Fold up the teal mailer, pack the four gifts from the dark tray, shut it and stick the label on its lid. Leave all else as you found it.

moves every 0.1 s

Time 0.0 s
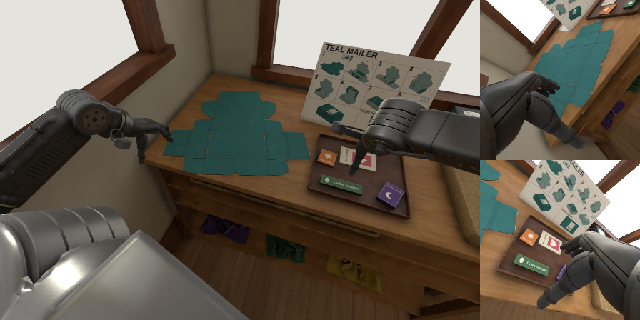C549 R567601337500600500557500582080t513490603i518589604m503590605r489590602l476588586e596538256 L440608351500600500443500418081t513510603i518411604m503411605r489410602l476412586e386583273 E535549

R500499499 L500499499
R500497498 L500497499
R500491498e500492501 L500490499e500491501
R500481498e500482500 L500481498e500482500
R501472499e500474500 L501472498e500474501
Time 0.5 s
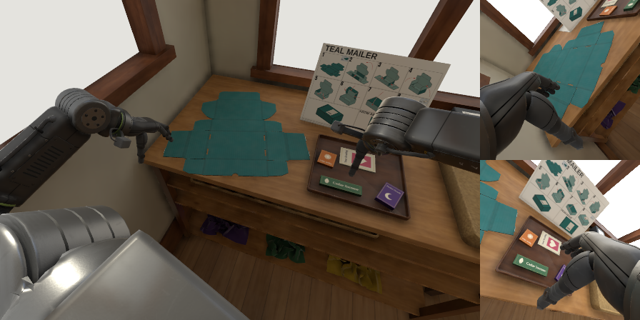C549 R567601337500600500557500582080t513490603i518589604m503590605r489590602l476588586e596538256 L440608351500600500443500418081t513510603i518411604m503411605r489410602l476412586e386583273 E535549

R501466498e499470500 L500466498e500471502
R500467498e499470500 L500467498e500471502
R500469499e499471500 L500468499e500471502
R500471499e499473501 L501471499e500472501
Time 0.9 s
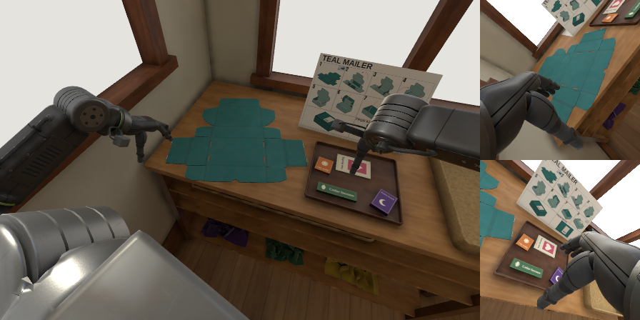C549 R567599337500600500557500582080t513490603i518589604m503590605r489590602l476588586e596537256 L440606351500600500443500418081t513510603i518411604m503411605r489410602l476412586e386583273 E535549

R500473499e500474501 L501473499e500472500
R500479498e500477501 L500479498e500474499
L500488498e500483498
hold
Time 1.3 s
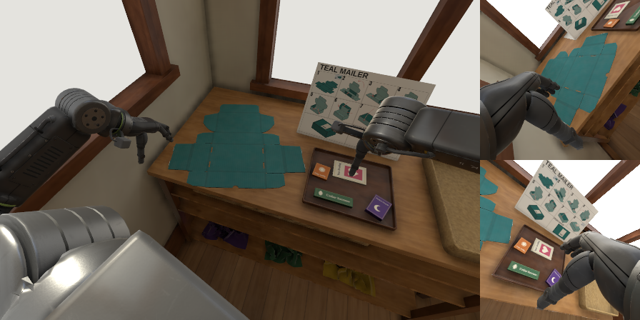C549 R567600337500600500557500582080t513490603i518589604m503590605r489590602l476588586e596537256 L440607351500600500443500418081t513510603i518411604m503411605r489410602l476412586e386583273 E535549

hold
hold
hold
hold
hold
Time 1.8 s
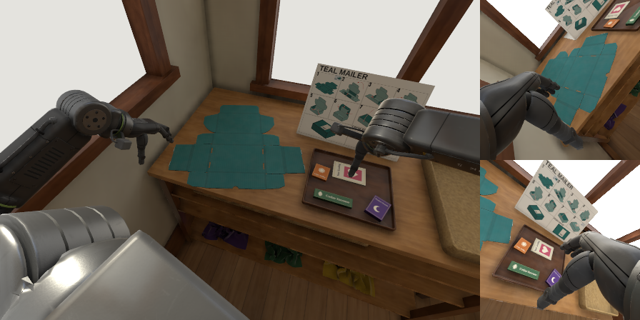C549 R567601337500600500557500582080t513490603i518589604m503590605r489590602l476588586e596538256 L440608351500600500443500418081t513510603i518411604m503411605r489410602l476412586e386584272 E535549

R497502498501501504500
R490507496501504511500
R479514494501509523500e506514497
R466519491501516536500e509519494
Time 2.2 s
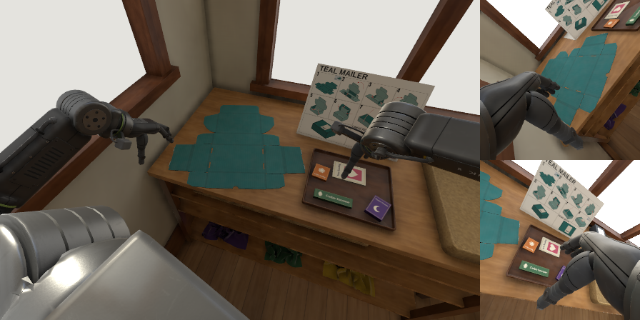C549 R563604336485599501561509579080t513490603i518589604m503590605r489590602l476588586e597540255 L440608351500600500443500418081t513510603i518411604m503411605r489410602l476412586e386584272 E535549

R454520489499524550500e512527491
R446516487497533563500e514536489
R443507487492541574500e517542483
R446496489486550583500e518548477
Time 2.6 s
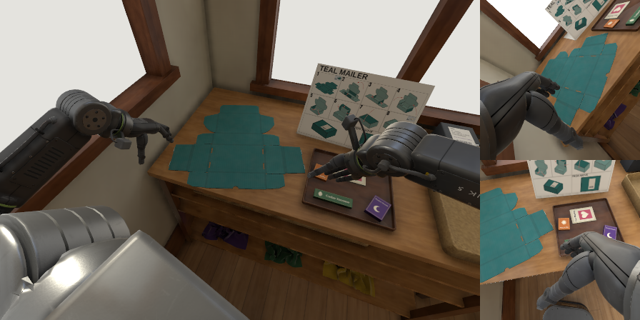C549 R542608332426565515562559552080t513490603i518589604m503590605r489590602l476588586e601550252 L440608351500600500443500418081t513510603i518411604m503411605r489410602l476412586e386584273 E535549

R457484492478557590500e517553472
R475475497469563597500e516555466
R498472501460565602500
R523476503453565605500
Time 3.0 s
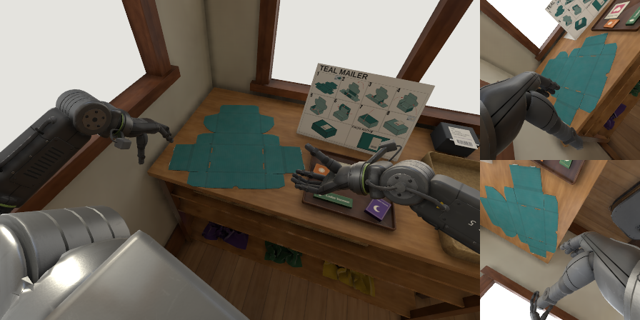C549 R534598334428488568482598498080t513490603i518589604m503590605r489590602l476588586e607567242 L440608351500600500443500418081t513510603i518411604m503411605r489410602l476412586e386584273 E535549

R546486502449563608500
R564501498448560608500
R574516491450557608500
R578530483455553604500e498542444
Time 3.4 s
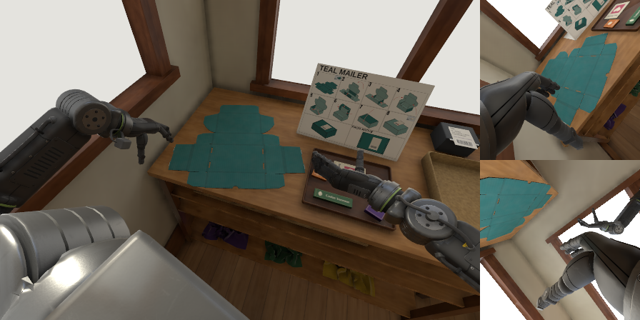C549 R557599335508502600401510508080t513490603i518589604m503590605r489590602l476588586e610582226 L440608351500600500443500418081t513510603i518411604m503411605r489410602l476412586e386584273 E535549

R577540475460551599500e496535446
R571546467467548591500e495527449
R562548463473545581500e495519454
R551546461478542569500e495513460
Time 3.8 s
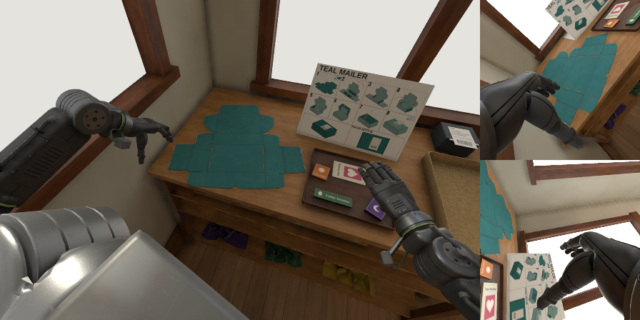C549 R581616324524561576452440564080t513490603i518589604m503590605r490590602l476588586e608591209 L440608351500600500443500418081t513510603i518411604m503411605r489410602l476412586e386584273 E535549

R541540463483537556500e495509467
R531533468487530544500e496506474
R521524475491522531500e497504482
R512515484495514518500e499502489
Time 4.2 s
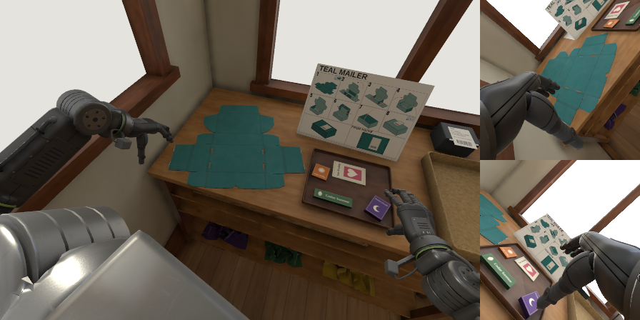C549 R590627314511580559508440580080t513490603i518589604m503590605r489590602l476588586e607594200 L440608351500600500443500418081t513510603i518411604m503411605r489410602l476412586e386584273 E535549

R506507491e499501495
R502502496499503503500
R501500498
hold
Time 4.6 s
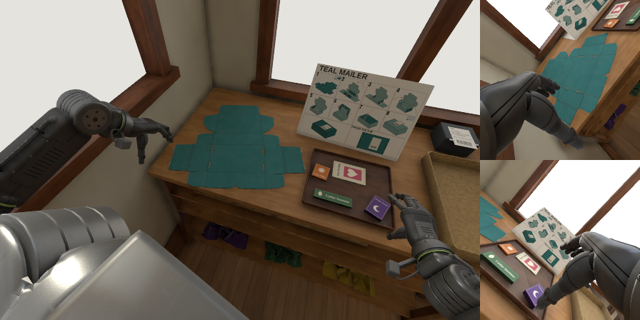C549 R591628313510581557514442580080t513490603i518589604m503590605r489590602l476588586e607594198 L440608351500600500443500418081t513510603i518411604m503411605r489410602l476412586e386584273 E535549

hold
hold
hold
R500499498
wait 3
L500500499
L500505499501499500500
L501516500501498499500e505513494
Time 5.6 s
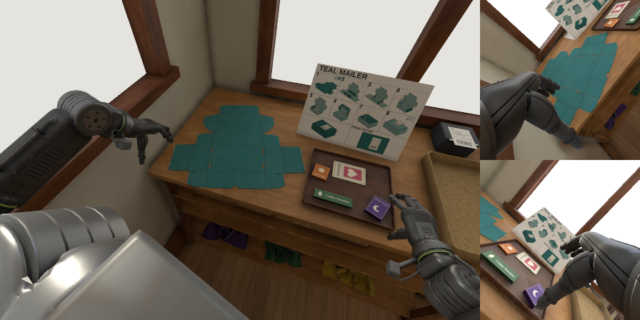C549 R591628313510581557514442580080t513490603i518589604m503590605r489590602l476588586e607594198 L440609352500600500443500418081t513510603i518411604m503411605r489410602l476412586e386584273 E535549

L504531499502496498500e512527489
L513547499503496497500e522542485
R500499499 L528559497505497496500e533554482
L551565494507499494500e546563482
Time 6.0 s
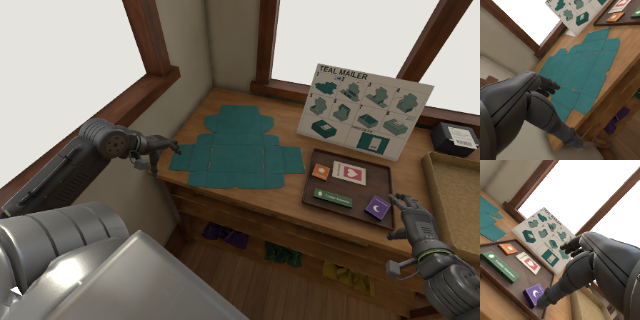C549 R591628313510582557514442580080t513490603i518589604m503590605r489590602l476588586e607594198 L443622352503600503447504416081t513510603i518411604m503410605r489410602l476412586e392595269 E535549

L577563491509502493500e559567485
L602552489511506491500e570565489
L621533487513510489500e577557494
L629511484515513488500e578547498
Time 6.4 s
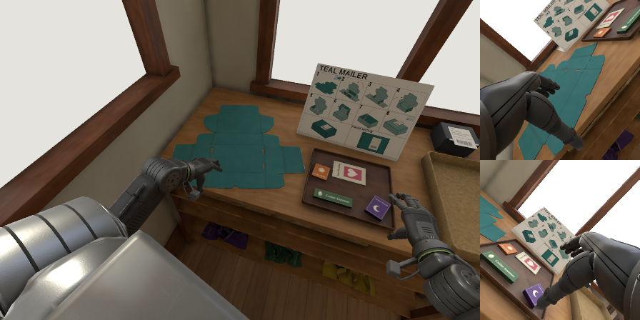C549 R591628313510582557514442580080t513490603i518589604m503590605r489590602l476588586e607594198 L472641350512598513444517419081t513510603i518411604m503410605r489410602l476412586e413617265 E535549

L624492482516514488500e573536501
L605481482516512489500
L577479485512509492500
L545485490508506494500
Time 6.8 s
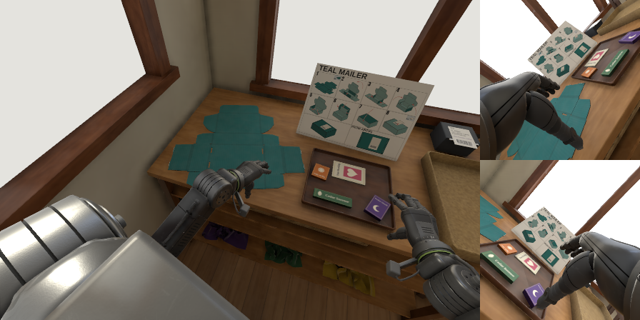C549 R591628313510581557514442580080t513490603i518589604m503590605r489590602l476588586e607594198 L509638345525593527437537432081t513510603i518411604m503410605r489410602l476412586e435627265 E535549

L520492495
L505497498
hold
hold
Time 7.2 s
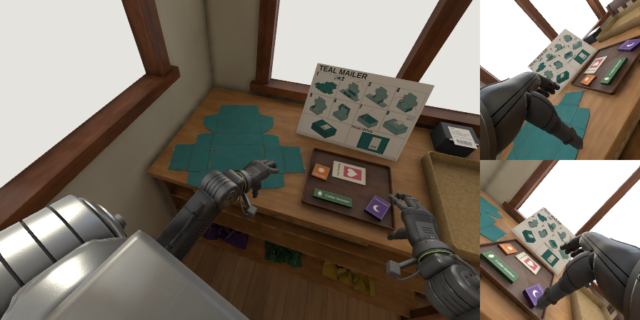C549 R591628312510581557514442580080t513490603i518589604m503590605r489590602l476588586e607594198 L515635344529591529436541435081t513510603i518411604m503410605r489410602l476412586e438627265 E535549

L499500500500500500500
hold
B506502506
L499499499 B515505515
B526508527
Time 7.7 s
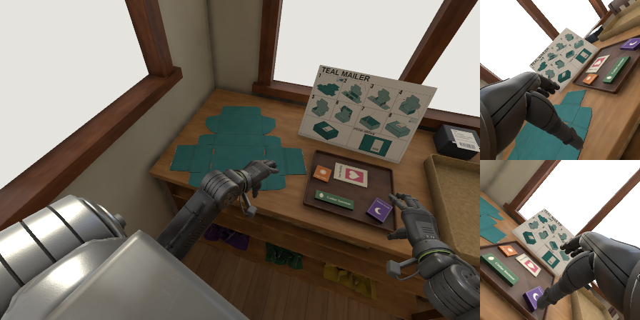C549 R591628313510581558514442580080t513490603i518589604m503590605r489590602l476588586e608594202 L515635345529591529436541435081t513510603i518411604m503410605r489410602l476412586e438627268 E535549

B536511537
B545515545
B551518552
B556519557
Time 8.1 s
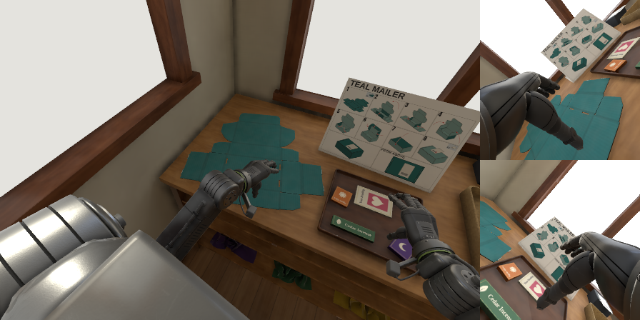C549 R591628313509581557514442580080t513490603i518589604m503590605r489590602l476588586e606594199 L514635344528591529436541435081t513510603i518411604m503410605r489410602l476412586e437627266 E535549

B558520560
B558520559
B555520557
B551518552
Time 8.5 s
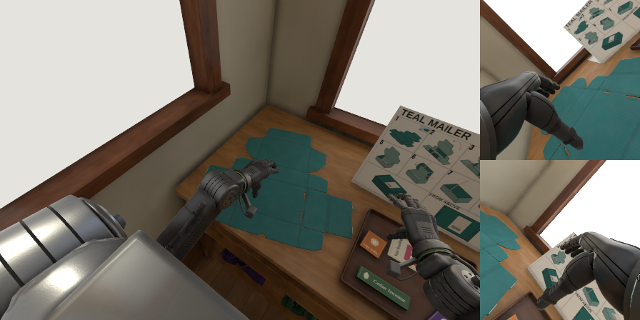C549 R591628312509582557514442580080t513490603i518589604m503590605r489590602l476588586e606594198 L514636344528591529436541435081t513510603i518411604m503410605r489410602l476412586e437627265 E535549

B545515546
B537512537
B527509528
B516505516
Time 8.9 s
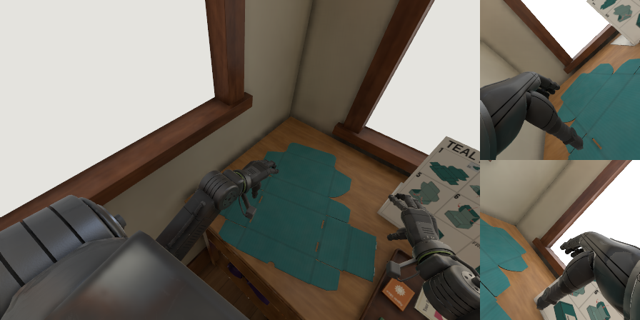C549 R591628312510582557514442580080t513490603i518589604m503590605r489590602l476588586e606593196 L514636343529591529436541435081t513510603i518411604m503410605r489410602l476412586e437627264 E535549

hold
hold
hold
hold
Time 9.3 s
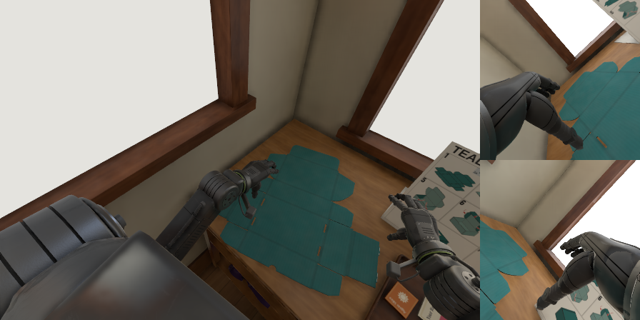C549 R591628312510581557514442580080t513490603i518589604m503590605r489590602l476588586e607594198 L514635344529591529436541435081t513510603i518411604m503410605r489410602l476412586e437627266 E535549

hold
hold
hold
hold
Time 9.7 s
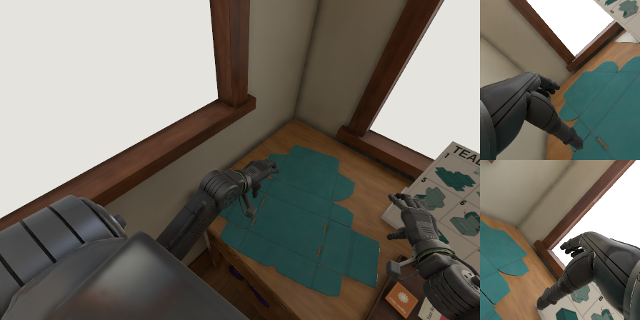C549 R591628312509582557514442580080t513490603i518589604m503590605r489590602l476588586e607594198 L515636344529591529436541435081t513510603i518411604m503410605r489410602l476412586e437627265 E535549

hold
E486501
E459503
E425505
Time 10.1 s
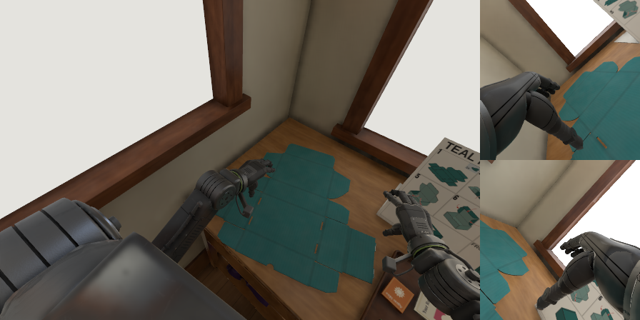C549 R587628317507581558510442581080t513490603i518589604m503590605r489590602l476588586e608594203 L509635345527591530439541432081t513510603i518411604m503410605r489410602l476412586e436627263 E532549

E395507
E379508
E381507
E401506
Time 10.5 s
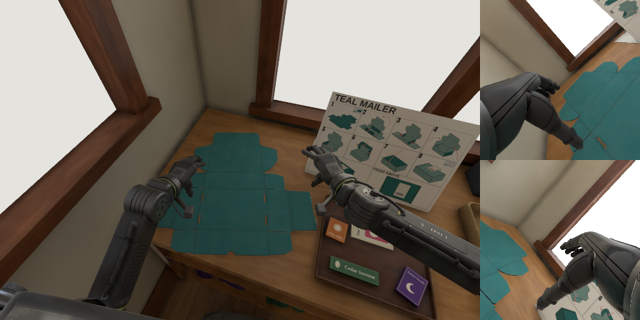C551 R539627348481581555473442577080t513490603i518589604m503590605r489590602l476588586e608593256 L457635339511591539475541412081t513510603i518411604m503410605r489410602l476412586e427627233 E506551

E436504
hold
hold
hold
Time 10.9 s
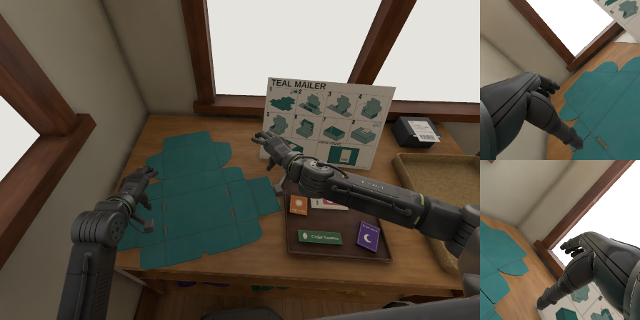C552 R512627355469581549457442569080t513490603i518589604m503590605r489590602l476588586e600593280 L434635328502591541495541409081t513510603i518411604m503410605r489410602l476412586e428626218 E493552

hold
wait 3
Ri499500500m500496500r500499500
Ri498500500m500476497r500485501l500495503
Ri496500500m501455480r500459492l502472506
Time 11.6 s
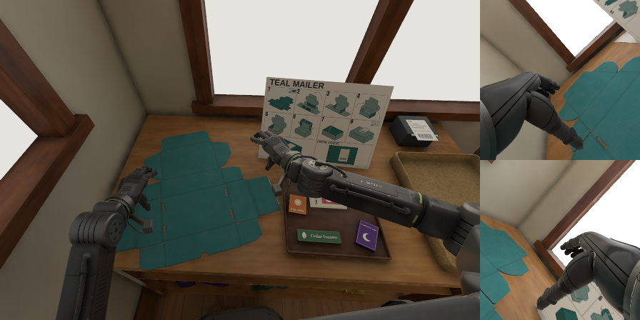C552 R511627355469581549457442569080t513490603i517589604m503582605r490586603l476587586e599593280 L434635328502591541495541409081t513510603i518411604m503410605r489410602l476412586e428626218 E493552

Ri496500500m501455466r502447467l506450491
Rm501473462r502461457l506452466
Rm501491477r502485466l502475461
Rl501495476
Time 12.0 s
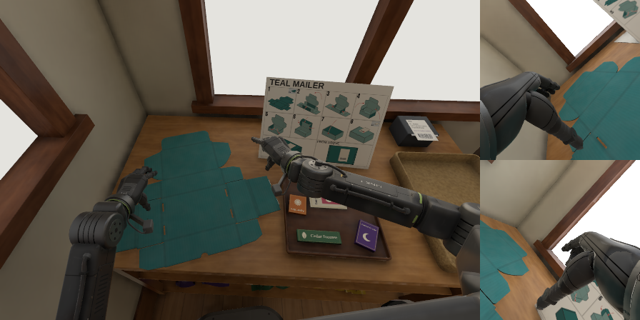C552 R511627355469581549457442569060t513489603i513588604m505537566r491533562l482531560e599593280 L434635328502591541495541409081t513510603i518411604m503410605r489410602l476412586e428626218 E493552

Rm500499497
Rr500501496l501500496
Rm500500499 Li499500500m500504500r500501500
Rr500500498l500500498 Li498500500m500524497r500515501l500505502
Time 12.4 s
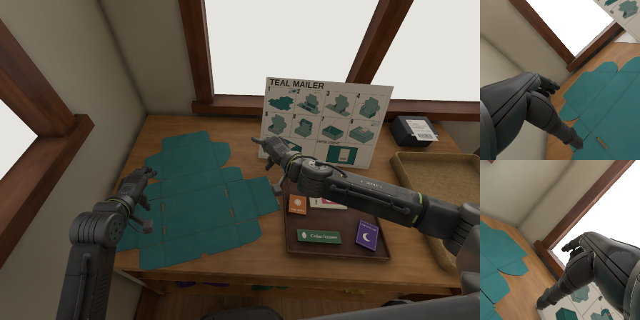C552 R511627355469581549457442569060t513489603i513588604m505536563r492534557l482532552e599593280 L434635328502591541495541409081t513510603i518411604m503411605r489410602l476412586e428626218 E493552

Rl500500499 Li496500500m501545480r500540492l503528506
Li496500500m501545466r502553468l506550491
Lm501527462r502538454l506548467
Lm500509477l502527462
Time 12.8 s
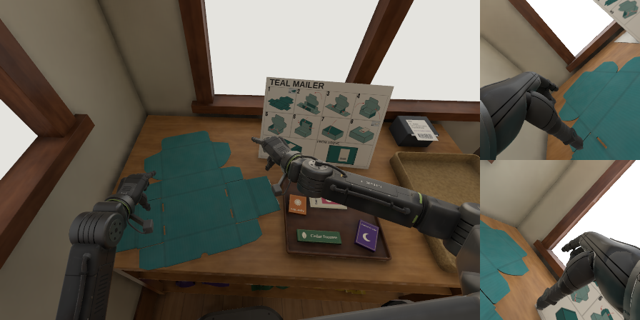C552 R511627355469581549457442569060t513489603i513588604m505537563r492533556l482533550e599593280 L434635328502591541495541409061t513510603i513412604m504462573r491465573l481463578e428626218 E493552

Lm501502491l501504474
Lm501500497l500499492
R499500500 L499500500r500500498l501500498
R496509505498503499500 L492507506500499500500l501500498
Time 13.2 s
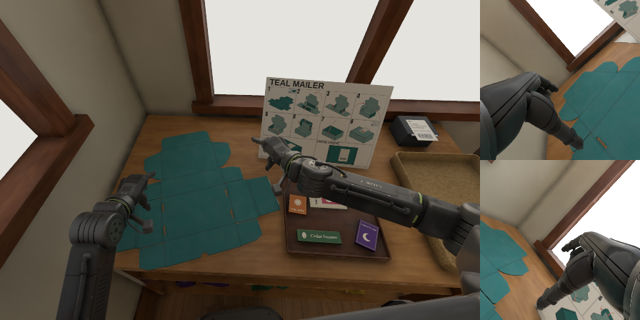C552 R511627355469581549457442569060t513489603i513588604m505537563r492533556l482533550e599593280 L434635328502591541495541409060t513511603i513412604m505463563r491466556l482468552e428626218 E493552

R492520512496506498500 L484516513499498500500
R487533519493510497500 L474526521498497500500
R484541525491513496500 L467533527497496500500
R482545527490515496500 L464536530497496500500
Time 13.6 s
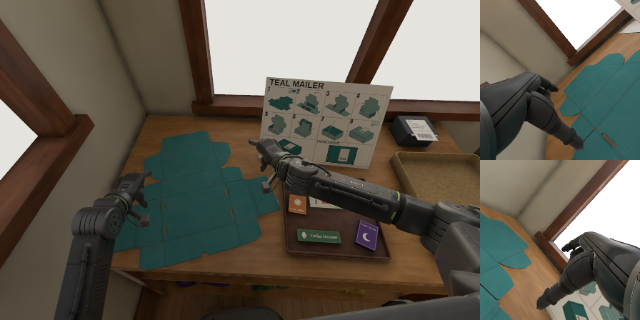C552 R508636361476585546462448577060t513489603i513588604m505537563r492533556l482533550e591598284 L427642334501592539498539408060t513511603i513412604m506463563r491466555l482468551e425626223 E493552

R481546528490515496500e450520519 L462537531497496500500
R482546527490515496500e447517519 L463536530498495500500
R482546527490515495500e444513518 L463535530498495500500
R485540523491513496500e448511515 L468531525498496501500
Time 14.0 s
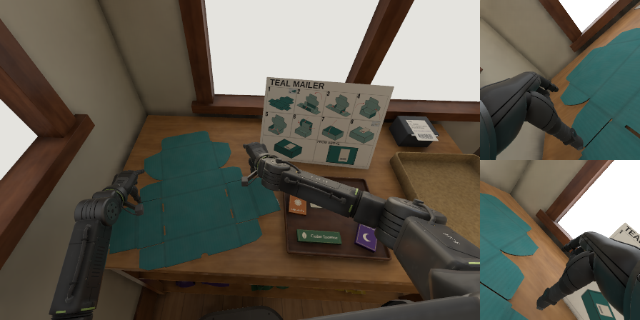C552 R503653370487591539474459588060t513489603i513588604m505537563r492533556l482533550e575604290 L414655344500593536503536407060t513511603i513412604m506463563r491466555l482468551e421625232 E493552

R488531518493511497500e456507512 L475524520498497501500
R493518511496507498500 L484515512
hold
R500502501
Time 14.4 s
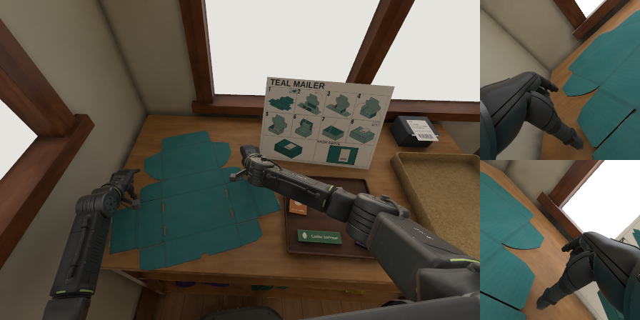C552 R500661374493594534482466592060t513489603i513588604m505537563r492533556l482533550e564606292 L408661349499594534505534406060t513511603i513412604m506463563r491466555l482468551e418623239 E493552

hold
hold
hold
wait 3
L501499498
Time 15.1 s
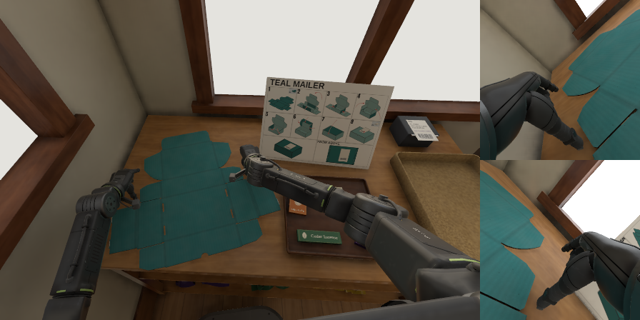C552 R500661375493594534482466592060t513489603i513588604m505537563r492533556l482533550e563606293 L407661349498594534505534406060t513511603i513412604m506463563r491466555l482468551e418623239 E493552

hold
L501499499
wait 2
R500506498 L501505499
R500512498 L500511498
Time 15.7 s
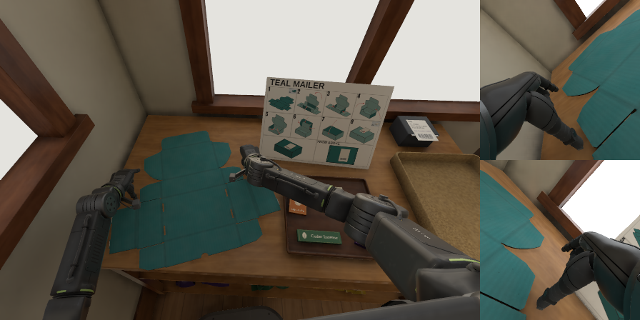C552 R500662375493594534482466592060t513489603i513588604m505537563r492533556l482533550e563606292 L408662349498594534505534406060t513511603i513412604m506463563r491466555l482468551e418623239 E493552

R500515498 L500514498
R501512497 L501512499
R505507488 L504508503
R510503477 L509504509
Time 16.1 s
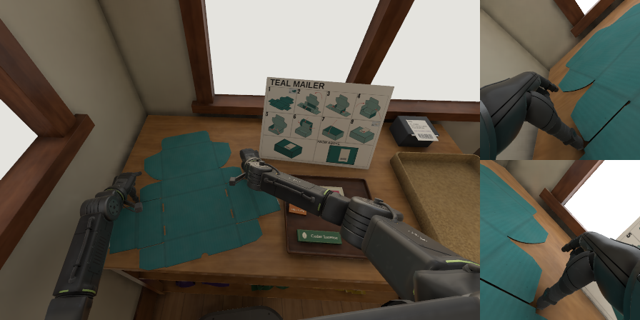C552 R500666374493594534482466592059t513490604i513588604m505537563r492533556l482533550e562608291 L408666350498594534505534406061t512511603i513412604m506463563r491466555l482468551e419623239 E493552

R518503462 L514502517
R523503453e539507474 L517501525
R523503453t500497499e538505475 L517501525t504496502
R518502461 L515501521t505494502
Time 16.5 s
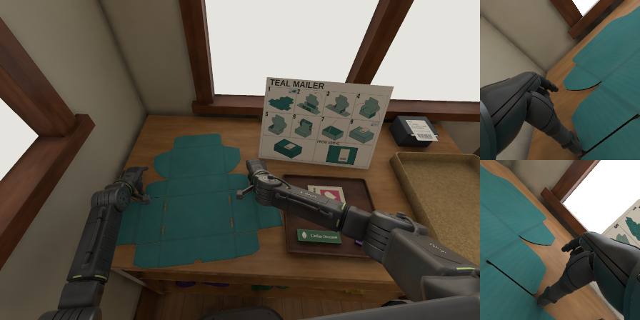C552 R505666363493594534482466592057t513492604i513588604m505537563r492533556l482533550e573610284 L411666356498594534504534406064t509515601i513412604m506463563r491466555l482468551e422623247 E493552

R511502475t500496499 L510501512t505493503
R505502487t500494498 Lt506493503
Lt505494502
Rt501494498 Lt506494502
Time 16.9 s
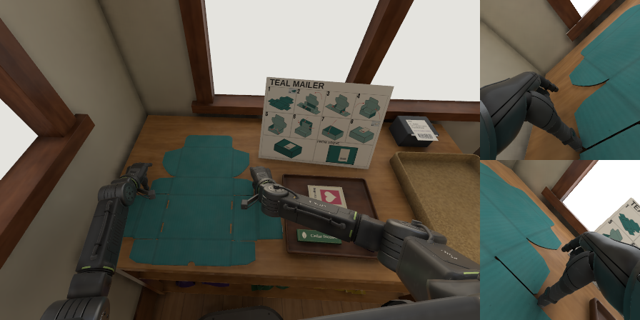C552 R508666355493594533482466592057t512492604i513588604m505537563r492533556l482533550e578610281 L414666360498594533504533406061t511512603i513412604m506463563r491466555l482468551e424623250 E493552

Rt501493498
hold
Rt501494498 Lt505495502
hold
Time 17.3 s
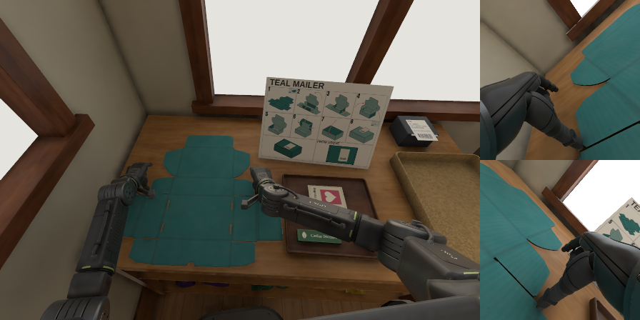C552 R508666355493594533482466592060t512489603i513588604m505537563r492533556l482533550e578610281 L414666360498594533504533406060t512511603i513412604m506463563r491466555l482468551e424623250 E493552

hold
R501502498t502495498
B497501500
B486502500
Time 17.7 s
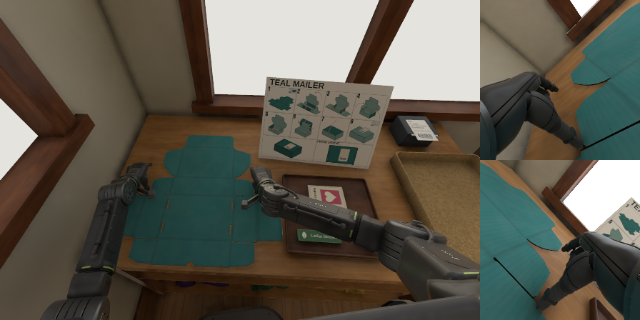C552 R509666355493594533482466592061t512488603i513588604m505537563r492533556l482533550e578610281 L414666360498594533504533406060t513510603i513412604m506463563r491466555l482468551e424623250 E493552

B470505500
B456508501
Rt503494498 Lt503508498 B447510501
Lt502511497 B445509501
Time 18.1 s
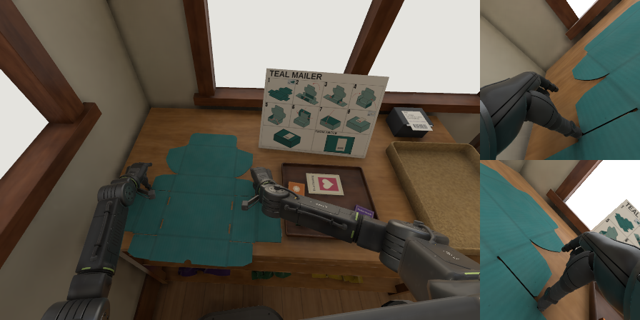C552 R509666354493594533482467592061t512488602i513588604m505537563r492533556l482533550e578610280 L414666359498594534505534406050t516501606i513412604m506463563r491466555l482468551e424623248 E493552

Lt500512497 B450508500
L501502502t500511497 B462507500
Rt502500500 Lt499509497 B477504500
Rt502501501 Lt499506498
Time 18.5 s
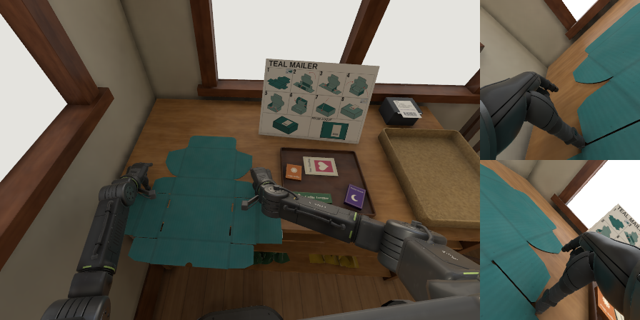C552 R509666356493594534482465592064t513485602i513588604m505537563r492533556l482533550e577610282 L414666361498594534505534406060t515511603i513412604m506463563r491466555l482468551e424623251 E493552

Rt502502501 Lt499504498
Rt502503501 Lt499503499
Rt501506502 Lt499500500
Rt500508503 Lt499497501
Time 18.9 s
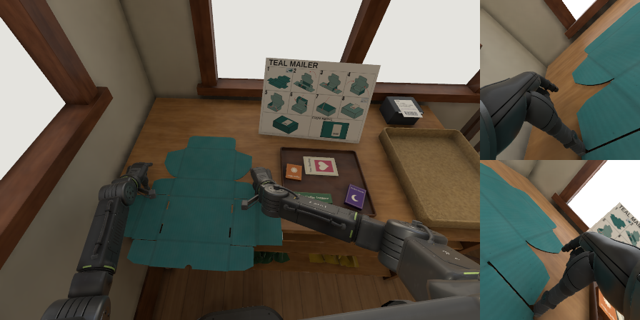C552 R508666355493594533482467593066t514483601i513588604m505537563r492533556l482533550e578610280 L414666360498594533505533406066t513517601i513412604m506463563r491466555l482468551e424623250 E493552

Rt500509503 Lt499496502
Rt501509503 Lt499496502
Lt499495502
Rt501507502 Lt499494502
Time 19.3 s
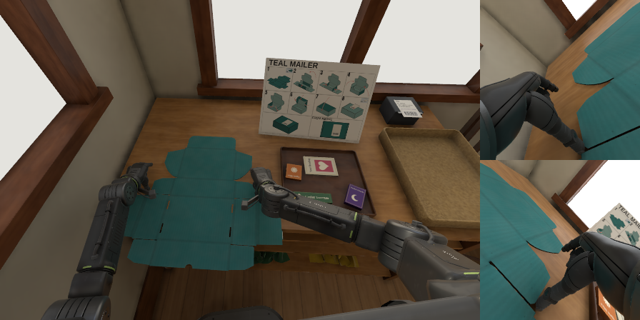C552 R509666355493594533482466592061t514488602i513588604m505537563r492533556l482533550e578610281 L415666360498594534505534406064t513515602i513412604m506463563r491466555l482468551e424623250 E493552

Rt500506502 Lt499494502
Lt500494502
Rt502506501 Lt500493502
Rt503505501
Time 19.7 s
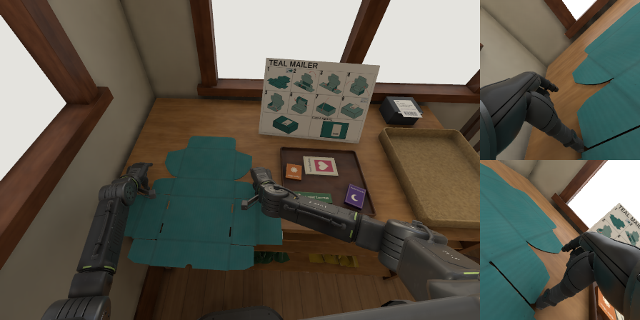C552 R508666355493594533482467592060t514489603i513588604m505537563r492533556l482533550e578610281 L415666360498594533505534406063t513513602i513412604m506463563r491466555l482468551e424623251 E493552

R500500500500500500500 L500500500500500500500t500493502
hold
Rt501503501 Lt500494502
hold
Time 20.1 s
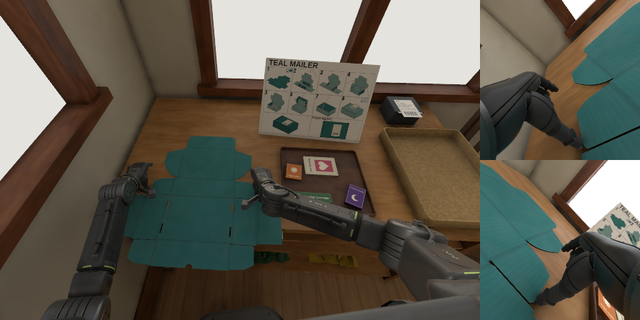C552 R509666354493595532482467593057t515492603i513588604m505537563r492533556l482533550e578610281 L415666360498595533505533406059t512509603i513412604m506463563r491466555l482468551e424623250 E493552

Rt501501501
Rt501501500 Lt500497501
Rt501500500
Lt500499500
Rt501499499 Lt501500500
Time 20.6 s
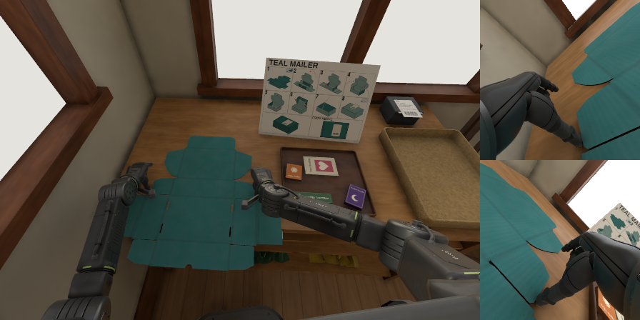C552 R509666354493594532482467593057t515492604i513588604m505537563r492533556l482533550e578610281 L415666360498594533505533406057t512508604i513412604m506463563r491466555l482468551e424623250 E493552

hold
Lt501501500
Rt503499499
Rt503500500 Lt500502499
hold
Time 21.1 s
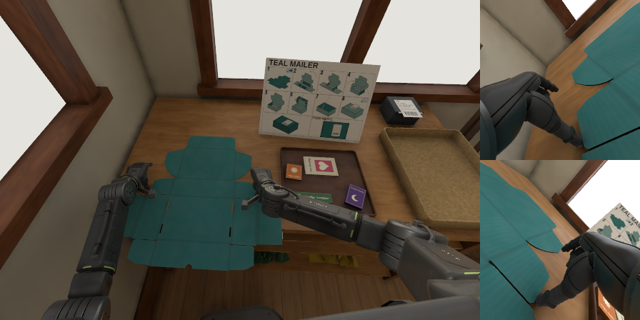C552 R509666354493594532482467593058t516491603i513588604m505537563r492533556l482533550e578610281 L415666360498594533505533406058t513508604i513412604m506463563r491466555l482468551e424623250 E493552

Rt502502501 Lt500503499
Rt502503501
Rt500502500
Lt501503499
hold
Lt501503498
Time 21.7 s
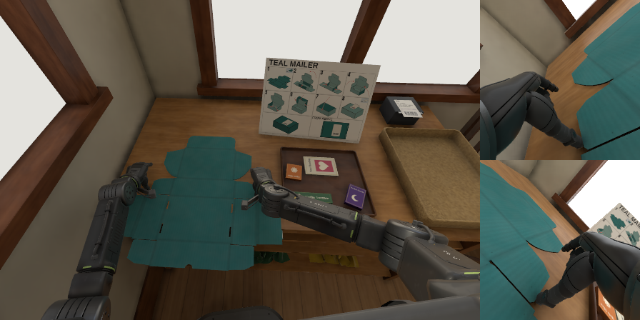C552 R509666354493594532482467593056t516493603i513588604m505537563r492533556l482533550e578610281 L415666360498594533505533406059t513509603i513412604m506463563r491466555l482468551e424623250 E493552

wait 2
Lt500502499
Lt499499500
Rt499500500 Lt502499500
Lt499497501
Lt503496502
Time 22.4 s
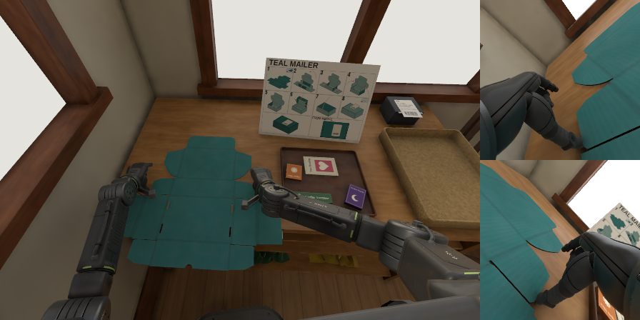C552 R509666354493594532482467593057t516493603i513588604m505537563r492533556l482533550e578610281 L415666359498594533505533406060t513510602i513412604m506463563r491466555l482468551e424623250 E493552

Lt501496501
Lt504496501
Lt503497500
hold
Rt499501500
Lt501499500
hold
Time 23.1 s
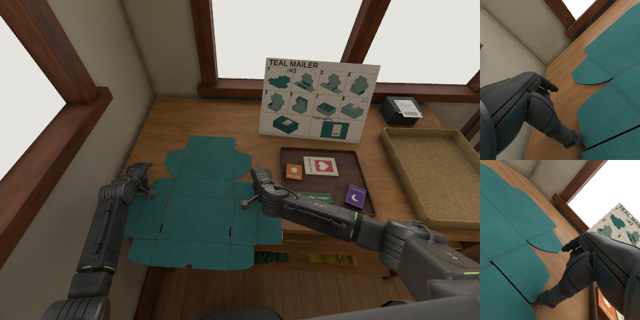C552 R509666354493594533482467593056t515493603i513588604m505537563r492533556l482533550e578610281 L415666359498594533505533406056t515507603i513412604m506463563r491466555l482468551e424623250 E493552

Rt499500500
hold
Rt499500500
Lt500500501
Lt500500501
Lt500499500
Lt500500499
Rt499500500
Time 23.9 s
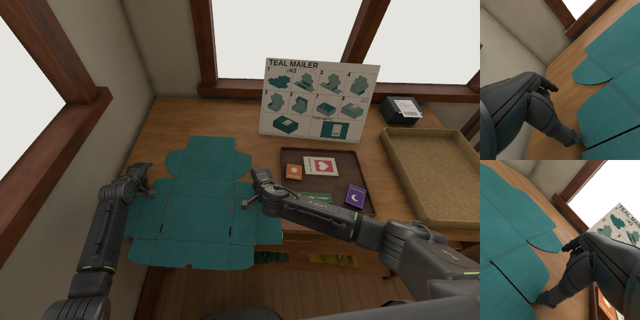C552 R509666354493594533482467593056t514493603i513588604m505537563r492533556l482533550e578610281 L415666359498594533505533406056t515506603i513412604m506463563r491466555l482468551e424623250 E493552

hold
hold
hold
hold
hold
hold
hold
Rt499500500
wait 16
Rt498500500
hold
hold
hold
Rt499500500
hold
hold
hold
R496489496498499499500t500502502i500496501 L500497499501503500500t499498503i500503501
R490481491496497499500t500507499i500492499 L500494499502506501500t499492499i500508498
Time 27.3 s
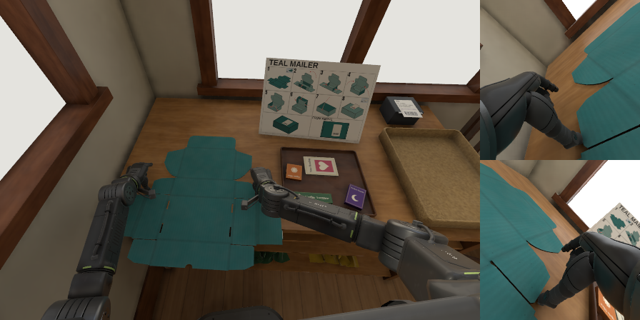C552 R508665354494595532482467593055t513493603i513586605m505537563r492533556l482533550e578610281 L415666359498594533504533406056t514506603i513413605m506463563r491466555l482468551e424623250 E493552

R477480480493495498500t500514492i500488492 L500491499503509501500t499486491i500512493
R465488469492495498500t500514487i500490489 L499489498504510501500t500490491i500512488
R457496461491494497500t500510488i500491487e479506505 L500489498504511501500t500497495i500510488
R455500459492495497500t499503497i500495497e474509504 L501490497504512500500t488509494i500505494
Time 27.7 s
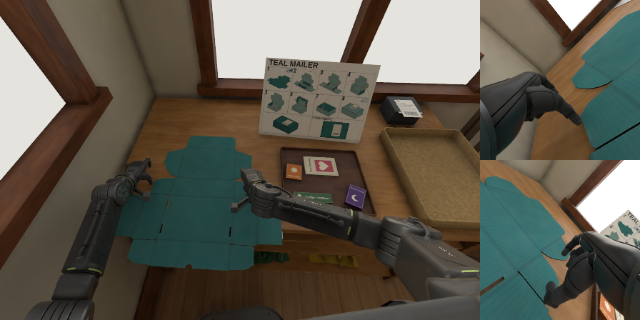C552 R501661347494597525477474594033t514508595i513572597m505537563r492533556l482533550e575610282 L415663359500593536495536407028t524486604i513428596m506463563r491466555l482468551e417621248 E493552

R454501459492494497500t500507499i501492499m500500498r500500499l500500499e471509504 L503491497504512500500t494507489i500504497
R454502459491495497500t500502499i500500498m500500499l500501500e469510502 L505494496504512500500t497501488i500503499
R454501459491494498500t500502498i500499497 L506497495504512501500t499495492
R455502459491495498500i500500498m500500501l500500501 L506501495504513501500t500496495
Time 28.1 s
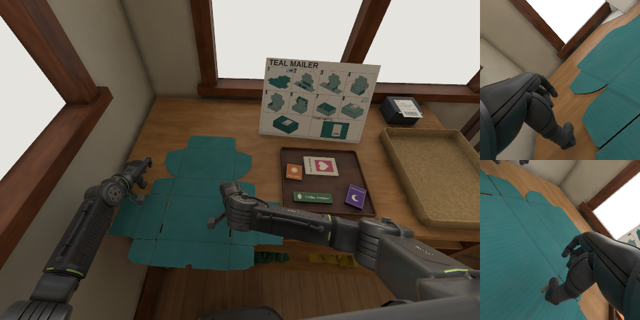C552 R484661332496599514470486594026t513513591i513567592m505537562r492533555l482533550e566613283 L416661359505591541481541411031t512492593i513434591m506463563r491466555l482468551e409617247 E493552

R455504459491494497500t500507498i501491497m500499500l500500499 L505504495504513501500t500497497
R457507461491495497500t501515496i502484494m500500497r500500498l500500498 L503507496504512501500t501497499
R467514471492495498500t500499500i500501501m500500501r500500501l501500500 L501509497503511501500t500496499i500504499m500500499l500500499
R480521481493496498500m500500501l500500501e479503498 L500510498503511501500t500499500i500501500m499500500
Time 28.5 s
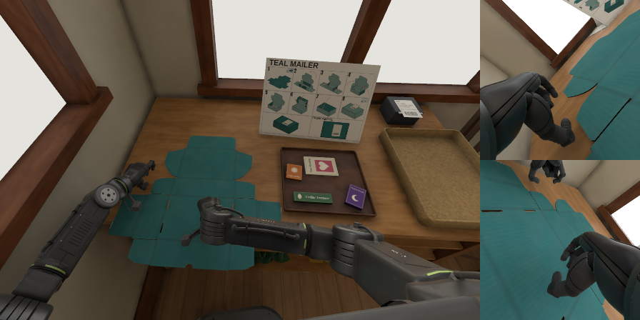C552 R470664319499600504464496593011t514522589i515556588m505536560r492533554l482533549e554616281 L418663358510590543468544416026t513487590i513435591m506463562r491466555l482468550e402613249 E493552

R492523491m500500502 L501509499504512500500t500499500i500499500
R498520496 L502509499504512500500
R501516498 L501509499504511501500
R501512499t500499500 L501508499503510501500
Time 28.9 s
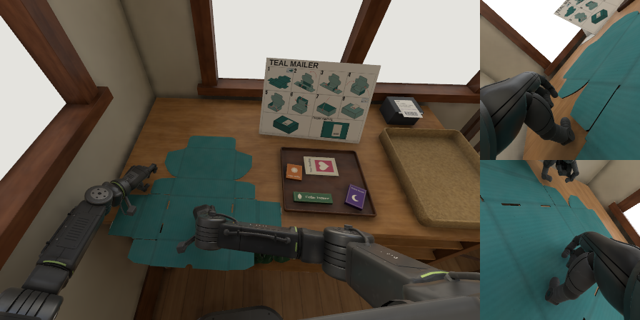C552 R467671316501600500461500592024t513514591i514565592m505536562r492533556l482533550e551617280 L418667357515588545457547423025t513486590i513434591m505463563r491466555l482468550e406614252 E493552

R500507499504500500500 L501505499m501500500
R501505499508500500500 L501502499501503500500
R501504499512499500500
R501504499513499499500
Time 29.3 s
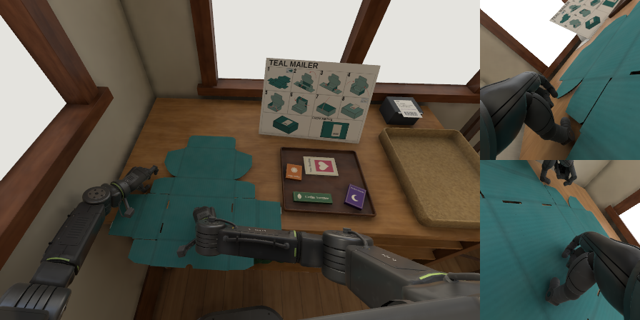C552 R467672317500600507461493592024t513514590i513565591m505536562r492533556l482533550e550618279 L418668358518587546452548427025t513486590i513434591m506463563r491466555l482468550e408614254 E493552

Ri500501500
R501504500505500500500
hold
Rt501499501i499502501
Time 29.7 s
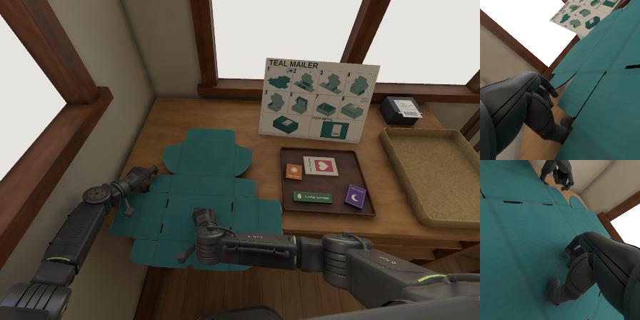C552 R467672317501599515461486591024t513514590i513565591m505536562r492533556l482533550e550619278 L418668358518587546452548427025t513486590i513434591m506463563r491466555l482468550e408614254 E493552

hold
hold
Rt502499501
Ri500502502 Le509505500
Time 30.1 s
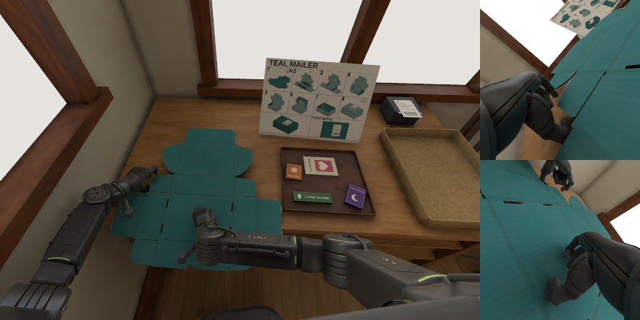C552 R467672317500599515461486591024t512514590i513565591m505536562r492533556l482533550e550619278 L418668358518587546452548426025t513486590i513434591m506463563r491466555l482468550e408614254 E493552

Ri499502502 L501499500e516508500
Le520510501
hold
Ri499503501 L500500500
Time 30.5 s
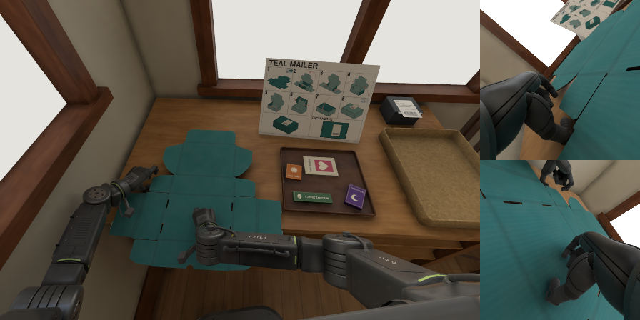C552 R467672317500599515461486591024t513514590i513565591m505536562r492533556l482533550e550619278 L418668358518587546452548427025t513486590i513434591m506463563r491466555l482468550e413617255 E493552

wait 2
Rt503499501
hold
Rt503498501
L503500500
L509500502
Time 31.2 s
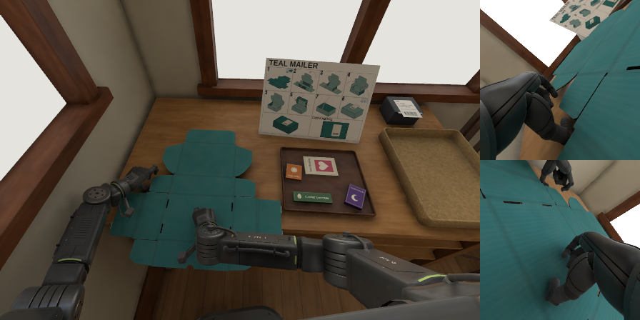C552 R467672317500599515461486591024t513513590i513565591m505536562r492533556l482533550e550619278 L418668358518587546452548426025t513486590i513434591m506463563r491466555l482468550e413617255 E493552

Ri499503501 L515500502
L517499502
R502504500499501500500 L515497500
R502505500497501500500 L511494499
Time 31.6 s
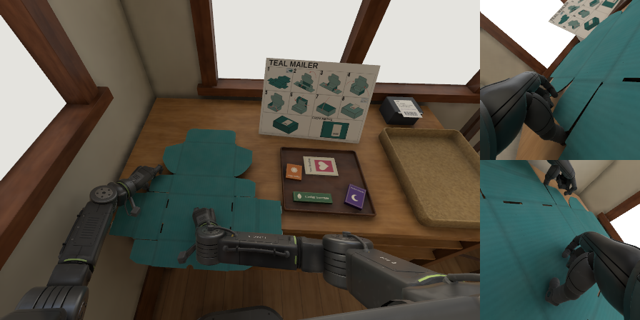C552 R467672317500599515461486591025t513513590i513565591m505536562r492533556l482533550e550619278 L422668359517587546452548426025t511486590i513434591m506463563r491466555l482468550e415618254 E493552

R501505500493501500500t503498501 L510488499501500499500
R501506500491500500500i499503502 L511482498503500497500t504501500
R501507500490500500500t504498502 L514478498505501495500t506501500
R501508500491500501500 L517478498505501493500
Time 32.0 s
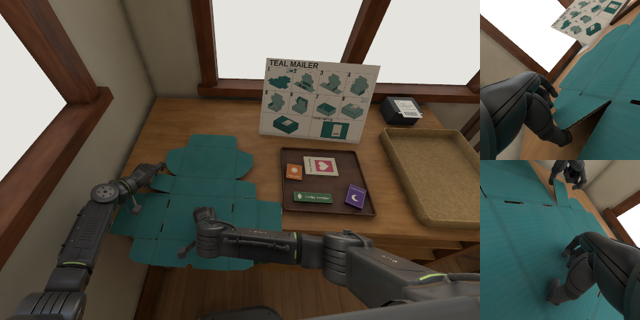C552 R467672317501600508461493592025t512513590i513566591m505536562r492533556l482533550e550618279 L425664358519586547453550428026t510487591i513434591m506463563r491466555l482468550e414619252 E493552

R501508500493500501500 L519480498504502493500t506500500
L520483498502503493500
L522487498499503495500
L524492499496503497500
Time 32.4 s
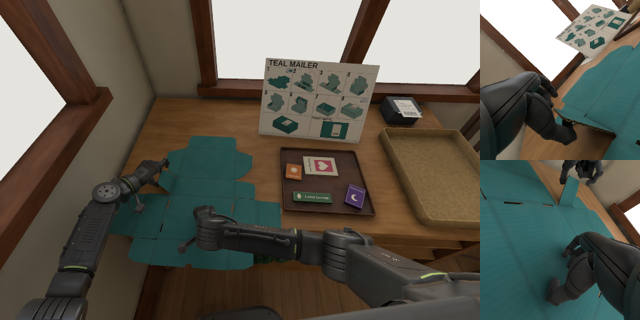C552 R466672317499600501461499592025t513513590i513566591m505536562r492533556l482533550e550618280 L432657358528582549455556431026t515487591i513434591m506463563r491466555l482468550e415620250 E493552

L526496500492502501500
L528500500490502504500t500499499
Rt505498502 L528504500488501506500
L527508500488500507500
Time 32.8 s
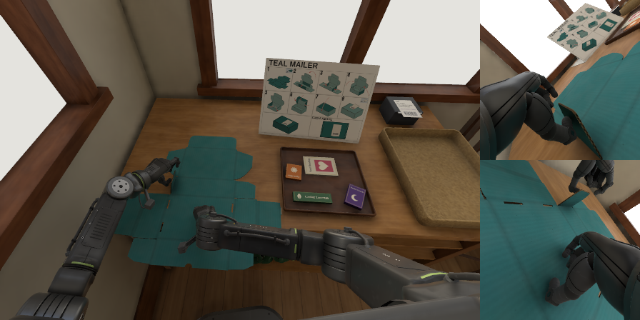C552 R466672317499600501461499592025t513513590i513566591m505536562r492533556l482533550e550618280 L440657358527587542452549427026t515487590i513434591m506463563r491466555l482468550e414619252 E493552

L525512501488500508500t499499500
L523517501488500508500
L520520501488500508500
L517524500487500508500
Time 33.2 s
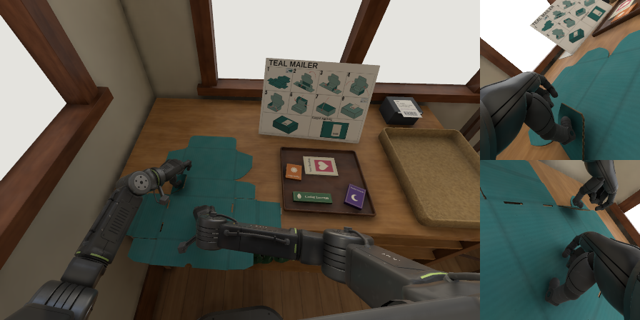C552 R466672317499600501461499592025t513513590i513566591m505536562r492533556l482533550e550618280 L449662357518595527448533421025t514486590i513434591m506463563r491466555l482468550e417618256 E493552

Rt505499502i499503503 L512522500489500508500t500501500
L507515500
hold
Rt505499502
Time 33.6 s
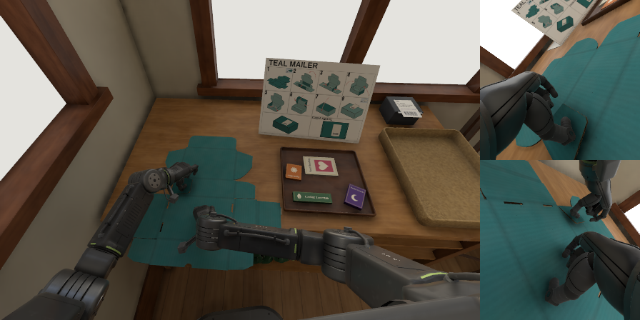C552 R466672317499600501461499592025t513513590i513565591m505536562r492533556l482533550e550618280 L451668357511598518446521418025t514487590i513434591m506463563r491466555l482468550e421618260 E493552

L499495499501500499500t501500501
Ri499504503 L495481499506500496500e496503490
L491468498509502493500
L488464496510509492500
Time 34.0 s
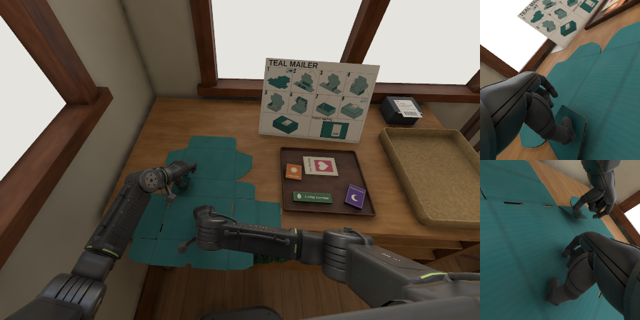C552 R466672317499600501461499592025t513513590i513565591m505536562r492533556l482533550e550618280 L451665357513597521447525419026t514487591i513434591m506463563r491466555l482468550e419619257 E493552

Rt505499502 L486465494509516492500
L486467493507520493500t499500500
L487467487505518494500
L491471473501510498500
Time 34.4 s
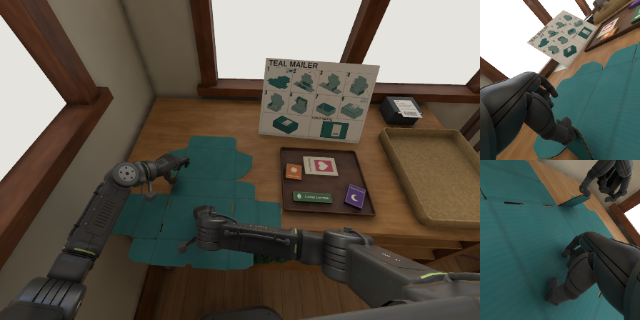C552 R466672317499600501461499592025t514513590i513565591m505536562r492533556l482533550e550618280 L447653355525593527437537432026t514487591i513434591m506463563r491466555l482468550e412616256 E493552

L495477460497501502500
L500486453494491505500
L504492454492486507500
Rt504499502 L506496459492484507500
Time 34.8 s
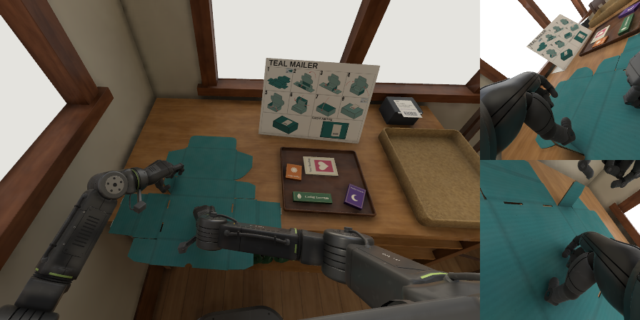C552 R467672317499600501461499592025t514513590i513565591m505536562r492533556l482533550e550618280 L445646343523594524436533431026t514487591i513434591m506463563r491466555l482468550e404616244 E493552

L505498468493486505500
L503499481496491503500
hold
Ri499504503
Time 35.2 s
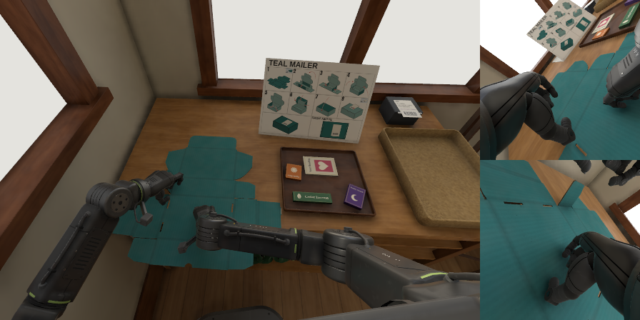C552 R466672318499600501461499592025t514513590i513566591m505536562r492533556l482533550e550618281 L447646333514597520445525420026t514487591i513434591m506463563r491466555l482468550e405618237 E493552

hold
hold
Rt503499502
hold
L499500500
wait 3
R502497498501499500500e504498504 L502504497499499501500
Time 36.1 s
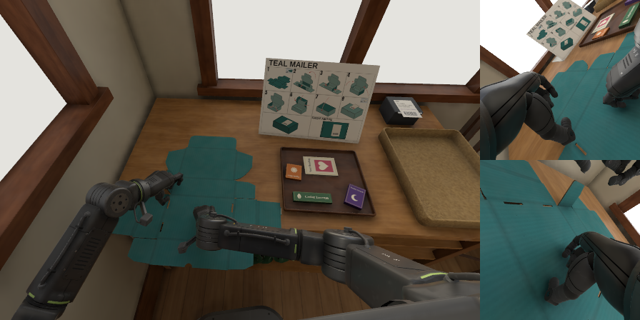C552 R466672318499600501461499592025t514513590i513566591m505536562r492533556l482533550e550618280 L446646333514597520446524420026t514487591i513434591m506463563r491466555l482468550e405618237 E493552

R503486499503496501500 L504509493497499502500
R510476505506494504500 L508514489496498503500
R518470512508492506500t499500499i500500499 L511516485495498503500
R528476519509491507500t497501499i501497498 L513517482495498503500
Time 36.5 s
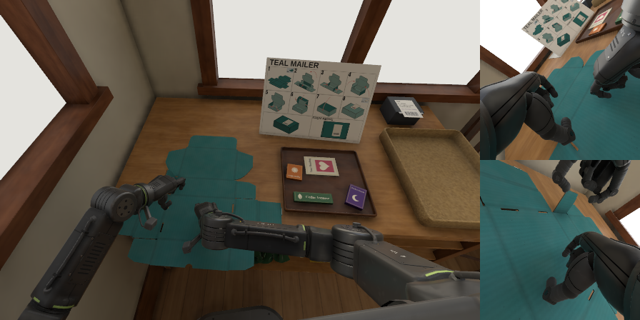C552 R469666318496600506456493589027t516512592i512569594m505536562r492533556l482533550e557616282 L449649329511598516447520418026t514487591i513434591m506463563r491466555l482468550e407619234 E493552

R535484524509490506500t497501499i501497498 L514518481495498504500
R538492528508491506500 L513519481494498504500
R539496529508491506500t499500499i500499499 L512520482494498504500
R539497530508492506500e540481503 L511520482494498503500
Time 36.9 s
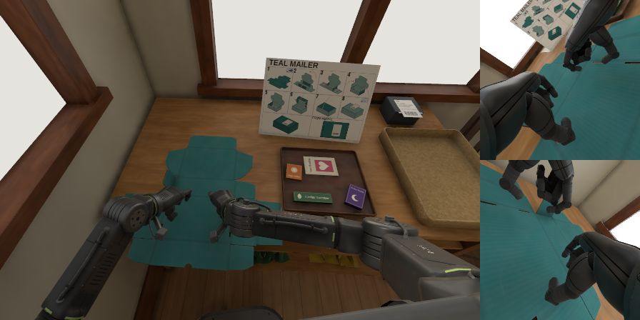C552 R480662328488598515447481583025t513513591i513566592m505536562r492533556l482533550e571611283 L452656323507599510448512416026t514487591i513434591m506463563r491466555l482468550e410621231 E493552

R540498529508492506500 L511521483494498503500
R540498529508492506500 L510523485494498504500
R540498529508491506500 L508524488495498504500
R539498530508491506500 L506523492495498504500
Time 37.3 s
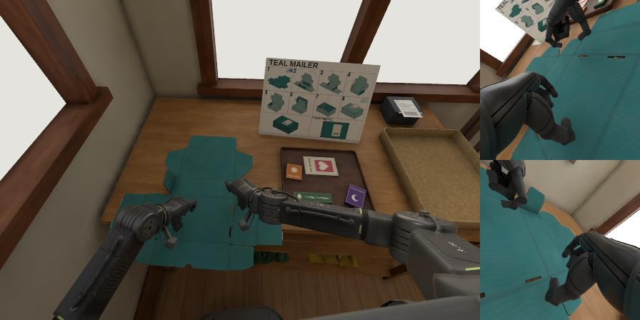C552 R491661337480596521442471576025t513513590i513566591m505536562r492533556l482533550e583605283 L455662319503600504449505414026t514487591i513434591m506463563r491466555l482468550e414622229 E493552

R539498530508492506500 L503520496
R538502529509492506500 L501518499
R536506527509491506500 L500516499499500501500
R526516519509491506500 L500514499
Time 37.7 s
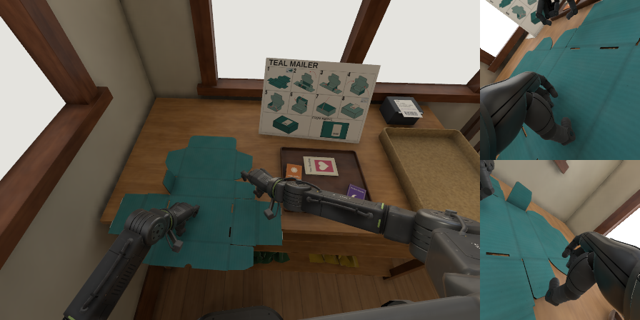C552 R505662348470591528437459565025t513513590i513566591m505536562r492533556l482533550e589601282 L456670317500600500451500413026t514487591i513434591m506463563r491466555l482468550e416623229 E493552

R516522511507493505500 L500511499500500500500
R507520503505496504500 L500507499504500499500
R502511499502498502500 L499504499509500499500
R500504499 L499504498512500499500i500500501
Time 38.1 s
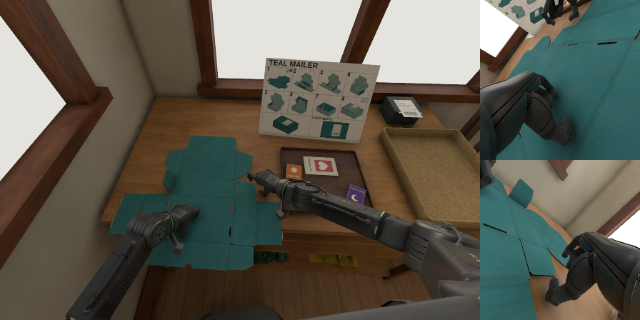C552 R509668351464588532435452558025t513513590i513566591m505536562r492533556l482533550e587606278 L456672318501600504450503413025t513487590i513434591m506463563r491466555l482468550e416623228 E493552

L499504499513500499500
L499504499509500500500
hold
hold
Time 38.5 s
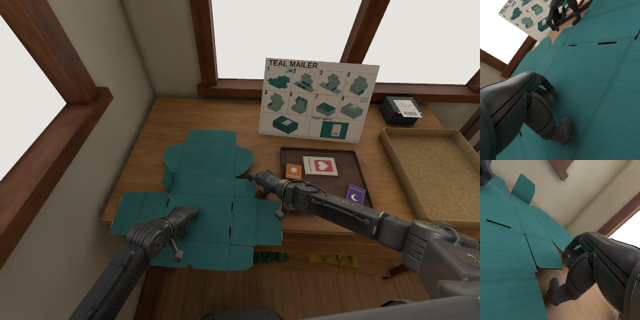C552 R509668352463587532435452558025t513513590i513566591m505536562r492533556l482533550e586606279 L456672318501599515451513414025t514487590i513434591m506463563r491466555l482468550e416623224 E493552

Lt499500501
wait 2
Lt499501501i499501501
hold
R499500500
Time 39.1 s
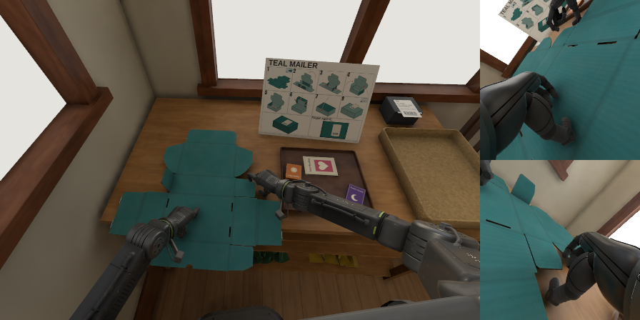C552 R509668352464588532435452558025t513513590i513566591m505536562r492533556l482533550e586606279 L456672318501599515451514414025t513487590i513434591m506463563r491466555l482468550e416623224 E493552

hold
hold
R499501501 L499504500503500499500
R499501502 L499504500505500499500
hold
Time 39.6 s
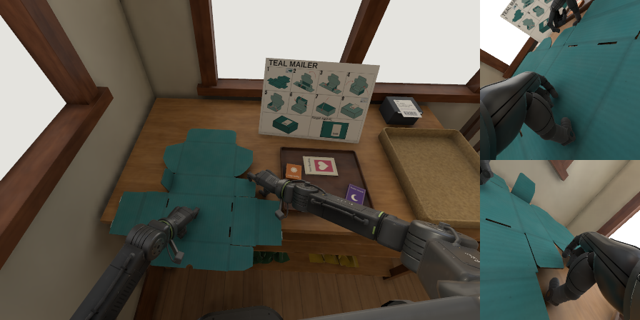C552 R509668352464588532435452558025t513513590i513566591m505536562r492533556l482533550e586606279 L456672318501598518451516414025t513487590i513435592m506463563r491466555l482468550e416623223 E493552

R498500501 Lt499500501
R492500501
R485500501
R481500501
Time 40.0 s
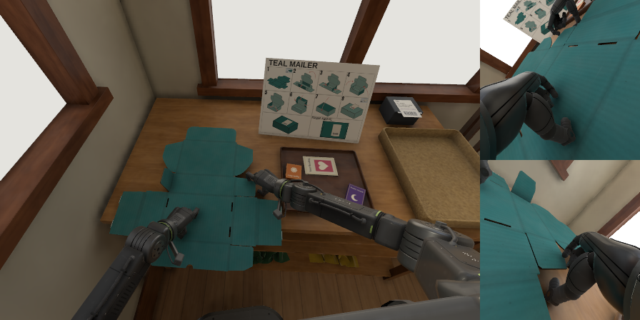C552 R507668353463587532435452558025t513513590i513566591m505536562r492533556l482533550e585607280 L456672318501598520451518415025t513487590i513435592m506463563r491466555l482468550e416623222 E493552

R481499501
R486495501 L499505501496500500500
R490490500501500500500 L499505501492500501500
R492484500502500502500 L499506501488500501500
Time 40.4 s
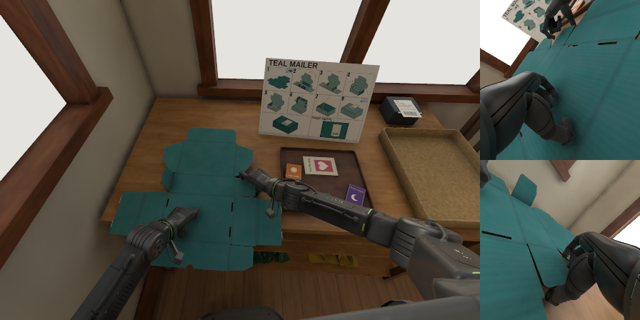C552 R502667353464587532435452558025t513513590i513566591m505536562r492533556l482533550e582607282 L456672318501599516451515414025t513487590i513435591m506463563r491466555l482468550e416623224 E493552

R491480500504500504500 L499507501487500501500
R487479500505500505500 L499507500488500501500
R484479500505500506500 L499508500490500501500i500500501
R480482500504500504500t501501500 L499508499493500500500
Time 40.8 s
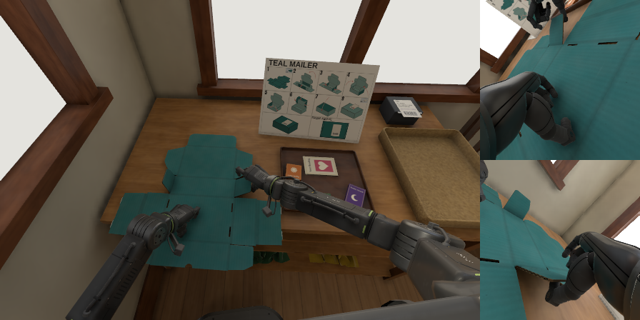C552 R498660353459584536437446556025t513513591i513566591m505536562r492533556l482533550e582609280 L456672318500600503451503413025t513487590i513435590m506463563r491466555l482468550e416624229 E493552

R478485501 Lt498500501i499499501
R476490502499500499500 Li499499502
R473494502496500496500
R473499503493500493500
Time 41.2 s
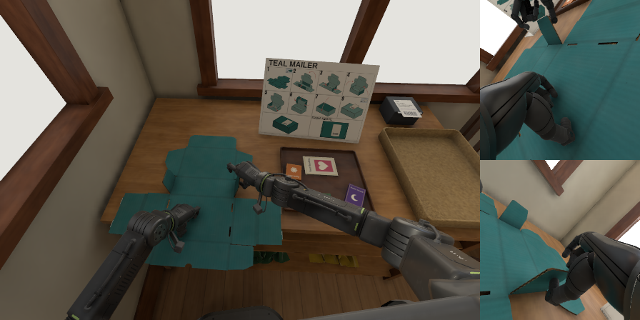C552 R490657353459584536437445555025t513513591i513566591m505536562r492533556l482533550e579608283 L456672318500600500451501413025t513487590i513435590m506463563r491466555l482468550e416624230 E493552

R472503503491500491500t501501500 Li499499503
R473508503490500489500e478475539
R475512503490500488500e473475538 Lt499500501
R477516503490500488500e470476534
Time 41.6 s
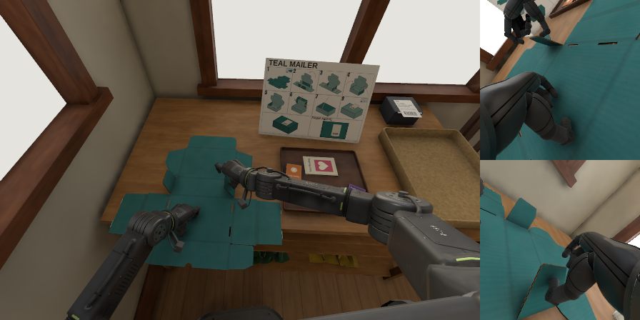C552 R482658354467590529433456560025t513513591i513566591m505536562r492533556l482533550e572602295 L456672318500600501451501413025t513487590i513435591m506463563r491466555l482468550e416624230 E493552

R479519503490500488500e467478529
R483521503490500489500e465480526 Li499499503
R486522503491500489500
R491516502494500492500 Lt500500502
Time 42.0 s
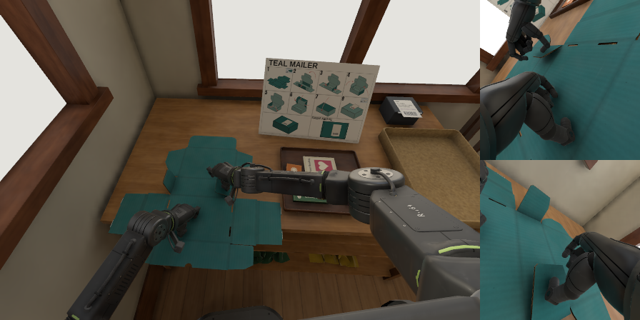C552 R476666355481597517428474564024t514514591i513566591m505536562r492533556l482533550e560595303 L456672318500600501451501413025t513487590i513435591m506463563r491466555l482468550e416624230 E493552

hold
hold
R500498500500500500500 Li499498503
R503485499503500504500
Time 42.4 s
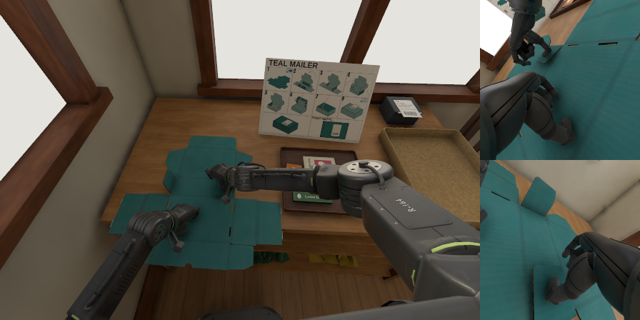C552 R475668355484598514427479565024t514514591i513566591m505536562r492533556l482533550e557593305 L456672318501600501451501413025t513487590i513435591m506463563r491466555l482468550e416624230 E493552

R507469498507500509500
R515455494510502512500t500499500
R522448489512504513500 Lt500500502
R521455474511508511500 Li499497503
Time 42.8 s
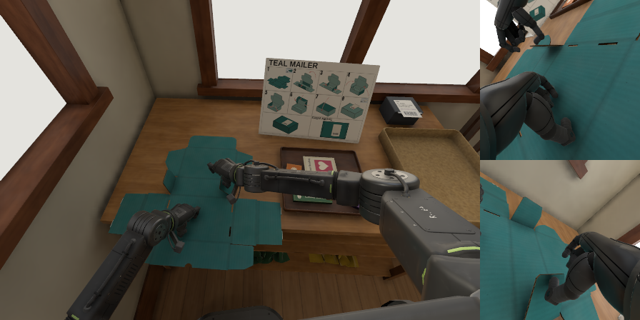C552 R477658354476595521430468564025t514513591i513566591m505536562r492533556l482533550e569596300 L456672318501600501451501413025t513487590i513435591m506463563r491466555l482468550e416624230 E493552

R517467459510512509500e537529456 Lt501499502
R509483445508516506500e522537450 Lt501499501
R503494438507518504500e509540448
R499501434505519503500e498541446
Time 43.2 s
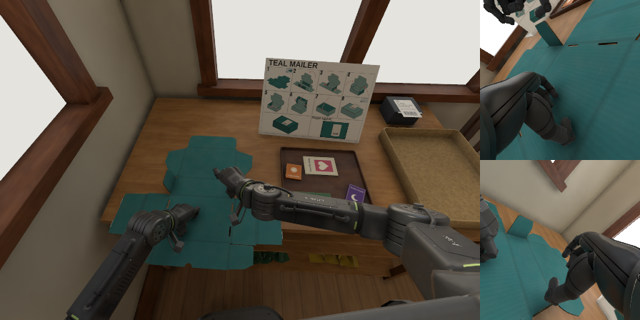C552 R482648338472589536444454569025t514513591i513566591m505536562r492533556l482533550e579606285 L456672318501600501451501413025t513487590i513435591m506463563r491466555l482468550e416624230 E493552

R497504433505519503500e492538445
R497506432504519503500e486535444 Li499497503
R495508432505519503500e481532444
R490513435506518503500e474530443
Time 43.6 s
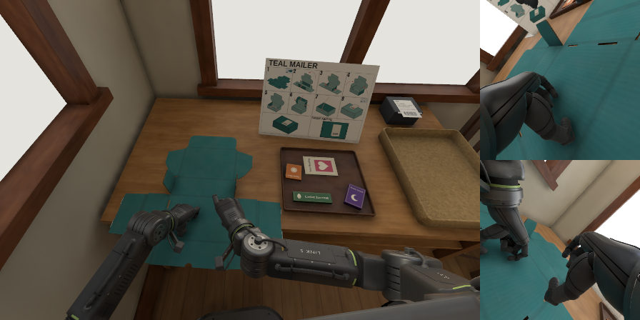C552 R482649316478586546461449577025t514513591i513566591m505536562r492533556l482533550e576618268 L456672318501600501451501413025t513487590i513435591m506463563r491466555l482468550e416624230 E493552

R484520438507517503500e466529433 Lt502500502i499496503
R478526441508516503500e458525423
R475529444509514503500e453518420
R476528449508512502500e454510432
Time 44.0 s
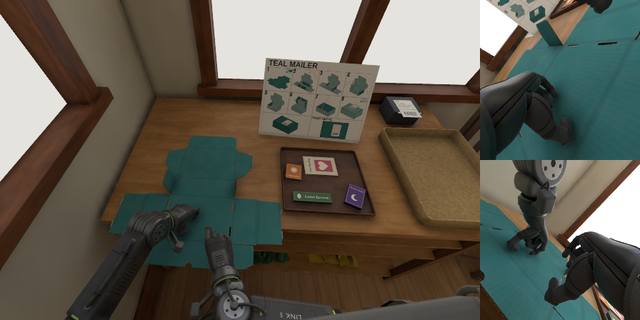C552 R476657297484581557478441578025t514513591i513566591m505536562r492533556l482533550e563627244 L456672318501600501451501413025t513486590i513434591m506463563r491466555l482468550e416624230 E493552

R479525457507510502500e459503446
R486517472e472500466
R492509486502503501500
Lt502501501
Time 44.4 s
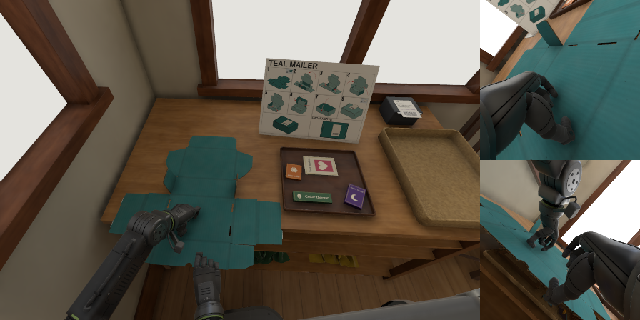C552 R471663285488577563486436575025t514513591i513566591m505536562r492533556l482533550e553628230 L456672319501600501451501413025t513486591i513434591m506463563r491466555l482468550e416624230 E493552

hold
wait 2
Lt502501501
R501500502
Li499497502
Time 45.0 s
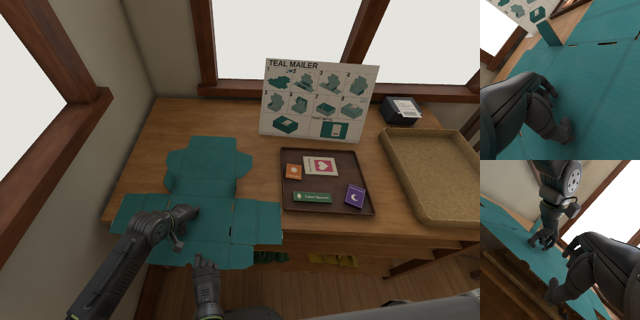C552 R470663285488577563486436575025t514513591i513566591m505536562r492533556l482533550e552628230 L456672319501600501451501413025t513486590i513434591m506463563r491466555l482468550e416624230 E493552

hold
hold
Lt503502502i499497503
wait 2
Le510504497
Li499497503e521508493
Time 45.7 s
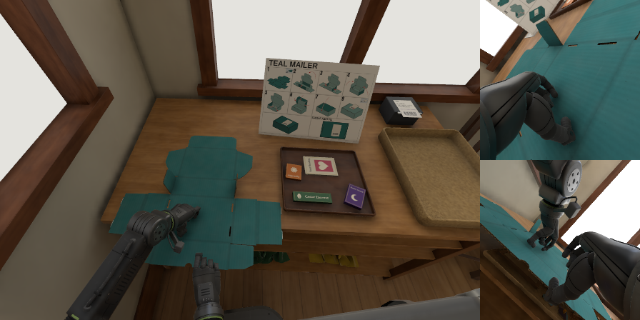C552 R471663285488577563486436575025t514513591i513566591m505536562r492533556l482533550e553628230 L456672318501600501451501413025t514487590i513434591m506463563r491466555l482468550e417624230 E493552

Le531510490
Le532509491
hold
hold
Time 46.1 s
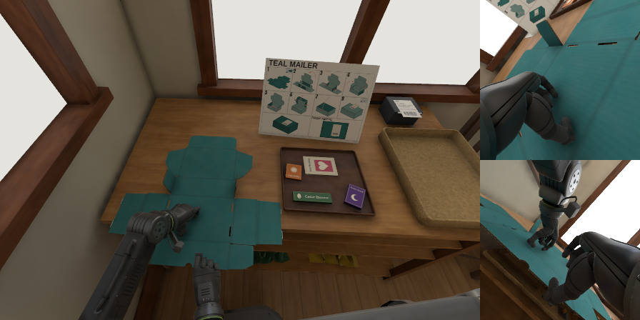C552 R470663285488577563486436575025t514513591i513566591m505536562r492533556l482533550e553628230 L456672319501600501451501413025t514487590i513434591m506463563r491466555l482468550e425626227 E493552

hold
Lt503502502
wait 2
R500503501 L499504499499504501500t502507503i498492503
R500505502 L499499499499509501500t500515508i498484509
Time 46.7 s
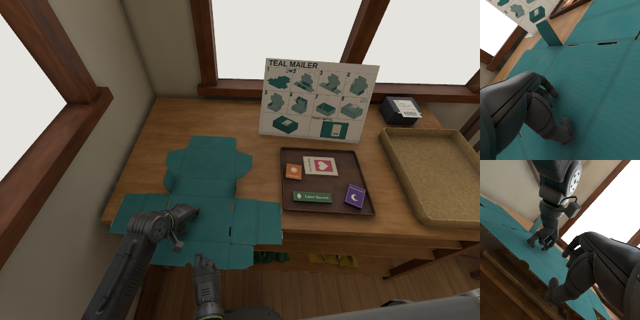C552 R470663285488577563486436575025t514513591i513566591m505536562r492533556l482533550e553628230 L456672318501600501450501413025t514487591i513434591m506463563r491466555l482468550e426627227 E493552

R500507502 L498495502499514501500t500522512i499477512
R500508502 L497493506499518501500t500524509i500479509
R500509502 L495496511499520500500t500521501i503486503
R500509503 L494496516499521500500t502514498i503499501
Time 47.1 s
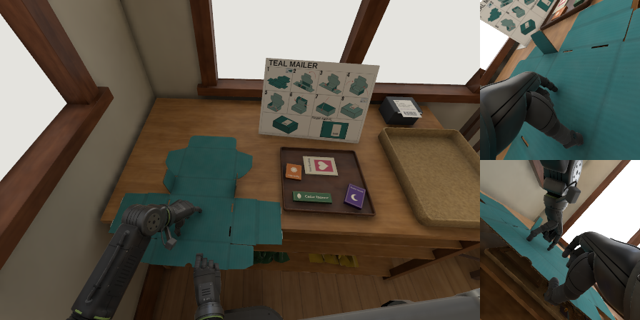C552 R471665286488577563486436575025t514513591i513566591m505536562r492533556l482533550e552628231 L456669319500600500437500422057t515507603i512412603m506463563r491466555l482468550e419625233 E493552

R500509502 L493493518500522500500t503505499i503503502
R500509501 L494492519500522500500t499498502i501503502
R501509500 L494492519500522500500t497495502i499499500
R501509500 L493492520500521500500t496495502i498498499
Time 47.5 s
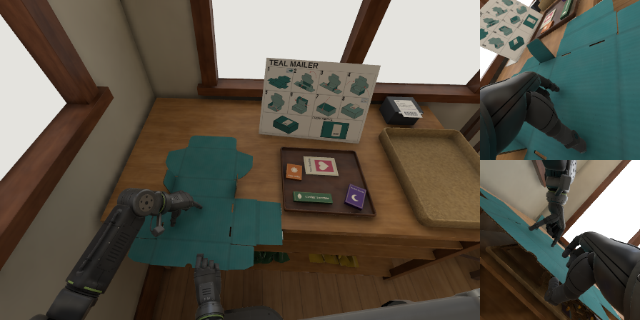C552 R471668286488577563486436575025t514513591i513566591m505536562r492533556l482533550e551628231 L454668325500600500420500440064t516515602i515414605m506463563r491466555l482468550e414621243 E493552

R501509500 L493493520500521500500i498498499
R500509500 L493493520500520499500
R500508500 L495494518500518499500e493484534
R501507500 L496495514500515500500e491483529
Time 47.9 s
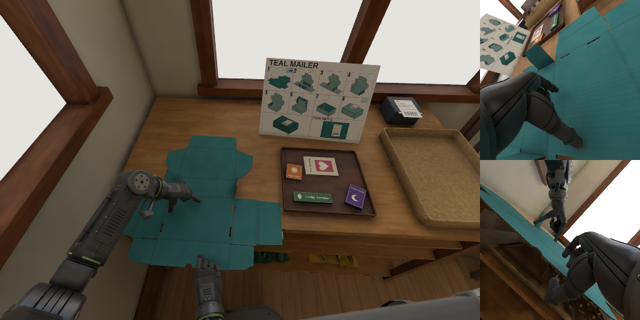C552 R471672286488577563486436575025t514513591i513566591m505536562r492533556l482533550e550628231 L451665332500600500407500464060t513511603i513413605m506463563r491466555l482468550e412616255 E493552

R501504501 L497502509500510500500e490485521
R501502502 L498510504e496492512
L500515500
R501500502 L501515499
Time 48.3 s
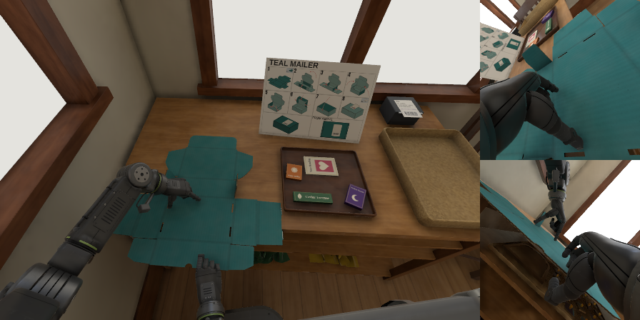C552 R471673287488577563486436576025t514513591i513566591m505536562r492533556l482533550e550628232 L450667335500600500404500472060t513511603i513413605m506463563r491466555l482468550e410613260 E493552

R501500503 L501511500
R501500505 L501506502
R501500506 L501505504i500498499
R501500506 L501506506i500497499
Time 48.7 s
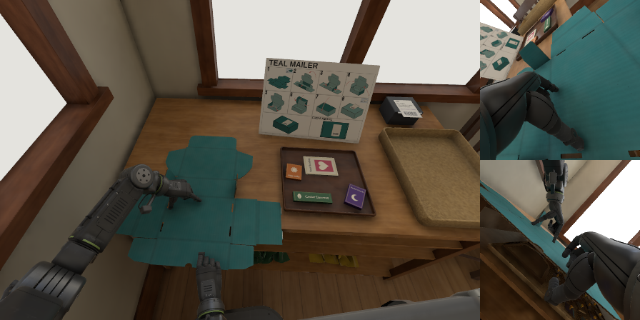C552 R471673288488577563486436575025t514513591i513566591m505536562r492533556l482533550e550628233 L450670336501600500404501472061t513512603i513413605m506463563r491466555l482468550e411613262 E493552

L500506505500500501500
Lt497497501
Li498497499
Lt495496501
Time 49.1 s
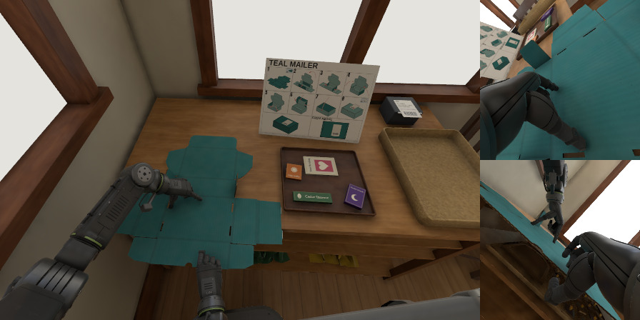C552 R471673290488577563486436575025t514513591i513566591m505536562r492533556l482533550e550628234 L450670337500600500404500472063t516513603i514411604m506463563r491466555l482468550e412613263 E493552

Li497498499
Lt494496501
L501505501t494495501e506503499
Le513508497
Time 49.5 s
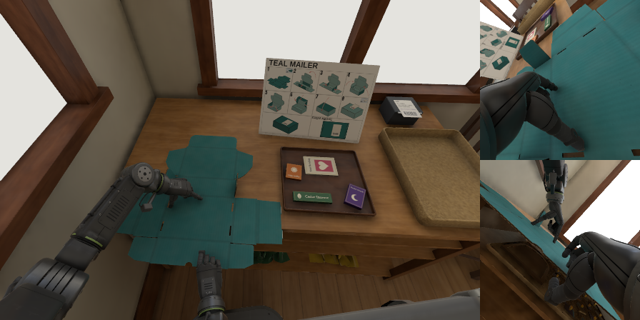C552 R471673290488577563486436575025t514513591i513566591m505536562r492533556l482533550e550628234 L450670337500600500404500472063t514512603i513410603m506463563r491466555l482468550e412613263 E493552

Lt495495501e521512495
Lt495494502i498500500e525513495
hold
Lt496493502i499502501e514506497
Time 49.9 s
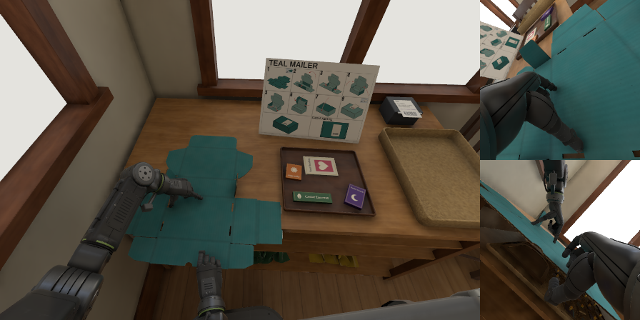C552 R471673290488577563486436575025t514513591i513566591m505536562r492533556l482533550e550628234 L450670337500600500404500472064t512512603i512409603m506463563r491466555l482468550e418616262 E493552

hold
Lt497493502i500502501
Lt497492502
Li500502501
Lt497492502
R500500503 Li500503501
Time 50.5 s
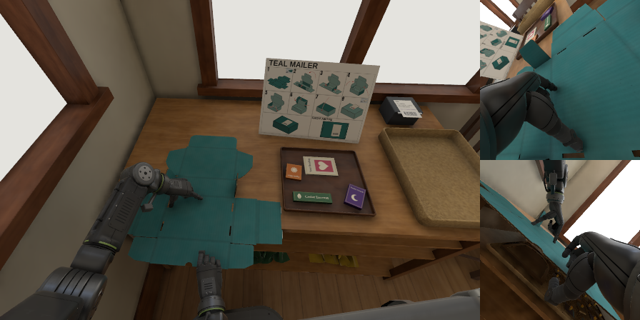C552 R471673290488577563486436575025t514513591i513566591m505536562r492533556l482533550e550628234 L450670337500600500404500472063t512512603i512409603m506463563r491466555l482468550e420617261 E493552

R500501508 Lt498491502
R501502513500501500500
R501501516 Li501504502
R501499516 Lt498491503
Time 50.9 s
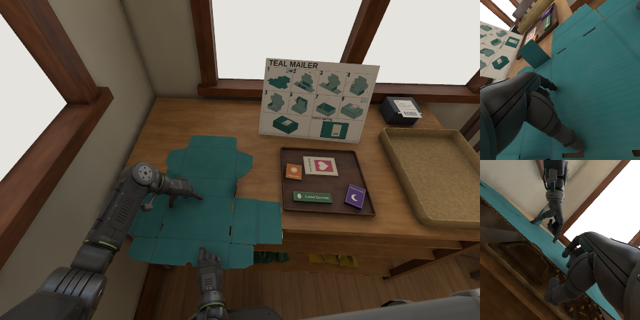C552 R471674293489577563486436575025t514513591i513566591m505536562r492533556l482533550e549628235 L450670337500600500404500472063t512512603i512409603m506463563r491466555l482468550e420617261 E493552

R501494511500500500500 Lt498490503i500505502
R501489506 Li500505502
R501482502
R501477502 Lt498490503
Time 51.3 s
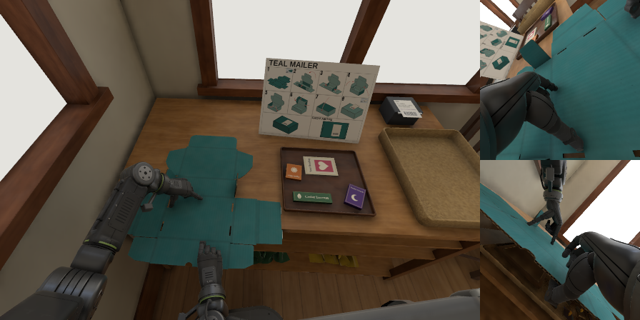C552 R471671296489577563487436576025t514513591i513566591m505536562r492533556l482533550e550628236 L450670337500600500404500472062t513512603i513410603m506463563r491466555l482468550e420617261 E493552

R501474505 Li500505502
R501474509 Lt498489503
R501475514t499502499
R500477518
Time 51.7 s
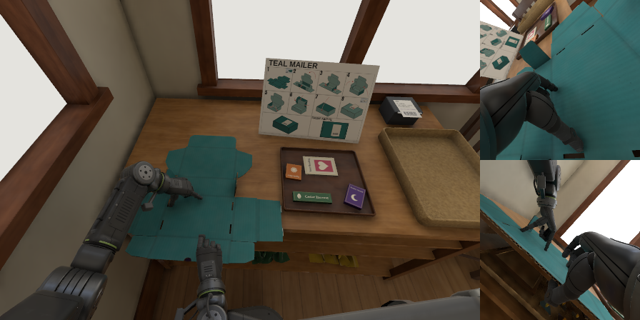C552 R471663297489577563486436576027t514511591i513566591m505536562r492533556l482533550e552628236 L450669338499600500404499472063t512512603i512411604m506463563r491466555l482468550e420617262 E493552

R500480522
R500484525t500503499 Lt499488504i502505502
R501488527497500499500
R501493529494500499500t500504499e498501516
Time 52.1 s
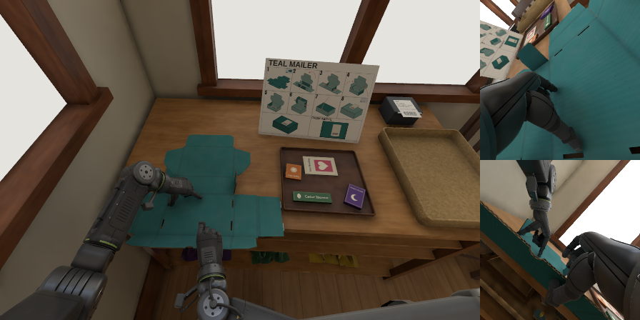C552 R471657304489577563486436576026t512512591i513566591m505536562r492533556l482533550e552628238 L450669338498600500404498472061t511511603i511412604m506463563r491466555l482468550e420617262 E493552

R501498531489500498500t501504499 Lt501488503
R501503532485500497500 L499507498t501489503i503504502
R500508531482500497500
R500512528481500497500 Lt502493502i504503502
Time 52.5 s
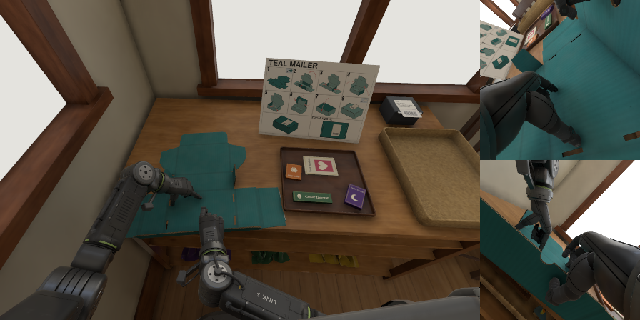C552 R472657313491585553485447583025t513513590i513566591m505536562r492533556l482533550e550629244 L450669338499600500404499472057t511507604i512412604m506463563r491466555l482468550e420617261 E493552

R500517525481500497500t501503499 Lt502494501
R501520523481500497500 Lt502495501
R501527520481500497500 Lt503496501
R502531517483501497500r500499499 Lt505497501i502502501
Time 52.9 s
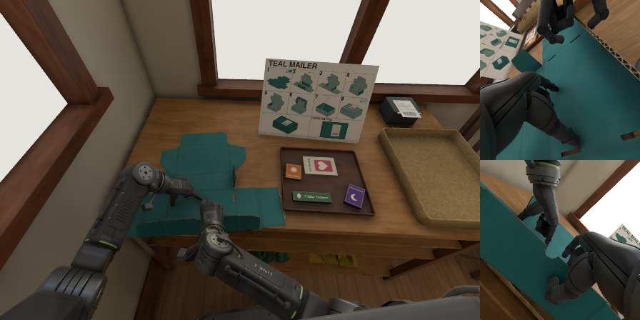C552 R472661321494595530482469594026t514513590i513566591m505539563r491536557l482533550e546628251 L450670338499600501404499472056t509506604i514412604m506463563r491466555l482468550e420617263 E493552

R502529512489501497500r500497498 Lt506498501
Rt500502500m500496498 Lt506499501i501502501
Rr501495495 Lt507499501
Rt499502500m501494496r501494494 Lt507500500i501501500
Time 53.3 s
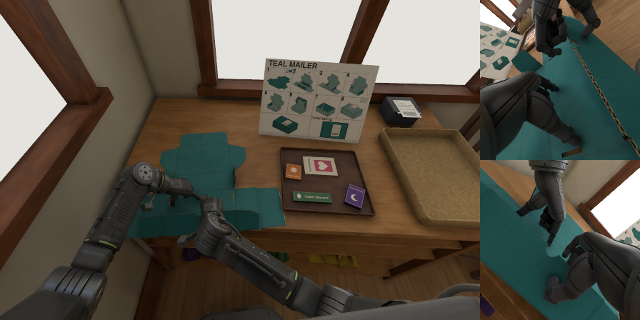C552 R471663323496598518480481596027t515513590i513566591m505541566r491537559l482533550e543627255 L450670338499600501404500472057t511507604i514413605m506463563r491466555l482468550e420617262 E493552

Rr501494494
R503520497t498502500m501493494 Lt506500500i499500500
Rr500499499 Lt506500500
Rm501490491r500501500 Lt506500500i499498499
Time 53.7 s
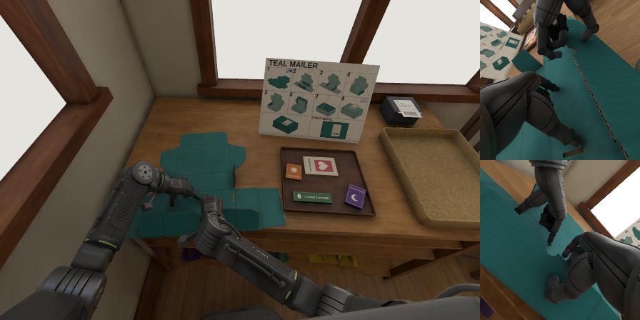C552 R472664324496598519481481596027t515515589i513566591m505543568r492531553l482533550e543627254 L450669338500600500404500473058t512508604i514413605m506463563r491466555l482468550e420617261 E493552

Rt497500501m501489490r500501501 Lt506501500i499498499
Rr500501501 Li498498499
Rm501488489 Lt506502500
Rt496499501m501488488r500501501
Rm501487487 Lt506502499i498497499
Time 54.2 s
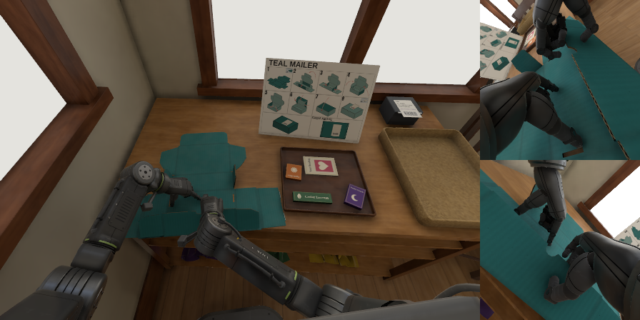C552 R471664324496598519482481596027t515514590i513566591m505542568r492533555l482533550e543627254 L450670338500600500404500473058t512509604i514413604m506463563r491466555l482468550e420617261 E493552

Rt496499502m501487486 Lt506503499
hold
Rm501488485 Lt506503499
Li498498499
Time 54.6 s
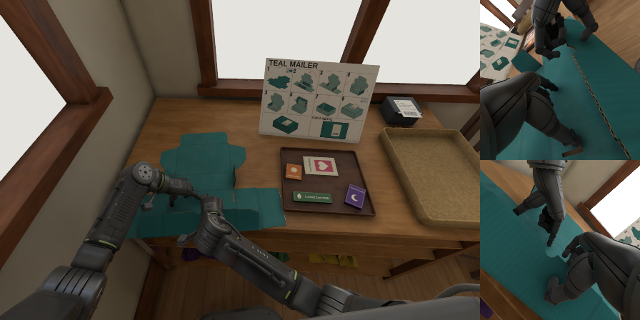C552 R471663324496598519482481596027t515513590i513566591m505539567r492533555l482533550e543627254 L450670338500600500404500473060t513509603i513411604m506463563r491466555l482468550e420617261 E493552

Rm501490486 Li498498499
Lt506502499
Rm501491486 Lt507501499
Rm501491486 Lt507500499
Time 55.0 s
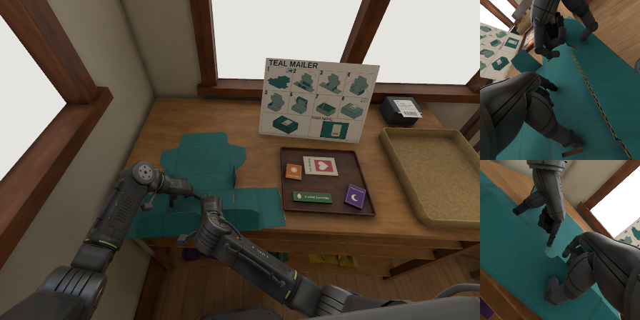C552 R471663324496598519482481596027t515512590i513566591m505539566r492533555l482533550e543627254 L450670337500600500404500473060t513510603i513411604m506463563r491466555l482468550e420617261 E493552

R504519494502501500500t496501501m501491486 Lt507499500
Lt503497501
Lt502497501
Lt503497501
Rt496502501m501490488 Lt498497500i499500500
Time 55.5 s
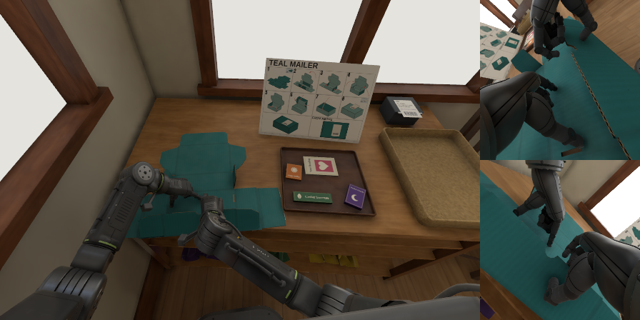C552 R472663324496598518481481596027t514512590i513566591m505540564r492533555l482533550e543627254 L450670337500600500404500473061t514510603i512410603m506463563r491466555l482468550e420617261 E493552

Lt501497500
Lt499497500
hold
Rm501490488 Lt503498501i500501501
hold
Rm501489488 Lt502497501i500502501
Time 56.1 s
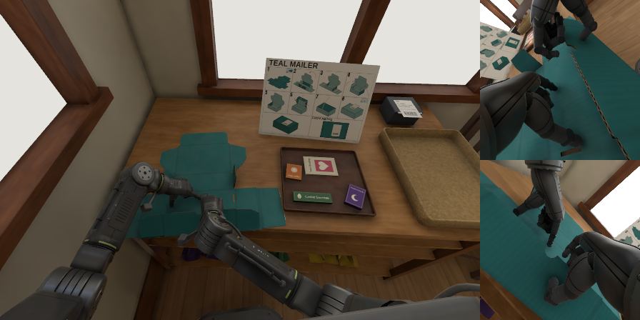C552 R472663324496598518481481596027t514512590i513566591m505539564r492533555l482533550e543627255 L450670337500600500404500472061t514509602i512410603m506463563r491466555l482468550e420617261 E493552

R504519493t497503501 Li500502501
Lt499497501
R504519493 Lt503497501i500502501
Rm501490488 Li500503501
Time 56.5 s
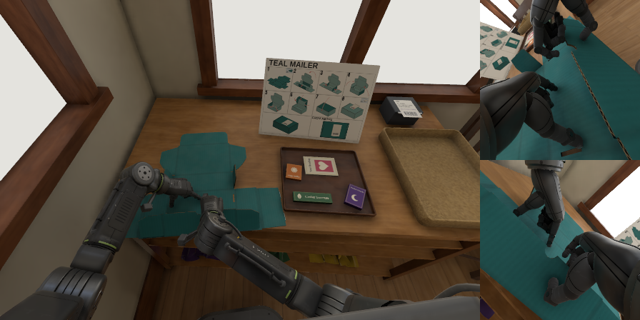C552 R472663324496598518481481596027t514512590i513566591m505539564r492533555l482533550e543627254 L450670337500600500404500472060t513509602i513410603m506463563r491466555l482468550e420617261 E493552

Lt502497501
Rt497504501
Lt501497501
Lt499497501
Lt503497501i500503501
Lt502497500
Rt497505501 Lt502497501i500504501
Lt501497501
Lt499497501
Lt500497501
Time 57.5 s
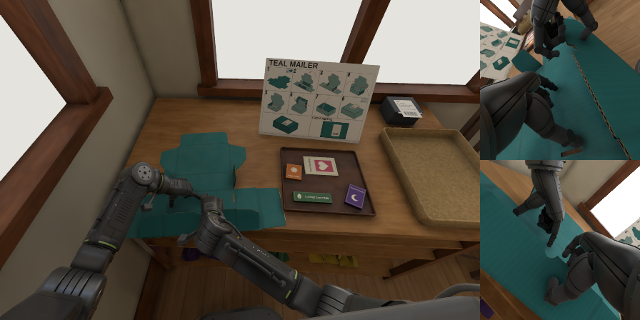C552 R472663324496598518481481596027t514512590i513566591m505539564r492533555l482533550e543627254 L450670337501600500404501472061t513510602i513410603m506463563r491466555l482468550e420617261 E493552

Lt503497501
Rt498506501 Lt503497501i500505502
Li500505501
R504508491505502500500 Lt501497501i500506502
R504492489509502501500e509502489 Li500507502
R506479488509501501500m501490489e513502490 Lt499497501i500508502
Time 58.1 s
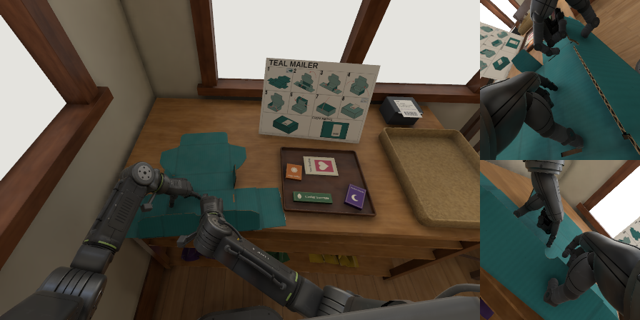C552 R472661322496598520482479596027t514511591i513566591m505536560r492533555l482533550e544628253 L450670337501600500404501472060t514510602i513410603m506463563r491466555l482468550e420617261 E493552

R509471492508499501500t498508500 Lt502497501i500509503
R516467488504496502500t498508499m500498498 Li501510503
R524469478501494504500t500504499m499505506 Lt502497501i501511503
R532480466499492506500m499506508 L500501498502502501500i501511503
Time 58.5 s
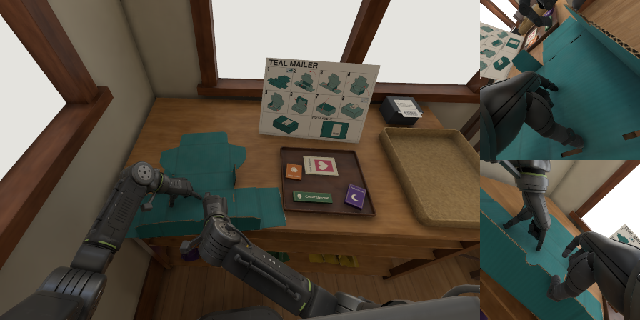C552 R476651318493596526479473594016t512518591i513566591m506530555r492533555l482533550e551628250 L450670337501600500404501472060t514510602i513412604m506463563r491466555l482468550e420617261 E493552

R536492457497492507500t501497499m500506506 L500495496506504502500t498497501i500512503e488498494
R538500453497491507500t500495500 L500491492510508503500t502497501e479497488
R538504451496491508500t500495500m500502502 L501489487513511503500e473496483
R538506450496491508500 L503492480515513502500t498502501i500498500e475499476
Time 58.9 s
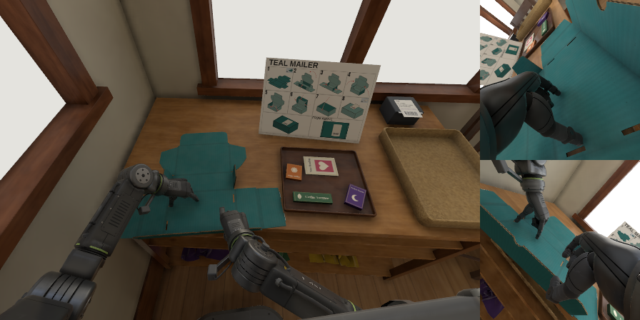C552 R488649304482596522472474592023t513515591i513566591m506536561r492533555l482533550e570625240 L450667335499600510402501480052t515507603i513423607m506463563r491466555l482468550e415616257 E493552

R538509451495491508500 L505495475516513502500i500490498
R530518460496491508500 L505498472516513502500t499503500i500490497
R520528472496492507500e538477490 L505498472516513502500t500501500i500493498
R510527485497494505500e521486497 L505499474514513502500t500501500
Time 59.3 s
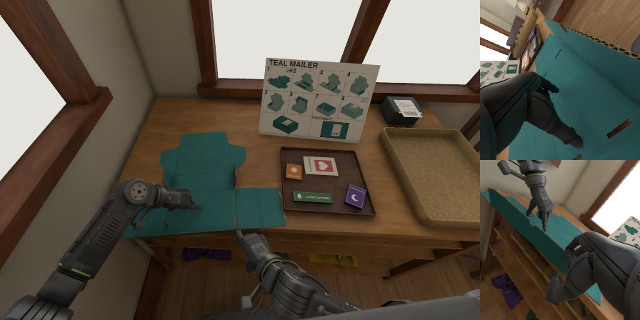C552 R498654290472595515465475590024t513514591i513566591m505536562r492533555l482533550e588617232 L452666328499596528400500495059t513510603i513415605m506463563r491466555l482468550e408617247 E493552

R504518493e510494501 L504499477513511502500
L503500483509508501500
hold
hold
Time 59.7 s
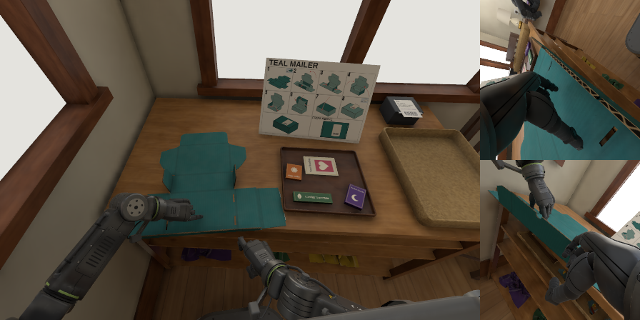C552 R499658289469594512463476590024t513514591i513566591m505536562r492533555l482533550e590615232 L453665322501592540400498505061t513511603i513411604m506463563r491466555l482468550e405617240 E493552

hold
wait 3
R500500498 L500500498
R500500497
hold
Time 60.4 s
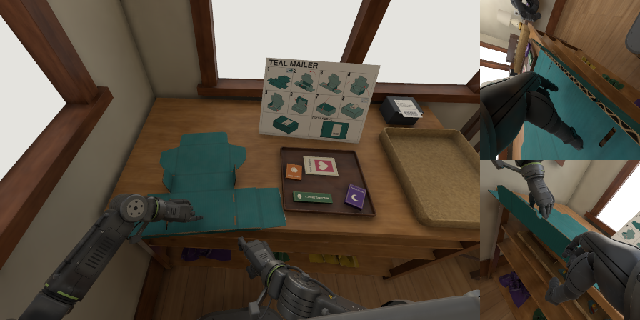C552 R499658288469594512463476590024t513514591i513566591m505536562r492533555l482533550e590615232 L453665322501592540400499506061t513511603i513411604m506463563r491466555l482468550e405617239 E493552

hold
hold
R497499502503501500500 L500499504497496499500
R493497504506502500500 L500499510493491499500
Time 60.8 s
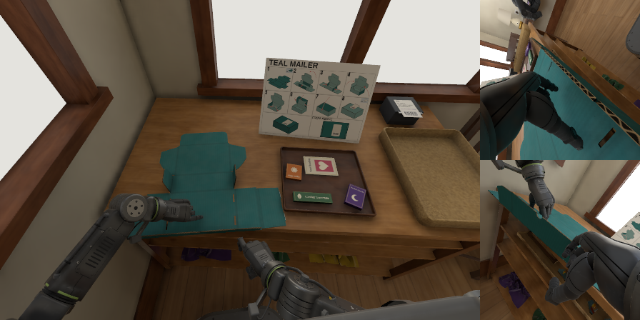C552 R498658288469594514464475590024t513514591i513566591m505536562r492533555l482533550e590615232 L453665323501592538400499504061t513511603i513411604m506463563r491466555l482468550e405617240 E493552

R489496507510503499500 L499499517489486498500
R487495509512504499500 L498499520486484497500
R485495510513505499500 L498498522485482496500
R485495511513505499500 L498498523484481496500
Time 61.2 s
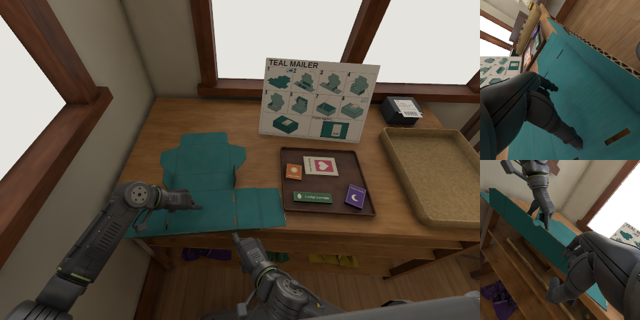C552 R494656292471592527467464587024t513514591i513566591m505536562r492533555l482533550e584619228 L452665329498597523401502485061t513511603i513411604m506463563r491466555l482468550e409618246 E493552

R485495510513505499500 L498498523484481497500
R485494511514504499500 L497498523485481497500
R485495510514504499500 L498498521486483497500
R484495511513504499500 L498500517488486498500
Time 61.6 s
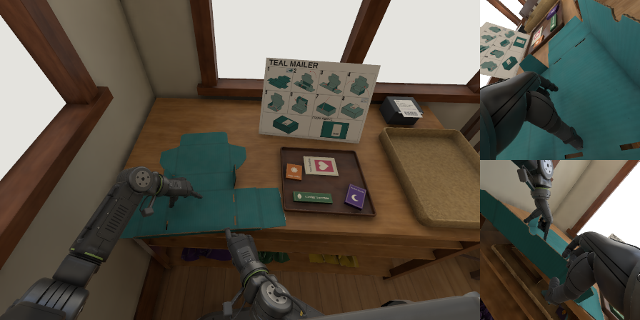C552 R489655296474587543471451582024t513514591i513566591m505536562r492533555l482533550e575622224 L451665336499600505407501464061t513511603i513411604m506463563r491466555l482468550e413617255 E493552

R484497511513505499500 L499505511493491499500
R483498513513505499500e473508500 L500511505497495500500
R481502514513505499500 L500515501
R479506516512504499500 L500516499
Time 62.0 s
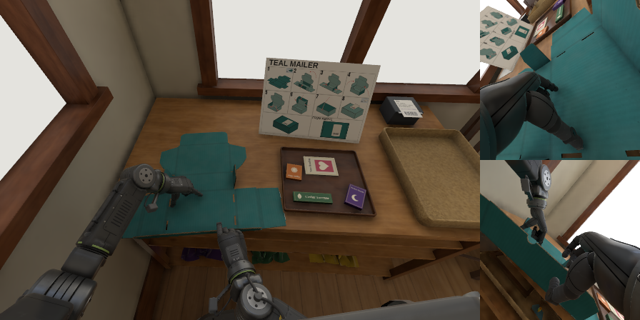C552 R484654301478581555474441576024t513514591i513566591m505536562r492533555l482533550e566624223 L451668338500600500409500458061t513511603i513411604m506463563r491466555l482468550e416616259 E493552

R479511515 L500514499
R481513513 L501512499500500500500
R488511509
L500511499
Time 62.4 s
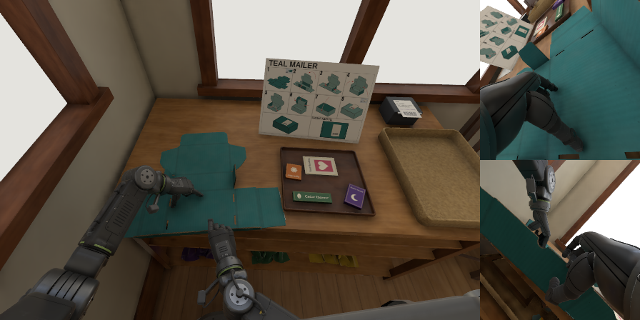C552 R477658307479577561476436573024t513514591i513566591m505536562r492533555l482533550e558627227 L451670339500600501409501458063t512512603i512411604m506463563r491466555l482468550e417617260 E493552

R498503503500500500500 Lt501498501
R500501502
Lt501497501
hold
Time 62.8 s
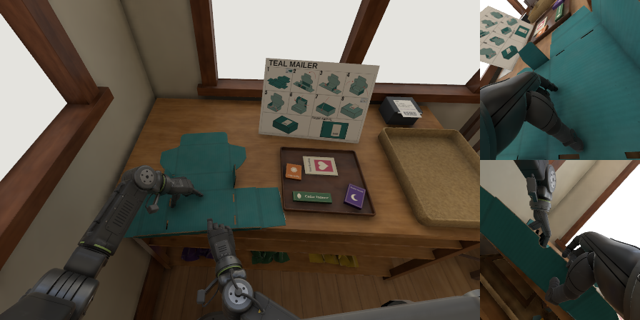C552 R477658307479576561476436572024t513514591i513566591m505536562r492533555l482533550e557627228 L451670339500600501409501458063t512513602i512411604m506463563r491466555l482468550e417617260 E493552

Lt502496501
hold
R500501503 Lt502495502
hold
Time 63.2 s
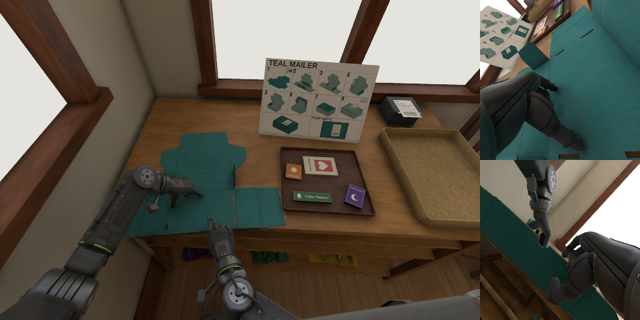C552 R477658307480576561476436573024t513514591i513566591m505536562r492533555l482533550e557627228 L451670339500600501409500458063t512513602i513411604m506463563r491466555l482468550e417617260 E493552

Lt502494502
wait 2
Lt502494502
R500500503 Lt502493502
R499496510
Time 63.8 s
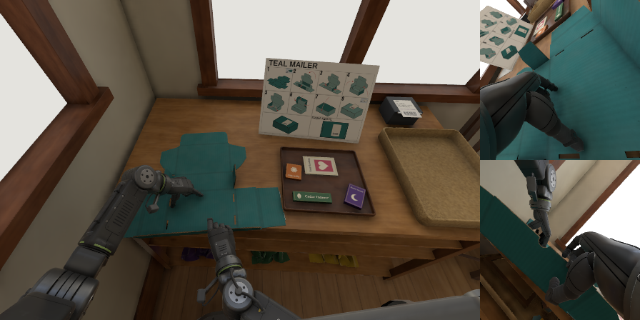C552 R477658307480576561476436573024t513514591i513566591m505536562r492533555l482533550e557627228 L451670339500600501409500458063t512512603i513411604m506463563r491466555l482468550e417617260 E493552

R498492517
R498491524497500499500 Lt502492503
R498493527494500498500
R498498530490500497500 Li501502501
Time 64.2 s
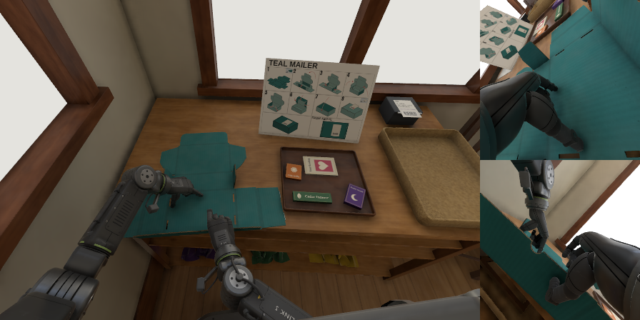C552 R477656314480578559475438574025t513513591i513566591m505536562r492533555l482533550e555628231 L451670339500600501409500458063t512512603i513410604m506463563r491466555l482468550e417616260 E493552

R497503530486500495500
R497508530483500494500 Lt502492503
R497512529482500494500
R497516526482500494500
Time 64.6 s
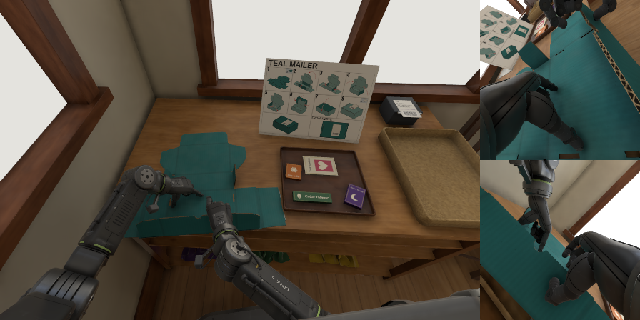C552 R476658323485588545472453584025t513513590i513566591m505536562r492533555l482533550e551629241 L451670339500600501409500458062t512511603i513410604m506463563r491466555l482468550e417617261 E493552

R498520523482500494500 Lt503491503
R498523520481500494500
R498524516482499495500
R499521512487500496500 Li501503501
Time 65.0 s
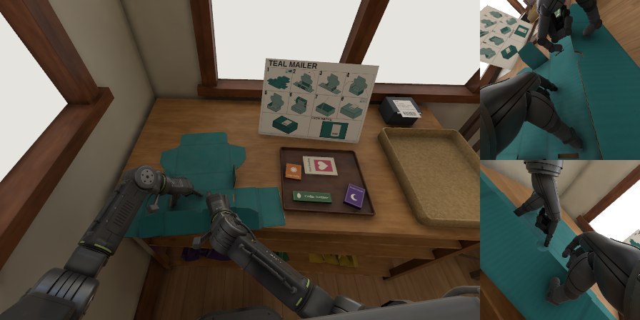C551 R475663328491596525469473591024t512514590i513566591m505536562r492533555l482533550e547628252 L451670340500600501409500458061t511511603i512410603m506463563r491466555l482468550e416617262 E493552

Rt501499501
hold
Rt502498501
Lt506492503i503504502
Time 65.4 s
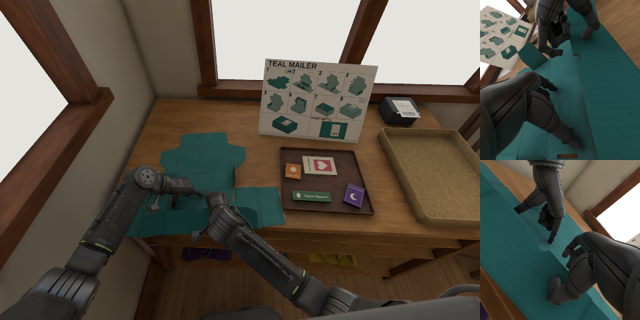C551 R474664329494598519469480593024t512514590i513566591m505536562r492533555l482533550e545628255 L451670340499600501409500458061t511511603i511410603m506463563r491466555l482468550e416617263 E493552

R501515508501500500500
Rt503498501
Rt503498502 Lt507492503i504504502
hold
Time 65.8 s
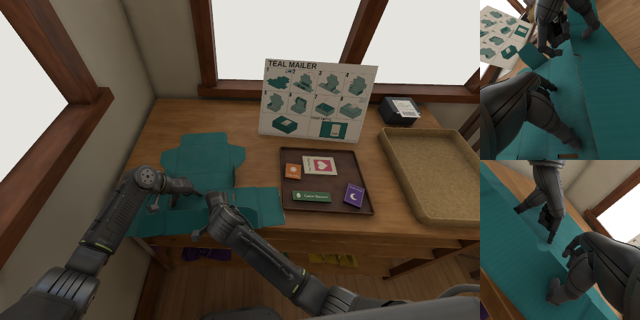C551 R474664329494598518468481593025t512513590i513566591m505536562r492533555l482533550e545628256 L450670341499600501409500458061t512511603i512411604m506463563r491466555l482468550e416617263 E493552

hold
Lt507491503
Rt503499502
Li503504502
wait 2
Rt504499502
Lt507491503
hold
Li503505502
hold
Lt508491502
hold
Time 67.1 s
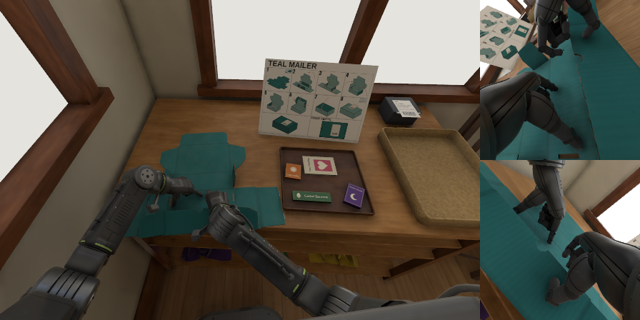C551 R475664329494598518468481593025t513513590i513566591m505536562r492533555l482533550e545628256 L450670340500600501409500458062t512511603i513411604m506463563r491466555l482468550e416617262 E493552

Rt504500502
hold
hold
Lt508490503
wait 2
Lt508490503
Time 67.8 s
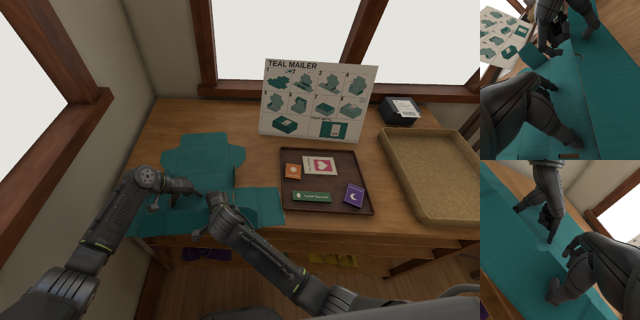C551 R475664329494598518468481593025t513513590i513566591m505536562r492533555l482533550e545628256 L450670340500600501409500458062t513511603i513411604m506463563r491466555l482468550e416616262 E493552

hold
hold
hold
Lt507490503
Rt504501503 Li502505502
hold
hold
Lt508490503
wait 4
Rt504502503
hold
hold
R500513506e504500500
R500500504505501502500 Lt507490502
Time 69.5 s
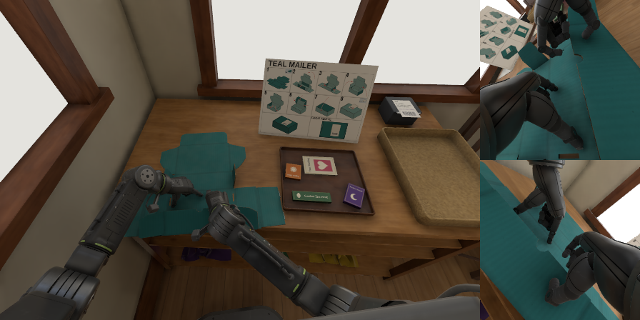C551 R475664329494598518468481593025t513513590i513566591m505536562r492533555l482533550e545628256 L450670340500600501409500458061t513511603i513411604m506463563r491466555l482468550e416617262 E493552

R501484501509500503500
R504471500509499503500t504503502e515500495
R508463497506497503500t503505501e524498506 Li501505502
R520465489502495503500t501504499e536496506
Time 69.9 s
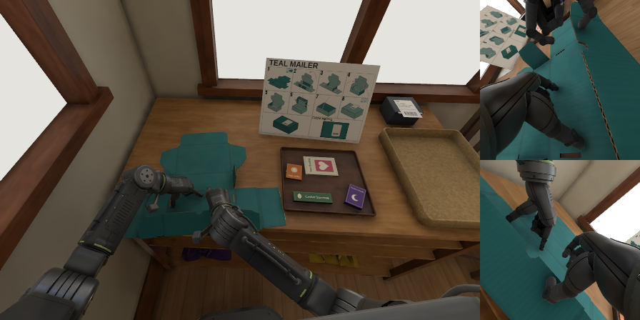C552 R476656328491596525468474591025t517513593i513566591m505536562r492533555l482533550e550628254 L451670339500600501409500458062t515511603i515411604m506463563r491466555l482468550e417616260 E493552

R530472479499493504500e544496493 L501511497500500500500t504489503i499505502
R539484468497492506500t498500498 L501506497503503501500
R543493462496492507500t496498498 L502500496506506502500t503489503
R545500459495492507500 L503494492510509503500
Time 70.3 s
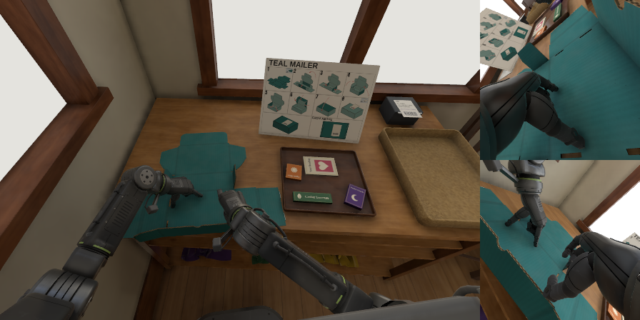C552 R487649319484596522462474589023t516515591i513566591m505536562r492533555l482533550e566626249 L451670339499600503408500461060t515510603i513412604m506463563r491466555l482468550e416617259 E493552

R545503457495491507500 L504491488512512503500t502489503i500504501
R545506456495491508500t499499500 L506491481514513504500t500493502
R542510457495491508500 L508492477515514504500t498501500i500496499
R532520466495491508500 L509495474515513504500t496508498i499493498
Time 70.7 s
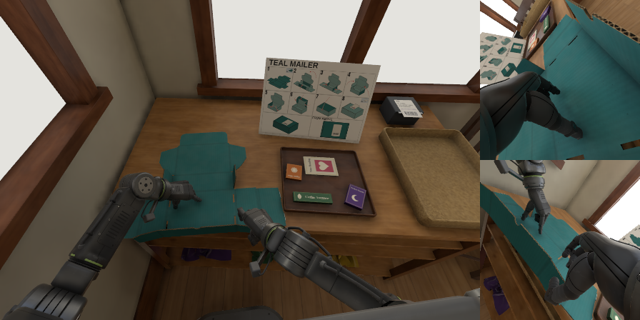C552 R501651305474595514455475586025t514513590i513566591m505536562r492533555l482533550e588617239 L452667334496598518403500474048t516501606i513418606m506463563r491466555l482468550e412618251 E493552

R519528478495492506500 L509497473514513504500t497509498i500493498
R509524489497495504500 L508498476513512504500t498507498
L506499479511511503500
L505499486
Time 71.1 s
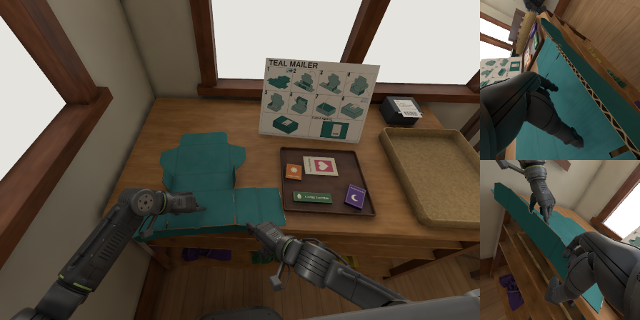C552 R506658299468594508451476584025t514513590i513566591m505536562r492533555l482533550e595612237 L455666327495594534401499488060t513510603i513412604m506463563r491466555l482468550e409619243 E493552

L502500492504504501500t499500500
L501500497
hold
hold
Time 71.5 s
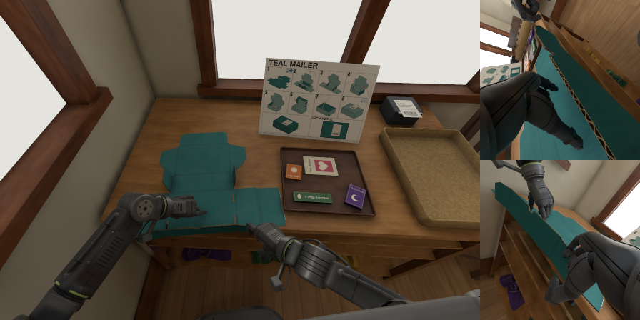C552 R506658299468594508451476584025t514513590i513566591m505536562r492533555l482533550e595612237 L456665325495593538400498492061t513510603i513411604m506463563r491466555l482468550e408618241 E493552

hold
hold
R499500497
hold
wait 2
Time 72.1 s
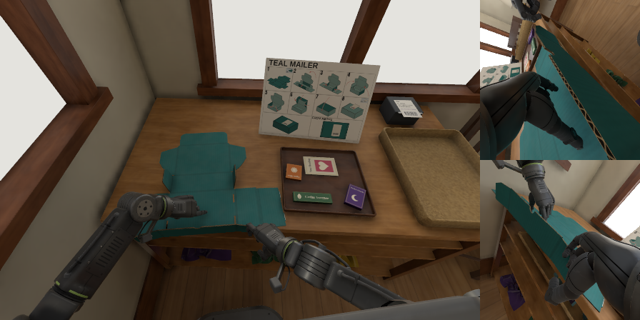C552 R506658299468594508451476584025t514513590i513566591m505536562r492533555l482533550e595612237 L456665325495593537400498492061t513510603i513411604m506463563r491466555l482468550e408618241 E493552

R501510499t500499500i500501500 L501505494
R502518500t499494503i499507504 L501510490
R503517500500501500500t499493504 L501513490
R504508500500503500500 L501513494
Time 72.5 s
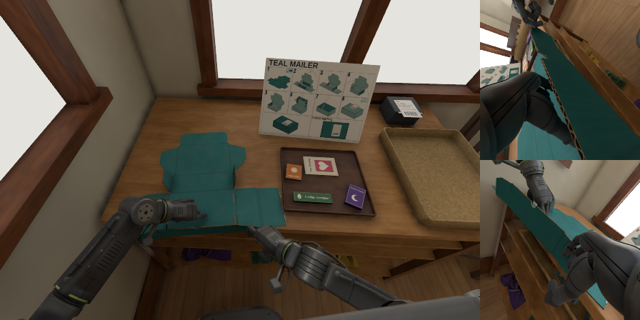C552 R506662299468594508451476584032t513509593i512571595m505536562r492533555l482533550e594613236 L456668323495593537400498492061t513510603i513411604m506463563r491466555l482468550e408619239 E493552

R505501501500505500500t500497501 L500513497
R505499503500507500500 L500512499
R504499507500511500500 L500511499i501500500
R503500513500516500500
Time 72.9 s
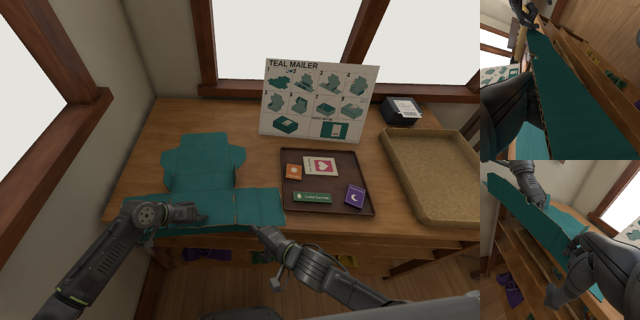C552 R508663300468594510457476587035t513506594i512573595m505536562r492533555l482533550e592614234 L456670323496592538400499492061t510511603i510411603m506463563r491466555l482468550e408619239 E493552

R501500516500517500500 Lt503500500
R499500517500517500500 Li505500501
R498500516500515500500e472514488 Lt505499501
R496500515500515500500i501500499e471513490 Li506500501
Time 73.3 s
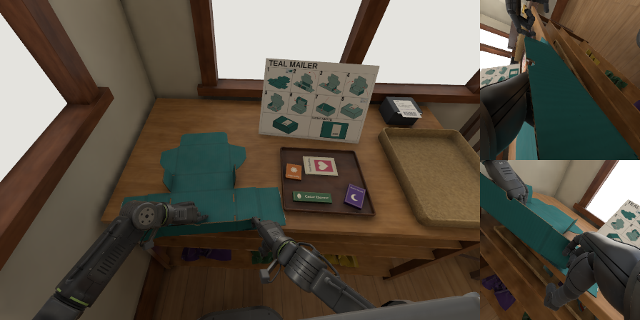C552 R508662306470594516474476594035t513506594i512572595m505536562r492533555l482533550e583619228 L456670323496592538400500492062t510512602i509411603m506463563r491466555l482468550e408619239 E493552

R494501515500514500500e469513491 Lt506498501i507500501
R492500515500514500500i500501499 Lt507498501
R491500515500514500500 Lt507498501i508500501
R491500514500514499500 Lt507498501
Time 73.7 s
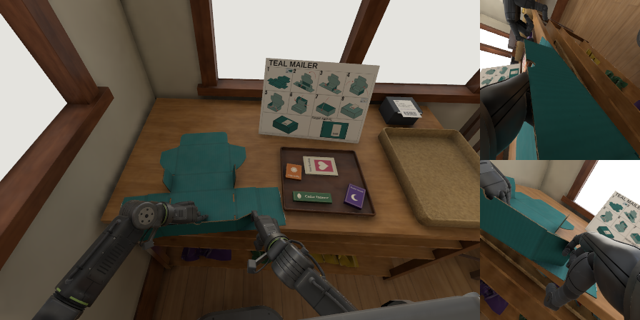C552 R506662310473594521490476597035t513506594i513571594m505536562r492533555l482533550e572623225 L456670323496592539400500492062t511511603i511411603m506463563r491466555l482468550e408619239 E493552

R489500513500513499500 Lt507498501i508501501
R487500512500513500500i500502500e467508500 L500510500t508498501
R486499512500513500500e473507507 Li508501501
R485499512500514500500i500502501e476506511 Lt508497501
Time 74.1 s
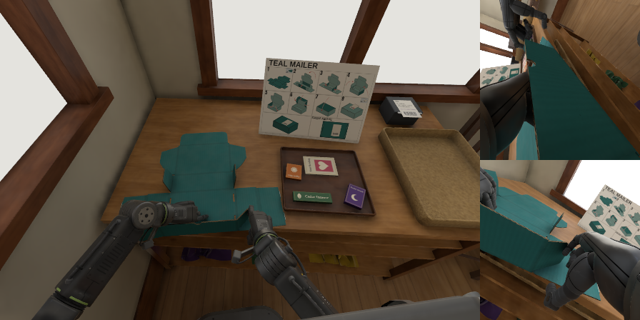C552 R502662314477594525505476597035t513506594i513572594m505536562r492533555l482533550e561625224 L456670323497592539400500491062t511511603i511410603m506463563r491466555l482468550e408619239 E493552

R482499512500516500500i500502501e471506513 Li508502501
R478499512500517500500e466506515 Lt508497501
R476498509500514500500e472505517 Li508502502
R479498506e483504519 Lt509497501i509503502
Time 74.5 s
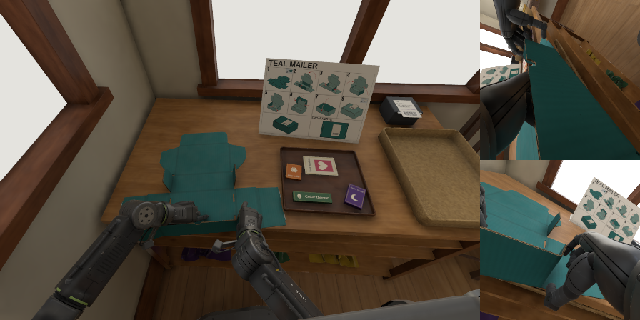C552 R496662317481594528521476595036t513506594i512573595m505536562r492533555l482533550e551627229 L456670323497592539400500492062t512511603i512410603m506463563r491466555l482468550e408619239 E493552

R486499504500504500500e493502515
Lt509497501
hold
Ri501500500
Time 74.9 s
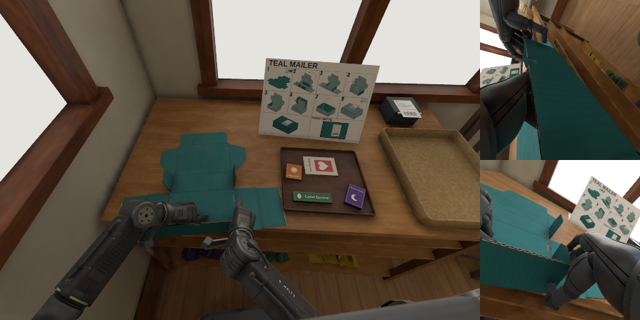C552 R492662318483594530526475593036t513506594i512574595m505536562r492533555l482533550e549628232 L456670323497592539400500491062t512511603i512410603m506463563r491466555l482468550e408619239 E493552

Rm500501500 Lt509496501i509504502
hold
Ri500499500m500501501
R498500501500498500500t500502498i500497497m500500501
R492501503500492500500t501508496i501491496e509501513 Lt508495501
R485501504500485500500t501512497i501488497e519501526 Lt507496501
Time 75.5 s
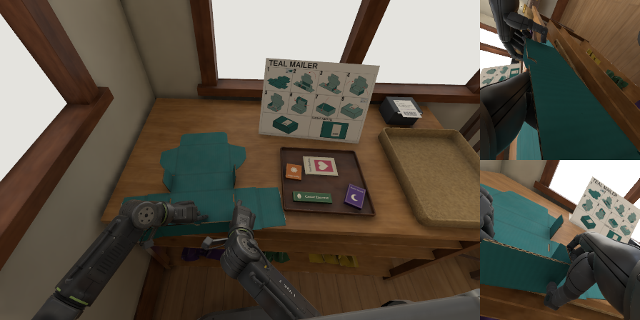C552 R492662318482594529525475594034t513507593i512572594m505537562r492533555l482533550e550628233 L456670323497592539400500491062t512511603i513410604m506463563r491466555l482468550e408619239 E493552

R480501503499480500500t501511498i501489499e525501533 Lt506496501i508504502
R478500500499479499500t500506500i501490500e522499529
R480500498499482499500t500500499i502487499e516499521 L500512499498500502500t504496500
R482499496500485499500i502487499 Lt503497500i510497499
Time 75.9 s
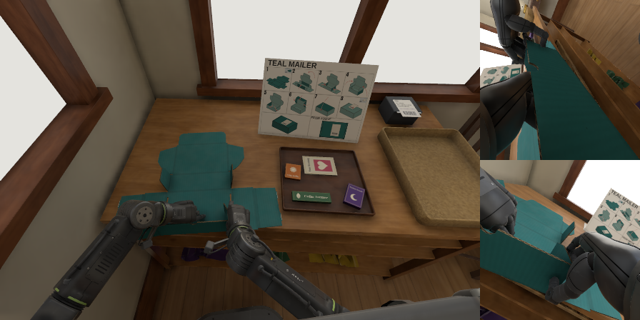C552 R486662318476594525503475597021t513514591i514559592m504536561r492533555l482533550e558628242 L455669323497592539400501491057t514510603i512418606m506463563r491466555l482468550e407619239 E493552

R484499496499487499500t500501499i500499498m501500501 Lt502497500i510495499
R486498495499489499500t500505499i500500498m502500500r500500498l501500498 Li510493498
R488498496499491499500t501512498i501495496m502500498 Lt501498500i510490497
R489497497500492499500m502500497r500500497 Lt500498500i510488496
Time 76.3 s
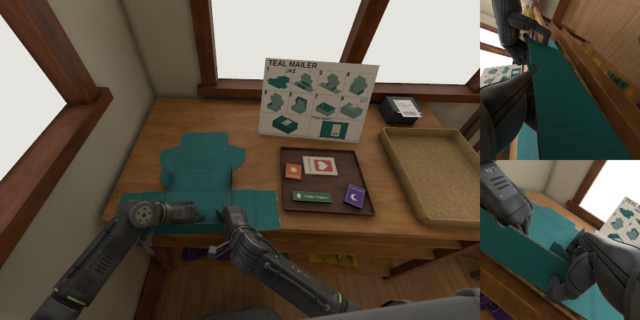C552 R484662316472594521490476597017t513516591i515555590m504536560r492533554l482533549e562627245 L455669323498592539400501491055t514509603i513420606m506463563r491466555l482468550e407619239 E493552

R490497498500492498500i501494498l500500498 Lt500498500i510486496
R490497498500492498500i500497500m501500497r500500498 Lt499498500i510485495
R494499499500494498500t502511496i500497500m500500497r500500498l500500498 L501512500t504498501i510489496
R496499499500495499500r500500498l500500498 Lt500498500
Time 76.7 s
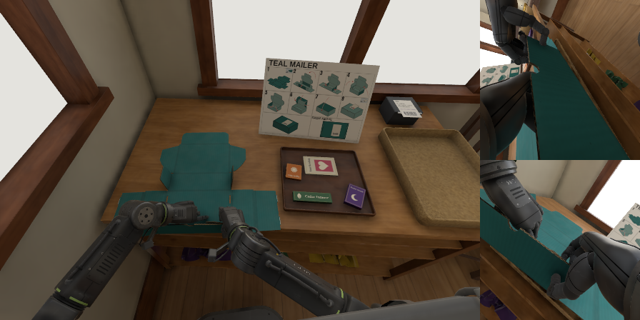C552 R482661315472594518482476595010t513520591i516549589m505537557r492533551l482533547e564627247 L456670323496592538400500490060t512509602i515409603m506463563r491466555l482468550e408619239 E493552

Rt501508497m500500498r500500498 Lt501498501i508495498
Rm501500498r500500498l500501498 Lt504498501i507496499
Rr500501498 Lt504498501i507498499
R500501502500500500500m500500498l500501498 L500501501500500500500t501497501i506499500
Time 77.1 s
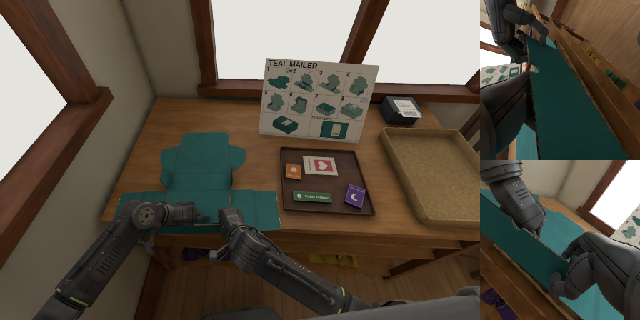C552 R482661314472594517479477595008t513522592i516547588m505539556r492533549l482534544e565626248 L456670323496592538400499490062t511509602i515405602m506463563r491466555l482468550e408619239 E493552

Rt501506496m500500498 Lt505498501i506501501
Rr499501499l500501499 Lt504498500i505503501
Lt505498501i503505502
Rt500504497r500501499 L500501499i501506502
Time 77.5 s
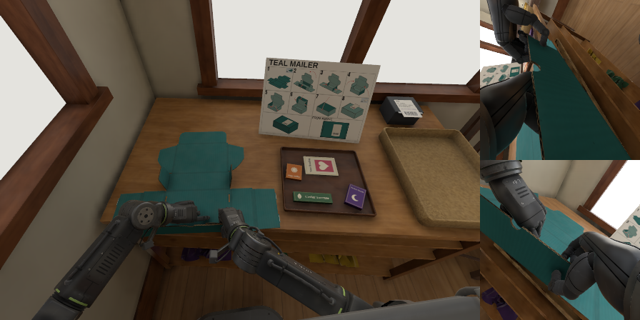C552 R482661314472595516479477595007t515524591i516547588m505540554r491535548l482535543e566626247 L456670323496592538400500490063t513509602i518405601m506463563r491466555l482468550e408619238 E493552

Rr500501499 Lt501497501i500507503
Lt504498501i500508503
R499498500t501508496i501495499r500501500 Lt503498501i500508503
R499497500502500501500t501509496 Lt502498500i501509503
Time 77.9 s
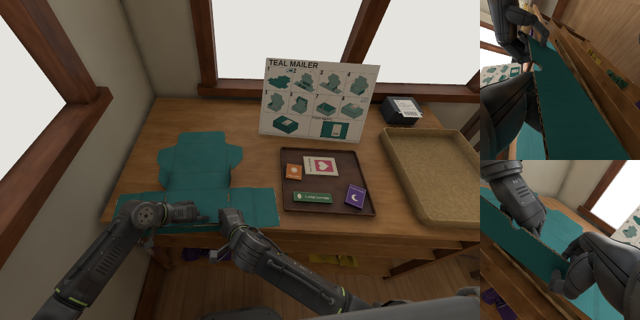C552 R482662314472595516479477595005t515525591i516546588m505540554r492536547l482535543e565626247 L456669323496592538400500490061t513509603i516407602m506463563r491466555l482468550e408619238 E493552

R499496500i501495500 Li501510503
Rt500504500i499506504m500497506r500498506l501498505 Lt503498500i500511503
Rt499505499i498508504m500498507 Li500512503
R500499499t499506499m500498507 Li500512503
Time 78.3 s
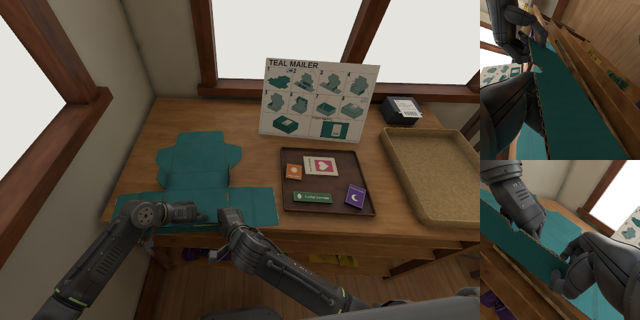C552 R481661314471594518479475595005t515525592i516548591m505538559r492534552l482534547e565626246 L456669323497592538400500490059t514508602i514411604m506463563r491466555l482468550e408619238 E493552

Ri499502501m500500506 Lt501498500i500513503
Rt500507497m500499505r500500502l500500501
Rt500508497m500499505l500500501 Lt498498500
Rt500508496m500498504r500500502l500500501 Lt502499501
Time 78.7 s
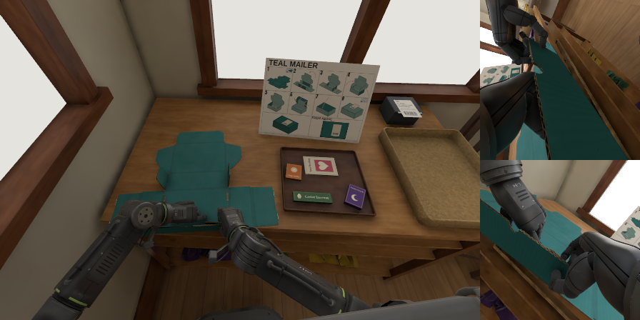C552 R481661314471594518479475595006t514526592i515550592m505538563r492534554l482533548e565626247 L456669323497592538400501491056t514508602i513414604m506463563r491466555l482468550e408619238 E493552

Rt500509496m500498504l500500501
Rt500509495l500500501
Rt500510495m499497503 Lt501499500
Rt500510494
Rt500511494 Lt503499500
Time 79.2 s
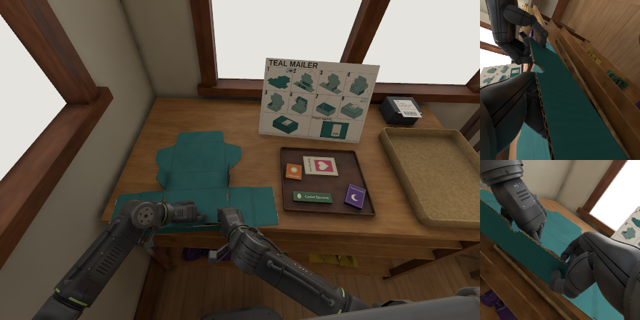C552 R481661314471594518479476595005t514526593i515550592m505537563r492534555l482533550e565626247 L456669323497592538400500490056t514508603i512415605m506463563r491466555l482468550e408619238 E493552

Rt501511493 Lt502499500i502509502
Rt501512493
Rt501513492
Rt501513492m500497502
Rt501514491
hold
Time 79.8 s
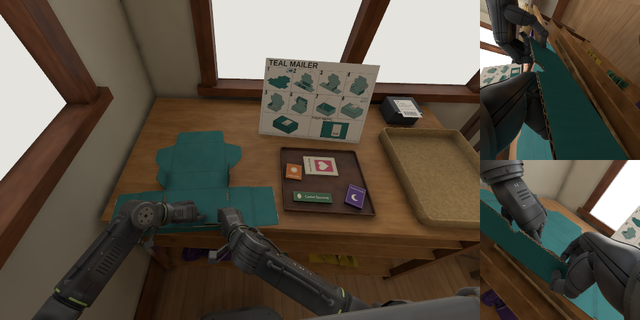C552 R481661314471594517479476595005t514526592i515550592m505537563r492534555l482533550e565626247 L456669323497592538400500490056t514508603i512416605m506463563r491466555l482468550e408619238 E493552

Rt501515491 Li503509502
Rt502515490m501497502
hold
Rt502516490 Lt501499500
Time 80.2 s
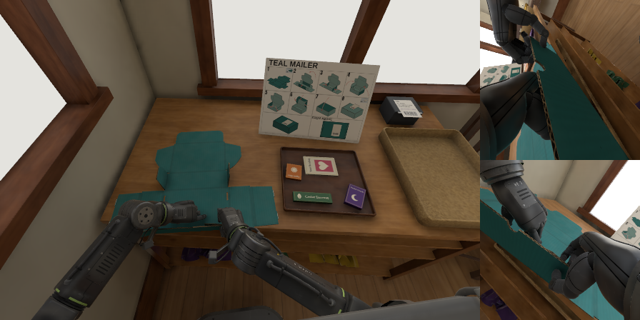C552 R481661314471594517479476595004t515526592i515550592m506536563r492534555l482533550e565626247 L456669323497592538400501490055t515508603i512416605m506463563r491466555l482468550e408619238 E493552

Rt501516490 Lt502499500
Lt501499500
L499502499t502499500
Rt501517490m500498502 L499498499t500499500
L499493499t502499500
R500499499501502500500 L500491498t501502501
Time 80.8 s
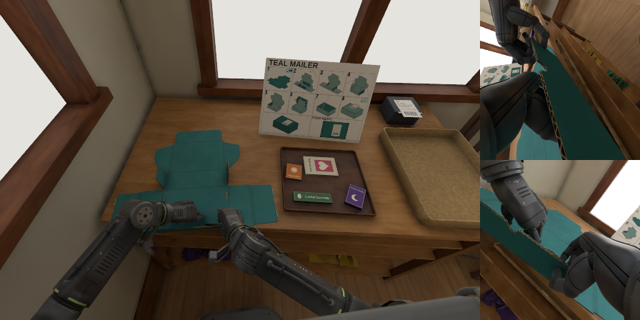C552 R482661314471594517479476595003t515528591i515550592m506537563r492534555l482533550e565626246 L456669323497592538400501490053t515507602i513420606m506463563r491466555l482468550e408619238 E493552

R501498496501503500500t501515490m499497502 L501491497t499503501
R502498491501505500500 L502494494t499503501
R503499487501507501500t502512491m499498503 L503496492t500502500i501500500
R503499485500509501500 L504499490t498501500
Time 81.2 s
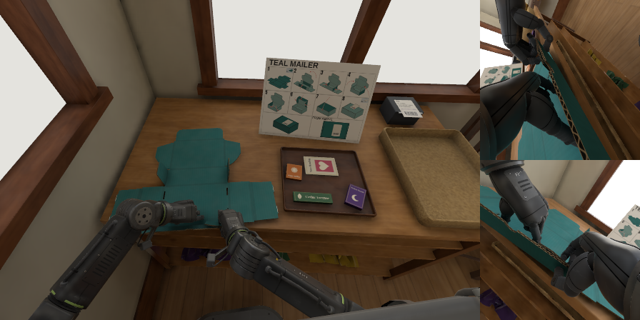C552 R482661312472594519483476595000t514532590i515550592m505536562r492534555l482533550e564627243 L457666321496592538400500490055t515510603i515423607m506463563r491466555l482468550e407619237 E493552

R503499484500510501500t502510492m500498504 L504499490i500499500
R503499484500510500500 L504500490
R503499486501509500500t502509492 L504500491i499499500
R503500488501507500500 L503500493
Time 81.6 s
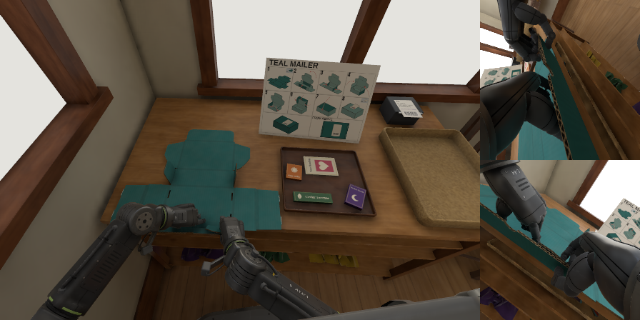C552 R483661307475594522494476597000t514532590i515550592m505536562r492534555l482533550e561627235 L458666318496592538400500490056t513511603i514421606m506463563r491466555l482468550e407619235 E493552

R502500492t502508493 L502500495i499500500
L501500497i499500500
Ri500500499
Rt501507494 Li500499499
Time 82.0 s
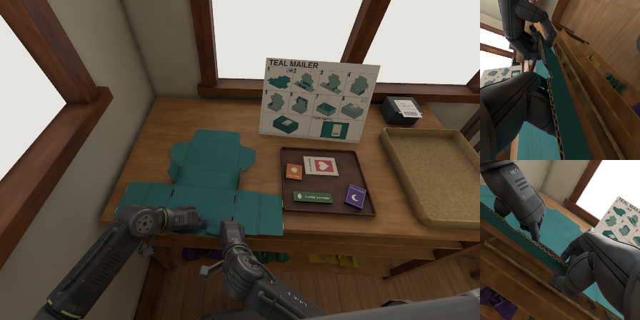C552 R483661305475594523497475597000t515531589i515550592m505536562r492534555l482533550e560627233 L458666317496592538400500490056t513511603i513421606m506463563r491466555l482468550e407619234 E493552

Rm500499504 Li500498499
hold
Rt501506495 Li500494499
R501499499 Li500493499
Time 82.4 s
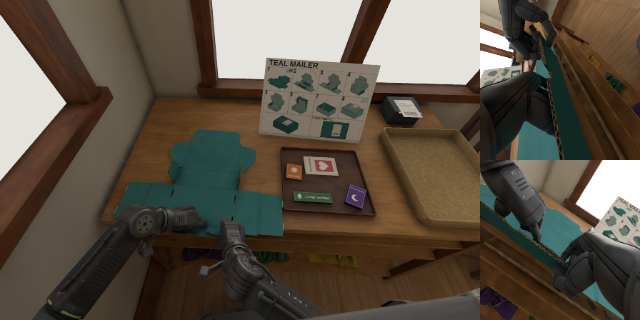C552 R483661305475594523497475597000t515531589i515550591m505536563r492534555l482533550e560627233 L458666317496592538400500490058t513511603i513418605m506463563r491466555l482468550e407619234 E493552

Rm500499503 Li500493499
Rt501505496
Rm500500503
L501499500
Rt500504497m500500502 L499499503500502500500
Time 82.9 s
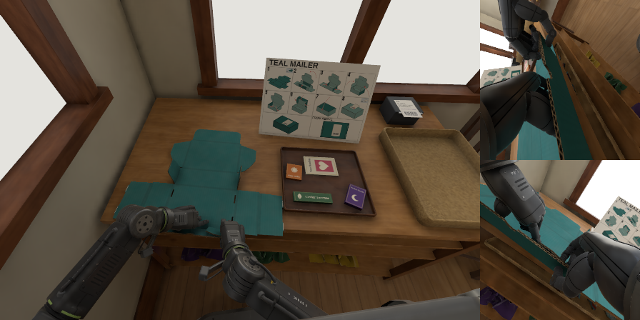C552 R483661305475594523497475597000t515531589i515550591m505536563r492534555l482533550e560627233 L458666317496592538400500490060t513511603i513412604m506463563r491466555l482468550e407619234 E493552

L497498507500504500500
L494498510499505501500
Rt500503498 L493498513499506501500
R500499498m500499501 L492498514499507501500
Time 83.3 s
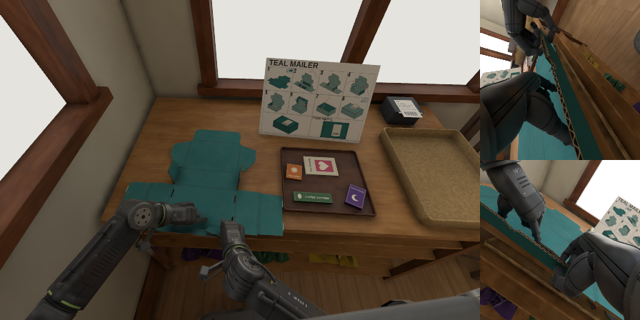C552 R483661305475594523497475597000t515531589i515550591m505537563r492534555l482533550e560627233 L457666320497593537400499495060t513511603i513412604m506463563r491466555l482468550e406618238 E493552

R500499497t500503499 L492498514500507501500
R499499496500499500500t500502499 L493497513500507501500
R499500495500498500500 L494498510500506501500
R499500495m500499500 L496498507
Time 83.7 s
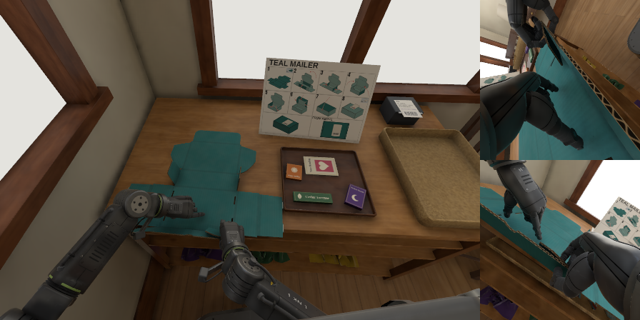C552 R483661304475594523496475597001t515530590i515550591m505536564r492534555l482533550e560627232 L454665325500593537400498504060t513511603i513412604m506463563r491466555l482468550e405616243 E493552

R499500496500498501500
Rt500502499 L500499500
R500499498
Rt499502499m499500499
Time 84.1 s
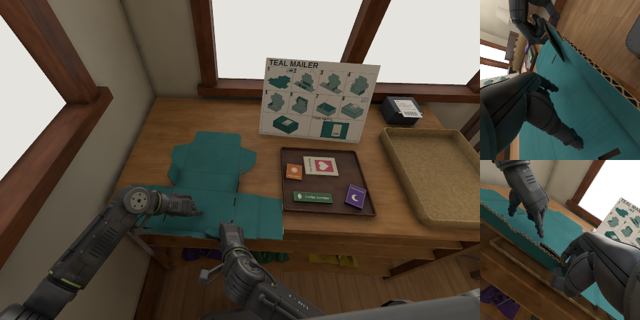C552 R482661303474594522494476597001t515530590i515550591m505536563r492534555l482533550e561627232 L454665326500593537400498505060t513511603i513412604m506463563r491466555l482468550e405616244 E493552

hold
hold
hold
Rt500501499i500499500
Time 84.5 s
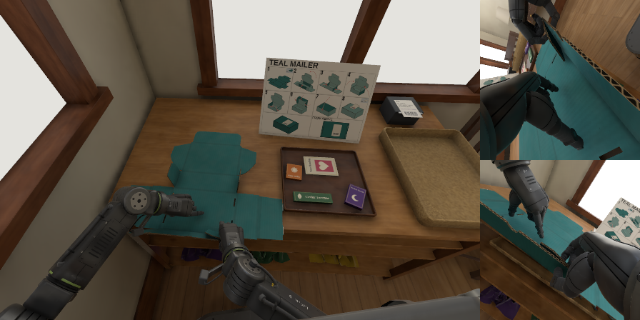C552 R482661303474594522494476597001t514530590i515550591m505536563r492534555l482533550e561627232 L454665326500593537400498505060t513511603i513412604m506463563r491466555l482468550e405616244 E493552

R501499499i500499501
hold
Rm501500500
R501499500t501502500
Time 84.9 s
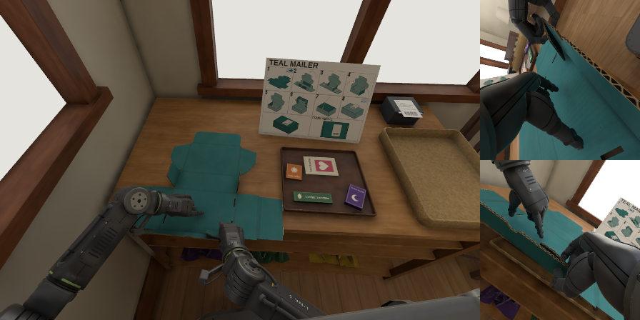C552 R483661303474594522494476597001t514529590i515550592m505536563r492534555l482533550e561627232 L454665326500593537400498505060t513511603i513412604m506463563r491466555l482468550e405616244 E493552

hold
hold
R501499499i500500499
hold
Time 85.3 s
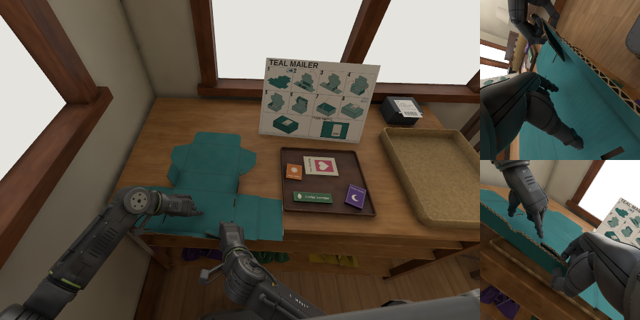C552 R483661303474594522494476597001t515529591i515550592m505537563r492534555l482533550e561627232 L454665326500593537400498505060t513511603i513412604m506463563r491466555l482468550e405616244 E493552

Rm500500499
Rt500501499
hold
hold
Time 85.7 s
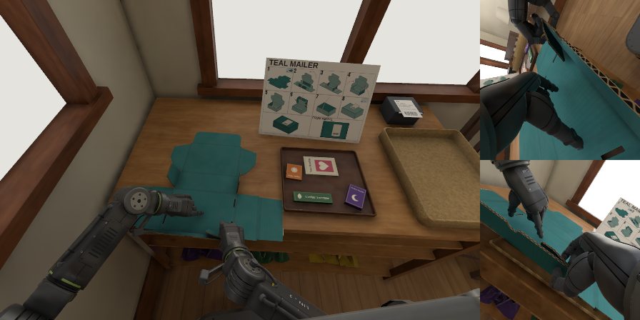C552 R483661303474594522494476597002t515529591i515550592m506537562r492534555l482533550e561627232 L454665326500593537400498505060t513511603i513412604m506463563r491466555l482468550e405616244 E493552

Ri500499500
Rt499502499
Rm499499500
Ri500499499
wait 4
Ri500499500m500499501
hold
Rt500502499
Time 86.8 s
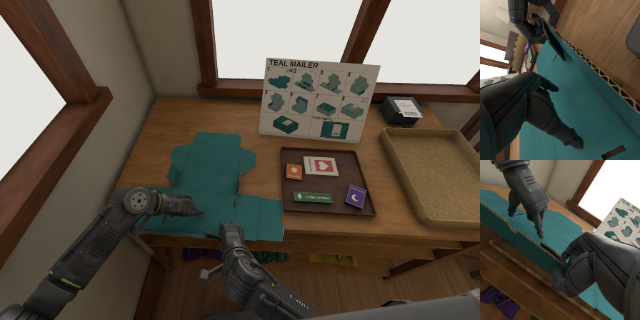C552 R483661303474594522494476597001t514529591i515549592m505536563r492534555l482533550e561627232 L454665326500593537400498505060t513511603i513412604m506463563r491466555l482468550e405616244 E493552

Rm501500500
L501501501
L503503505499502500500
L504505509498503500500
L505506511497504500500
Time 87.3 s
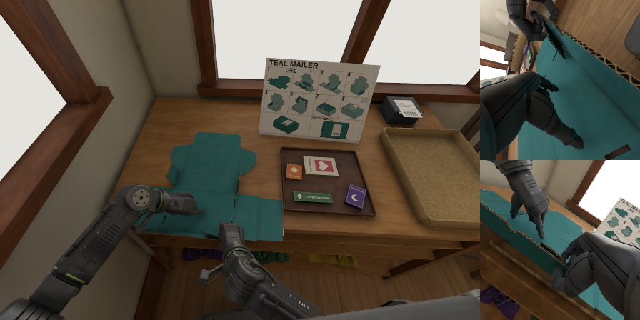C552 R483661303474594522494476597001t514529591i515549592m506536562r492534555l482533550e561627232 L454666328501593536400498507060t513511603i513412604m506463563r491466555l482468550e406616247 E493552

Ri499500500 L504508510497504500500
Ri500501500 L503510506
R501499500 L502511502
R501499502t500503498m499500500 L501511499
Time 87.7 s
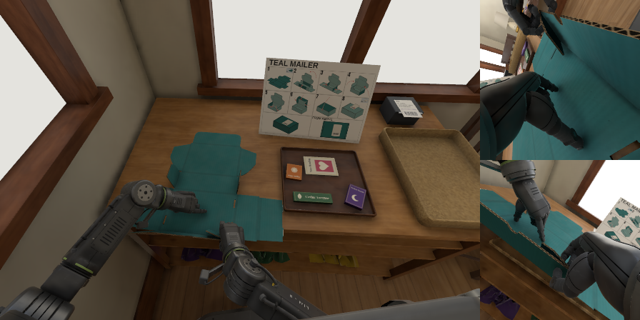C552 R483661303474594522494476597002t514529591i515550592m506537563r492534555l482533550e561627232 L455669330502594534401499510061t513511603i513412604m506463563r491466555l482468550e409616251 E493552

R501498507499500500500 L500510499
R502497512498500500500 L501510499
R502497516496500500500e500502517 L501509500i502499500
R503498519495500500500m500499500
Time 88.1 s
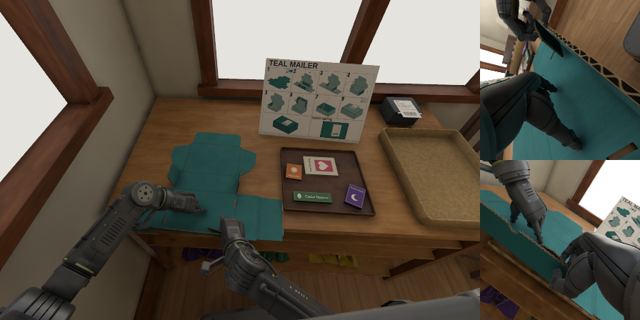C552 R483660308474594520494478597003t514527591i515550592m505537563r492534555l482533550e561627236 L455670330503594534401500510061t510511603i510412604m506463563r491466555l482468550e409616252 E493552

R503500519493500501500t501504498 Li504498500
R503502519491500501500 Lt504499501
R502503516492500501500t501507498 Li505499500
R502503512494500500500t500508498i500499500
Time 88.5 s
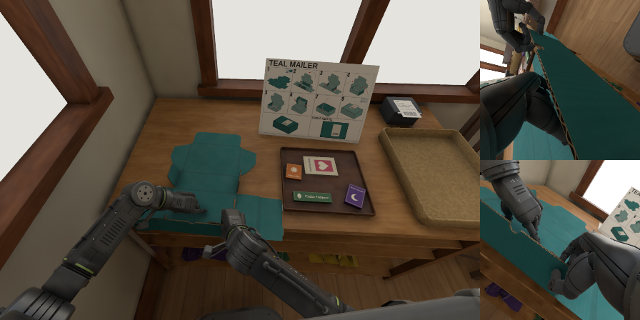C552 R483660312473596512494486599007t515525591i515551592m505538564r492534555l482533550e560628243 L455670330503594535401500510061t510511603i510411603m506463563r491466555l482468550e409616252 E493552

R501503508t500509497 Lt505499501i506499501
Rt500511497m501497499
Rt499512496m501497498 Lt505499501i507500501
Rt499513496 Lt506498501i507500501
R501503502501501500500t499514495 Li508500501
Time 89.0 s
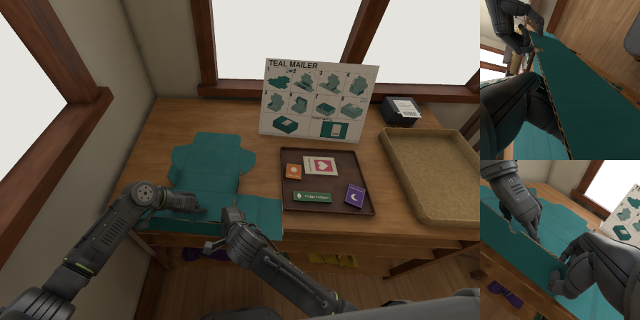C552 R483660313473596509494489599007t515523592i515550592m505537563r492534555l482533550e560628245 L455670331503594535401500510062t511511603i511411603m506463563r491466555l482468550e409616252 E493552

R500502498504501500500t499515495 L501509500499500502500t506498501
R500502494506500499500t499516494
R499501491508500499500t499517494m500498498 Lt506497501
R500501492507500499500t499517493 Li507501501
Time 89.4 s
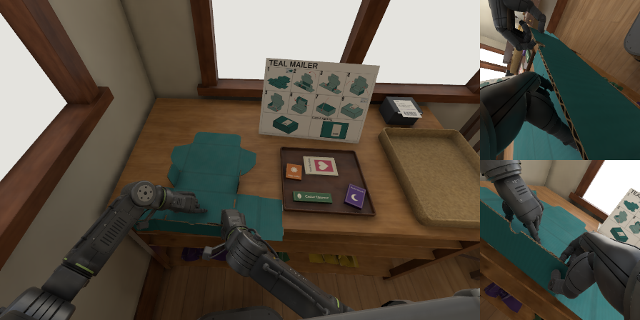C552 R483659311474595514494484599005t515525592i515550592m505537563r492534555l482533550e560628241 L455670331503594535400500510062t512511603i512410603m506463563r491466555l482468550e409616252 E493552

Rt499517493
Rt500517492m500497498
R501502501t500516492 Li508501501
hold
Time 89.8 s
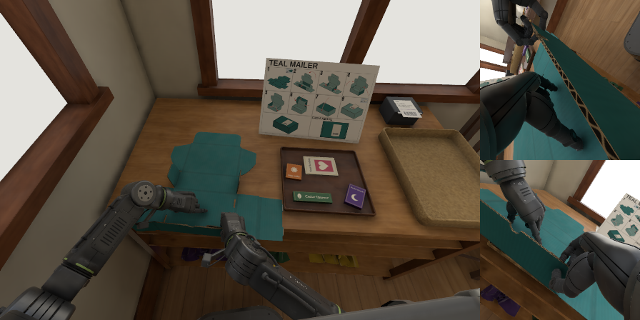C552 R483659310474595517494481598004t514527592i515550592m505538563r492534555l482533550e561628239 L455670331503594535400500510062t512511603i512410603m506463563r491466555l482468550e409616252 E493552

hold
Rm500496498 Lt506496501
R501500503t500512493i500503500 Li507502501
R501490506t499506496i499509500
R502478509t497499497i498514500
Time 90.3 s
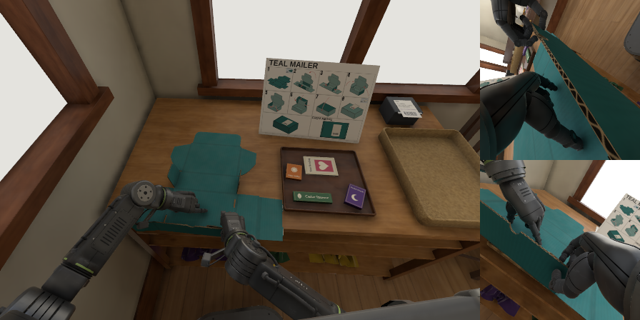C552 R483658310474595517494481598006t514527592i515555592m505535562r492534555l482533550e561628239 L455670331503594535400500510062t512511603i513410603m506463563r491466555l482468550e409616252 E493552

R504467509t497497497i498512500
R507465505502500500500t498492499m500501500e504499508 Li507503502
R518474500506496497500t499493500m500502501 Lt506495501
R530485496511492493500t501491502i500501500m500502502 Li507504502
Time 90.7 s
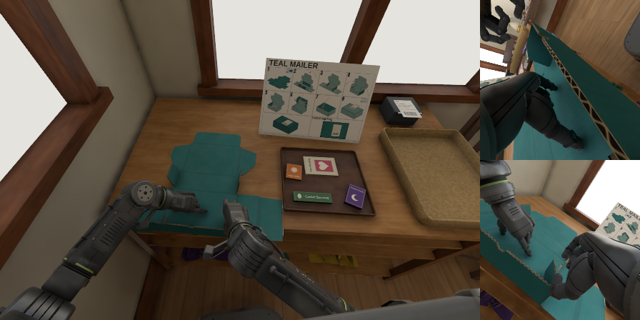C552 R487648312475595520492477597017t511520590i513565592m505535562r492534555l482533550e562627242 L455670330503594535400499510062t513511603i513410603m506463563r491466555l482468550e409616252 E493552

R539494494515490490500t502493501
R544500492517489490500m500501501
R547507491518488490500m500501500 Lt506496500i507505502
R550515490517488492500t500499500e561469484
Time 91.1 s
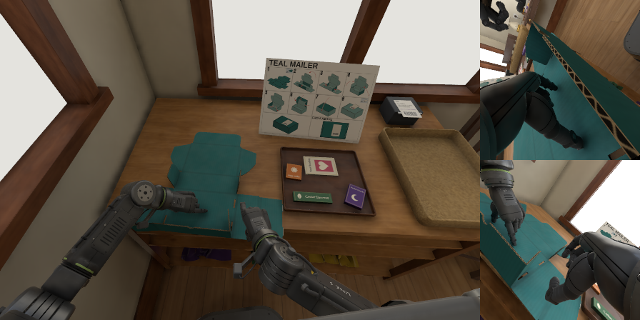C552 R501648309482592536476461589024t513514591i513565592m505537563r492534555l482533550e579622238 L455670331503594535400499510062t513511602i513409603m506463563r491466555l482468550e409616252 E493552

R550527489514489495500t500499500 Lt507496500
R548538488511491498500 Lt506496501i507506503
R544548490508492500500 Lt504496501i506506503
R537553492506493501500e506490472
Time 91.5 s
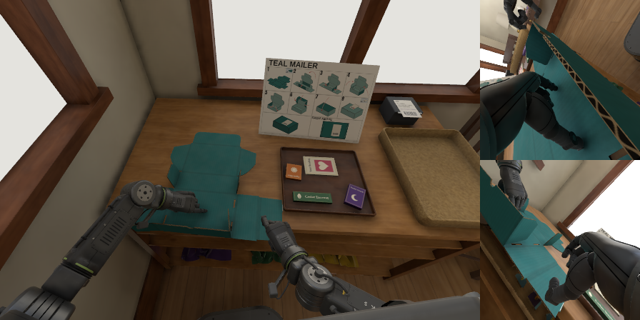C552 R517660307480587546466450580025t513513591i513565592m505537562r492534555l482533550e594612231 L455670331503594535400500510062t513512602i513410604m506463563r491466555l482468550e409616252 E493552

R525550496505494501500e493501478 Li506506503
R513542500503496501500
R505527502 Lt503496500
hold
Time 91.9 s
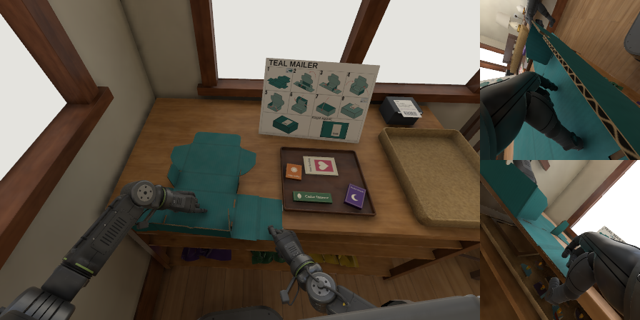C552 R522672306477584548463447576025t513513591i513565592m505537562r492534555l482533550e591613225 L455670331503594535400499509062t513511602i513410604m506463563r491466555l482468550e409616252 E493552

Lt503495501
R500501501500500500500
Li506507503
Lt504494502
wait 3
Lt504494501
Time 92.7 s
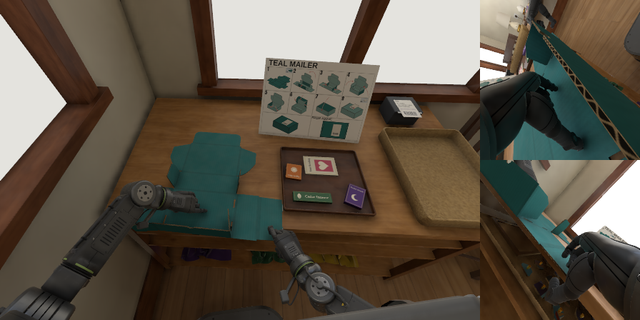C552 R521673306477584548463446576025t513513591i513565592m505537562r492534555l482533550e591613225 L455670331503594535400499509062t513511602i513411604m506463563r491466555l482468550e409616252 E493552

hold
Lt504495501
hold
hold
Li505507503
hold
hold
hold
hold
hold
hold
hold
hold
hold
hold
hold
Li506508503
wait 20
Li506508503
hold
hold
hold
hold
hold
hold
hold
hold
hold
hold
R501500509
R502500517
R503499521
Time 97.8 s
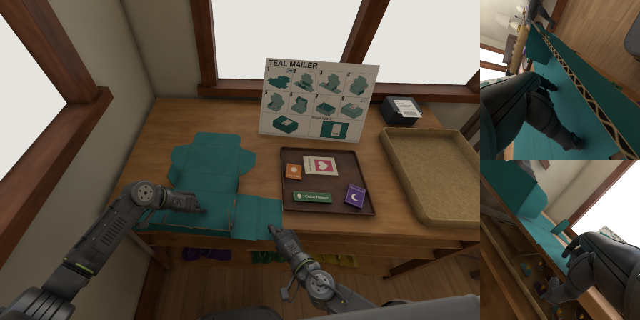C552 R522673309477584548463446576025t513513591i513565592m505537562r492534555l482533550e590614226 L455670331503594535400499510062t513512602i513411604m506463563r491466555l482468550e409616252 E493552

R502497519
R502491512
R501483506
R499474503 Li506509503
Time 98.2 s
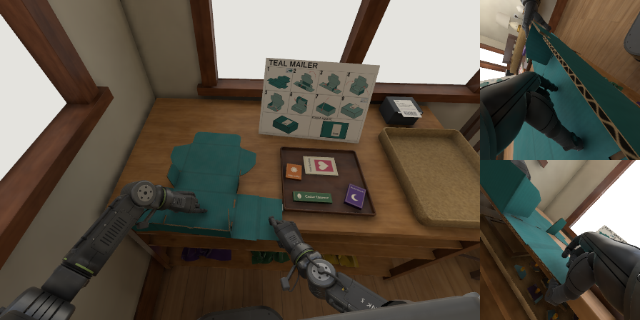C552 R522670313477585548463447576025t513513591i513565592m505537562r492534555l482533550e592614230 L455670330503594535400499510062t513512602i513411604m506463563r491466555l482468550e409616252 E493552

R496466502
R490459503
R484453503499500500500 L500510499
R475451504497500499500e510493533
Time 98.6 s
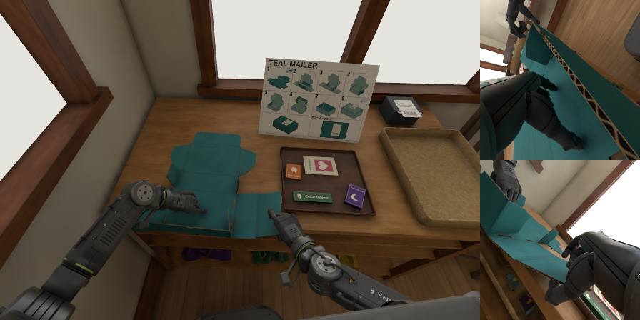C552 R520657314477585548463447576025t513513591i513565592m505537562r492534555l482533550e598610235 L455669330503594535400500510062t513511602i513411604m506463563r491466555l482468550e408616252 E493552

R467451505495500498500
R459456506493499497500
R452462506493499496500
R447470506493499496500
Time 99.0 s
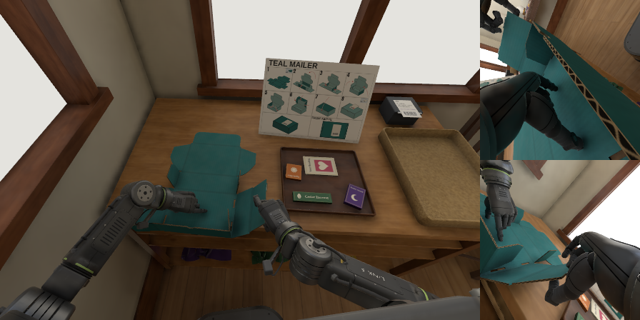C552 R508643315480588543462453579025t513513591i513565592m505537562r492534555l482533550e594613247 L455670330503594534400500510062t513511602i513411604m506463563r491466555l482468550e408616252 E493552

R444478506493499497500
R446486506494499498500e447524529
R452493506495499498500t501501499
R464497505
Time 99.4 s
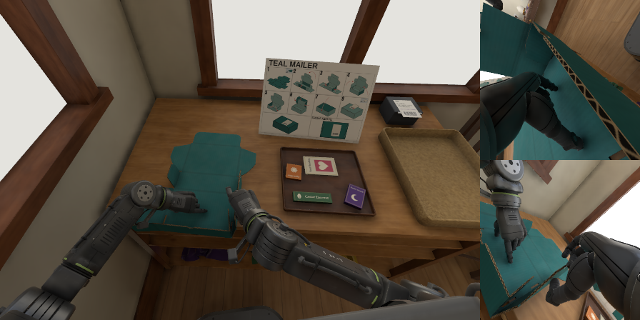C552 R490637317482591537460459582025t512513591i513565592m505537562r492534555l482533550e577621257 L455670330503594534400500510062t513511602i513411604m506463563r491466555l482468550e409616252 E493552

R477500503
Rt502501500
R498500499 L500509499499500502500
R512500492501500501500 L498502503496496501500
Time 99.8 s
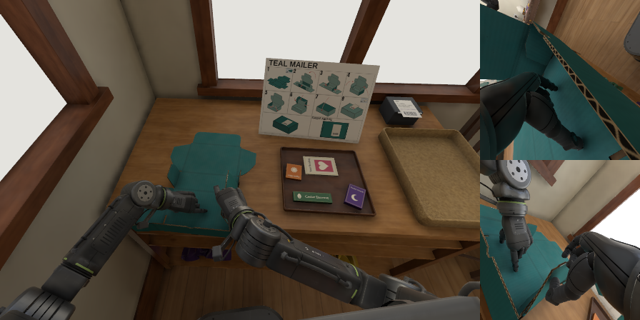C552 R484637317483592535459461582024t513514590i513565592m505537562r492534555l482533550e571623259 L455670330503594534400499510062t513511602i513410604m506463563r491466555l482468550e409616252 E493552

R524500482t502500500 L496493508492492499500
R532501471502500501500 L494483514488488498500
R529502467502499501500 L492473518486485496500t502498500i501510503
R509502482499494499500t500499500 L491465520484483495500t498502501i498499500e495486525
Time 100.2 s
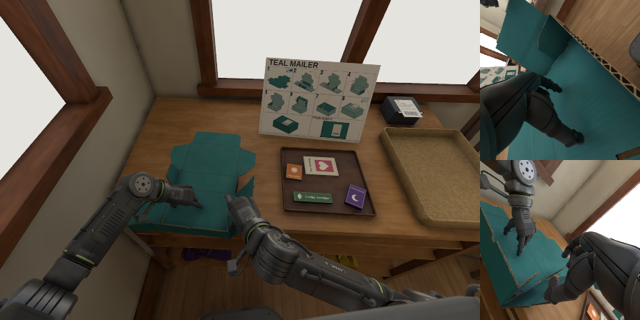C552 R493637309482591537459459582024t515514590i513565592m505537562r492534555l482533550e581620250 L453665333502597523400502498053t516507603i519419607m506463563r491466555l482468550e409615255 E493552

R486502505495488496500t499499501 L489463523485483494500t496503501i495493498e489478529
R469501524492483494500 L483465533488487495500t497503500i495492497e489473535
R462500533490481493500t499500500 L477469544494492495500e493469540
R464499531491482494500 L472477552503500496500e501469543
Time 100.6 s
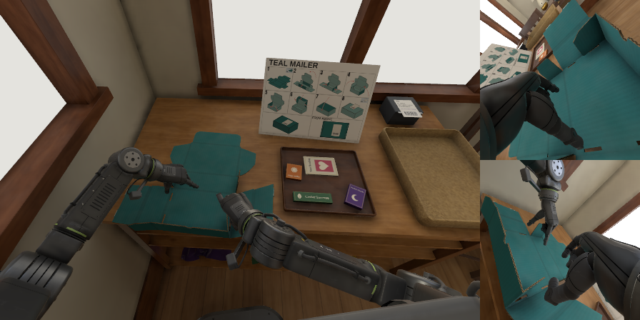C552 R486638313482594527445467577025t514513591i513565592m505537562r492534555l482533550e578619262 L448654343505599510402507481060t513511603i513414605m506463563r491466555l482468550e406607266 E493552

R469498526492484495500 L471485554511507497500
R480498515495489497500 L472491551515511498500
R490498507 L476494543515511499500i500497499
L485497528511508500500
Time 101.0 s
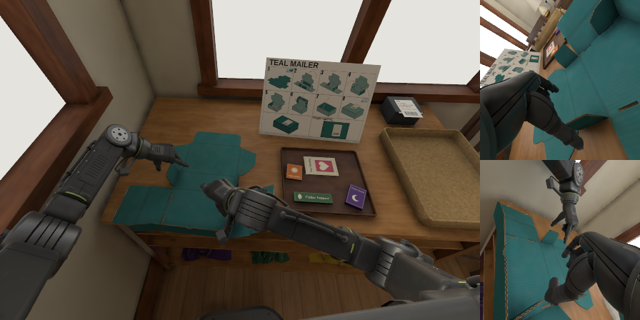C552 R478638319483597518433475570025t514513590i513565592m505537562r492534555l482533550e572616274 L439650361511597521401513492060t513511603i513414605m506463563r491466555l482468550e411597280 E493552

R500499500
hold
hold
L500500499
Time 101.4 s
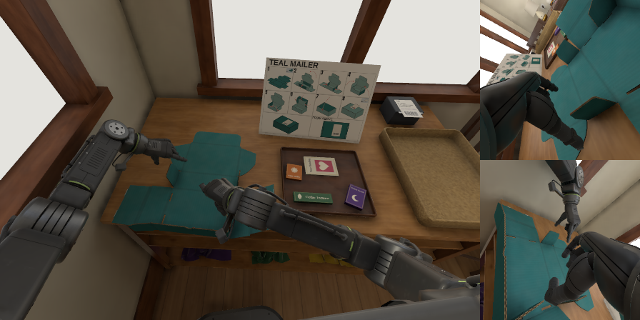C552 R478638320483597518433475570025t514513590i513565592m505537562r492534555l482533550e572616274 L437650365511596526401513496061t513511603i513412604m506463563r491466555l482468550e413595283 E493552

hold
hold
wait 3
L501498498
hold
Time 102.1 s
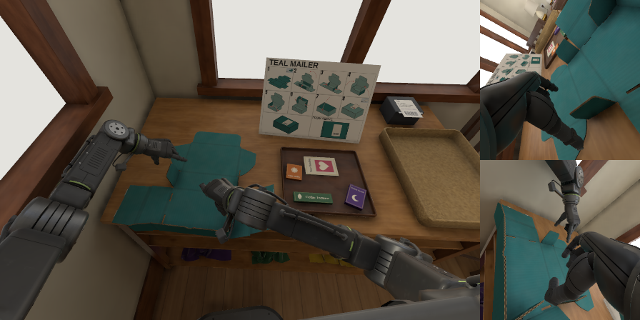C552 R478638320483597518433475570025t514513590i513565592m505537562r492534555l482533550e572616274 L437650365511596526401512496061t513511603i513412604m506463563r491466555l482468550e413595283 E493552

hold
L500499498
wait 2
R500500499 L500499498
R498500497 L499499497 B501498500
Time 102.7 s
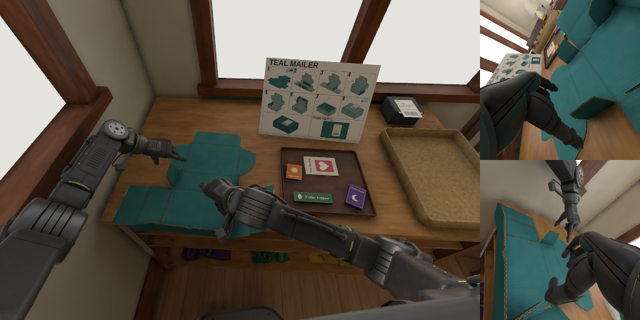C552 R478638320483597518433475570025t514513590i513565592m505537562r492534555l482533550e572616274 L437650364511596526401512496061t513511603i513412604m506463563r491466555l482468550e413595283 E493552

R496500496 L496499495 B502495500
R494499494 L494499494 B504493500
R492499493 L492499493 B505491500
R489499492 L489499492 B506489500
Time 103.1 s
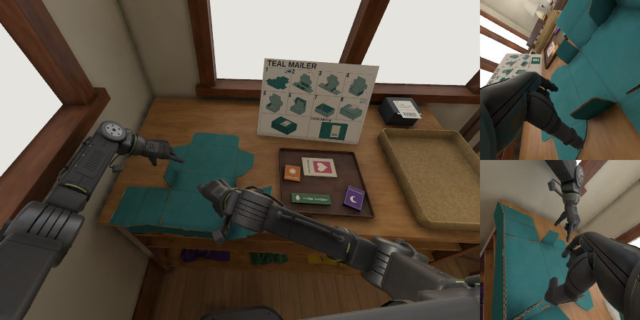C552 R476638318483597518433475570025t514513590i513565592m505537562r492534555l482533550e570617274 L435650363511596526401512496061t513511603i513412604m506463563r491466555l482468550e411596282 E493552

R487500490e488503501 L487499490 B506488500
R486500489 L486499488 B506487500
R485499488 L485499487 B507486500
R484499488 L484499488 B507486500
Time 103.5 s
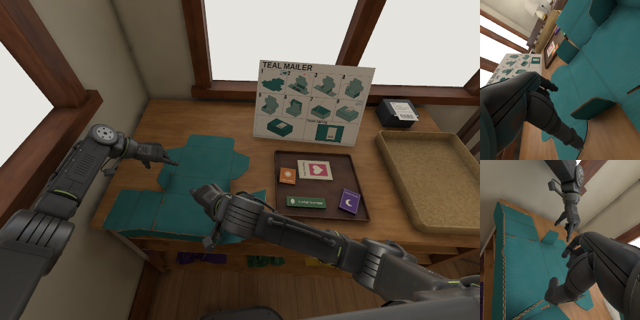C552 R471638315483597518433475570025t514513590i513565592m505537562r492534555l482533550e566618274 L430650360511596526401512496061t513511603i513412604m506463563r491466555l482468550e408597278 E493552

R485499489 L485500489 B507486500
R485500489 L485500489 B507487500
R486499489 L487499489 B507488500
R487500490 L488499490 B505489500
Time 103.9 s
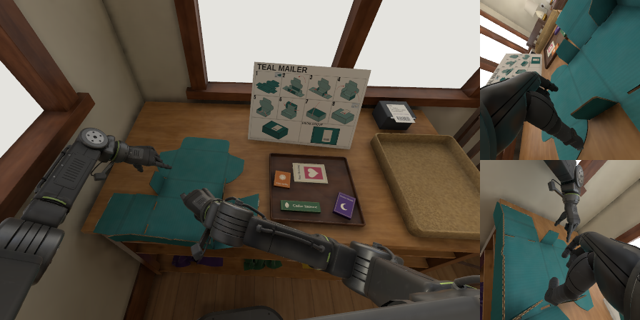C552 R466638312483597518433475570025t514513590i513565592m505537562r492534555l482533550e561620273 L425650357511596526401512496061t513511603i513412604m506463563r491466555l482468550e404597275 E493552

R490500492 L490499491 B504491500
R493499493 L492498493 B503493500
R495499495 L495499495 B503496500
L497500497
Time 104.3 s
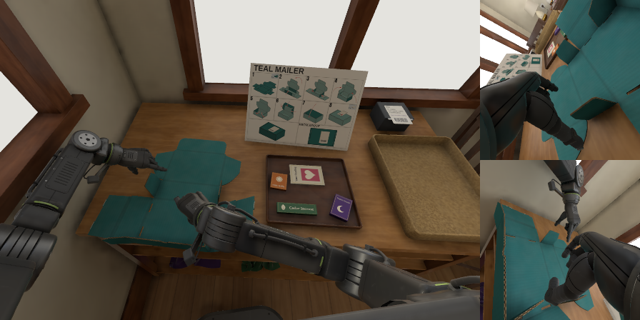C552 R463638310483597518433475570025t514513590i513565592m505537562r492534555l482533550e558621272 L422650354511596526401512496061t513511603i513412604m506463563r491466555l482468550e402598273 E493552

hold
hold
R500499498
hold
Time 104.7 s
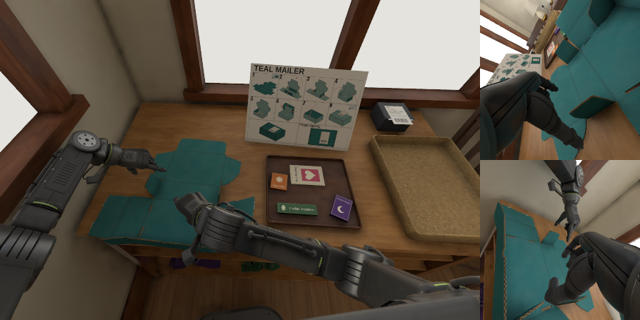C552 R462638309483597518433475570025t514513590i513565592m505537562r492534555l482533550e558621272 L422650354511596526401513496061t513511603i513412604m506463563r491466555l482468550e402598273 E493552

hold
hold
hold
Rt500497503i500505502m500500503r500500501
Rt500487509i500519504m499508518r499500510l500499503
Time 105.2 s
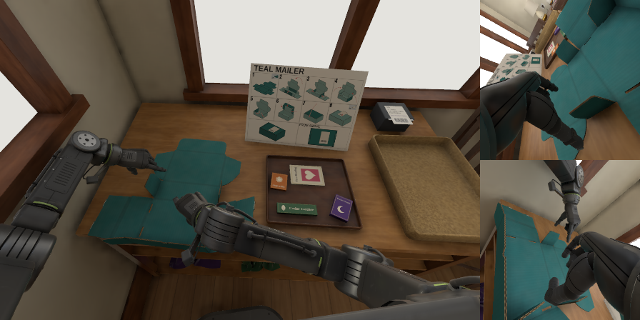C552 R462638309483597518433475570025t514513590i513565592m505537563r492534555l482533550e557621272 L421650354511596526401513496061t513511603i513412604m506463563r491466555l482468550e402598273 E493552

Rt500474509i502533502m498536533r498517533l500503522
Rt500465500i504537496m498563527r497553539l496529538
Rt499468490i504525494m499561510r498574520l491564523
Ri503512494r500555502l490566500
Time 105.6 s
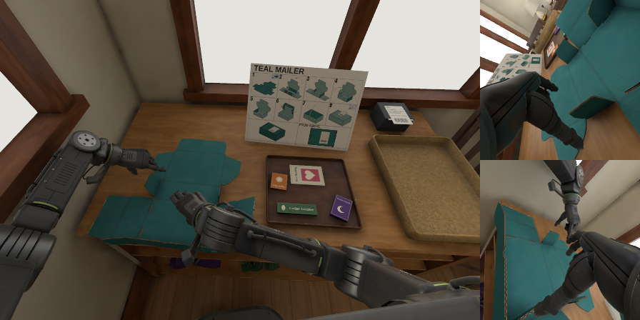C552 R462638309483597518433475570080t514482599i516603593m503582599r489565596l479546583e557621272 L421650354511596526401512496061t513511603i513412604m506463563r491466555l482468550e402598273 E493552

Rm500518493l495543483
Ri501502499r500511494l501516486
R501500499t500502501i500499502m500500501r500501501l504498502 Lt500498501i500502501
R498503501499497499500t500508506i500492507m500492507r500494506l504489510 L501501499t500492502i500507501
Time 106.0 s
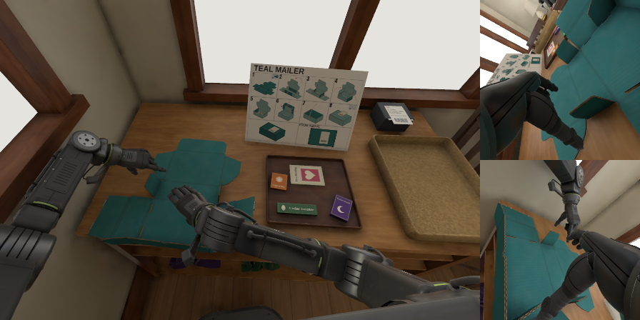C552 R462638309483597518433475570080t513469590i518610590m503610591r489608590l475602574e557621272 L421650354511596526401512496061t513511603i513412604m506463563r491466555l482468550e402598273 E493552

R495507504499494498500t500511509i500488509m500489509r500488509 L501504499t500490498i500512495
R492511507498491497500t500510508i500487509m500488508r500488508l501490508 L500507499t500488494i500512491e501497504
R490515509497490496500t500507505i500488508m500488508r500491505l500495503 L500509500t500492493i500511486e501496505
R489516510496488496500t500505503i500490506m500495503r500494503l500497502 L500510500i500510491
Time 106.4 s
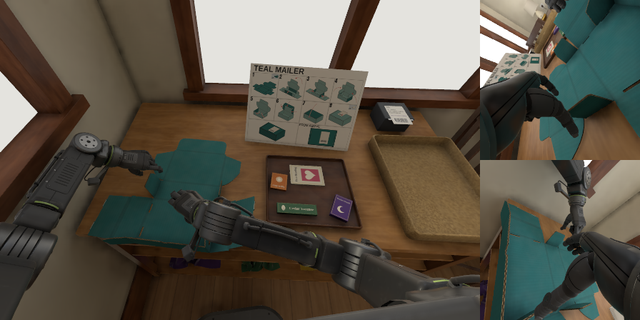C552 R460641311485598514426479564080t513481599i518596601m503596602r490594600l477589585e556619276 L421652354511596526401513496035t517493603i513428596m506463563r491466555l482468550e402597273 E493552

R489517510496488496500t500505503m500495503r500496502 L500510500i501510495
R489519510496488496500t500506503m500496502 L500510499t499504490i501510499
R489521510496488495500t500504501i500497501 L500510499t499499488i501505500
R490526509496488495500t500509502i500494502m500495501 L500511499t500492491i500504500
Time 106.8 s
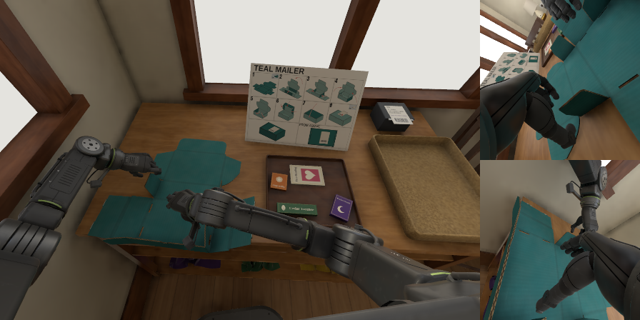C552 R456647314488599509418485555080t513486602i518589604m503591605r490591602l477588586e553616282 L421655354511596526401513496031t513495597i514439591m506463563r491466555l482468550e404597274 E493552

R491530507496489494500t500502501i500501500m501500500 L500511499500501500500t500489494
R494534505496491494500 L501510499t501490497i500501500
R496535503497493494500i500503499 L501507499t500498499i501503499
R499532502497495495500 L501505499t500494499i502510496m500500499r500500498l500499499
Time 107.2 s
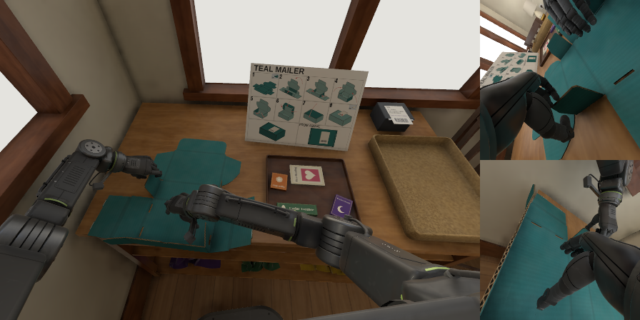C552 R453659317496600502410495544080t513489603i518589604m504590606r490590602l477588586e548614285 L421659355512596526401513497018t514483590i514442591m506463561r491466555l482468550e406597276 E493552

R500526501498496496500 Lt501485496i503518491m500500498l501500498
R500520501499498497500 Lt502479493i503518490m500500498r500500497l501500498
R500516500 L501502498t500502501i498490504m499501504r500500502l500500501
R501514499 Lr500500502
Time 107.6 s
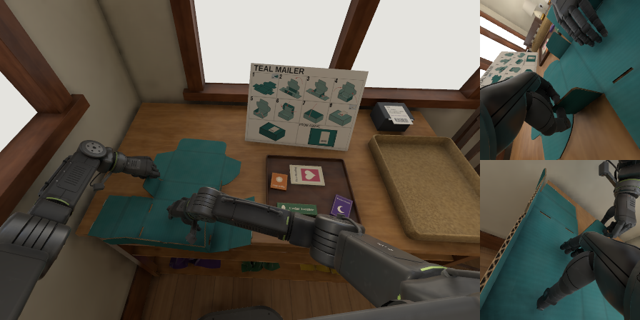C552 R453666317499600500409499541080t513489603i518589604m504590605r490590602l477588586e545614285 L421660355512596526401513497000t514471587i517457584m506463558r491466553l482467548e406597277 E493552

R501513499 Lt500511503i497483507m499501505
R502509499 Lt500505502i499494502m500499502
R502507499m499500500
Lt500499500i500501500m500499500
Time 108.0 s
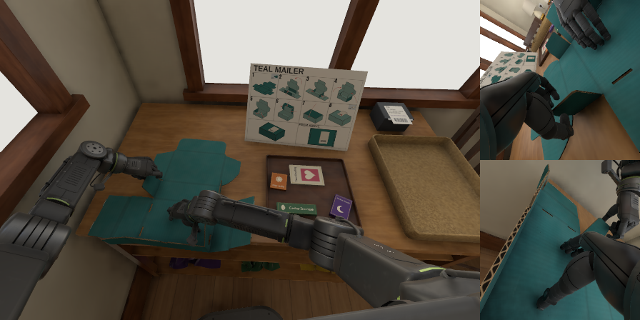C552 R452669318498600501409498541080t512489603i518589604m504590604r490590602l477588586e544615285 L420660355511596526401513497016t514481591i514441592m505463563r491466555l482467550e406597278 E493552

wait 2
Rm499500502
Rt501501501
hold
Rt501502501 L500500501
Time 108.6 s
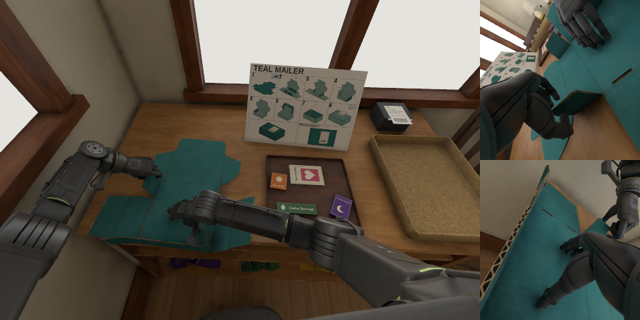C552 R452669318498600502409497541080t513489603i518589604m504590605r490590602l477588586e545615285 L420660355511596526401513497015t514480591i514441592m505463563r491466555l482467550e406597278 E493552

hold
hold
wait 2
R502507499m499500502 L501498500t501496500i501505500
R502508499 L503497500
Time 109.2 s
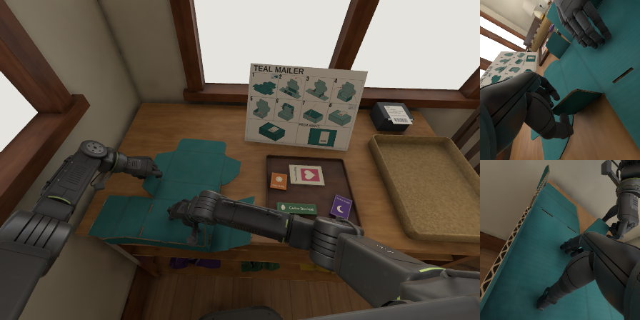C552 R452669318498600502409497541080t513489603i518589604m504590605r490590602l477588586e545615285 L420660355512596526401513497015t514480591i514441592m505463563r491466555l482467550e407597279 E493552

L503495497i500505500
L501494494t500497500i500505500
R501508500m499500501 L500492489i500505500
L499490485t500498500i501505500
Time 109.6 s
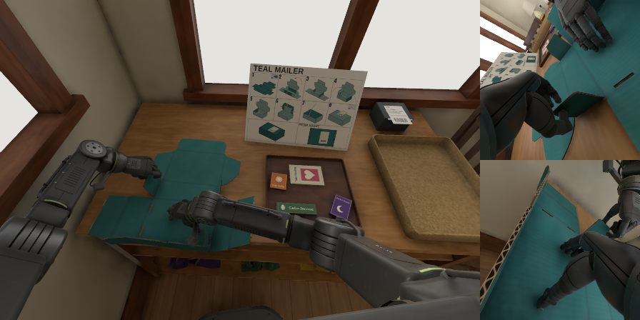C552 R452669318497600502409497541080t512489603i518589604m503590605r490590602l477588586e545615285 L421658354511596526401512497007t515475591i515448592m505463563r491466555l482467550e404598276 E493552

L499490479t500497500i501505500
Rt501502501 L498491476t500497500i501505500
L499493473t500497500i500505500
Rm499501501 L499496471t500496499i500505499
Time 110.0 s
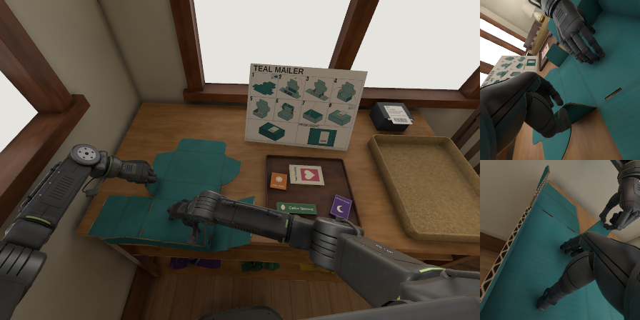C552 R452669318497600502409497541080t513489603i518589604m504589605r490590602l477588586e544615285 L421655348511596526401512497001t515472591i516453592m505463563r491466555l482467550e397600266 E493552

Rt501503501 L499500470
L499503470t500496500
L499507472t500496500
L499510474t500496500e489500477
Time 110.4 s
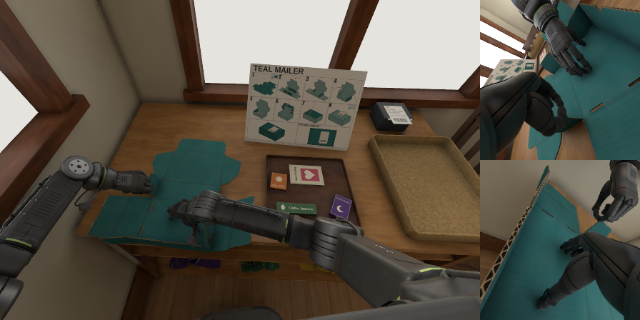C552 R452669318497600502409497541080t513489603i518589604m504589605r490590602l477588586e544615285 L420656337511596526401512497000t515468591i516457592m505463563r491466555l482467550e392602256 E493552

L499512477t500496500
L499513481500499500500t500498499i500503499
Rt501503501m498501501 L504511485500496500500i501503498m500500498r500499498l501500499
L509508490501492501500t501498498i501504498m500500497r500500498l501500498
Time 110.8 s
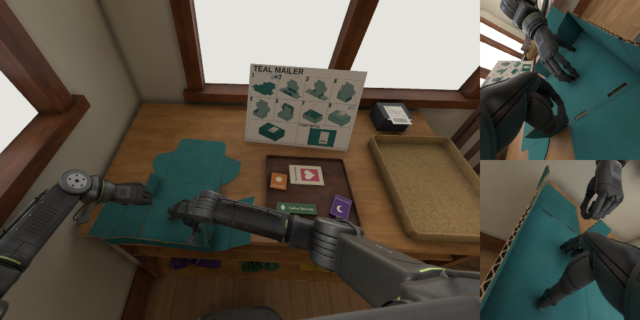C552 R452669318497600502409497541080t513489603i518589604m504589605r490590602l477588586e544615285 L420660330511596526401512496000t514466591i516457592m505463562r491466555l482467550e390603249 E493552

Rm498502501 L513505495502489501500r500500497
Rt501504501 L515503499502487501500m500500497r500500498l500500498
L515502502502487500500t500498499
L514503504501488500500r500499499l500499499
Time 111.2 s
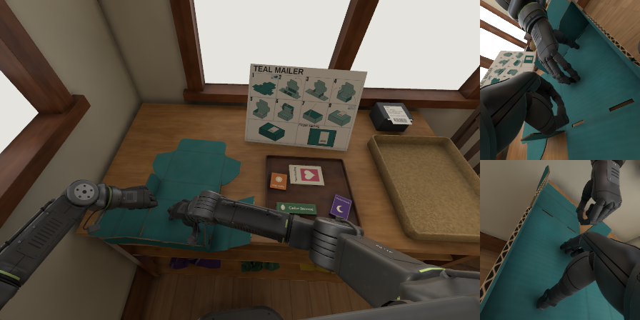C552 R452669318497600502409497541080t512489603i518589604m503590605r490590602l477588586e544615285 L425661329505595529402511482000t515467590i516458591m505463558r492466552l482467547e389604244 E493552

L509505503501492500500r500499499
Rt502504501 L505507502
hold
Li500502499
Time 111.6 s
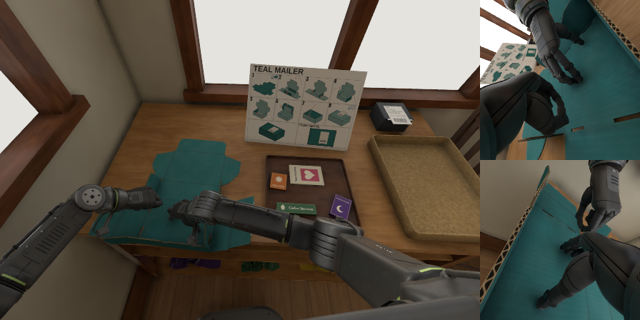C552 R452669318497600502409497541080t513489603i518589604m503590605r490590602l477588586e544615285 L427663330503595530404511476000t514467590i516458591m505463558r492465551l482466547e390605243 E493552

Rm499502501 L500501500m500500499
hold
Rt502505502 Lt500498499
hold
Rt502506502
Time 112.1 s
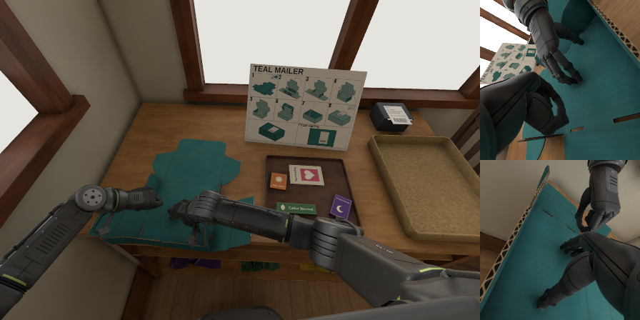C552 R452669318497600502409497541080t513489603i518589604m504590605r490590602l477588586e544615285 L427663330503595530404511476000t514467590i516458591m505463557r492465551l482466547e390605243 E493552

Li501501499
L499501501
Lt500499499
hold
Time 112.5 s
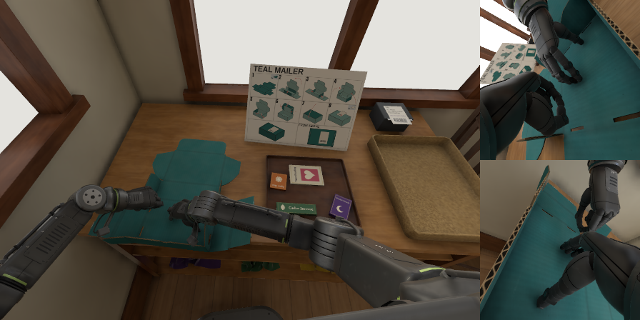C552 R452669318498600502409497541080t513490603i518589604m504590605r490590602l477588586e544615285 L427663330503595530404511476000t514467590i517457591m505463557r492465551l482466547e390605243 E493552

hold
L499493500500501500500
Rm498501501 L499485500500502500500t500502500i499498500m500500501r500500501
Rt501506501 L499476501499504500500t500508501i498490501m500500504r500501502l500501502
L500473502499505500500t500513502i498485501m500500505r500501504
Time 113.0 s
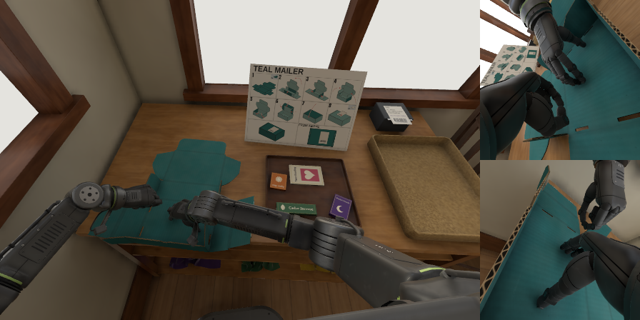C552 R452669318498600502409497541080t513490603i518589604m503590605r490590602l477588586e544615285 L427661330504595530403511477000t514468590i517456591m505463558r492465552l482466547e389604244 E493552

L498474509499506499500t500511500i498486500r500501503l500501503
L496479517499506499500i499493500r500500502
L494486525499506499500
Rt502504501 L493492530499506499500
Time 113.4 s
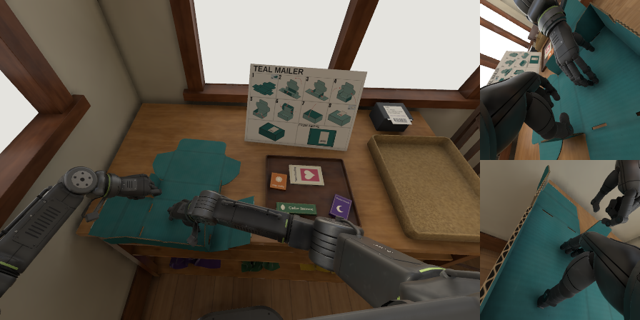C552 R452669318498600502409497541080t513491603i518589604m503590605r490590602l477588586e544615285 L426652334507596529402512484015t514480590i514442592m505463562r492466555l482467550e389602249 E493552

Rt501503500 L493496532499505500500
L493498532499505500500
L493498532500505500500
L493498532500505500500
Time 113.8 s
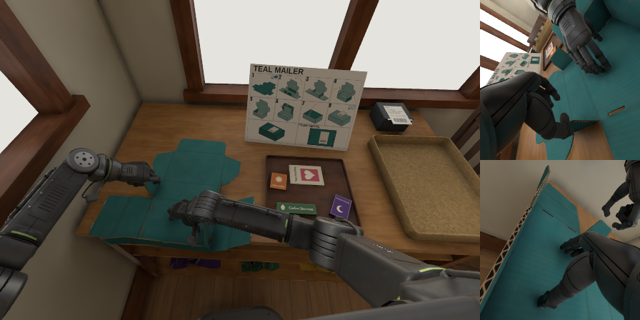C552 R452669318498600502409497541080t513491603i518589604m503590605r490590602l477588586e544615285 L423651345509596527401512490015t514480590i514442592m505463562r492466555l482467550e394601261 E493552

Rt500503502i500497501m500498501 L493501531500505500500
Rt500511503i500493502m500496501 L494505529499505500500e520485540
Rt500519503i500489503m500493501 L495514522499504500500e520486534
Rt500518503i500493502m500495501 L497520514e518490527
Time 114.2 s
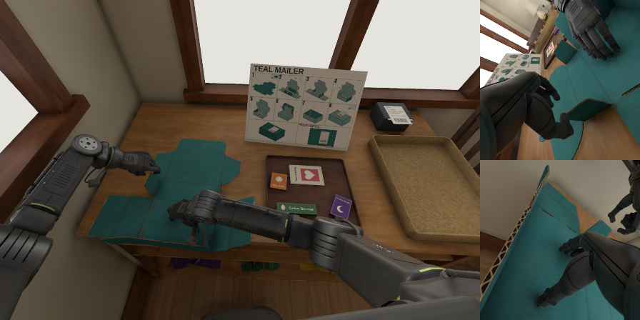C552 R452669318498600502409497541080t513491604i518583606m504589605r490590602l477588586e544615285 L422652354512596526401513496015t514480590i514442592m505463562r492466555l482467550e401597274 E493552

Rt500513503i500498500m500496501 L498523506
Rt500508502i500501500m500498501 L500521502
Rt500504501i500503499 L500514500
Rt500502501i500504499m500499501
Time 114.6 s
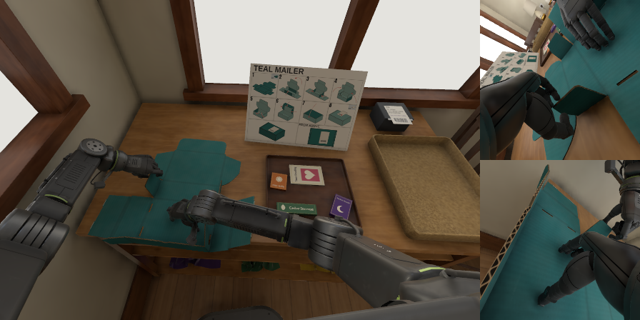C552 R452669318498600501409498541080t513493604i518582606m504589605r490590602l477588586e544614285 L421659356512596525401513497015t514480590i514442592m505463562r492466555l482467550e406596279 E493552

Rt500501501i500504499 L500503499
Rt500501500i500504499 Lm500500502
Rt500499500i500503499m500500501
Ri500502499
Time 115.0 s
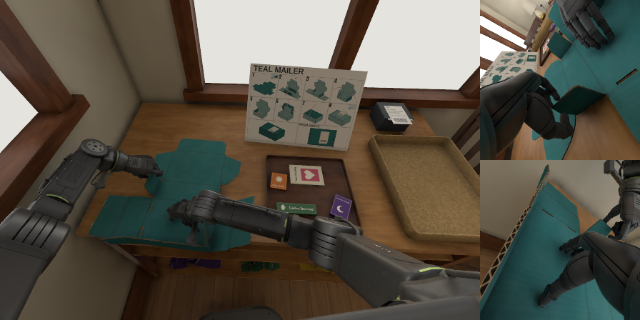C552 R452669318498600501409498541080t513492604i518586605m504589604r490590602l477588586e544615285 L421659356511596526401513497015t514480590i514442592m505463560r492466555l482467550e406596279 E493552

Ri500502499 Lt500495500i500506499
Rt500499500
hold
Li500505500
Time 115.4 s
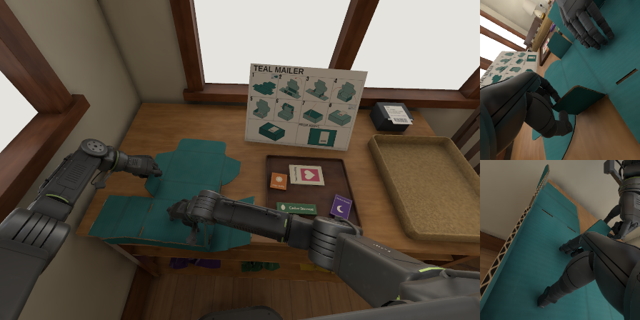C552 R452669318498600501409498541080t513491604i518585605m504589604r490590602l477588586e544615285 L421659356511596526401513497008t514476590i515447591m505464560r492466555l482467550e406596279 E493552

Lt500498500
Lt500498500i500505500
Lt501497500i501505500
Lt500497500i500505500
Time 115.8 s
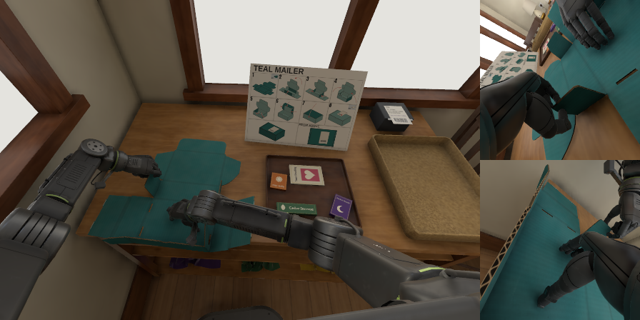C552 R452669318498600501409498541080t513492604i518585605m504589604r490590602l477588586e544615285 L421659356511596526401513497004t514474590i515451592m505464560r492466555l482467550e406596279 E493552

Lt500497500i500505500
Lt500496500i501505499
Lt500496500
Lt500496500
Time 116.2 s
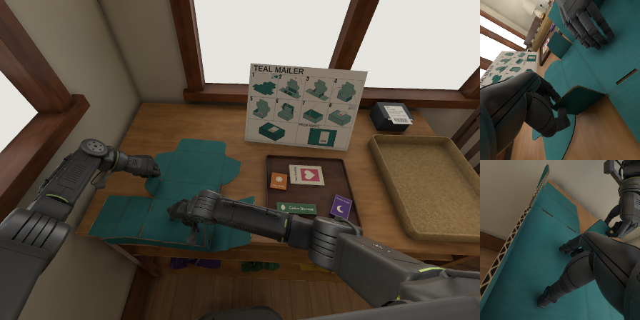C552 R452669318498600501409498541080t513492604i518585605m504589604r490590602l477588586e544615285 L421659356511596526401513497000t514470591i516456592m505464560r492466555l482467550e406596279 E493552

Rt500499500 Lt501492495i501508494m500500501r500500499l501500499
Lt503483488i504516487m500500499r500500498l501500498
Lt504477482i504521480m500500498r500500497
Li504521481m500500498l501500498
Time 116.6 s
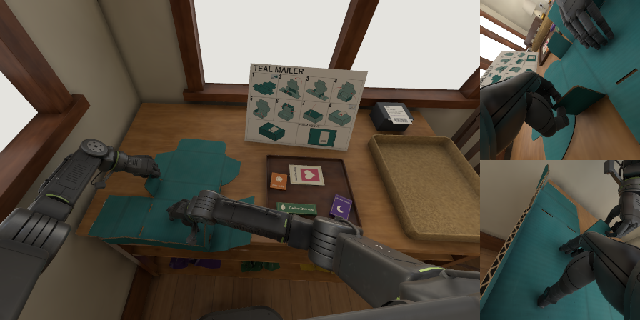C552 R452669318498600501409498541080t513491604i518585605m504589604r490590602l477588586e544615285 L421659356511596526401513497000t514469590i517457591m505463559r492466554l482467549e406596279 E493552

Lt505477482i505522480m500500498r500500498l501500498
Lm500500498r500500498
Lm500500497r500500498l500500498
hold
L500499497m500500498r500500498l500500498
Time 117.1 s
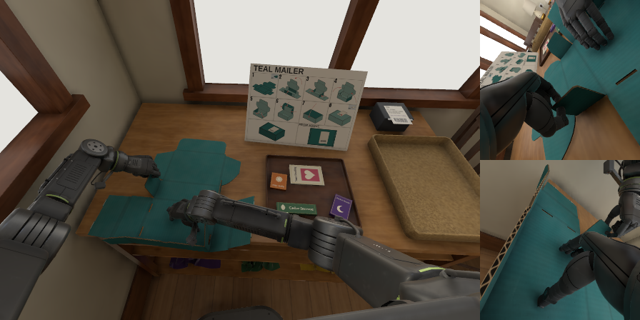C552 R452669318498600501409498541080t513491604i518585605m504589604r490590602l477588586e544615285 L421659356512596526401513497000t514468590i516457592m505463556r492467551l483467546e406596279 E493552

L499497494m500500498r500500498
L499494488
L498491483
L499490477m500499499r500499499l500499499
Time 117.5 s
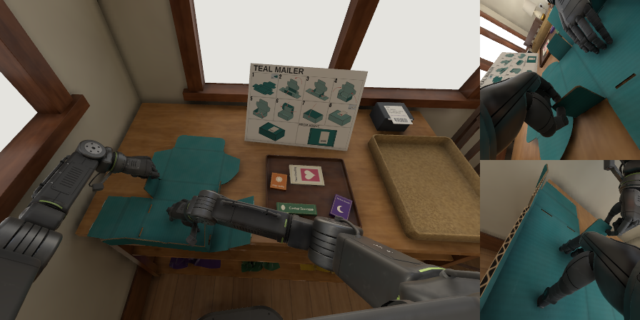C552 R452669318498600501409498541080t513491604i518585605m505589604r490590602l477588586e544615285 L421658354511596526401513497000t513468590i516457592m505463554r492467549l482467544e402597274 E493552

L498490474500500500500
L499493471
L499495469
L500500467i506522477r499499499l500499499
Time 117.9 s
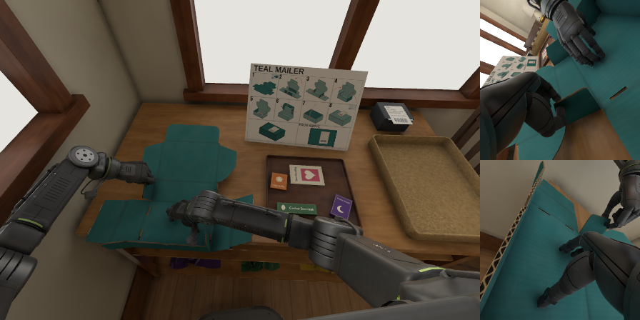C552 R452669317498600501409498541080t512491604i518585606m506589604r490590602l477588586e544615285 L421655345511596527401512497000t513467590i516457593m505462553r492466548l482466543e395599264 E493552

L499505466
L499511468
L499515470t507479484r500499499
L499518474
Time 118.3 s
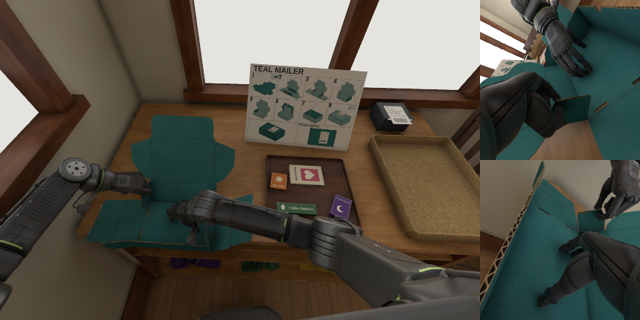C552 R452669318498600501409498541080t512491604i518585605m506590604r490590602l477588586e544615286 L420655336511596527401513496000t512466588i516455593m505462553r491465547l482465543e390600255 E493552

L500520479499500500500
L505519485500496501500e496502484
L510516490500492501500t505480488r500499500
L514513496501489501500
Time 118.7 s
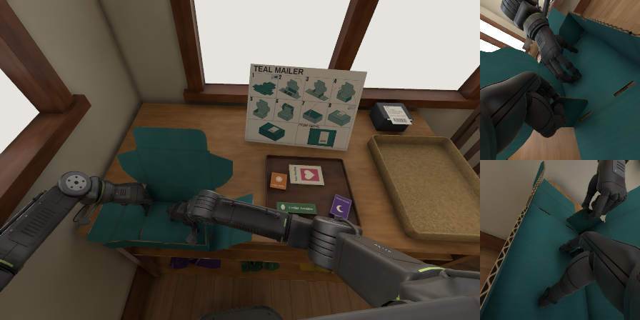C552 R452669318498600501409498541080t512492604i518585605m506590604r490590602l477588586e544615286 L421659330510596528401512493000t514466586i516454592m505462553r492464547l482465542e387601249 E493552

L516510500501487501500
L515509503501487501500
L514509504500488501500
L510511504500492501500
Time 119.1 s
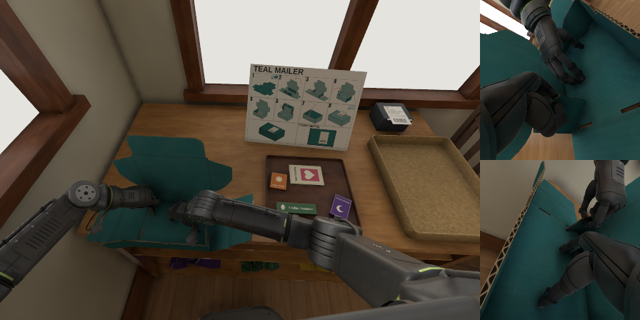C552 R452669318498600501409498541080t512491604i518585605m506590604r490590602l477588586e544615286 L426660330505595530403512478000t515465585i515454592m505462553r492464547l482465542e387602245 E493552

L506512503t503481490
L502511502
hold
hold
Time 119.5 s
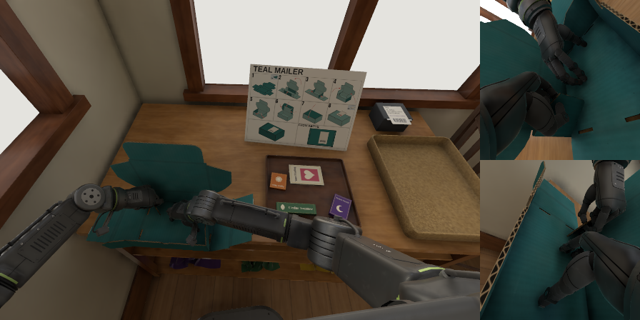C552 R452670318498600501409498541080t512492604i518585605m506591605r490590602l477588586e543615286 L427661330503595531404512475000t516465585i515453593m505462552r492464547l482465542e388602245 E493552

R503508502
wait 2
R503493502500501500500
R503477502500502501500 L499509502
R502458502501503503500
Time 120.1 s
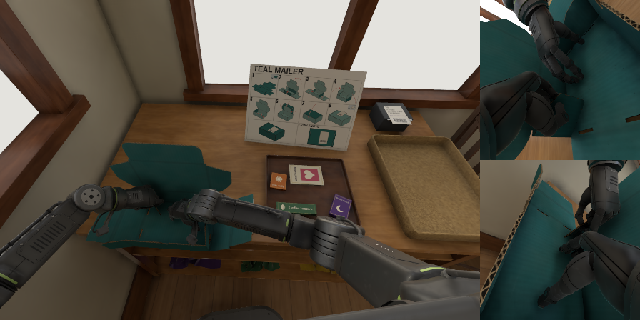C552 R453665318498600502409497542080t512491604i517585606m504590605r490590602l477588586e545614286 L427661330503595531404512475000t516465585i515452593m505461552r492464547l482465542e388602244 E493552

R502445500502504504500t500498500i500504499e515494509
R510442497503504505500
R520445494503504505500
R535457489502504506500
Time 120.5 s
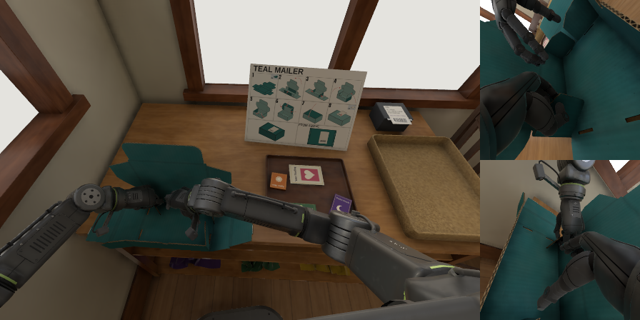C552 R455649317493600505411491545080t512489603i518588605m504589605r490590602l477588586e552613288 L427661330503595531404512475000t516465585i515452593m505461552r492464547l482465542e388602244 E493552

R548469485502503505500
R556479482502503505500
R559482481502503505500
R560484481502504505500
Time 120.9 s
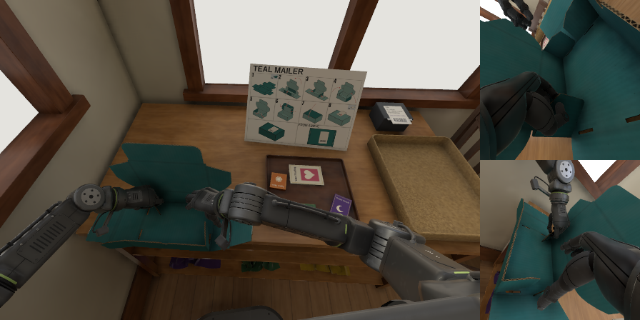C552 R471639312486599508414484548080t512490603i518588604m504589605r490590602l477588586e570613283 L427661330503595531404512475000t516465585i515452593m505461552r492464547l482465542e387602244 E493552

R560486482502504505500
R561493485502505504500
R562499488502506503500
R563506492502507503500
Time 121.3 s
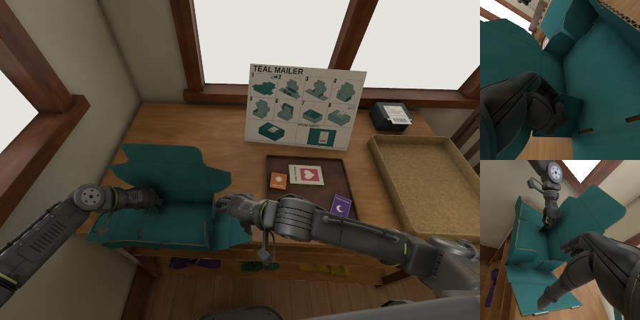C552 R494636306481597513419477554080t512490603i518589604m504589605r490590602l477588586e591607272 L427661330503595531404512475000t516465585i515452593m505461552r492464547l482465542e387602244 E493552

R564510494502508502500
R564513495502508502500
R562514496501508502500
R556513497501507502500
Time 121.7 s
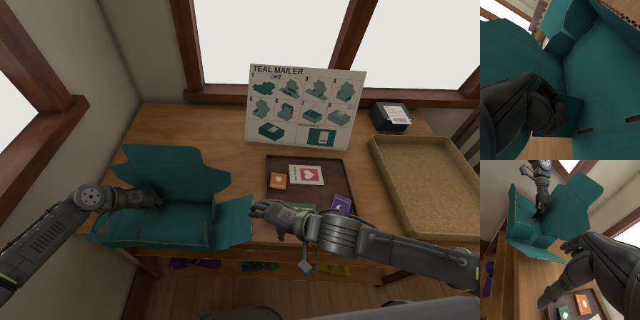C552 R515639304479596517425473560080t512490603i518589604m504589605r490590602l477588586e610594259 L427661330503595531404512475000t516465585i515452593m505461552r492464547l482465542e387602245 E493552

R548511497501506501500
R531508498
hold
R504502501500501500500
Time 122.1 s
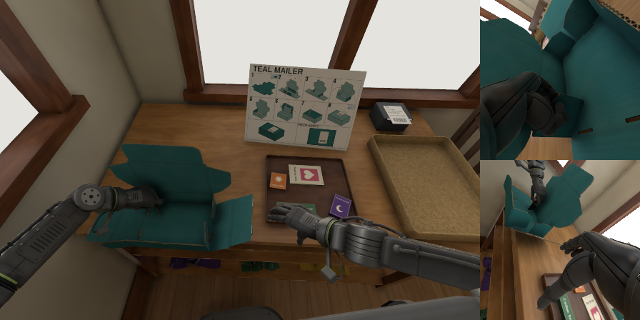C552 R526642303479596519428472563080t512490603i518589604m504589605r490590602l477588586e617583253 L427661330503595531404512475000t516465585i515452593m505461552r492464547l482465542e387602245 E493552

hold
hold
hold
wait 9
R495506504t500507502i500495501m500495500r500494500l500496502
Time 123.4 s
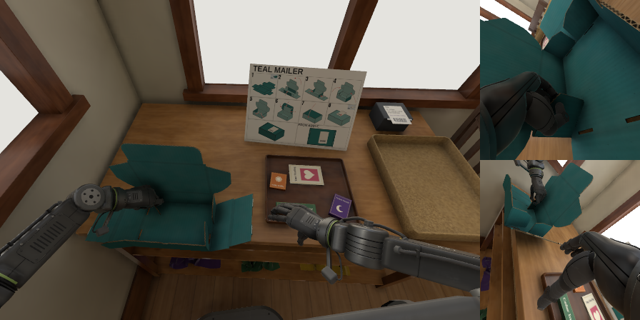C552 R526642303479596519428472563080t512490603i518589604m504589605r490590602l477588586e617583253 L427661330503595531404512475000t516465585i515452593m505461552r492464547l482465542e387602244 E493552

R492513506501500500500t500513502i500489501m500489500r500488500l500492504e493514503
R488520509t500512501i500489500m500488500r500488500l500492504
R487524510502500500500t501503501i500499500m500501500r500497500l500498501
R486527511502500499500t501516502i500496501m500498500r500499500l500498501
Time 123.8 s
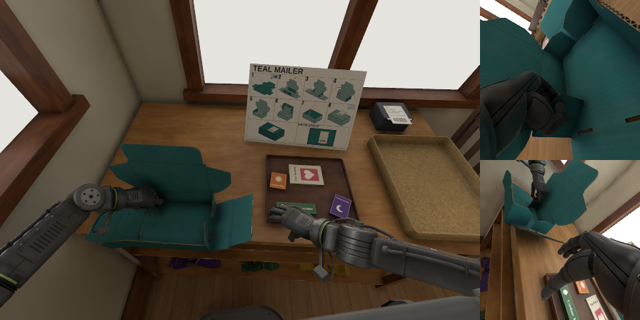C552 R524646305479596520428471563064t512501605i517577606m504578605r490579602l476580590e614589253 L427661330503595531404512475000t516465585i515452593m505461552r492464547l482465542e387602244 E493552

R484527511503500500500t500495500i500498500m500497500r500497500
R476525509504497502500t500495498i500500499m500496500
R468519508506493505500i500502499m500497500l500498501
R462501507507490508500t500498498i500500499
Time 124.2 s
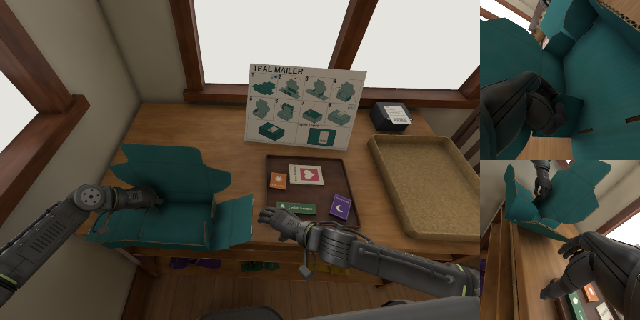C552 R516655308476594523427467560065t513500605i517578606m504577606r490576602l476579590e607599254 L427661330503595531404512475000t516465585i515452593m505461552r492464547l482465542e387602244 E493552

R459482507507489509500t500502500
R456470507506489508500t500503500i500501500
R453469507504488506500t501519500i500491500m500494499
R449474508502488503500t502533496i500483500m500490499
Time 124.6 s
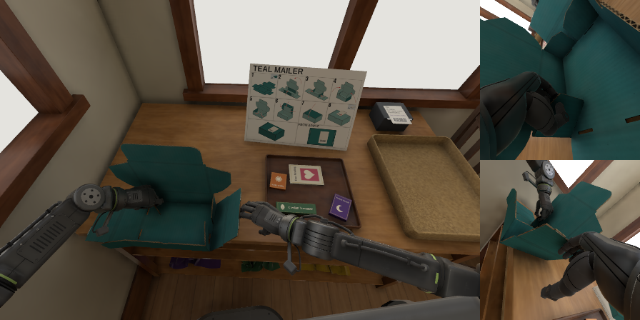C552 R502648310465590527424456547057t513505605i517575606m504574605r490576602l476578591e602602261 L427661330503595531404511475000t516465585i515452593m505461552r492464547l482465542e387602244 E493552

R446480508501488501500t502532494i500482499
R444488509499489499500t499486500i500508500m500506501
R445495508498489496500m500511501
R453502508496489493500m500512500
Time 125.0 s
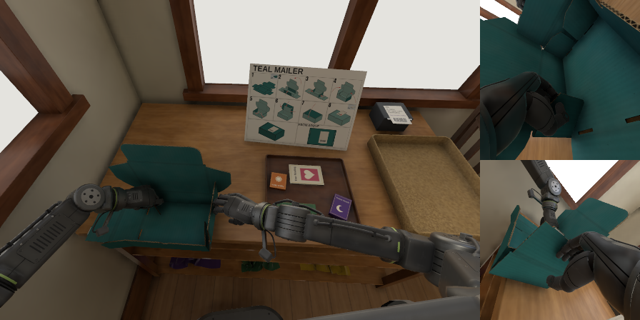C552 R484643313462590522418456537046t513513605i517571606m504573606r490576602l476578591e591605276 L427661330503595531404511475000t516465585i515452593m505461552r492464547l482465542e387602244 E493552

R463508507496489491500m500506499
R473513506496489489500m500499500
R479517505496490488500i501506499e472484538
R482520504496493488500i501506499m500497500
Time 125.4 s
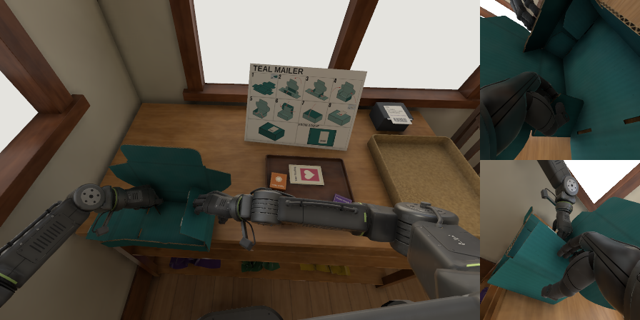C552 R474646314469594514411466529059t513503605i517572606m504578605r490576602l476578591e580602289 L427661330503595531404511475000t516465586i515453593m505461552r492464547l482465542e387602244 E493552

R484523503496495488500i501506499 L499508500
R486525503495494488500
R489525505493490488500i501501500
R491524506494488488500i500498501
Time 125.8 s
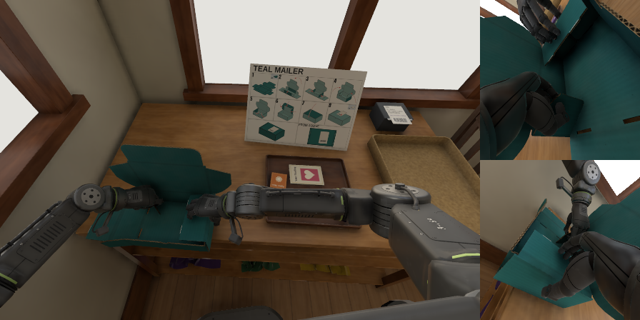C552 R469654315482598506404481521061t513503605i518578605m503576605r490576602l476578591e571599298 L427661330503595531404511475000t516465586i515453593m505461552r492464547l482465542e387602244 E493552

R494521506495488488500
R497514504m500500501
R499508502499496495500i500499500
R500503501i500499500m500499501
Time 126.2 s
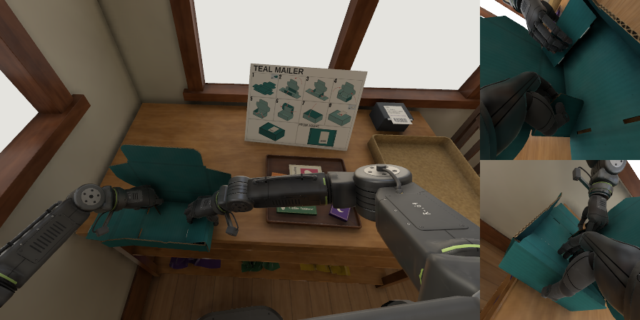C552 R468660316492600501401492512061t513503605i518577606m504577605r490576602l476578591e564594303 L427661330503595531404512475000t516465586i515453593m505461552r492464547l482465542e388602244 E493552

hold
Ri500499500
hold
R502503501t500505500i500501500m499500500r500494500l501495501
R506507500500499500500t500510500r500489500l501489501 L499507501
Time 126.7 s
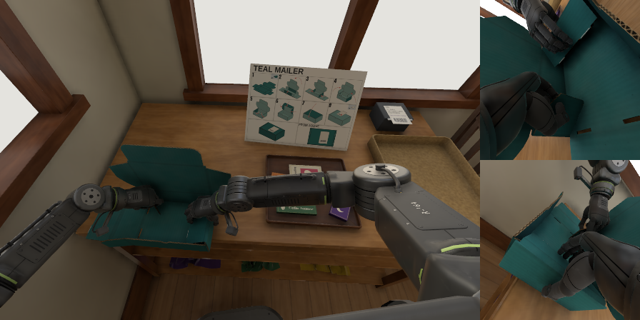C552 R469660316493600501401492511058t513505605i518576605m503577606r490573602l477574592e564594304 L427661330503595531404512475000t516465586i515453593m505461552r492464547l482465542e388602244 E493552

R508511500500498499500t500501500i500499500m500500499r500496500l500496501 L499505501
R507513500499498497500t500504500i500495500m500498499r500499500 L500504502
R504513500499499495500t500504500i500493500m500495500r500499500l500501500 L500503502
R502512500499500494500m500496500r500499500 L500501502
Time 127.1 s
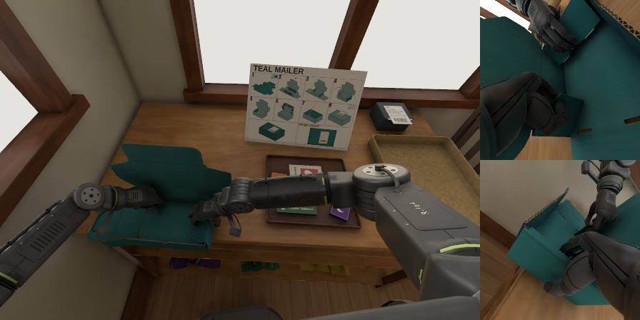C552 R471664315496600501401496509049t513511605i518572605m503573605r490570602l477571592e564594303 L427661330503595531404511475000t516464586i515453593m505462552r492464547l482465542e388602244 E493552

R500510500499500494500t500505499i500494500m500495500l500496500 L499501501
R500509500499500494500t500505499i500494500m500496500r500499500l500496500
R500506500500500495500t500505499i500494500m500495500l500495500
Rt500504500i500494500m500495500l500496499
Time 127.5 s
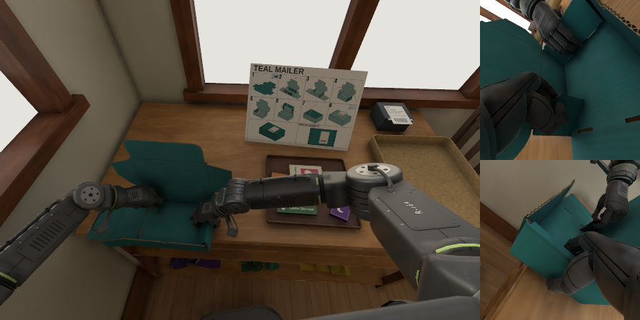C552 R471667315502600500400502509038t513516604i518567605m503568605r490569602l477566592e561594304 L427661330503595531404511475000t516464586i515453593m505462553r492464547l482465542e388602244 E493552

Rt500504500m500496500r500499500l500496500
Rt500504500i500495500m500496500l500497500
Rt500505500m500496500l500497500
Rt501505499i500495499r500499500l500497500
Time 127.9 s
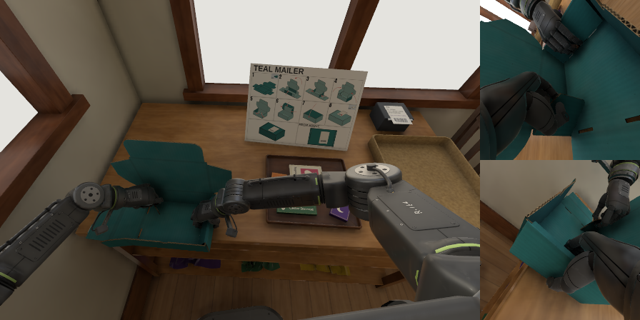C552 R471667315503600500400503509033t513518604i518564606m503564605r490569602l477562592e561594304 L427661330503595531404511475000t516464586i515453593m505462553r492464547l482465542e388602244 E493552

Rt501507499i499494499m500496500l500497500
Rt501509498i499493499m500496499r500499500l500497500
Rt501510498m500496499r500498500
R501501500t501512497i500494499
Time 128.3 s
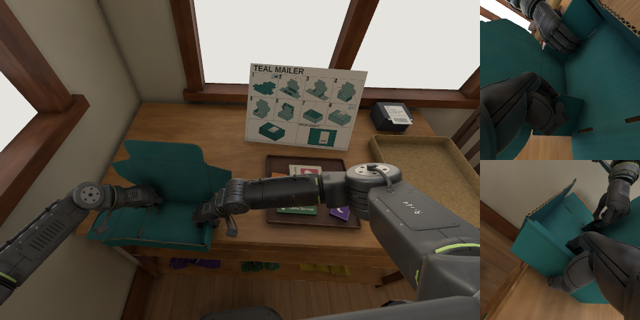C552 R471667315503600500400503509027t513520604i517560605m503561605r490568602l477559592e561594303 L427661330503595531404511475000t516464586i515453593m505462553r492464547l482465542e388602244 E493552

R502500500500500501500t501513497m500497500r500498500l500499500
R503500499500500503500t501514497i500494499r500498500l500499500
R504499499500500506500t501514497i500493499m500496499r500498500l500498500
R505499499501500508500t501514496i500491498m500494498r500498500
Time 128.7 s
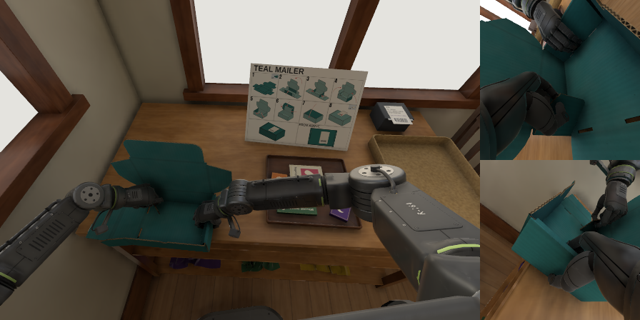C552 R472667315500600500400500509024t513523604i518560605m503560605r490565602l477557592e563594303 L427661330503595531404511475000t516464586i515453593m505462553r492464547l482465542e388602244 E493552

R506498500501500508500t501515496i500489498m501493498r500498500l500498500
R506498500501500507500t501515495i500488497m501492498r500497500
Rt501516495i499487496m501491497
R503499499500501503500t501516495i499486496m500491497r500497500l501497499
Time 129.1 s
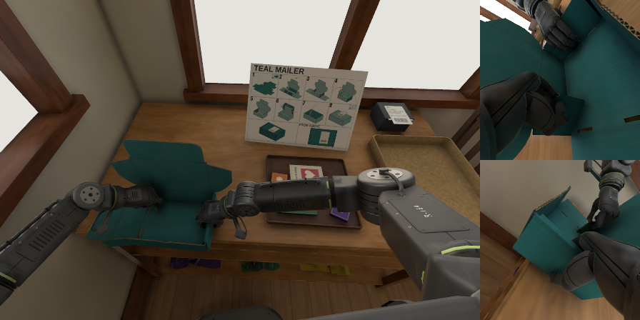C552 R474667315492600501401492509018t513527603i517558605m504558605r490562602l477557592e567595301 L427661330503595531404511475000t516464586i515453593m505462553r492464547l482465542e388602244 E493552

hold
Rt501516494i500487497m500492498r500497499
Rt502517494i500488497m500493498r500497499l500498500
Rt502518493i500488497m500493498
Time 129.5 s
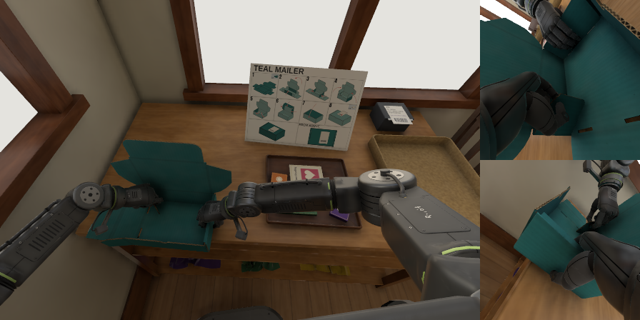C552 R474667315491600501401491510012t513529603i518554605m503554604r490558601l477555591e567595301 L427661330503595531404511475000t516464586i515453593m505462553r492464547l482465542e388602244 E493552

Rt502520492i499487496m500493498r500498500
Rt502521491i499487496m500493498r500498500l500498500
R501498500501500501500t502523490i499486495m500492497l500499500
R502498500501500503500t503523489i500487495m500493497r500498500
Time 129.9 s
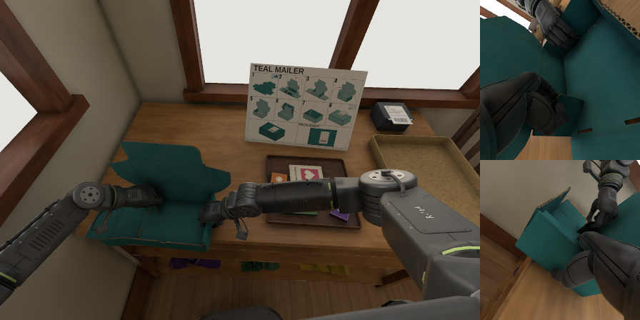C552 R474667315491600501401491510004t513533602i517549604m503550604r490556601l477553591e568595301 L427661330503595531404511475000t516465586i515453593m505462553r492464547l482465542e388602244 E493552

R503497500501500504500t503523489i500487495m501493498r500498500l500499500
R503498500500500504500t503524488i500486495r500498500
R504498499500500504500t503525487i499485494m501492497r500498500 Lt502481488
R504498499500500504500t503527486i499483493m500491496r500497500l500499500
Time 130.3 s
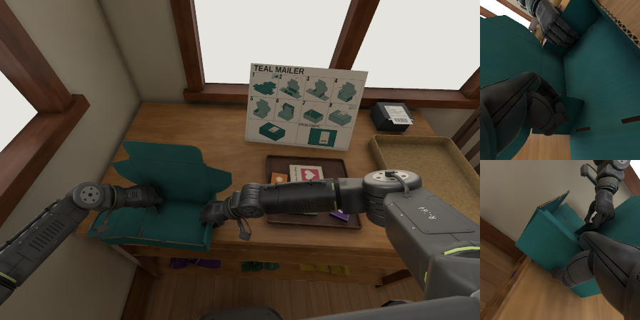C552 R475666315487599501401487510003t514533603i518549605m504550604r490554601l477553591e570595300 L427661330503595531404511475000t516464586i515453593m505462553r492464547l482465542e388602244 E493552

R504497499501500505500t503528485m500490496
R504497500t503529484i499482492r500497499
Rt502530483r500497499l500498500
R502498500500501503500t503531481i498482491
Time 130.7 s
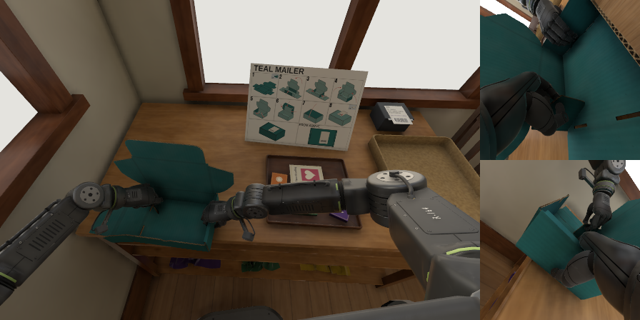C552 R476666315484599502402484509003t513533603i514549604m504549605r490550600l477552592e571595300 L427661330503595531404511475000t515464587i515453593m505462553r492464547l482465542e388602244 E493552

Rt504532480i503481491m500490495l501498500
hold
Rt503534479r500498500l501498500
Rt503535477i498480490
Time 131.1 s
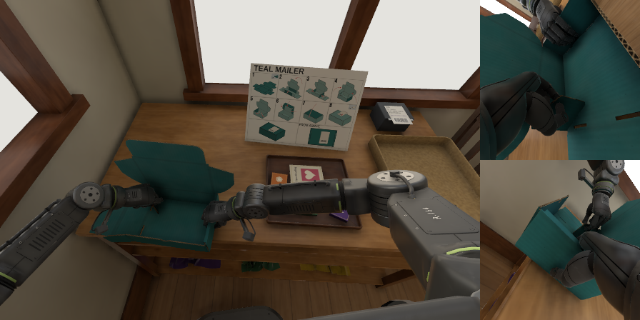C552 R476666315483599502402483509003t514533603i517548605m503548605r490550601l478552592e572595300 L427661330503595531404511475000t515464587i515453593m505462553r492464547l482465542e388602244 E493552

R501500500500501501500t502530482i499483492m501491495
R501502500500501500500t501526486i499485494m501493496
R501505499500501499500t500523489i498488495r500499500l499499500 Lt504481487i507526478
R501508499t499521490i497489495m501494497
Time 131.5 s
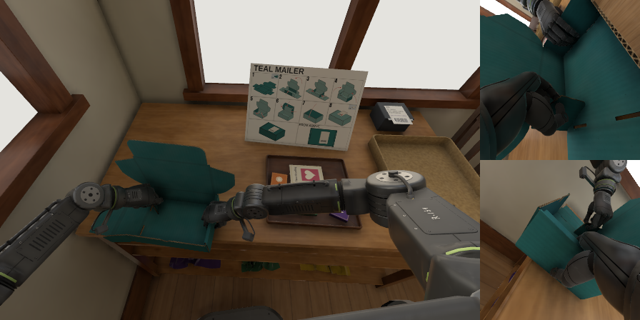C552 R476667315485599501402485509003t514533603i518549605m503549604r490550601l477551592e571595300 L427661330503595531404511475000t515464587i515453593m505462553r492464547l482465542e388602244 E493552

R501509499t499519491m501494497
R501510499500500499500t499518492i499490496m501495497l500499500
R501512500t499516493
R501513500499500497500t499516494i500491497m500495498
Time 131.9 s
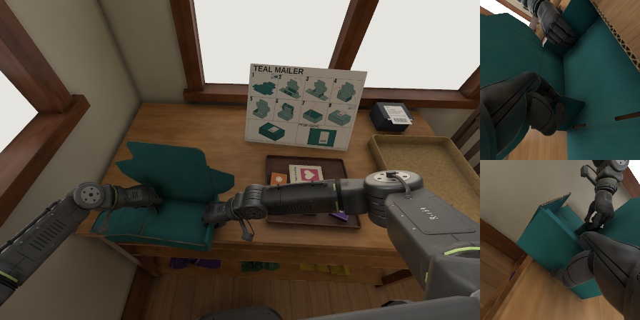C552 R475668315485599502402485509003t513533603i517549605m504549604r490550601l477550592e570595300 L427661331503595531404511475000t516464587i515453593m505462553r492464547l482465542e388602245 E493552

R501514500t502517493i500490496m500496499l500499500 Lt504481485
R500514500499501498500
Rl500499500
Rt501516494l500498500
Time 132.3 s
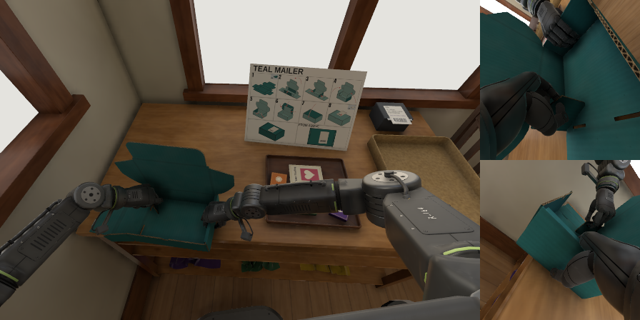C552 R475668316487599502401486509003t514532603i517549605m503549604r490549601l477550592e569596301 L427661331503595531404511475000t516464587i515453593m505462553r492464547l482465542e388602245 E493552

hold
hold
R501510499
R501507499
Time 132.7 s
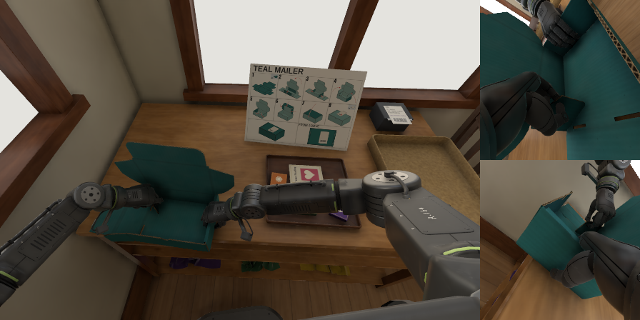C552 R475668316487599502401486509004t514532603i517548604m503549604r490549601l476549592e569596301 L427661331503595531404511475000t516464587i515453593m505462553r492464547l482465542e388602245 E493552

R501505499
R501503499i500491497l501498499
hold
hold
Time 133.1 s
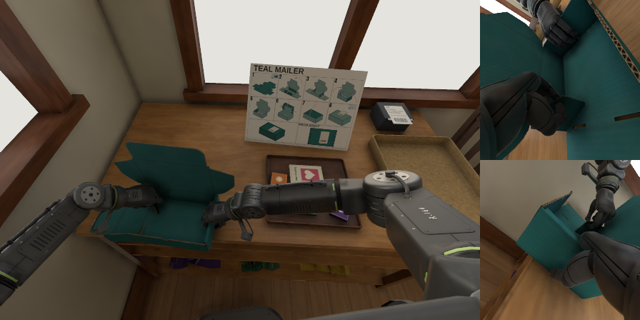C552 R476668315487599501401487509004t514532603i518549605m503549604r490549601l477549592e570595300 L427661330503595531404511475000t516464587i515453593m505462553r492464547l482465542e388602244 E493552

hold
R501499500
R501495500500499500500 L500501498500499500500
R501494502500497500500 L500501497500497500500
R501495503500496500500i499490496l500499500 L500501496500496500500
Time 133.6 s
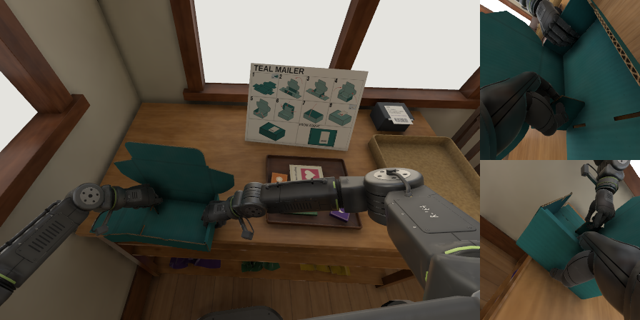C552 R476667315487599501401487507004t514532603i518549605m503549605r490550601l477549592e570594300 L427661330503595531404511473000t516464587i515453593m505462553r492464547l482465542e388602243 E493552

R501497504500495500500 L500501495500495500500
R501498505500495500500e492486512 L500501494500495500500
R500499505500495500500e492486511 L500501493499495500500
R500499505500495500500e492488509 L500501493499495500500
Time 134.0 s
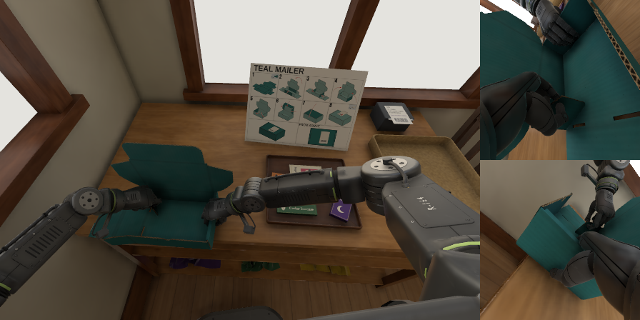C552 R476667317488599500401488502004t514532603i518549605m503549605r490549601l477549592e568590304 L426661329501595531406511468000t516464587i515453594m505462553r492464547l482465542e387601241 E493552

R500499503e494492506 L500501494500496500500
R500499502500497501500 L501502496500497500500
hold
R500498500 Lt504480484i507526479
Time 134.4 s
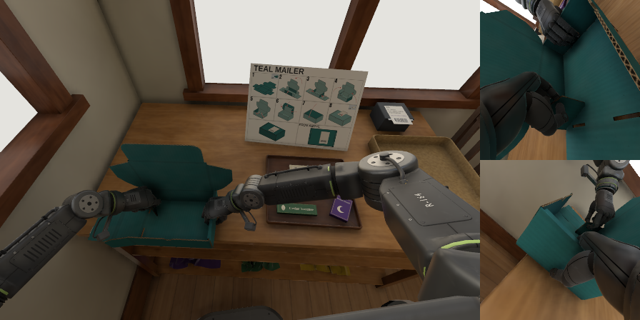C552 R476667318487599499401487498004t514532603i518549605m503549605r490549601l477549592e567588305 L426661328500595531407512464000t516464587i515453594m505462553r492464547l482465542e386601240 E493552

hold
hold
L501502497
hold
B499496500
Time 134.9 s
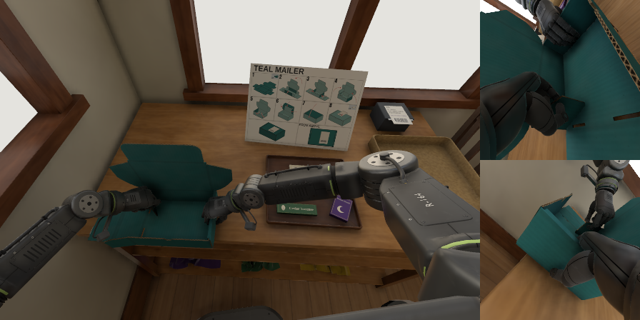C552 R476667318487599499401487498004t514532603i518549605m503549605r490549601l477549592e567588305 L426661328500595531407512464000t515464587i515453594m505462553r492464547l482465542e386601240 E493552

B496485500
B492469500
B489455499
B487447499
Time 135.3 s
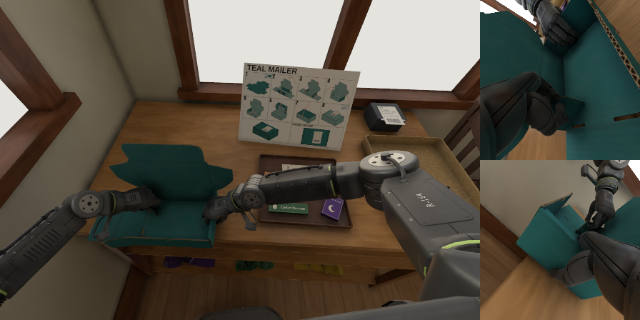C552 R478667318488599499401488498004t514532603i518549605m503549605r490549601l477549592e573588305 L428661328501595531407512464000t515464587i515453594m505462553r492464547l482465542e392601239 E493552

B486446499
B487450499
B490460500
B494475500
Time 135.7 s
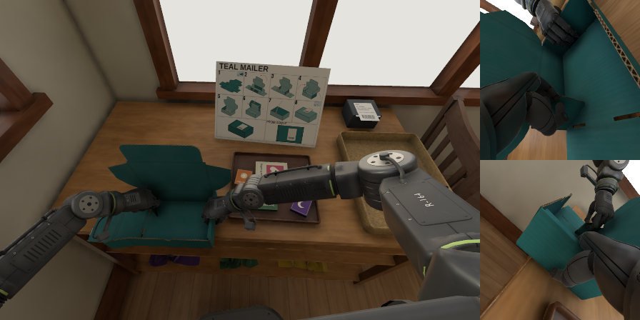C552 R475666318487599499401487498004t514532603i518549605m503549605r490549601l477549592e567588305 L425661328500595531407511464000t515464587i515453594m505462553r492464547l482465542e386601239 E493552

Lt505480483
hold
hold
hold
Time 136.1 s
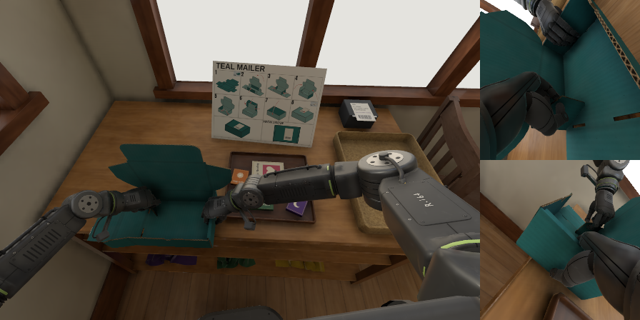C552 R476667318488599499401488498004t514532603i518549605m503549605r490549601l477549592e567588306 L426661328500595531407512464000t516464587i515453594m505462553r492464547l482465542e386601240 E493552

R502499499
hold
hold
hold
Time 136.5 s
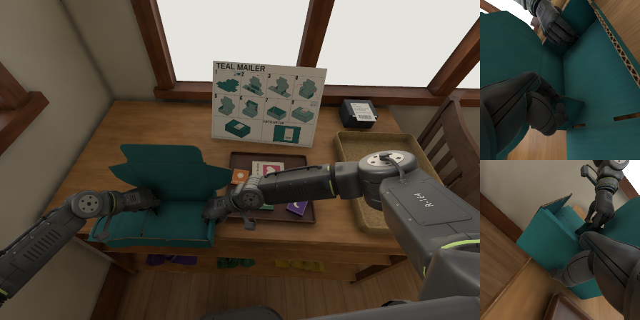C552 R476667318487599499401487498004t514532603i518549605m503549605r490549601l477549592e566588305 L426661328500595531407512464000t516464587i515453594m505462553r492464547l482465542e386601239 E493552

R500499499t500515494i499491497l499499500 L500499499500500500500
Rt500506498i500496499m500498499
Rt500499500i500501500m500501500r500501500l500501500
Rt500499500
Rt500499500i500502500m500502500r500502500l500502500 Lt504482485i506523483
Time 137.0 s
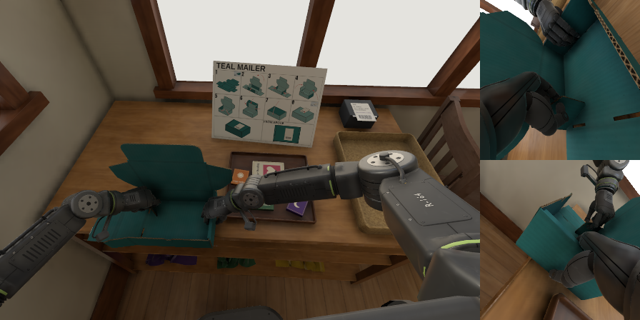C552 R476667318487599499401487498007t514530604i518550605m503550605r490550601l476550592e567588305 L426661328500595531407512464000t516464588i515453594m505462553r492464547l482465542e386601239 E493552

Rt500499500i500502500m500503500r500503500l500503500 Lt503486488i504519487m500500499r500499499l500499499
Rt500496500i500504500m500505500r500505500l500506500 Lt502489491i503514491
Rt499490500i500508500m500508500r500508501l500509500 Lt503490492i503513492r500500499
Rl500508500 Ll500500501
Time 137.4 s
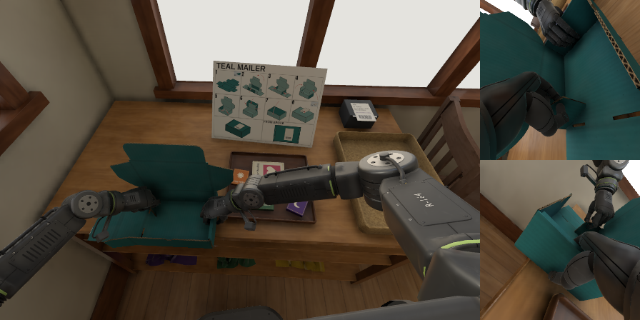C552 R476666318487599499401487498014t514527604i518553605m503554605r490554601l477554592e567588305 L426661328500595531407512464000t516465588i515454594m505462552r492463546l482464542e386601239 E493552

Rl500506500
Rr500502500
hold
hold
Li502512493m500500501r500500501
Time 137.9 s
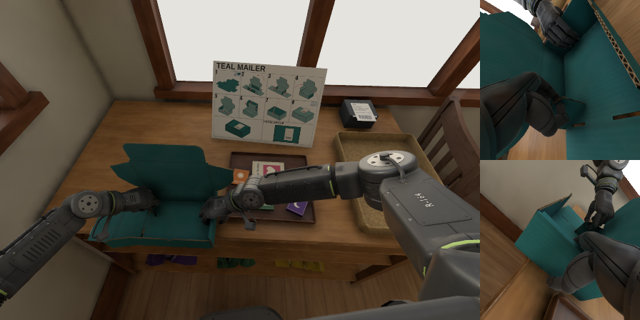C552 R476667318487599499401487498027t513519604i518560605m503559605r490560602l477562592e567588305 L426661328500595531407512464000t516465587i515454594m505462552r492463546l481464543e386601239 E493552

hold
hold
hold
R501491499500501499500
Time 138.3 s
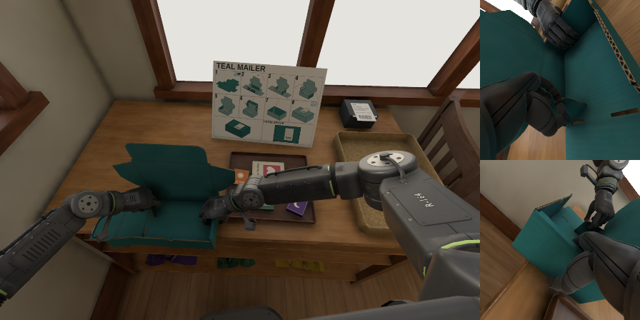C552 R476667318487599499401487498027t513519604i518560605m503559605r490560602l477562592e567588305 L426661328500595531407512464000t517465587i517455594m505462553r492463547l481464543e386601239 E493552

R501480499500502499500
R501471499500503499500
R501468499500503499500
R500467498500503498500
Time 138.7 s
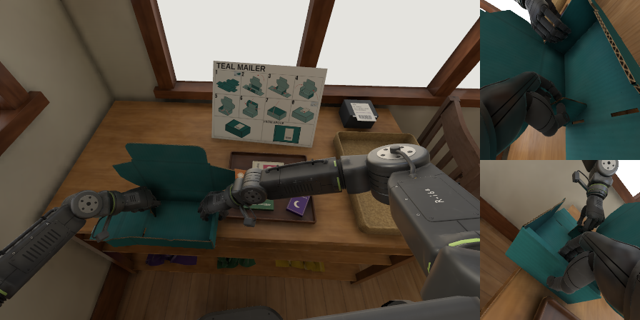C552 R476658318488599500401488501027t513519604i518560605m503559605r490560602l477562592e569585306 L426661328500595531407512464000t517465587i517455594m505462553r492463547l481464543e386601239 E493552

R500467498500503498500
R504470498500503498500
R510475498500504498500
R513486498
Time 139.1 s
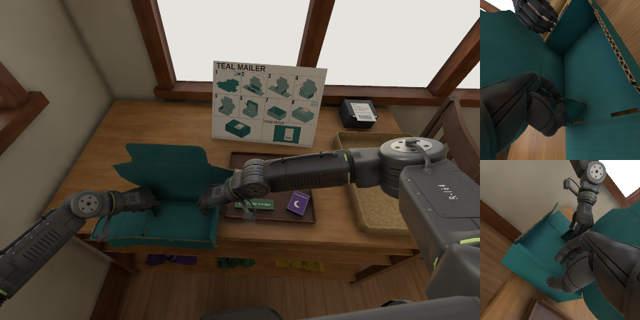C552 R478648318491600501401491506027t513519604i518560605m503559605r490560602l477562592e573581307 L426661328500595531407512464000t517465587i517455594m505462553r492463547l481464543e386601239 E493552

R513499498
R509508498500501500500
R505512498
R502512499
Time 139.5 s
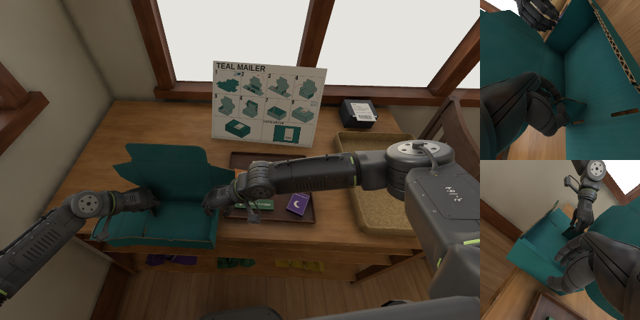C552 R480650317491600501401491507027t513519604i518560605m503559605r490560602l477562592e576581306 L426661328500595531407512464000t517465587i517455594m505462553r492463547l481464543e386601239 E493552

R501512499
R501510499
R501508498
R501505499 Lt503488492i501513492
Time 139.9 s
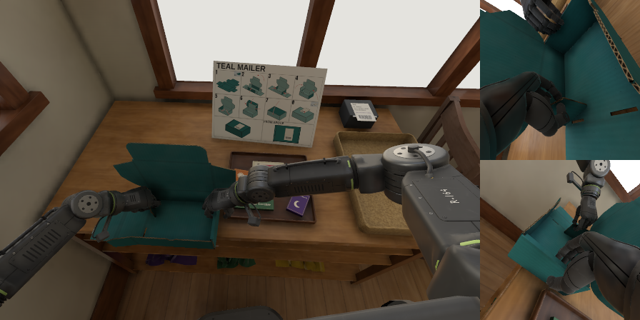C552 R480654317491600501401491507028t513519604i518560605m503560605r490560602l477562592e575583305 L426661328500595531407512464000t517465587i517455594m505462553r492463547l481464543e386601239 E493552

Lt502489493i500512493
R501496499 Lt502488492i501513492
R501489499 Lt503487491
R501483499m500499500e501488505 Lt503488492
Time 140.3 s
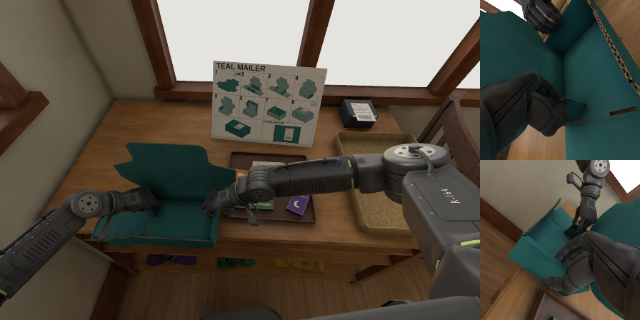C552 R480652317491600501401491507028t513519604i518560605m503560605r490560602l477562592e575583305 L426661328500595531407512464000t516465587i516454594m505462553r492463547l481464543e386601239 E493552

R501480499e503487505 Lt503489493i502512493
R501484499
hold
R500495499 Lt503488492
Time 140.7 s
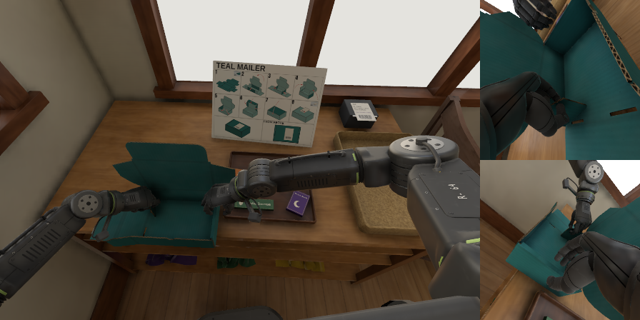C552 R480647317491600501401491507028t513519604i518560605m503559605r490560602l477562592e576579306 L426661328500595531407512464000t516466588i515454594m505462553r492463547l481464543e386601239 E493552

Lt503489492
hold
hold
R505501499
R509502499
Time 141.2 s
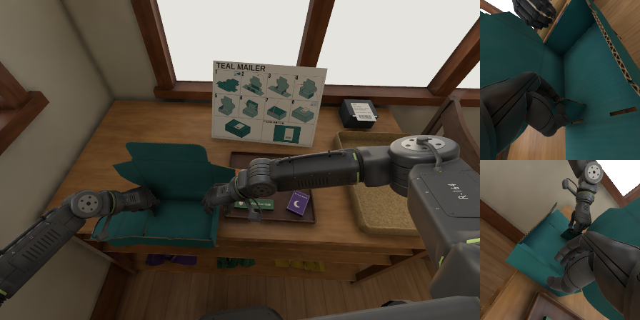C552 R481647317491600501401491507028t513519604i518560605m503559605r490560602l477562592e576579306 L426661328500595531407512464000t516466588i515454594m505462553r492463547l481464543e386601239 E493552

R509505499
R505508499
R502510499
R500510499
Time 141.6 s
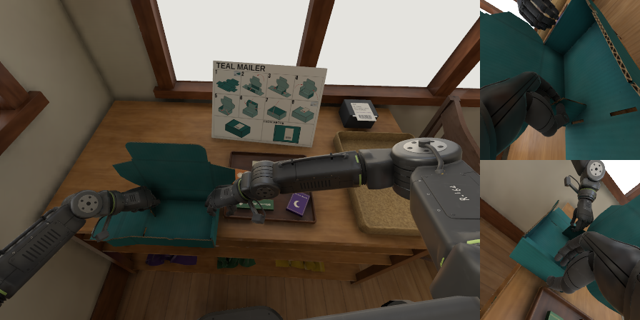C552 R483650317491600501401491507028t513519604i518560605m503559605r490560602l477562592e577580306 L426661328500595531407512464000t516466588i515454594m505462553r492463547l481464543e386601239 E493552

R500510498
R501510498
R502512499
R502512499m500502501 L501500500
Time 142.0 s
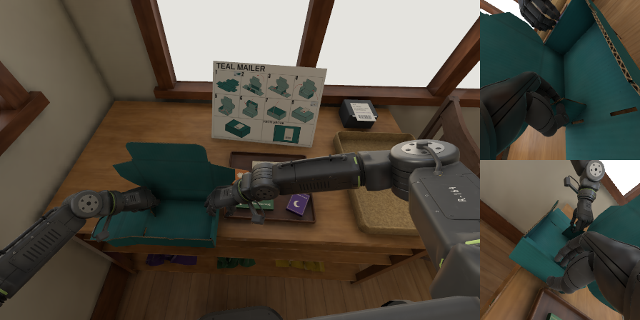C552 R482650318489599501401489507026t513519604i518558604m503558604r490560602l477562592e577581306 L426661328500595531407512464000t516466588i515455594m505462553r492463547l481464543e386601240 E493552

R502512499
Ri500502502
hold
Rm500503502
Ri500503502
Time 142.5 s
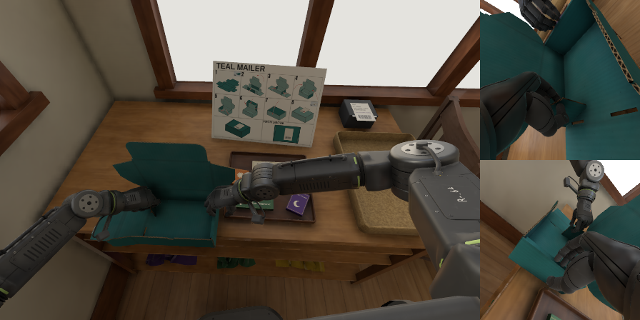C552 R482651318489599501401489507027t513519604i518558605m503559604r490560602l477562592e577581306 L426661329500595531407512464000t516466587i515455594m505462553r492463547l481464543e386601240 E493552

hold
R503508499t500493501i500511502m500511502r500506500l500506500 Lt502494497i501506497
R502502499t500488500i500519500m501518501r500512500l500512500 Lt499500500i500501500
R501495499t500483501i500527499m501525500r500515500l500516498 L501501500500503500500t500501500i500499500
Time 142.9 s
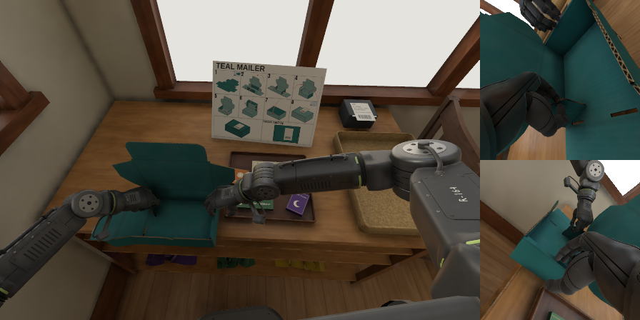C552 R482650318490599500401490507046t513511604i517568606m504572606r490568602l476571592e577580306 L426661328500595531407512464000t515466588i515454594m505462553r492463547l481464543e386601240 E493552

R498488499t500482500i500534496m501522498r500518500l500515496 L503503500500508500500t500502500i500498500
R492482499500502499500t500482499i500516498m500515499r500518500l500513494 L500502499499514500500t501502500i500497500
R485486499500504500500t500487498m499507500r500511500l500509495 L493500497499517499500t500503500i499497500
R477493500500507501500i500498501r500507500 L487498497498516499500t500510503i499491499m500500502r500502502l501502502
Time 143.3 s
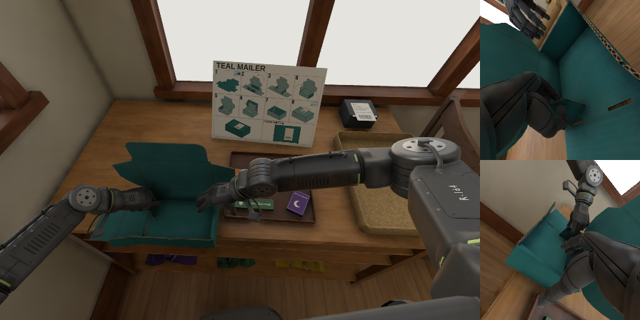C552 R479646317491600501401491509080t513491604i517591604m504590605r489587602l477585588e577580306 L425661327505595530403512479000t516469588i515451594m505462552r492463547l481464543e387601242 E493552

R473498500501508501500 L484496499498514498500t498514503i498487498m500501507r500501503l500501502
R471499500501509502500m500499500 L487489500499507496500t498518502i499485497m500501506r500502506l500501503
R471498500501509502500 L492478499502497493500t498511500i499490498m500500505r500501504l500501502
R471498500501510503500 L496469496504487490500t499505500m500500506r500500502l501502503
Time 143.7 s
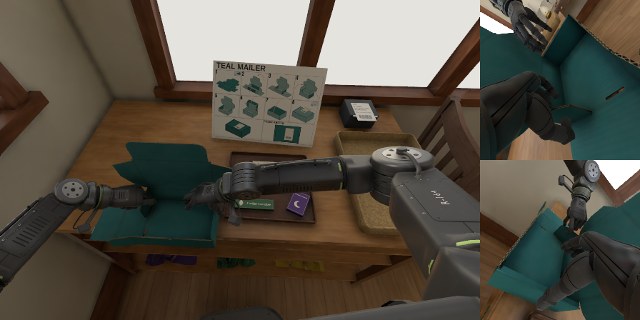C552 R470646317489599502402489519080t513489603i517590604m503590605r489590602l477585587e570585306 L422657327512595529403517484025t514487590i513435591m505463559r492466552l482466546e386600243 E493552

R471498500501509502500 L498467492504482488500m500501504r500500502l501501503
R472502499501509502500 L496471486504480486500l501501502
R474508500500508500500 L493477480505480486500
R479515501500507499500 L490483474505480486500r500500502l500500501
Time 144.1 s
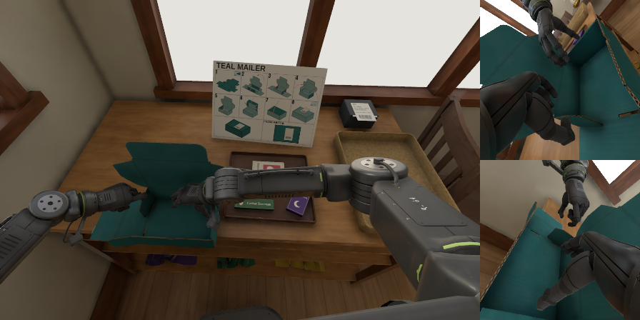C552 R460647318489599503405488529080t513489603i517590604m503590605r489590602l477585587e562591305 L420647323518591537412532465025t513487591i513435591m505464563r492466554l482468549e382597232 E493552

R486522501499505497500 L489488469505480486500
R492526500499503496500e480508497 L489491465505480486500
R495529500499502495500 L489493463505480486500l500500501
R496529500499501495500 L488494463505480486500
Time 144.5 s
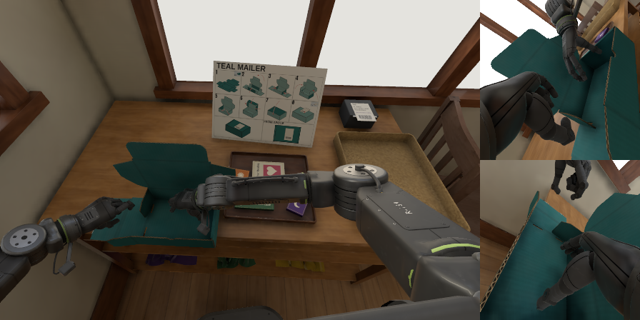C552 R457656319494600502406493533080t513489603i517590604m503590605r489590602l477585587e555595304 L416644312523585547429548449025t513487591i513435591m505464563r492466555l482468550e381594214 E493552

R496529500499502495500 L487496463505480486500e525508444
R497526500499501495500 L487500466505480486500
R498521500499501496500 L487505469505480487500
R499517500499501497500 L489512475504480487500
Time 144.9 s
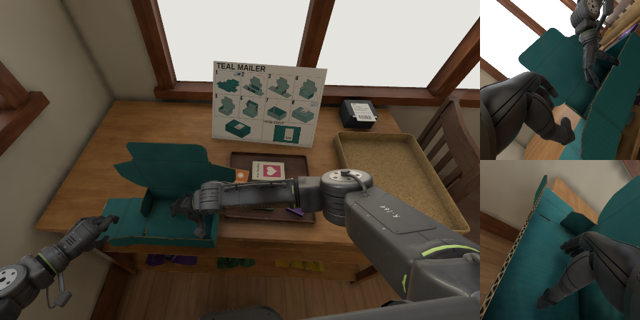C552 R456665319499600500406499534080t513489603i517590604m503590605r489590602l477585587e549598302 L412644302525578557450561438025t513487591i513435591m505464563r492466556l482468550e391598197 E493552

R500515500 L491521481504479487500
R500515500 L493527487504480487500
R501515499 L494529492504482489500
R501512499 L496523496503487491500
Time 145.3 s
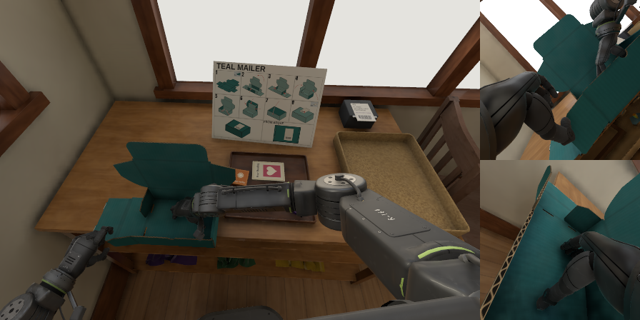C552 R455669319499600500406499535080t513489603i517590604m503589604r489590602l477585587e547599301 L409653299522572566474569433025t513487591i513435591m505464563r492466556l482468550e408608190 E493552

R502509499 L498515498
L500506500501497498500
L499502500
Rt500501500
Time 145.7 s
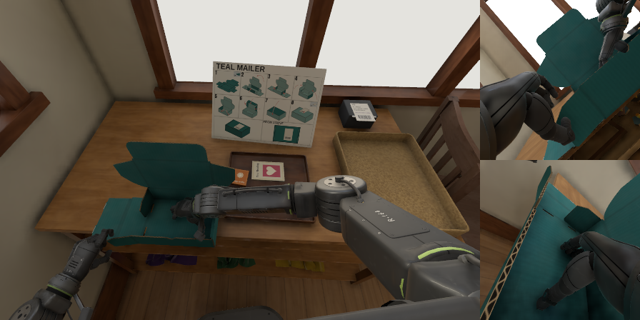C552 R455670320498600501406498535080t513488603i517590604m503589604r489590602l477585587e547600301 L408655299521570568479571433025t513487591i513435591m505464563r492466556l482468550e413612191 E493552

Rm500500502 L500500500
L501501501
Rt500502501m500501503 L503505507
L504509514500501500500e496506513
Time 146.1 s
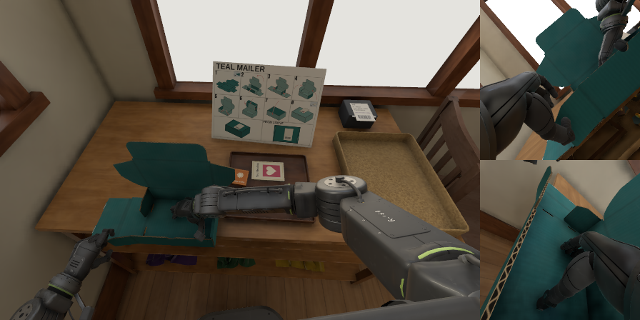C552 R455669320498600501406497535080t513488603i517590604m503589604r489590602l477585587e547600301 L408655299521570568479571433025t513487591i513435591m505464563r492466556l482468550e413612191 E493552

L502508523500505500500
Rt500502501m501501502 L498505529500510500500
L498501534499514500500
L502500535499517500500
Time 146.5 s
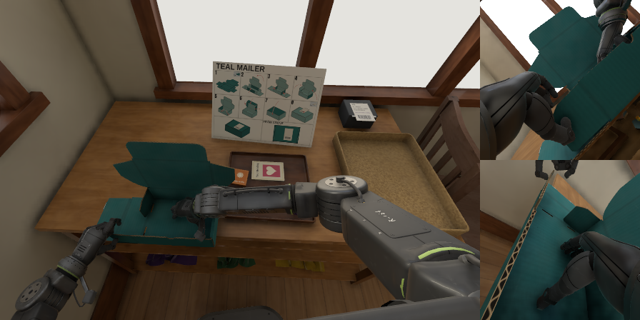C552 R455669320497600502406497535080t513489603i517590604m504589606r489590602l477585587e547600301 L409658308527570566473571435025t513487591i513435591m505464563r492466556l482468550e408614201 E493552

Rm500501501 L509500534499518500500
L515500531500518500500
L522500527500518500500e485500540
L527499523499518501500
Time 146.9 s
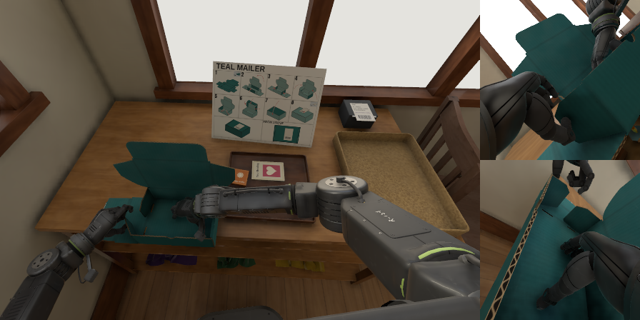C552 R455669320497600502406497535080t513489603i517590604m504589606r489590602l477585587e547600301 L415658319542570558459571443025t513487591i513435591m505464563r492466556l482468550e402615215 E493552

L532499517498518502500
L535500510497518503500
L536500503496518504500
Rm500502500 L536499497495518505500
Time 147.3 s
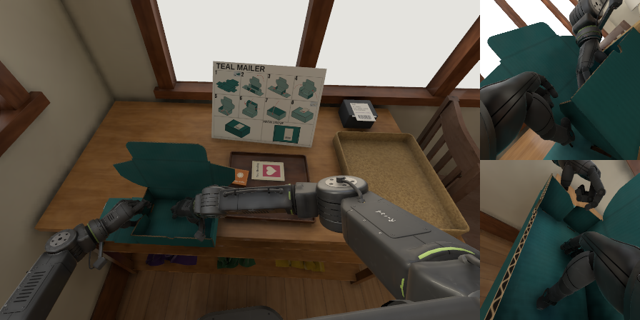C552 R455669320497600501406497535080t513489603i517590604m504589606r489590602l477585587e547600301 L427658321550574546445568451025t513487591i513435591m505464563r492466556l482468550e399614224 E493552

L533499490495517505500
L530499485495516505500
L526499480496514505500
Rt500503500 L522499478497511505500e488490495
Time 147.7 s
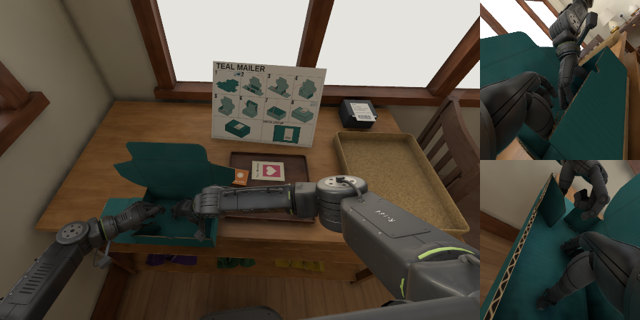C552 R455669320498600501406497535080t513489603i517590604m504589605r489590602l477586587e547600301 L437657316552579533433561458025t513487591i513435591m505464563r492466556l482468550e396612226 E493552

L515499482498507504500e490492494
L508500488
Rm499502502 L503500494
Rt500504501 L500500499
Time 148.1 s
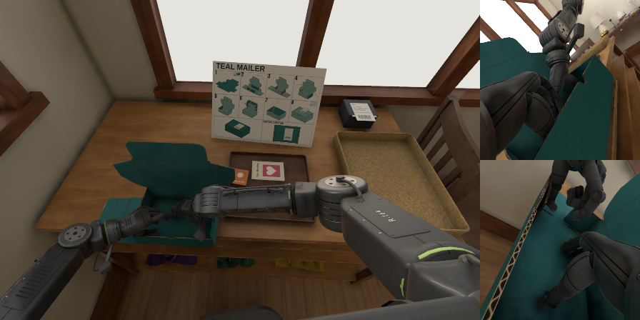C552 R455669320498600501406498535080t513489603i517590604m504590604r489590602l477586587e547600301 L440657312551581529429559461025t513487591i513435591m505464563r492466556l482468550e393610224 E493552

Rt500504501 L492498510501496497500t501501500
Rt500505501 L484496521502492495500
L477489524503489494500
Rt500506501 L476481521504488495500
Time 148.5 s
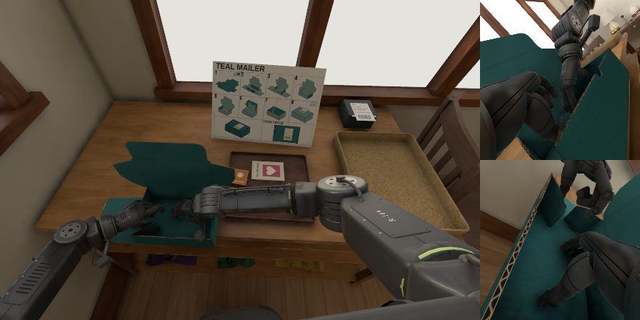C552 R455669320498600501406497535080t513491603i517590604m504590605r489590602l477586587e547600301 L435655318552578535436563457026t513487591i513435591m505464563r492466556l482468550e394611226 E493552

Rt500504501 L480472513503489496500
L482467507502491498500t500499500
Rt500502500 L473474496498490502500e480479482
L459487487494488506500e476472475
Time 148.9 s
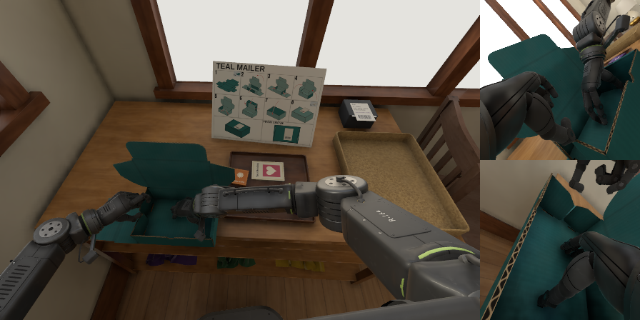C552 R455669320498600501406497535080t513491603i517590604m503590605r489590602l477586587e547600301 L428646320550576542442565451025t513487591i513435591m505464563r492466556l482468550e391608222 E493552

L448498480492485508500e475469471
Rt500503501 L443505478492484508500e480471471
L443512478493485506500
L445521479495486504500
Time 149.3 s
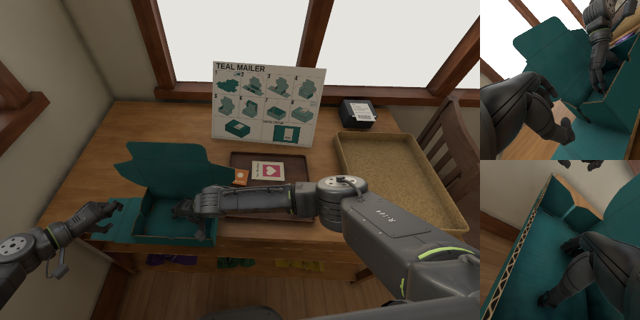C552 R455669320498600501406497535080t513491603i517590604m503590605r489590602l477587586e547600301 L410647313536584542446555436025t513487591i513435591m505464563r492466556l482468550e384599213 E493552

L449532481499487502500
Rt500502500 L453540483502488500500
L458548486504488498500
L465552490504489498500e527531512
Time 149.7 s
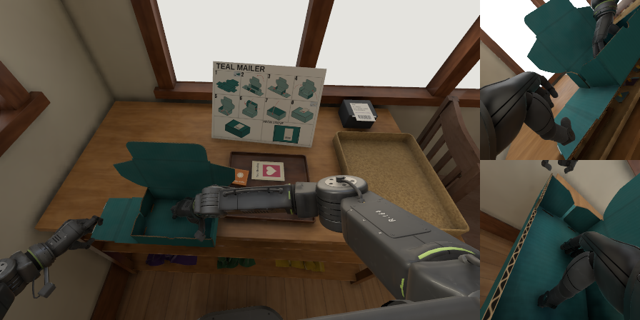C552 R455669320498600501406497535080t513491603i517590604m503590605r489590602l477587586e547600301 L393658307529583547456555429025t513487591i513435591m505464563r492466556l482468550e390604209 E493552

Rt500503500 L478549496504491498500e524527518
Rt500502500 L490541501503493499500
Rm499502500 L498526503
hold
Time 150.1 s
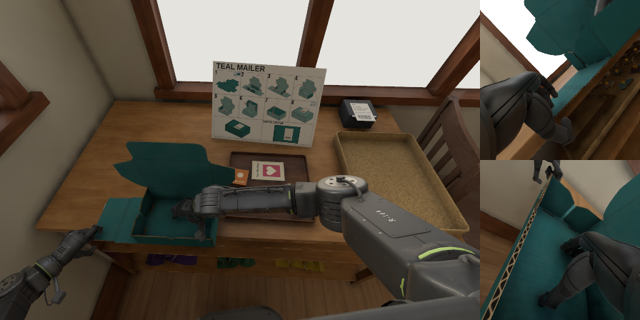C552 R455669320498600501406497535080t513492602i517590604m503590605r489590602l477587586e547600301 L388672307526581553463559428025t513487591i513435591m505464563r492466556l482468550e397612215 E493552

L501505501499499500500
Rt501502501
Rm500502501
L500500501500500500500
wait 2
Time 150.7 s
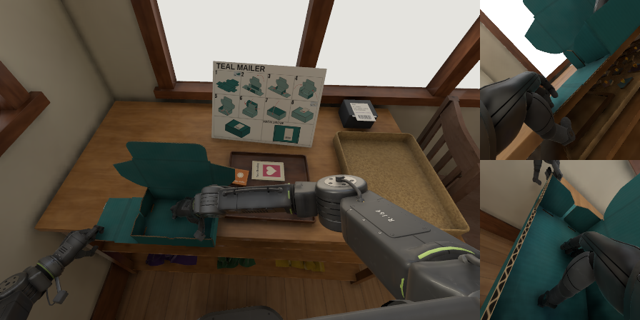C552 R455669320498600501406498535080t513492603i517590604m503589605r489590602l477587586e547600301 L388673307526581553464559428025t513487591i513435591m505464563r492466556l482468550e398612216 E493552

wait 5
Rm500503501
Rm500503502
hold
hold
hold
Rt501501500
hold
hold
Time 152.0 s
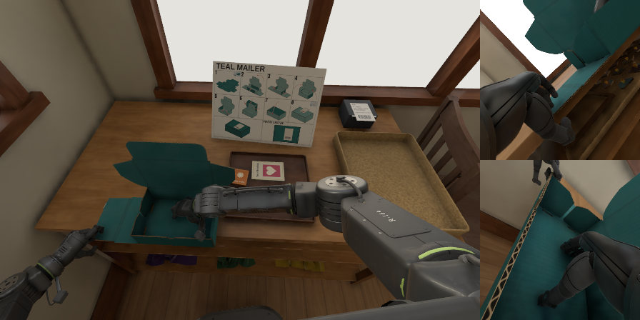C552 R455669320497600501406497535080t513492603i517590604m504590606r489590602l477587586e547600301 L388673307526581553464559428025t513487591i513435591m505464563r492466556l482468550e398612216 E493552

hold
Rm499503500
hold
hold
hold
hold
hold
hold
hold
hold
hold
hold
hold
hold
Rt502501500
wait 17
Le510507501
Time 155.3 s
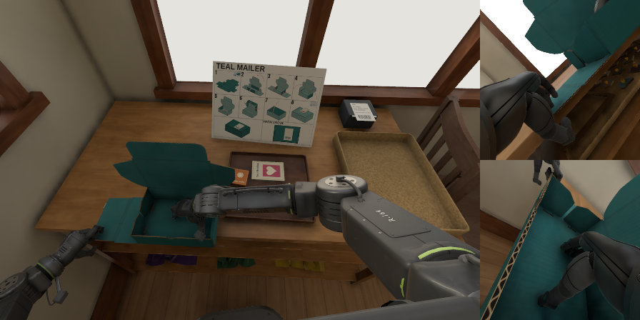C552 R455669320498600501406498535080t513492603i517590604m503590605r489590602l477587586e547600301 L388673307526581553464559428025t513487591i513435591m505464563r492466556l482468550e398612216 E493552

Le518513502
Le525517505
Le526517507
Le521513507
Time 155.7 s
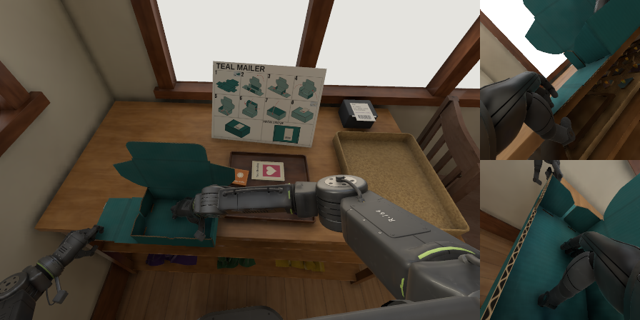C552 R455669320498600501406498535080t513492603i517590604m503590605r489590602l477587586e547600301 L388673307526581553464559428025t513487591i513435591m505464563r492466556l482468550e404617217 E493552

hold
L500501500
hold
hold
hold
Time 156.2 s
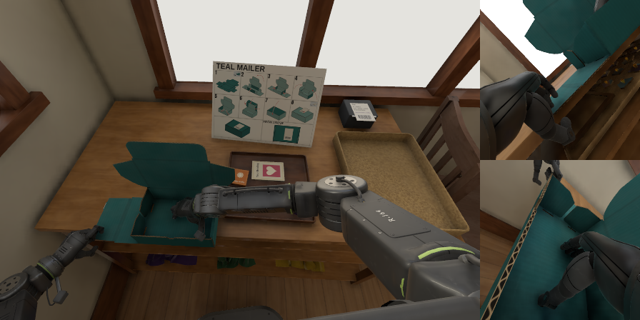C552 R455669320498600501406498535080t513492603i517590604m503590605r489590602l477587586e547600301 L388673307526581553464559428025t513487591i513435591m505464563r492466556l482468550e407619218 E493552

L500500508
L500500516
L500499521
L500497519
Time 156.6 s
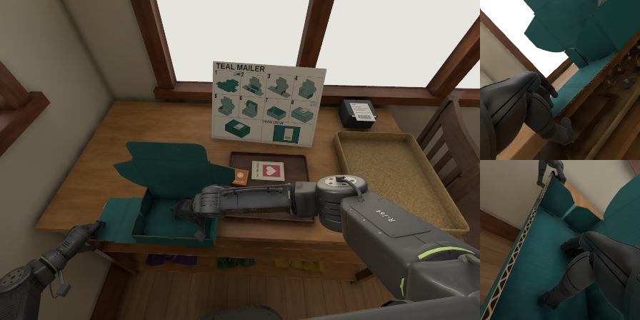C552 R455669320498600501406498535080t513492603i517590604m503590605r489590602l477587586e547600301 L388673311526581553464559428025t513487591i513435591m505464563r492466556l482468550e407619222 E493552

L500490513
L500482506
L501473502
L504467500
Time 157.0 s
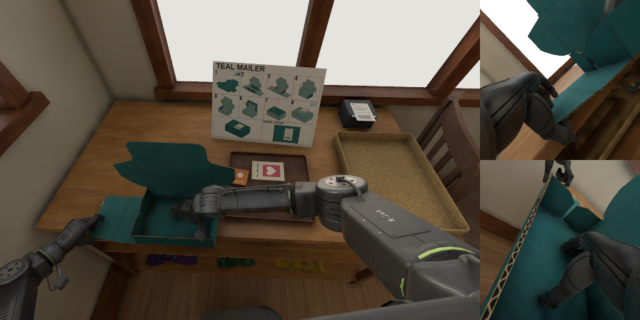C552 R455669320498600501406498535080t513492603i517590604m503590605r489590602l477587586e547600301 L388667314526581553464559428025t513487591i513435591m505464563r492466556l482468550e406619221 E493552

L509459500500500500500
L515454500499500501500
L524451500496500502500
Rm500502501 L533451500494500503500e481480470
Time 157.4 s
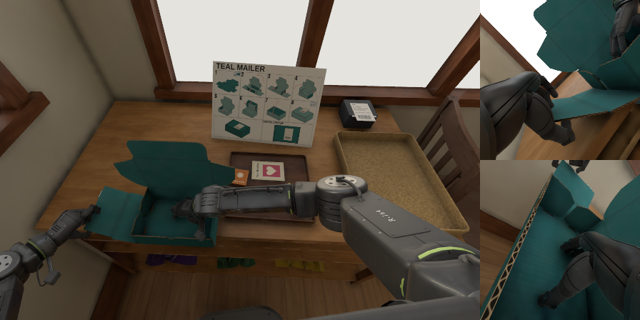C552 R455669320498600501406498535080t513492603i517590604m503590605r489590602l477587586e547600301 L392654314525582551463557426025t513487591i513435591m505464563r492466556l482468550e404616212 E493552

L543455500492500503500e478476474
L549461500492500503500
L554469499492501503500
L556477499493501503500t501499499
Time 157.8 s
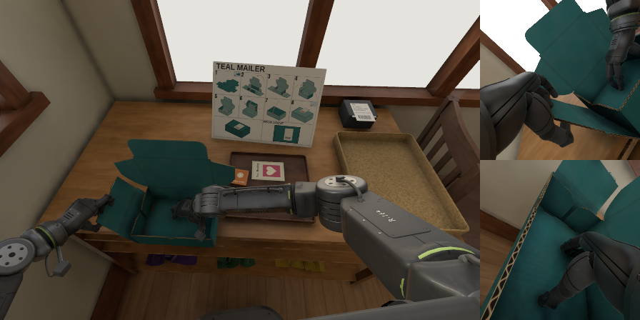C552 R455669320498600501406498535080t513492603i517590604m503590605r489590602l477587586e547600301 L409640313520589542460546421027t510488591i513435591m505464562r492466556l482468550e397608205 E493552

L554486499494500502500
L549493500495500501500t504498498
L536497500t506497498m500500501
L523501500498500500500t505498498
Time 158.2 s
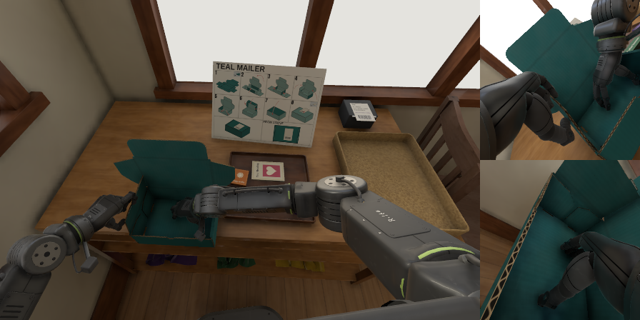C552 R455669320498600501406498535080t513492603i517590604m504590605r489590602l477587586e547600301 L424637313518591537459541419025t513487590i513435591m505464563r492466556l482468550e397609205 E493552

Rm499502501 L511501500
L503501499t503499499
L488500493e495493492
L473500485501500499500t502500500e488483482
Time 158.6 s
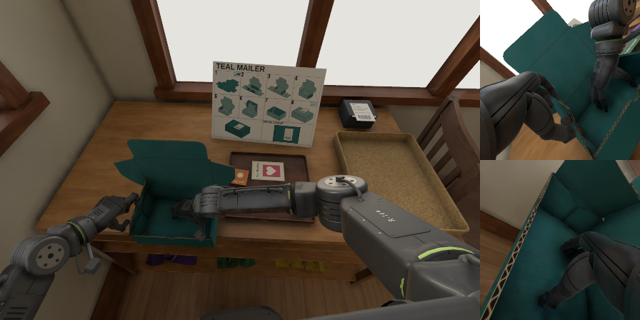C552 R455669320498600501406498535080t513492603i517590604m503590605r489590602l477587586e547600301 L425637312518591537459541418023t515485589i513435591m505463563r492466556l482468550e398609205 E493552

L463501476503500498500t501501500e487476472
Rt501501501 L460504469t501502501
L457505470500503500500t498499501
L453506475497505502500t498492499i501508498m500500498r500500498l500499498
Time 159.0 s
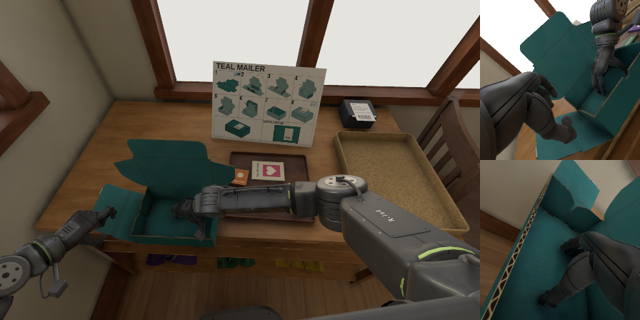C552 R455669320498600501406498535080t513492603i517590604m503590605r489590602l477587586e547600301 L411638302520590538458543420024t515485590i513435591m505463563r492466556l482468550e395601196 E493552

L450505480494508504500t497501501i500501500m500500499r500501500l500499500
Rt502501500 L449505482493509505500i500499500
L448504482493509505500t499505501m500500501
L449504482493509505500
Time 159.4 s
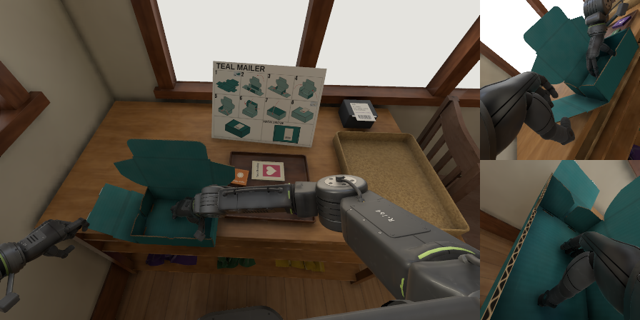C552 R455669320498600501406498535080t513492603i517590604m503590605r489590602l477587586e547600301 L397639296519593531450536421024t513486591i513436591m505463562r492467555l482467550e390596195 E493552

L453503484493508504500
L460503487494507504500
L473502491
L487501496497502502500
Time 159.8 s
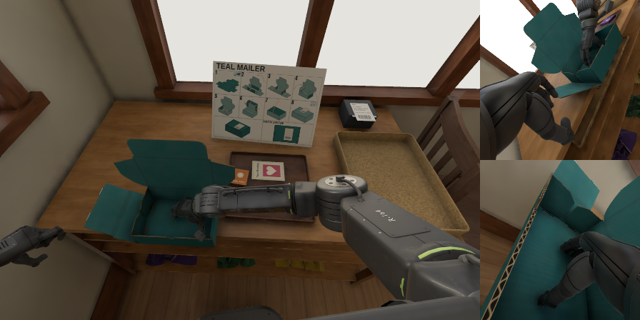C552 R455669320498600501406498535080t513492603i517590604m503590605r489590602l477587586e547600301 L382640290517596523442529424025t513486591i513435591m505463562r492467555l482467550e387593197 E493552

hold
hold
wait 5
Rm500502500
hold
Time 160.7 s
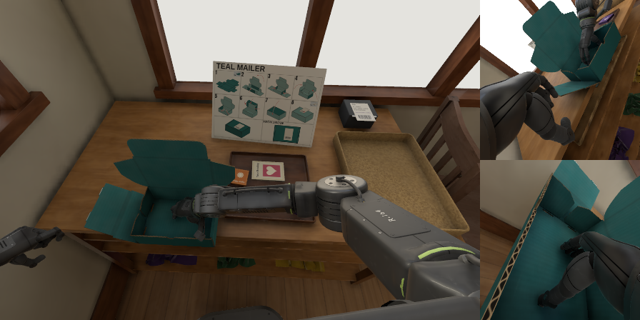C552 R455669320498600501406498535080t513492603i517590604m503590605r489590602l477587586e547600301 L382640290517596522442528424025t513486591i513435591m505463562r492467555l482467550e386592198 E493552

hold
Rm500502501
L500500500
Rt502501500
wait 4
Rm500502502
hold
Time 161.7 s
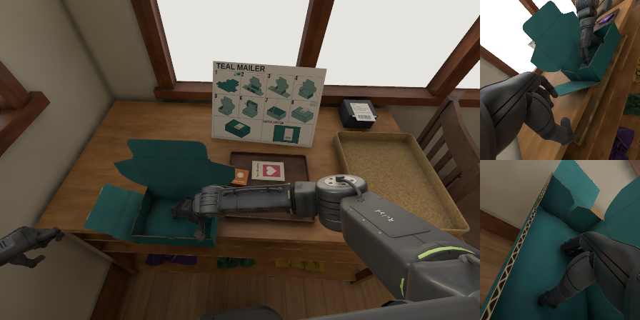C552 R455669320498600501406498535080t513492603i517590604m504590605r489590602l477587586e547600301 L382640290517596522442528424025t513486591i513435591m505463562r492467555l482467550e386592198 E493552

hold
hold
hold
hold
Rm499502501
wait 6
Rm499501500
Rt501501500
hold
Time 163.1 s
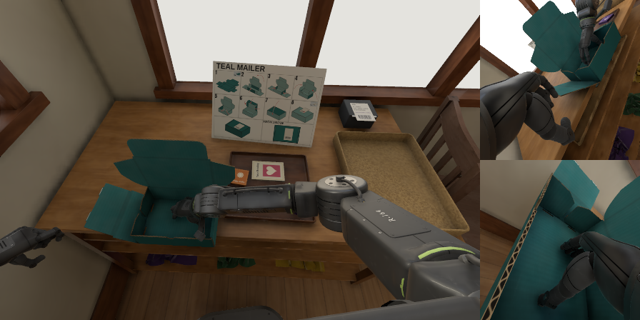C552 R455669320498600501406498535080t513492603i517590604m503590605r489590602l477587586e547600301 L382640290517596522442528424025t513486591i513435591m505463562r492467555l482467550e386592198 E493552

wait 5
Rm500501502
hold
hold
hold
hold
Li500499501
Lt500502503i500496505m500500504r500500501l500501500
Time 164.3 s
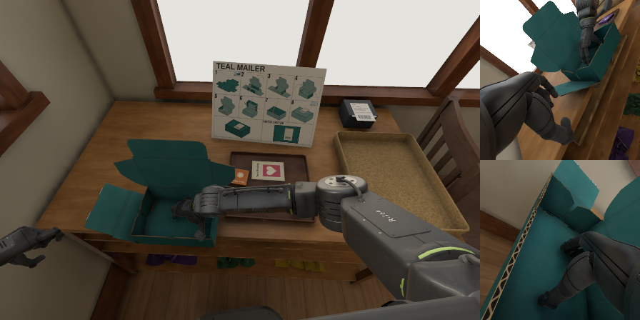C552 R455669320498600501406497535080t513492602i517590604m503590605r489590602l477587586e547600301 L382640290517596522442528424025t513486591i513435591m505463562r492467555l482467550e386592198 E493552

Lt501508510i501489511m499496519r499500513l501502506
Lt502517513i502481512m498477537r498488535l500498525
Lt502521509i503484508m499457537r498463545l497476539
Lt499516503i504492503m499452522r499450532l494449530
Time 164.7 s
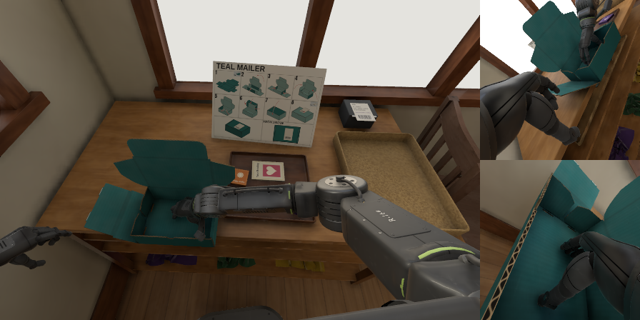C552 R455669320498600501406497535080t513492602i517590604m503590605r489590602l477587586e547600301 L382640290517596522442528424061t515503604i515415605m504444599r490456591l482465576e386592198 E493552

Li503496499m500473506r499455511l495450511
Lt498502499m500485499r500479500
Lm500494499r500489498
Li500499500l499495497
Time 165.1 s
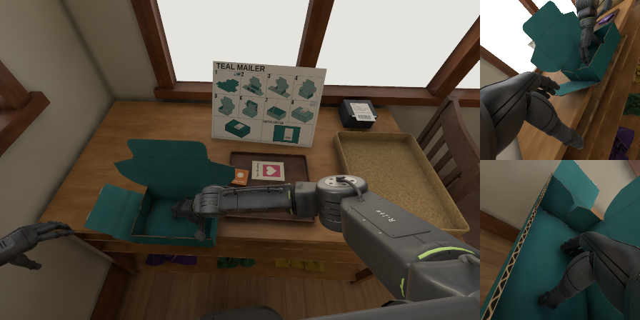C552 R455669320498600501406497535080t513492602i517590604m503590605r489590602l477587586e547600301 L382640290517596522442528424081t513510603i518411604m503412605r490413603l477415587e386592198 E493552

Lt500497501i500502501m500502500r500500499l499498499
L497504508t500490501i500510501m500508500r500508500l500503502
L493510518501501500500i500511501m500513500r500512500l500508504
L488516530i500506500m500506500r500505500
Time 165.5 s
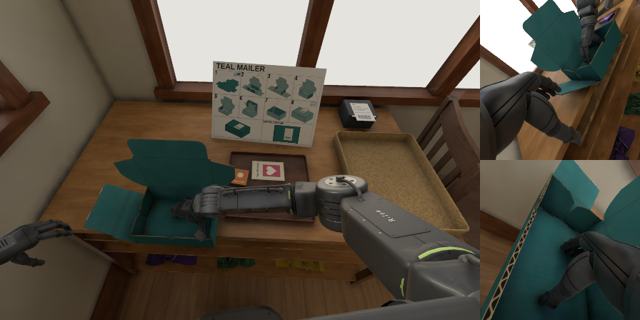C552 R455669320498600501406498535080t513492602i517590604m503590605r489590602l477587586e547600301 L381641292517596522441528424070t513502604i518420605m503419605r490418602l476417588e385593200 E493552

L485521539502502500500t500495500i500504500m500505500r500505500l500502501e491510543
Rm499500501 L486523544t500492500i500504500r500503500l500502501
L488523547502502500500t500498500i500501500m500501500r500501500
L494521545i500501500m500501500r500501500
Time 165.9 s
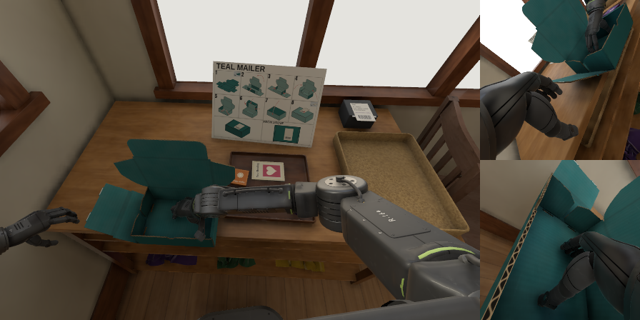C552 R455669320498600501406497535080t513492602i517590604m503590605r489590602l477587586e547600301 L376649305518596523440529426059t513495604i518424605m504423605r490423602l476421590e383597215 E493552

L500518541502501501500m500501500
L512517530504505499500
L524518517506510497500
L534505508508515494500
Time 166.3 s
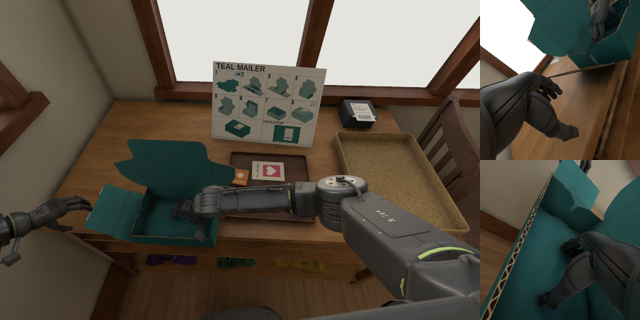C552 R455669320498600501406497535080t513492602i517590604m503590605r489590602l477587586e547600301 L379655316521594526436533430061t513497604i518424605m504424605r490423602l476422591e386603228 E493552

L538487504508517493500
L541472503507517493500
L544468503505517494500e494493499
L548472502503517496500e492491501
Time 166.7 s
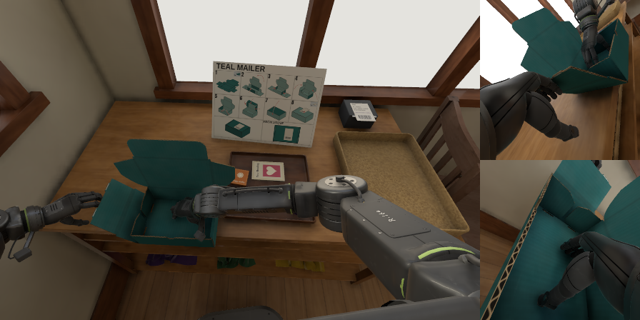C552 R455669320498600501406498535080t513492602i517590604m503590605r489590602l477587586e547600301 L392649318533590528427543447060t513497604i518425605m504424605r490423602l476422591e387604230 E493552

L552478502502518497500e493493505
L554486502500518500500e497496509
L556493503499518502500e496495514
L550500503497518506500e498495519
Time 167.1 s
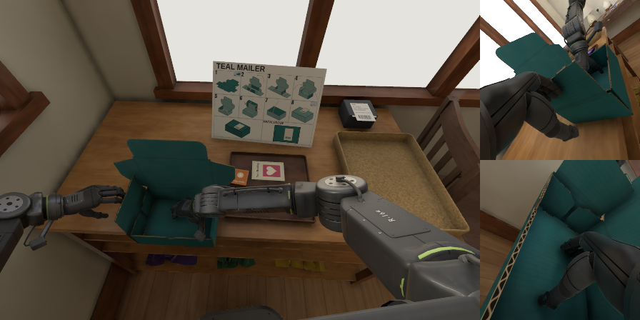C552 R455669320498600501406498535080t513492602i517590604m503590605r489590602l477587586e547600301 L410643318538590522418544463060t513497604i518425605m504424605r490423602l476422591e385602232 E493552

L539506503497517508500i500499500e498494524
L529511504497517510500e499494527
L522515504497517511500i501495500e499493529
L519519503497513512500e499493525
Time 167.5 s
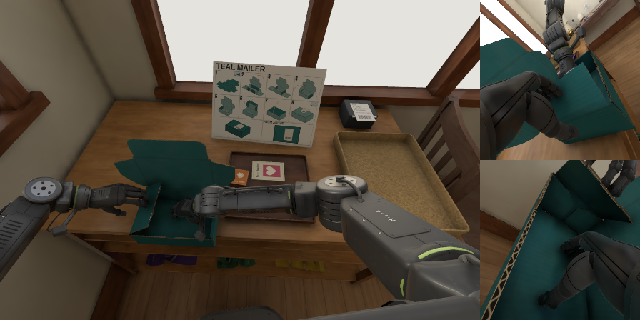C552 R455669320498600501406498535080t513492602i517590604m503590605r489590602l477587586e547600301 L421646319532594511408534479059t513497604i517427605m504424605r490423602l476422591e385600240 E493552

Rm500501501 L516522502497508512500i501495500e500495518
L514524502497506512500
Rt500501500 L512524502495509512500
L509523504495511513500i500501500e509499526
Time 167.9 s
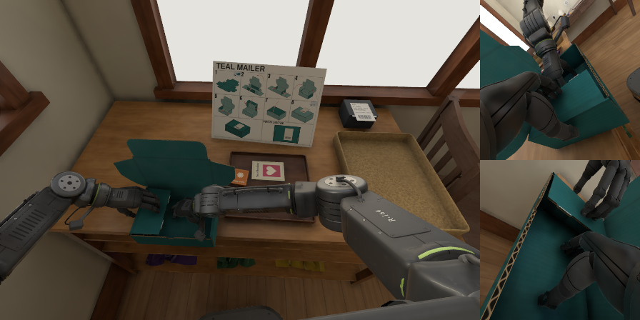C552 R455669320498600501406498535080t513492602i517590604m504590605r489590602l477587586e547600301 L426654320519598505403520487061t513497604i518422605m503424605r490423602l476422591e386599247 E493552

Rt500501500 L507522504497512513500i500502500e508497526
L504516503499509510500
Rm499501501 L502509501500506506500
Lt500499500m500501501
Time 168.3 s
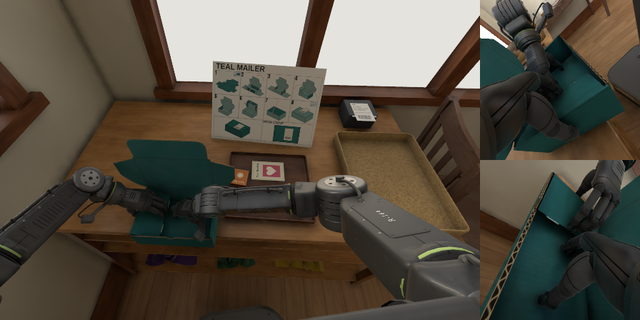C552 R455669320498600501406498535080t513492602i517590604m504590605r489590602l477587586e547600301 L427660321508600500400508498061t513498604i518424605m503424605r490423602l476422591e388598253 E493552

hold
hold
Lt499499501
hold
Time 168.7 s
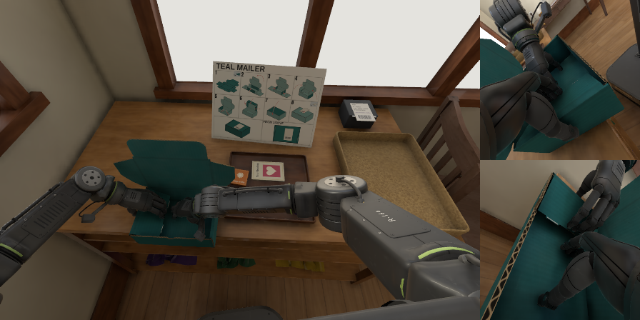C552 R455669320498600501406498535080t513492602i517590604m503590605r489590602l477587586e547600301 L427660321507600501400507499061t513498605i518424605m503424605r490423602l476422591e388598254 E493552

hold
hold
Lt500493500i500504500m500502500r500506500l501505501
Rm499500502
L499502500
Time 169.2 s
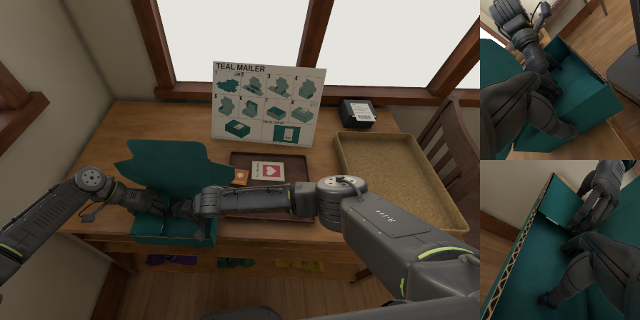C552 R455669320498600501406498535080t513492602i517590604m503590605r489590602l477587586e547600301 L427660321507600500400507499059t512496605i518426605m503424606r490428602l477427592e388598254 E493552

L496506500500501500500i500503500m500504499r500502500l500502500
L493509500t501494500i500504500r500502500e501500504
L492513501500501502500m500504500r500503500l500502500e500497506
L494513501500501504500t500495500i500505500m500504500r500502500l500502500e499496506
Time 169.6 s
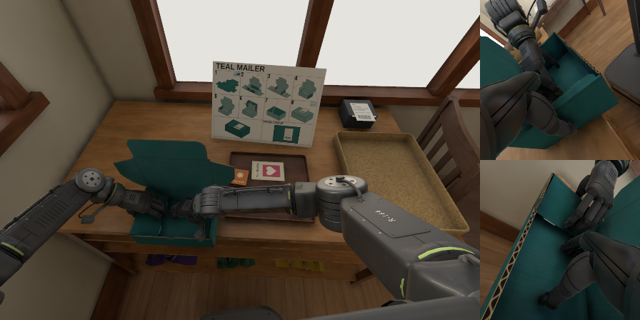C552 R455669320497600501406497535080t513492602i517590604m503590605r489590602l477587586e547600301 L425663321506600500400506500051t513491605i518428605m503427605r490430602l477429592e388598255 E493552

L496513501500501506500t500495499i500505500m500504500l500503500
Rm499500501 L498511500500500507500t500495499i500506500m500504500r500501500l500504500
L500509500500500507500t500495499i500506500m500504500l500505500
L500507500500500506500t500495500i500506500m500505500l500505500
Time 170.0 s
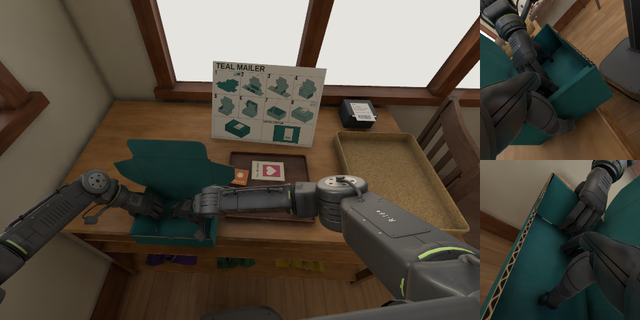C552 R455669320498600501406497535080t513492602i517590604m503590605r489590602l477587586e547600301 L424666321499600500400499501041t513486604i518434605m503432605r490431602l477434592e388598256 E493552

Lt500495500i500505500m500505500r500501500l500504500
Lt500494500i500504500m500504500l500503500
hold
Lr500501500
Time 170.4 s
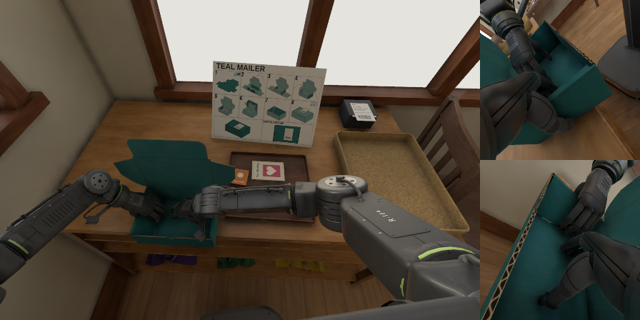C552 R455669320498600501406497535080t513492602i517590604m503590605r489590602l477587586e547600301 L424667321497600500400497501036t513484604i518436605m503435605r490432602l477438592e388598257 E493552

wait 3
Lr500501500
L500503500
L499502500500500498500
Rt501501500 L497502500500500496500
L496501500500500494500r500501500
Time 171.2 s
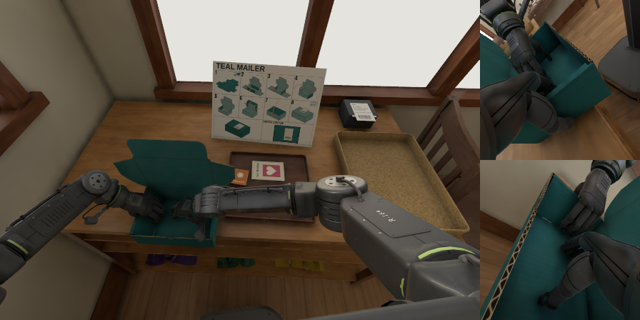C552 R455669320498600501406497535080t513492602i517590604m503590605r489590602l477587586e547600301 L424667321499600500400499501034t513483604i518436605m503435605r490433602l477438592e388598256 E493552

L495500500500500492500t500493499i500506500m500505500l500503500
Rm499500501 L495499500500500492500t501492498i500507499l500504500
L495499500500500493500t501491498i499508499m500506499r500501500
Lt501491498i499508498m500506499r500502500l500503500
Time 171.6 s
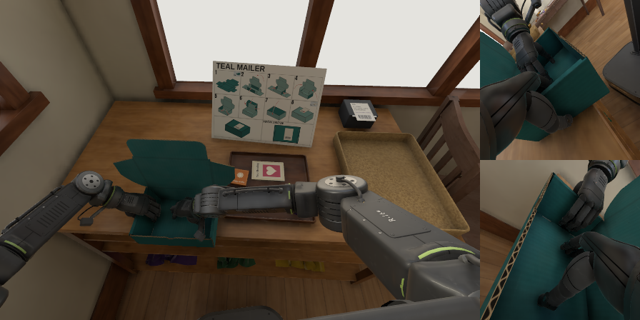C552 R455669320498600501406497535080t513492602i517590604m503590605r489590602l477587586e547600301 L422667321508600500400508501026t513478603i518439605m503439605r490434602l477441592e389598256 E493552

Lt501491498i499508498
Lt501490498i500509498m500506498r500502500l500501500
Lt501489497i500509498m500506498r500502500l500501500
Lt501487497i500510498r500502500
Lt501486496m500507498r500502500
Lt501485496i500511498r500502500l500502500
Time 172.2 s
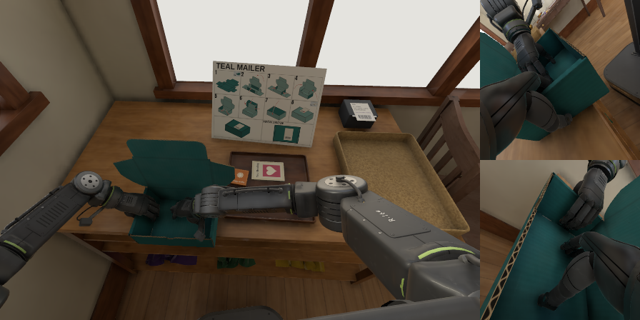C552 R455669320498600501406497535080t513492602i517590604m503590605r489590602l477587586e547600301 L422667321509600500400509501023t513477604i518441605m503440605r490438602l477442592e389599256 E493552

L499499500500500499500t501483495i500512497m501508498r500503500
L498499500500500498500t501482495i499513497
L497499500500500497500t502481493i499514496m500509497r500503499
L496499500500500497500t502480493i499515496m500510497r500503499l500502499
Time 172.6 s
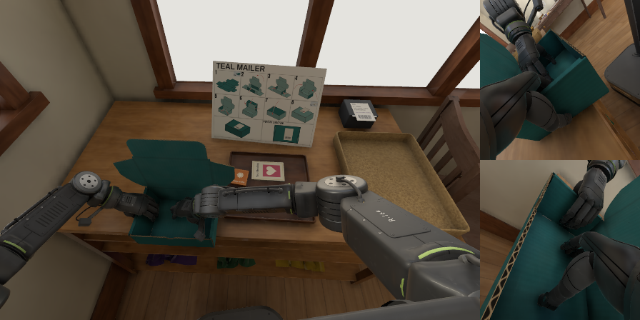C552 R455669320498600501406497535080t513492602i517590604m503590605r489590602l477587586e547600301 L422666321510599500401510501022t513476604i517442605m504441605r490440602l477443592e389599256 E493552

L495498500500499496500t502478492i500516496
Rm499499502 L495498500500499496500
L496498500500500496500t502477491i500516495m500510497r500502500l500502500e498496503
Rm499498502 L496497500500500496500t502477491i499516495m500510497r500502500e497494504
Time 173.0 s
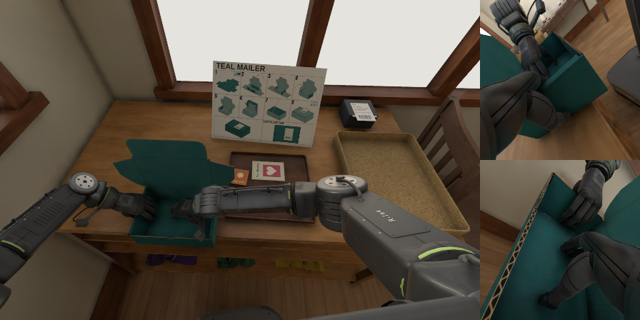C552 R455669319498600501406497535080t513492602i517590604m503590605r489590602l477587586e547600301 L421666321515599500401515501013t513471603i518446605m503445605r490443601l477444591e390599256 E493552

L497497500500500497500t502477490i499516494m500510496r500502500l500503500
Lt503476489i499516494m501510496r500502500
Lt503476488i499515494m501509497r500502500l501503500
Lt503475487i499515494r500502500l501503500
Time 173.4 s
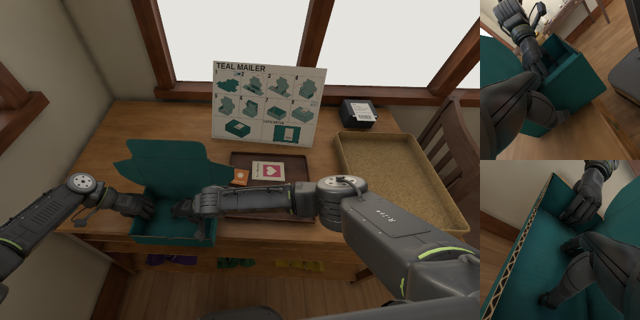C552 R455669319498600501406497535080t513493602i517590604m504591605r489590602l477587586e547600300 L420666321517599500401517501006t513469603i518451604m504450604r490445601l477446591e389598257 E493552

Lt503473486r500503500
L500497499t503472485i499514494m500508497l500503500
Rm498497501 Lt504471484i498514494r500503499
Lt504472486i498513495
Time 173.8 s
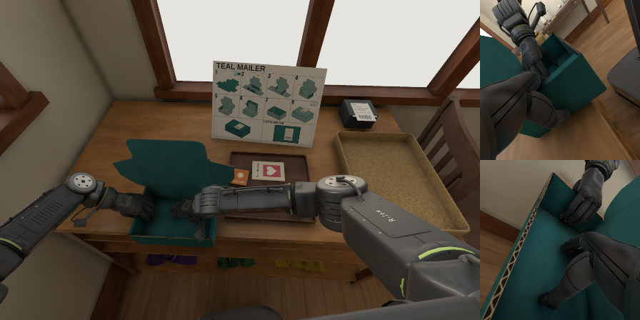C552 R455669319498600501406498535080t513493602i517590604m503591605r489590602l477587586e547600300 L420666320516599500401516501004t513469603i516453604m503452604r490449601l477448592e389598257 E493552

Lt502487495i500506498m500503499r500501500l500501500
Rm499497502 L500497500t501500500i502500500m500499500r500498501l501499500
Lt500501500i502499500r500497501l501498500
Rm499496502 Lt500501499i501498499m500498499r500496500l500497500
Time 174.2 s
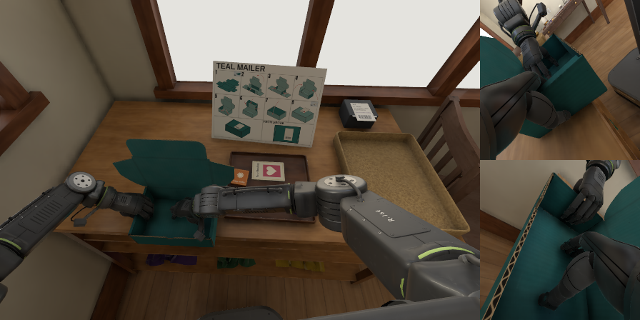C552 R455669319498600501406498534080t513493602i517590604m503591605r489590602l477587586e547600301 L420666321517599500401517501008t513472604i518451605m503450604r490447601l478446592e389597257 E493552

Rm499496502 Lt500501499i501498499m500498499r500496500l500497500
Lt500503500i501497500m501496500r500495500l500496500
Rm499495502 Lt500511501i500488501m500490501r500490501l500491500
Lt500513501i500486501m500487501r500489501l500489500
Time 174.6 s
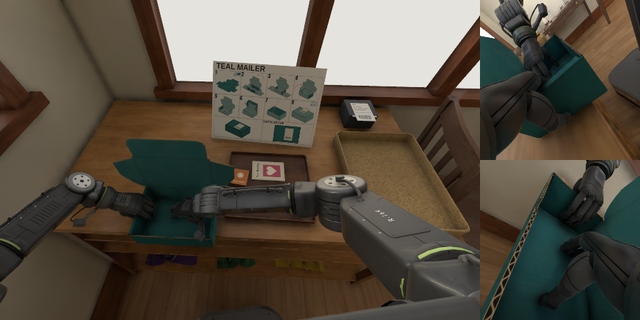C552 R455669320498600501406498534080t513493602i517590604m503591605r489590602l477587586e547600301 L420666321517598500402517501022t513478604i519443605m504443605r490438602l477439592e389597257 E493552

Lt500511501i499489501r500493500
Lr500498500
Ll499499500
Rm500495502
L502500500500500501500
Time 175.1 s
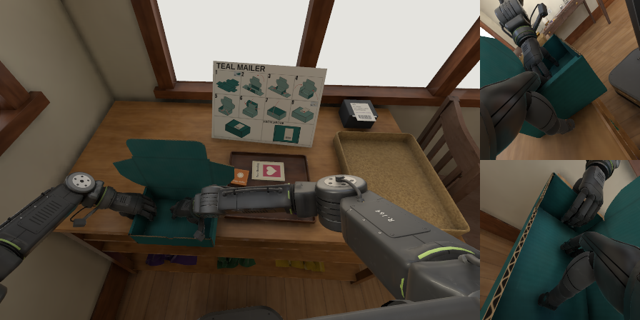C552 R455669320498600501406498534080t513493602i517590604m503591605r489590602l477587586e547600301 L420666321517598500402517501038t512486604i518435605m503435605r490434602l477433592e389597257 E493552

Rm500494502 L503501500500500503500
L505501500500500505500
L506501500500500507500
Rt501501501m499494503 L507501500500500508500
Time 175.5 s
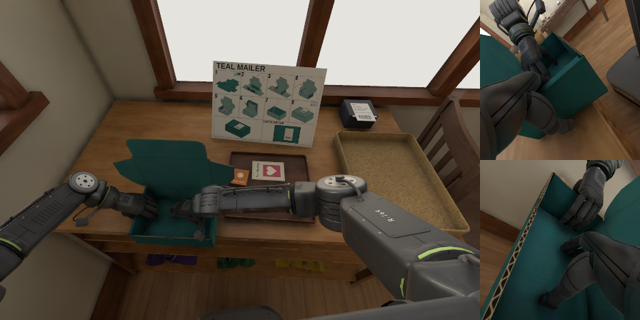C552 R455669320498600501406498535080t513492602i517590604m503590605r489590602l477587586e547600301 L421666321513599500401513501038t512486604i518435605m503435605r490434602l477433592e389597256 E493552

L507501499500500508500
L507501499500500508500
Rm500494502 L507501500500500507500
L506501500500500507500
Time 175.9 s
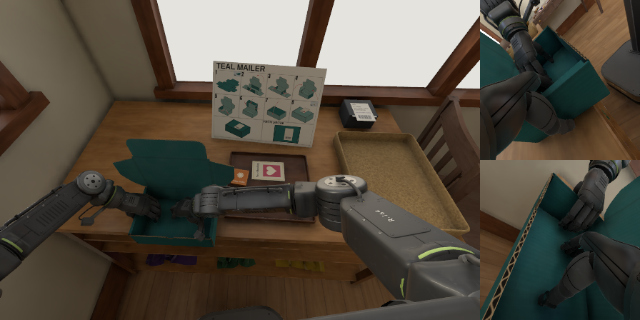C552 R455669320498600501406497535080t513493603i517590604m503590606r489590602l477587586e547600301 L423667321503600500400503501038t512486604i518435605m503435605r490434602l477433592e388596256 E493552

Rm500493502 L506501500500500507500
L505501500
hold
L503500500500500501500
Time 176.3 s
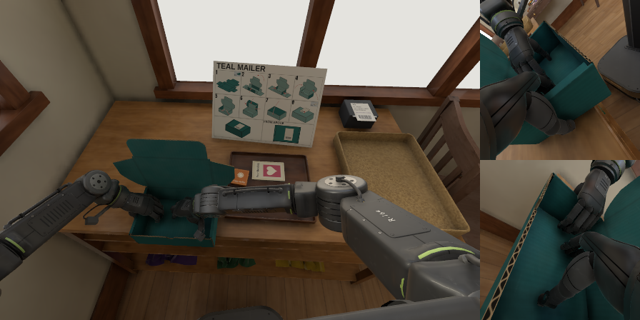C552 R455669320498600501406497535080t513492603i517590604m503590605r489590602l477587586e547600301 L424667321498600500400498500040t512487604i518435605m503435605r490434602l477433592e388596257 E493552

hold
Rt502501500
L503500500500500501500
Lt500498500
hold
Lt500499500i500502500m500501500r500502500l500502500
Li500505500m500504500r500505500l500505500
Rm500494501 L502500499i500505500
Lt500499500i500505500m500504500r500505500l500505500
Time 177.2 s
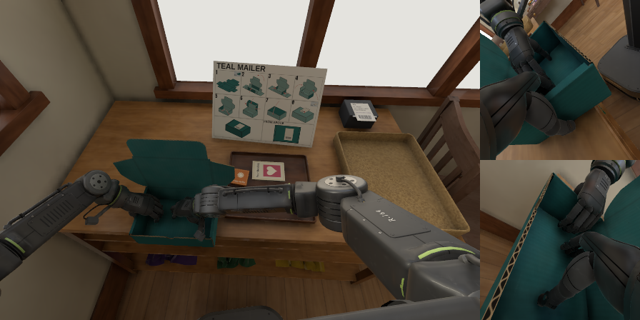C552 R455669320498600501406497535080t513492603i517590604m503590605r489590602l477587586e548600301 L424667321498600500400498500037t513488604i518439605m503438605r490438602l476437592e388596257 E493552

Li500505500m500504500r500505500l500505500
Li500505500m500504500r499505500l500505500
Li500505500m500504500r499505500l500505500
Li500505500m500504500r500505500l500505500
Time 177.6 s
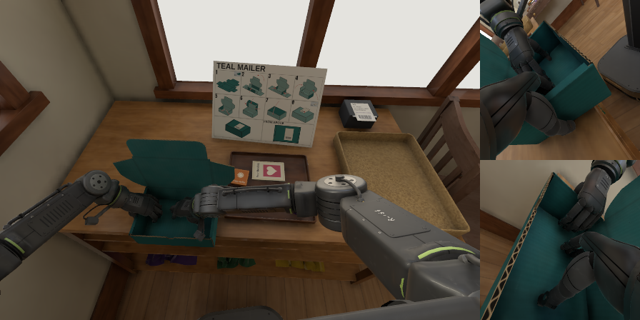C552 R455669320498600501406498535080t513492603i517590604m503590604r489590602l477587586e547600301 L424667320497600500400497500031t512488604i518446605m503444605r489445602l476444592e388596256 E493552

Rm499493503 Li500505500m500504500r500505500l501506500
Li500506500m500504500r500505500l501506500
Li500506500m500504500r500505500l500506500
Li500506499m500504500r500505500l500505500
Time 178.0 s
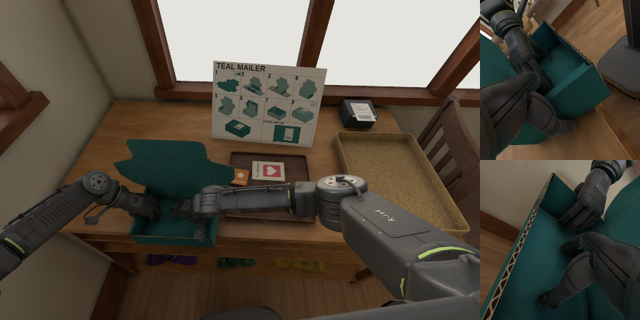C552 R455669320498600501406498534080t513492603i517590604m503590605r489590602l477587586e547600301 L424667320497600500400497500025t512488604i518453606m504449605r489451602l477451592e388596257 E493552

Li500506499m500504500r500505500l500505500
Li500505500m500504500r500505500l500504500
Lm500504500r500505500
Lm500504500r500503500
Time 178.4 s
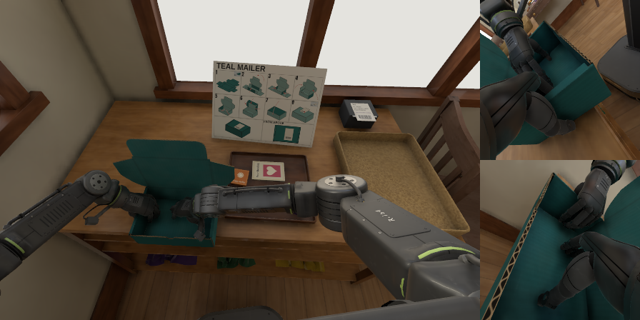C552 R455669320498600501406498534080t513492603i517590604m503590605r489590602l477587586e547600301 L424667320497600500400497500020t512488604i518458606m504453605r489457602l477456592e388596257 E493552

Lm500504500
Rm500492502 Lt500495500i500502499r500501500l500501500
Lt501487499i499505498m500500499r500504500l500504500
hold
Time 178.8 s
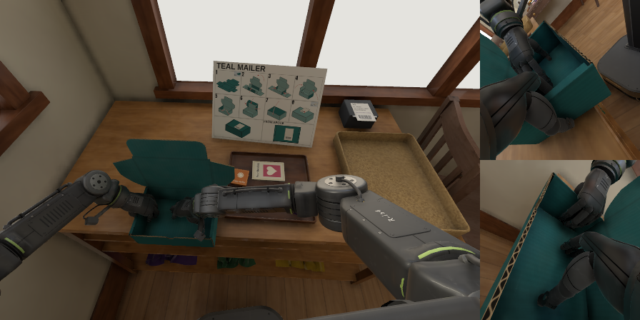C552 R455669320498600501406498534080t513492603i517590604m503590605r489590602l477587586e547600301 L424667320497600500400497500012t513483604i517462604m504456604r489460603l476458592e388596257 E493552

hold
Lt501491499
Lt501490498i500502499m500501500
L502500500500500499500t501489498i500503499
L500500500500500497500t501488498
L499499500500500494500t501487497i500504498
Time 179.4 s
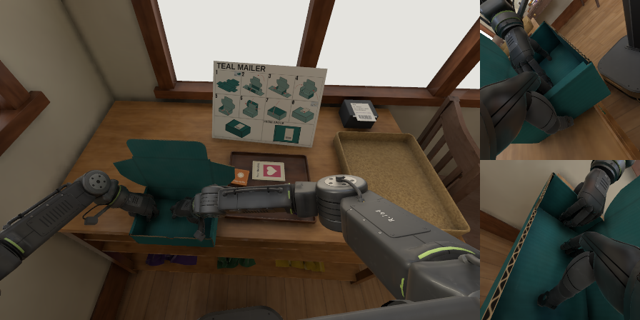C552 R455669320498600501406498535080t513492603i517590604m503590605r489590602l477587586e547600301 L424667321499600500400499500009t513482604i517463604m504456604r489461603l477460592e388596256 E493552

L498499500500500493500t501483496i500506497m500503499
L497499500500500492500t501482496i499507497m500505499
L497499500500500493500t501482496i498508496r501503498
Lt501481495i497510495m500503499r501504498l501501499
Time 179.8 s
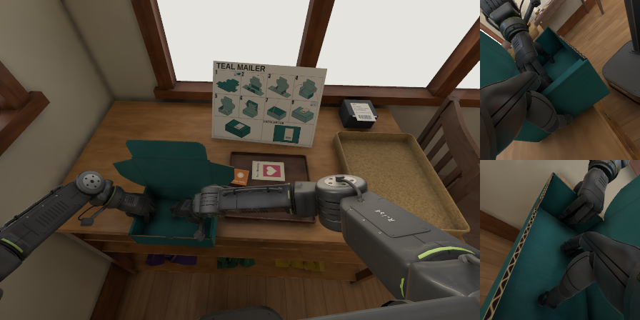C552 R455669320498600501406498534080t514492603i517590604m503590605r489590602l477587586e547600301 L423667321506600500400506501006t513479604i519462604m503460603r489460603l476459592e388597256 E493552

L499499500t502481495i497512494m500503499r502506497l501502499
Lt502480494
Lt502479493i497513493
Lt502478493i497513493m501503498l502502499
Rm499492503 Lt502477492i497514492
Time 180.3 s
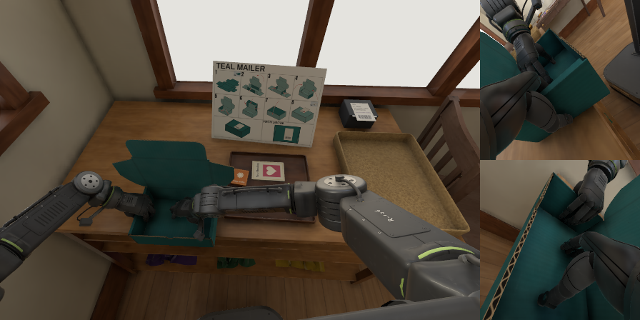C552 R455669320498600501406498534080t514493603i517590604m504590605r489590602l477587586e547600301 L422667320509600500400509501005t513479604i518462604m503460604r490461603l476459592e388597256 E493552

Lt502476492m501504498
Rm499491503 Lt502475491i497515492l501502499
Lt503474491
Lt503473490i497516491
Lt503472489i497517490m500505497r501506496
Rm500491502 Lt503471488
Lt504470488i497518490r502507496
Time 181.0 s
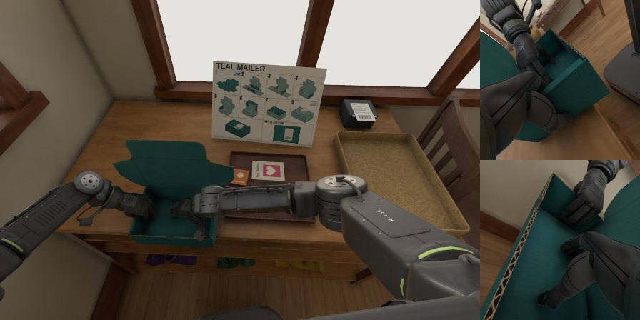C552 R455669320498600501406497534080t514493603i517590604m503590606r489590602l477587586e547600301 L422667321509600500400509501004t513478604i518462604m504461604r489460603l477459592e388597256 E493552

Lt504469487i497519489m500506497
L499500500500500498500t504468486m500506496l502502499
L498501500500500495500r501506497
Rm499491501 L497503500500500493500t503470488i497516491m498505497r500505497
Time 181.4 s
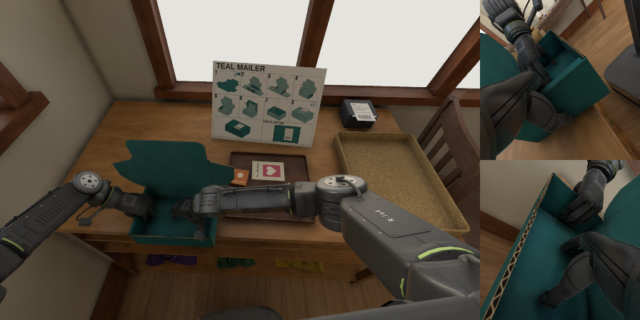C552 R455669320498600501406497534080t514493603i517590604m504590605r489590602l477587586e547600301 L422667321512599500401512501004t513478604i518462604m506461603r490460603l477459592e389597257 E493552

L497506499t503473490i498515492
L498509499t503476492i498514493m498504498l501502499
L498511500500499500500t503477492
Rm500490502 L499513500t503479493i498515492m501504498
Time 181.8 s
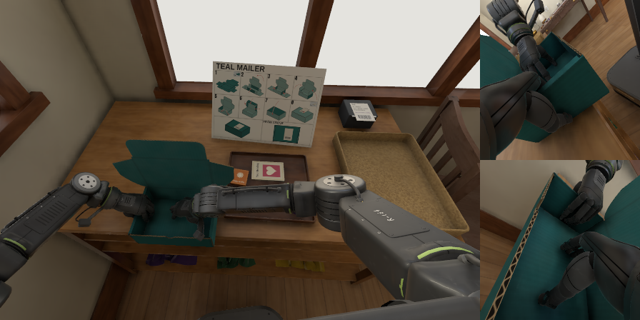C552 R454669320498600501406498534080t513493603i517590604m503591605r489590602l477587586e546600301 L422667321514599500401514501004t513477604i517462604m503460604r489460602l477458592e389598258 E493552

Rm500489502 L499515500500499502500t502478493i498512494m501503499r501504498l500501500
L499516500
Rm501488502 L499516499t502479493r501503499
Rt503500500 Ll500502499
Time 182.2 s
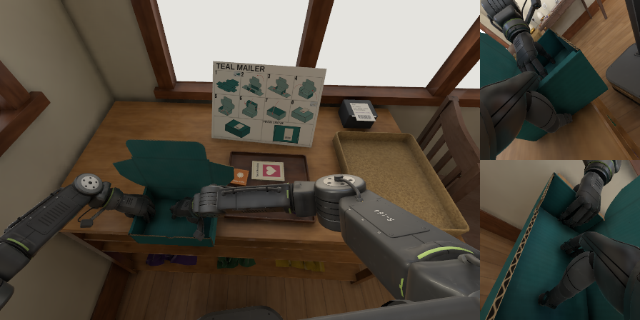C552 R454669320498600501406498534080t513493603i517590604m503591605r489590602l477587586e546600301 L422669321513599501401513501004t513477604i519461604m503460604r489460602l477458592e390599258 E493552

Lt502480494i497512494
Rm501488503
Rt503500500
Rm501487503
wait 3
Rm501486502
hold
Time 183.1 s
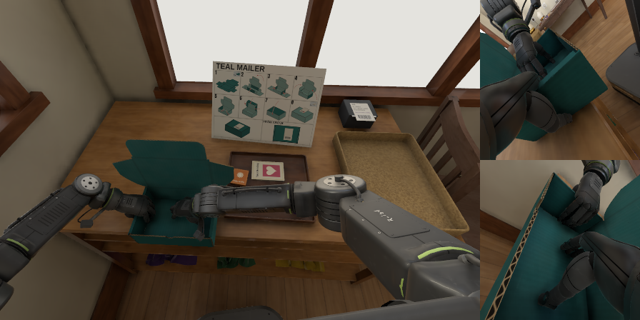C552 R454669320498600501406498535080t513493602i517590604m503590605r489590602l477587586e546600301 L422669321512599501401512501004t513477604i518461604m503460604r489459603l476458592e390599258 E493552

hold
hold
hold
Rm501486502
hold
Rm501485502
hold
hold
hold
hold
hold
hold
Rm501484502
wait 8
Rm501483501
hold
hold
Rm500484502
Rm500485502
hold
hold
hold
Rm500486502
hold
Rm501486503
hold
hold
Rm500487502
Rm500487502
hold
hold
Rm500488502
hold
hold
Rt501500500
R503500500499501498500 L499509499t503469487i497517490m501506496r501505497l501502499
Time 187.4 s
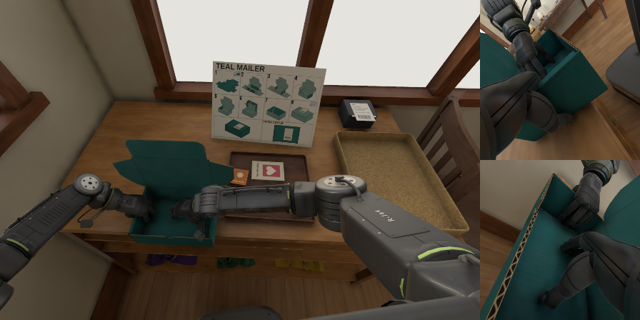C552 R454669320498600501406497534080t514493602i517590604m503589605r489590602l477587586e546600301 L422669321512599501401512501004t513477604i518461604m503460604r489459603l476458592e390599258 E493552

R503485500499502499500m501489502 L499507499t505460478i496523486m501509494r502507497
R503467501500503501500t500499501 L500505499t506459477i496523485m501510494
R502450502501504503500t498497501m500499500e517485510 L500502499499499500500
R505445500502507505500m499509498e521486508 L500501499r501507496
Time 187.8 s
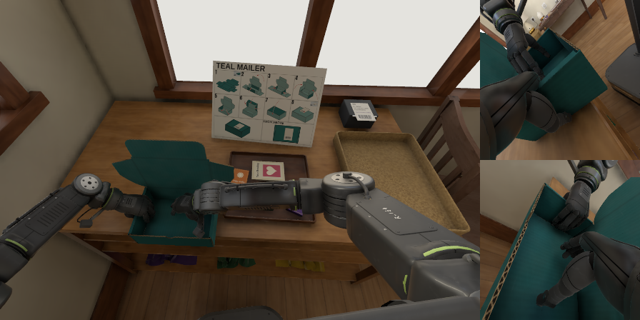C552 R456661320496600502407496537080t514491603i517590604m504579607r489590602l477587586e551598302 L422669321512599501401512501003t513476603i518461604m504460604r490459603l477458592e390598257 E493552

R510447497503511506500m499510498 L500501499i496524485
R517455493503514506500m500508498
R523465490503517505500
R525474489503518504500
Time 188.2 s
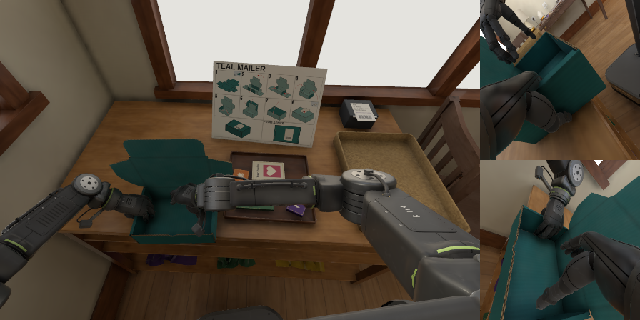C552 R460645318490599506414489550080t513490603i517590604m503589605r489590602l477587586e560597301 L422669320512599500401512501003t513476603i518461605m504460604r490460602l477459591e390598256 E493552

R524482490502518504500
R518488492502514503500
R511493495 Lt505460477i496525484r501505497
hold
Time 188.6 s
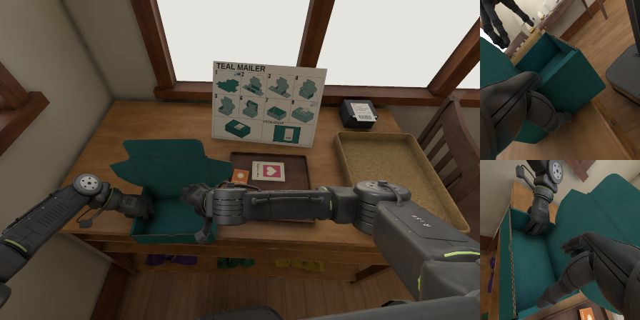C552 R466640316488599510424484563080t513490603i517590604m504590605r489590602l477587586e565601297 L422669320512599500401512500003t513476603i518461605m504460604r490460602l477459591e390598256 E493552

R502499499500501500500
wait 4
R500501499
hold
hold
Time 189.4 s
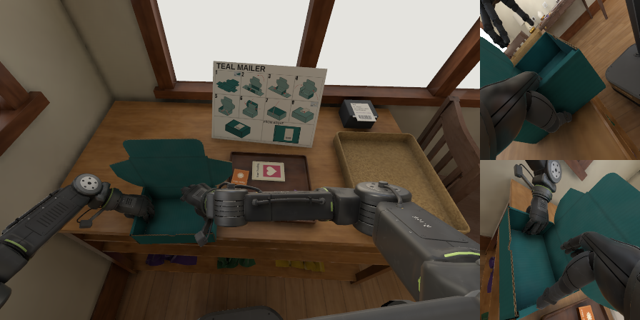C552 R466640315488599510425485564080t513490603i517590604m504590605r489590602l477587586e565601297 L422669320512599500401512500003t513476603i518461605m504460604r490460602l477459591e390598256 E493552

hold
R501500499
R502500499 L502501498 B500501500
R503500498 L504501498 B501502500
R505500497 L505501497 B502503500
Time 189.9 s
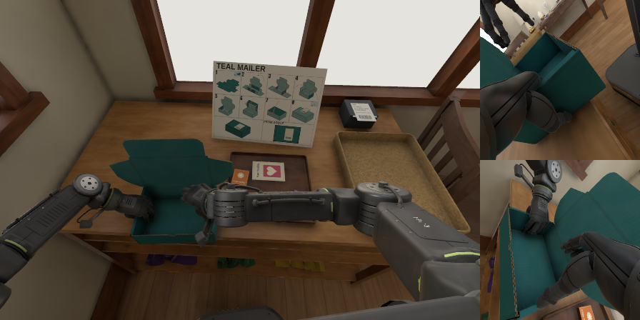C552 R466640315488599510425484564080t513490603i517590604m504590605r489590602l477587586e565601297 L422669320512599500401512500003t513476603i518461605m504460604r490460602l477459591e390598256 E493552

R506500497 L507501496 B503504500
R508500496 L508501496t504460477m501511493r501504498l500501500 B504506500
R509500496 L510501495 B504507500
R510500495 L511501495 B505508500
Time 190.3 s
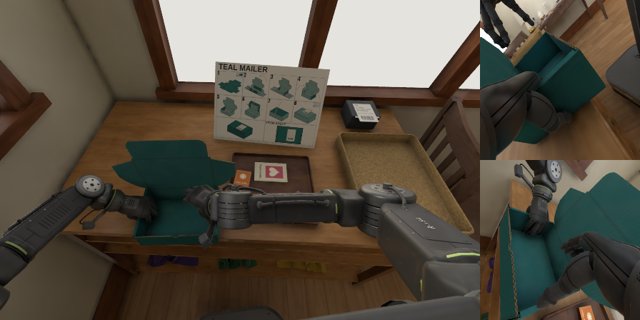C552 R469640314488599510425484564080t513490603i517590604m504590605r489590602l477587586e568601296 L424669319512599500401512500003t513476603i518461605m503460604r490460602l476459592e389599255 E493552

R512500494e511497499 L512501494 B506509500
R514500494 L514501493e498500498 B506511500
R515500494 L515501493 B507512500
R516499492 L516501492 B507512500
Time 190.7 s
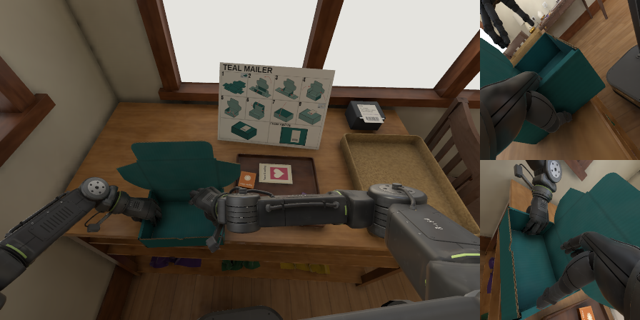C552 R473640313488599510425484564080t513490603i517590604m504590605r489590602l477587586e572600295 L429669317512599500401512500003t513476603i518460605m503460604r490460602l476459592e389599254 E493552

R517499491 L516501491i496526483 B508512500
R518500491 L518501491 B508513500
R519500491 L519501491 B509514500
R519501491 L520501491 B509515500
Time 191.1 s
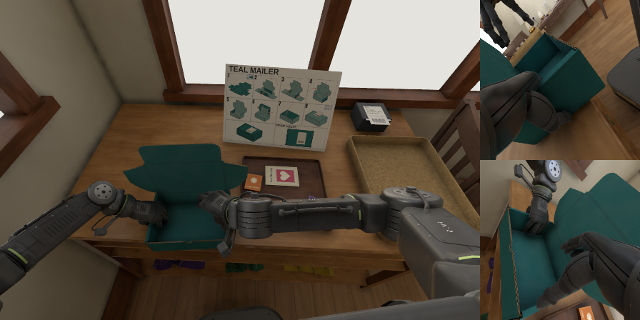C552 R479640310488599510425484564080t513490603i517590604m504590605r489590602l477587586e577600293 L434669315512599500401512500003t513476603i518460605m503460604r490460602l476459592e388599252 E493552

R519500491 L520501491 B509515500
R520500491 L520501490 B509515500
R520500491 L520501490 B509515500
R520500491 L520501490 B509515500
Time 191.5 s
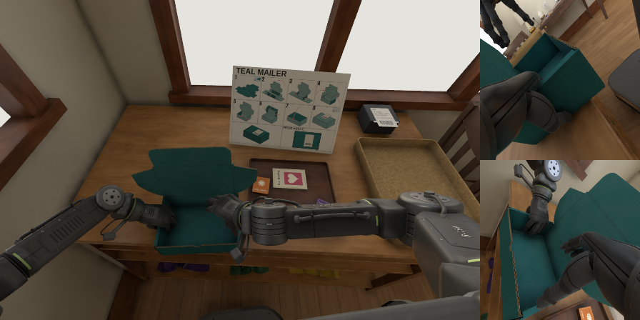C552 R484640308488599510425484564080t513490603i517590604m504590605r489590602l477587586e583598290 L440669312512599500401512500003t513476603i518460605m503460604r490460602l476459592e388600252 E493552

R519500490 L520501490 B509515500
R519500491 L520501490 B509515500
R519500491 L519501491 B508514500
R518500491e517491493 L518501491t503461477m501511492r500503499 B508513500
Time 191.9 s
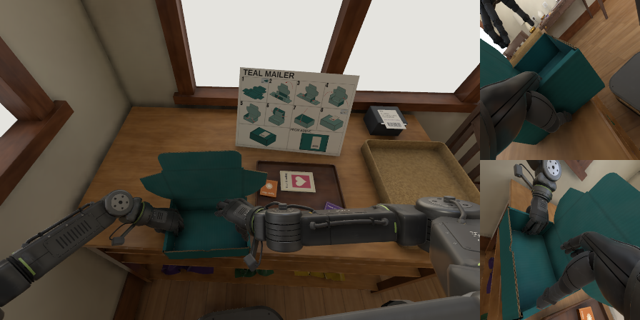C552 R491640305488599510425484564080t513490603i517590604m504590605r489590602l477587586e590597286 L447669309512599500401512500003t513476603i518460605m503460604r490460602l476459592e388601251 E493552

R518499491 L518501491 B508513500
R517499492 L517501492 B508512500
R516500493 L516501492r501504498 B507511499
R514500493 L515501493 B506510499
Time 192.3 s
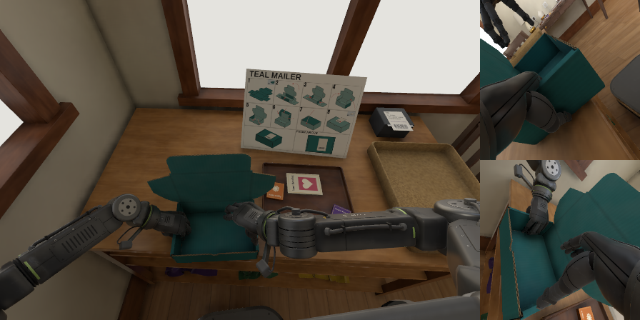C552 R497640302488599510425484564080t513490603i517590604m504590605r489590602l477587586e596594283 L453669307512599500401512500003t513476603i518460605m504460604r489460602l476459592e390602250 E493552

R513500494 L514501493 B505510500
R512500494 L513501494 B505509500
R510500495 L511501494 B504507500
R509500495 L509501495 B504505500
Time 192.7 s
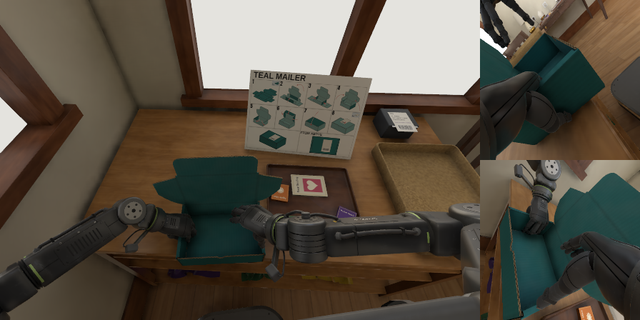C552 R501640300488599510425484564080t513490603i517590604m504590605r489590602l477587586e600592281 L457669305512599500401512500003t513476603i518460605m504460604r489460602l476459592e391603250 E493552

R507500496 L508501496 B503504500
R506500497 L507501496 B502504500
L505501497
hold
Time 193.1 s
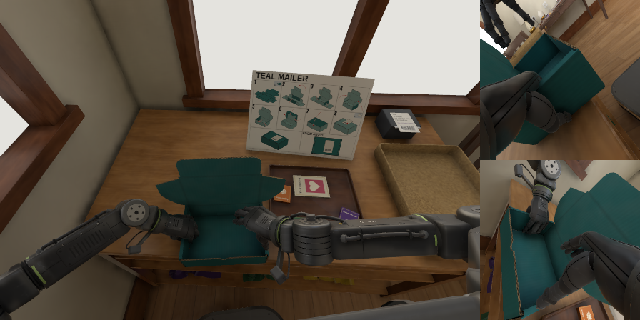C552 R503640299488599510425484564080t513490603i517590604m504590605r489590602l477587586e601591279 L459669304512599500401512500003t513476603i518460605m504460604r489460602l476459592e391603249 E493552

Li496527482m501511493l501501500
hold
R501499499
hold
hold
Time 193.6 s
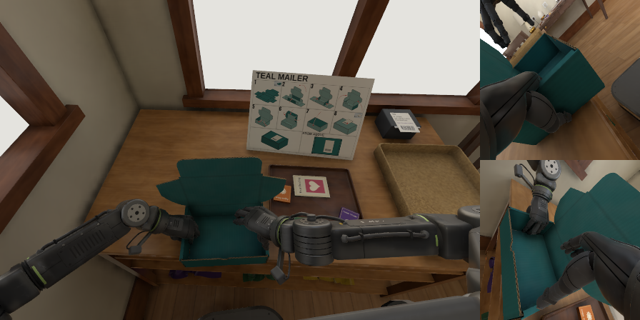C552 R503640299488599510425484564080t513490603i517590604m504590605r489590602l477587586e601591279 L459669304512599500401512500003t513476603i518461605m503460604r489460602l477460592e391603250 E493552

hold
R500500502 L500499502
R501500506 L500499505
R501499513500501500500 L499500511
R502499519500502500500 L498500517
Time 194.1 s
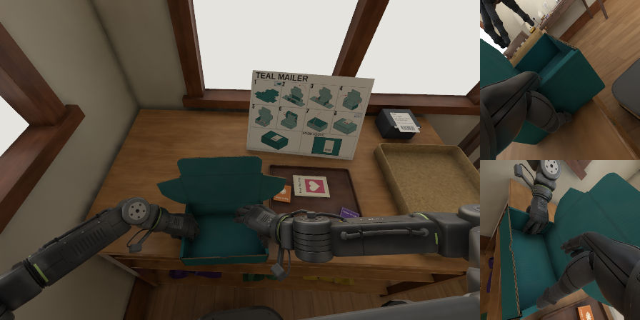C552 R503640301488599510425485564080t513490603i517590604m504590605r489590602l477587586e601590280 L459668306512599500401512500003t513476603i518460605m503460604r489460602l477459592e392604251 E493552

R503499527501503500500 L497500524
R503499533501504500500 L497500530500499500500
R504499540501504500500 L497500535
R504499543500504501500 L497500539t503460478r501504499l500502499
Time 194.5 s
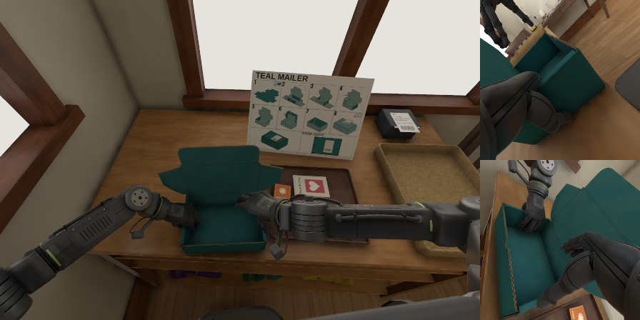C552 R504640312489599511427484567080t513490603i517590604m504590605r489590602l477587586e601589283 L457669315512599500401512500003t513476603i518460605m503460604r489460602l477459592e396604257 E493552

R505499547501505501500 L497500541501499500500
R505499548501505501500e494490515 L496500542
R505499548501505500500 L496500542
R505498547501505500500 L496500542501499500500
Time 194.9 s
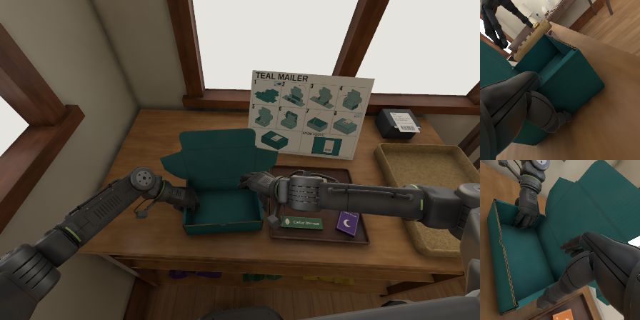C552 R506640325488599512431484570080t513490603i517590604m504590605r489590602l477587586e599586287 L456669327512599500401512499003t513476603i518460605m503460604r489461603l476460592e403604266 E493552

R504498544501505500500 L496500540
R504498540501504501500 L496500536
R504499535501503500500 L497500530500499501500t502460477r501504498l499500500
R503499528501503500500 L498499524
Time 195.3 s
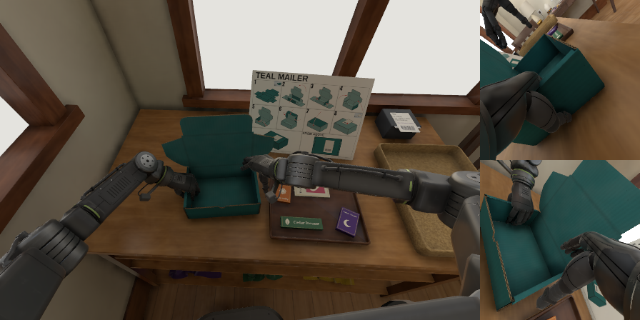C552 R507639342489599513434483574080t513490603i517590604m504590605r489590602l477587586e596584291 L455669341513599500401513499003t513476603i518460605m503460604r489461603l476460592e412602276 E493552

R502499520 L498499518
R501498513 L499500512501499500500
R500498507500501500500 L499500506
hold
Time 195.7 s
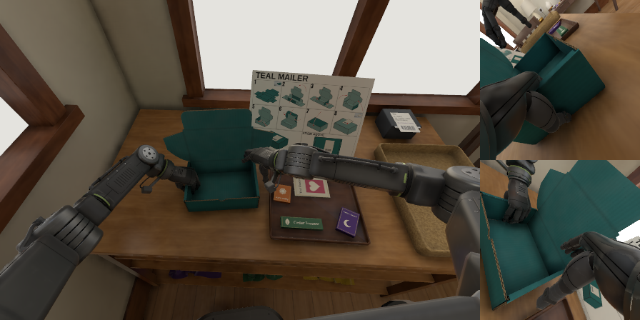C552 R508639347489599513436483575080t513490603i517590604m504590605r489590602l477587586e594583293 L454668346512599500401512498003t512476603i518461605m503460604r489460603l476459592e417600281 E493552

hold
Li496527481r502505498l501502500
R500500499
hold
L499499499t500478492i498515492m501506496r500502499l500500499
L498499499t500499500i500500501m500501500r499500500l499499500
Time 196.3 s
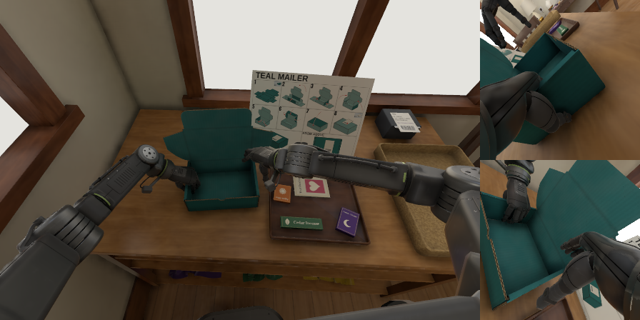C552 R508639348489599513436483575080t513490603i517590604m504590605r489590602l477587586e594583293 L454668347512599501401512497004t513476603i518460605m503460604r490460603l476459592e417600281 E493552

L497499499t500501500i500499500m500499500r499499500l499498500
L497498499t500501499i500499500m500498499r500498500l500498500
L497498498t500501499i500498500m500498499r500497500l500497500
L497498498t500501499i500496500m500496500r500496500l500496500
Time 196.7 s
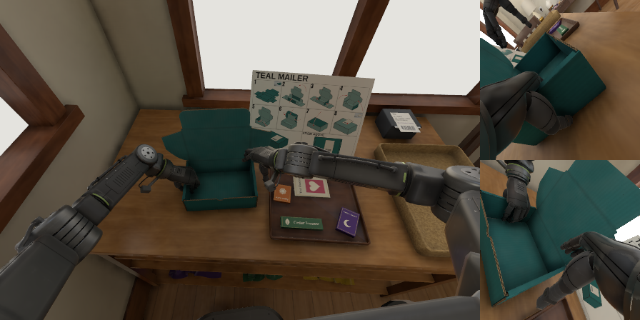C552 R508639348489599513436483575080t513490603i517590604m504590605r489590602l477587586e594583293 L453668347512599501401512497009t513480603i517460605m503458603r489458603l476457592e417600281 E493552

L498492498t500504500i501484500m500488501r500485501l500489500
L499481499500499501500t500508501i501476498m500486501r500485499l501486500
L500471499500498501500t500506501i500484497m500487501r501489499
L500466498500497501500t500501501i500491500r500493499l500492500e478491495
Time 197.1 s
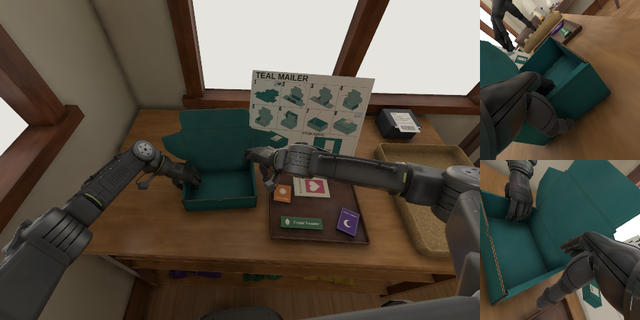C552 R508639348489599513436483575080t513490603i517590604m504590605r489590602l477587586e594583293 L453662347511599501401511496032t513486604i518440603m503443605r490443603l477443592e413599279 E493552

L500465498500497501500t500496501i499499502l500494500
L500465498500497501500t500495501
L498467498499497501500t500496500
L494470498499497501500i500501500
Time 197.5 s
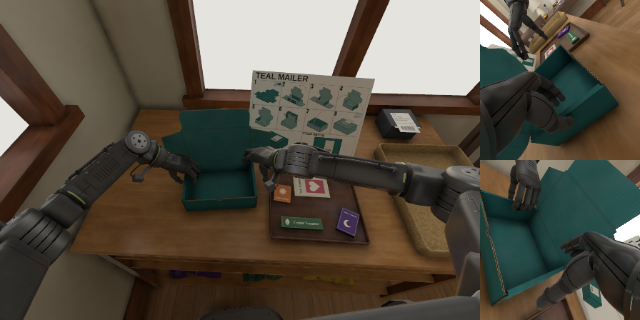C552 R508639348489599513436483575080t513490603i517590604m504590605r489590602l477587586e594583293 L453651347509600501401509492029t513482605i517440605m503441605r489440603l477438592e406596278 E493552

L489479498499497501500
L486491498m501499500
L487500498
L492502499500499500500
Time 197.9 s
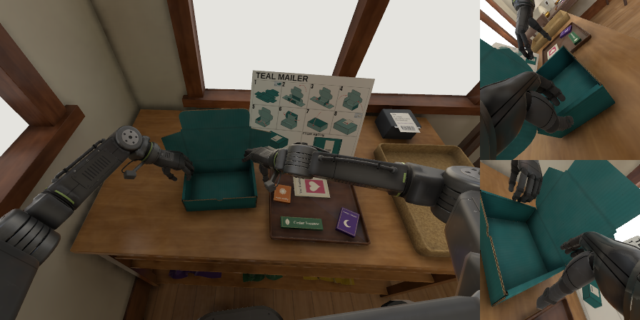C552 R508639348489599513436483575080t513490603i517590604m504590605r489590602l477587586e594583293 L449648346509600501401509490028t513481604i517440605m504440605r489440603l477438592e403594276 E493552

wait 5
L500499498
hold
hold
L500499498
hold
hold
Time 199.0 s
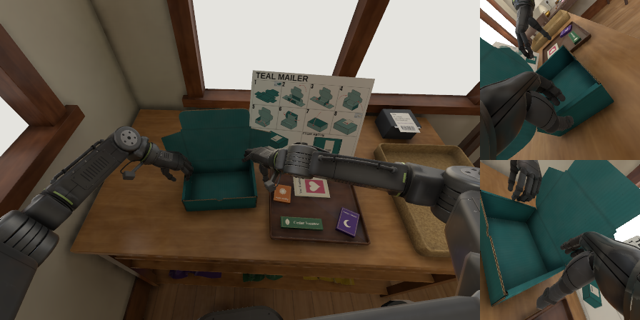C552 R508639348489599513436483575080t513490603i517590604m504590605r489590602l477587586e594583293 L448648346509600501401509489028t513481604i517440605m504440605r489440603l477438592e402594276 E493552

hold
L497500499
L494501499
L494503498
L497505498
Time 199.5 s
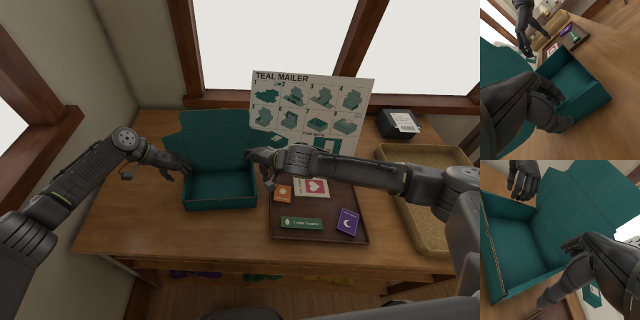C552 R508639348489599513436483575080t513490603i517590604m504590605r489590602l477587586e594583293 L447648346509600501401509489028t513481604i517440605m504440605r489440603l477438592e402594275 E493552

L499508498
L500509499
L500509499
L500509499
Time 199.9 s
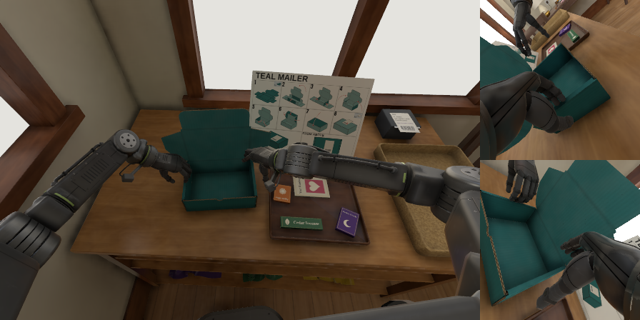C552 R508639348489599513436483575080t513490603i517590604m504590605r489590602l477587586e594583293 L447650346509600501401509489028t513481604i517441605m504441604r489440603l477438592e402595276 E493552

L500511499m499500501
L499511499
L499511499m499499502
Li501498501
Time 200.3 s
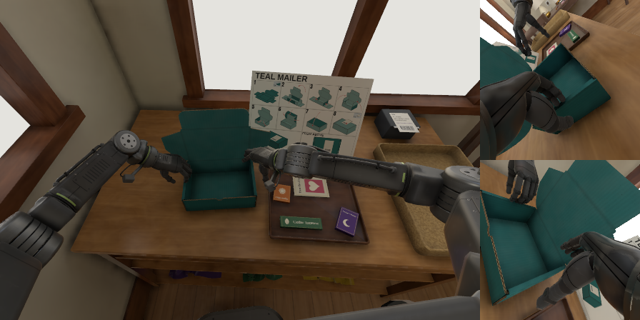C552 R508639348489599513436483575080t513490603i517590604m504590605r489590602l477587586e593584294 L447651347510599502401510490027t513481604i517442605m504441603r489440603l477438592e403596277 E493552

Lm499498503
Lm499498504
Li501497501m499497504
hold
Lm499497504
Ri501500500r500493501l499500500 Lm499496504
Ri502500500m501500500r500470497l501484505 Li500496501m499496505
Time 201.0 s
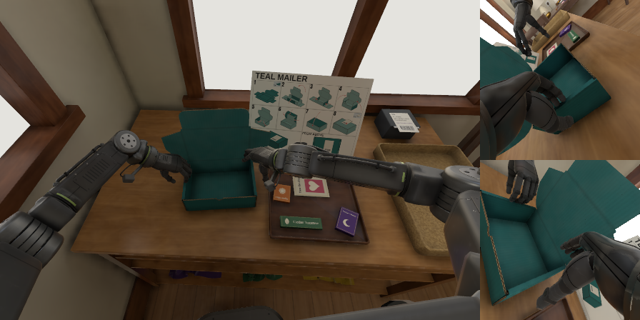C552 R508639349489599513436483575080t513490603i518590604m504590605r489585603l477586587e593584294 L447651347510599502401510490027t513481604i518442605m504442604r489440603l477438592e403596277 E493552

Rr501448476l504458498
Rm501500500r502455459l506449475 Lm499495505
Ri501501500r501476458l504465458 Li500498500
Rr501495476l501489467 Li500501499
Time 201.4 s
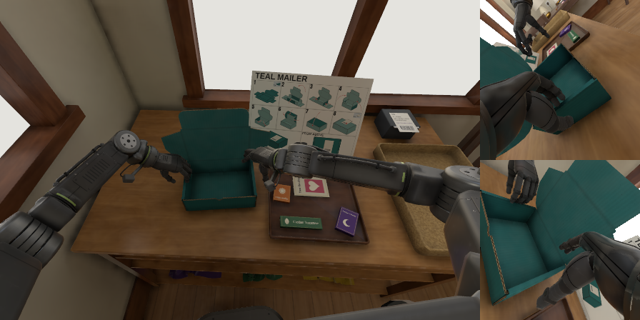C552 R508639349489599513436483575080t513490603i520589604m505590605r491534561l482531559e593584294 L447651347510599502401510490028t513481604i518438606m504442604r489440603l477438592e403596277 E493552

Rr500499494l500501487 Li500502499m499493505
Rr500500498l501500497
R503501500500503500500t499504501i500495501m501494500r500500498l500500497 L498507499i500501500m498493506
R509503500499508500500 L498502499m498492506
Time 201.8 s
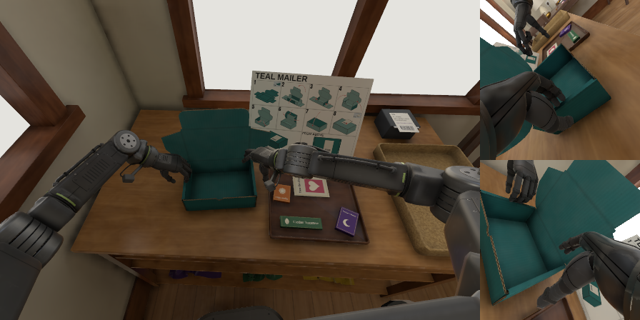C552 R508639348489599513437483575080t513490604i520588605m505588605r491533557l482532552e594584294 L447651347510599502401510490027t513481604i518440605m504442604r489440603l477438592e403596277 E493552

R518505500497514499500 L498496499
R524507499496519499500t500505501i500498500 L499490500
R529507499495523499500t500501500i500499500 L498486499498496500500m499493502
R532507498496524499500 L496483497496490496500m500500499
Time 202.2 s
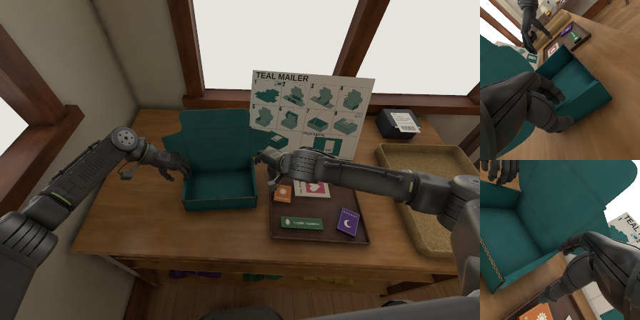C552 R515641347492599511452487587075t512496605i520583605m506584605r491533555l482532550e597585289 L447648346509600501401509489031t513481604i518440605m502435610r489440603l477438592e402595275 E493552

R532507496496525499500t500499500e506503492 L492483494494484493500m501504497e484497488
R530509496496524498500 L490484494493480490500m501505496
R526512497495524498500 L490485495493478490500
R523516498495524498500 L490486496493478489500m501502499
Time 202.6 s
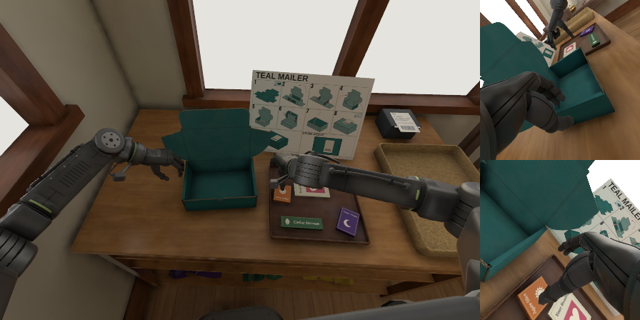C552 R526644347496600508478492597076t512495605i520583605m506584605r491533555l482532550e599586287 L444642345519598497407517468028t513481604i518440605m503440605r489440603l477438592e396594270 E493552

R519521496495525498500 L490486496493478490500
R516525495495525498500 L490485497493479489500
R512526494496523498500 L490485498492479489500
R509524495497519499500 L491485500492479489500
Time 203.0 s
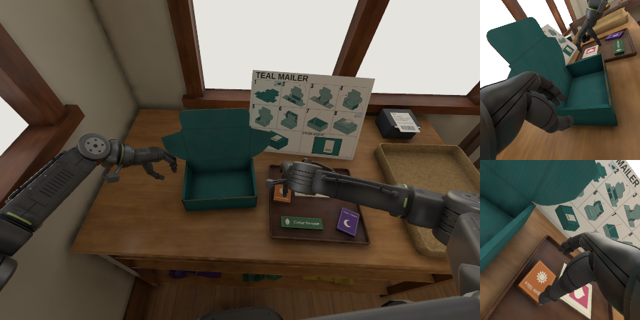C552 R532653345499600502510498600076t512495605i520583605m506584605r491533555l482532550e596591285 L441637344533594494422524442028t513481604i518440605m504441606r489440603l477438592e391594264 E493552

R506518496498514499500 L490486503492479490500
L491485505492479490500
R501504498499504499500 L491485508492479489500
L492484510491479489500
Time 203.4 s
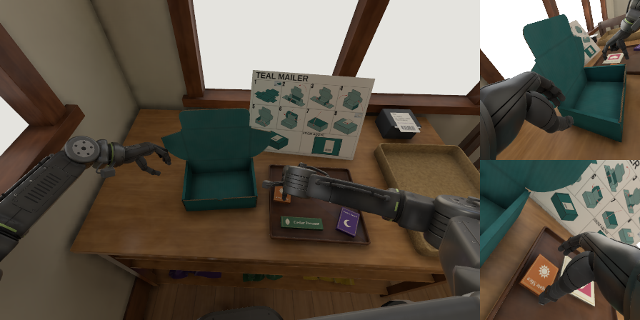C552 R533657345500600500519500598076t512495605i520583605m506584605r491533555l482532550e594594285 L438632346545589495442525422028t513481604i518440605m504441606r489440603l477438592e388593260 E493552

R500500499 L492484514491480489500
L492483517491480489500e497493503
L492484520491480489500
L492484521491479489500
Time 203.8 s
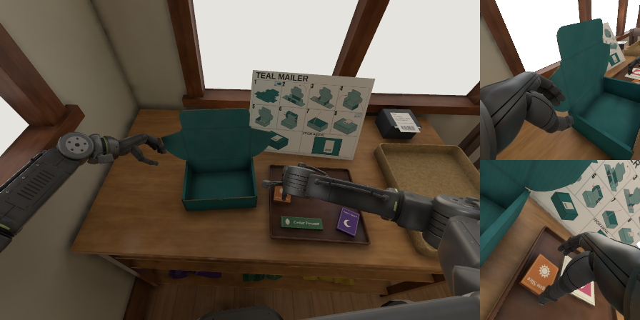C552 R533657345500600500520500598076t512495605i520583605m506584605r491533555l482532550e593594285 L435627352557582498465522409028t513481604i518440605m504441606r489440603l477438592e387592260 E493552

L492484521491479489500
L492483521491480489500
L492483521491480489500
L493483521491480489500
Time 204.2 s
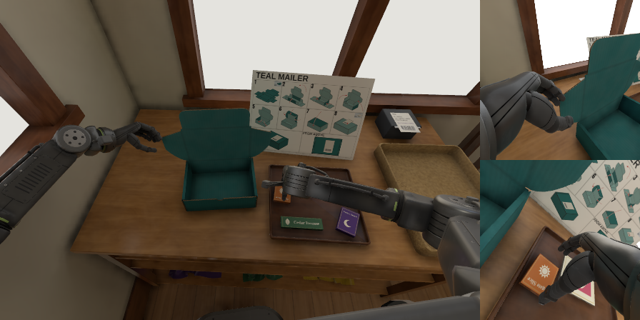C552 R533657345500600500519500598076t512495605i520583605m506584605r491533555l482532550e593594285 L433621360567574504490514402028t513481604i518440605m504441606r489440603l477438592e387590262 E493552

L493484520491481490500
L494485518492482491500
L496489513494487493500
L498493507497492496500
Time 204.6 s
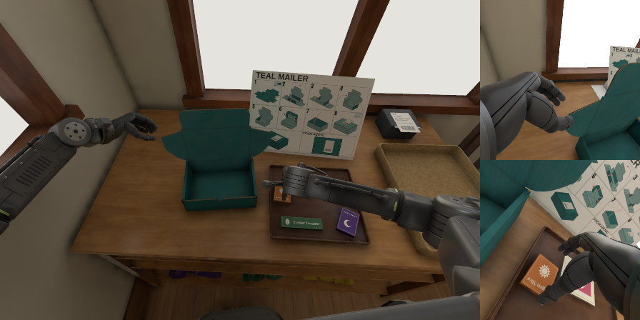C552 R533657345500600500519500598076t512495605i520583605m506584605r491533555l482532550e593594285 L431616366573567511510505401028t513481604i518440605m504441606r489440603l477438592e387587264 E493552

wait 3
L500499498500500500500
hold
hold
R500499499
hold
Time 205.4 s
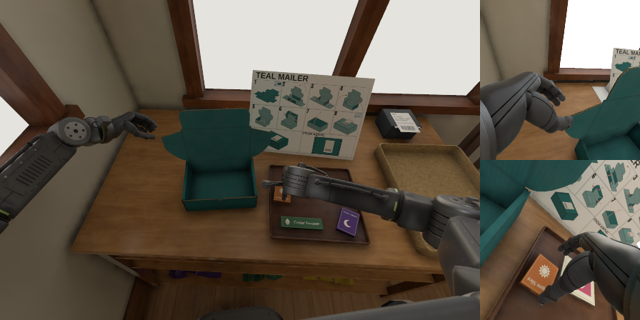C552 R533657345500600500519500598076t512495605i520583605m506584605r491533555l482532550e593594285 L431616366573567512512505401028t513481604i518440605m504441606r489440603l477438592e386587265 E493552

hold
R500509498
R500519497500501500500
R500524497
R500522498e493507500
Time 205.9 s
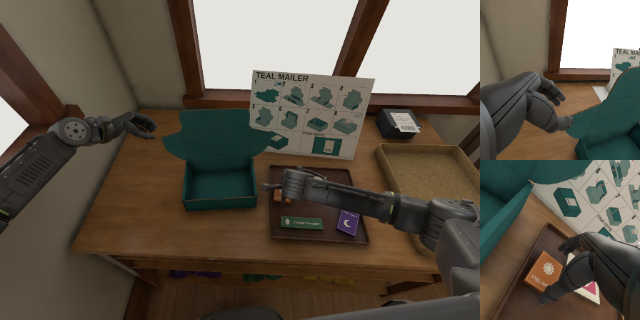C552 R533661344501600500520500598076t512495605i520583605m506584605r491533555l482532550e592596284 L431616366573567512512505401028t513481604i518440605m504441606r489440603l477438592e386587265 E493552

R500518499
R500516499
R500511499
R501507499
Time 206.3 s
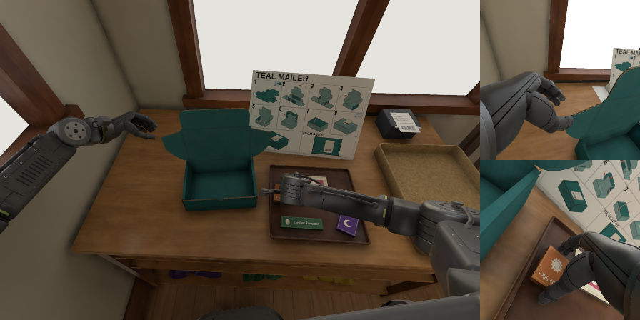C552 R533667344501600500520500598076t512495605i520583605m506584605r491533555l482532550e590598284 L431616366573567512512505401028t513481604i518440605m504441606r489440603l477438592e386587265 E493552

R500503499
hold
hold
Rt500502500i500497500m500496501
Rt500507500i500492500m500491501
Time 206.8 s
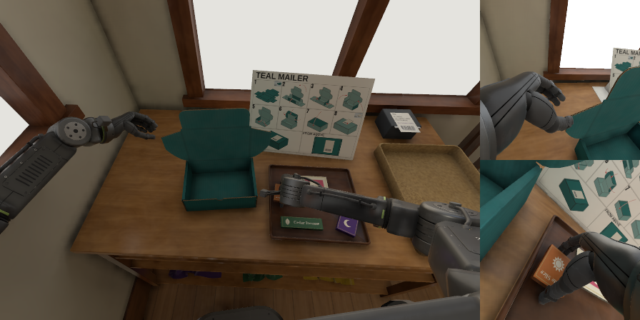C552 R533668344501600500520500598073t512496605i520581605m505583605r491533555l482532550e590599284 L431616367573567512512505401028t513481604i518440605m504441606r489440603l477438592e386587265 E493552

Rt500511500i500488500m500487501
Rt500510500i500489500m500488500
Rt500497500i500501500m500488500
Rt500504500i500499500m500499499
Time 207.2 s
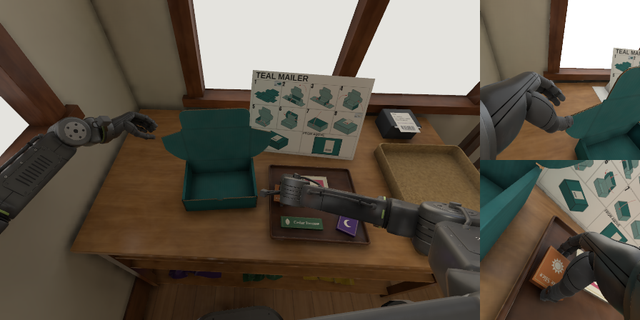C552 R533668344501600500520500598064t512498605i520575605m506574606r491533555l482532550e590599284 L431616367573567512512505401028t513481604i518440605m504441606r489440603l477438592e387587265 E493552

Rt501513500i500496500m500498499r500501498l501501498
Rt501522500i499491500m500496499r500500497
Ri499491500m500493500 L501499499
Rt501520500i499489500m499491500r500500498l501500498
Ri499488500r500500498
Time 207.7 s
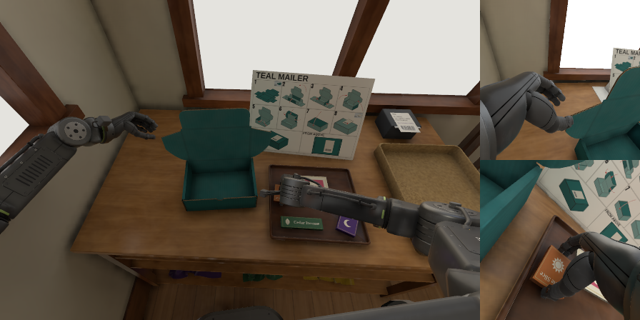C552 R533668344501600500520500598061t513502605i520575605m505576605r492534552l483533547e590599284 L431616367573567512512505401028t513481604i518440605m504441606r489440603l477438592e387587265 E493552

Rr500500498l500500498
R501499499r500500498l500500498
R501494499
R501486499t500520499i500489500m500491499r500500498l500500498
R500475499
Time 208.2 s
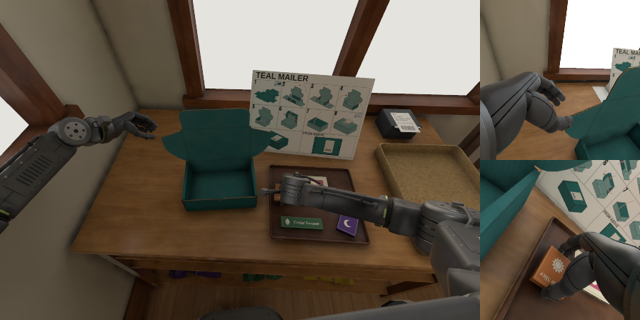C552 R533665344500600500520500598061t512502605i520575605m505575605r492533549l482533545e591598284 L431616366573567512512505401028t513481604i518440605m504441606r489440603l477438592e386587264 E493552

R500469499
R500475499r500501499l500501499
hold
hold
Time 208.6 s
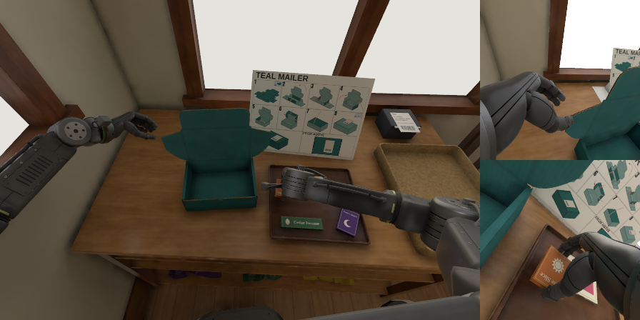C552 R533658344500600500520500598061t512501605i520575605m505575605r492534548l482534543e593595285 L431616366573567512512505401028t513481604i518440605m504441606r489440603l477438592e386587265 E493552

hold
R501499499t502520499r500501499l500501499
hold
R499491500501498500500
R494478502503493500500
R486466505506488500500e505486507
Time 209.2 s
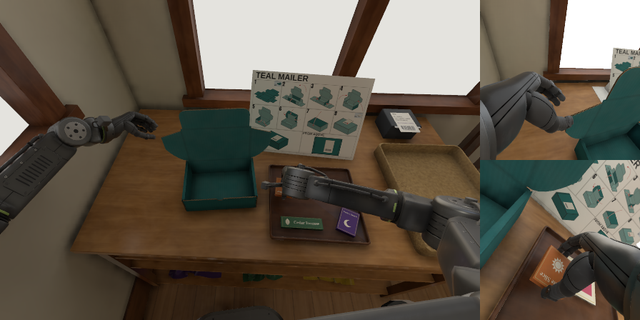C552 R533657344501600500519500598061t513501605i520575605m505575605r492535547l481535543e594594285 L431616366573567512512505401028t513481604i518440605m504441606r489440603l477438592e386587265 E493552

R476461506508483500500
R464466507509480501500
R452477507509479500500
R443487507508480500500
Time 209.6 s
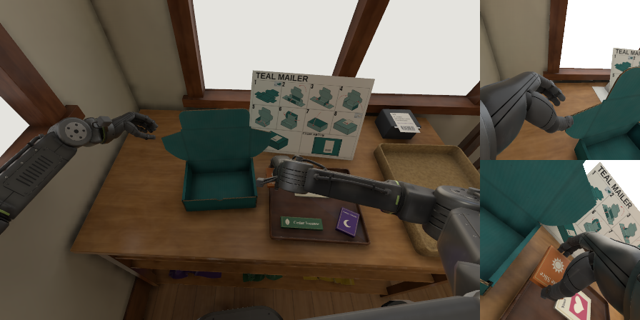C552 R522645347499599510497490599061t513501605i520575605m505575605r492535547l481535542e592592289 L431616367573567512512505401028t513481604i518440605m504441606r489440603l477438592e386587265 E493552

R438494507507483500500e463510521
R437501507505488501500e456512521
R439509506502494501500e449514519
R450524505498500500500e449517513
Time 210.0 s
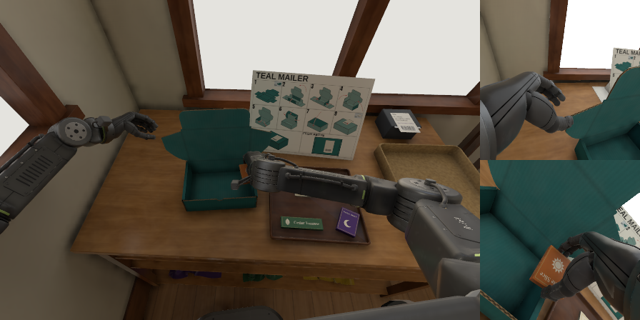C552 R501645350497599516481484597061t513501605i520575605m505575605r492535547l481535542e579596295 L431616366573567512512505401028t513481604i518440605m504441606r489440603l477438592e387587264 E493552

R467540503493506499500e454519505
R483550502491509499500e463518499
R494549500491509499500
R500540499492507500500
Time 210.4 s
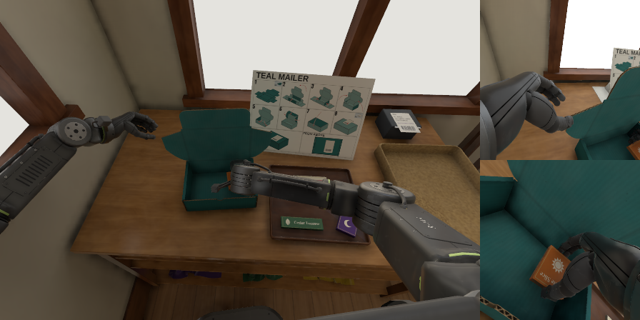C552 R493657351499600509487491599061t513501605i520575605m505575605r492535547l481535542e565601296 L431616366573567512512505401028t513481604i518440605m504441606r489440603l477438592e387587264 E493552

R502529499494506500500
R502520499
R501513499
R501508499
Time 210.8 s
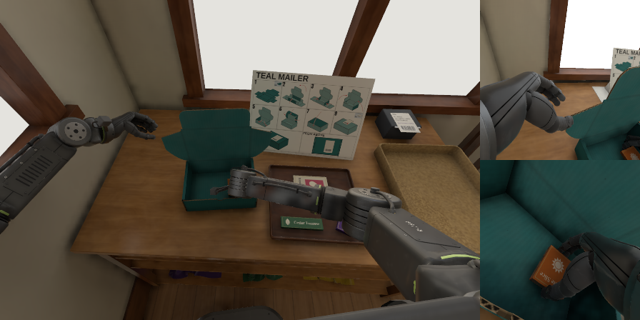C552 R493668351500600502493498600061t513501605i520575605m505575605r492535547l481535542e561604295 L431616366573567512512505401028t513481604i518440605m504441606r489440603l477438592e387587264 E493552

hold
R501501499500500500500
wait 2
Rt500515500i499492500m500494500r500501500
Rt500505500i500497500m500498500
Rt500499500i500501500m500501500r500499500
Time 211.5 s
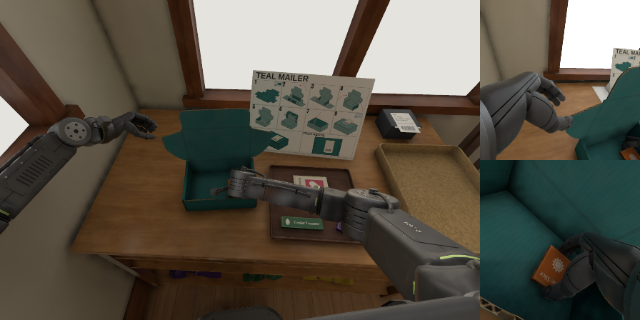C552 R493668351500600502494498600061t513501605i520575605m506576605r492536547l481535542e561604295 L431616366573567512512505401028t513481604i518440605m504441606r489440603l477438592e387587264 E493552

Rt500499500i500501500m500501500r500499500
Rt500499500i500502500m500502500
Rt500498500i500502500m500503500
Rt500495500i500507500m500507500r500500501l500500501
Rt500494500m500507500r500498502l501498502
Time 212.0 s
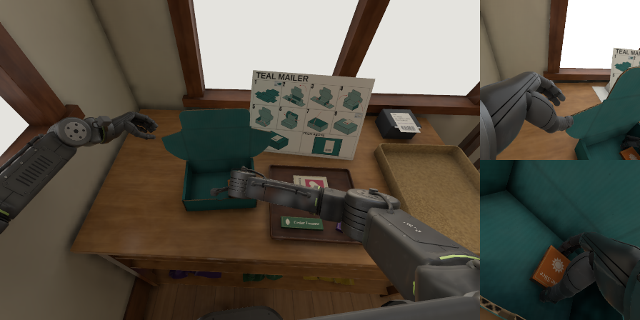C552 R493669351500600502494498600072t513496604i520581605m506581605r492535548l481535543e561604295 L431616366573567512512505401028t513481604i518440605m504441606r489440603l477438592e387587264 E493552

Rr500499505l500499503
Rl501499505
Rm499500500r500500503l500499504
Rm500499500r500500502l500500503
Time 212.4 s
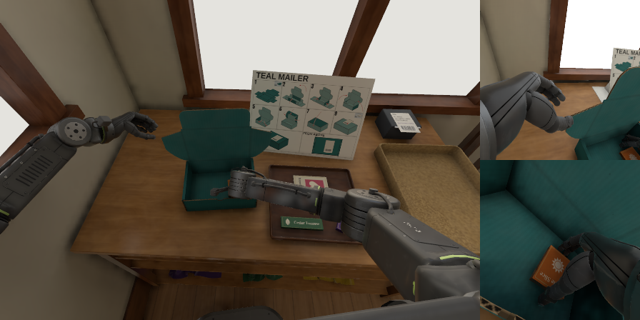C552 R493669351500600502494498600078t513493604i520584605m505584605r492534552l482533548e561604295 L431616366573567512512505401028t513481604i518440605m504441606r489440603l477438592e387587264 E493552

R501497499r500500502
R501483499503497500500l500500501
R501466498507494501500t500501500r500500502l501499501
R503449498510491502500t500502500e526484507
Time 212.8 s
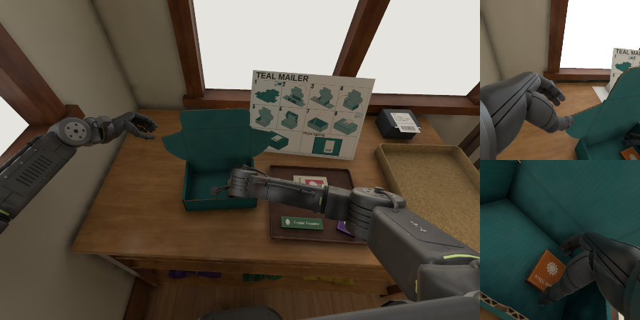C552 R493662351499600506490494599077t513494604i520584605m506584605r492533555l482533549e563603295 L431616366574567512512505401028t513481604i518440605m504441606r489440603l477438592e387587264 E493552

R509441496512490502500e533480506
R525445493510491501500e543478502
R542456490e552478493
R558472490502497500500e558477486
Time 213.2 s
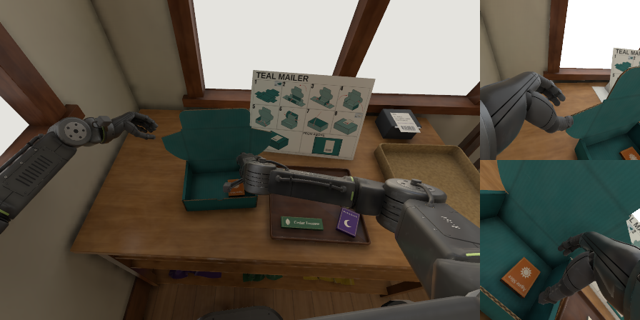C552 R499646350497599516481484597076t513495604i520584605m506584605r492533555l482532550e577597295 L431616366574567512512505401028t513481604i518440605m504441606r489440603l477438592e387587264 E493552

R565483491499499500500
R563492493498499500500
R555496494497500500500
R537498496
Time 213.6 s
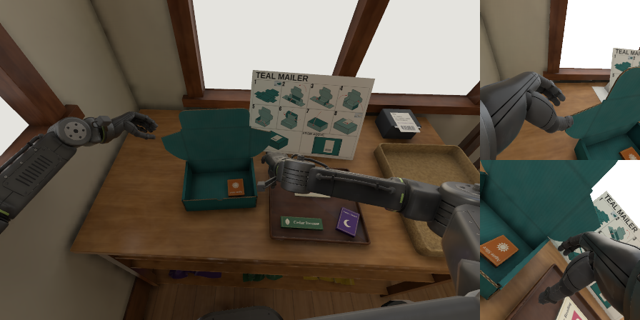C552 R521642347497599515480485597076t513495604i520584605m506584605r492533555l482532550e594589289 L431616366573567512512505401028t513481604i518440605m504441606r489440603l477438592e386587265 E493552

hold
hold
hold
hold
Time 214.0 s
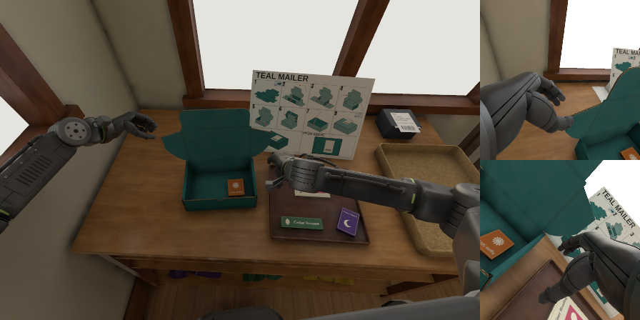C552 R523642347497599514480486597076t513495604i520584605m506584605r492533555l483532550e598588287 L431616366573567512512505401028t513481604i518440605m504441606r489440603l477438592e387587265 E493552

hold
Rt500499500i500502500
Rt500493498i499509496m499505498r499501504l500500501
Rt500484493i498517491m499514494r498508525l500500512
Rt499479489i498522487m498522489r495537541l497517534
Rt499481488i498518488m498521488r495570529l493552533
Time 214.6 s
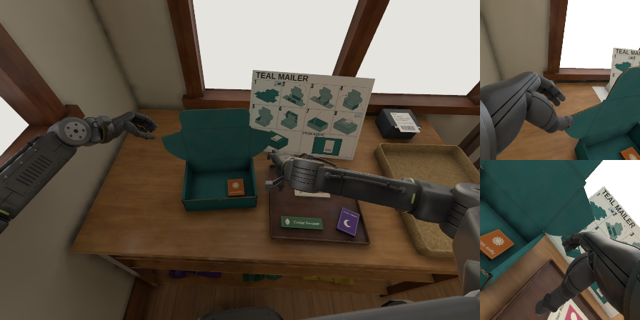C552 R523642347497599514480486597080t513480599i519600597m504597600r490541582l482533565e598588287 L431616366573567512512505401028t513481604i518440605m504441606r489440603l477438592e386587265 E493552

Rt500488490m499514491r496568507l490570508
Rr501538494l494553489
Rr503515492l499523485
Rr503506496l501508491
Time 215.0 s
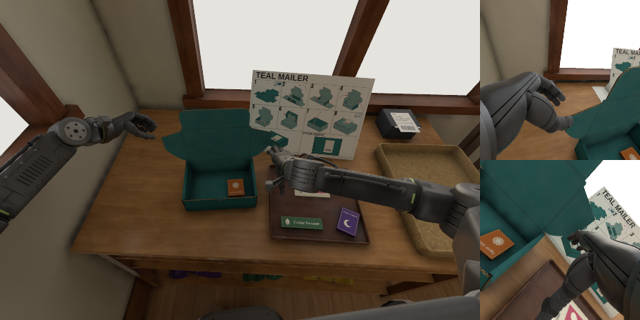C552 R523642347497599514480486597080t512469589i517610590m503610591r488606591l474601575e598588287 L431616366573567512512505401028t513481604i518440605m504441606r489440603l477438592e386587265 E493552

R508501496499502500500t500505505i500494505m500494505r502495504l503492507
R519504490499506500500t500510509i500488509m500489509r501489509l502493507
R533508483498511500500t500511508i500487509m500488509r500488509l502493507
R544511478497515500500t500509505i500487508m500488508r500489507l500496504e522491479
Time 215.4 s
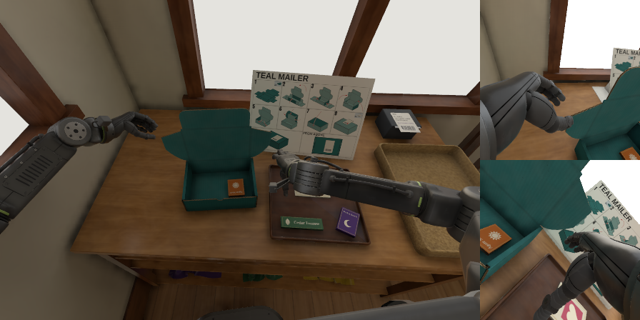C552 R528643345498599513486487598080t512477597i517600598m503601599r490600597l476595580e601587284 L431616366573567512512505401028t513481604i518440605m504441606r489440603l477438592e387587264 E493552

R551512475496518500500t500506503i500495503m500494503r500494503l500495504
R554513474496519500500t500504502i500496502m500495503r500495503
R555514473496519500500t500504503i500497502m500496502r500498501l500497502
R554513473496519501500t500503502i500501500m500499500
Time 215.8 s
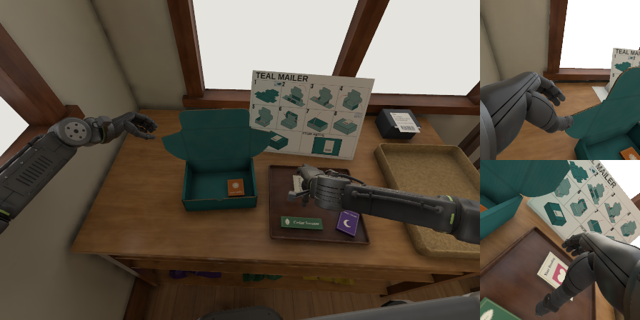C552 R546648336500600509507491599080t512484600i517593602m503593603r490592601l476591584e609583275 L431616367573567512512505401028t513481604i518440605m504441606r489440603l477438592e386587265 E493552

R554513473496519501500t500500499i500497501m500498500
R554513473496519500500t500499500i500498501m500499501
R555513473496519500500t500502501m500499501
R555513474496519500500
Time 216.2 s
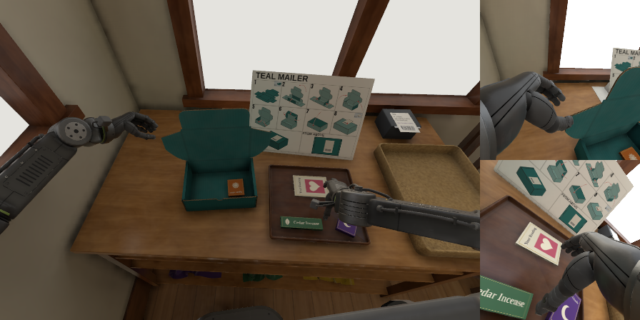C552 R564652328500600505528496596080t512484601i517591603m504592604r490592601l476590584e616577266 L431616367573567512512505401028t513481604i518440605m504441606r489440603l477438592e386587265 E493552

R551512476496518500500
R544510479496516500500
R531507484497512500500
R518504490
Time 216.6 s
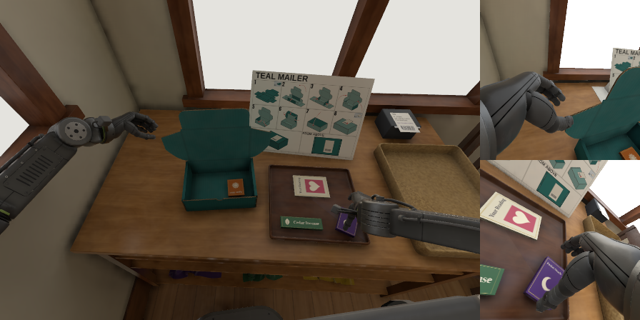C552 R579656321500600500546500589080t513487602i517591603m504592604r490592601l476590584e619571261 L431616367573567512512505401028t513481604i518440605m504441606r489440603l477438592e386587265 E493552

hold
hold
hold
R499509499
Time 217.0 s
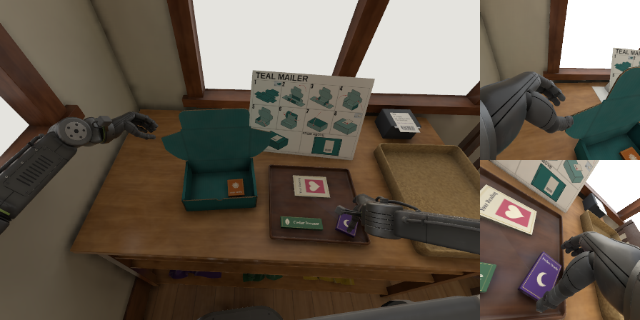C552 R581657320500600500548500588080t513487602i517591603m504592604r490592601l476590584e620570260 L431616367573567512512505401028t513481604i518440605m504441606r489440603l477438592e386587265 E493552

R499519499500499500500
R499524499
R499523499
R499519499e495511506
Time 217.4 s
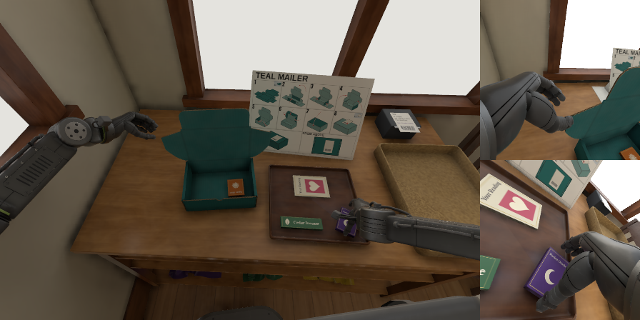C552 R581663320500600500547501588080t513487602i517591603m504592604r490592601l476590584e618574261 L431616367573567512512505401028t513481604i518440605m504441606r489440603l477438592e386587265 E493552

R499516499
R500510499
R500506499
R500503499
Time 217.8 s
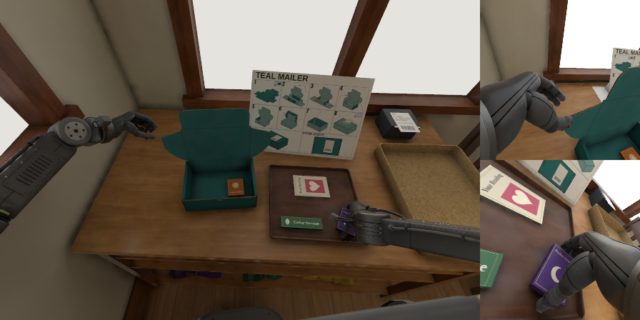C552 R581668320500600500547500588080t513487602i517591603m504592604r490592601l476590584e617576263 L431616367573567512512505401028t513481604i518440605m504441606r489440603l477438592e386587265 E493552

hold
hold
hold
Rt500503501i500498501m500498501r500498501l500498502
Rt500508502i500493502m500492501r500492501l500494504
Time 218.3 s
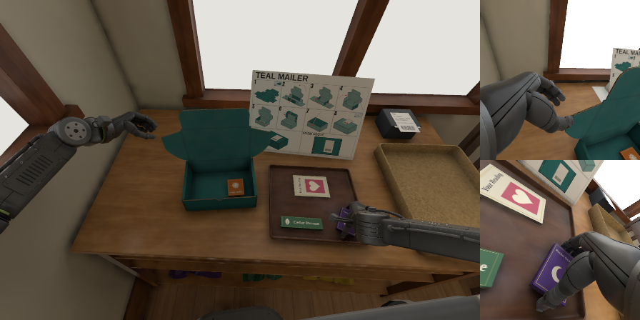C552 R581668320500600500547500588080t513488603i517590604m504591604r490591601l476589585e617577263 L431616367573567512512505401028t513481604i518440605m504441606r489440603l477438592e386587265 E493552

Rt500511502i500489502m500488501r500489501l501491505
Rr500494500l501492504
Rt500495499i500499501r500499500l500496502
Rt500510502i500497501m500499500r500498500l500497501
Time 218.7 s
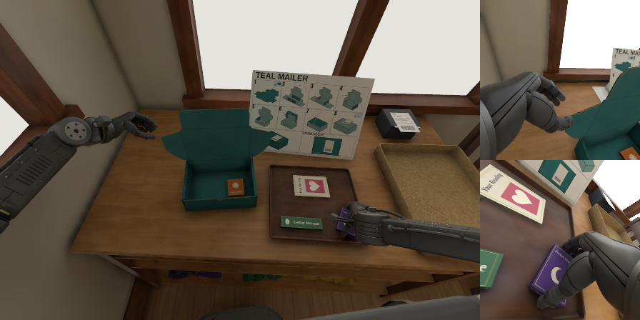C552 R581668320500600500547500588080t513491603i517584605m504584605r490584602l477581589e617577263 L431616367573567512512505401028t513481604i518440605m504441606r489440603l477438592e386587265 E493552

Rt500519503i500493502m500498501r500497501
Rt501527502i500489501m500497500r500496501
Rm500495501
Ri500488502
Rt499522502m500494501
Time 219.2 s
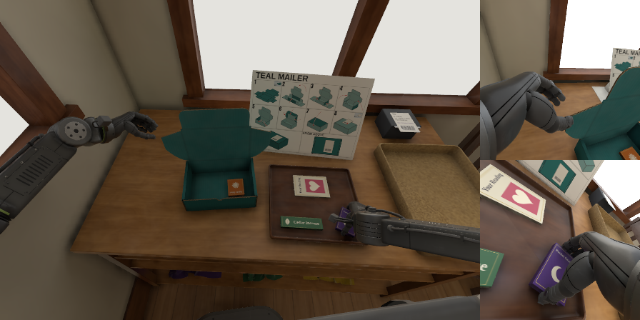C552 R581668320500600500547500588077t513495604i517585605m503585605r490584602l477579590e617577263 L431616367573567512512505401028t513481604i518440605m504441606r489440603l477438592e386587265 E493552

Ri500487502
R500499499
R500494499
R500486499
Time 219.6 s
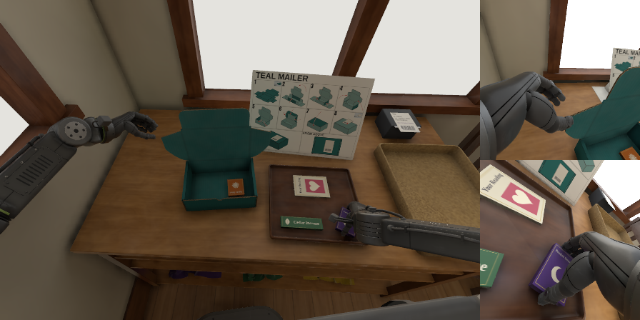C552 R581668320500600500547500588077t513494604i517584605m503584605r490584602l477579590e617576263 L431616367573567512512505401028t513481604i518440605m504441606r489440603l477438592e386587265 E493552

R500476499
R500469499
R500475499
hold
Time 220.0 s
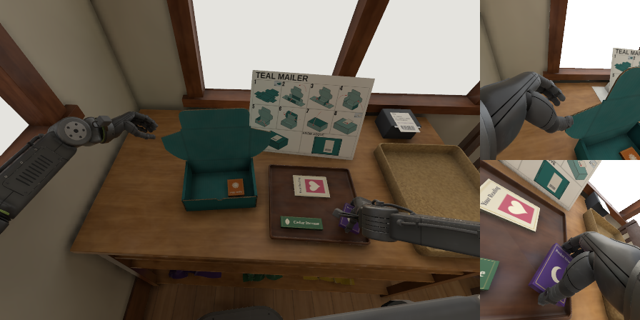C552 R581659320500600500547500588077t513494604i517584605m503584605r490584602l477579590e619571261 L431616367573567512512505401028t513481604i518440605m504441606r489440603l477438592e386587265 E493552

R499495499
hold
hold
hold
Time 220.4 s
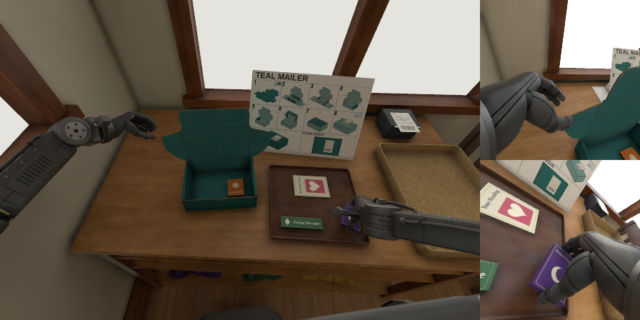C552 R581658319500600500547500588077t513494604i517584605m503584605r490584602l477579590e619571261 L431616367573567512512505401028t513481604i518440605m504441606r489440603l477438592e386587265 E493552

R487495506501497500500
R472491514502493499500
R456486524503489499500
R447483529504487499500
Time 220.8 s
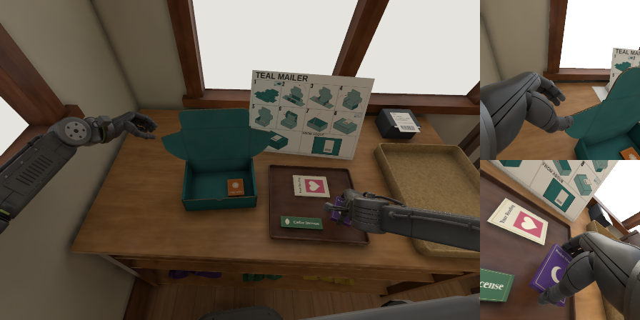C552 R571655325501600502540498592077t513494604i517584605m503584605r490584602l477579590e618574264 L431616367573567512512505401028t513481604i518440605m504441606r489440603l477438592e386587265 E493552

R442481531504486500500
R440481531504486500500e476523531
R440480532504486500500 L500499498
R440481531504486500500
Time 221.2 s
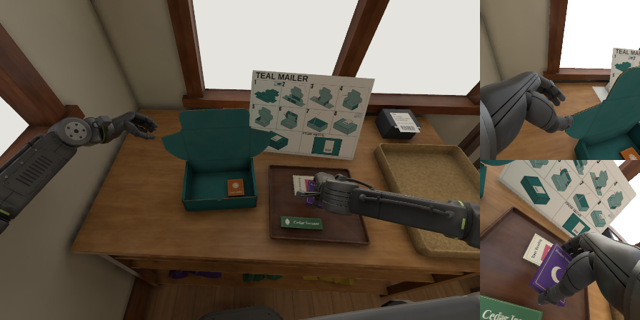C552 R552649336500600506525494597077t513494604i517584605m503584605r490584602l477579590e610582273 L431616367573567512512505401028t513481604i518440605m504441606r489440603l477438592e386587265 E493552

R439482529504486500500
R438484526504485500500
R435488520504485500500
R433492513504486500500e459517531
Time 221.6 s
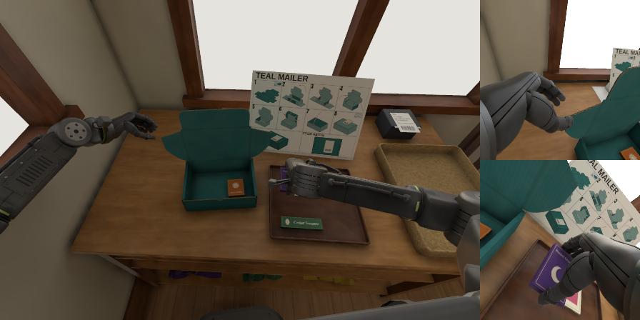C552 R531645344500600510508490599077t513494604i517584605m503584605r490584602l477579590e599589284 L431616366573567512512505401028t513481604i518440605m504441606r489440603l477438592e386587264 E493552

R431495508504486500500
R430496506505486500500
R430496505504486500500
R430497504504486500500e451511523
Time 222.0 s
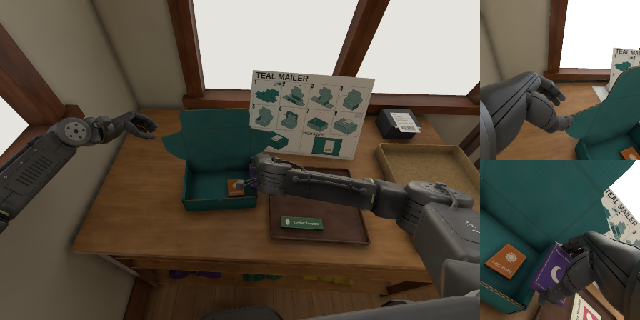C552 R507644347498599514492486599077t513494604i517584605m503584605r490584602l477579590e584595293 L431616366573567512512505401028t513481604i518440605m504441606r489440603l477438592e386587264 E493552

R431497505504487500500e448508522
R431500504503490500500e445507519
R431504505e439508515
R435512504499498500500t498523501i500488502
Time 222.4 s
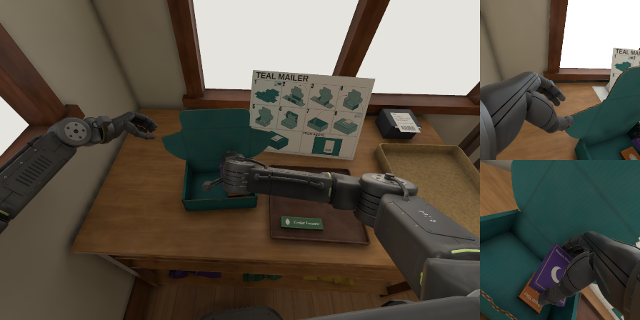C552 R484644349497599516482484597077t513494604i517584605m503584605r490584602l477579590e566597299 L431616366573567512512505401028t513481604i518440605m504441606r489440603l477438592e387587264 E493552

R451529504496503500500
R470546502492507499500
R488553501490509499500
R497548500491509500500
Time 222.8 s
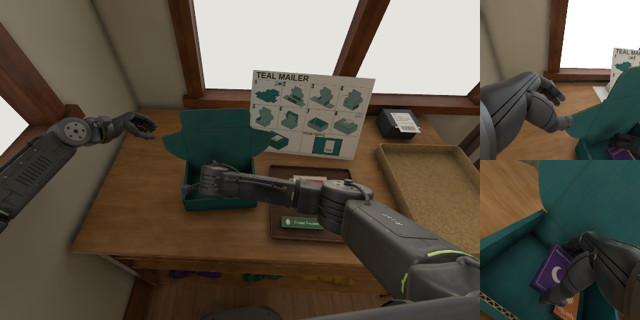C552 R473658350500600507488493599077t512494604i517584605m503584605r490584602l477579590e549602298 L431616366573567512512505401028t513481604i518440605m504441606r489440603l477438592e387587264 E493552

R502537500493507500500e480506493
R503526499495506500500t500522502e486503496
R502517499
R501510499
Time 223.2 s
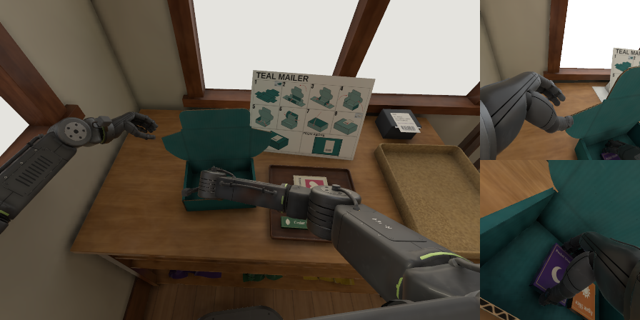C552 R473667350500600502494498600077t512494604i517584605m503584605r490584602l477579590e543604296 L431616366573567512512505401028t513481604i518440605m504441606r489440603l477438592e387587264 E493552

R501505499
hold
hold
Rt501523502
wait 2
Rt500511502i500494501m500497500r500498500
Rt499500500i500499500m500499500r500500501
Rt500499500i500501500m500501500r500501500l500501500
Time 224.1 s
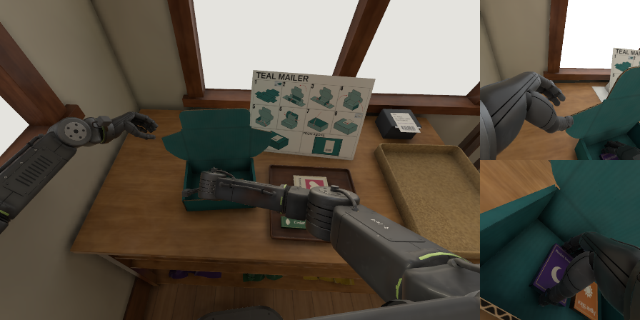C552 R473668350500600502494498600078t512493604i517584605m503585605r490585602l477579590e543604296 L431616366573567512512505401028t513481604i518440605m504441606r489440603l477438592e387587264 E493552

Rt500499500i500502500m500502500r500502500l500502500
Rt500499500i500502500m500503500r500503500l500503499
Rt500499500i500502500m500503500r500503500
Rt500493497i500506497m500508497r500507498l500507496
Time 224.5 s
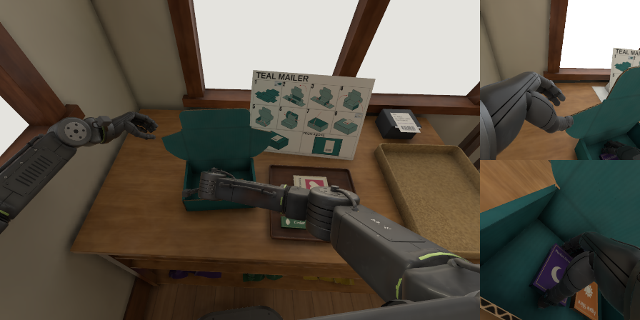C552 R473668350500600502494498600080t512490603i517588605m503588605r490588602l477581589e543604296 L431616366573567512512505401028t513481604i518440605m504441606r489440603l477438592e387587264 E493552

Rt501495497m500506498l500507496
Rt501497498i500503498l500509494
Rl499508495
hold
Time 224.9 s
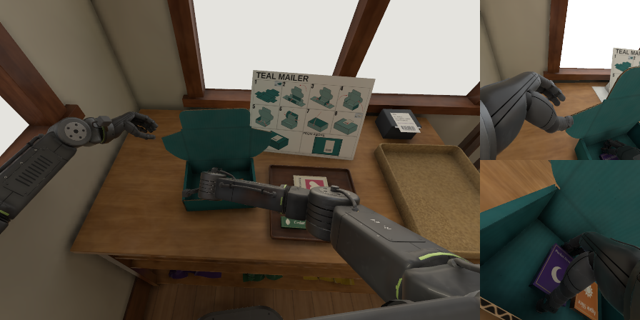C552 R473668350500600502494498600080t513486601i517590604m503593603r489593600l477587586e543604296 L431616366573567512512505401028t513481604i518440605m504441606r489440603l477438592e387587264 E493552

hold
R501491499502498500500
R501476499505495501500
R503458498508492501500
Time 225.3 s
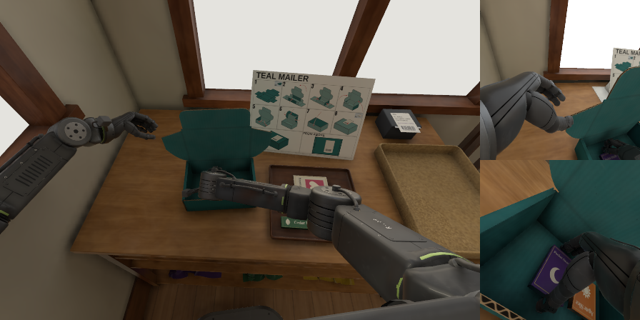C552 R474666350500600504492496600080t513486601i517589604m503593603r489594600l476591584e544604296 L431616366574567512512505401028t513481604i518440605m504441606r489440603l477438592e387587264 E493552

R505443497511490502500
R516442495511491502500e539485511
R533451493508493501500e550484507
R551466493504497500500e557485501
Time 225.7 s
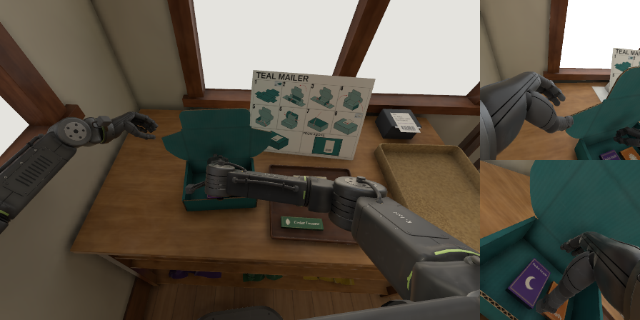C552 R476650349497599514483485597080t513486601i517589604m503593603r489594600l476591584e557600300 L431616366574567512512505401028t513481604i518440605m504441606r489440603l477438592e387587264 E493552

R563481494500501500500e560487493
R569491498498504500500e559488488
R571498500496506500500e556487485
R572501502496507500500e553485483
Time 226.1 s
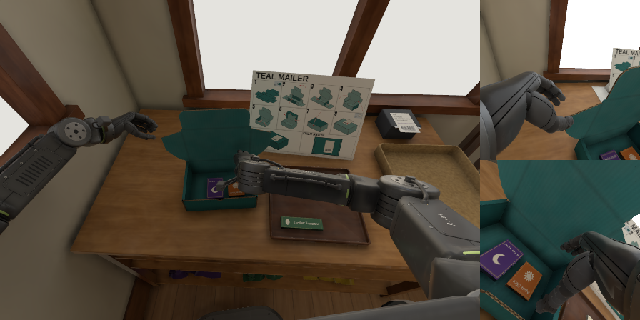C552 R499643348497599515485485598080t513486601i517589604m503593603r489594600l476591584e576596296 L431616366573567512512505401028t513481604i518440605m504441606r489440603l477438592e387587264 E493552

R572502502495507499500e551482481
R572501503495507499500e548480480
R571502503495507499500e544479479
R570505504496507500500e540480478
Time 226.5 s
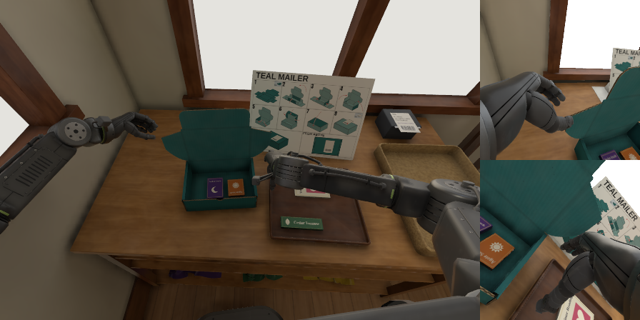C552 R522644349499600510492490599080t513486601i517590604m503593603r489594600l476591583e593589290 L431616366573567512512505401028t513481604i518440605m504441606r489440603l477438592e386587264 E493552

R569511505496507500500e534482478
R567518506496507499500e528485479
R565524507496507499500e521488482
R559526508496507499500
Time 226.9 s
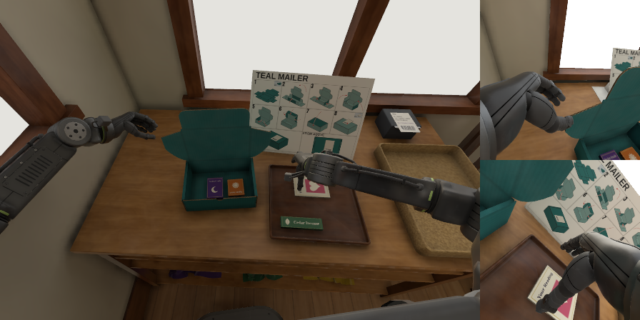C552 R542648351500600506499494600080t513486601i517590604m503593603r489594600l476591583e604584283 L431616366573567512512505401028t513481604i518440605m504441606r489440603l477438592e386587265 E493552

R551524507497506500500
R537518505498505500500
R521509502
hold
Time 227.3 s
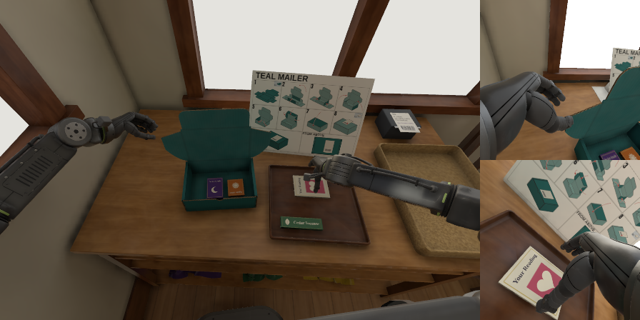C552 R559656353500600502506498600080t513486601i517590604m503593603r489594600l476591583e606583279 L431616366573567512512505401028t513481604i518440605m504441606r489440603l477438592e386587264 E493552

R502500499
hold
hold
R500509498
R500519497
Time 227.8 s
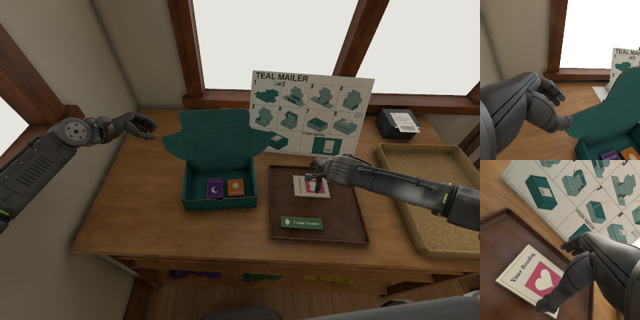C552 R559657354500600502507498600080t513486601i517590604m503593603r489594600l476591583e606583279 L431616366573567512512505401028t513481604i518440605m504441606r489440603l477438592e386587264 E493552

R500524496
R499523497
R500520498
R500518499
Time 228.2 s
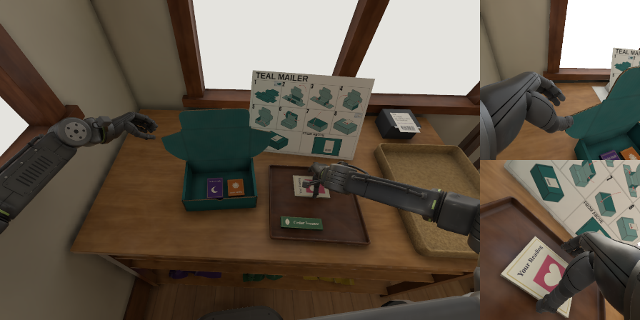C552 R559665353500600502507498600080t513486601i517591604m503593603r489594600l476591584e604587279 L431616366573567512512505401028t513481604i518440605m504441606r489440603l477438592e386587264 E493552

R500514499
R500509499
hold
hold
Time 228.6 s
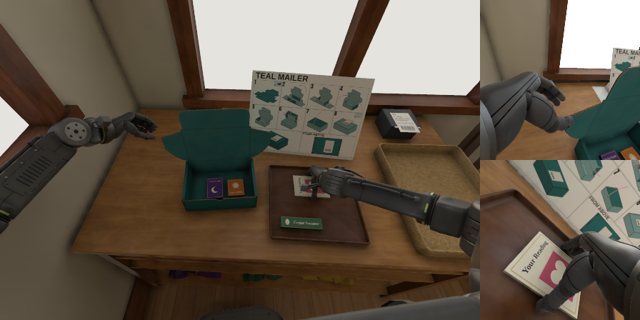C552 R559669353500600502507498600080t513486601i517591604m503593603r489594600l476591583e603589279 L431616366573567512512505401028t513481604i518440605m504441606r489440603l477438592e386587264 E493552

hold
Rt500508503i501501499m500499501
Rt501505502
Rt501506502m500493501
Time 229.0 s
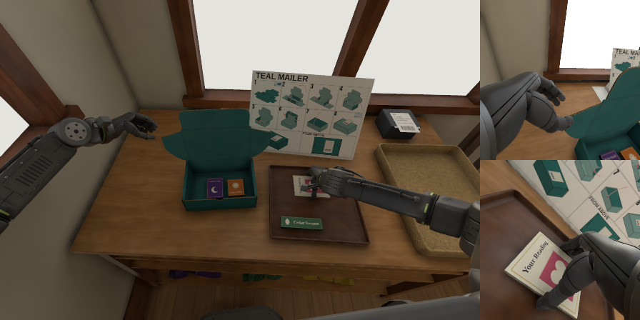C552 R559669353500600502507498600080t513489602i518589604m503594604r489594600l476591583e603589279 L431616366573567512512505401028t513481604i518440605m504441606r489440603l477438592e386587265 E493552

Rt501506502m500493501
Rt501507502
Rt501508502
Rt502509502i500503499
Rt502510503
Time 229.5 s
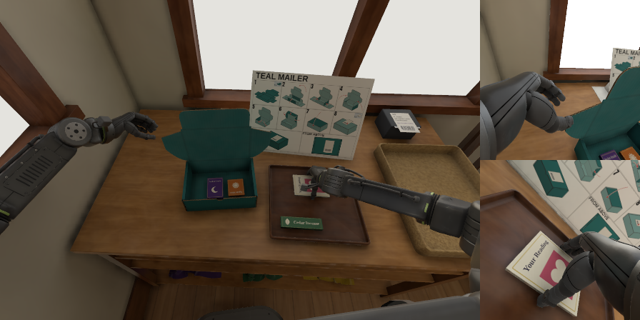C552 R559669353500600502507498600080t513492603i518589604m503589604r489594600l476591584e603589280 L431616367573567512512505401028t513481604i518440605m504441606r489440603l477438592e387587265 E493552

Rt502512503i500503499
hold
Rt501503500i500499500
Rm500497501
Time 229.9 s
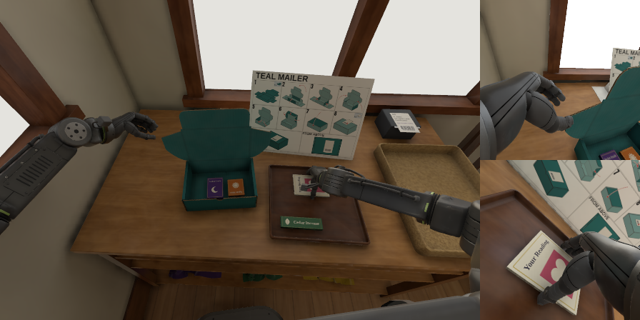C552 R559669353500600501507499600080t514494604i518591603m503589604r489594600l476591583e603589280 L431616367573567512512505401028t513481604i518440605m504441606r489440603l477438592e387587265 E493552

Ri500498501
Rt501504500i500495501
Ri500496501m500498500
R500501499
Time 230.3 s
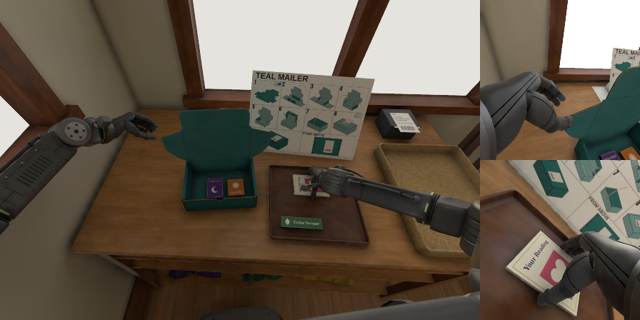C552 R559669353500600502507498600080t514493603i518588604m503588605r489594600l476591584e603589280 L431616367573567512512505401028t513481604i518440605m504441606r489440603l477438592e387587265 E493552

Ri500494501
R500500500i500493502
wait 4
Rt501507502i500497501m500493501
Rt501510503
Rt501512503
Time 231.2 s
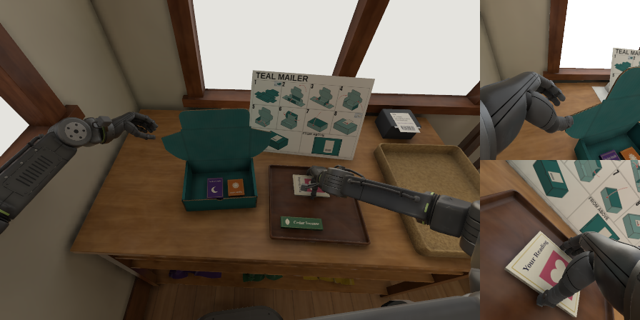C552 R559669353500600502507498600080t514492603i518587605m503587604r489594600l476591583e603589279 L431616366573567512512505401028t513481604i518440605m504441606r489440603l477438592e386587265 E493552

Rt501510502i499496501m500495500
Rt501508502
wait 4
R500499499
R500497499
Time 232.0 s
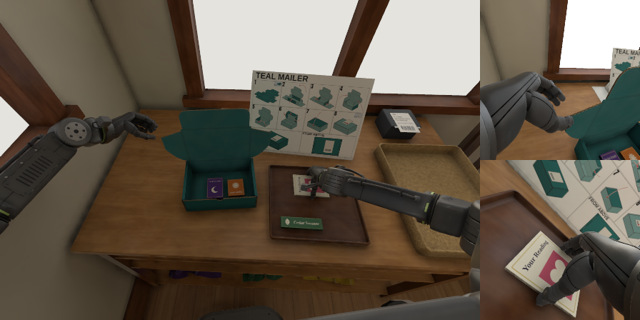C552 R559668353500600502507498600080t515492604i518587605m503586604r489594600l476591584e603589279 L431616366573567512512505401028t513481604i518440605m504441606r489440603l477438592e386587265 E493552

R500494499
R500490499
R500485499
R501480499
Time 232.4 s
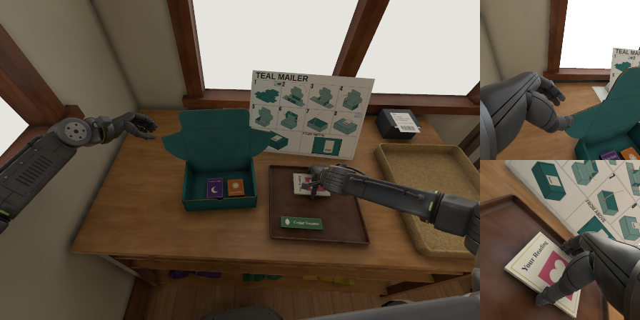C552 R559665353500600502507498600080t515492604i518587605m503586604r489594600l476591584e604587279 L431616366573567512512505401028t513481604i518440605m504441606r489440603l477438592e386587264 E493552

R500476499
R500476499
R500482499e505489503
Re502493503
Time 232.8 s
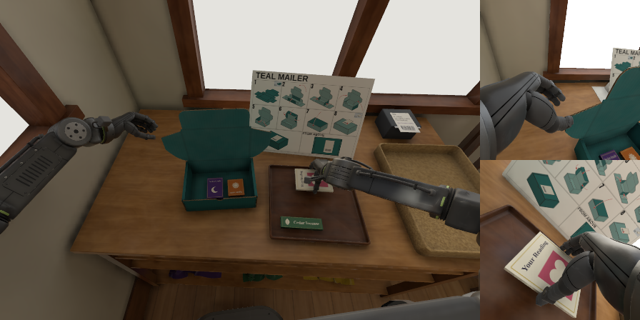C552 R559658353500600502507498600080t515492604i518587605m503586604r489594600l476591583e606584279 L431616366573567512512505401028t513481604i518440605m504441606r489440603l477438592e386587265 E493552

hold
hold
hold
hold
R486491497501498500500
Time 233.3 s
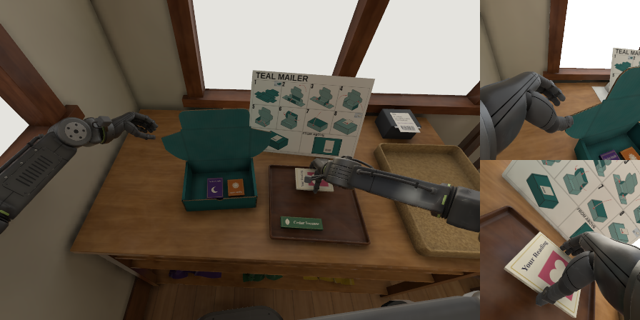C552 R559658353500600502507498600080t515492604i518587605m503586604r489594600l476591584e606583279 L431616366573567512512505401028t513481604i518440605m504441606r489440603l477438592e386587264 E493552

R471483495502496500500
R454473493503494500500
R445469492504493500500
R438470491505492500500
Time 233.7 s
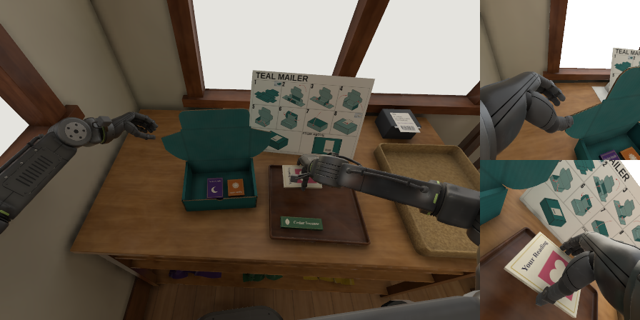C552 R544650351500600506500494600080t515492604i518587605m503586604r489594600l476591583e604584281 L431616366573567512512505401028t513481604i518440605m504441606r489440603l477438592e386587264 E493552

R435475492505492500500e475512522
R432483494505492501500e468515524
R430490495505492501500e462518525
R429494496505491501500e457520524
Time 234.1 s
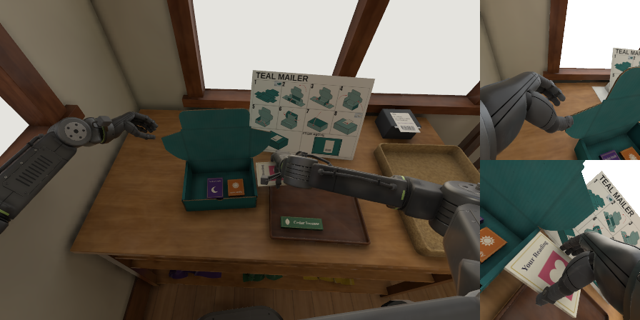C552 R522644349499599511491489599080t515492604i518587605m503586604r489594600l476591583e595589289 L431616366573567512512505401028t513481604i518440605m504441606r489440603l477438592e386587264 E493552

R429496496505491500500e453520523
R429497497504492500500e449518521
R429498498504493501500e446516520
R430500499e441514518
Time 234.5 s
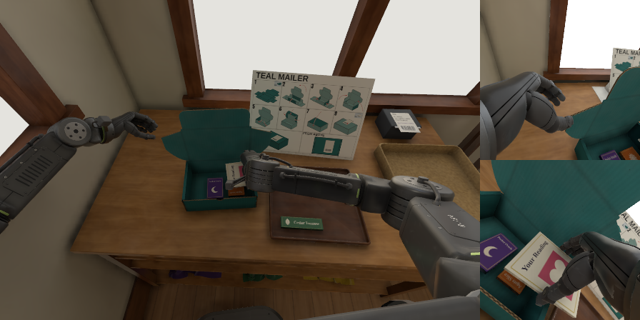C552 R501643349498599515483485597080t515492604i518586605m503586604r489594600l476591583e578595296 L431616366573567512512505401028t513481604i518440605m504441606r489440603l477438592e386587264 E493552

R432506501e438513515
R444522502497503500500
R458538503493506499500
R477546502490509499500
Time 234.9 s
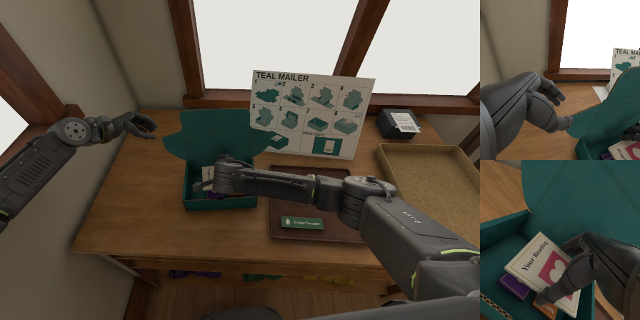C552 R480651350499599511485488598080t515492604i518586605m503586604r489594600l476591583e559600299 L431616366573567512512505401028t513481604i518440605m504441606r489440603l477438592e387587264 E493552

R490545501490509499500
R499535500492508499500
R502525500494506500500
R502516499
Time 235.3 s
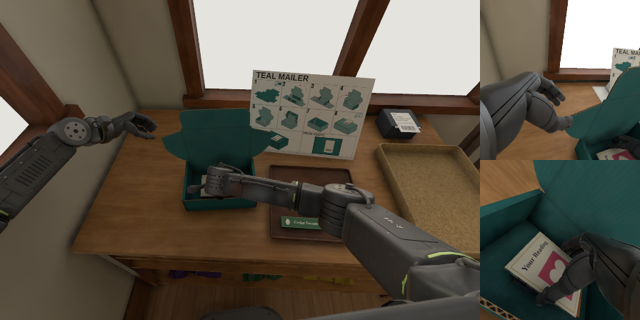C552 R478662350500600503493497600080t515492604i518586605m503586604r489594600l476591583e549603297 L431616366573567512512505401028t513481604i518440605m504441606r489440603l477438592e387587264 E493552

R502510499
R501505499
R501502499
hold
hold
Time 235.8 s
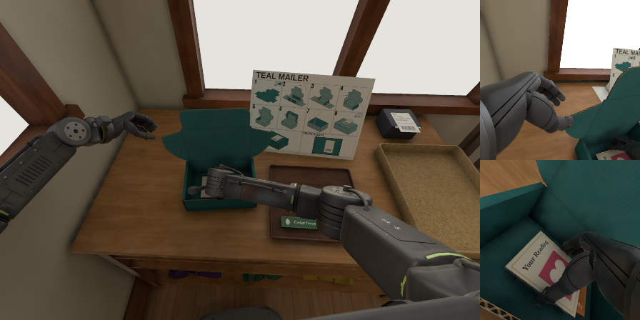C552 R478665350500600501494499600080t515492604i518587605m503586604r489594600l476591583e548604296 L431616366573567512512505401028t513481604i518440605m504441606r489440603l477438592e387587264 E493552

hold
hold
R502500500
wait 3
Rt500504501i500498500m500498500
Rt499500500i500500501m500500501l500501500
Rt500499500i500501500m500501500r500501499l500501499
R501497499501499500500t500499500i500502500m500502500r500502499l500502499
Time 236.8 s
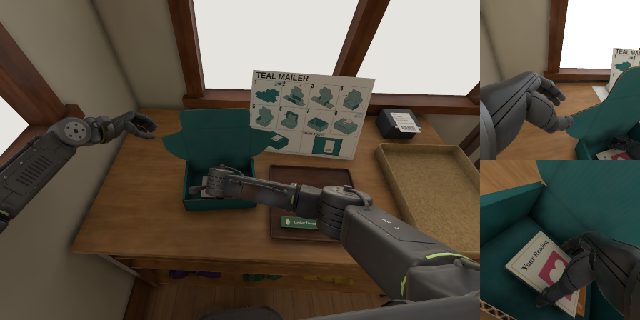C552 R478665350500600501494499600080t516490604i518588605m503587604r489594600l476592583e549604296 L431616366573567512512505401028t513481604i518440605m504441606r489440603l477438592e387587264 E493552

R501484498504497500500t500499500i500502500m500503500r500503498l500503498e508494505
R502467497508493501500t500498499i500503499m500503500r500504498l500503498e518490508
R507451496511490502500t499495497i500505497m500506498r500507495l500504496e530486509
R516444495512489502500t498496498i500504498r500505497l500502498e539484508
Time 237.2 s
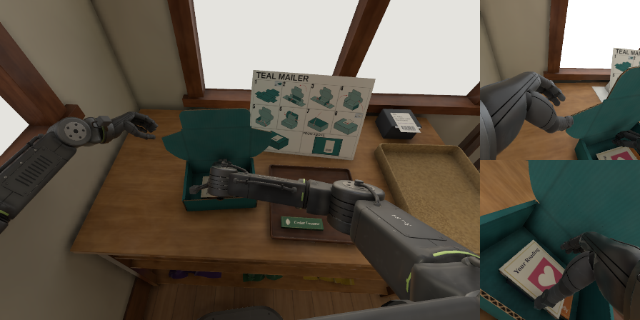C552 R479657350499600509488491599080t516488603i518590604m503591604r489599597l476595581e554602298 L431616366574567512512505401028t513481604i518440605m504441606r489440603l477438592e387587264 E493552

R533451492509492501500m501503499r500501499l500499500
R550464490505495500500t498499499r500497502l500498502
R562479491t499500500r500496503l499498502
R569489494499499500500t499500500r500496503e563482485
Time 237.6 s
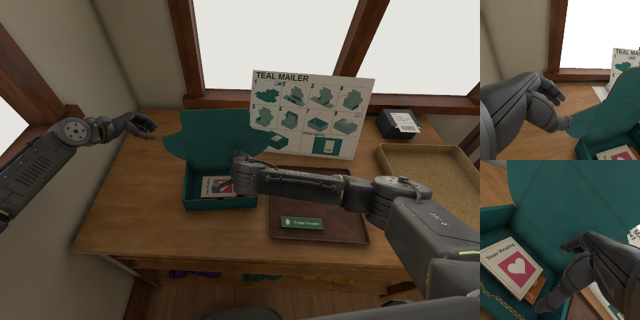C552 R492643348497599517481483597080t513486601i518590604m504594603r489599597l477592583e572597297 L431616366574567512512505401028t513481604i518440605m504441606r489440603l477438592e387587264 E493552

R571495496498500500500r500496503e561479482
R571497498498500500500r500496502
R565498498497500500500
R555499498
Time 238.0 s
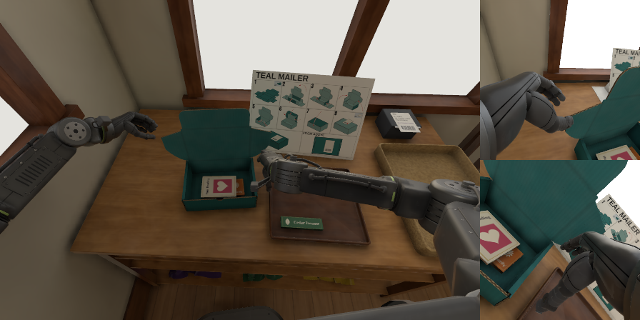C552 R515642347497599515480485597080t513486601i517590604m504594603r489594600l476592583e591590290 L431616366573567512512505401028t513481604i518440605m504441606r489440603l477438592e386587264 E493552

R536499498
R519499498
hold
hold
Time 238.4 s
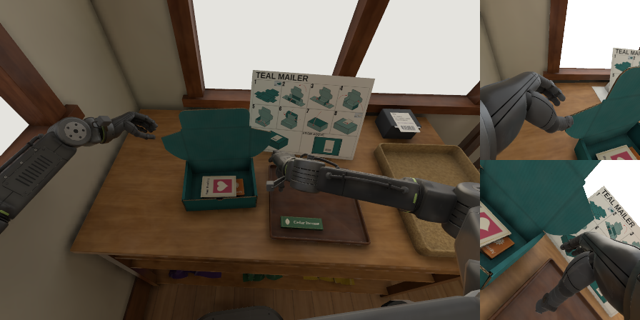C552 R524642347497599514480486597080t513486601i517590604m504594603r489594600l476592583e598587287 L431616366573567512512505401028t513481604i518440605m504441606r489440603l477438592e386587265 E493552

hold
R500500499
hold
hold
R499500499
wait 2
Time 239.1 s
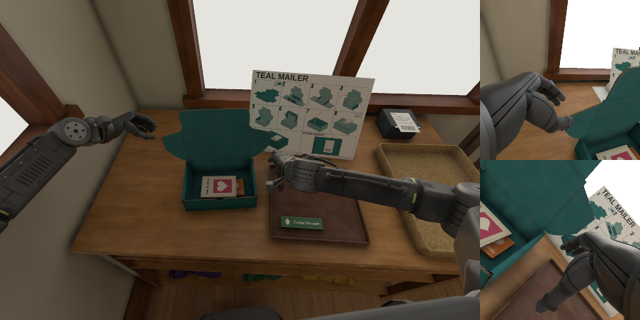C552 R524642347497599514480486597080t513486601i517590604m504594603r489594600l476592583e598587287 L431616366573567512512505401028t513481604i518440605m504441606r489440603l477438592e386587264 E493552

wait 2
Rt500501500i500503498
Rt500502501i500502499m500498501
Rt500503502i500501500m500497502r500498501l500499501
Ri501500500m500497502r500497502l501497502
Rr500497502
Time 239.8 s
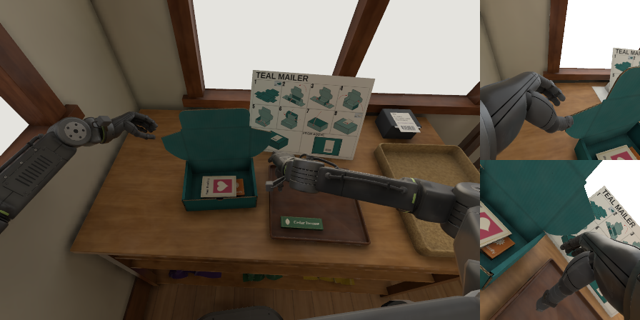C552 R524642347497599514480486597080t513488603i518589604m504591605r490592601l476591584e598587287 L431616366573567512512505401028t513481604i518440605m504441606r489440603l477438592e386587264 E493552

Rl500497502
Rm500499500
Ri499500500
hold
Rt500503501i500498501m500499500r500499500
R506503492499502499500t500511501i500490501m500494500r500494500l501496502
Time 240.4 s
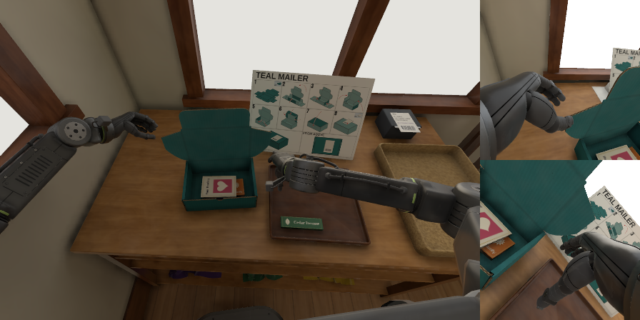C552 R524642347497599514480486597080t513491604i518588605m504589605r490589602l476587586e598587287 L431616366573567512512505401028t513481604i518440605m504441606r489440603l477438592e386587264 E493552

R514509481497505499500t500516501i500486501m500488500r500488500l501491504
R524516467496509499500i500488500m500488500r500489500
R531521457494511500500t500511500i500490500m500488500r500489500l500494503e519498477
R536524450493513500500t500505500i500495500m500490500r500490500l500493502e521496474
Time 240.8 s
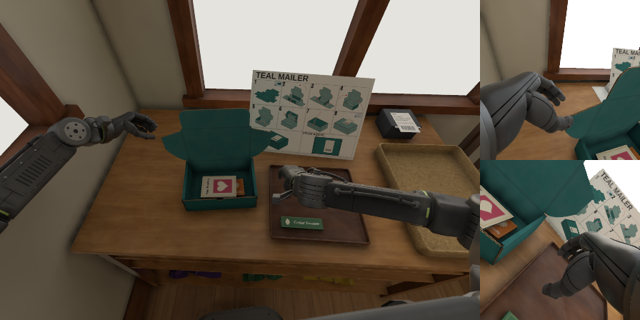C552 R532647336499600509490491599053t513507605i518572606m504574605r490575602l477579590e602587282 L431616366573567512512505401028t513481604i518440605m504441606r489440603l477438592e386587264 E493552

R537525448493513500500t500504500i500495500m500495500r500495500l500492502
R535524452493513499500i500500499m499500500r500496500
R530520459494511499500t500507500i500497500m499500500
R521514470495508499500t500501500i500499500m500498500r500498500
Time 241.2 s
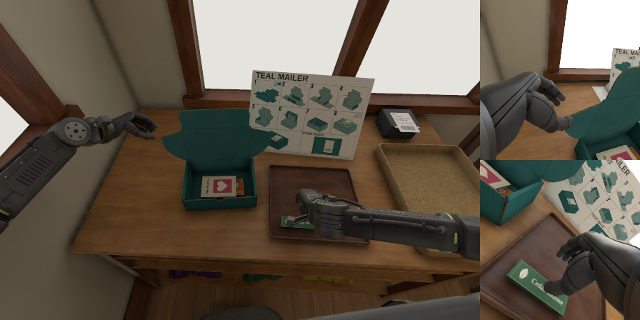C552 R542654322500600502503498600047t513511604i518569605m503572605r490570602l477571592e609586273 L431616366573567512512505401028t513481604i518440605m504441606r489440603l477438592e386587265 E493552

R512508483t500504500i500496500
R504503493t500497500i500501500
Ri500501500m500499500
hold
hold
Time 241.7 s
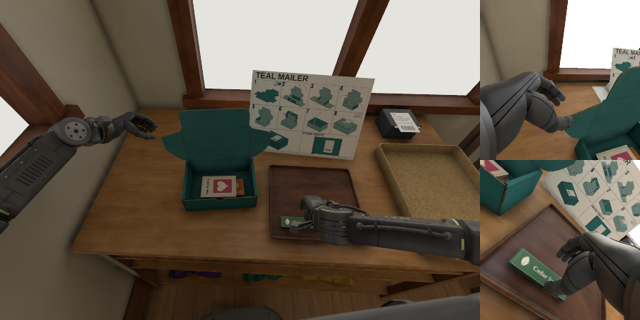C552 R545657318500600500506500600046t513510605i518568605m503569605r490569602l477571592e610585271 L431616367573567512512505401028t513481604i518440605m504441606r489440603l477438592e386587265 E493552

hold
R500501499
R501510498
R502519498
R502523498
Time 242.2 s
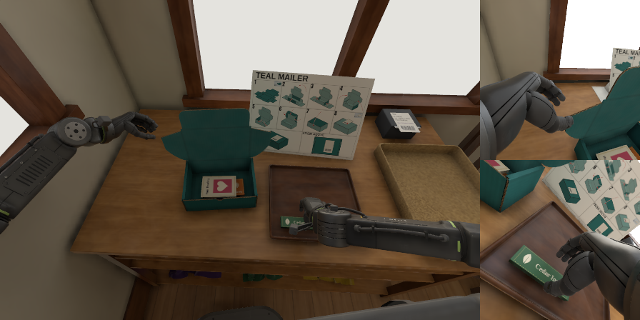C552 R545660318500600500506500600046t513510605i518568605m503569605r490569602l477571592e610586270 L431616367573567512512505401028t513481604i518440605m504441606r489440603l477438592e386587265 E493552

R501522499
R501519499
R500516499
R500511499
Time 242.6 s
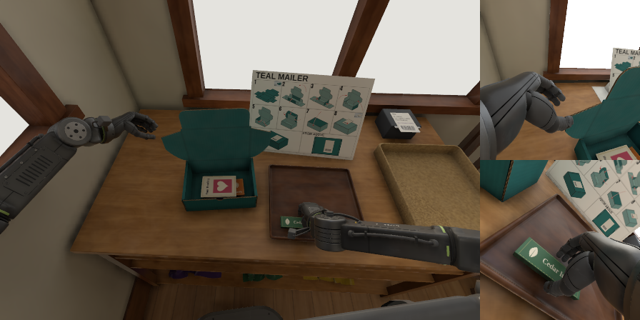C552 R545667318500600500506500600046t513510605i518568605m503569605r490569602l477571592e608590270 L431616367573567512512505401028t513481604i518440605m504441606r489440603l477438592e386587265 E493552

R500507499
hold
hold
hold
Rt500506500i500494500m500495500r500494500l500495500
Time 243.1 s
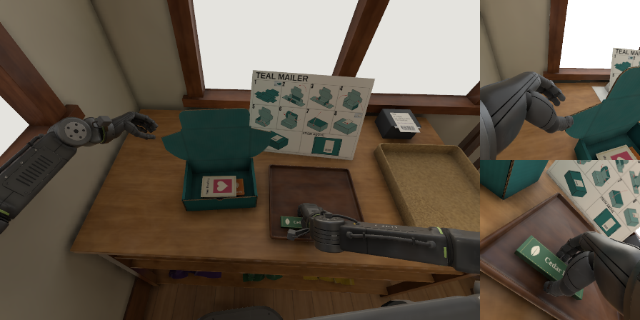C552 R545668318500600500506500600046t513510605i518568605m503569605r490569602l477571592e607590270 L431616367573567512512505401028t513481604i518440605m504441606r489440603l477438592e386587265 E493552

Rt500511500i500489500m500489500r500489500l500490500
Rt500512500i500488500m500488500r500488500l500489500
Rt500503500i500497500m500498500r500495500l500495500
Rt500508498i500499499l500497500
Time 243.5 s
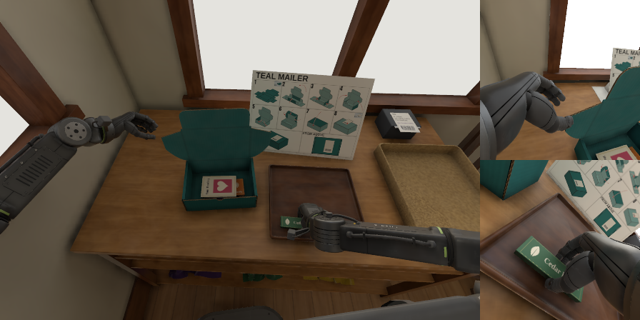C552 R545668318500600500506500600033t513515605i518561605m503561605r490560603l477560592e608590270 L431616367573567512512505401028t513481604i518440605m504441606r489440603l477438592e387587265 E493552

Rt501515497i500496499m500500499r500497499
Rt501519496i500493499m500497499
Rt501517496i500492499m500496499
Rt500518496i500490498m500494499l500498500
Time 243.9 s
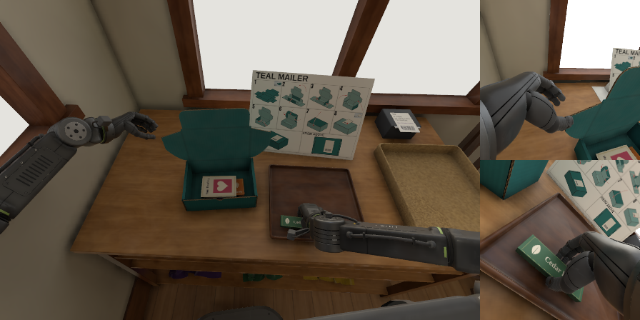C552 R545668318500600500506500600031t514517604i518561605m503561605r489560603l477559592e608590270 L431616367573567512512505401028t513481604i518440605m504441606r489440603l477438592e386587265 E493552

hold
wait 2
R500497499
R500491499
R500481500e505489504
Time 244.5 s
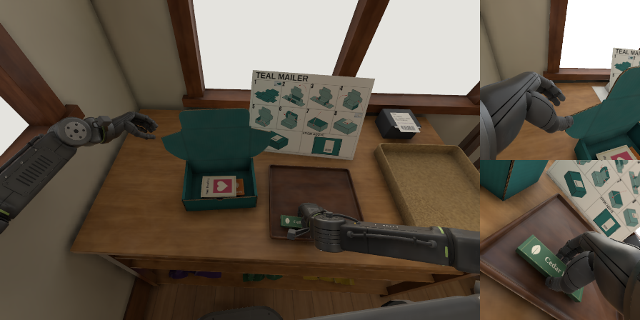C552 R545666318500600500506500600030t514517605i518561605m503561605r489560602l477557592e608590270 L431616367573567512512505401028t513481604i518440605m504441606r489440603l477438592e386587265 E493552

R501471500
R501472499
R500481498
hold
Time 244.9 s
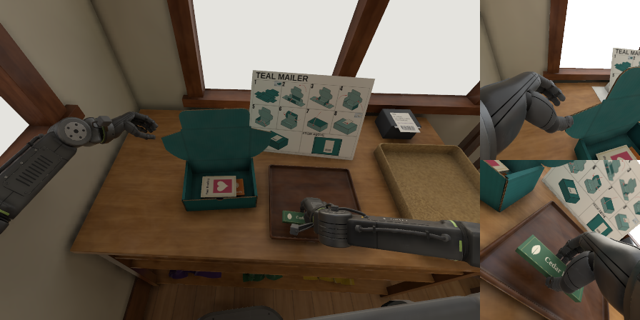C552 R545659318500600500506500600030t514517605i518561605m503561605r489560602l477557592e610586271 L431616367573567512512505401028t513481604i518440605m504441606r489440603l477438592e386587265 E493552

hold
R500499500
hold
R500498501
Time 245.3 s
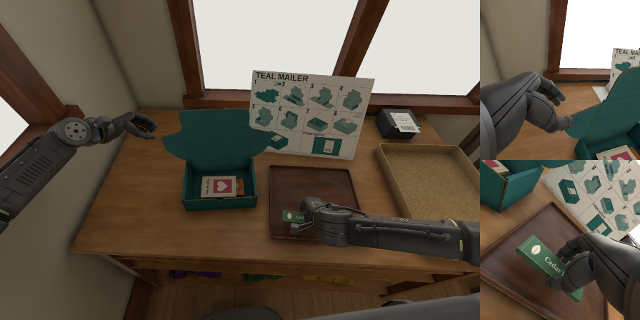C552 R545658318500600500506500600030t514517605i518561605m503561605r489560602l477557592e610586271 L431616367573567512512505401028t513481604i518440605m504441606r489440603l477438592e386587265 E493552

R496493511501498500500t499518495
R492486524502497500500
R487479538504495500500
R484474547504494501500
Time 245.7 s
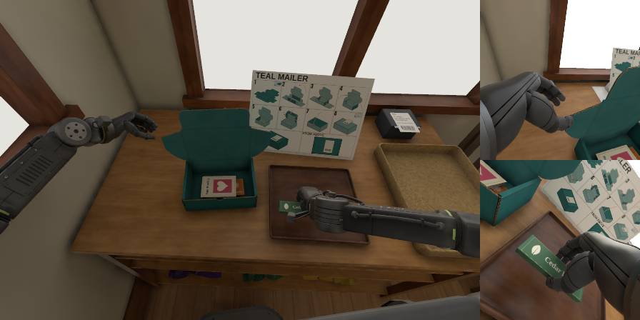C552 R542654327500600502503498600030t513517604i518561605m503561605r489560602l477557592e609586273 L431616367573567512512505401028t513481604i518440605m504441606r489440603l477438592e386587265 E493552

R481472551505493501500
R476472550505493501500e482499528
R465477540505493500500e475505530
R453484528505493500500e468511531
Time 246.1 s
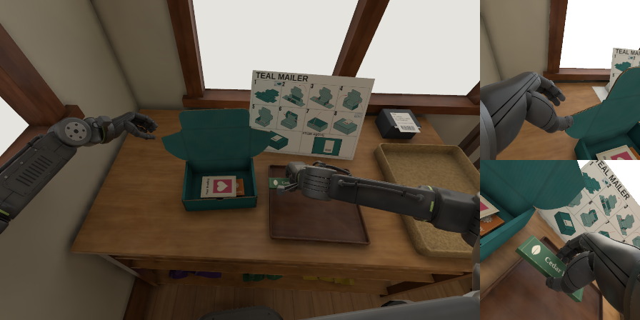C552 R533646342499600507495493600030t513517604i518561605m503561605r489560602l477557592e603586282 L431616366573567512512505401028t513481604i518440605m504441606r489440603l477438592e386587264 E493552

R443490517505493500500e462517529
R439494510506493500500e459519526
R437496507506493501500e456519524
R436497505505493501500e454517522
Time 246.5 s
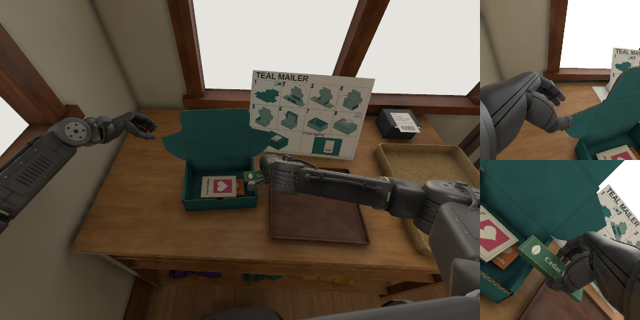C552 R513644347498599513487487598030t513517604i518561605m503561605r489560602l477557592e590591291 L431616366573567512512505401028t513481604i518440605m504441606r489440603l477438592e386587264 E493552

R436497505505493501500e451516521
R436498505504494501500e448513519
R436500505e445512517
R438505504e442511514
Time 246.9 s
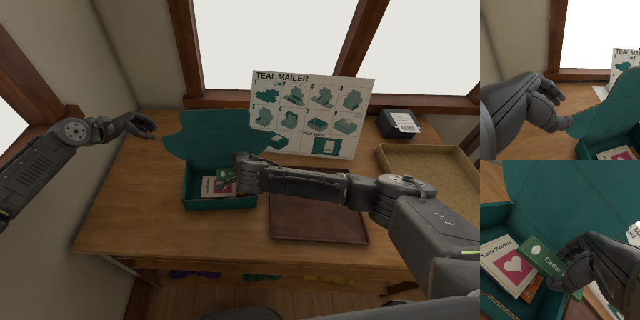C552 R494644349497599516481484597030t513517604i518561605m503561605r489560602l477557592e573596298 L431616366573567512512505401028t513481604i518440605m504441606r489440603l477438592e387587264 E493552

R448519503497503500500
R460532503493506499500t498518496i499490498r501496499
R477540502491509499500
R490540501491509499500
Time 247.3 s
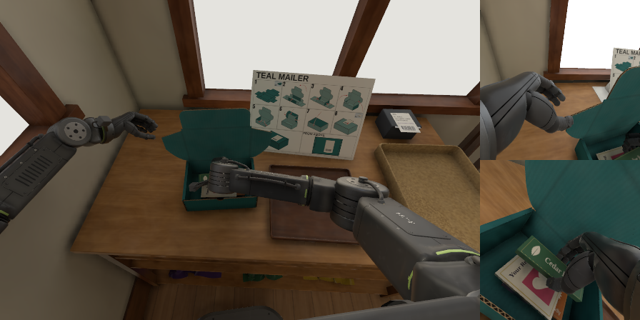C552 R478654350499600509487491599031t512517604i517560605m503560605r490560602l477557592e555600299 L431616366573567512512505401028t513481604i518440605m504441606r489440603l477438592e387587264 E493552

R499533499492508499500
R502524499494506500500
R502515499496504500500
R501510499
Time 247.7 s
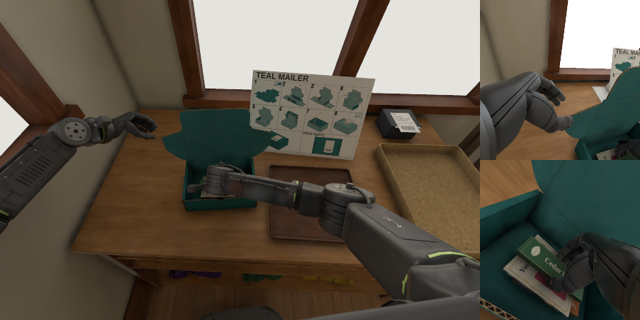C552 R478662350500600502494498600031t512517604i517560605m503560605r490560602l477557592e550603297 L431616366573567512512505401028t513481604i518440605m504441606r489440603l477438592e387587264 E493552

hold
R501502499
Rt501519495i500491498
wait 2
Rt500509498i500496499m500497499r500498499
Rt499500500i499500500m500499500r500499500
Rt500499500i500501500m500501500r500501500l500501500
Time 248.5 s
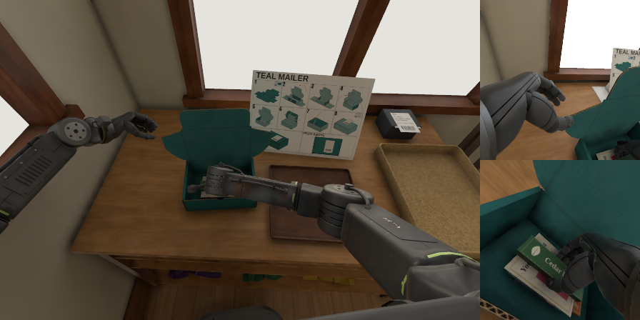C552 R478663350500600501494499600032t512516604i517561605m503561605r490561602l477557592e549603297 L431616366573567512512505401028t513481604i518440605m504441606r489440603l477438592e387587264 E493552

Rt500498500i500501500m500502500r500502500l500502500
Rt500498500i500502500m500503500r500503500l500503500
Rt500497500i500503500m500503500r500503500l500504500
Rt500493500i500506500m500506500r500507500l500511500
Rt500492500l500511500
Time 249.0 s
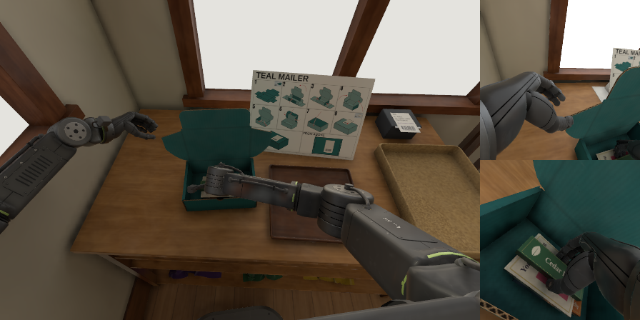C552 R478663350500600501494499600037t512515604i517564605m503564605r490564602l476561592e549604297 L431616366573567512512505401028t513481604i518440605m504441606r489440603l477438592e387587264 E493552

Rt501493500i501503500
Rt501495500
hold
hold
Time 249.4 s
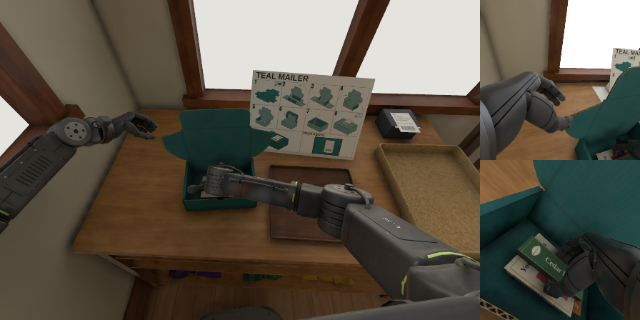C552 R478663350500600501494499600048t512508604i518568605m503568605r490569602l476571592e549604297 L431616366573567512512505401028t513481604i518440605m504441606r489440603l477438592e387587264 E493552

R501492499502498500500m501500500
R501479499506495501500t501500500e512493506
R504463498510491501500t500502500e523489508
R511451496513489502500t500503500e534486508
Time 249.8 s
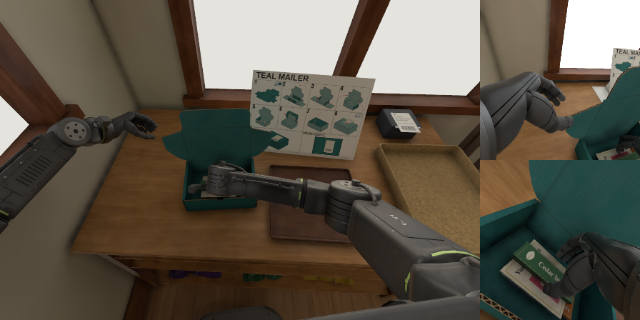C552 R479656350499600509488491599048t513508604i518568605m504569605r490569602l476571592e553602298 L431616366574567512512505401028t513481604i518440605m504441606r489440603l477438592e387587264 E493552

R523451493511490502500e544485504
R539459491507493503500e555485499
R551468492503495507500e564484492
R557473496500495512500
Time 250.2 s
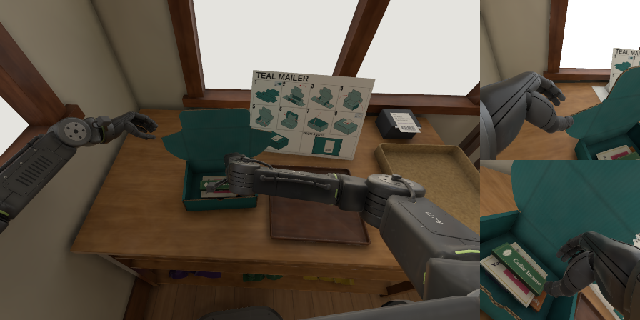C552 R488643348495598517480483597046t513510604i518568605m504569605r490569602l476571592e569597298 L431616366574567512512505401028t513481604i518440605m504441606r489440603l477438592e387587264 E493552

R558475501498494517500
R557476503497494520500
R554476506496495521500
R551474509496496522500
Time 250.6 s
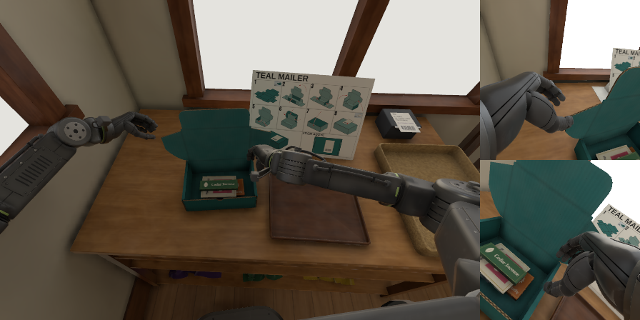C552 R506635349474596513478481596046t513510604i518568605m504569605r490569602l476571592e592590290 L431616366573567512512505401028t513481604i518440605m504441606r489440603l477438592e386587264 E493552

R546474514495499522500
R541473518493501522500
R537473522492503521500l500499500e523470491
R534473524491504521500e518469496
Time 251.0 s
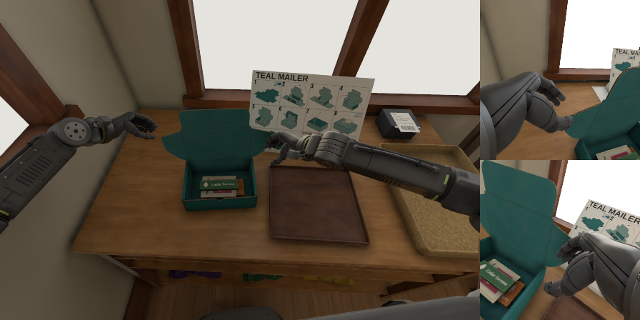C552 R519627354451587506482483597046t513510604i518568605m504569605r490569602l476571592e604580284 L431616366573567512512505401028t513481604i518440605m504441606r489440603l477438592e386587265 E493552

R530475527491505520500e511472501
R524477531491507520500e503479507
R514480535492508518500e494487514
R503485538492509516500
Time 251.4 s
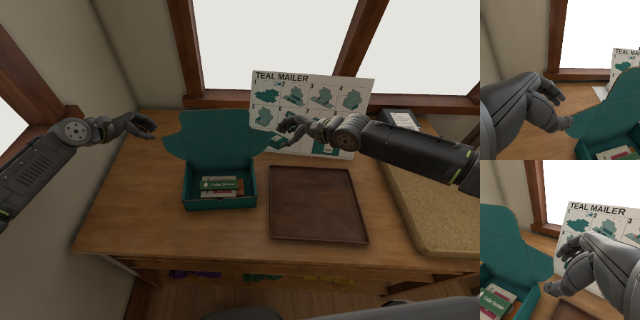C552 R527618366431572501493491599046t513510604i518568605m504569605r490569602l476570592e607572285 L431616366573567512512505401028t513481604i518440605m504441606r489440603l477438592e386587265 E493552

R496490532494507511500
R495495520
R497498508499502503500
R499499501500501501500
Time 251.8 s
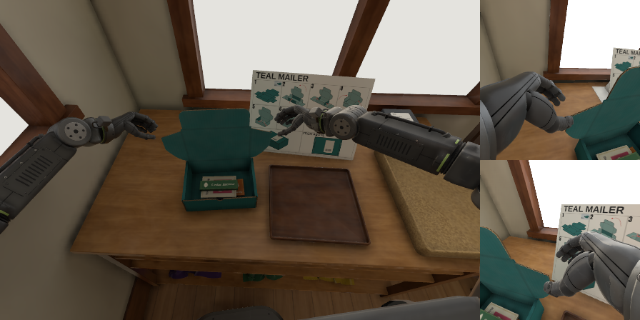C552 R526616373426567502498496600046t513510604i518568605m504569605r490569602l476570592e603572289 L431616366573567512512505401028t513481604i518440605m504441606r489440603l477438592e386587264 E493552

hold
hold
R491507497t500503500i500497500m499497500r500497500l500499500 L509507500t500498500i500503500m500503500r500503499l500502500
R482515497t500509500i500492500m499492500r500492500l500493500 L517515500t500496499m500502499l500503500
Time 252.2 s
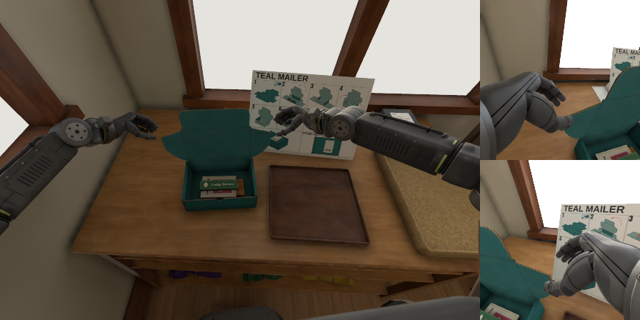C552 R524617373426567502499495600043t513511604i518567605m503567605r490568602l476569592e603573290 L432617367573567512511505401026t513480604i518442605m504442606r489441602l477439592e386587265 E493552

R475522496t500506500i500494500m500494500r500494500l500494500 L525522500t501483496i500509498m500505498
R474523497t500506500i500497500m500499500r500494500l500494500 L525523500t500499500i500501500m500501500
R477520497500501500500t499500500i500498500m500498500r500498500l501500500 L523520500t501490497i500506498m500504499
R481516497t500503500i500495500m500495500r500495500l501496500 L519516500t499507502i500497501m500499501
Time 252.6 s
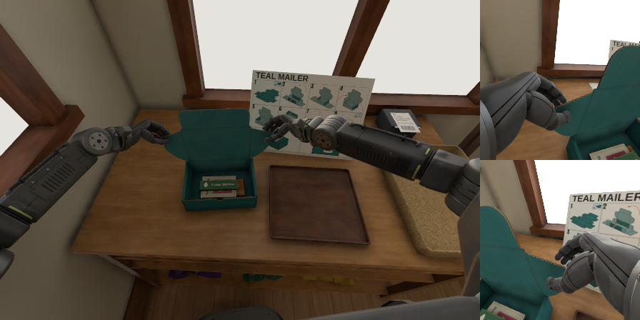C552 R517624372426567502499496600032t513517604i518562605m503563605r490561602l477563592e598578292 L439624367573567512511504401014t513472603i518446604m504445605r489443602l477441592e390591266 E493552

R488510497t500503500 L513509499
Rt500504500m500496500
Rt500501500m500499500l500498500
Rt500508498i500495499m500498499
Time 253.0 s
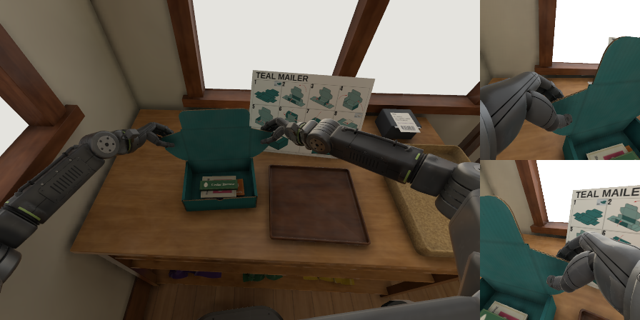C552 R514627372426567502499496600024t513520604i518557605m503557605r490557602l477560592e596581292 L442626367573567512512505401021t512477604i518444605m504444605r489443602l477441592e392592267 E493552

Rt500501500i500499500m500499500
Rt500503500i500498500m500499500
Rt501508498i500496499m500497499
Rt500499500i500502500m500501500
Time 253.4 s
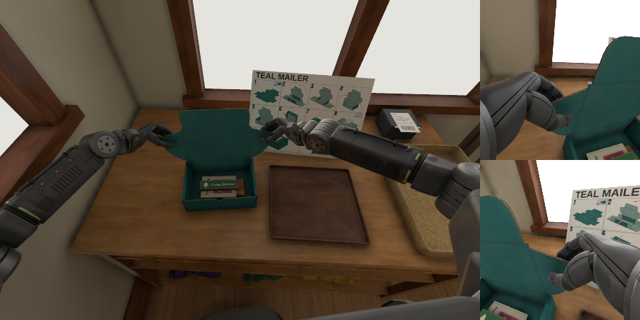C552 R514627372426567502499496600017t513525604i518554605m503556605r490557602l477559592e596581292 L443626367573567512512505401021t512478604i518444605m504444605r489443602l477441592e392592267 E493552

R500498499t500497501
Ri500504501m500502501
hold
R500499498
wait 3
Rt500506500i500494500m500495500r500494500l500495500 Lt500495500i500505500m500505500r500504500l500506500
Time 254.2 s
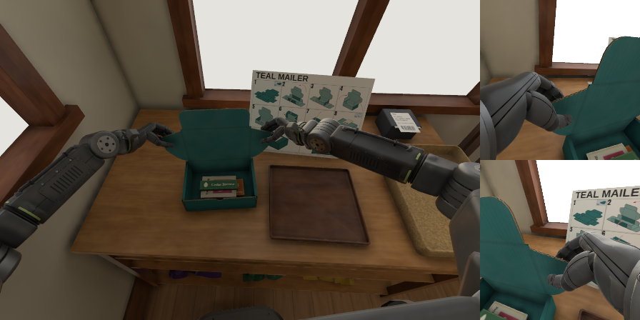C552 R514626372426567502499496600022t513522605i518557605m503557605r490557602l477559592e596581292 L443626367573567512512505401021t512478604i518444605m504444605r489443602l477441592e392592267 E493552

hold
Rt500506500i500494500m500494500r500494500l500495499 Lt500495500i500505500m500505500r500504500l500506500
Rt500505500i500494500m500494500r500494500l500494499 Lt500496500i500505500m500505500r500504500l500507500
Rt500505500i500494500m500494500r500494500l500494500 Lt500496500i500505500m500505500r500504500l500506500
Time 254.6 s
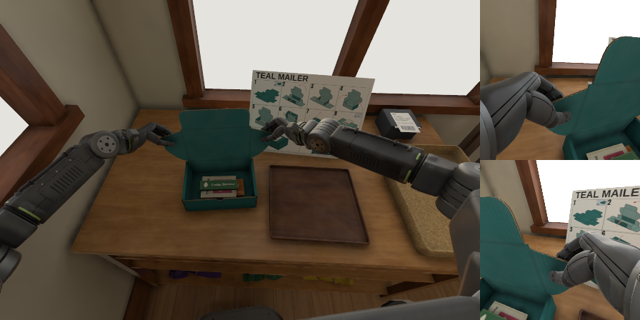C552 R514626372426567502499496600009t513529605i518550606m503550606r490550603l477553591e596581292 L443626367573567512512505401010t512472604i518450605m504450605r489448602l477448592e392592267 E493552

Rt500505500i500494500m500494500r500494499 Lt500496500i500505500m500505500r500504500l500507499
Rt500505500i500494500m500494500r500494499l500495500 Lt500496500i500506500m500505500r500504500l500506499
Rt500505500l500495500 Lt500496500i500506500m500505500r500504500
Rt500506498i499496499m500499499r500499500l500493500 Lt500495500r500505500
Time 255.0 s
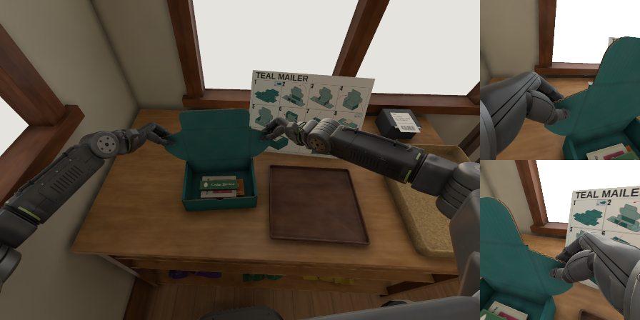C552 R514626372426567502499496600000t513532605i518545606m503545606r489545602l477547592e596581292 L442626367573567512512505401001t512469605i518455606m504455606r489452602l476455592e392592267 E493552

Rt501515494i499493497m500498498r500499499 Lt501492497i499505498m500502499r500508500l501504500
Rt502523489i499489495m501495497r500497499 L500500499t502484493i499508496m500503497
Rt503523489i499488494m501494497 Lt503477488i499511494m500505496
R499499497500502500500t503523489i498487494m501493496l500499500 L500500498500497500500i499509495r501503499l500501500
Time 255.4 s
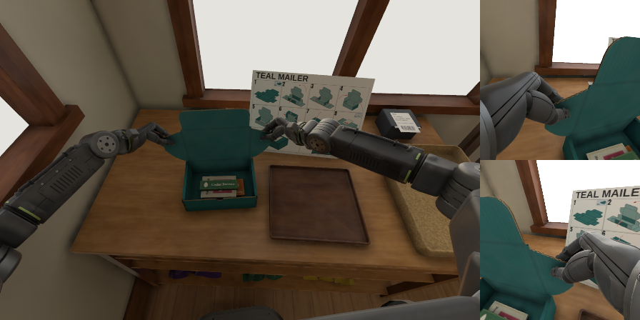C552 R514627372426567502499496600000t513534604i518544606m504545606r489545603l477541592e596581292 L442626367573567512511505401000t513468604i518457606m504457604r489458603l477459592e392592267 E493552

R499499495500508500500t502522490r501496498l500499500 L500500495500492500500t502476489i498512495m500505498r501504498
R499499492500514500500i500486494r501496498 L501500492500486500500t502477490
R499500490500519500500i503486494 L502500490500482500500i500514494
R499499490499521500500 L503500489499480499500e500512486
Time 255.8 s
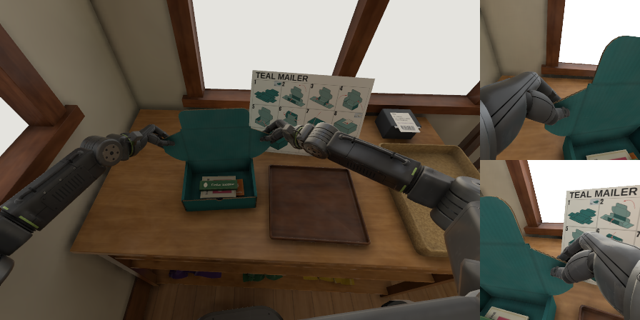C552 R514626370426567509508496600000t513534604i516544606m504544605r489544602l477540592e595589288 L442626366572567519521505402000t513467604i514457605m503457605r489458603l476459592e390593264 E493552

R498499491498520501500 L503500490498480499500
R497499492497519501500 L503499491497481498500
R497499491496518502500i499488495m499493497e489518494 L504499492496482498500
R496499491495517502500 L505500492495483497500t501477490i500512495
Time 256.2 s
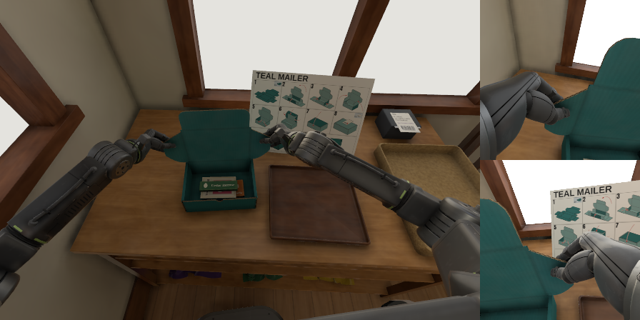C552 R514627368430567524530498595000t513534604i517543605m504545605r489545603l477540592e593597283 L443626363567567532542502409000t513467604i516457605m503457605r489458603l476459592e392599259 E493552

R496499491495517503500 L505500492495483496500
R495500491495516503500 L506500492495483496500
R494500491495516504500 L506500493495483496500
R493500492495516504500 L506500493496483496500
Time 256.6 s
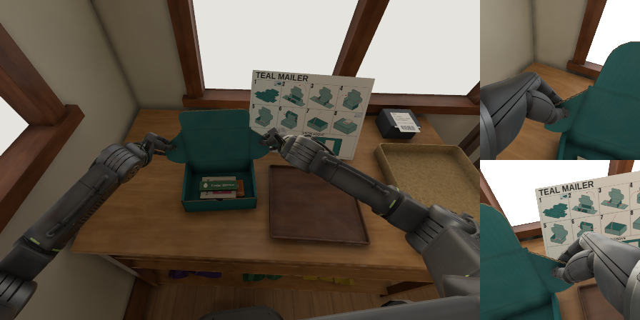C552 R513626366434567533548504588000t512534604i516543605m502545606r489546603l476540592e589601282 L444626361562567541558496419000t512468605i514457605m503457605r488458603l476459592e396605257 E493552

R493500492495516505500 L507500493496484495500
R492500493495516505500 L507500493496484495500t502476489i502513494m501504498l499501500
R491500493496516505500 L508500494496484494500l501501500
R491500493496516505500 L508500494497484494500i500512495
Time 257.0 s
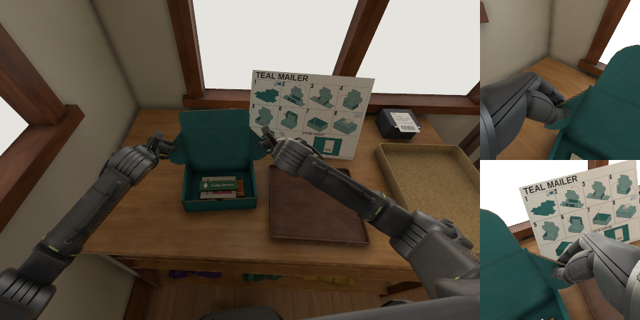C552 R512626364438566542565512575000t512534604i516543605m502545606r489545603l475539592e583606282 L446626360556566550573488433000t513468605i521458605m504457605r489458602l476460592e402609257 E493552

R491500494497515505500e479510502 L509500495497485495500t501477490i496509497m500504499l501501499
R491500494497515505500 L509500496498485495500
R491500494497514505500 L509500496498486495500i499512495
R492501495498512504500 L508500497498488495500
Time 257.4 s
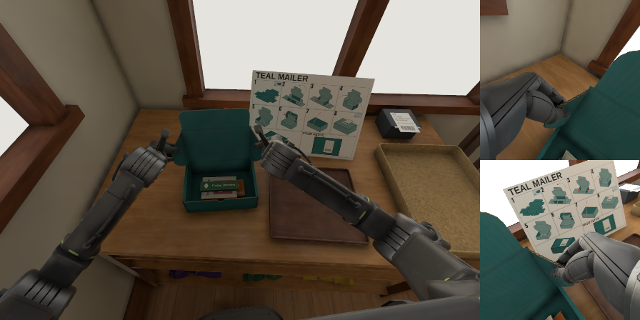C552 R510626363443565551576518563000t512533605i516544606m502544605r489544602l476540592e576610282 L448626359551565557583482447000t512468605i517457606m503457605r488458603l476460591e409613257 E493552

R494500497499507503500m502494497r501497499l499500500 Le510503504
R496500498 Li501513494r502505498l500499501
Rl501500500
Li502514494l501500500
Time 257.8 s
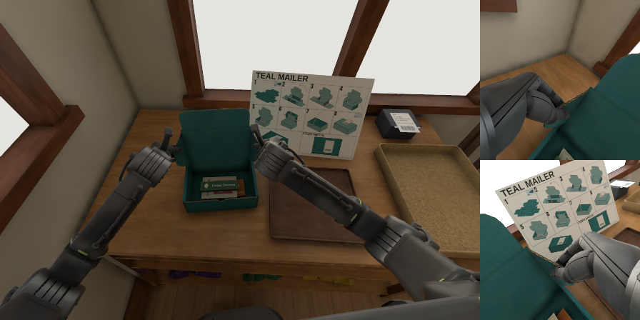C552 R509626362445564554580520557000t512533605i516544606m504545605r490544602l476540592e574611282 L449626358548564560586480453000t511468605i514457605m503456606r489457603l476459592e411614258 E493552

hold
Rt502518493i501489496m500495498r500498499 L503500498t501482493i500511496m501504499r501504498l501501500
R497498496t501506498i501496499m500498499r500499500e494506495 L503498496t499494498i495504498m500501499r500501499l499500500
R496496494t500499500i499500500m500501500r500501500l500501500e486514487 L504497494t499500500i494499500m500499500r500499500l499499500
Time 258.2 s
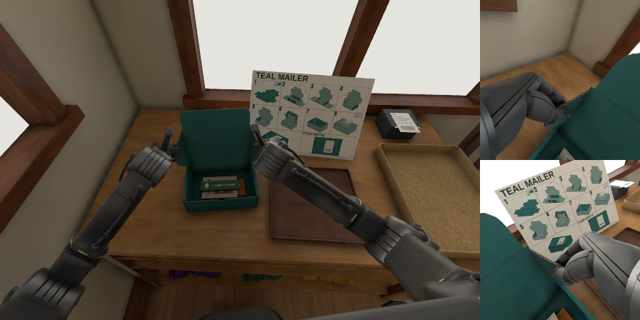C552 R509626362445564554580520557000t513533605i517545606m504545605r489544602l477540592e573611281 L449626358548564560586480453000t512468605i517456606m503456606r489457603l477460592e411614257 E493552

R491495492t500499500i499501500m500501500r500501500l499502500e468526475 L507497493t500501500i497499500m500499500r500499500l499498500
R489497491t500498500i499501499m500502500r500502500l499503500e453532467 L511497492t500502500i498499499m500498500r500498500l500497500
R486499491t500498500i500501499r500503500l500503500e454527471 L515498493t500502500i499498500m500498500r500498500l500497500
R485500492t500495499i500504498m500504499r500506500l500506500e465517481 L518498495t500505499i499493499m500494499r500493500l500494500
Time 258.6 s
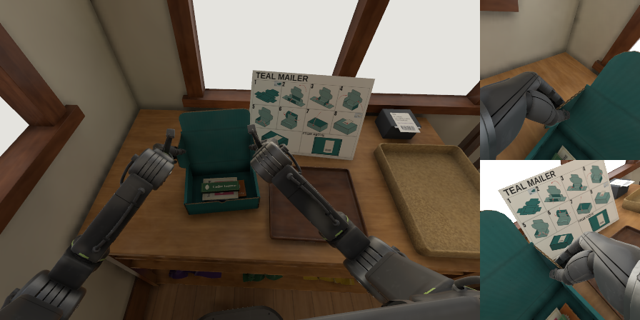C552 R506625360445564553579521558007t513530605i515550606m504549606r489547602l476542592e562620273 L452625356548564560586479453006t511471605i514451606m503453606r489455603l476457592e412615257 E493552

R485499494t500489499i501510498m500510499r500508500l500516500e474508491 L518499497t501511499i500489498m500488499r501490499l500484500
R485499495t500486499i501511498m500513498r500509500e478505494 L517498498t501512499i503487497m500486498r500487499
R487498496t500491500i503508498m500512498r500509500e481504495 L514499498t501507500i504490497m501488498
R489498497t500497500i502504498l501507500e485503497 L511499498m501493499l501494500
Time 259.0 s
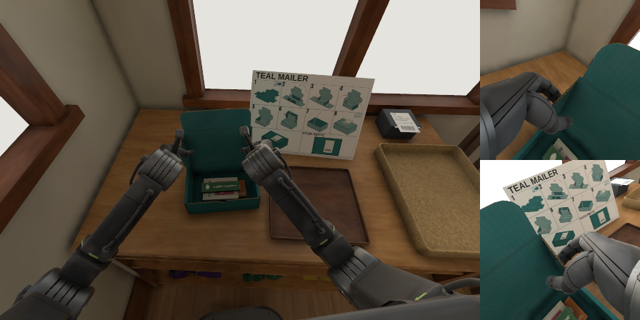C552 R502625358445564554579521557033t513518604i516565604m504563604r489557602l476557592e554622270 L456625355548564560586479453033t512482604i515435604m503437604r489442602l476442592e415616258 E493552

Rt500501500i502499499m500502500e490501499 Li503501499
Ri502495500m500496501 Lt500499500i503504500m500501500
Ri502492500m500495501 L503499499i503506501m500503501
R498499498i501491501 Li502508501m500505501
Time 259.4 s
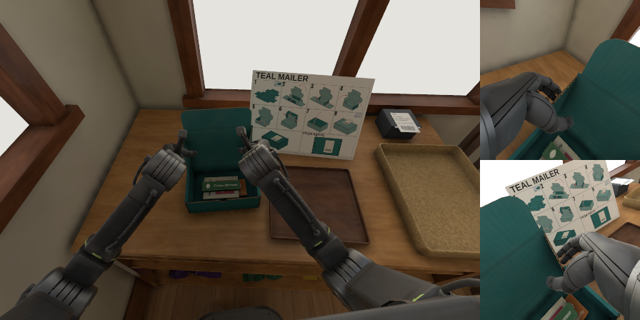C552 R501625358445564554579521557034t513518604i518568604m504563605r489560602l477562592e552623269 L458625355548564560586479453035t512481604i519432603m504434604r489440602l477438592e416616258 E493552

Ri500490500 Li501509501m500505501
Ri500489500 Li500510500m500504500
Ri500489499 Li499510500
Ri499490499 Li499510499
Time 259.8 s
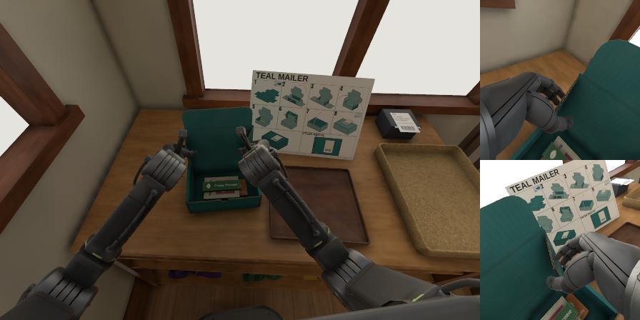C552 R501625358445564554580520557029t513519604i519560605m504560605r489560602l477562592e552623269 L458625355549564560586479453030t512481604i520438605m504440605r489440602l477438592e416616258 E493552

Li499509499
hold
Ri500497500 Li499506499
Ri500499500
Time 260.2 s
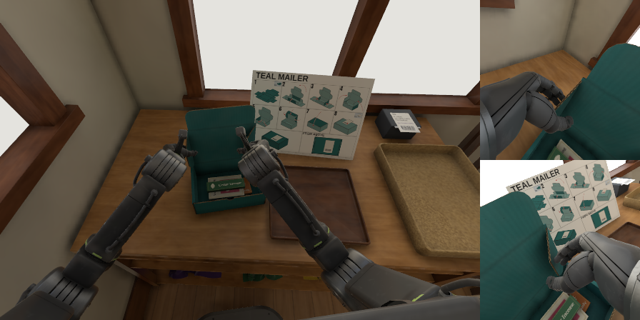C552 R500625358445564554579521557026t513519604i518555605m504560605r489560602l477562592e552623269 L458625355549564560585479453027t512481604i519443605m504440605r489440602l477438592e416616258 E493552

Li499503499
Ri500501500 Li499502500
Ri500501500 Li499501500e505503499
Ri500502500 L501499499i499500500e517510494
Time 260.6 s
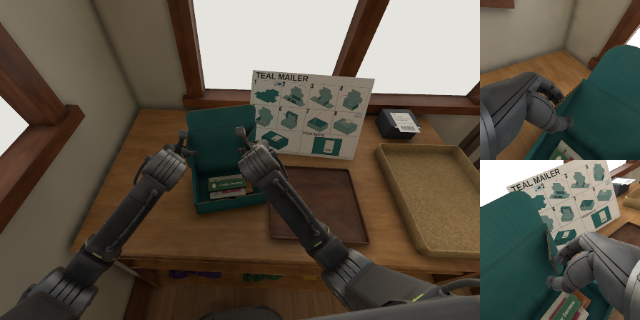C552 R500625358445564553579521558027t513519604i518557605m504560605r489560602l477562592e552623269 L458625355549564559585479452027t512481604i517443605m504440605r489440602l477438592e416616258 E493552

Le530516488
Ri500501500 Li500501500e541518485
Ri500501500 Li501501500e542516486
hold
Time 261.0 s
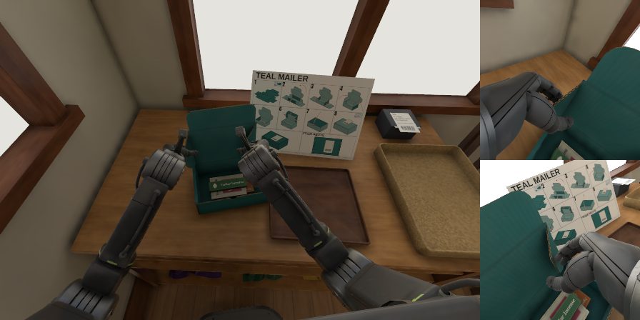C552 R500625358444564553579521558028t513519604i518559605m504560605r489560602l477562592e552623269 L458625355549564559585479452028t512481604i517441606m504440605r489440602l477438592e427622254 E493552

Ri500501500
Li501501499
hold
hold
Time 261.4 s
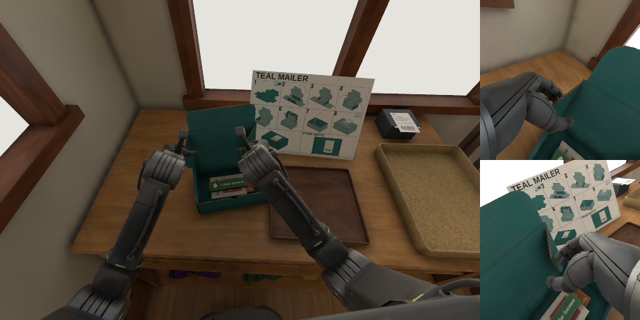C552 R500625358444564553579521558028t513519604i518560605m504560605r489560602l477562592e552623269 L458625355549564559585479452028t512481604i518440605m504440605r489440602l477438592e431623253 E493552

hold
hold
R515499494500496500500t500495500i500506500m500505500r500506500l500506500 L500499485500500501500t500506500i500496500m500495500r500495500l500494500
R529499490499491500500t500489500i500513500m500511500r500511500l500511500 L498500472499501503500t500511500i499489500m500489500r500489500l500489500
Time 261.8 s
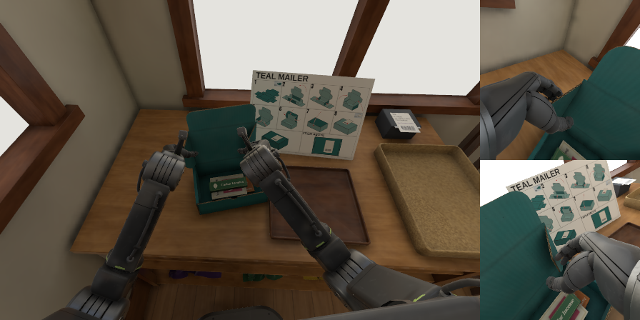C552 R502625357444564552578521559034t513516604i518563605m504563605r489563602l477565592e553623268 L458625353549564559585479452034t512483604i518437605m504437605r489437602l477435592e431623252 E493552

R541502491498486497500t500484500i500521499m500515500r500516500l501513499 L490507470495504507500t500516500i499482499m500485500r500485500l500485499
R542506496497483493500t500486500i500521498m500514500r500514500l501510498 L481514478492508512500t500514500i499481499m500486500r500486500l500488498
R538512504497482489500t500491500i500509499e549485505 L475516491492512514500i500491500l500493498
R532514510497481487500i500499501l500503499 L474512501495515515500i500499500
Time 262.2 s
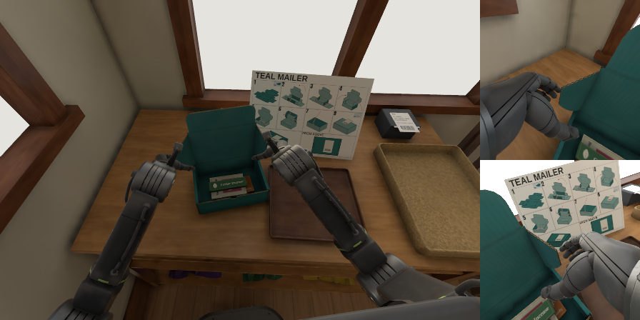C552 R515628357440570539567517572067t513501604i518583604m504578605r489579603l477577590e568621267 L452630347545574550583486446066t512499604i517419605m504422605r489422602l477421590e424623248 E493552

R526511513498481487500i500495501 L477505507498518514500t500502500i500503501
R522506513500481487500 L480499509501520513500
R517501513503481489500 L482496509502520511500
R514498513505480489500l500501500 L482496510502520511500
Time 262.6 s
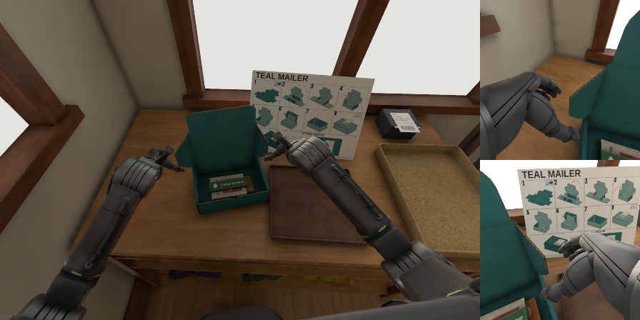C552 R522631361444578526551508586066t513500604i518579605m504579605r489579602l477578590e580615270 L445630349543581540570498428066t512500604i517421606m504421605r489421602l477420590e413619249 E493552

R512497513506480490500 L483497512503521509500
R511496513506479491500l500501500 L485497513503522507500
R509497514506479493500 L488498515503523503500
R508497514505478495500 L491498516503523499500
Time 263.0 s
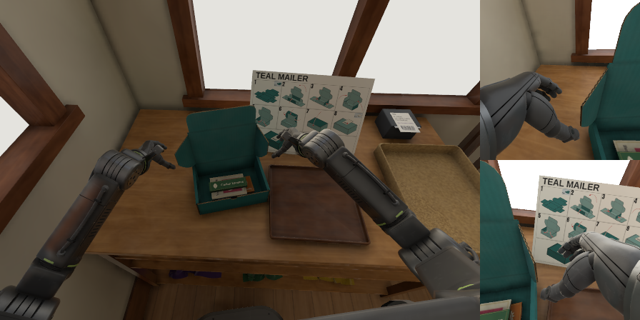C552 R526630365446582518529497596066t513500604i518579605m504579605r489579602l477580590e587609274 L441630354546583531549505413066t512500604i517421606m504421605r489421602l477420590e404613251 E493552

R505497514504478498500 L494498517503523496500
R502498514503478502500 L496499518503522493500
R499499513502478505500 L497499518503521492500
R498499513501478507500 L498500518503521491500
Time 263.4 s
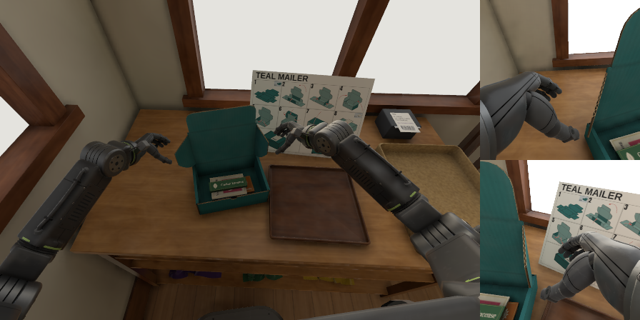C552 R526630369443582508507495600066t513500604i518579605m504579605r489579602l477580590e591602279 L440630359557580521528505404066t512500604i517421606m504421605r489421602l477420590e398606256 E493552

R496499513500479508500 L500500517503520489500
R495499513500479509500 L503500516503520488500
R493500512499480511500 L507500513502518486500
R491499511498480512500 L511499511502517485500
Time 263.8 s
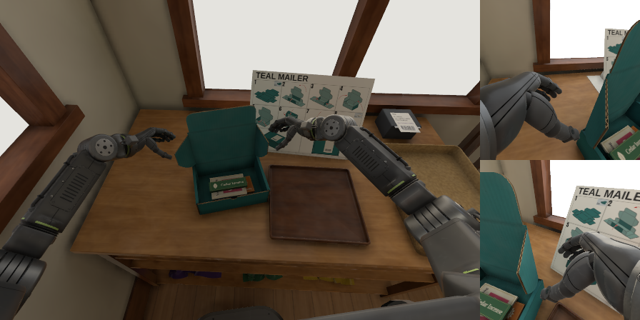C552 R524630374434575490480495598066t513500604i518579605m504579605r489579602l477580590e589598285 L441630365572569507504505400066t512500604i517421606m504421605r489421602l477420590e398602263 E493552

R489500509497481514500 L512499509501515485500
R486500506497482514500 L511500506501512488500
R486500504497485514500 L507499503501507492500
R488499503497488511500
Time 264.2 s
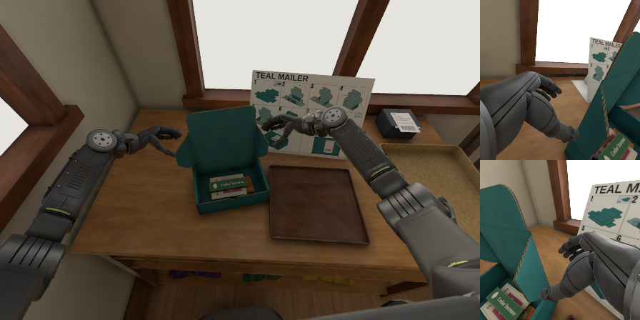C552 R520630376427562474462494592066t513500604i518579605m504579605r489579602l477580590e578598293 L445630366581559497492507401066t512500604i517421606m504421605r489421602l477420590e405602270 E493552

R492499501498493507500
hold
hold
hold
hold
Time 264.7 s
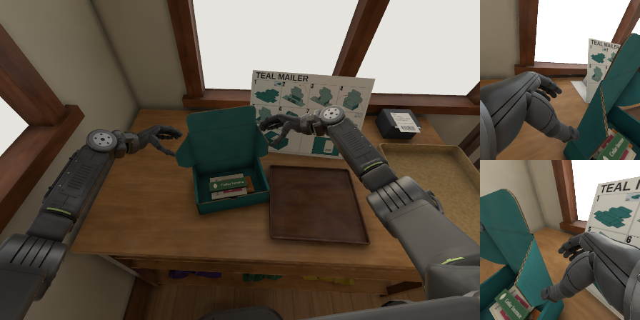C552 R518630376425559469458493590066t513500604i518579605m504579605r489579602l477580590e574598296 L445629366581559498492507401066t512500604i517421606m504421605r489421602l477420590e405603270 E493552

R491499493500498500500t500506500i500493500m500495500r500496500l500496502 L512500488500498500500t500494500i500504500m500505500r500506500l500504502e494503490
R482499487500496500500 L523499478500497500500e490508480
R474499483t500506500i500493500m500495500r500496500l500496501 L532499475500497500500i500504500m500505500r500506500l500504501
R473498483t500506500i500494500m500495500r500496500l500494501 L534498480t500495500i500504500m500505500r500505500l500506501
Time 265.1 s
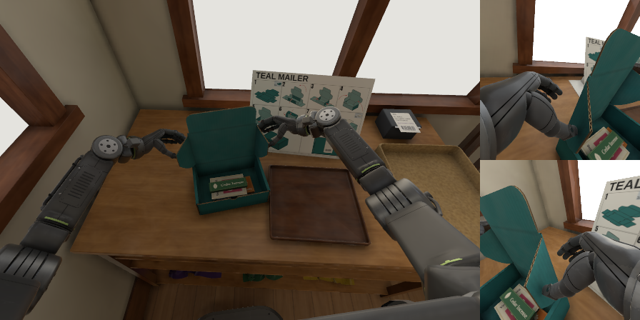C552 R515630374426559467455493589056t513505604i518573605m504575605r489576602l477576591e573599295 L449630363581559499494507400058t512495604i517425606m504425605r489426602l477424591e402605264 E493552

R474498487t500505500i500494500m500495500r500496500l500494500 L534499489t501495500i500504500m500505500r500505500l500506500
R477500492t501505500i500494500m500495500r500496500l500495500 L532500497i500504500m500505500r500505500l500505500
R480500496t501505500i500495500m500495500r500495500l500496500 L529500502t502495500i500504500m500505500r500505500l500504500
R482500498t501505500i500495500m500495500r500495500l500495500 L525499505t501495500i500504500m500505500r500505500l500505500
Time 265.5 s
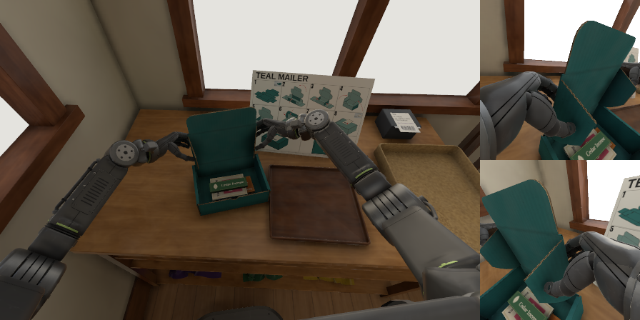C552 R506630370426559467455494589043t512510604i518565605m504568605r489570602l477568592e572601294 L461630360581559500495507400047t511490604i517430606m504432605r489433602l477431592e405606265 E493552

R484499499t501499500i500496500m500495500r500495500l500495500 L520499506t502500500i500504500m499505500r500505500l500505500
R486499500i500496500m500495500r500495500l500496500 L516499507i500505500m499505500r500505500l500504500
R489499501i500496500m500495500r500495500l500495500 L512500507i500505500m500505500r500505500l500505500
R491500501i500496500m500495500r500494500l500495500 L510500506i500506500m500505500r500505500l500505500
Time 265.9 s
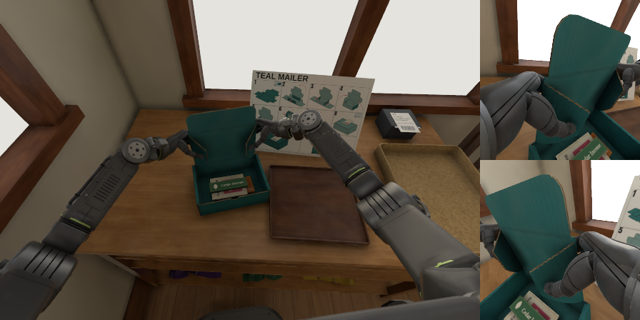C552 R501630370426559467454493589039t512509604i517560605m504562605r489564602l477563592e569601295 L467630362581559500495507400042t511491604i517436606m503438605r489439602l477437592e408607268 E493552

R493500501i500496500m500495500r500494500l500495500 L507500505i500506500m500505500r500505500l500505500
R494500501i500496500m500495500r500494500l500495500 L505500503i500506500m500505500r500505500l500505500
R495500501i500496500m500495500r500494500l500495500 L504500503i500506500m500505500r500505500l500505500
R496500500i500501500m499495500r500494500l500495500 L503500502i500506500m500505500r500505500l500505500
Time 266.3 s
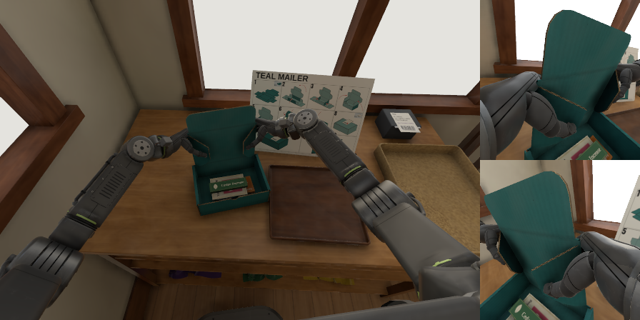C552 R499630371426559467454494589035t512508604i517556605m504556605r489557603l477556592e567601296 L469630364581559500495507400036t512492604i517443606m503444605r489446602l477444592e410607269 E493552

R496499500m499495500r500494500l500495500 L503499502i500506499m500505500r500505500l500505500
R497499501m500495500r500494500l500495500 L502499502i500501499m500505500r500505500l500505500
R497499501m500495500r500494500l500495500 L502499503m500505500r500505500l500505500
R498499502m500495500r500494500l500495500 L502500503m500505500r500505500l500505500
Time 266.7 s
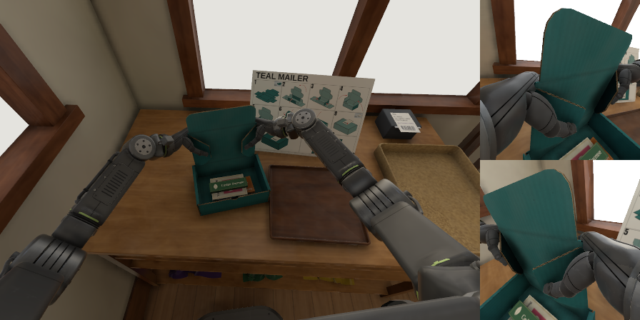C552 R498630372426559467454493589033t512508604i517558605m503550605r489549603l477550592e566601296 L470630365581559500495507400031t512492604i517446605m503450605r489452602l477450592e411606270 E493552

R498500501m500495500r500494499l500495500 Lt501495500m500500499r500501500l500502500
R498500501t501512499i500497499m500499499r500501499l500502500 L501500502t501486499i500504499m500500499l500499500
Rt501522497i500492498m500498498 Lt502478497i500508498m500502498
Rt502527495i500489497m501496497 Lt502475495i500510497m500505498l500499500
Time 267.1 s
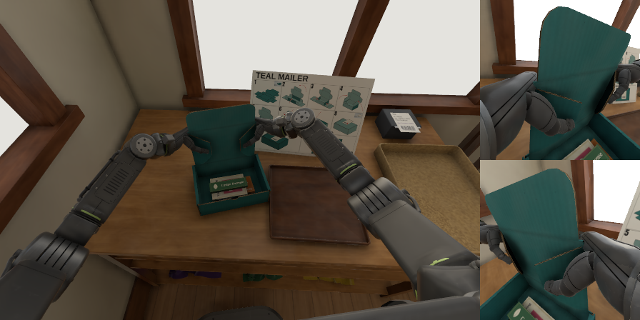C552 R497630373426559467455493589027t513512604i517556605m503548605r489546602l477548592e565600297 L470630366581559500495507400024t512486604i517448604m503451604r489453602l477452592e412606271 E493552

Rt501519496i500492498m501494497 Lt501483496
R500499499t500513497i500491498m501488496r500496500l500496500 Lt501488497i500512496m501510497r500505500l500505500
Rt500508498i499491498m500488496r500494500l500494500 Lt500491498i500513497m501510498r500506500l500506500
Rt500507499i499493499m500489497r500494500l500494500 Lt500489497i499513496r500506500l500506500
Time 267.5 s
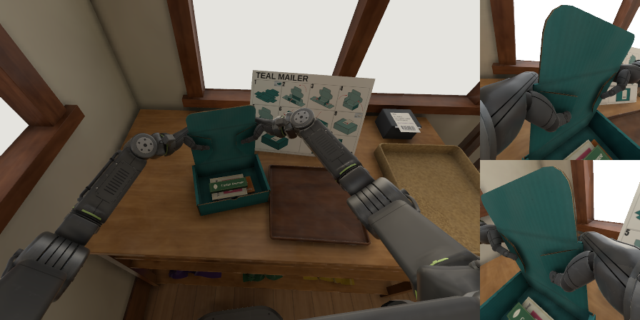C552 R497630373426559467455493589005t513527603i517546603m503543604r489545602l476547592e565600297 L470630366581559500495507400006t513474603i518454604m504457604r489456602l476455592e412606271 E493552

Rt500507499r500495500l501495500 Lt500486496i499512496m500509497r500504500l501504500
Rt500509498i500495499m502491497r500496500l501496500 Lt501483495i499512496m500509497r500504500l501504500
Rt500512497i500494499m502490496
Rt500515496i500493498m502490495 Lt501482494
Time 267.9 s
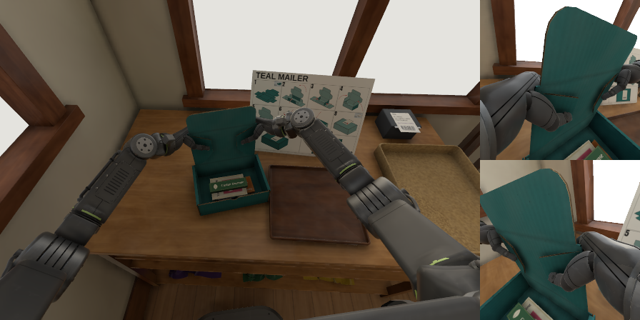C552 R497630373426559467455493589005t513525604i517545604m502541605r489540602l477542592e565600297 L470630366581559500495507400005t513475604i519455605m502459605r489461603l477459592e412606271 E493552

Rt500517494i500493497m502490494
Li497512494m503508495
Rt500520493i500490496m502488494r500499500l500499500
hold
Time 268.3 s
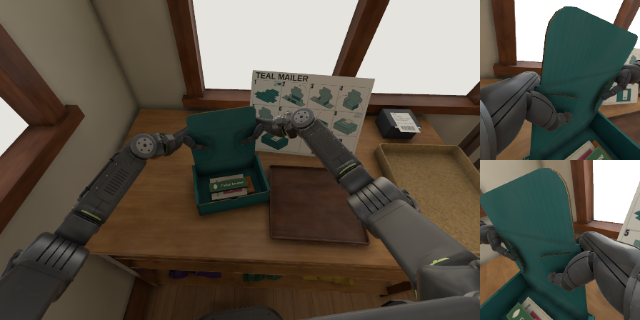C552 R497630373426559467455493589004t513525604i518543604m505541605r489539602l477541592e565600297 L470630366581559501495507400005t514475604i515457604m506458605r489461603l477460592e412606271 E493552

R500499498t499510497i499495498m499493497 Lt499481493i501509496
R500499497t500501500i499500500m501501500r500501500l500501500
R501499496t500499500i500502500m501502500r500502500l500502500e503498501
R503499495t500499500i500502500m501502500r500503500l500503500
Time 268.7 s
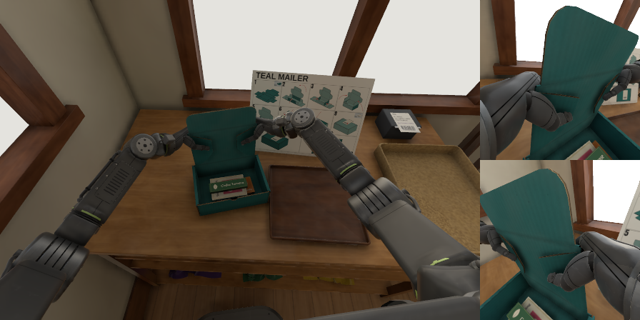C552 R497630372426559467455493589007t513523604i517544604m504542606r489539602l477541592e566600297 L470630366581559501495507400005t514476604i516457604m506458605r489462603l477460592e412606271 E493552

R507498496t500499499i500503499m501502499r500503500l500503500
R511497496t500498499i500503499m501503499r500503500l500503500 Li501509496m498510495
R516496498t499493500i500511501m501510499r500512500l500512500
R521495499t499487500i500519501m500521499r500523501l499520500
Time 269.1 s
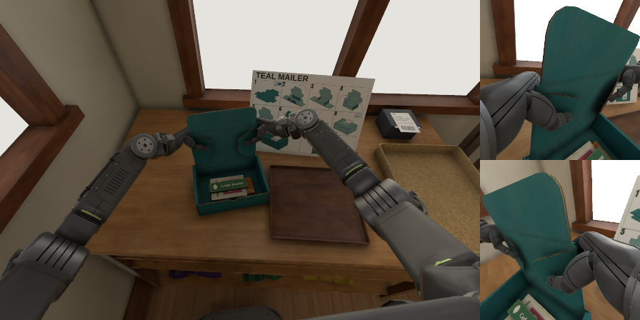C552 R500630371426559467455493589018t513518604i518550604m506548606r489545602l477546592e569600296 L470630366581559500495507400005t514475604i518457604m504459605r489462603l477460592e412606271 E493552

R528494501t499482500i499522501m499523499r500525500l499521501
R533494502t499484499i500513500m498517499l500513500
R537492502t500493500i500505500m498507500l501510499
R541490504t500503500 Lt498481494r501501499
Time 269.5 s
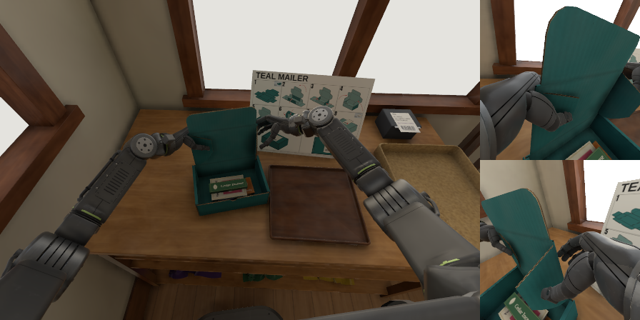C552 R510628372426559467455493589057t512500604i517570605m504570605r489569602l477567592e573599295 L470630366581559500495507400005t514476604i518457604m503459605r489462603l477460592e412606271 E493552

R537485499504501500500t500507500
R528477491511503499500t500508500
R519471481518505498500
R514466475522506498500e542504464
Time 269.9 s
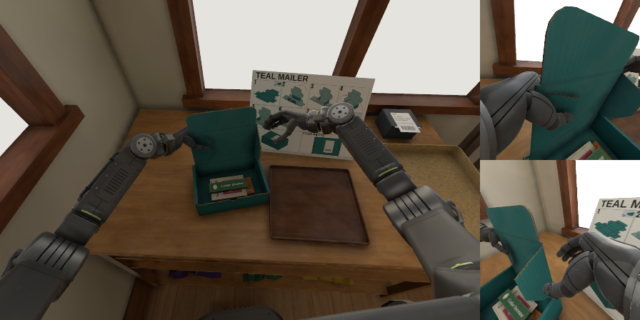C552 R521622371426563475457485589049t512508604i517570605m503570605r489570602l477571592e583599290 L470630366581559500495507400005t514476604i518457604m503460605r490462602l477460592e412606271 E493552

R511465473523506498500
R509465473523506498500 Lr501502499
R504466476523507498500
R498467480523508498500
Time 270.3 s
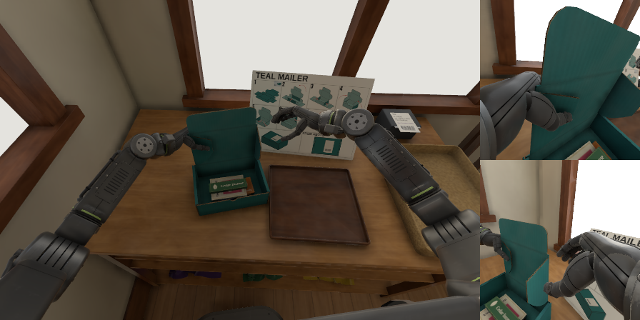C552 R524611364427569499463463585048t512509604i517570605m503570605r489570602l477571592e596598278 L470630366581559500495507400005t514476604i518457604m503460605r490462602l477460592e412606271 E493552

R487469488522509499500
R474471496522509499500
R460473504521510499500
R449473509521511499500 Lt498481493m501509494r500501499
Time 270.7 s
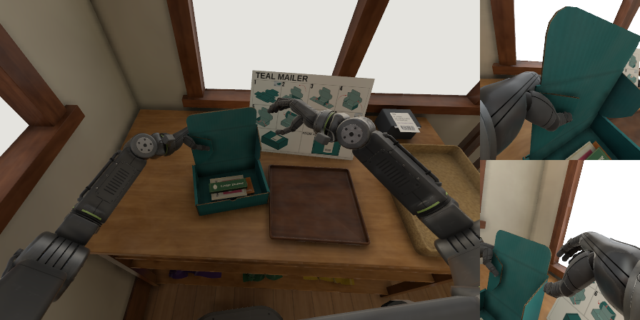C552 R518601363430568524471443577048t512509604i517570605m503570605r489570602l477571592e597599275 L470630367581559500495507400005t514476604i518457604m503460605r490462602l477460592e412606272 E493552

R443473513521513500500
R441473515521514500500
R441474516521514500500
R441475517521514499500 Lm500510494r499500500
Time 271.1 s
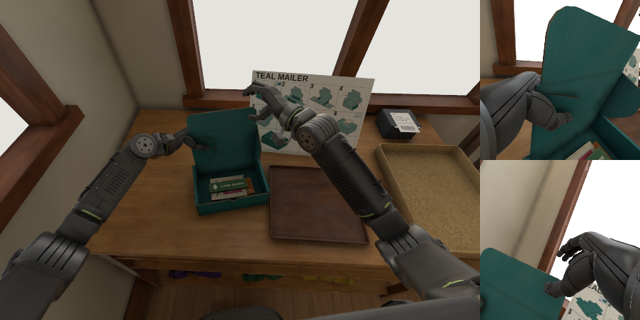C552 R502593368435560546480428566048t512509604i518570605m503570605r489570602l477571592e574613278 L470630367581559500495507400005t514476604i518457604m505459605r490462602l477460592e412606271 E493552

R445478516519513499500
R452481513517512499500
R465486509512509499500 Lr501502499
R480492504
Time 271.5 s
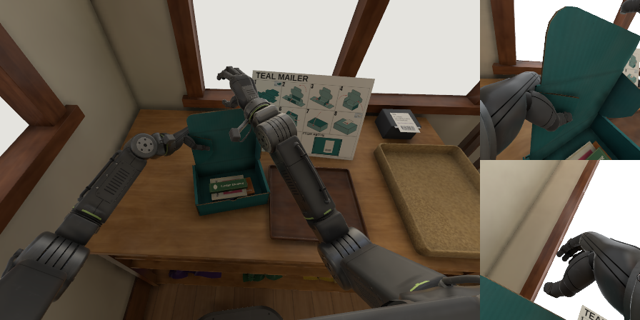C552 R484585375444548568488415551048t512509604i518570605m503570605r489570602l477571592e549618278 L470630367581559500495507400005t514476604i518457604m502460605r489462602l477460592e412606271 E493552

hold
hold
R500499499
hold
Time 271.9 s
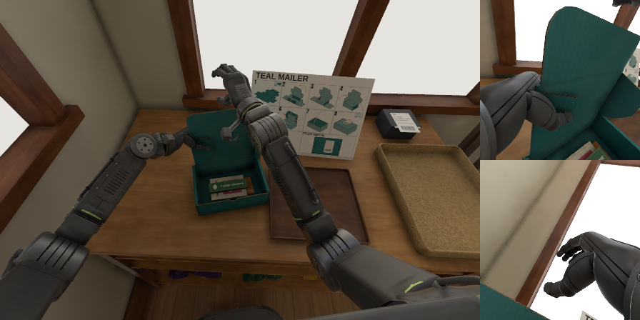C552 R481585375446547570489414549048t512509604i518570605m503570605r489570602l477571592e545618278 L470630367581559500495507400005t514476604i518457604m502460605r490462602l477460592e412606271 E493552

R500500499
R501506499500501500500
R502512499500502500500
R502516499 Lt497481493m502510493r500501500
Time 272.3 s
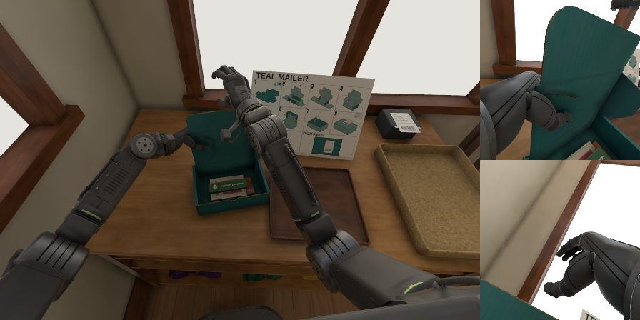C552 R482586375446547570489414549048t512509604i518570605m503570605r489570602l477571592e544619277 L470630367581559500495507400005t514476604i518457604m502460605r490462602l477460592e412606271 E493552

R502515498500502500500
R502512494
R503509488498501500500
R504508483496500499500
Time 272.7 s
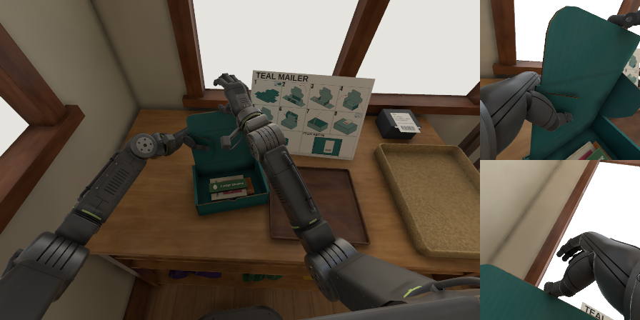C552 R482591374448547571490414550046t512511604i518570605m503570605r489570602l477571592e544621273 L470630366581559500495507400005t514476604i518457604m503460604r490462602l477460592e412606271 E493552

R504509480493500499500
R504512479491500498500t500495501
R504515480489500498500t500491501
R503518482486500497500t499488501e511504493
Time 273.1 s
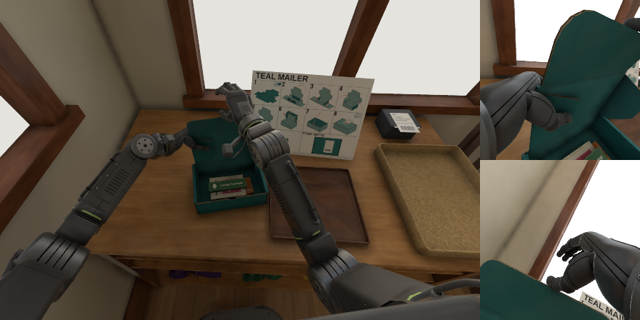C552 R484594368448554567489419557037t514520604i518570605m503570605r489570602l477571592e544623269 L470630367581559501495507400005t513476604i518457604m503459605r490461602l477460592e412606272 E493552

R503521485484499497500t499484501e516501501 Lm501510494r501503499
R504525489482498497500t498480500e524498507
R505526493482497499500t498480500e527495511
R504526496481498498500t497485498e527491516
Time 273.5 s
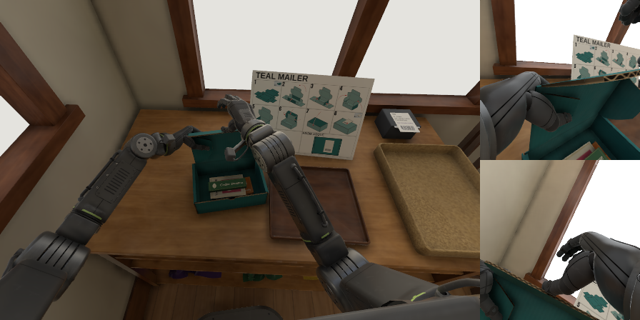C552 R485600363449567554486432572050t516507605i518570605m503570605r489570602l477571592e551623270 L470630367581559500495507400005t513476604i518457604m503459605r490461602l477460592e412606272 E493552

R503524498480499497500t496490498e523488520
R502522499480499496500t495492499e518487522
R502519500482500496500e512488520
R501513500488500497500t494494499e506492513
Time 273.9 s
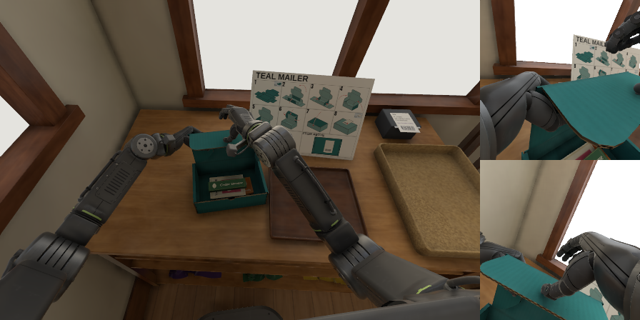C552 R485607362451578539483447583052t515505604i518570605m503570605r489570602l477571592e557619276 L470630367581559501495507400005t513476604i518457604m503459605r490461603l477460592e412606272 E493552

Rt495495499e503496507
Rt495496499
R501501499t495497500
Rt495497500
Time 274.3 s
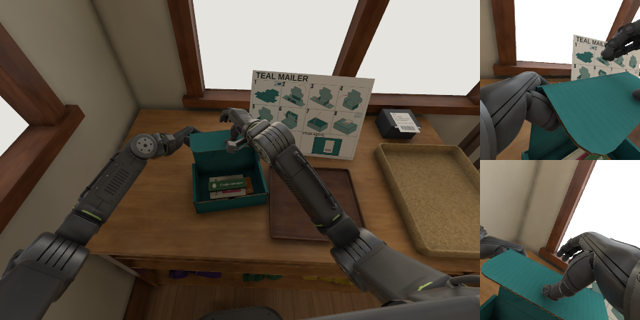C552 R486610362452582533483455587052t513505604i518570605m503570605r489570602l477571592e558618278 L470630367581559501495507400005t513476604i518457604m503459605r490461603l477460592e412606272 E493552

Rt495498500
Rt496499499
Lt499481494r501504498
Rt496500499
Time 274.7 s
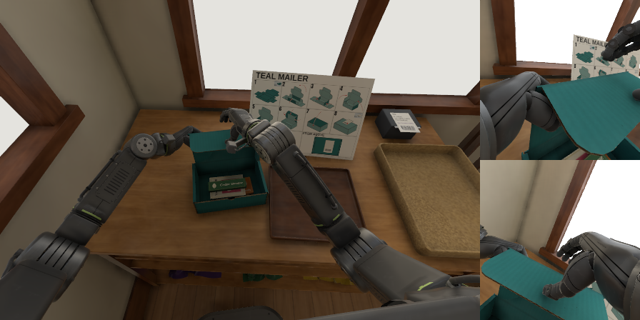C552 R486610362452582532482455588051t512506604i518570605m503570605r489570602l477571592e558618278 L470630367581559501495507400005t513476604i518457604m503459605r490461603l477460592e412606272 E493552

Rt496501500 L500499498t499489497i499505498m500506497r500502499
Rt497501500 L501499497t500499500i500501500m500501500r499500500
Rt497502500 L500499496t500501500i500499500m500499500r500499500l500499500
L499499494t500502500i500499500m501499500r501498500l500498500
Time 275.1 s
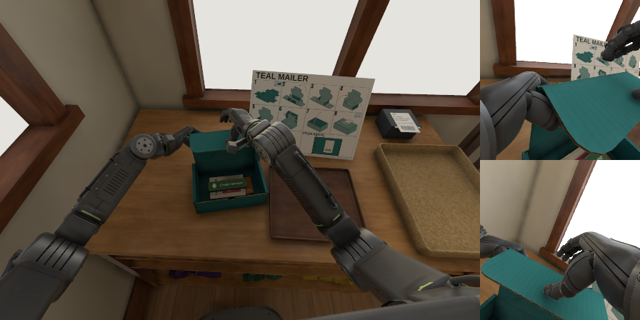C552 R486610362452582532482455588050t511507604i518570605m503570605r489570602l477571592e558618278 L470630366581559500495507400009t513478604i518455605m503457606r489460603l477460592e412606271 E493552

Rt498503500 L496498493t500502499i500498499m500498499r501498500l500497500
L492497492t500502499i500498499m500498499r500498500l500497500
Rt499503501 L486496492t500506500i500490500m500489500r500490499l499490501
L480495491t500511500i500482500m500483499r500479498l499481500
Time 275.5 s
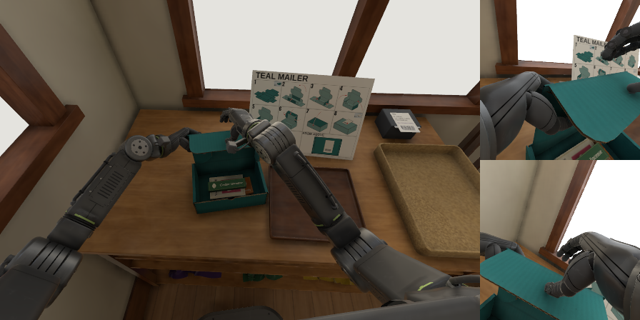C552 R486610362452582532482455588048t511509604i518570605m503570605r489570602l477571592e558618278 L467629364581559500495507400019t513482604i519450605m503452606r490454603l477455592e409606269 E493552

L475495491t500517500i499476499m501479498r499469497l499478500
Rt500499500 L469495490t500516499i499485500m501483499r500484499l500483500
R500502499499500500500t501498500 L465493490t500507500i499494500m500491500r500492500l500487499
R500504498498500500500t501497500 L461491489t500498500i500500501m500497501r500500501l501493499
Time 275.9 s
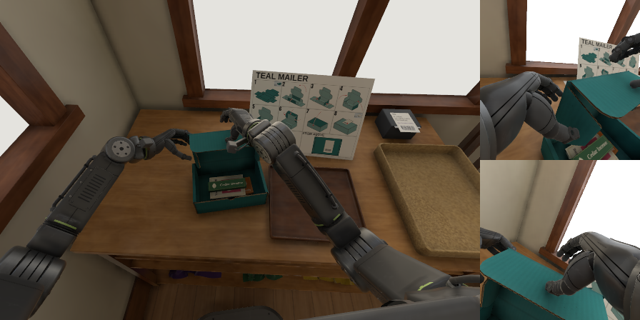C552 R486610362452582532482455588045t511512605i518570605m503570605r489570602l477571592e558618278 L458628361581559500495507400057t513499604i518429605m504430604r490430602l476432593e404606265 E493552

R500506497496501500500t501497500 L465495486499497501500t500493501
R499508496495502499500t501496500 L477508479498492504500t500493500
R499510495493502499500 L490521472497487506500
R499511495493502499500t502497500 L500530467497485508500
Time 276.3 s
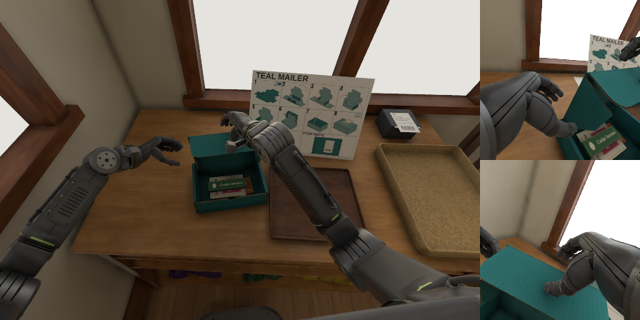C552 R486613360454584527483462591047t512510604i518570605m503570605r489570602l477571592e557618278 L449631354578563506505504400049t513492604i518430605m504430605r489429602l477428592e397605257 E493552

R500511494493502499500t501497500 L509533466497485507500t500499500
R500511494493502499500t501497500e500499502 L518534467496486507500
R501512493492501498500e504498503 L524533470496488506500
R501512492492501499500e507496504 L525528475496490505500
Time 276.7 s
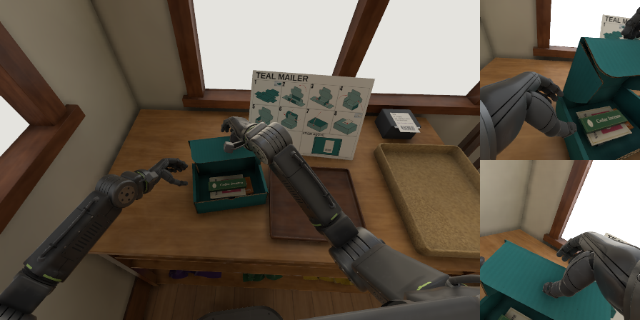C552 R486616359455587522485469594049t513508604i518570605m503570605r489570602l477571592e557618279 L453641345571569515519501402048t513491604i518430605m504430605r489429602l477428592e398610246 E493552

R502513491492500499500t500499500e507497502 L520523483498493503500
R502514489493500499500e506500499 L512520490
R502515488495500499500 L506518495
R502513487t498500500 L502515498
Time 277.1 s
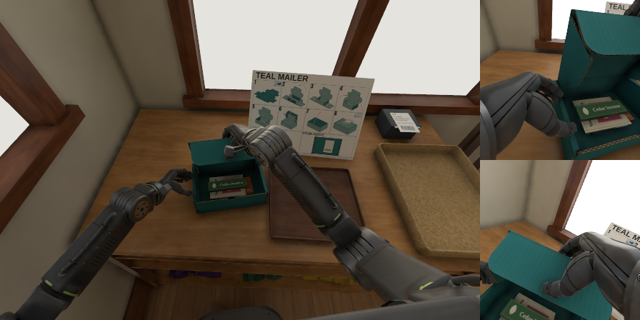C552 R487620355457589514484477596050t514507604i518570605m503570605r489570602l477571592e559618278 L458649341569571518525500403048t513491604i518430605m504430605r489429602l477428592e403616241 E493552

R501510488t498501500 L501511499
hold
Rt498502500m500499500 L501505499
Rt498502500 Lt496500500
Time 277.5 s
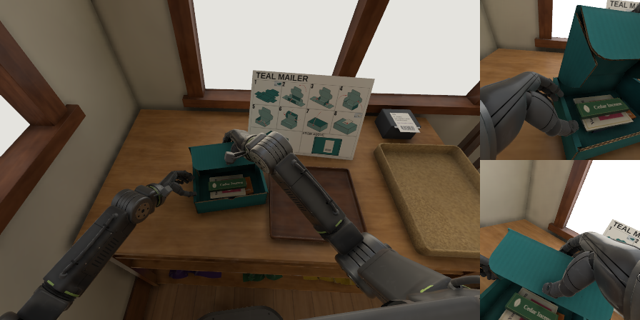C552 R487622353457589513485478596050t513507604i518570605m503570605r489570602l477571592e560619276 L458651341569570518525500403048t517490604i518430605m504430605r489429602l477428592e404616242 E493552

Lt495501501
Rt498503500r501499501 Lt493501501
R501502499501500500500 L502502500500500501500
R502508494502500498500t497503500 Lt492501500
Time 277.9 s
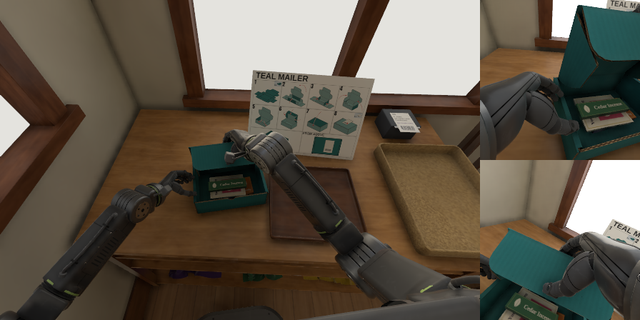C552 R487623353457589513485478596050t513507604i518570605m503570605r490571603l477571592e560619276 L457651341569570517525500403048t517491605i518430605m504430605r489429602l477428592e404616242 E493552

R502515487503501497500t497504500m500498500r500499500 L502503499t491501499
R502521482505501494500 Lt490500499
R502524481507502492500 Lt490500499
R502526482509504489500 Lt489500499
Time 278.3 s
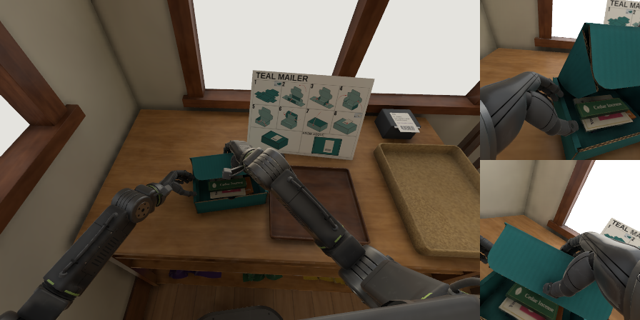C552 R488629347463591520485473595050t513507604i518570605m504570605r490571603l477571592e561621271 L458651341569570517525499403048t516490605i518430605m504430605r489429602l477428592e404616242 E493552

R501527482512505487500t498505500r500498499 Lt489501499
R501527484513506485500 Lt489501499
R500526486512506485500t500506500i500498500r500499500l500497500 Lt488501499
R500524489511506486500t501510500i500495500l500495500
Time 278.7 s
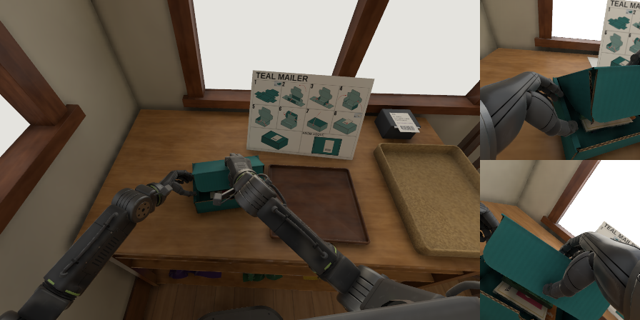C552 R488637343480592534486463592051t512507605i518570605m504570605r490571602l477569592e559625262 L458651341569570517525499403048t515490604i518430605m503430605r489429602l477428592e404616242 E493552

R500522490510505488500e496504486 Lt487501499
R501519487506504490500i500497500e499502489
R502516483501503492500i500497500e501502491 Lt486501499m500501500
R502516482497502495500t500507499m500498500r500499500
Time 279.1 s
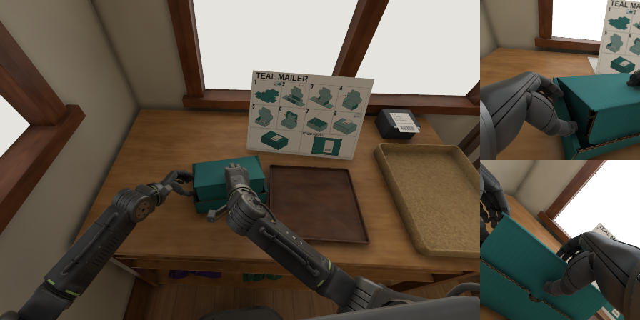C552 R489643338492591541485458590047t513511605i518570605m504571606r490570602l477566592e558626257 L458651341569570517525499403048t515491605i518430605m503431605r489429602l477428592e404616242 E493552

R502517482495501497500t500505499i500495500m500496499 Lt486501499
R502518484494500498500t500505499i500493499m500495499l500497500 L501504499t485501498
R502518487494500499500t500494500i500501500m500499500r499501500l500504500
R502518491i500503500m500501500
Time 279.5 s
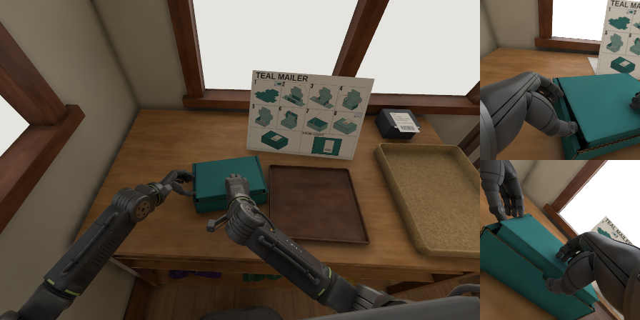C552 R490649333494593535485464592042t513513604i518567605m504569605r490570602l477568592e558627254 L458650341569570517525499403048t514491604i518430605m503431605r489429602l477428592e404616242 E493552

R501517494i500505500 Lt484500498m501499500
R501513496l500503500
R501510498m500498501
R501508500498500499500m500495501
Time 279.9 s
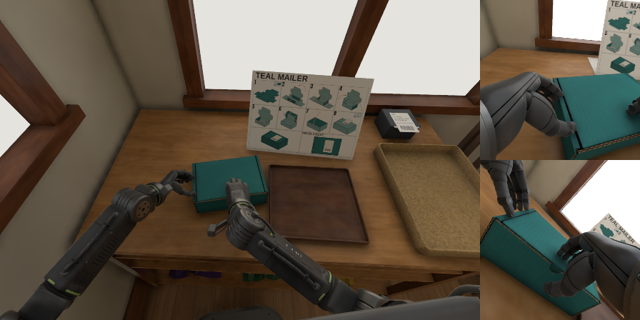C552 R490653332494594535485465592050t513509604i518572605m503573605r489570602l477572592e558627253 L458650342569570517525499403048t513491604i518430605m503430605r489429602l477428592e404616243 E493552

Ri500498501m500495501
Lt484500499
hold
Ri500499500m500497500 Lt484500498
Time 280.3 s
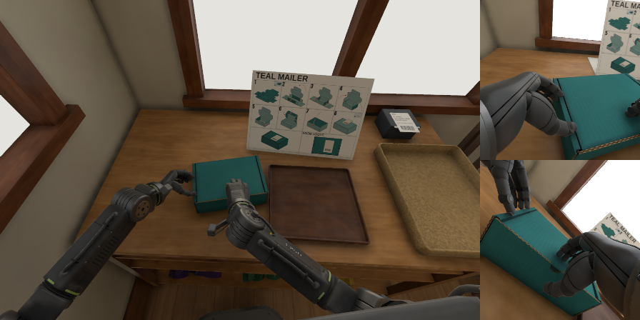C552 R490653332495594534485466593048t513509604i518570606m503570606r489570602l477572592e558627253 L458650342569570517525499403048t513491605i518430605m503430605r489429602l477428592e404616242 E493552

R500500500
Rm500497499 Lt495496499i500503500m500501500
R500496500502500501500 L501504499501502502500t499483498i500510499m500505500r500504500l500504500
R500487499506500501500 L501501499503507505500t502466492i499519497m500510499
R501477502511500502500m499500500 L501497500505512507500t503455483i499524494m500514497
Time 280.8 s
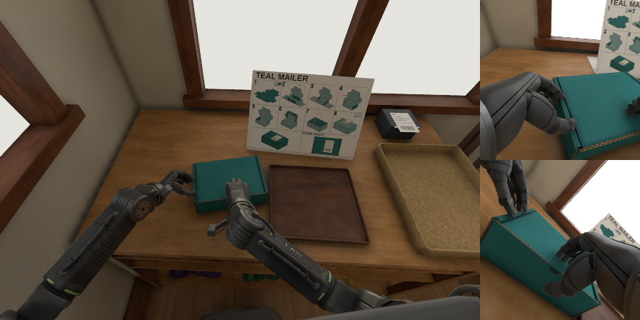C552 R490652332495593536485464592047t513509604i518569606m503567605r489570602l477572592e558627252 L458651341568571516523500403029t516479604i518440604m503434605r489432602l477432592e403615243 E493552

R502470508516500503500m500502500e507498499 L502492501506517510500t501469487i499515496
R504468514519500503500 L501488501506519511500t497521506i501490503m500499502r500505500l500504500
R505468519520500503500 L501486500506520511500t497531509i501484503m500490503r500501500l499500500
R505469523521500503500 L501487501506521511500i501486502l500499500
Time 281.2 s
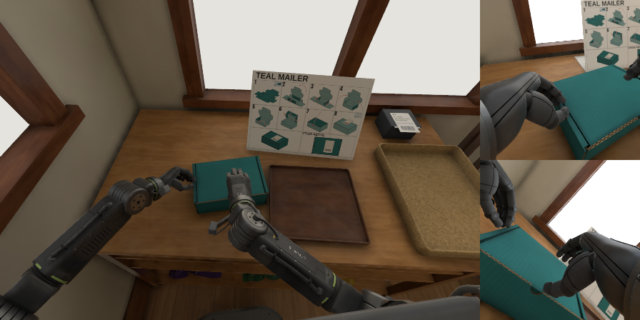C552 R491642336492584553486446583048t513509604i518570606m503569605r489570602l477572592e560627251 L458648341562578508502508400021t514473603i517441605m503439605r489436603l477434592e397609248 E493552

R504477520516500503500 L501490501505516509500m500495500l500498500
hold
R501495504 L501497499501504502500
hold
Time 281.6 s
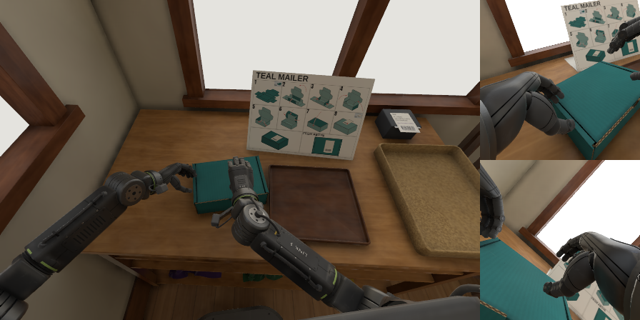C552 R491636342490576564488435575048t513509604i518570606m503569605r489570602l477572592e561626253 L458646341556583503488512401040t513487604i518435605m503434605r489434602l477432592e394605252 E493552

hold
hold
R501496503502500500500 L502496502502506504500
R502493506505500501500 L503493504504513507500
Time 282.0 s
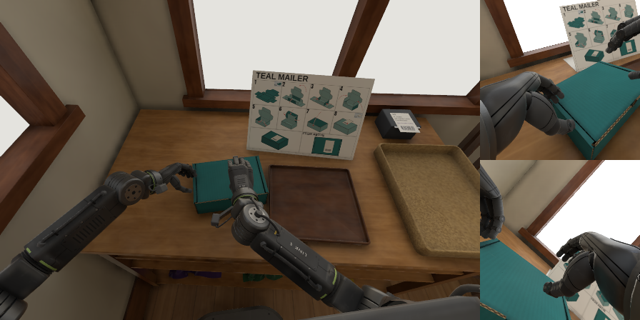C552 R491635342490576564488435575048t513509604i518570606m503569605r489570602l477572592e561626253 L458646341556583502486512402040t513487604i518435605m503434605r489434602l477432592e394605252 E493552

R503490508507500501500 L503491505505518510500
R503490509508500502500 L503490506505520511500
R503490510508499501500 L504490506506520511500
R503490510508500501500 L504489506506520511500
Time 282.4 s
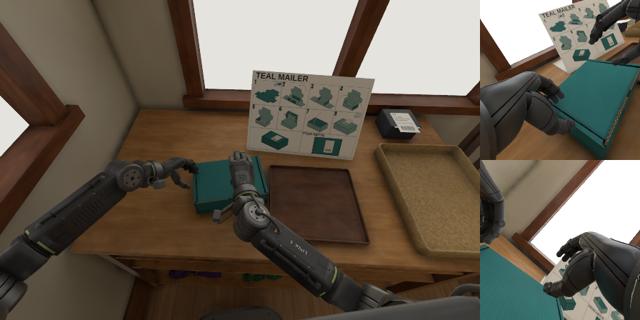C552 R492632345489570570489429569048t513509604i518570606m503569605r489570602l477572592e561626254 L459643343545589496464515408040t513487604i518435605m503434605r489434602l477432592e394601259 E493552

R503490509507500501500 L504489505506520511500
R503491507506500501500 L504490505506519511500
L504490505506519511500
L504490506506519511500
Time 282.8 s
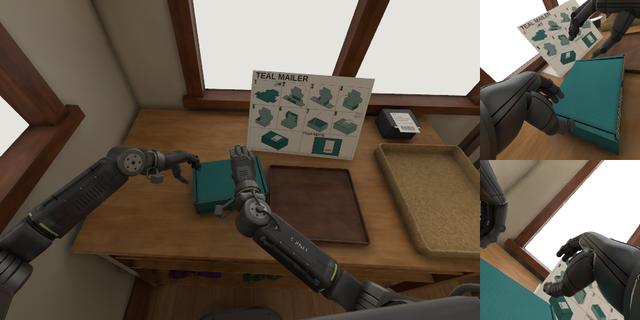C552 R492629348488565575489424564048t513509604i518570606m503569605r489570602l477572592e561626255 L459641345534594494445515418040t513487604i518435605m503434605r489434602l477432592e395597265 E493552

L504489506505520511500
L504490506505520511500
L504490505506520511500
L504490504506520511500
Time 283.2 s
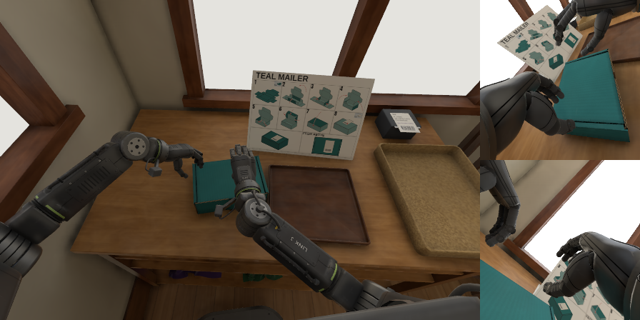C552 R493629349488564575489424564048t513509604i518570606m503569605r489570602l477572592e561626255 L460637347519598494424511436040t513487604i518435605m503434605r489434602l477432592e397594272 E493552

L504490504506520511500
L504490505505519511500
L503491504505517510500
L503492504504515509500
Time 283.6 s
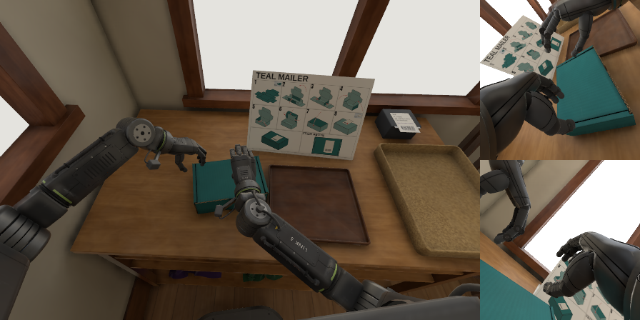C552 R493629348488564575489424564048t513509604i518570606m503569605r489570602l477572592e561626255 L460634349505600498411504455040t513487604i518435605m503434605r489434602l477432592e400591277 E493552

L502495502503510506500
hold
L501499499
hold
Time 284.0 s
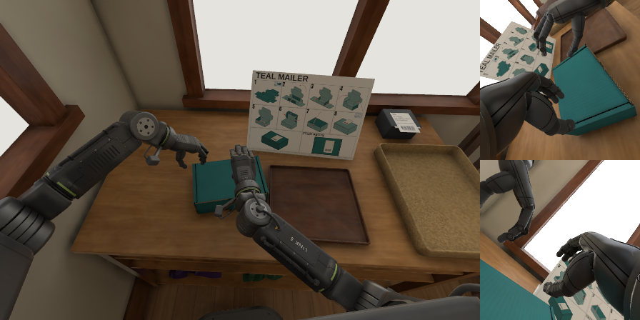C552 R493629348488564575489424564048t513509604i518570606m503569605r489570602l477572592e561626255 L461633350500600500407500464040t513487604i518435605m503434605r489434602l477432592e402589280 E493552

hold
B500498500
B499492500
B498484500
B497474500
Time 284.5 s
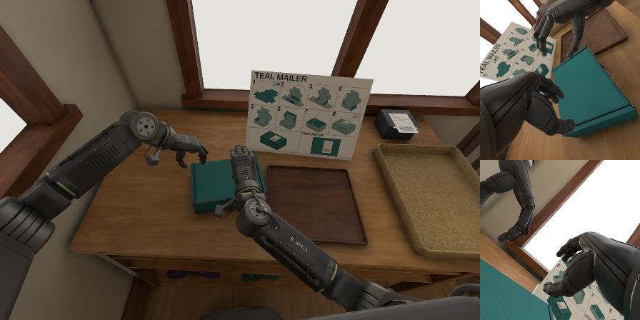C552 R493629348488565575489424564048t513509604i518570606m503569605r489570602l477572592e563626255 L461634350500600500407500463040t513487604i518435605m503434605r489434602l477432592e403589279 E493552

B497465500
B496457500
B495451500
B494444500
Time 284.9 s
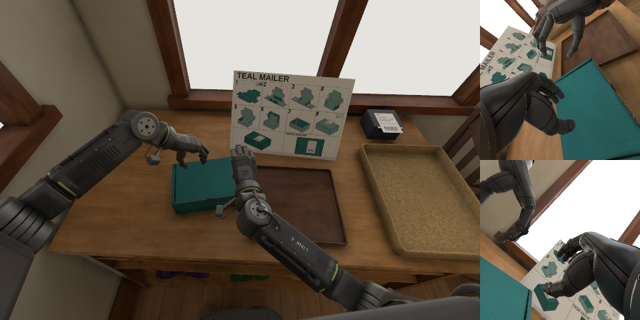C552 R493629348488565575489424564048t513509604i518570606m503569605r489570602l477572592e562626254 L461633350500600500407500463040t513487604i518435605m503434605r489434602l477432592e402589279 E493552

B494439500
B493434500
B493431500
B493428500
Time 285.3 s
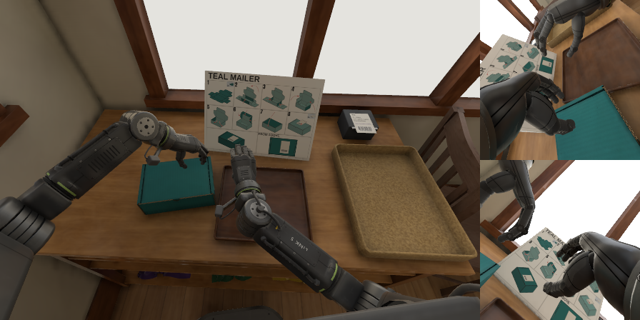C552 R493629348488564575489424564048t513509604i518570606m503569605r489570602l477572592e562626255 L461633350500600500407500463040t513487604i518435605m503434605r489434602l477432592e402589280 E493552

B493428499
B492428499
B493429500
B493431500
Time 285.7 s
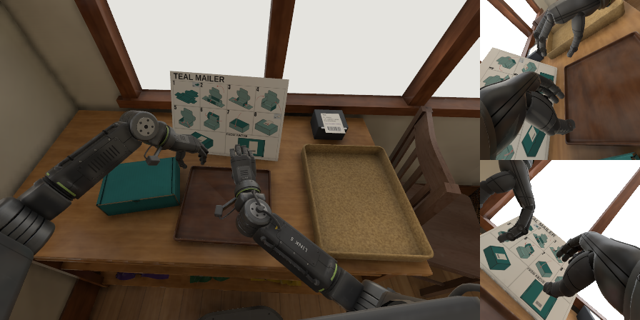C552 R492629348488564575489424564048t513509604i518570606m503569605r489570602l477572592e561626255 L461633350500600500407500463040t513487604i518435605m503434605r489434602l477432592e401589279 E493552

B493435500
B494440500
B495446500
B495452500
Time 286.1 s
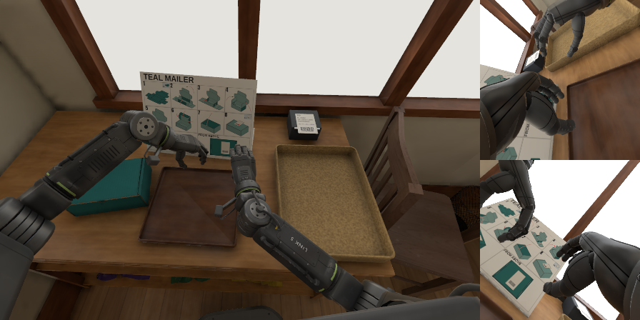C552 R492629349488564575489424564048t513509604i518570606m503569605r489570602l477572592e563626255 L460633350500600500407500463040t513487604i518435605m503434605r489434602l477432592e403589280 E493552

B496460500
B497468500
B498477500
B498485500
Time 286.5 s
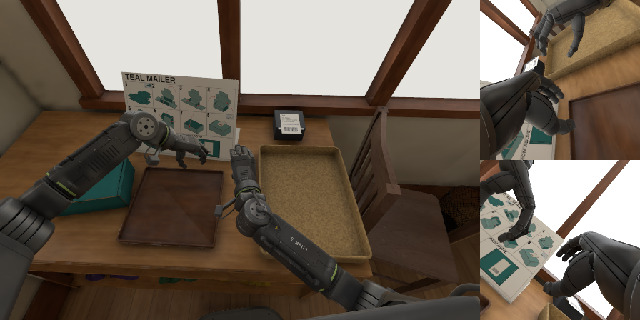C552 R492629348488564575489424564048t513509604i518570606m503569605r489570602l477572592e560626255 L460633350500600500407500463040t513487604i518435605m503434605r489434602l477432592e400589279 E493552

hold
hold
hold
hold
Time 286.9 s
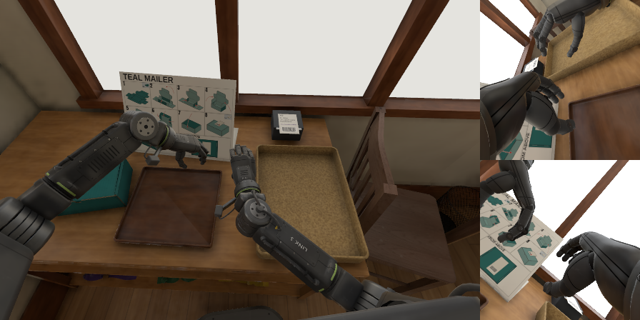C552 R492629348488564575489424564048t513509604i518570606m503569605r489570602l477572592e561626255 L460633350500600500407500463040t513487604i518435605m503434605r489434602l477432592e401589280 E493552

hold
hold
hold
hold
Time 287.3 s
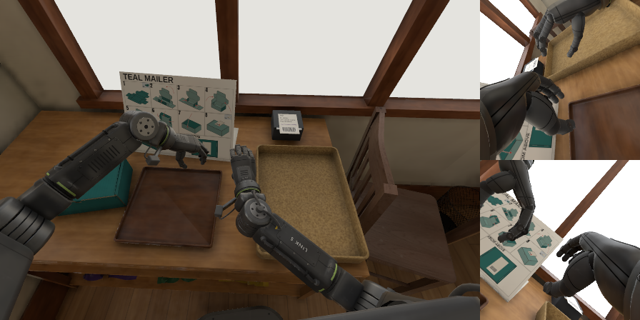C552 R492629348488564575489424564048t513509604i518570606m503569605r489570602l477572592e561626255 L461633350500600500407500463040t513487604i518435605m503434605r489434602l477432592e401589279 E493552

hold
R500502499 L500502499
R501507499e500508501 L501507499e501508501
R501513499e500514501 L501513499e501514501
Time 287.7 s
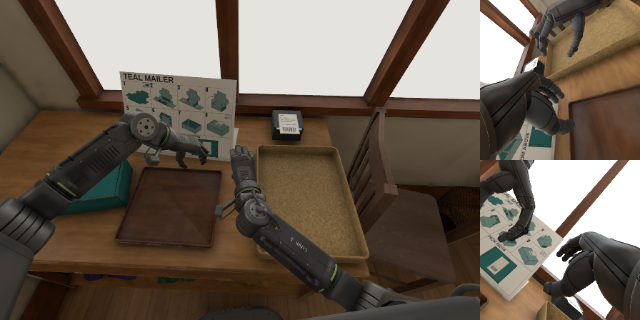C552 R493629348488565575489424564048t513509604i518570606m503569605r489570602l477572592e561626255 L461634350500600500407500463040t513487604i518435605m503434605r489434602l477432592e402590279 E493552

R501514499e500517501 L501514499e501516501
R500509500e499511501 L500509499
R500504499e499505501
hold
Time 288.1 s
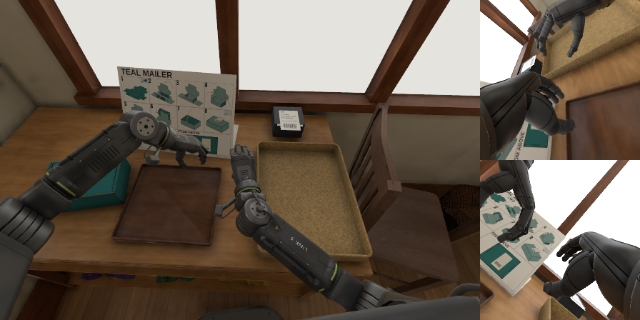C552 R493629348488564575489424564048t513509604i518570606m503569605r489570602l477572592e561626255 L461633350500600500407500463040t513487604i518435605m503434605r489434602l477432592e402589279 E493552

hold
hold
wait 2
Rt500498500i500503500m500501500r500499500
Rt500492501i501509501m500506501r501487496l500496500
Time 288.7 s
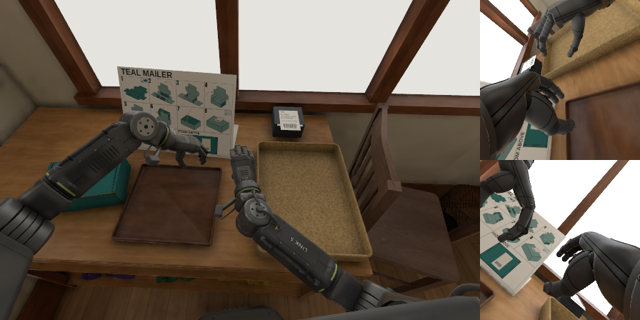C552 R493629348488565575489424564048t513509604i518570606m503570605r489570602l477572592e561626255 L461633350500600500407500463040t513487604i518435605m503434605r489434602l477432592e402589279 E493552

Rt500486500i501513500m501513501r501469481l503477495
Rt500484499i502516498m502517500r502467465l506461476
Rt500488498m502514499r503479459l505469464
Rm501508499r502493473l503485466
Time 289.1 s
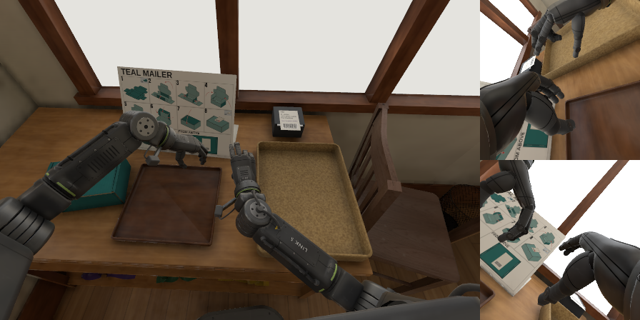C552 R493629348488564575489424564080t513492604i520588605m505587606r492534568l482534570e561626255 L461633350500600500407500463040t513487604i518435605m503434605r489434602l477432592e402589279 E493552

Rr500499488l500499483
Rr500500497l501500495
Rl501500498
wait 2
Rl500500499
hold
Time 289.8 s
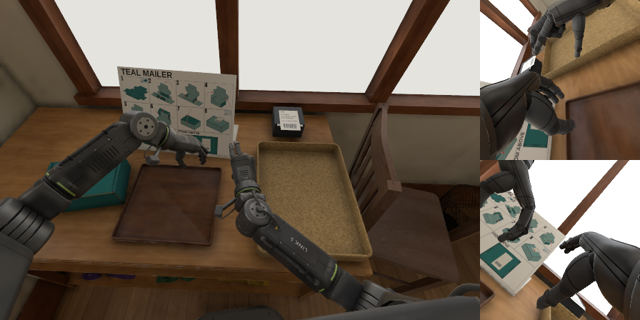C552 R493629348488564575489424564080t513489603i520589604m505589605r492534556l482532551e561626255 L461633350500600500407500463040t513487604i518435605m503434605r489434602l477432592e402589279 E493552

hold
Rl500500499
hold
hold
Rl500501500
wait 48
R511500505501501500500t500511501i500492501m500494500
R523501511501503500500t500517501i500486501m500489500
R536502518502504500500t500516501i500486500m500488500
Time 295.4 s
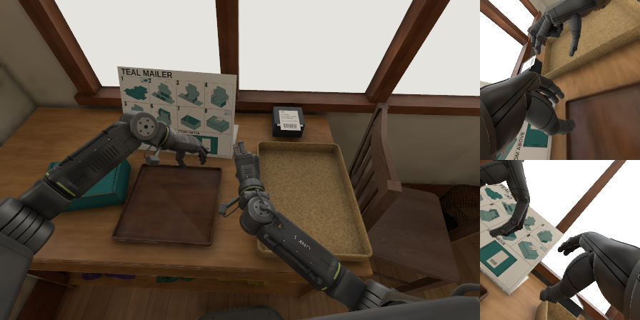C552 R497629351489564576490423563065t513502604i520578605m505582605r492534556l482533551e562626255 L461633350500600500407500463040t513487604i518435605m503434605r489434602l477432592e402589279 E493552

R543503522502505500500t500514500i500489500m500488500
R547503524503505500500t500513500i500488500m500488500e522493506
R548503524503506500500t500512500i500487500m500488500e521493507
R548503524503506500500t500510500i500488500m500488500
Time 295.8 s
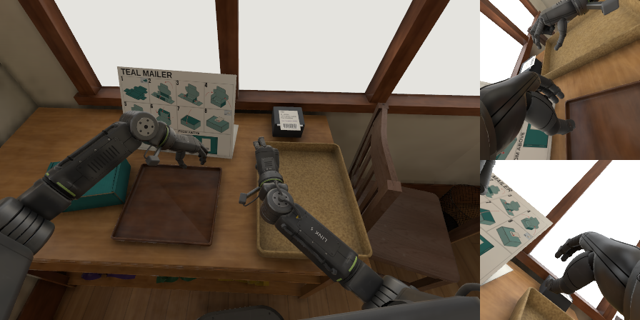C552 R512631359494562578494421561035t513517604i520563605m505567605r492534556l482533551e569624256 L461633350500600500407500463040t513487604i518435605m503434605r489434602l477432592e401589279 E493552

R548502524502506500500t500502500i500495500m500489500
R548502524502506500500t500502500i500496500m500495500
R548503525502506500500t499500500i500499500m500498500
R547504525503506501500t500510498i499494499m500496499r500500499l500500499e512493509
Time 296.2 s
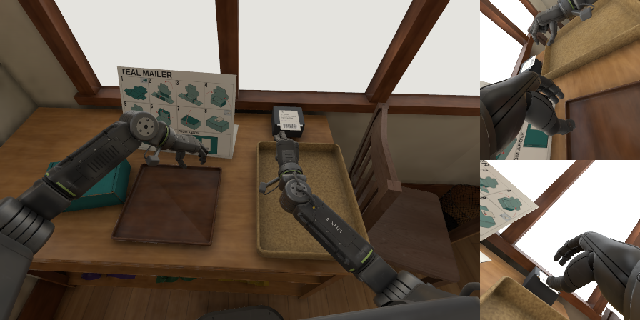C552 R528632368498560580498420560026t512519604i520558605m505559605r492534556l482533551e575621258 L461633350500600500407500463040t513487604i518435605m503434605r489434602l477432592e401589279 E493552

R546505526503505501500t500501500i500499500m500498500
R541509529502505500500t501507499i500496499m500496499
R535515534502504500500t502517495i499491498m500491497r500500498l500500498
R523521538501503500500t500498501i500501501m500501501r500500501l500500501
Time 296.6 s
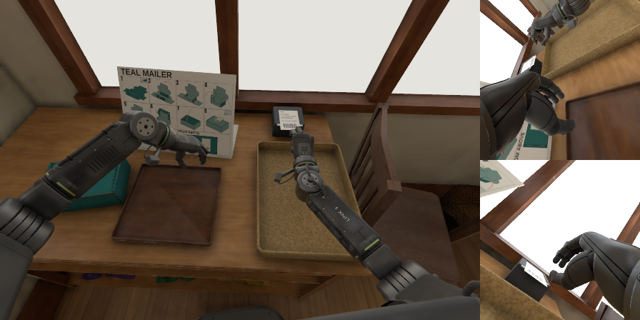C552 R541635378502557582502418557006t514532602i519551604m505552603r492534554l482533549e577619262 L460633350500600500407500463040t513487604i518435605m503434605r489434602l477432592e401589279 E493552

R513526539m500503501r500500501l500500501
R506525534i501506501
R502521526
R500513515
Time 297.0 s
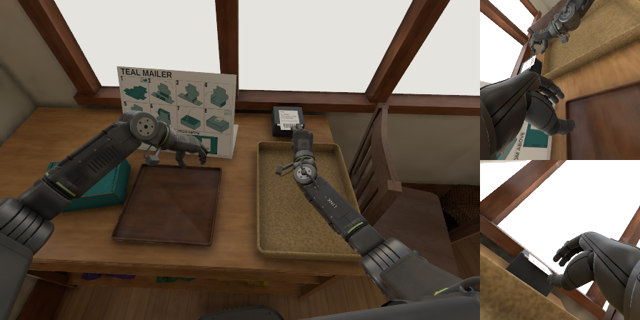C552 R544643389503557582502418557022t513522605i520557605m505557605r492534555l482533550e571617272 L461633350500600500407500463040t513487604i518435605m503434605r489434602l477432592e401589279 E493552

hold
hold
hold
hold
hold
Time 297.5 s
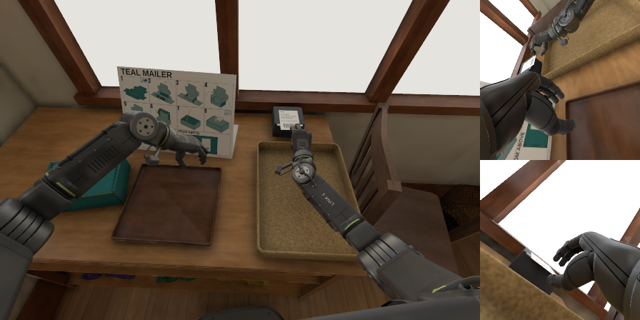C552 R544644391503557582502418557022t513522605i520557605m505557605r492534555l482533550e570617275 L461633350500600500407500463040t513487604i518435605m503434605r489434602l477432592e401589279 E493552

R500502510
R501504519
R501506524501501500500
R501507523502501500500
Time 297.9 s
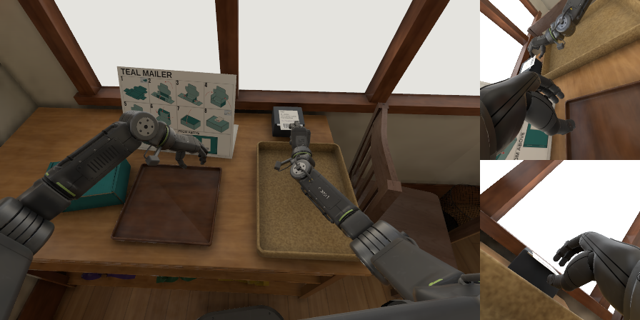C552 R544646397503557582503418557022t513522605i520557605m505557605r492534555l482533550e567614280 L461633350500600500407500463040t513487604i518435605m503434605r489434602l477432592e401589279 E493552

R501507519
R501505516503500499500
R501503513
R501501511
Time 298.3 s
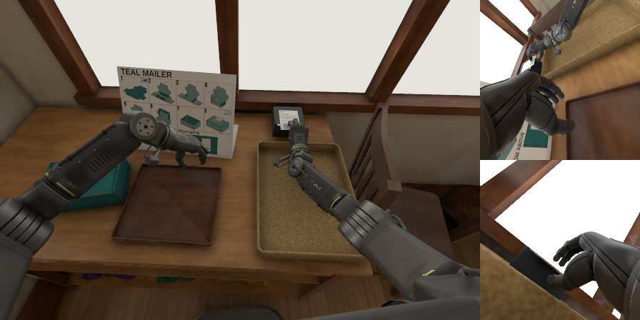C552 R545648402504554584502416554022t513522605i520557605m505557605r492534555l482533550e562609289 L461633350500600500407500463040t513487604i518435605m503434605r489434602l477432592e401589279 E493552

R501500507
hold
hold
R500498499
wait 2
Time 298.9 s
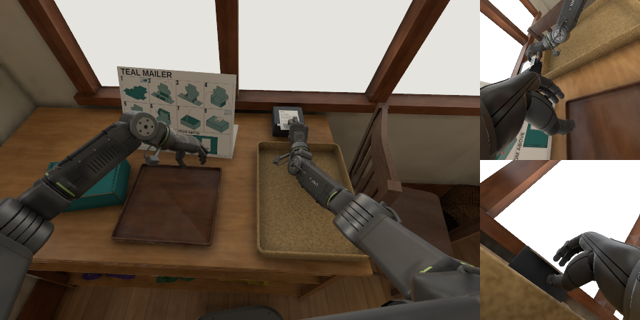C552 R545648404504554584502416554022t513522605i520557605m505557605r492534555l482533550e559607292 L461633350500600500407500463040t513487604i518435605m503434605r489434602l477432592e401589279 E493552

Rt500507500i500496500m500496500
hold
Ri500495500m500496500
Rt500506499i500495500m500495500
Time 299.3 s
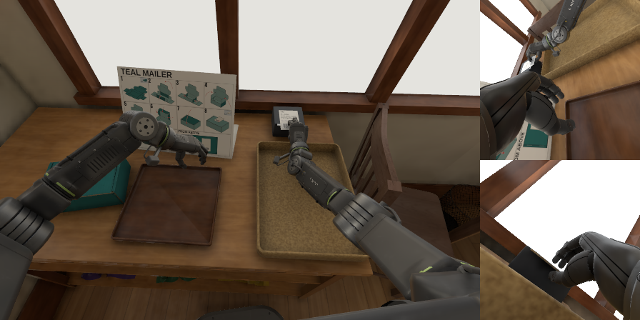C552 R545648404504554584502416554011t513528605i520552605m505553605r492534555l482533550e559607292 L461633350500600500407500463040t513487604i518435605m503434605r489434602l477432592e401589279 E493552

Rt500505500i500495500
Rt500505500i500495500m500495500
Rt500504500i500495500m500495500
Rt500505500i500499500m500495500
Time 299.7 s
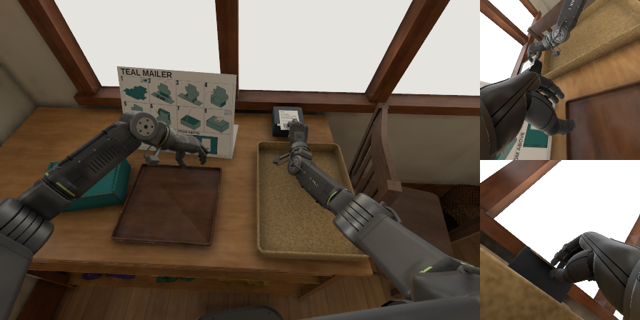C552 R545648404504554584502416554003t513532605i520548606m505548606r492534555l482533550e559607292 L461633350500600500407500463040t513487604i518435605m503434605r489434602l477432592e401589279 E493552

Rt500505498i499497499m500498499
Rt501512495i498494498m499495497r500500498l501500498
Rt502517492i498491496m499492495
Ri498490496m499491495r500500497
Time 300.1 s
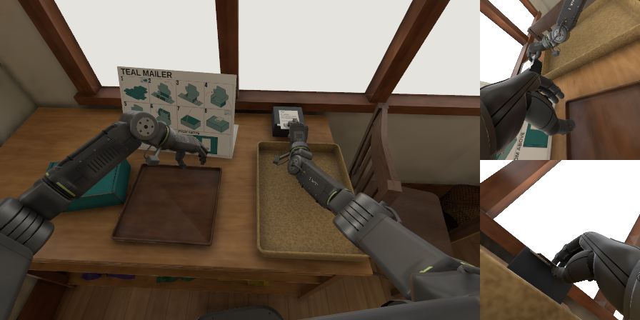C552 R545648404504554584502416554000t512536603i520547605m505548605r492534554l482533549e559607292 L461633350500600500407500463040t513487604i518435605m503434605r489434602l477432592e401589279 E493552

Rt502513495m500490495l500500498
Rt502512495r500500498
Rr500500498l500500498
Rr500500498l501500498
Rr500500498
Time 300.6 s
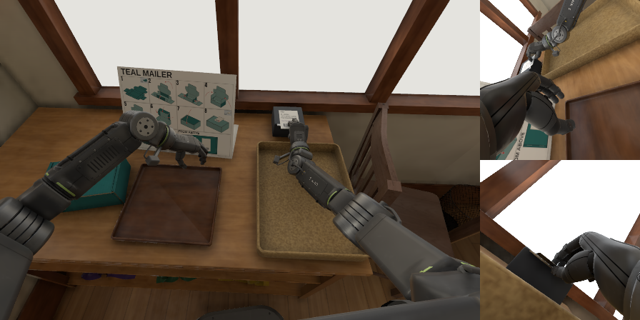C552 R545648405504554584502416554000t513537603i520547605m506548605r492533551l483533546e559607292 L461633350500600500407500463040t513487604i518435605m503434605r489434602l477432592e401589279 E493552

Rr500500498l500501498
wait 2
R500501497t501511495m498490495r500501499l500501499
R500500494
R500497491
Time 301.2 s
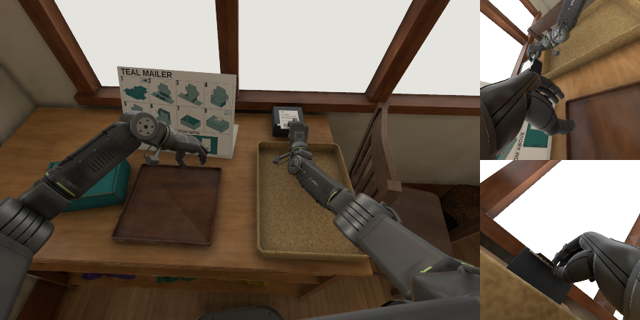C552 R545648404504554584502416554000t513537603i520547605m505548605r492534549l482535544e560607292 L461633350500600500407500463040t513487604i518435605m503434605r489434602l477432592e401589279 E493552

R500494486r499501499l500500499
R499486481501500500500
R499477476504500500500
R499470470507500500500
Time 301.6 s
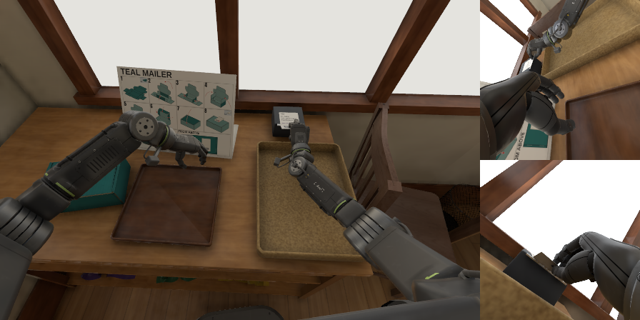C552 R545645400504554584502416554000t513537603i519545605m504545604r491535548l482535543e565612284 L461633349500600500407500463040t513487604i518435605m503434605r489434602l477432592e401589279 E493552

R498468459508500500500t501512495m500495497r500501499
R497467449508500500500
R495466442508499500500
R488468441508498500500
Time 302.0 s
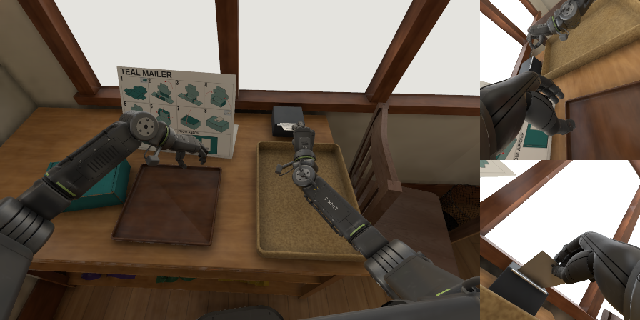C552 R543634385504547588502411546000t513537603i519545605m505545603r491536547l482535543e574618269 L461633350500600500407500463040t513487604i518435605m503434605r489434602l477432592e401589279 E493552

R476474444507497500500
R463481451506496500500
R451488458504495500500 L500500500
R444492463503494500500
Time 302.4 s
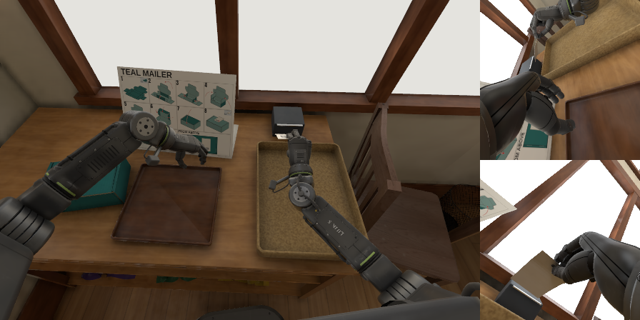C552 R535627370501541591501409541000t513537603i519545605m505545603r491536547l482535543e576621257 L460633350500600500407500463040t513487604i518435605m503434605r489434602l477432592e401589280 E493552

R441494465502494500500
R441495466502493500500
R442495466502493500500
R442495466502493500500
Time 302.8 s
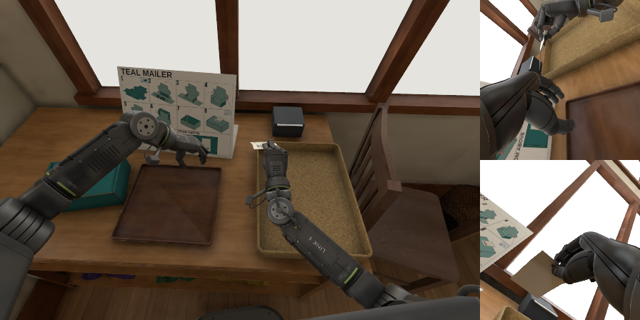C552 R514625357494539592497408539000t513537603i519545605m505545603r491536547l482535543e569625252 L461633350500600500407500463040t513487604i518435605m503434605r489434602l477432592e402589280 E493552

R442496466501493501500
R445496468501493501500
R450496471501494500500
R463497478501495500500t500512495m500495498
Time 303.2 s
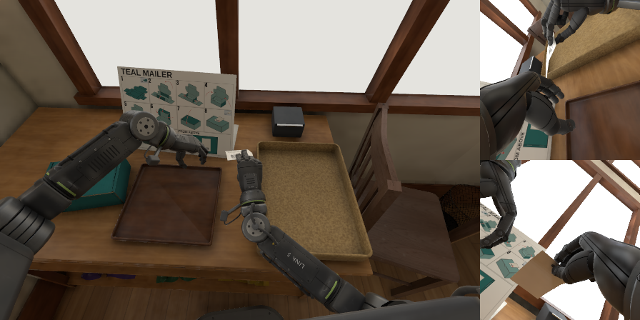C552 R495624346487538592495408538000t513537603i519545605m505545603r491536547l482535543e560627249 L461633350500600500407500463040t513487604i518435605m503434605r489434602l477432592e402589280 E493552

R478498487
hold
hold
hold
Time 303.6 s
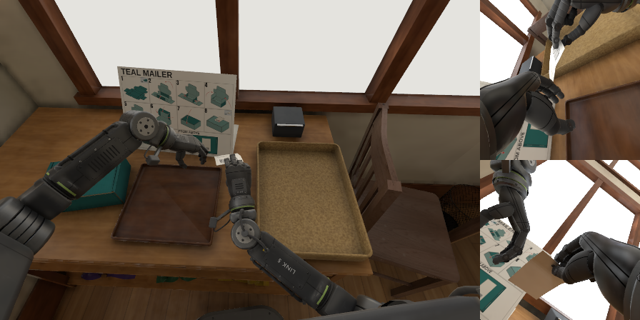C552 R489624343485538591494407537000t512537603i519545605m505545604r491536547l482535543e558627249 L461633350500600500407500463040t513487604i518435605m503434605r489434602l477432592e402589280 E493552

hold
hold
hold
R502500499
hold
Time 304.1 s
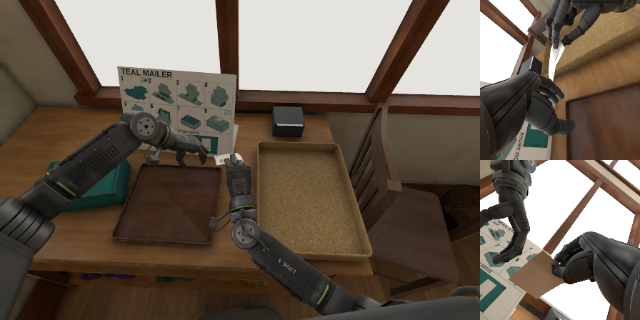C552 R489624343485538591494407537000t512537603i519545605m505545604r491536547l482535543e558627249 L461633350500600500407500463040t513487604i518435605m503434605r489434602l477432592e402589280 E493552

hold
hold
hold
B500502500
B501507500
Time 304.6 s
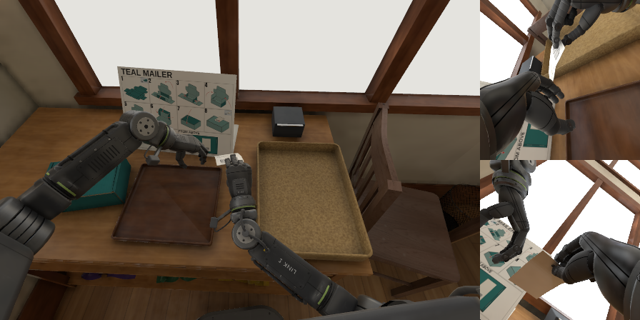C552 R489624343485538591494407537000t512537603i519545605m505545604r491536547l482535543e558627249 L460633350500600500407500463040t513487604i518435605m503434605r489434602l477432592e401589280 E493552

Rt499511496 B502515500
B502524500
B503532500
B504539500
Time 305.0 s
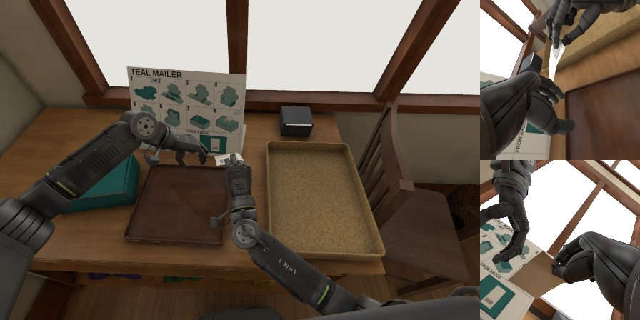C552 R489624343485538591494407537000t512537603i519545605m505545604r491536547l482535543e559627249 L460633350500600500407500463040t513487604i518435605m503434605r489434602l477432592e403589280 E493552

R498499499 B505546500
B505552500
B506558500
B507562500
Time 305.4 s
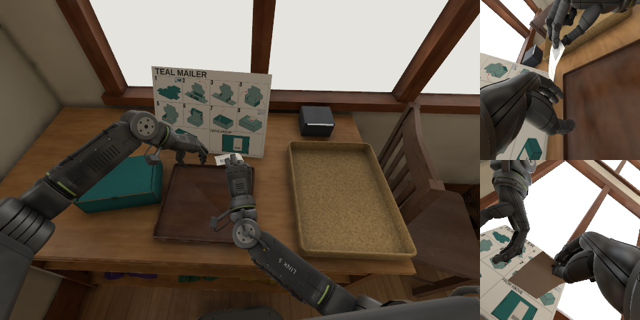C552 R489624343485538591494407537000t512537603i519545605m505545604r491536547l482535543e560627249 L460633350500600500407500463040t513487604i518435605m503434605r489434602l477432592e404589280 E493552

B507565499
B507567499
B507569500
B507570500
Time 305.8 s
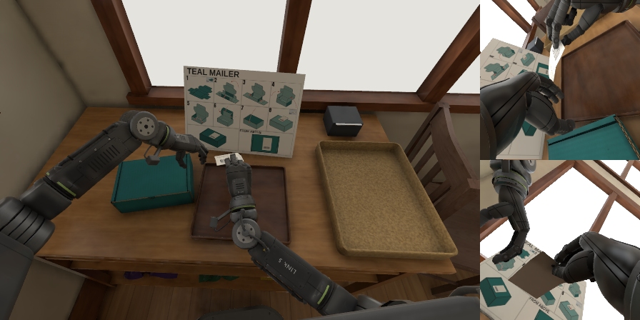C552 R489624343485538591494407537000t512537603i519545605m505545604r491536547l482535543e561627249 L461633350500600500407500463040t513487604i518435605m503434605r489434602l477432592e405589280 E493552

B507569500
B507567500
B507565500
B506561500
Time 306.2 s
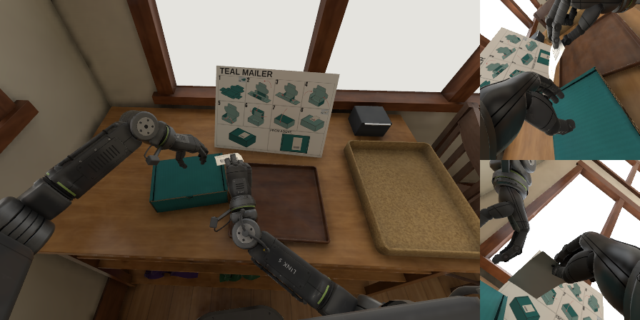C552 R489624343485538591494407537000t512537603i519545605m505545604r491536547l482535543e558627249 L461633350500600500407500463040t513487604i518435605m503434605r489434602l477432592e402589280 E493552

B506556500
B505550500
B505544499
B504537500
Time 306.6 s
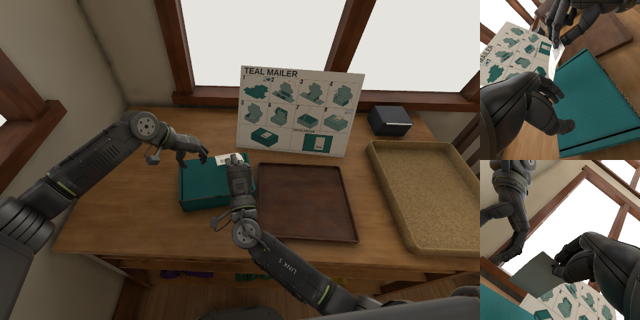C552 R490624343485538591494407537000t512537603i519545605m505545604r491536547l482535543e561627249 L461633350500600500407500463040t513487604i518435605m503434605r489434602l477432592e405589280 E493552

B503530500
B502522500
B501513500
B501505500
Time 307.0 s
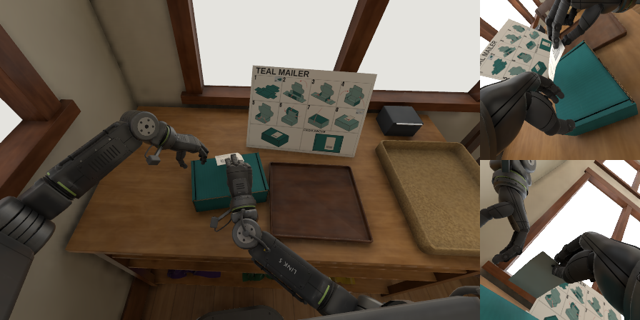C552 R490624343485538591494407537000t512537603i519545605m505545604r491536547l482535543e559627249 L461633350500600500407500463040t513487604i518435605m503434605r489434602l477432592e403589280 E493552

hold
hold
hold
hold
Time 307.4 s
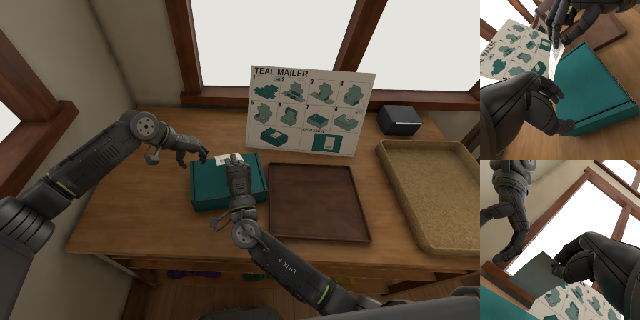C552 R489624343485538591494407537000t512537603i519545605m505545604r491536547l482535543e558627249 L461633350500600500407500463040t513487604i518435605m503434605r489434602l477432592e401589279 E493552

R497506498502501500500
R496513498504503500500
R495517498506504501500
R495517498506504501500
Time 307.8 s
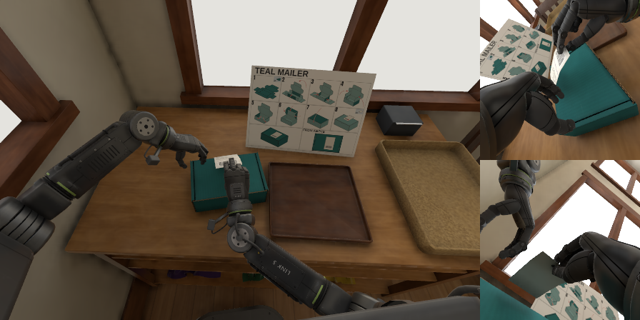C552 R488628343488533593495406533000t512537603i519545605m505545604r491536547l482535543e556627250 L461633350500600500407500463040t513487604i518435605m503434605r489434602l477432592e402589280 E493552

R496515498
R498514497 L503498500
R500516494498500500500 L514495503
R502519491495500499500 L528490508
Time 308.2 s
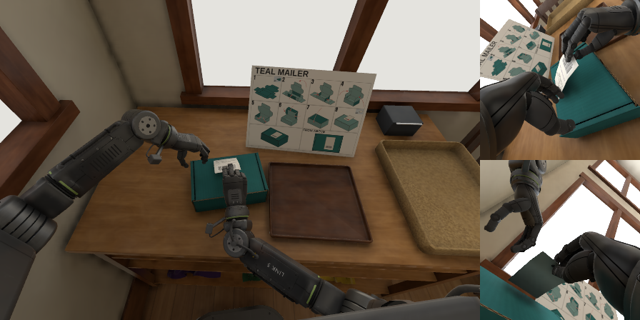C552 R487633342489532594496405532000t512536603i519545605m505545604r491536547l482535543e555627251 L463633351500600500407500463040t513487604i518435605m503434605r489434602l477432592e403589280 E493552

R503522489492500499500 L543486514
R503523490490500499500 L551485517
R502520492489500499500 L552498515
R501516495488500499500 L546514511
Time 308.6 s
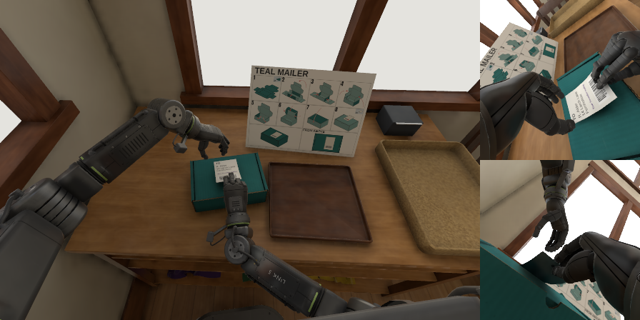C552 R488640339489541591495409540000t512536603i519545605m505545604r491536547l482535543e555628248 L476629356500600500407500463040t513487604i518435605m503434605r489434602l477432592e413588288 E493552

R501510498486500498500 L532530505
R500505501484500498500e495501491 L517537500
R499501503482500498500e497500496 L506535498
R499499504481500498500e499500503 L502529497
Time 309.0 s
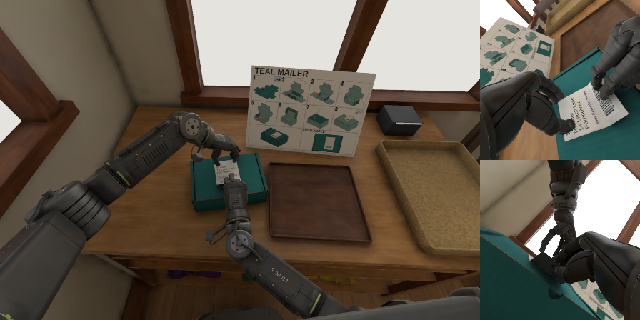C552 R488643340491558581493419558000t512536603i519545605m505545604r491536547l482535543e553628245 L485641357500600500407500463040t513487604i518435605m503434605r489434602l477432592e422592289 E493552

R499499504480500498500e501499509 L500522499
R499500504481500498500e503499514 L500517499
R499500502486499498500 L500510499
hold
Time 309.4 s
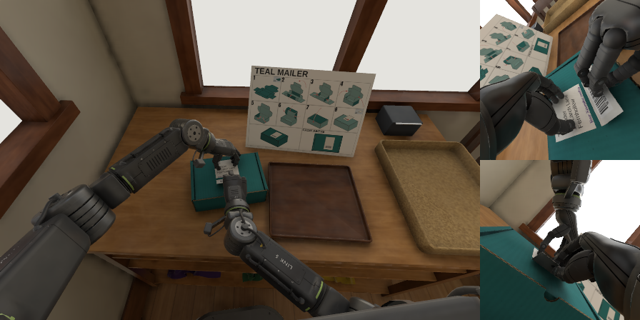C552 R488644341492572569492431572000t511537603i519545605m505545604r491536547l482535543e554628248 L485645358500600500407500463039t513487604i518435605m503435604r489434602l477432592e423594289 E493552

Lm500499501
R500501501499500500500
hold
Li500499501
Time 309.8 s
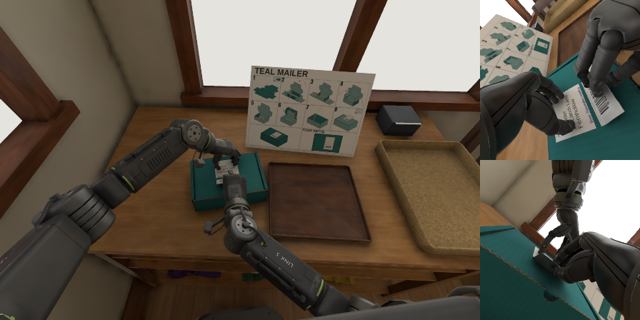C552 R488644341492574566491433574000t511536604i519545605m505545604r491536547l482535543e554628249 L485645358500600501407501463039t513487604i518435605m503435604r489434602l477432592e424594289 E493552

R500500502496500500500t501512495i499492497e501499506 Lt500500501m500498502
R500501503489500499500e503498516
R500502504482500498500e502496523
R500503504477500497500e498496524
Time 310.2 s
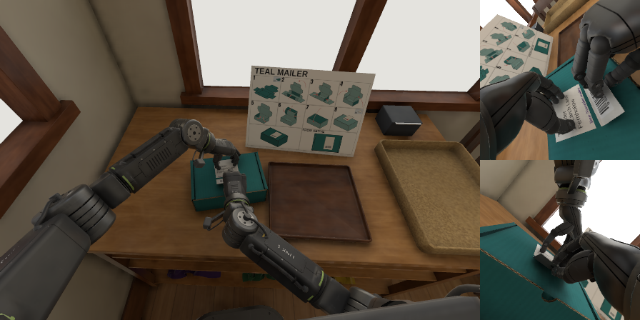C552 R488644341493580559491440580000t512536604i520544605m505545604r491536547l482535543e555627253 L485645358501600501407501463039t512487605i518435606m503435605r489434602l477432592e424594290 E493552

R500504504476500497500e493496523 Lm501497501
R499504504475500497500t501514494i499495497
R499505503479500497500 Li500498500
R500505501486500498500
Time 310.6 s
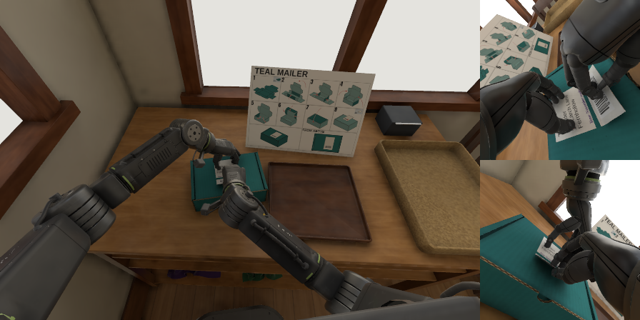C552 R487644342496594535489465593000t511534604i520544604m505546603r491536547l482535543e552626260 L485645358500600501407501463039t512487605i518435606m503435605r489434602l477432592e424594290 E493552

R500506500
Lt500501499
Li500499499m500496501
hold
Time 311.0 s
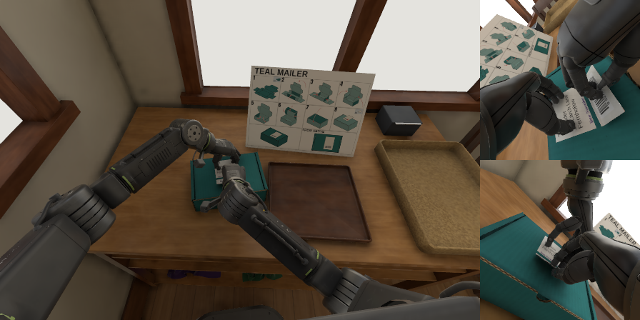C552 R487644342496595532489468594000t511534604i520544604m505547603r491536547l482535543e551626261 L485645358501600501407501463040t513487604i518434605m503435605r489434602l477432592e423594289 E493552

R500507500498500500500t501511496i499495499m500495499
R500507500494500500500t500504499i500498500m500498500
R500507500491500499500t500499500i500501500m500501500 Li500500501
R500506499488501498500m500501500 Li500501501m501495502
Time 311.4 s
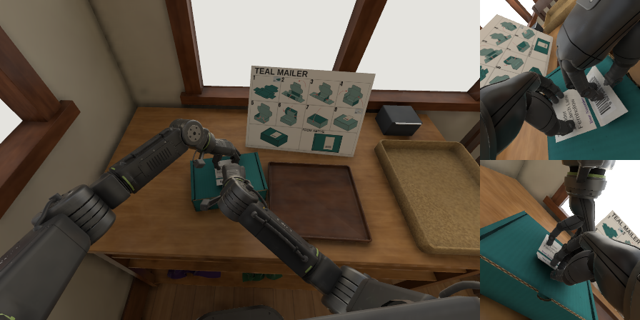C552 R487645341497596527488473595004t511530605i521546604m505547603r491536547l482535543e551626262 L485645358501600501407501463040t512488604i518434605m503435605r489434602l477432592e423594289 E493552

R500505499487501498500t500501499i500502499m500502500
R501503497489500499500t501502499i500502500m500502501 Lt501500501
R501503496491500499500t501497499i500506500m500506501r500499501l500500501 Lm500495502
R501503495494500499500t501491499i500512501m500512502r500498503l501498502 Lt500499501i499501500
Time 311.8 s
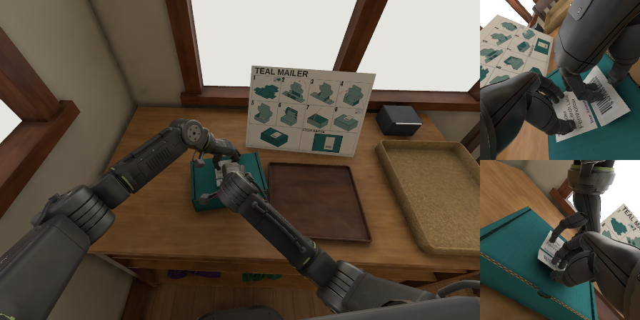C552 R488645340498598517488483598008t511529605i521549604m505550603r491536547l482535543e549625264 L485645358501600501407501463040t513487604i518434606m504435605r489434602l477432592e423594289 E493552

R501503494t502489499i499513501m500514503r500499505l500498504 Lm499494502
R501500493500500500500t502487500i499511501m500513503r500499504l500499503
R502496490504500501500t502485500i499502500m500505501l500500502
R503494489509501501500t500495500i500497500m500497500r500500502l501500501 Lm499494502
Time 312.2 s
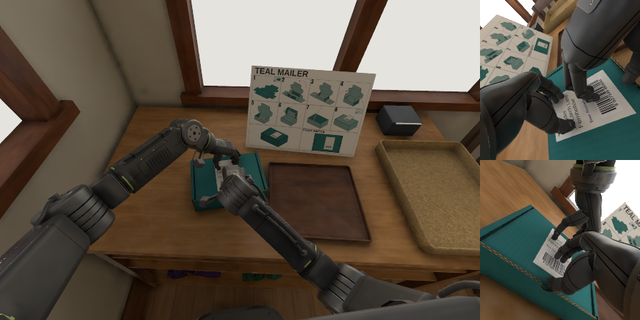C552 R488645338498599517488483598034t513516603i520562605m505565606r492534552l482533547e549625263 L485645358500600501407501463039t513486605i517434606m503434605r489434602l477432592e423594289 E493552

R503492486514501501500t499501501m500494500r500500502l501500501
R503492482518500502500t499504501l500500501
R504493478521499503500m500497500r500500502l500500501
R505495476523498503500l500500501e526503469
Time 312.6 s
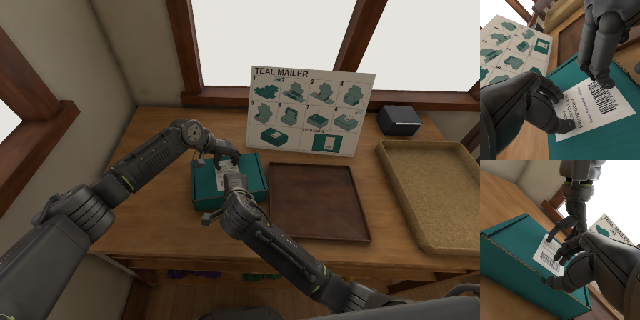C552 R489642333495593537489463592026t513519604i520559605m505559606r492534554l482533548e554627255 L485645358500600501407501464039t513487605i517434606m503434605r489434602l477432592e423594289 E493552

R505495475523498503500r500500502l500500501
R504496475524497503500r500500501l500500501 Lt500501500
R504496475523497504500l500500501
R503497477521497503500 Lt500501499
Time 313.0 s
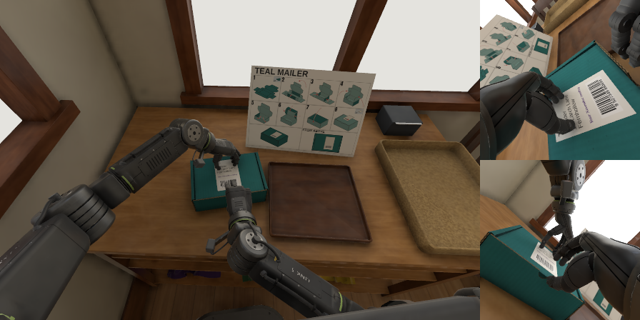C552 R490640325491580559488440579026t512520604i520558605m505558606r492534555l482533549e562627245 L485645358500600501407501464040t512487605i517435606m503435605r489434602l477432592e423594289 E493552

R503497480518498503500l501500501 Lm499494502
R502499487512499502500 Li501500499
R501500493507499501500
Li501499500m500493502
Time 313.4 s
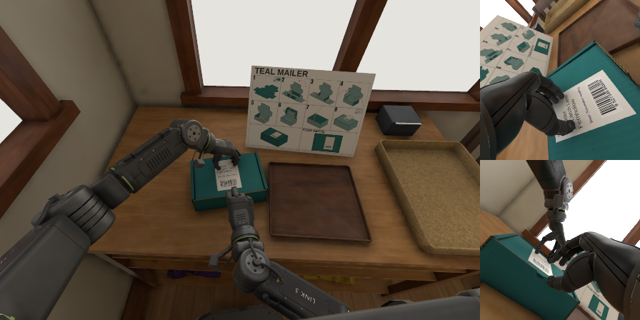C552 R491639321488571570488429570026t512520604i520558605m505558606r492534555l482533550e566626239 L485645358501600501407501463040t512488604i518435605m503435605r489434602l477432592e423594289 E493552

hold
Lt500499501i500500501
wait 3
Li499501499m499493502
R500500501
hold
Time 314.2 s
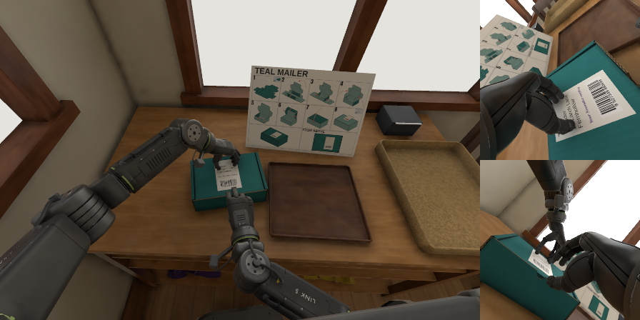C552 R491639322488571570488429570026t512520604i520558605m505558606r492534555l482533550e566626239 L485645358500600501407501463039t512487605i517435605m503434605r489434602l477432592e423594289 E493552

hold
R500500500
Li500500501
hold
R500507500
R500519502
R500531503 L500503499
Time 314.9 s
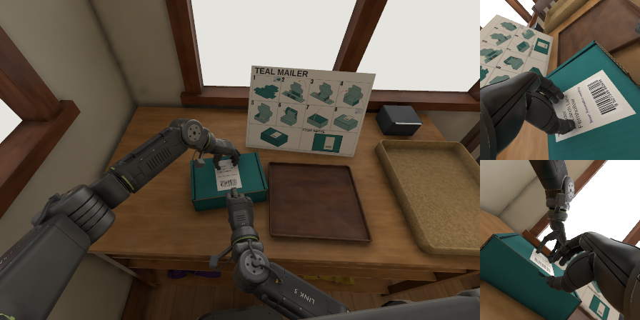C552 R491641322488571570488429570026t512520604i520558605m505558606r492534555l482533550e566626239 L485645358501600501407501463040t512487605i517435606m503434605r489434602l477432592e423594289 E493552

R500538505 L500497499m500492503
R500535507 L499494503i501500499
R499525509 L498493511m500493502
R499514509 L498497514i500499500
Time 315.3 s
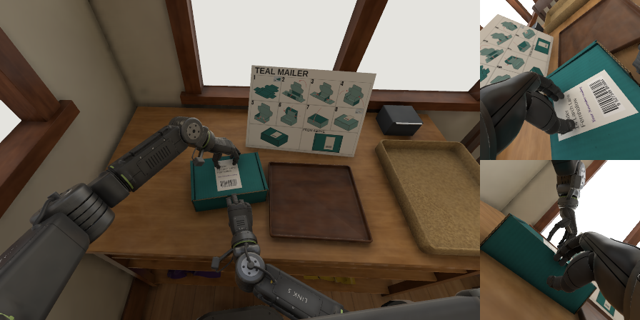C552 R491652323488570570488429569026t512520604i520558605m505558606r492534555l482533550e564627240 L485644358500600500407500463042t512487605i518435605m503428608r489434602l477432592e424593289 E493552

L498502511500499500500m500505498
L499506504m500507498
L500507500
L501506492m500503499
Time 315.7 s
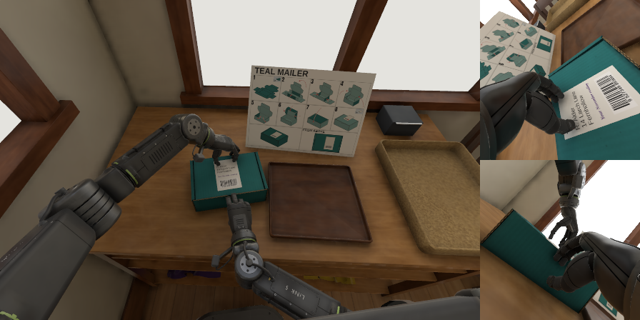C552 R490654325488571570488429569026t512520604i520558605m505558605r492534555l482533550e563627241 L484645361501600500407501463041t512487605i518434605m503432606r489434602l477432592e426592291 E493552

L502505481
L504505470m501502500e479509487
L505504462t503501500
L506504458i500501500
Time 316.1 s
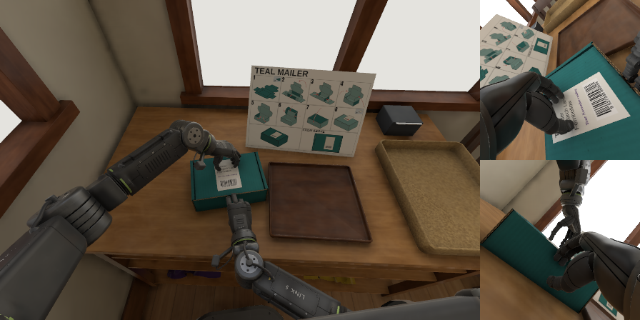C552 R490654325488571570488429570026t512520604i520558605m505558605r492534555l482533550e563627241 L485645356500600501407500463039t511486605i517434605m503435605r489434602l477432592e421595287 E493552

L506504457t503501500
Rm500501499 L506503461t503501500
L505503467
L504500475
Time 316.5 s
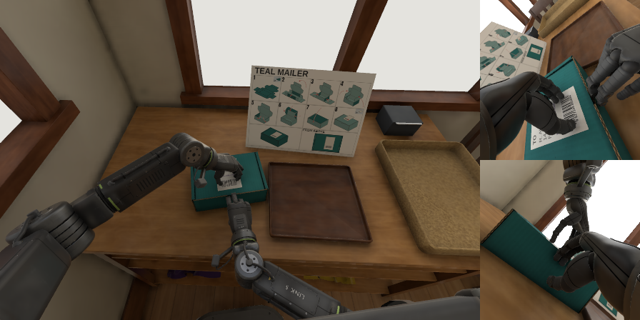C552 R490654325488571570488429570026t512520604i520558605m505558605r492534555l482533550e563627241 L487646342500600501407501462040t514487605i517434605m504435605r489434602l477432592e414598282 E493552

L503495483
R501496495m500502501e504499501 L502489491i501500500
R502489488 L501484496t499500500
R503487485m500500501 L501485498
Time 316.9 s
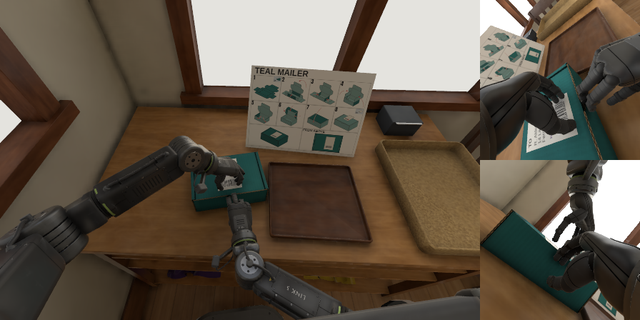C552 R490654325488571570488429570026t512520604i520558605m505559605r492534555l482533550e564627241 L488644338500600500407500463040t514487605i518435605m504435605r489434602l477432592e412598280 E493552

R502490488
Lt499500500i499500500
hold
hold
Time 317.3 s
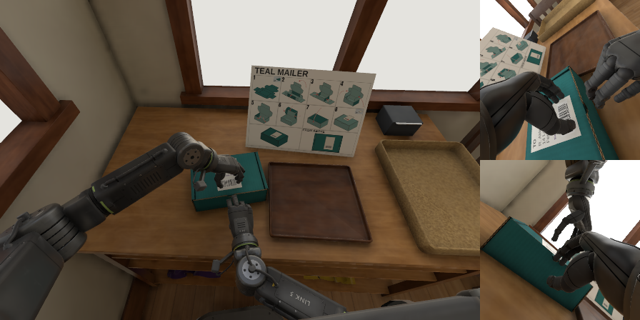C552 R491651321488571570488429570026t512520604i520558605m505559606r492534555l482533550e566626239 L488641338500600500407500463040t513487605i518435605m504435605r489434602l477432592e412597281 E493552

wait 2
L500499499
hold
L500500500
R500499499
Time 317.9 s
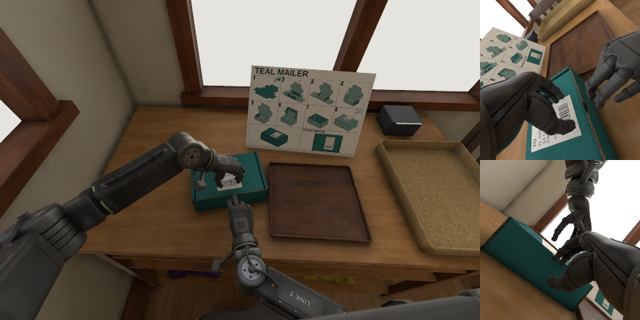C552 R491651321488571570488429570026t512520604i520558605m505559606r492534555l482533550e566626239 L488641338500600500407500463040t513487605i517435605m504435605r489434602l477432592e412597281 E493552

hold
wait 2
R501491494t500494500i500506500m500506500 L498488499t500505500i500494500m500494500r500494500l500494500
R504481490t500489500i500512500m500511500 L495478499t500511500i500489500m500488500r500489500l500491500
R508474489499500500500t500484500i500516500m500516500 L488472501t500516500i500484500m500484500r500484500l500489498
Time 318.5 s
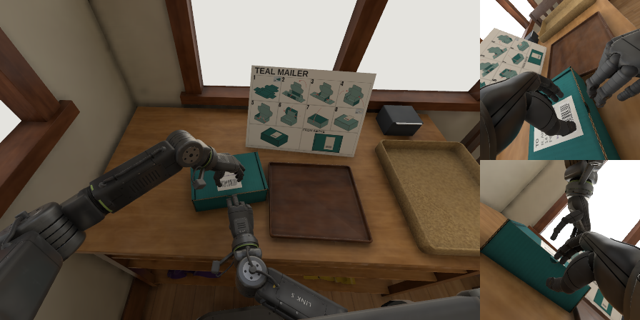C552 R491648320488571570488429570036t512515604i520564605m505564606r492534555l482533550e566626238 L487638338500600500407500463050t513492605i517429606m504429605r489429603l477427592e411596281 E493552

R513472492498500500500t500482500i500517500m500517500 L482474502t500517499i500483499m500483500r500486499l500489496
R517472496497500500500t500482500i500517500m500518500 L477477503t500514499i500487499m500487500r500487499l500490495
R519473498496500499500t500485499m500515500 L473480504r500491500l500492496
R520473500496500499500i500508498m500509499 L472481504
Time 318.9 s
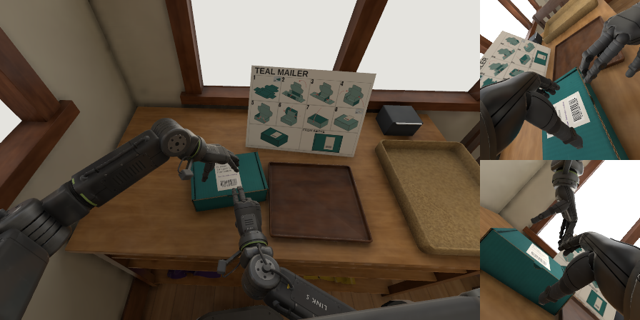C552 R496639318488573567488432572080t512493604i520586605m505586606r492534555l482533550e571625236 L481630339500600500407500463081t513510603i517412604m504412605r489411602l477415587e406592281 E493552

R520474500496500499500 L472481504l499497498
R519476501 L474483503
R516480501497500500500e515494507 L478485503
R511487500i500503499 L485491502
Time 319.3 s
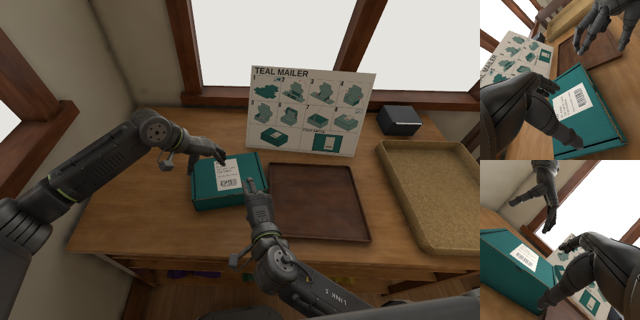C552 R502632318489576564487435575080t512490603i520586605m505590605r492534555l482533550e577623236 L473625341500600500407500463081t513510603i517413605m504411605r489409602l476413586e400589279 E493552

R506493500 Ll500501501
hold
L500499499l500500501
Ll500499500
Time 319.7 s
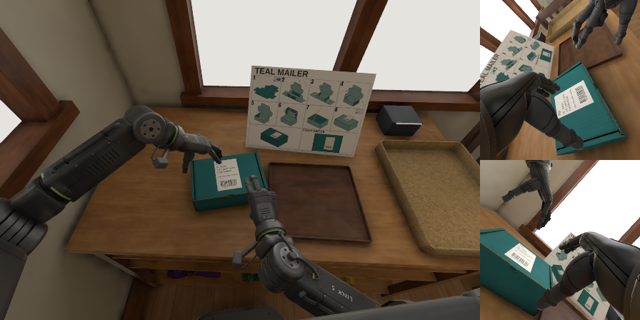C552 R504630319489577563487436576080t512490603i520588605m505590605r492534555l482533550e578622237 L470624341500600500407500463081t513511603i517412605m504411605r489409602l476413587e400588279 E493552

hold
hold
hold
hold
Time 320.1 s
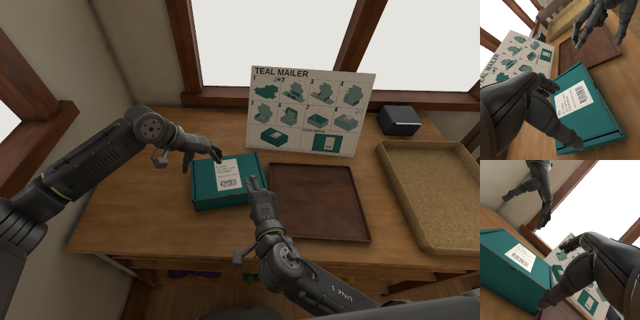C552 R504630319489577563487436576080t512490603i520588605m505590605r492534555l482533550e578622237 L470624341500600500407500463081t513511603i517412605m504411605r489409603l476412586e400588279 E493552

hold
hold
hold
hold
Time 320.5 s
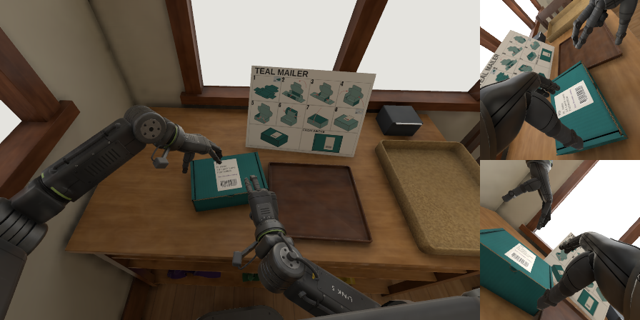C552 R504630319489577563487436576080t512490603i520588605m505590605r492534555l482533550e578622237 L470624341500600500407500463081t513511603i517412605m504411605r489409602l476412586e400588279 E493552

hold
hold
hold
hold
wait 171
done
